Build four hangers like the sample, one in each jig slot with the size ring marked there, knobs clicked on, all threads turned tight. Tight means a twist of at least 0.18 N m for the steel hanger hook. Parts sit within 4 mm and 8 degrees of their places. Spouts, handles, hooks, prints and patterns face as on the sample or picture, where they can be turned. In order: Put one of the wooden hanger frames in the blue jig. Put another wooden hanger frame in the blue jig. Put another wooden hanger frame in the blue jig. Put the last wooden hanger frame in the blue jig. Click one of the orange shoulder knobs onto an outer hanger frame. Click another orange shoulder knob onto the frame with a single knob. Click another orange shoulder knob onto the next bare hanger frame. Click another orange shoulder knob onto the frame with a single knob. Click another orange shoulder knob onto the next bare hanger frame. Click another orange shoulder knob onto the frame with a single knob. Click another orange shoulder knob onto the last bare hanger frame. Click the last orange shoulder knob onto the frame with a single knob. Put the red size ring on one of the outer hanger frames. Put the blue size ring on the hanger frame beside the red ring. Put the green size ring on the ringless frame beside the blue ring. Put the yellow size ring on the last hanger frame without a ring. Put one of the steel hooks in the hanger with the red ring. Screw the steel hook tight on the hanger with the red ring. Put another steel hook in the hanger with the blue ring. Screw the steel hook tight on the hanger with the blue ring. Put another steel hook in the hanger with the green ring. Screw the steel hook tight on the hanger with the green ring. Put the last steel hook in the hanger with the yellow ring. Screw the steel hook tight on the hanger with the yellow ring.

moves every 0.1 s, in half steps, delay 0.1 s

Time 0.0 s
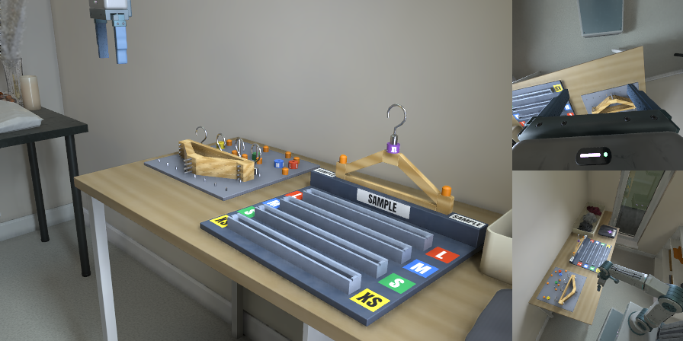C519 R423532516500600501446499584110e347445482

hold
B500500498
B500500493
B500500486
B500500478
R501500499 B500500471
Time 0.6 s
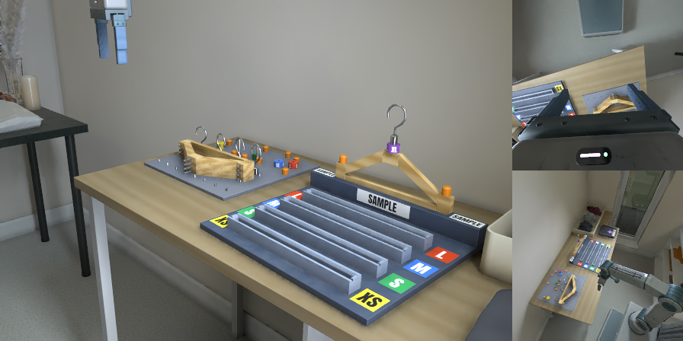C519 R425532513500600500448499585110e348445481

B500500464
B500500459
B500500453
B500500448
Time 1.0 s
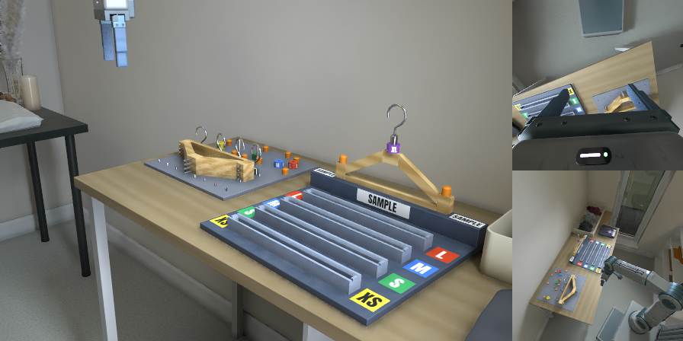C519 R429532501500600501458499591110e349445478

B500500442
R500500497 B500500438
B500500433
B500500429
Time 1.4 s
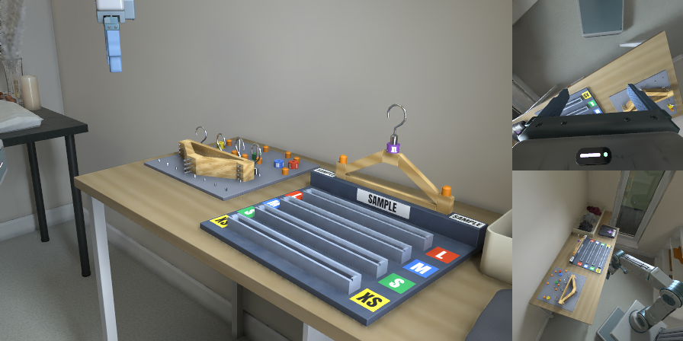C519 R433532482500600501475499597110e350445473

B500500424
B500500421
B500500419
B500500418
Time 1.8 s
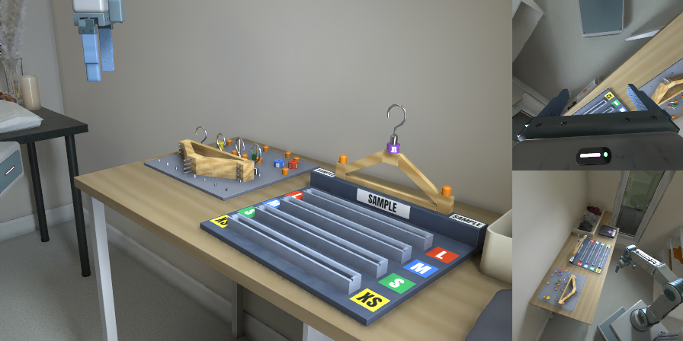C519 R433532457500600501497499600110e350445467

B500500416
B500500415
B500500414
B500500415
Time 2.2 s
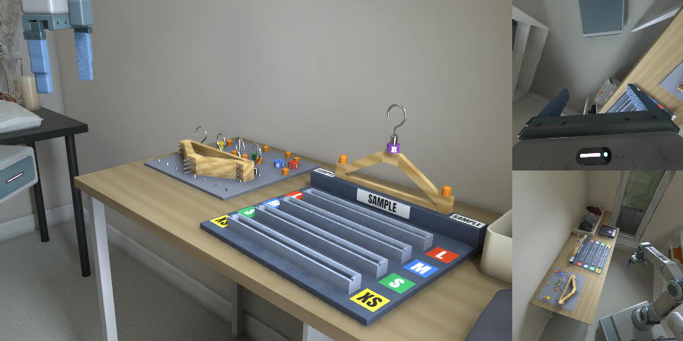C519 R426532430500600501522499597110e349445461

B500500416
B500500418
B500500420
B500500422
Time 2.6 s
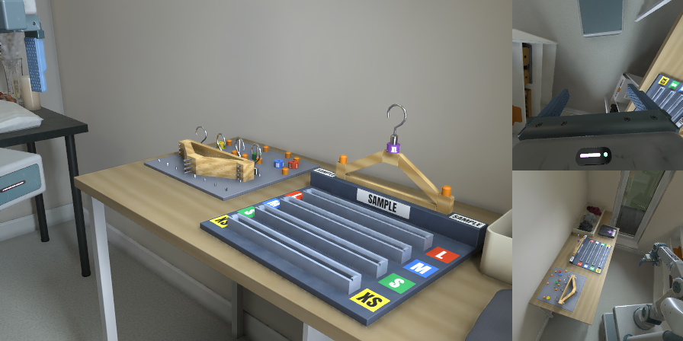C519 R413532406500600501546499589110e346445455

B500500426
B500500430
B500500434
B500500439
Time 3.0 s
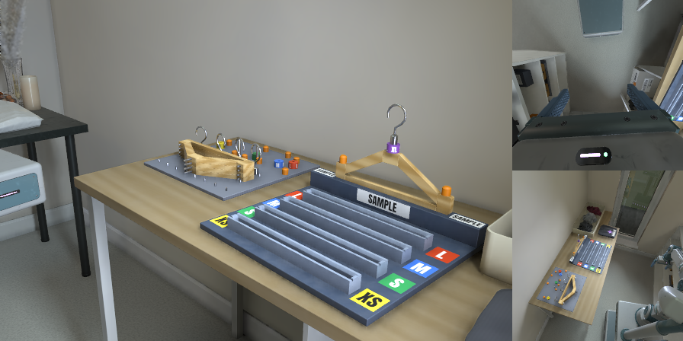C519 R397532388500600501564499576110e342445451

B500500444
B500500450
R501500501 B500500455
B500500462
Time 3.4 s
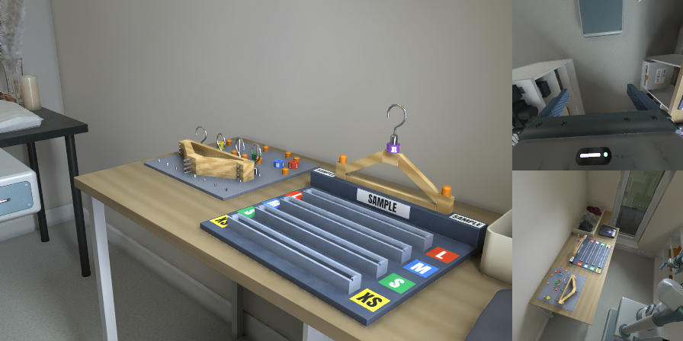C519 R382532377501600500576499565110e339445448

B500500468
B500500475
B500500481
B500500489
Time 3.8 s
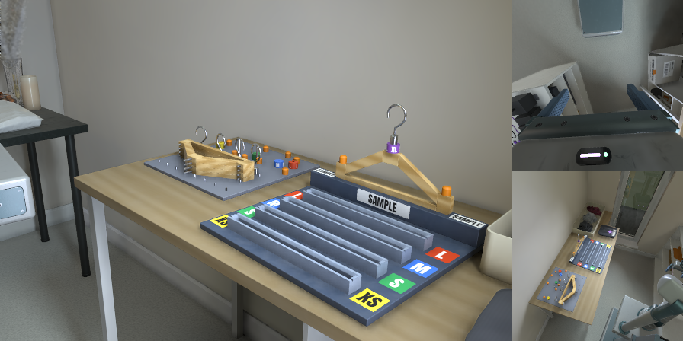C519 R374532372501600500582499557110e337445447

R501500501 B500500496
B501500502
B503500508
B506500516
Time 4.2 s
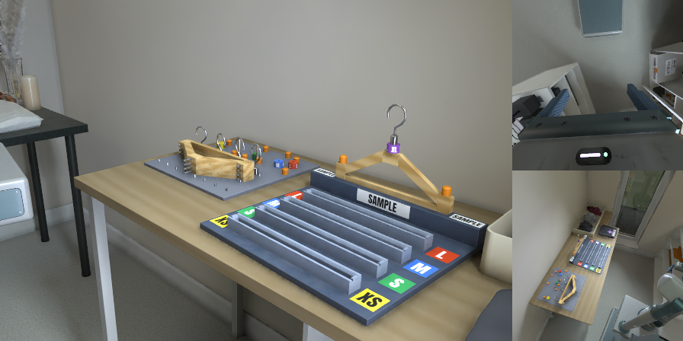C519 R373532372501600500583499556110e338445447

B508500524
B510500529
B512500534
R501500499 B515501540
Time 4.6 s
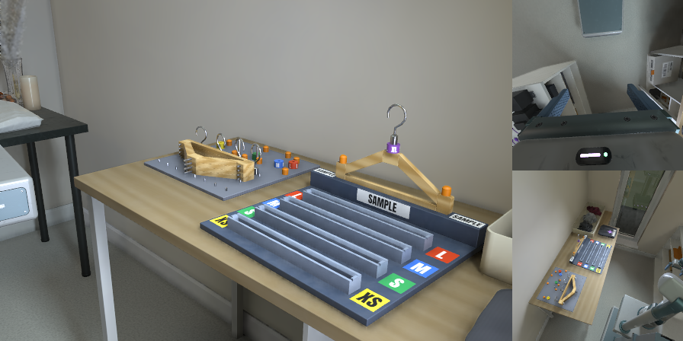C519 R382532372501600500578499562110e342445444

R503500500 B517501546
B519501551
B520501555
B522501560
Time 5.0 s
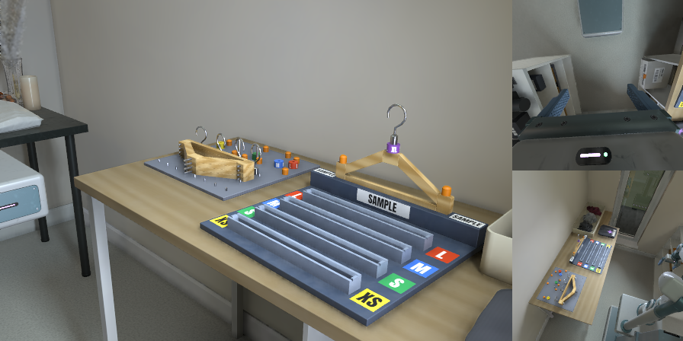C519 R401532376500600500568499573110e351445441

B524502564
B525502568
B526502572
B528502574
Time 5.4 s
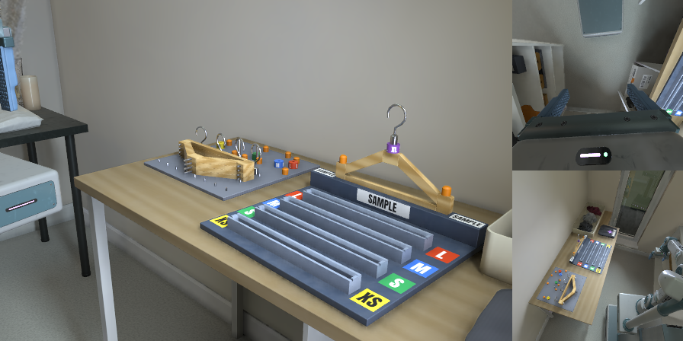C519 R425532385500600501552499585110e363445439

B529502577
B529502580
B530503582
B531503584
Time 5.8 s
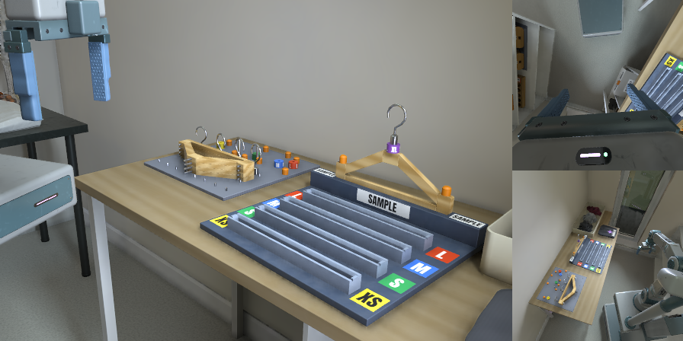C519 R450532402500600501531499595110e378445439

R501500501 B531503583
B531503582
B531503582
B531503582
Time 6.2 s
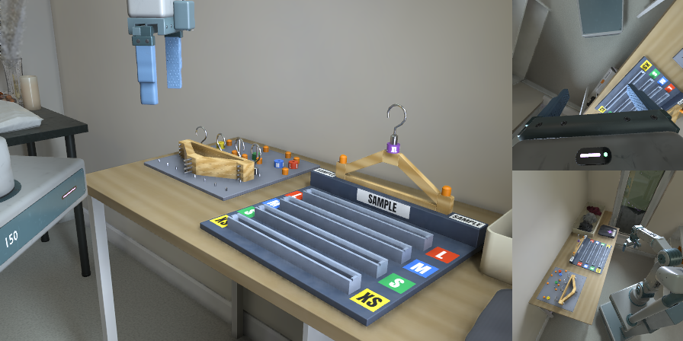C519 R473532426500600501505499600110e393445444

B530503581
B529503579
B528503577
B528503574
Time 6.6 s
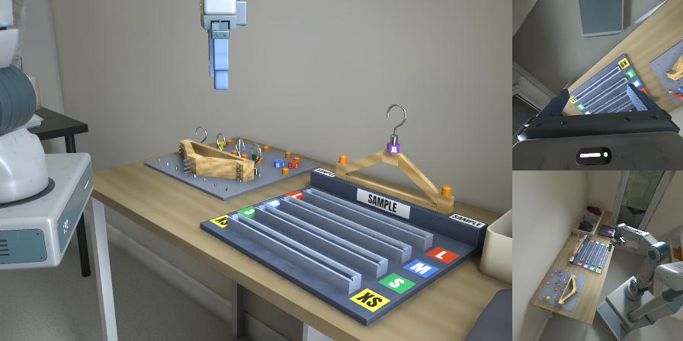C519 R488532455500600501480499598110e406445452

B527503571
B526502567
B524502563
B522502560
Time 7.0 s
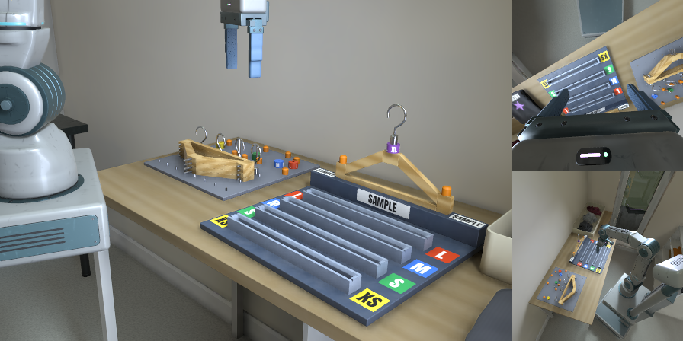C519 R495532482500600500459499591110e416445461

B520502557
B519502552
R501500499 B517502546
R501500499 B515502540
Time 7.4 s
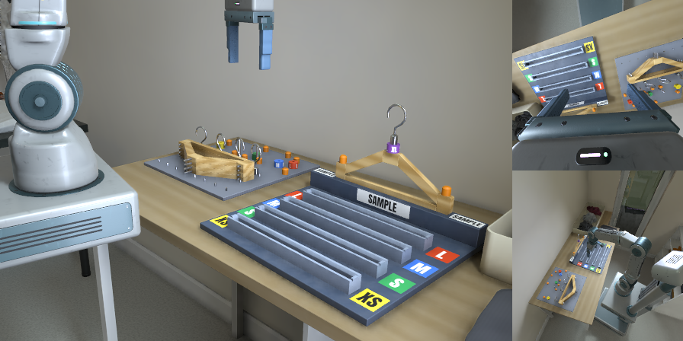C519 R496532504500600500444499583110e421445469

B513502534
B510501529
B508501523
B506501518
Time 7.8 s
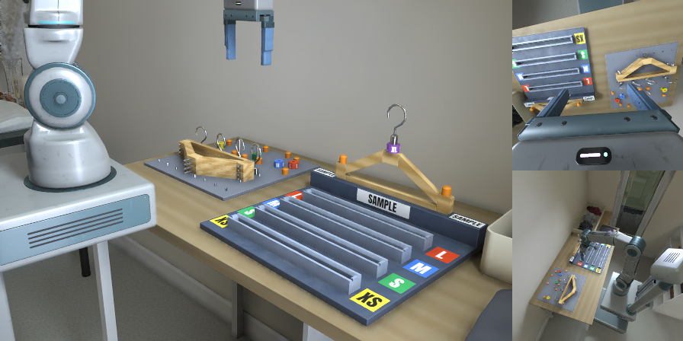C519 R495532516500600500436499577110e424445474

R501500499 B504501512
B501501506
hold
hold
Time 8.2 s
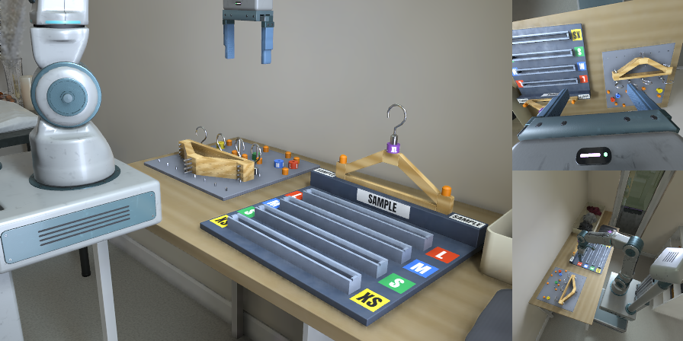C519 R495532519500600500434499575110e424445475

hold
R500500500
hold
hold
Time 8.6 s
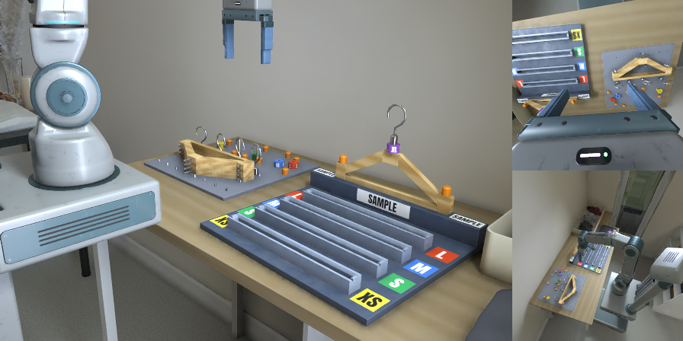C519 R495532519500600500434499575110e424445475

hold
hold
R497508508500510500460 B500500500
R493516520499522501460
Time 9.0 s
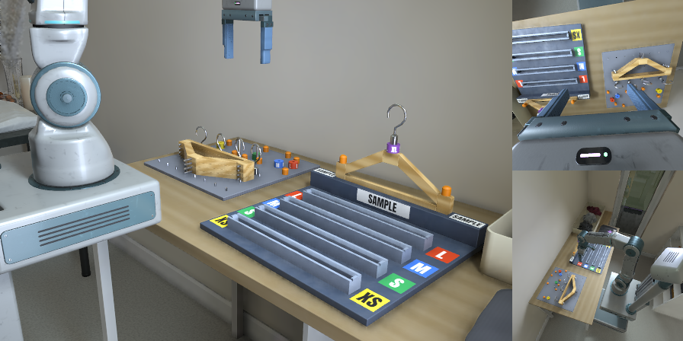C519 R494532520500600501436499577104e425445475

R490530536498540504460
R483542550497556506460
R479550557497564508460
R474552561498568510486
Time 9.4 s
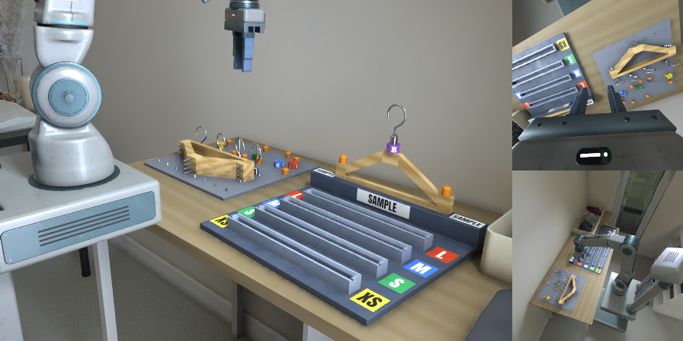C519 R491541530495600499470499595027e431447480

R469552561499568511500
R463554558499568511500
R456556556501568513500
R449558554504568510500
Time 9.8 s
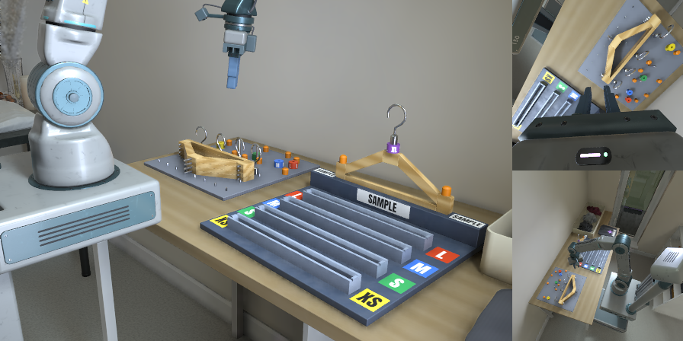C519 R483553543486599503521500598022e439449487

R445558550505570509500
R441556545505570509500
R443554538505568506500
R446552533506568503500
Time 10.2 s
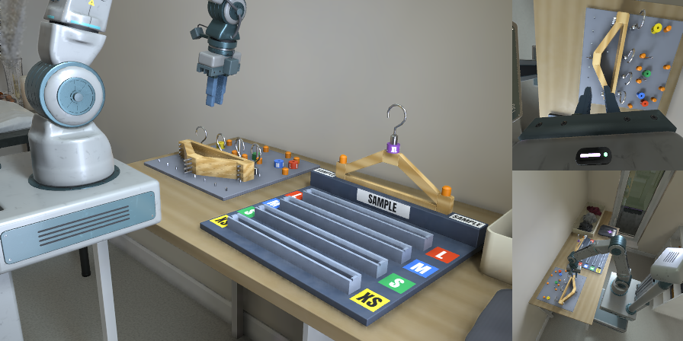C519 R471565553485598514567500574022e439451492

R451546526504570502500
R457542521504570502500
R465540515501568501500
R470536511500568500500
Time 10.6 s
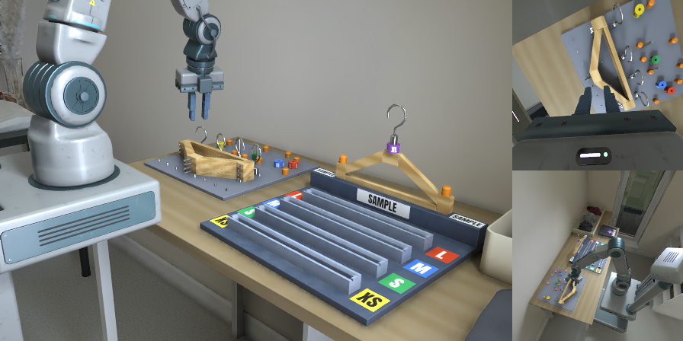C519 R461575558493597521595500531022e436451497

R476534509500570500500
R480530505500570500500
R484528501500568500500
R486528499499568501500
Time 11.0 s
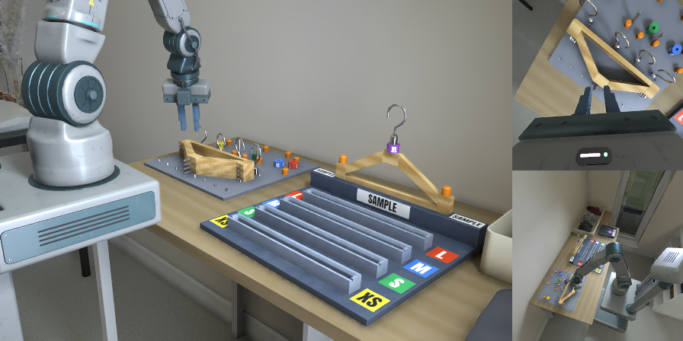C519 R457582559504598522598500479022e430452503

R489530497497570500500
R492530497497568500500e438518554
R494526497500558500500e437520549
R497522497501544499500e445522544
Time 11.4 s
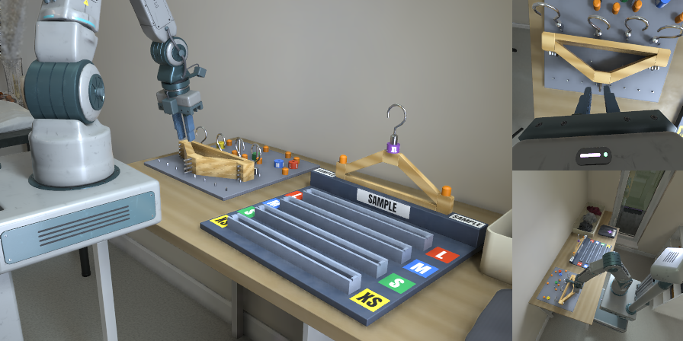C519 R455589558513598516576500435022e418456514

R499524499500524500500e471518534
R499526499500508500500
R501516499
hold
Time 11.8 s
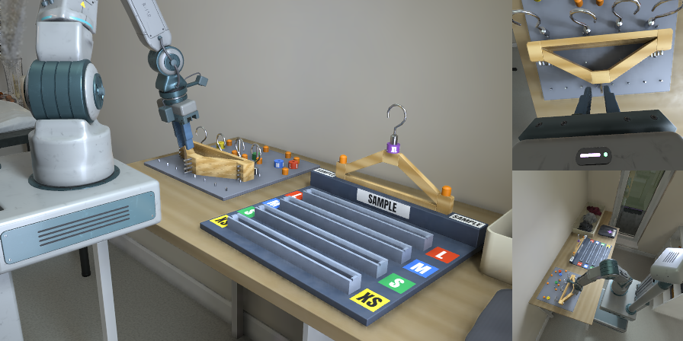C519 R455593558515598514568500427022e416459520

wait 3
R500500500
hold
hold
R500510497
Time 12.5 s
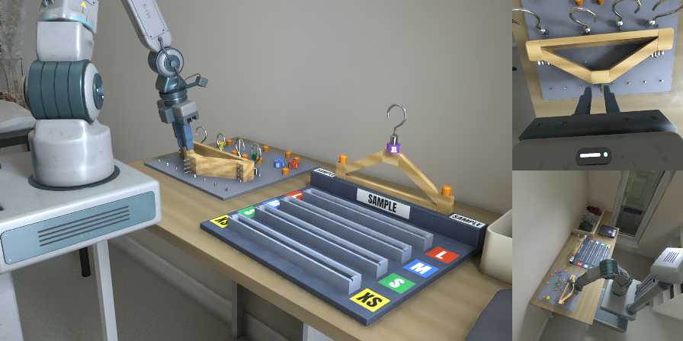C519 R455593558515598514568500427022e416459520

R502520493
R502532490e519514521
R502536490500502500500e524518527
R500530494e526514520
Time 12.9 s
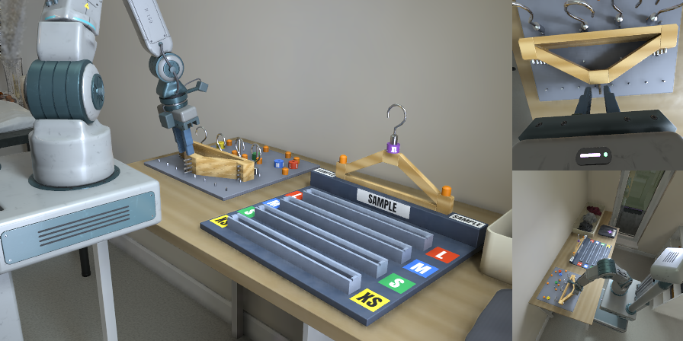C519 R455598556515598514568500427022e420462524

R501520499e524510511
R501510499e513506505
Re504502502
hold
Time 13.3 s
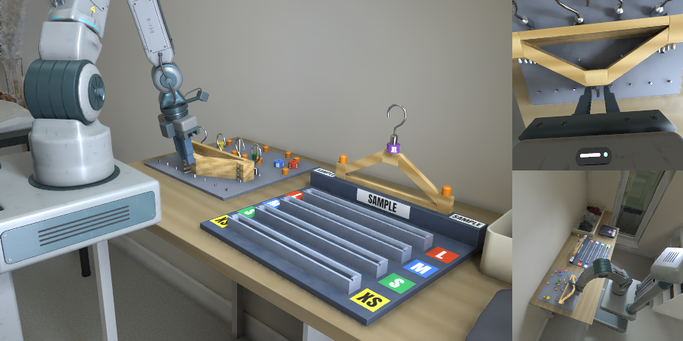C519 R455602556515598514568500426022e423463525

hold
R500500500499500501478
hold
hold
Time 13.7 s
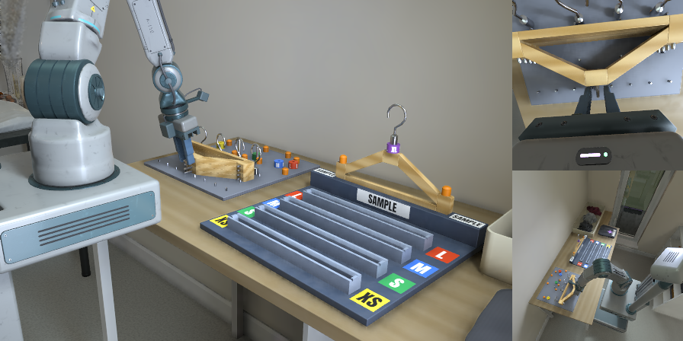C519 R455602556515598514568500426004e422463526

hold
hold
hold
R500484500
R501462499500498500500
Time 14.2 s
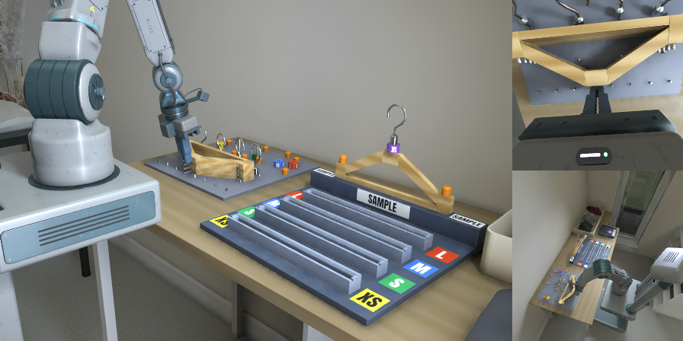C519 R456601556515598514568500426003e421463525

R502434493497486503500
R509414483491474505500
R526412466484458509500
R541422447480444513500
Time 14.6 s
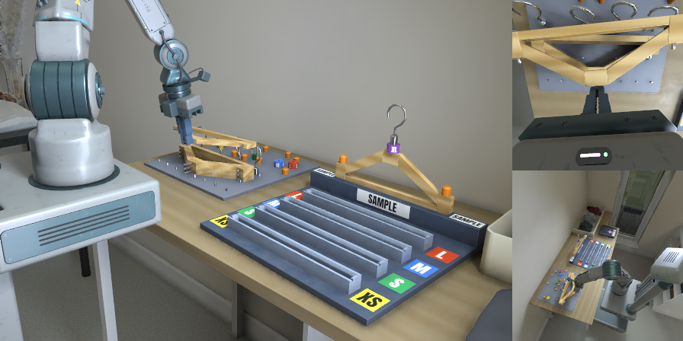C519 R458584552508599510581499441003e412456514

R554438435477438513500
R561452431476436509500
R567464431476434503500
R571472433477432502500
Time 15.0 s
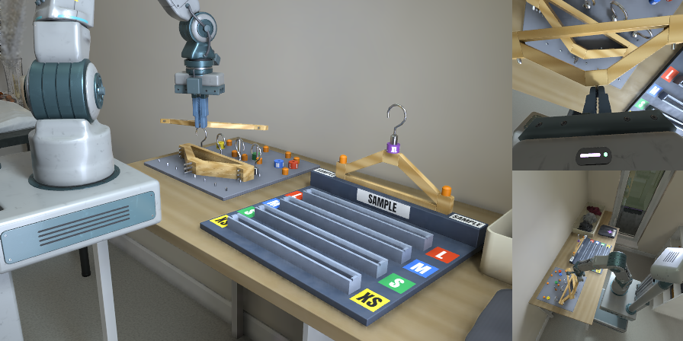C519 R470573538500600495599499486003e419452506

R577478436479432500500
R579482439482430498500
R583486443485430495500
R586486449486430494500
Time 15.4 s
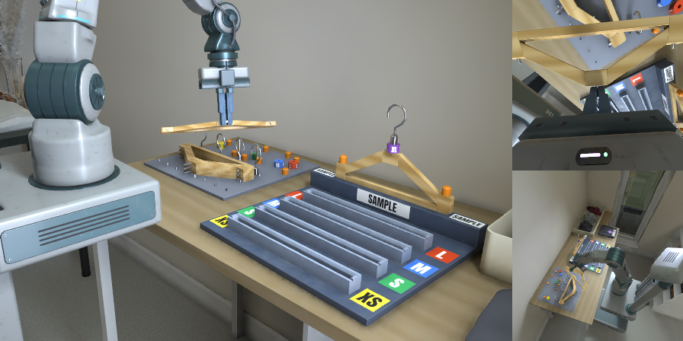C519 R488569524508598483592500538003e425452505

R589488455488430492500
R593490459490430492500
R594490461491430490500
R595492462491430487500
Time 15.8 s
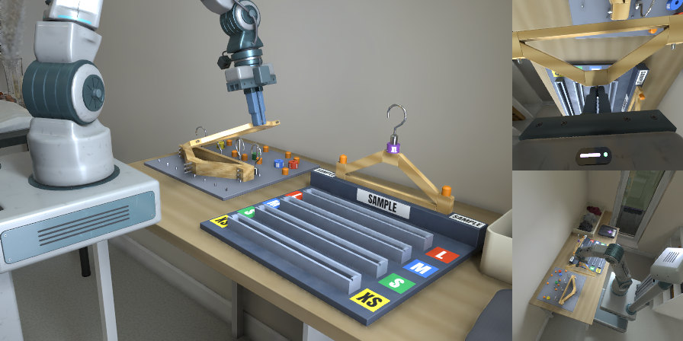C519 R508567514523596483560500580003e432452502

R594494461492432483500
R593494459493434477500
R590494456493438469500
R584496456495440462500
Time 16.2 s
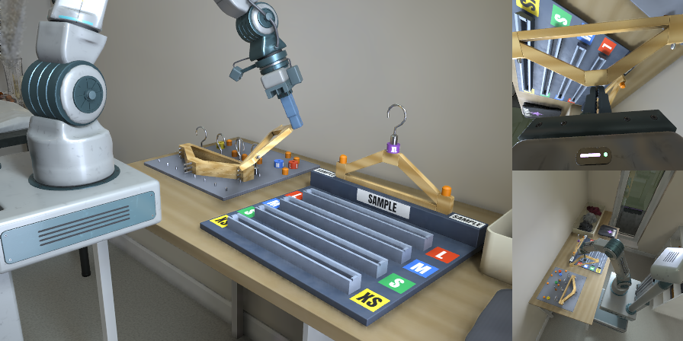C519 R528565505546589494514499599003e440452497

R579496453499444455500
R575496451505448452500
R566496454511450450500
R557498456517452447500
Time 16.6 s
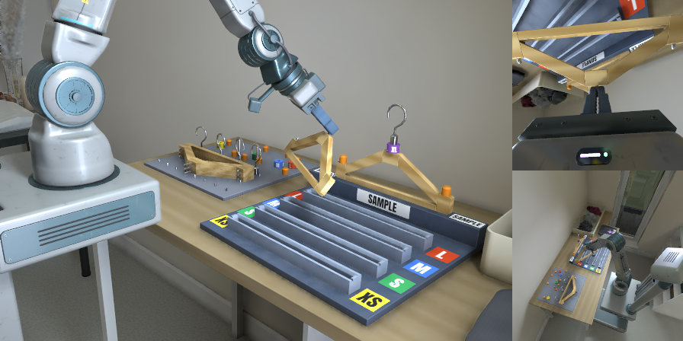C519 R545564494572567519474500597003e452454486

R549504458522454447500
R543510461526456452500
R531522466527458459500
R520532474526460466500e618602452
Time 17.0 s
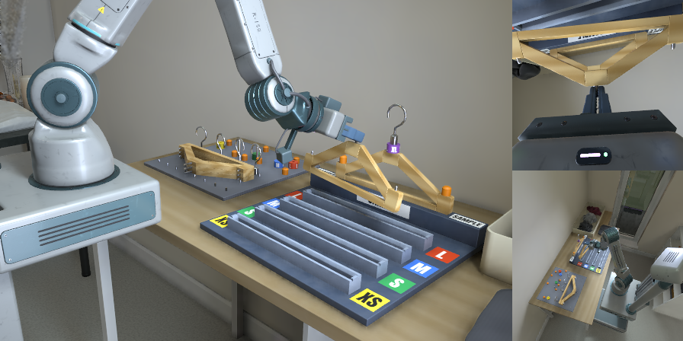C519 R555566486578533553444500583003e477468477

R508538485518474478500
R502536496
R499520501
R499506501500500500500
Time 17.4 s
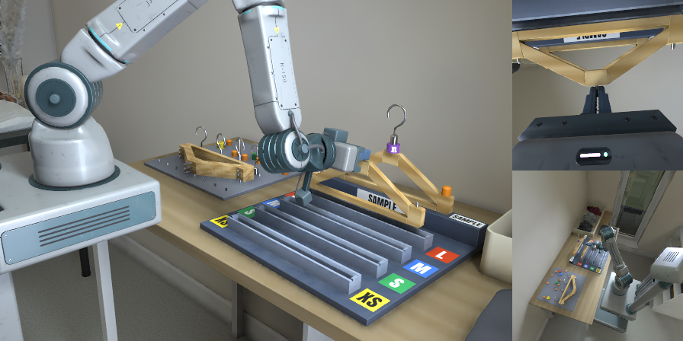C519 R556573484574521564435500576003e489480472

hold
hold
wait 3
R501500499
R504504496
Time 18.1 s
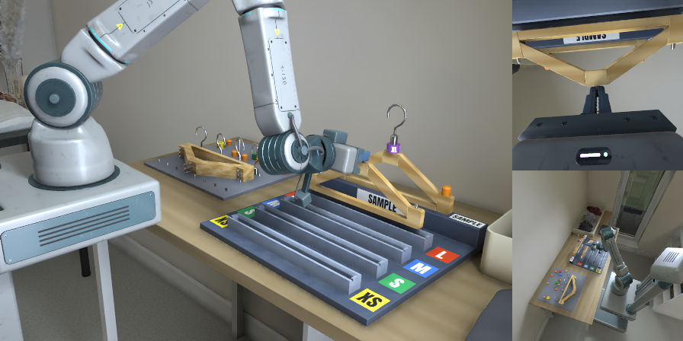C519 R556573484574521564435500576003e489481472

R506506495503500500500
R507506496
R504508496
R501510499
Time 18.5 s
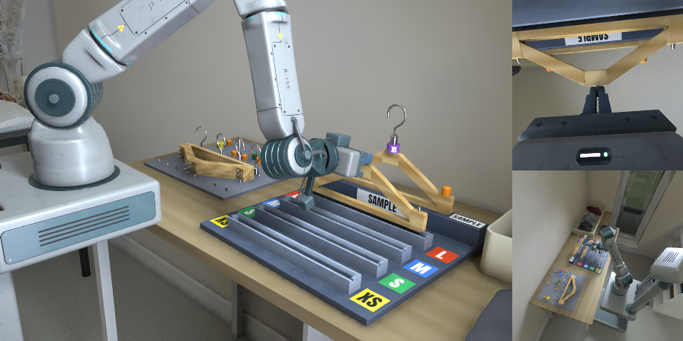C519 R557575483574520564435499576003e491483471

R500510500
R500510500
R500510500
R500510500
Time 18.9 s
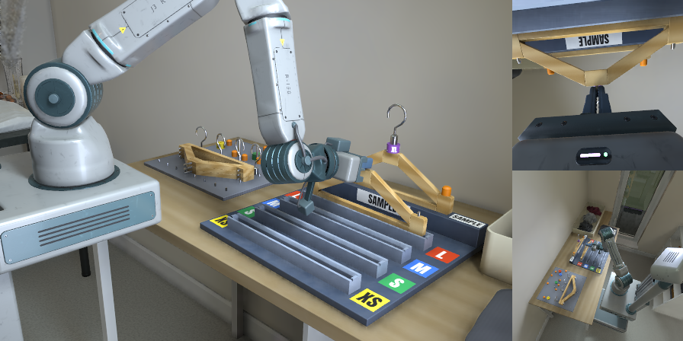C519 R557577483574520564435499576003e492484471

R500510500
R500510500
R500510500
R500510500
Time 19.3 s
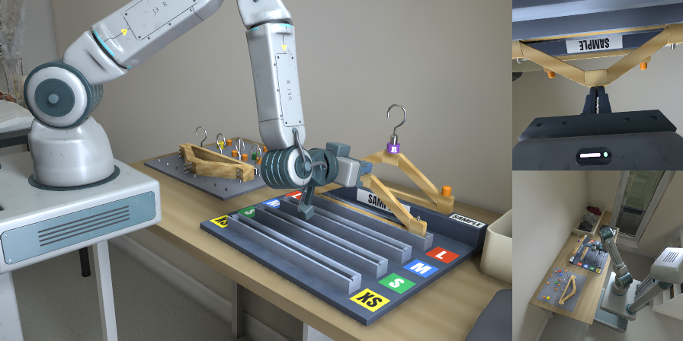C519 R557580483574520564435499576003e493486471

R500508500
R500510500
R500510500
R500510500
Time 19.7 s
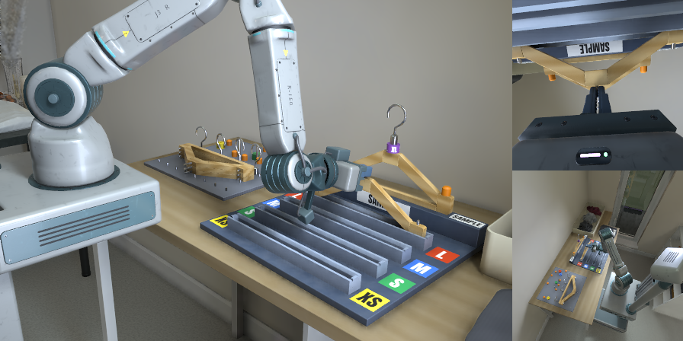C519 R557582483574520564435499576003e495488471

R499508499
hold
hold
R501500501500500500500
hold
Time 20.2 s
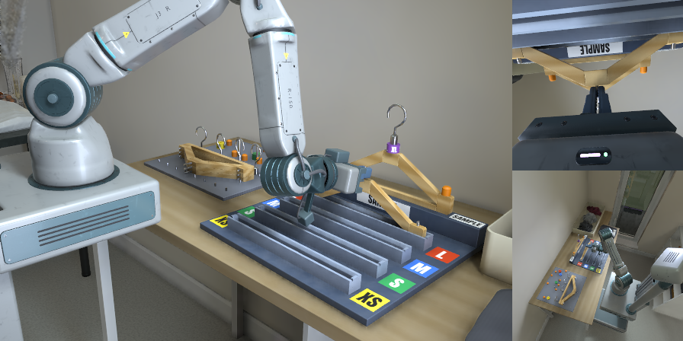C519 R557582483574519564435499576003e495489470

hold
R500500500
R500500500500500500518
hold
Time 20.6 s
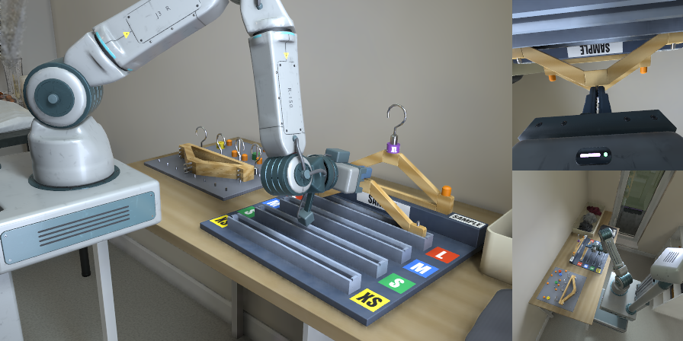C519 R557582483574520564435499576019e495488470

hold
hold
hold
hold
hold
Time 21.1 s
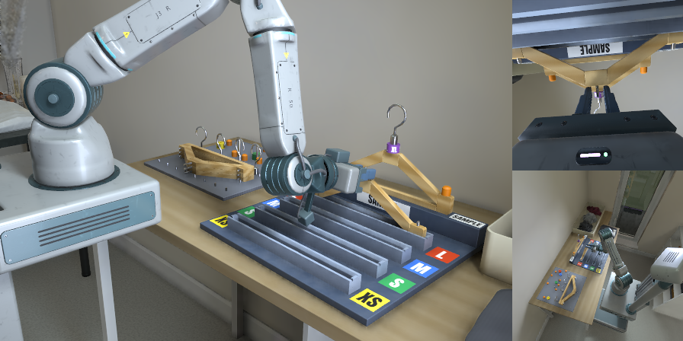C519 R557582483574520564435499576021e495488470

R500488500499500501500
R499472501496504504500
R491458508486518518500
R482454519476532533500
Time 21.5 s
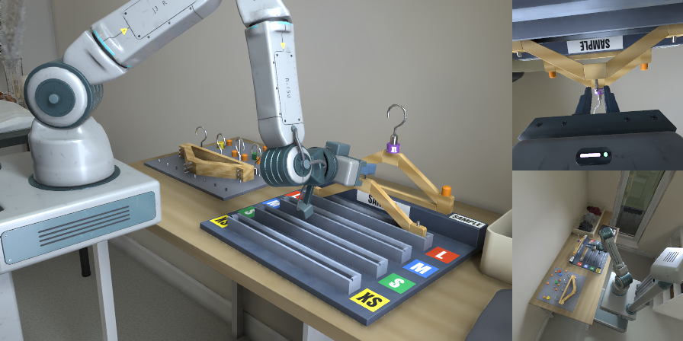C519 R557577483576527559439499579021e488480474

R466460528471540542500
R456470532472544550500
R446478536476546554500
R437484541480546556500
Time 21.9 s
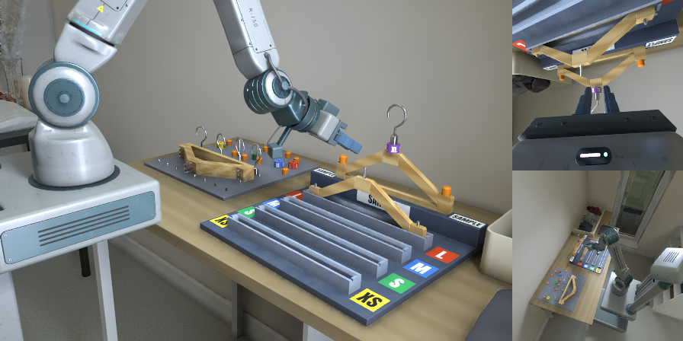C519 R547570490573563526467499594021e460458485

R430488545486550553500
R425490549492554551500
R417494557496558547500
R414496560502562541500e461496535
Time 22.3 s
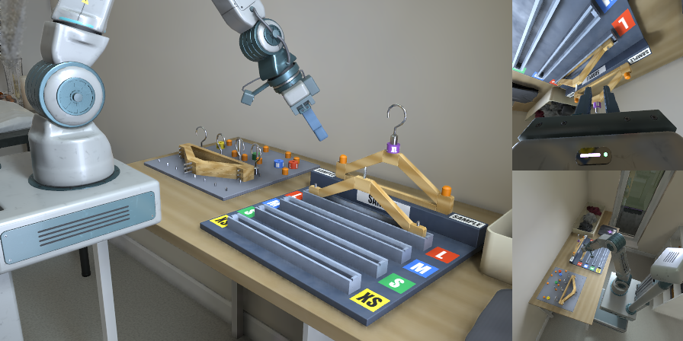C519 R531568501548588497507499600021e444452492

R412498561507564534500
R412502558509566527500
R411506562510568523500
R410510565512570519500
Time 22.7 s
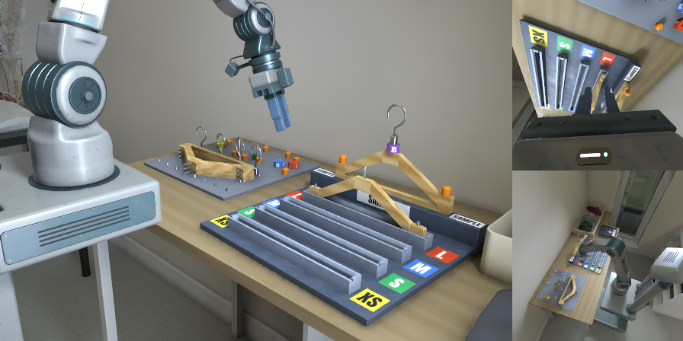C519 R511568514523596486554499584021e438452497

R411512562512572516500
R411516562514572512500
R412520564514572509500
R413522562515572508500
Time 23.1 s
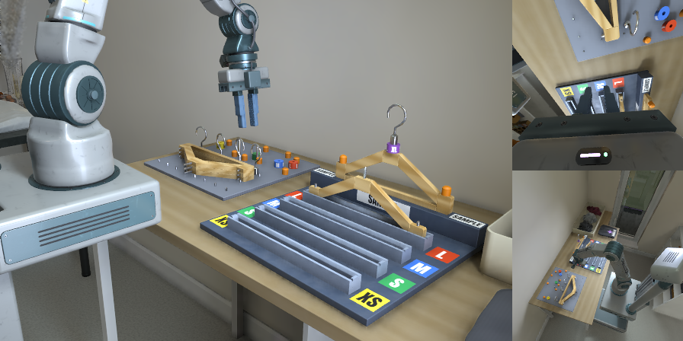C519 R491571528506599488590500544021e433452502

R415526561517572504500
R416530560518572502500
R419534560517570501500
R424538559518570499500
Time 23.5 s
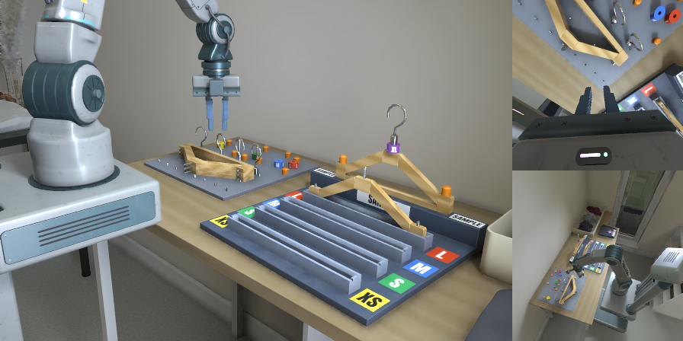C519 R473577541500600498600500491021e428453506

R428544555520570495500
R432548551520570492500
R443558547519568491500e456522553
R454566539518562490500e456534567
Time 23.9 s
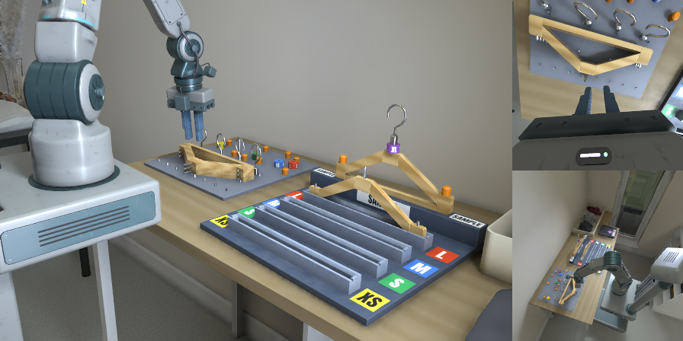C519 R458588553508599511581500442021e420456514

R475560520510540491500e479532554
R493544504506518495500e507522534
R500522500e515510516
R500506500
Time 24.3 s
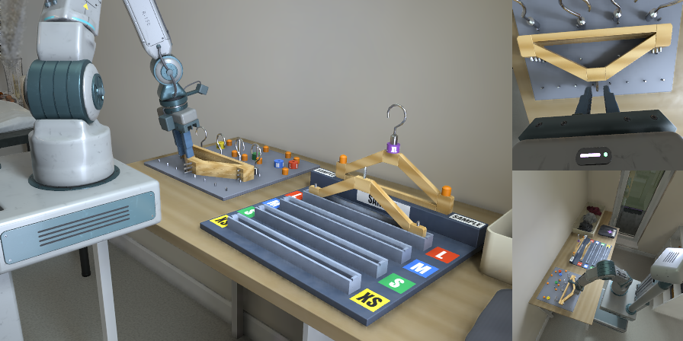C519 R455598555515598514568500427021e418461523

R499500501500500500500
hold
R500498500
hold
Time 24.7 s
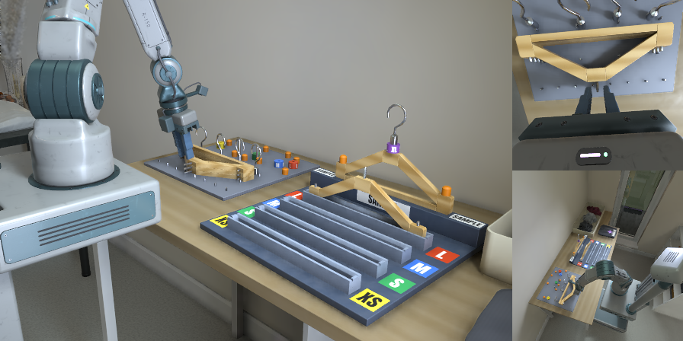C519 R455598555515598514568500427021e418461523

hold
hold
R501516501
R501530504501502501500
R503532503
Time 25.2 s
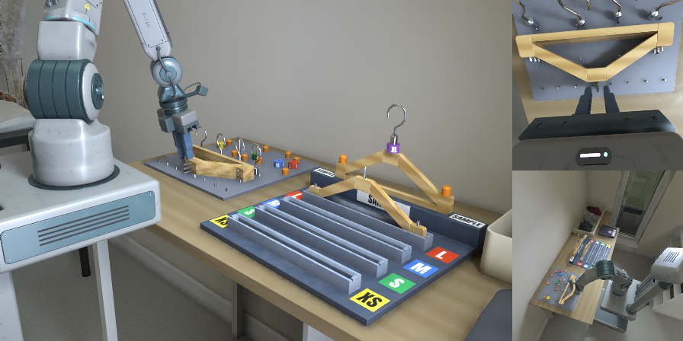C519 R455601555515598514568500427021e422463525

R501524501
R500512500
hold
hold
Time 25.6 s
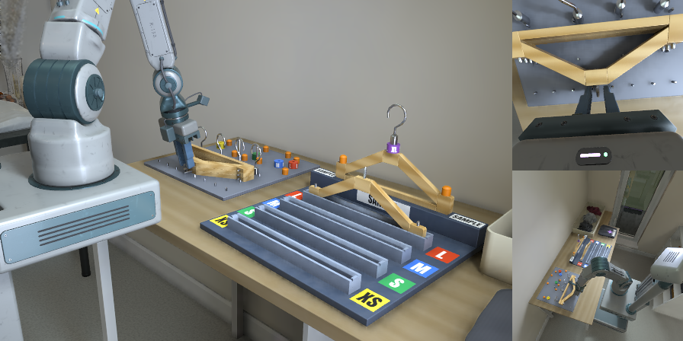C519 R455605556515598514568500426021e427464526

R500500500501500499478
R500500500
hold
hold
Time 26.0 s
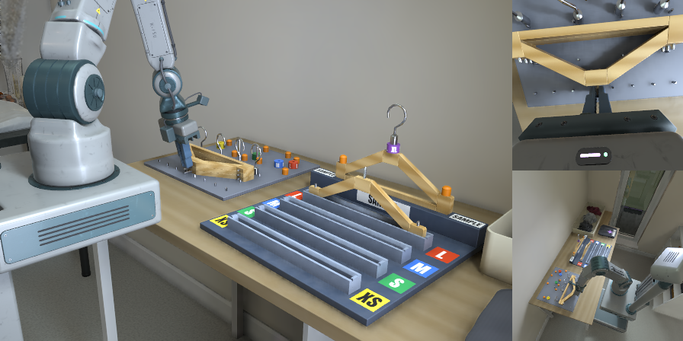C519 R455605556515598515568500426003e428464526

hold
hold
R500482500
R500460500499498501500
R502434496497492503500
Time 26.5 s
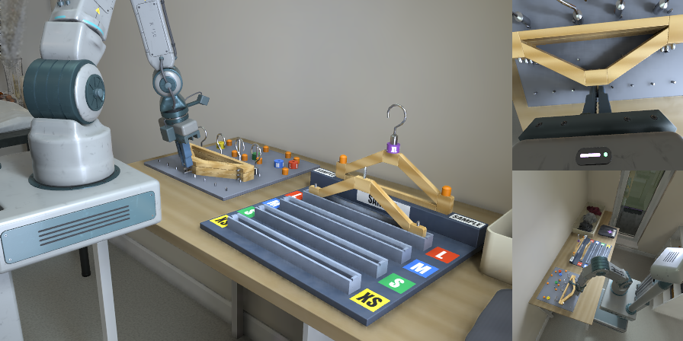C519 R455602556515598514568501427003e422462525

R506412492494482505500
R520410471487464509500
R538418449481448512500
R556438433478440512500
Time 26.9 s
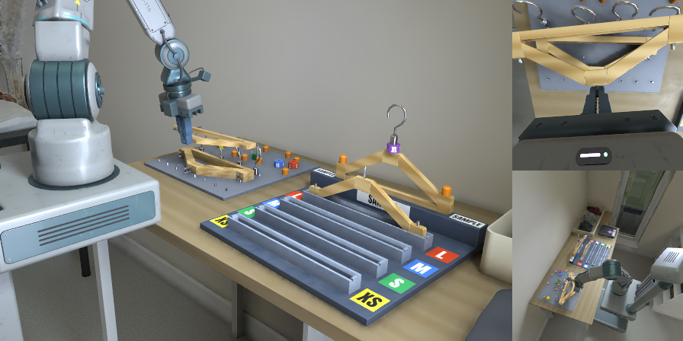C519 R458584552507599510582500442003e414455512

R565456425474434510500
R569470424474432507500
R576478426476432503500
R583484425479432500500
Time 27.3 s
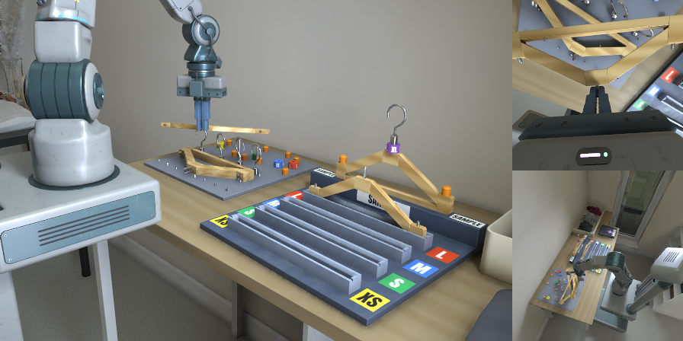C519 R472575536499600493599501488003e422453508

R587486426479430498500
R593488432482430495500
R595490435486432494500
R599492440489432494500
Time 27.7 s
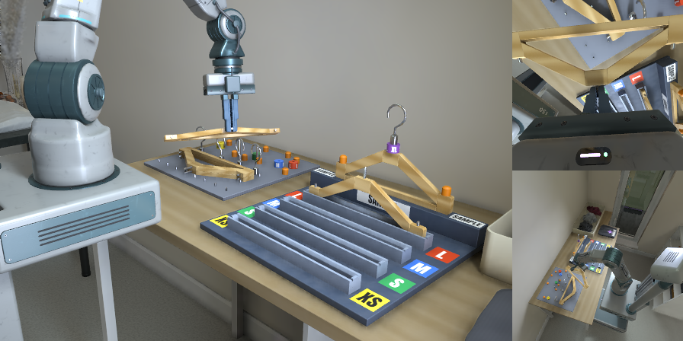C519 R491572520508598481592501540003e429454507

R602492443490432492500
R600492444491432490500
R599492445491432487500
R596490445491432484500
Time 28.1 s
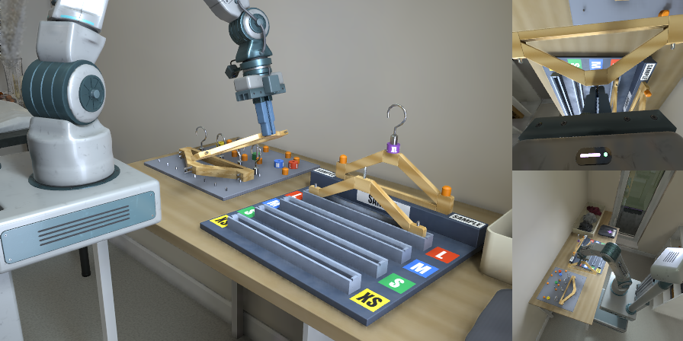C519 R513571507524595482560500580003e438454503

R595490444491432478500
R585490442492434470500
R571490441493438463500
R557488443498442456500
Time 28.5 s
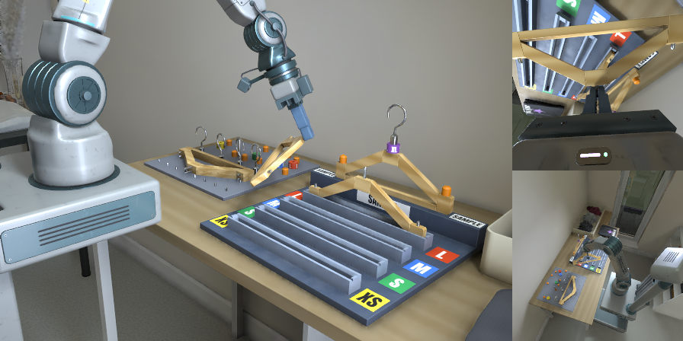C519 R532569494548587493514501599003e445453493

R545486443504446451500
R534486445510448448500
R525488450515450448500
R515494454521452449500
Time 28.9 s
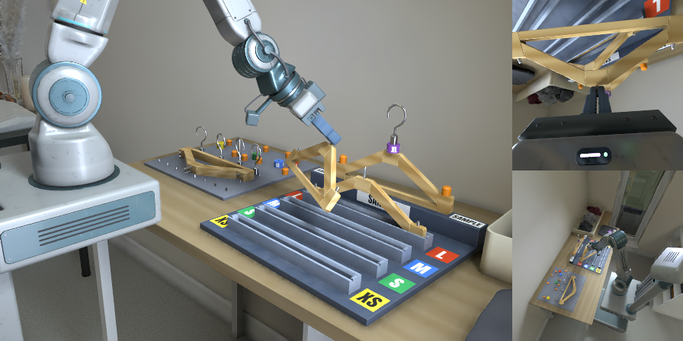C519 R542565482575564520474501596003e456454479

R508500455525452450500
R500510462528454456500
R496522471527460465500
R495532483518474478500
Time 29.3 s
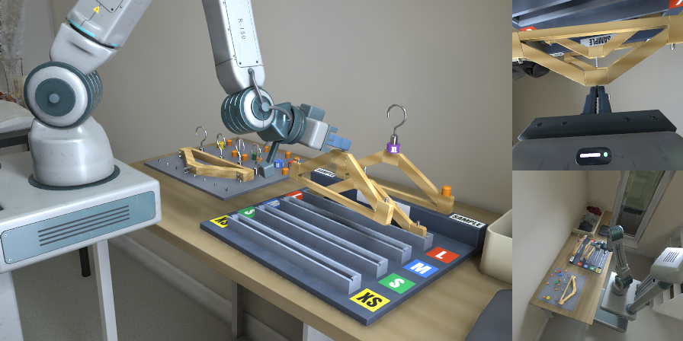C519 R544566473578529555442500582003e480470464

R497534494508488490500
R499522501
hold
R500502500
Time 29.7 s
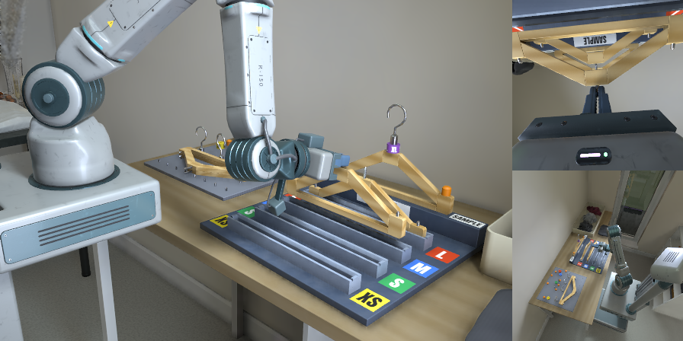C519 R543572471575520563435500576003e486477461

hold
hold
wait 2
R500500500501500499500
R499504499
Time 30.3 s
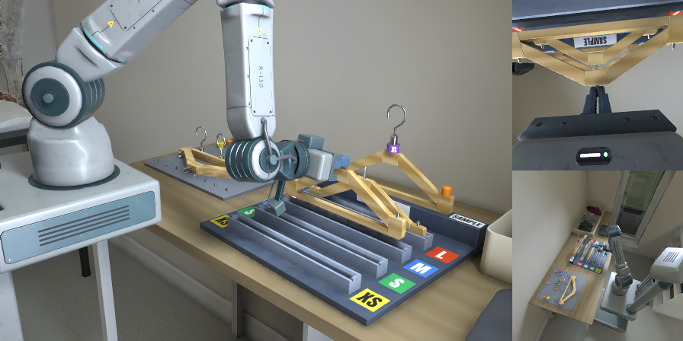C519 R543572471575520563435500576003e486478461

R497508497501498499500
R499510496503498500500
R500508497
R500508500
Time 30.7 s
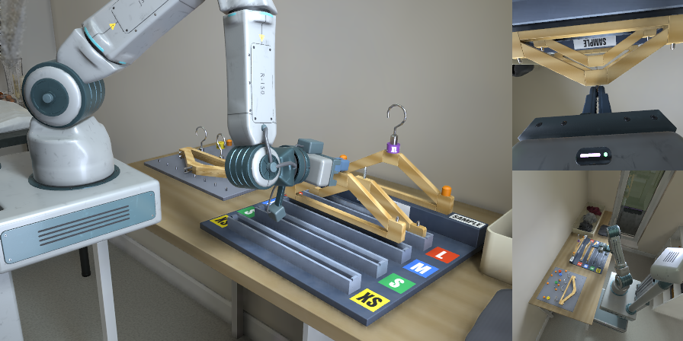C519 R543574471574519564435499576003e488480459

R500510500
R500510500
R500510500
R500510500e508512506
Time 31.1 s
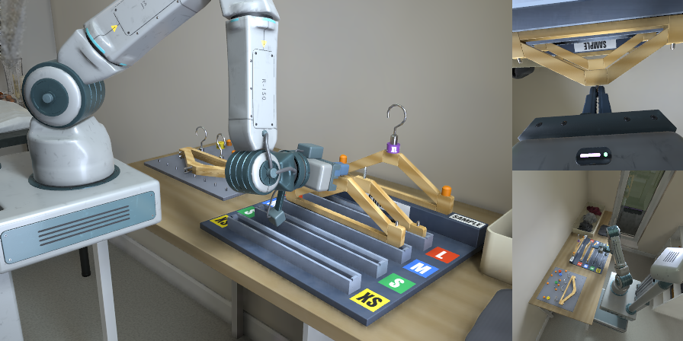C519 R543576471574519564435499576003e490482459

R500510500
R500508500
R500508500
R500510500
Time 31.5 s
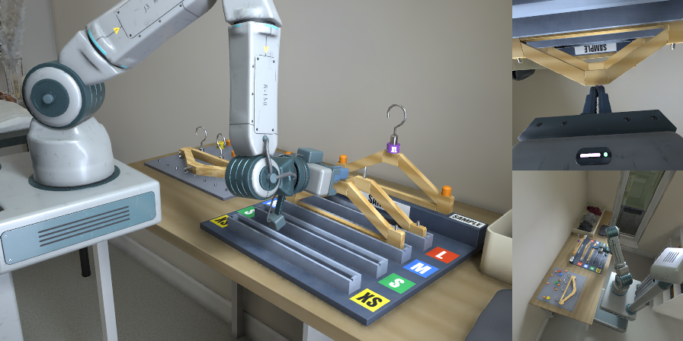C519 R543578471574519564435499576003e491484460

R499510501
R499510501
R500510500
R500510500
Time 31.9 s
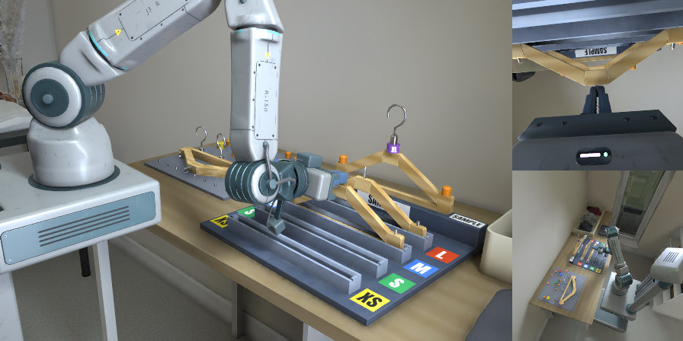C519 R543581471574519564435499576003e492486459

R500510500
R500510500
R500508500
R500510500
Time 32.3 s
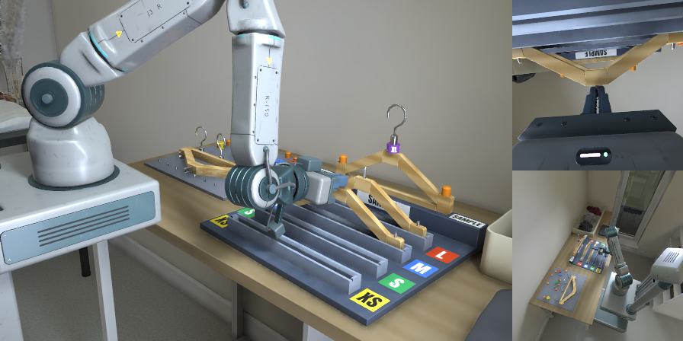C519 R543582471574518564435499576003e493487459

hold
R501500501500500500500
hold
hold
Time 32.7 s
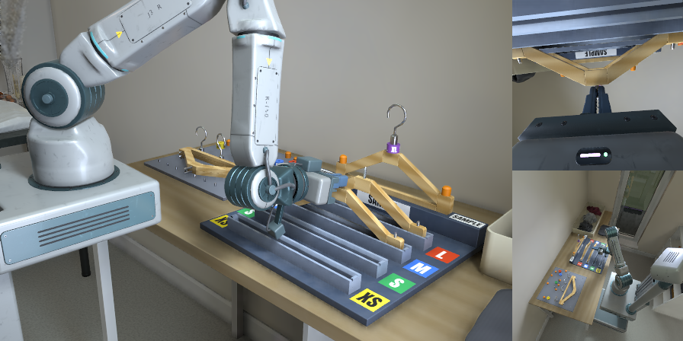C519 R543582471574519564435499576003e493487459

R500500500500500500500
hold
hold
R500502500500500500518
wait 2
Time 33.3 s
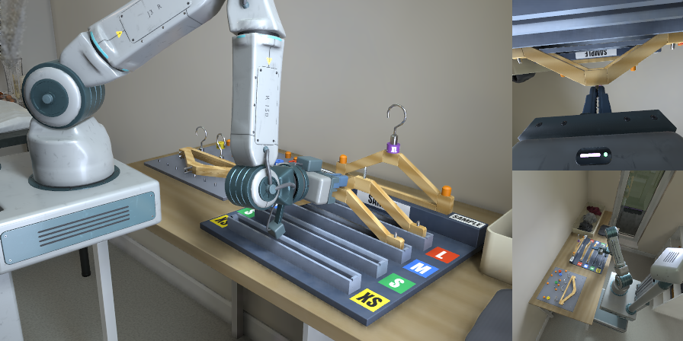C519 R543582471574519564435499576021e493487459

hold
hold
hold
hold
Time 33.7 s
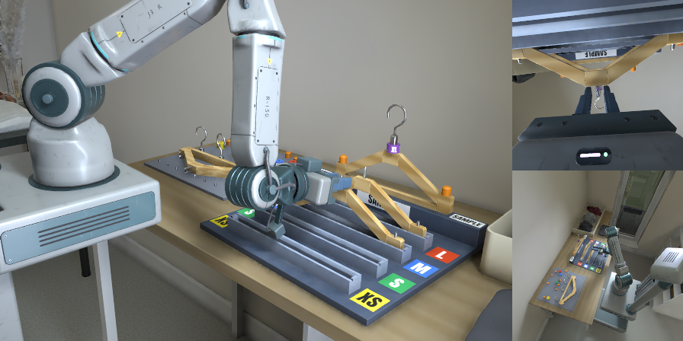C519 R543582471574519564435499576021e493487459

R500482500499500501500
R500466503496504504500
R504458513486516518500
R506458524474530534500
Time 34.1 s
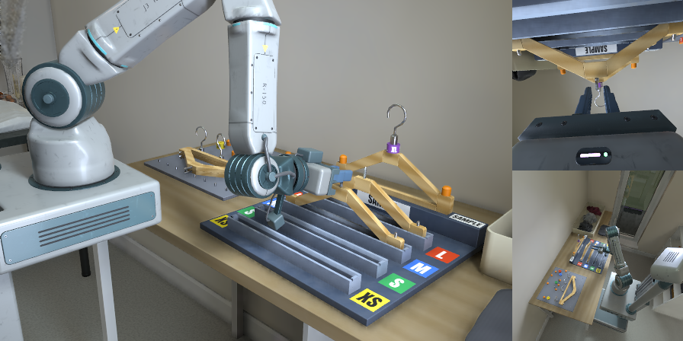C519 R544576471576526559439499579021e487478463

R498466537470536544500
R488476543471536548500
R481484547476538551500
R471488551479544551500
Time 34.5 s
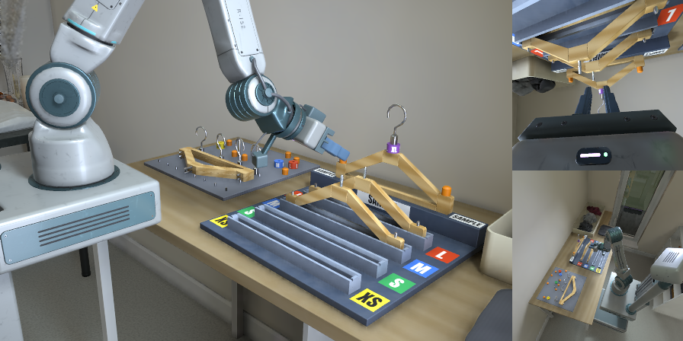C519 R542570481572562530463498593021e460457479

R459492556483550550500
R447496561489554548500
R436500563495558545500
R427500566499560541500e467496544
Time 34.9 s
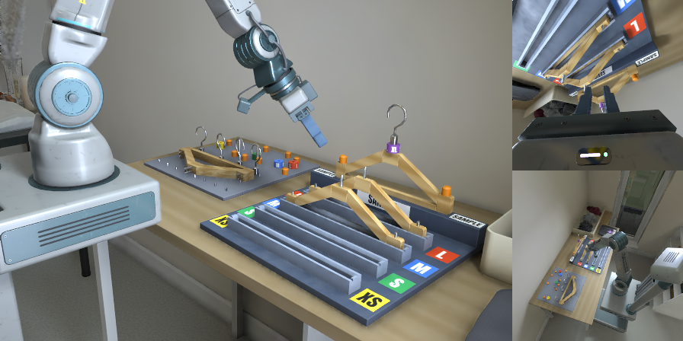C519 R530569494551586500503499600021e444451487

R423502567503564536500e477500537
R422504566507566531500
R417508567510568526500
R416510568512570522500
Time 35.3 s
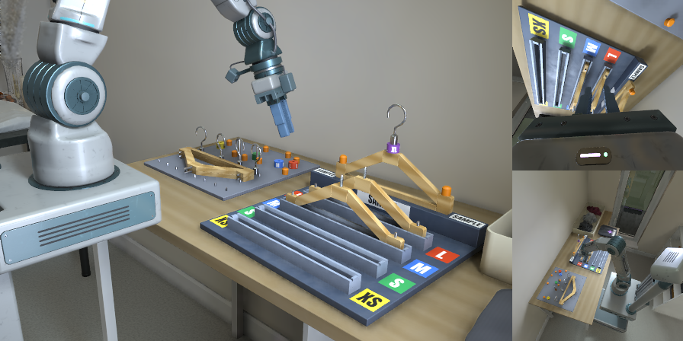C519 R513570510525596486550499587021e440452495

R416514568515570519500
R416516568516570515500
R415518567516570512500
R415520567517570509500
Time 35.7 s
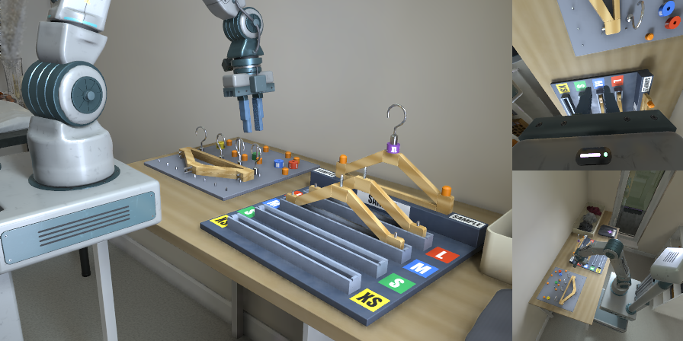C519 R494573525507599489587500549021e437452500

R415524567515572505500
R417528567514572504500
R419532565515572502500
R419536563514572501500
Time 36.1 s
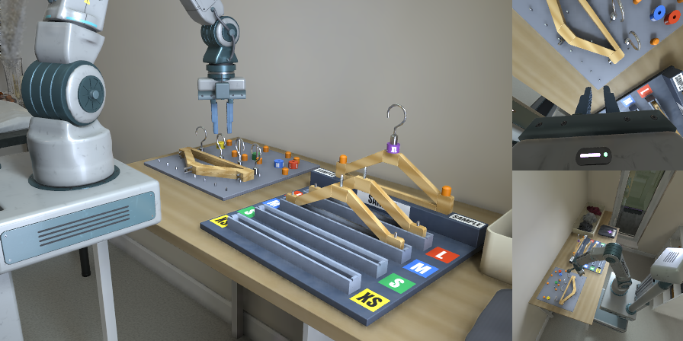C519 R476579540500600499600500497021e431453505

R421540558513572499500
R425546557513572496500
R434556552513570494500e455524557
R444564543512568492500e444534569
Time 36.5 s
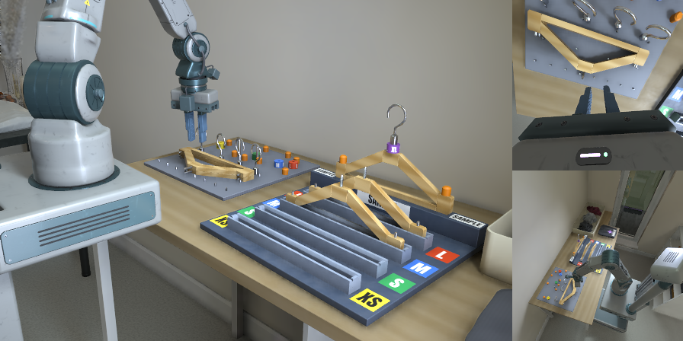C519 R460589552504600507584500445021e423457515

R463560528509548492500e459536562
R485548511504524496500e488528543
R500528500503508500500e505516523
Re505504509
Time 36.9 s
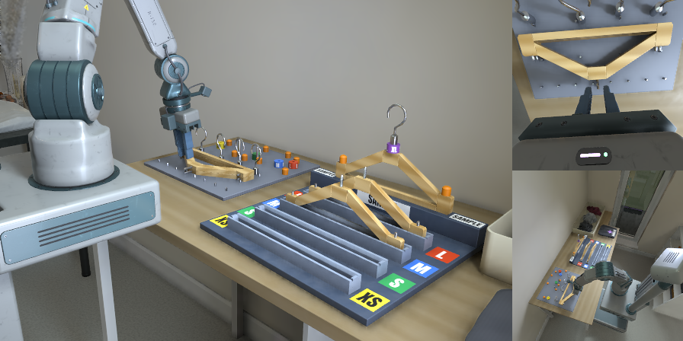C519 R455600555510599509568500427021e418463525

hold
hold
hold
R500500500
hold
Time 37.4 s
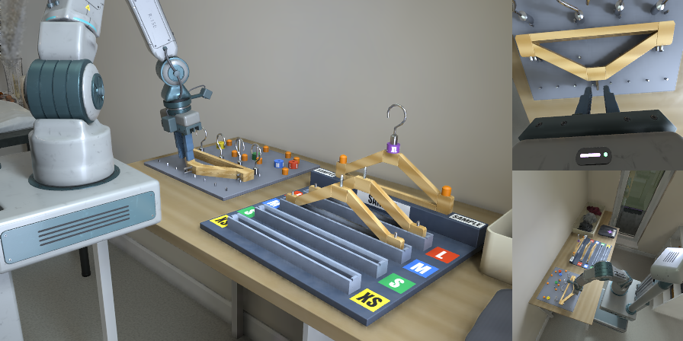C519 R455600555509599509569500427021e418463526

hold
R501508501501502499500
R500518503
R500530503e512518522
R503534503e519522524
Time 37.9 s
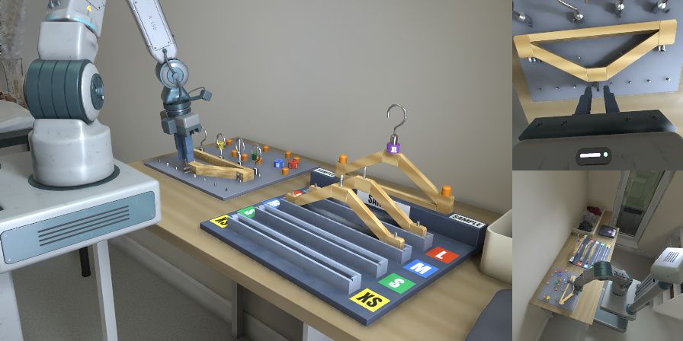C519 R455602556510599510568500426021e420465528

R500526503e523516517
R500516500e521508508
R499508499e511504503
Re504502502
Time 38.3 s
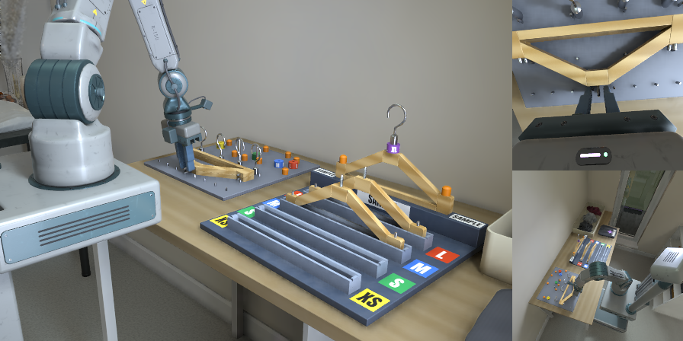C519 R455608556510599510568500426021e424468531

R500500500
hold
R500500500500502500478
hold
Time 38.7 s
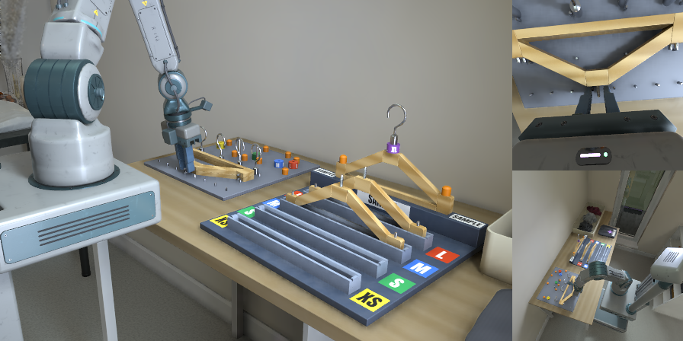C519 R455608556510599510568500426021e424468531

hold
hold
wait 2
R500482500
R501460499500498500500
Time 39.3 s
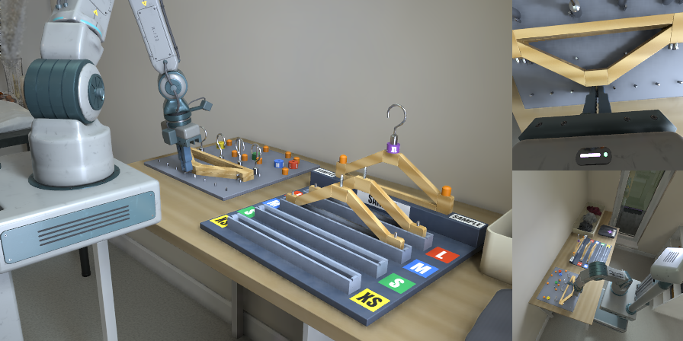C519 R455607556510599509567500426003e422467530

R500430497497494500500
R504408496496490501500
R516400482493476507500e458460438
R534406466485460511500e497464440
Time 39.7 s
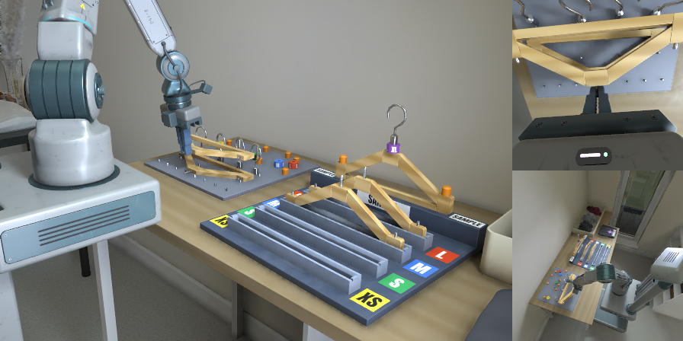C519 R455591555508599508572500431003e410459520

R555426447481446512500e528474453
R571446436480438510500
R580464430480436508500
R587476429478436506500
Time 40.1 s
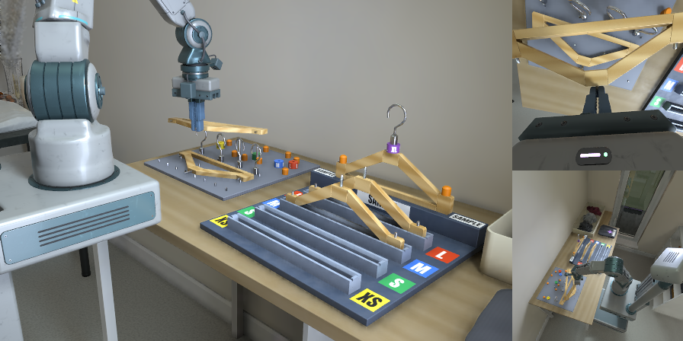C519 R468576543499600497594500466003e418455512

R590486429480436502500
R591492431482436501500
R593494432485436498500
R594496434486436496500
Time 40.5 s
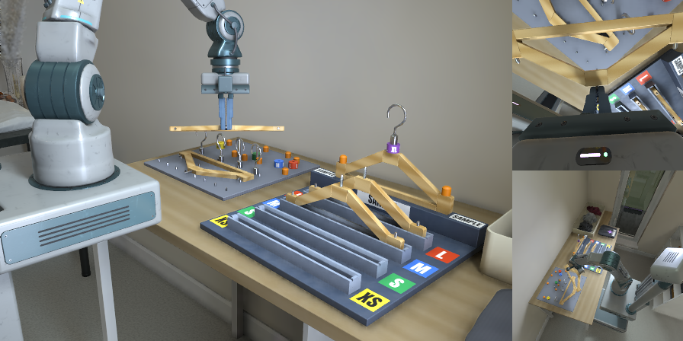C519 R487573528502598482599500514003e428456513

R595496435486436494500
R597496437488436492500
R595498435488434492500
R595498435489434491500
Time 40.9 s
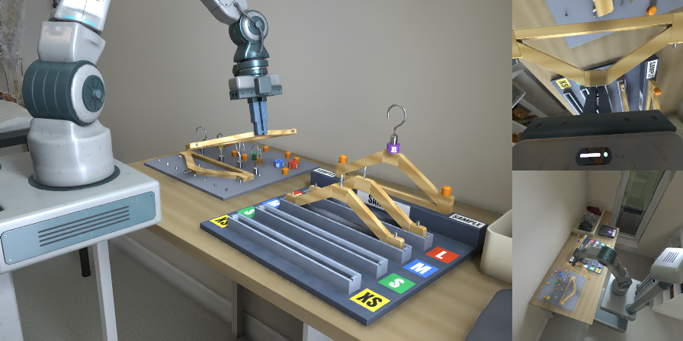C519 R508573514517596478581500559003e437457510

R592496435489434488500
R590494432491432484500
R583490430491432478500
R571488430491434476500
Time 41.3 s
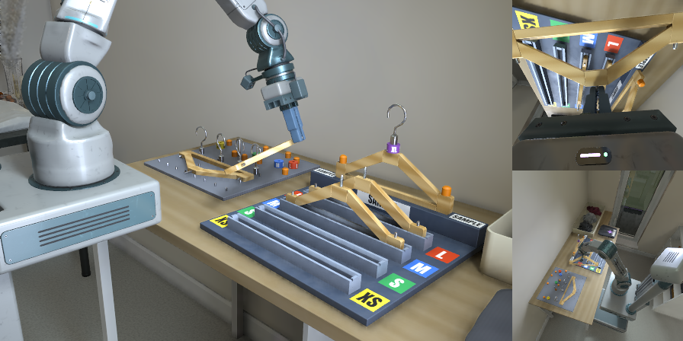C519 R529572499537592483541500591003e446456501

R553486439494442473500
R537486445497452473500
R527482446500456470500
R517476439503454462500
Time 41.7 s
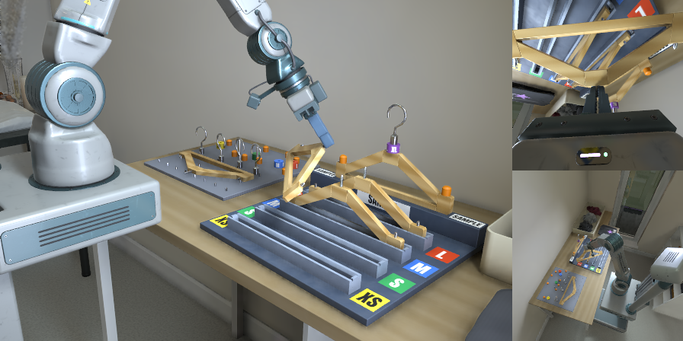C519 R539569485558581499501500600003e450453484

R505472434507450454500
R489472434514452450500
R476476438519454450500e554522440
R466482442524456449500e581542435
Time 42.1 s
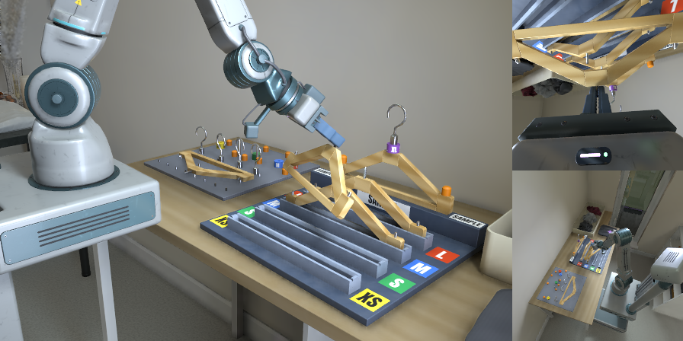C519 R539563471578556528466501594003e456454468

R460496447526458452500e602566416
R463522456527462459500
R469546469524468467500
R482552484515480481500
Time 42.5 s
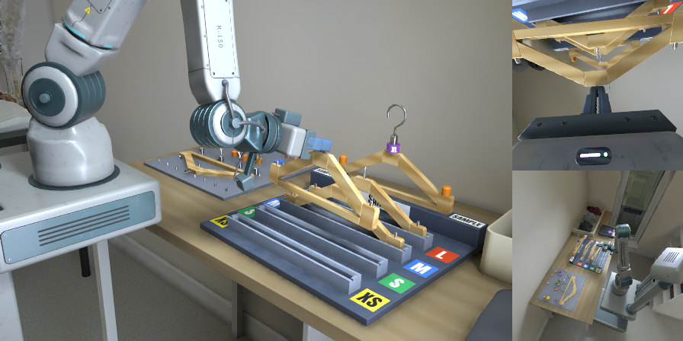C519 R531565461578521559440500580003e478472449

R493542495506492492500
R497522503
R501508501
hold
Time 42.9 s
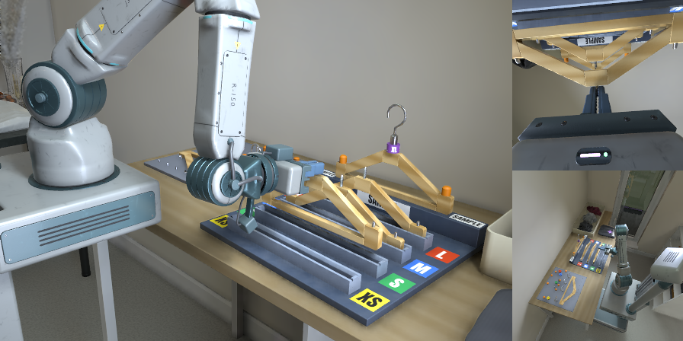C519 R530572460575513565435501576003e484479445

hold
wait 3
R499502499
R500504497501500501500
R500506497
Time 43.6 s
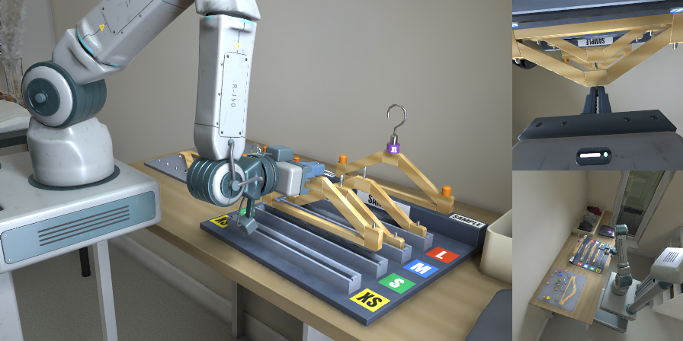C519 R530572459575513565435500576003e484480444

R497508497
R497508497501500501500
R499508496
R500508497
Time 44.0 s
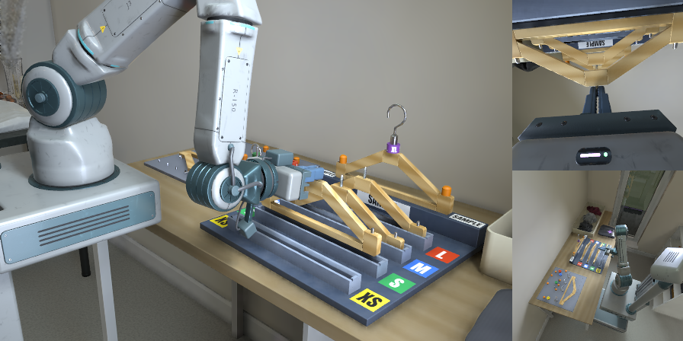C519 R530574459575514565435499576003e485481443

R500510500
R500510500
R500510500
R500510500
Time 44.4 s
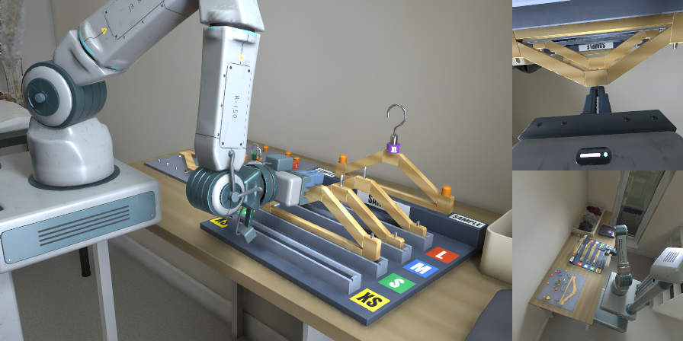C519 R530576459575514565435499576003e487483443

R500512500
R500512500
R499510501
R499510501
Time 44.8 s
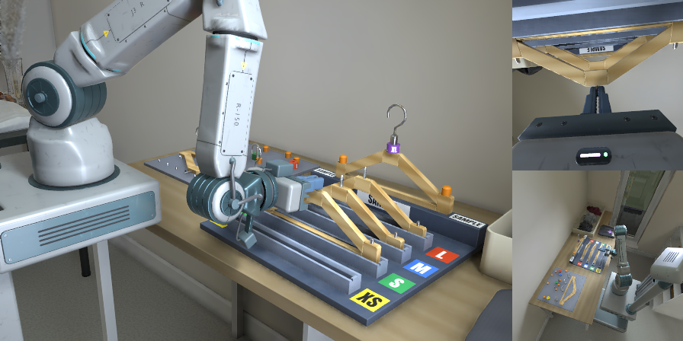C519 R530579459575514565435499576003e488486442

R500510500
R500510500
R500510500
R500510500
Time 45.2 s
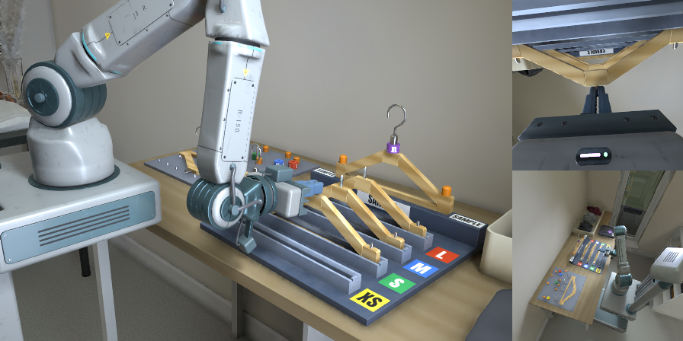C519 R530581459575514565435499576003e489488441

R500510500
R500508500
R500510500
R501500501500500500500
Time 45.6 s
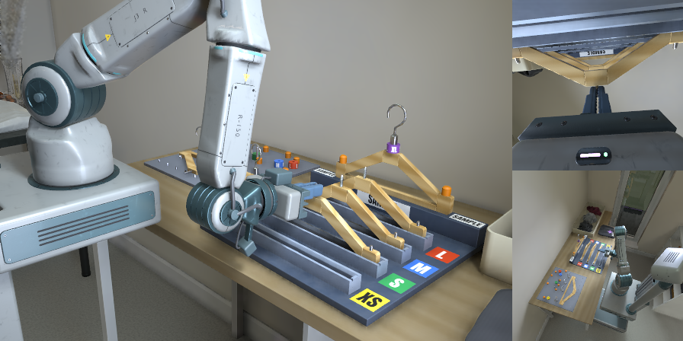C519 R529582459575512565435499576003e490489441

R501500501499500501500
hold
hold
hold
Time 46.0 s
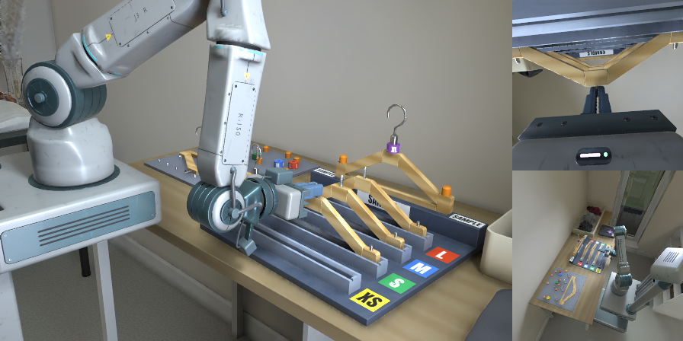C519 R530582459575513565435499576003e490489441

hold
R500500500500500500518
hold
hold
hold
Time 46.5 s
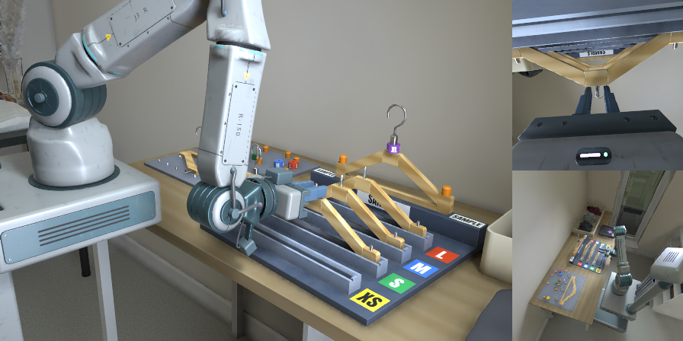C519 R530582459575513565435499576021e490489441

hold
hold
hold
hold
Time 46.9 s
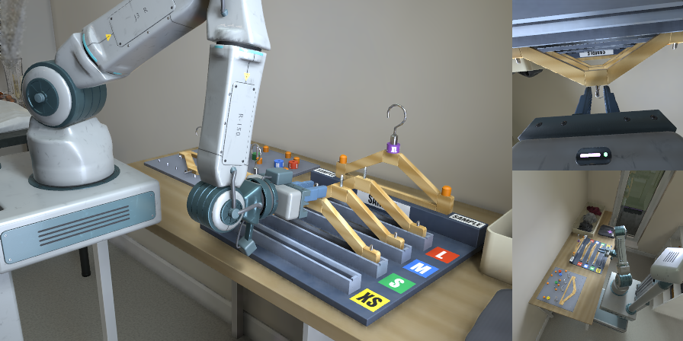C519 R530582459575513565435499576021e490489441

R499486499
R501468501498502504500
R511460515488512516500
R520460531477522529500
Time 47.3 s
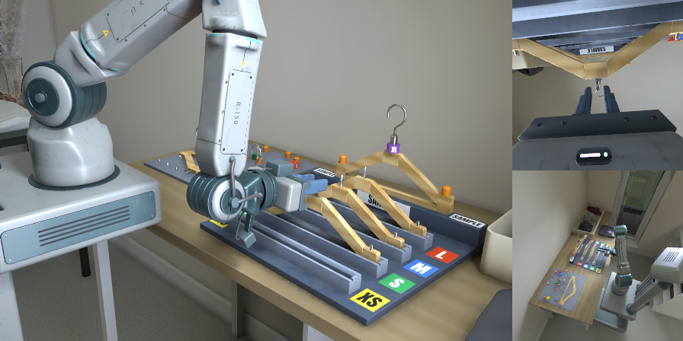C519 R531576460577520561438499578021e485480446

R524472551470528541500
R524486562466532549500
R516496572470534554500
R506502573475536555500
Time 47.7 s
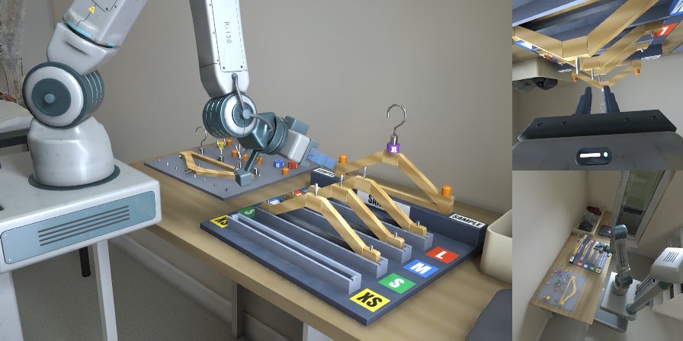C519 R535572473574557536457499590021e463458469

R495506575479540554500
R484506577482546552500
R467508576489552548500
R455508576494556544500
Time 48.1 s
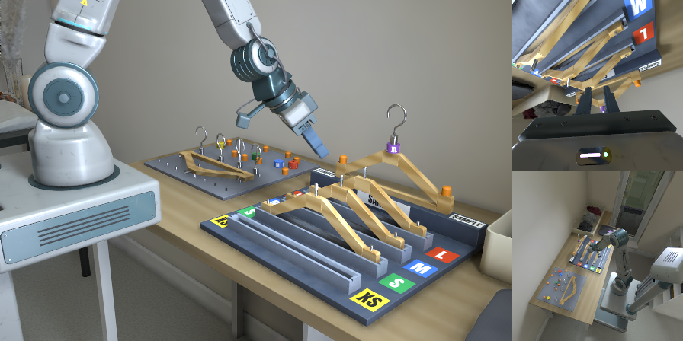C519 R532574490553585506491498600021e450452482

R444506575498560537500
R434506573503562530500e482504554
R427506571506564524500e484504542
R424506569508566520500
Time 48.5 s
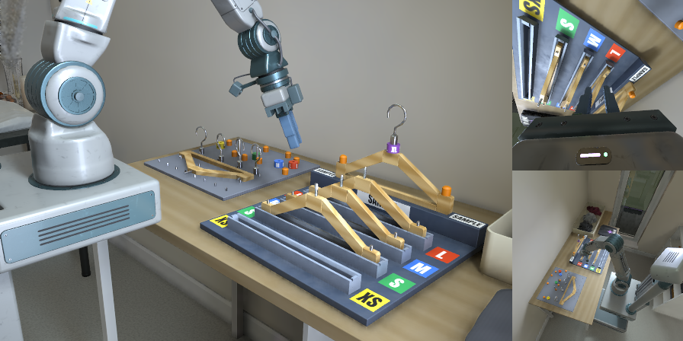C519 R518575506530595489537499593021e446453494

R422508568509568516500
R417508567509568513500
R418510564509568510500
R418512564510570508500
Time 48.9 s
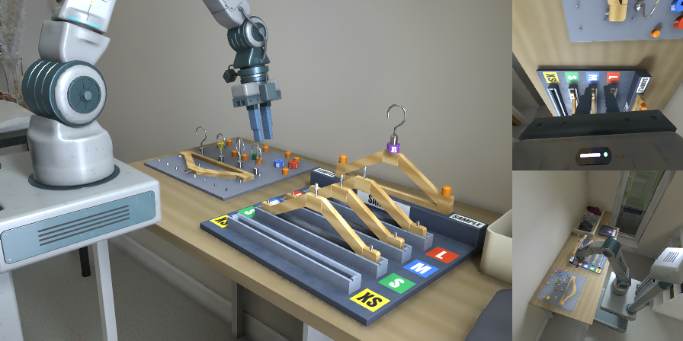C519 R500576521512598485578500562021e441454502

R415514564510570505500
R413514562510570505500
R416518560511570503500
R418522561511568501500
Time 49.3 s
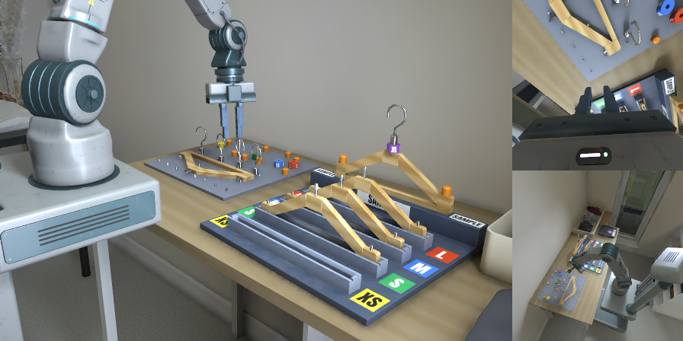C519 R482580535502599488599500514021e435455508

R418526561511568501500
R421532558511570501500
R426540556511570498500
R429546553512568495500
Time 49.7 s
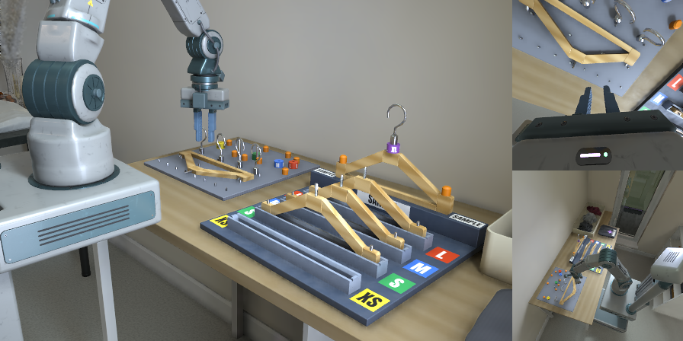C519 R465587548498600496593500462021e428457515

R441560545515566492500e455528554
R456568535513560491500e453538564
R476558519509538492500e472534552
R493540507504516496500e493524534
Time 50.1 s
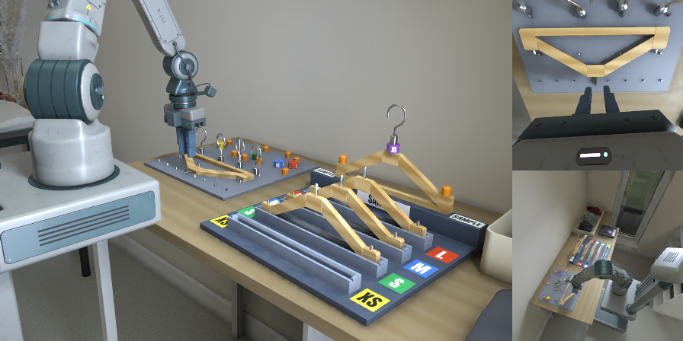C519 R455600556504600504569500428021e419464528

R500520500503504500500e503514516
hold
R500500500
hold
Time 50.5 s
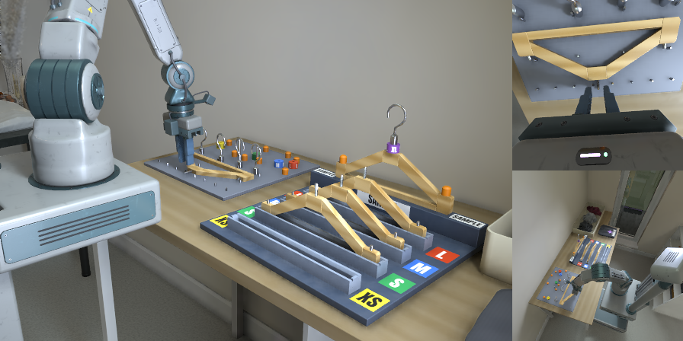C519 R455603556504600505568500427021e420466530

hold
hold
hold
R503518500e502512514
R504534502e509524527
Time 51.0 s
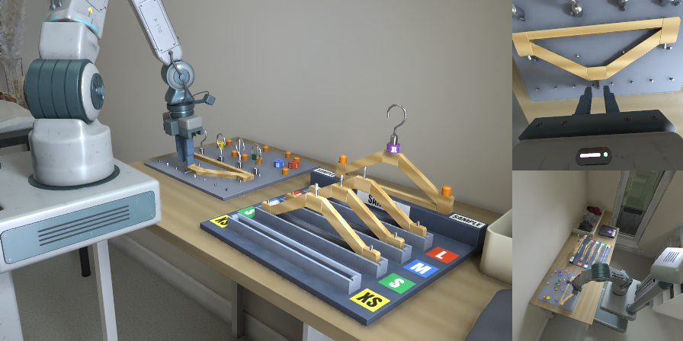C519 R455604556504600505568501427021e420467531

R503536500499502499500e516524526
R500528500e520516517
R500516500501500499500e515508508
Re507508507
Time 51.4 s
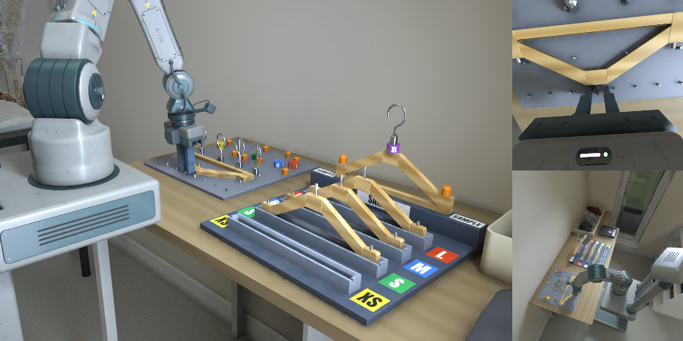C519 R455609556505600505568500426021e423470534

hold
hold
R500512500
R500510500
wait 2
R500510500497500500478
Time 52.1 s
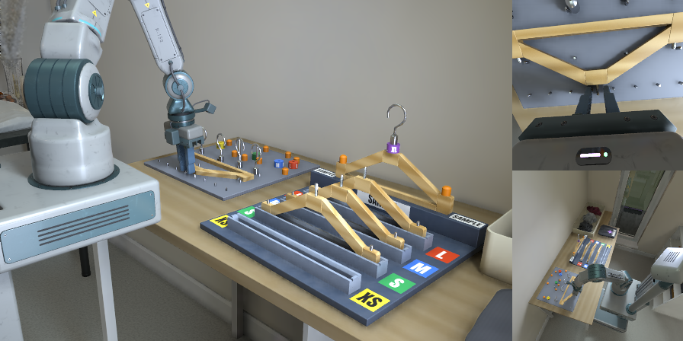C519 R455609556505600505568500426021e423470534

hold
R503510497499500499500
hold
hold
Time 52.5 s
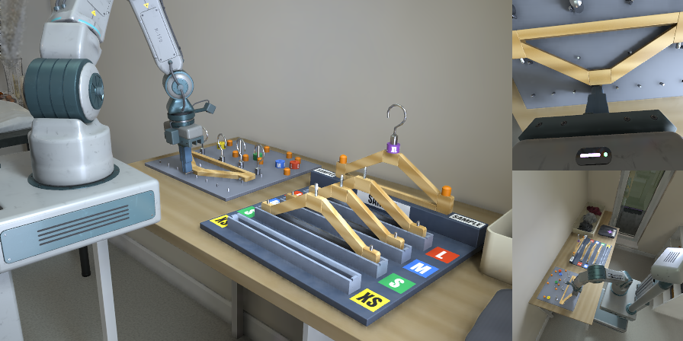C519 R455609556505600505568500426000e422470534

hold
hold
R501508499
R502496496
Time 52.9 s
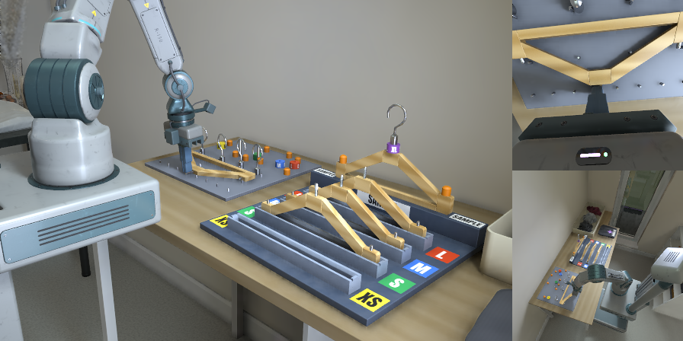C519 R455609556505600505568500426000e422470534

R500484494
R495478486497498503500
R493482477496498504500
R495492483
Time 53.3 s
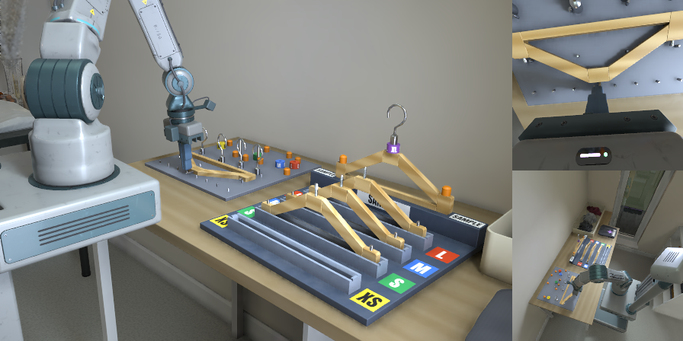C519 R454606554504600504568500427000e420467531

hold
hold
hold
hold
hold
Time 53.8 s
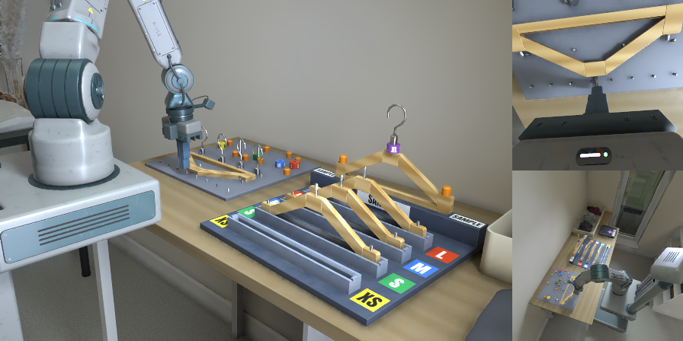C519 R454605552504600503568500427000e420467531

hold
R499514501500498500532
R499526501
R499526501500498500500
R500520500
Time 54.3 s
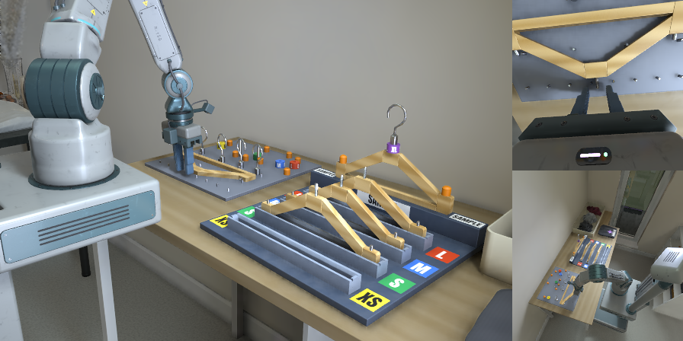C519 R454609553504600503569500428032e423470534

R500510500
hold
R500500500
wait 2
R500500500500500500468
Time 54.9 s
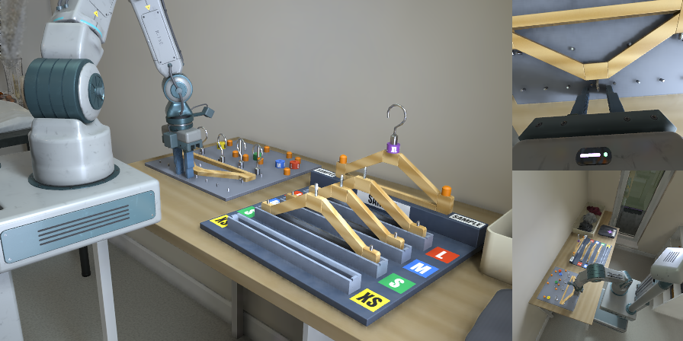C519 R454611553504600503569500428032e424470534

hold
hold
hold
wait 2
R500490500
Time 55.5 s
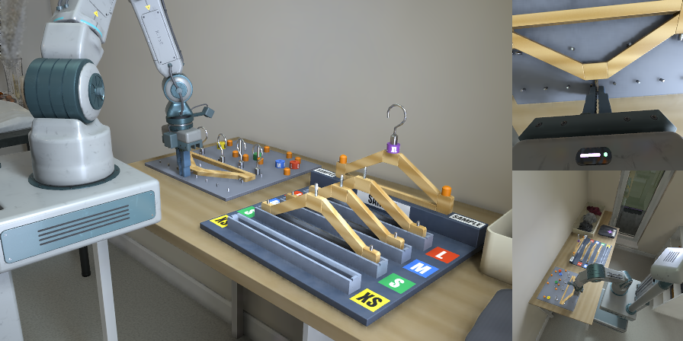C519 R454611553504600503569500428004e424470534

R500480500
R500476500
R500478500
R500486500
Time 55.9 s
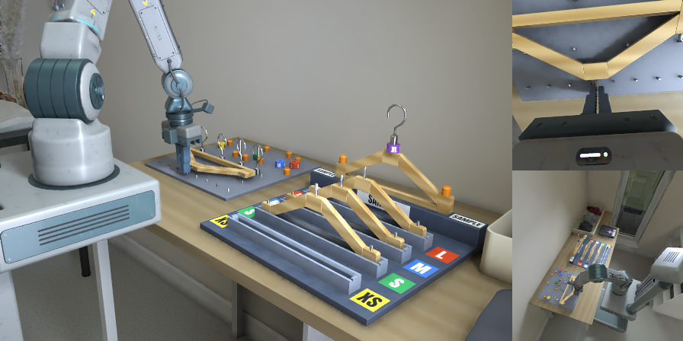C519 R454607553504600503569500428004e420468532

hold
R501500499501500499500
hold
hold
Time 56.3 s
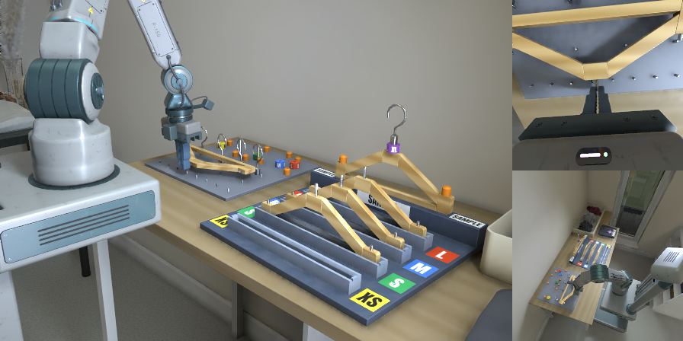C519 R454605553504600503569500428004e420467531

hold
R500484500
R500462500
R502434496499494501500
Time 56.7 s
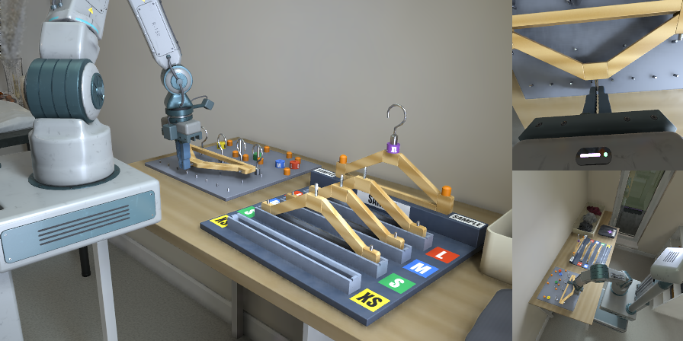C519 R454603553504600504569500428004e417465529

R506412492499486501500e455460441
R524406479499468501500e477454429
R539416462500450500500e511454420
R555436447501438499500
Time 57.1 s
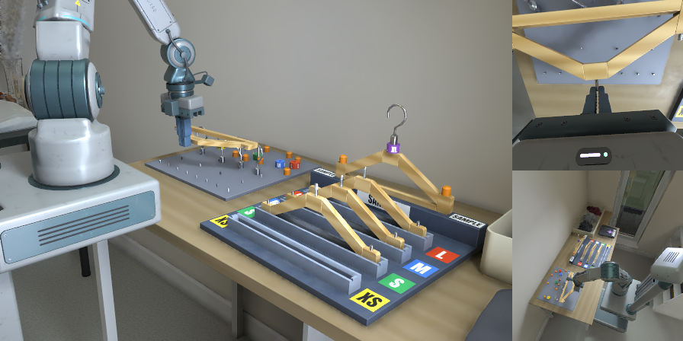C519 R457585549502600504581500442004e413455514

R562454441503432497500
R562466441504430499500
R562474441503430500500
R560478441503430500500
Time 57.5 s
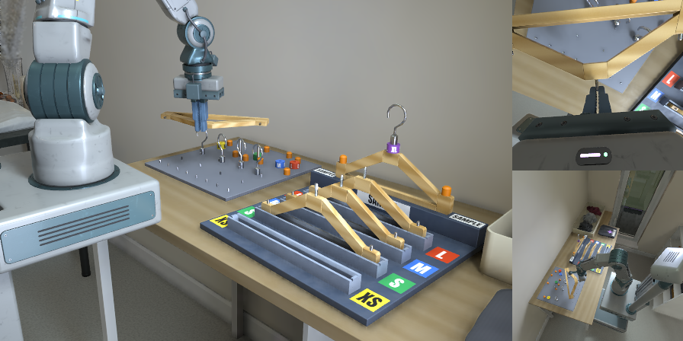C519 R470575537500600508599501489004e423450499

R557478443501430499500
R554476446500430500500
R552476447497430500500
R551474449496428498500
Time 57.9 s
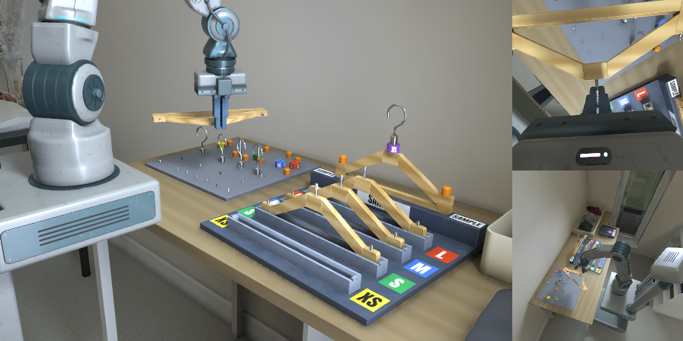C519 R482570524496600508591500541004e429449493

R548470451496428498500
R545466454496430496500
R543462455495430494500
R540458458495430491500
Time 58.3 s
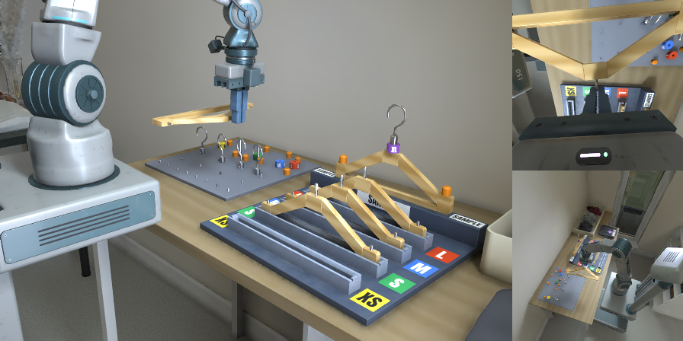C519 R493563514496600503557500582004e431448489

R540458461495432488500
R539456462495432486500
R539454462497430484500
R537452464499432482500
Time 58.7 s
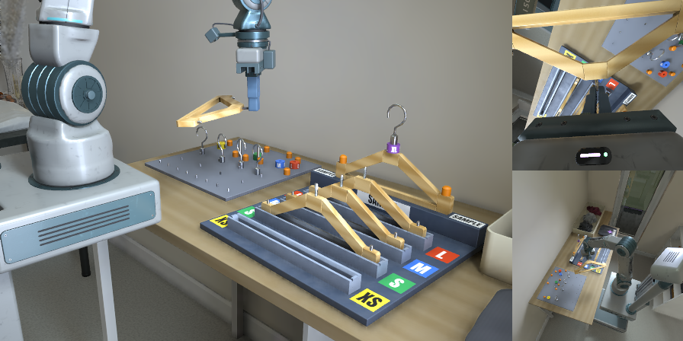C519 R501554505506600500507500600004e428446480

R536452462504434480500
R533452462507434478500
R532452460510434475500
R529452458516438472500
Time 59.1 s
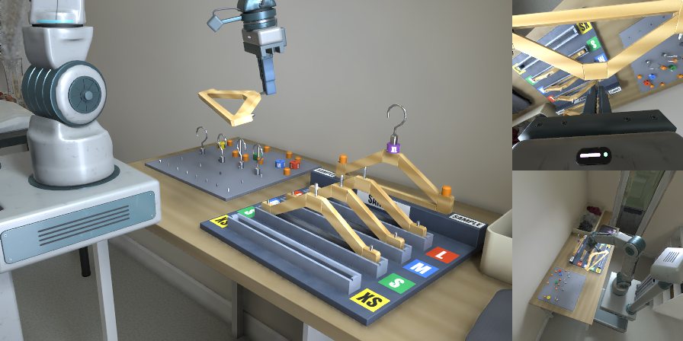C519 R509543497520597510458499591004e421445469

R526454452523442471500
R524460446528450469500e476504438
R520468439534458466500e485508433
R515482433540472464500e491512419
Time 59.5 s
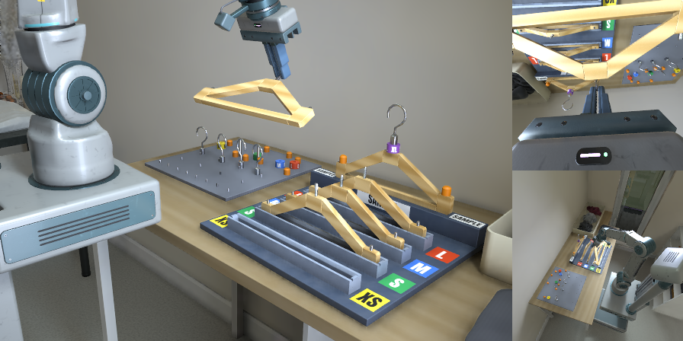C519 R515534486533586538425499566004e416446456

R511496423544488463500e489526381
R510512416546502461500e483550345
R506530408549514461500e476578325
R501546412544520463500e472602323
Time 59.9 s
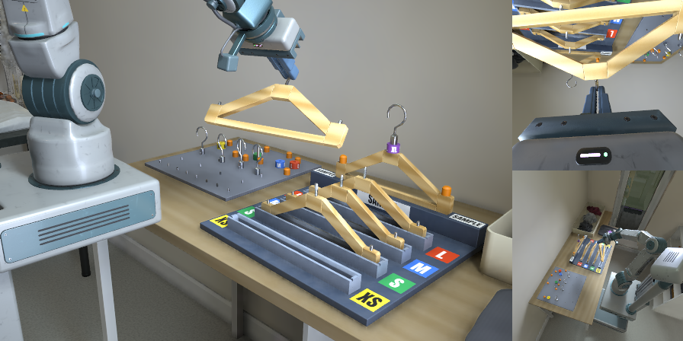C519 R517534469551556565421500562004e412456424

R500560419537524464500e474624334
R498572432533522468500e481634358
R497580443525518472500e482650376
R496584457520512477500
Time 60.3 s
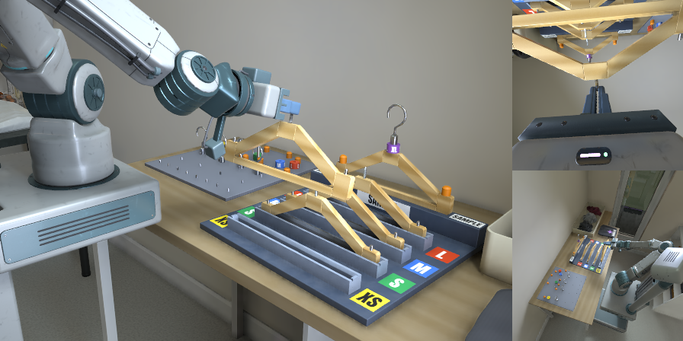C519 R517548453572520566432500574004e407486391

R496590471515506484500
R496582487509500489500
R499562496503498494500
R500536500
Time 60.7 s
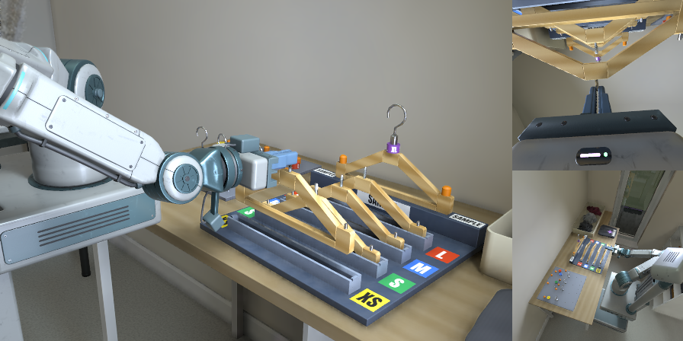C519 R516566447576505565435500576004e407513378

R500514500
hold
hold
hold
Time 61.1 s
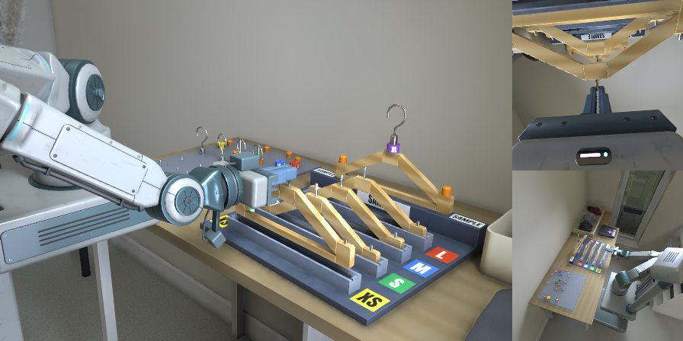C519 R516569447576505565435500576004e407514378

hold
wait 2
R500502500500498500500
R497504500501498499500
R497506500503498500500
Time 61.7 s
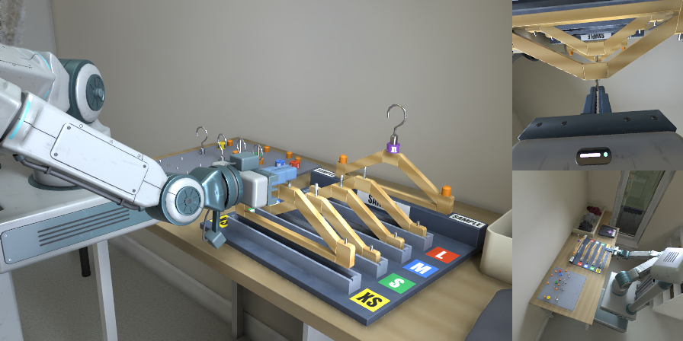C519 R516570447575505566434500575004e408514378

R499506499503498500500
R500508500
R500508500
R500508500
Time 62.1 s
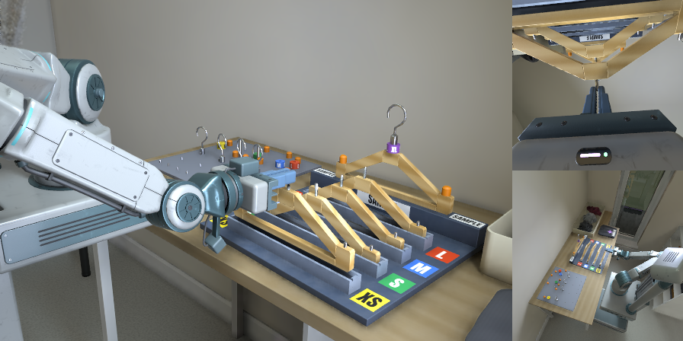C519 R516571447575504567433499575004e408515377

R500510500
R500512500
R500510500
R500510500
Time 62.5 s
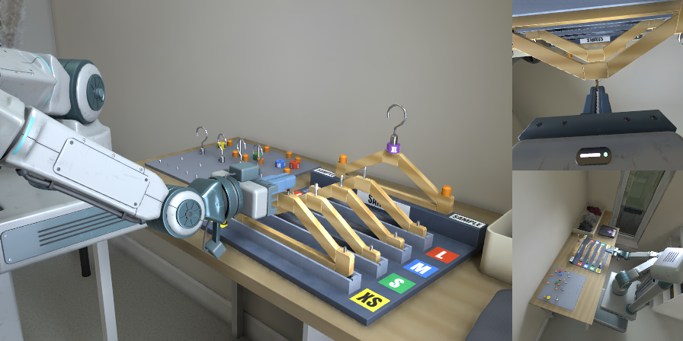C519 R516573447575504566433499575004e409518377

R500510500
R500510500
R500510500
R500510500
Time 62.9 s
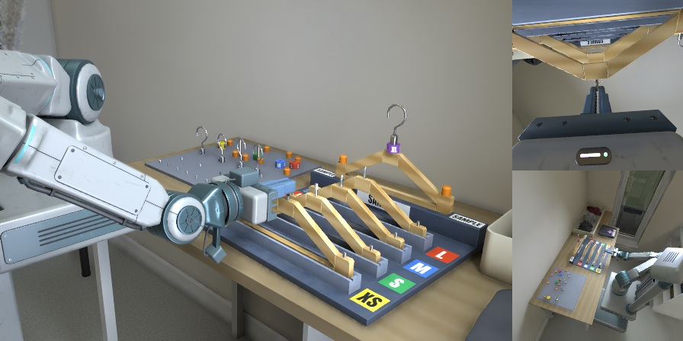C519 R516576447575504566434499575004e409520376

R500510500
R500510500
R500510500
R500510500
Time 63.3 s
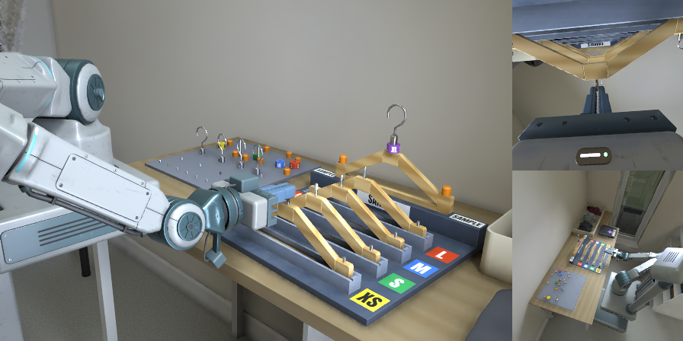C519 R516578447575504566434499575004e409522376

R499510501
R499508501
hold
hold
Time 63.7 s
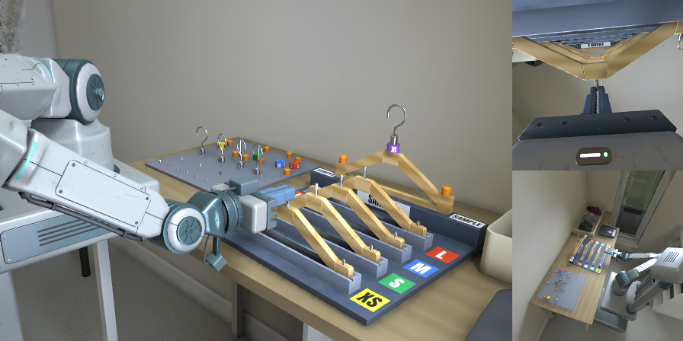C519 R516578447575503566434499575004e409523375

R500500500500500500500
hold
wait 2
R501500501500500500518
hold
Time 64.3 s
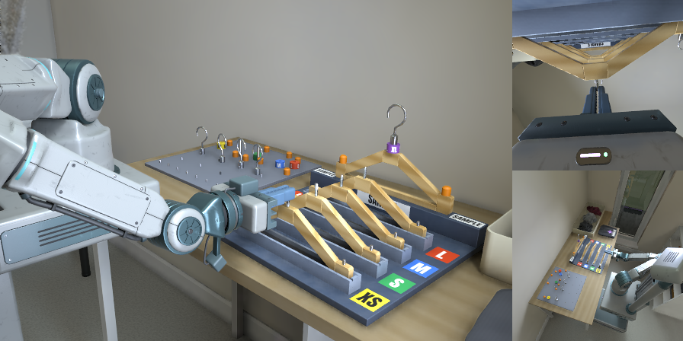C519 R516578447575503566434499575021e409524375

R500500500
hold
hold
hold
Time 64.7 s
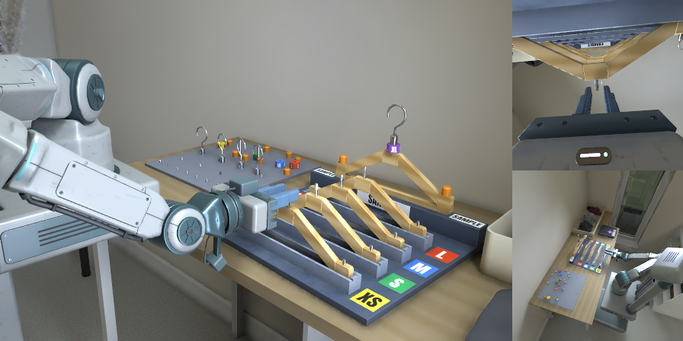C519 R516578447575503566434499575022e409524375

hold
hold
hold
hold
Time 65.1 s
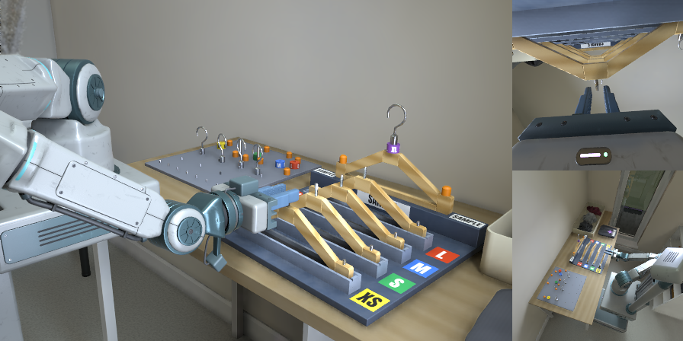C519 R516578447575503566434499575022e409524375

hold
hold
hold
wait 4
R500488500500500503505
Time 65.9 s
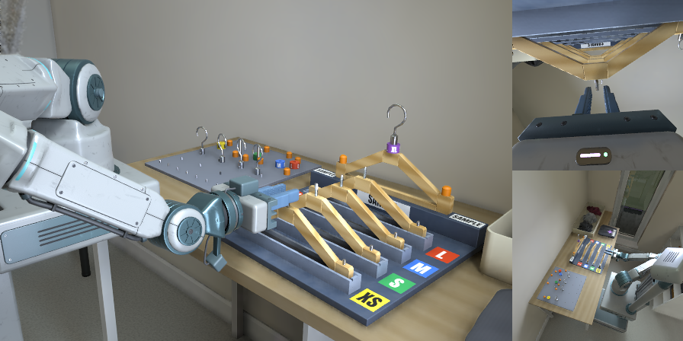C519 R516578447575503566434499575022e409524375

R503472503497500506500
R519452512484500518500
R537442523472500531500
R548452538466498537500e554362554
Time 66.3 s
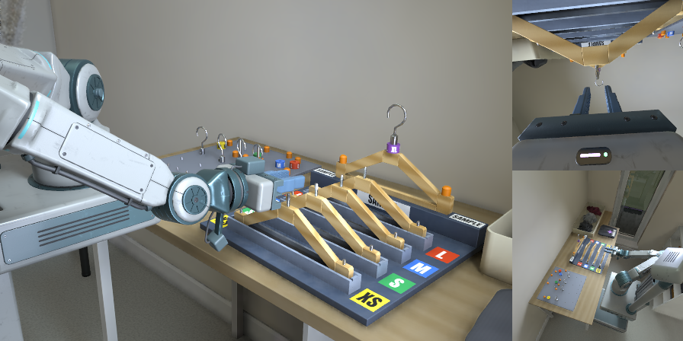C519 R520569450573520565434499575027e413505381

R552466545464498538500e573370569
R550472549466500537500e587358599
R544474557469502534500e591352633
R537476564470502533500e583360665
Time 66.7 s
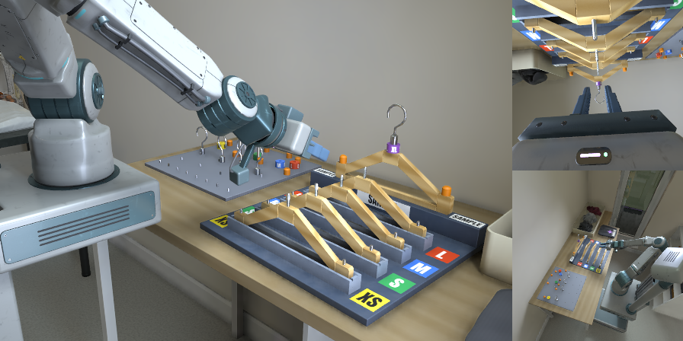C519 R530563461562555556433499574027e431474402

R526476573473500530500e569382680
R516476589476500527500e549410679
R507484597478502523500e534440650
R497496598482502519500e525466620
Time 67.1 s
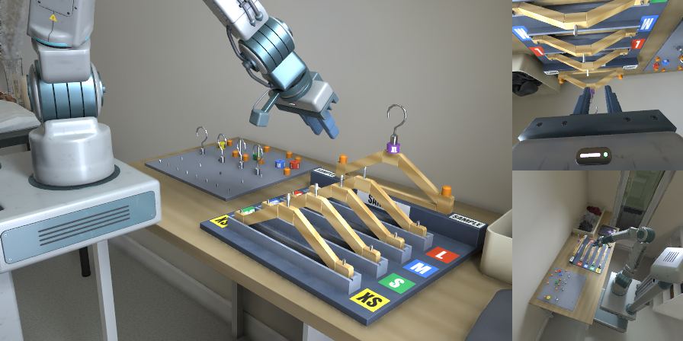C519 R534559479548576544433500574027e443454438

R492508596485500519500e525482599
R490516596485500519500e527492586
R487522596485500516500e529498579
R484530596487500515500e535504568
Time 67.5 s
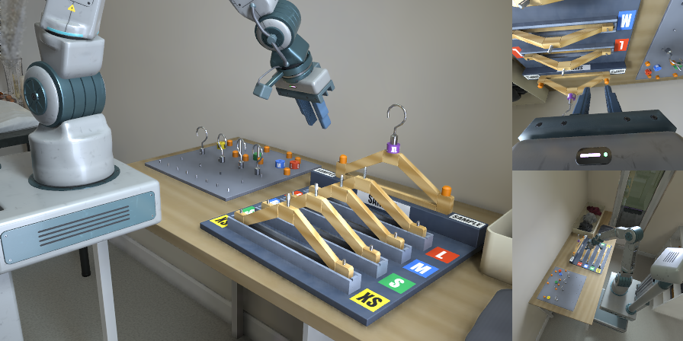C519 R532562500537586534433499574027e449452458

R483534594487502515500e543512553
R483542594485502516500e553522544
R483544597485500516500e562530544
R483548597484500518500e566538549
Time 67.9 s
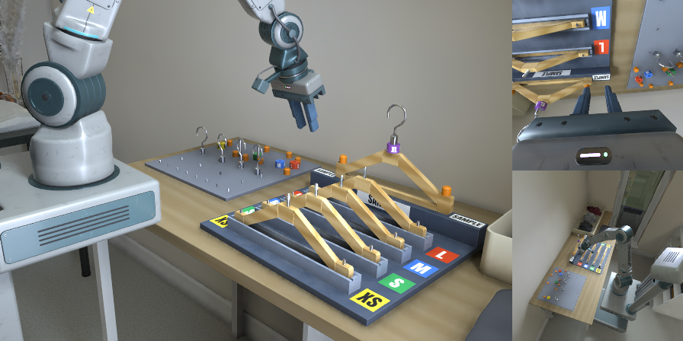C519 R528571520526594524433499574027e460456468

R481550595484500518500e570544550
R481554593485500516500e573554550
R481558590485502516500e577564549
R482564587485502516500e580578546
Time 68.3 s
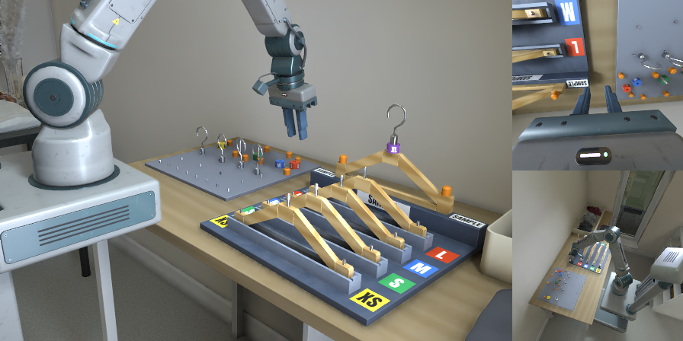C519 R524583541513598512433500574027e476468479

R483568580485500516500e580590544
R484576569486500518500e577602541
R487576555488500516500e568602533
R491564529492500510500e549580515
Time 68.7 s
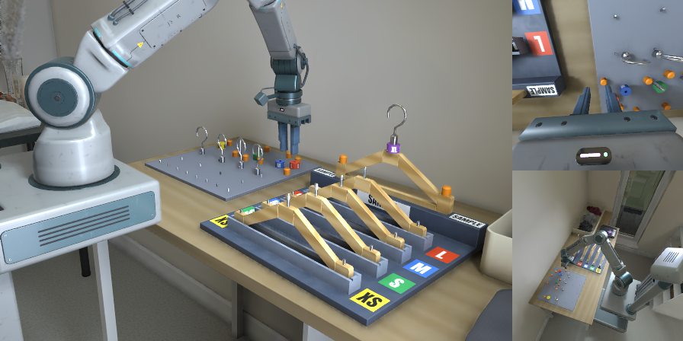C519 R521599556500600501433499574027e493489488

R497544508e531550499
R499520499e514522495
Re504506496
hold
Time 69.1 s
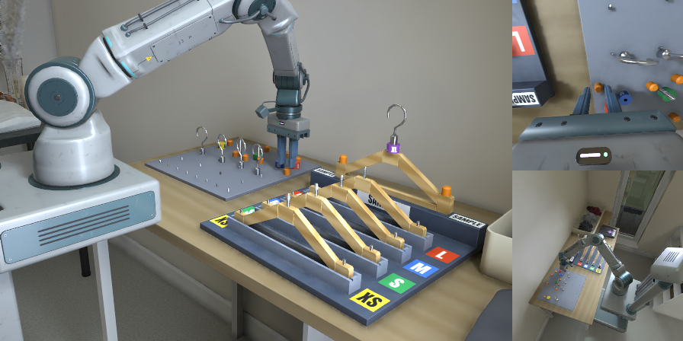C519 R520605557499600500433499574027e497496488

hold
hold
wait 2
R501510501499502499500
R501520504500502497500e508518503
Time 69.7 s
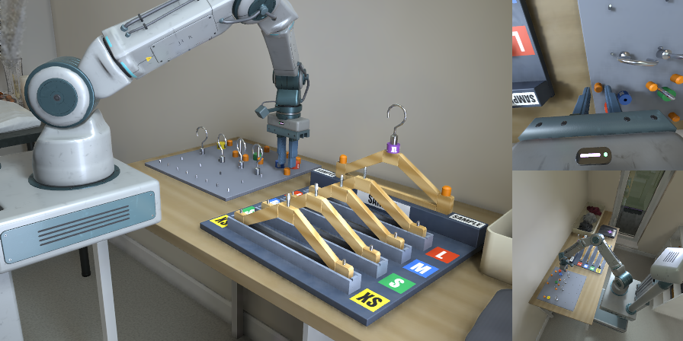C519 R521605557499600500434500575027e497496488

R501524504e513524496
R500520500e512522495
R500512500
hold
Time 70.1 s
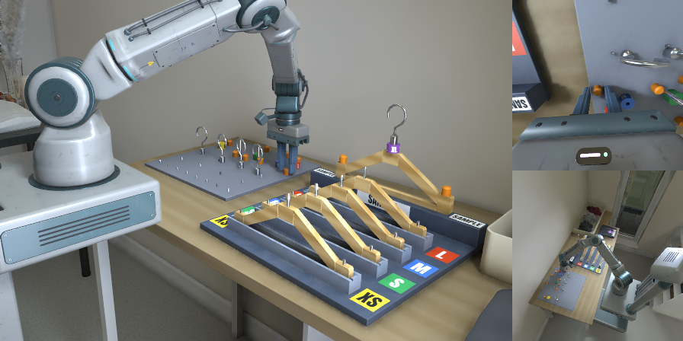C519 R521610558500600500434500575027e500501488

hold
hold
R500498500500500500473
hold
R500500500
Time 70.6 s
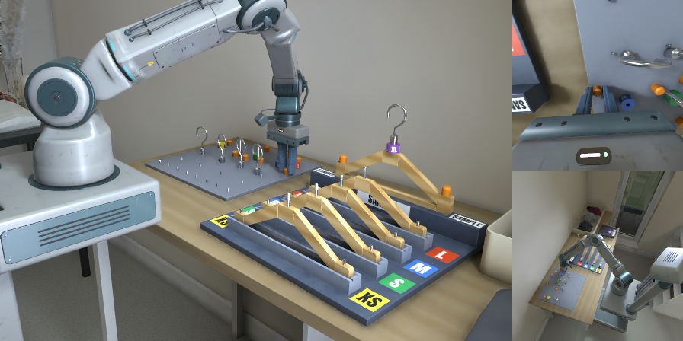C519 R521609558500600500434500575016e499501488

hold
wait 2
R500482500500502500500e503500489
R502462496500508500500e504496472
R505436479500530500500e501482453
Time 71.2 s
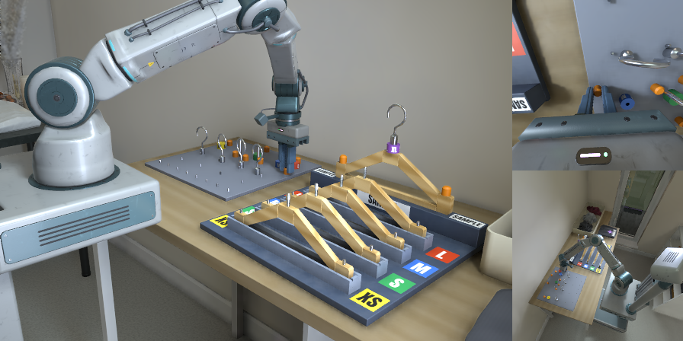C519 R521607558500600500435500576015e500500485

R509418459500554500500e487458444
R514416441500568500500e473438443
R518426427500572500500e465432443
R524440413501572501500e462438440
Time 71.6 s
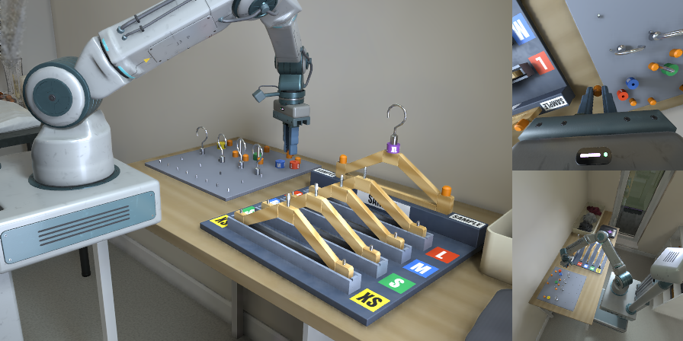C519 R523590548501600500471501596015e495488473

R526452404501572501500
R528464399500570500500
R531478397500570500500
R529502398500570500500
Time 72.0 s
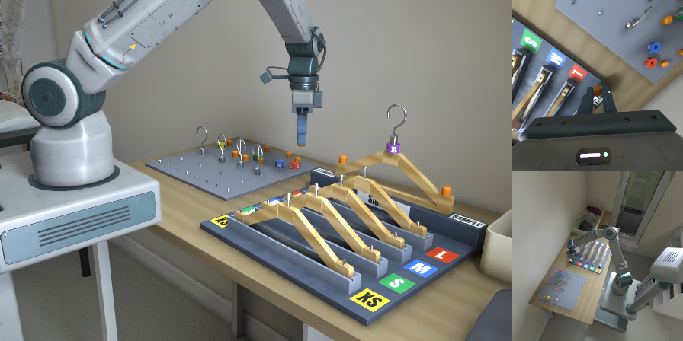C519 R529581527500600500525500597015e486478460

R527522405500570500500e489494458
R520542430500564500500e509518459
R515554454500554500500e521534467
R507550478500532500500e521530484
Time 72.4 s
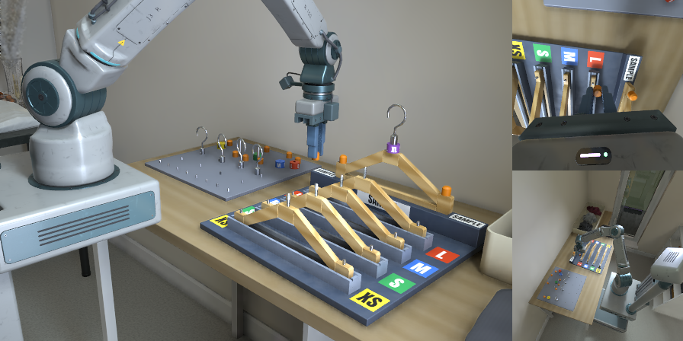C519 R534587509500600500569500573015e487481451

R502536493e516520497
R499520501
R500506503500500500500
R500500500
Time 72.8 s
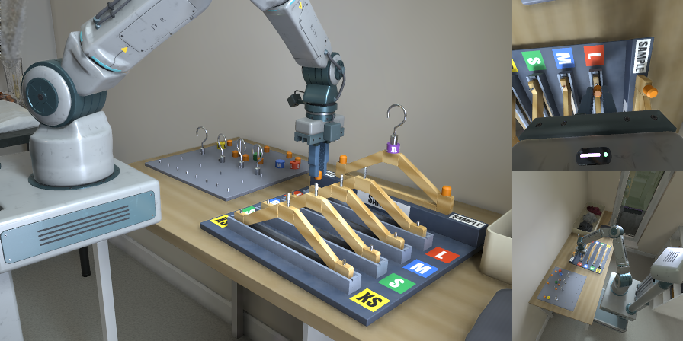C519 R535594507500600500575500566015e489483451

hold
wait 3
R499502501
R497506500e505508493
R496510498e505512487
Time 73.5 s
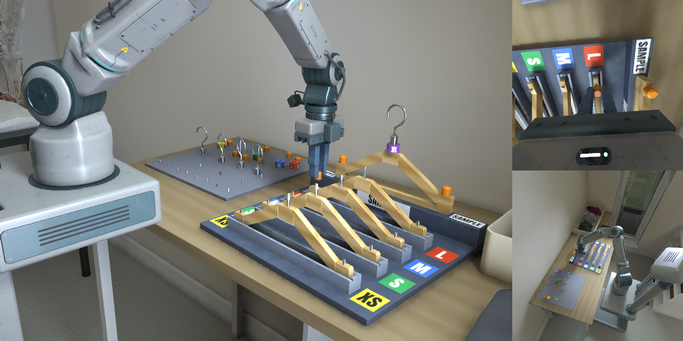C519 R534594507499600500575501566015e490484451

R497510497e506514486
R497510500e506512492
R500510500e506508497
R500512500e506506500
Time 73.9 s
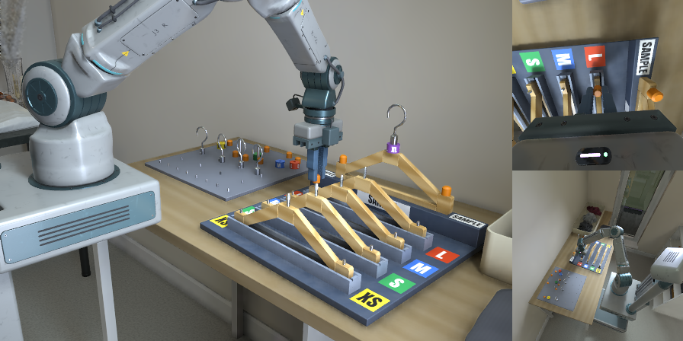C519 R534596507499600500575501566015e491487449

R500512500e504506502
R500510500e504506502
R500510500e503504500
R500510500e504506502
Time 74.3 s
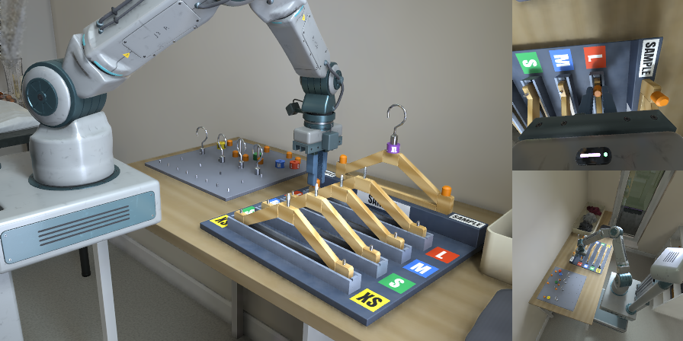C519 R534598507499600500575501566015e492488449

R500514500
R500516500
R500500500
hold
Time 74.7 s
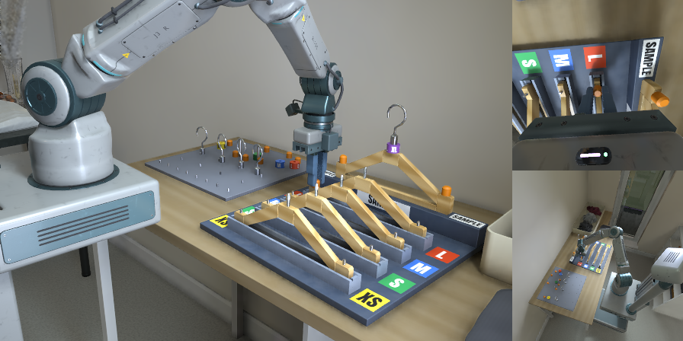C519 R534598507500600500575501566015e492488449

hold
hold
hold
hold
R500500500500500500511
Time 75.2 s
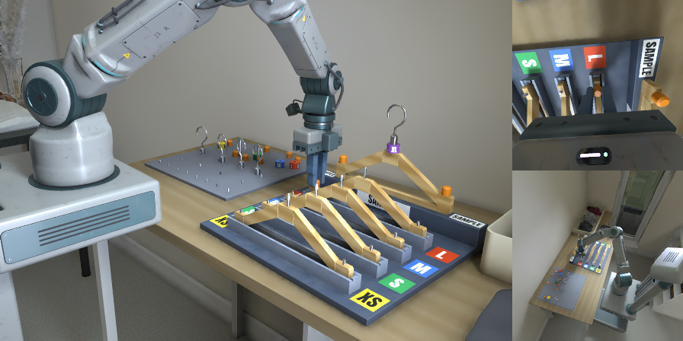C519 R534598507499600500575501566015e492488449

hold
hold
hold
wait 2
R500484500
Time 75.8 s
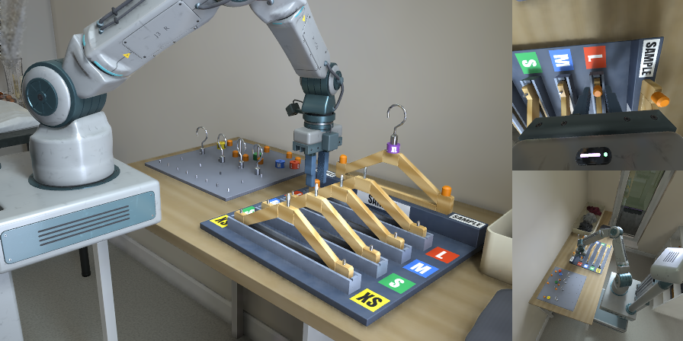C519 R534598507499600500575501566026e492488449

R498464504
R497448524500502500500
R498442551500504500500
R496454582500504500500
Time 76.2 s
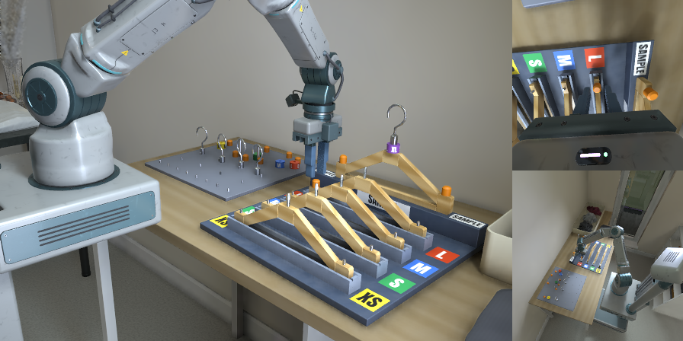C519 R534590510500600500576500565026e489483451

R492472602500504500500
R493488612500504500500
R493496612501504499500
R493502612501506499500
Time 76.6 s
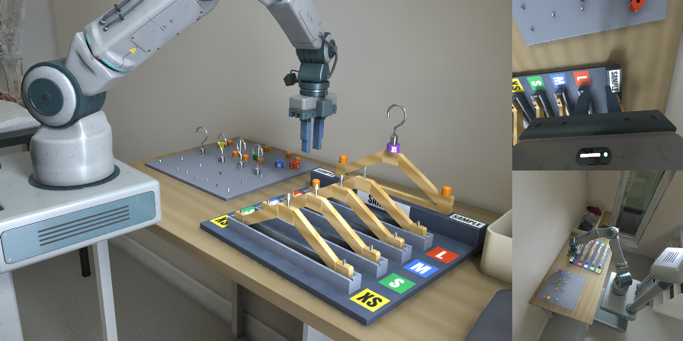C519 R532584532499600500578501563026e493486467

R495506610501508499500e526544573
R496514612501510499500e526554573
R495520610500510500500e525564575
R493526609500508500500e517564582
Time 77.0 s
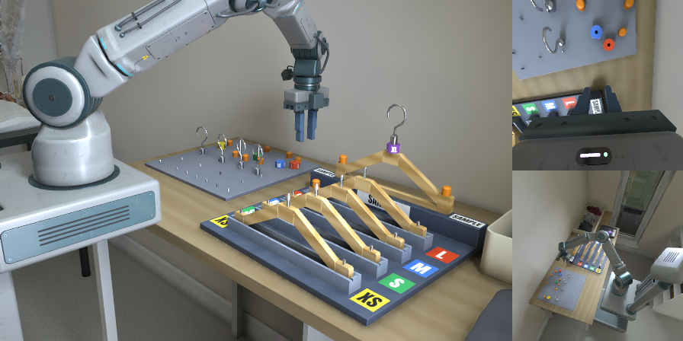C519 R531587557500600500582500557026e499497484

R494536603501508499500e506556587
R496548590500508497500e499556582
R497560571500506497500e498558569
R499558541501504499500e499544541
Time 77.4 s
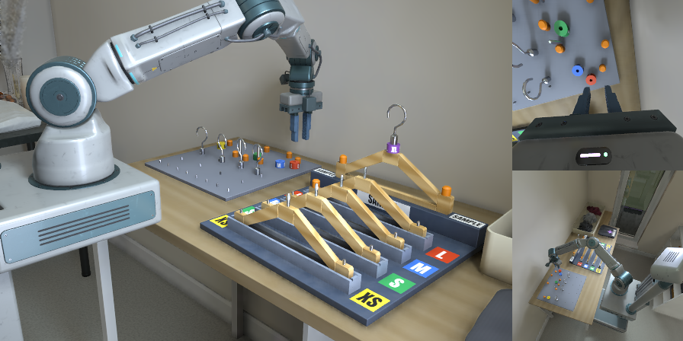C519 R530596578500600499585500552026e499510502

R501542513
R501522499
hold
R500500500
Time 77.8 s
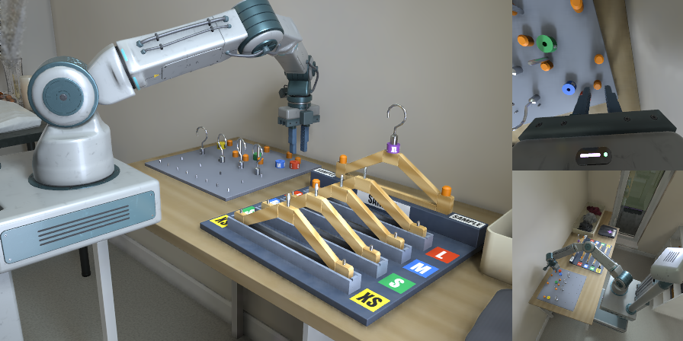C519 R530604581500600500586500551026e500514504

hold
hold
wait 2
R499512501
R499526501
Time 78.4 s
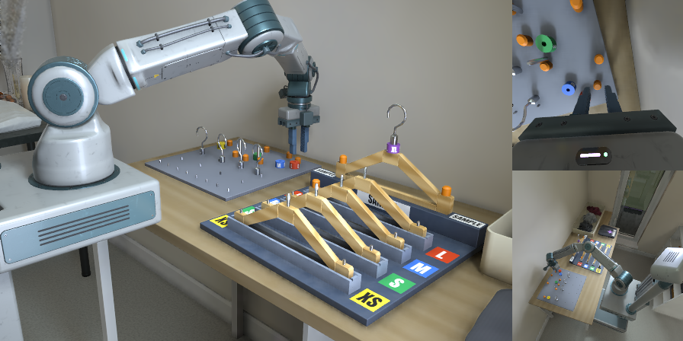C519 R530604581501600500586499551026e500514504

R499530501500498503500
R499524501
R500514500500500500500
R500504500
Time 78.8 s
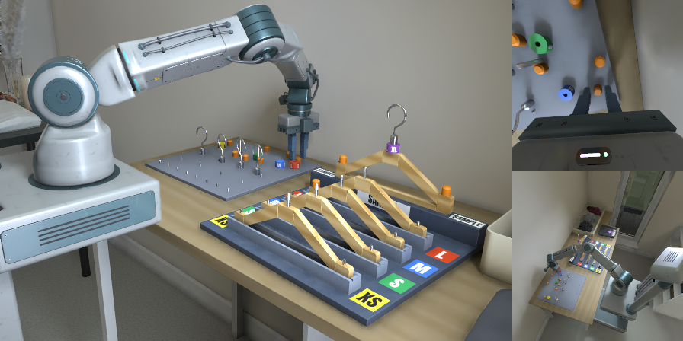C519 R530609581499600500585501552026e500518505

hold
hold
R500500500500500500473
hold
hold
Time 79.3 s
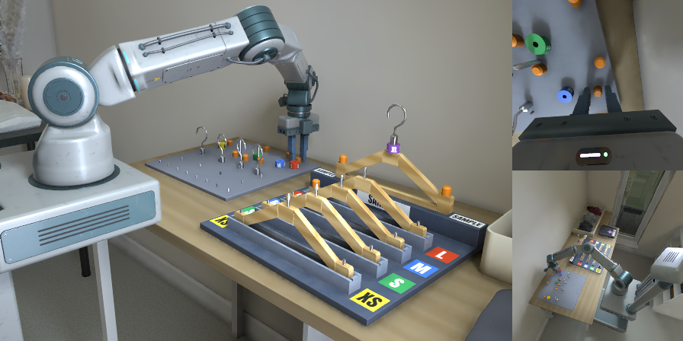C519 R530610581500600500586500552016e500518505

hold
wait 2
R500484500
R499466496
R503444476
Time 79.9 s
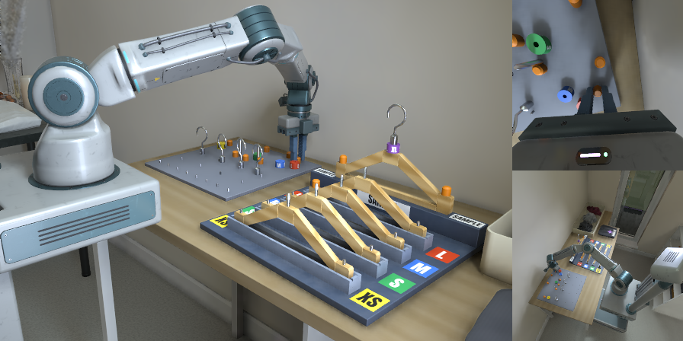C519 R530607581500600500585500552016e500515504

R505432452
R509434427500498500500
R510448410
R512460403
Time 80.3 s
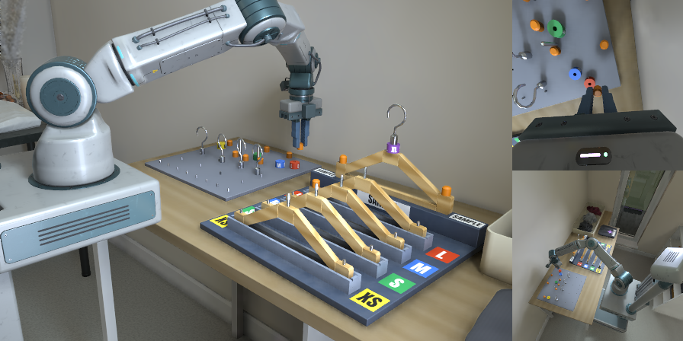C519 R531594569501600500585499553016e500503489

R513466399499498501500
R513470399
R512472397
R514474396
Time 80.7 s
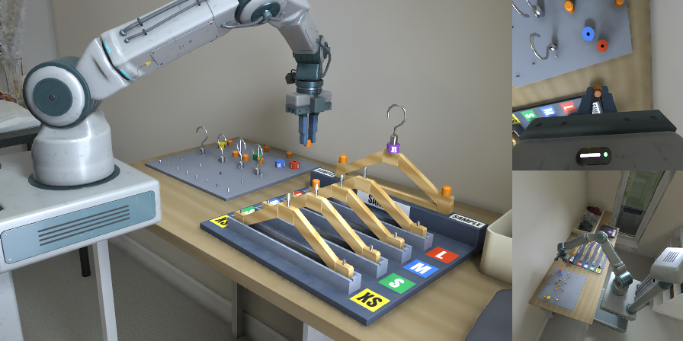C519 R534587547500600500585500553016e498494471

R516474396499498501500
R518472398
R519472399
R520470400500498500500
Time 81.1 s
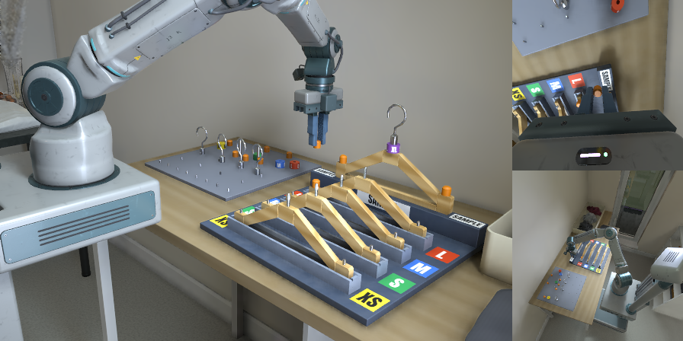C519 R537581525500600500584500554016e493487454

R523468401
R530466402500498500500
R539470406499496501500
R547478409499496501500
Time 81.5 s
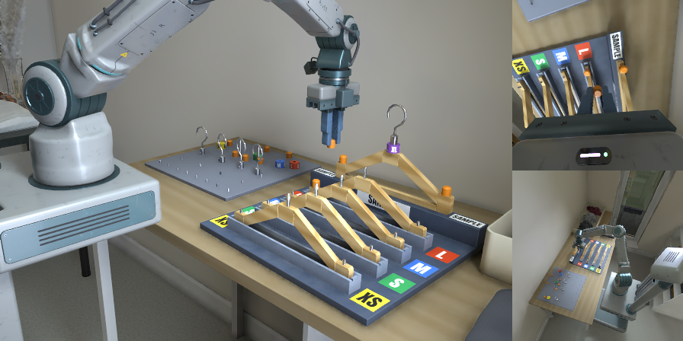C519 R543573503500600500583500556016e487485440

R554488411500496500500
R561500412500494500500
R565510414499494499500
R565522417497494500500
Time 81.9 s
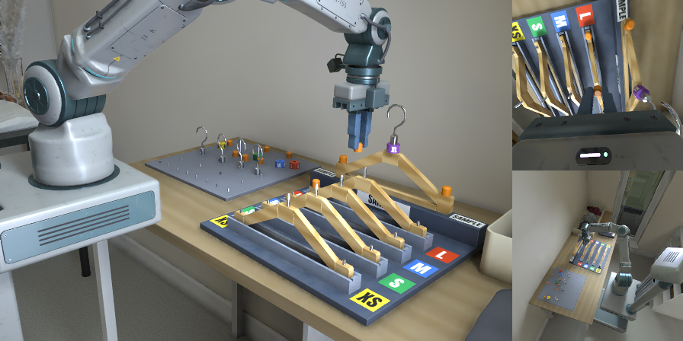C519 R555572484500600501581500559016e487490433

R562528419499494501500
R562538422500494500500
R557546426499494499500
R547560439499494499500
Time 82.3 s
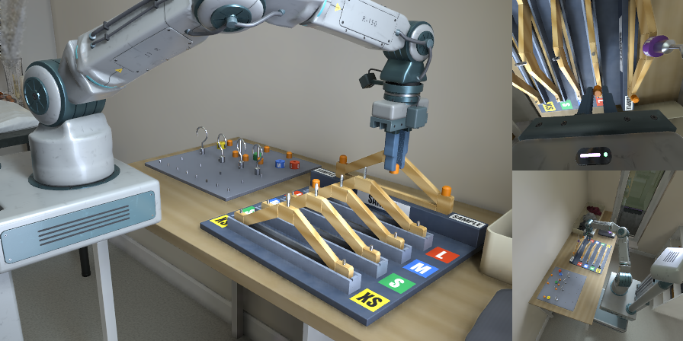C519 R569579466499600500578500563016e492502429

R538568455499494499500
R521562476
R507542493
R500520500
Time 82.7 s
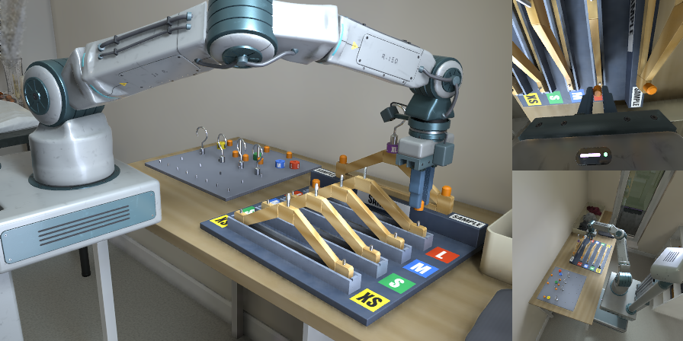C519 R576592458499600500576501565016e496511429

hold
hold
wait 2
R500500500
hold
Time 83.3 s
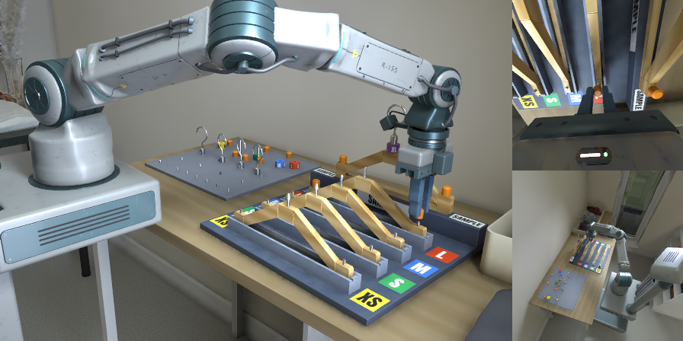C519 R576594458500600500576500565016e496511428

hold
R501502501
R503506503
R503508503
R503508503
R503508503
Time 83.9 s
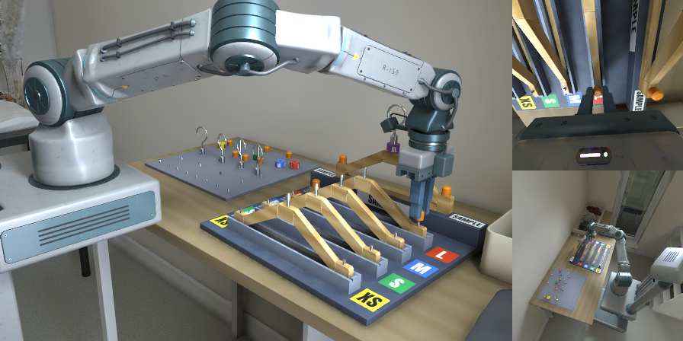C519 R576595458500600500576500565016e497512429

R501510501
R501512501
R500512500
R500510500
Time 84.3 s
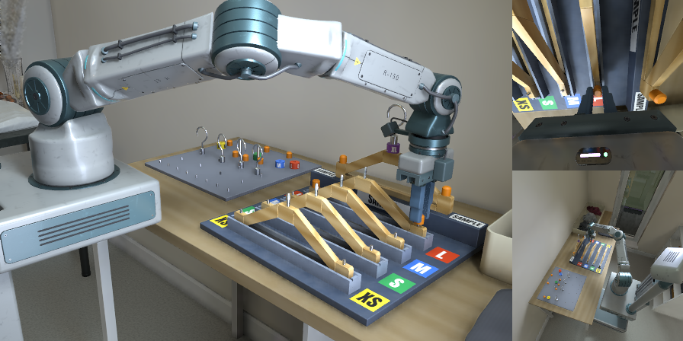C519 R577598458500600500576500565016e497514429

R499510501
R499510501
R500514500
R500516500
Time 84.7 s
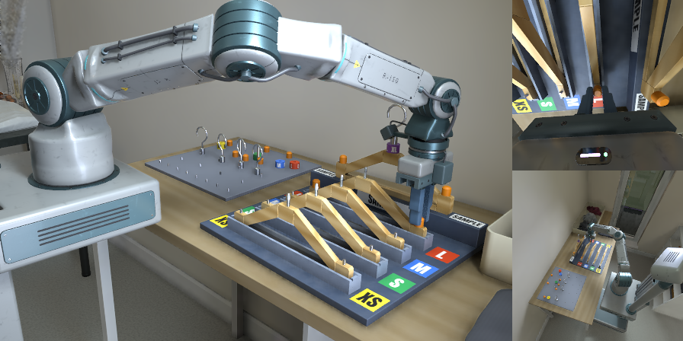C519 R577598458500600500576500565016e497514429

R503502500
R500502500
hold
hold
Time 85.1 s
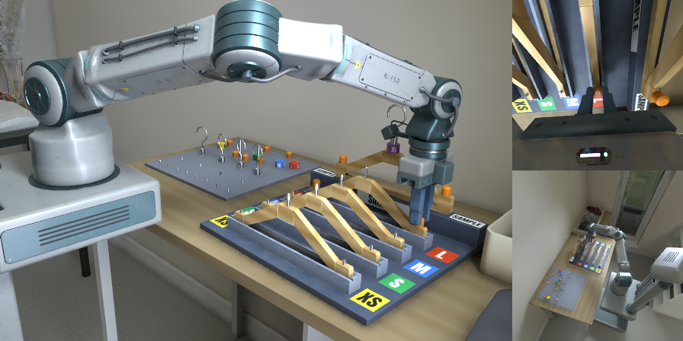C519 R577598458500600500576500565016e497514429

hold
hold
R500502500500500500510
R499502501
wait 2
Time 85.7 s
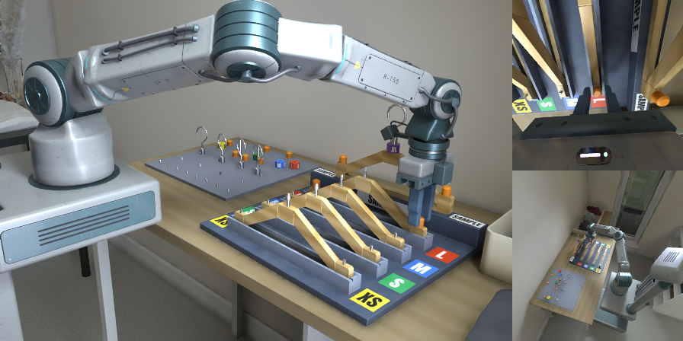C519 R577599459500600500576500565026e497514429

hold
hold
R500482500
R497460503
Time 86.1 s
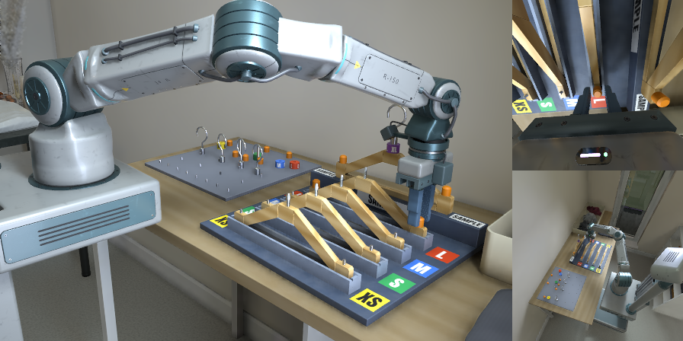C519 R577597459500600500576500565026e497514429

R488434514
R475420528
R458424549
R444438567
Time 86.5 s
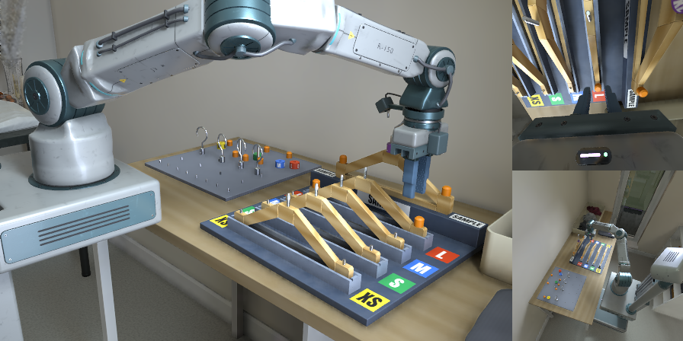C519 R571582465500600500576500565026e493502429

R435454578
R432464583
R432474586
R433482587
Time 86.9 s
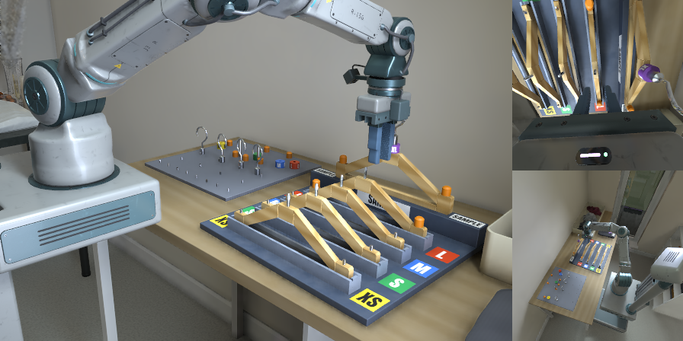C519 R557574482500600499576500565026e488491433

R435488589
R436492590
R440498595
R443504598
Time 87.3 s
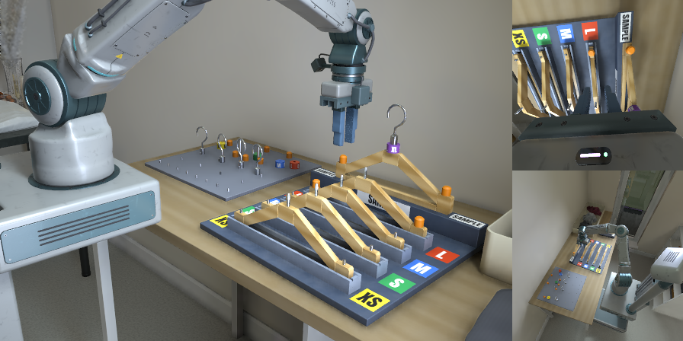C519 R543572502500600499576501565026e487484441

R447512599503500500500
R451516598
R454520598
R454524601
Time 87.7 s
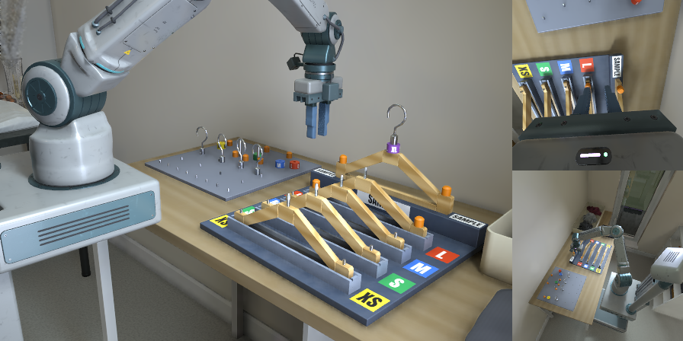C519 R532575524500600500576500565026e490483453

R455526600
R454526598
R451526598
R450528597
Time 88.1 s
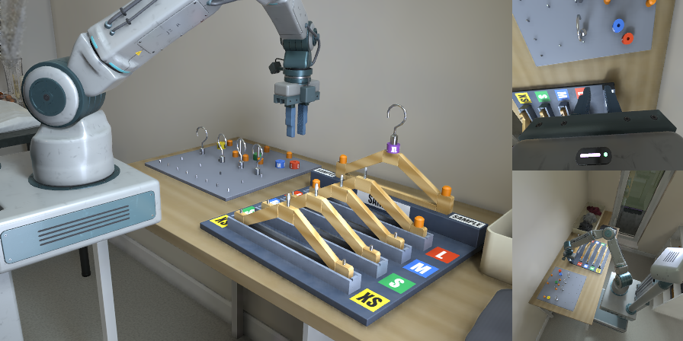C519 R522581546500600500576500565026e494486470

R451528595
R449530595
R449536592
R450540588
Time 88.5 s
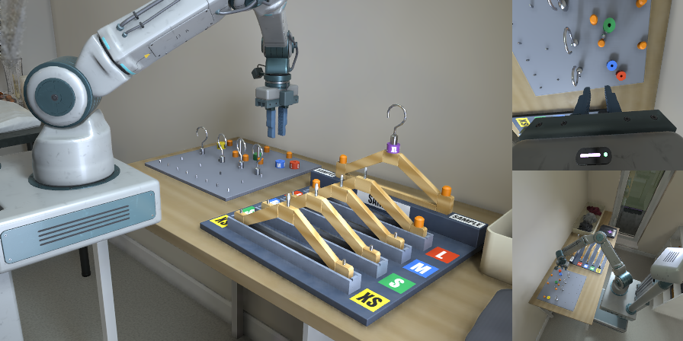C519 R511588566500600499576501565026e495492488

R457554577
R463564563e510556559
R478558536e518558529
R494544511e515542508
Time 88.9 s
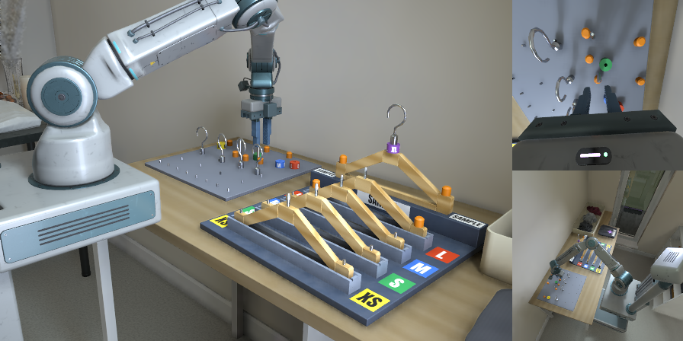C519 R503601580500600499576501565026e497503501

R500522500
R500506500
hold
hold
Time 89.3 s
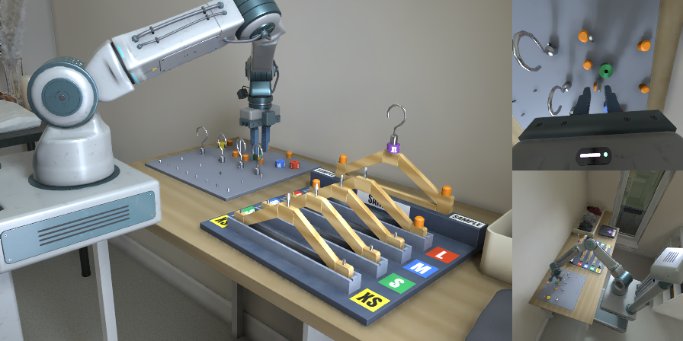C519 R503603580500600500576500565026e498506501

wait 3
R500514497
R500526497501500499500
R499528499
R500524500
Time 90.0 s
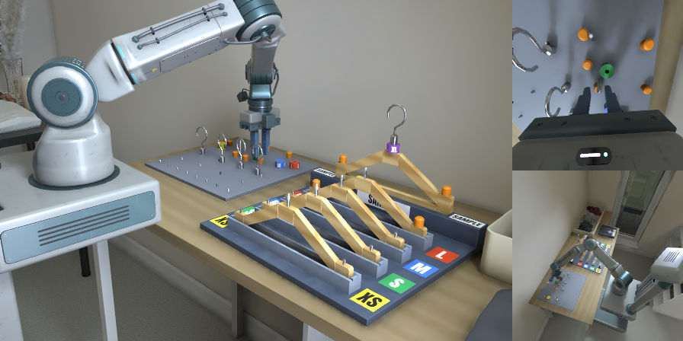C519 R503607579500600500576500565026e498507501

R500514500
hold
hold
hold
R500500500
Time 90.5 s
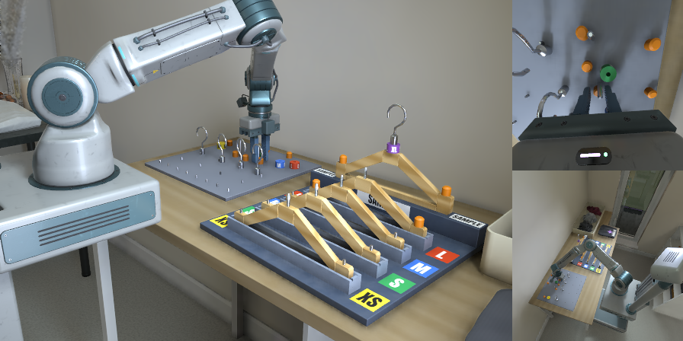C519 R503609579500600500576500565026e499508501

R500500500500498500474
hold
hold
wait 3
R500482500
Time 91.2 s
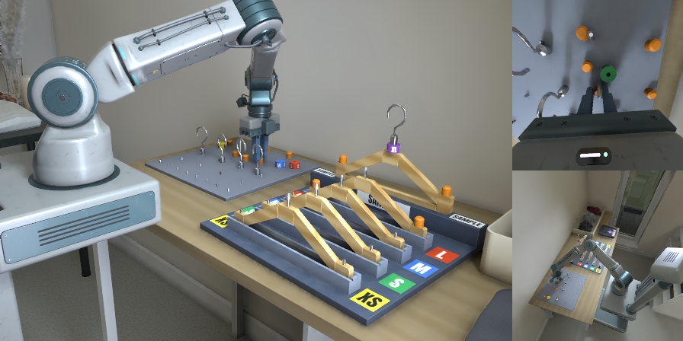C519 R503609580500600500575500566016e499509501

R500462500
R499432499
R500414494
R506412473
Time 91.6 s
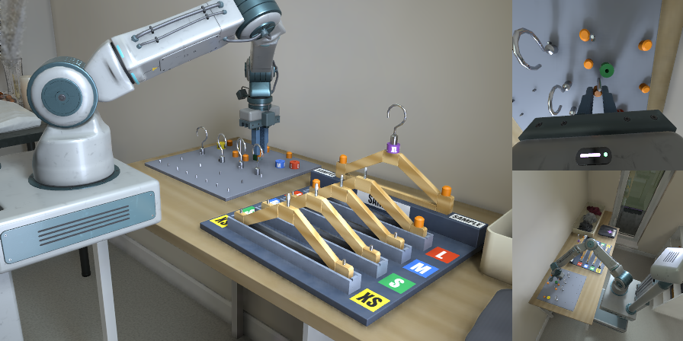C519 R503599580500600501575499566016e497501498

R511426447
R517446420
R520462403499502501500
R524474395
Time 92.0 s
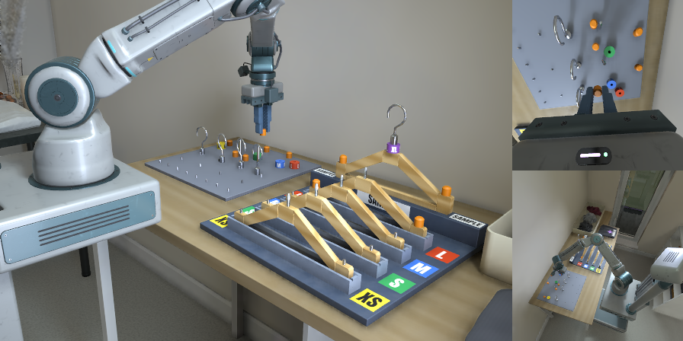C519 R506584566501600501575499566016e495490482

R524484392
R522488391
R522492391e483480407
R524494392e480484410
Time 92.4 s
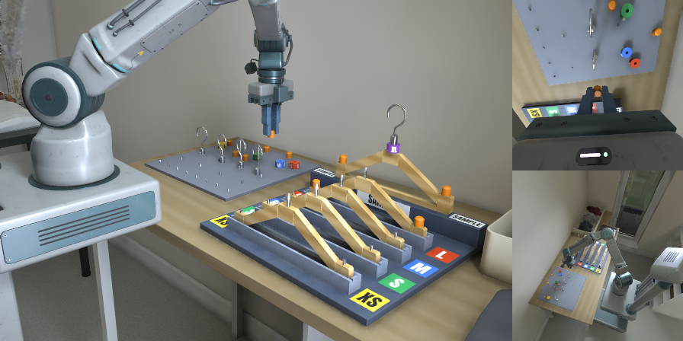C519 R511580543500600500576499565016e491483462

R524498392e476486414
R522500393e473488417
R521504392e471492421
R522512391e471498424
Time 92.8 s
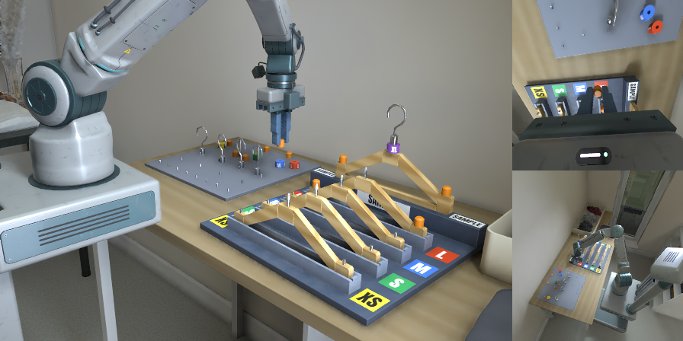C519 R515580519500600501576499565016e485481443

R522522396e474506429
R518538413e486516445
R515552433e499522463
R509552462e511524482
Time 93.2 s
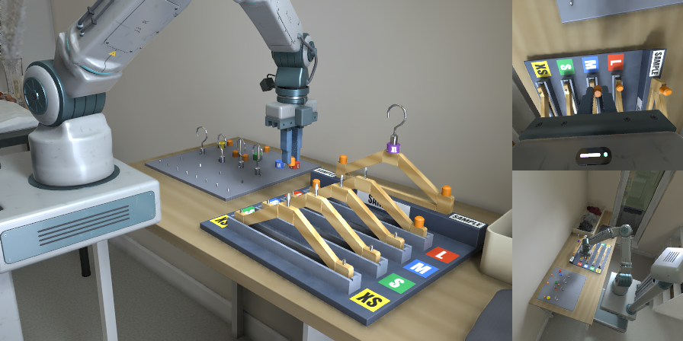C519 R520586498500600501576499565016e482484431

R502542487e514520498
R499524501e511512503
hold
hold
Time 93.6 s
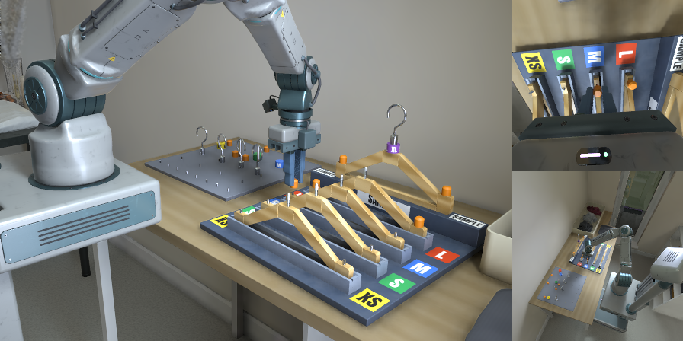C519 R520594495500600501576499565016e484487430

hold
R500500500
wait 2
R500502500
R499504499
R499506499
R499508499
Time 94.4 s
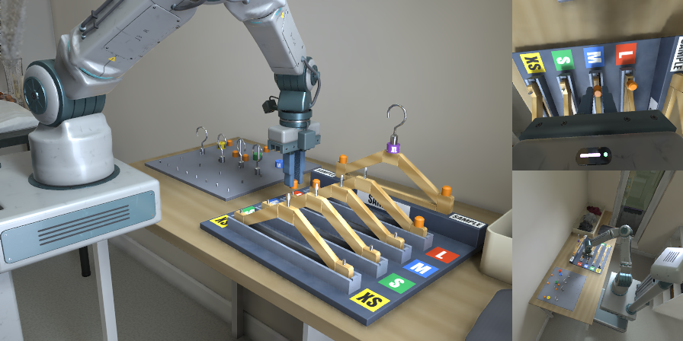C519 R520594495500600501576499565016e484487430

R499508499
R500510500
R500510500
R500510500
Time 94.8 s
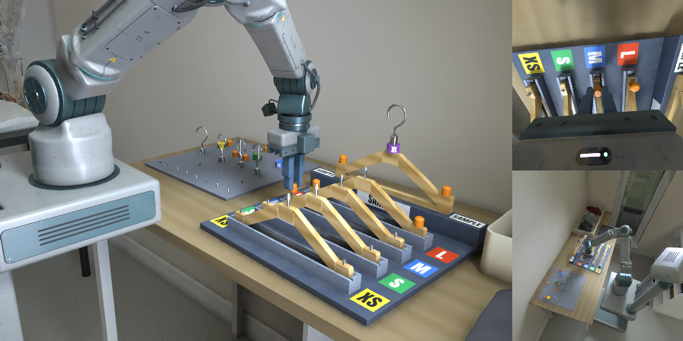C519 R520597495500600500576500565016e485488430

R500510500
R500510500
R500512500
R500514500
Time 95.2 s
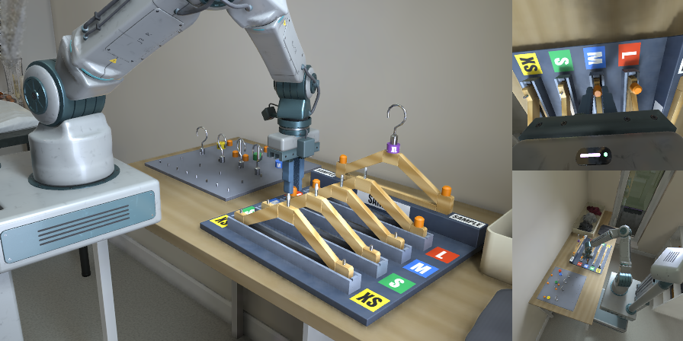C519 R520598495500600501576499565016e485489431

R500500500
hold
hold
hold
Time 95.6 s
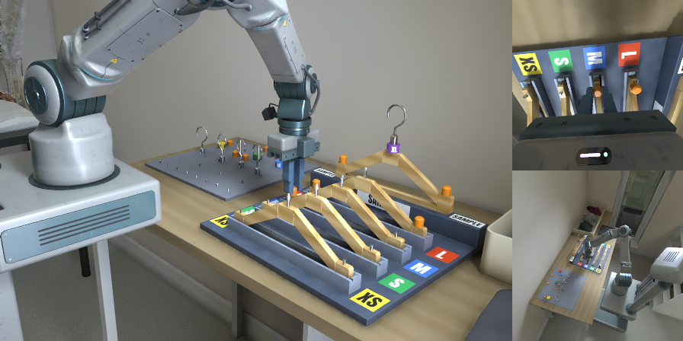C519 R520598495500600501576499565016e485489431

hold
hold
R500500500500500500510
hold
hold
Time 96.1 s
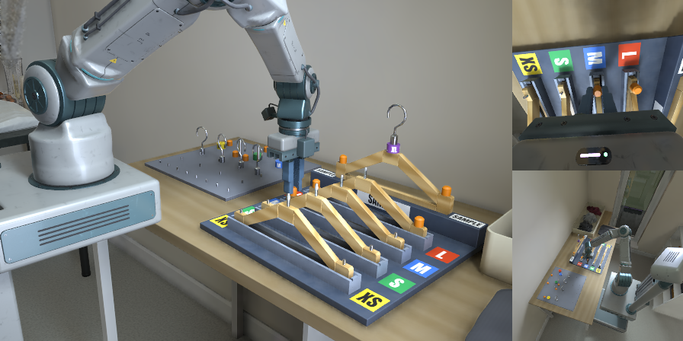C519 R520598495500600501576499565026e485489431

hold
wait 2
R500484500
R501464504
R502448526
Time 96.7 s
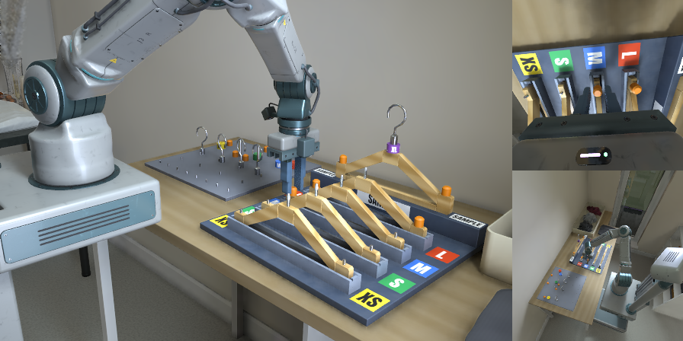C519 R520596495500600500576500565026e484487431

R500444551
R502454582
R504470602
R503486611
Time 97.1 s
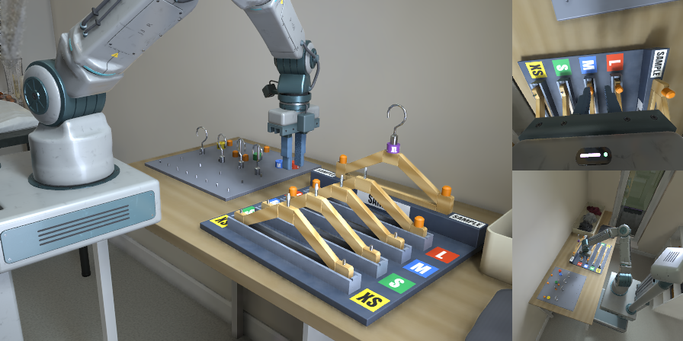C519 R520585508500600501576499565026e487484441

R503496611
R503500611
R506502611
R506506611
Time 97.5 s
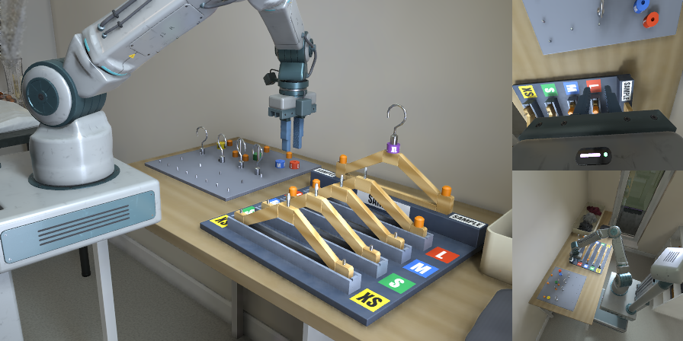C519 R521584533500600500576500565026e494488460

R506508611
R504508612
R504508612
R505512609
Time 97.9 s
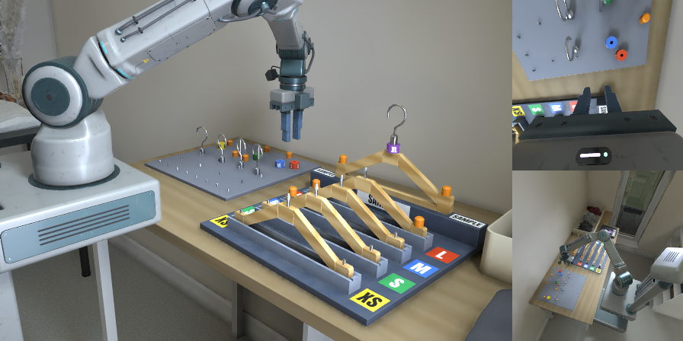C519 R523586557500600500576500565026e499496481

R505516606
R503522608500500497500
R503530605
R504548591
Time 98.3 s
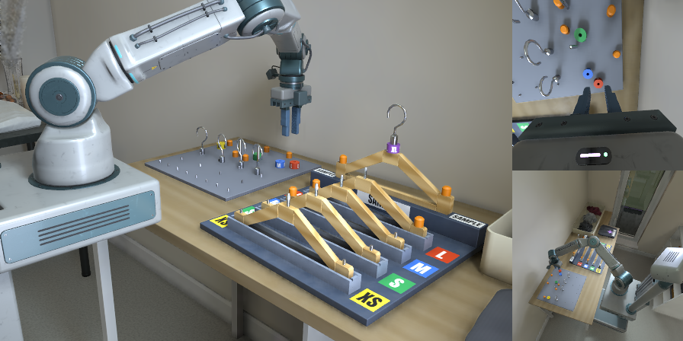C519 R523590581500600499576500565026e498508503

R505558571
R504556540
R501542513
R501522499
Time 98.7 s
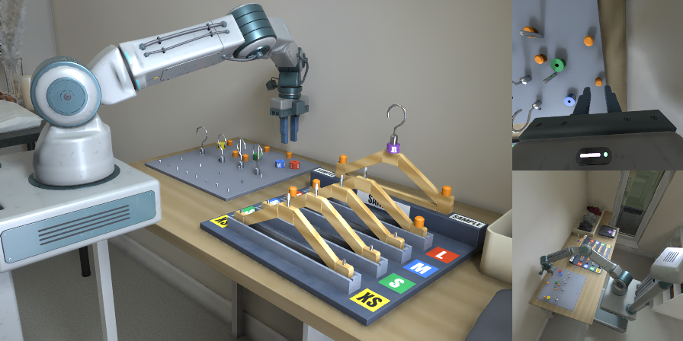C519 R524602594500600499576500565026e496519514

hold
hold
hold
hold
R500500500
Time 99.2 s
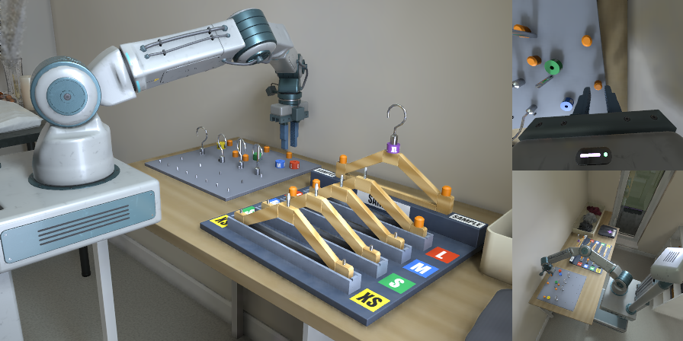C519 R524603593501600500576500565026e497519513

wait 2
R499514501
R500526503500500503500
R500530503
R500526500
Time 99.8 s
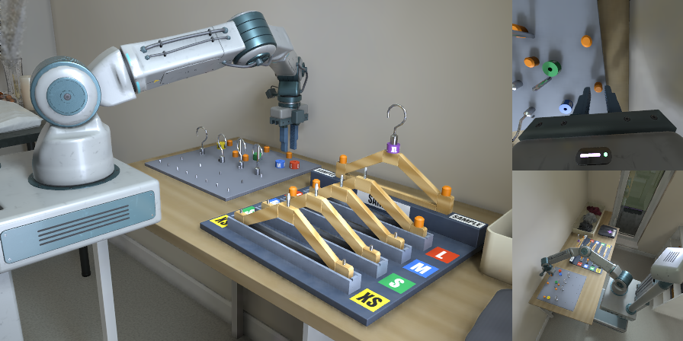C519 R524607594500600500576500565026e497522514

R500514500
R500504500
R500500500
hold
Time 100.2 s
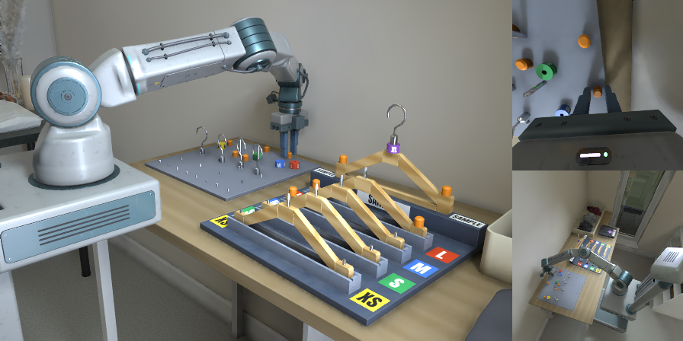C519 R524610594500600500576501565026e497523515

R500500500500500500474
R500500500
hold
hold
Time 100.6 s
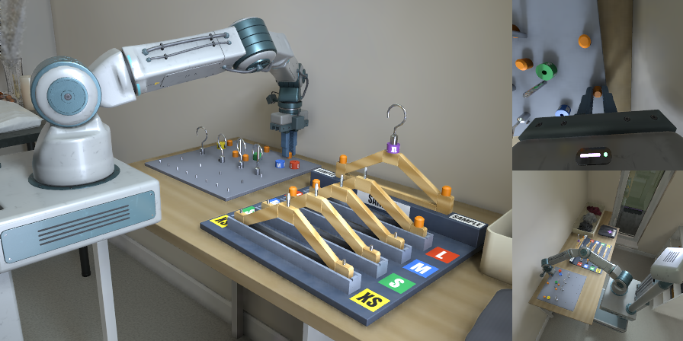C519 R524610594500600500576501565016e497523515

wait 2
R500482500
R500466494
R504450472
R510444445
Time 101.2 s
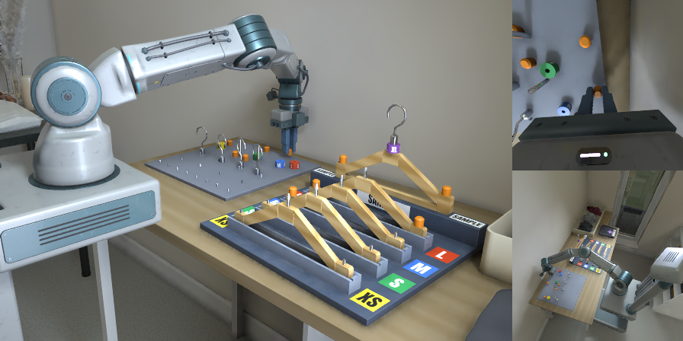C519 R524605593500600500576500565016e498519511

R517444420
R517452406
R518460400
R519464399
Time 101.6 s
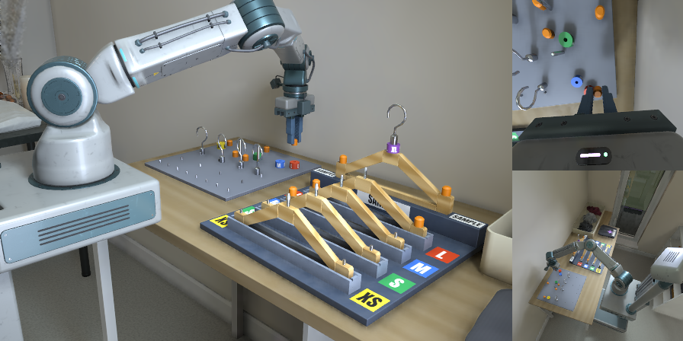C519 R528594575500600500576500565016e501506493

R519468396
R519470396e500466408
R519472396
R521472395
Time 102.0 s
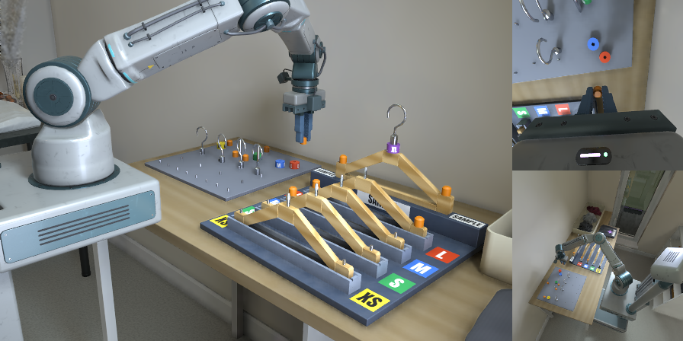C519 R532587552500600500576500565016e500498472

R521472395
R522474396
R519476396
R519474396
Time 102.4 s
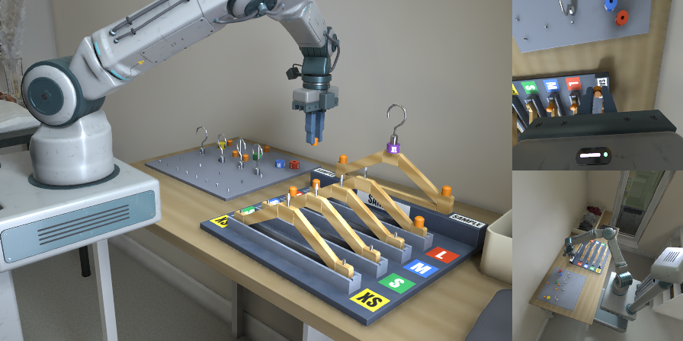C519 R536581530500600500576500565016e495491454

R521474395
R524474395
R525476396
R525476396499502501500
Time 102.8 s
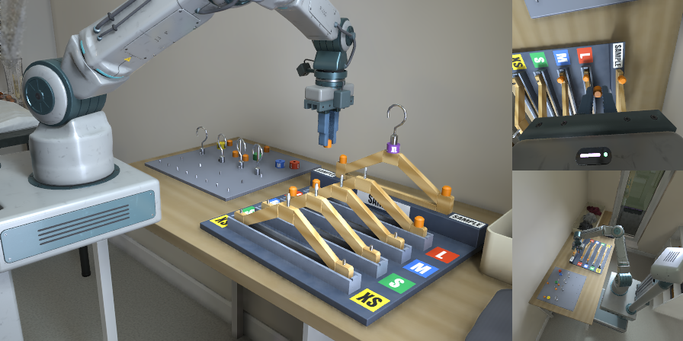C519 R541575507500600500576500565016e488487439

R528482397e475502442
R531490397e479510444
R536502397
R536510397
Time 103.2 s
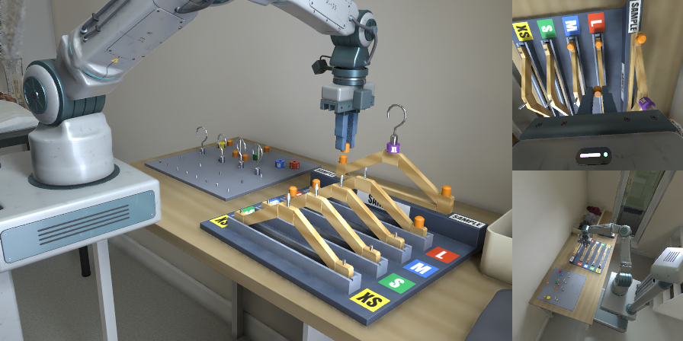C519 R547572484499600500576500565016e483489427

R536520400
R536528400
R536536403
R533544408
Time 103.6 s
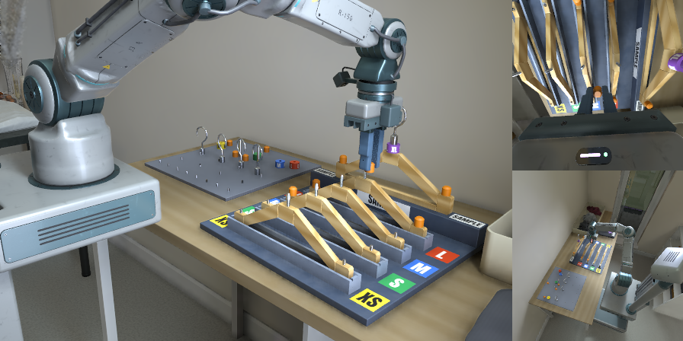C519 R555577462499600500576500565016e482495418

R529558422
R523566439
R513558467
R503542489
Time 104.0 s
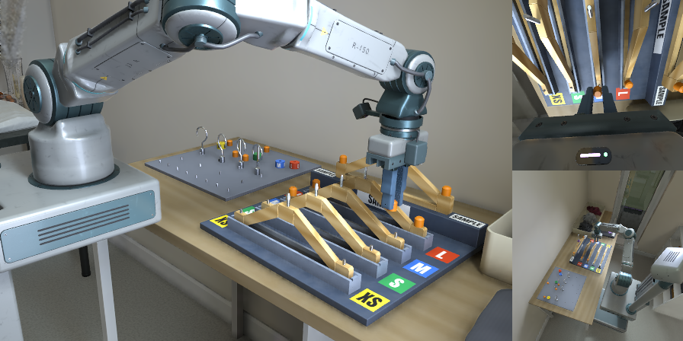C519 R561590446499600501576500564016e484504414

R500522500499498499500
hold
hold
hold
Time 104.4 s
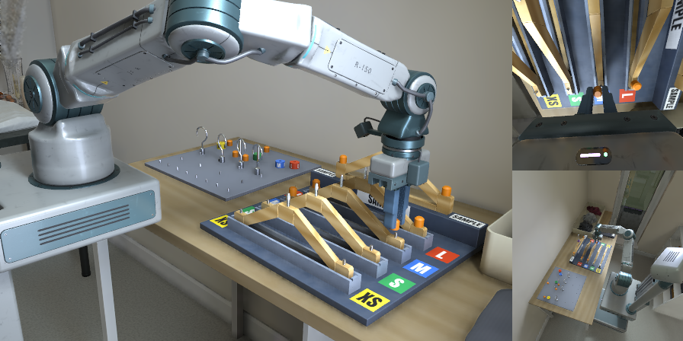C519 R561594446500600500576500565016e484506414

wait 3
R501502501
R503504503
R504506502
R504506502
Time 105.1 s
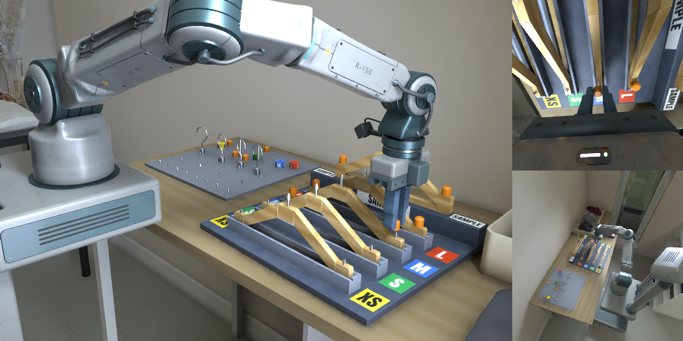C519 R562595446500600500576500565016e485506414

R504506504
R504506504
R504506502
R503508500
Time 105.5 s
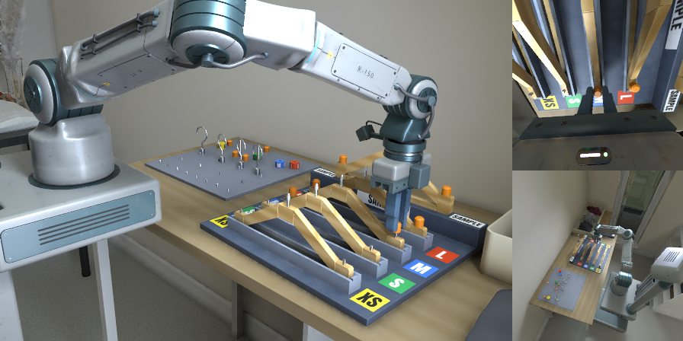C519 R563596447500600500576500565016e486508415

R500510500
R500510500
R500510500
R500510500
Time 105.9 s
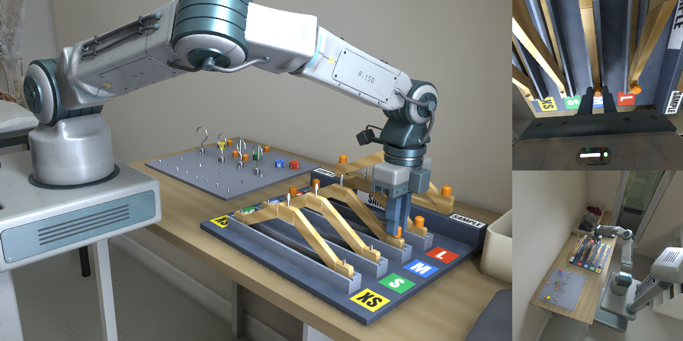C519 R563598447500600500576500565016e486509415

R500512500
R500514500
R499516499
R503502500
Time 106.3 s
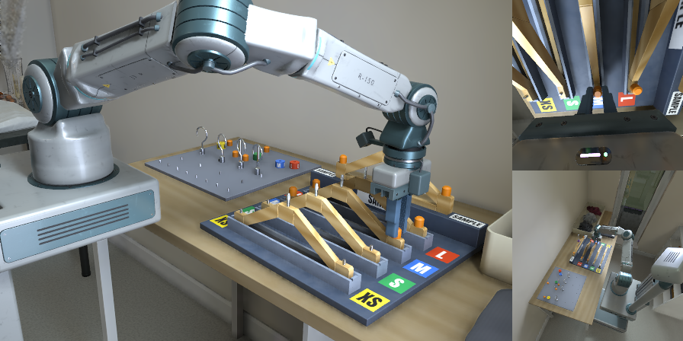C519 R563599447500600500576500565016e487509415

R500502500
hold
hold
hold
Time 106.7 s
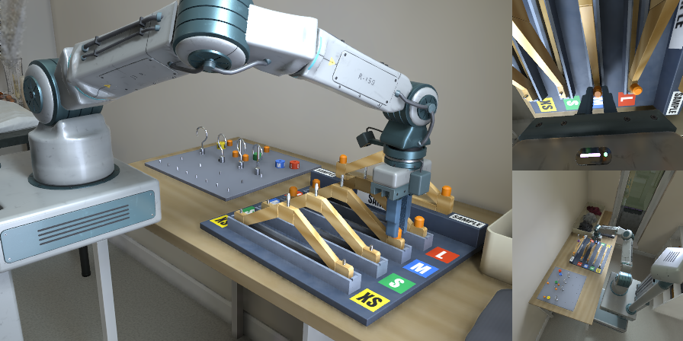C519 R563599447500600500576500565016e486509415

hold
R500502500500500500510
hold
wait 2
R497484500
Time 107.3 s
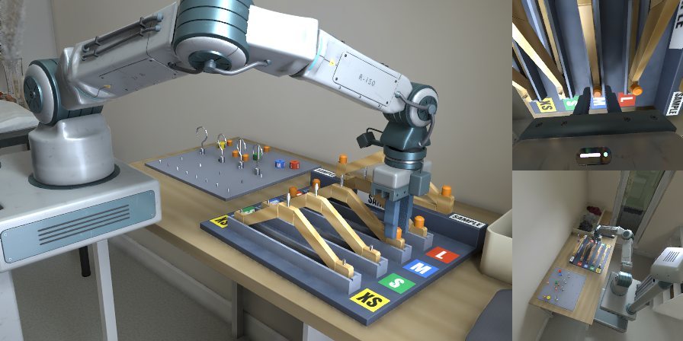C519 R563599447500600500576500565026e487509415

R497464503
R491440517500496500500
R484424536500492500500
R473426560499490501500
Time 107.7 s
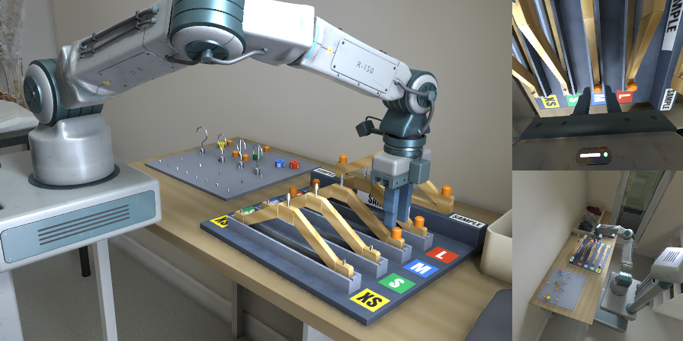C519 R562589449500600500575500567026e484502416

R467438576500488500500
R462452586500486500500
R459460589500488500500
R460468593501486501500
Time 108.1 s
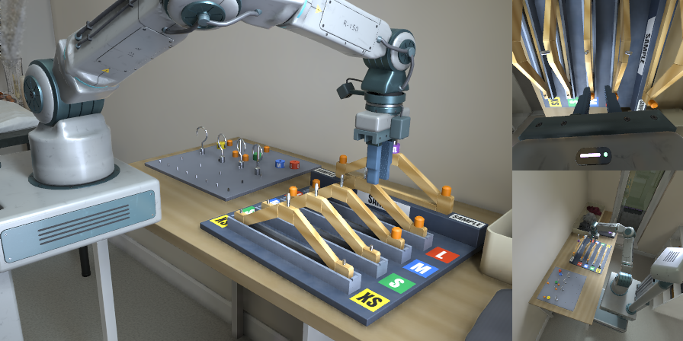C519 R554577466500600499568500573026e482492421

R460474596501486501500
R461480597500486500500
R463486599500486500500
R464494600501486501500
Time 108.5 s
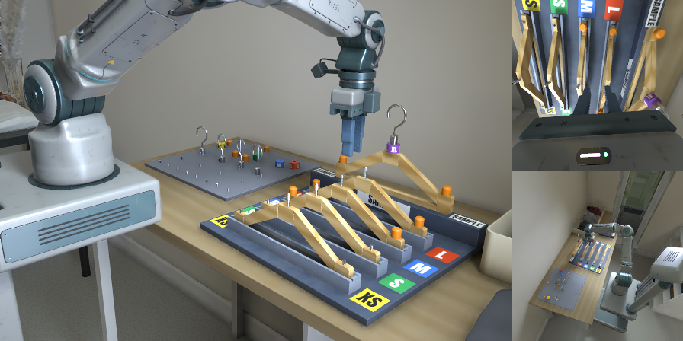C519 R545571487500600500560500580026e484487430

R464500600501488501500e523500546
R464506600500488500500e526504549
R463512599500488500500
R458514597500490500500
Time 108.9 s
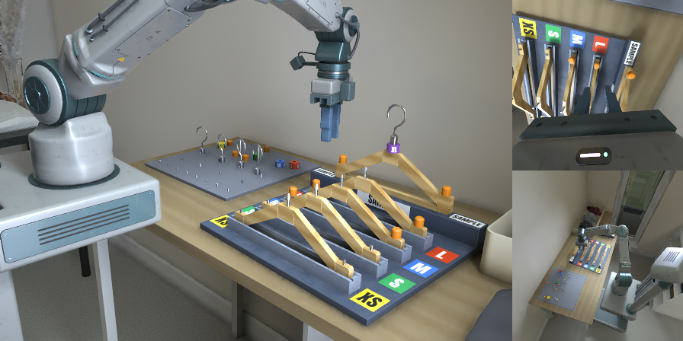C519 R537572509500600500552501585026e489487441

R457516596500490500500
R456518594501492499500
R453520594501494499500
R449518592501494501500
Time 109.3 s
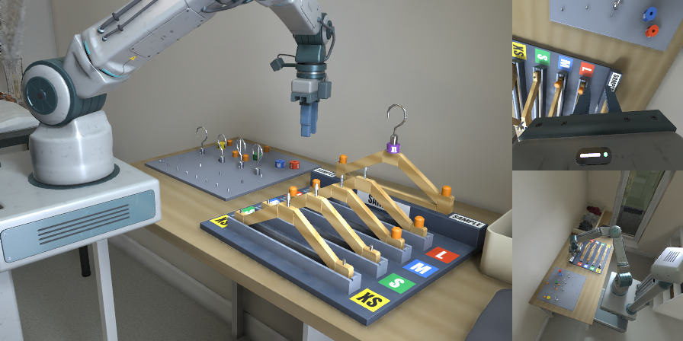C519 R528576529500600499546500589026e494488455

R447518591501492501500
R447518591500494500500
R446520589500494500500e512518573
R446520589501494499500e509522573
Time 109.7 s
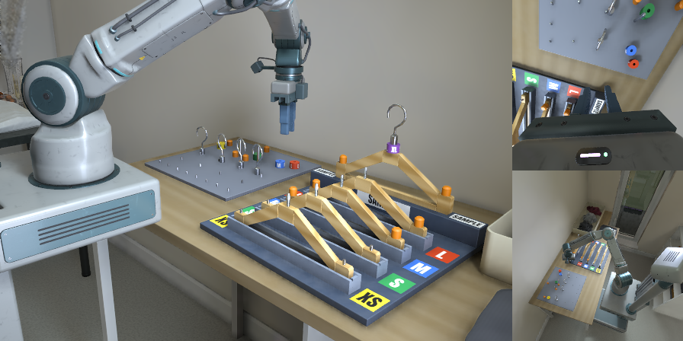C519 R516580550500600499542501591026e497491471

R446522589501494499500
R445526588501494501500
R445530585501496501500
R445536582500496500500
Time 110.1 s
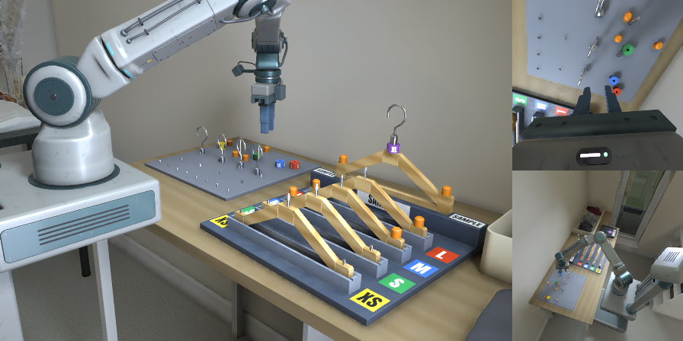C519 R504585569499600499538501593026e497496489

R448542580501494499500
R456556567501494499500
R468564551500494500500
R482558527
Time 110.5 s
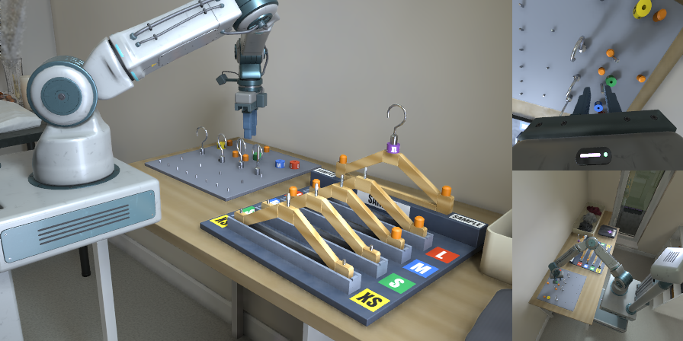C519 R494596585500600499534501594026e496505505

R494542508
R500520500
hold
hold
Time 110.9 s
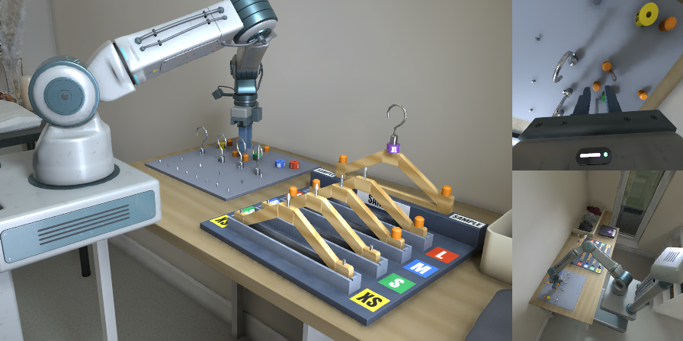C519 R493604587500600499533501594026e496508507

hold
hold
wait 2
R499512496501500499500
R497524494
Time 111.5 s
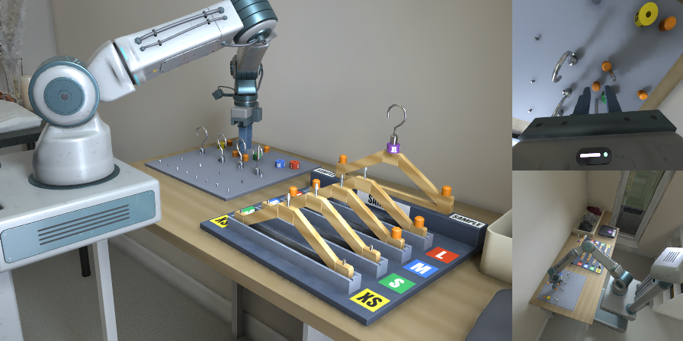C519 R493604587500600500533500594026e497508507

R499528496
R500524500
R500514500
hold
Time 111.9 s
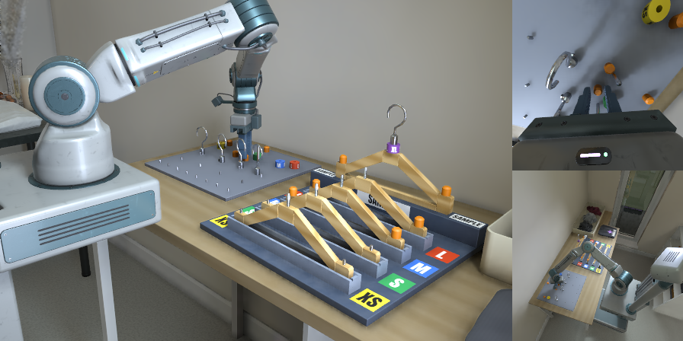C519 R492609586500600500533500594026e497511507

hold
R500500500500500500474
hold
hold
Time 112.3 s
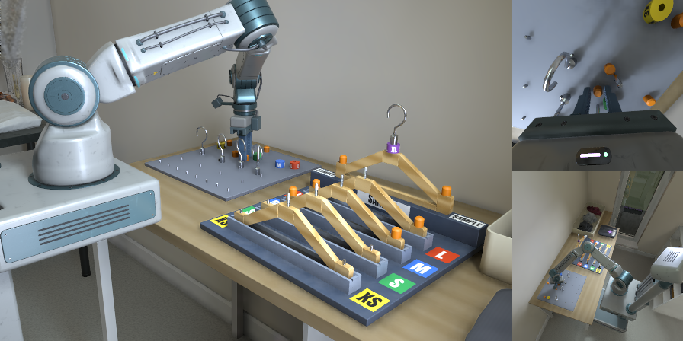C519 R492610586500600500533500594016e497511507

hold
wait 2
R500482500
R502460496
R514434482500504500500
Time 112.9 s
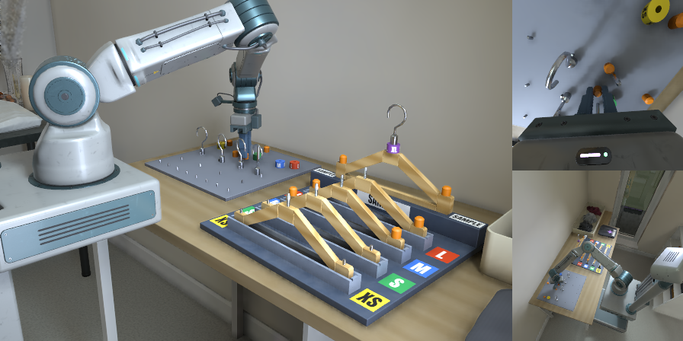C519 R492605586500600500533500594016e497508506

R527418467501508501500
R541418447500512500500
R549430432500514500500
R546442420499516501500
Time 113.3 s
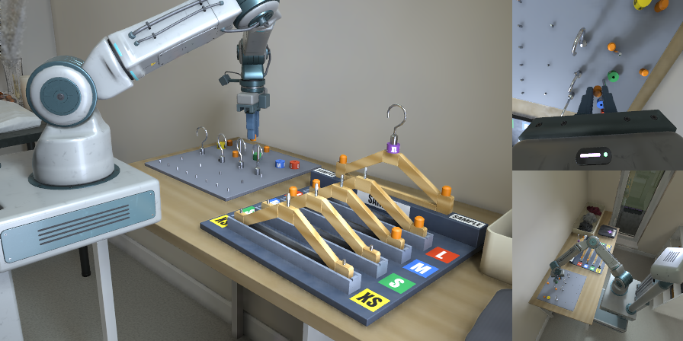C519 R500589576501600501541499591016e497497493

R541452409499516501500
R529462401500518500500e493460406
R519470393500520500500
R511478390499520501500
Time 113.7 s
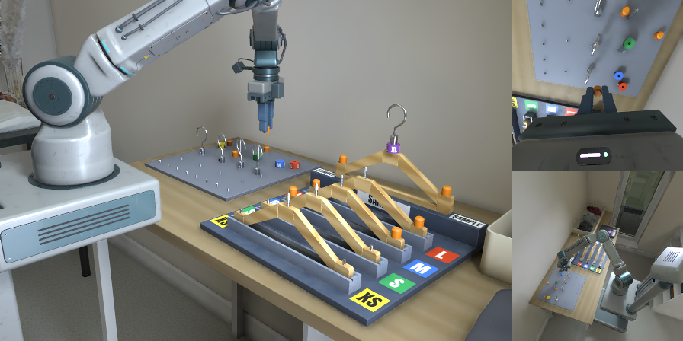C519 R507580554500600501553499585016e494487473

R503486390499518501500
R498492388500516500500
R498496388500516500500
R498500388499514501500
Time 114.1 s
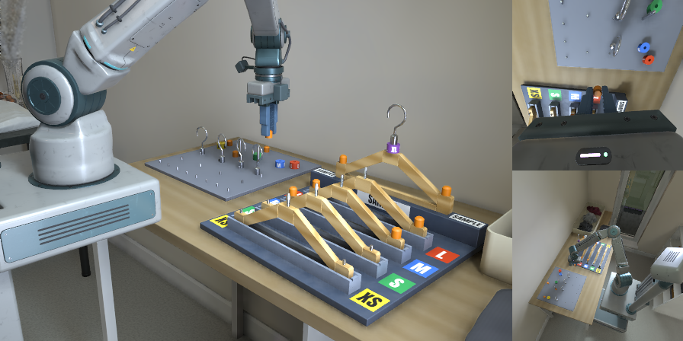C519 R507577530501600501564499577016e486479453

R498504388499512501500
R500508387500510500500e456486416
R500512387500510500500e456492419
R501518388499510501500e455496427
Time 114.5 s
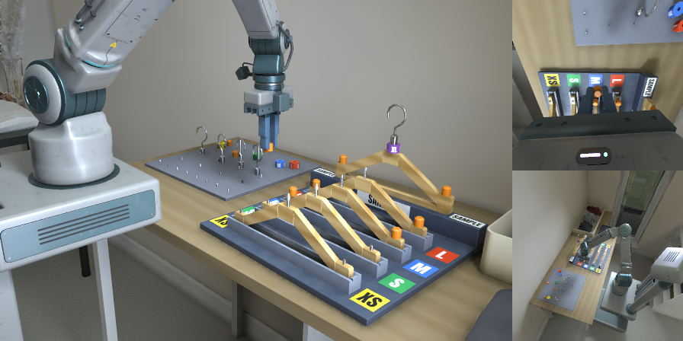C519 R507579505500600501570499571016e476475435

R501526394499510501500e459502437
R502544409500508500500e476510449
R501558429500508500500e496520466
R500556462e512522484
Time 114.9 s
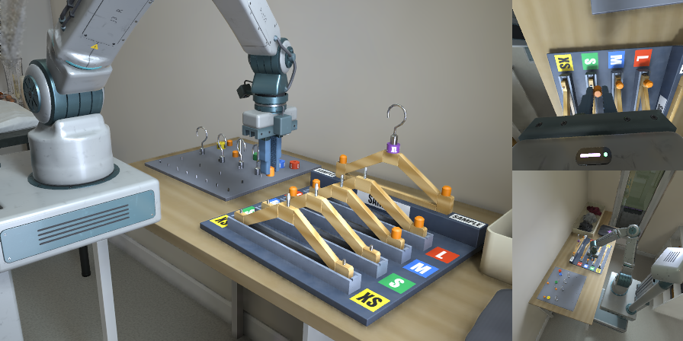C519 R507588485500600501575499566016e471477423

R499544487e518520499
R500522500e514510506
Re506504503
R500500500
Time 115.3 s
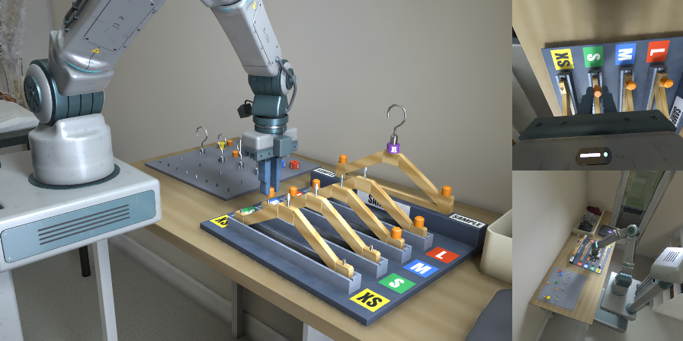C519 R507594484500600501575500566016e473480423

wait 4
R500500500
R499504499
R496506498
R494506497
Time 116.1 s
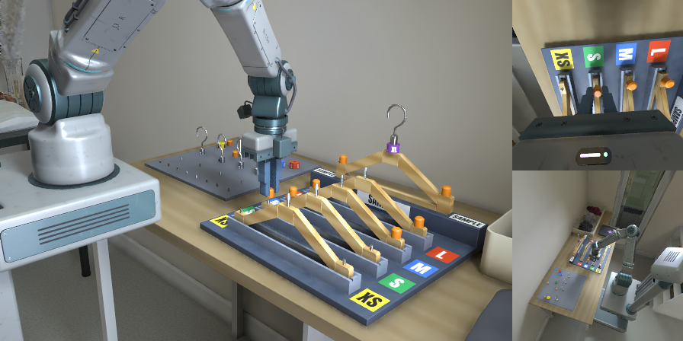C519 R507595483500600501575500566016e473480423

R497508497
R499510499
R500510500
R500510500
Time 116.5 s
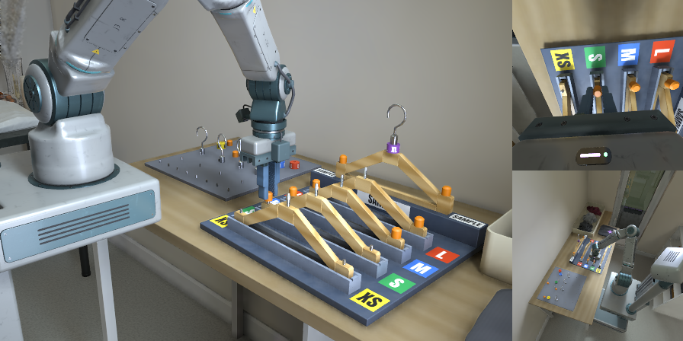C519 R506597483500600501575500566016e474481423

R500510500
R500510500
R500512500
R500514500
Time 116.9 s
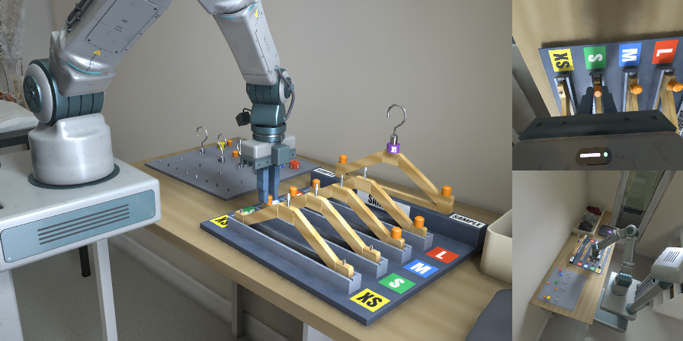C519 R506598483500600501575499566016e475482423

R500500500
hold
hold
hold
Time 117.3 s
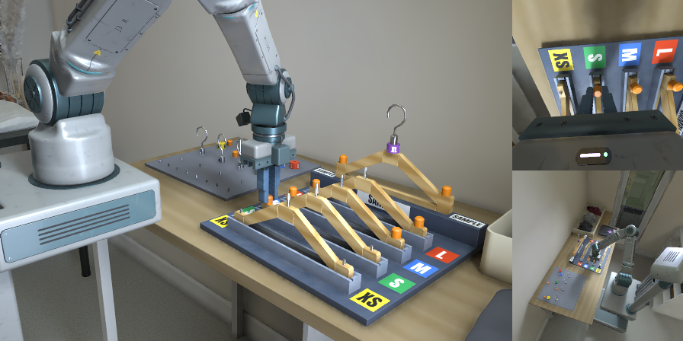C519 R506598483500600501575500566016e475482423

hold
hold
R500500500500500500510
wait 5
R500484500
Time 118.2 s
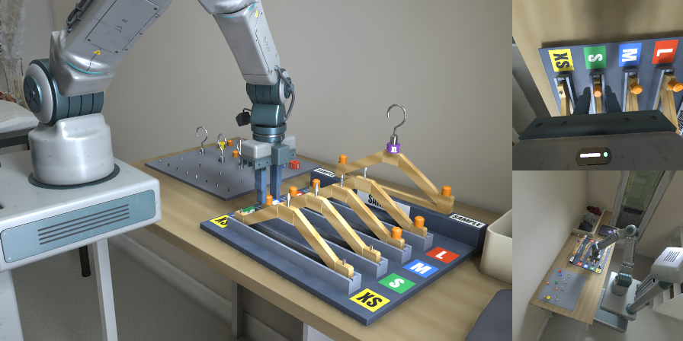C519 R506598483500600501575500566026e475482423

R498466504
R496446520500496500500
R492436539500488500500
R487444566500482500500
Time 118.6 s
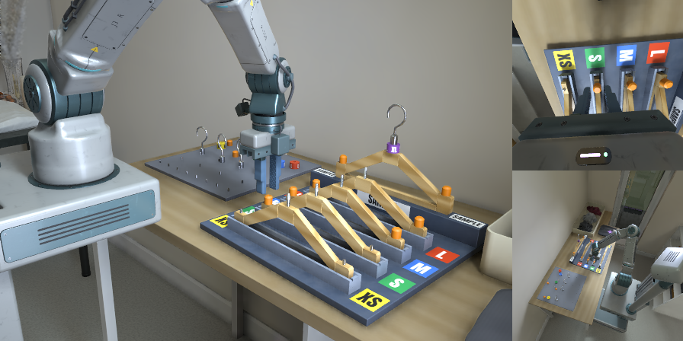C519 R506589486500600501574499568026e471476425

R481460590500480500500
R482474602499478501500
R481482607499478501500e545508564
R481488607500478500500e546514566
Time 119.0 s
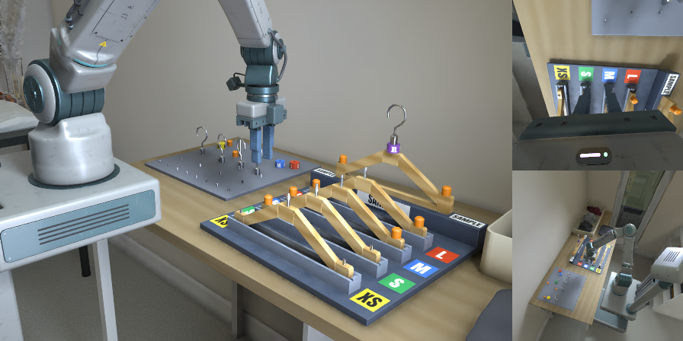C519 R502581505500600500562500578026e477475437

R479492605501478499500
R478494607500480500500
R478496607501480501500
R479500605500478500500
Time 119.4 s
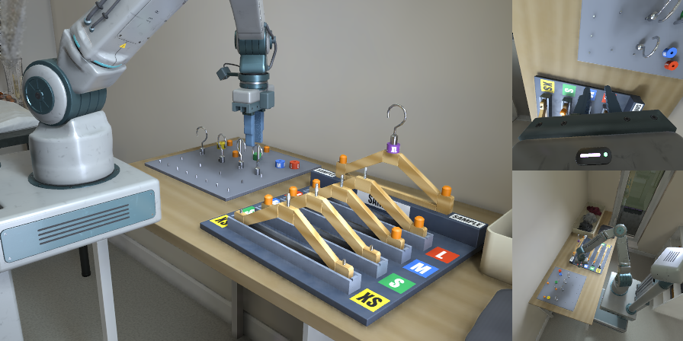C519 R498579529500600500549501587026e486478455

R481504604500478500500
R481508607500478500500
R481508607501478499500e525538588
R479510605501478499500
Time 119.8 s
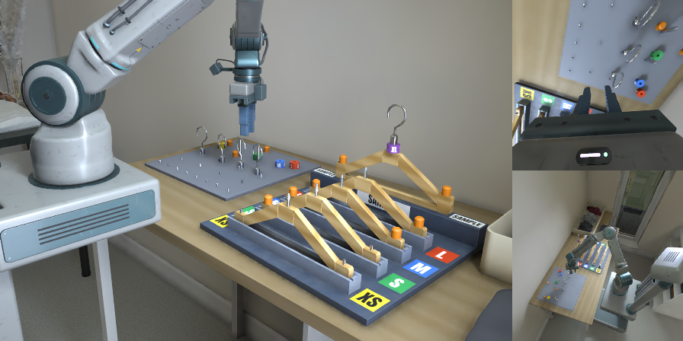C519 R493581552500600499533501594026e493485474

R479514605500478500500
R481518604500478500500
R482524602501478499500
R481532598501478499500
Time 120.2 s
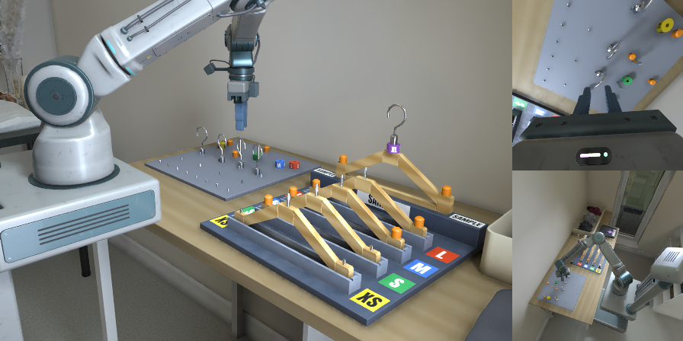C519 R489584575500600499517501599026e495495495

R481544593500478500500
R486562577500480500500
R492572556501484499500
R496562528503490500500
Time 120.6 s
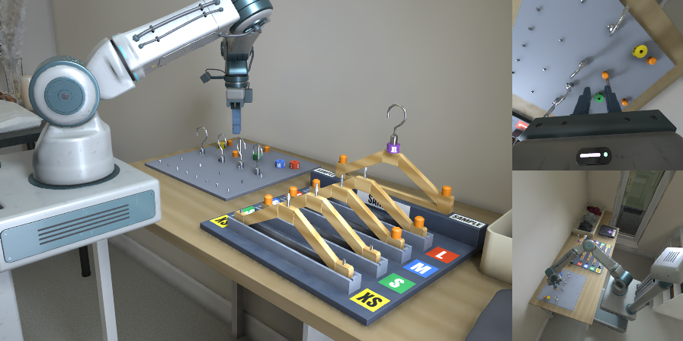C519 R486596593500600499501501600026e494508512

R500544508
R500522500
hold
hold
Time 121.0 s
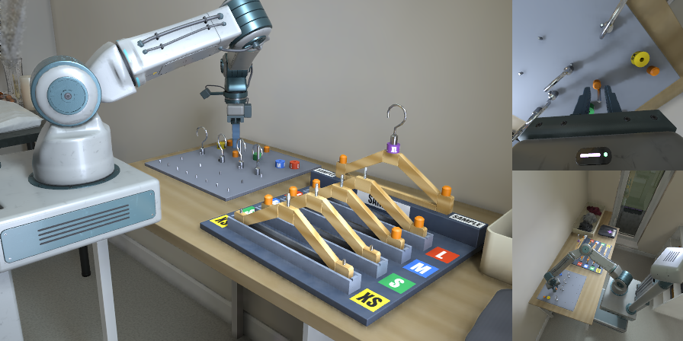C519 R485604596500600500498500600026e494511514

hold
hold
hold
hold
R499512499500498500500
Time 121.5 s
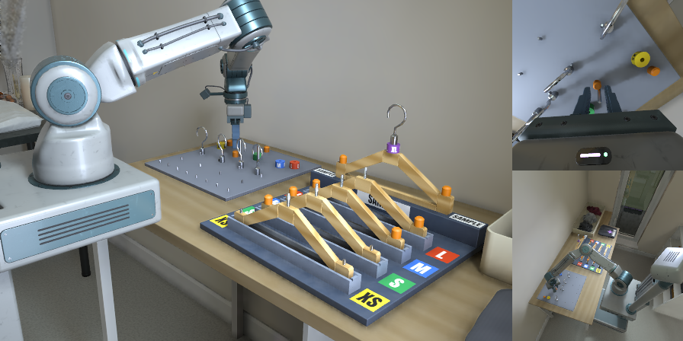C519 R485604595500600500499500600026e494511514

R496524498
R496528498
R499522499
R500512500
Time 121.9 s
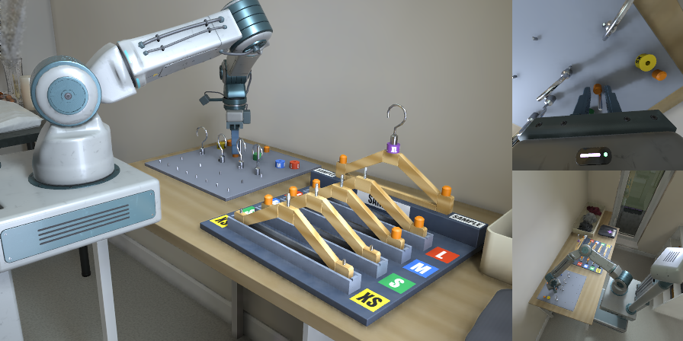C519 R485609595500600500498500600026e495514515

hold
hold
hold
R500500500500500497474
hold
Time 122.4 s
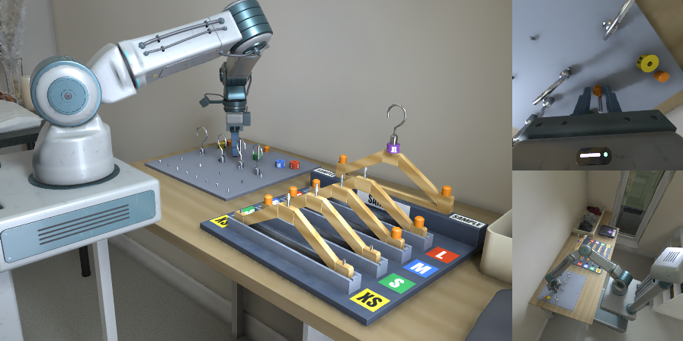C519 R485609595500600500498500600016e494514515

R499500499500500500500
hold
R500500500
hold
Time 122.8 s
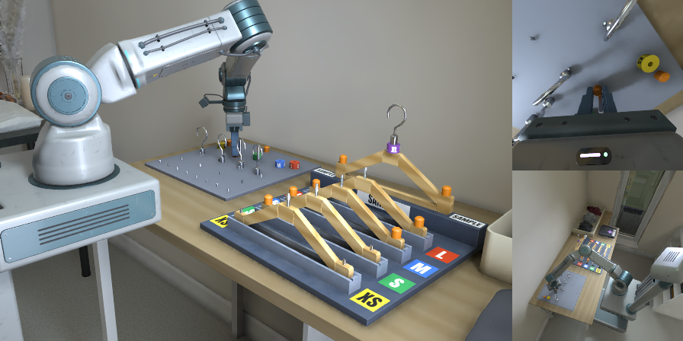C519 R485609595500600500498500600016e494514515

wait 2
R500482500
R501460499
R503430494
R505406485500502500500
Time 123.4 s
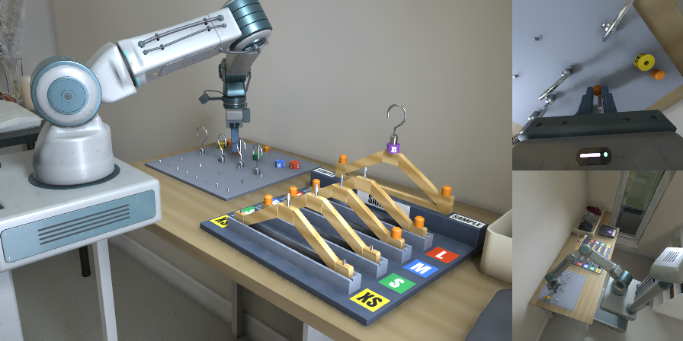C519 R485603595501600500498500600016e494509513

R512400465500504500500
R521410446499506501500
R530428426499508501500
R535446411499508501500e512456409
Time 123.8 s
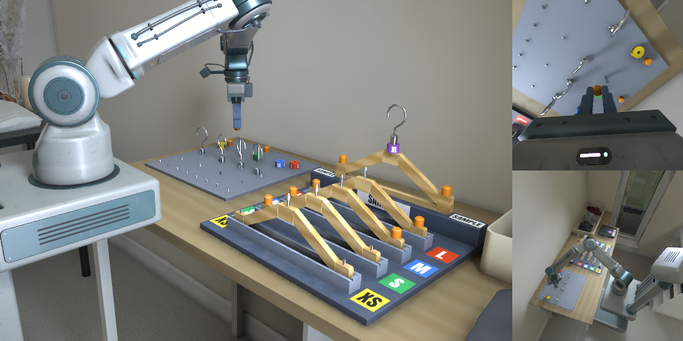C519 R488583586500600500501500600016e494496500

R537462401500508500500e510464401
R540474399500510500500
R542484397499510501500
R543490396499508501500
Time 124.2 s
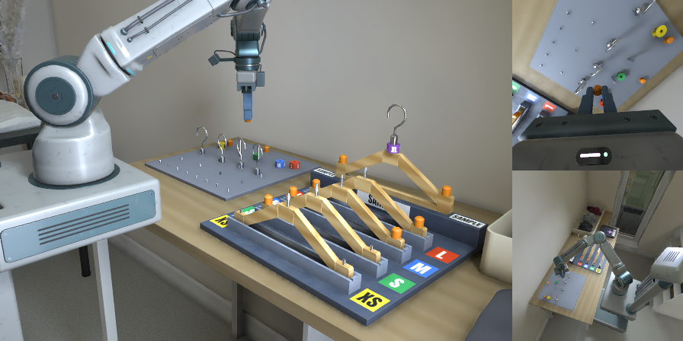C519 R497575565501600500508500600016e495488478

R542496394499508501500
R539500394500508500500
R540502396500508500500e487492409
R542502394499508501500e484496411
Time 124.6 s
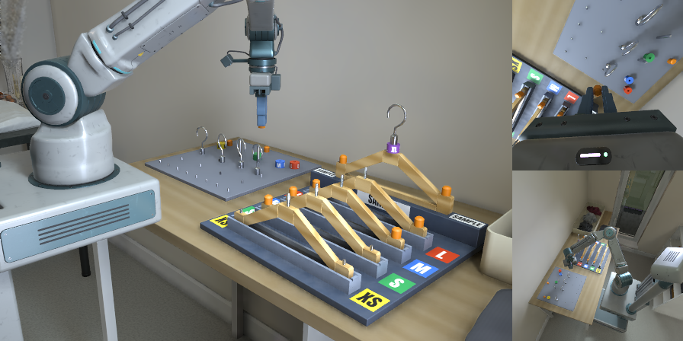C519 R506575542500600500514500599016e492485457

R542502394499508501500e477496415
R539498394499508499500e471494418
R538494396499508499500
R539490394499508501500
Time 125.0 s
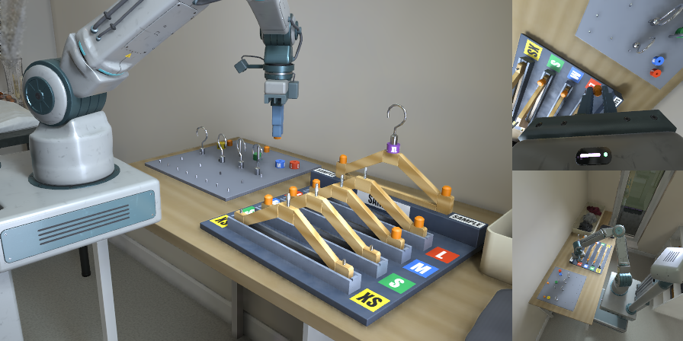C519 R514574519500600500520500598016e486483439

R539488394500510503500
R538484396499510501500
R538486396499512501500e463504439
R540490396500512500500e468510440
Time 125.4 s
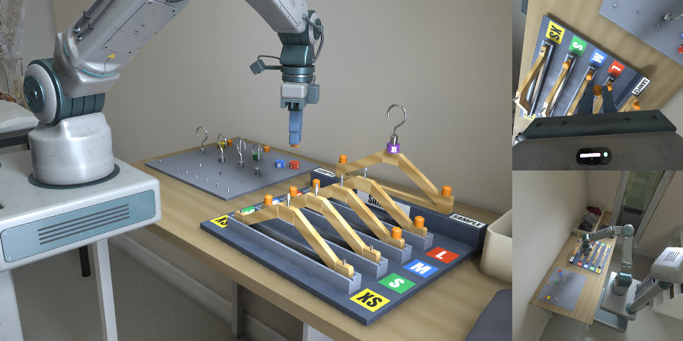C519 R523571496499600500527500596016e477483424

R543498396500512500500e470512446
R543504396499514499500e475514455
R543512399499516499500
R545516397500514500500
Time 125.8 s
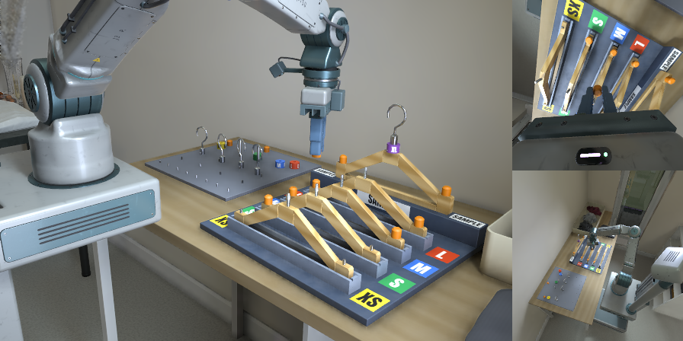C519 R532572473499600500537500593016e471487413

R545522397499514501500
R545528400497516500500
R543534404499516499500
R540542407499514499500
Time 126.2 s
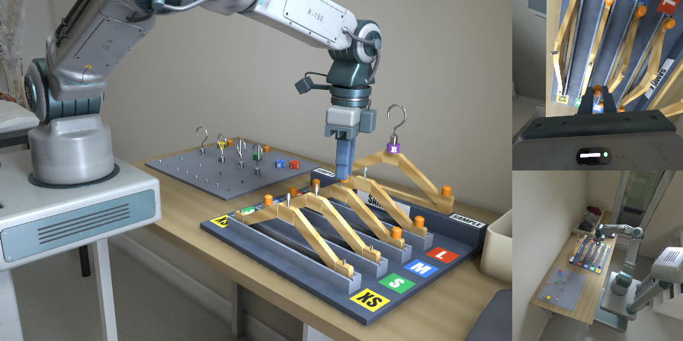C519 R542577451499600500547500588016e470493407

R537554418499514499500e507548475
R529562436499512499500
R516558464
R506544489500502500500
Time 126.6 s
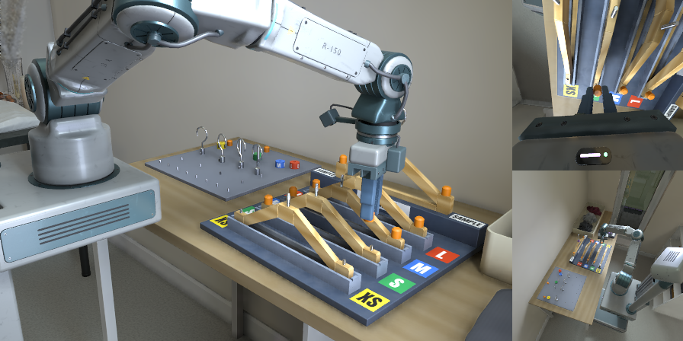C519 R549589435499600500555500583016e472503403

R500524500
hold
hold
hold
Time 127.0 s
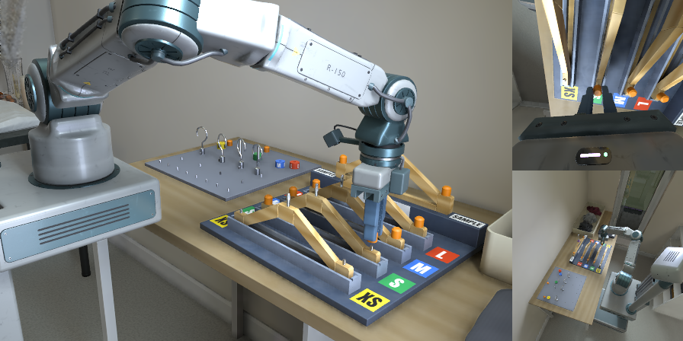C519 R549594434499600500556500583016e473504402

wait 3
R501502501
R501504501
R501508501
R501508501
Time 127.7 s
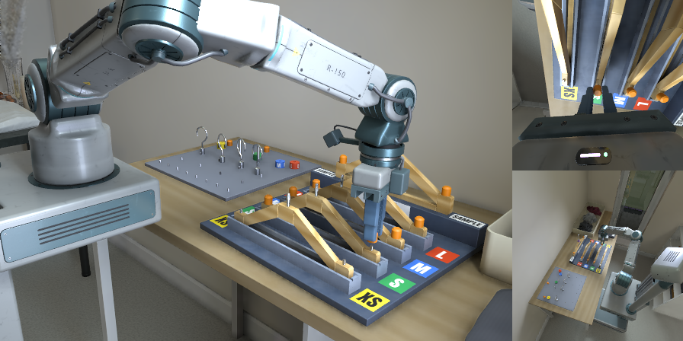C519 R549594434499600500556500583016e473505403

R501508501
R501510501
R501512501
R500510500
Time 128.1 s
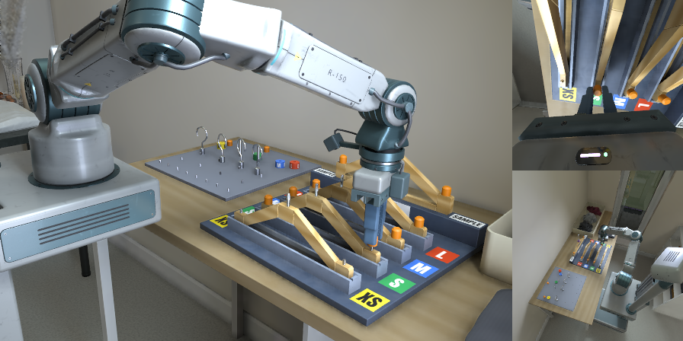C519 R550596435499600500556500583016e474506403

R500510500
R500510500
R500510500
R500514500
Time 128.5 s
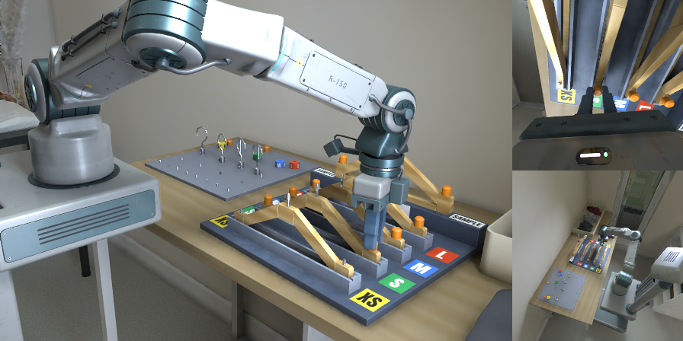C519 R550598435499600500556500583016e474507403

R499514501
R500502500
hold
hold
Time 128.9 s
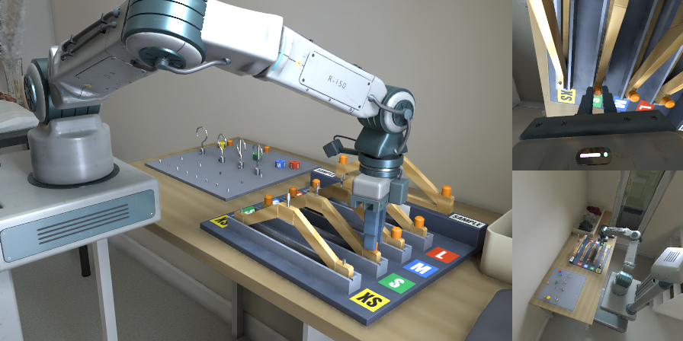C519 R550598435499600500556500583016e474507403

hold
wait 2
R500502500500500500510
R499502501
hold
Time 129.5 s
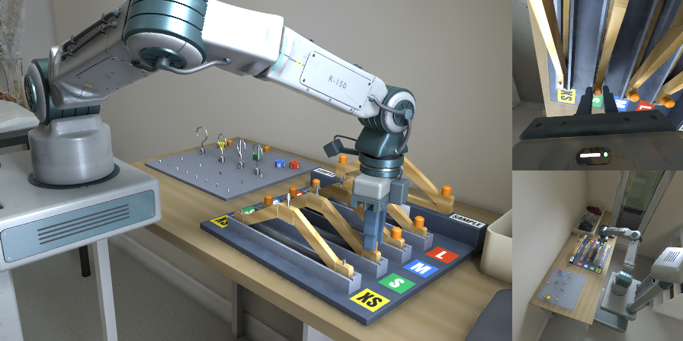C519 R550598435499600500556501583026e474507403

hold
hold
hold
R500482500
R497462503501502499500
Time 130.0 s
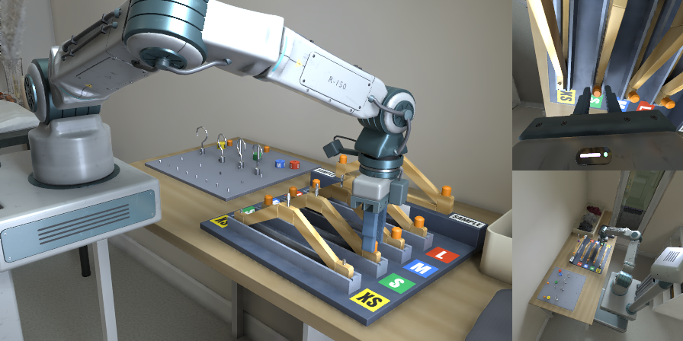C519 R550598435499600500556500583026e474506403

R488438516504506496500
R476422533509508495500
R463418552513512491500
R454424566515516487500
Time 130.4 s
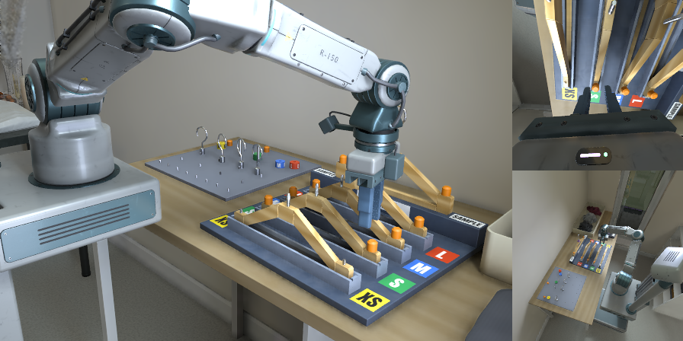C519 R546584440503600505560495580026e466496402

R451432571516516485500
R450436575515516484500e439448498
R451440580515516481500e440446506
R452444581515516481500
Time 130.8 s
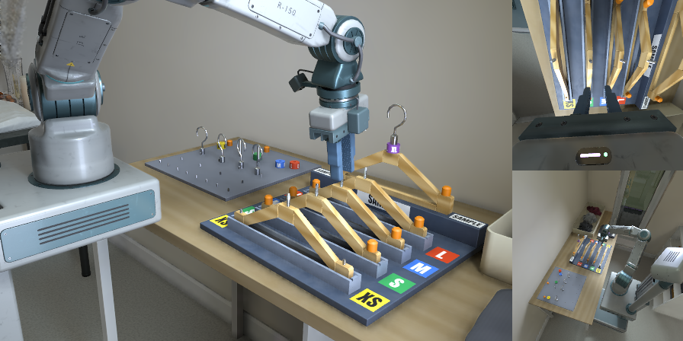C519 R535569455516598514568479571026e453483403

R453448583514516479500
R455450584510516478500
R456452588507516478500e447422567
R459454591505516476500e446418587
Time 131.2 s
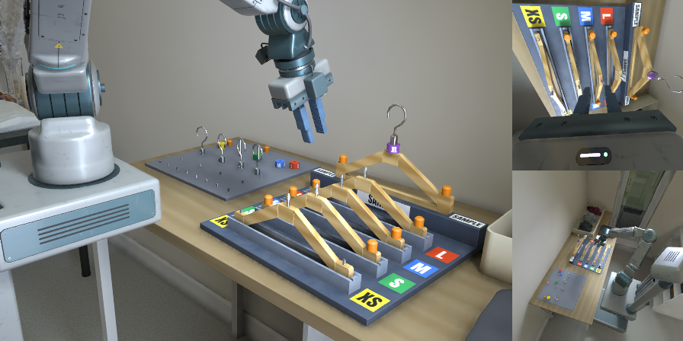C519 R525557473534592518571462559026e441466414

R463460593503514476500e445412615
R466466596500512476500e443414643
R470474600498510477500e444428662
R472482601495510480500e451448663
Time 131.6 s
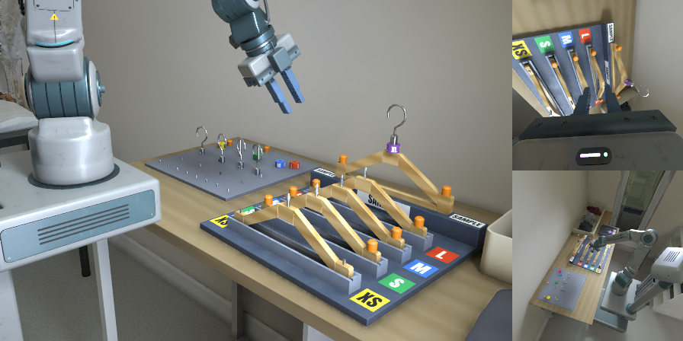C519 R517549494552584514569449552026e429448445

R475492604494506484500
R481500607493504490500
R486508607493500495500
R489514607493496498500
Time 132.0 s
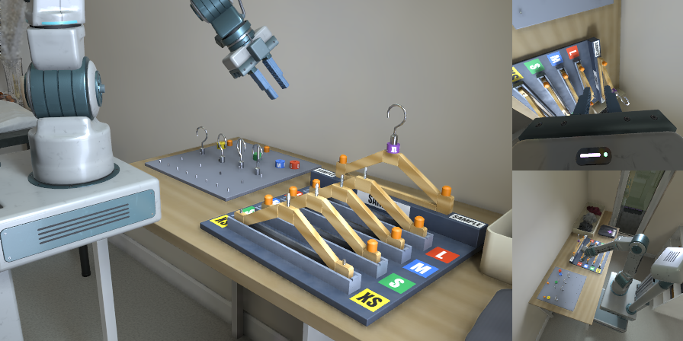C519 R513548517561579507566445552026e421444479

R491522606493494501500
R494530603493492507500
R496536603494488511500
R495542602494486514500
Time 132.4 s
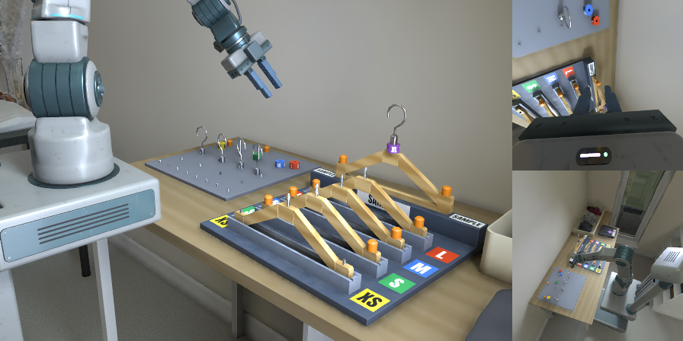C519 R511554540558581505564450558026e421450502

R494544600495486518500
R495546599495486521500
R497548598493486522500
R497552598493484522500
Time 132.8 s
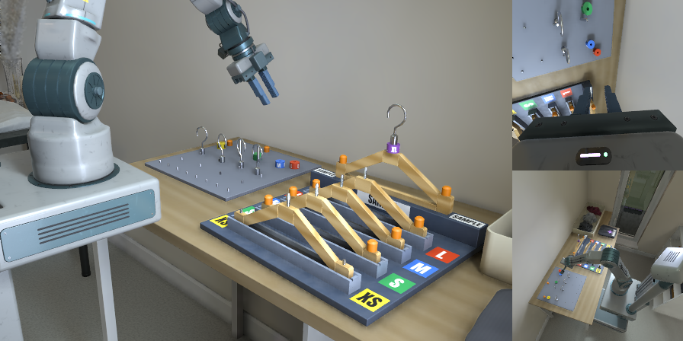C519 R510564562546589506564462567026e433458515

R497554598495484524500
R498556593494486527500
R498558591494488527500
R497560589494488527500
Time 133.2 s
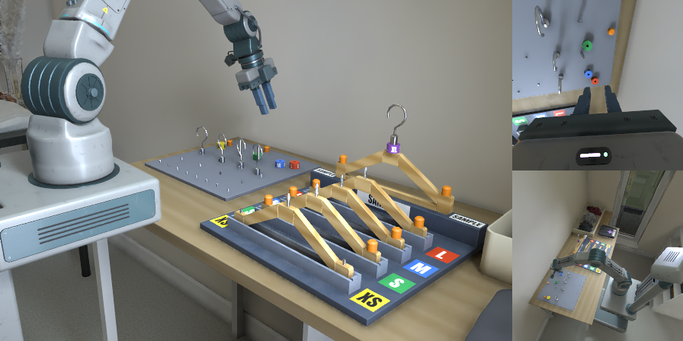C519 R509576583528596506562478575026e448471527

R497564586492488526500
R499570582493488525500
R498576572495490524500
R500576557496494520500
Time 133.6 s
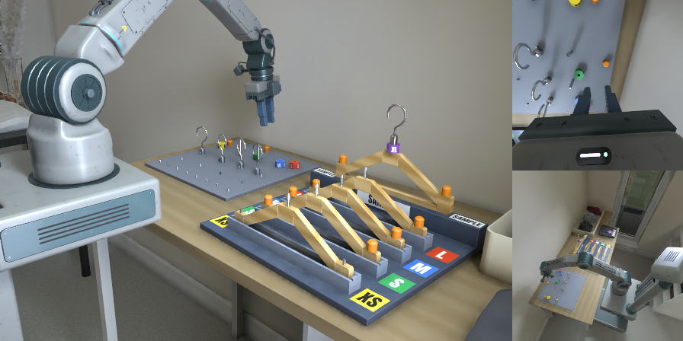C519 R509590602507600502558494581026e461493539

R500564533498496510500
R501544513500498503500
R500520503
hold
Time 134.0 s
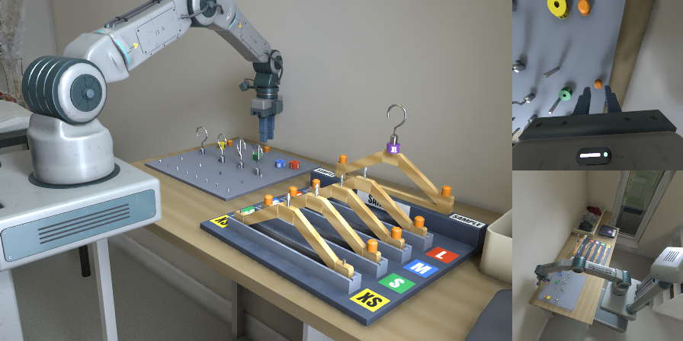C519 R509603608500600500556500583026e464505543

hold
hold
hold
hold
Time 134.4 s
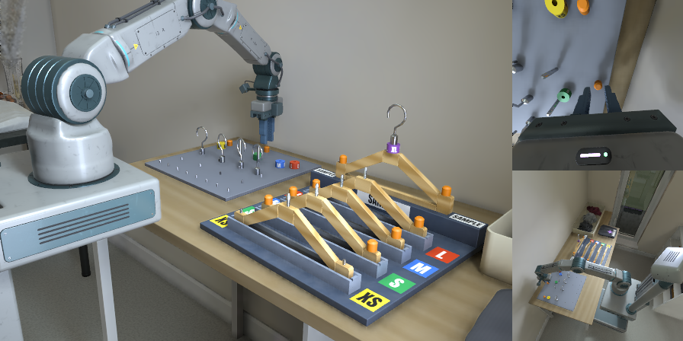C519 R509603608500600500556500583026e464504543

hold
R499512501
R497524503
R499530501
R500524500
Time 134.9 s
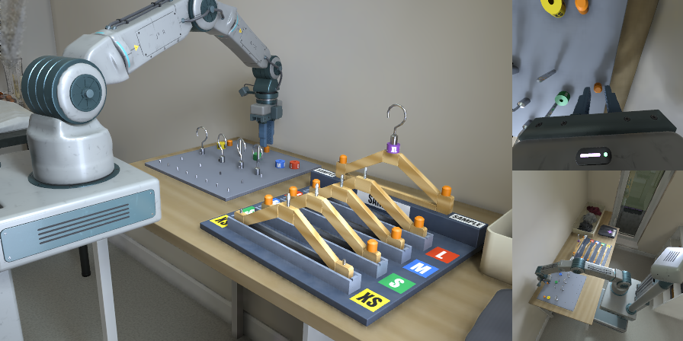C519 R508607608500600500556500583026e465507544

R500514500
R500504500
hold
hold
R500500500499500501474
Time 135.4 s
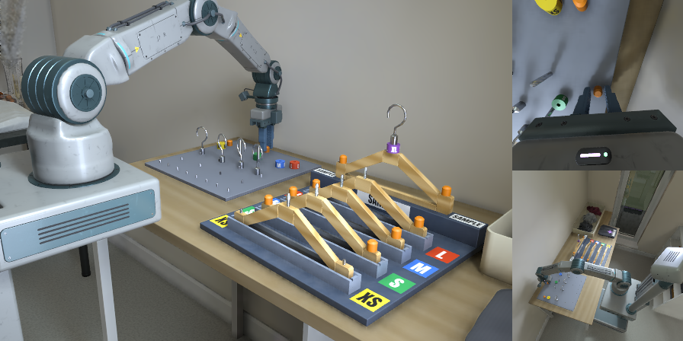C519 R508609608500600500556500583026e465508544

hold
R500500500500500500500
hold
hold
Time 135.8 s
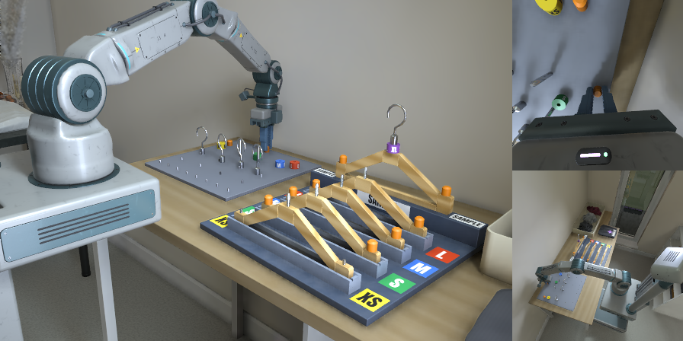C519 R508609608500600500556500583016e465508544

hold
R500484500
R500466494
R500444476e501448475
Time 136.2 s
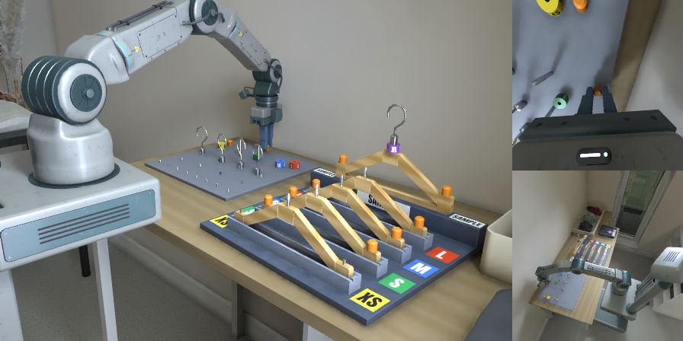C519 R508605608500600500556500583016e464506544

R500432452
R496434428
R496444412
R495454405
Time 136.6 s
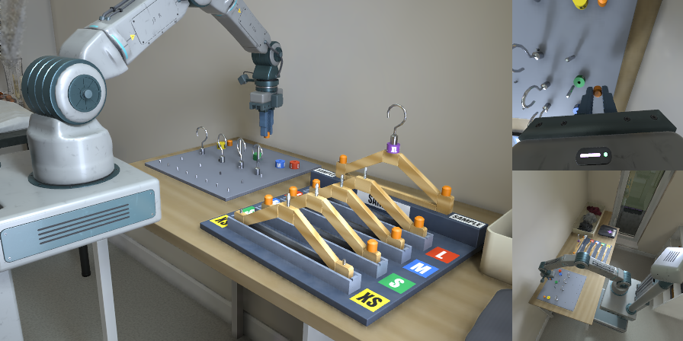C519 R508592594500600500556499583016e463487533

R495460402
R492464399
R492468399
R489472399
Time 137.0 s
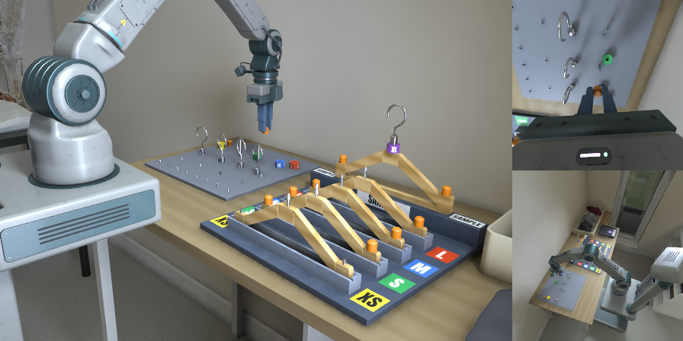C519 R506584572501600500556499583016e460472519

R485478397
R484486396
R484492396
R484494396
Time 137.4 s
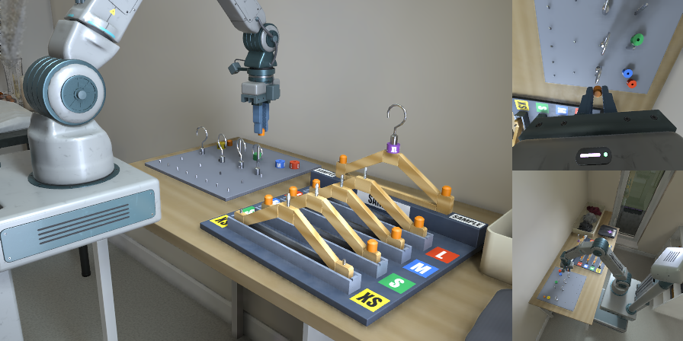C519 R503581549501600500556500583016e455461506

R485496395
R487496396
R487498396
R488498395
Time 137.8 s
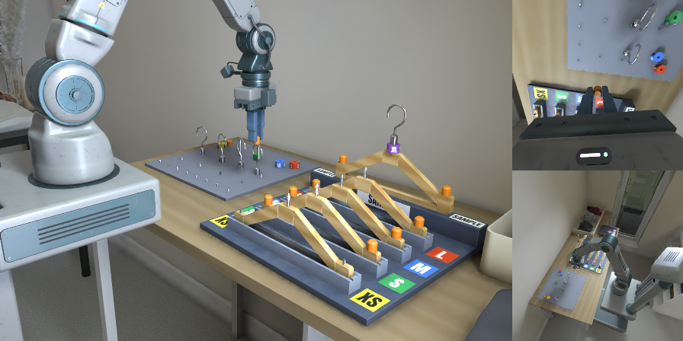C519 R499580526501600500556500583016e451455495

R490498393
R490500393
R488502395
R488506395
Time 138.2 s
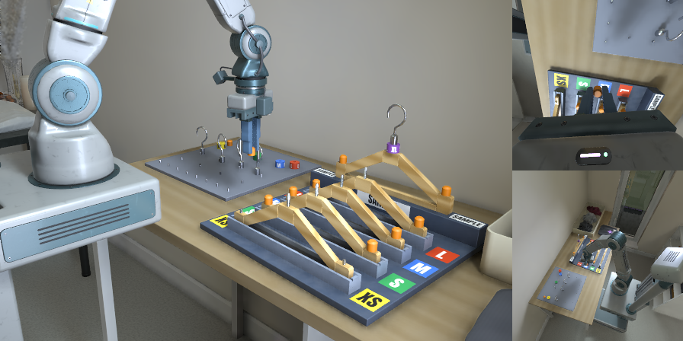C519 R497580503501600500556499583016e447451484

R488510395
R489516396
R491524400
R491538416
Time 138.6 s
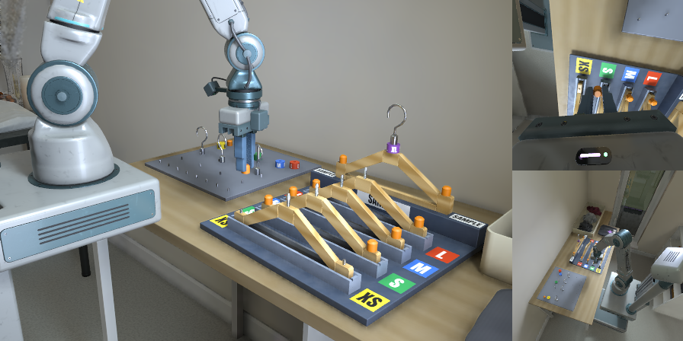C519 R494583480501600500556499583016e448450476

R495548437501500501500
R497546467
R499538490
R499522501
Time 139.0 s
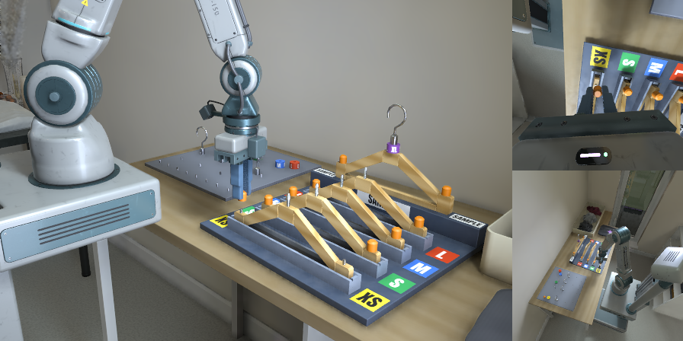C519 R494593472500600501556499583016e458454472

hold
hold
hold
hold
hold
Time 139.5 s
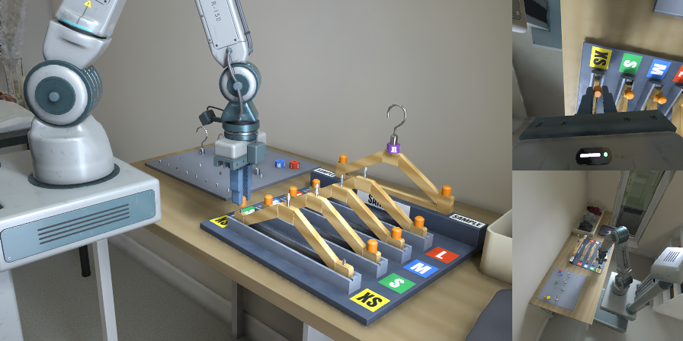C519 R493594472500600501556499583016e459455472

hold
R500500497
R500502497
R499504496
R499506496
R499508496
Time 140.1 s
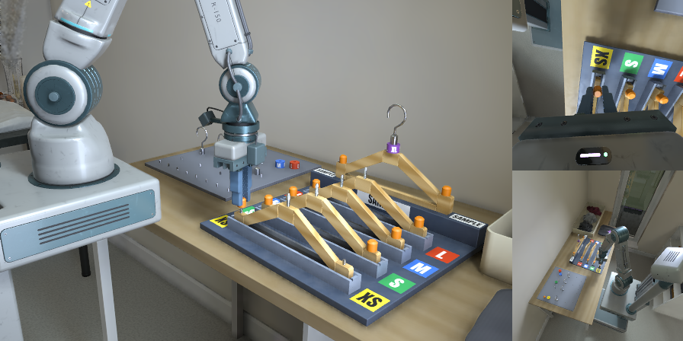C519 R493595471500600501556499583016e459455472

R500508497
R500510500
R501510501
R500510500
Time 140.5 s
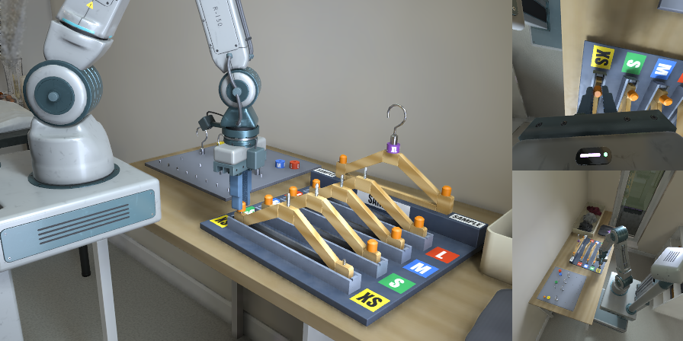C519 R493597471500600501556499583016e462456472

R500512500
R500512500
R500514500
R500500500
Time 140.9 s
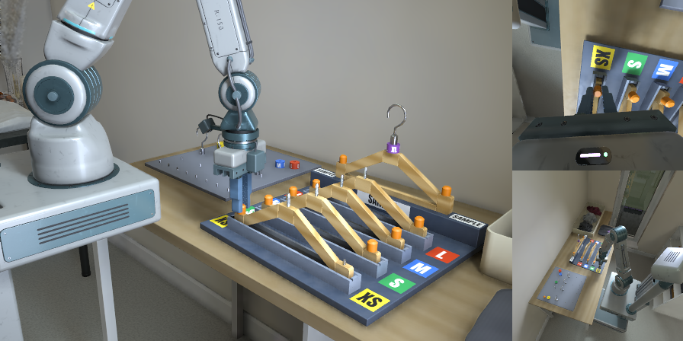C519 R493598471500600501556499583016e463457472

hold
hold
hold
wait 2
R500500500500500500510
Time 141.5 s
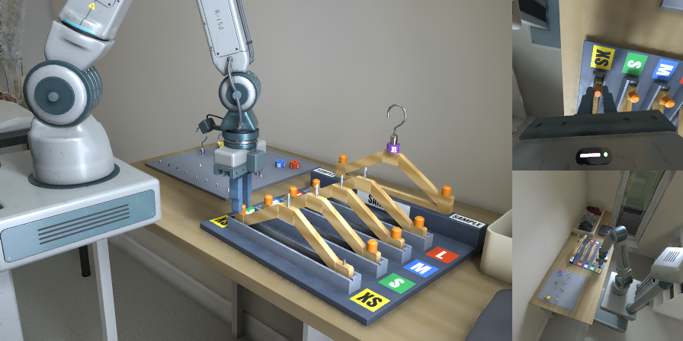C519 R493598471500600501556499583016e462457472

hold
hold
hold
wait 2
R500484500
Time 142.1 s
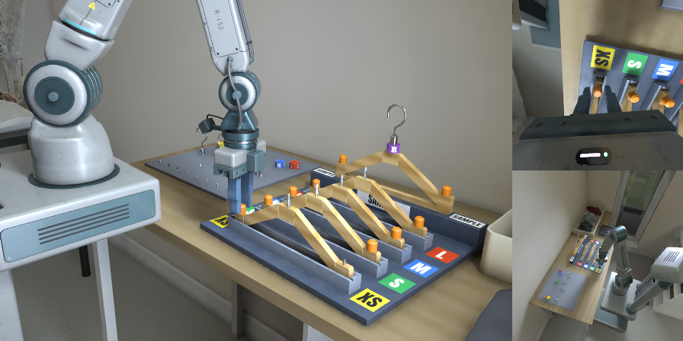C519 R493598471500600501556499583026e462457472

R498466504
R497452524500496500500
R496446549500490500500
R495454578500486500500
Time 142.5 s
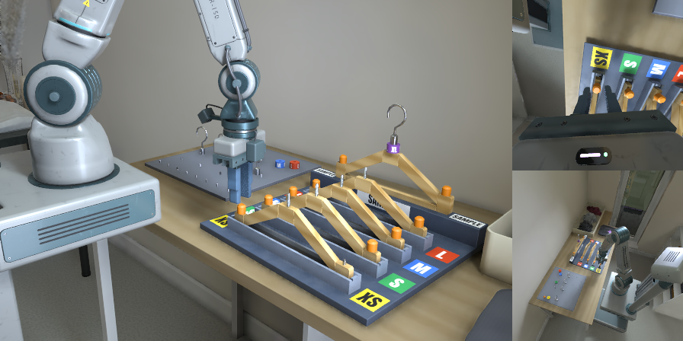C519 R493590474500600501554499584026e452452475

R492468596500486500500
R492480604500484500500
R492484607500484500500
R490490609500486500500
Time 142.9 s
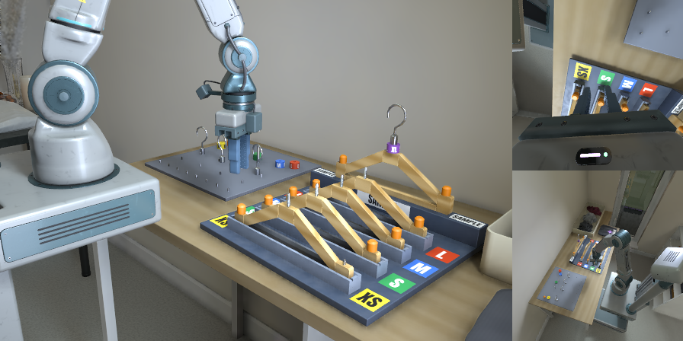C519 R491583495500600500544499590026e446450483

R493494609500486500500
R493496609500486500500
R493496609500486500500
R492498607501484501500
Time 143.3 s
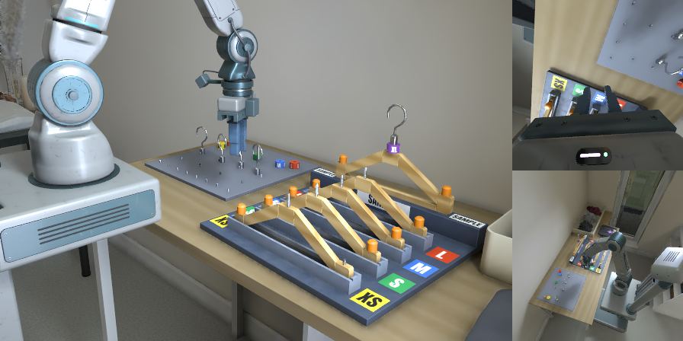C519 R490582519500600500534500594026e447452492

R492498607501484501500
R493498609501486499500
R493500609501484499500
R495500607500482500500
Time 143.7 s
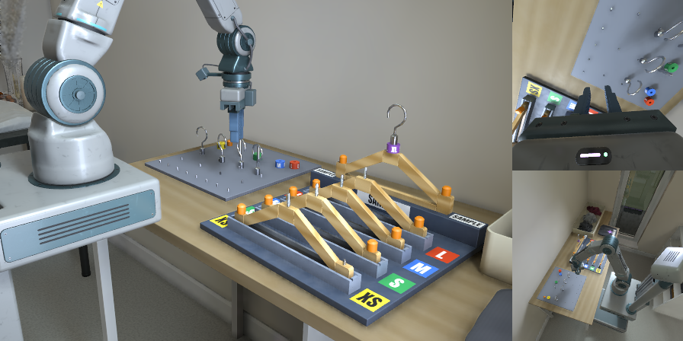C519 R488581543500600500523500597026e448457503

R498500607500482500500
R496502609500482500500
R492506607501480501500
R489508607503480500500e517540552
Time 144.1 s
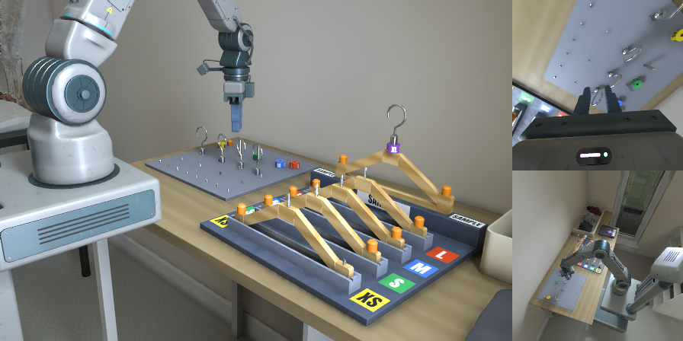C519 R487582567500600499509501600026e451464515

R489510607501482499500
R488512606500482500500
R486516607500482500500
R486518604501482499500
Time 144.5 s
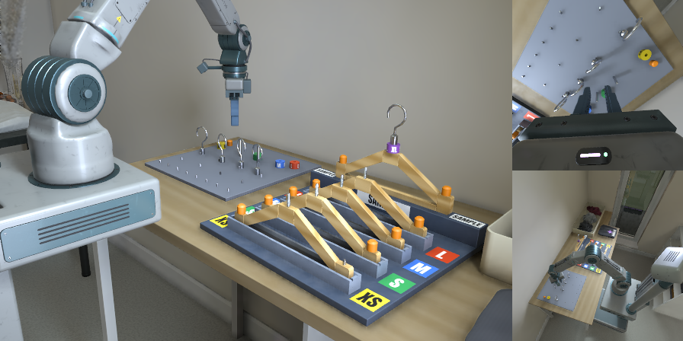C519 R485584590499600499495501600026e454475528

R486522604501484499500
R485528603500484500500
R487538598500482500500
R489550586501482499500
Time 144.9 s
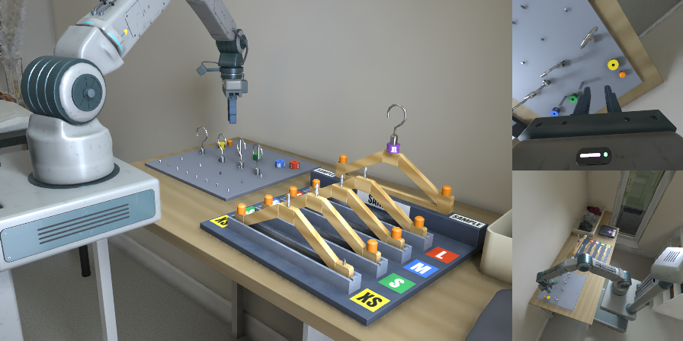C519 R481589613500600499482501598026e454492543

R491560565501486499500
R495556537503492500500
R498542513503496500500
R500520500
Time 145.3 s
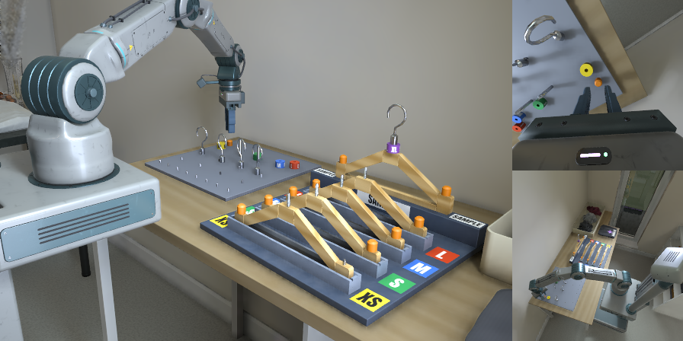C519 R480601625500600500473500596026e454506550

hold
hold
hold
hold
hold
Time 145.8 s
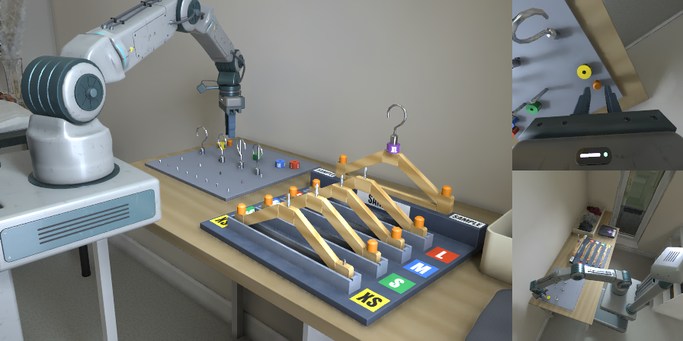C519 R480603624500600500473500596026e454506550

R500500500
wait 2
R499512499
R496524498500498500500
R496528498
R499522499
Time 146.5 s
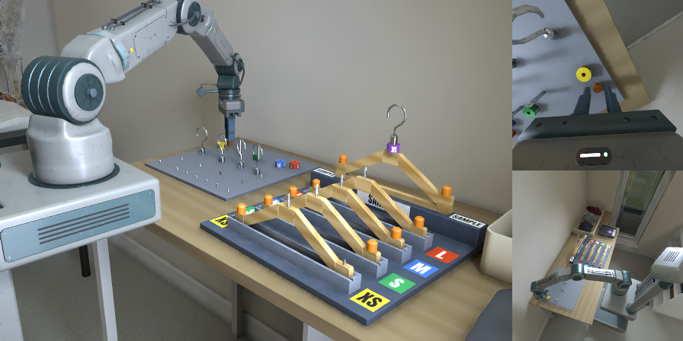C519 R479607624500600500472500596026e454508550

R500514500
hold
R500500500
hold
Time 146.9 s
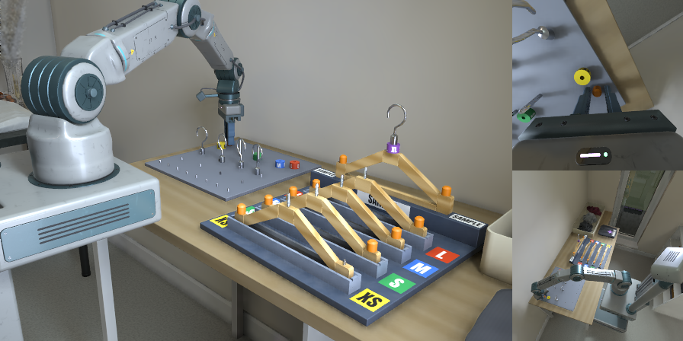C519 R479609624500600500472500596026e454509551

hold
hold
R500500500500500500474
hold
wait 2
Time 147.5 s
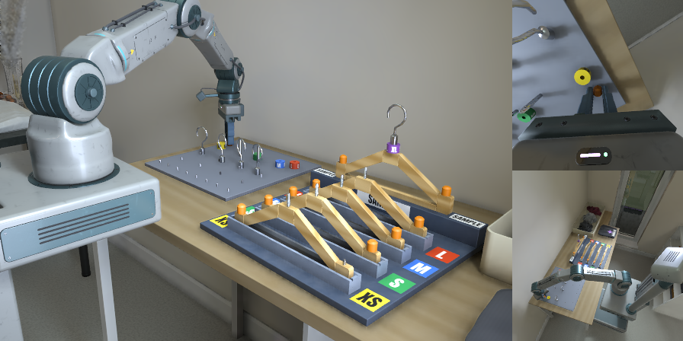C519 R479609624500600500472500596016e454509551

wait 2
R500482500
R502464496500502500500
R507442475500506500500
R515430451500508500500
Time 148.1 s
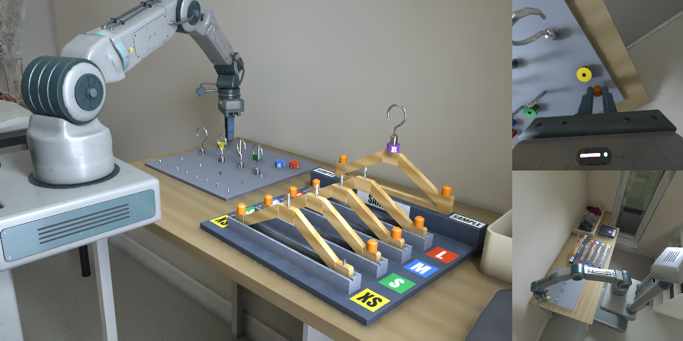C519 R480602622500600500474500597016e454503548

R522432429500510500500
R527446414499512501500
R530456405499512501500
R532462401499512501500e513430434
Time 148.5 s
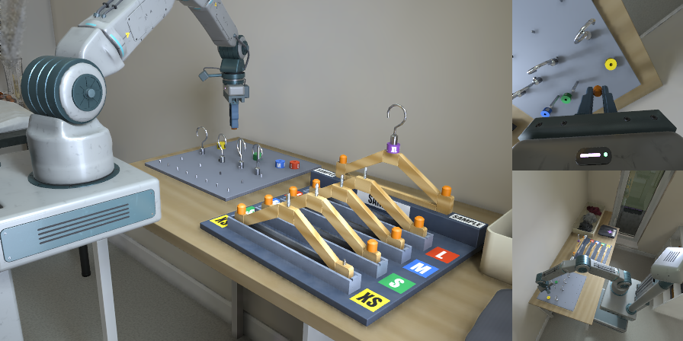C519 R485589605500600500482500598016e455484536

R530466400499512501500e510438434
R530470400500512500500e506444435
R530474400499512499500e503448438
R529474398497512500500
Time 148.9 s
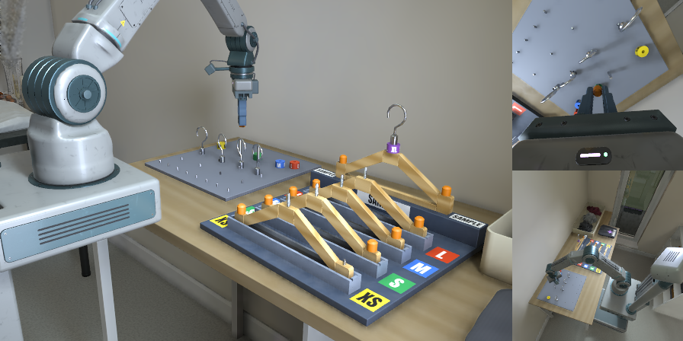C519 R492583582500600500491500600016e457471521

R529476398499512501500
R529478398500512500500
R531480397500512500500
R529480398499512501500
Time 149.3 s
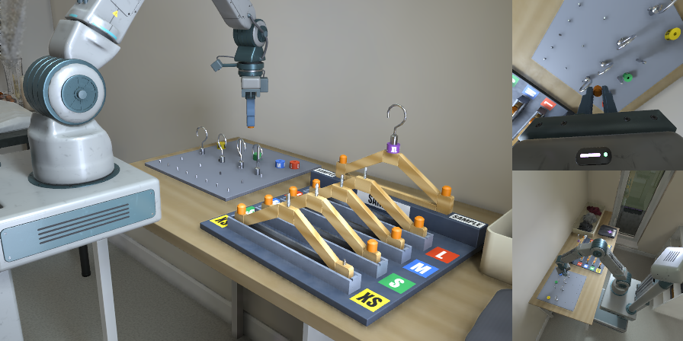C519 R498578560500600500500500600016e456462508

R529480398499512501500
R528480397500512500500
R526480395500512500500
R526482395499514501500
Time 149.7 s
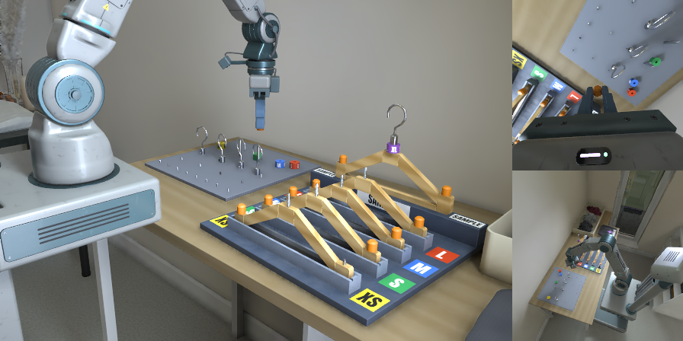C519 R504573537500600501510499600016e454456496

R525484396499514501500
R525484396499514499500
R524488395499514499500
R525492394500514500500
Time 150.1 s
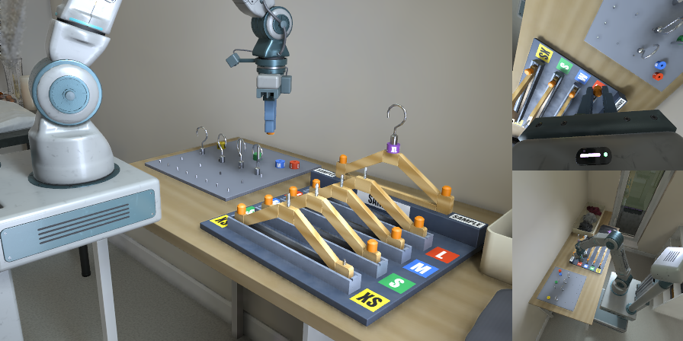C519 R509570514500600500520500598016e451453486

R526494395500514500500
R526496395499514501500
R526498395499514501500
R528502394500512500500
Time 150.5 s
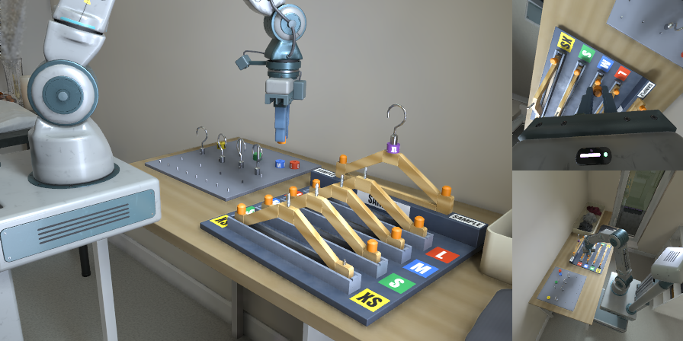C519 R515569491500600500531500595016e452452479

R529502395499512499500
R529504395499512499500
R529506395500512500500
R529508395500512500500
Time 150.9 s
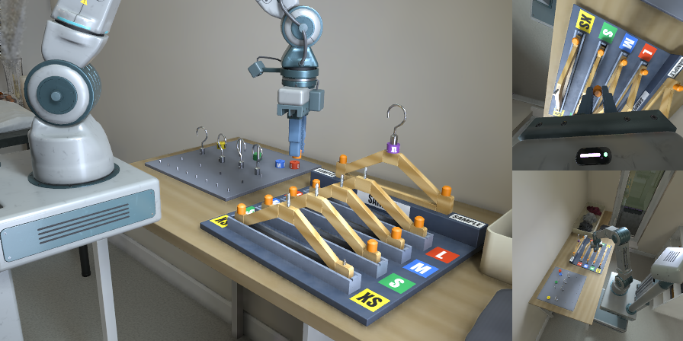C519 R521570468500600500539500592016e456453472

R531510397500510500500
R529514398499510501500
R531518397497512500500
R532522398499512499500
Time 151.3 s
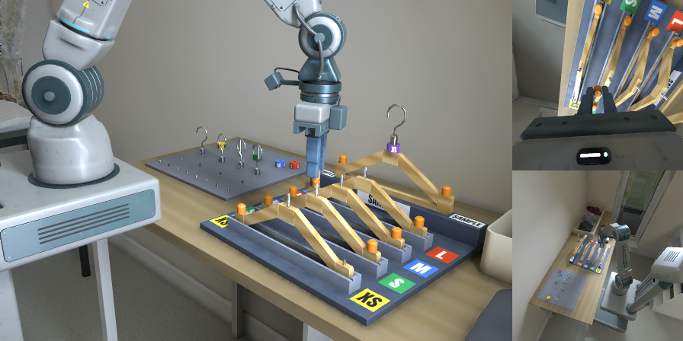C519 R528573445500600500547500588016e464458464

R530532402500512500500e544534450
R527542408500512500500
R522558423499510499500
R516568443499510499500
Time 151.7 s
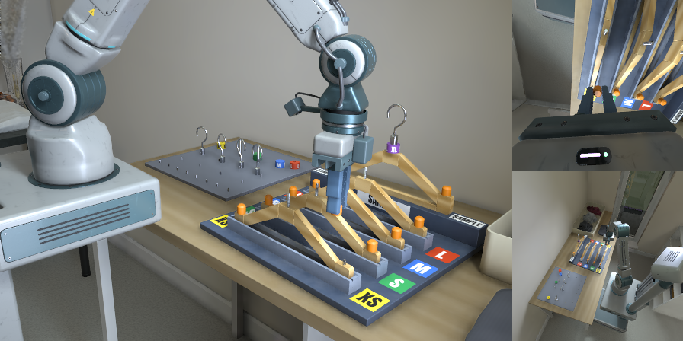C519 R534583426500600500554500584016e474466454

R510560469
R503544489
R499522501
hold
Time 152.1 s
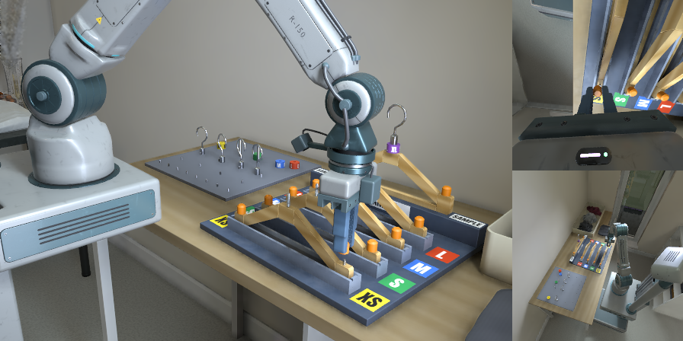C519 R535593422500600500556500583016e480472450

hold
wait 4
R501502501
R503504500
R504506502
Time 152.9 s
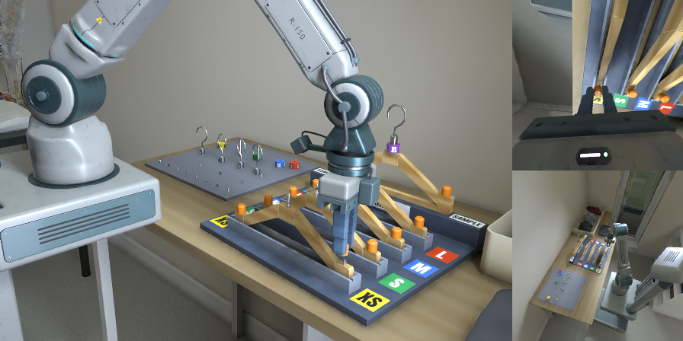C519 R535593422500600500556500583016e480472450

R504508502
R503508503
R503508503
R503508500
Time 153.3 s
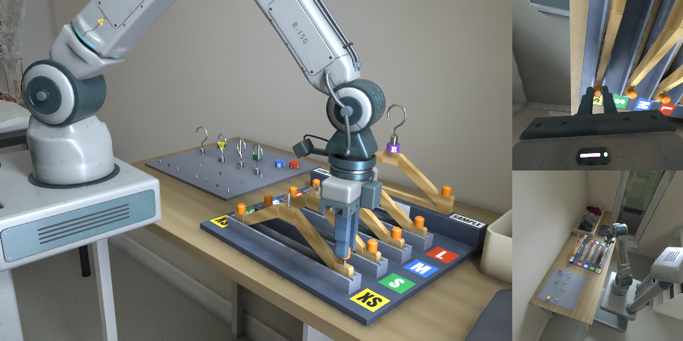C519 R536595422500600500556500583016e481474450

R501510499
R500510500
R500510500
R500510500
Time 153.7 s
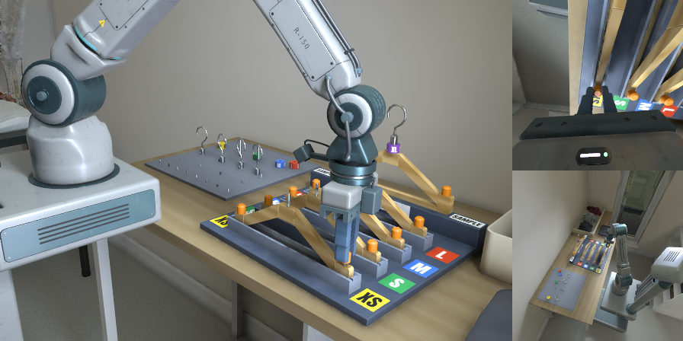C519 R536597422500600500556500583016e482475450

R500512500
R500512500
R500514500
R500516500
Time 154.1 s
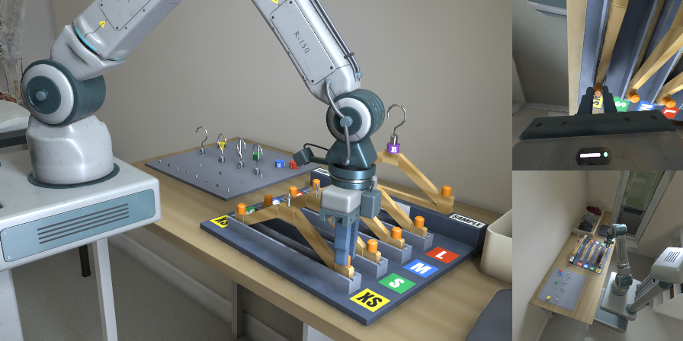C519 R536598422500600500556500583016e483476450

R501502499
hold
hold
hold
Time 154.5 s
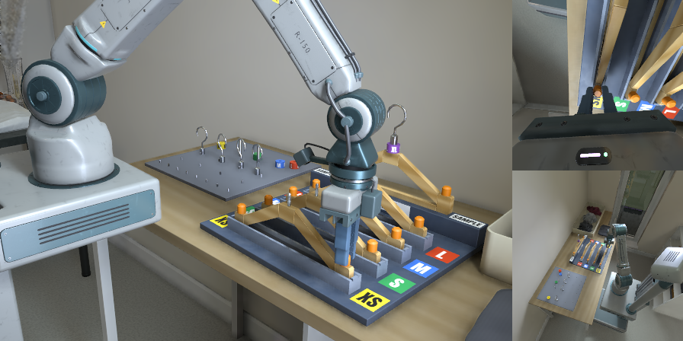C519 R536598422500600500556500583016e483476450

hold
hold
R500500500
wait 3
R500500500500500500510
hold
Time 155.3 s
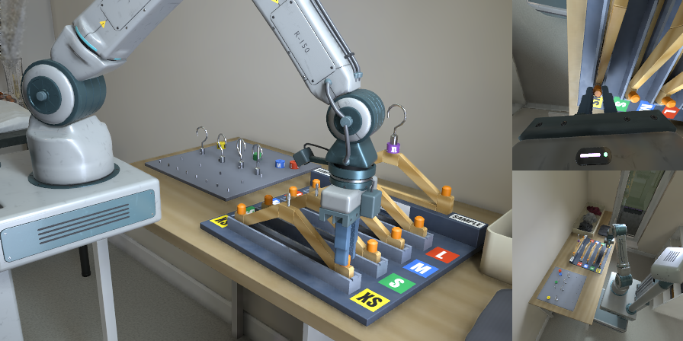C519 R536598422500600500556500583025e483475450

hold
R500500500
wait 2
R500484500500500500510
R500466503
R499444523
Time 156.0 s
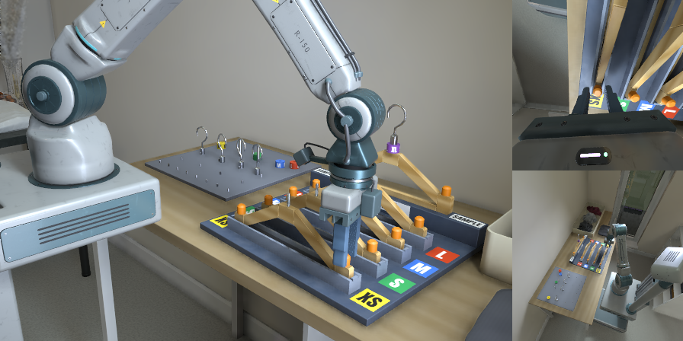C519 R537596422500600500556500583036e481474451

R499430544
R498432569
R497442586
R498454596
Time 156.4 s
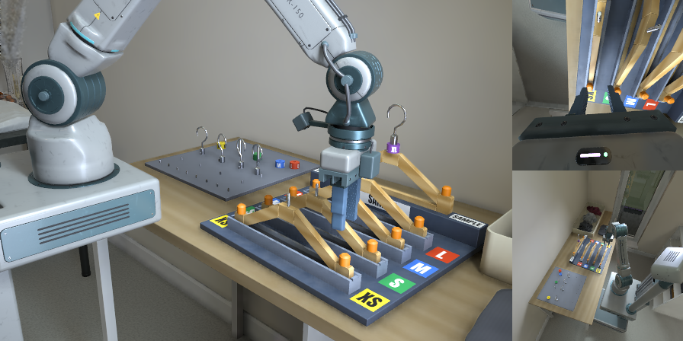C519 R536582434500600500556500583036e474465460

R498462599
R498470602
R498476605
R495486607
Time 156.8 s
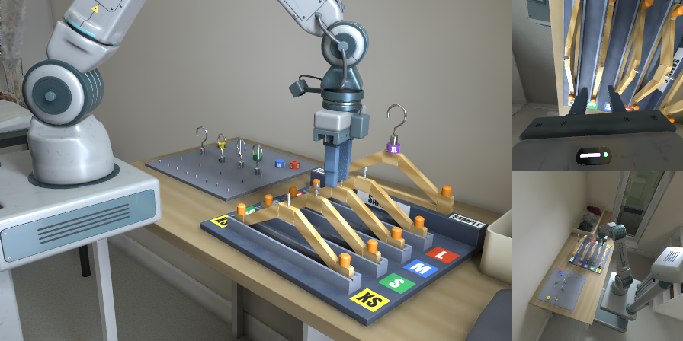C519 R536574456500600500556500583036e468460471

R493492606
R493502606
R493508606
R493514606
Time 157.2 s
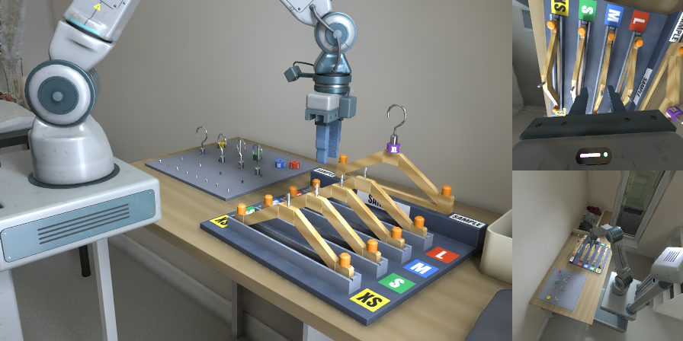C519 R534573479500600500556501583036e466460480

R492518607
R491520606
R491518606501500499500
R491518606
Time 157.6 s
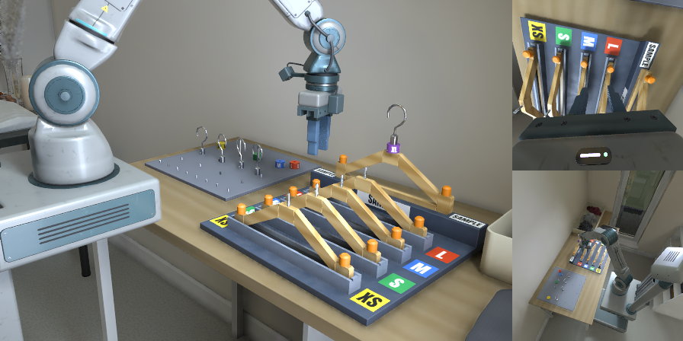C519 R533577502500600500556501583036e467462491

R492516604
R492518604
R491518606
R489520604
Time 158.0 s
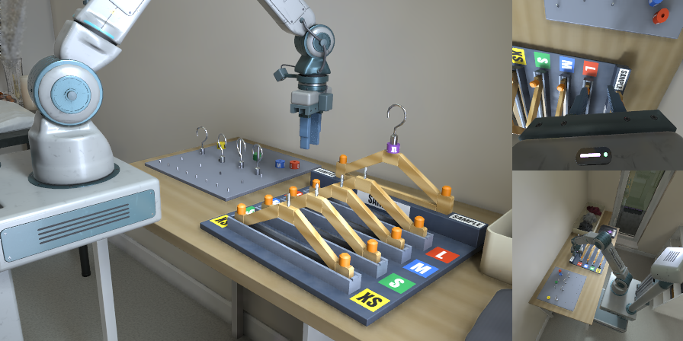C519 R531581525500600500557500582036e468467502

R489520604
R492522604e509534549
R492526604
R491532600
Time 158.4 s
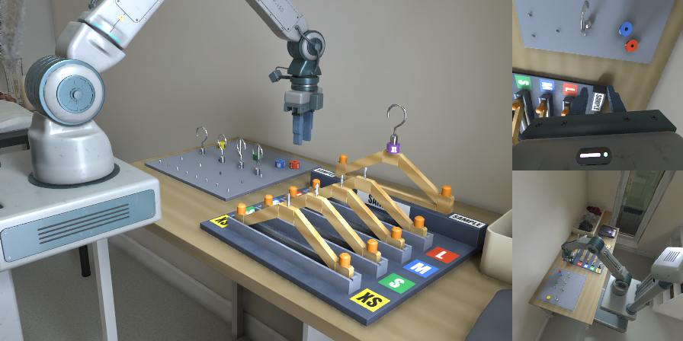C519 R529585548500600500556500583036e469475514

R491538597
R493550585
R495560566
R497554538
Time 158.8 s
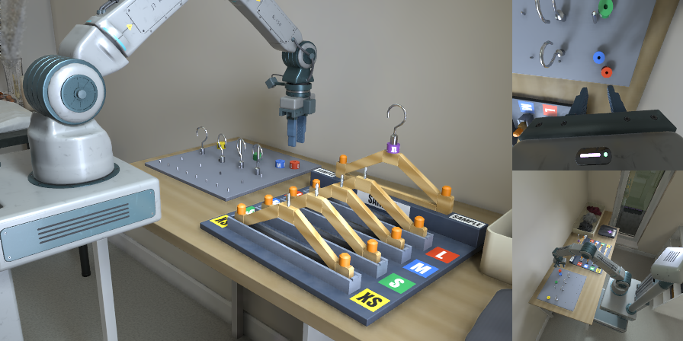C519 R527595568499600499557501582036e471487526

R498540513
R500520500
hold
hold
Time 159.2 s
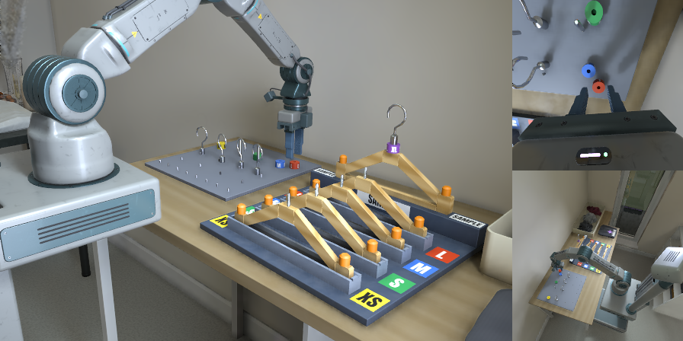C519 R527602571500600500556500583036e473491528

hold
hold
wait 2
R503514500
R504528499
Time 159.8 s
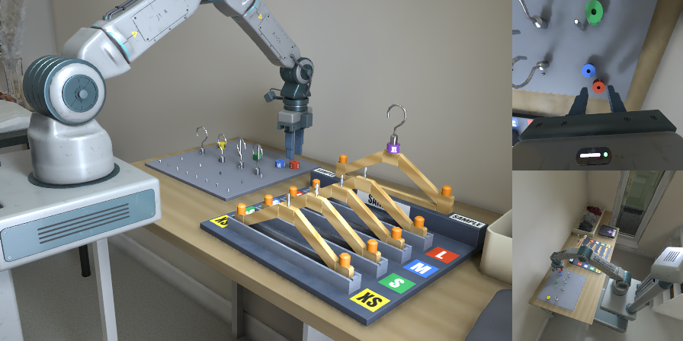C519 R527602571500600500556500583036e473491528

R503532500
R500526500
R500516500
hold
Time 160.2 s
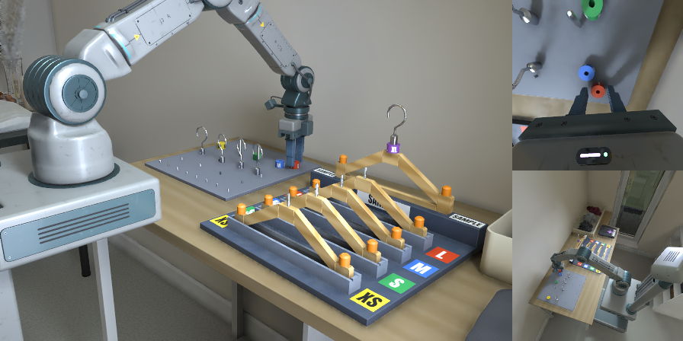C519 R527609571500600500556500583036e474495529

R500500500
hold
R500500500500500500484
hold
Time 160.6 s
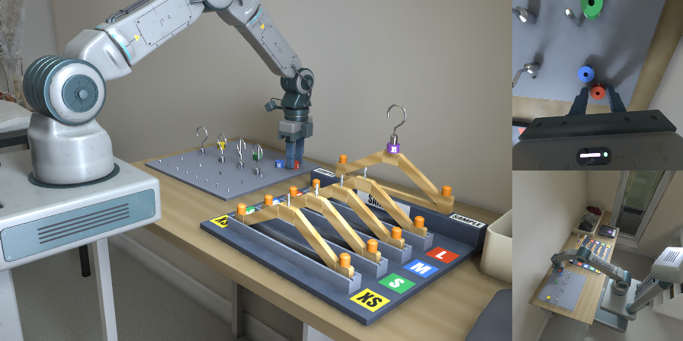C519 R527609571500600500556500583025e474495529

hold
hold
R500500500500500500492
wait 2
R500482500
R502460496500502500500
R508438474500510500500
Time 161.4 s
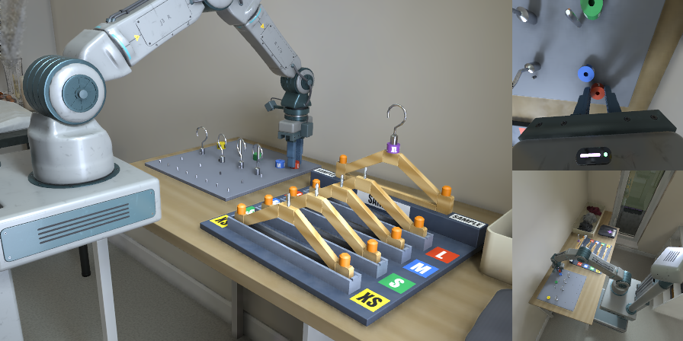C519 R527606571500600500557500582025e473492528

R515424448500518500500
R523424428500522500500
R528434415500524500500
R530442408500526500500
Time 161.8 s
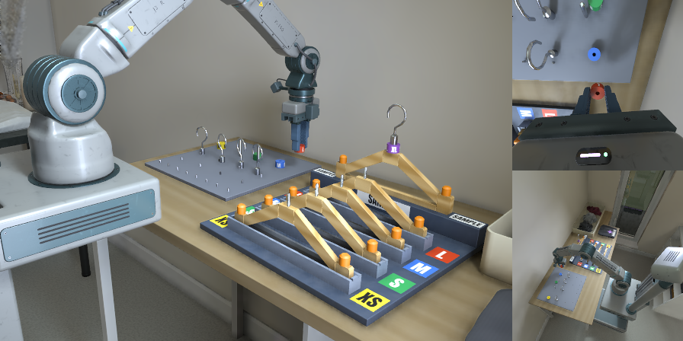C519 R531591559500600500567500574025e471480519

R530446405500526500500
R530450402500526500500
R532452401499526501500
R533452402499524501500
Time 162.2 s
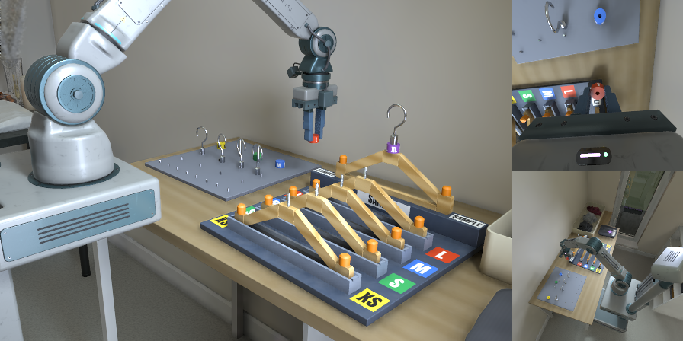C519 R538579538500600501581499559025e470472508

R532452404500524500500
R530452402500526500500
R532454401500526500500
R533460402500524500500
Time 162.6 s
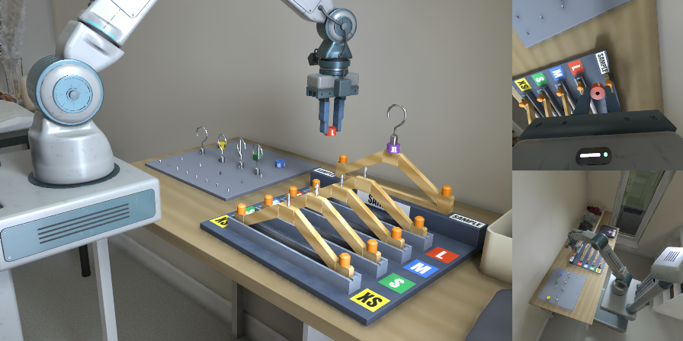C519 R545569517500600501590500543025e470467499

R535468398500524500500
R535486396499526501500
R533506397499526501500
R530530411499526499500
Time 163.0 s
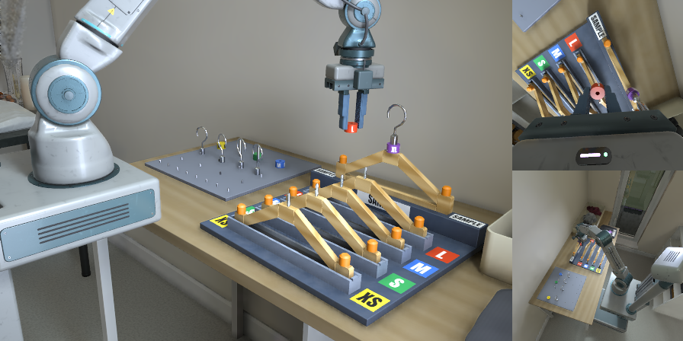C519 R552564494500600501597500525025e474468491

R523546430499522499500
R513550461500514500500
R506542486
R500522500
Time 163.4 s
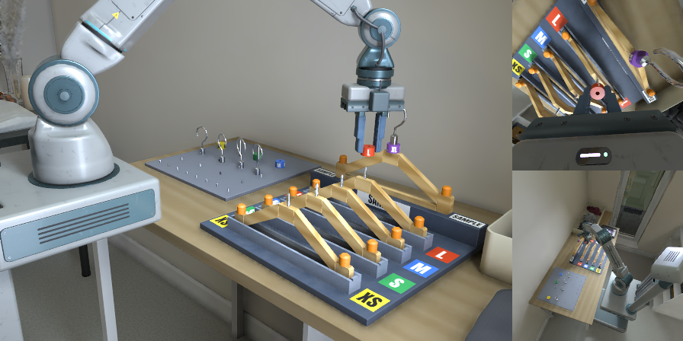C519 R556573482500600500599500511025e480473488

R499506501
hold
R500500500
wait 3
R500502500
R499506501
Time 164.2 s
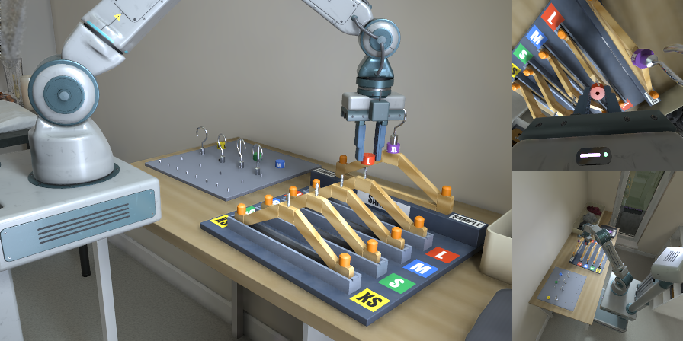C519 R556575482500600500599500511025e481473488

R497508503
R497508503
R499508501
R499508501
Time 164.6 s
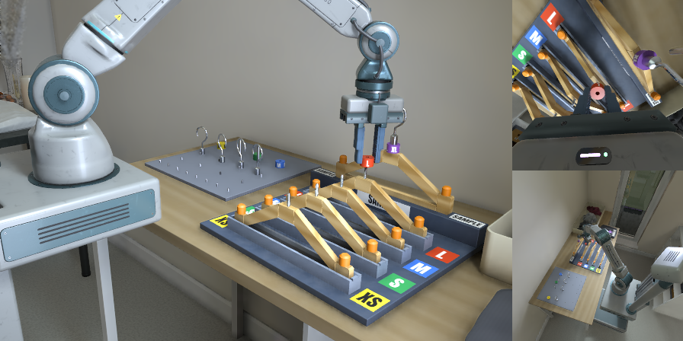C519 R556577482500600500599500511025e481473489

R500510500
R500510500
R500510500
R500512500
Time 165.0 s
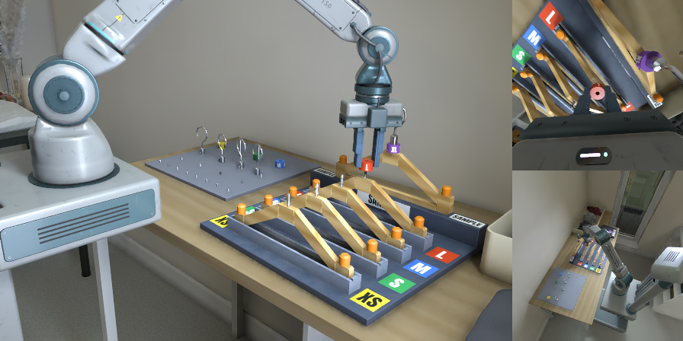C519 R556579482500600500599500511025e482474489

R500512500
R500510500
R500510500e503502494
R500510500e505504493
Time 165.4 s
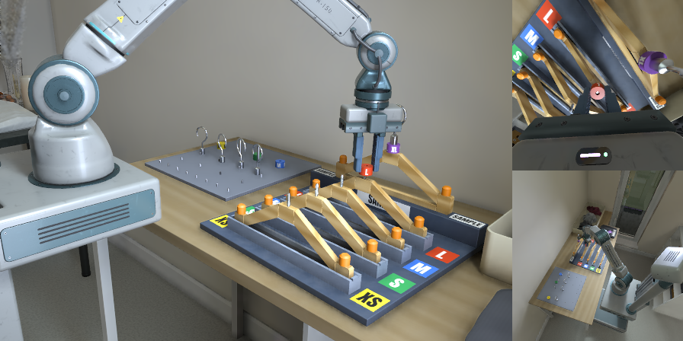C519 R556581482500600500599500511025e483475489

R500510500
R500510500
R500508500
R500504500
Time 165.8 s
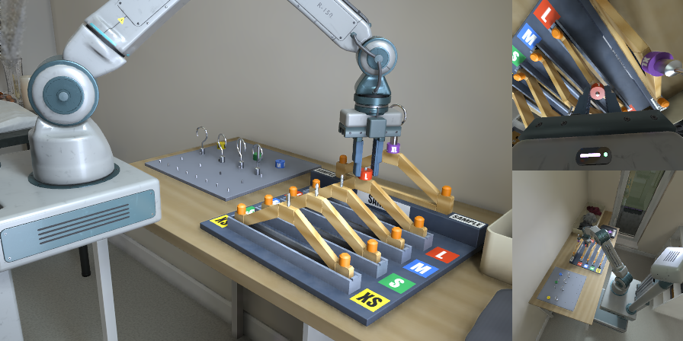C519 R556583482500600500599500511025e484476488

R500500500
hold
hold
hold
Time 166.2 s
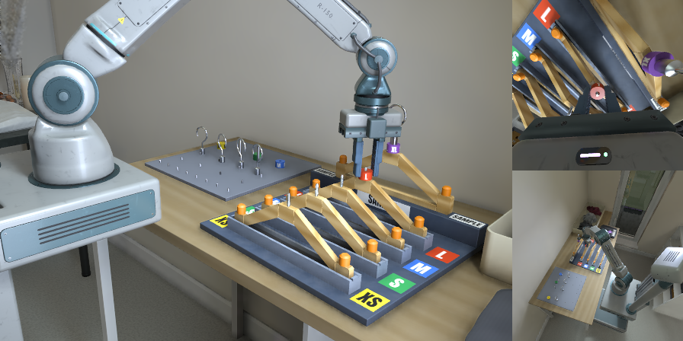C519 R556583482500600500599500511025e483476488

hold
hold
R500500500500500500511
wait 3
R500484500
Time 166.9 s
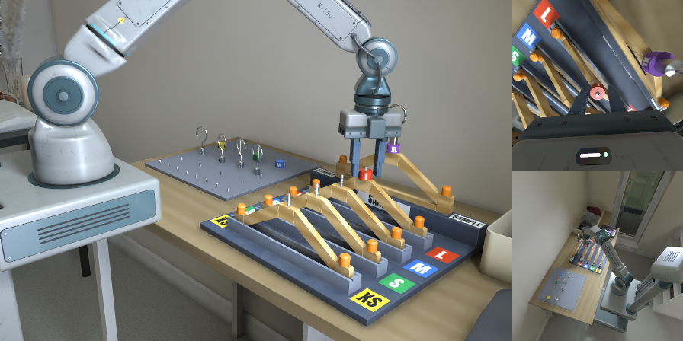C519 R556583482500600500599500511036e483476488

R498468504
R494452514
R487448531
R476458560
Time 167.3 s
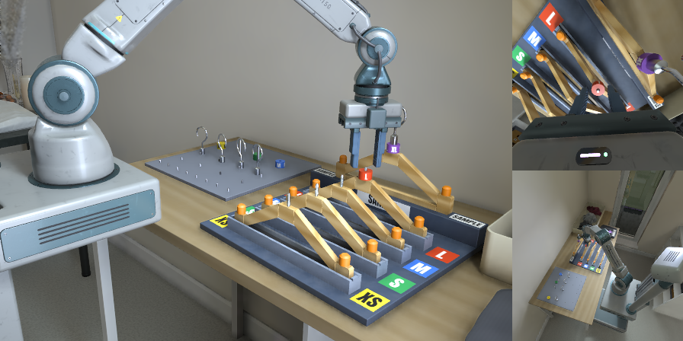C519 R555576484500600500599500511036e479472489

R465478583
R460494596
R460502596
R460508596500500500500
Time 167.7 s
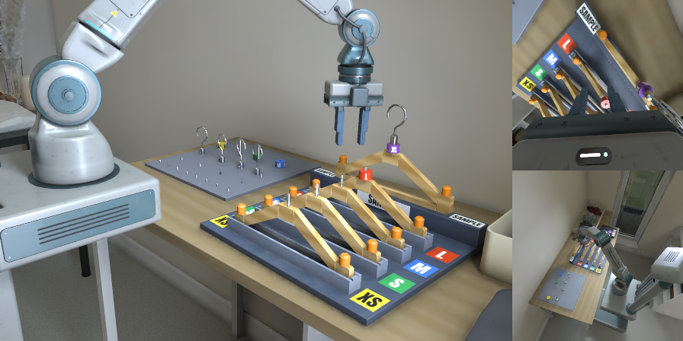C519 R548572503500600500599500511036e472468498

R460512596
R460516596
R459518594
R459522594
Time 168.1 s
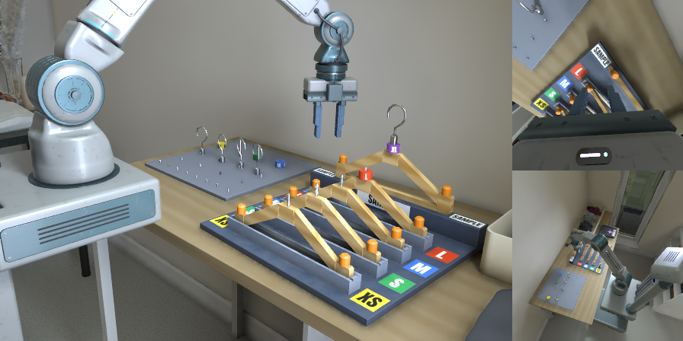C519 R539574523500600500599500511036e467469507

R460528593
R462528592
R462528592
R460532593
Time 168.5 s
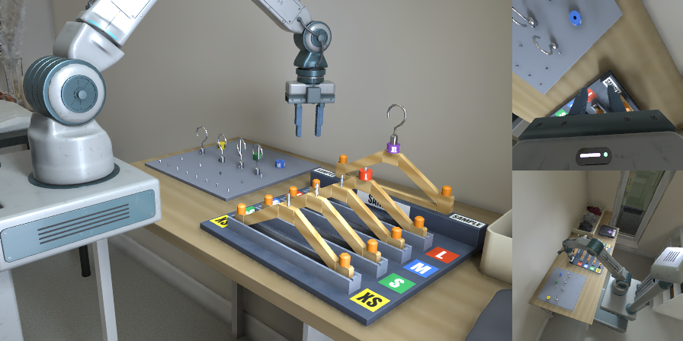C519 R530580544500600500599500511036e463472517

R462536592
R462540589501500499500
R463546585
R468558572
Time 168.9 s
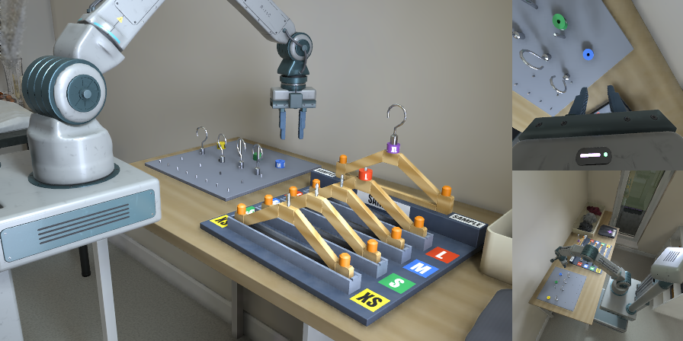C519 R522588564500600500599500511036e460480528

R477566556
R489558529
R495540510500500500500
R500520500
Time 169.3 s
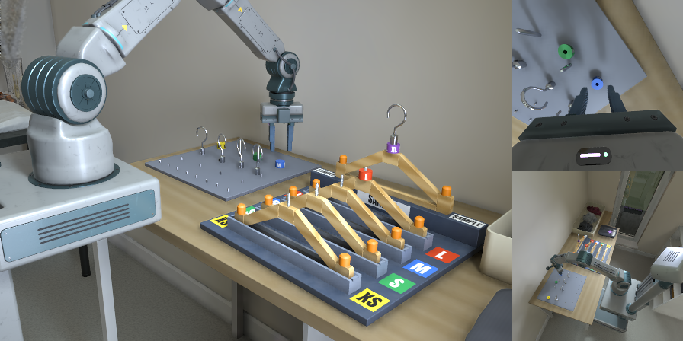C519 R517601574500600500599500511036e461488535

hold
hold
hold
hold
hold
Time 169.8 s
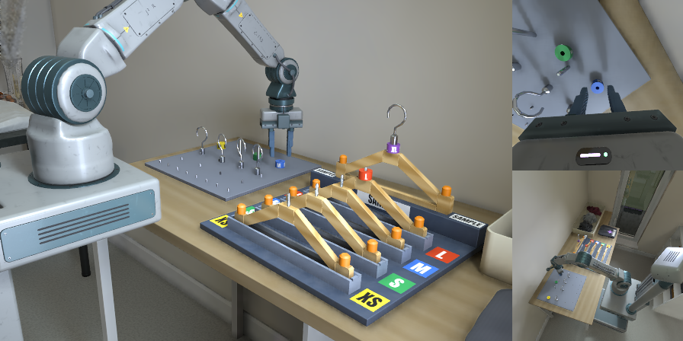C519 R517603573500600500599500511036e462488535

hold
R499512499
R499526499
R499530499
R500524500
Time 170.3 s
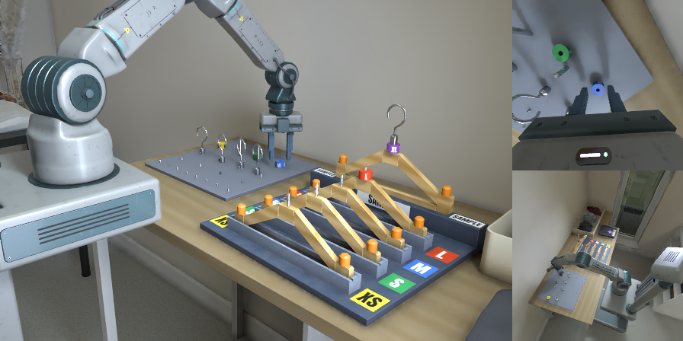C519 R517607573500600500599500511036e463491536

R500514500
hold
hold
hold
R500500500500500500484
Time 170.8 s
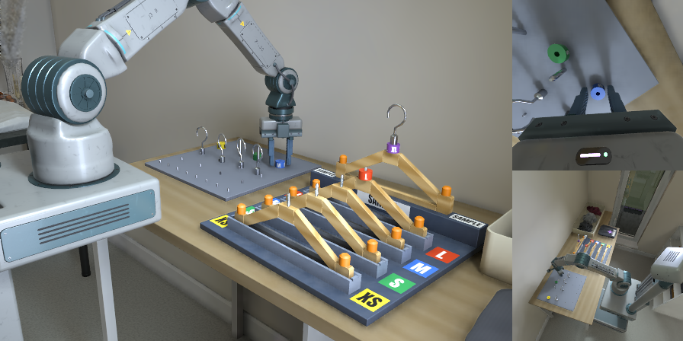C519 R517609573500600500599500511036e463492536

hold
hold
hold
R501500499500500500494
hold
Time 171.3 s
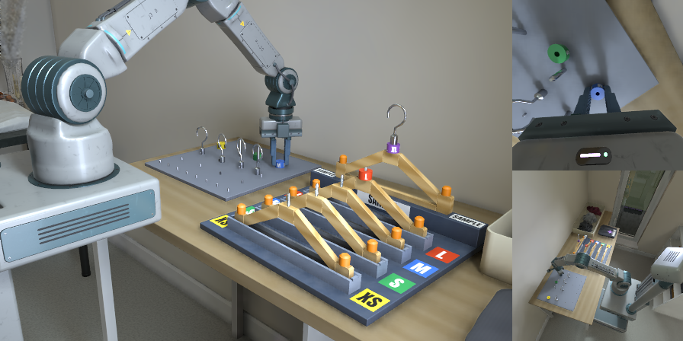C519 R517609573500600500599500511024e463492536

hold
hold
R500482500
R500462494500498500500
R506440473500496500500e496454469
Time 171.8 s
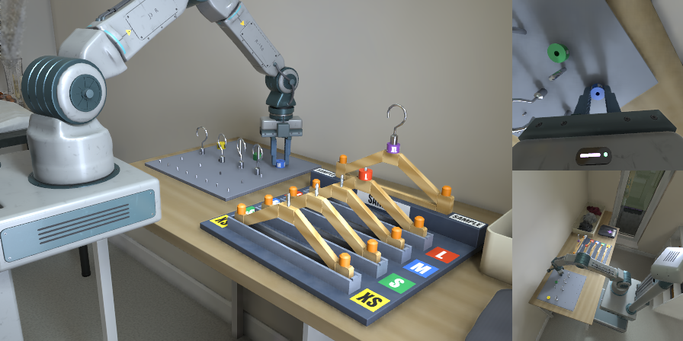C519 R518606573500600500599500511024e462489535

R511428450500496500500
R518428427500494500500
R520438412499494501500
R522446405499494501500
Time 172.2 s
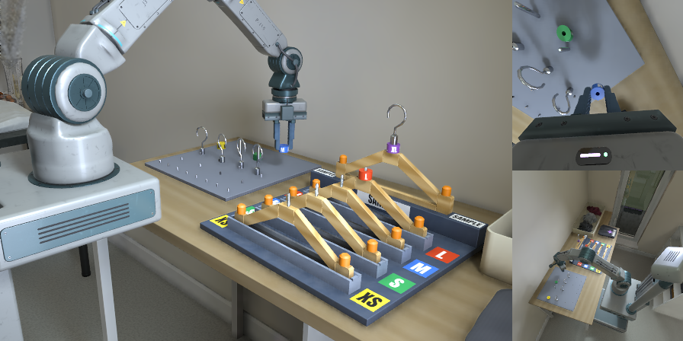C519 R520592561501600500599499515024e462476524

R525450402500494500500
R523452401500494500500
R523456401499494501500
R523458401499494501500
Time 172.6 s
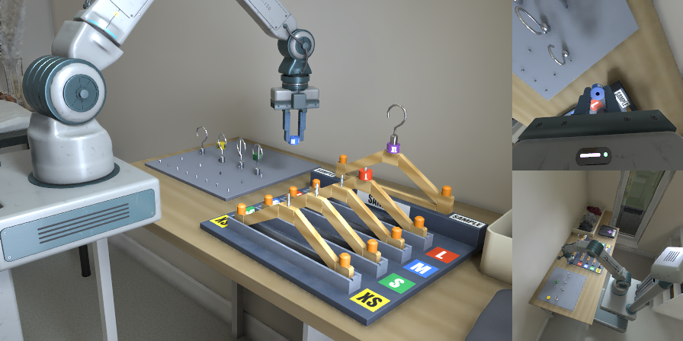C519 R525581539501600500598499520024e462467511

R525460399500494500500
R523460398500496500500
R525460399499496501500
R525460399499496501500
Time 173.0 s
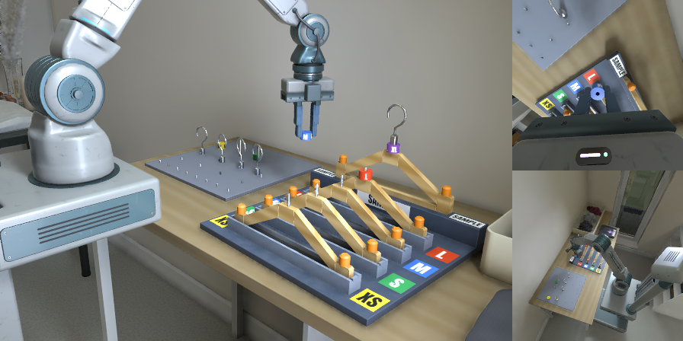C519 R530572517500600500597500523024e461461499

R526462398500496500500
R526466398500496500500
R528472397499494499500
R526490395497490500500
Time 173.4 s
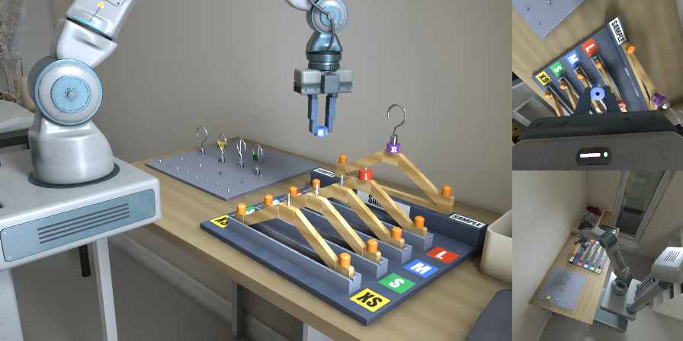C519 R536564495500600500596500527024e462459489

R525508396499488501500
R524532411500486500500
R519548432500486500500
R509550462500492500500
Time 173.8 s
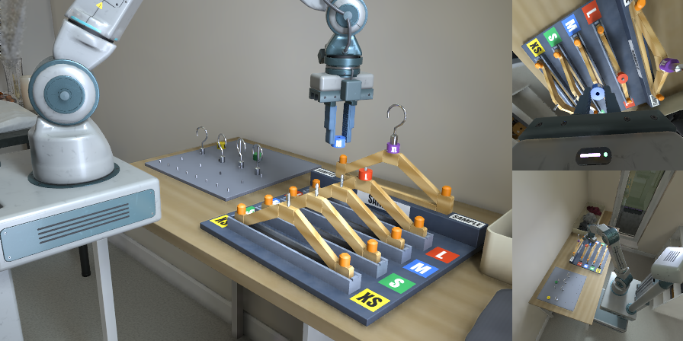C519 R541568474500600500593500536024e469462482

R502542487
R500524500
hold
hold
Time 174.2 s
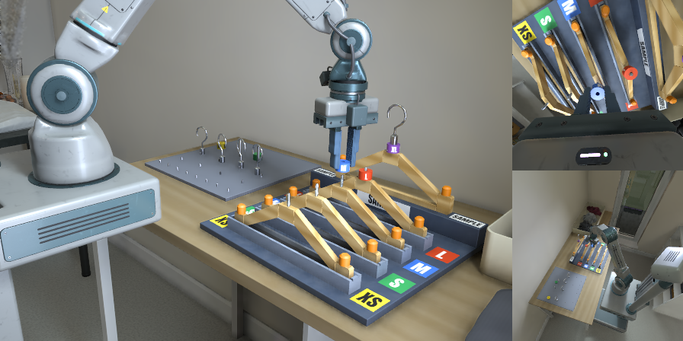C519 R542575471500600500592500538024e472464482

R500498500500498500500
hold
R500500500
hold
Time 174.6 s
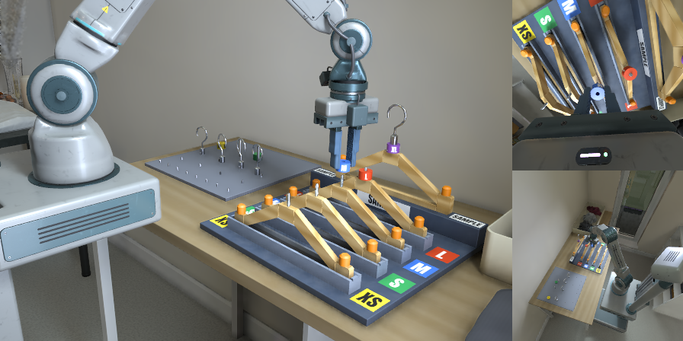C519 R542575471500600500592500539024e472464482

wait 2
R499504499
R499506499500502500500
R500506500
R500508500
R500510500
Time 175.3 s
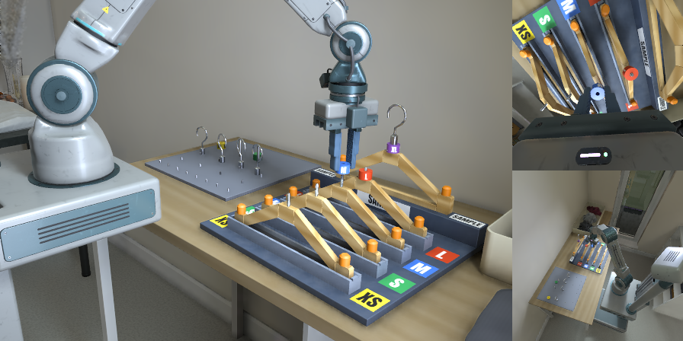C519 R542576471500600500592500538024e473465482

R500510500
R500510500
R500512500
R500512500
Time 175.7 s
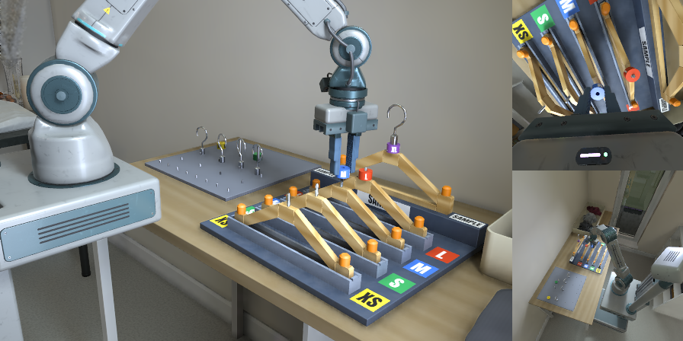C519 R542579471500600500592500538024e474466482

R500510500
R500510500
R500512500
R500512500
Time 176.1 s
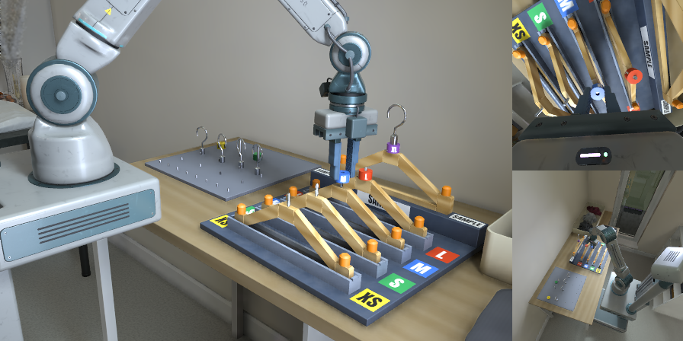C519 R542581471500600500592500538024e476467482

R500510500
R500510500
R500508500
hold
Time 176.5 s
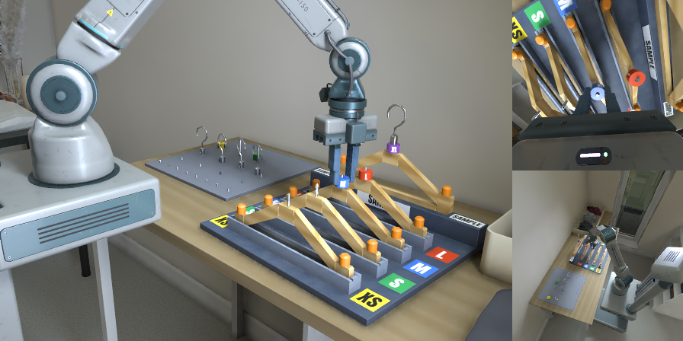C519 R542583471500600500592500538024e477467482

hold
R500500500
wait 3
R500500500500500500512
hold
hold
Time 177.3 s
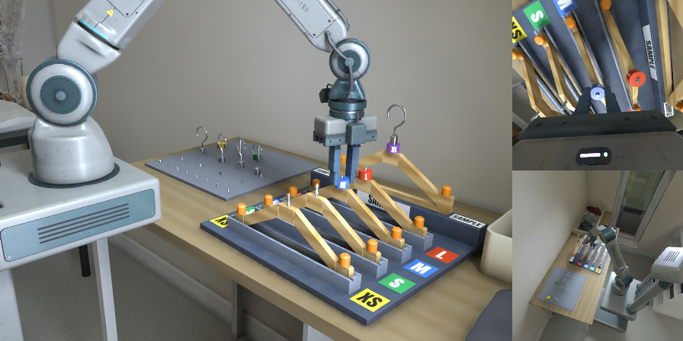C519 R542583471500600500592500538036e477468482

hold
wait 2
R500486500
R497470503
R492454515
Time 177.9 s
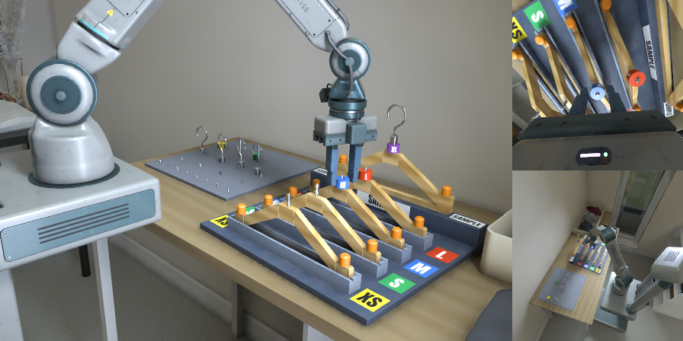C519 R542581471500600500593500538036e475466482

R486448535
R480458564
R470476589
R465490599
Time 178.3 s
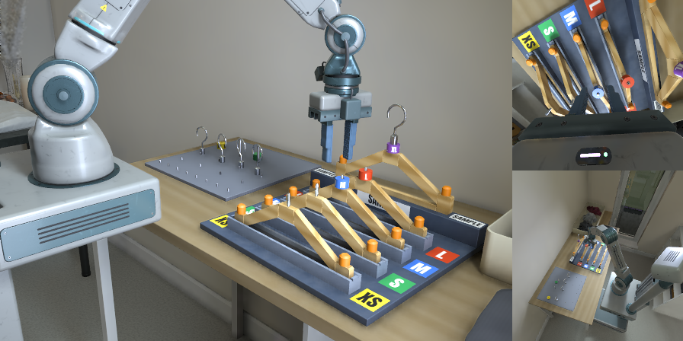C519 R538572481500600500592500538036e467461487

R464498600
R467504600
R467508600
R465512602
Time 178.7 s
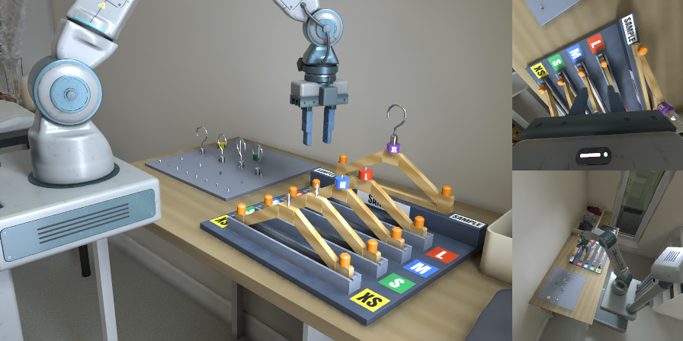C519 R531572503500600500592500538036e461460496

R465514602
R467516600
R465516599
R465516599
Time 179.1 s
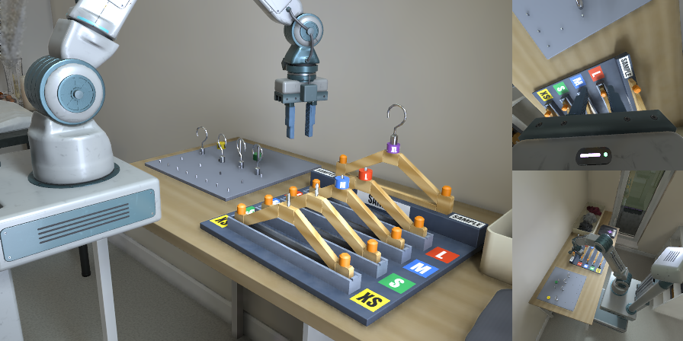C519 R523575525500600500593500538036e458462505

R467518600501500499500
R467520600
R467522598
R467524598
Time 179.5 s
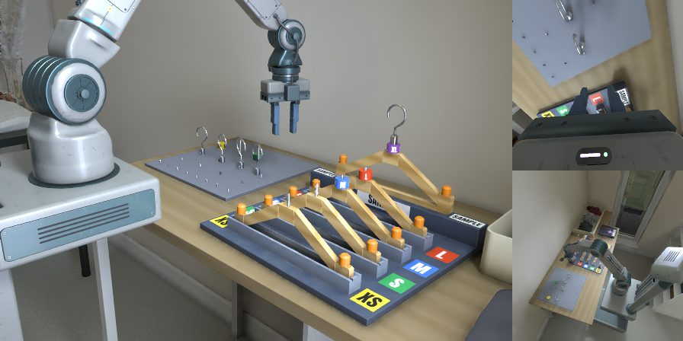C519 R516579547500600500593500538036e455466516

R465526599
R465528599
R466530596
R467536592
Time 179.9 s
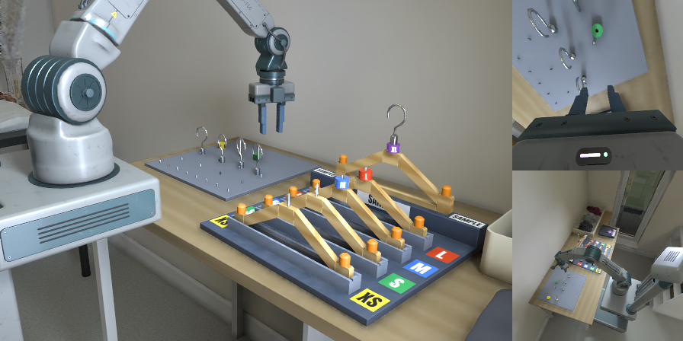C519 R509585569500600500593500538036e453474528

R469544588
R474556578
R480564561
R490556533
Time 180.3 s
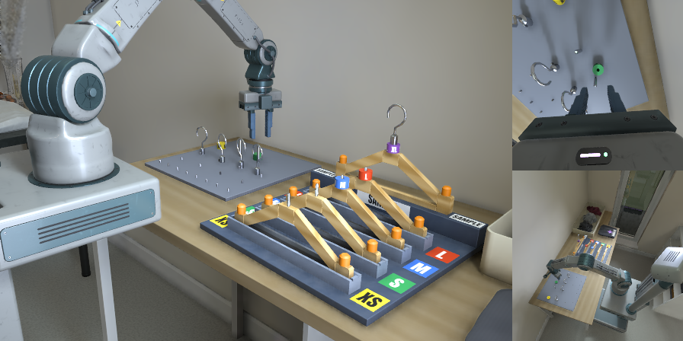C519 R502596587500600500593500538036e452486539

R495540510
R500520500
hold
hold
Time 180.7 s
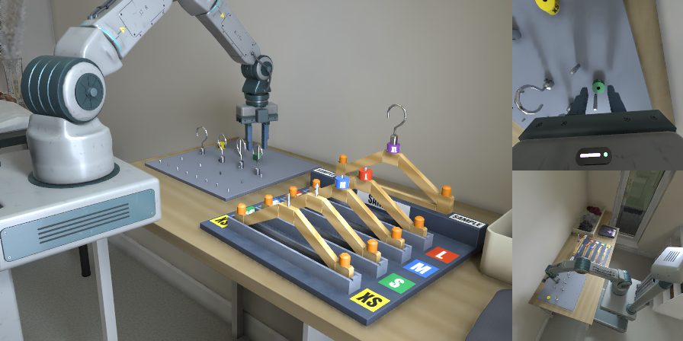C519 R501603590500600500593500538036e453490541

hold
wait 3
R500512500
R501524499
R501528499e511514503
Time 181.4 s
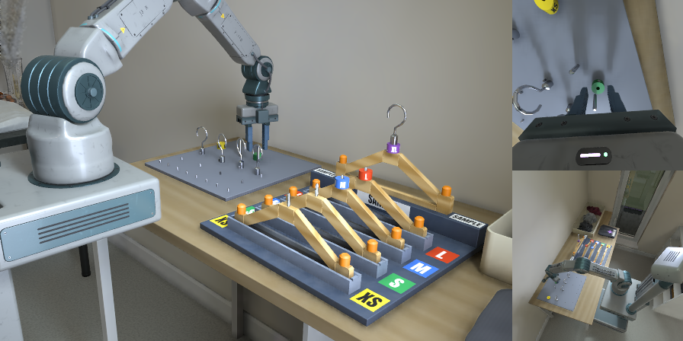C519 R501605589500600500593500538036e454491542

R500522500e510512502
R500512500e504508502
Re501502501
hold
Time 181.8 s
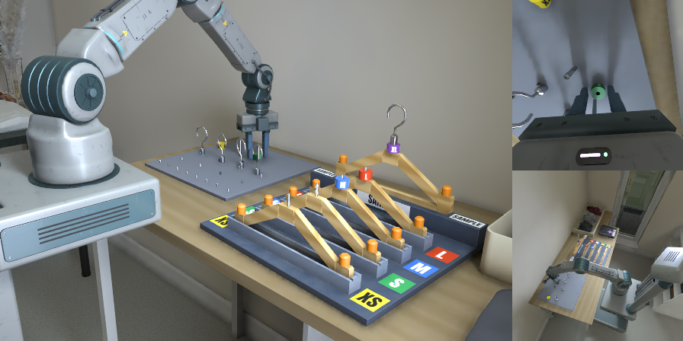C519 R502609589500600500593500538036e455493542

hold
R499500499500500500484
hold
R500500500
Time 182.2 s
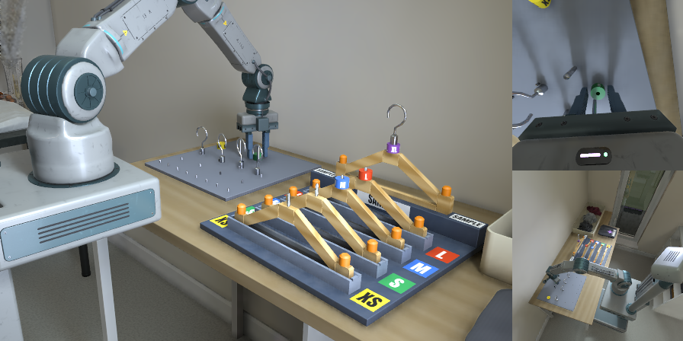C519 R501609589500600500593500538025e455492542

hold
R500500500500500500493
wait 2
R500484500500500500504
R501462499
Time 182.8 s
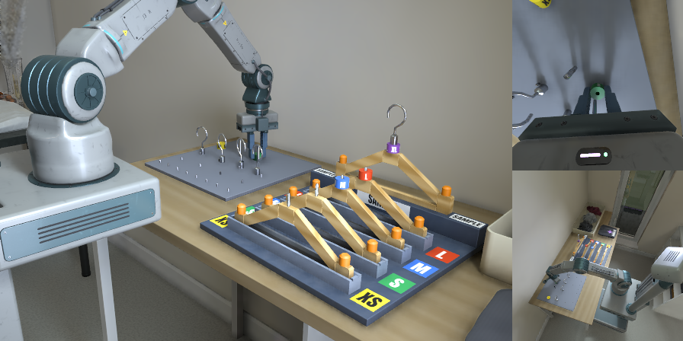C519 R501608589500600500593500538025e455492542

R502434490
R504414478
R508410455497502500500
R513418434497504500500
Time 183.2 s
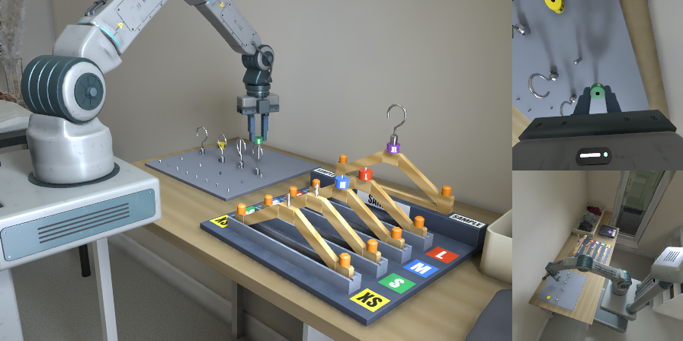C519 R502591584501600500593499537025e451480535

R517432420500504500500
R519446407500504500500
R520460400499504501500
R519468399499504501500
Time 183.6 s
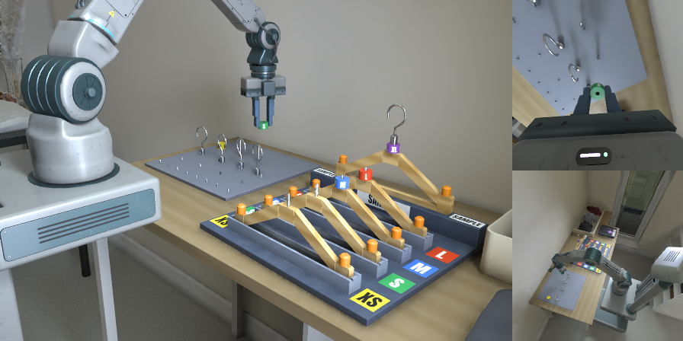C519 R506579565501600500594499535025e450468523

R521476398
R521480395500504500500
R519482393
R519482393499504501500
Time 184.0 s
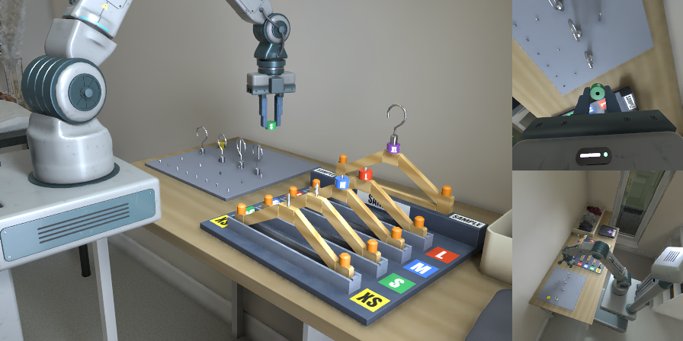C519 R510574542501600500595499532025e450460510

R519478396499506501500
R521474398500506500500
R521472398500506500500
R522474396499506501500
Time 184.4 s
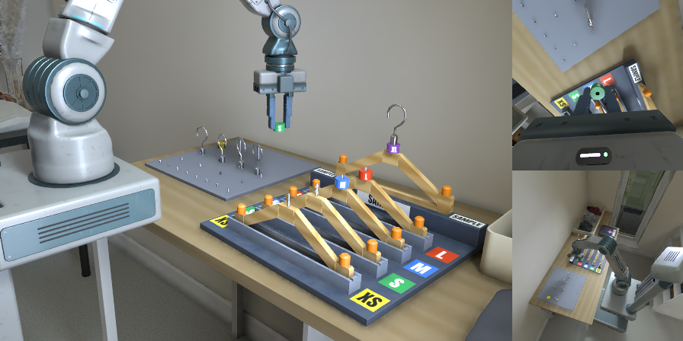C519 R515569519500600500596499528025e449455499

R522478396499506501500
R524482395499506499500
R524486395499504499500
R526488395500504500500
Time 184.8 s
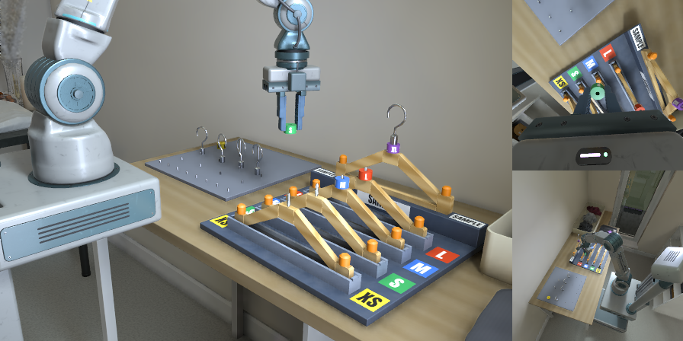C519 R520565496501600500597499524025e450453490

R526492395500504500500
R525496394499506501500
R524504395499506501500
R525514399500506500500
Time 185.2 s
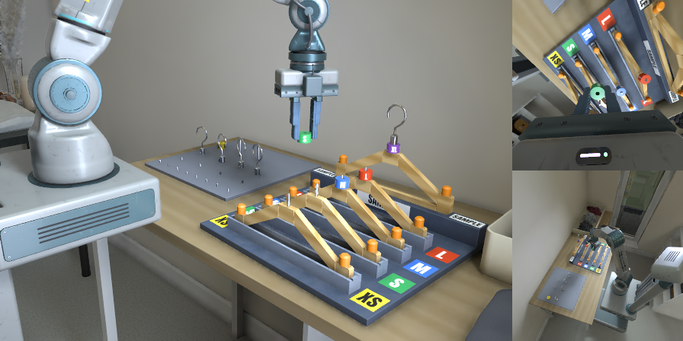C519 R525564473500600500598500521025e455454484

R521530413
R516542434499504499500
R510544467
R502538490
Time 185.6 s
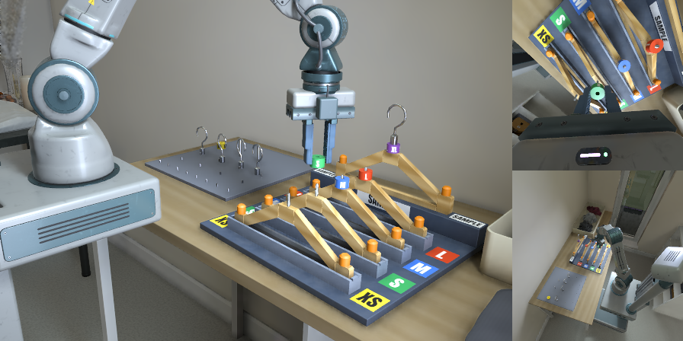C519 R529572459500600500598500518025e464458480

R499522501
hold
hold
hold
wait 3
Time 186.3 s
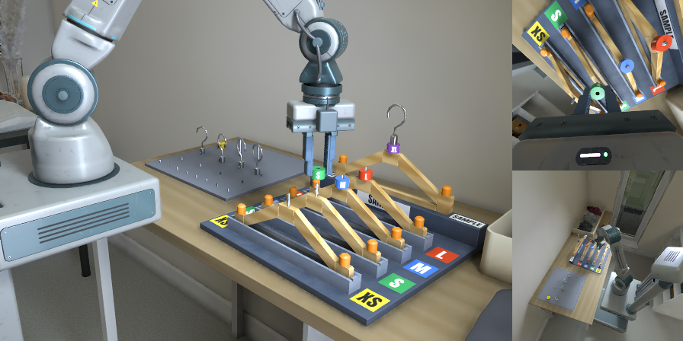C519 R529575459501600499598500518025e465459480

R501502499
R500504497
R500508497
R499508499
R499508499
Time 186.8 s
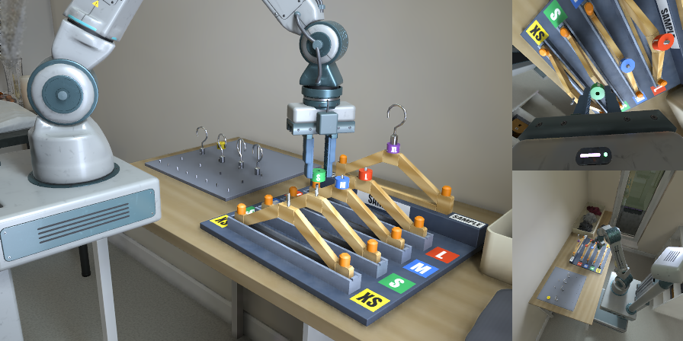C519 R529576459500600499598500518025e466459480

R500508500
R500510500
R500510500
R500510500
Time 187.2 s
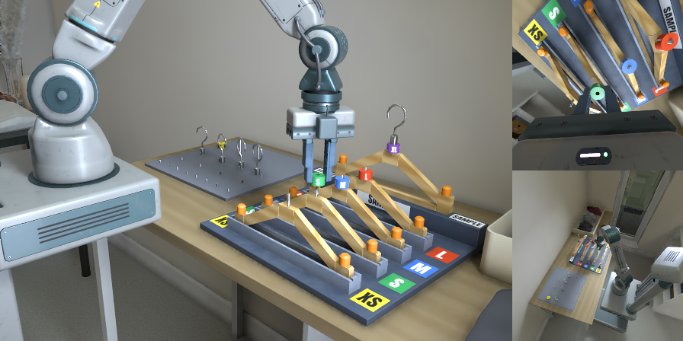C519 R529578458501600499598499518025e467460480

R500510500
R500510500
R500508500
R500508500
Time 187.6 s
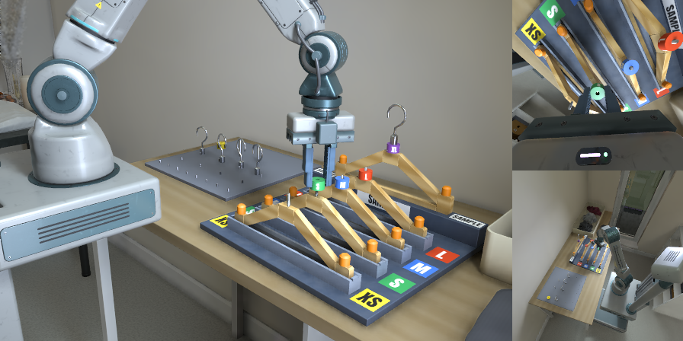C519 R529580458501600499598500518025e469461480

R500510500
R500510500
R500510500
R500510500
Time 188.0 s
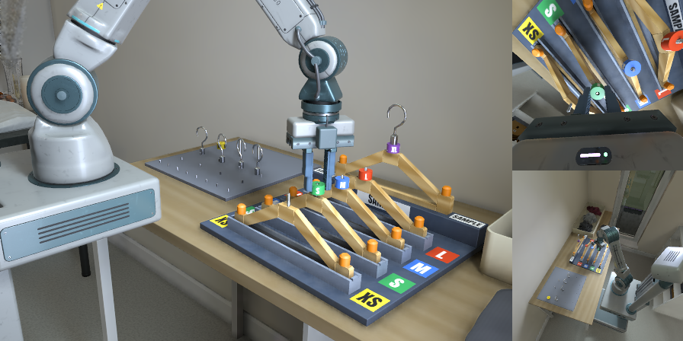C519 R529582458501600499598500518025e470462480

R500510500
R500508500
hold
R500500500
hold
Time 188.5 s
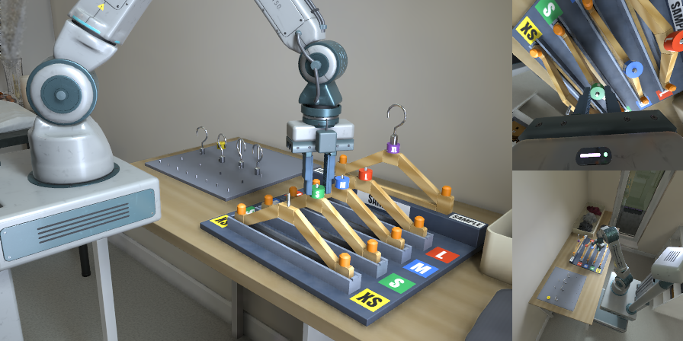C519 R529584458501600499598500518025e471462480

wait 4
R499500499500500500511
hold
hold
hold
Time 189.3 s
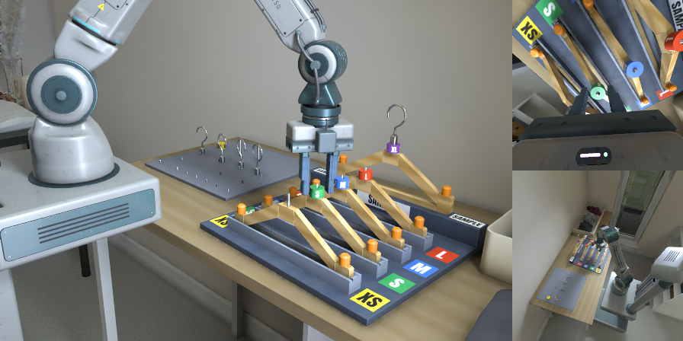C519 R529584458501600499598500518036e471462480

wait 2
R500482500
R500464503
R493450520
R487448542500498500500
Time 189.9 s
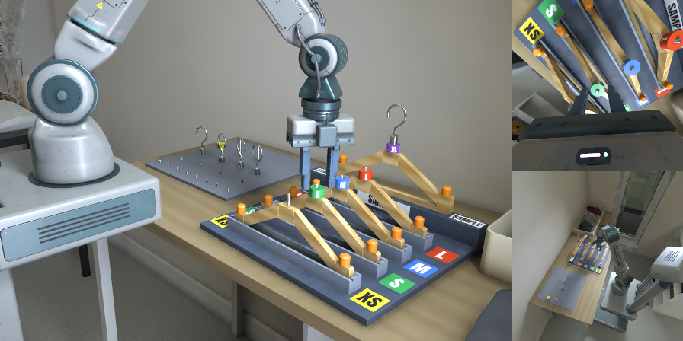C519 R528578459501600499598499518036e466459481

R475458571500494500500
R467472592500494500500
R465484602501494501500
R465492604501494501500
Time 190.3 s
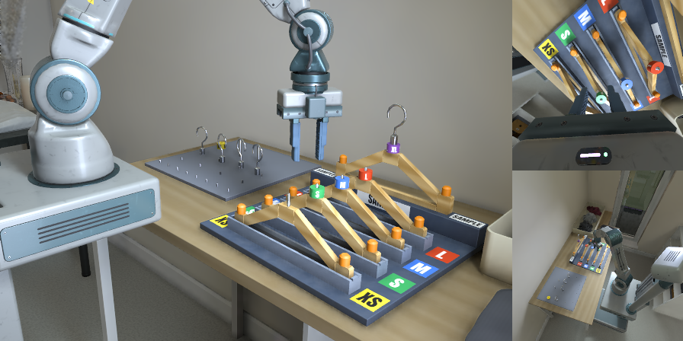C519 R523570475501600500598499521036e456454486

R464498606500496500500
R464502606500496500500
R465504604500494500500
R465506604500494500500
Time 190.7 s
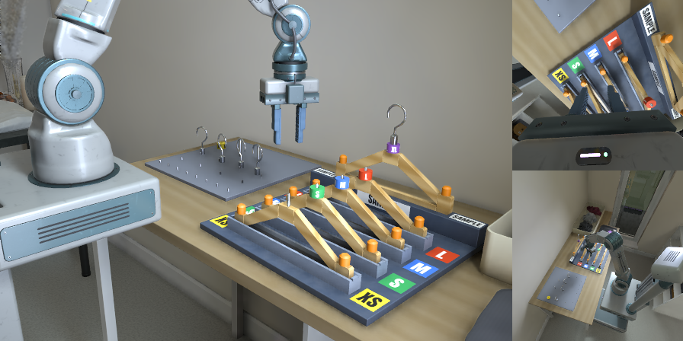C519 R515570498500600499597500525036e449453493

R465508604501494501500
R464510603501494501500
R464510603500496500500
R464510606501494499500
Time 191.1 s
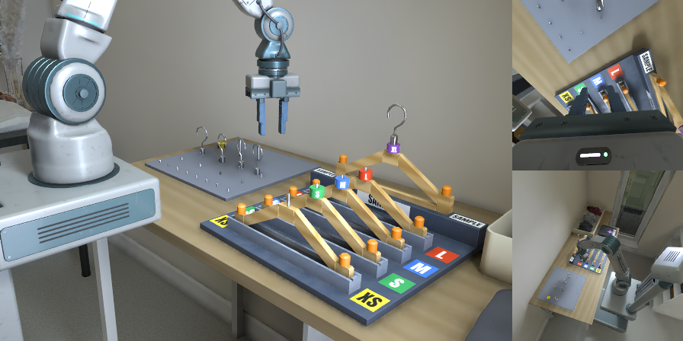C519 R507572521500600499596500529036e445454502

R464510606503494500500
R467510603501494501500
R467512603500490500500
R465512604500488500500
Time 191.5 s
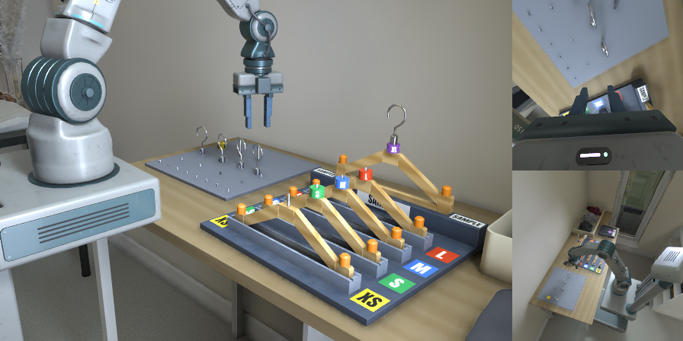C519 R500574544500600500594500534036e443458512

R464512603501490501500
R465516602503490500500
R465518602501492499500
R464520603500494500500
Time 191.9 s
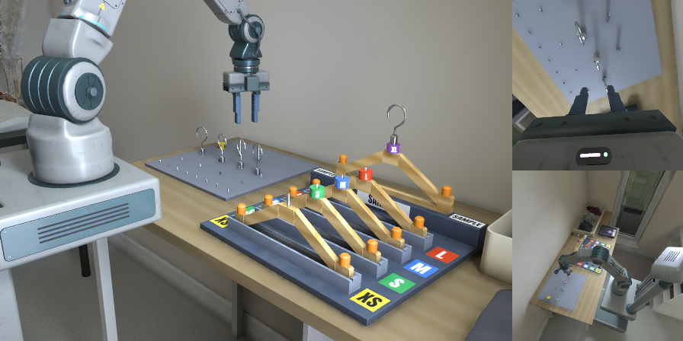C519 R492577567500600500591500541036e441464523

R464520603500494500500
R464522600500494500500
R463526599501494499500
R463530599503494500500
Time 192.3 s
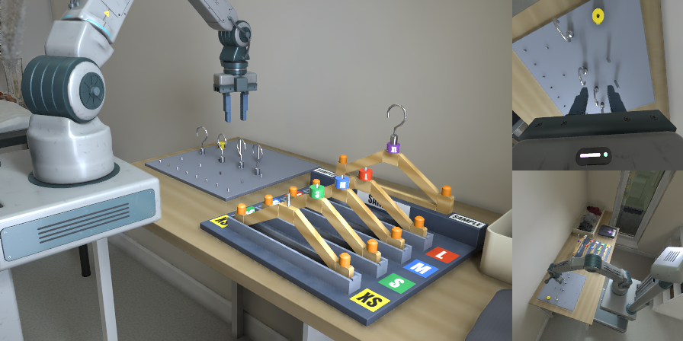C519 R484582589500600499589501545036e439474535

R465536599
R467544595500496500500
R469556582500494500500
R476564565
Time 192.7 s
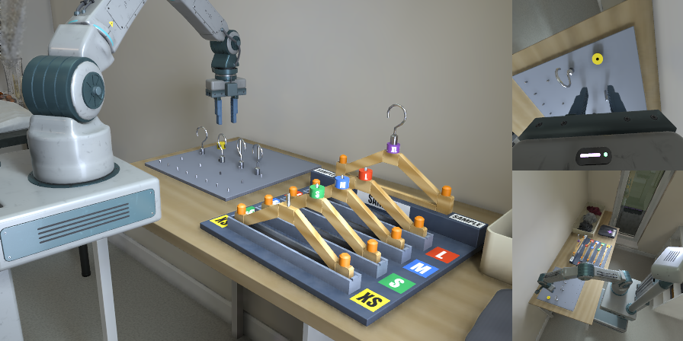C519 R476591610500600499588501548036e437489548

R487556536503498500500
R497542511501498499500
R500522500
hold
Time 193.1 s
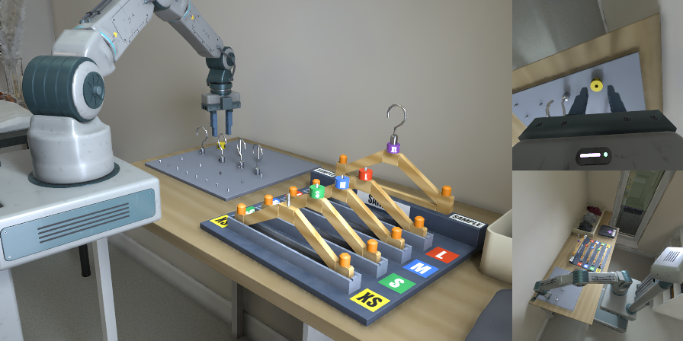C519 R474602617500600500587500550036e438497552

R501500499
hold
hold
hold
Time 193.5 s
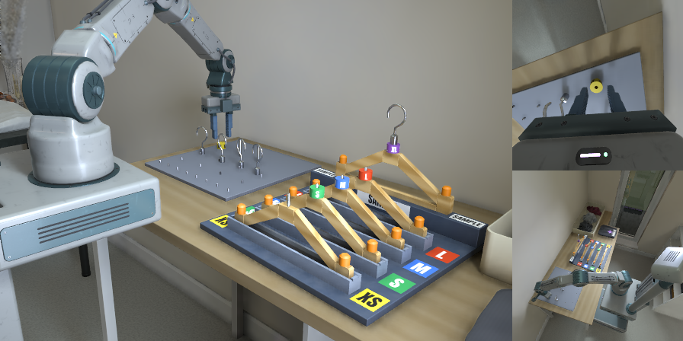C519 R474602617500600500587500550036e438497552

hold
R497514497
R496528496
R496534498
R499528499
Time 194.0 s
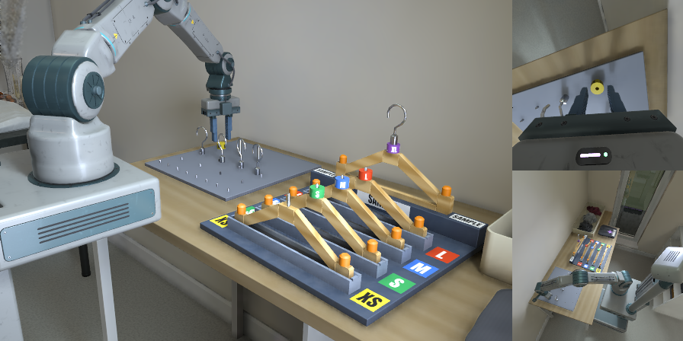C519 R473606617500600500587500550036e438499553

R499516499
hold
hold
hold
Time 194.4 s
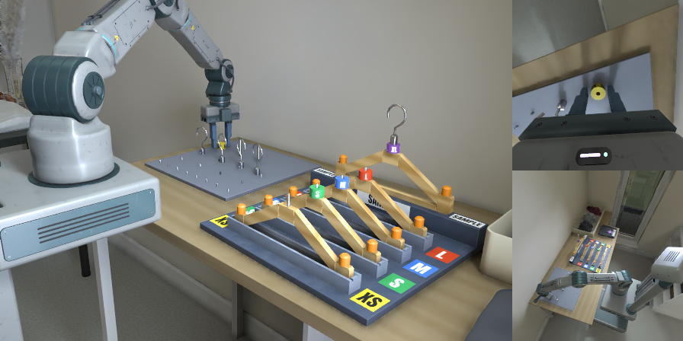C519 R473609616500600500587500550036e438500554

R500498500501500501484
hold
R501500499
hold
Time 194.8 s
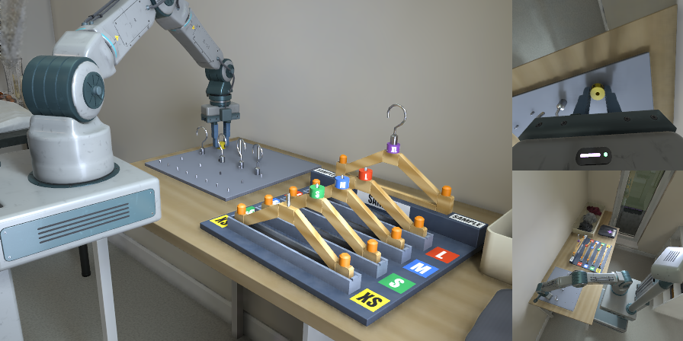C519 R473609616499600500587500550025e438500553

R500500500500500500492
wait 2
R500484500
R502464496500498500500
R510440478499496499500
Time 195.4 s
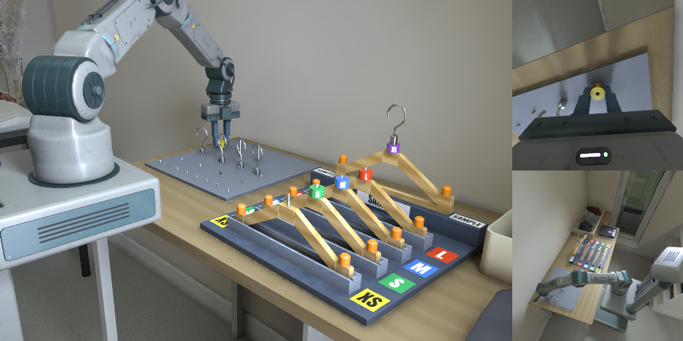C519 R473605616499600501586500550025e438498552

R520424457499492499500
R530426438499490501500e517426450
R538436423499490501500
R541448414497490500500
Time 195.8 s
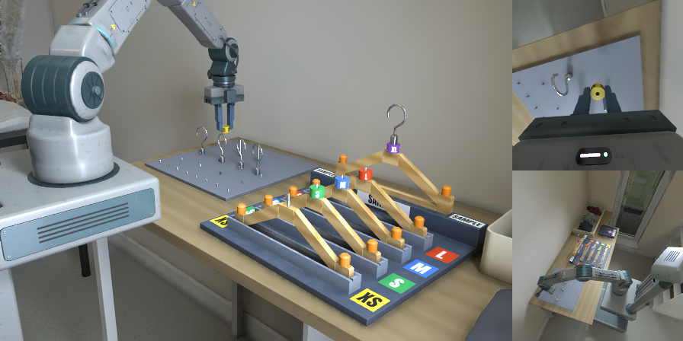C519 R479590604500600500583500556025e440482542

R538454408499492499500
R534462404500494500500
R530468400
R526474398
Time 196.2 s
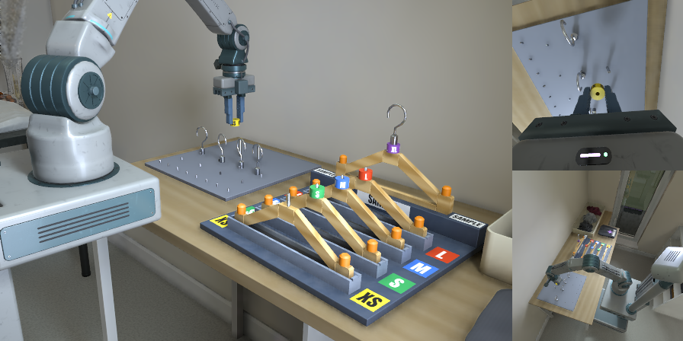C519 R487582583500600500580500560025e442469529

R522478396497498500500
R522480396
R522482396
R524482395500498500500
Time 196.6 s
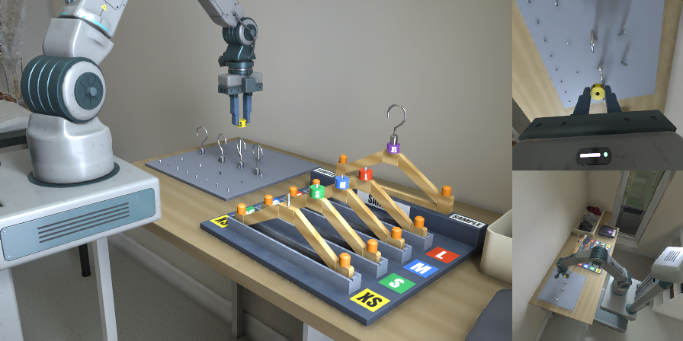C519 R492577560500600500580500561025e443460516

R522480393500496500500
R521480395499496501500
R522482396499496501500
R524482395500496500500
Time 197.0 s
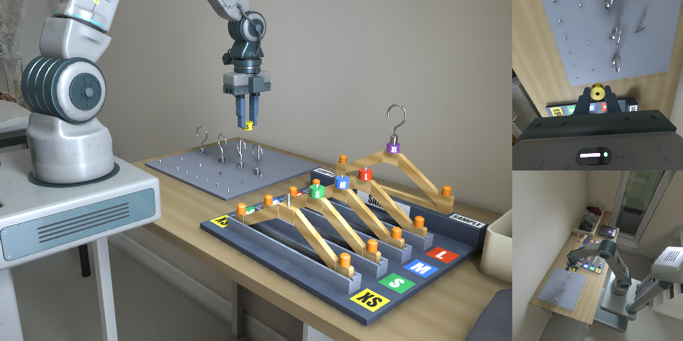C519 R496573537500600500578500563025e443454503

R524480395499496499500
R524482395497496500500
R524484395499494501500
R524484395500494500500
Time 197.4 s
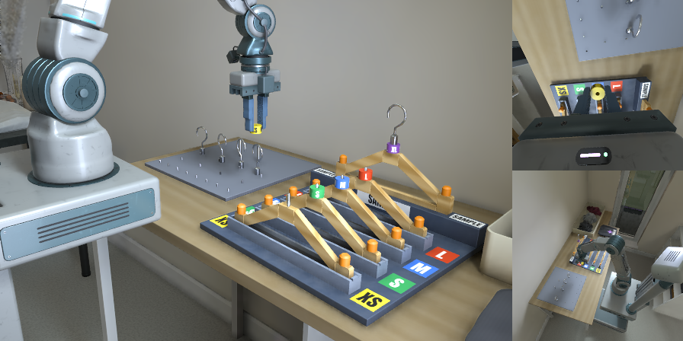C519 R501569514500600500575500566025e442450492

R522484393500496500500
R522484396499496501500
R522486396499496501500
R524488395499494499500
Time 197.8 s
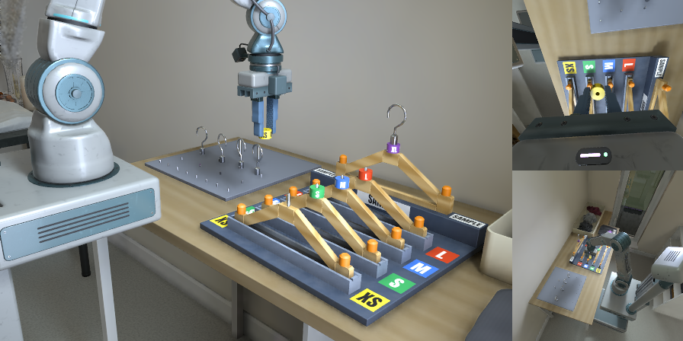C519 R506566491500600500573500569025e442448483

R522490393499494499500
R522494393499496501500
R525498394499496501500
R525502394500494500500
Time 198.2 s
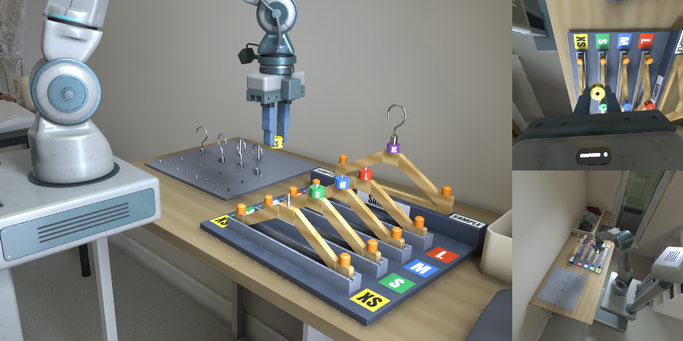C519 R511564468500600500570500571025e445449478

R521510398500494500500
R518526413499494499500
R516540434
R509542465499498501500
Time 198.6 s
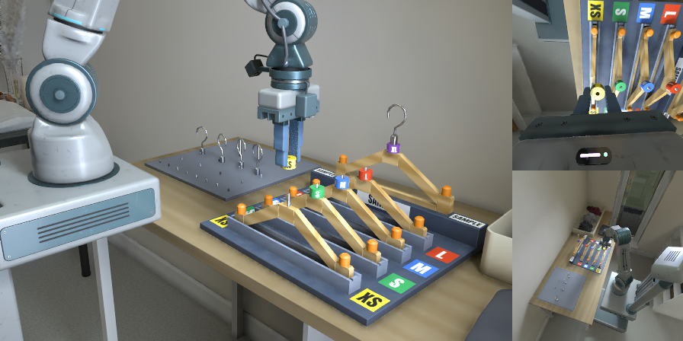C519 R515570449501600500567500574025e455452473

R503538489500498500500
R500522500
R499506501
hold
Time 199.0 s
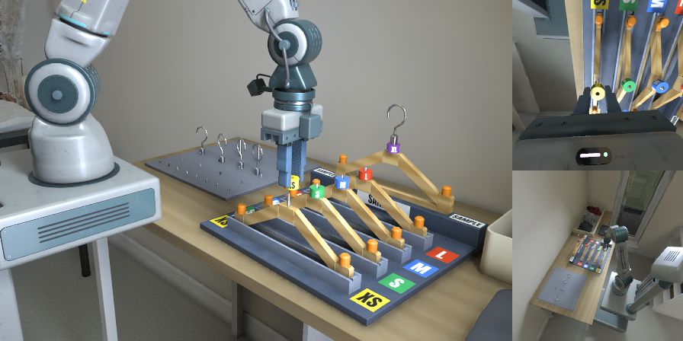C519 R516575447501600500566500575025e459454472

hold
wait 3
R500502500
R499506499
R496510498
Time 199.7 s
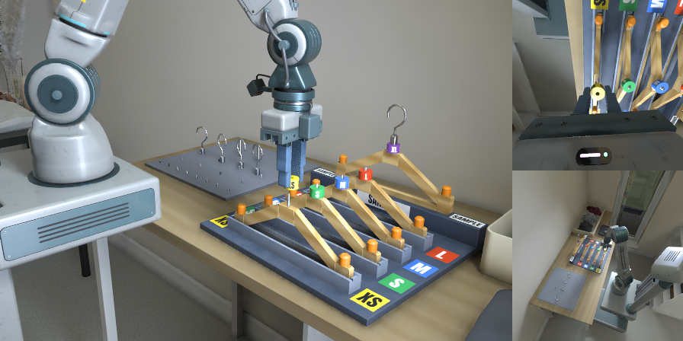C519 R516575447501600500566500575025e459454472

R496510498500502500500
R497510497
R499510499
R500510500
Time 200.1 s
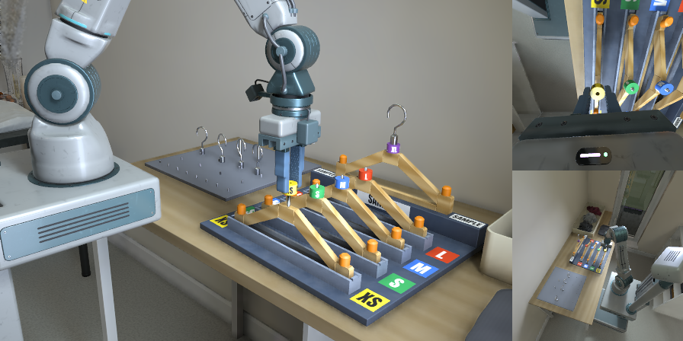C519 R515578447501600500567500574025e460455472

R500510500
R500512500
R500512500
R499510501
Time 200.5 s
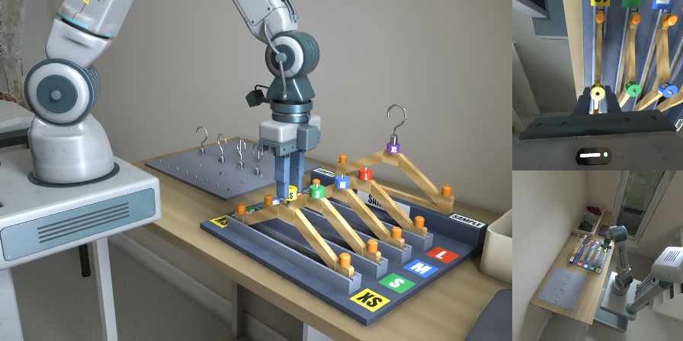C519 R515580447501600500567500574025e462456472

R499510501
R500510500
R501510499
R500510500
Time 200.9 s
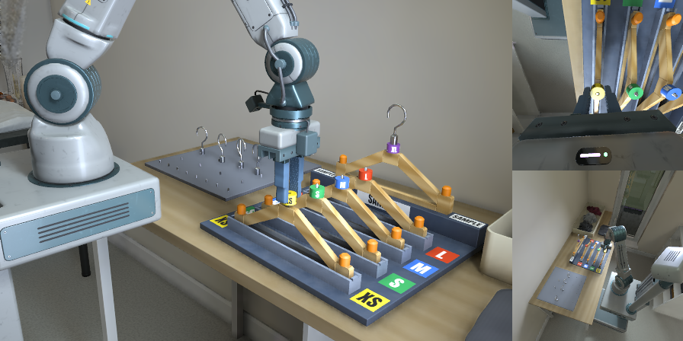C519 R515582447501600500567500574025e464457472

R500512500
R500510500
R500500500
hold
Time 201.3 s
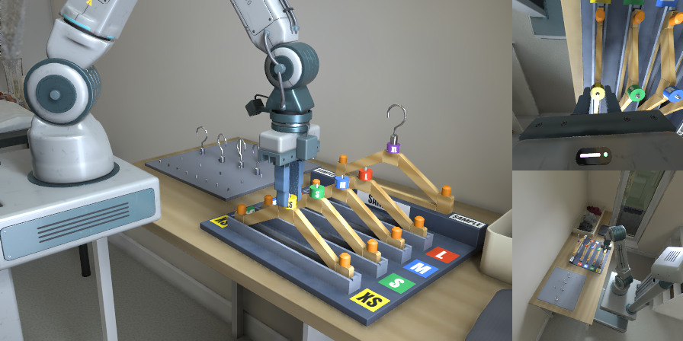C519 R515584447501600500567500574025e464457472

hold
hold
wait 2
R500500500500500500510
hold
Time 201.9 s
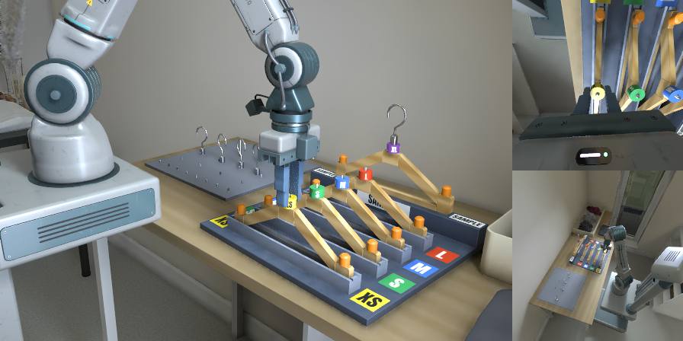C519 R515584447501600500567500574035e464457472

hold
hold
R500482500
R498464504
R496450525
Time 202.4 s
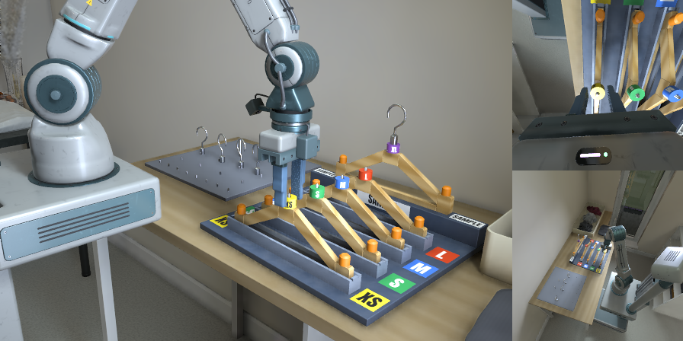C519 R515581447501600500567500574035e462456472

R493444552500502500500
R492454580500504500500
R488470600500506500500
R488482608
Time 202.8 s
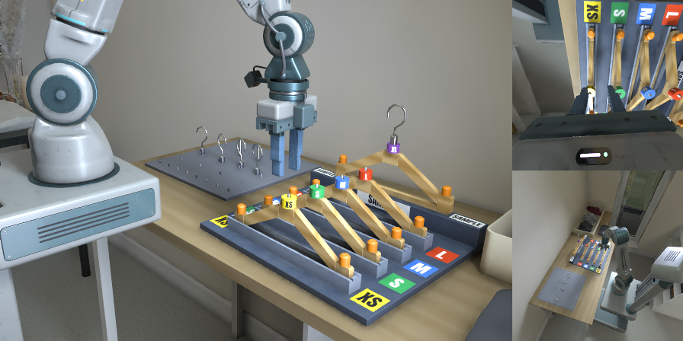C519 R513571460501600500569500573035e451451478

R486490610500504500500
R486496610500504500500
R487500611501506501500
R487502611501508501500
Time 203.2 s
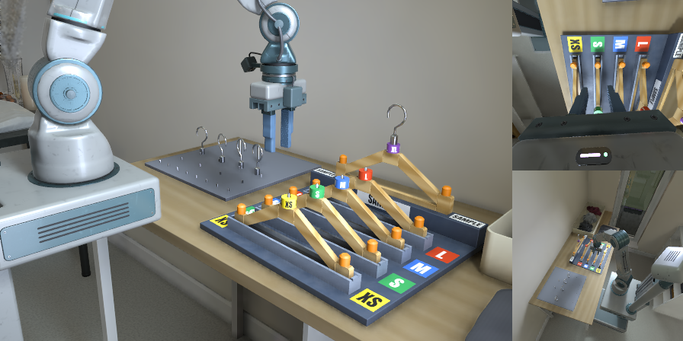C519 R510569484501600499571500570035e446450485

R487502611500510500500
R485504611501510499500
R485504611501508499500
R486506610501506501500
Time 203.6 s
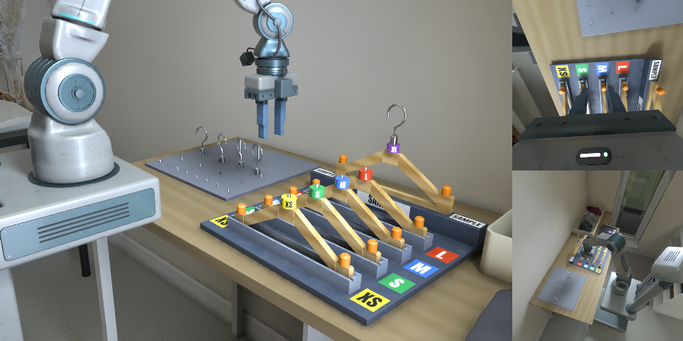C519 R507570509501600499576500565035e445451494

R486508610501504501500
R486510610501504499500
R485514608501506499500
R483522607
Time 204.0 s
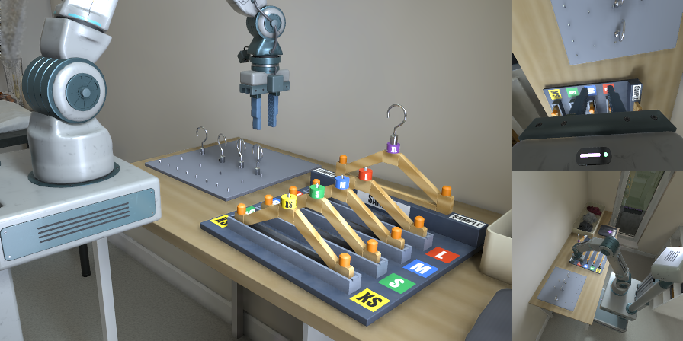C519 R504571533500600500578500562035e445456505

R484530604501504501500
R487544590500506500500
R491554573
R495554542
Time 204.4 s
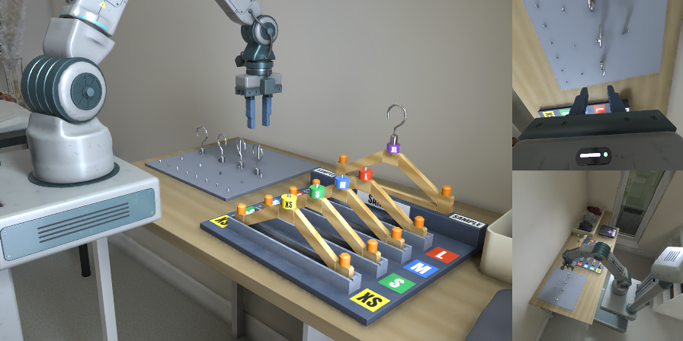C519 R501579554500600499581501559035e447464519

R498542513503500500500
R500522500
hold
R500500500
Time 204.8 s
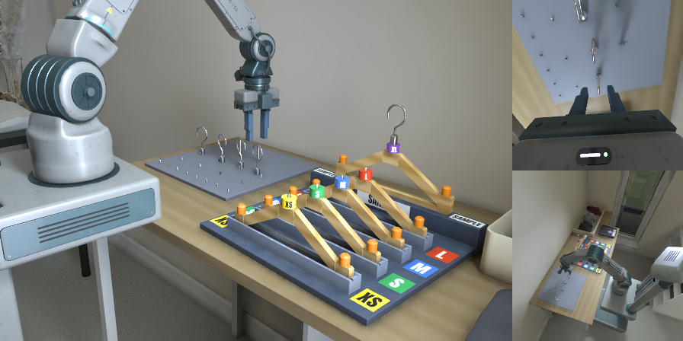C519 R501587557500600500581500559035e450467522

hold
hold
hold
hold
R501514499500506500494
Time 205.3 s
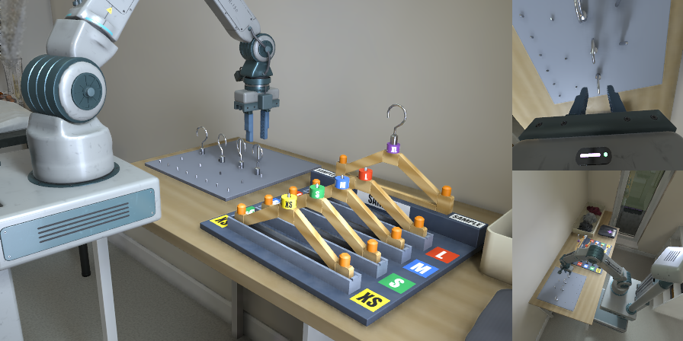C519 R501587557500600500581500559035e450467521

R504534499499510499500
R503560500
R501574501500502500500
R500562500
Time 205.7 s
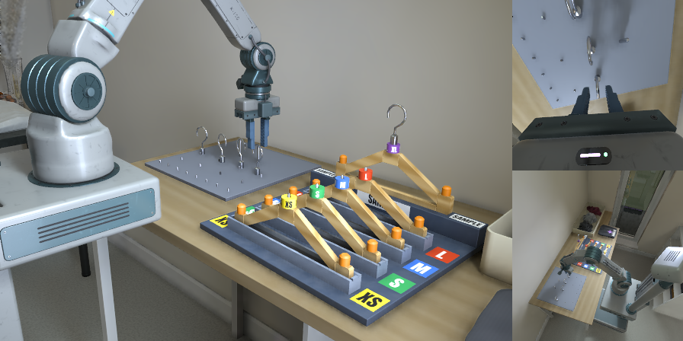C519 R501596557500600499583500555029e454473526

R501538499
R499518499
hold
R500500500
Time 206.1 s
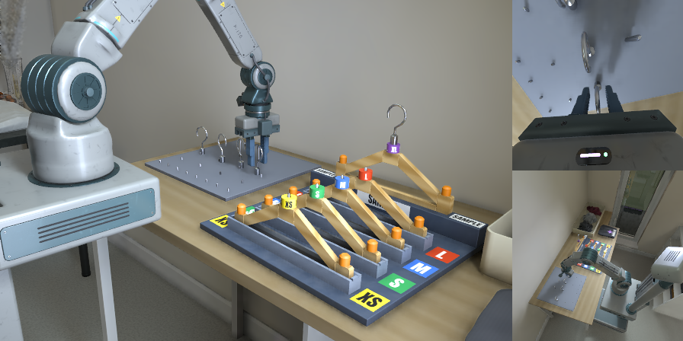C519 R501604557500600500584500555029e456476528

hold
R500498500500500500470
hold
R500500500
hold
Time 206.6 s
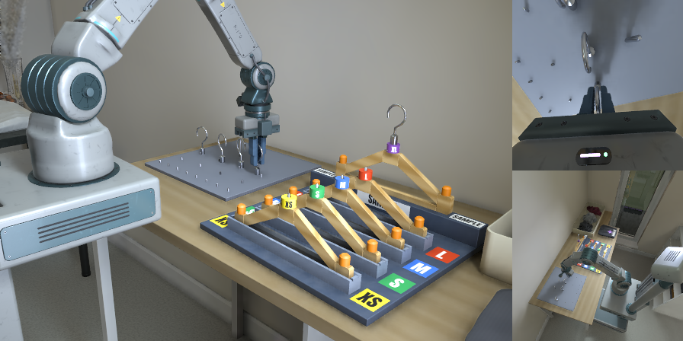C519 R501604557500600500584500555004e456476528

hold
hold
R500486500
R501468499500496500500
R505450493500486500500
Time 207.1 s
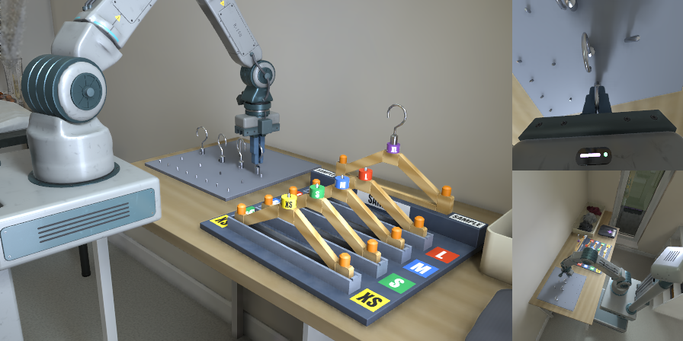C519 R501600557500600500583500556004e455474527

R509438483500476500500
R520428471500470500500
R529426460500466500500
R535430452499464501500
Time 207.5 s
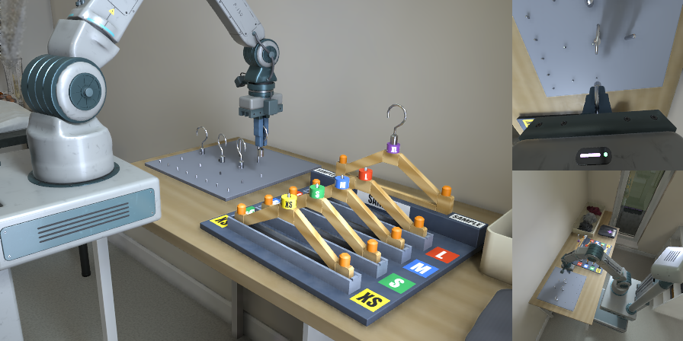C519 R505586551501600500569499572004e453465517

R538436447499464501500
R544440441500462500500
R547444439500462500500
R549448434500464500500
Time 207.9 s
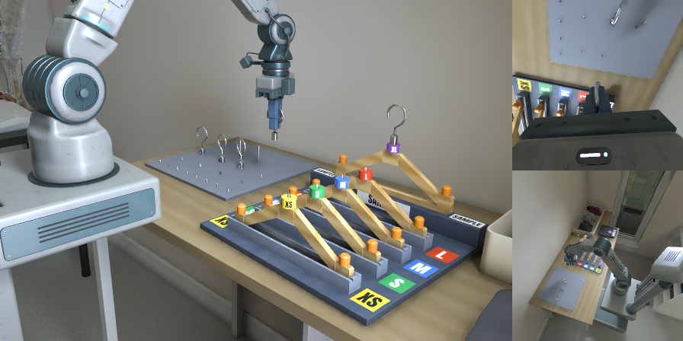C519 R515572539500600500546500589004e454459505

R550452433499464501500
R552456429499464501500
R554460429500464500500
R555464426500464500500
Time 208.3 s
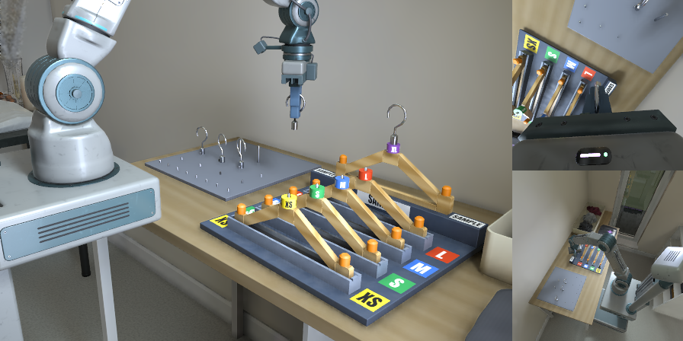C519 R526562524500600500520500598004e457457496

R555466426500464500500
R555470426500462500500
R555474426500462500500
R555482426500464500500
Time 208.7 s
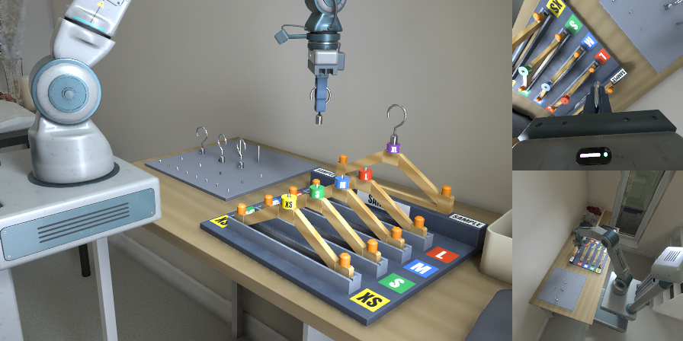C519 R538556507500600501491499600004e462458488

R555490426497464500500
R554500429499462499500
R551512432500462500500
R549528434500464500500
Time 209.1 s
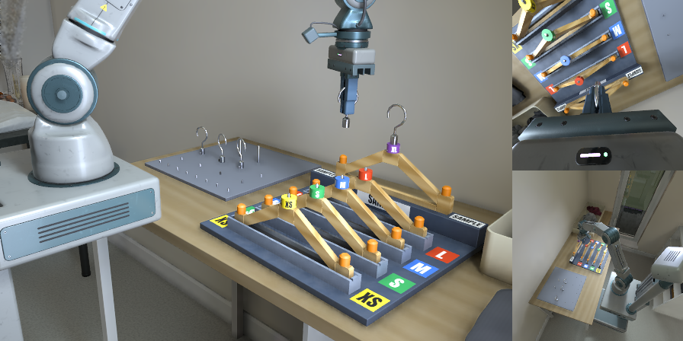C519 R549556492500600500464500593004e470462482

R542544443500466500500
R529550460500470500500
R515548478500476500500
R506540492499486499500
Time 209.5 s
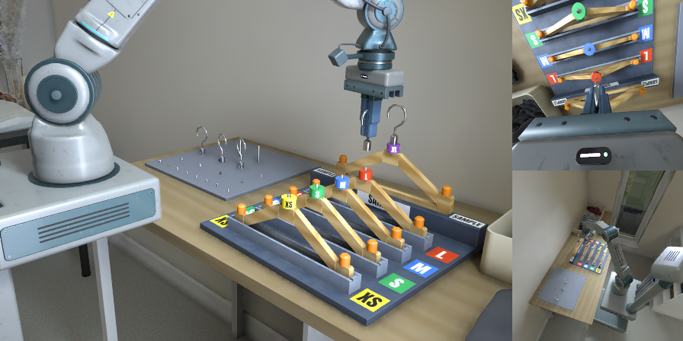C519 R556566482500600501444499583004e478468477

R500532497
R499518501500500500500
hold
R500498500
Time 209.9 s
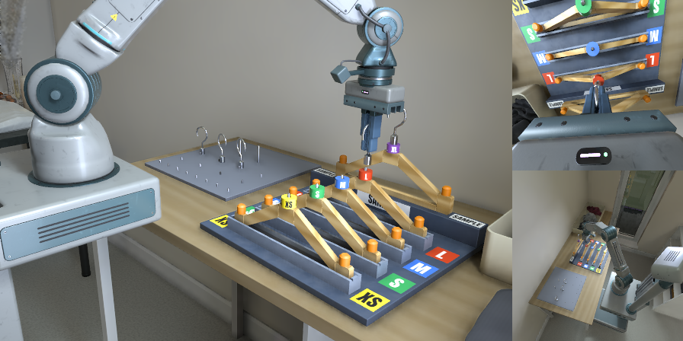C519 R556570482500600500442500582004e480469477

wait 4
R500500500
R499502501
R499506501
R497506500
R497506500
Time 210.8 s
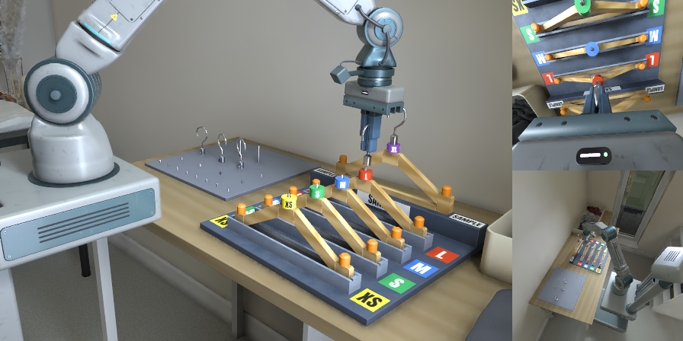C519 R556571482500600500442500582004e480469477

R500506500
R500508500
R500508500
R499508499
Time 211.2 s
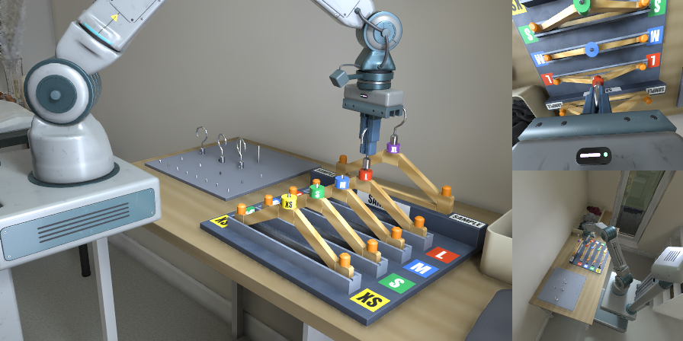C519 R556573482500600501442499582004e480470477

R500500500
hold
hold
hold
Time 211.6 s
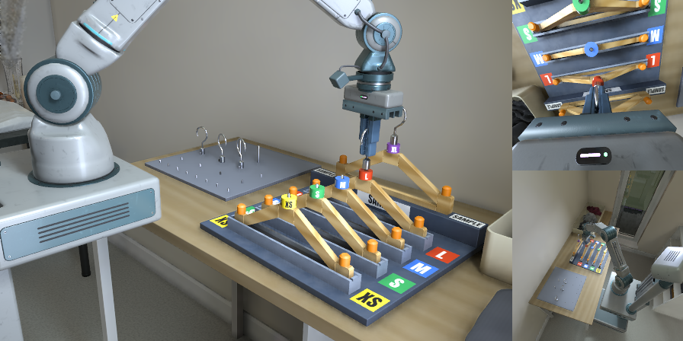C519 R556573482500600500442500582004e480470477

hold
hold
R499500499500510500500
R499500499500520500500
R500500500500530500500
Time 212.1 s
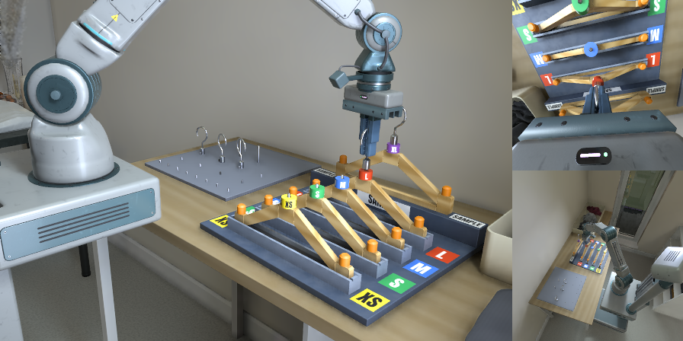C519 R556573482500600501447499585004e480470478

R500500500499540501500
R500500500499554501500
R499500499500562500500
R499500499500542500500
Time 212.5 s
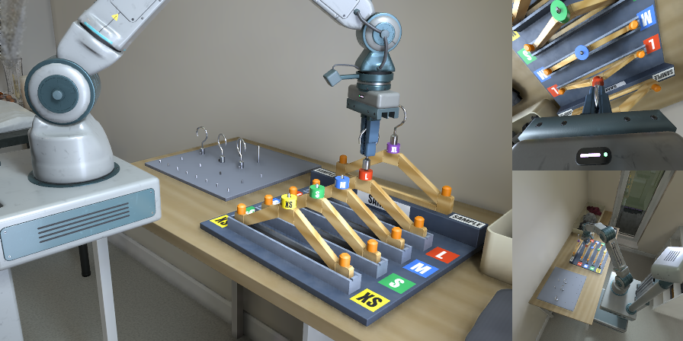C519 R556573482500600500479500598004e480470481

hold
hold
R500500500500500500540
R500500500500500500540
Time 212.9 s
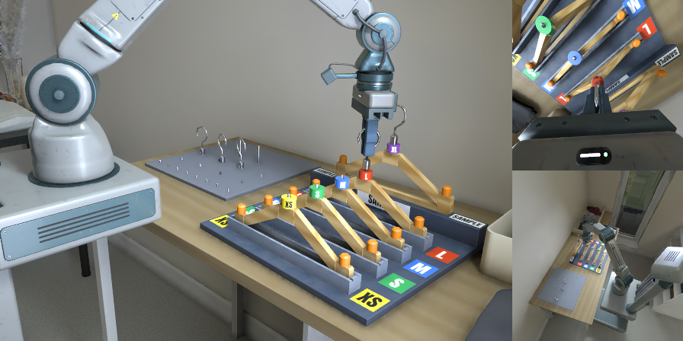C519 R556573482500600500491500600007e480470481

R500500500500500500536
hold
hold
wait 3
R500500500500526500500
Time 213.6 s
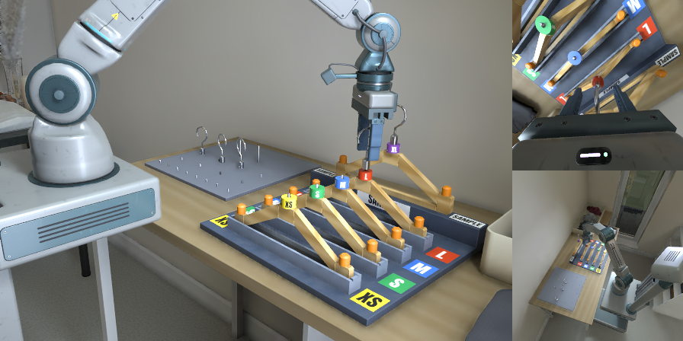C519 R556573482500600500491500600058e480470481

R499500499500554500500
R500500500500580500500
R499500499500600500500
R500500500500608500500
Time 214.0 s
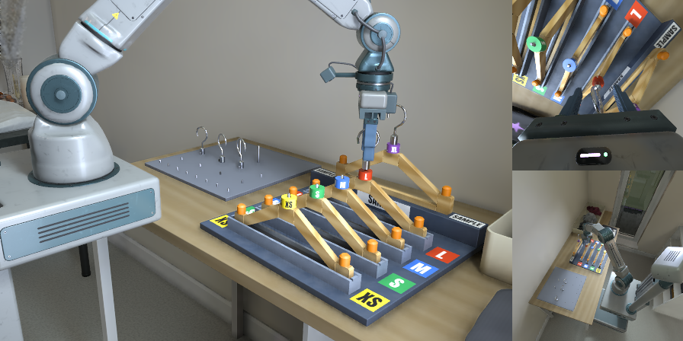C519 R556573482500600500537500593058e480471486

R500500500500610500500
R500500500500610500500
R499500499500608500500
R499498499499608499500
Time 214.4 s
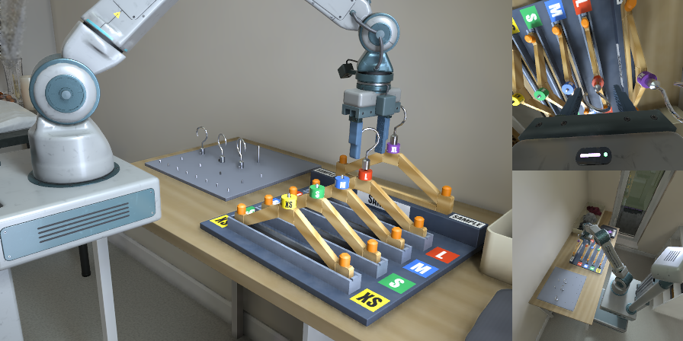C519 R556573482500600501593500536058e480473493

R499498501499610499500
R499500501500610500500
R499502501500610500500
R500500500499610499500
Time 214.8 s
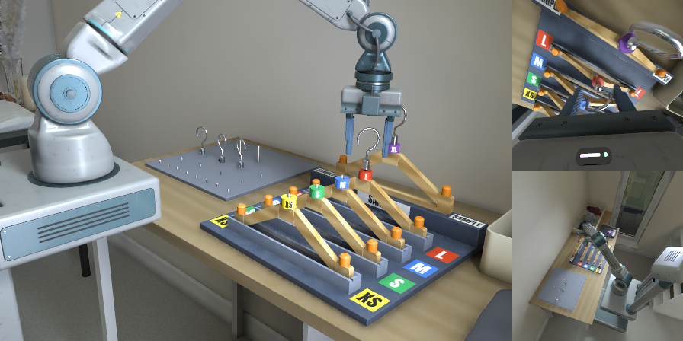C519 R556573482500600500589501455058e479476501

R499500501499610499500
R499500501500610500500
R500500500500602500500
R500500500499562499500
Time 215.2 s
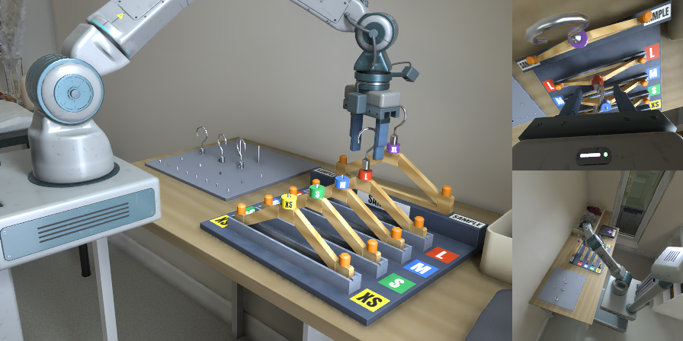C519 R555573482500600501527501404058e479480508

R499500501500522500500
hold
hold
hold
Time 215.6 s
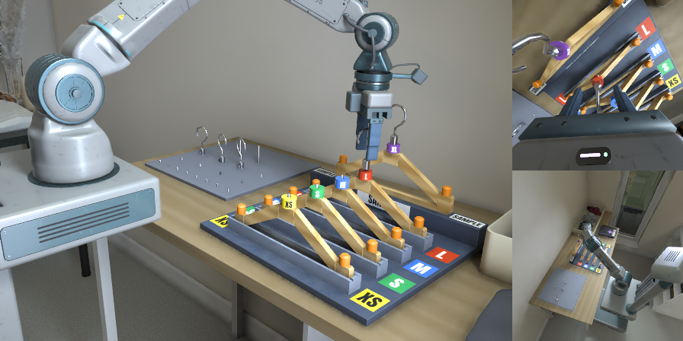C519 R555573482500600501509501400058e479481509

hold
R501500499499500499460
R501500499500500500460
R500500500500500500463
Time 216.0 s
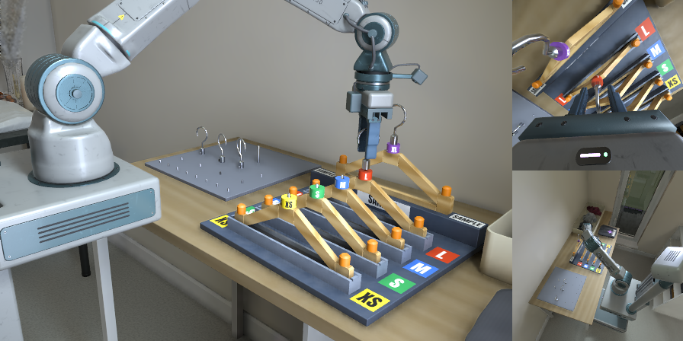C519 R556573482500600500509500400018e479481509

hold
hold
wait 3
R499500499500476500500
R499500499500450500500
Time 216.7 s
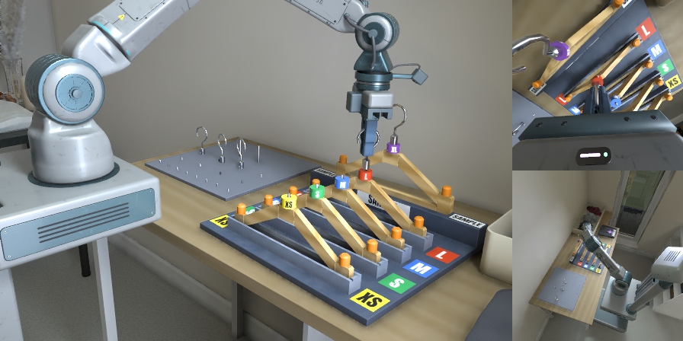C519 R556573482500600501511501401004e479480508

R499500499500424500500
R500500500500406500500
R500500500500400500500
R501500499500398500500
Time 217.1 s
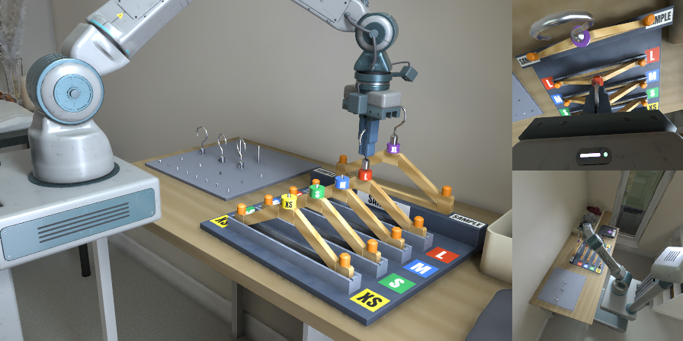C519 R555573482500600501566501425004e479476502

R501500499500398500500
R501500499500398500500
R500500500500398500500
R500500500499398501500
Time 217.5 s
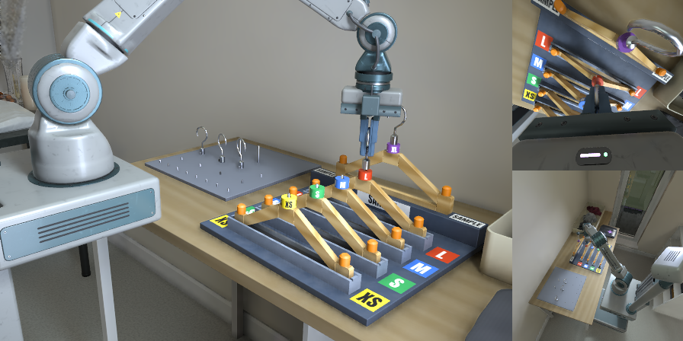C519 R556573482500600501600500492004e479473495

R500500500499398501500
R503500500500398500500
R501500499501398501500
R500500500501398501500
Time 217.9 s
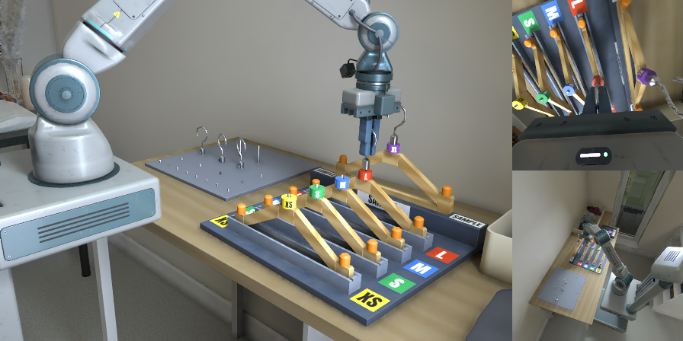C519 R556573482500600500577500564004e480471488

R500500500500398500500
R501500501500398500500
R501500501500398500500
R500500500500398500500
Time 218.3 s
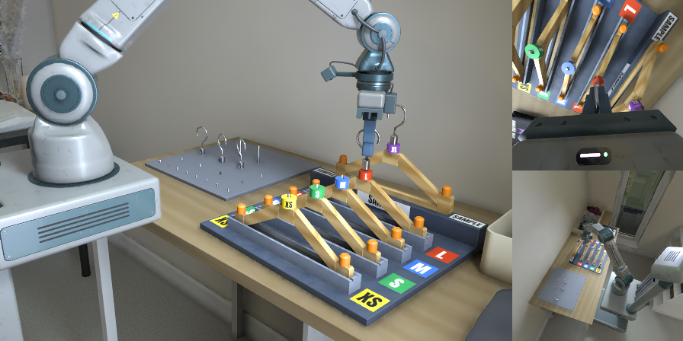C519 R556573482500600501510499600004e480470482

R500500500500398500500
R500500500500398500500
R500500500500398500500
R500500500500398500500
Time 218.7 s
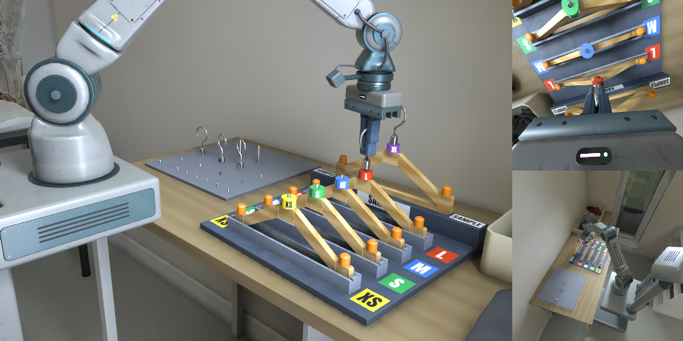C519 R556572482500600501437499578004e480470475

R500500500500398500500
R500500500500406500500
R500500500499442499500
R500500500499480499500
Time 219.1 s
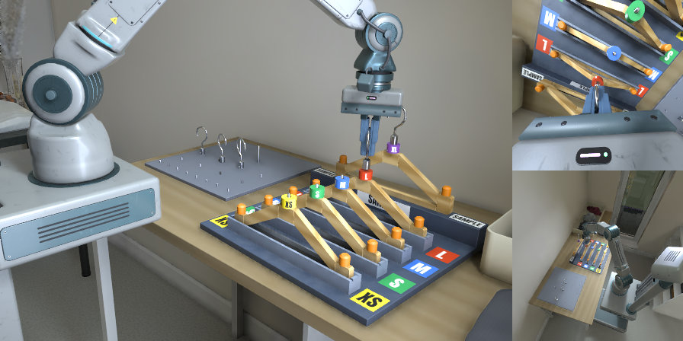C519 R556572482500600501402500519004e481470470

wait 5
R500504500
R500506500
R500508500
R500500500
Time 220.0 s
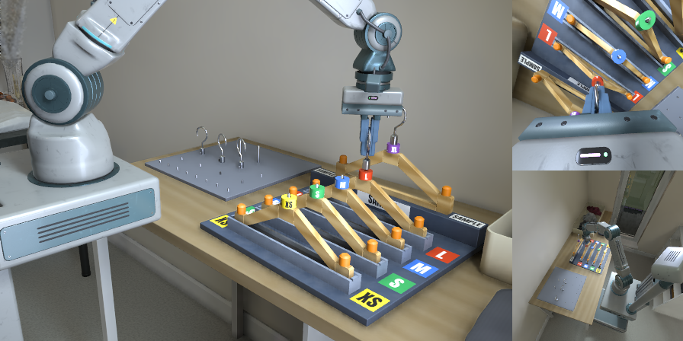C519 R556572482500600500401500515004e481470470

hold
hold
hold
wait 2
R500502500500510500500
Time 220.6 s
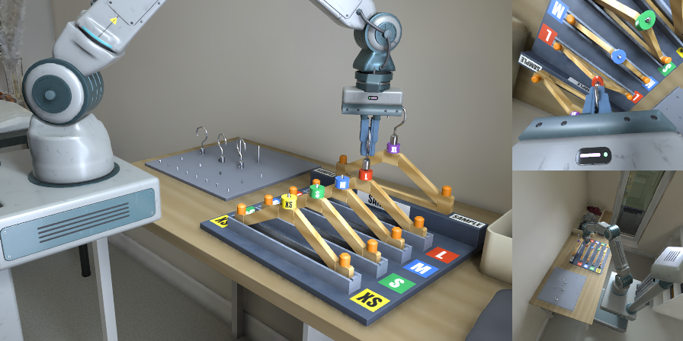C519 R556572482500600500401500515004e481470470

R500502500500522500500
R500502500500536500500
R500502500500552500500
R500502500500574500500
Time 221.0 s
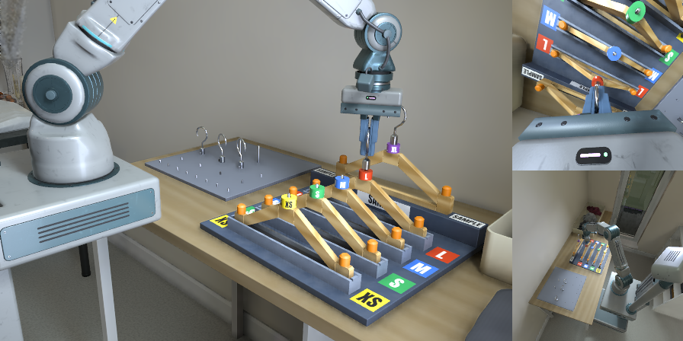C519 R556572482500600501409500541004e481470472

R501502499500594500500
R501502499500602500500
R500502500500602500500
R500502500500602500500
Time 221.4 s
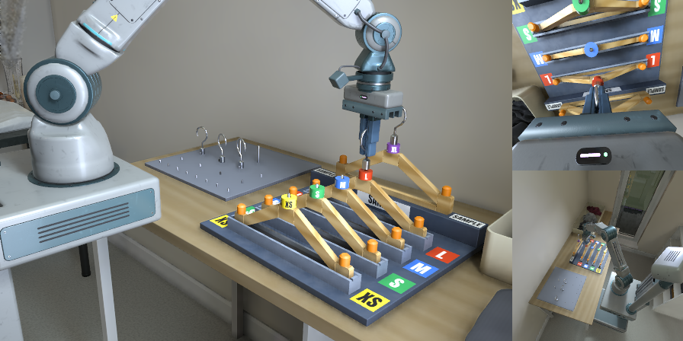C519 R556573482500600501459499591004e480470478

R500502500500602500500
R500502500500602500500
R500502500500602500500
R500502500500602500500
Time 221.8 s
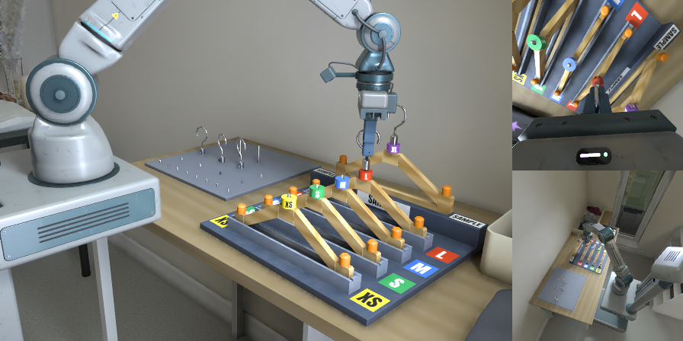C519 R556573482500600501535499594004e480471485

R500502500500602500500
R500502500500602500500
R500502500500602500500
R500502500500602500500
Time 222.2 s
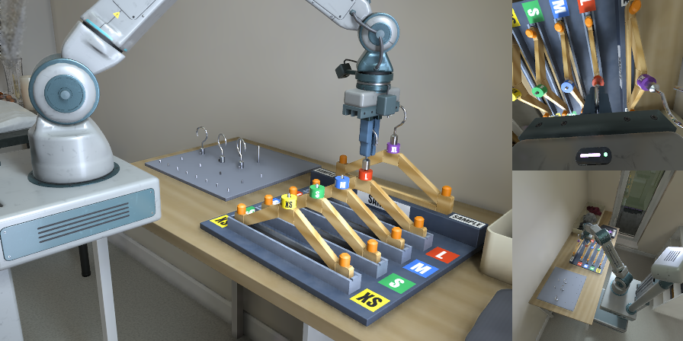C519 R556573482500600501590500543004e479472491

R499502499500602500500
R497502500500602500500
R499502501500602500500
R499502501500602500500
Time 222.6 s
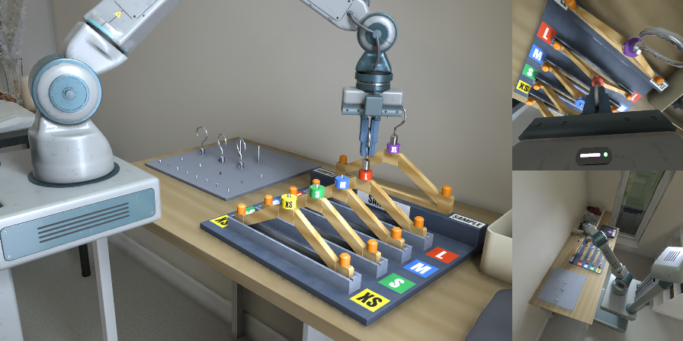C519 R556573482500600501595500467004e479475498

R499502501500602500500
R500502500500602500500
R500502500500602500500
R500502500497602500500
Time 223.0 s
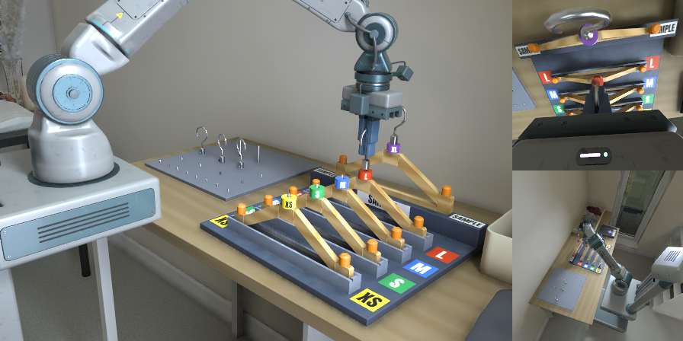C519 R556573482500600501545501411004e479478505

R499502501497594500500
R500502500499558499500
R500502500499522499500
hold
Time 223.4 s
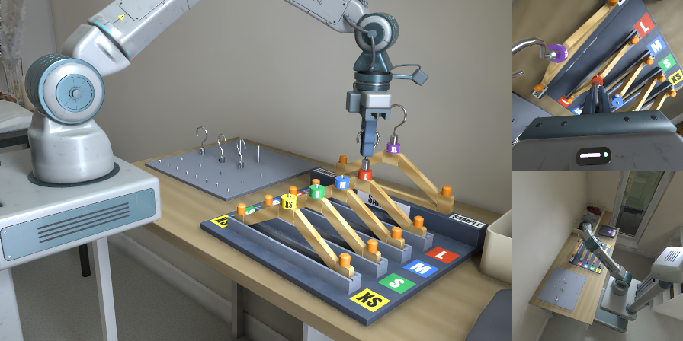C519 R556573482500600501500501400004e479481509

hold
R500502500500474500540
R501502499500446500540
R501500499499420499540
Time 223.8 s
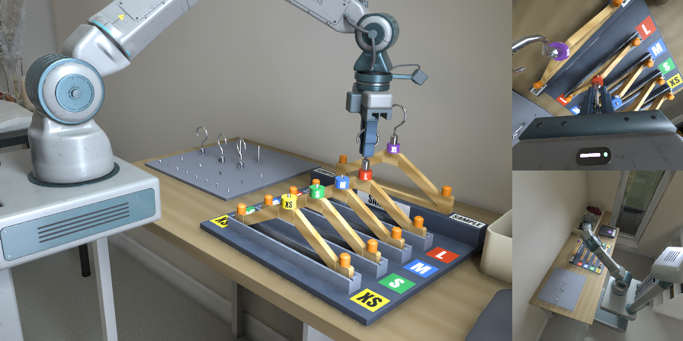C519 R556573482500600501519501402041e480480507

R500498500499402499517
R499500499500394500500
R501500499500394500500
R501500499500394500500
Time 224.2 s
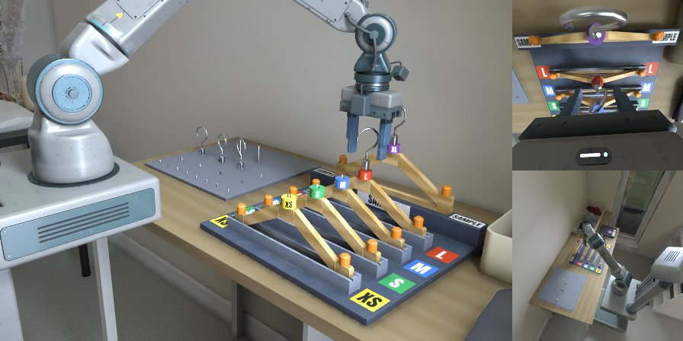C519 R556573482500600500582500443058e479476501

R501498499500394500500
R501500499500394503500
R501500499499394501500
R500500500500392500500
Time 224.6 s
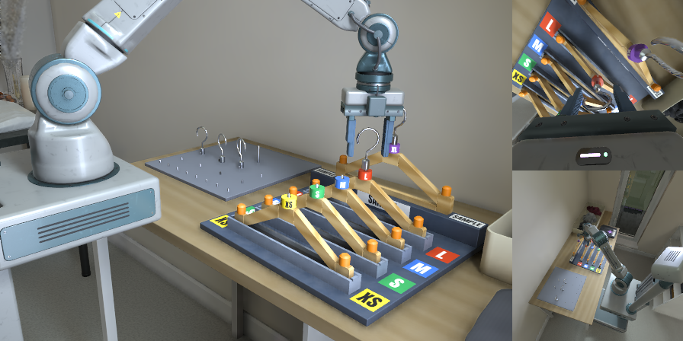C519 R556573482500600500598500520058e480473493

R500498500501392501500
R500500500501394501500
R501502501500394500500
R501500501500394500500
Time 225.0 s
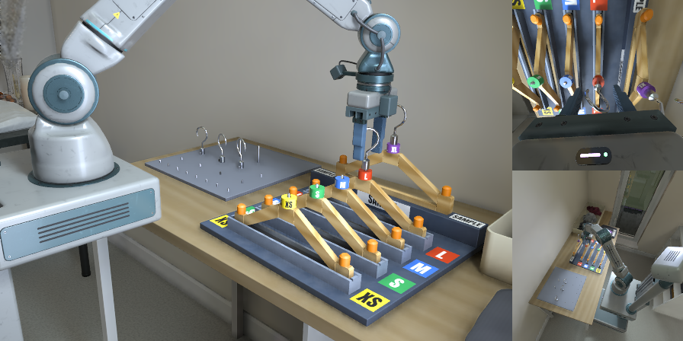C519 R556573482500600500553500585058e480471486

R500498500500394500500
R500500500500394500500
R499500501500394500500
R500500503499394501500
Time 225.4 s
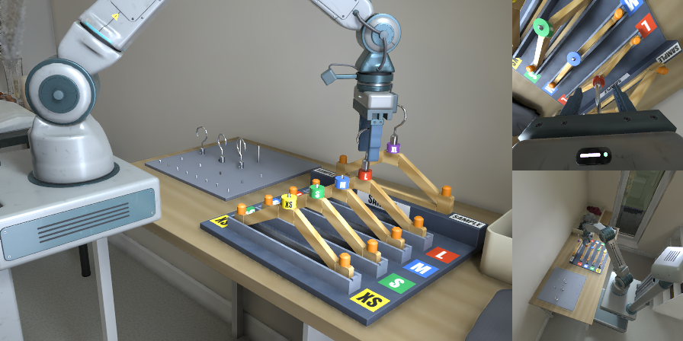C519 R556573482500600500476500597058e480470479

R500500500499394501500
R500500500501394501500
R500500500501394501500
R500500500500394500500
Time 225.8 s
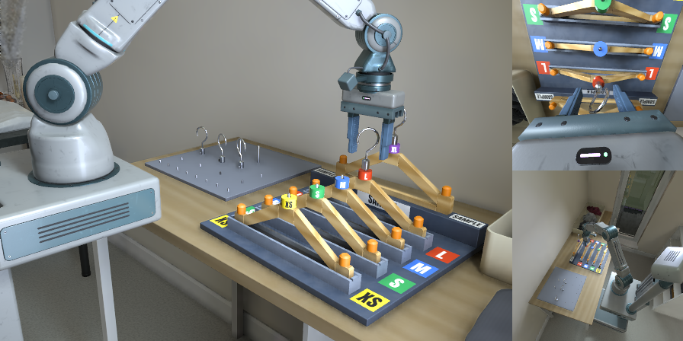C519 R556573482500600501413499550058e481470472

R499500501500394500500
R499500501500394500500
R499502499500392500500
R500502500500392500500
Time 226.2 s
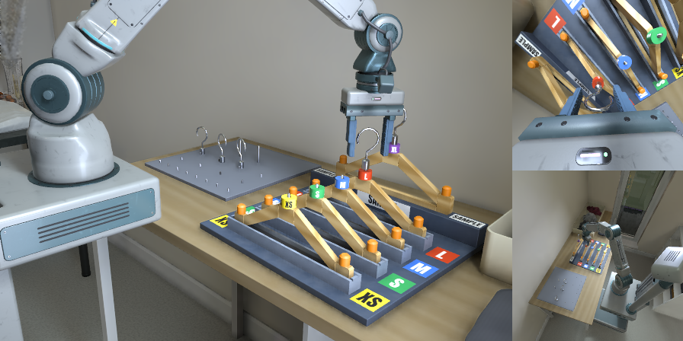C519 R556573482500600500404500471058e481471466

R500500500500394500500
R500498500500394500500
R499500499500394500500
R499500499500394500500
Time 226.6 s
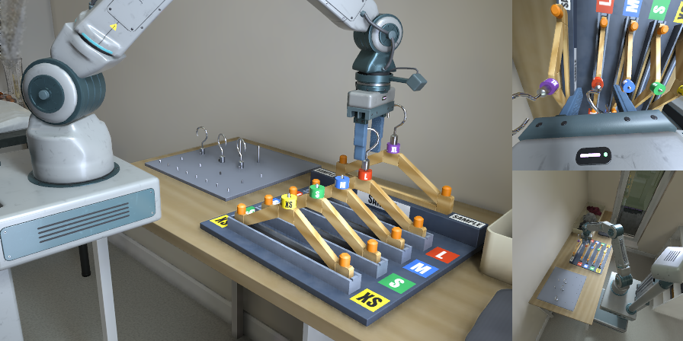C519 R556573482500600500455500411058e482472459

R499500499500402500500
R500500500500438500500
hold
hold
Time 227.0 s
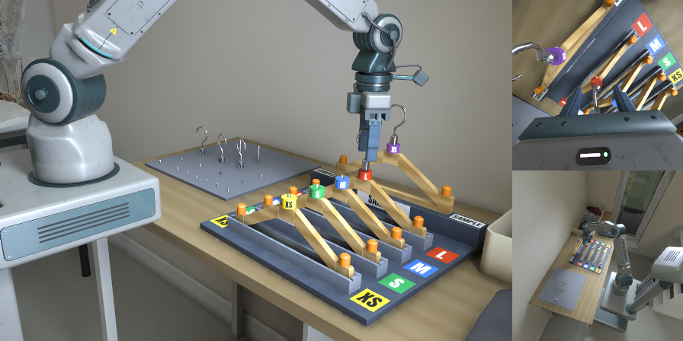C519 R556573482500600500501500400058e483473455

hold
R500500500500524500460
R499500501500552500460
R499500501500578500460
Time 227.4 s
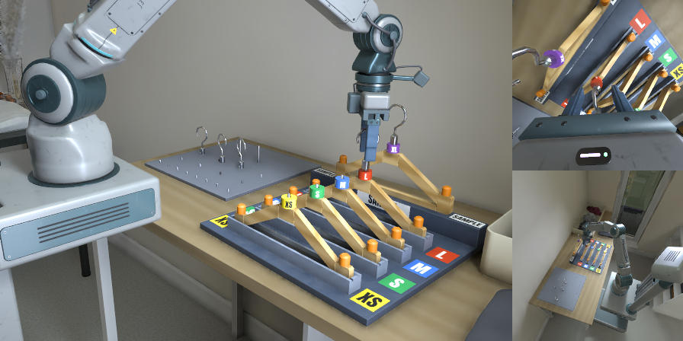C519 R556573482500600500482500402021e483473456

R500500500500598500479
R500498500500606500500
R501498501500606500500
R501500501500606500500
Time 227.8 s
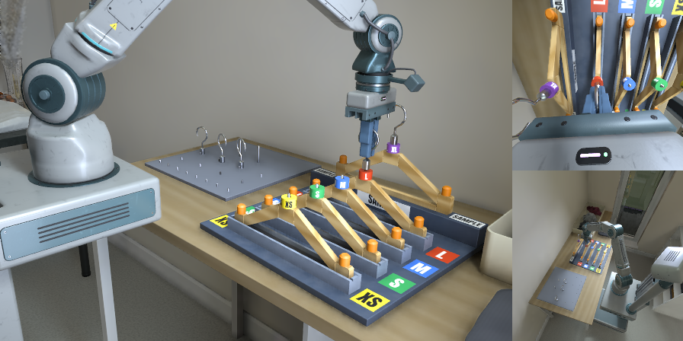C519 R556573482500600500419500442004e482471463

R500500500500606500500
R500500500500606500500
R500500500500608500500
R501500501500608500500
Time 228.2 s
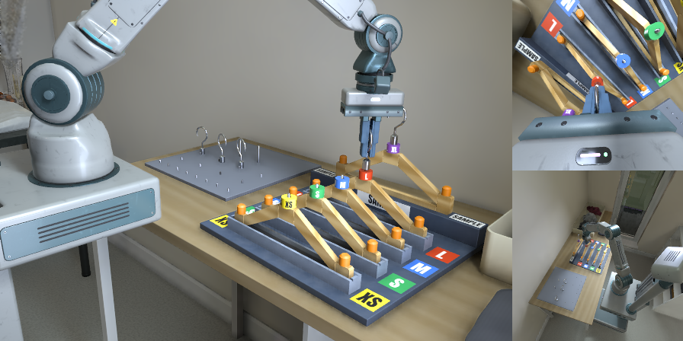C519 R556573482500600500402500519004e481470470

R501500499500606500500
R501498499500606500500
R500498500500606497500
R500500500499606499500
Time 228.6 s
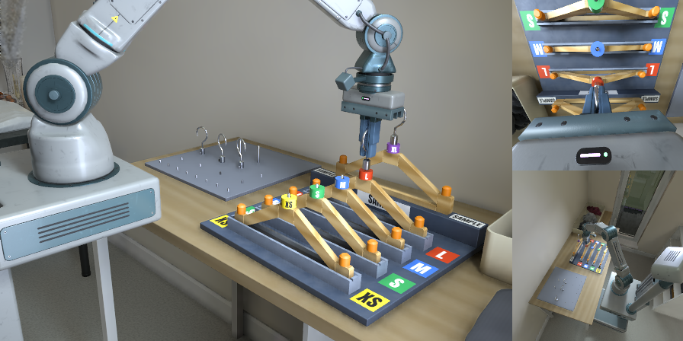C519 R556573482500600501445499584004e481470477

R501500499499606499500
R501500499500606500500
R501500499499606499500
R499500499499608499500
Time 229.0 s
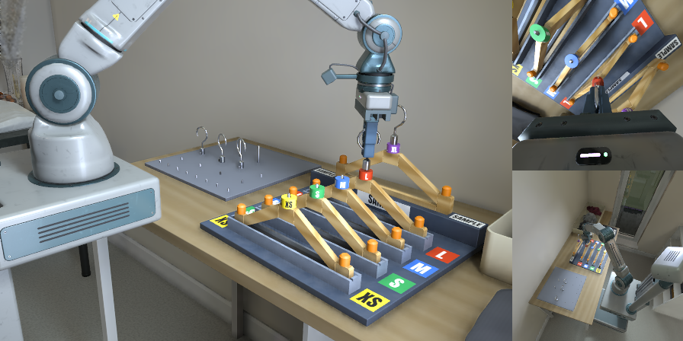C519 R556573482499600501523500597004e480471484

R499498499499608499500
R500500497499606499500
R501500499499606499500
R499500499499606499500
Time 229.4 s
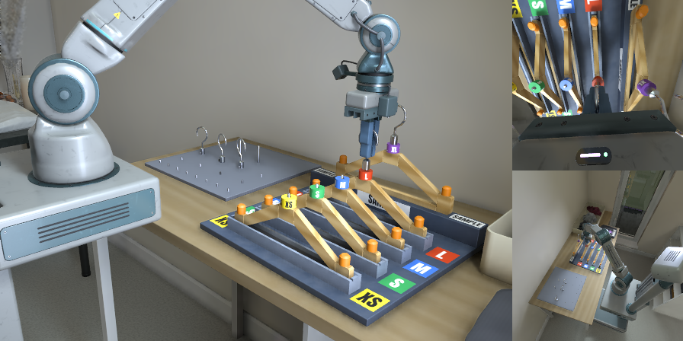C519 R556573482499600501586500551004e480472490

R499500499499606499500
R499498499499606499500
R500500500499606499500
R500500500497608500500
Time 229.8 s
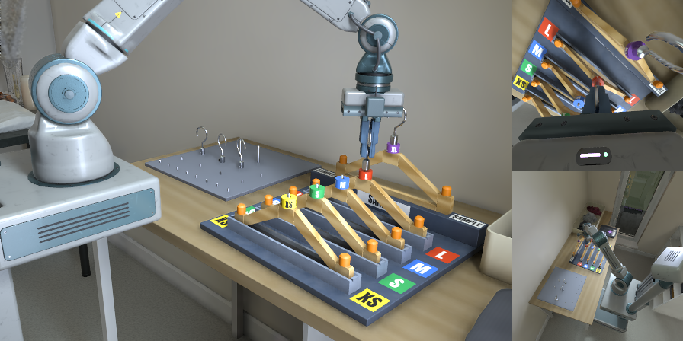C519 R556573482500600501596500473004e480475497

R497500500497608500500
R497500500499606499500
R497500500500606500500
R500500500499606501500
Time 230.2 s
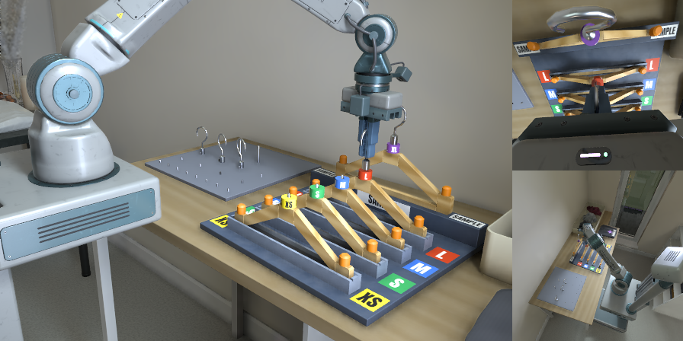C519 R556573482500600501547501411004e479478505

R500500500499598501500
R499498501499562501500
hold
R499500499500504500500
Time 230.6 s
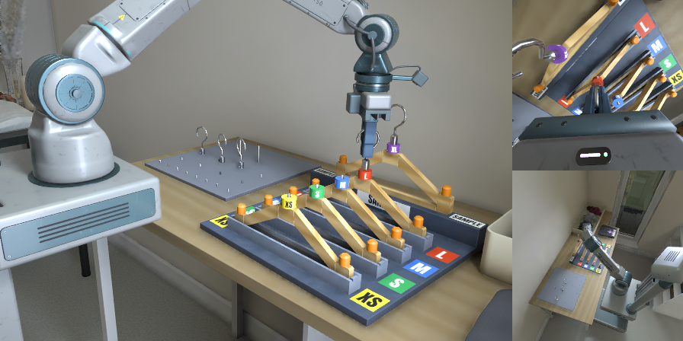C519 R556573482500600501501501400004e479481509

hold
hold
R500498500499474501540
R500498500499446501540
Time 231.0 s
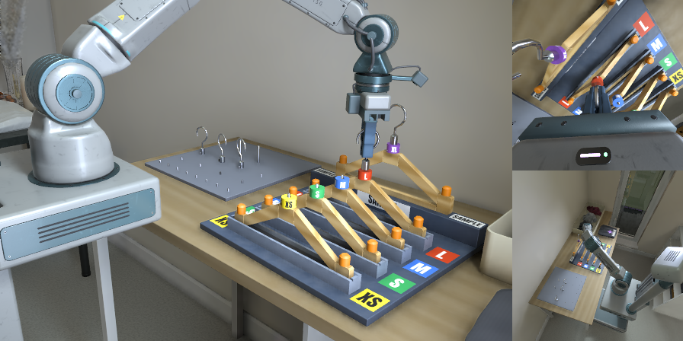C519 R556573482500600501508501400022e479480508

R500500497500422500536
R501500499500404500500
R500500500500394500500
R500500500500392500500
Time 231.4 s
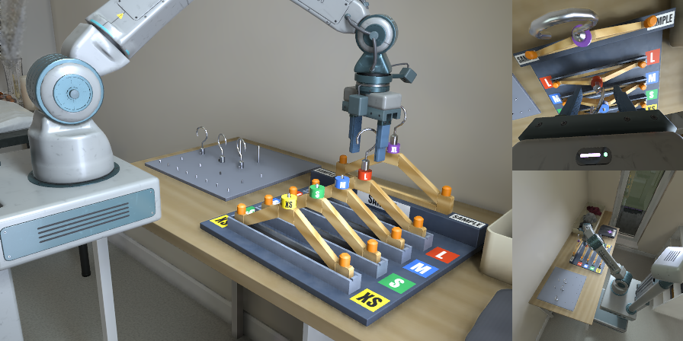C519 R556573482500600500569500428058e479477502

R499500499500394500500
R501498499500394500500
R501500499500394503500
R501500499500394503500
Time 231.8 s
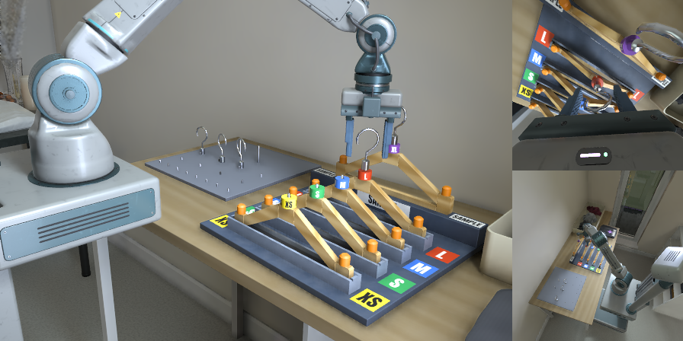C519 R556573482500600500600500500058e480474495

R500500500500394500500
R501500501500394500500
R500500500500394500500
R503500500501394501500
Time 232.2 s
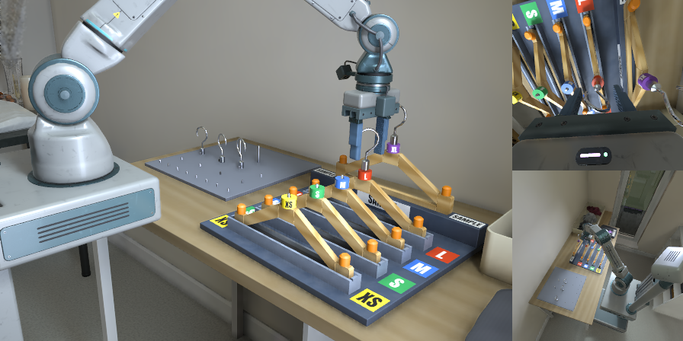C519 R556573482500600500569500572058e480471488

R500500500501394501500
R500500500500392500500
R501500501500392500500
R499500501500394500500
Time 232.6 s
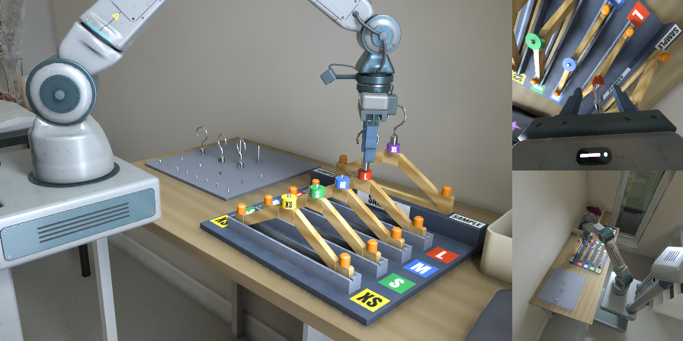C519 R556573482500600500495500600058e480470481

R499500501500394500500
R500500500500394500500
R501500501500394500500
R500500500499394501500
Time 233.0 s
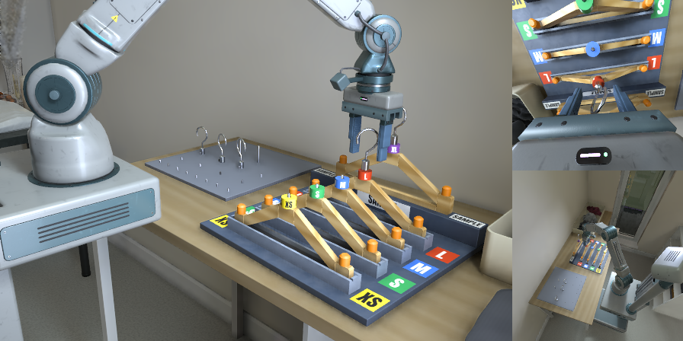C519 R556573482500600501425500566058e481470474

R499500501499394501500
R499500501500394500500
R499500499500394500500
R499500499500394500500
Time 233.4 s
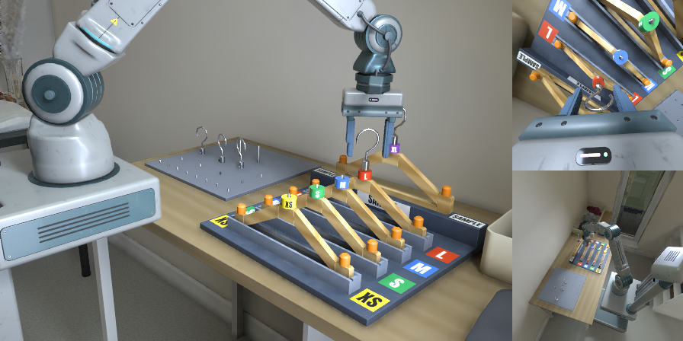C519 R556573482500600500400500491058e481470467

R499500501500394500500
R500500500500394500500
R499500499500394500500
R499500499500394500500
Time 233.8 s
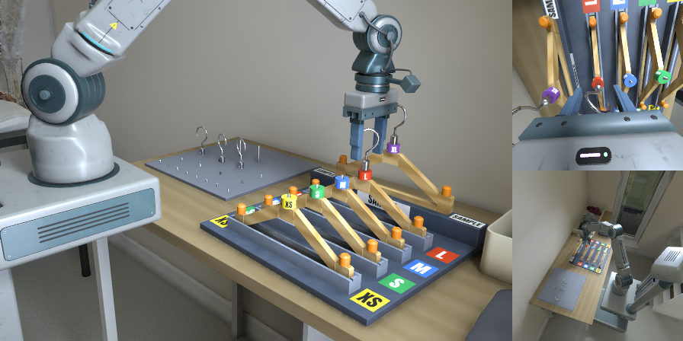C519 R556573482500600500438500422058e482472460

R500500500500394500500
R500500500500400500500
R500500500500438500500
R499500499500478500500
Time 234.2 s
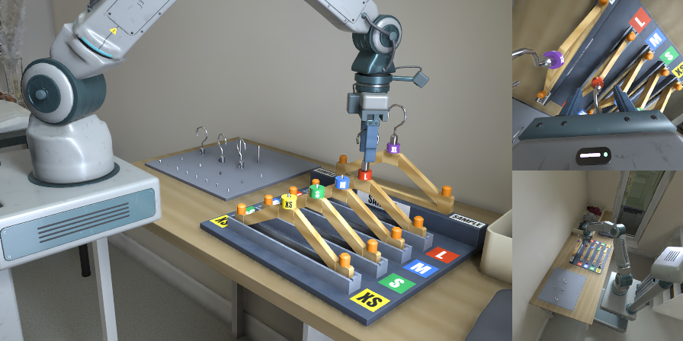C519 R556573482500600500499500400058e483473454

R500500500
hold
R500500500500506500460
R500500500500526500460
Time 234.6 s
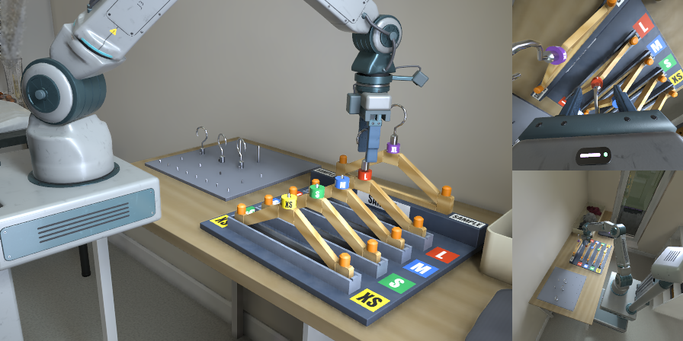C519 R556573482500600500500500400056e483473454

R500500500500550500460
R500500503500576500475
R499500501500596500500
R500498500500606500500
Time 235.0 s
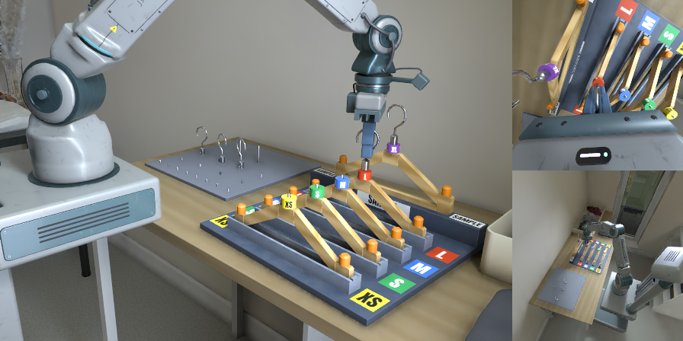C519 R556573482500600500449500414004e482472459

R501498501500608500500
R501500501500606500500
R501500501500606500500
R501498501501606499500
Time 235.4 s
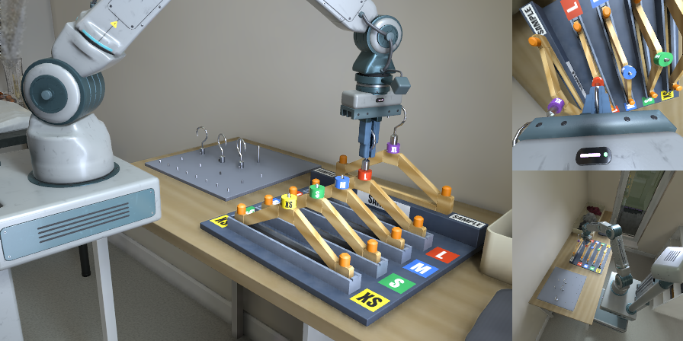C519 R556574482500600500402500478004e482471467

R501500501501606499500
R501500501501606499500
R503500500500608497500
R503500500500608497500
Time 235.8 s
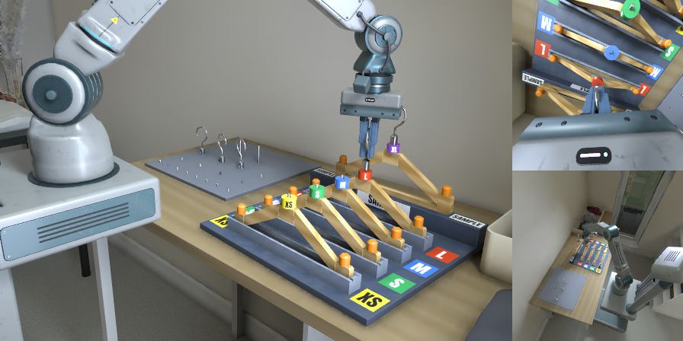C519 R556574482499600500417500556004e481470474

R503500500501606499500
R503500500500606497500
R503500500500606497500
R501500499500606497500
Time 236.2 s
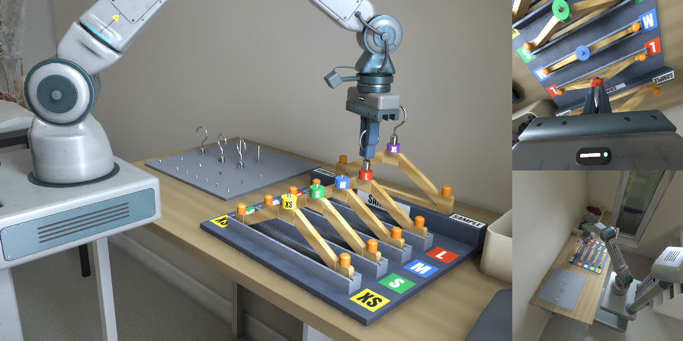C519 R556574482499600500483500598004e481471480

R501500499500606497500
R503500497500608497500
R503500497499608499500
R501500499497606497500
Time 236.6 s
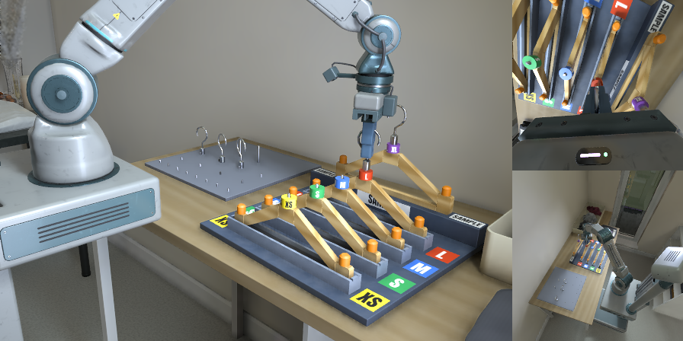C519 R556574482499600501560500580004e480472487

R500500497497606497500
R500500497497606497500
R500500497499606499500
R500500497497606500500
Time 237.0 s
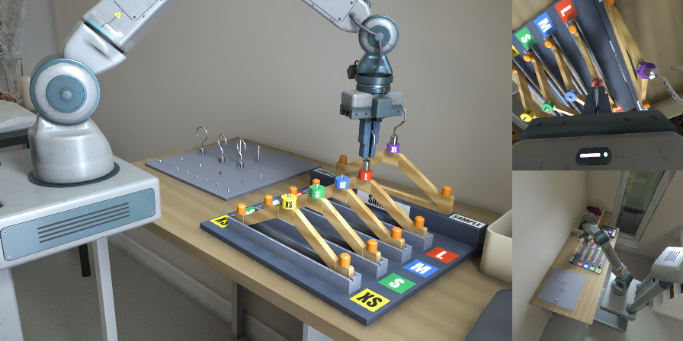C519 R556574482500600502599500513004e480473494

R499500496497608500500
R499500499497608500500
R499500499497606500500
R497500500496606501500
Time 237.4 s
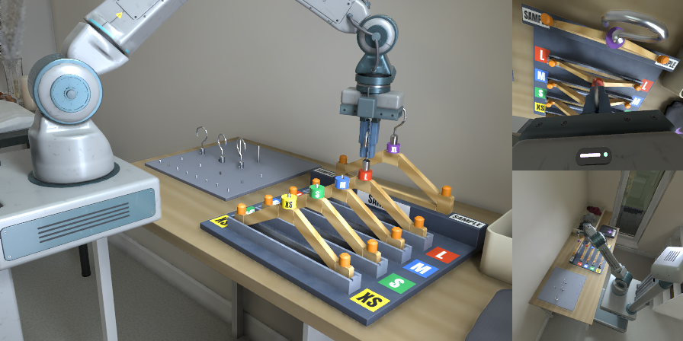C519 R556574482500600502578501437004e480476501

R497500500497606500500
R497500500499606501500
R497500500499600501500
R497500500497562503500
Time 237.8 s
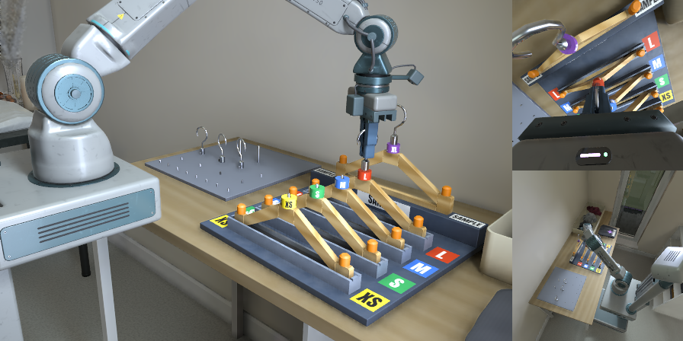C519 R556574482501600501510501401004e479480508

hold
R499500499499502501500
hold
R499500499499496501540
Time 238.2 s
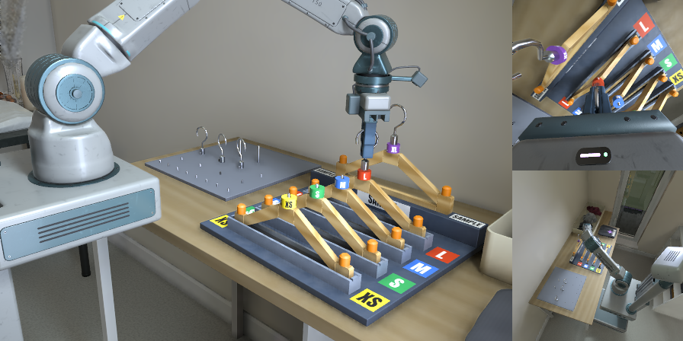C519 R556574482501600501501501400004e479481509

R499500499499476501540
R499500499499450501540
R500498497499422501517
R501498499501402501500
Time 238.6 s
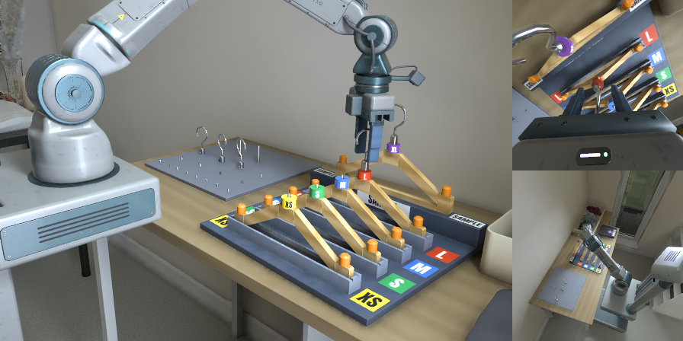C519 R556574482500600500536500407058e479479506

R500500500501394501500
R500500500500394500500
R500500500500394500500
R501500499500394500500
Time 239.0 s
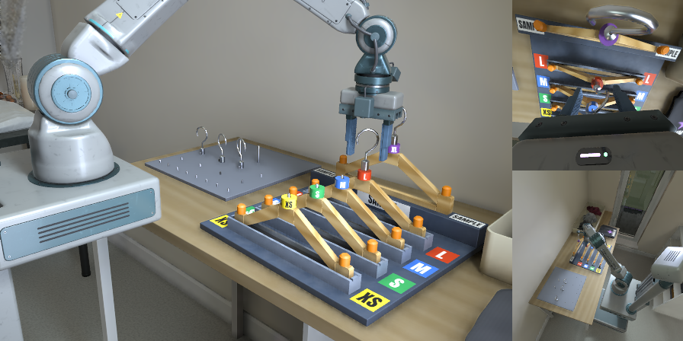C519 R556574482500600500592500461058e479475499

R501500499500394500500
R500500500500394500500
R500500500499394501500
R501500499499394501500
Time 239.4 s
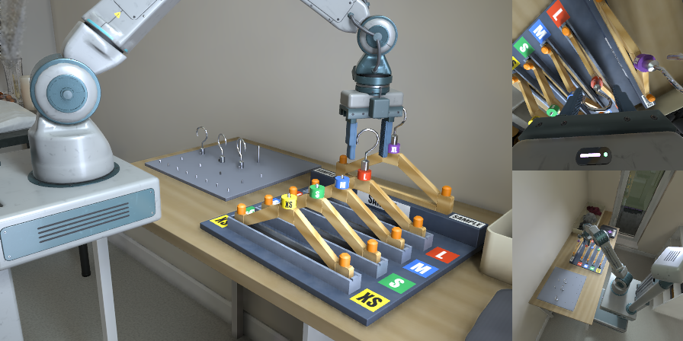C519 R556574482500600500592500539058e480472491

R503498500501392501500
R501500501501392501500
R500500500500394500500
R499500501500394500500
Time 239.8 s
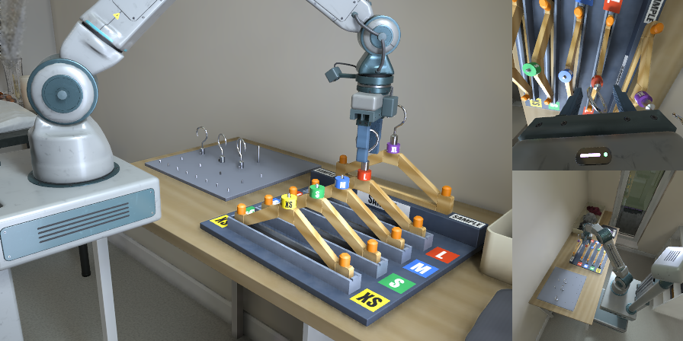C519 R556574482500600500535500594058e480471484

R499500501500394500500
R500500500500394500500
R501500501499394501500
R501500501499394501500
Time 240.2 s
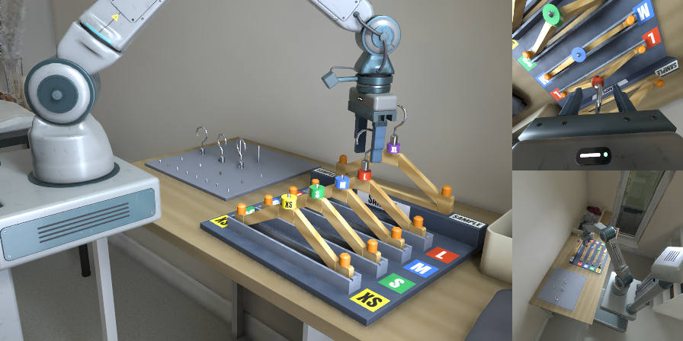C519 R556574482500600500457500590058e481470477

R500500500500394500500
R499500499501394501500
R499500501500394500500
R499500501500394500500
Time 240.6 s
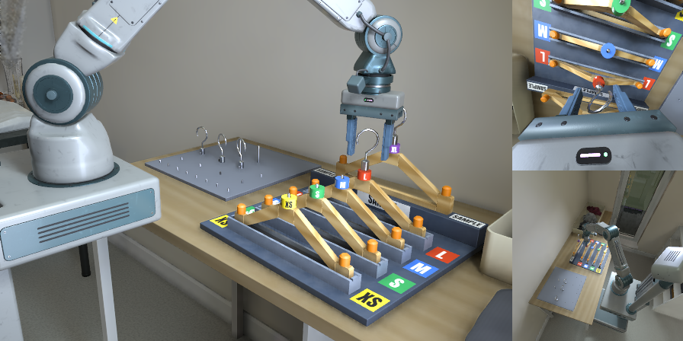C519 R556574482500600500405500531058e481470471

R499500501500394500500
R499500499500394500500
R499500499500394500500
R500500500500394500500
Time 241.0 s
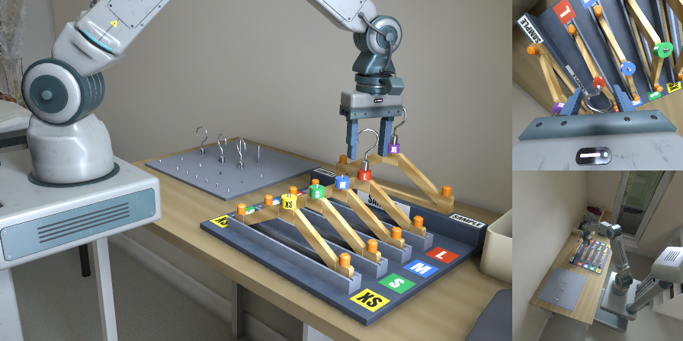C519 R556574482500600501412500453058e482471464

R500500500500394500500
R500500500500394500500
R499500499500392500500
R499500499500400500500
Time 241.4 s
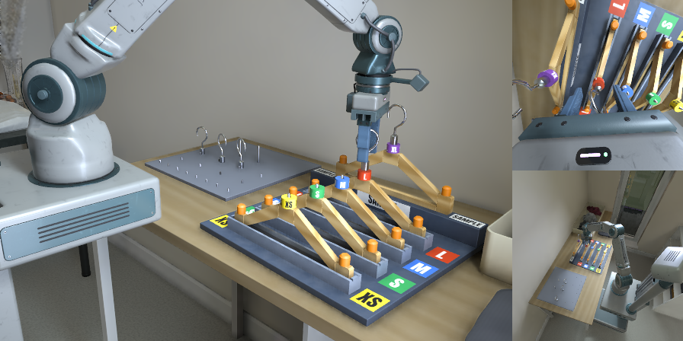C519 R556574482500600501474501404058e483473456

R499500499500438500500
R500500500
hold
hold
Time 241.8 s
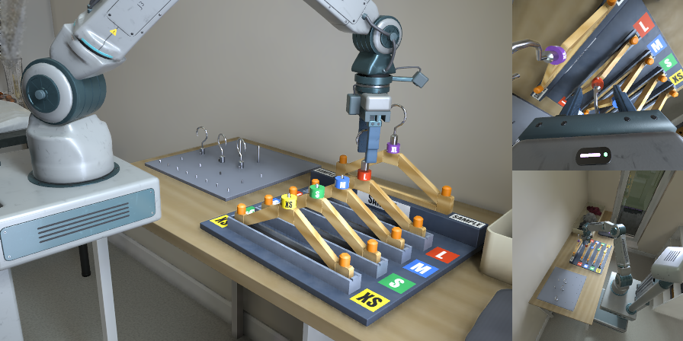C519 R556574482500600501501501400058e483474454

R500500500500526500460
R500500500500552500460
R500500503500578500464
R500500500500598500500
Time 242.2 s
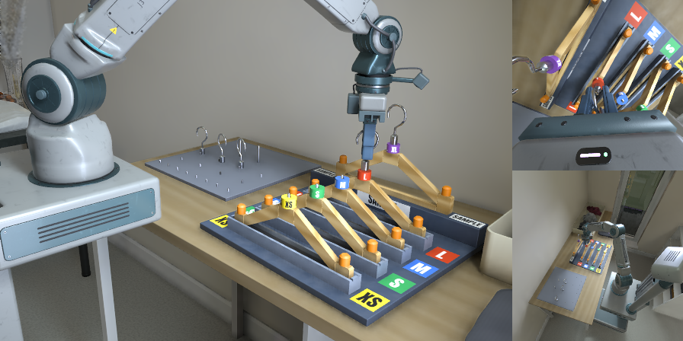C519 R556574482500600501466501406004e483473457

R499500501500604500500
R500500503500606500500
R501500501500606500500
R501500501500606500500
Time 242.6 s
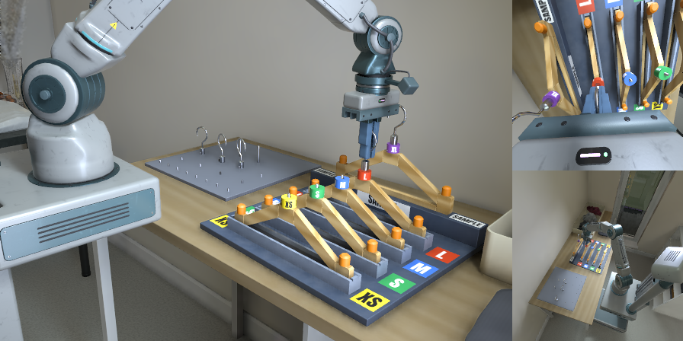C519 R556574482500600500409500459004e482471464

R501500501500606500500
R501500501499606499500
R501500501500608497500
R503500500500608497500
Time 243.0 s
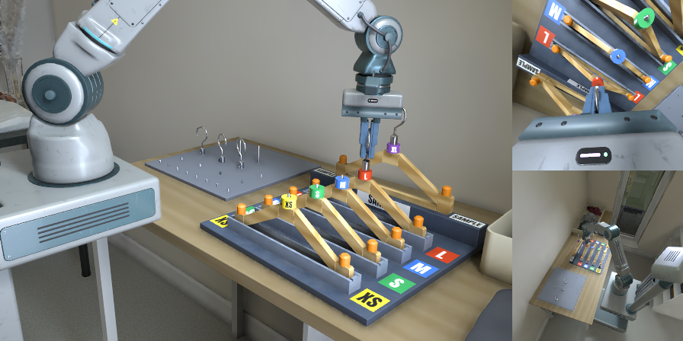C519 R556574482499600500407499538004e481470472

R503500500500606497500
R503500500500606497500
R503500500500606497500
R503500500500606497500
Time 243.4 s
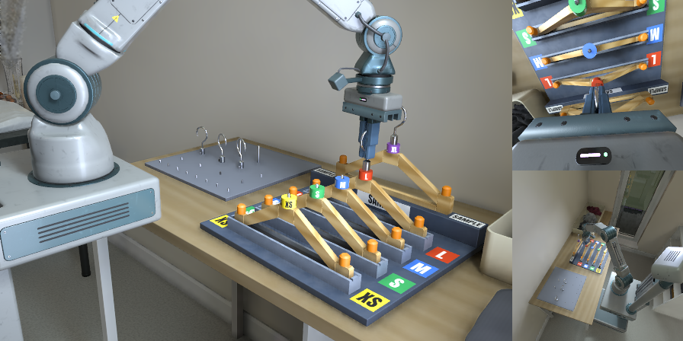C519 R556574482499600500463500593004e481471479

R503500500500606497500
R503500497500608497500
R503500497500608497500
R503500497500606497500
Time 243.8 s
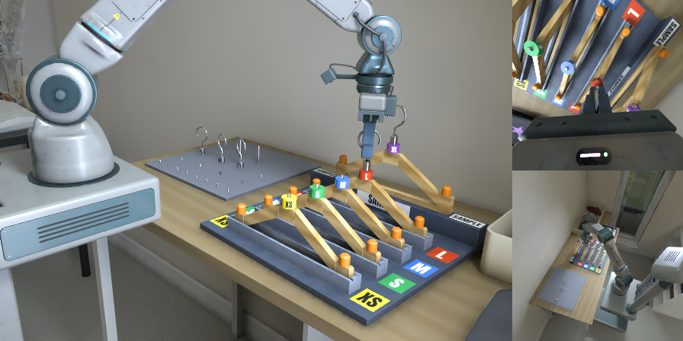C519 R556574483499600501542500591004e481471485

R502502496497606497500
R502502496497606497500
R502502496499606499500
R500500494499608499500
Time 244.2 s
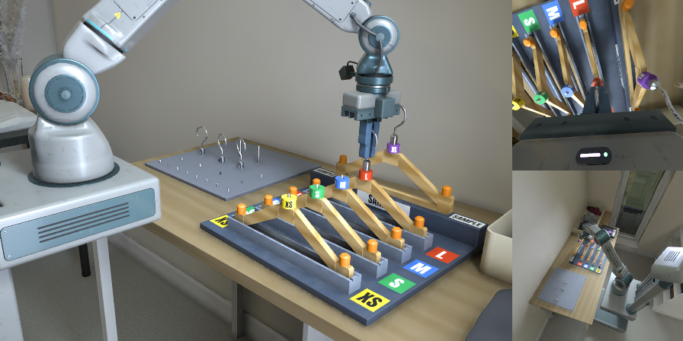C519 R556574483499600501594500533004e480473492

R499502496499608499500
R499502496497606500500
R497502497497606500500
R499500499497606500500
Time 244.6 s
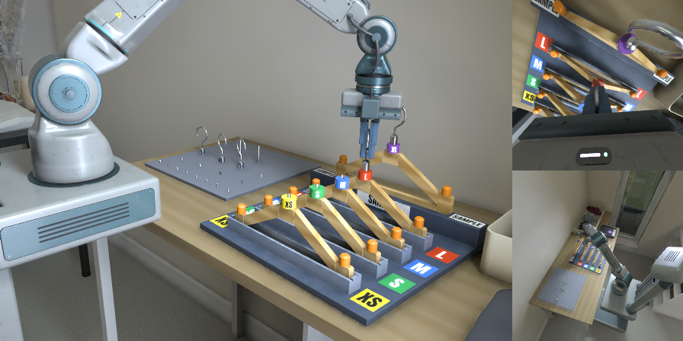C519 R556574482500600502589500454004e480475499

R499500499496606501500
R497500500497608503500
R496500498499608501500
R496500498499598501500
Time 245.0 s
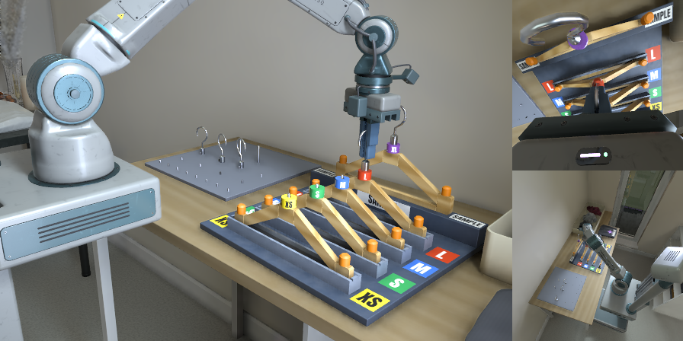C519 R556574482501600502528501404004e479479506

R499500499497560503500
R499500499497522503500
R499500499
hold
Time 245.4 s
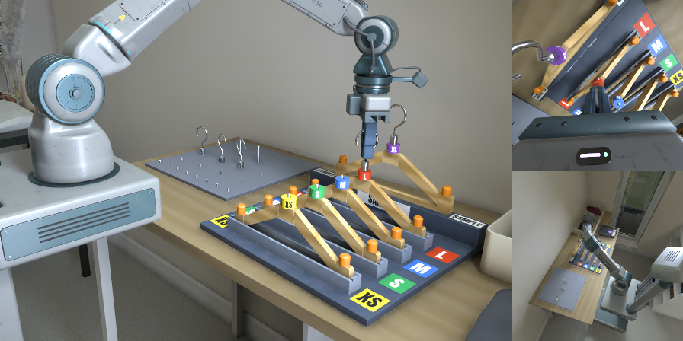C519 R556574482501600501500501400004e480481509

R499500499499494501540
R499500499499474501540
R499500499499450501540
R500500500499424501523
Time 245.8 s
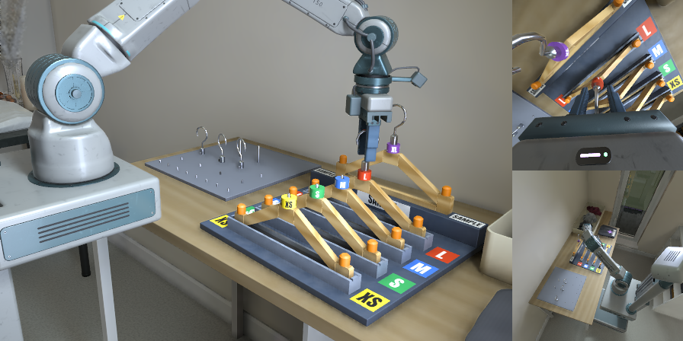C519 R556574482500600501520501402044e480480507

R500500500499404501500
R499500499500394500500
R501498499501392501500
R501500499501394501500
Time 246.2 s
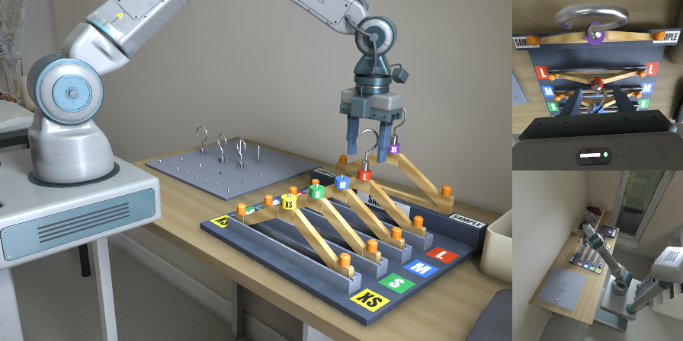C519 R556574482500600500582500443057e480476500

R501500499500394500500
R500500500500394500500
R500498500500394500500
R500500500500394500500
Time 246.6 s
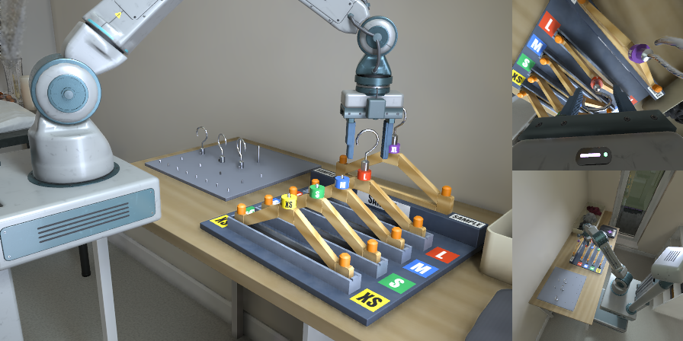C519 R556574482500600500598500520057e480473493

R500500500500394500500
R501500501500394500500
R501500501500394503500
R500500500500392503500
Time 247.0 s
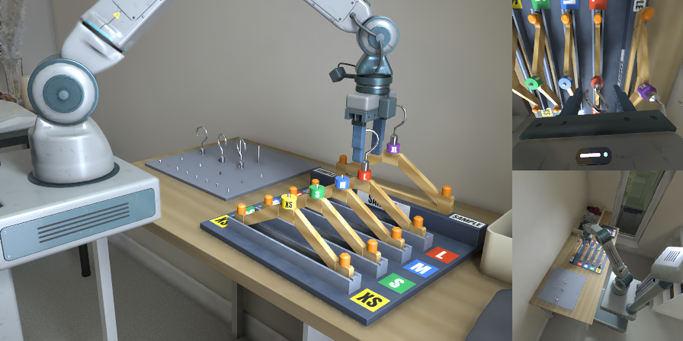C519 R556574482500600500553500584057e480471486

R500500500500392500500
R500500500500394500500
R500500500500394500500
R501500501500394500500
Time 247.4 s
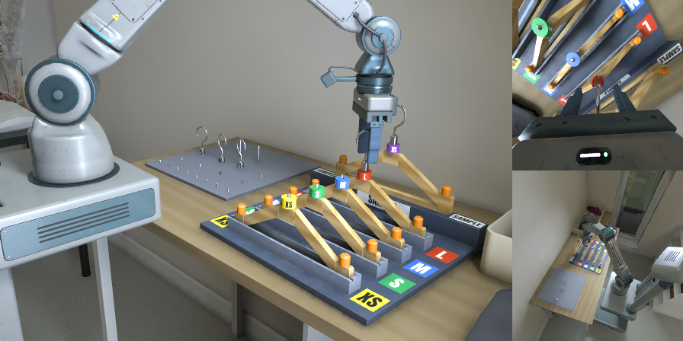C519 R556574482500600500475500597057e481470479

R500500500500394500500
R499500501500394500500
R499500501500394500500
R500500500500394500500
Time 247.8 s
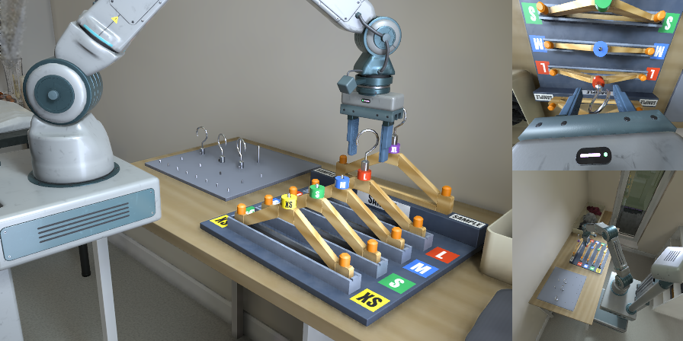C519 R556574483500600500413500549057e481470472

R500500500499394501500
R500500500499394501500
R500500500500394500500
R499500499500394500500
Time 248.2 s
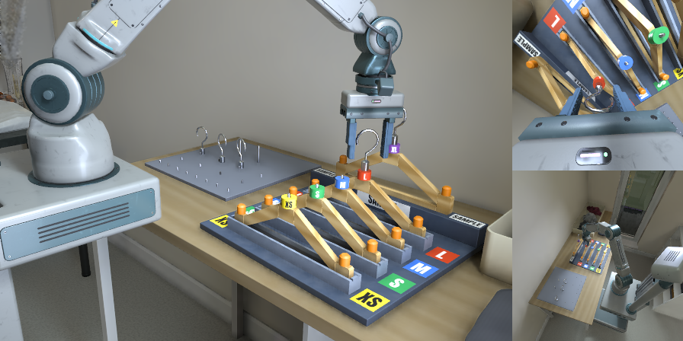C519 R556574483500600500404500471057e482471465

R497500500500394500500
R497500500500394500500
R499500499500394500500
R501500499500394500500
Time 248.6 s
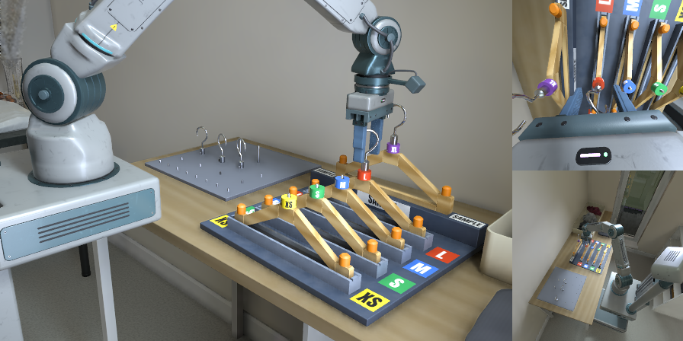C519 R555574482500600500454500411057e482472458

R501500499500400500500
R500500500500438500500
R497500500500478500500
R499500501
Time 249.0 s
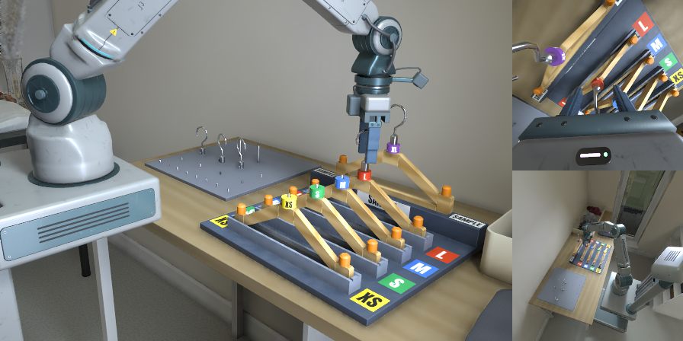C519 R555574482500600500501500400057e483474454

hold
R501500499500506500460
R500500500500526500460
R500500500500550500460
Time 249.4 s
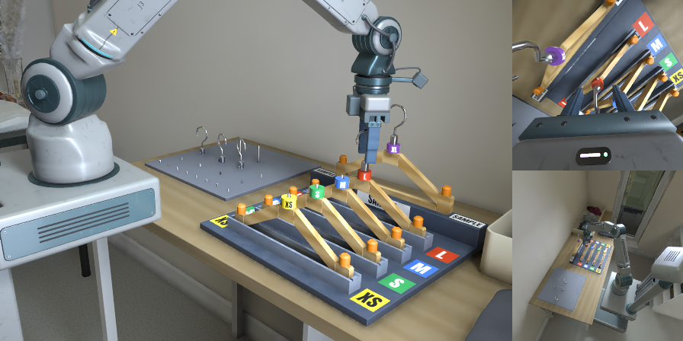C519 R556574482500600500493500400024e483474455

R500500503500576500476
R501500501500596500500
R500500500500604500500
R499500501500606500500
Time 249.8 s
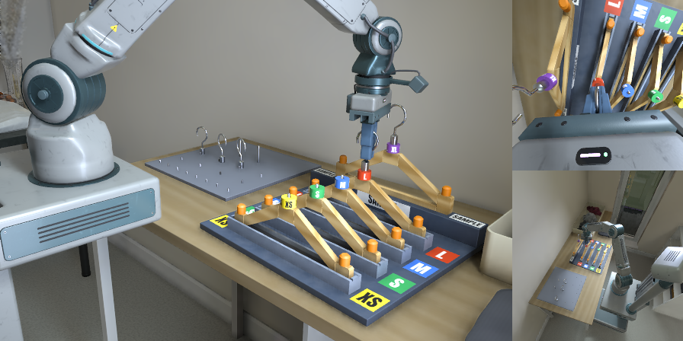C519 R556574482500600500433500426004e482472461

R499500501500606500500
R501500501500606500500
R501500501500606500500
R501500501501606499500
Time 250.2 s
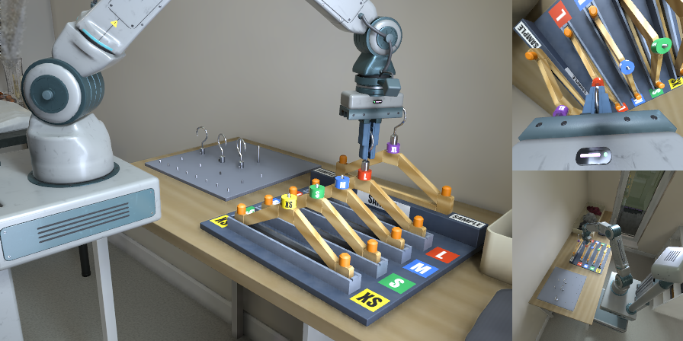C519 R556574482499600500400499498004e482471468

R501500501501606499500
R504500502501606499500
R504500502500606497500
R503500500500606497500
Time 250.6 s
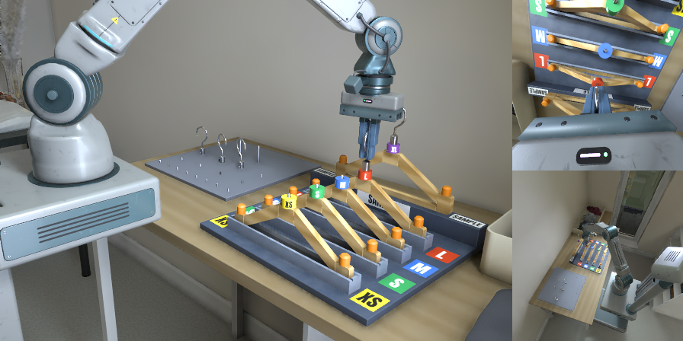C519 R556574482499600500429499570004e481471475

R503500500502606496500
R503500500502606496500
R504500499500606497500
R504500499500606497500
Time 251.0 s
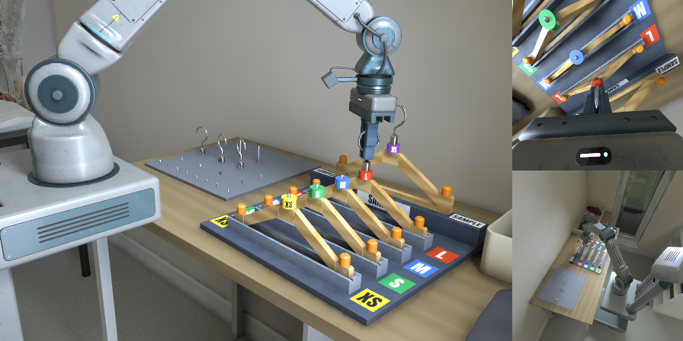C519 R556574482499600500501500600004e481471482

R503500497499606496500
R503500497499606496500
R503500497497606497500
R502500496499606499500
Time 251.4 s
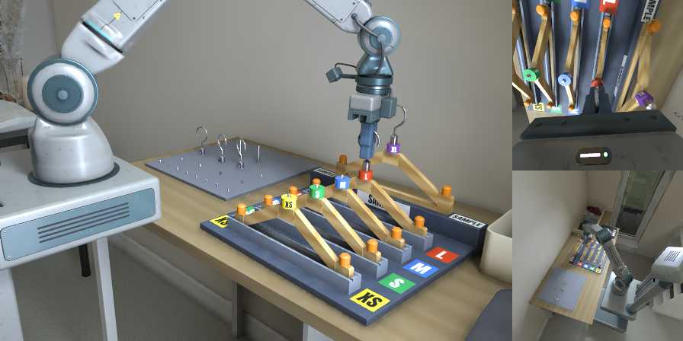C519 R556574483499600501573500569004e480472489

R502500496497606497500
R499500496497606497500
R499500496497606500500
R499500496497606500500
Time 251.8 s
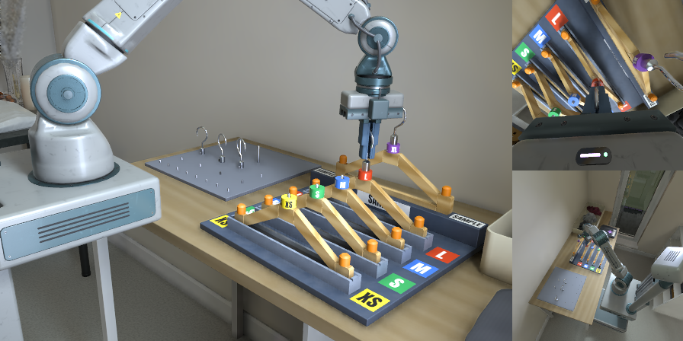C519 R556574482500600502600500495004e480474495

R500502497497606500500
R499502499496606501500
R499500499496606501500
R496500498497598500500
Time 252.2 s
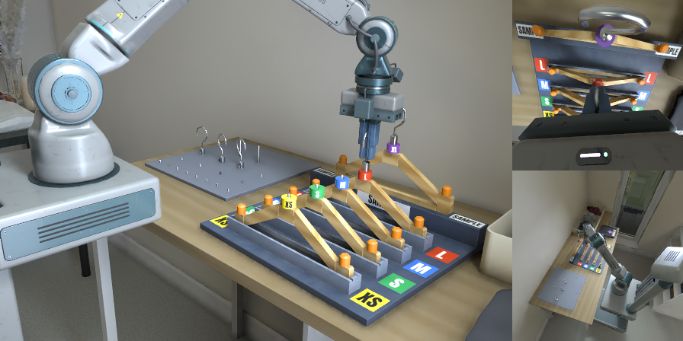C519 R556574482501600501566501425004e480477503

R496500498499560501500
R496500498497522503500
R499500499
hold
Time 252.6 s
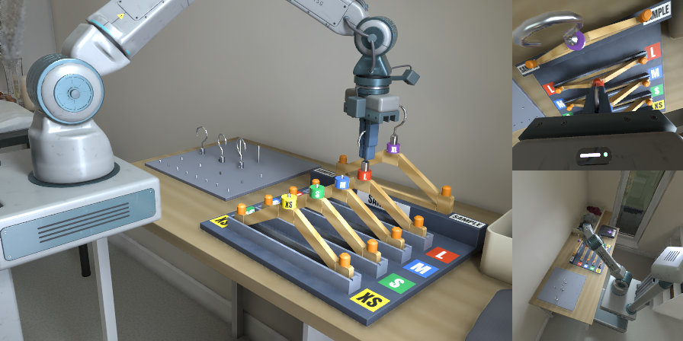C519 R556574482501600501542501409004e480478505

R497500497497494503540
R497500497499472501540
R497500497499446501540
R500500500499420501517
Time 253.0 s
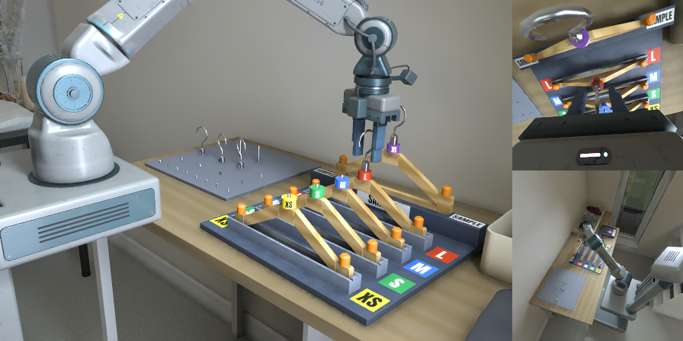C519 R556574482501600501560500420050e480477503

R501500501499400501500
R501500499499392501500
R501500499500390500500
R500500500501390501500
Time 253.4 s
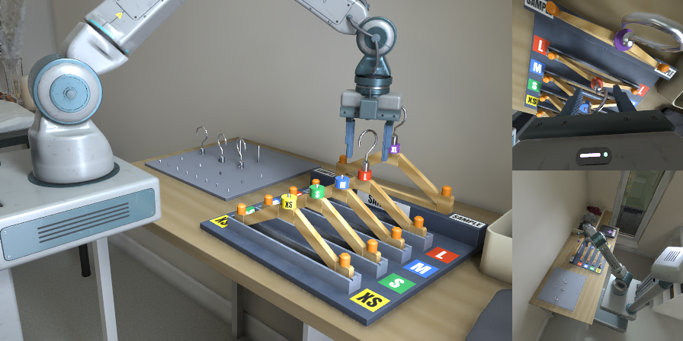C519 R556575482500600500599500486058e480474496

R500498500501390501500
R500500500500390500500
R501500501500390500500
R501500501500390500500
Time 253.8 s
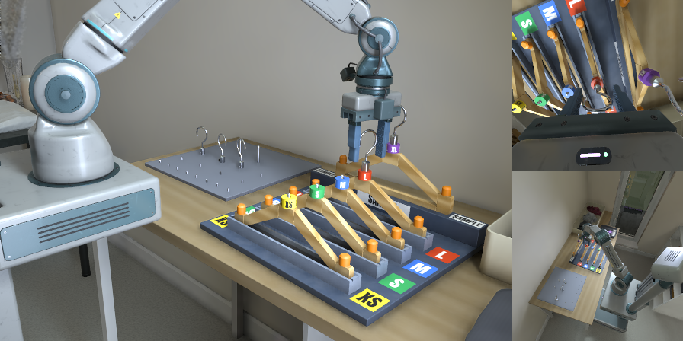C519 R556574482500600501577500564058e480472489

R500500500500390500500
R500500500499392501500
R500500500499392501500
R501500501500390500500
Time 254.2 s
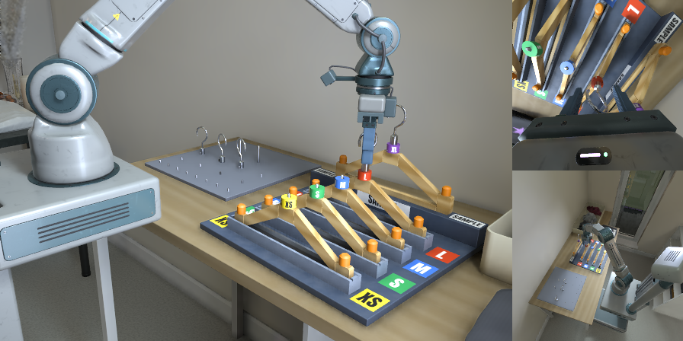C519 R556575482500600500505500600058e481471482

R500500500500398500500
R500500500500436500500
R499500501
hold
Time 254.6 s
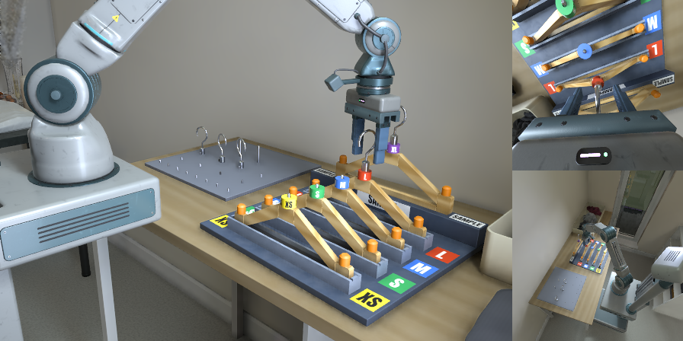C519 R556574482500600500457500590058e481470477

R500500500500500500500
hold
R500500500500504500460
R500500500500518500460
R500500500500534500464
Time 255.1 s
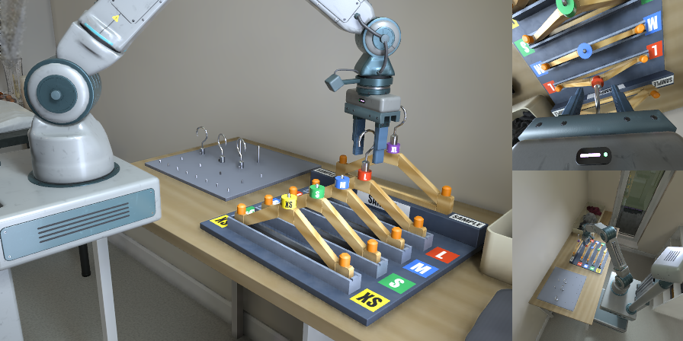C519 R556574482500600500459500591021e481470478

R500500500500552500500
R499500499500566500500
R499500499500572500500
R500500500500572500500
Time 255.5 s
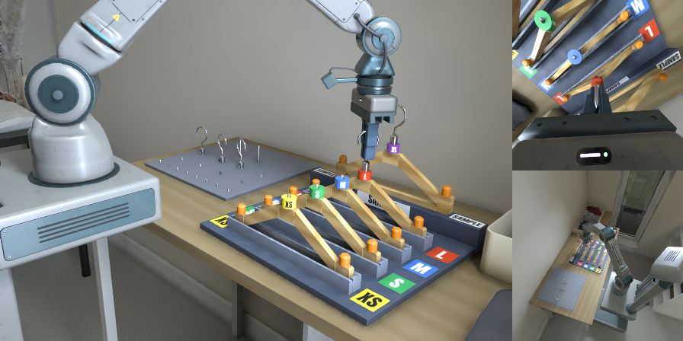C519 R556574482500600501500499600004e481471482

R500500500500574500500
R500500500500574500500
R499500499500568500500
R499500499500560500500
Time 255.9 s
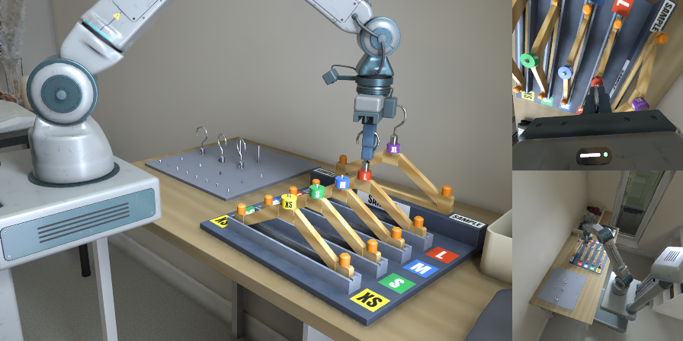C519 R556574482500600501552499585004e480472486

R499500501500548500500
R499500501500536500500
R500500500500522500500
hold
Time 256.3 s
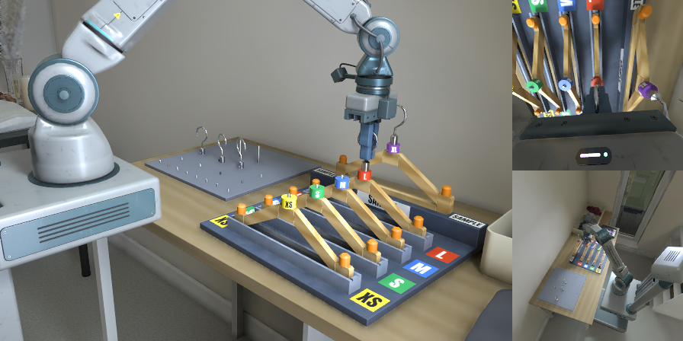C519 R556574482500600501575500566004e480472489

hold
R500500500500504500526
hold
hold
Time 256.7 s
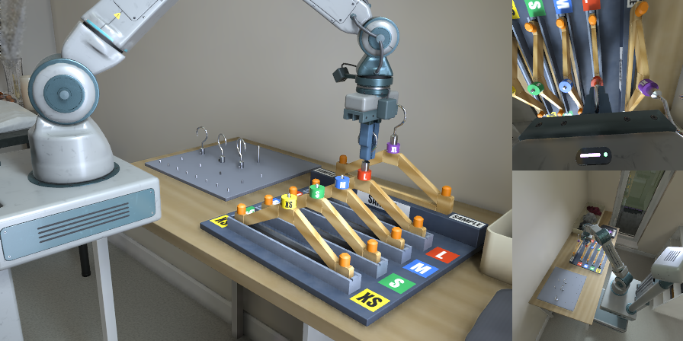C519 R556575482500600501576500565025e480472489

hold
hold
hold
R500484500
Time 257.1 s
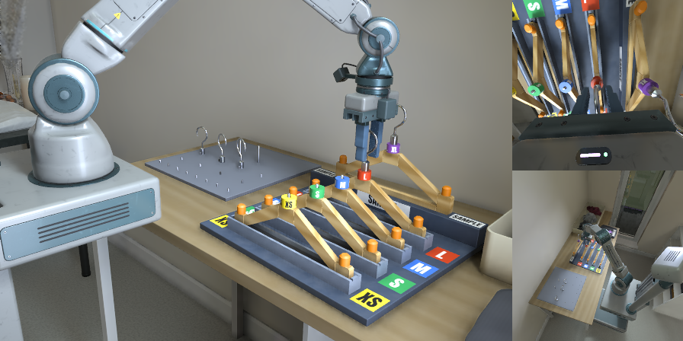C519 R556575482500600501577500564030e480472489

R499466501
R492450510
R482442522500502500500
R464450546
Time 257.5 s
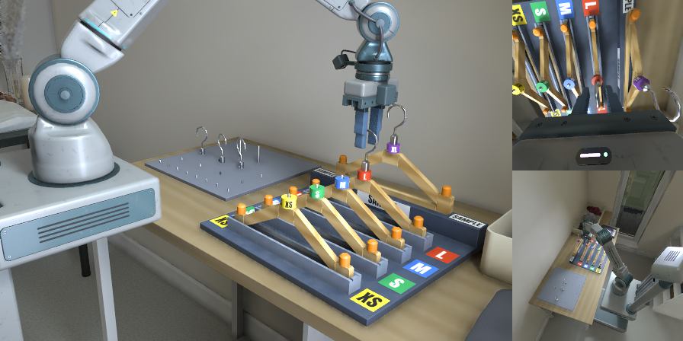C519 R554565484500600501577500563030e475468489

R449466568500504500500
R441480581
R438488583500504500500
R437496582500504500500
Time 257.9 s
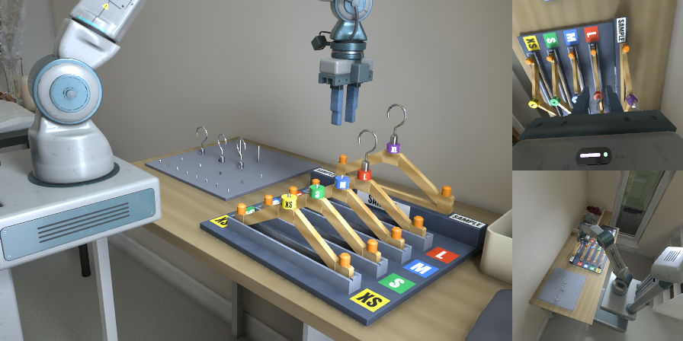C519 R542560501500600500579499561030e464461495

R437502582500504500500
R438506583500504500500
R438510583500504500500
R438514583500504500500
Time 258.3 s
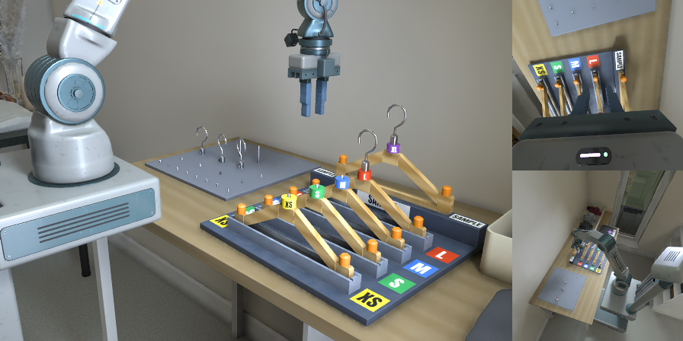C519 R528561519501600500581500559030e455458500

R438518583500504500500
R439520582
R439520582501502501500
R441520583
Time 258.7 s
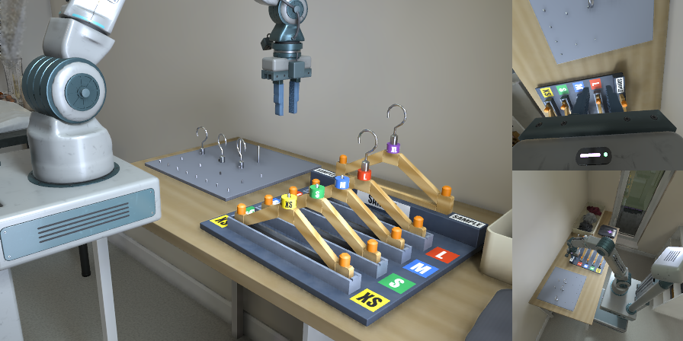C519 R515565537500600500582500557030e448457506

R439522585500502500500
R441524583500502500500
R442526582500502500500
R442534579
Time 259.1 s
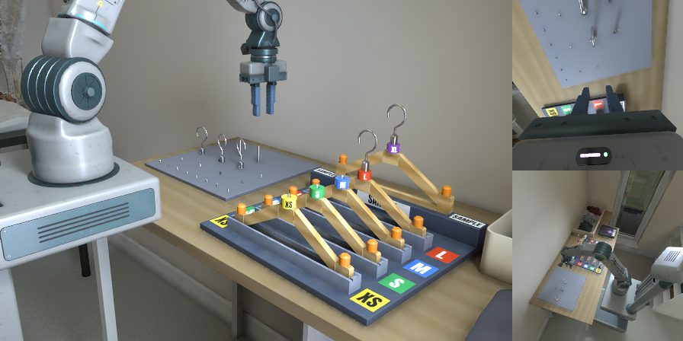C519 R502570555500600500583500556030e444460515

R444540578501502501500
R451552566
R464562549500502500500
R482554527
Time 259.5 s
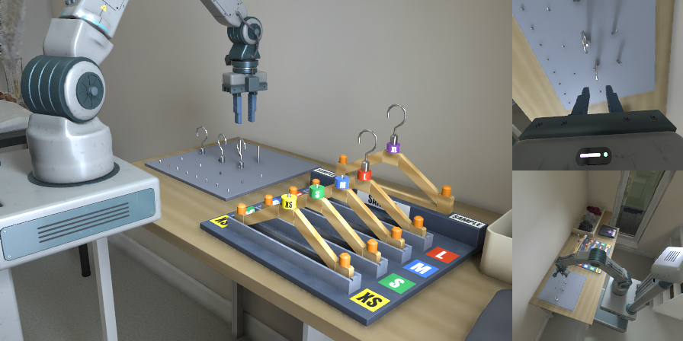C519 R491581570500600499584501554030e442466525

R494538511
R500520500
hold
hold
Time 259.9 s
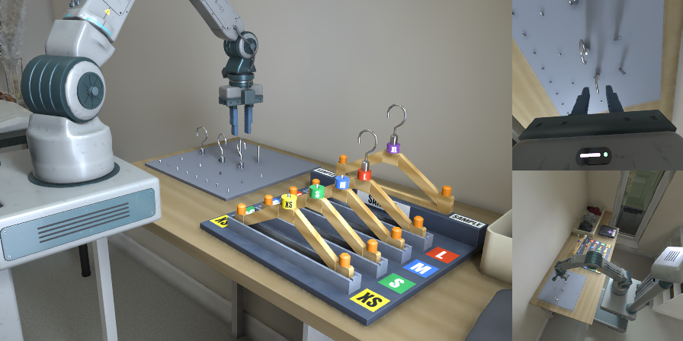C519 R490587571500600499584500554030e443469528

hold
hold
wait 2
R500516497501498499500
R499536499501496499500
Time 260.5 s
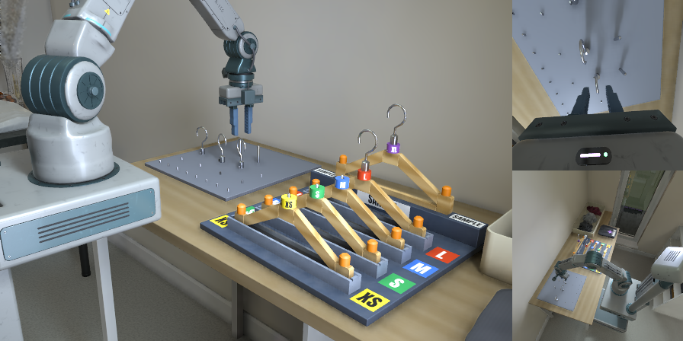C519 R490588571500600500584500555030e443469528

R499560499500496500500
R499574499
R500562500
R500538500
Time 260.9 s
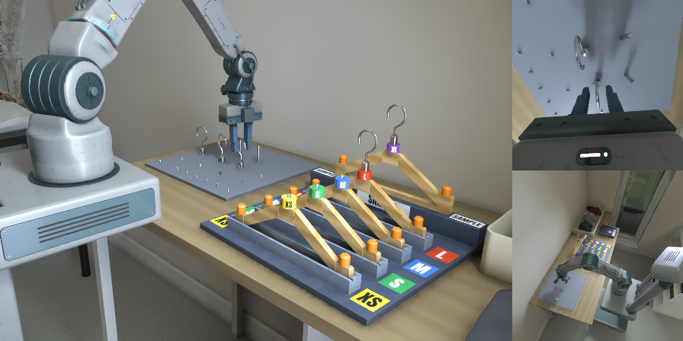C519 R490602571500600500583500556030e447476533

R500516500
hold
R500500500
hold
R499500499500500500470
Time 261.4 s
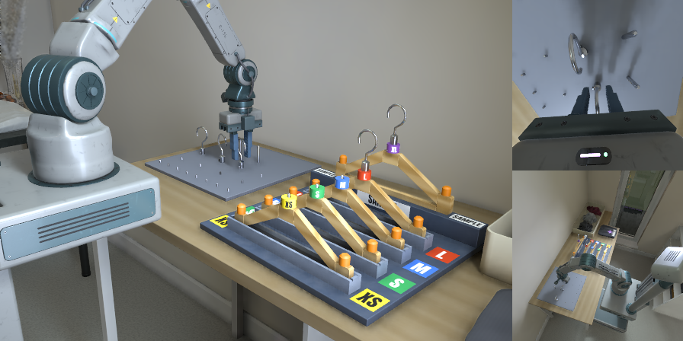C519 R490604571500600500583500556030e448477534

hold
hold
hold
hold
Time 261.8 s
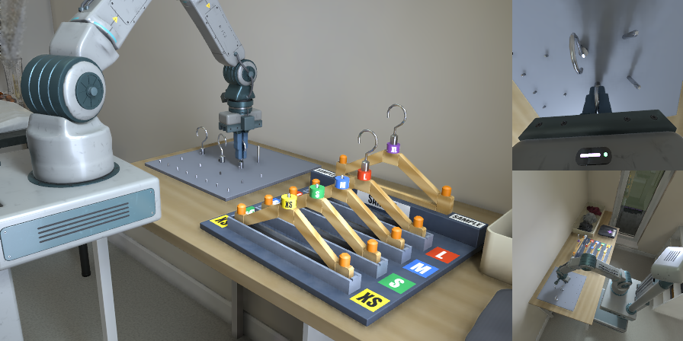C519 R490604571500600500583500556004e448477534

hold
R500482500
R503464497500496500500
R511442479500482500500
R522430456500466500500
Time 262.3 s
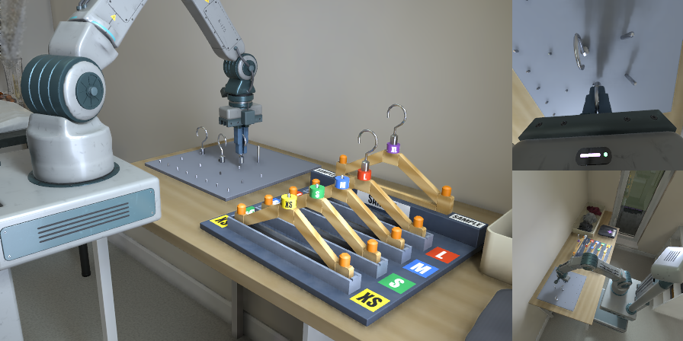C519 R491597569501600500579499561004e447473530

R533430435500456500500
R541438423499450501500
R544446417499448501500
R544452414500448500500
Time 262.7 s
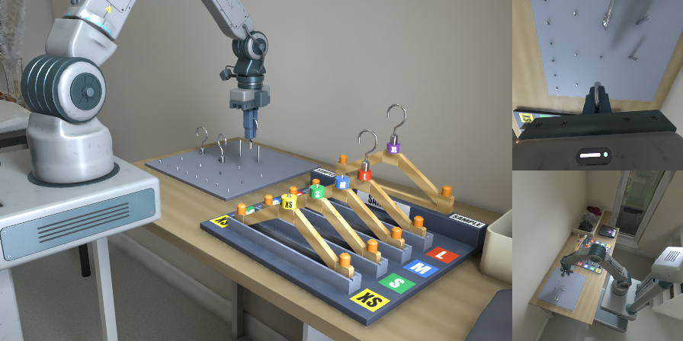C519 R499583553500600501552499585004e450462515

R544456412500450500500
R545460410499450501500
R547462412499450501500
R547462412500450500500
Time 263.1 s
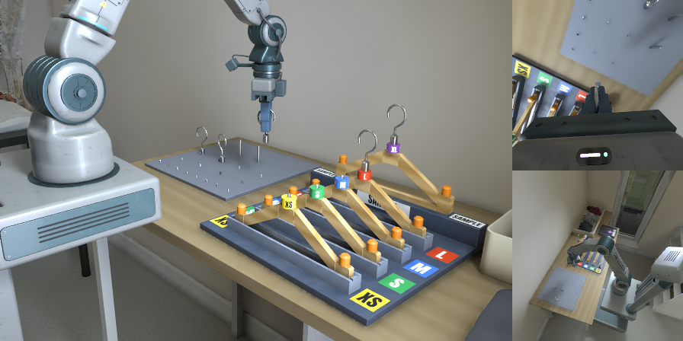C519 R509574534500600501517499599004e453457500

R545462410500450500500
R547462409499450501500
R548462410499450501500
R547462412500450500500
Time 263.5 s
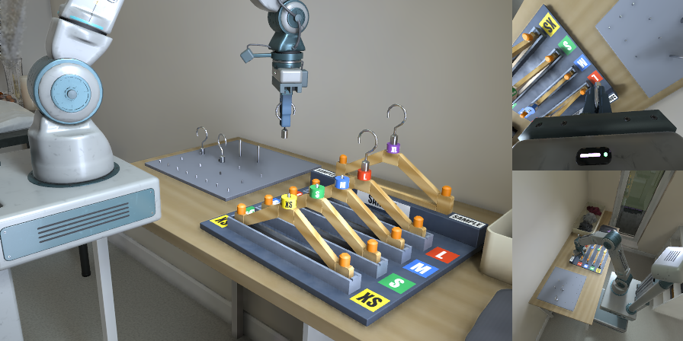C519 R519565514499600501479499598004e454454488

R545464410499450499500
R547466409499448499500
R550474409500448500500
R551482408499448501500
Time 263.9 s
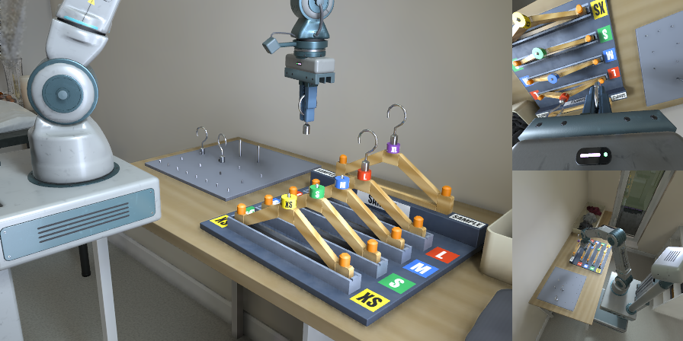C519 R530558494500600501443499582004e456453479

R551496408499448501500
R548512410500448500500
R541536423500448500500
R533552441500452500500
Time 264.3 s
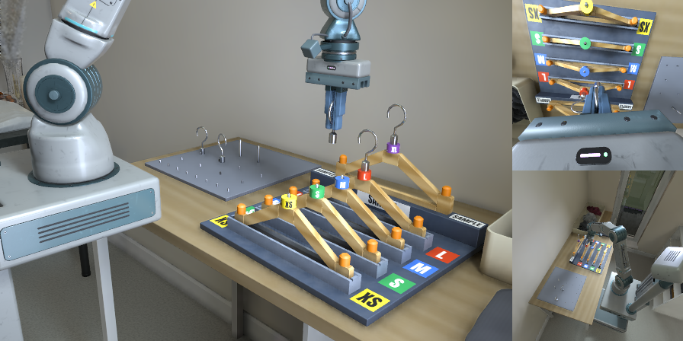C519 R540561475499600501416499554004e465458471

R518552470499470499500
R506538492500488497500
R499520501
hold
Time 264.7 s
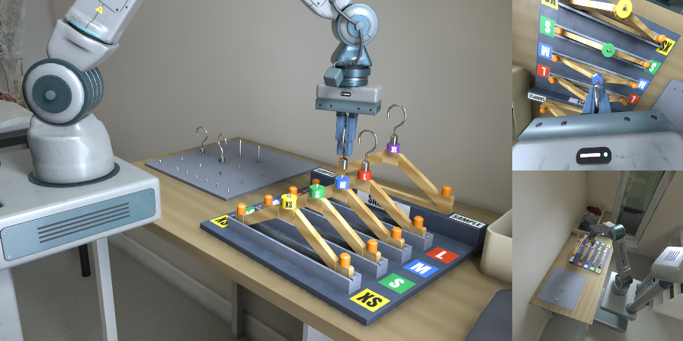C519 R542569471500600501409500542004e470461469

hold
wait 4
R500502500
R499504499
R499506499
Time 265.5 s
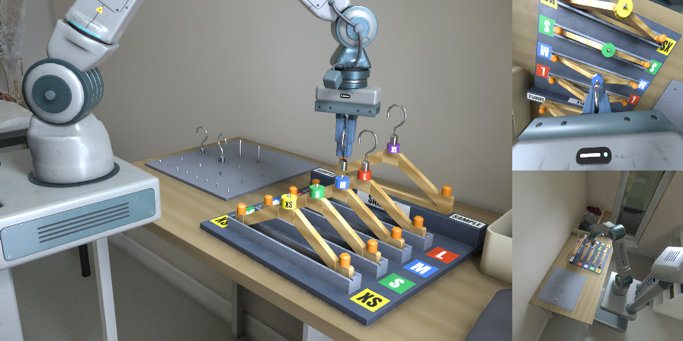C519 R542570471500600501409499542004e470461469

R499508499
R499508499
R499508499
R500508500
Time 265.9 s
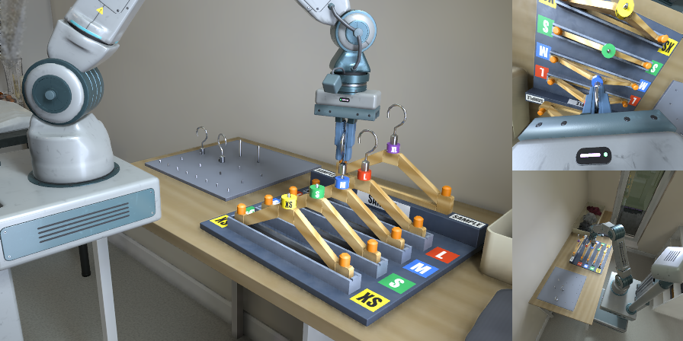C519 R542572471500600501409499542004e471462469

R500508500
R500508500
R500508500
R500500500
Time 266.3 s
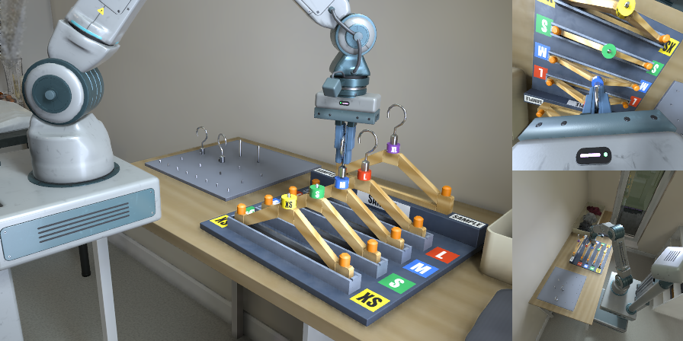C519 R542573471500600501409499542004e472462469

hold
hold
hold
hold
hold
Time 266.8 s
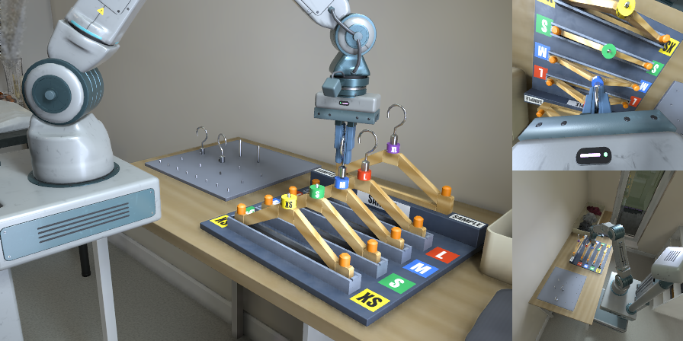C519 R542573471500600501409499542004e471462469

R500500500499508501500
R500500500499520501500
R500500500500538500500
R499500499500556500500
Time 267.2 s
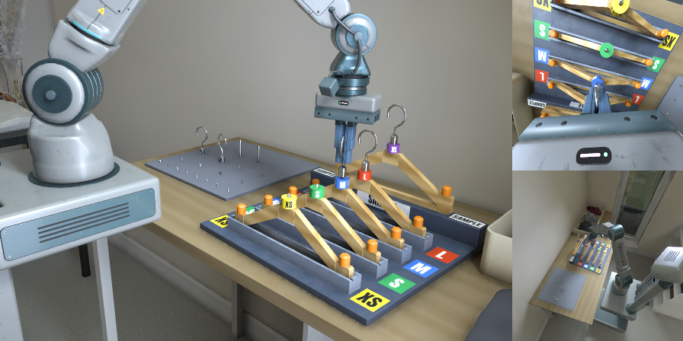C519 R542573471500600501417499556004e472462470

R500500500499578501500
R500500500499596501500
R500500500499604501500
R499500499499606501500
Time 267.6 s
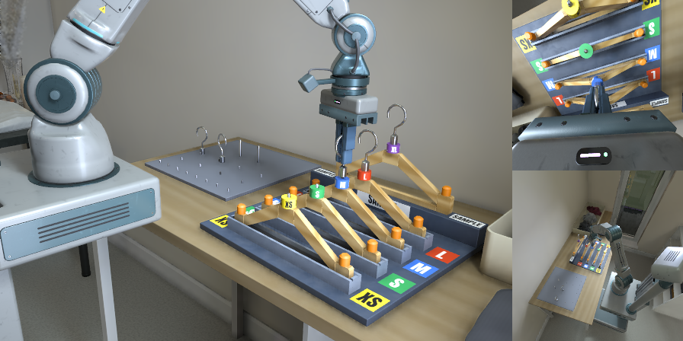C519 R542573471500600500471500596004e472462476

R499500499499606501500
R499502499499606501500
R499502499500608500500
R499502499501608501500
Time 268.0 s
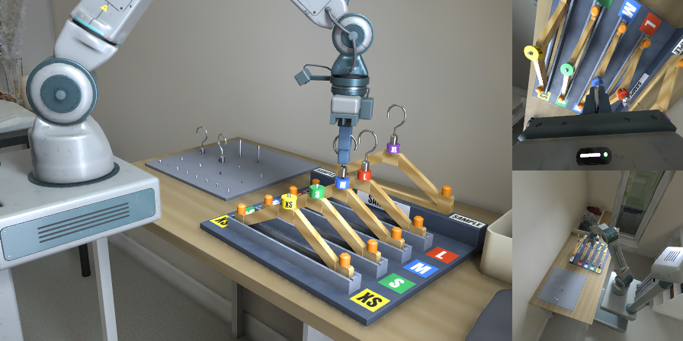C519 R542573471500600500549500587004e472463483

R499500499500606503500
R499502501500606503500
R499502501499606501500
R497502500500606500500
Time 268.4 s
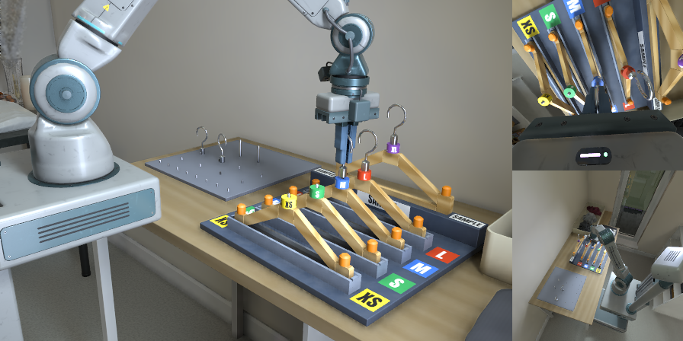C519 R542573470500600500597500525004e472465490

R499500499501606501500
R500500500501606501500
R499502501499608501500
R499502501499608501500
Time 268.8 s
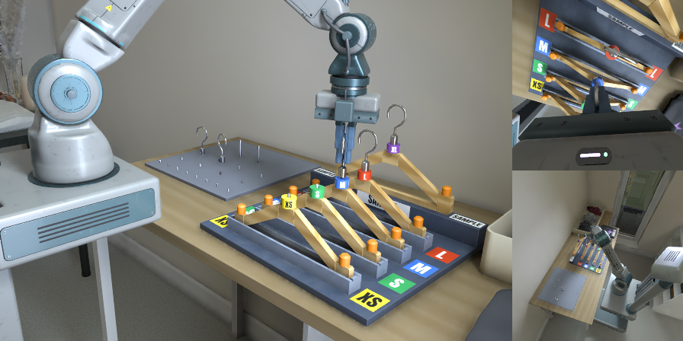C519 R542573470500600500585501447004e473468498

R499500501499606501500
R499500499499606501500
R499500499500606500500
R499500499497600500500
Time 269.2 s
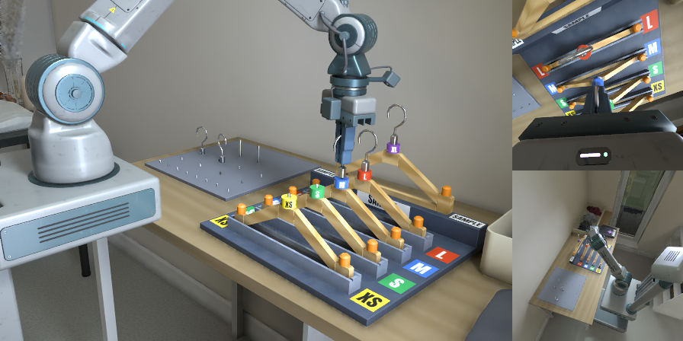C519 R542573470499600501520501402004e474473505

R500500500499562501500
hold
hold
hold
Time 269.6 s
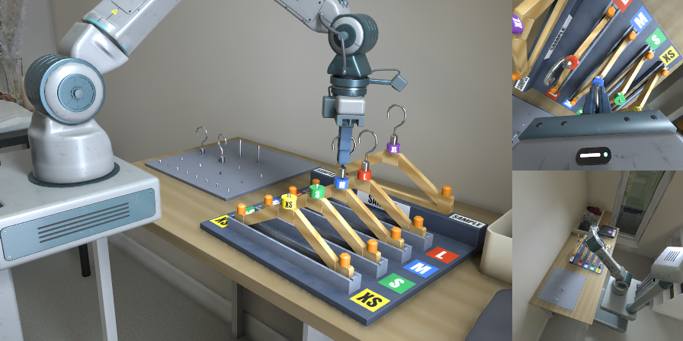C519 R542573470499600501493501400004e474475508

R499500501500476500540
R499500501500448500540
R499500499500422500540
R500500497500404500514
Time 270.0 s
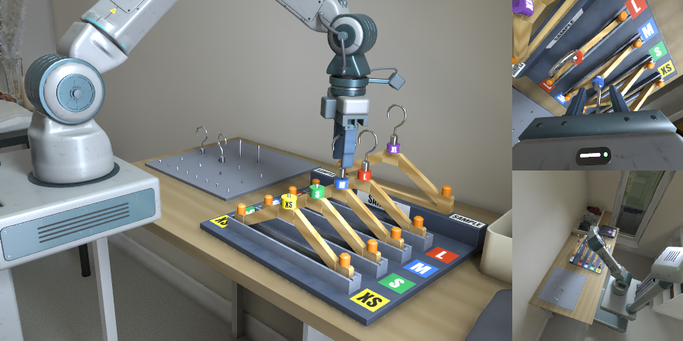C519 R542573471499600501528501404056e474472504

R501500499500396500500
R501500499500394500500
R500500500500392500500
R500498500501392501500
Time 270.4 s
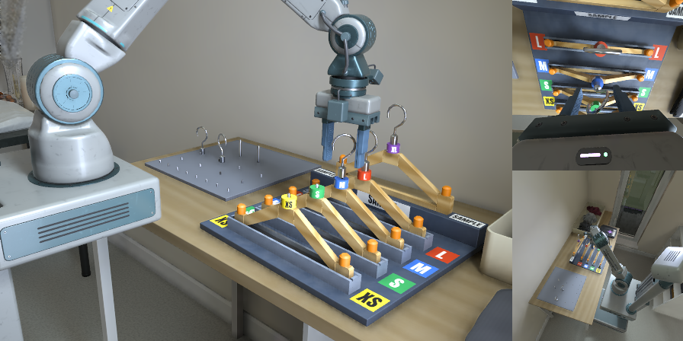C519 R542573470500600500588500453058e473468496

R500500500501394501500
R501500499503394500500
R500500500503394500500
R500498500500394500500
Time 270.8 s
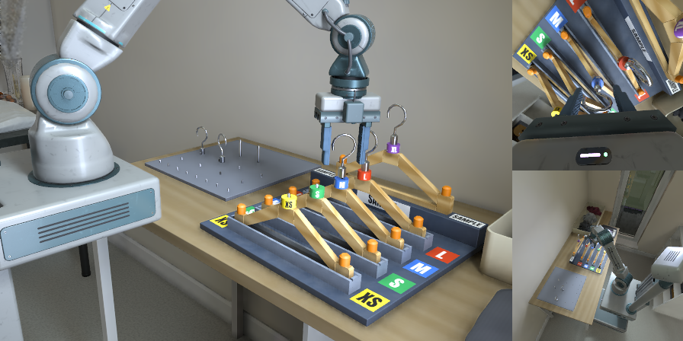C519 R542573470499600501595500532058e472465488

R500500500500394500500
R500500500500394500500
R501500499500394500500
R501500501501394501500
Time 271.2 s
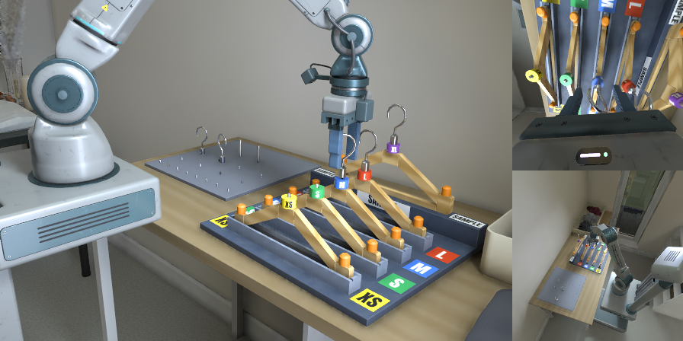C519 R542573470500600500543500590058e472463481

R501500501501394501500
R500500500500394500500
R499500501500394500500
R499500501501392501500
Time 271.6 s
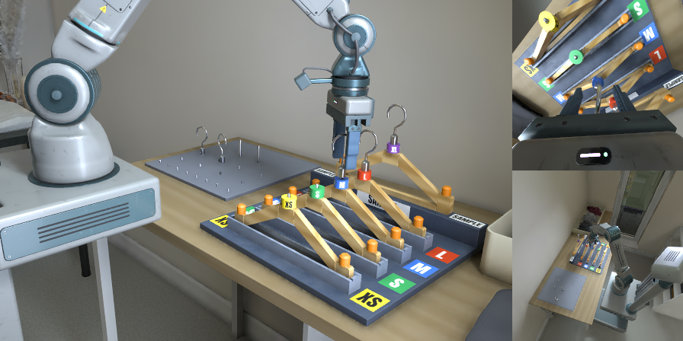C519 R542573471500600500464500593058e472462475

R500500500501392501500
R500500500501394499500
R500500500501394499500
R500500500500394500500
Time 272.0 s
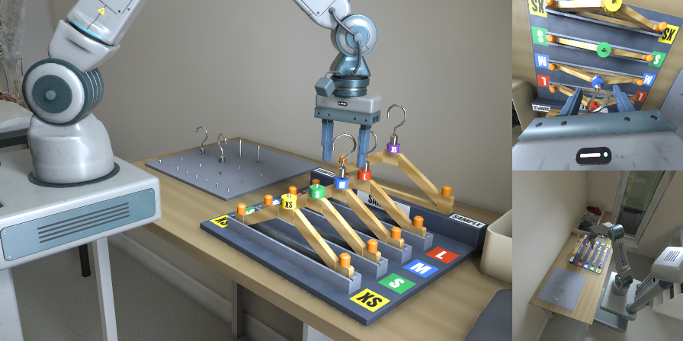C519 R542573471500600501408499538058e472462468

R500500500500394500500
R500500500500394500500
R499500499500394500500
R500500500501394501500
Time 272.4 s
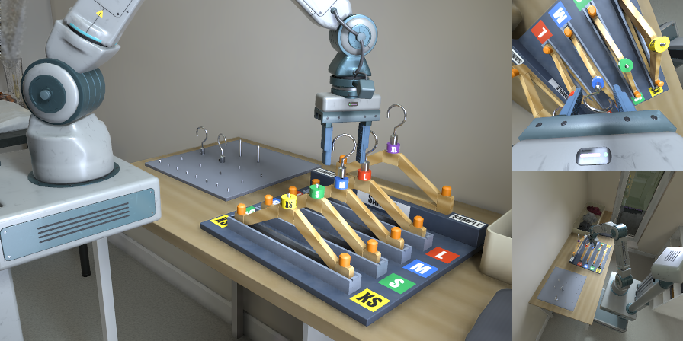C519 R542573470500600500408500460058e472463461

R499500501501394501500
R500500500501394499500
R499500499501394499500
R499500499500400500500
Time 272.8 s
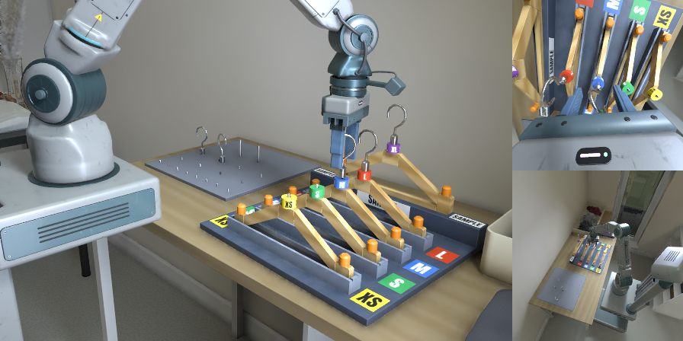C519 R542573470500600501466500406058e472464454

R500500500500438500500
hold
R500500500500498500500
hold
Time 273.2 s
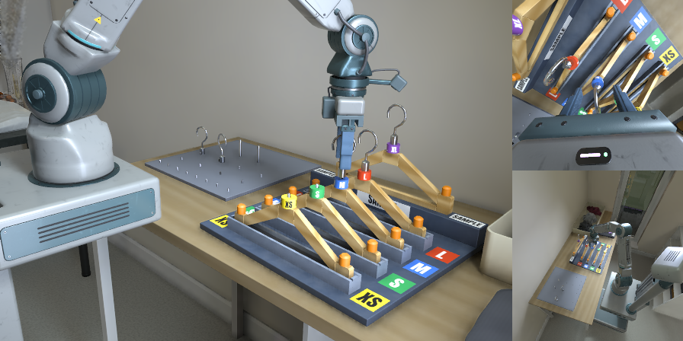C519 R542573470499600501493500400058e472465452

R500500500500504500460
R500500500500524500460
R500500500500550500460
R501500501500578500482
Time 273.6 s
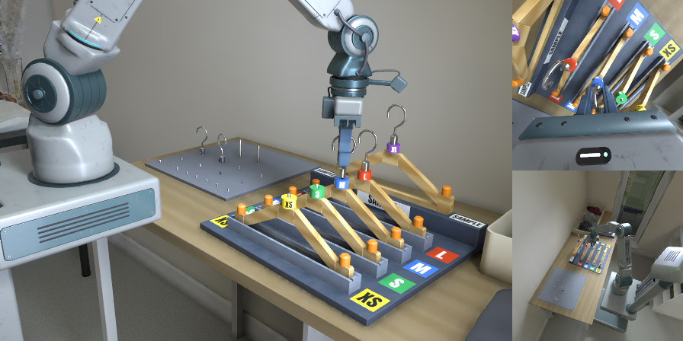C519 R542573470499600501474501403004e472464453

R500500500500598500500
R500500500500604500500
R499500501499606501500
R499500501499606501500
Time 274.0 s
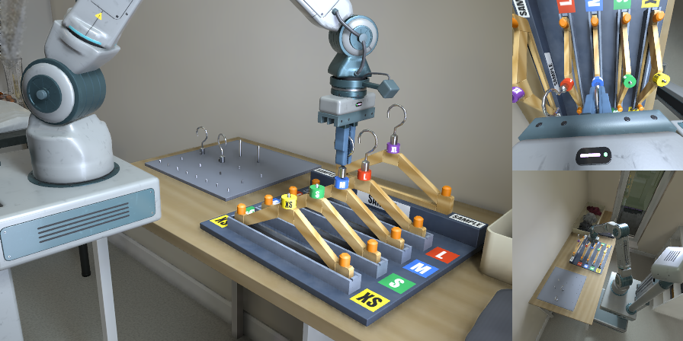C519 R542573471499600501414500449004e472463460

R500500500499606501500
R500500500499606501500
R500500500499608499500
R500500500499608499500
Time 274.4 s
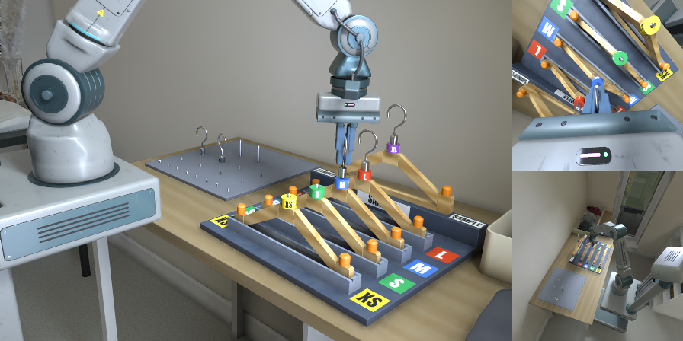C519 R542573471500600501404499527004e472462467

R500500500500606500500
R500500500499606501500
R500500500499606501500
R500500500500606500500
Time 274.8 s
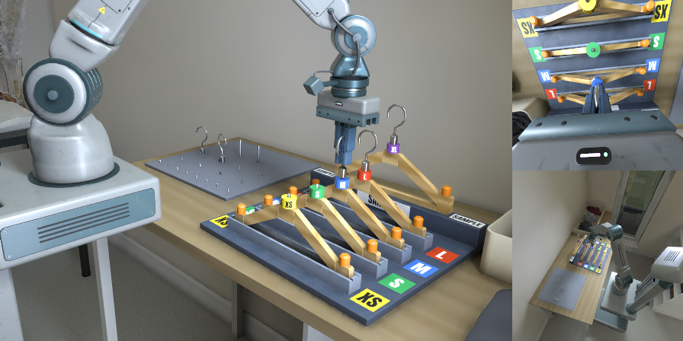C519 R542573471500600500452499588004e472462474

R500500500500606500500
R500500500500606500500
R500500500500606500500
R499500499500606500500
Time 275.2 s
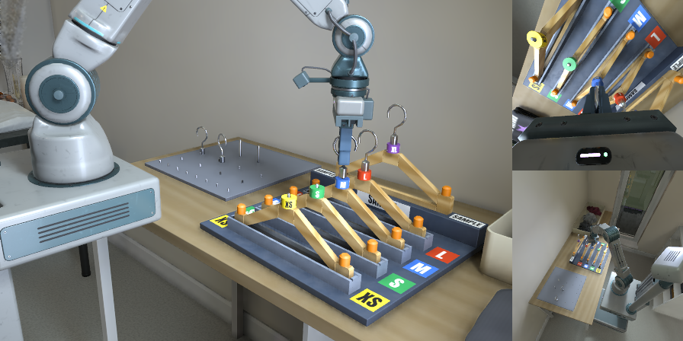C519 R542573471500600500531500595004e472463480

R499500499500608500500
R500500500500608500500
R500500500500606500500
R500500500500606500500
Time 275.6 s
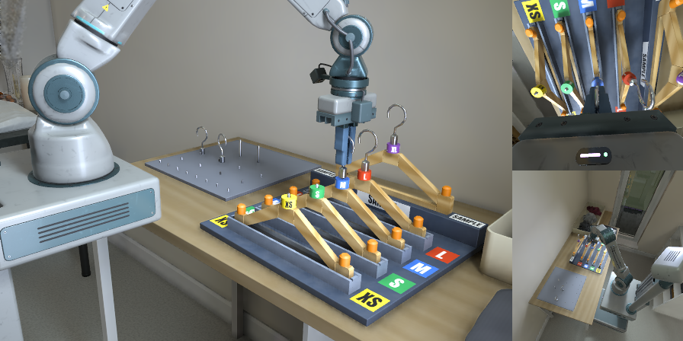C519 R542573470500600500590500543004e472465487

R497500500500606500500
R497500500500606500500
R499500501500606500500
R500500500499606501500
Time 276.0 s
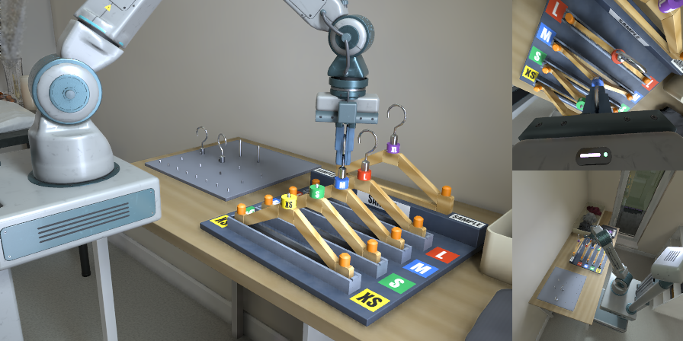C519 R542573470500600501594500465004e472467495

R500500500499606501500e505522544
R499500499499606501500
R497500500499606501500
R497500500499608501500
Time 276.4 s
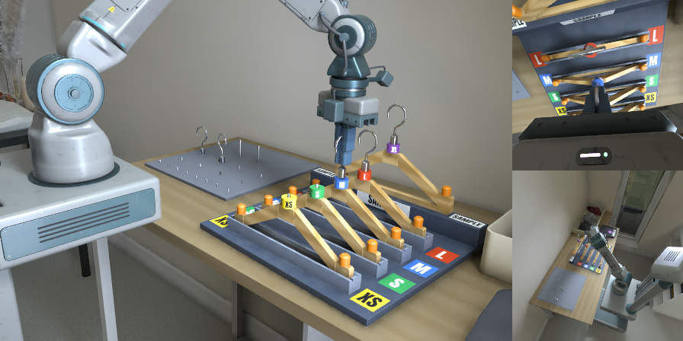C519 R542574471500600501540501408004e474472503

R497500500499600501500
R499500501499562501500
hold
hold
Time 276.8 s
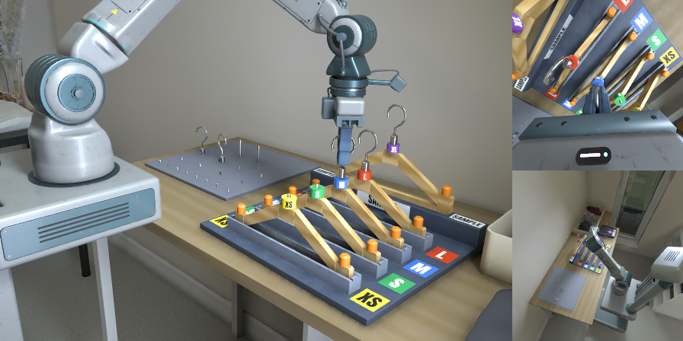C519 R542574471500600501492501400004e474475508

R499500499
R499500499500496500540
R499500499499476501540
R500500500499450501540
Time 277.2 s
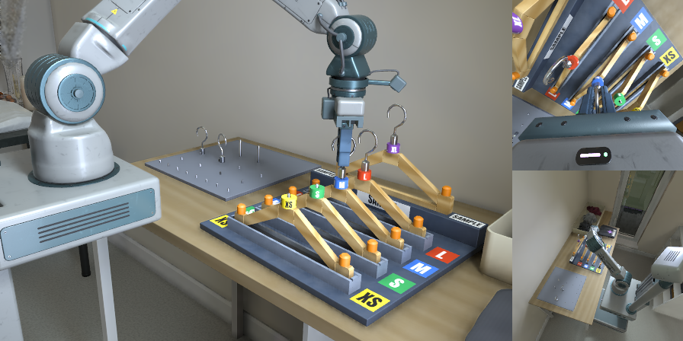C519 R542574470500600501500501400043e474474508

R500500500500422500515
R499500499501402501500
R501498499501396501500
R503498500500394500500
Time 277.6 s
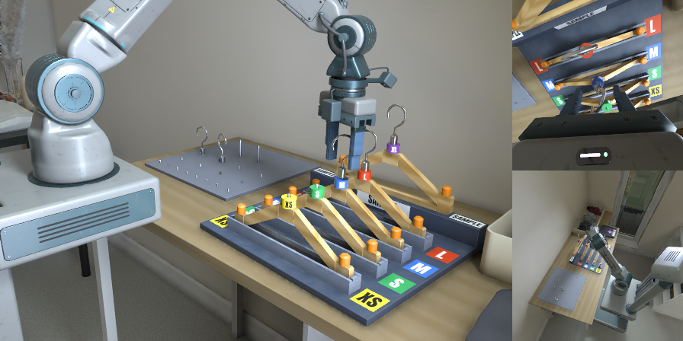C519 R542574470499600501563501422058e473470501

R500500500501394499500
R499500499501394501500
R501500499501394501500
R501500501500394500500
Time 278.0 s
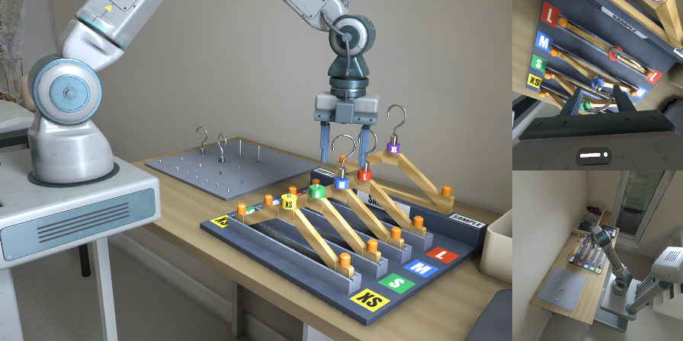C519 R542574470499600500600501492058e473467492

R500500500500394500500
R500498500501392501500
R500500500501392501500
R500500500503394500500
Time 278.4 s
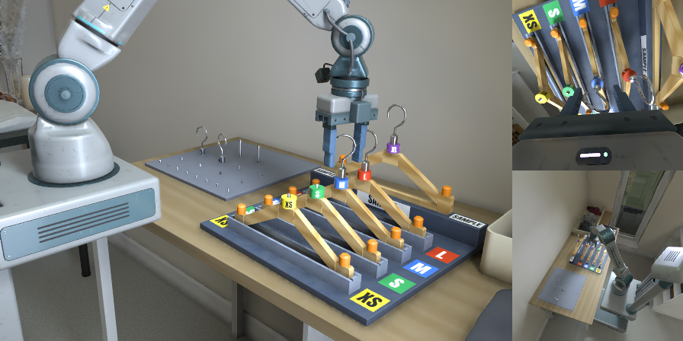C519 R542574470499600500574500567058e472464485

R500500500501394499500
R501500499500394500500
R500500500500394500500
R500500500501394501500
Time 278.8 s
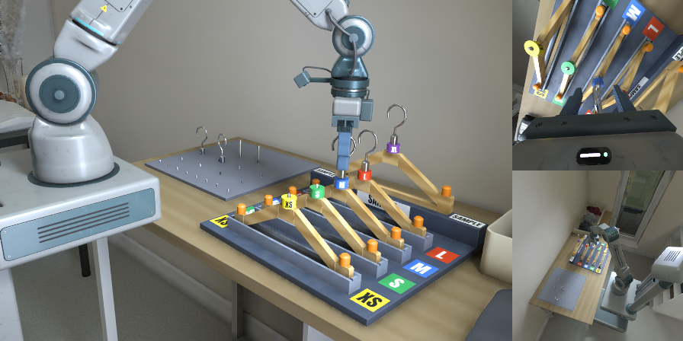C519 R542574470500600500503500600058e472463478

R500500500501394501500
R500500500500394500500
R499500501500394500500
R499500501500394500500
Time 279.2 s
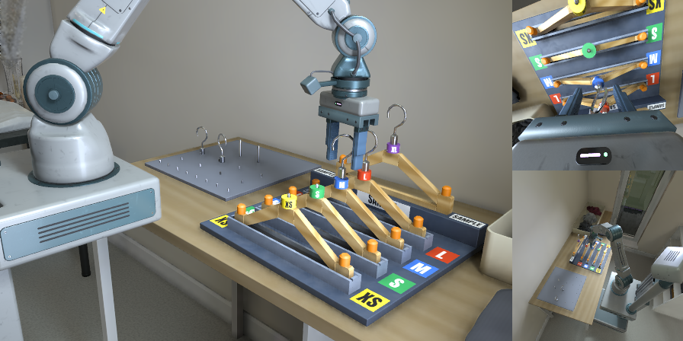C519 R542573471499600500430499572058e472462471

R500500500500394500500
R500500500501394501500
R500500500503394500500
R500500500501394499500
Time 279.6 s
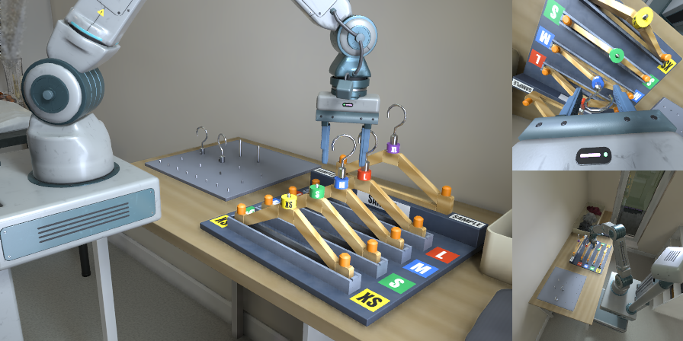C519 R542573471499600501400499499058e472463464

R499500501500394500500
R499500501500394500500
R500500500500394500500
R500500497500392500500
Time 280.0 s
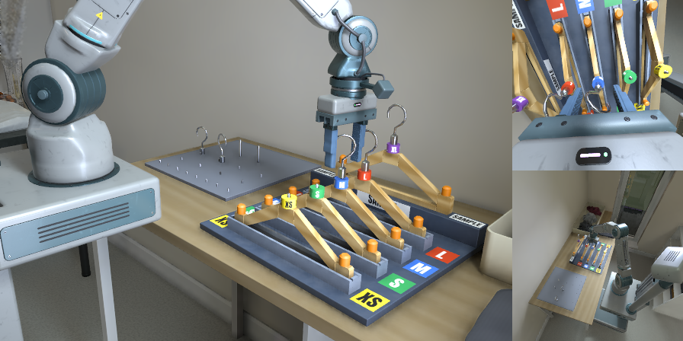C519 R542574471499600500431500427058e472463458

R500500500500392500500
R500500500503402500500
R500500500503440500500
R501500499500478500500
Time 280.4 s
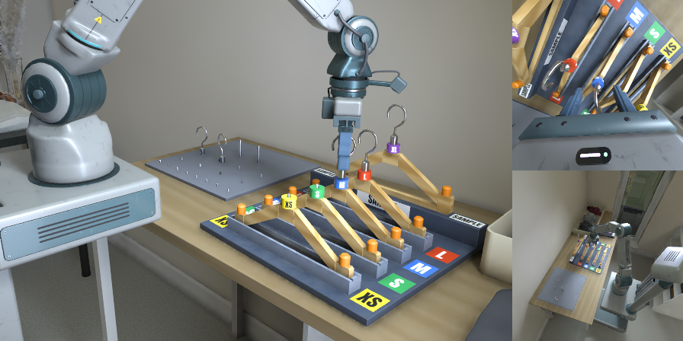C519 R542573470499600501491501400058e472465451

hold
R499500501
R499500499500506500460
R500500500500526500460
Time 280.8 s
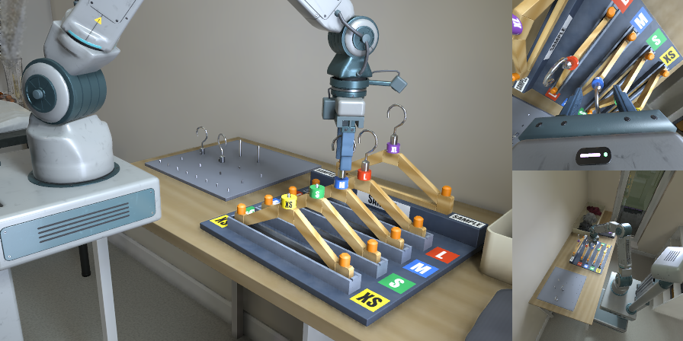C519 R542574470499600500492500400039e472465452

R500500500500550500460
R500500500500576500500
R499500501500596500500
R499500501500606500500
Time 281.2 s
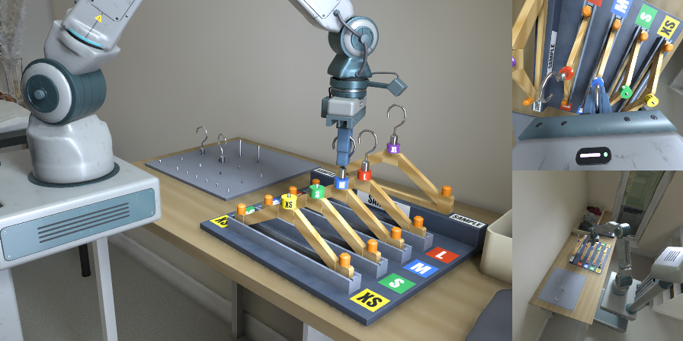C519 R542574470499600501442500419004e472464456

R500500500499608501500
R501500501499606501500
R501500501497606500500
R500500500499606499500
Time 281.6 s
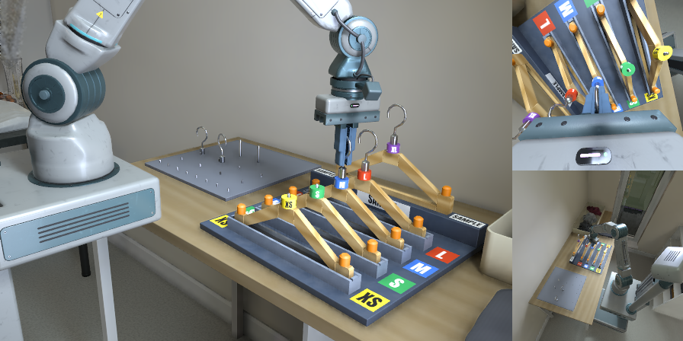C519 R542574471499600500401499486004e472463464

R500500500500606500500
R500500500500606500500
R500500500499606501500
R500500500500608500500
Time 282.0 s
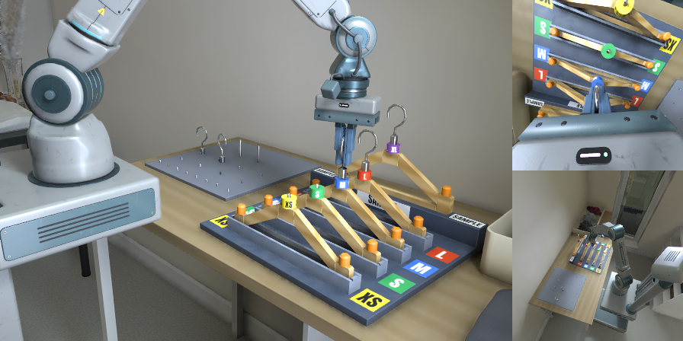C519 R542574471499600501421499562004e472462470

R500500500500608500500
R500500500500606500500
R500500500499606501500
R500500500500606500500
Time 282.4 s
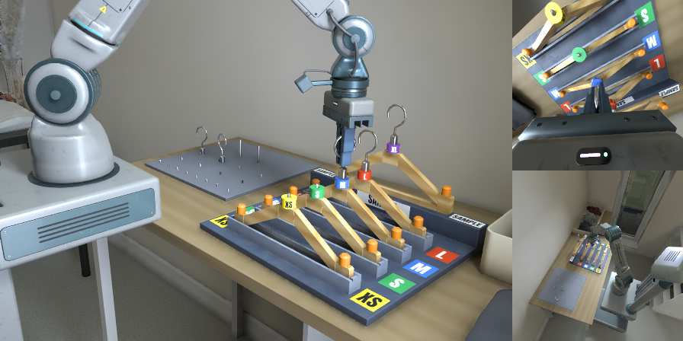C519 R542574471500600500491500600004e472463477

R500500500500606500500
R499500499500606500500
R499500499500606500500
R499500499500606500500
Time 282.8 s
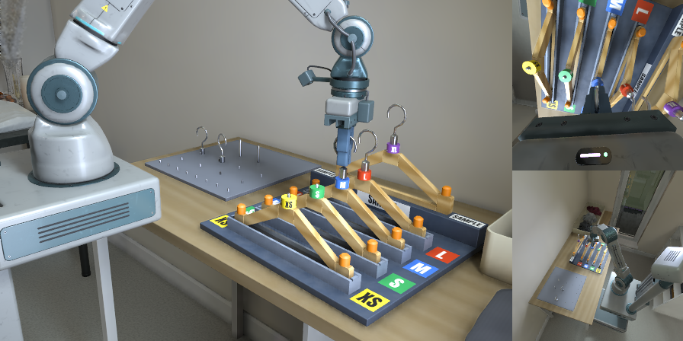C519 R542574470500600500566500576004e472464484

R499500501500608500500
R499500501499608501500
R500500500500606500500
R499500499500606500500
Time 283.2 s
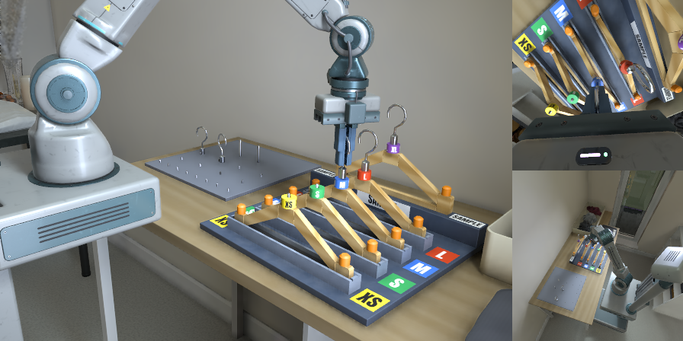C519 R542574470500600500600500504004e473466491

R499500499500606500500
R499500501499606501500e504520543
R499500501499606501500
R499500501499606501500
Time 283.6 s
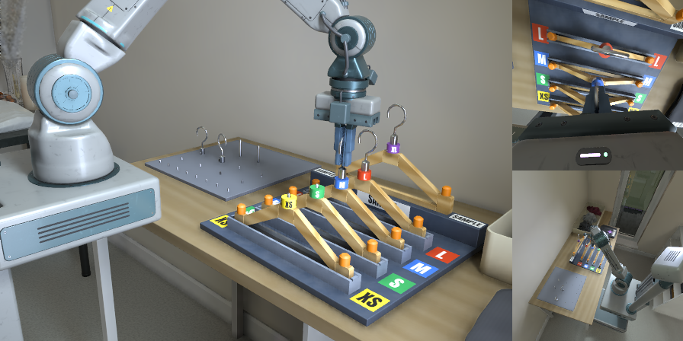C519 R542574471500600501572501431004e473470500

R499498499500606500500
R499500499499606501500
R499500501499600501500
R499500501499562501500
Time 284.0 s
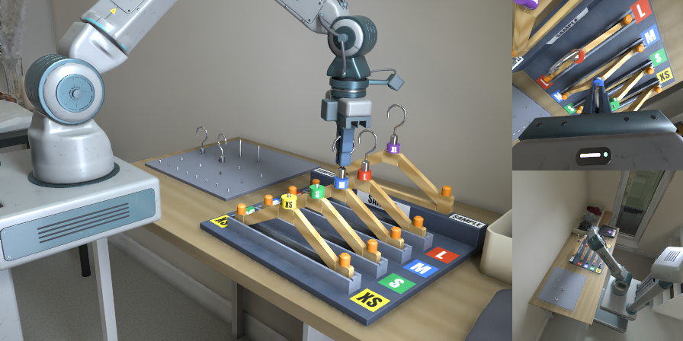C519 R542574470500600501502501400004e474474507

hold
R499500499500502500500
hold
R500498500499500501500
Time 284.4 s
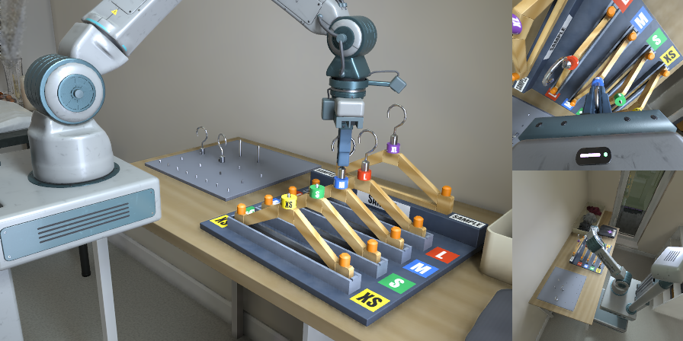C519 R542574470500600501493501400004e474475508

hold
hold
R499500499
hold
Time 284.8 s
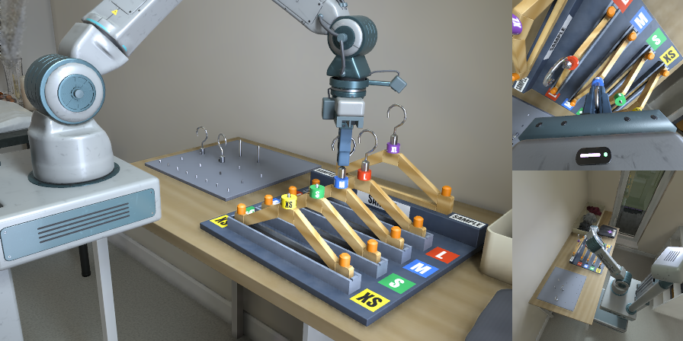C519 R542574471500600501493501400004e474475508

hold
R499500499
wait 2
R499500499499476501540
R499500499499448501540
R499500499500422500540
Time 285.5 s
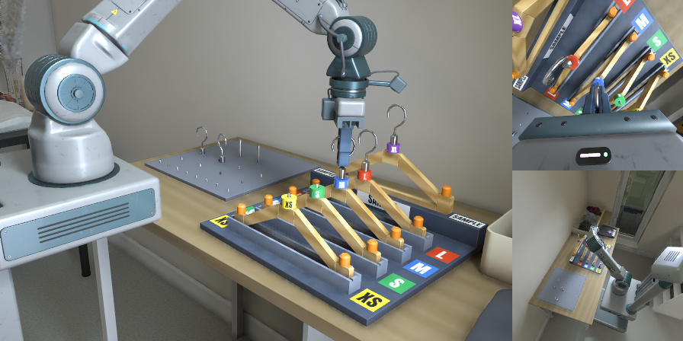C519 R542574470500600501506501400025e474474506

R499500499501404501517
R500498500501396501500
R500498500500394500500
R500500500500392500500
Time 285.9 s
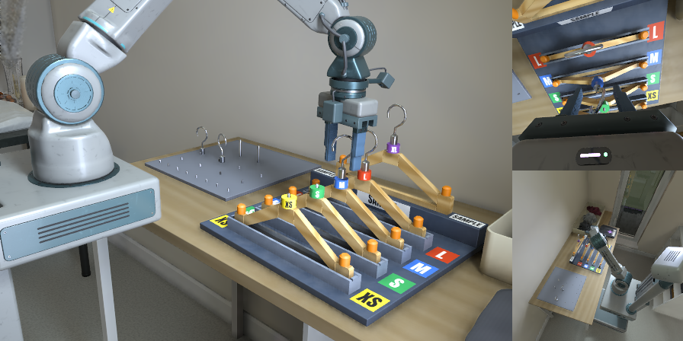C519 R542574470499600501570501429057e473469498

R500500500501392501500
R501500499503394500500
R501500499501394499500
R500500500500394500500
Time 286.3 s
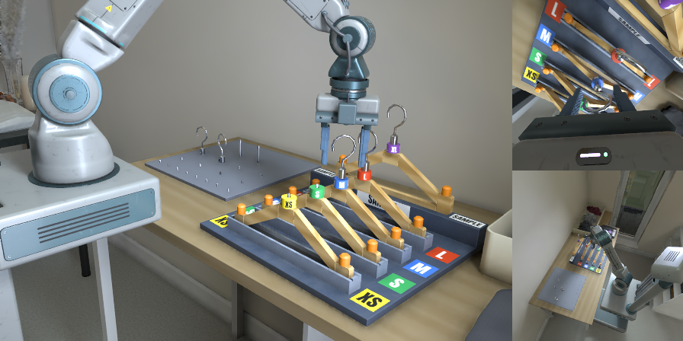C519 R542574470499600501600501502057e473466490

R501500501500394500500
R500500500501394501500
R500498500501394501500
R500498500500394500500
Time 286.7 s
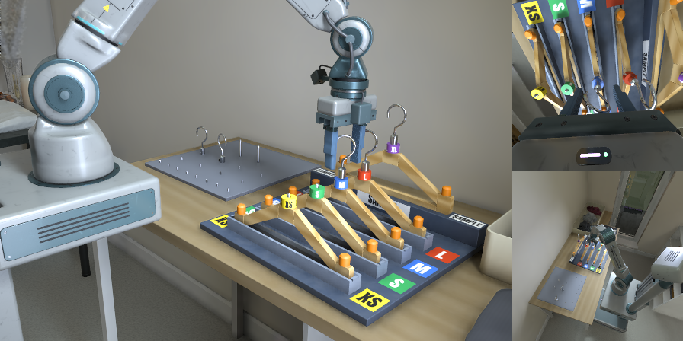C519 R542574470499600501568500574057e472464483

R500500500500394500500
R500502500501394501500
R500500500501394501500
R500500500500394500500
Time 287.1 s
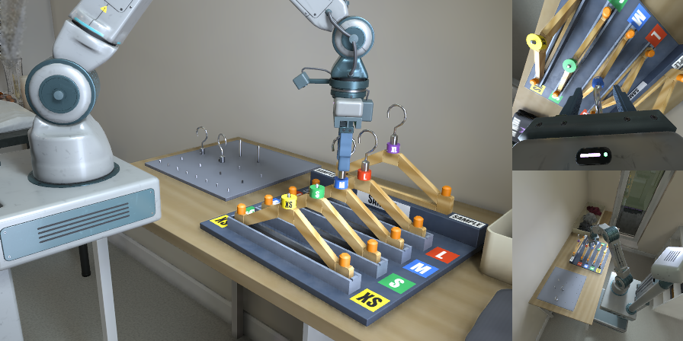C519 R542574470499600500494500600057e472463476

R500500500501392499500
R500500500503392500500
R500500500500394500500
R500500500500394500500
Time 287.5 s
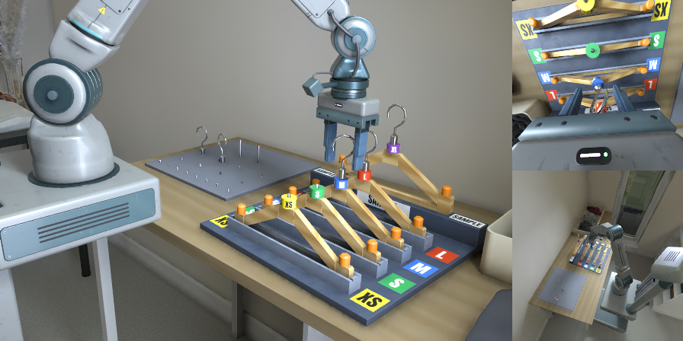C519 R542574470499600501423499564057e472462469

R499500501500394500500
R500500500500394500500
R500500500500394500500
R500500500501394501500
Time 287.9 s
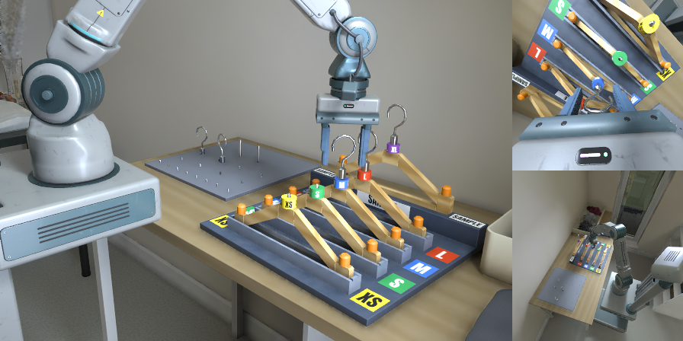C519 R542574470500600500401500489057e472463463

R500500500501394501500
R500500500501394499500
R499500501501394499500
R497500500500394500500
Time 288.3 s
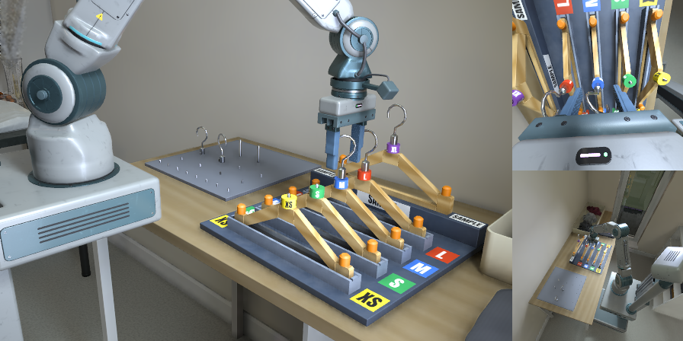C519 R542574470500600501439500421057e472464456

R500500500500400500500
R500500500500438500500
hold
R500500500500498500500
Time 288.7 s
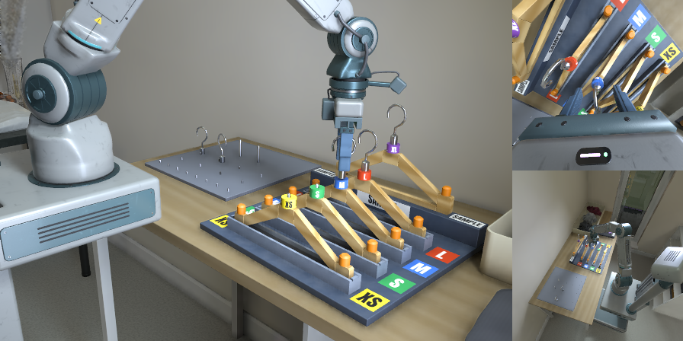C519 R542574470499600500493500400057e472465452

hold
R500500500500504500460
R500500500500524500460
R500500500500550500460
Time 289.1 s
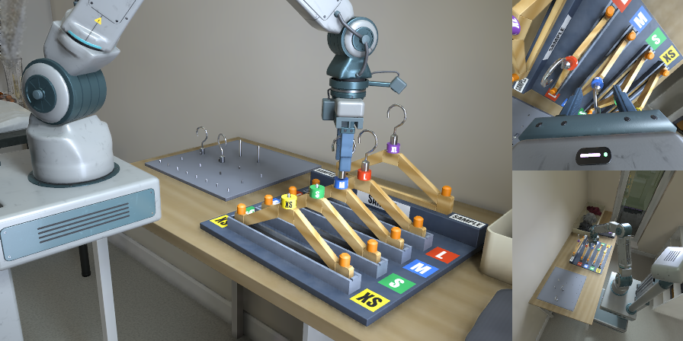C519 R542574470499600500489500401039e472465452

R500500500500578500476
R500500500500598500500
R500500500500604500500
R500500500499606501500
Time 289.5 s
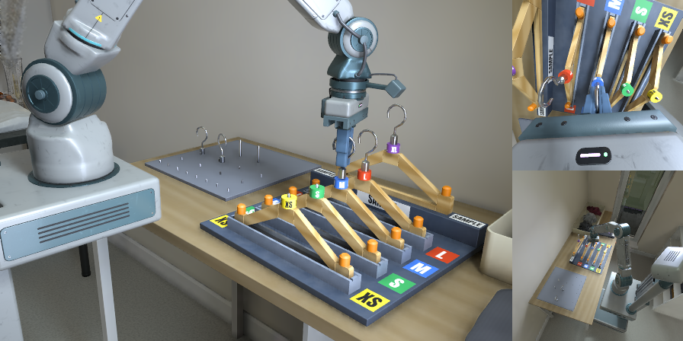C519 R542574470499600501433500425004e472463458

R500500500499606501500
R500500500497606500500
R500500500499606501500
R500500500499608501500
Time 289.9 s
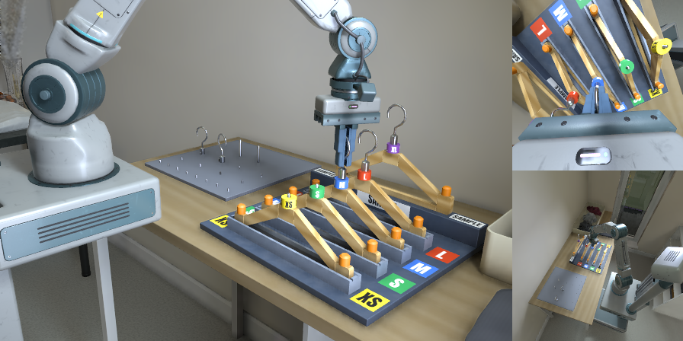C519 R542574470499600501400500496004e472463465

R500500500499608501500
R499500499499606501500
R499500499500606500500
R499500499499606501500
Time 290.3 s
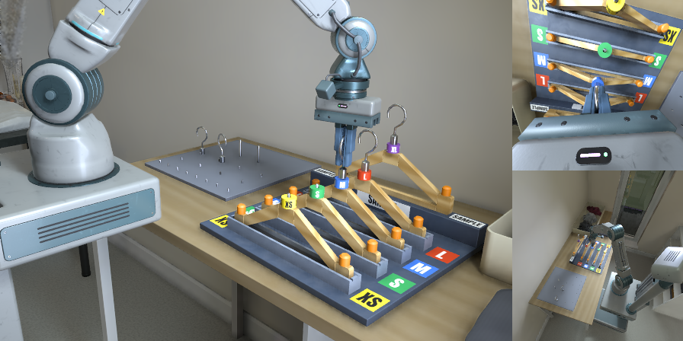C519 R542574470500600501428499570004e472462471

R500500500499606501500
R499500501499606501500
R497500500499606501500
R499500499499606501500
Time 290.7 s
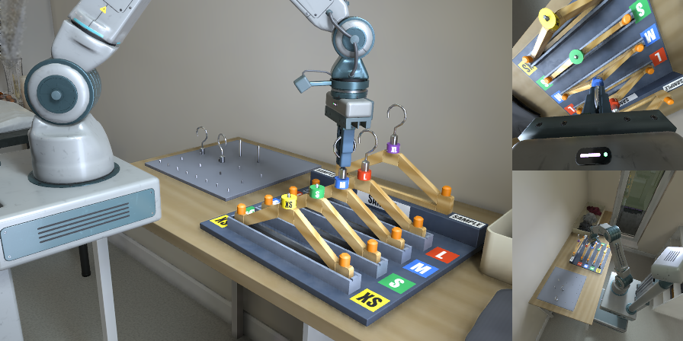C519 R542574470500600501501499600004e472463478

R499500499499606501500
R499500499499608501500
R499500499499608501500
R499500499499606501500
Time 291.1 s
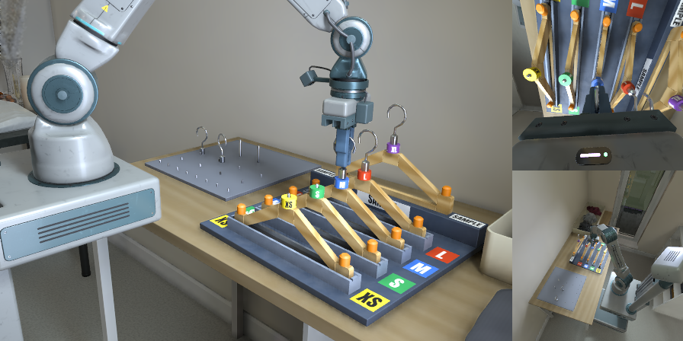C519 R542574470500600501573500568004e472464485

R499500499499606501500e502512541
R499500499499606501500
R497500500499606501500
R497500500499606501500
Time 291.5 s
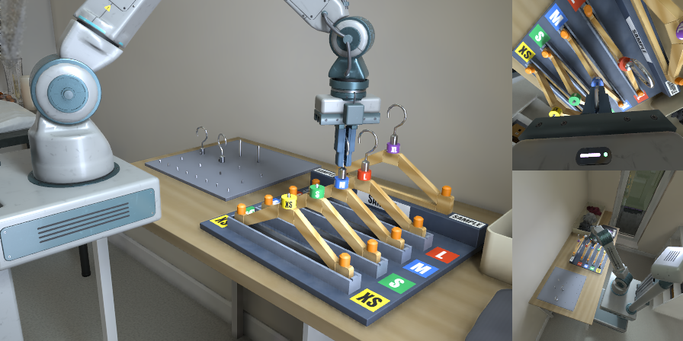C519 R542574470500600501600500494004e473467493

R499500499499606501500
R499500499499606501500
R499500499499606501500
R499500501499606501500
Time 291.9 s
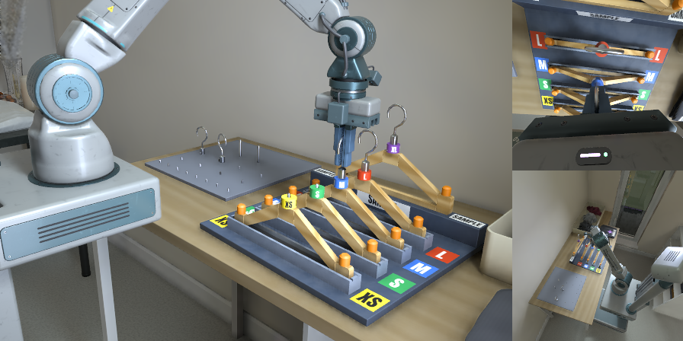C519 R542574470500600501565501424004e474471501

R499500501497606503500
R499500501497600503500
R499500499499562501500
R499500499499522501500
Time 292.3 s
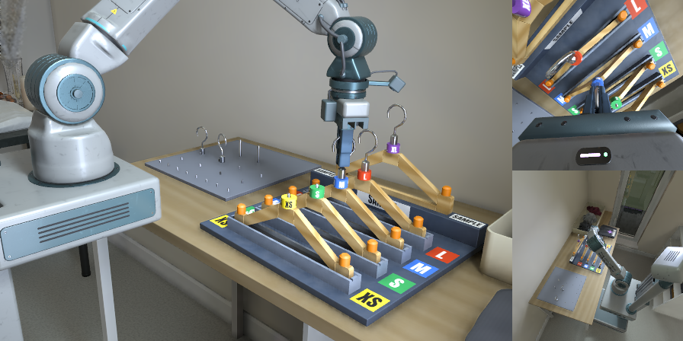C519 R542574470500600501496501400004e474475508

hold
hold
R499500499499474501540
R499500499500446500540
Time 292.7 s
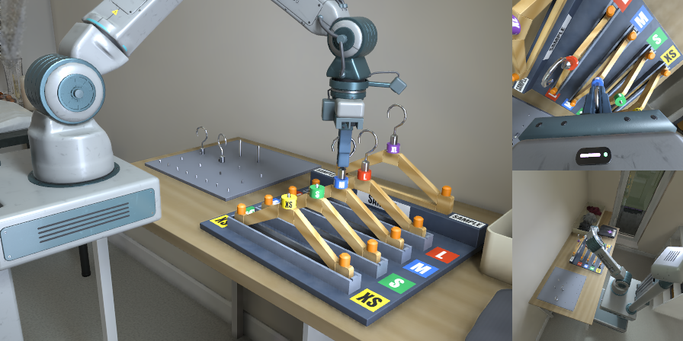C519 R542574470500600501495501400010e474475508

R499498499500422500533
R499500499500404500500
R500500500500394500500
R500500500501394501500
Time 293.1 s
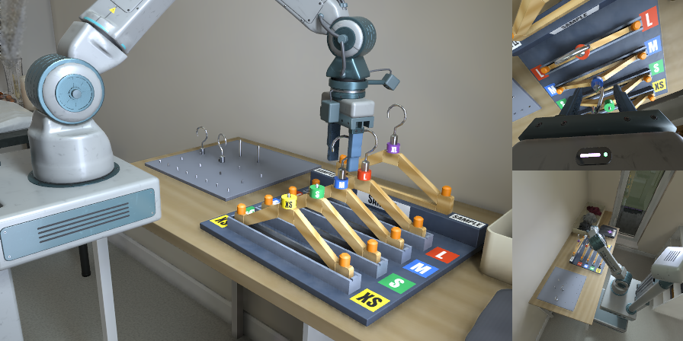C519 R542574470500600501555501416058e473470501

R501500501501394501500
R501500499500394500500
R501500499500394500500
R500498500501394501500
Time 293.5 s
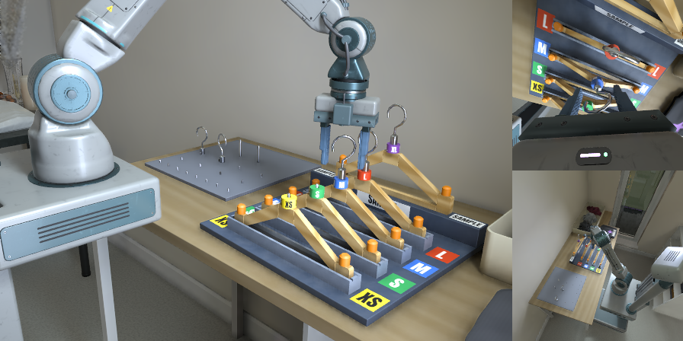C519 R542574470499600500598501481058e473467493

R500500500503392500500
R500500500501392499500
R500500500500394500500
R501500501500394500500
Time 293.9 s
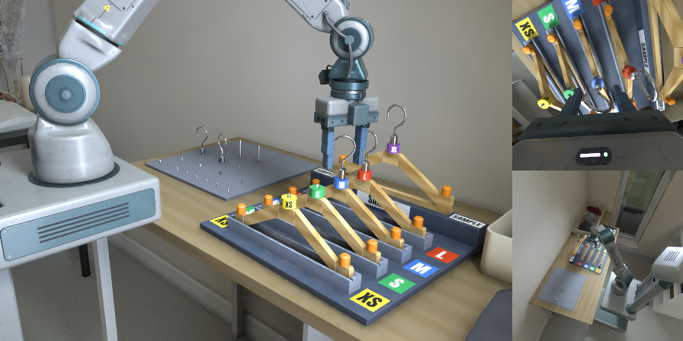C519 R542574470500600501581500559058e473464485

R500500500501394501500
R500500500501394501500
R500500500500394500500
R500500500500394500500
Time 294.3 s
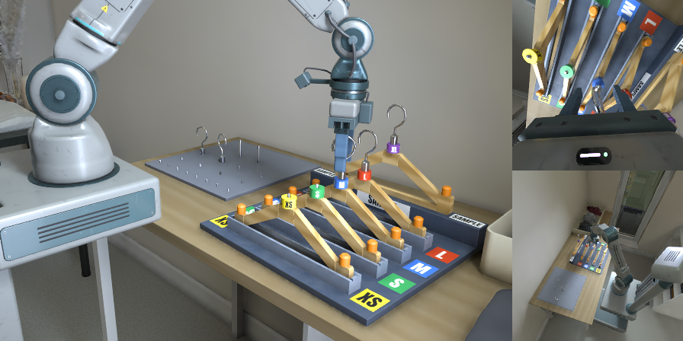C519 R542574470499600501514500599058e472463478

R500498500500394500500
R500500500500394500500
R500500500501394501500
R500500500501394501500
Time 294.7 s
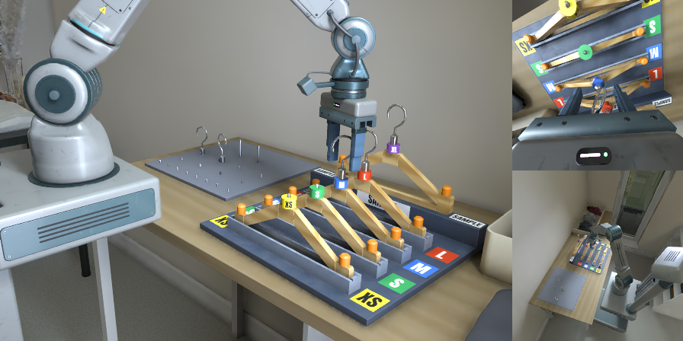C519 R542574470500600500438500578058e472463471

R500500500501394499500
R499500501501394499500
R499500501500394500500
R500502500500394500500
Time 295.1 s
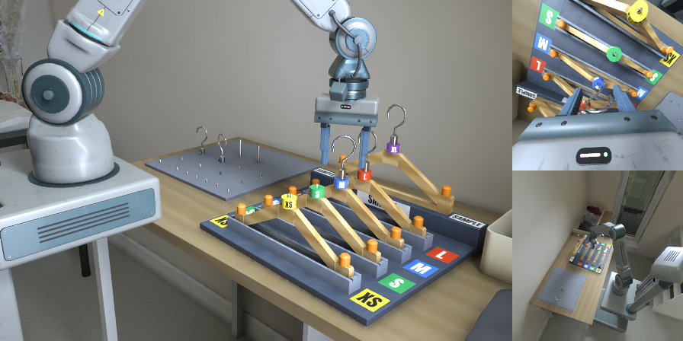C519 R542574470500600501400500509058e472463464

R500500500500394500500
R500500500500394500500
R500500500500392500500
R500500500500392500500
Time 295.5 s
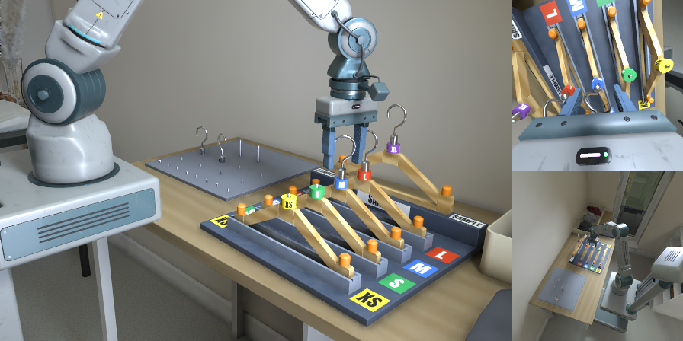C519 R542574470500600500424500435058e472464457

R500500500501394501500
R500500500501402501500
R500500500500438500500
hold
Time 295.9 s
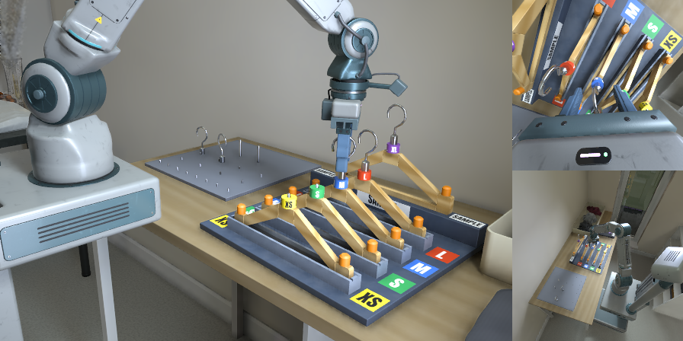C519 R542574470499600500489500401058e473465451

hold
hold
hold
hold
hold
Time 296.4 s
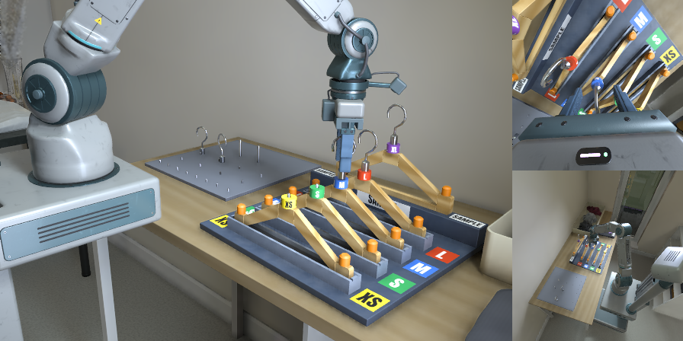C519 R542574470499600500492500400058e473465451

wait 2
R500498500500524500460
R501498501500552500460
R501500501500576500463
R500500500500594500500
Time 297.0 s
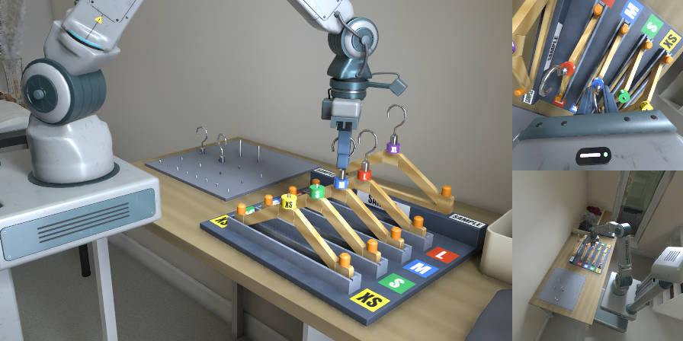C519 R542574471499600501459500409004e473464454

R497500500500602500500
R499500501500604500500
R500500500499604501500
R501500501499604501500
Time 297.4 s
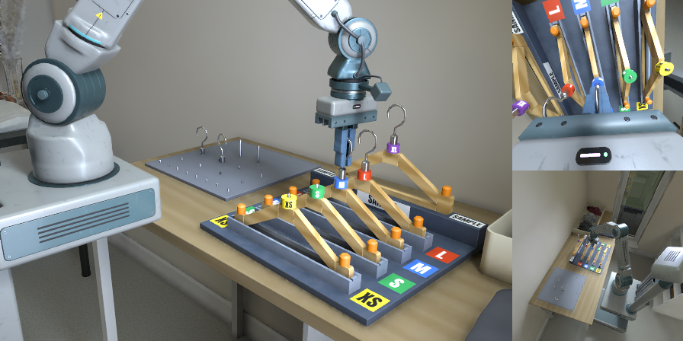C519 R542574471499600501407500464004e472463461

R500500500500604500500
R500500500500604500500
R500500500499604501500
R500500500499604501500
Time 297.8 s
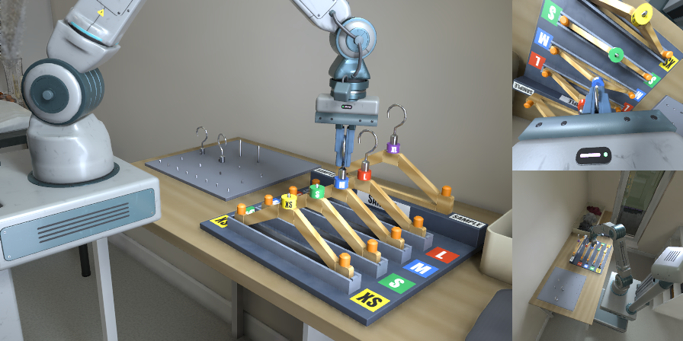C519 R542574471499600501409499541004e472463468

R500500500500604500500
R500500500500606500500
R500500500500606500500
R500500500500604500500
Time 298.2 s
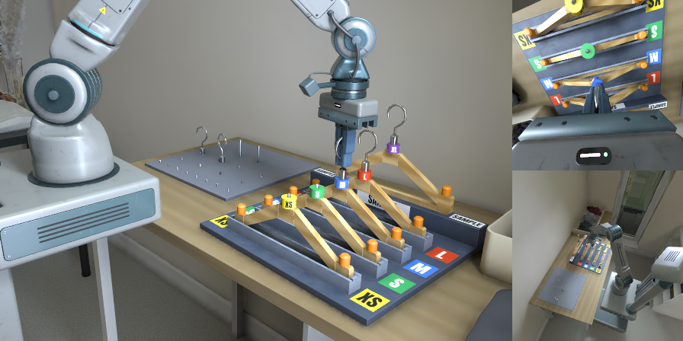C519 R542574471500600500466499594004e472463475

R500500500500604500500
R500500500500604500500
R500500500500604500500
R500500500500604500500
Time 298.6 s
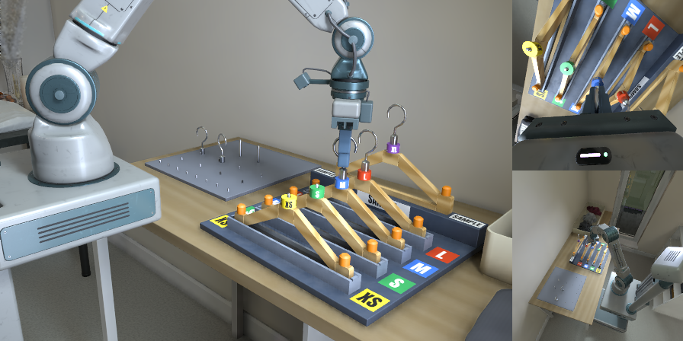C519 R542574470500600500543500590004e472464481

R499500499500604500500e502510538
R497500500500604500500
R499502501500604500500
R500500500499604501500
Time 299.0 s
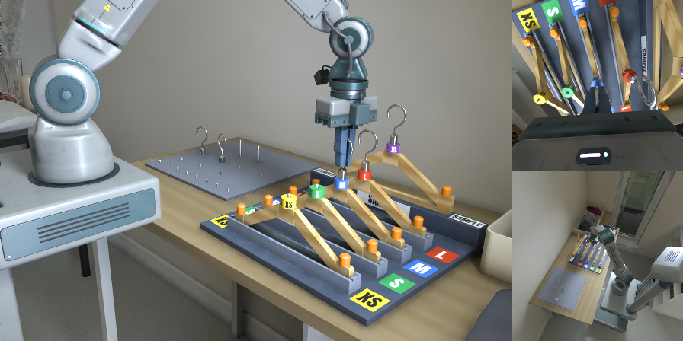C519 R542574470500600501594500533004e473466489

R500500500499604501500
R499500499500604500500
R497500500500604500500
R497500500499604501500
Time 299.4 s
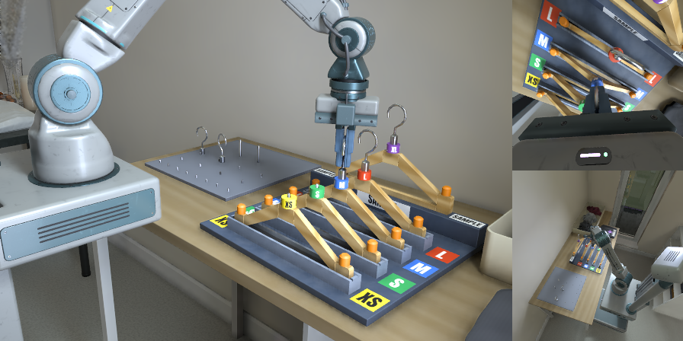C519 R542574470500600501590500456004e473469497

R499500501499604501500
R499500499499598501500
R499500499499560501500
R499500499499520501500
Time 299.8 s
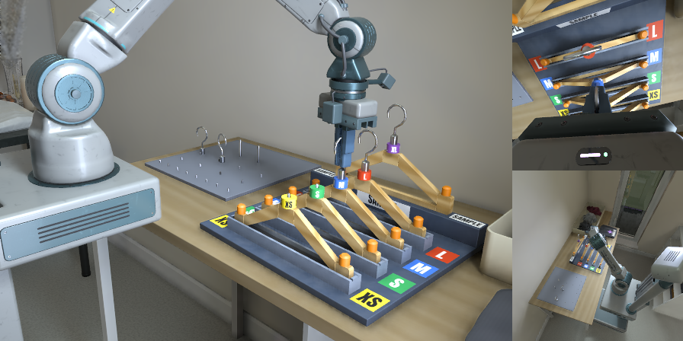C519 R542575471500600501545501411004e474472503

hold
hold
R499500499499474501540
R499500499499446501540
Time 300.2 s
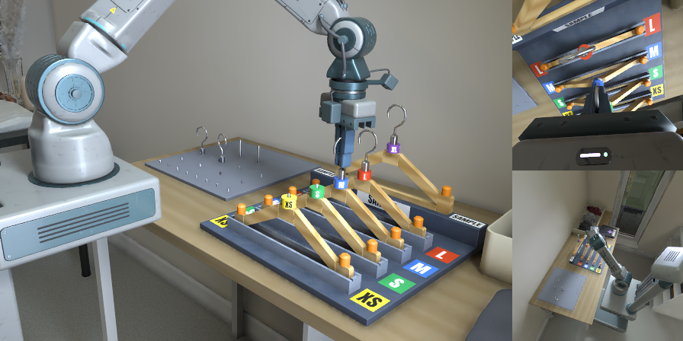C519 R542575471500600501550501414006e474472503

R499500499500420500540
R500500500500400500520
R500500500501392501500
R503500500501390501500
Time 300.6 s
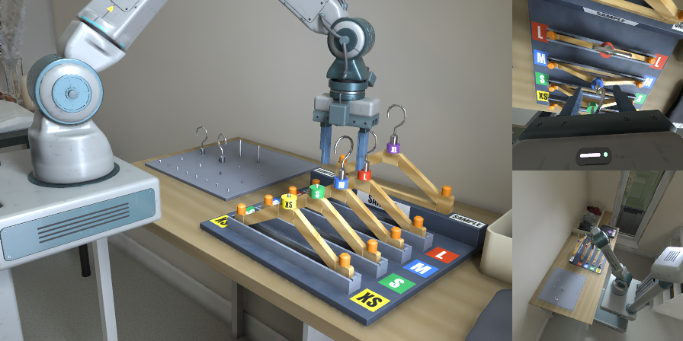C519 R542575470500600501594501466057e473468495

R503500500500390500500
R500498500500390500500
R500498500501390501500
R500500500501392501500
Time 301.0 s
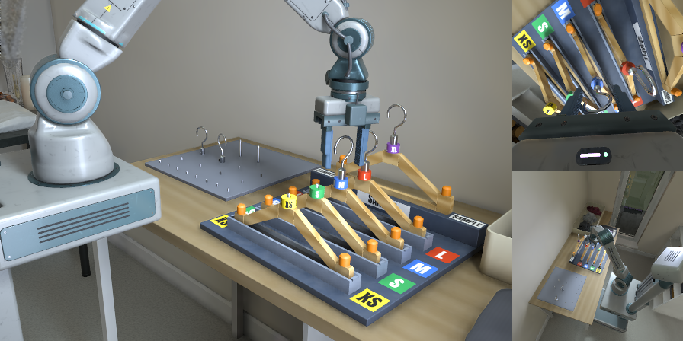C519 R542574470499600500588500547057e473465487

R500502500500392500500
R500500500501390499500
R500498500501390501500
R500500500501390501500
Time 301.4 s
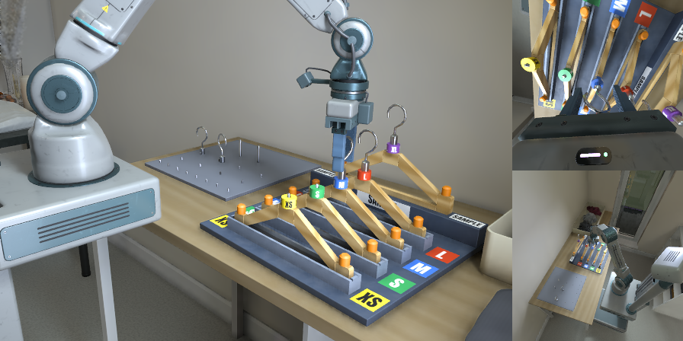C519 R542574470499600500525500597057e473464480

R501500501500390500500
R500500500500398500500
R500500500500438500500
R500500500500478500500
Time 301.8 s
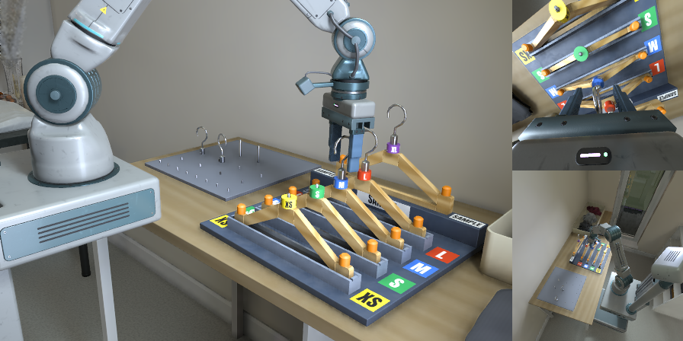C519 R542575470499600500458500591057e473463474

hold
hold
R500500500500518500460
R500500500500536500460
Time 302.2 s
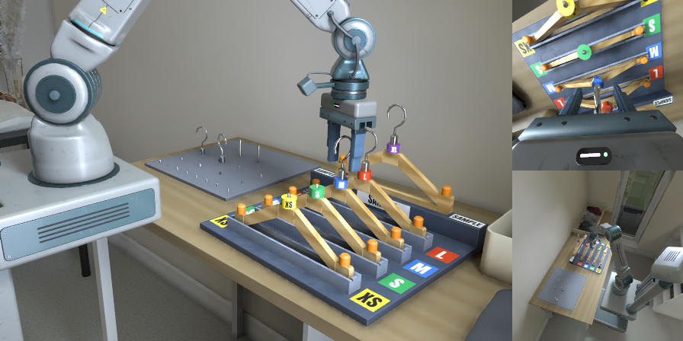C519 R542575470499600500461500592042e472463475

R500500500500554500460
R500500500500568500482
R500500500500572500500
R500500500500572500500
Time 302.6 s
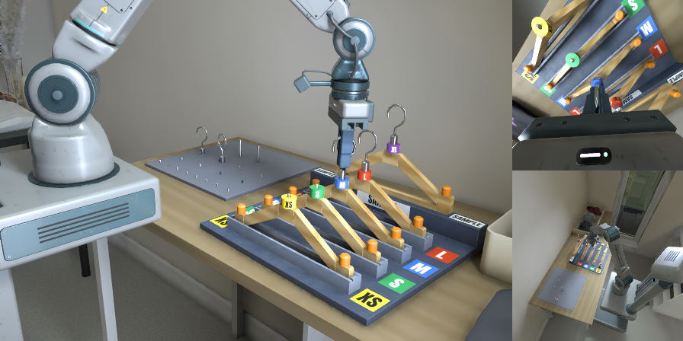C519 R542575471499600501507499600004e473464478

R500500500499574499500
R499500499499576499500
R499500499500570500500
R500500500499560501500
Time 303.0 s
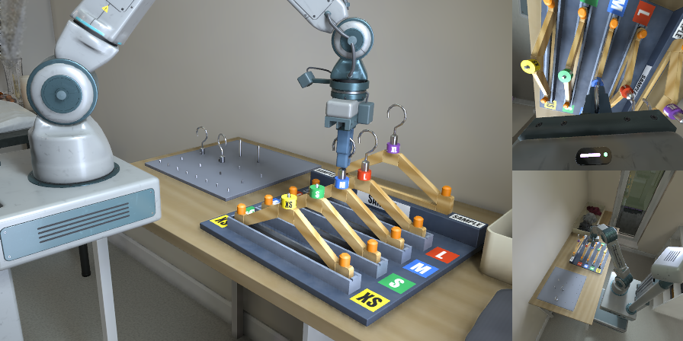C519 R542575470500600501557499582004e473464483

R500500500499548501500
R500500500499536499500
R499500499499522499500
hold
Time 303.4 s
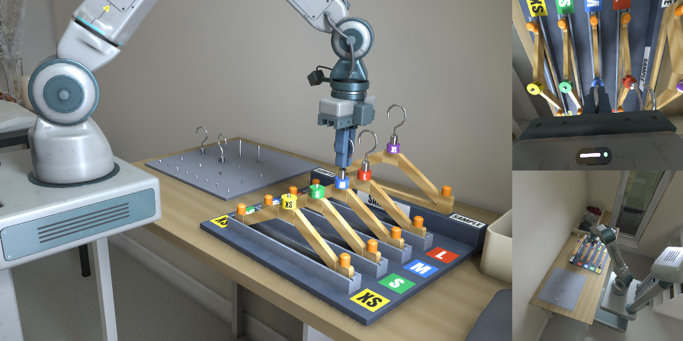C519 R542575471500600501576500565004e473465485

hold
R500500500500504500526
hold
hold
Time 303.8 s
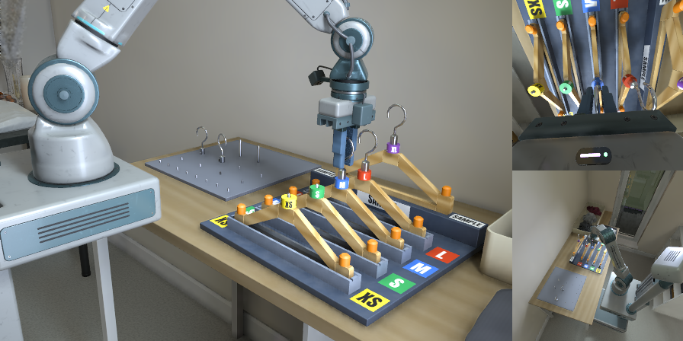C519 R542575470499600501577500564030e473465485

hold
hold
hold
R500482500
R499464501
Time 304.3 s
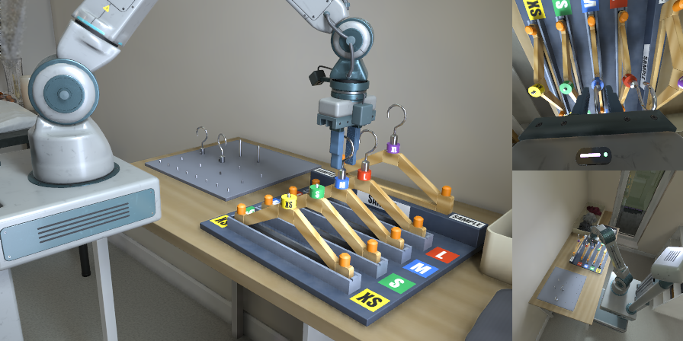C519 R542574470499600501577500563030e472464485

R491450514
R482446530
R466454555
R452470578499502501500
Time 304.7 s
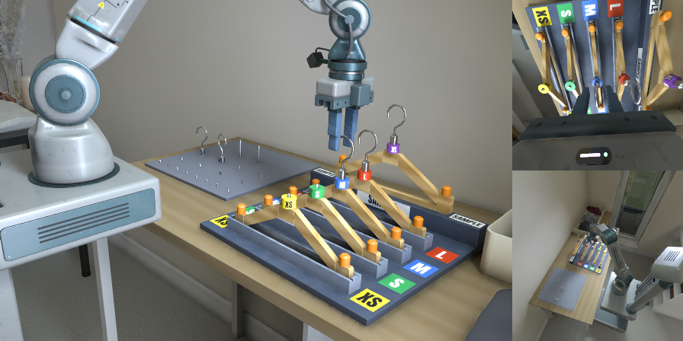C519 R539563475500600501577500563030e464459487

R443484592
R442494593
R443500592
R443504592500502500500
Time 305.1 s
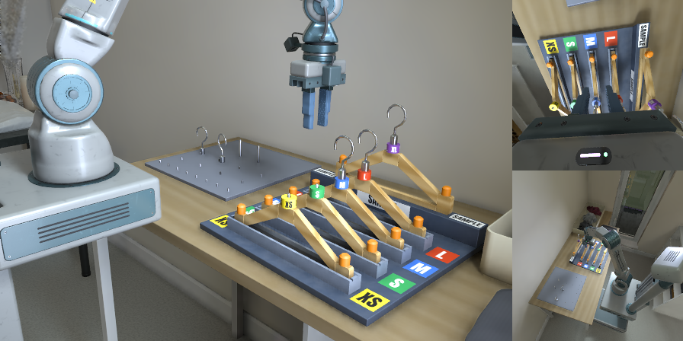C519 R527561495499600500578500563030e453454492

R443506595
R442508593
R443510592500500500500
R443512592501502499500
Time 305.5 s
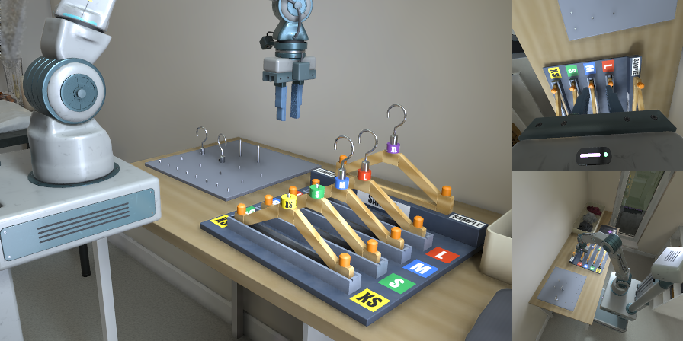C519 R514562515499600500579501562030e445453497

R444514594501504499500
R446514595500504500500
R447514597500504500500
R446516595500504500500
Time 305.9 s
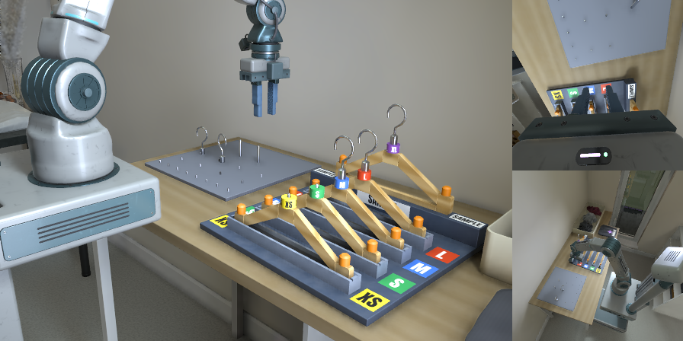C519 R502565536500600500580500560030e440454504

R446516592
R447518594500502500500
R449520595500504500500
R447524594
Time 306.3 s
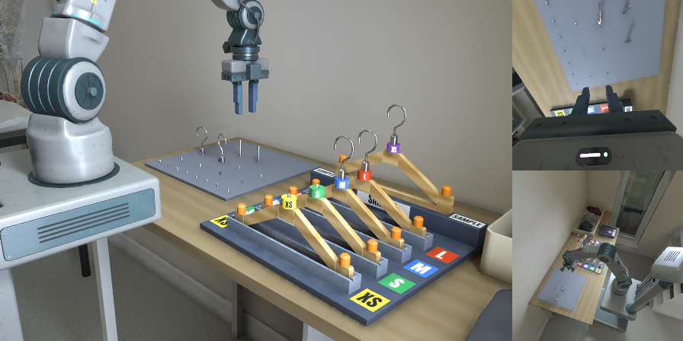C519 R491569556500600499582501558030e437457514

R447530591
R449538587501502499500
R457550574
R466560561501502501500
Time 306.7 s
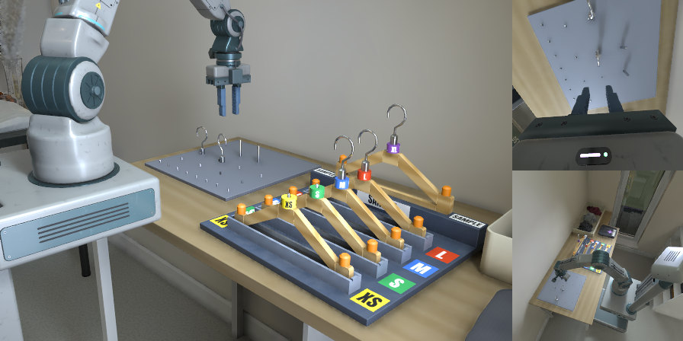C519 R479576576500600499583500556030e434464526

R481556536501502501500
R494542511
R500522497
hold
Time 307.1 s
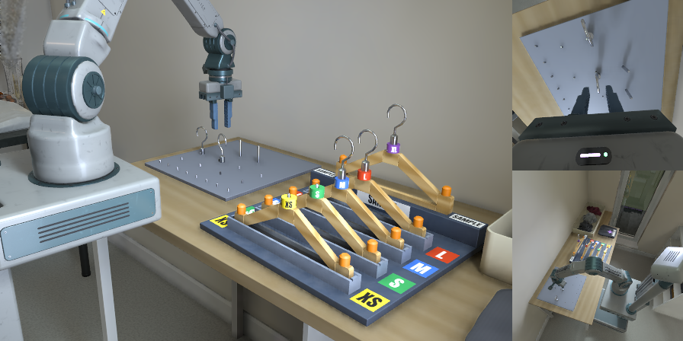C519 R476587582500600499583501555030e435470532

hold
R500498500
hold
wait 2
R501516501501498499500
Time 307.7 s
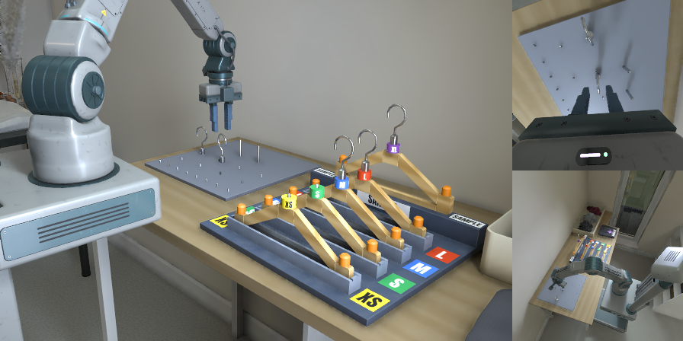C519 R476587582500600499583501555030e435470532

R501536501501496499500
R501560501
R499570501
R500558500
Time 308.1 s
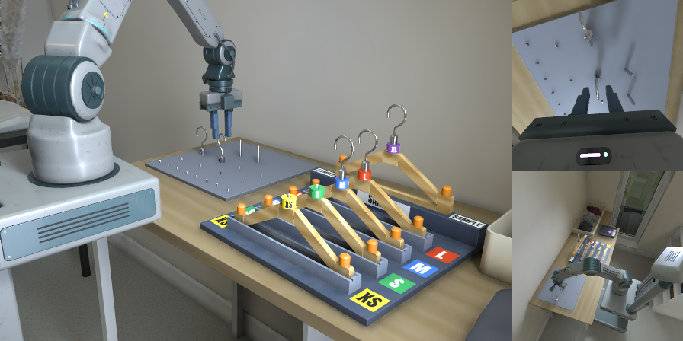C519 R476597582500600500582500557030e438475537

R500538500
R500518500
R500504500
hold
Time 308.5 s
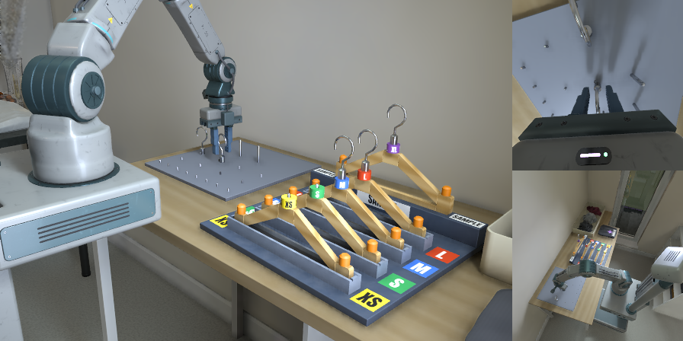C519 R476604583500600500582500557030e439478539

hold
R500500500500500500470
hold
hold
hold
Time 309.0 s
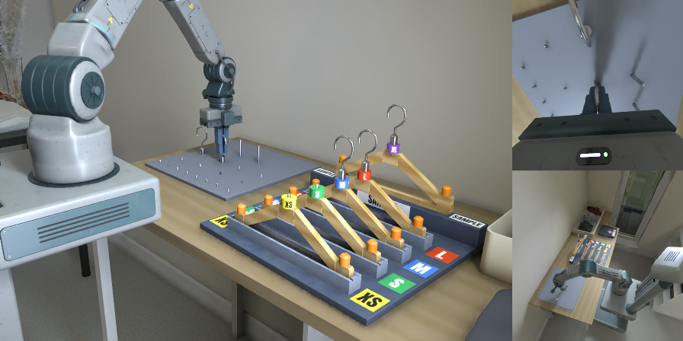C519 R476604583500600500582500557004e439478539

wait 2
R501482499
R502462496500496500500
R510444478500484500500
R518434457500472500500
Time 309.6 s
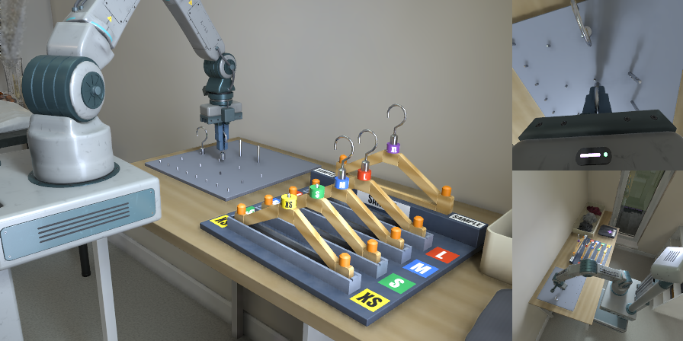C519 R476598582500600500581500559004e438474535

R525432442500466500500
R529440431499464501500
R530448426499464501500
R533452424499464501500
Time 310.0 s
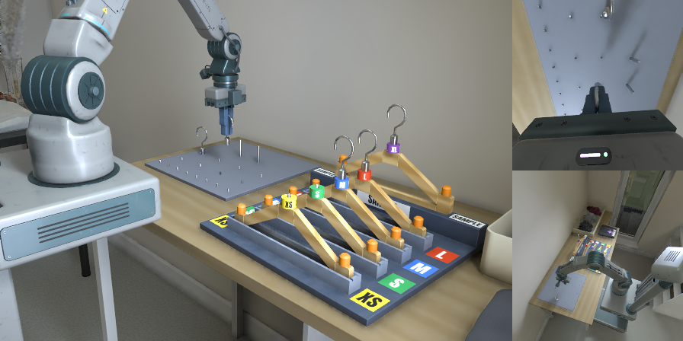C519 R482585568500600500563499578004e441463521

R533454424499462501500
R535458422500462500500
R535460420500464500500
R534460418500464500500
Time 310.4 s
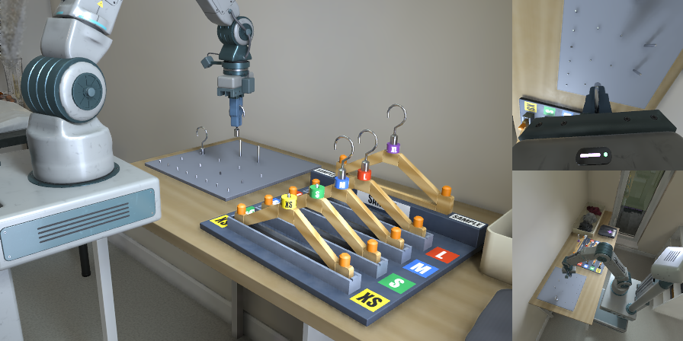C519 R490575552500600501538499592004e442455506

R535462420499464501500
R537464418497462500500
R538464417499462499500
R535464417500464500500
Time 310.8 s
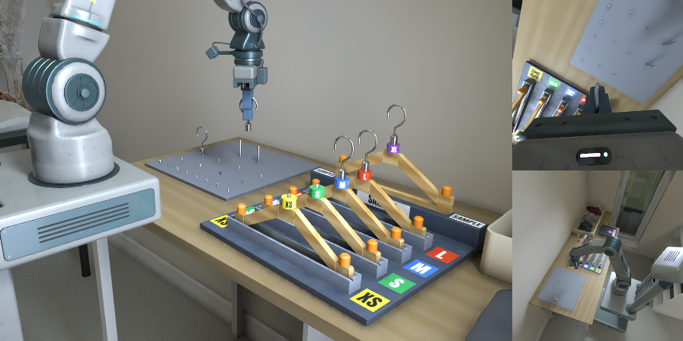C519 R497567534500600501511499599004e442451494

R535466414499464501500
R537468415499462501500
R538470414500462500500
R538470414500464500500
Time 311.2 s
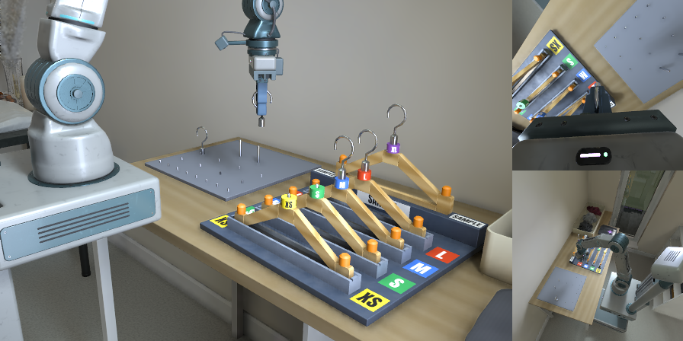C519 R505559515500600501483499599004e441448485

R538472414500464500500
R540476413499462499500
R538480411497462500500
R538484411499464501500
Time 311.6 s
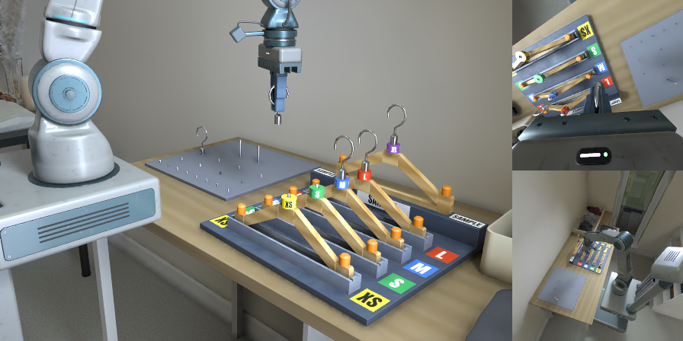C519 R514554496500600501456499590004e442448479

R538492411500464500500
R537498410500462500500
R537508413500462500500
R534522415500462500500
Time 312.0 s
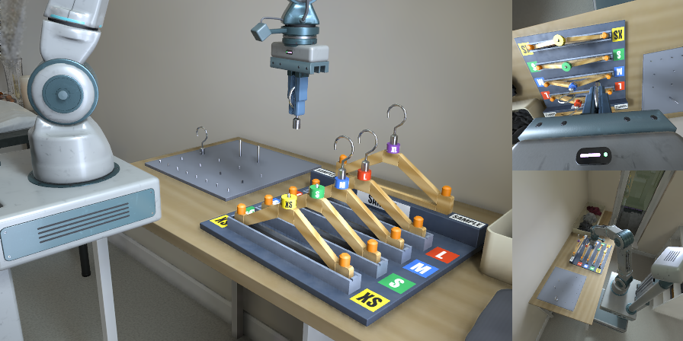C519 R522552476499600501433499574004e448449475

R531540421499462499500
R526552433499464499500
R516552455499470501500
R508546476500476500500
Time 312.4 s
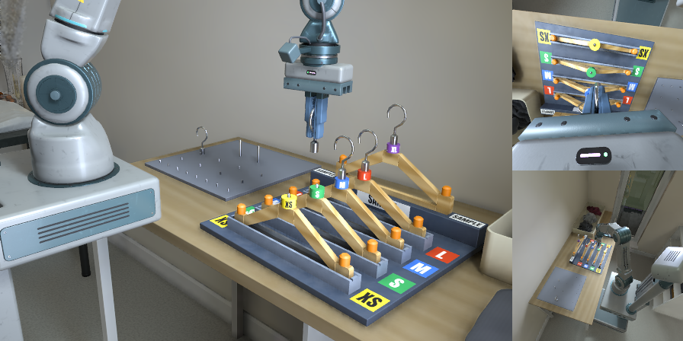C519 R528562460499600501416499554004e458454471

R503540492
R499532499500496500500
R500518500
hold
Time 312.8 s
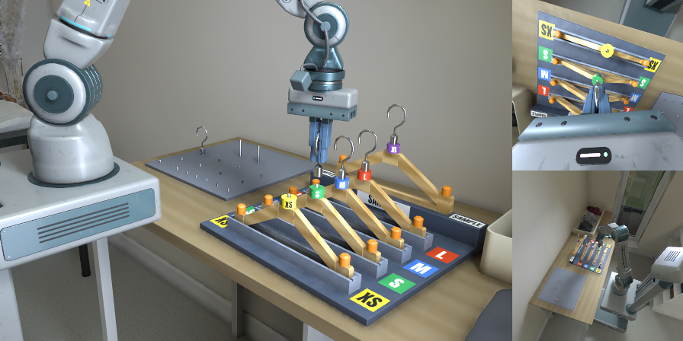C519 R529570459499600501411499546004e462456470

hold
hold
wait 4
R500504500
R499506499
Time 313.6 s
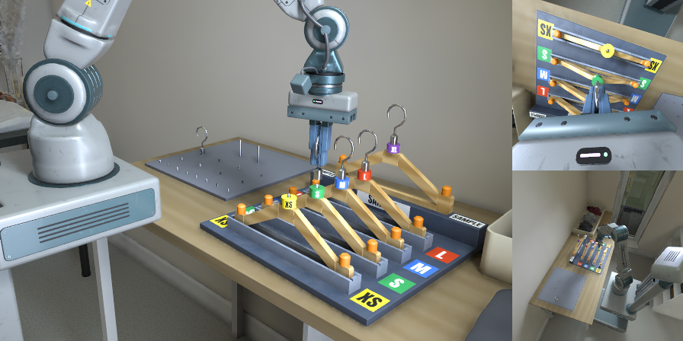C519 R529570458499600501411499546004e462456470

R499508499
R497508500
R497508500
R500506500
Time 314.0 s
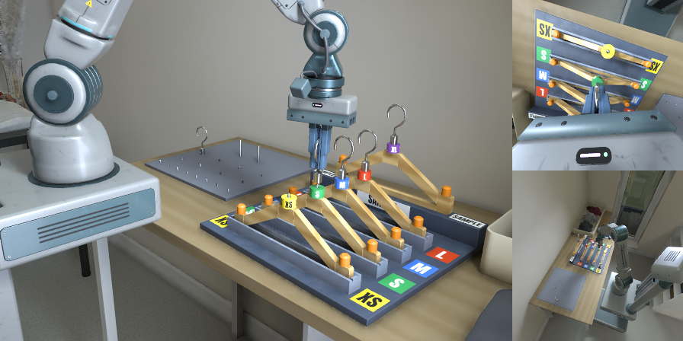C519 R528572458499600501411499546004e463456470

R500508500
R500508500
R499508499
R500500500
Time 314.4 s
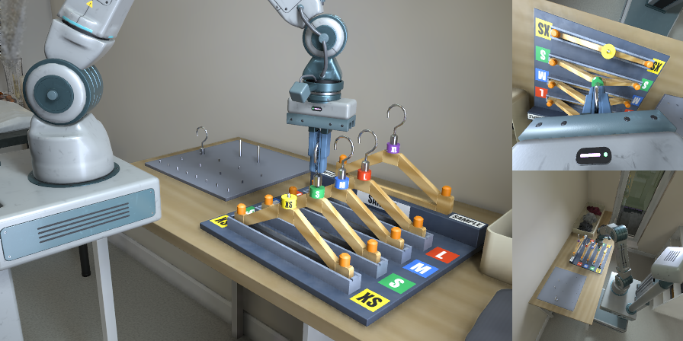C519 R528573458500600501411499546004e464457470

hold
hold
hold
hold
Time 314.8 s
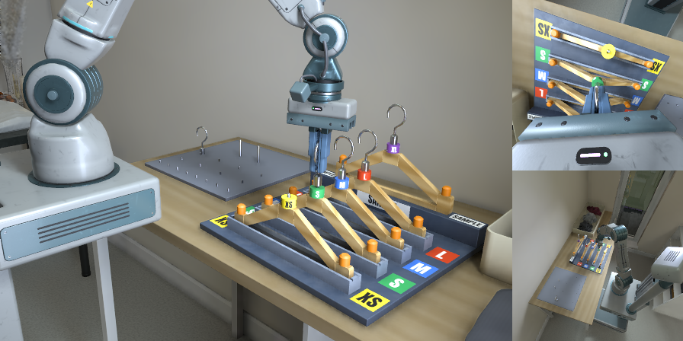C519 R528573458499600501411499546004e464457470

hold
R500500500500510500500
R499500499500522500500
R499500501499538501500
R499500501499556501500
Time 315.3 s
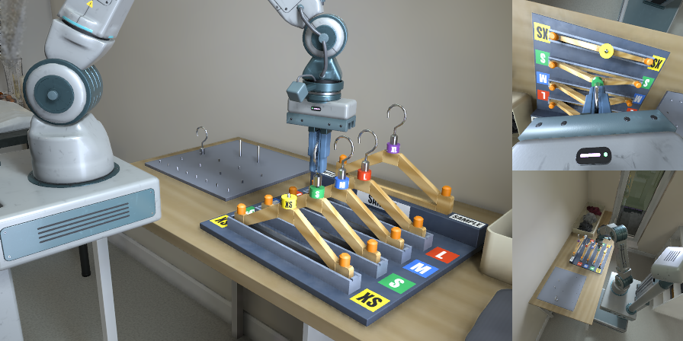C519 R528573458500600501417499556004e464457471

R499500501499578501500
R497500500499598501500
R499500501499606501500
R499502501499608501500
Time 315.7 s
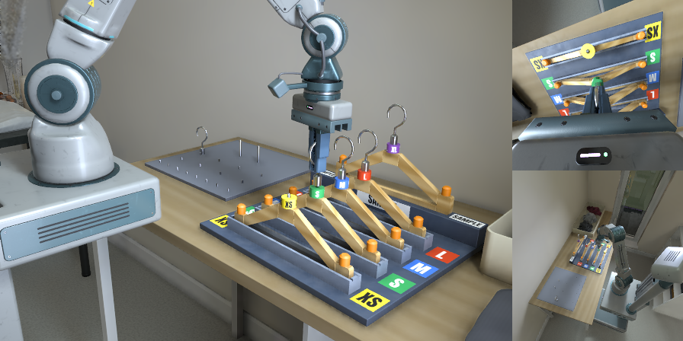C519 R528573459500600500467500594004e464457476

R500502500499608501500
R500500500499608501500
R500500500500608503500
R499502501499608501500
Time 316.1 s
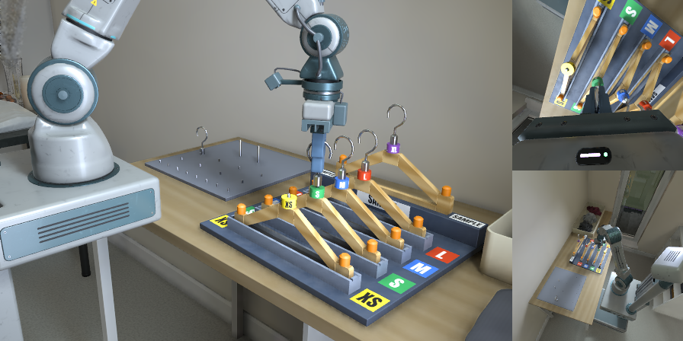C519 R528573459499600500546500589004e465459483

R499502501499608501500
R500502500500608500500
R500500500500608500500
R500500500499608501500
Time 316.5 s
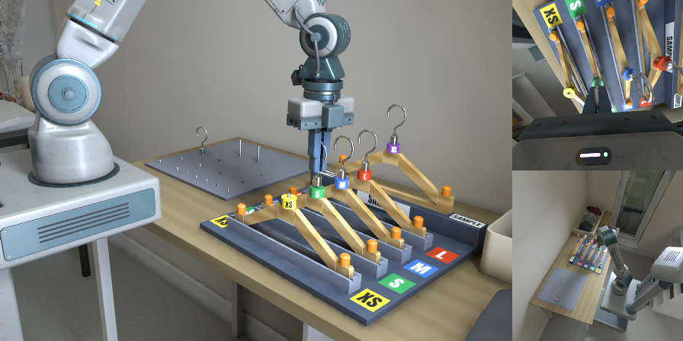C519 R528573459500600500596500527004e466461490

R500500500499608501500e511522544
R500500500500608500500
R500500500500608500500
R501502499499608501500
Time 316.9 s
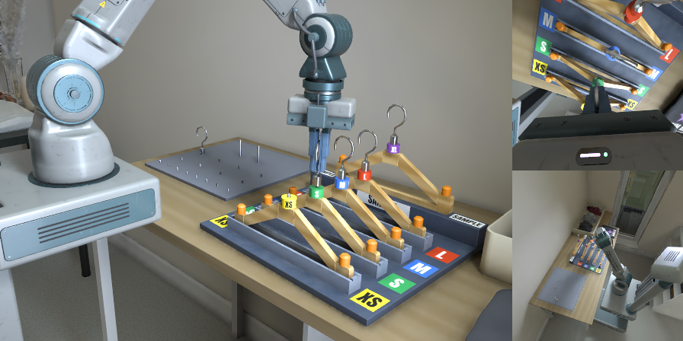C519 R529573459499600500585501448004e468466499

R501502499499608501500
R499500499499608501500
R499500499499608501500
R499500499497600500500
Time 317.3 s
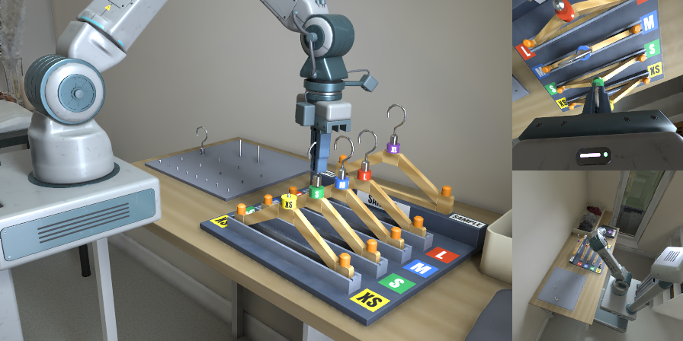C519 R529573459499600501520501402004e471472508

R499500499497562500500
R499500499499522501500
hold
hold
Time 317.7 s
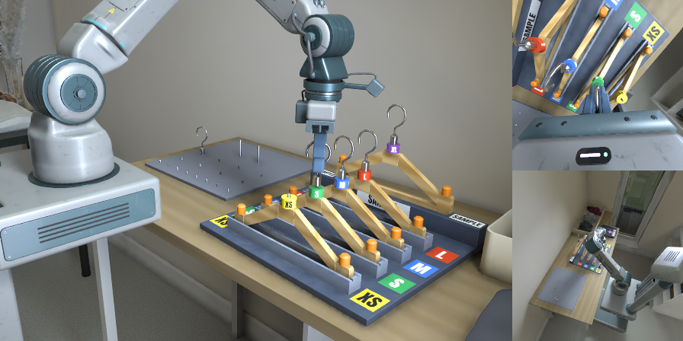C519 R529573458499600501482500402004e472475511

R499500501500476500540e497496497
R499500501500448500540
R500500500500422500540
R500500500500402500517
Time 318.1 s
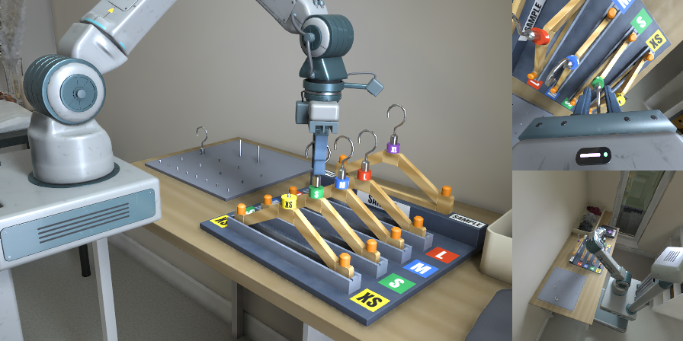C519 R529573459499600500508501400050e471472508

R500500500501394501500
R499500501501394501500
R500500500501394501500
R500500500503394500500
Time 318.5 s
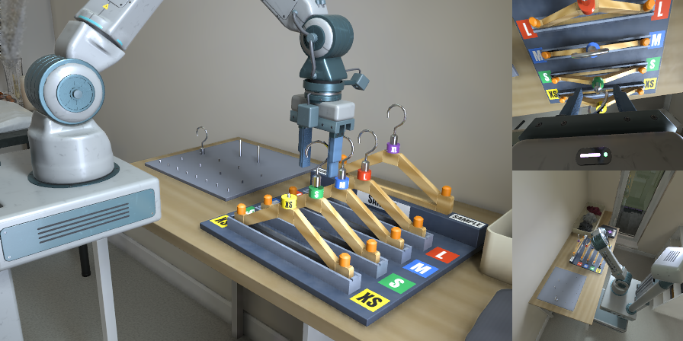C519 R529573459499600500577501436057e469466499

R500500500503394500500
R497498500500394500500
R499498501500394500500
R500500500503394500500e496488469
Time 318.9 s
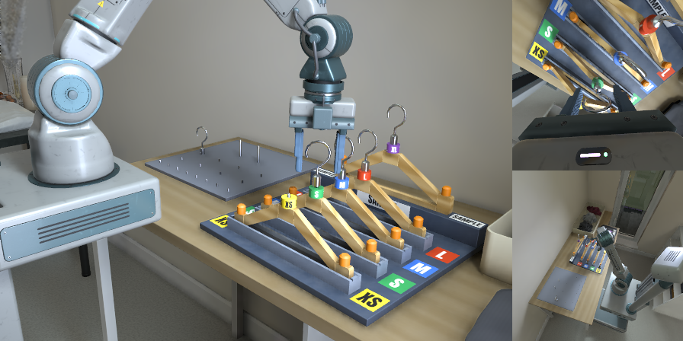C519 R528573459499600500599501511057e466461490

R500500497503394500500
R500500500500394500500
R497500500500392500500
R499500499501392501500
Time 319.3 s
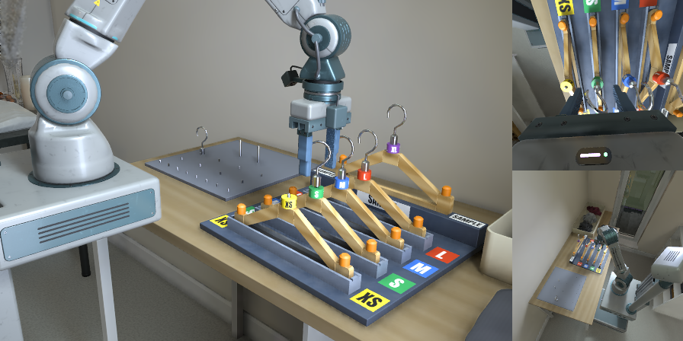C519 R528573459499600500561500579057e465459483

R501500499501394501500
R500500500500394500500
R500500500501394499500
R499500499503394500500
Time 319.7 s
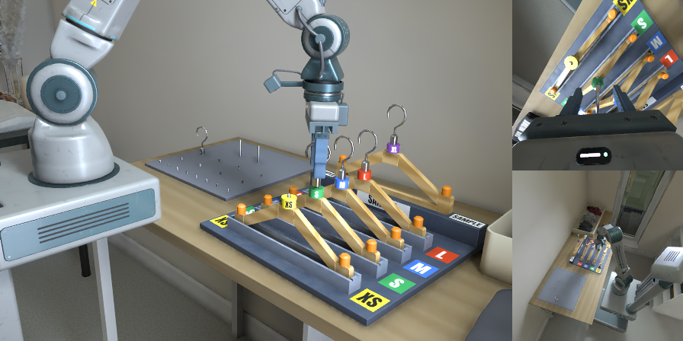C519 R528573459499600500484500599057e464457476

R500500497501394501500
R501500499500394500500
R501500499500394500500
R500500500500394500500
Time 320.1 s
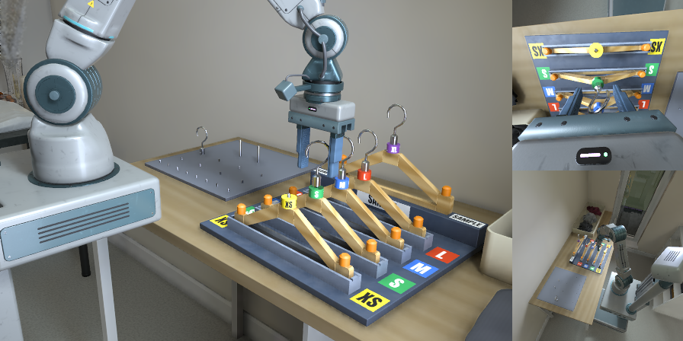C519 R528573458499600500418499557057e464457469

R501500501501394499500
R500500500503394500500
R501500499501392501500
R503500500500392500500
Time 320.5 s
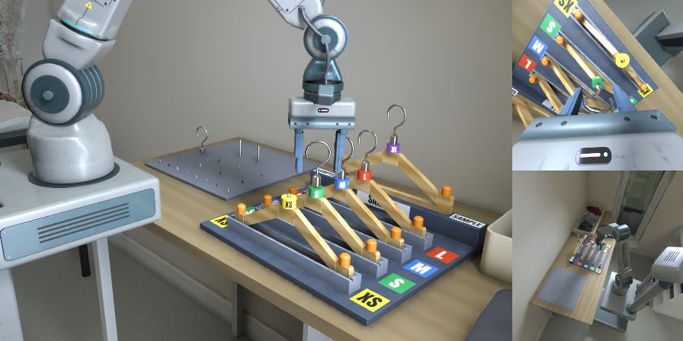C519 R528573458499600501402499480057e463457463

R501500501500394500500
R500500500500394500500
R500500500501394499500
R500500500503402500500
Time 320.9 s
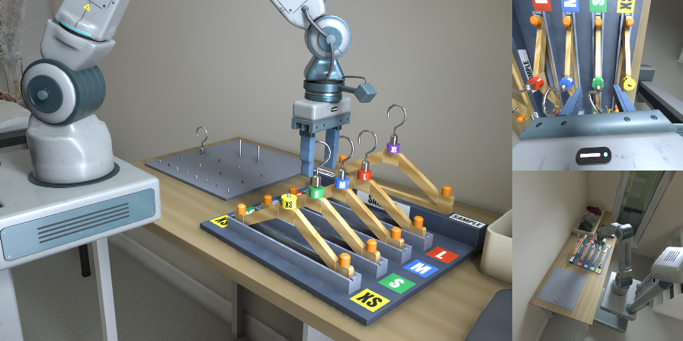C519 R529573458499600500447500415057e463457458

R500500500500438500500
R501500501500478500500
hold
hold
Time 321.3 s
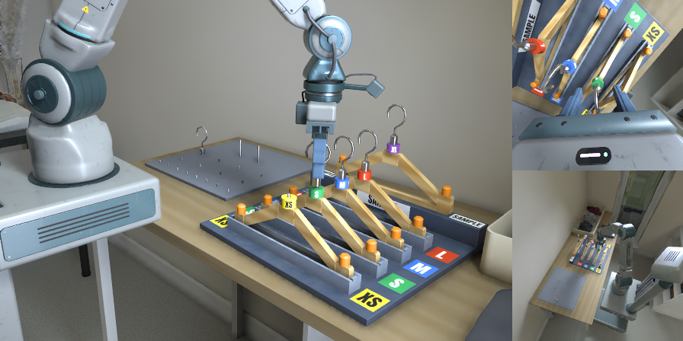C519 R529573459499600500482500402057e463457456

R499500499500526500460
R499500499500554500460
R500500500500578500460
R500500500500596500482
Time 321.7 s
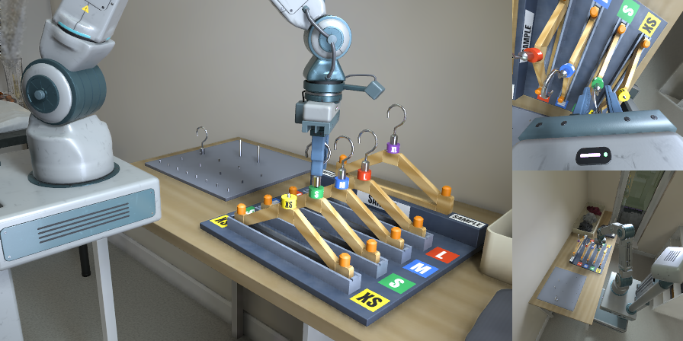C519 R529573458499600501456500410005e463457458

R499500499497606500500
R497500500497606500500
R499500499500606500500
R499500499500606500500
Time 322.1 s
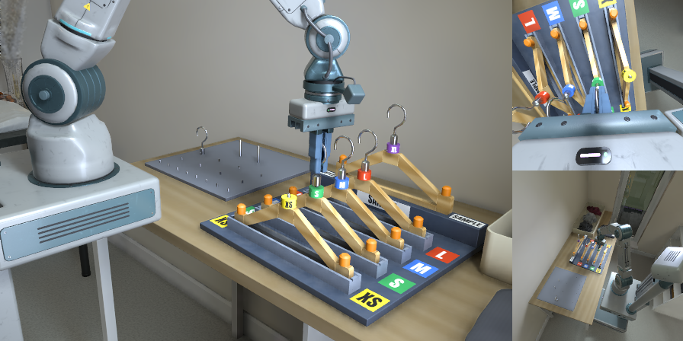C519 R529573458499600501405500467004e463457463

R499500501497606500500
R499500501499606501500
R499500501500608500500
R500500500500608500500
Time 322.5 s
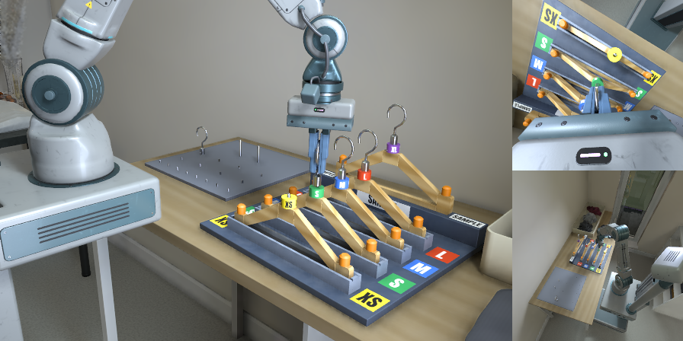C519 R528573458499600501411499546004e463457469

R499500501499606501500
R500500503499606501500
R499502501500606500500
R500502500500606500500
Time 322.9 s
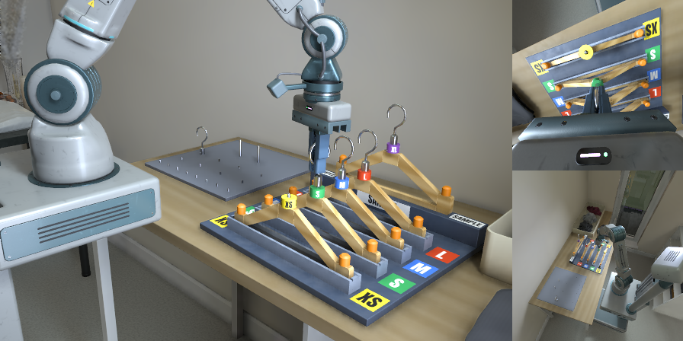C519 R528573459499600500472500596004e464457475

R500500500500608500500
R501500501500608500500
R500502500500606500500
R500502500500606500500
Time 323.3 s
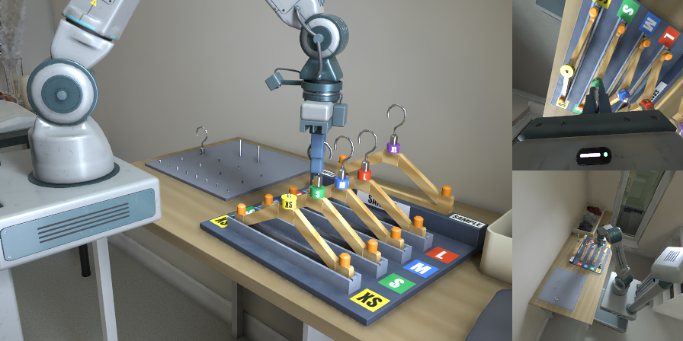C519 R528573459500600500550500586004e465459482

R500502500499606501500
R503502500499606501500e511516542
R501502499499606501500
R501502499499606501500
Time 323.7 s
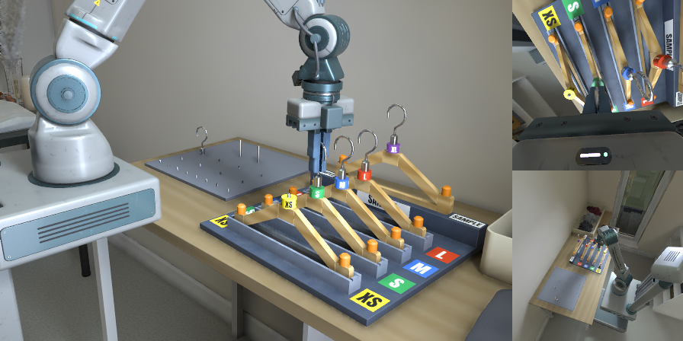C519 R528573459500600500597500524004e467461490

R500502500500606500500
R499502499500608500500
R499502499499608501500
R500500500499606501500
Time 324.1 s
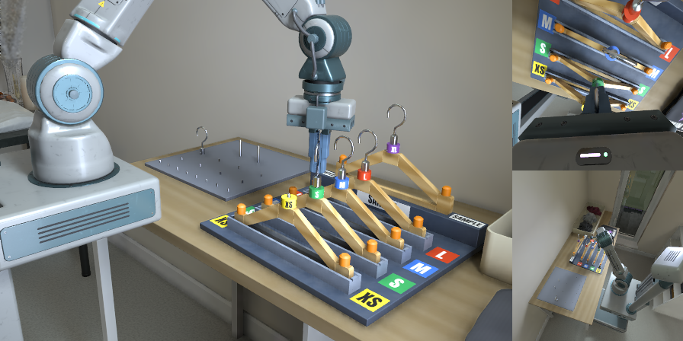C519 R529573459500600501584500446004e468465498

R500500500499606501500
R499500499499606501500
R500500497499606501500
R499500499499598501500
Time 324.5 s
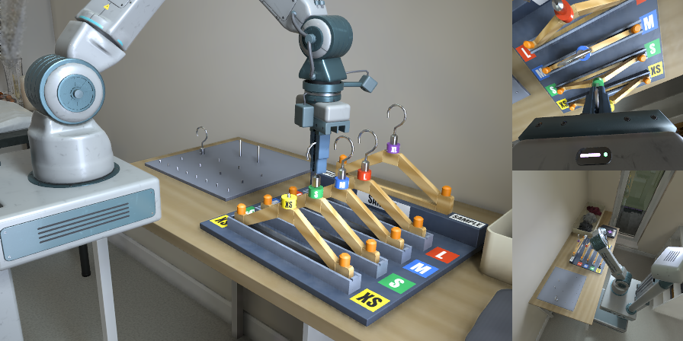C519 R529574459500600501519501402004e471471506

R499500499499562501500
R499500499499522501500
hold
hold
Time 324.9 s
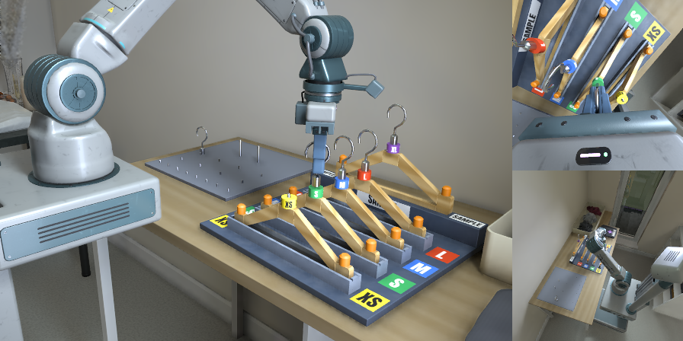C519 R529574458500600501481501402004e472473509

R499500501499476501540e499498499
R499500501499448501540
R500500500500420500540
R500500500501402501517
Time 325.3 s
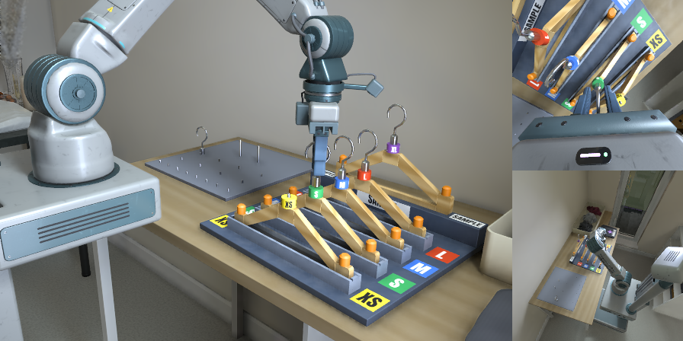C519 R529574459499600500508500400048e471471506

R500500500501396501500
R500500500500394500500
R499498501500392500500
R499498501501394501500
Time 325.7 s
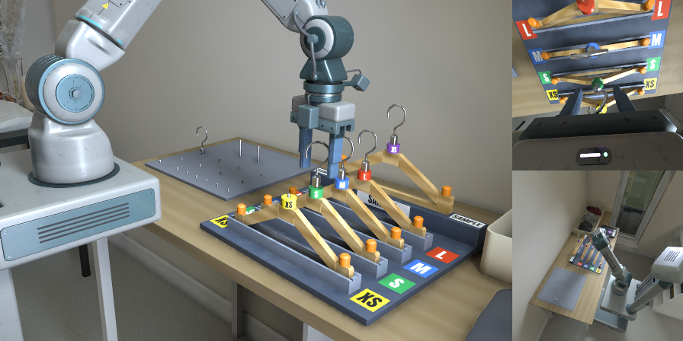C519 R529574459499600500577501436058e468465497

R500500500503394500500
R500500500503394500500
R497500500500394500500
R497500500500394500500
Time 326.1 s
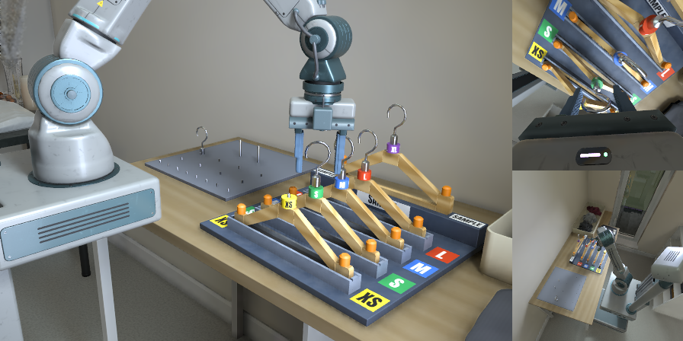C519 R529574459499600501599501511058e466461488

R499500499501394501500e496490471
R501500499501394501500
R500500500501394501500
R499500499501394499500
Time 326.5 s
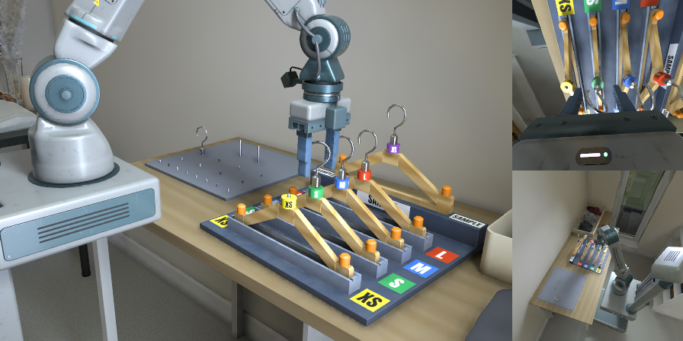C519 R528574459499600500561500579058e466459482

R499500499501394499500
R500500500501392501500
R503498500501392501500
R501500499500394500500
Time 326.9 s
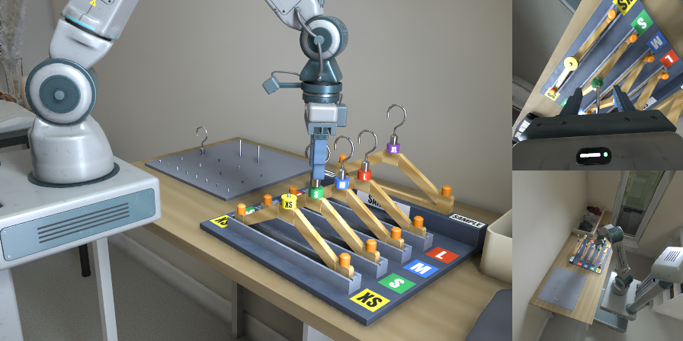C519 R528574459499600501484499599058e465458474

R499500499500394500500
R500500500500394500500
R501500499503394500500
R501500499501394501500
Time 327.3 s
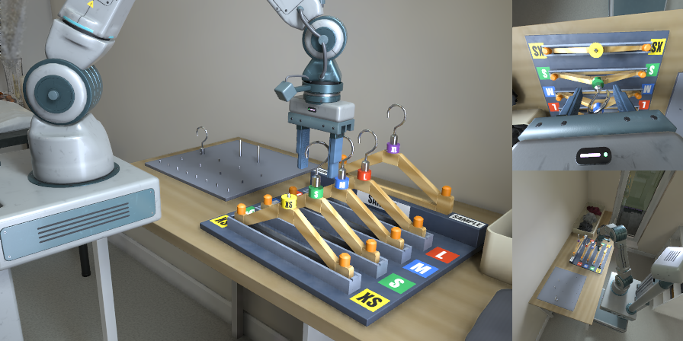C519 R528574458499600500418499557058e464457468

R501500499500394500500
R500500500501394499500
R500500500503394500500
R500500500500394500500
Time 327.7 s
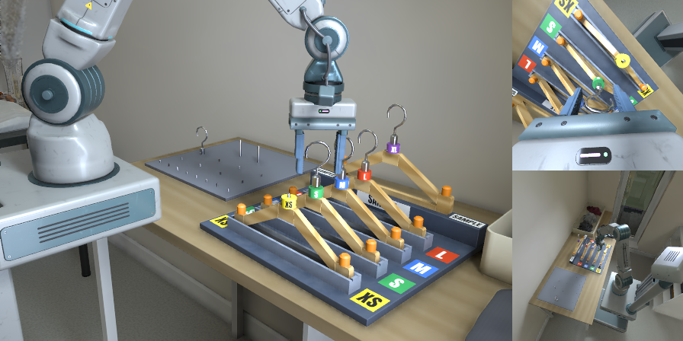C519 R529574458499600501402500480058e463457462

R501500501500394500500
R501500501500394500500
R500500500500394500500
R500500500501400501500
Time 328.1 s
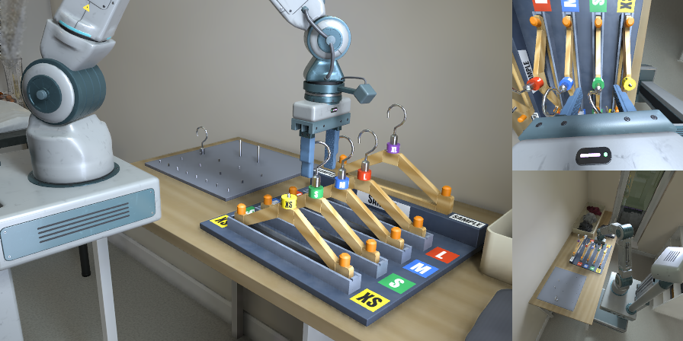C519 R529574458499600500447500415058e463457457

R500500503503438500500
R501500501501478499500
R500500500
hold
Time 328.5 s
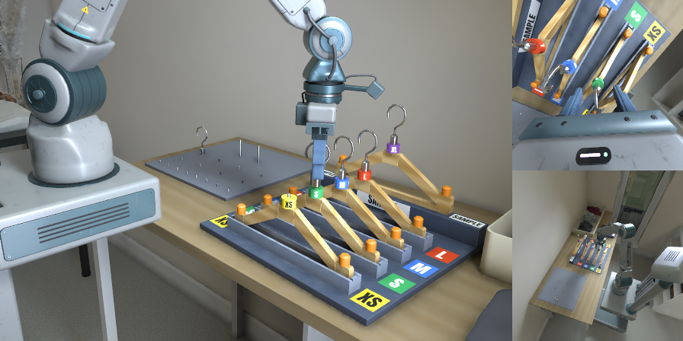C519 R529574458499600501482500402058e463458454

R500500500500506500460
R500500500500526500460
R500500500500550500460
R499500499500578500500
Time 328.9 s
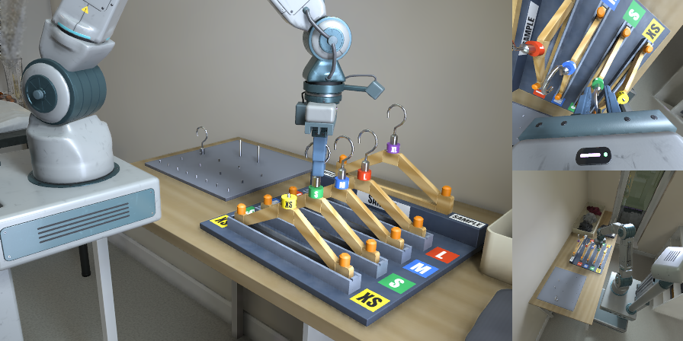C519 R529574458500600501469500405018e463457456

R499500499499598501500
R499500501499604501500
R500500500500606500500
R497500500500606500500
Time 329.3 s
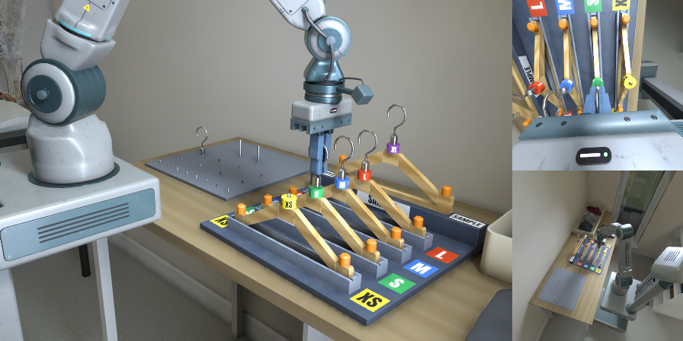C519 R529574458499600501414500449004e463457461

R497500500500606500500
R499500501499606501500
R500500500499608501500
R500500500500608500500
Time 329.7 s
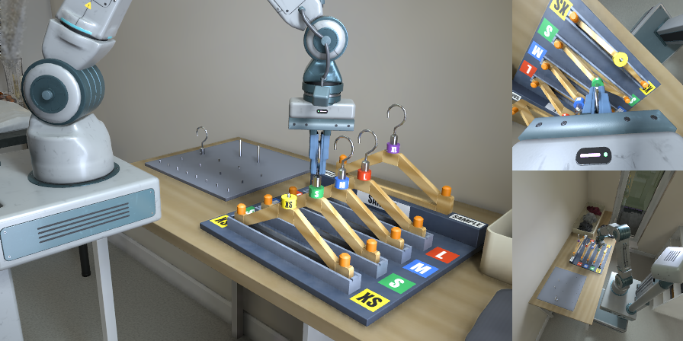C519 R528574458499600500404499527004e464457467

R499500501500606500500
R499500501500606500500
R500500503500606500500
R501500501500606500500
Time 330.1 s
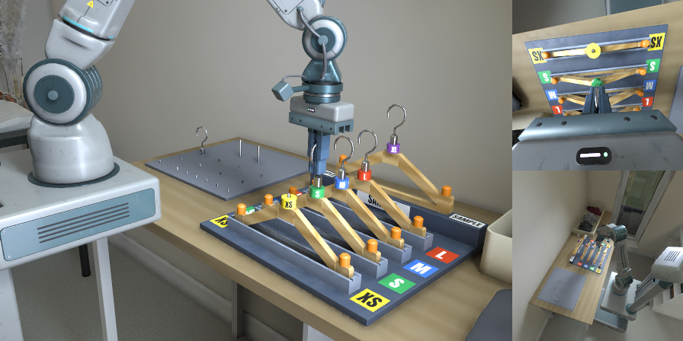C519 R528574458499600500453499588004e464457473

R501500501500606500500
R500500500500608500500
R500502500500608500500
R500502500500606500500
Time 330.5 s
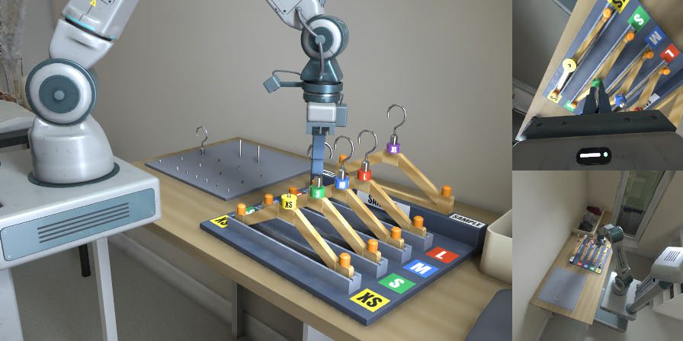C519 R528574459499600501532500595004e465458479

R500502500499606501500
R500502500499606501500
R501502499499606501500
R501502499499606501500
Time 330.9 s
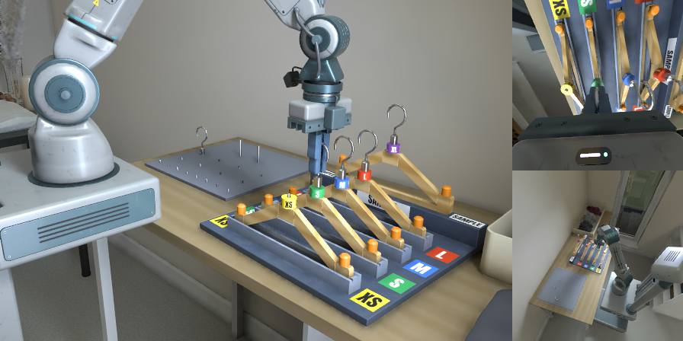C519 R528574459500600501590500543004e466460486

R501502499499606501500
R500502500499606501500
R499502499499606501500
R499500499499608501500e510524547
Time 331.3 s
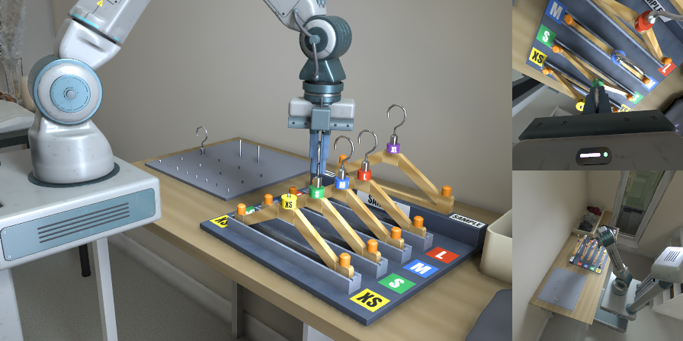C519 R529574459500600501593500464004e468463494

R499500499499608501500
R499500499497606503500
R499500499497606503500
R499500499497606503500
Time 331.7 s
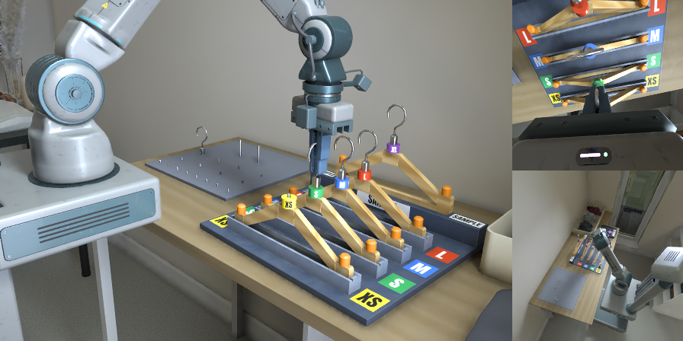C519 R529574459500600501538501408004e470469503

R499500499497598503500
R499500499499562501500
R499500499499522501500
hold
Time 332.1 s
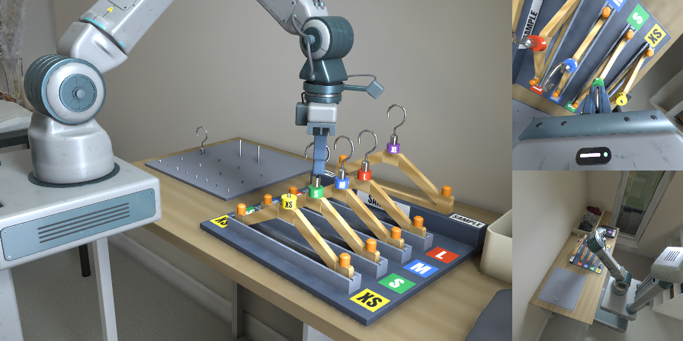C519 R529574458500600501482501402004e471473509

hold
R497500500499474501540
R497500500499446501540
R500500500501422501539
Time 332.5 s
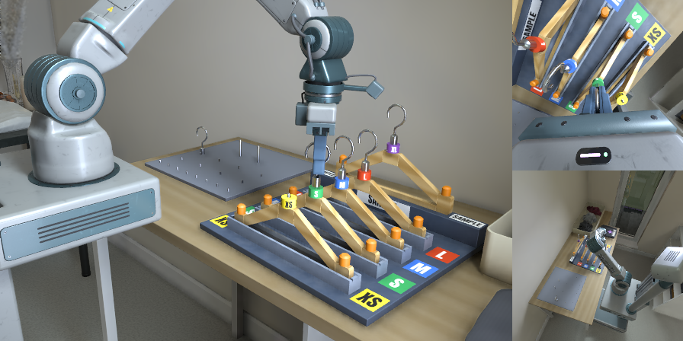C519 R529574459500600500495500400034e471471507

R501500501501404501500
R500500500500396500500
R499500501500394500500
R499500501501392501500
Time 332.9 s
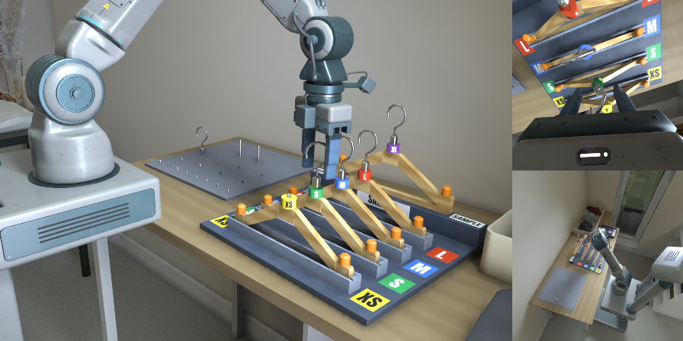C519 R529574459499600500562500421058e469466498

R500500500501392501500
R500498500503394500500
R500498500503394500500
R499500499501394501500
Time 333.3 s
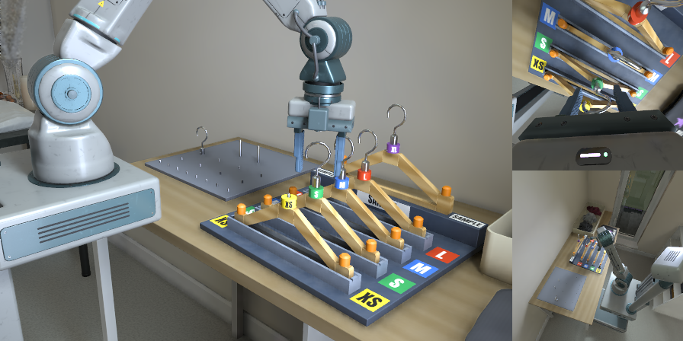C519 R529574459499600501600501491058e467461489

R500500500500394500500
R499500501500394500500
R497500500501394501500
R499500499503394500500
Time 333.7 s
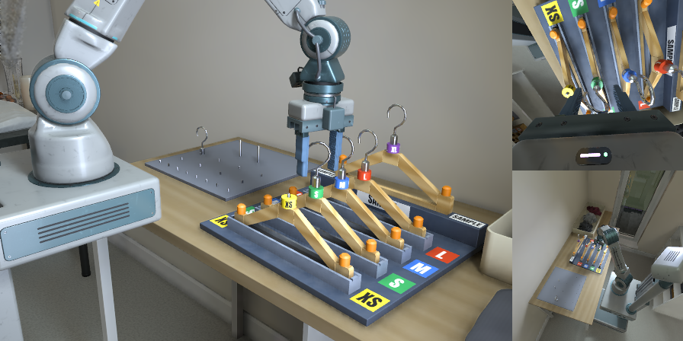C519 R528574459499600500575501566058e466459482

R501500499503394500500
R499500499500394500500
R500500500500394500500
R500500500501394501500
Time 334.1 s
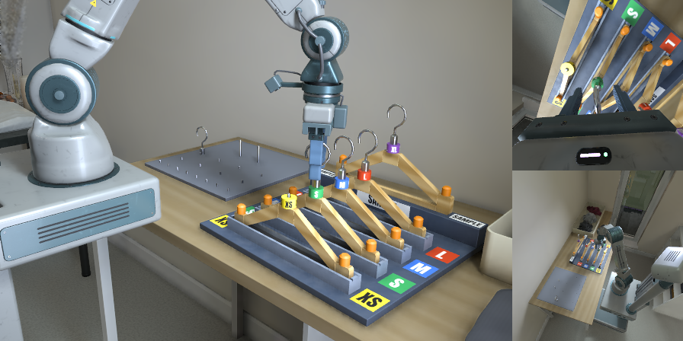C519 R528574459499600500505500600058e465458475

R501500499501394501500
R501500499501394499500
R501500499501394499500e497498479
R499500499500394500500
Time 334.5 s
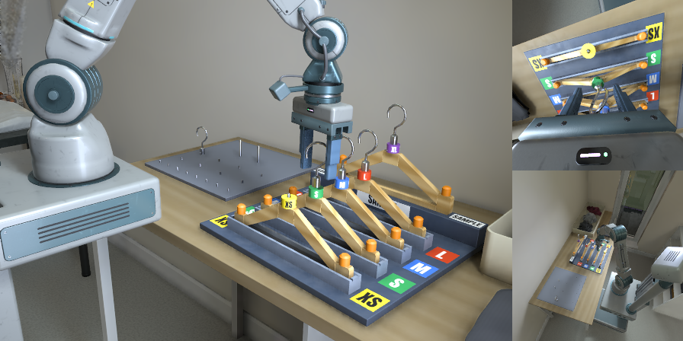C519 R528574458500600501431499573058e464457469

R500500500500392500500
R501500499501392501500
R501500499501394501500
R501500501500394500500
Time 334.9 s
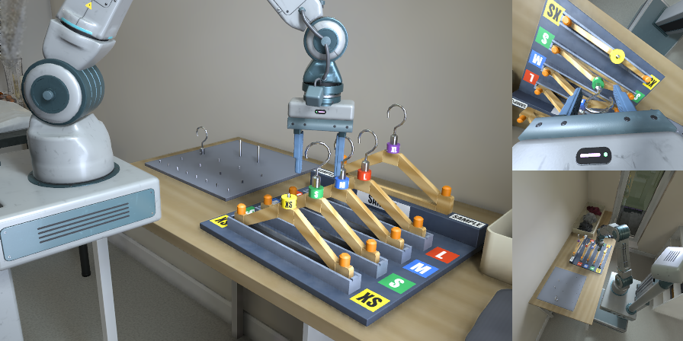C519 R529574458499600500400499500058e464457463

R501500501501394499500
R500500500501394499500
R500500500500394500500
R500500500500394500500
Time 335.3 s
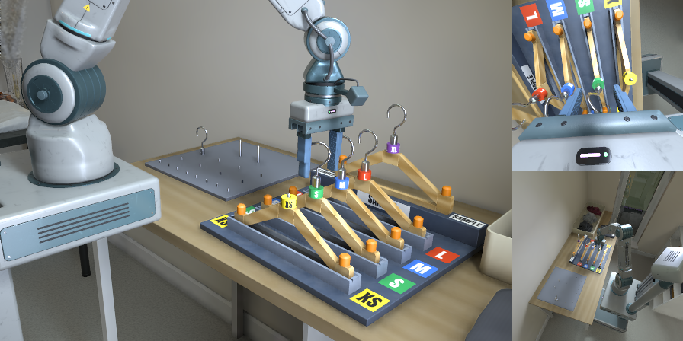C519 R529574458500600500431500428058e463457457

R501500501501400501500
R500500500501438501500
hold
hold
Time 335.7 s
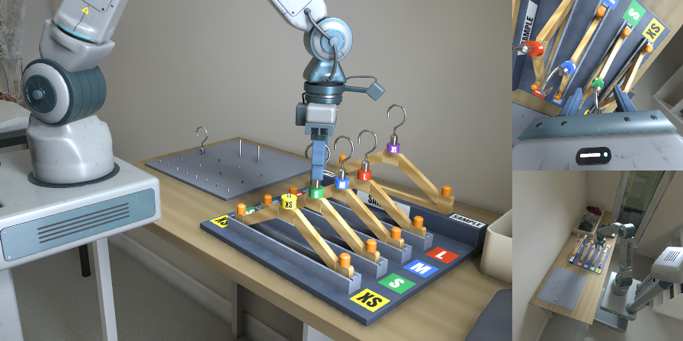C519 R529574458499600500482500402058e463458454

hold
R500500500500524500460
R500500500499552499460
R500500500499578499460
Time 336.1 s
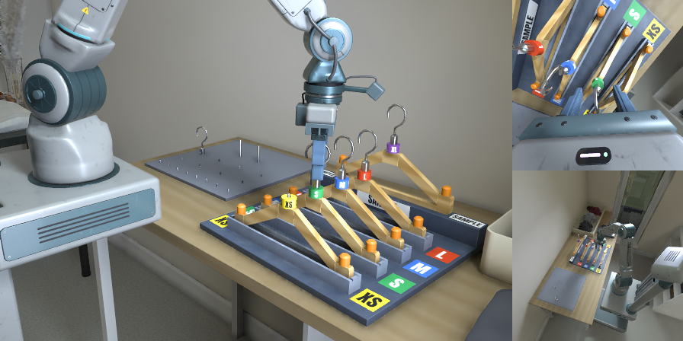C519 R529574458499600501469500405028e463458455

R500500500500598500482
R499500499500606500500
R497500500500606500500
R497500500499606501500
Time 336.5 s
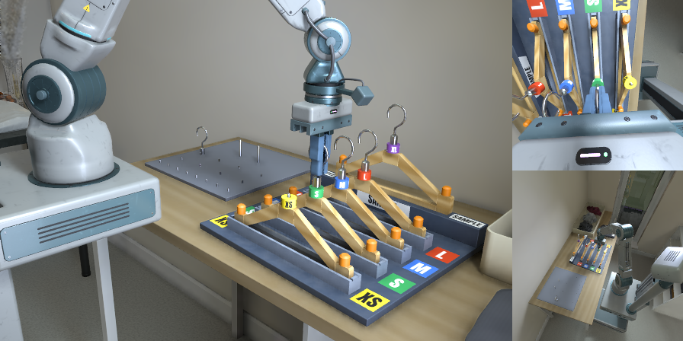C519 R529574458500600501414500450004e463457460

R499500501499606501500
R499500501500606500500
R499500501500606500500
R500500500500606500500
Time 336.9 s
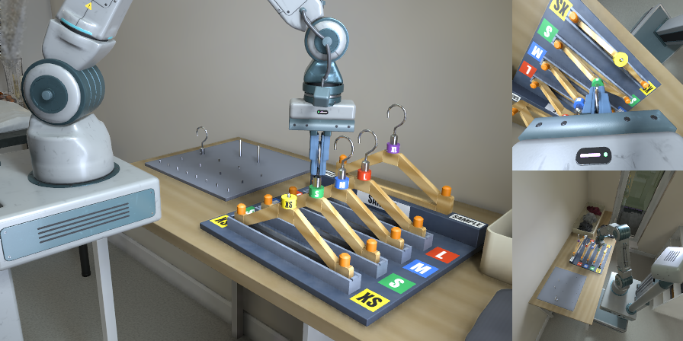C519 R528574458499600500404499527004e464457466

R501500501500606500500
R500500503500608500500
R500500503500608500500
R501500501499606499500
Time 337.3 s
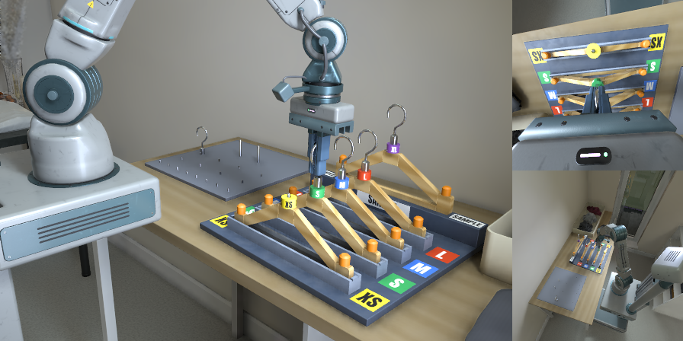C519 R528574458499600500454499589004e464457473

R500500500499606499500
R500500500500606497500
R500500500499606499500
R503500500500606500500e507510537
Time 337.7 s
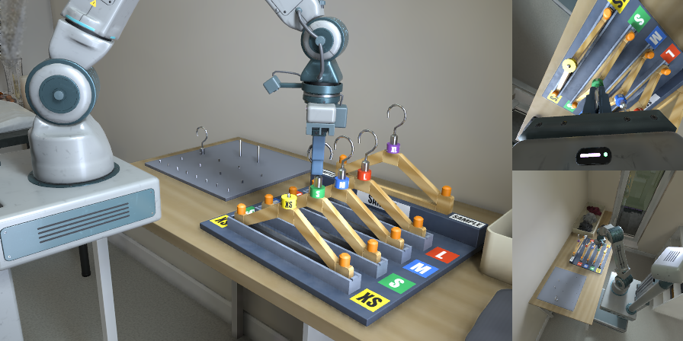C519 R528574459499600500531500595004e465458479

R503502500500608500500
R501502499497608500500
R501502499497606500500
R501502499497606500500
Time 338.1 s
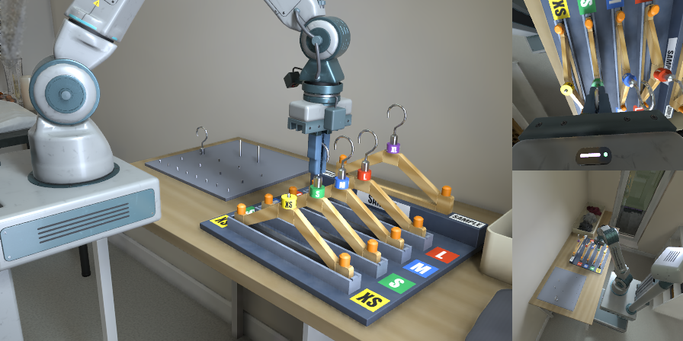C519 R528574459499600501591500542004e466461487

R500502497497606500500
R500502497499606501500
R500500497499606501500
R499502499499606501500
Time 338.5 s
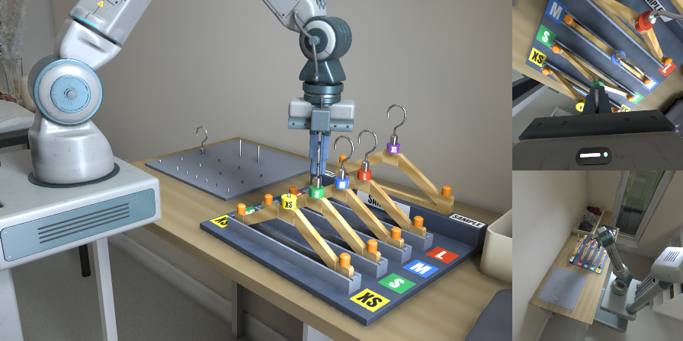C519 R529574459500600501593501464004e468464494

R499502499497606503500
R499500499497606503500
R499500499497606503500
R497500497497608503500
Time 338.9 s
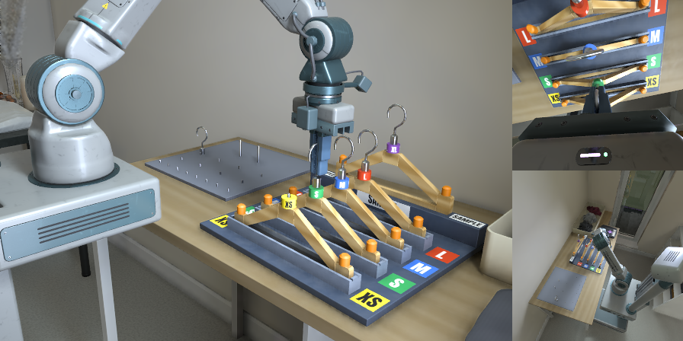C519 R529574459500600501539501408004e470469503

R496500498497600503500
R497500500497562503500
hold
hold
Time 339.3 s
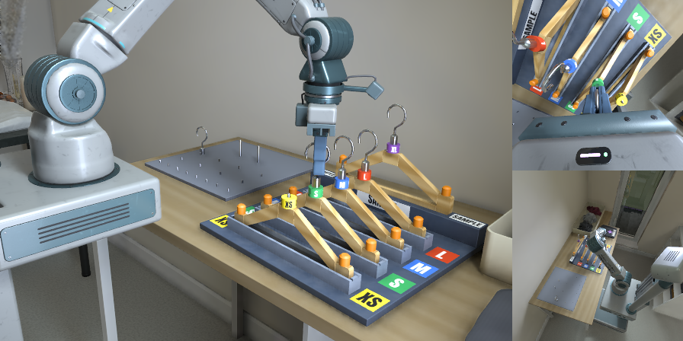C519 R529574459500600501482501402004e471473509

hold
R497500500500476503540
R497500500500448503540
R499500499501420501540
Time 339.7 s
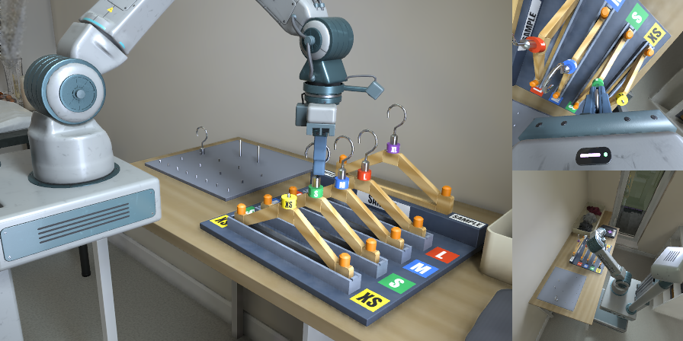C519 R529574459500600500494500400028e471471507

R500500500501402501515
R500500500500394500500
R500500503500394500500
R499500501501394501500
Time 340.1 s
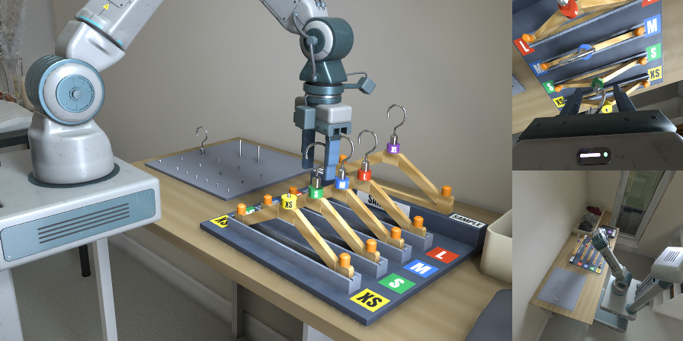C519 R529574459499600500562500422058e469466498

R500500500501394501500
R500500500503394500500e493484466
R499498501503394500500
R497500500500394500500
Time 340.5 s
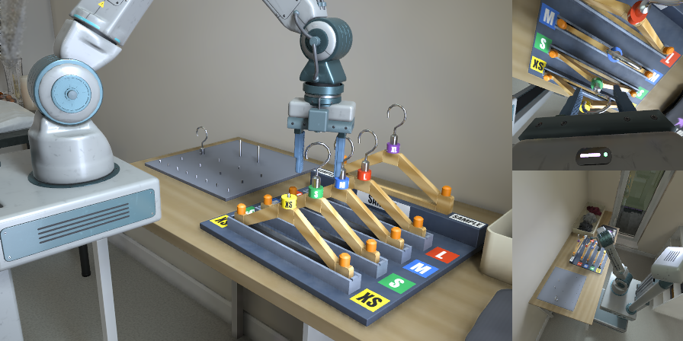C519 R529574459499600501600501491058e467462490

R499500499500392500500
R500500500501392501500
R501500499501394501500
R499500499501394501500
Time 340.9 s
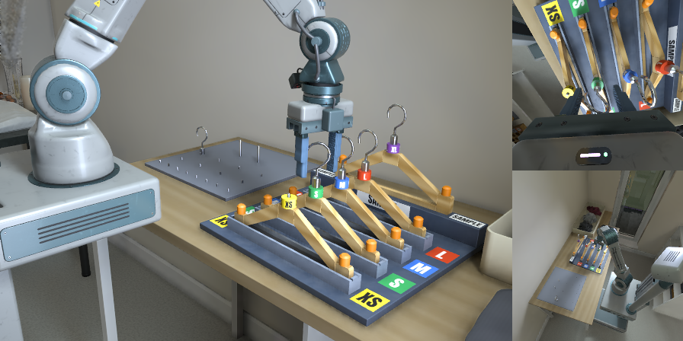C519 R528574459499600500575501566058e466460482

R499500499501394499500
R499500499501394499500
R500500500501394501500
R501498499501394501500
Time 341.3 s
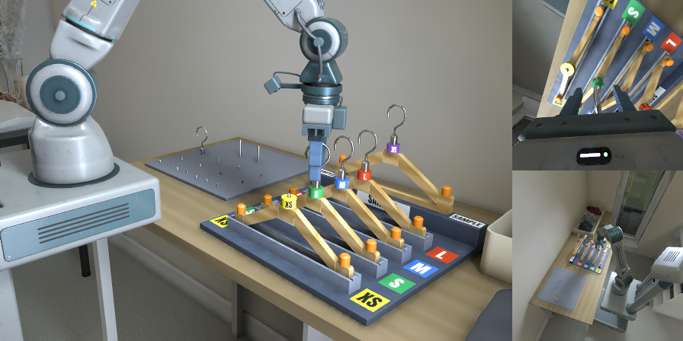C519 R528574458500600500505500600058e465458475

R501500499500394500500
R500500500500394500500
R500500500501394501500
R501500499503394500500
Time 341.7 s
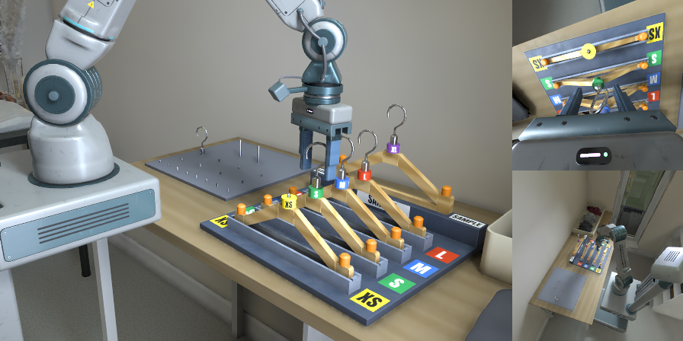C519 R528574458499600500431499572058e464457469

R501500499501394499500
R500500500500394500500
R500500500500394500500
R500500500501394501500
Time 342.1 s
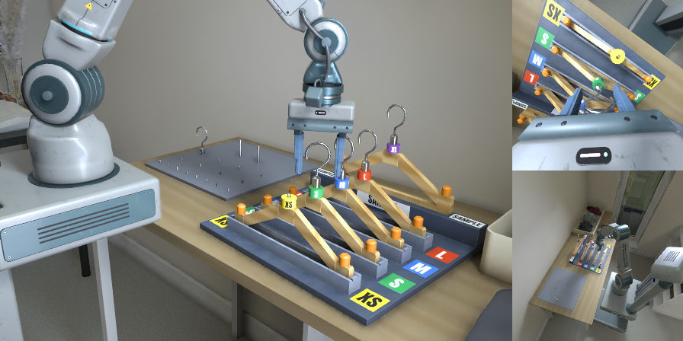C519 R529574458499600500400499500058e464457463

R500500500501394501500
R501500501501392499500
R501500501501392499500
R500500500500394500500
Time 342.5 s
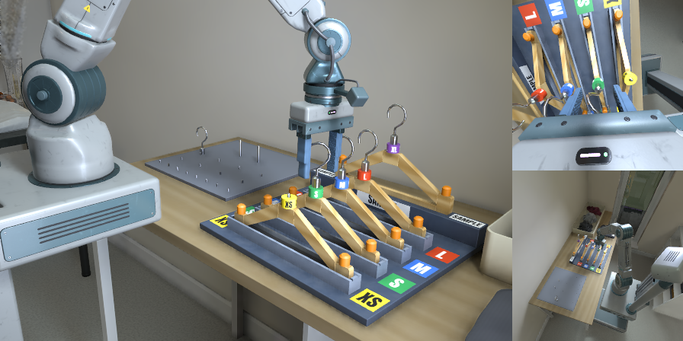C519 R529574458499600500431500427058e463458457

R501500501500402500500
R501500501501438501500
R500500500
hold
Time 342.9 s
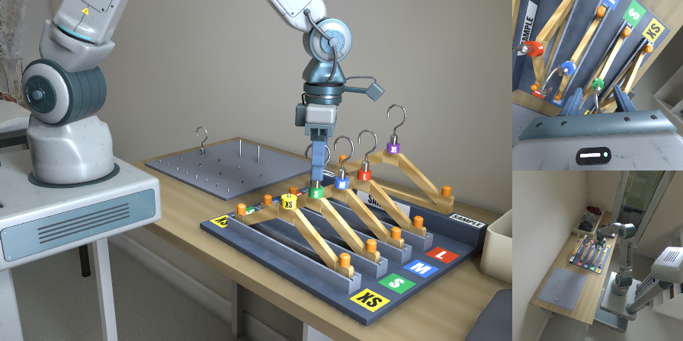C519 R529574458499600500482500402058e463458453

hold
R500500500499524499460
R500500500499550499460
R500500500500576500460
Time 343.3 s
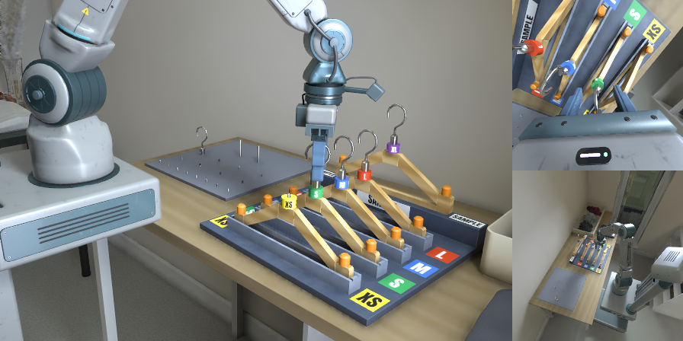C519 R529574458499600500470500405030e463458455

R499500499500594500482
R499500499500600500500
R497500500500602500500
R497500500500604500500
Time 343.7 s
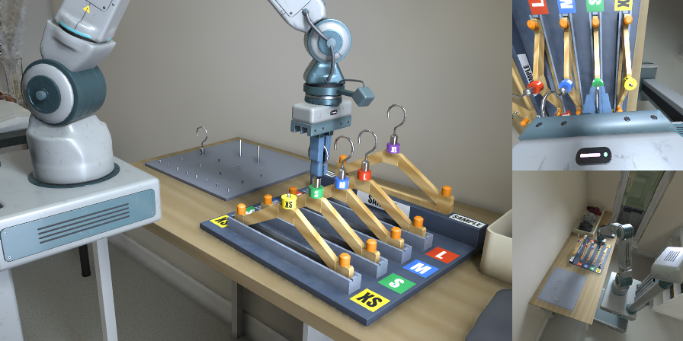C519 R529574458499600501416500446004e463457460

R499500501499602501500
R499500501499602501500
R499500501500602500500
R500500500500602500500e503500533
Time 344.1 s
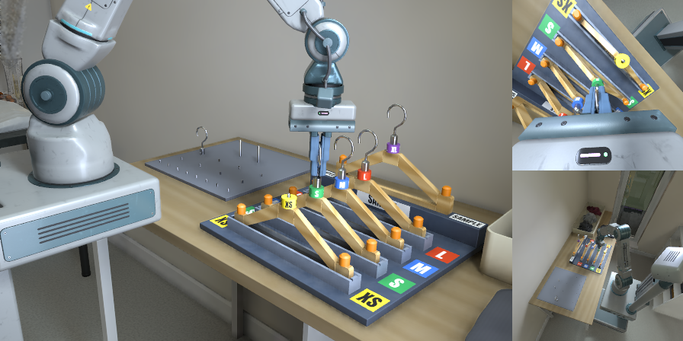C519 R528574458499600500402499521004e464457465

R500500500500602500500
R500500503500602500500
R500500503500604500500
R501500501500604500500
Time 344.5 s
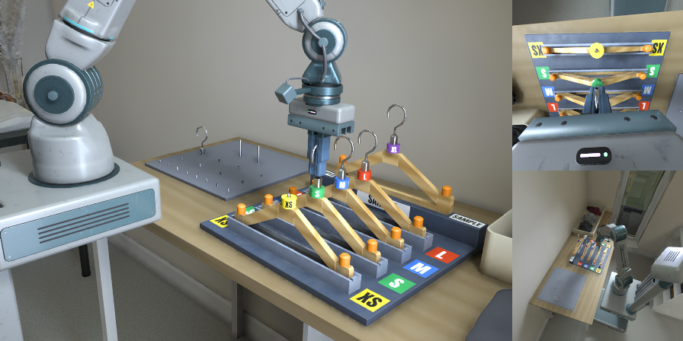C519 R528574458499600500445499584004e465458472

R501500501500602500500
R500500500500602500500
R500500500500602500500
R500502500499602499500
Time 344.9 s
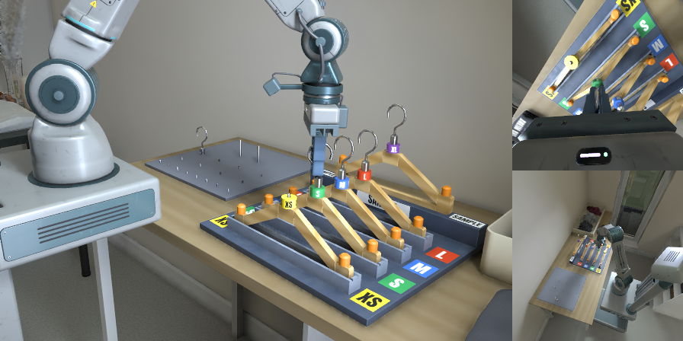C519 R528574459499600501520500598004e465459478

R500502500499602499500
R501502499500602500500
R503500500499602501500
R503502500499602501500
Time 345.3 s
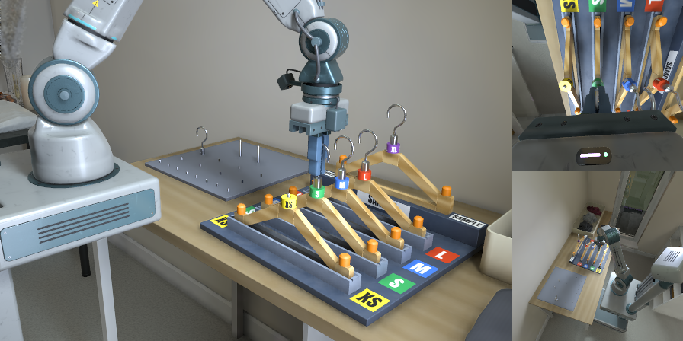C519 R528574459500600501583500556004e466460485

R501502499497602500500
R500502497499604499500
R500502497500604500500
R500500500499602501500
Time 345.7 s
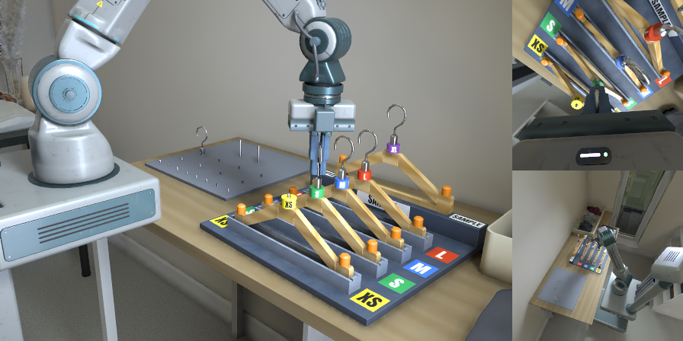C519 R529575459500600501598500482004e468463492

R500500500497602503500
R499500499497602503500
R499500499499594501500
R499500499499558501500
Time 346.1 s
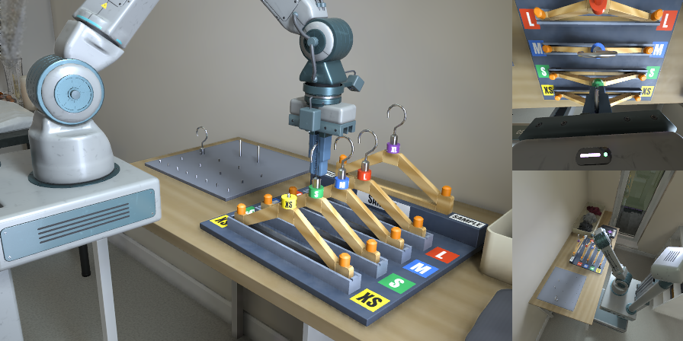C519 R529575459500600501558501419004e470467500

R499500499499522501500
R499500499499504501500
hold
R499500499499494501540
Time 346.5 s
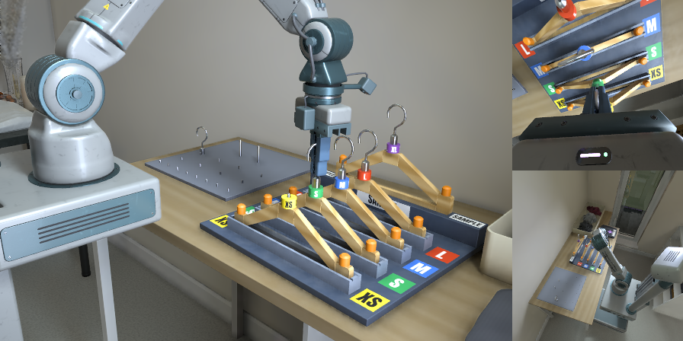C519 R529575459500600501543501410004e470468501

R499500499499474501540
R500500500499448501539
R500500500500420500500
R499500501501400501500
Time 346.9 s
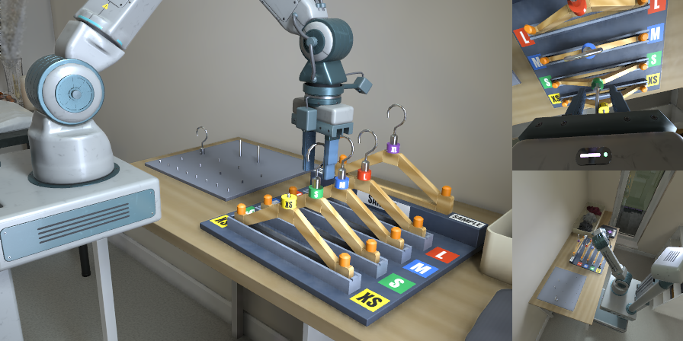C519 R529575459499600500566501425058e469466497

R497500500501392501500
R500500500500390500500
R500500500501390499500
R497500500501390501500e496486469
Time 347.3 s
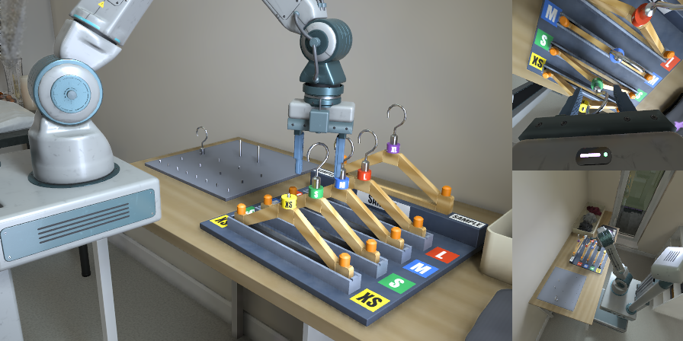C519 R529575459499600500600501497058e467462488

R499498499501392501500
R500500500500392500500
R499500499501390499500
R500500500501390501500
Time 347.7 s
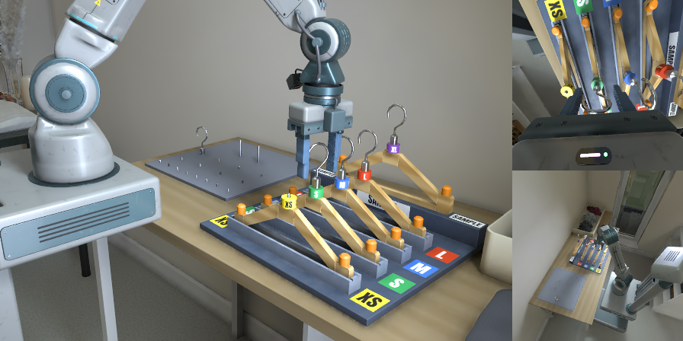C519 R528575459499600500570500571058e466459481

R501498499501390501500
R500500500501390501500
R499500499501390499500
R499500499501398499500
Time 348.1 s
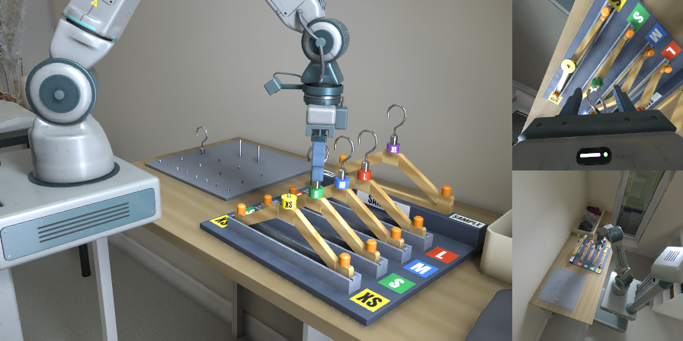C519 R528575459499600500494500600058e465458474

R500500500500438500500
R500500500500478500500
hold
R500500500
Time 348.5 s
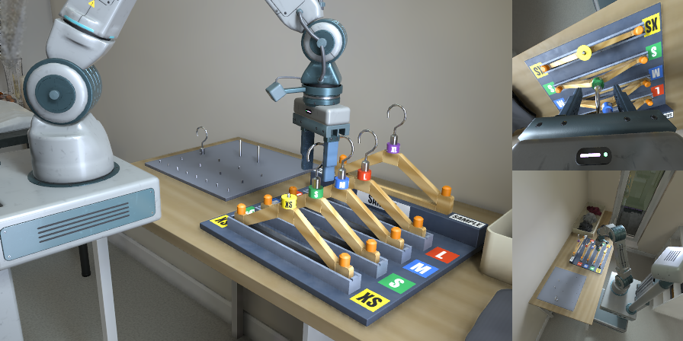C519 R528575458500600501456499590058e465457472

R501500501500504500460
R501500501499518501460
R500500500499534501460
R499500499500552500478
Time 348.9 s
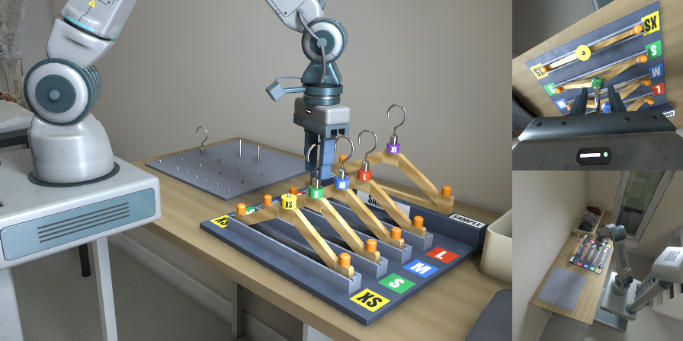C519 R528575459499600500465500594017e465458473

R499500501500566500500
R499500501500572500500
R500500500499574499500
R500500500499576499500
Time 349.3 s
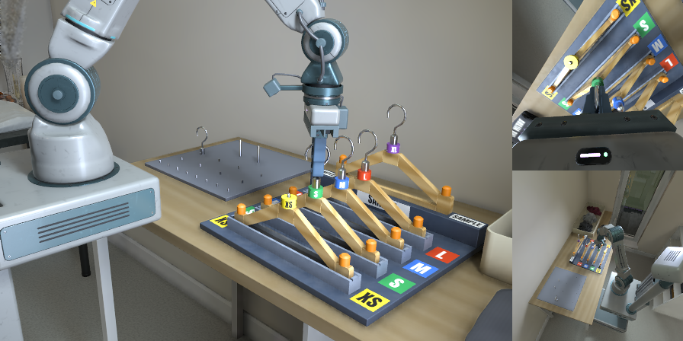C519 R528575459499600501514499599004e465458477

R500500500497576500500
R501500501497568500500
R500500500499558499500
R500500500499548499500
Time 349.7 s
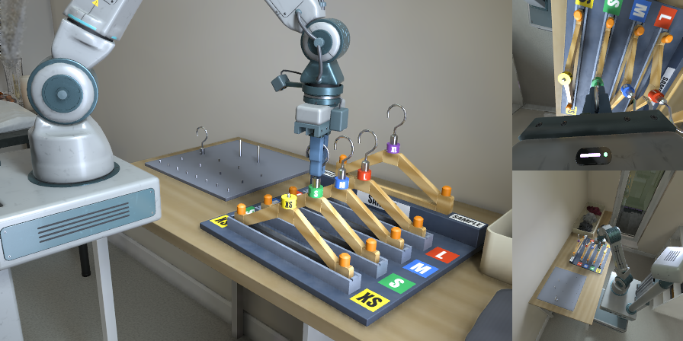C519 R528575459499600501562500579004e466459481

R500500500499538499500
R500500500499522501500
hold
hold
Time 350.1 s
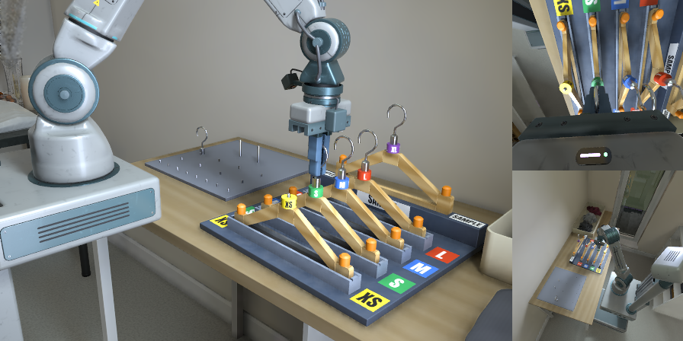C519 R528575459499600501577500564004e466459483

R500500500500504500526
hold
hold
R500500500
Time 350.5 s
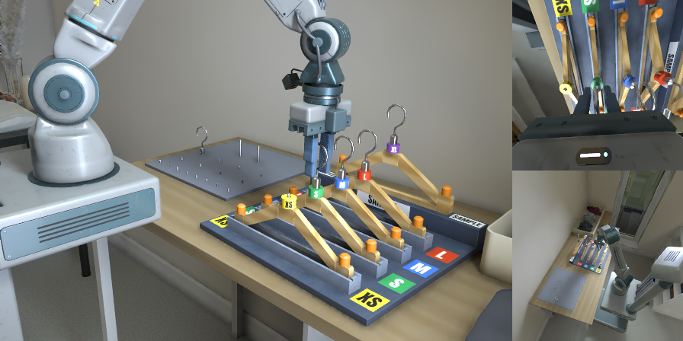C519 R528575459499600501578500563030e466459483

hold
hold
R500482500e483502499
R499464501
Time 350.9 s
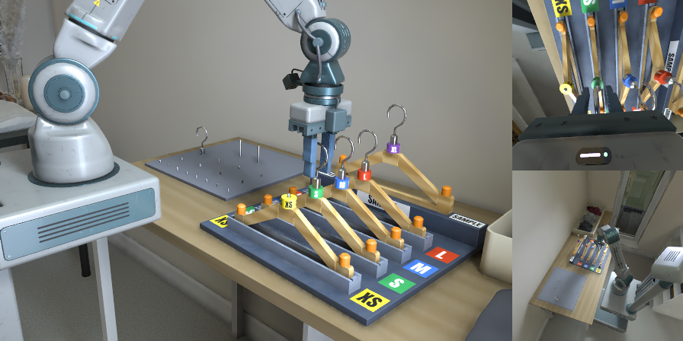C519 R529573459499600501578500563030e465460483

R489446515
R481440533499498499500
R465450559
R451466583
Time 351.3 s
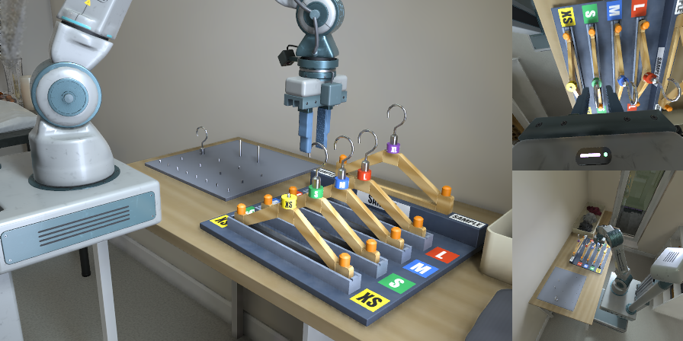C519 R524562466500600500577500563030e454454484

R444480594
R444490596
R444496596
R444500599
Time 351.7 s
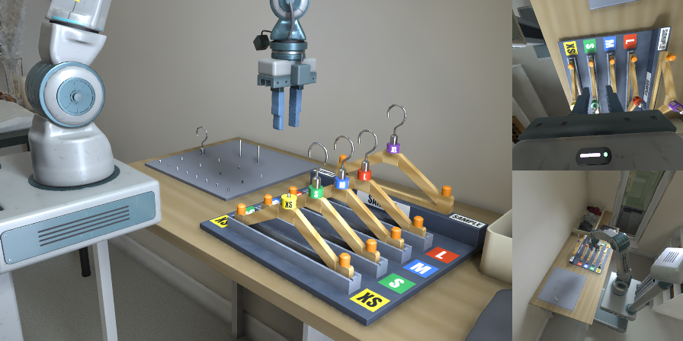C519 R512559487500600500577500564030e441450485

R444502599
R446504598503498500500
R446508598503496500500
R450508599500494500500
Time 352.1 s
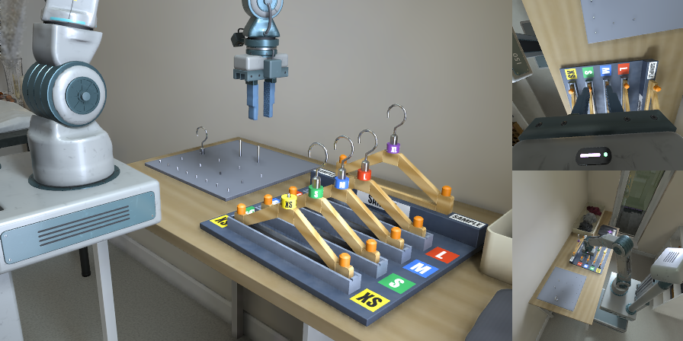C519 R500560509500600501576500565030e434448486

R453512602500492500500
R457514604501490501500
R458516603501490501500
R460516604500490500500
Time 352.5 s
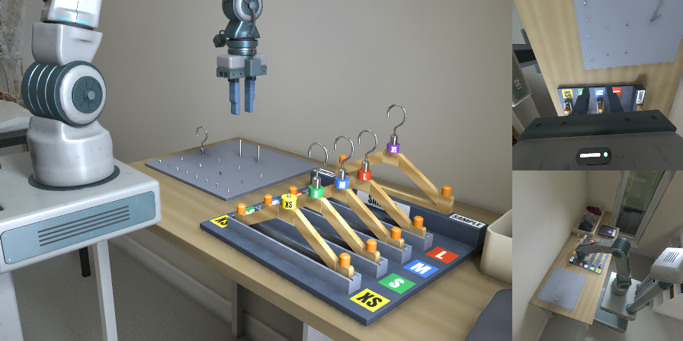C519 R490563531499600500572501570030e433450494

R458516603501492499500
R458514603501494499500
R457514601500494500500
R457516601
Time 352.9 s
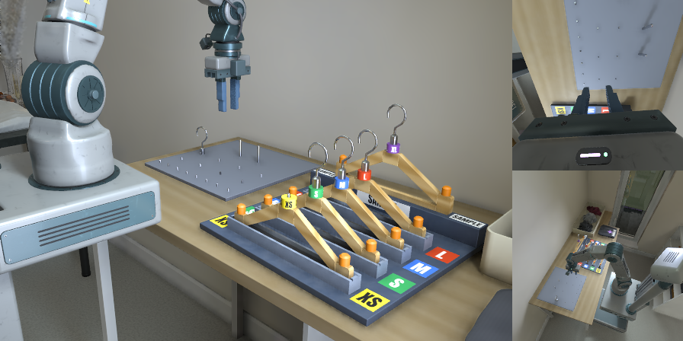C519 R481566554500600500568500573030e432453505

R455518603500496500500
R454520601
R455522600503496500500
R457524598
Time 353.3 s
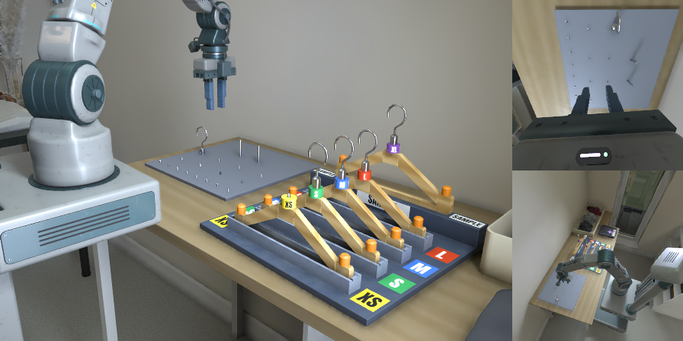C519 R471570576500600500566501575030e430460518

R457528598501496499500
R457536596
R462548586500496500500
R470556568
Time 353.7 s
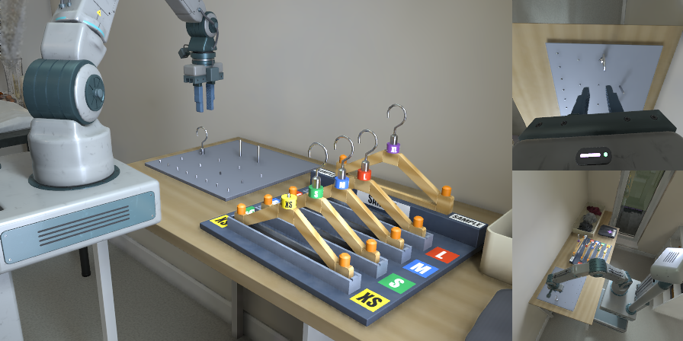C519 R462578596500600499564501577030e428470533

R484552539
R494540514
R499522501
hold
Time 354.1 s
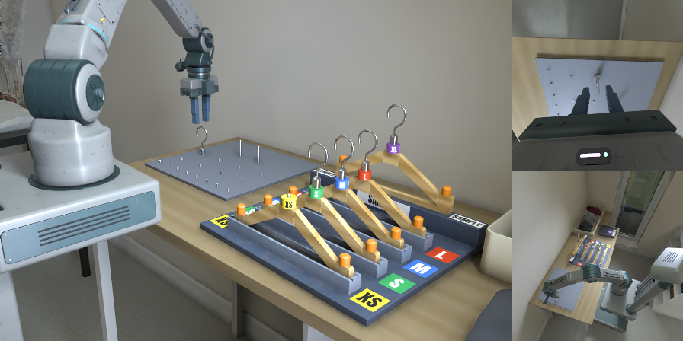C519 R460587602500600499564501577030e428476539

hold
R501498499
hold
hold
hold
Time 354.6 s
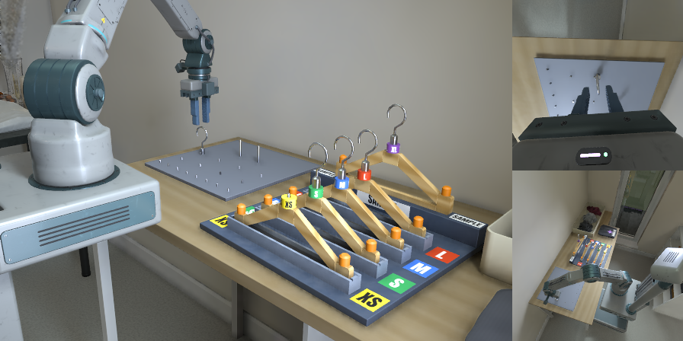C519 R460587602500600500564500577030e429476539

R501516499500498500500
R501536499501496499500
R501558499
R501570499
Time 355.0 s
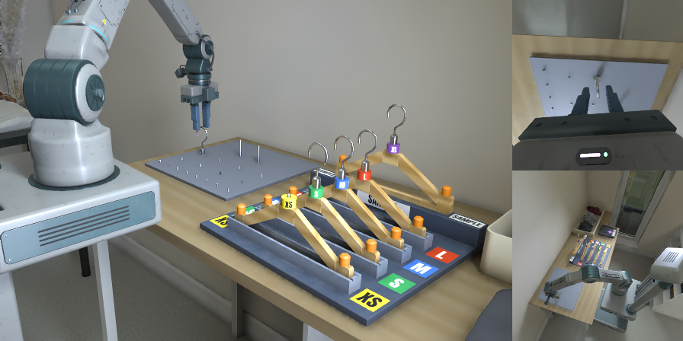C519 R460595601501600500562500578030e429479541

R501560499
R501538501
R500516500
hold
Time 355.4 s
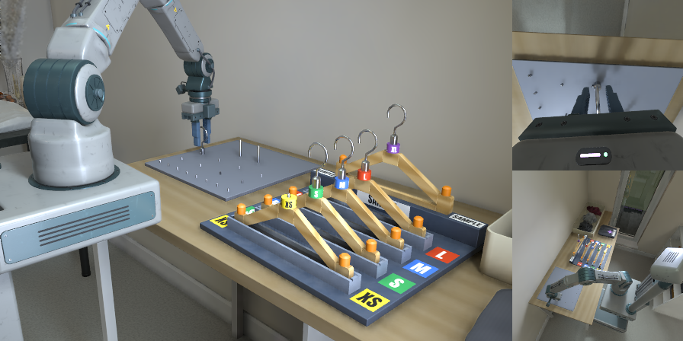C519 R460604602501600500563500578030e431484545

hold
hold
R500498500500500500470
hold
hold
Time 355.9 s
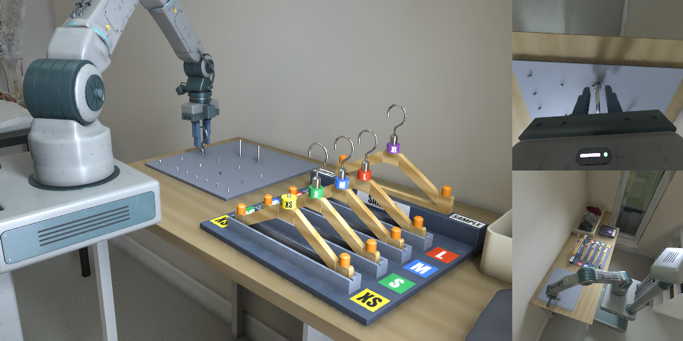C519 R460604601501600500563499578004e431484545

R500500500
hold
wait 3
R500484500
R502464496500502500500
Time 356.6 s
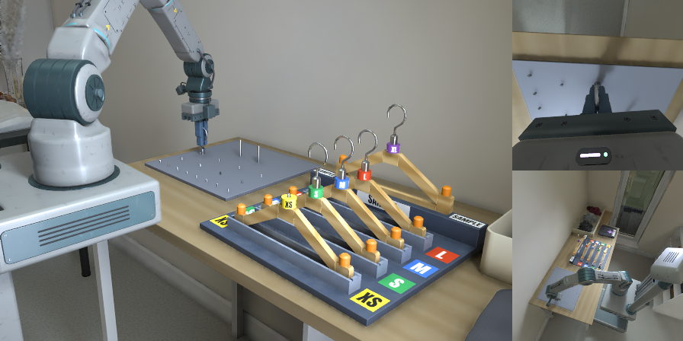C519 R460603602501600500563500578004e431484545

R510444475500508500500
R518436448499516501500
R528438426499522501500
R533448414500524500500
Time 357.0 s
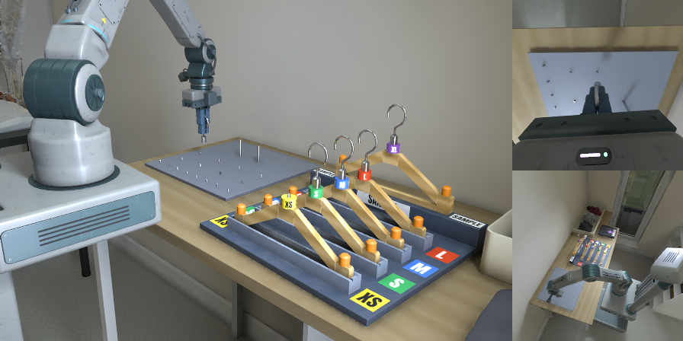C519 R464590592500600500571500571004e430473535

R534458407500524500500
R536464403500524500500
R536468400499524501500
R535470401499524501500
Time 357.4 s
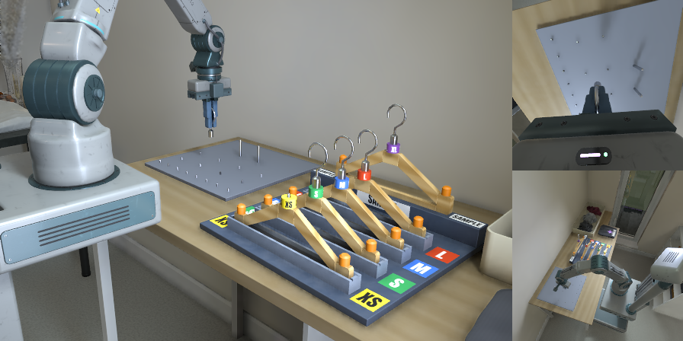C519 R471582571500600500582500557004e431462522

R536472403499522499500
R537472401499522499500
R537472401499524501500
R537472401499526501500
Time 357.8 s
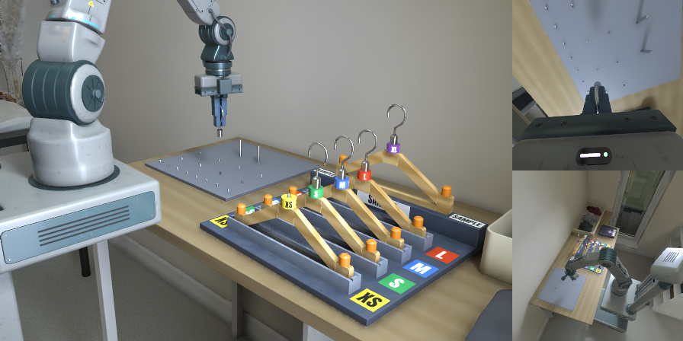C519 R479576549500600500591500541004e432455509

R537474401499526499500
R536476400499524499500
R536476400499522501500
R536476400499522501500
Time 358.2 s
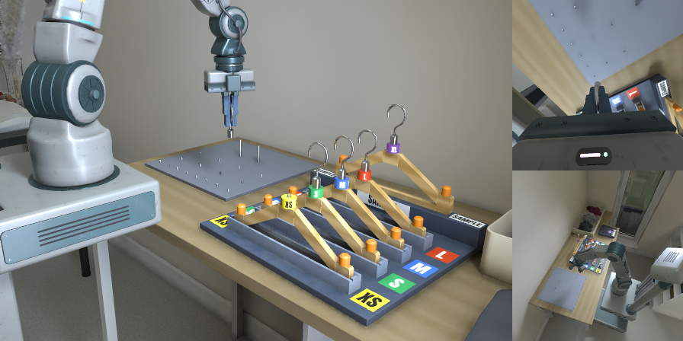C519 R487570527500600500597500524004e432450497

R536476400500522500500
R536478400499522499500
R536478400499522499500
R535480398499522501500
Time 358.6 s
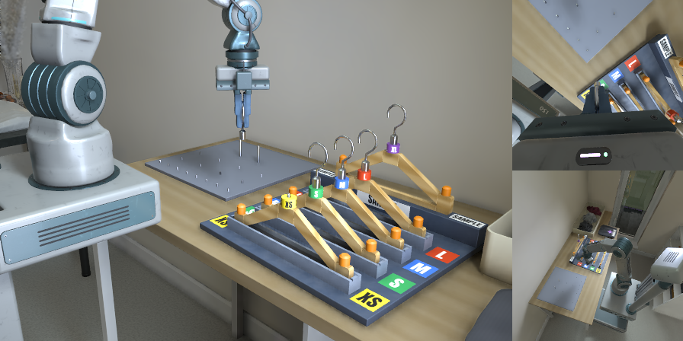C519 R495565505500600500600500507004e432448487

R535480398499522501500
R538482398499522499500
R538484398499522499500
R535486398500524500500
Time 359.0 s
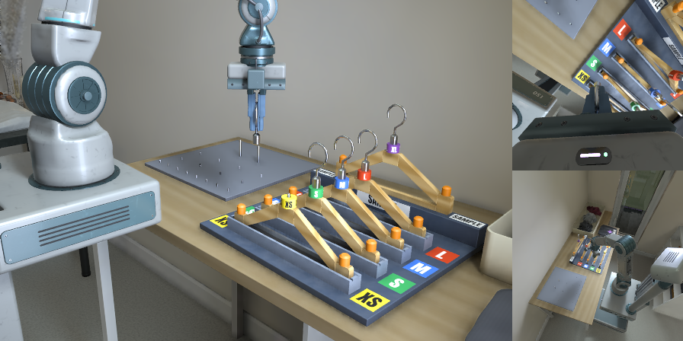C519 R503561483500600500600500490004e434448482

R535490398499524501500
R538492398497524500500
R536498400499524499500
R535508401500524500500
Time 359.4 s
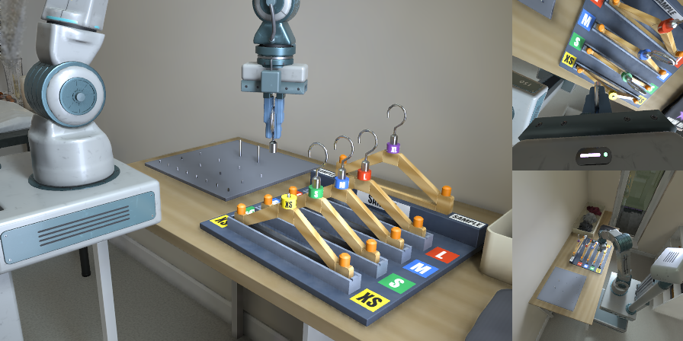C519 R510560461500600500596500472004e442450482

R528524415500522500500
R521538437499518499500
R511542468499512499500
R505538490
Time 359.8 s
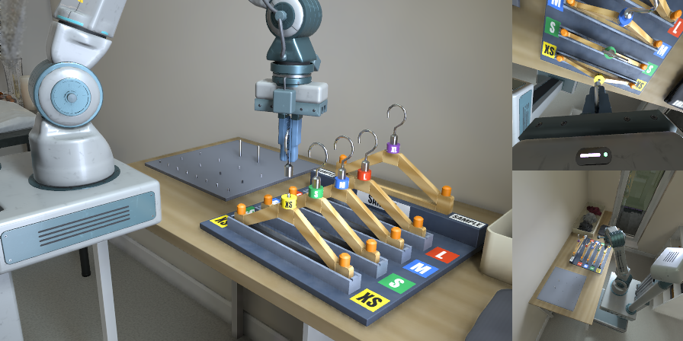C519 R515567447500600500591500459004e455455483

R500522500
hold
hold
hold
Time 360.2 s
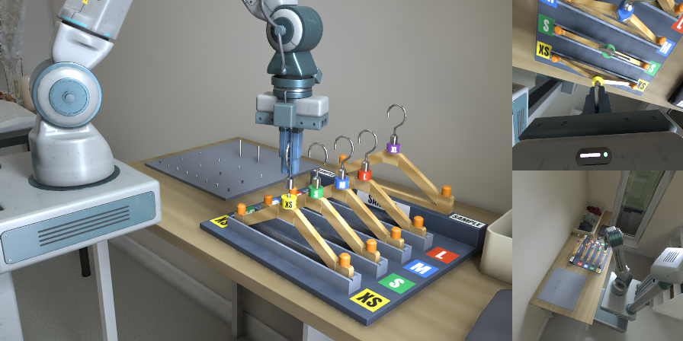C519 R515570447500600499591500459004e457456483

hold
R500500500
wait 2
R500500500
R500504500
R499506499
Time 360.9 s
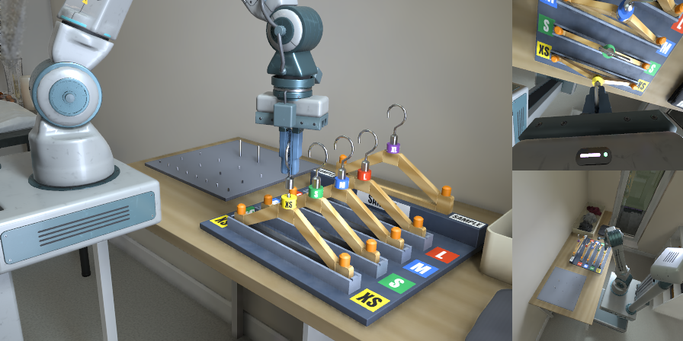C519 R515570447500600499591500459004e457456483

R499506499
R499506499
R500508500
R500510500
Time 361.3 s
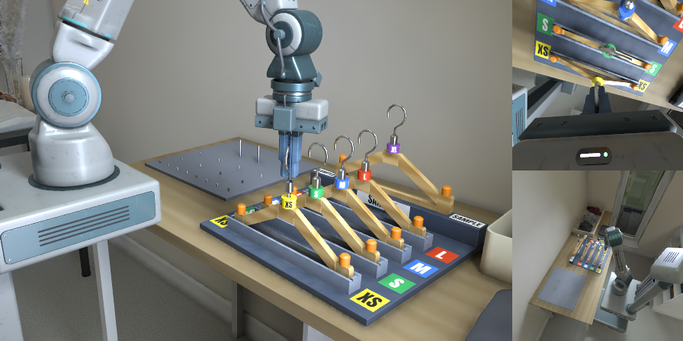C519 R515572447500600500591500459004e459456483

R500508500
R500508500
R500508500
R500500500
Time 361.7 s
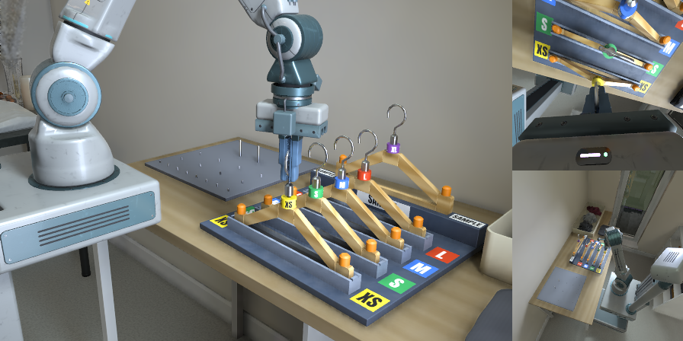C519 R515573447500600500591500459004e460457483

hold
hold
hold
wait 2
R500500500500510500500
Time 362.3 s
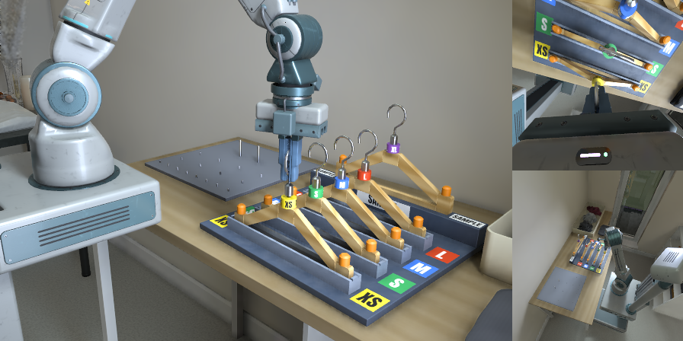C519 R515573447500600500591500459004e459457483

R500500500499522499500
R500500500499536499500
R500502500499552499500
R500502500499574499500
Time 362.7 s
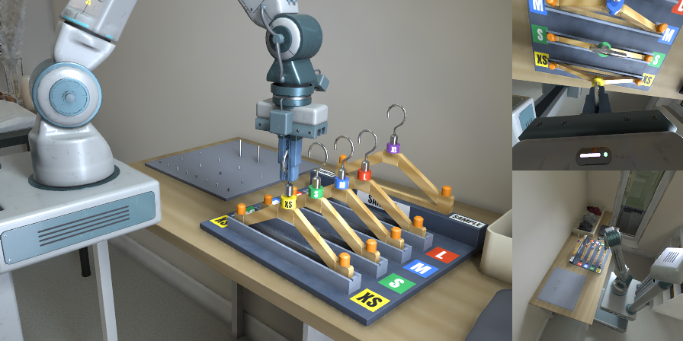C519 R515573447500600500577500436004e460458485

R500500500499592499500
R500500500499600499500
R500502500499602499500
R500502500497602497500
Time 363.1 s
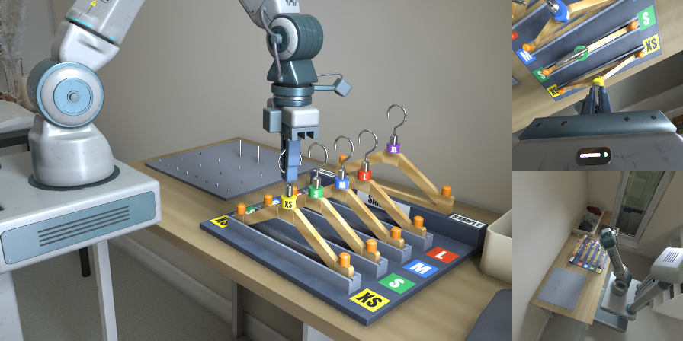C519 R515573447499600501515501401004e463462493

R499500501497594497500
R500500500496560498500
hold
hold
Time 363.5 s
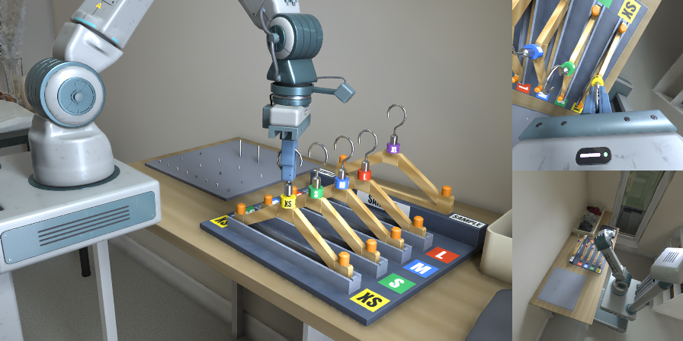C519 R515573447499600500469500405004e465465499

hold
hold
R499502499499476499540
R500502497499448499540
R500500497497422500533
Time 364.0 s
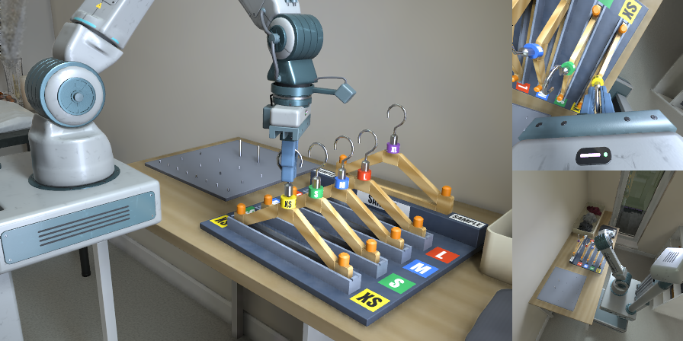C519 R515573447500600500482500402040e464463497

R500500500499402501500
R500500500501394501500
R501500499501394501500
R501500499500394500500
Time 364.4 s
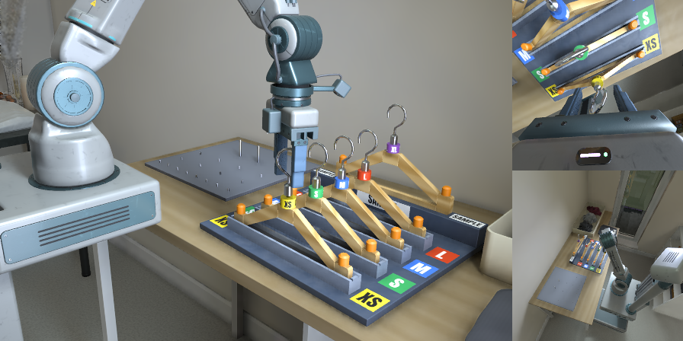C519 R515573446500600500552500415058e461459488

R501500501500394500500
R500498500501394501500
R501500499500394503500
R503500500500394503500
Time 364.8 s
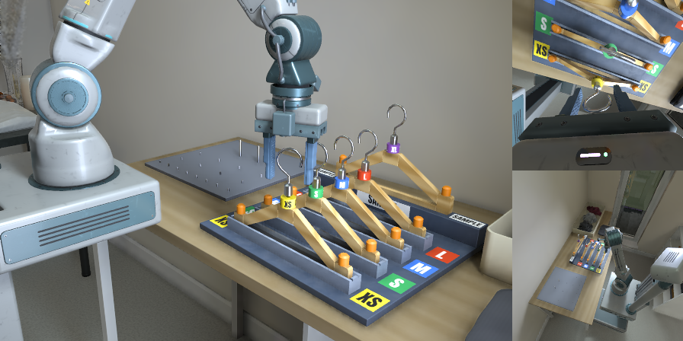C519 R515573446500600499598500478058e459456480

R501500501501394501500
R500500500501394501500
R500500500501394501500
R501500501501392501500
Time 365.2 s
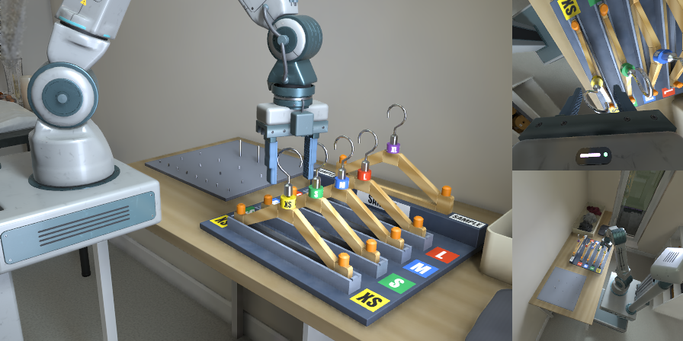C519 R515573446500600499583501555058e457455474

R500500500500392500500
R499500501500394500500
R499500501500394503500
R500500500500394503500
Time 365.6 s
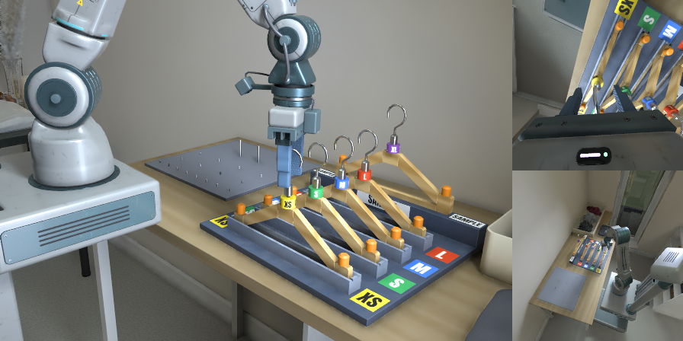C519 R515573447500600500517500599058e456454469

R500500500501394501500
R499500501500394500500
R499500501500394500500
R500500500501394501500
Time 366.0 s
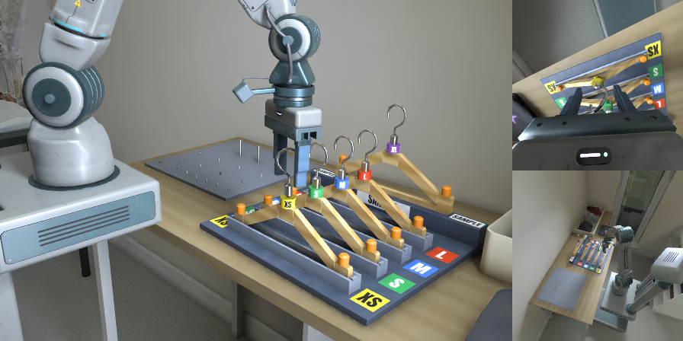C519 R515573447500600499441501580058e454453465

R500500500501394501500
R500500500500394500500
R499500501499392501500
R499500499499392501500
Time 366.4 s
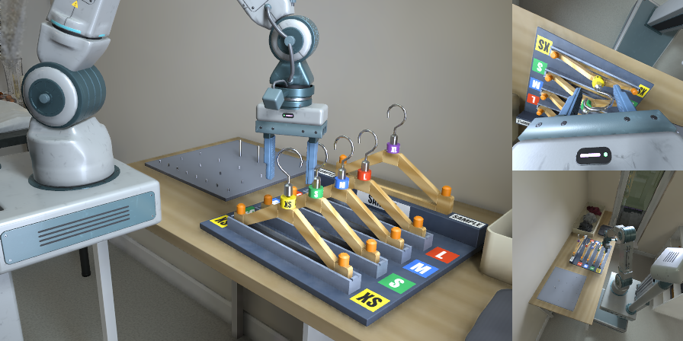C519 R515573447500600499401500513058e453453460

R499500499501394501500
R500500500501394501500
R500500500500394500500
R500500500500394500500
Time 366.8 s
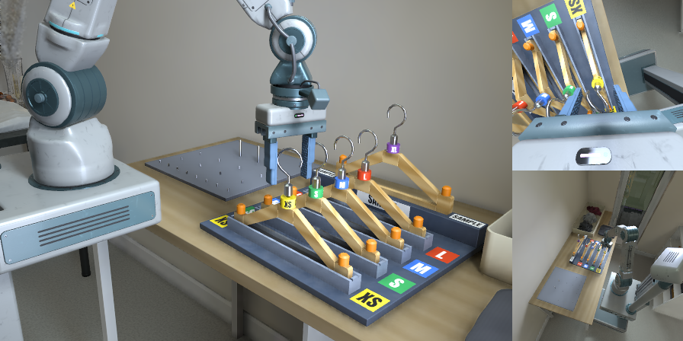C519 R515573447500600499422500437058e452453456

R499500499501400501500
R500500500501438501500
R500500500500478500500
hold
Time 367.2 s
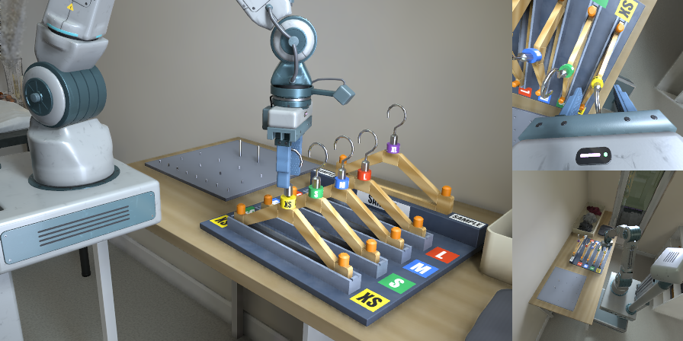C519 R515573447500600500470500405058e452454453

hold
R500500500500526500460
R501500501500554500460
R501500501499580499460
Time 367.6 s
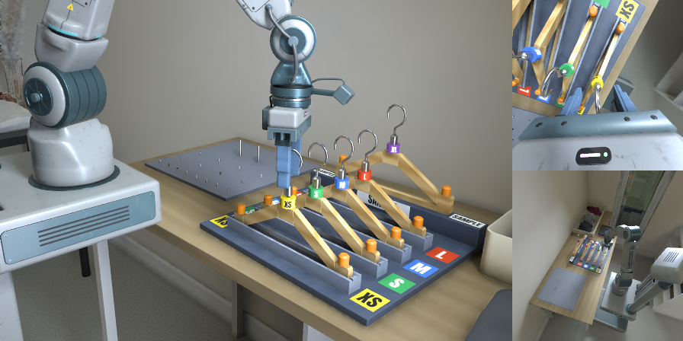C519 R515573447500600500458500409034e452454454

R500500500499596499480
R500500500500604500500
R500500500500606500500
R501500501499608499500
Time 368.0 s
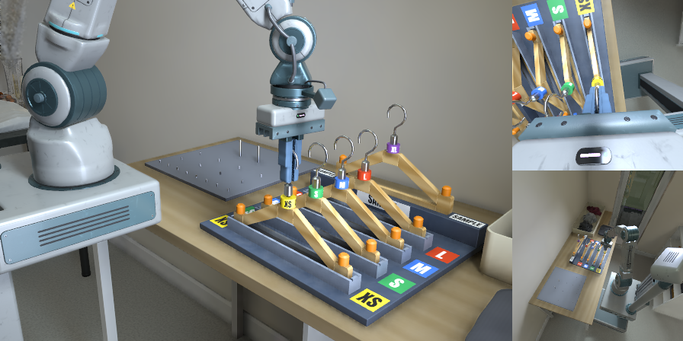C519 R515573447500600499408500460004e453453459

R501500501499608499500
R501500501501606499500
R500500500500606497500
R501500501500606497500
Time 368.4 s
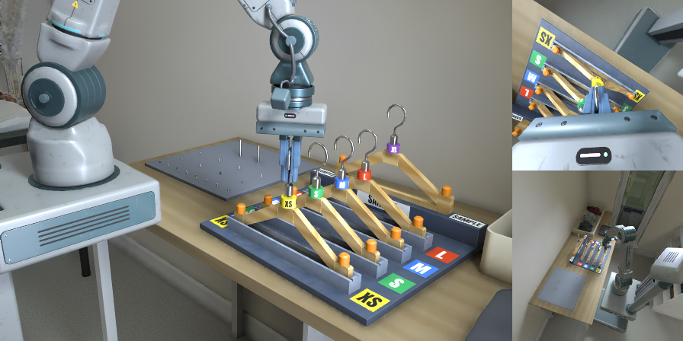C519 R515573447499600499408500539004e454454463

R503500500500606497500
R503500500500606497500
R503500500499608496500
R503500500499608496500
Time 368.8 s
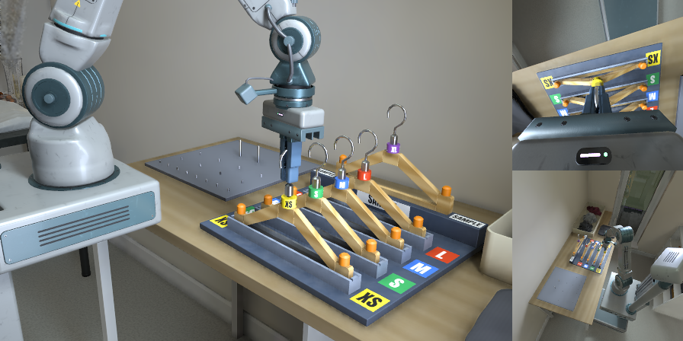C519 R515573447499600500465500593004e456454467

R503500500499606496500
R501500499499606496500
R501500499499606496500
R501500499497606497500
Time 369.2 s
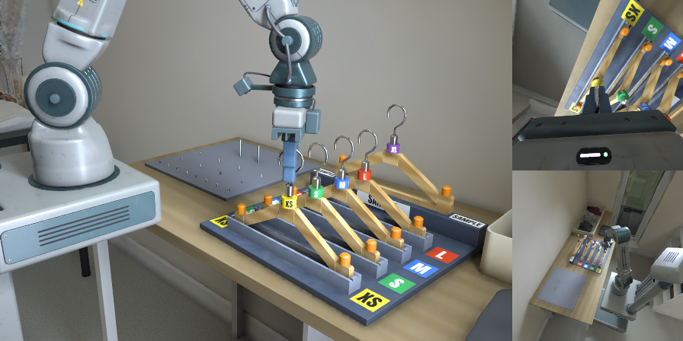C519 R515573447499600500543500590004e457455472

R501500499497606497500
R500500497497608497500
R500500497497608497500
R500500497497606497500
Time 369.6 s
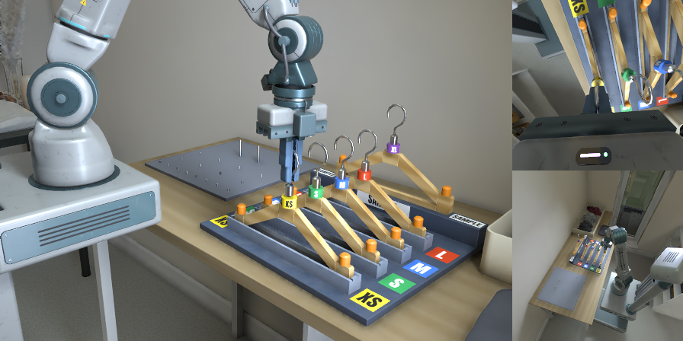C519 R515573447499600501595500531004e458456477

R500500497496606498500
R500500497496606498500
R497500497496606498500
R497500497497606500500
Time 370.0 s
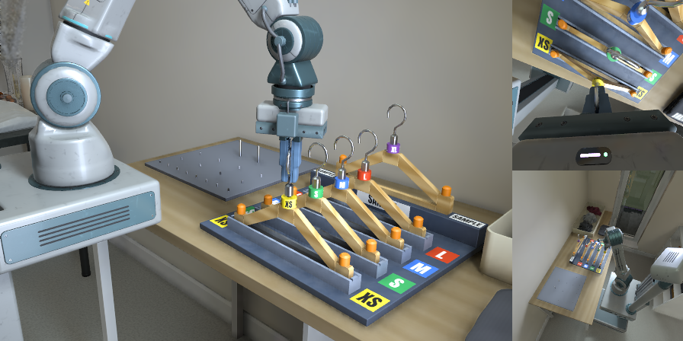C519 R515573447500600501588500453004e460457484

R497500497497606500500
R499500499496606501500
R497500500497606503500
R497500500497606503500
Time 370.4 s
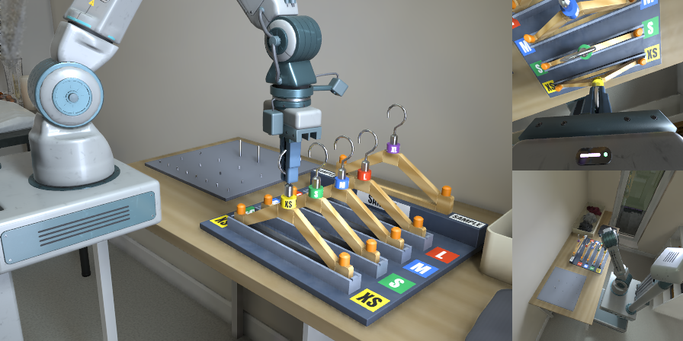C519 R515573447501600500527500404004e463461492

R497500500499600501500
R497500500499562501500
R497500500497522503500
R499500499
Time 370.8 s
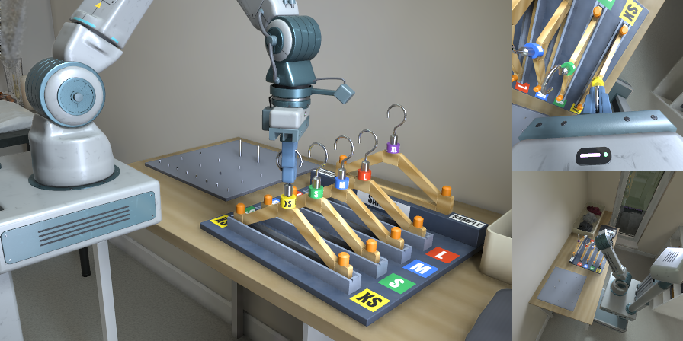C519 R515574447501600500470500405004e465464499

R499500499
R499500499499494501540
R499500499499474501540
R499500499500450503540
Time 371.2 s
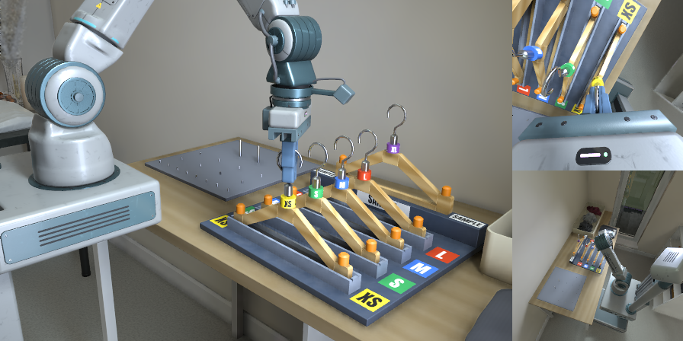C519 R515574447501600500473500404028e464464498

R500500500500424503515
R501500499499404501500
R500500500501394501500
R500500500501392501500
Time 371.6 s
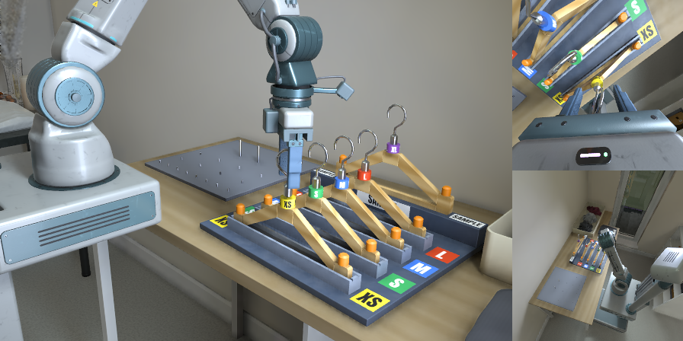C519 R515574446500600499533499406058e462460490

R501500499501394501500
R500498500501394501500
R500498500500394500500
R501500499500394500500
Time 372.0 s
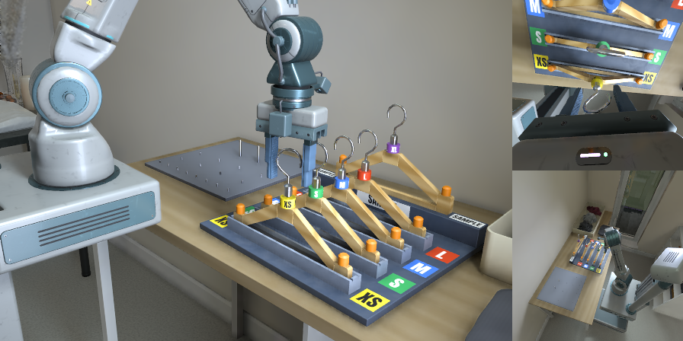C519 R515573446500600500591500460058e459457482

R501500501500394503500
R501500501500394503500
R500500500501394501500
R500500500501394501500
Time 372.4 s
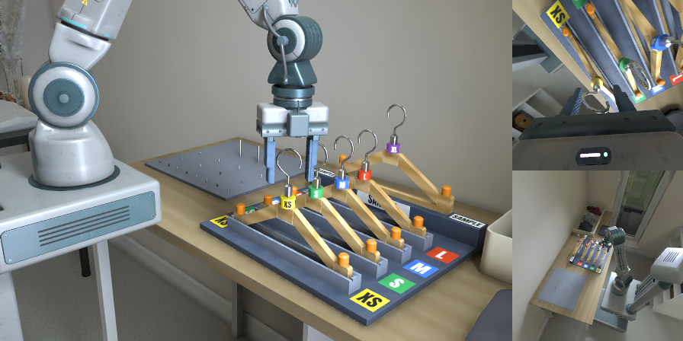C519 R515573447500600499593500538058e458455475

R500500500501394501500
R501500501501394501500
R500500500500394500500
R500500500500392500500
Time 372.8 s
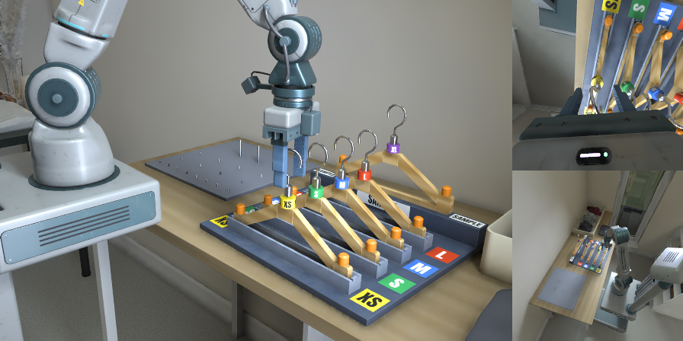C519 R515573447500600500537500593058e456454470

R499500501500392503500
R499500501500394503500
R500500500500394500500
R500500500500394500500
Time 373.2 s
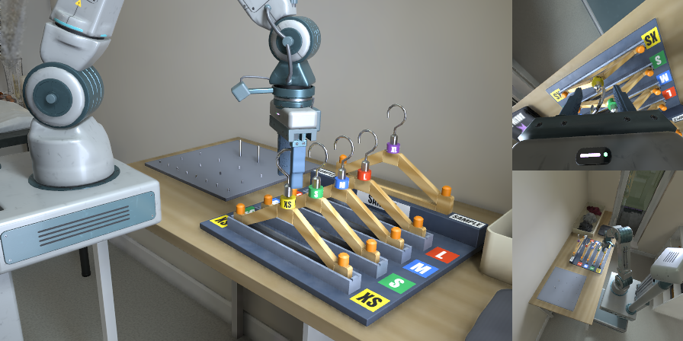C519 R515574447500600499458500591058e455454465

R499500501501394501500
R499500501501394501500
R500500500500394500500
R500500500499394501500
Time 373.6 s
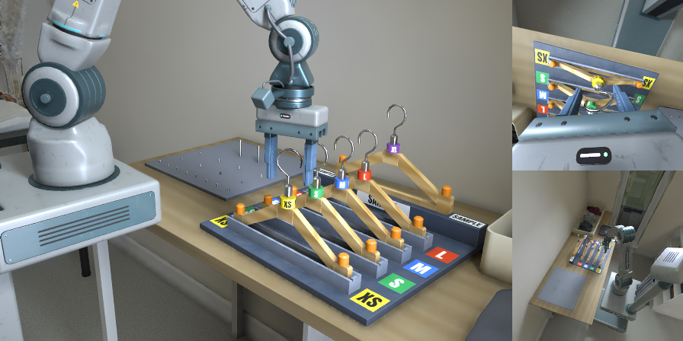C519 R515574447500600500405500532058e454453461

R500500500500394503500
R500500500501394501500
R499500499500394500500
R499500499500392500500
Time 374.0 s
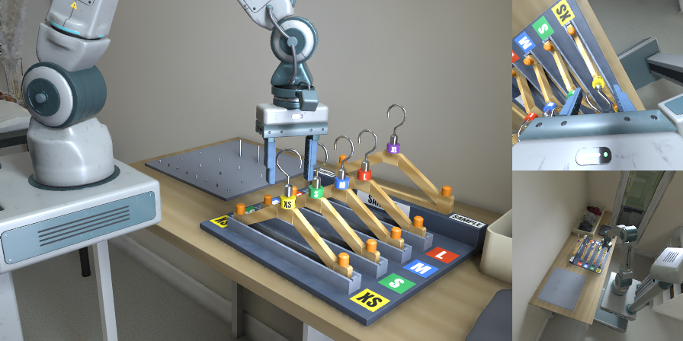C519 R515574447500600499411500454058e453454457

R500500500501392501500
R500500500501402501500
R500500500500438500500
hold
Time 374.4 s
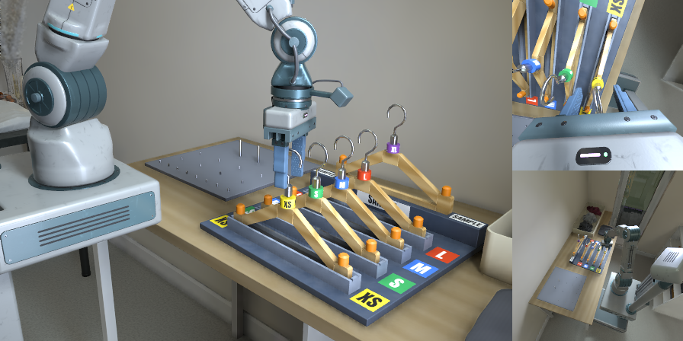C519 R515574447500600500466500406058e452454453

hold
hold
R500500500500526500460
R500500500500552500460
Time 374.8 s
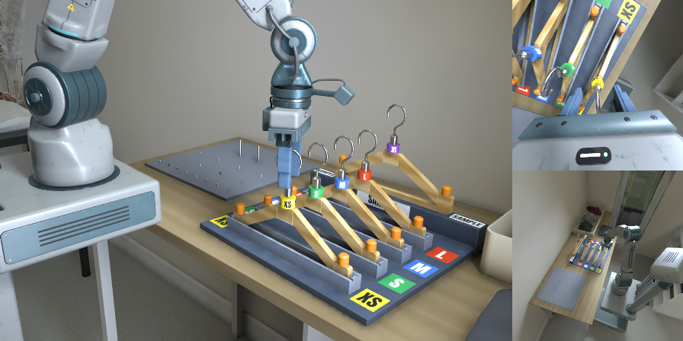C519 R515574447500600499467499406057e452454453

R500498500500578500460
R500498500499598499482
R499500501499606499500
R499500501500606500500
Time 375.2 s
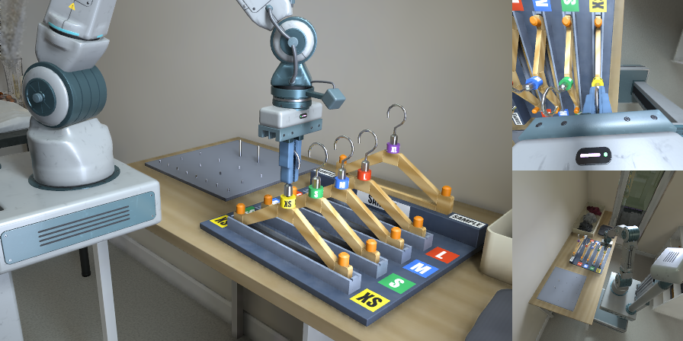C519 R515574447500600499418500443004e453454457

R501500501500606500500
R501500501499606499500
R501500501499606499500
R501500501500606497500
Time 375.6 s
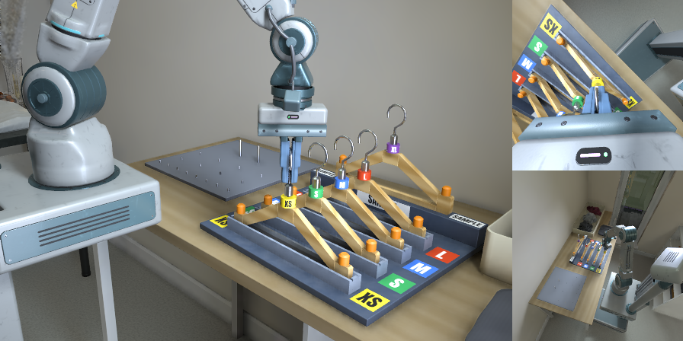C519 R515574447499600499402499520004e454454462

R503500500500608497500
R503500500500608497500
R503500500500606497500
R503500500499606496500
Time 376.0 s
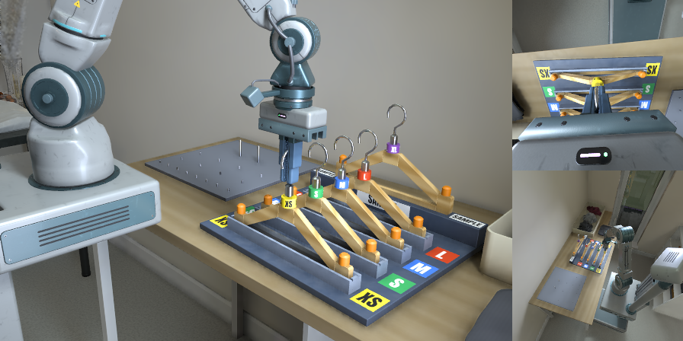C519 R515574447499600499447500585004e456454466

R501500499499606496500
R501500499499606496500
R501500499499606496500
R501500499497606497500
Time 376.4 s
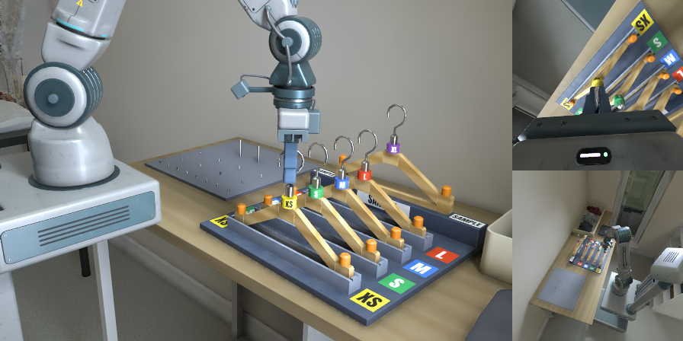C519 R515574447499600500524500597004e457454470

R503500497497608497500
R502500496497608497500
R500498497497606497500
R500500497497606497500
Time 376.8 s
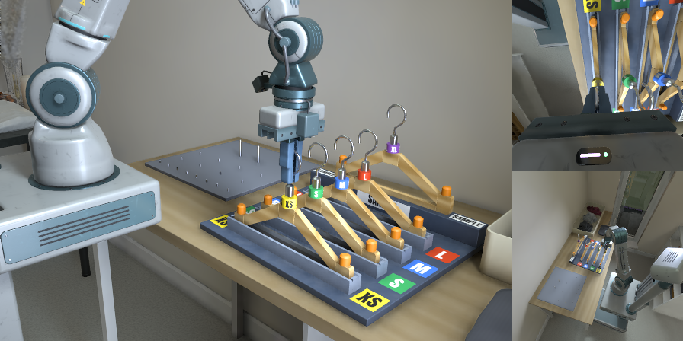C519 R515574447499600500587501549004e458455476

R500500497497606497500
R500500497497606497500
R500500497496606498500
R499500499497606500500
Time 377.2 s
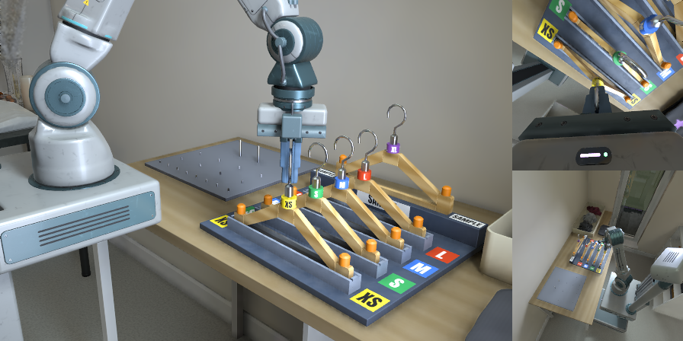C519 R515574447500600501596500471004e460457482

R497500497497608500500
R496500498497608500500
R497500500497606500500
R497500500496606501500
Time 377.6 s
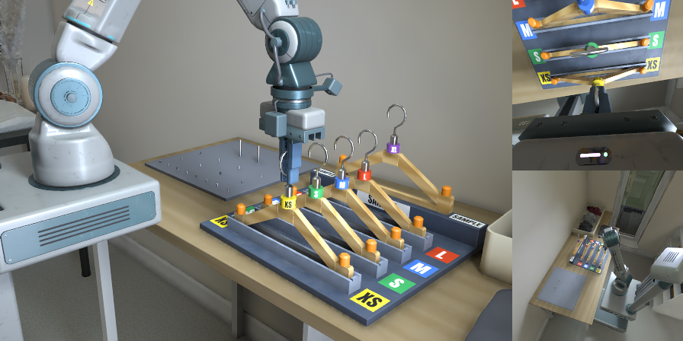C519 R515574447501600501545500411004e462460490

R497500500497606503500
R497500500499598501500
R499500499499562501500
hold
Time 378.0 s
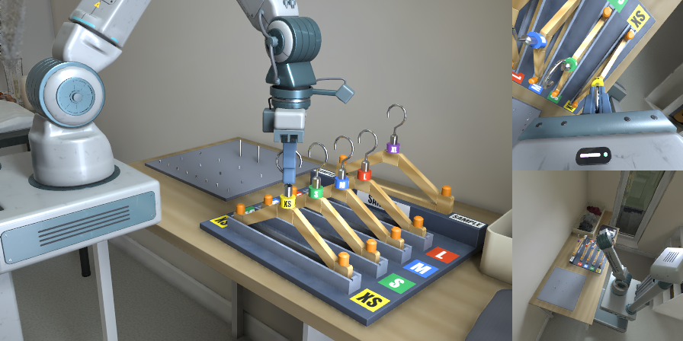C519 R515574447501600500473500404004e465464498

hold
hold
R499500499499476501540
R499500499499448501540
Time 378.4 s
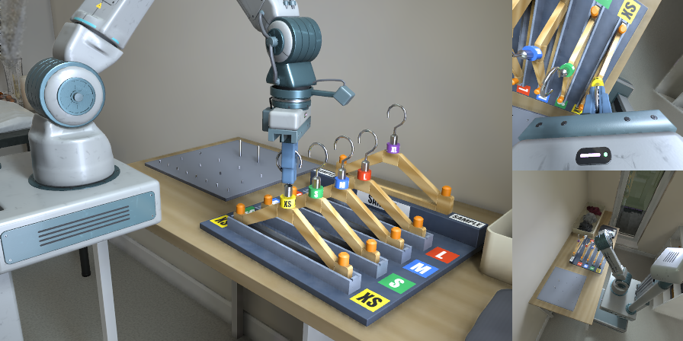C519 R515574447501600500472500404004e465464497

R499500499499422501540
R500500500500402503520
R500498500500394503500
R501498499499394501500
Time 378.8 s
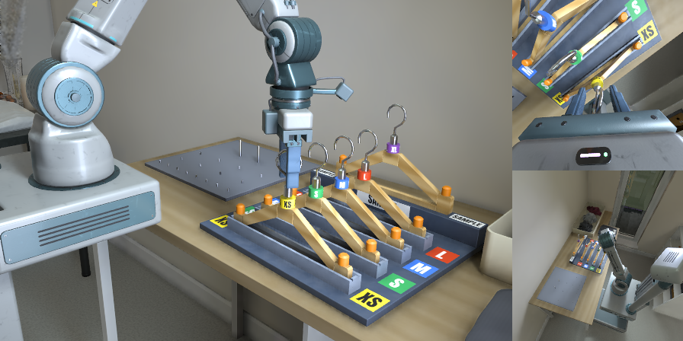C519 R515574446500600500534500406055e462460490

R500500500500394500500
R501500501501394501500
R501500499501394501500
R500500500500394503500
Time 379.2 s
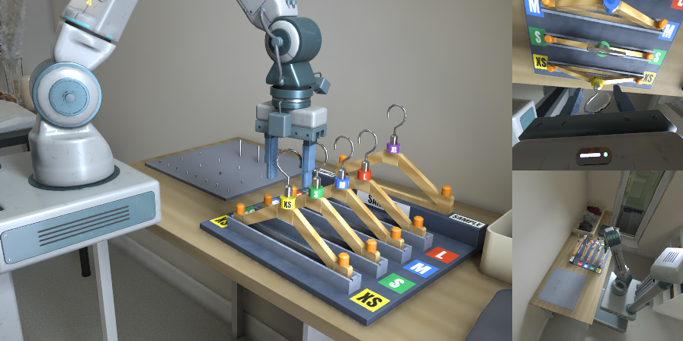C519 R515574446500600499591500459058e460457482

R500500500500394503500
R501500501501394501500
R501500501501394501500
R500500500501394501500
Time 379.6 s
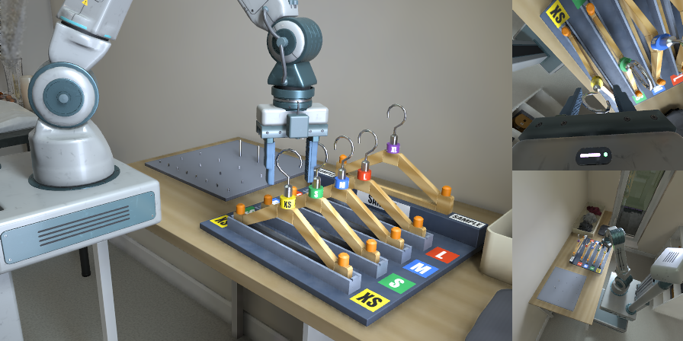C519 R515574447500600499593500538058e458455475

R500500500501394501500
R500500500500392500500
R500500500500392500500
R499500501500394503500
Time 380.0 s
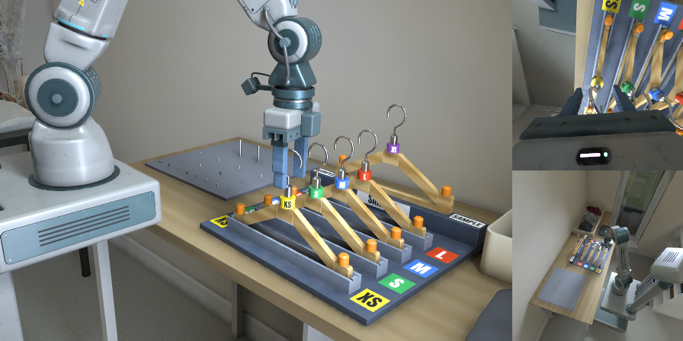C519 R515574447500600499536500593058e456454470

R501500501500394503500
R501500501501394501500
R499500501500394500500
R499500501500394500500
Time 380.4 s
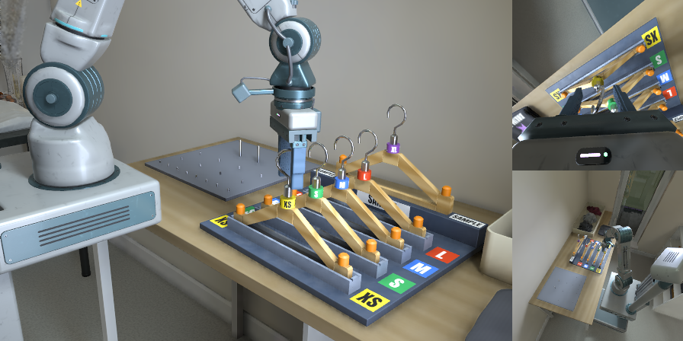C519 R515574447500600499458500591058e455454465

R500500500501394501500
R499500499501394501500
R499500499499394501500
R499498501499394501500
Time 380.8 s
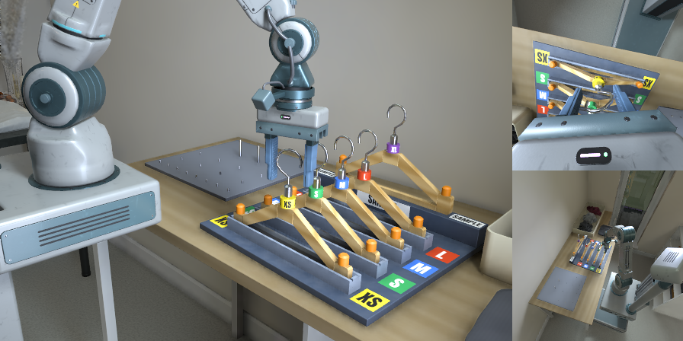C519 R515574447500600500405500532058e454454461

R499500501501394501500
R500500500501392501500
R499500499500392500500
R500500500500394500500
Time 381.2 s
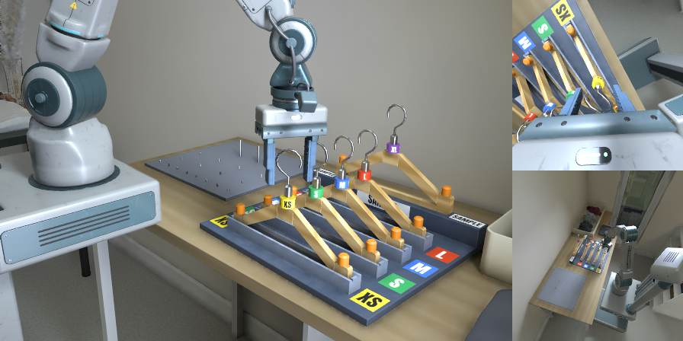C519 R515574447500600499411499454058e453454456

R500500500501394501500
R501500499501402501500
R501500499500438500500
hold
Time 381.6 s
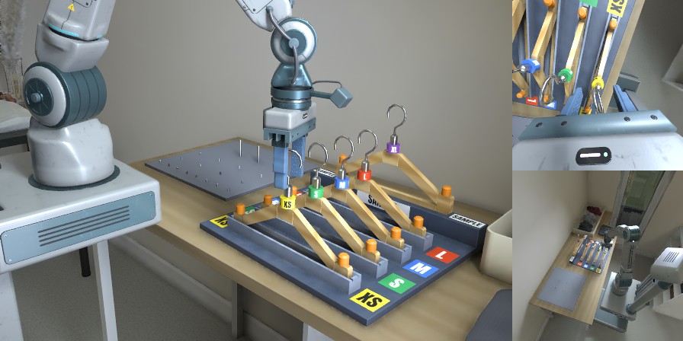C519 R515574447500600500466500406058e452454453

hold
R499500499
R499500499500504500460
R500500500500524500460
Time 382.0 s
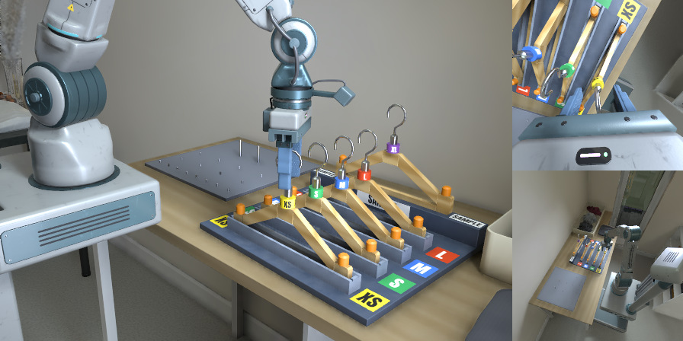C519 R515574447500600500469500405058e452454453

R501500501500550500460
R500500503500578500482
R499500501500598500500
R499500501499604499500
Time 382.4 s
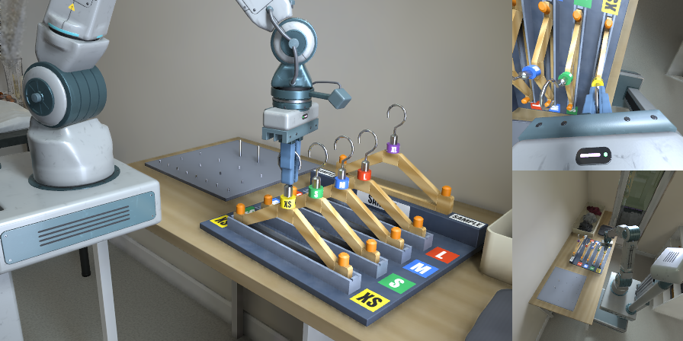C519 R515574447500600500431500428004e453454456

R499500501499606499500
R500500503500606500500
R501500501500606500500
R501500501500606497500
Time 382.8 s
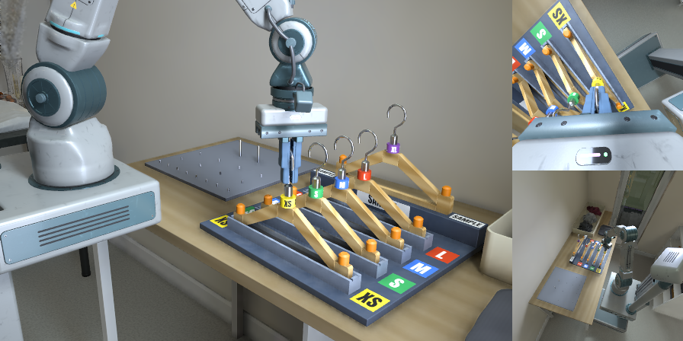C519 R515574447499600499400499500004e454454460

R501500501500608497500
R501500501500608497500
R503500500500606497500
R503500500500606497500
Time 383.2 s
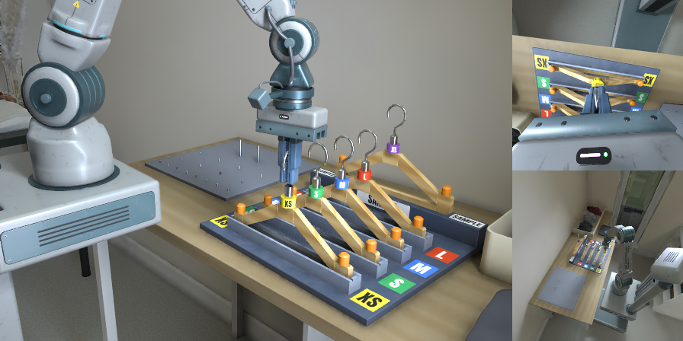C519 R515574447499600499431500572004e455454465

R503500500499606496500
R503500500499606496500
R503500500499606496500
R504500499499606496500
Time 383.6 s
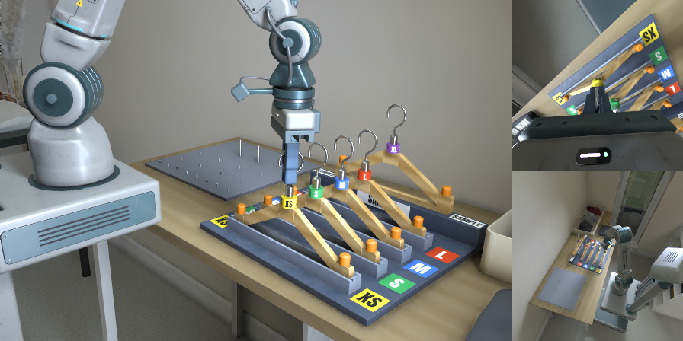C519 R515574447499600500504500600004e457454469

R503500497499608496500
R503500497499608496500
R502500496497606497500
R502500496497606497500
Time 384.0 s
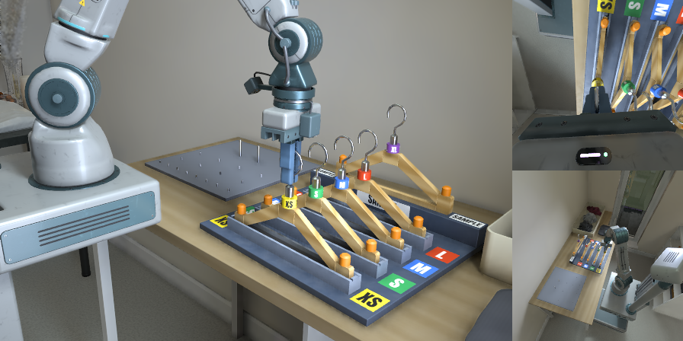C519 R515574447499600500575501566004e458455474

R502500496497606497500
R500500497497606497500
R499500496496608498500
R499500496496608498500
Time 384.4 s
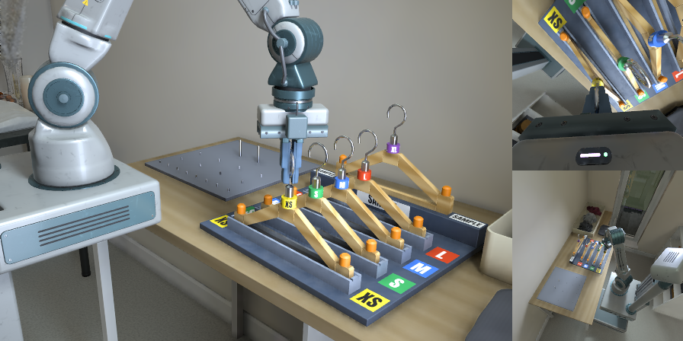C519 R515574447500600501600500491004e460457480

R497500497496606498500
R497500497497606500500
R497500497496606501500
R497500500496606501500
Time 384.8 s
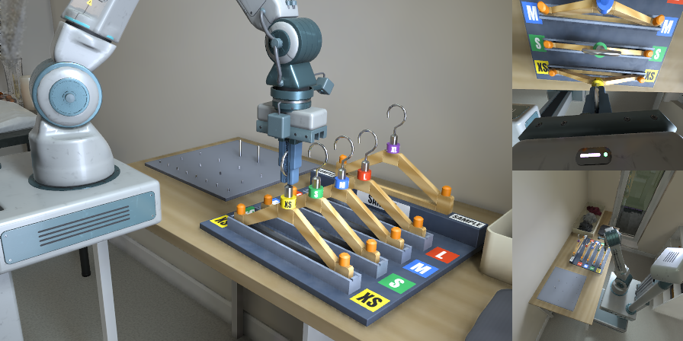C519 R515574447501600501562500422004e462459488

R497500500497606503500
R497500500499608501500
R497500500499600501500
R497500500497560503500
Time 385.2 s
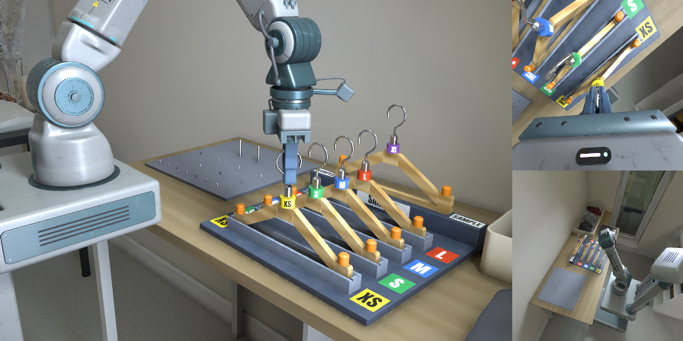C519 R515574447501600501487501401004e465464497

R497500500497522503500
hold
hold
R499500499500474503540
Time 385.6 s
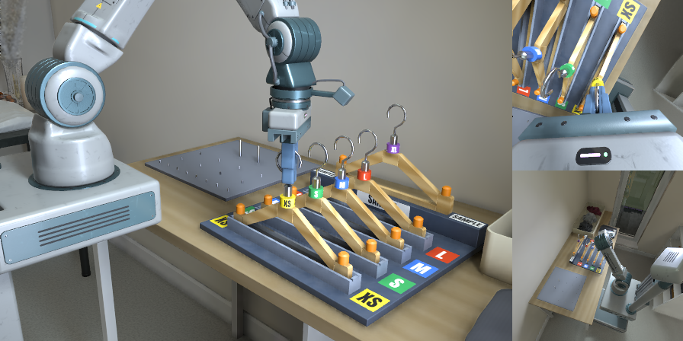C519 R515574447501600500469500405004e465465499

R499500499500446503540
R500500497499420501536
R499500499499402501500
R500500500500394503500
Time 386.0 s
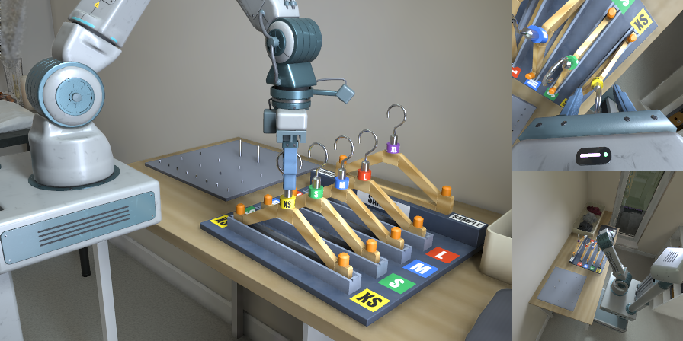C519 R515574447500600499514499401058e463461492

R501500499500394503500
R501500499501394501500
R500500500501394501500
R500500500501394501500
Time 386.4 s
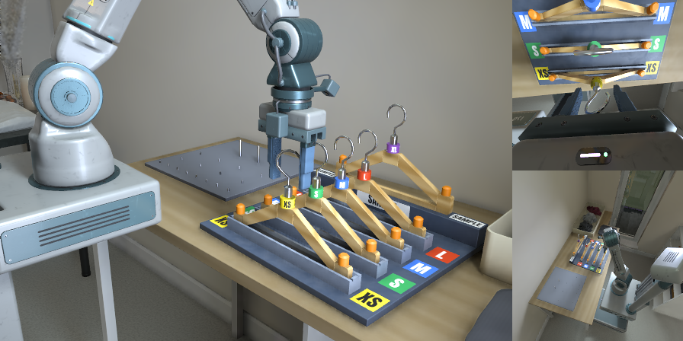C519 R515574446500600499581500442058e460458484

R501500501501392501500
R501500501501392501500
R500500500500394500500
R500500500500394500500
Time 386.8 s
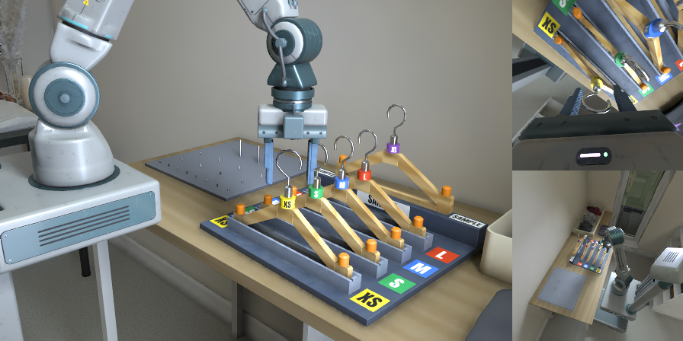C519 R515574446500600500598500519058e458456477

R500500500500394503500
R501500501500394503500
R501500501501394501500
R500500500500394500500
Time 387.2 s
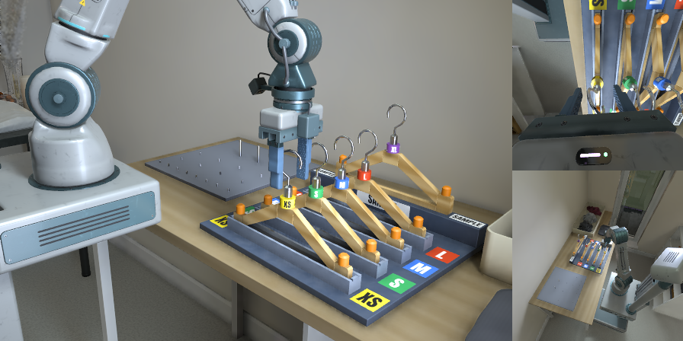C519 R515574447500600499554501584058e457455471

R500500500500394500500
R499500501500394503500
R499500501500394503500
R500500500501394501500
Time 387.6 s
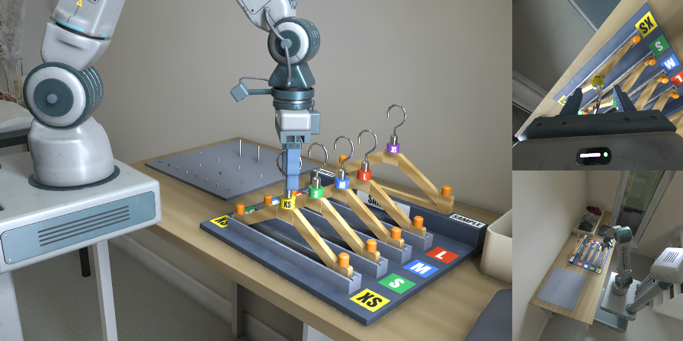C519 R515574447500600499477501597058e456454466

R500500500501394501500
R500500500500392500500
R499500501500392500500
R497498500501394501500
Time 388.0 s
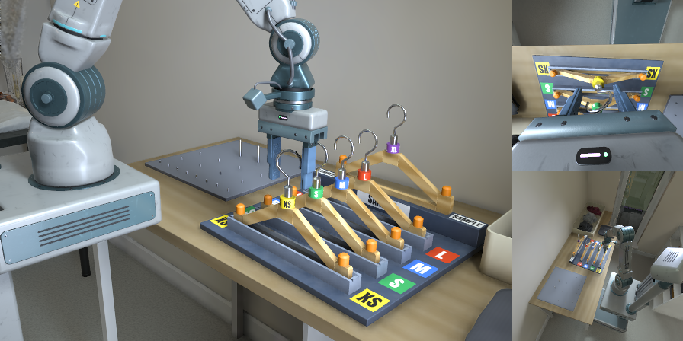C519 R515574447500600499414500550058e454454462

R500498500500394503500
R500500500500394500500
R500502500500394500500
R499500499500394500500
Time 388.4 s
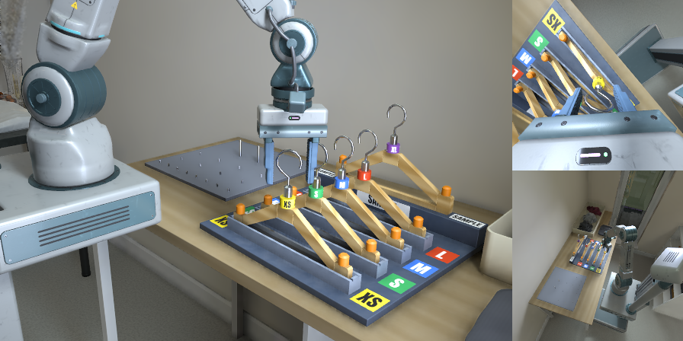C519 R515574447500600499404500473058e453454457

R500500500501394501500
R500500500500394503500
R500500500500400500500
R500500500500438500500
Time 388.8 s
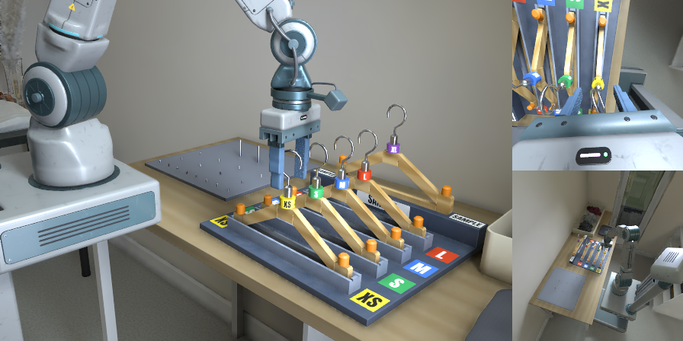C519 R515574447500600499453499412058e452454453

R499500499500478500500
hold
hold
R500500500500526500460
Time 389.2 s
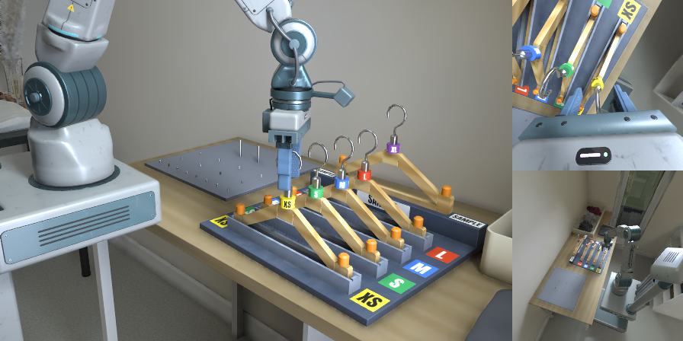C519 R515574447500600499470499405058e452454452

R500500500500554500460
R500500500500578500460
R501500501499596499481
R500500503499606499500
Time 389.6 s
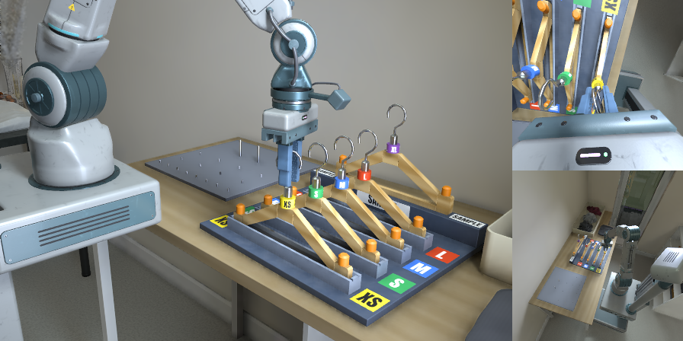C519 R515574447500600500431499427004e453454455

R499500501499608499500
R499500501500606497500
R501500501500606497500
R501500501500606500500
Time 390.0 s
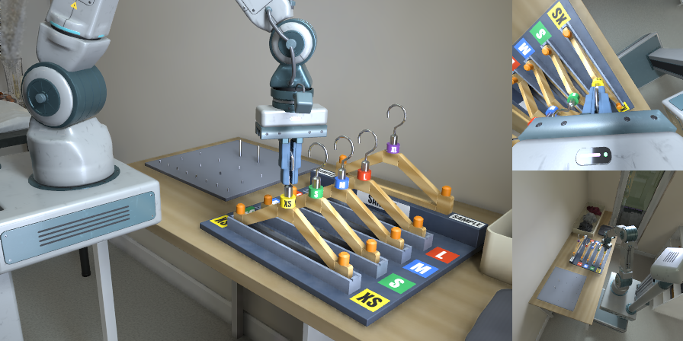C519 R515574447500600499400500500004e454454460

R501500501500606500500
R501500501500606497500
R503500500500608497500
R503500500500608497500
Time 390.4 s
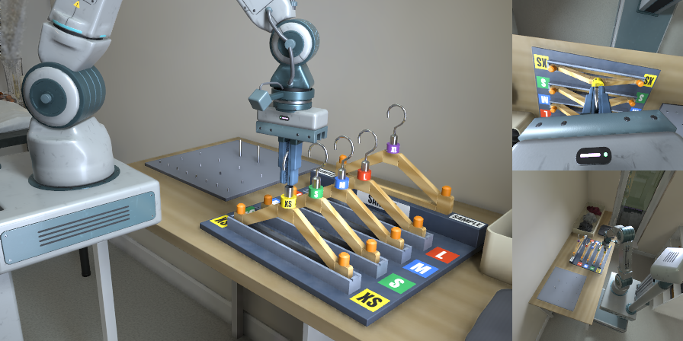C519 R515574447499600499431500572004e456454464

R503500500499606496500
R503500500499606496500
R503500500499606496500
R503500500499606496500
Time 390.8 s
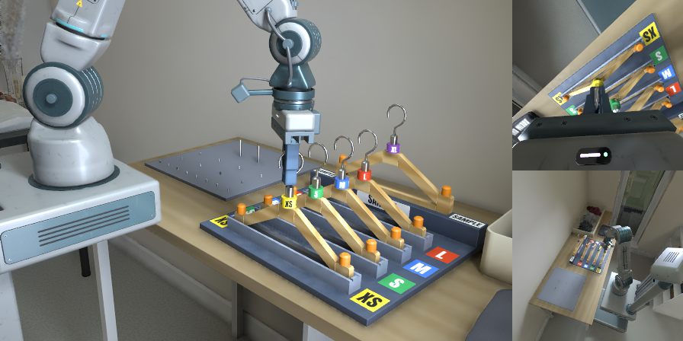C519 R515574447499600500504501600004e457455469

R503500497499606496500
R503500497499608496500
R502500496497608497500
R502500496497606497500
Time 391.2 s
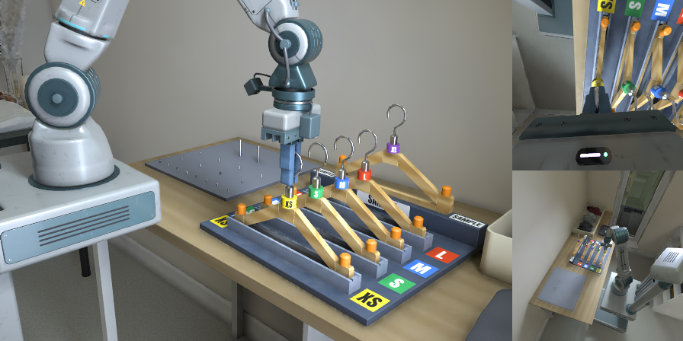C519 R515575447499600500575501566004e458455474

R500500497497606497500
R500500497497606497500
R499500496496606498500
R499500496496608498500
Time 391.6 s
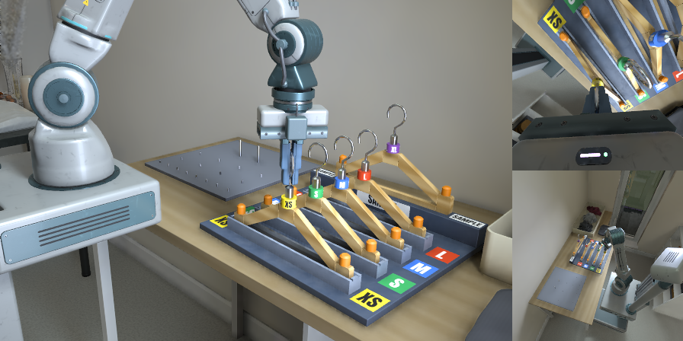C519 R515575447500600501600500491004e460457480

R497500497496608498500
R497500497497606500500
R499500499496606501500
R497500500496606501500
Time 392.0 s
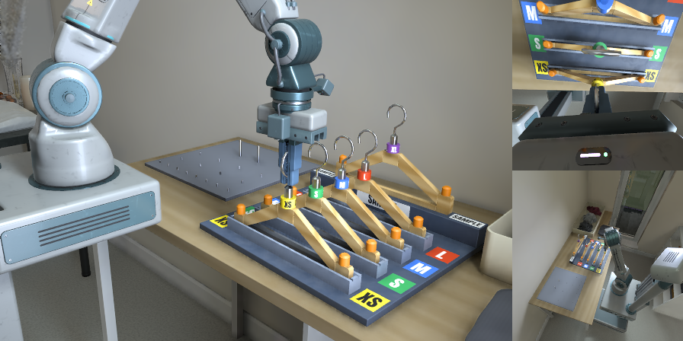C519 R515575447501600501562500422004e462459488

R497500500496606501500
R496500498499606501500
R497500500499600501500
R497500500497562503500
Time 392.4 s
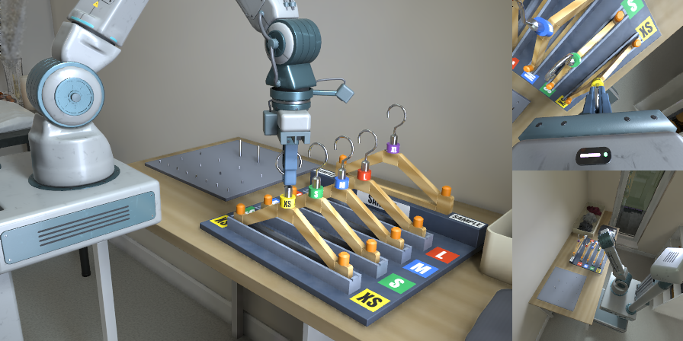C519 R515575447501600501487501401004e465464497

R499500499497522503500
R499500499
hold
R499500499499494501540
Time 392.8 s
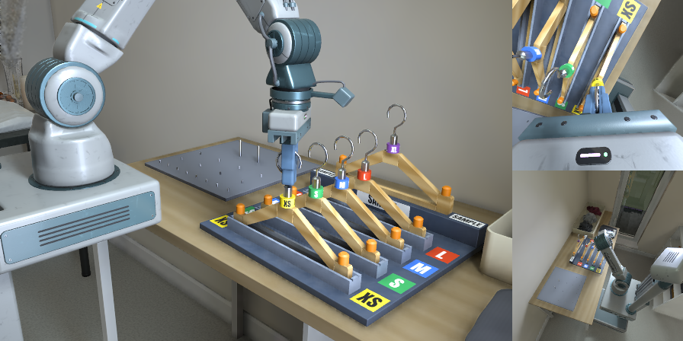C519 R515575447501600500469500405004e466465499

R499500499499474501540
R499500499500450503540
R500500500500422503514
R500500500500402503500
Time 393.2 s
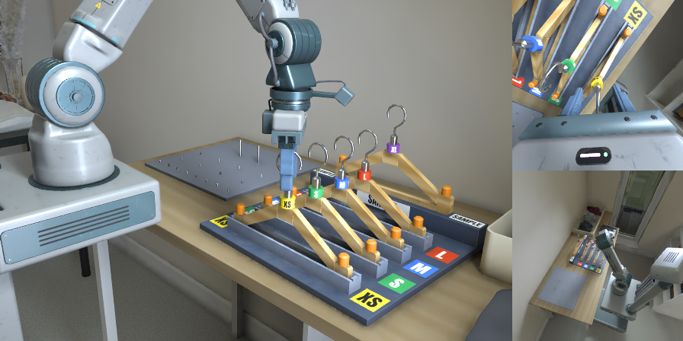C519 R515575447500600500495500400058e464463494

R500500500500396500500
R501500499501394501500
R501500499501394501500
R501500499501394501500
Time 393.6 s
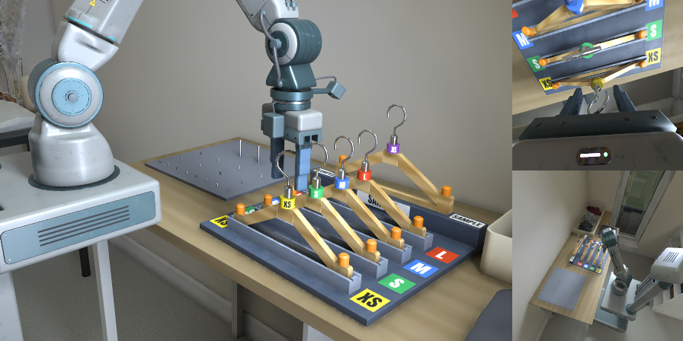C519 R515575446500600499568500427058e461459486

R500500500500394500500
R501498501500394500500
R500500500500394503500
R500500500500394503500
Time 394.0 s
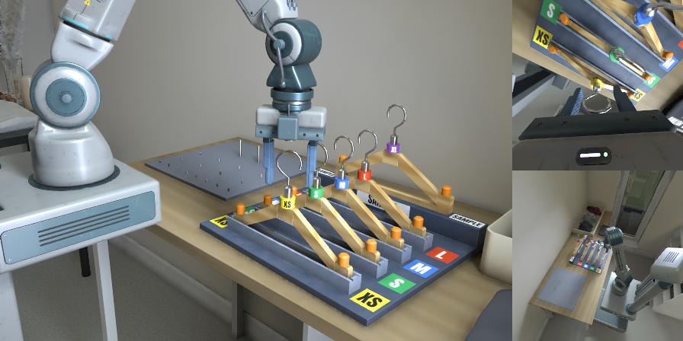C519 R515575446500600499600500498058e459456478

R501500501501394501500
R500500500501392501500
R500500500501392501500
R501500501501394501500
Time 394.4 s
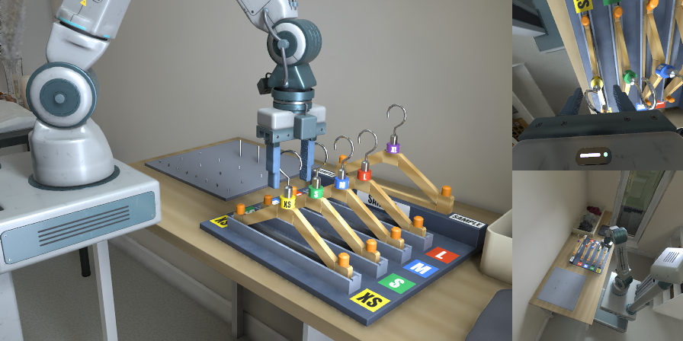C519 R515575446500600499570501572058e458455472

R501500501500394500500
R499500501500394500500
R499500501500394503500
R500500500500394503500
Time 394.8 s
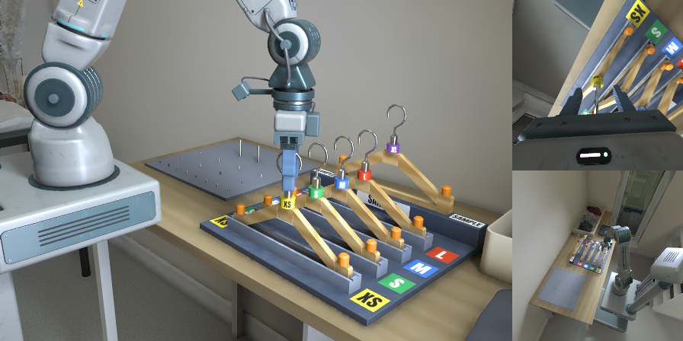C519 R515575447500600500497500600058e456454467

R500500500501394501500
R497500500500394500500
R497500500500394500500
R500500503501394501500
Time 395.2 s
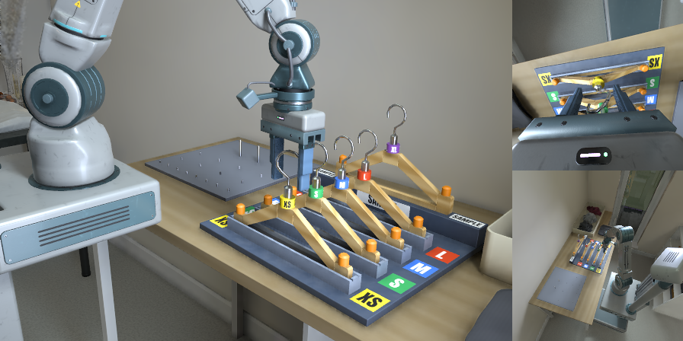C519 R515575447500600499426500567058e455454463

R500500500501394501500
R500500500500392500500
R500498500500392500500
R500498500499394501500
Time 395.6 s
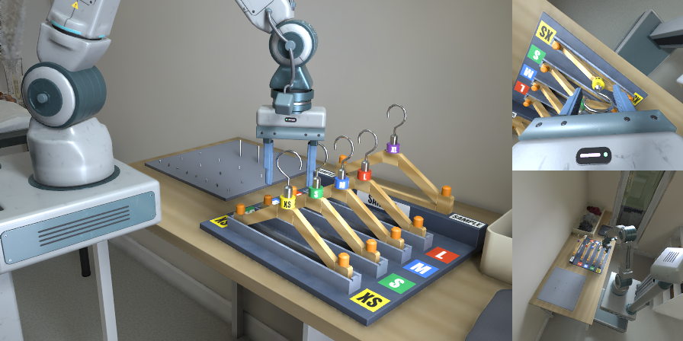C519 R515575447500600500400500492058e454454458

R499500499499394501500
R499500499501394501500
R500500500501394501500
R501500499500402500500
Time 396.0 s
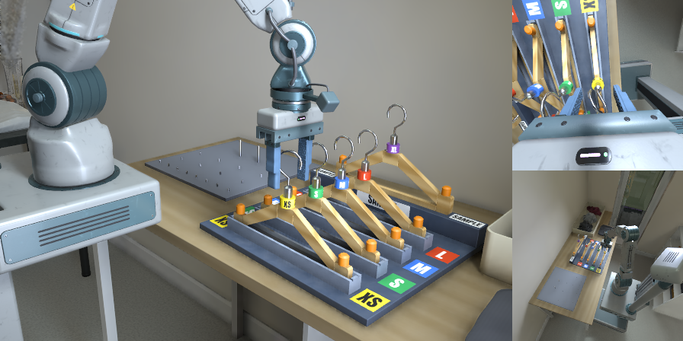C519 R515575447500600499437499423058e453454454

R500500500500438500500
hold
hold
R500500500500500500500
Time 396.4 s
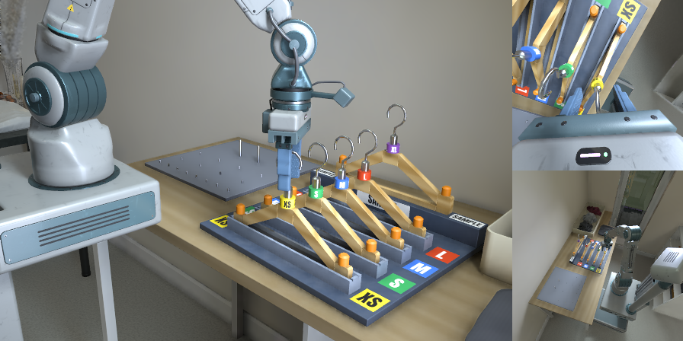C519 R515575447500600499469499405058e452454452

hold
R500500500500504500460
R500500500500526500460
R500500500500552500460
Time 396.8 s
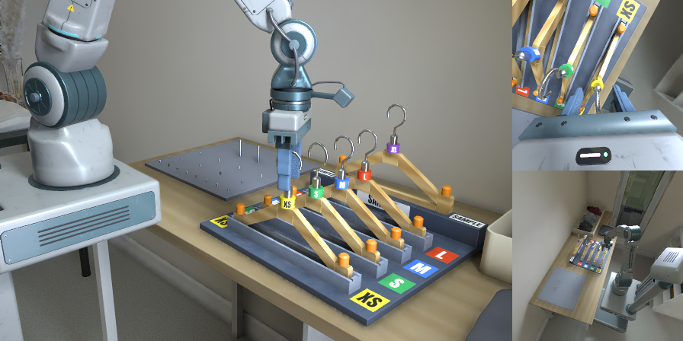C519 R515575447500600499462499407024e452454452

R500500500500578500476
R500500503500596500500
R499500501499606499500
R500500503499608499500
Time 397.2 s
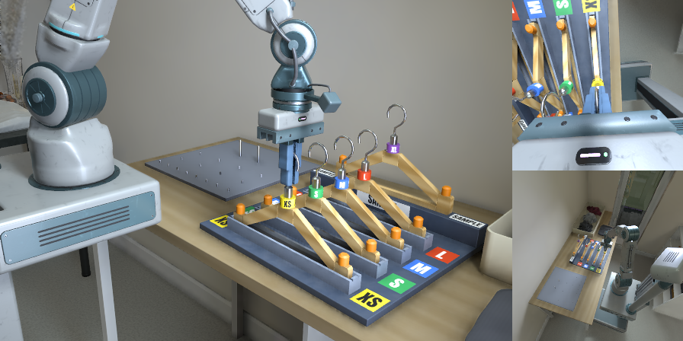C519 R515575447500600499412500452004e453454456

R500502503499608499500
R501502501501608499500
R501502501500608497500
R501500501500608497500
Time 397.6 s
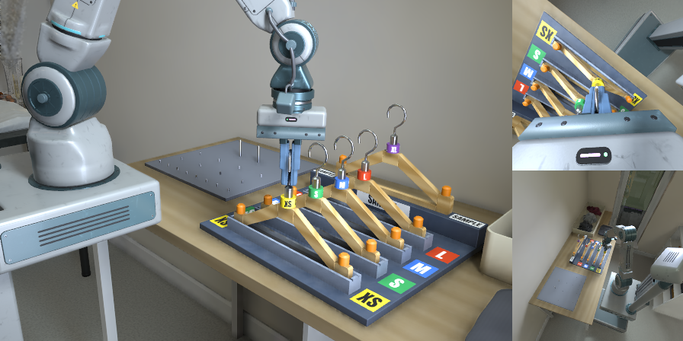C519 R515575447499600499405500531004e455454461

R501500501500608497500
R503500500500606497500
R503500500500606497500
R503500500499608496500
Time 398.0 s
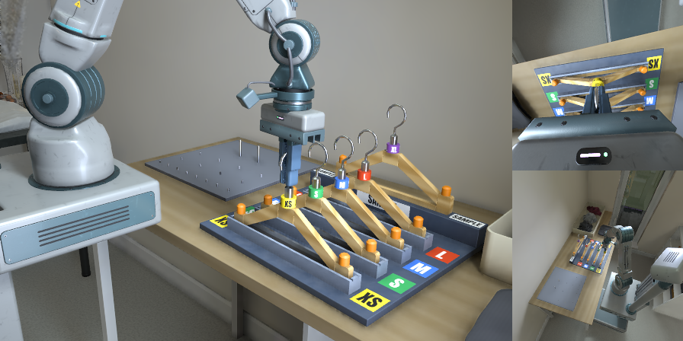C519 R515575447499600500457500590004e456454465

R503500500499608496500
R503500500499606496500
R503500500499596496500
R501500499499582496500
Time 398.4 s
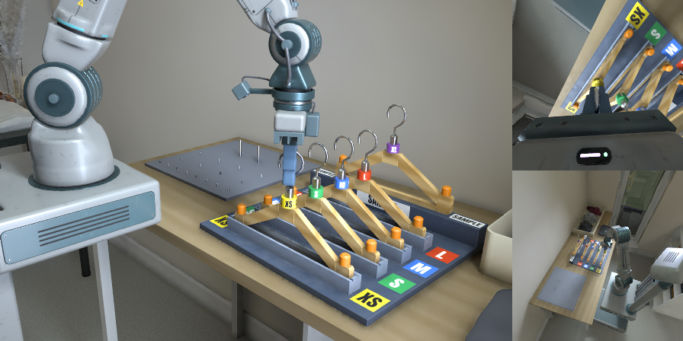C519 R515575447499600500533501594004e457455470

R503500497499570496500
R503500497497560497500
R503500497497548497500
R503500497497536497500
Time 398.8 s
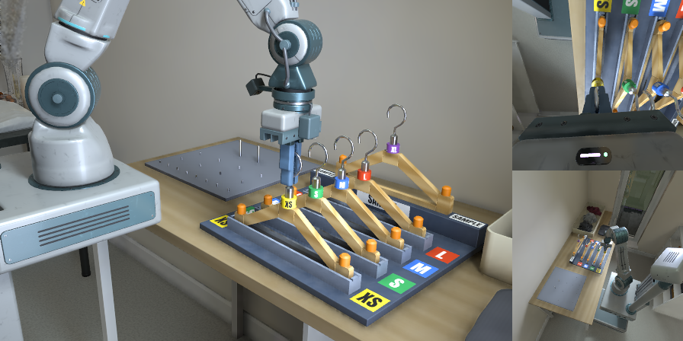C519 R515575447499600500570501571004e458455473

R503500497497522497500
hold
hold
hold
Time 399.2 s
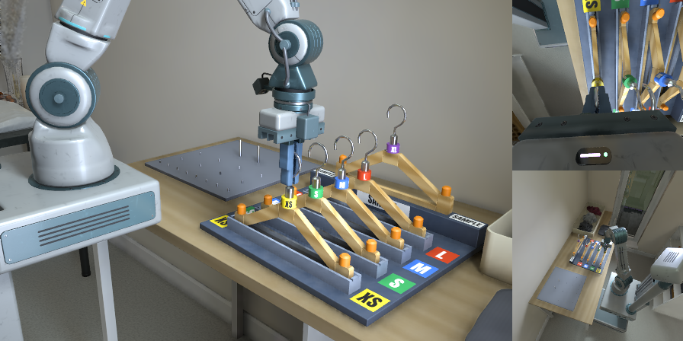C519 R515575447499600500576501565004e458455474

R502500496499504499526
hold
hold
hold
R499500501499500499500
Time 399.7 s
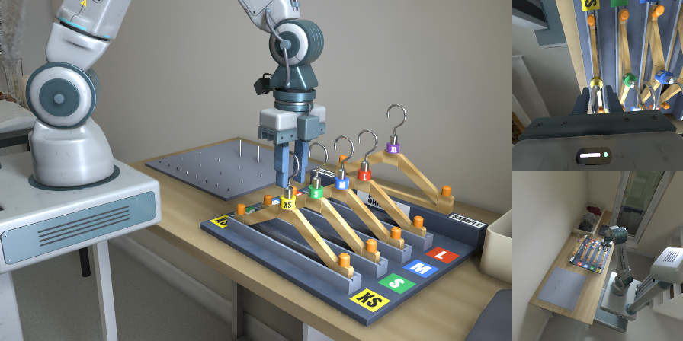C519 R515575446499600500577501564030e458455474

hold
hold
hold
hold
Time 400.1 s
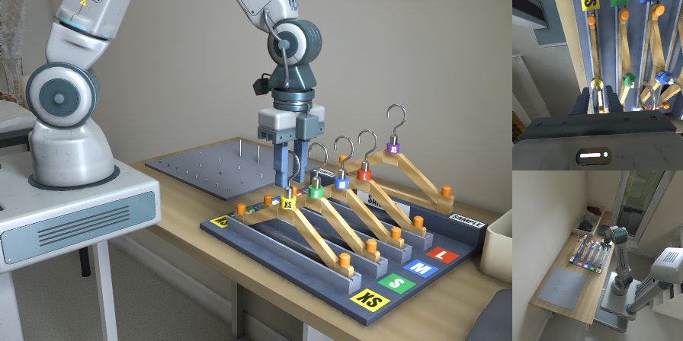C519 R515575447500600499577501564030e458455474

hold
R500484500500500500530
R500464500
R500438500
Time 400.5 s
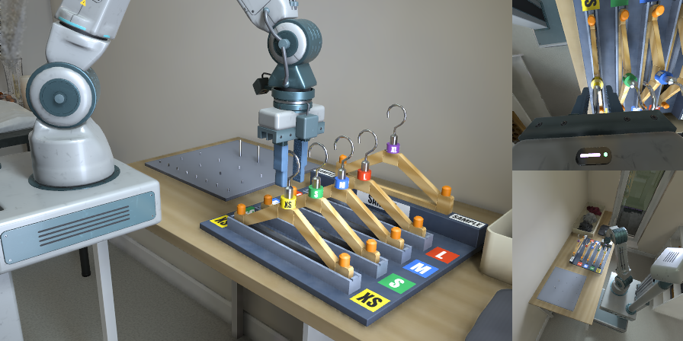C519 R515572446500600499577501564057e456454474

R499416499
R495402494
R486404488
R467422473
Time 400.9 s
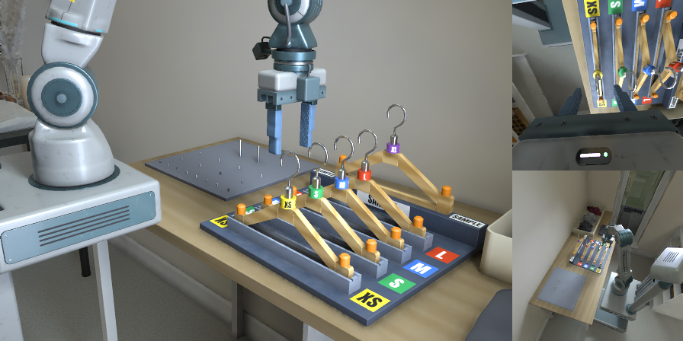C519 R514554446500600499577500564060e442449472

R448444455
R435470443
R432490440
R446500455
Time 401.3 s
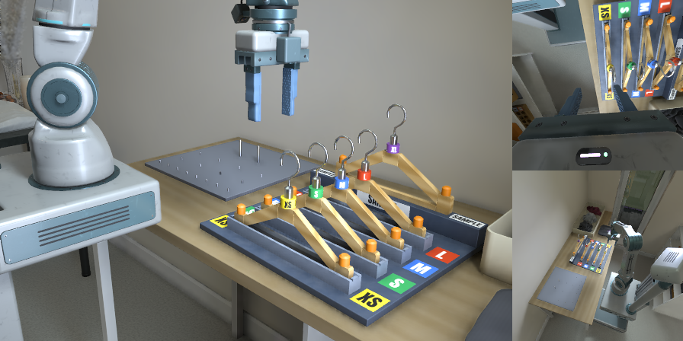C519 R503544436500600500577500564060e429446467

R465500470
R485500487
hold
R500500500
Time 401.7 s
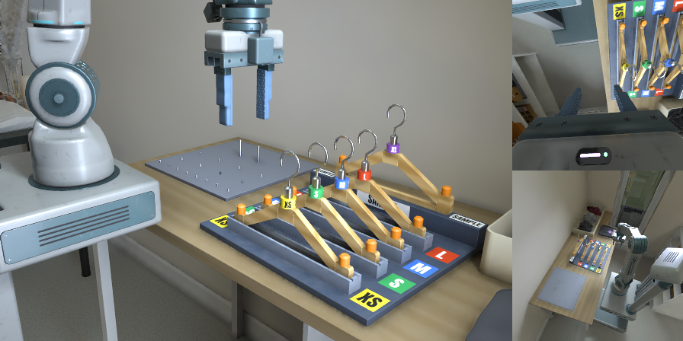C519 R496544430500600500577500564060e426445466

hold
hold
hold
hold
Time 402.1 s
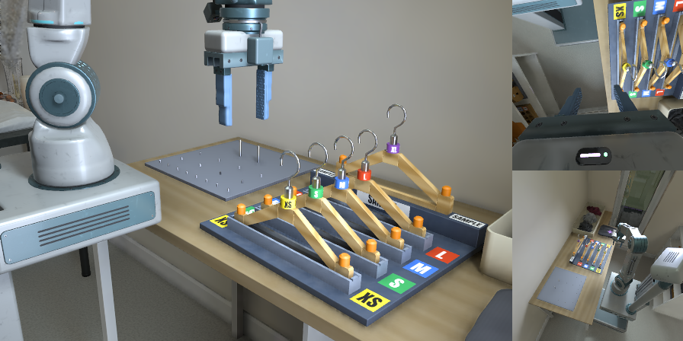C519 R496544430500600499577500564060e426445466

hold
hold
hold
hold
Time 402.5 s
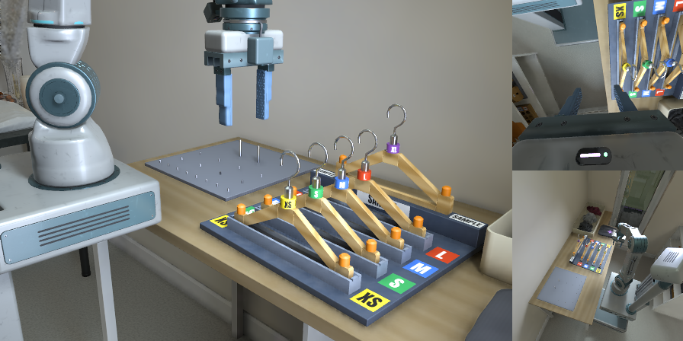C519 R496544430500600499577500564060e426445466

done
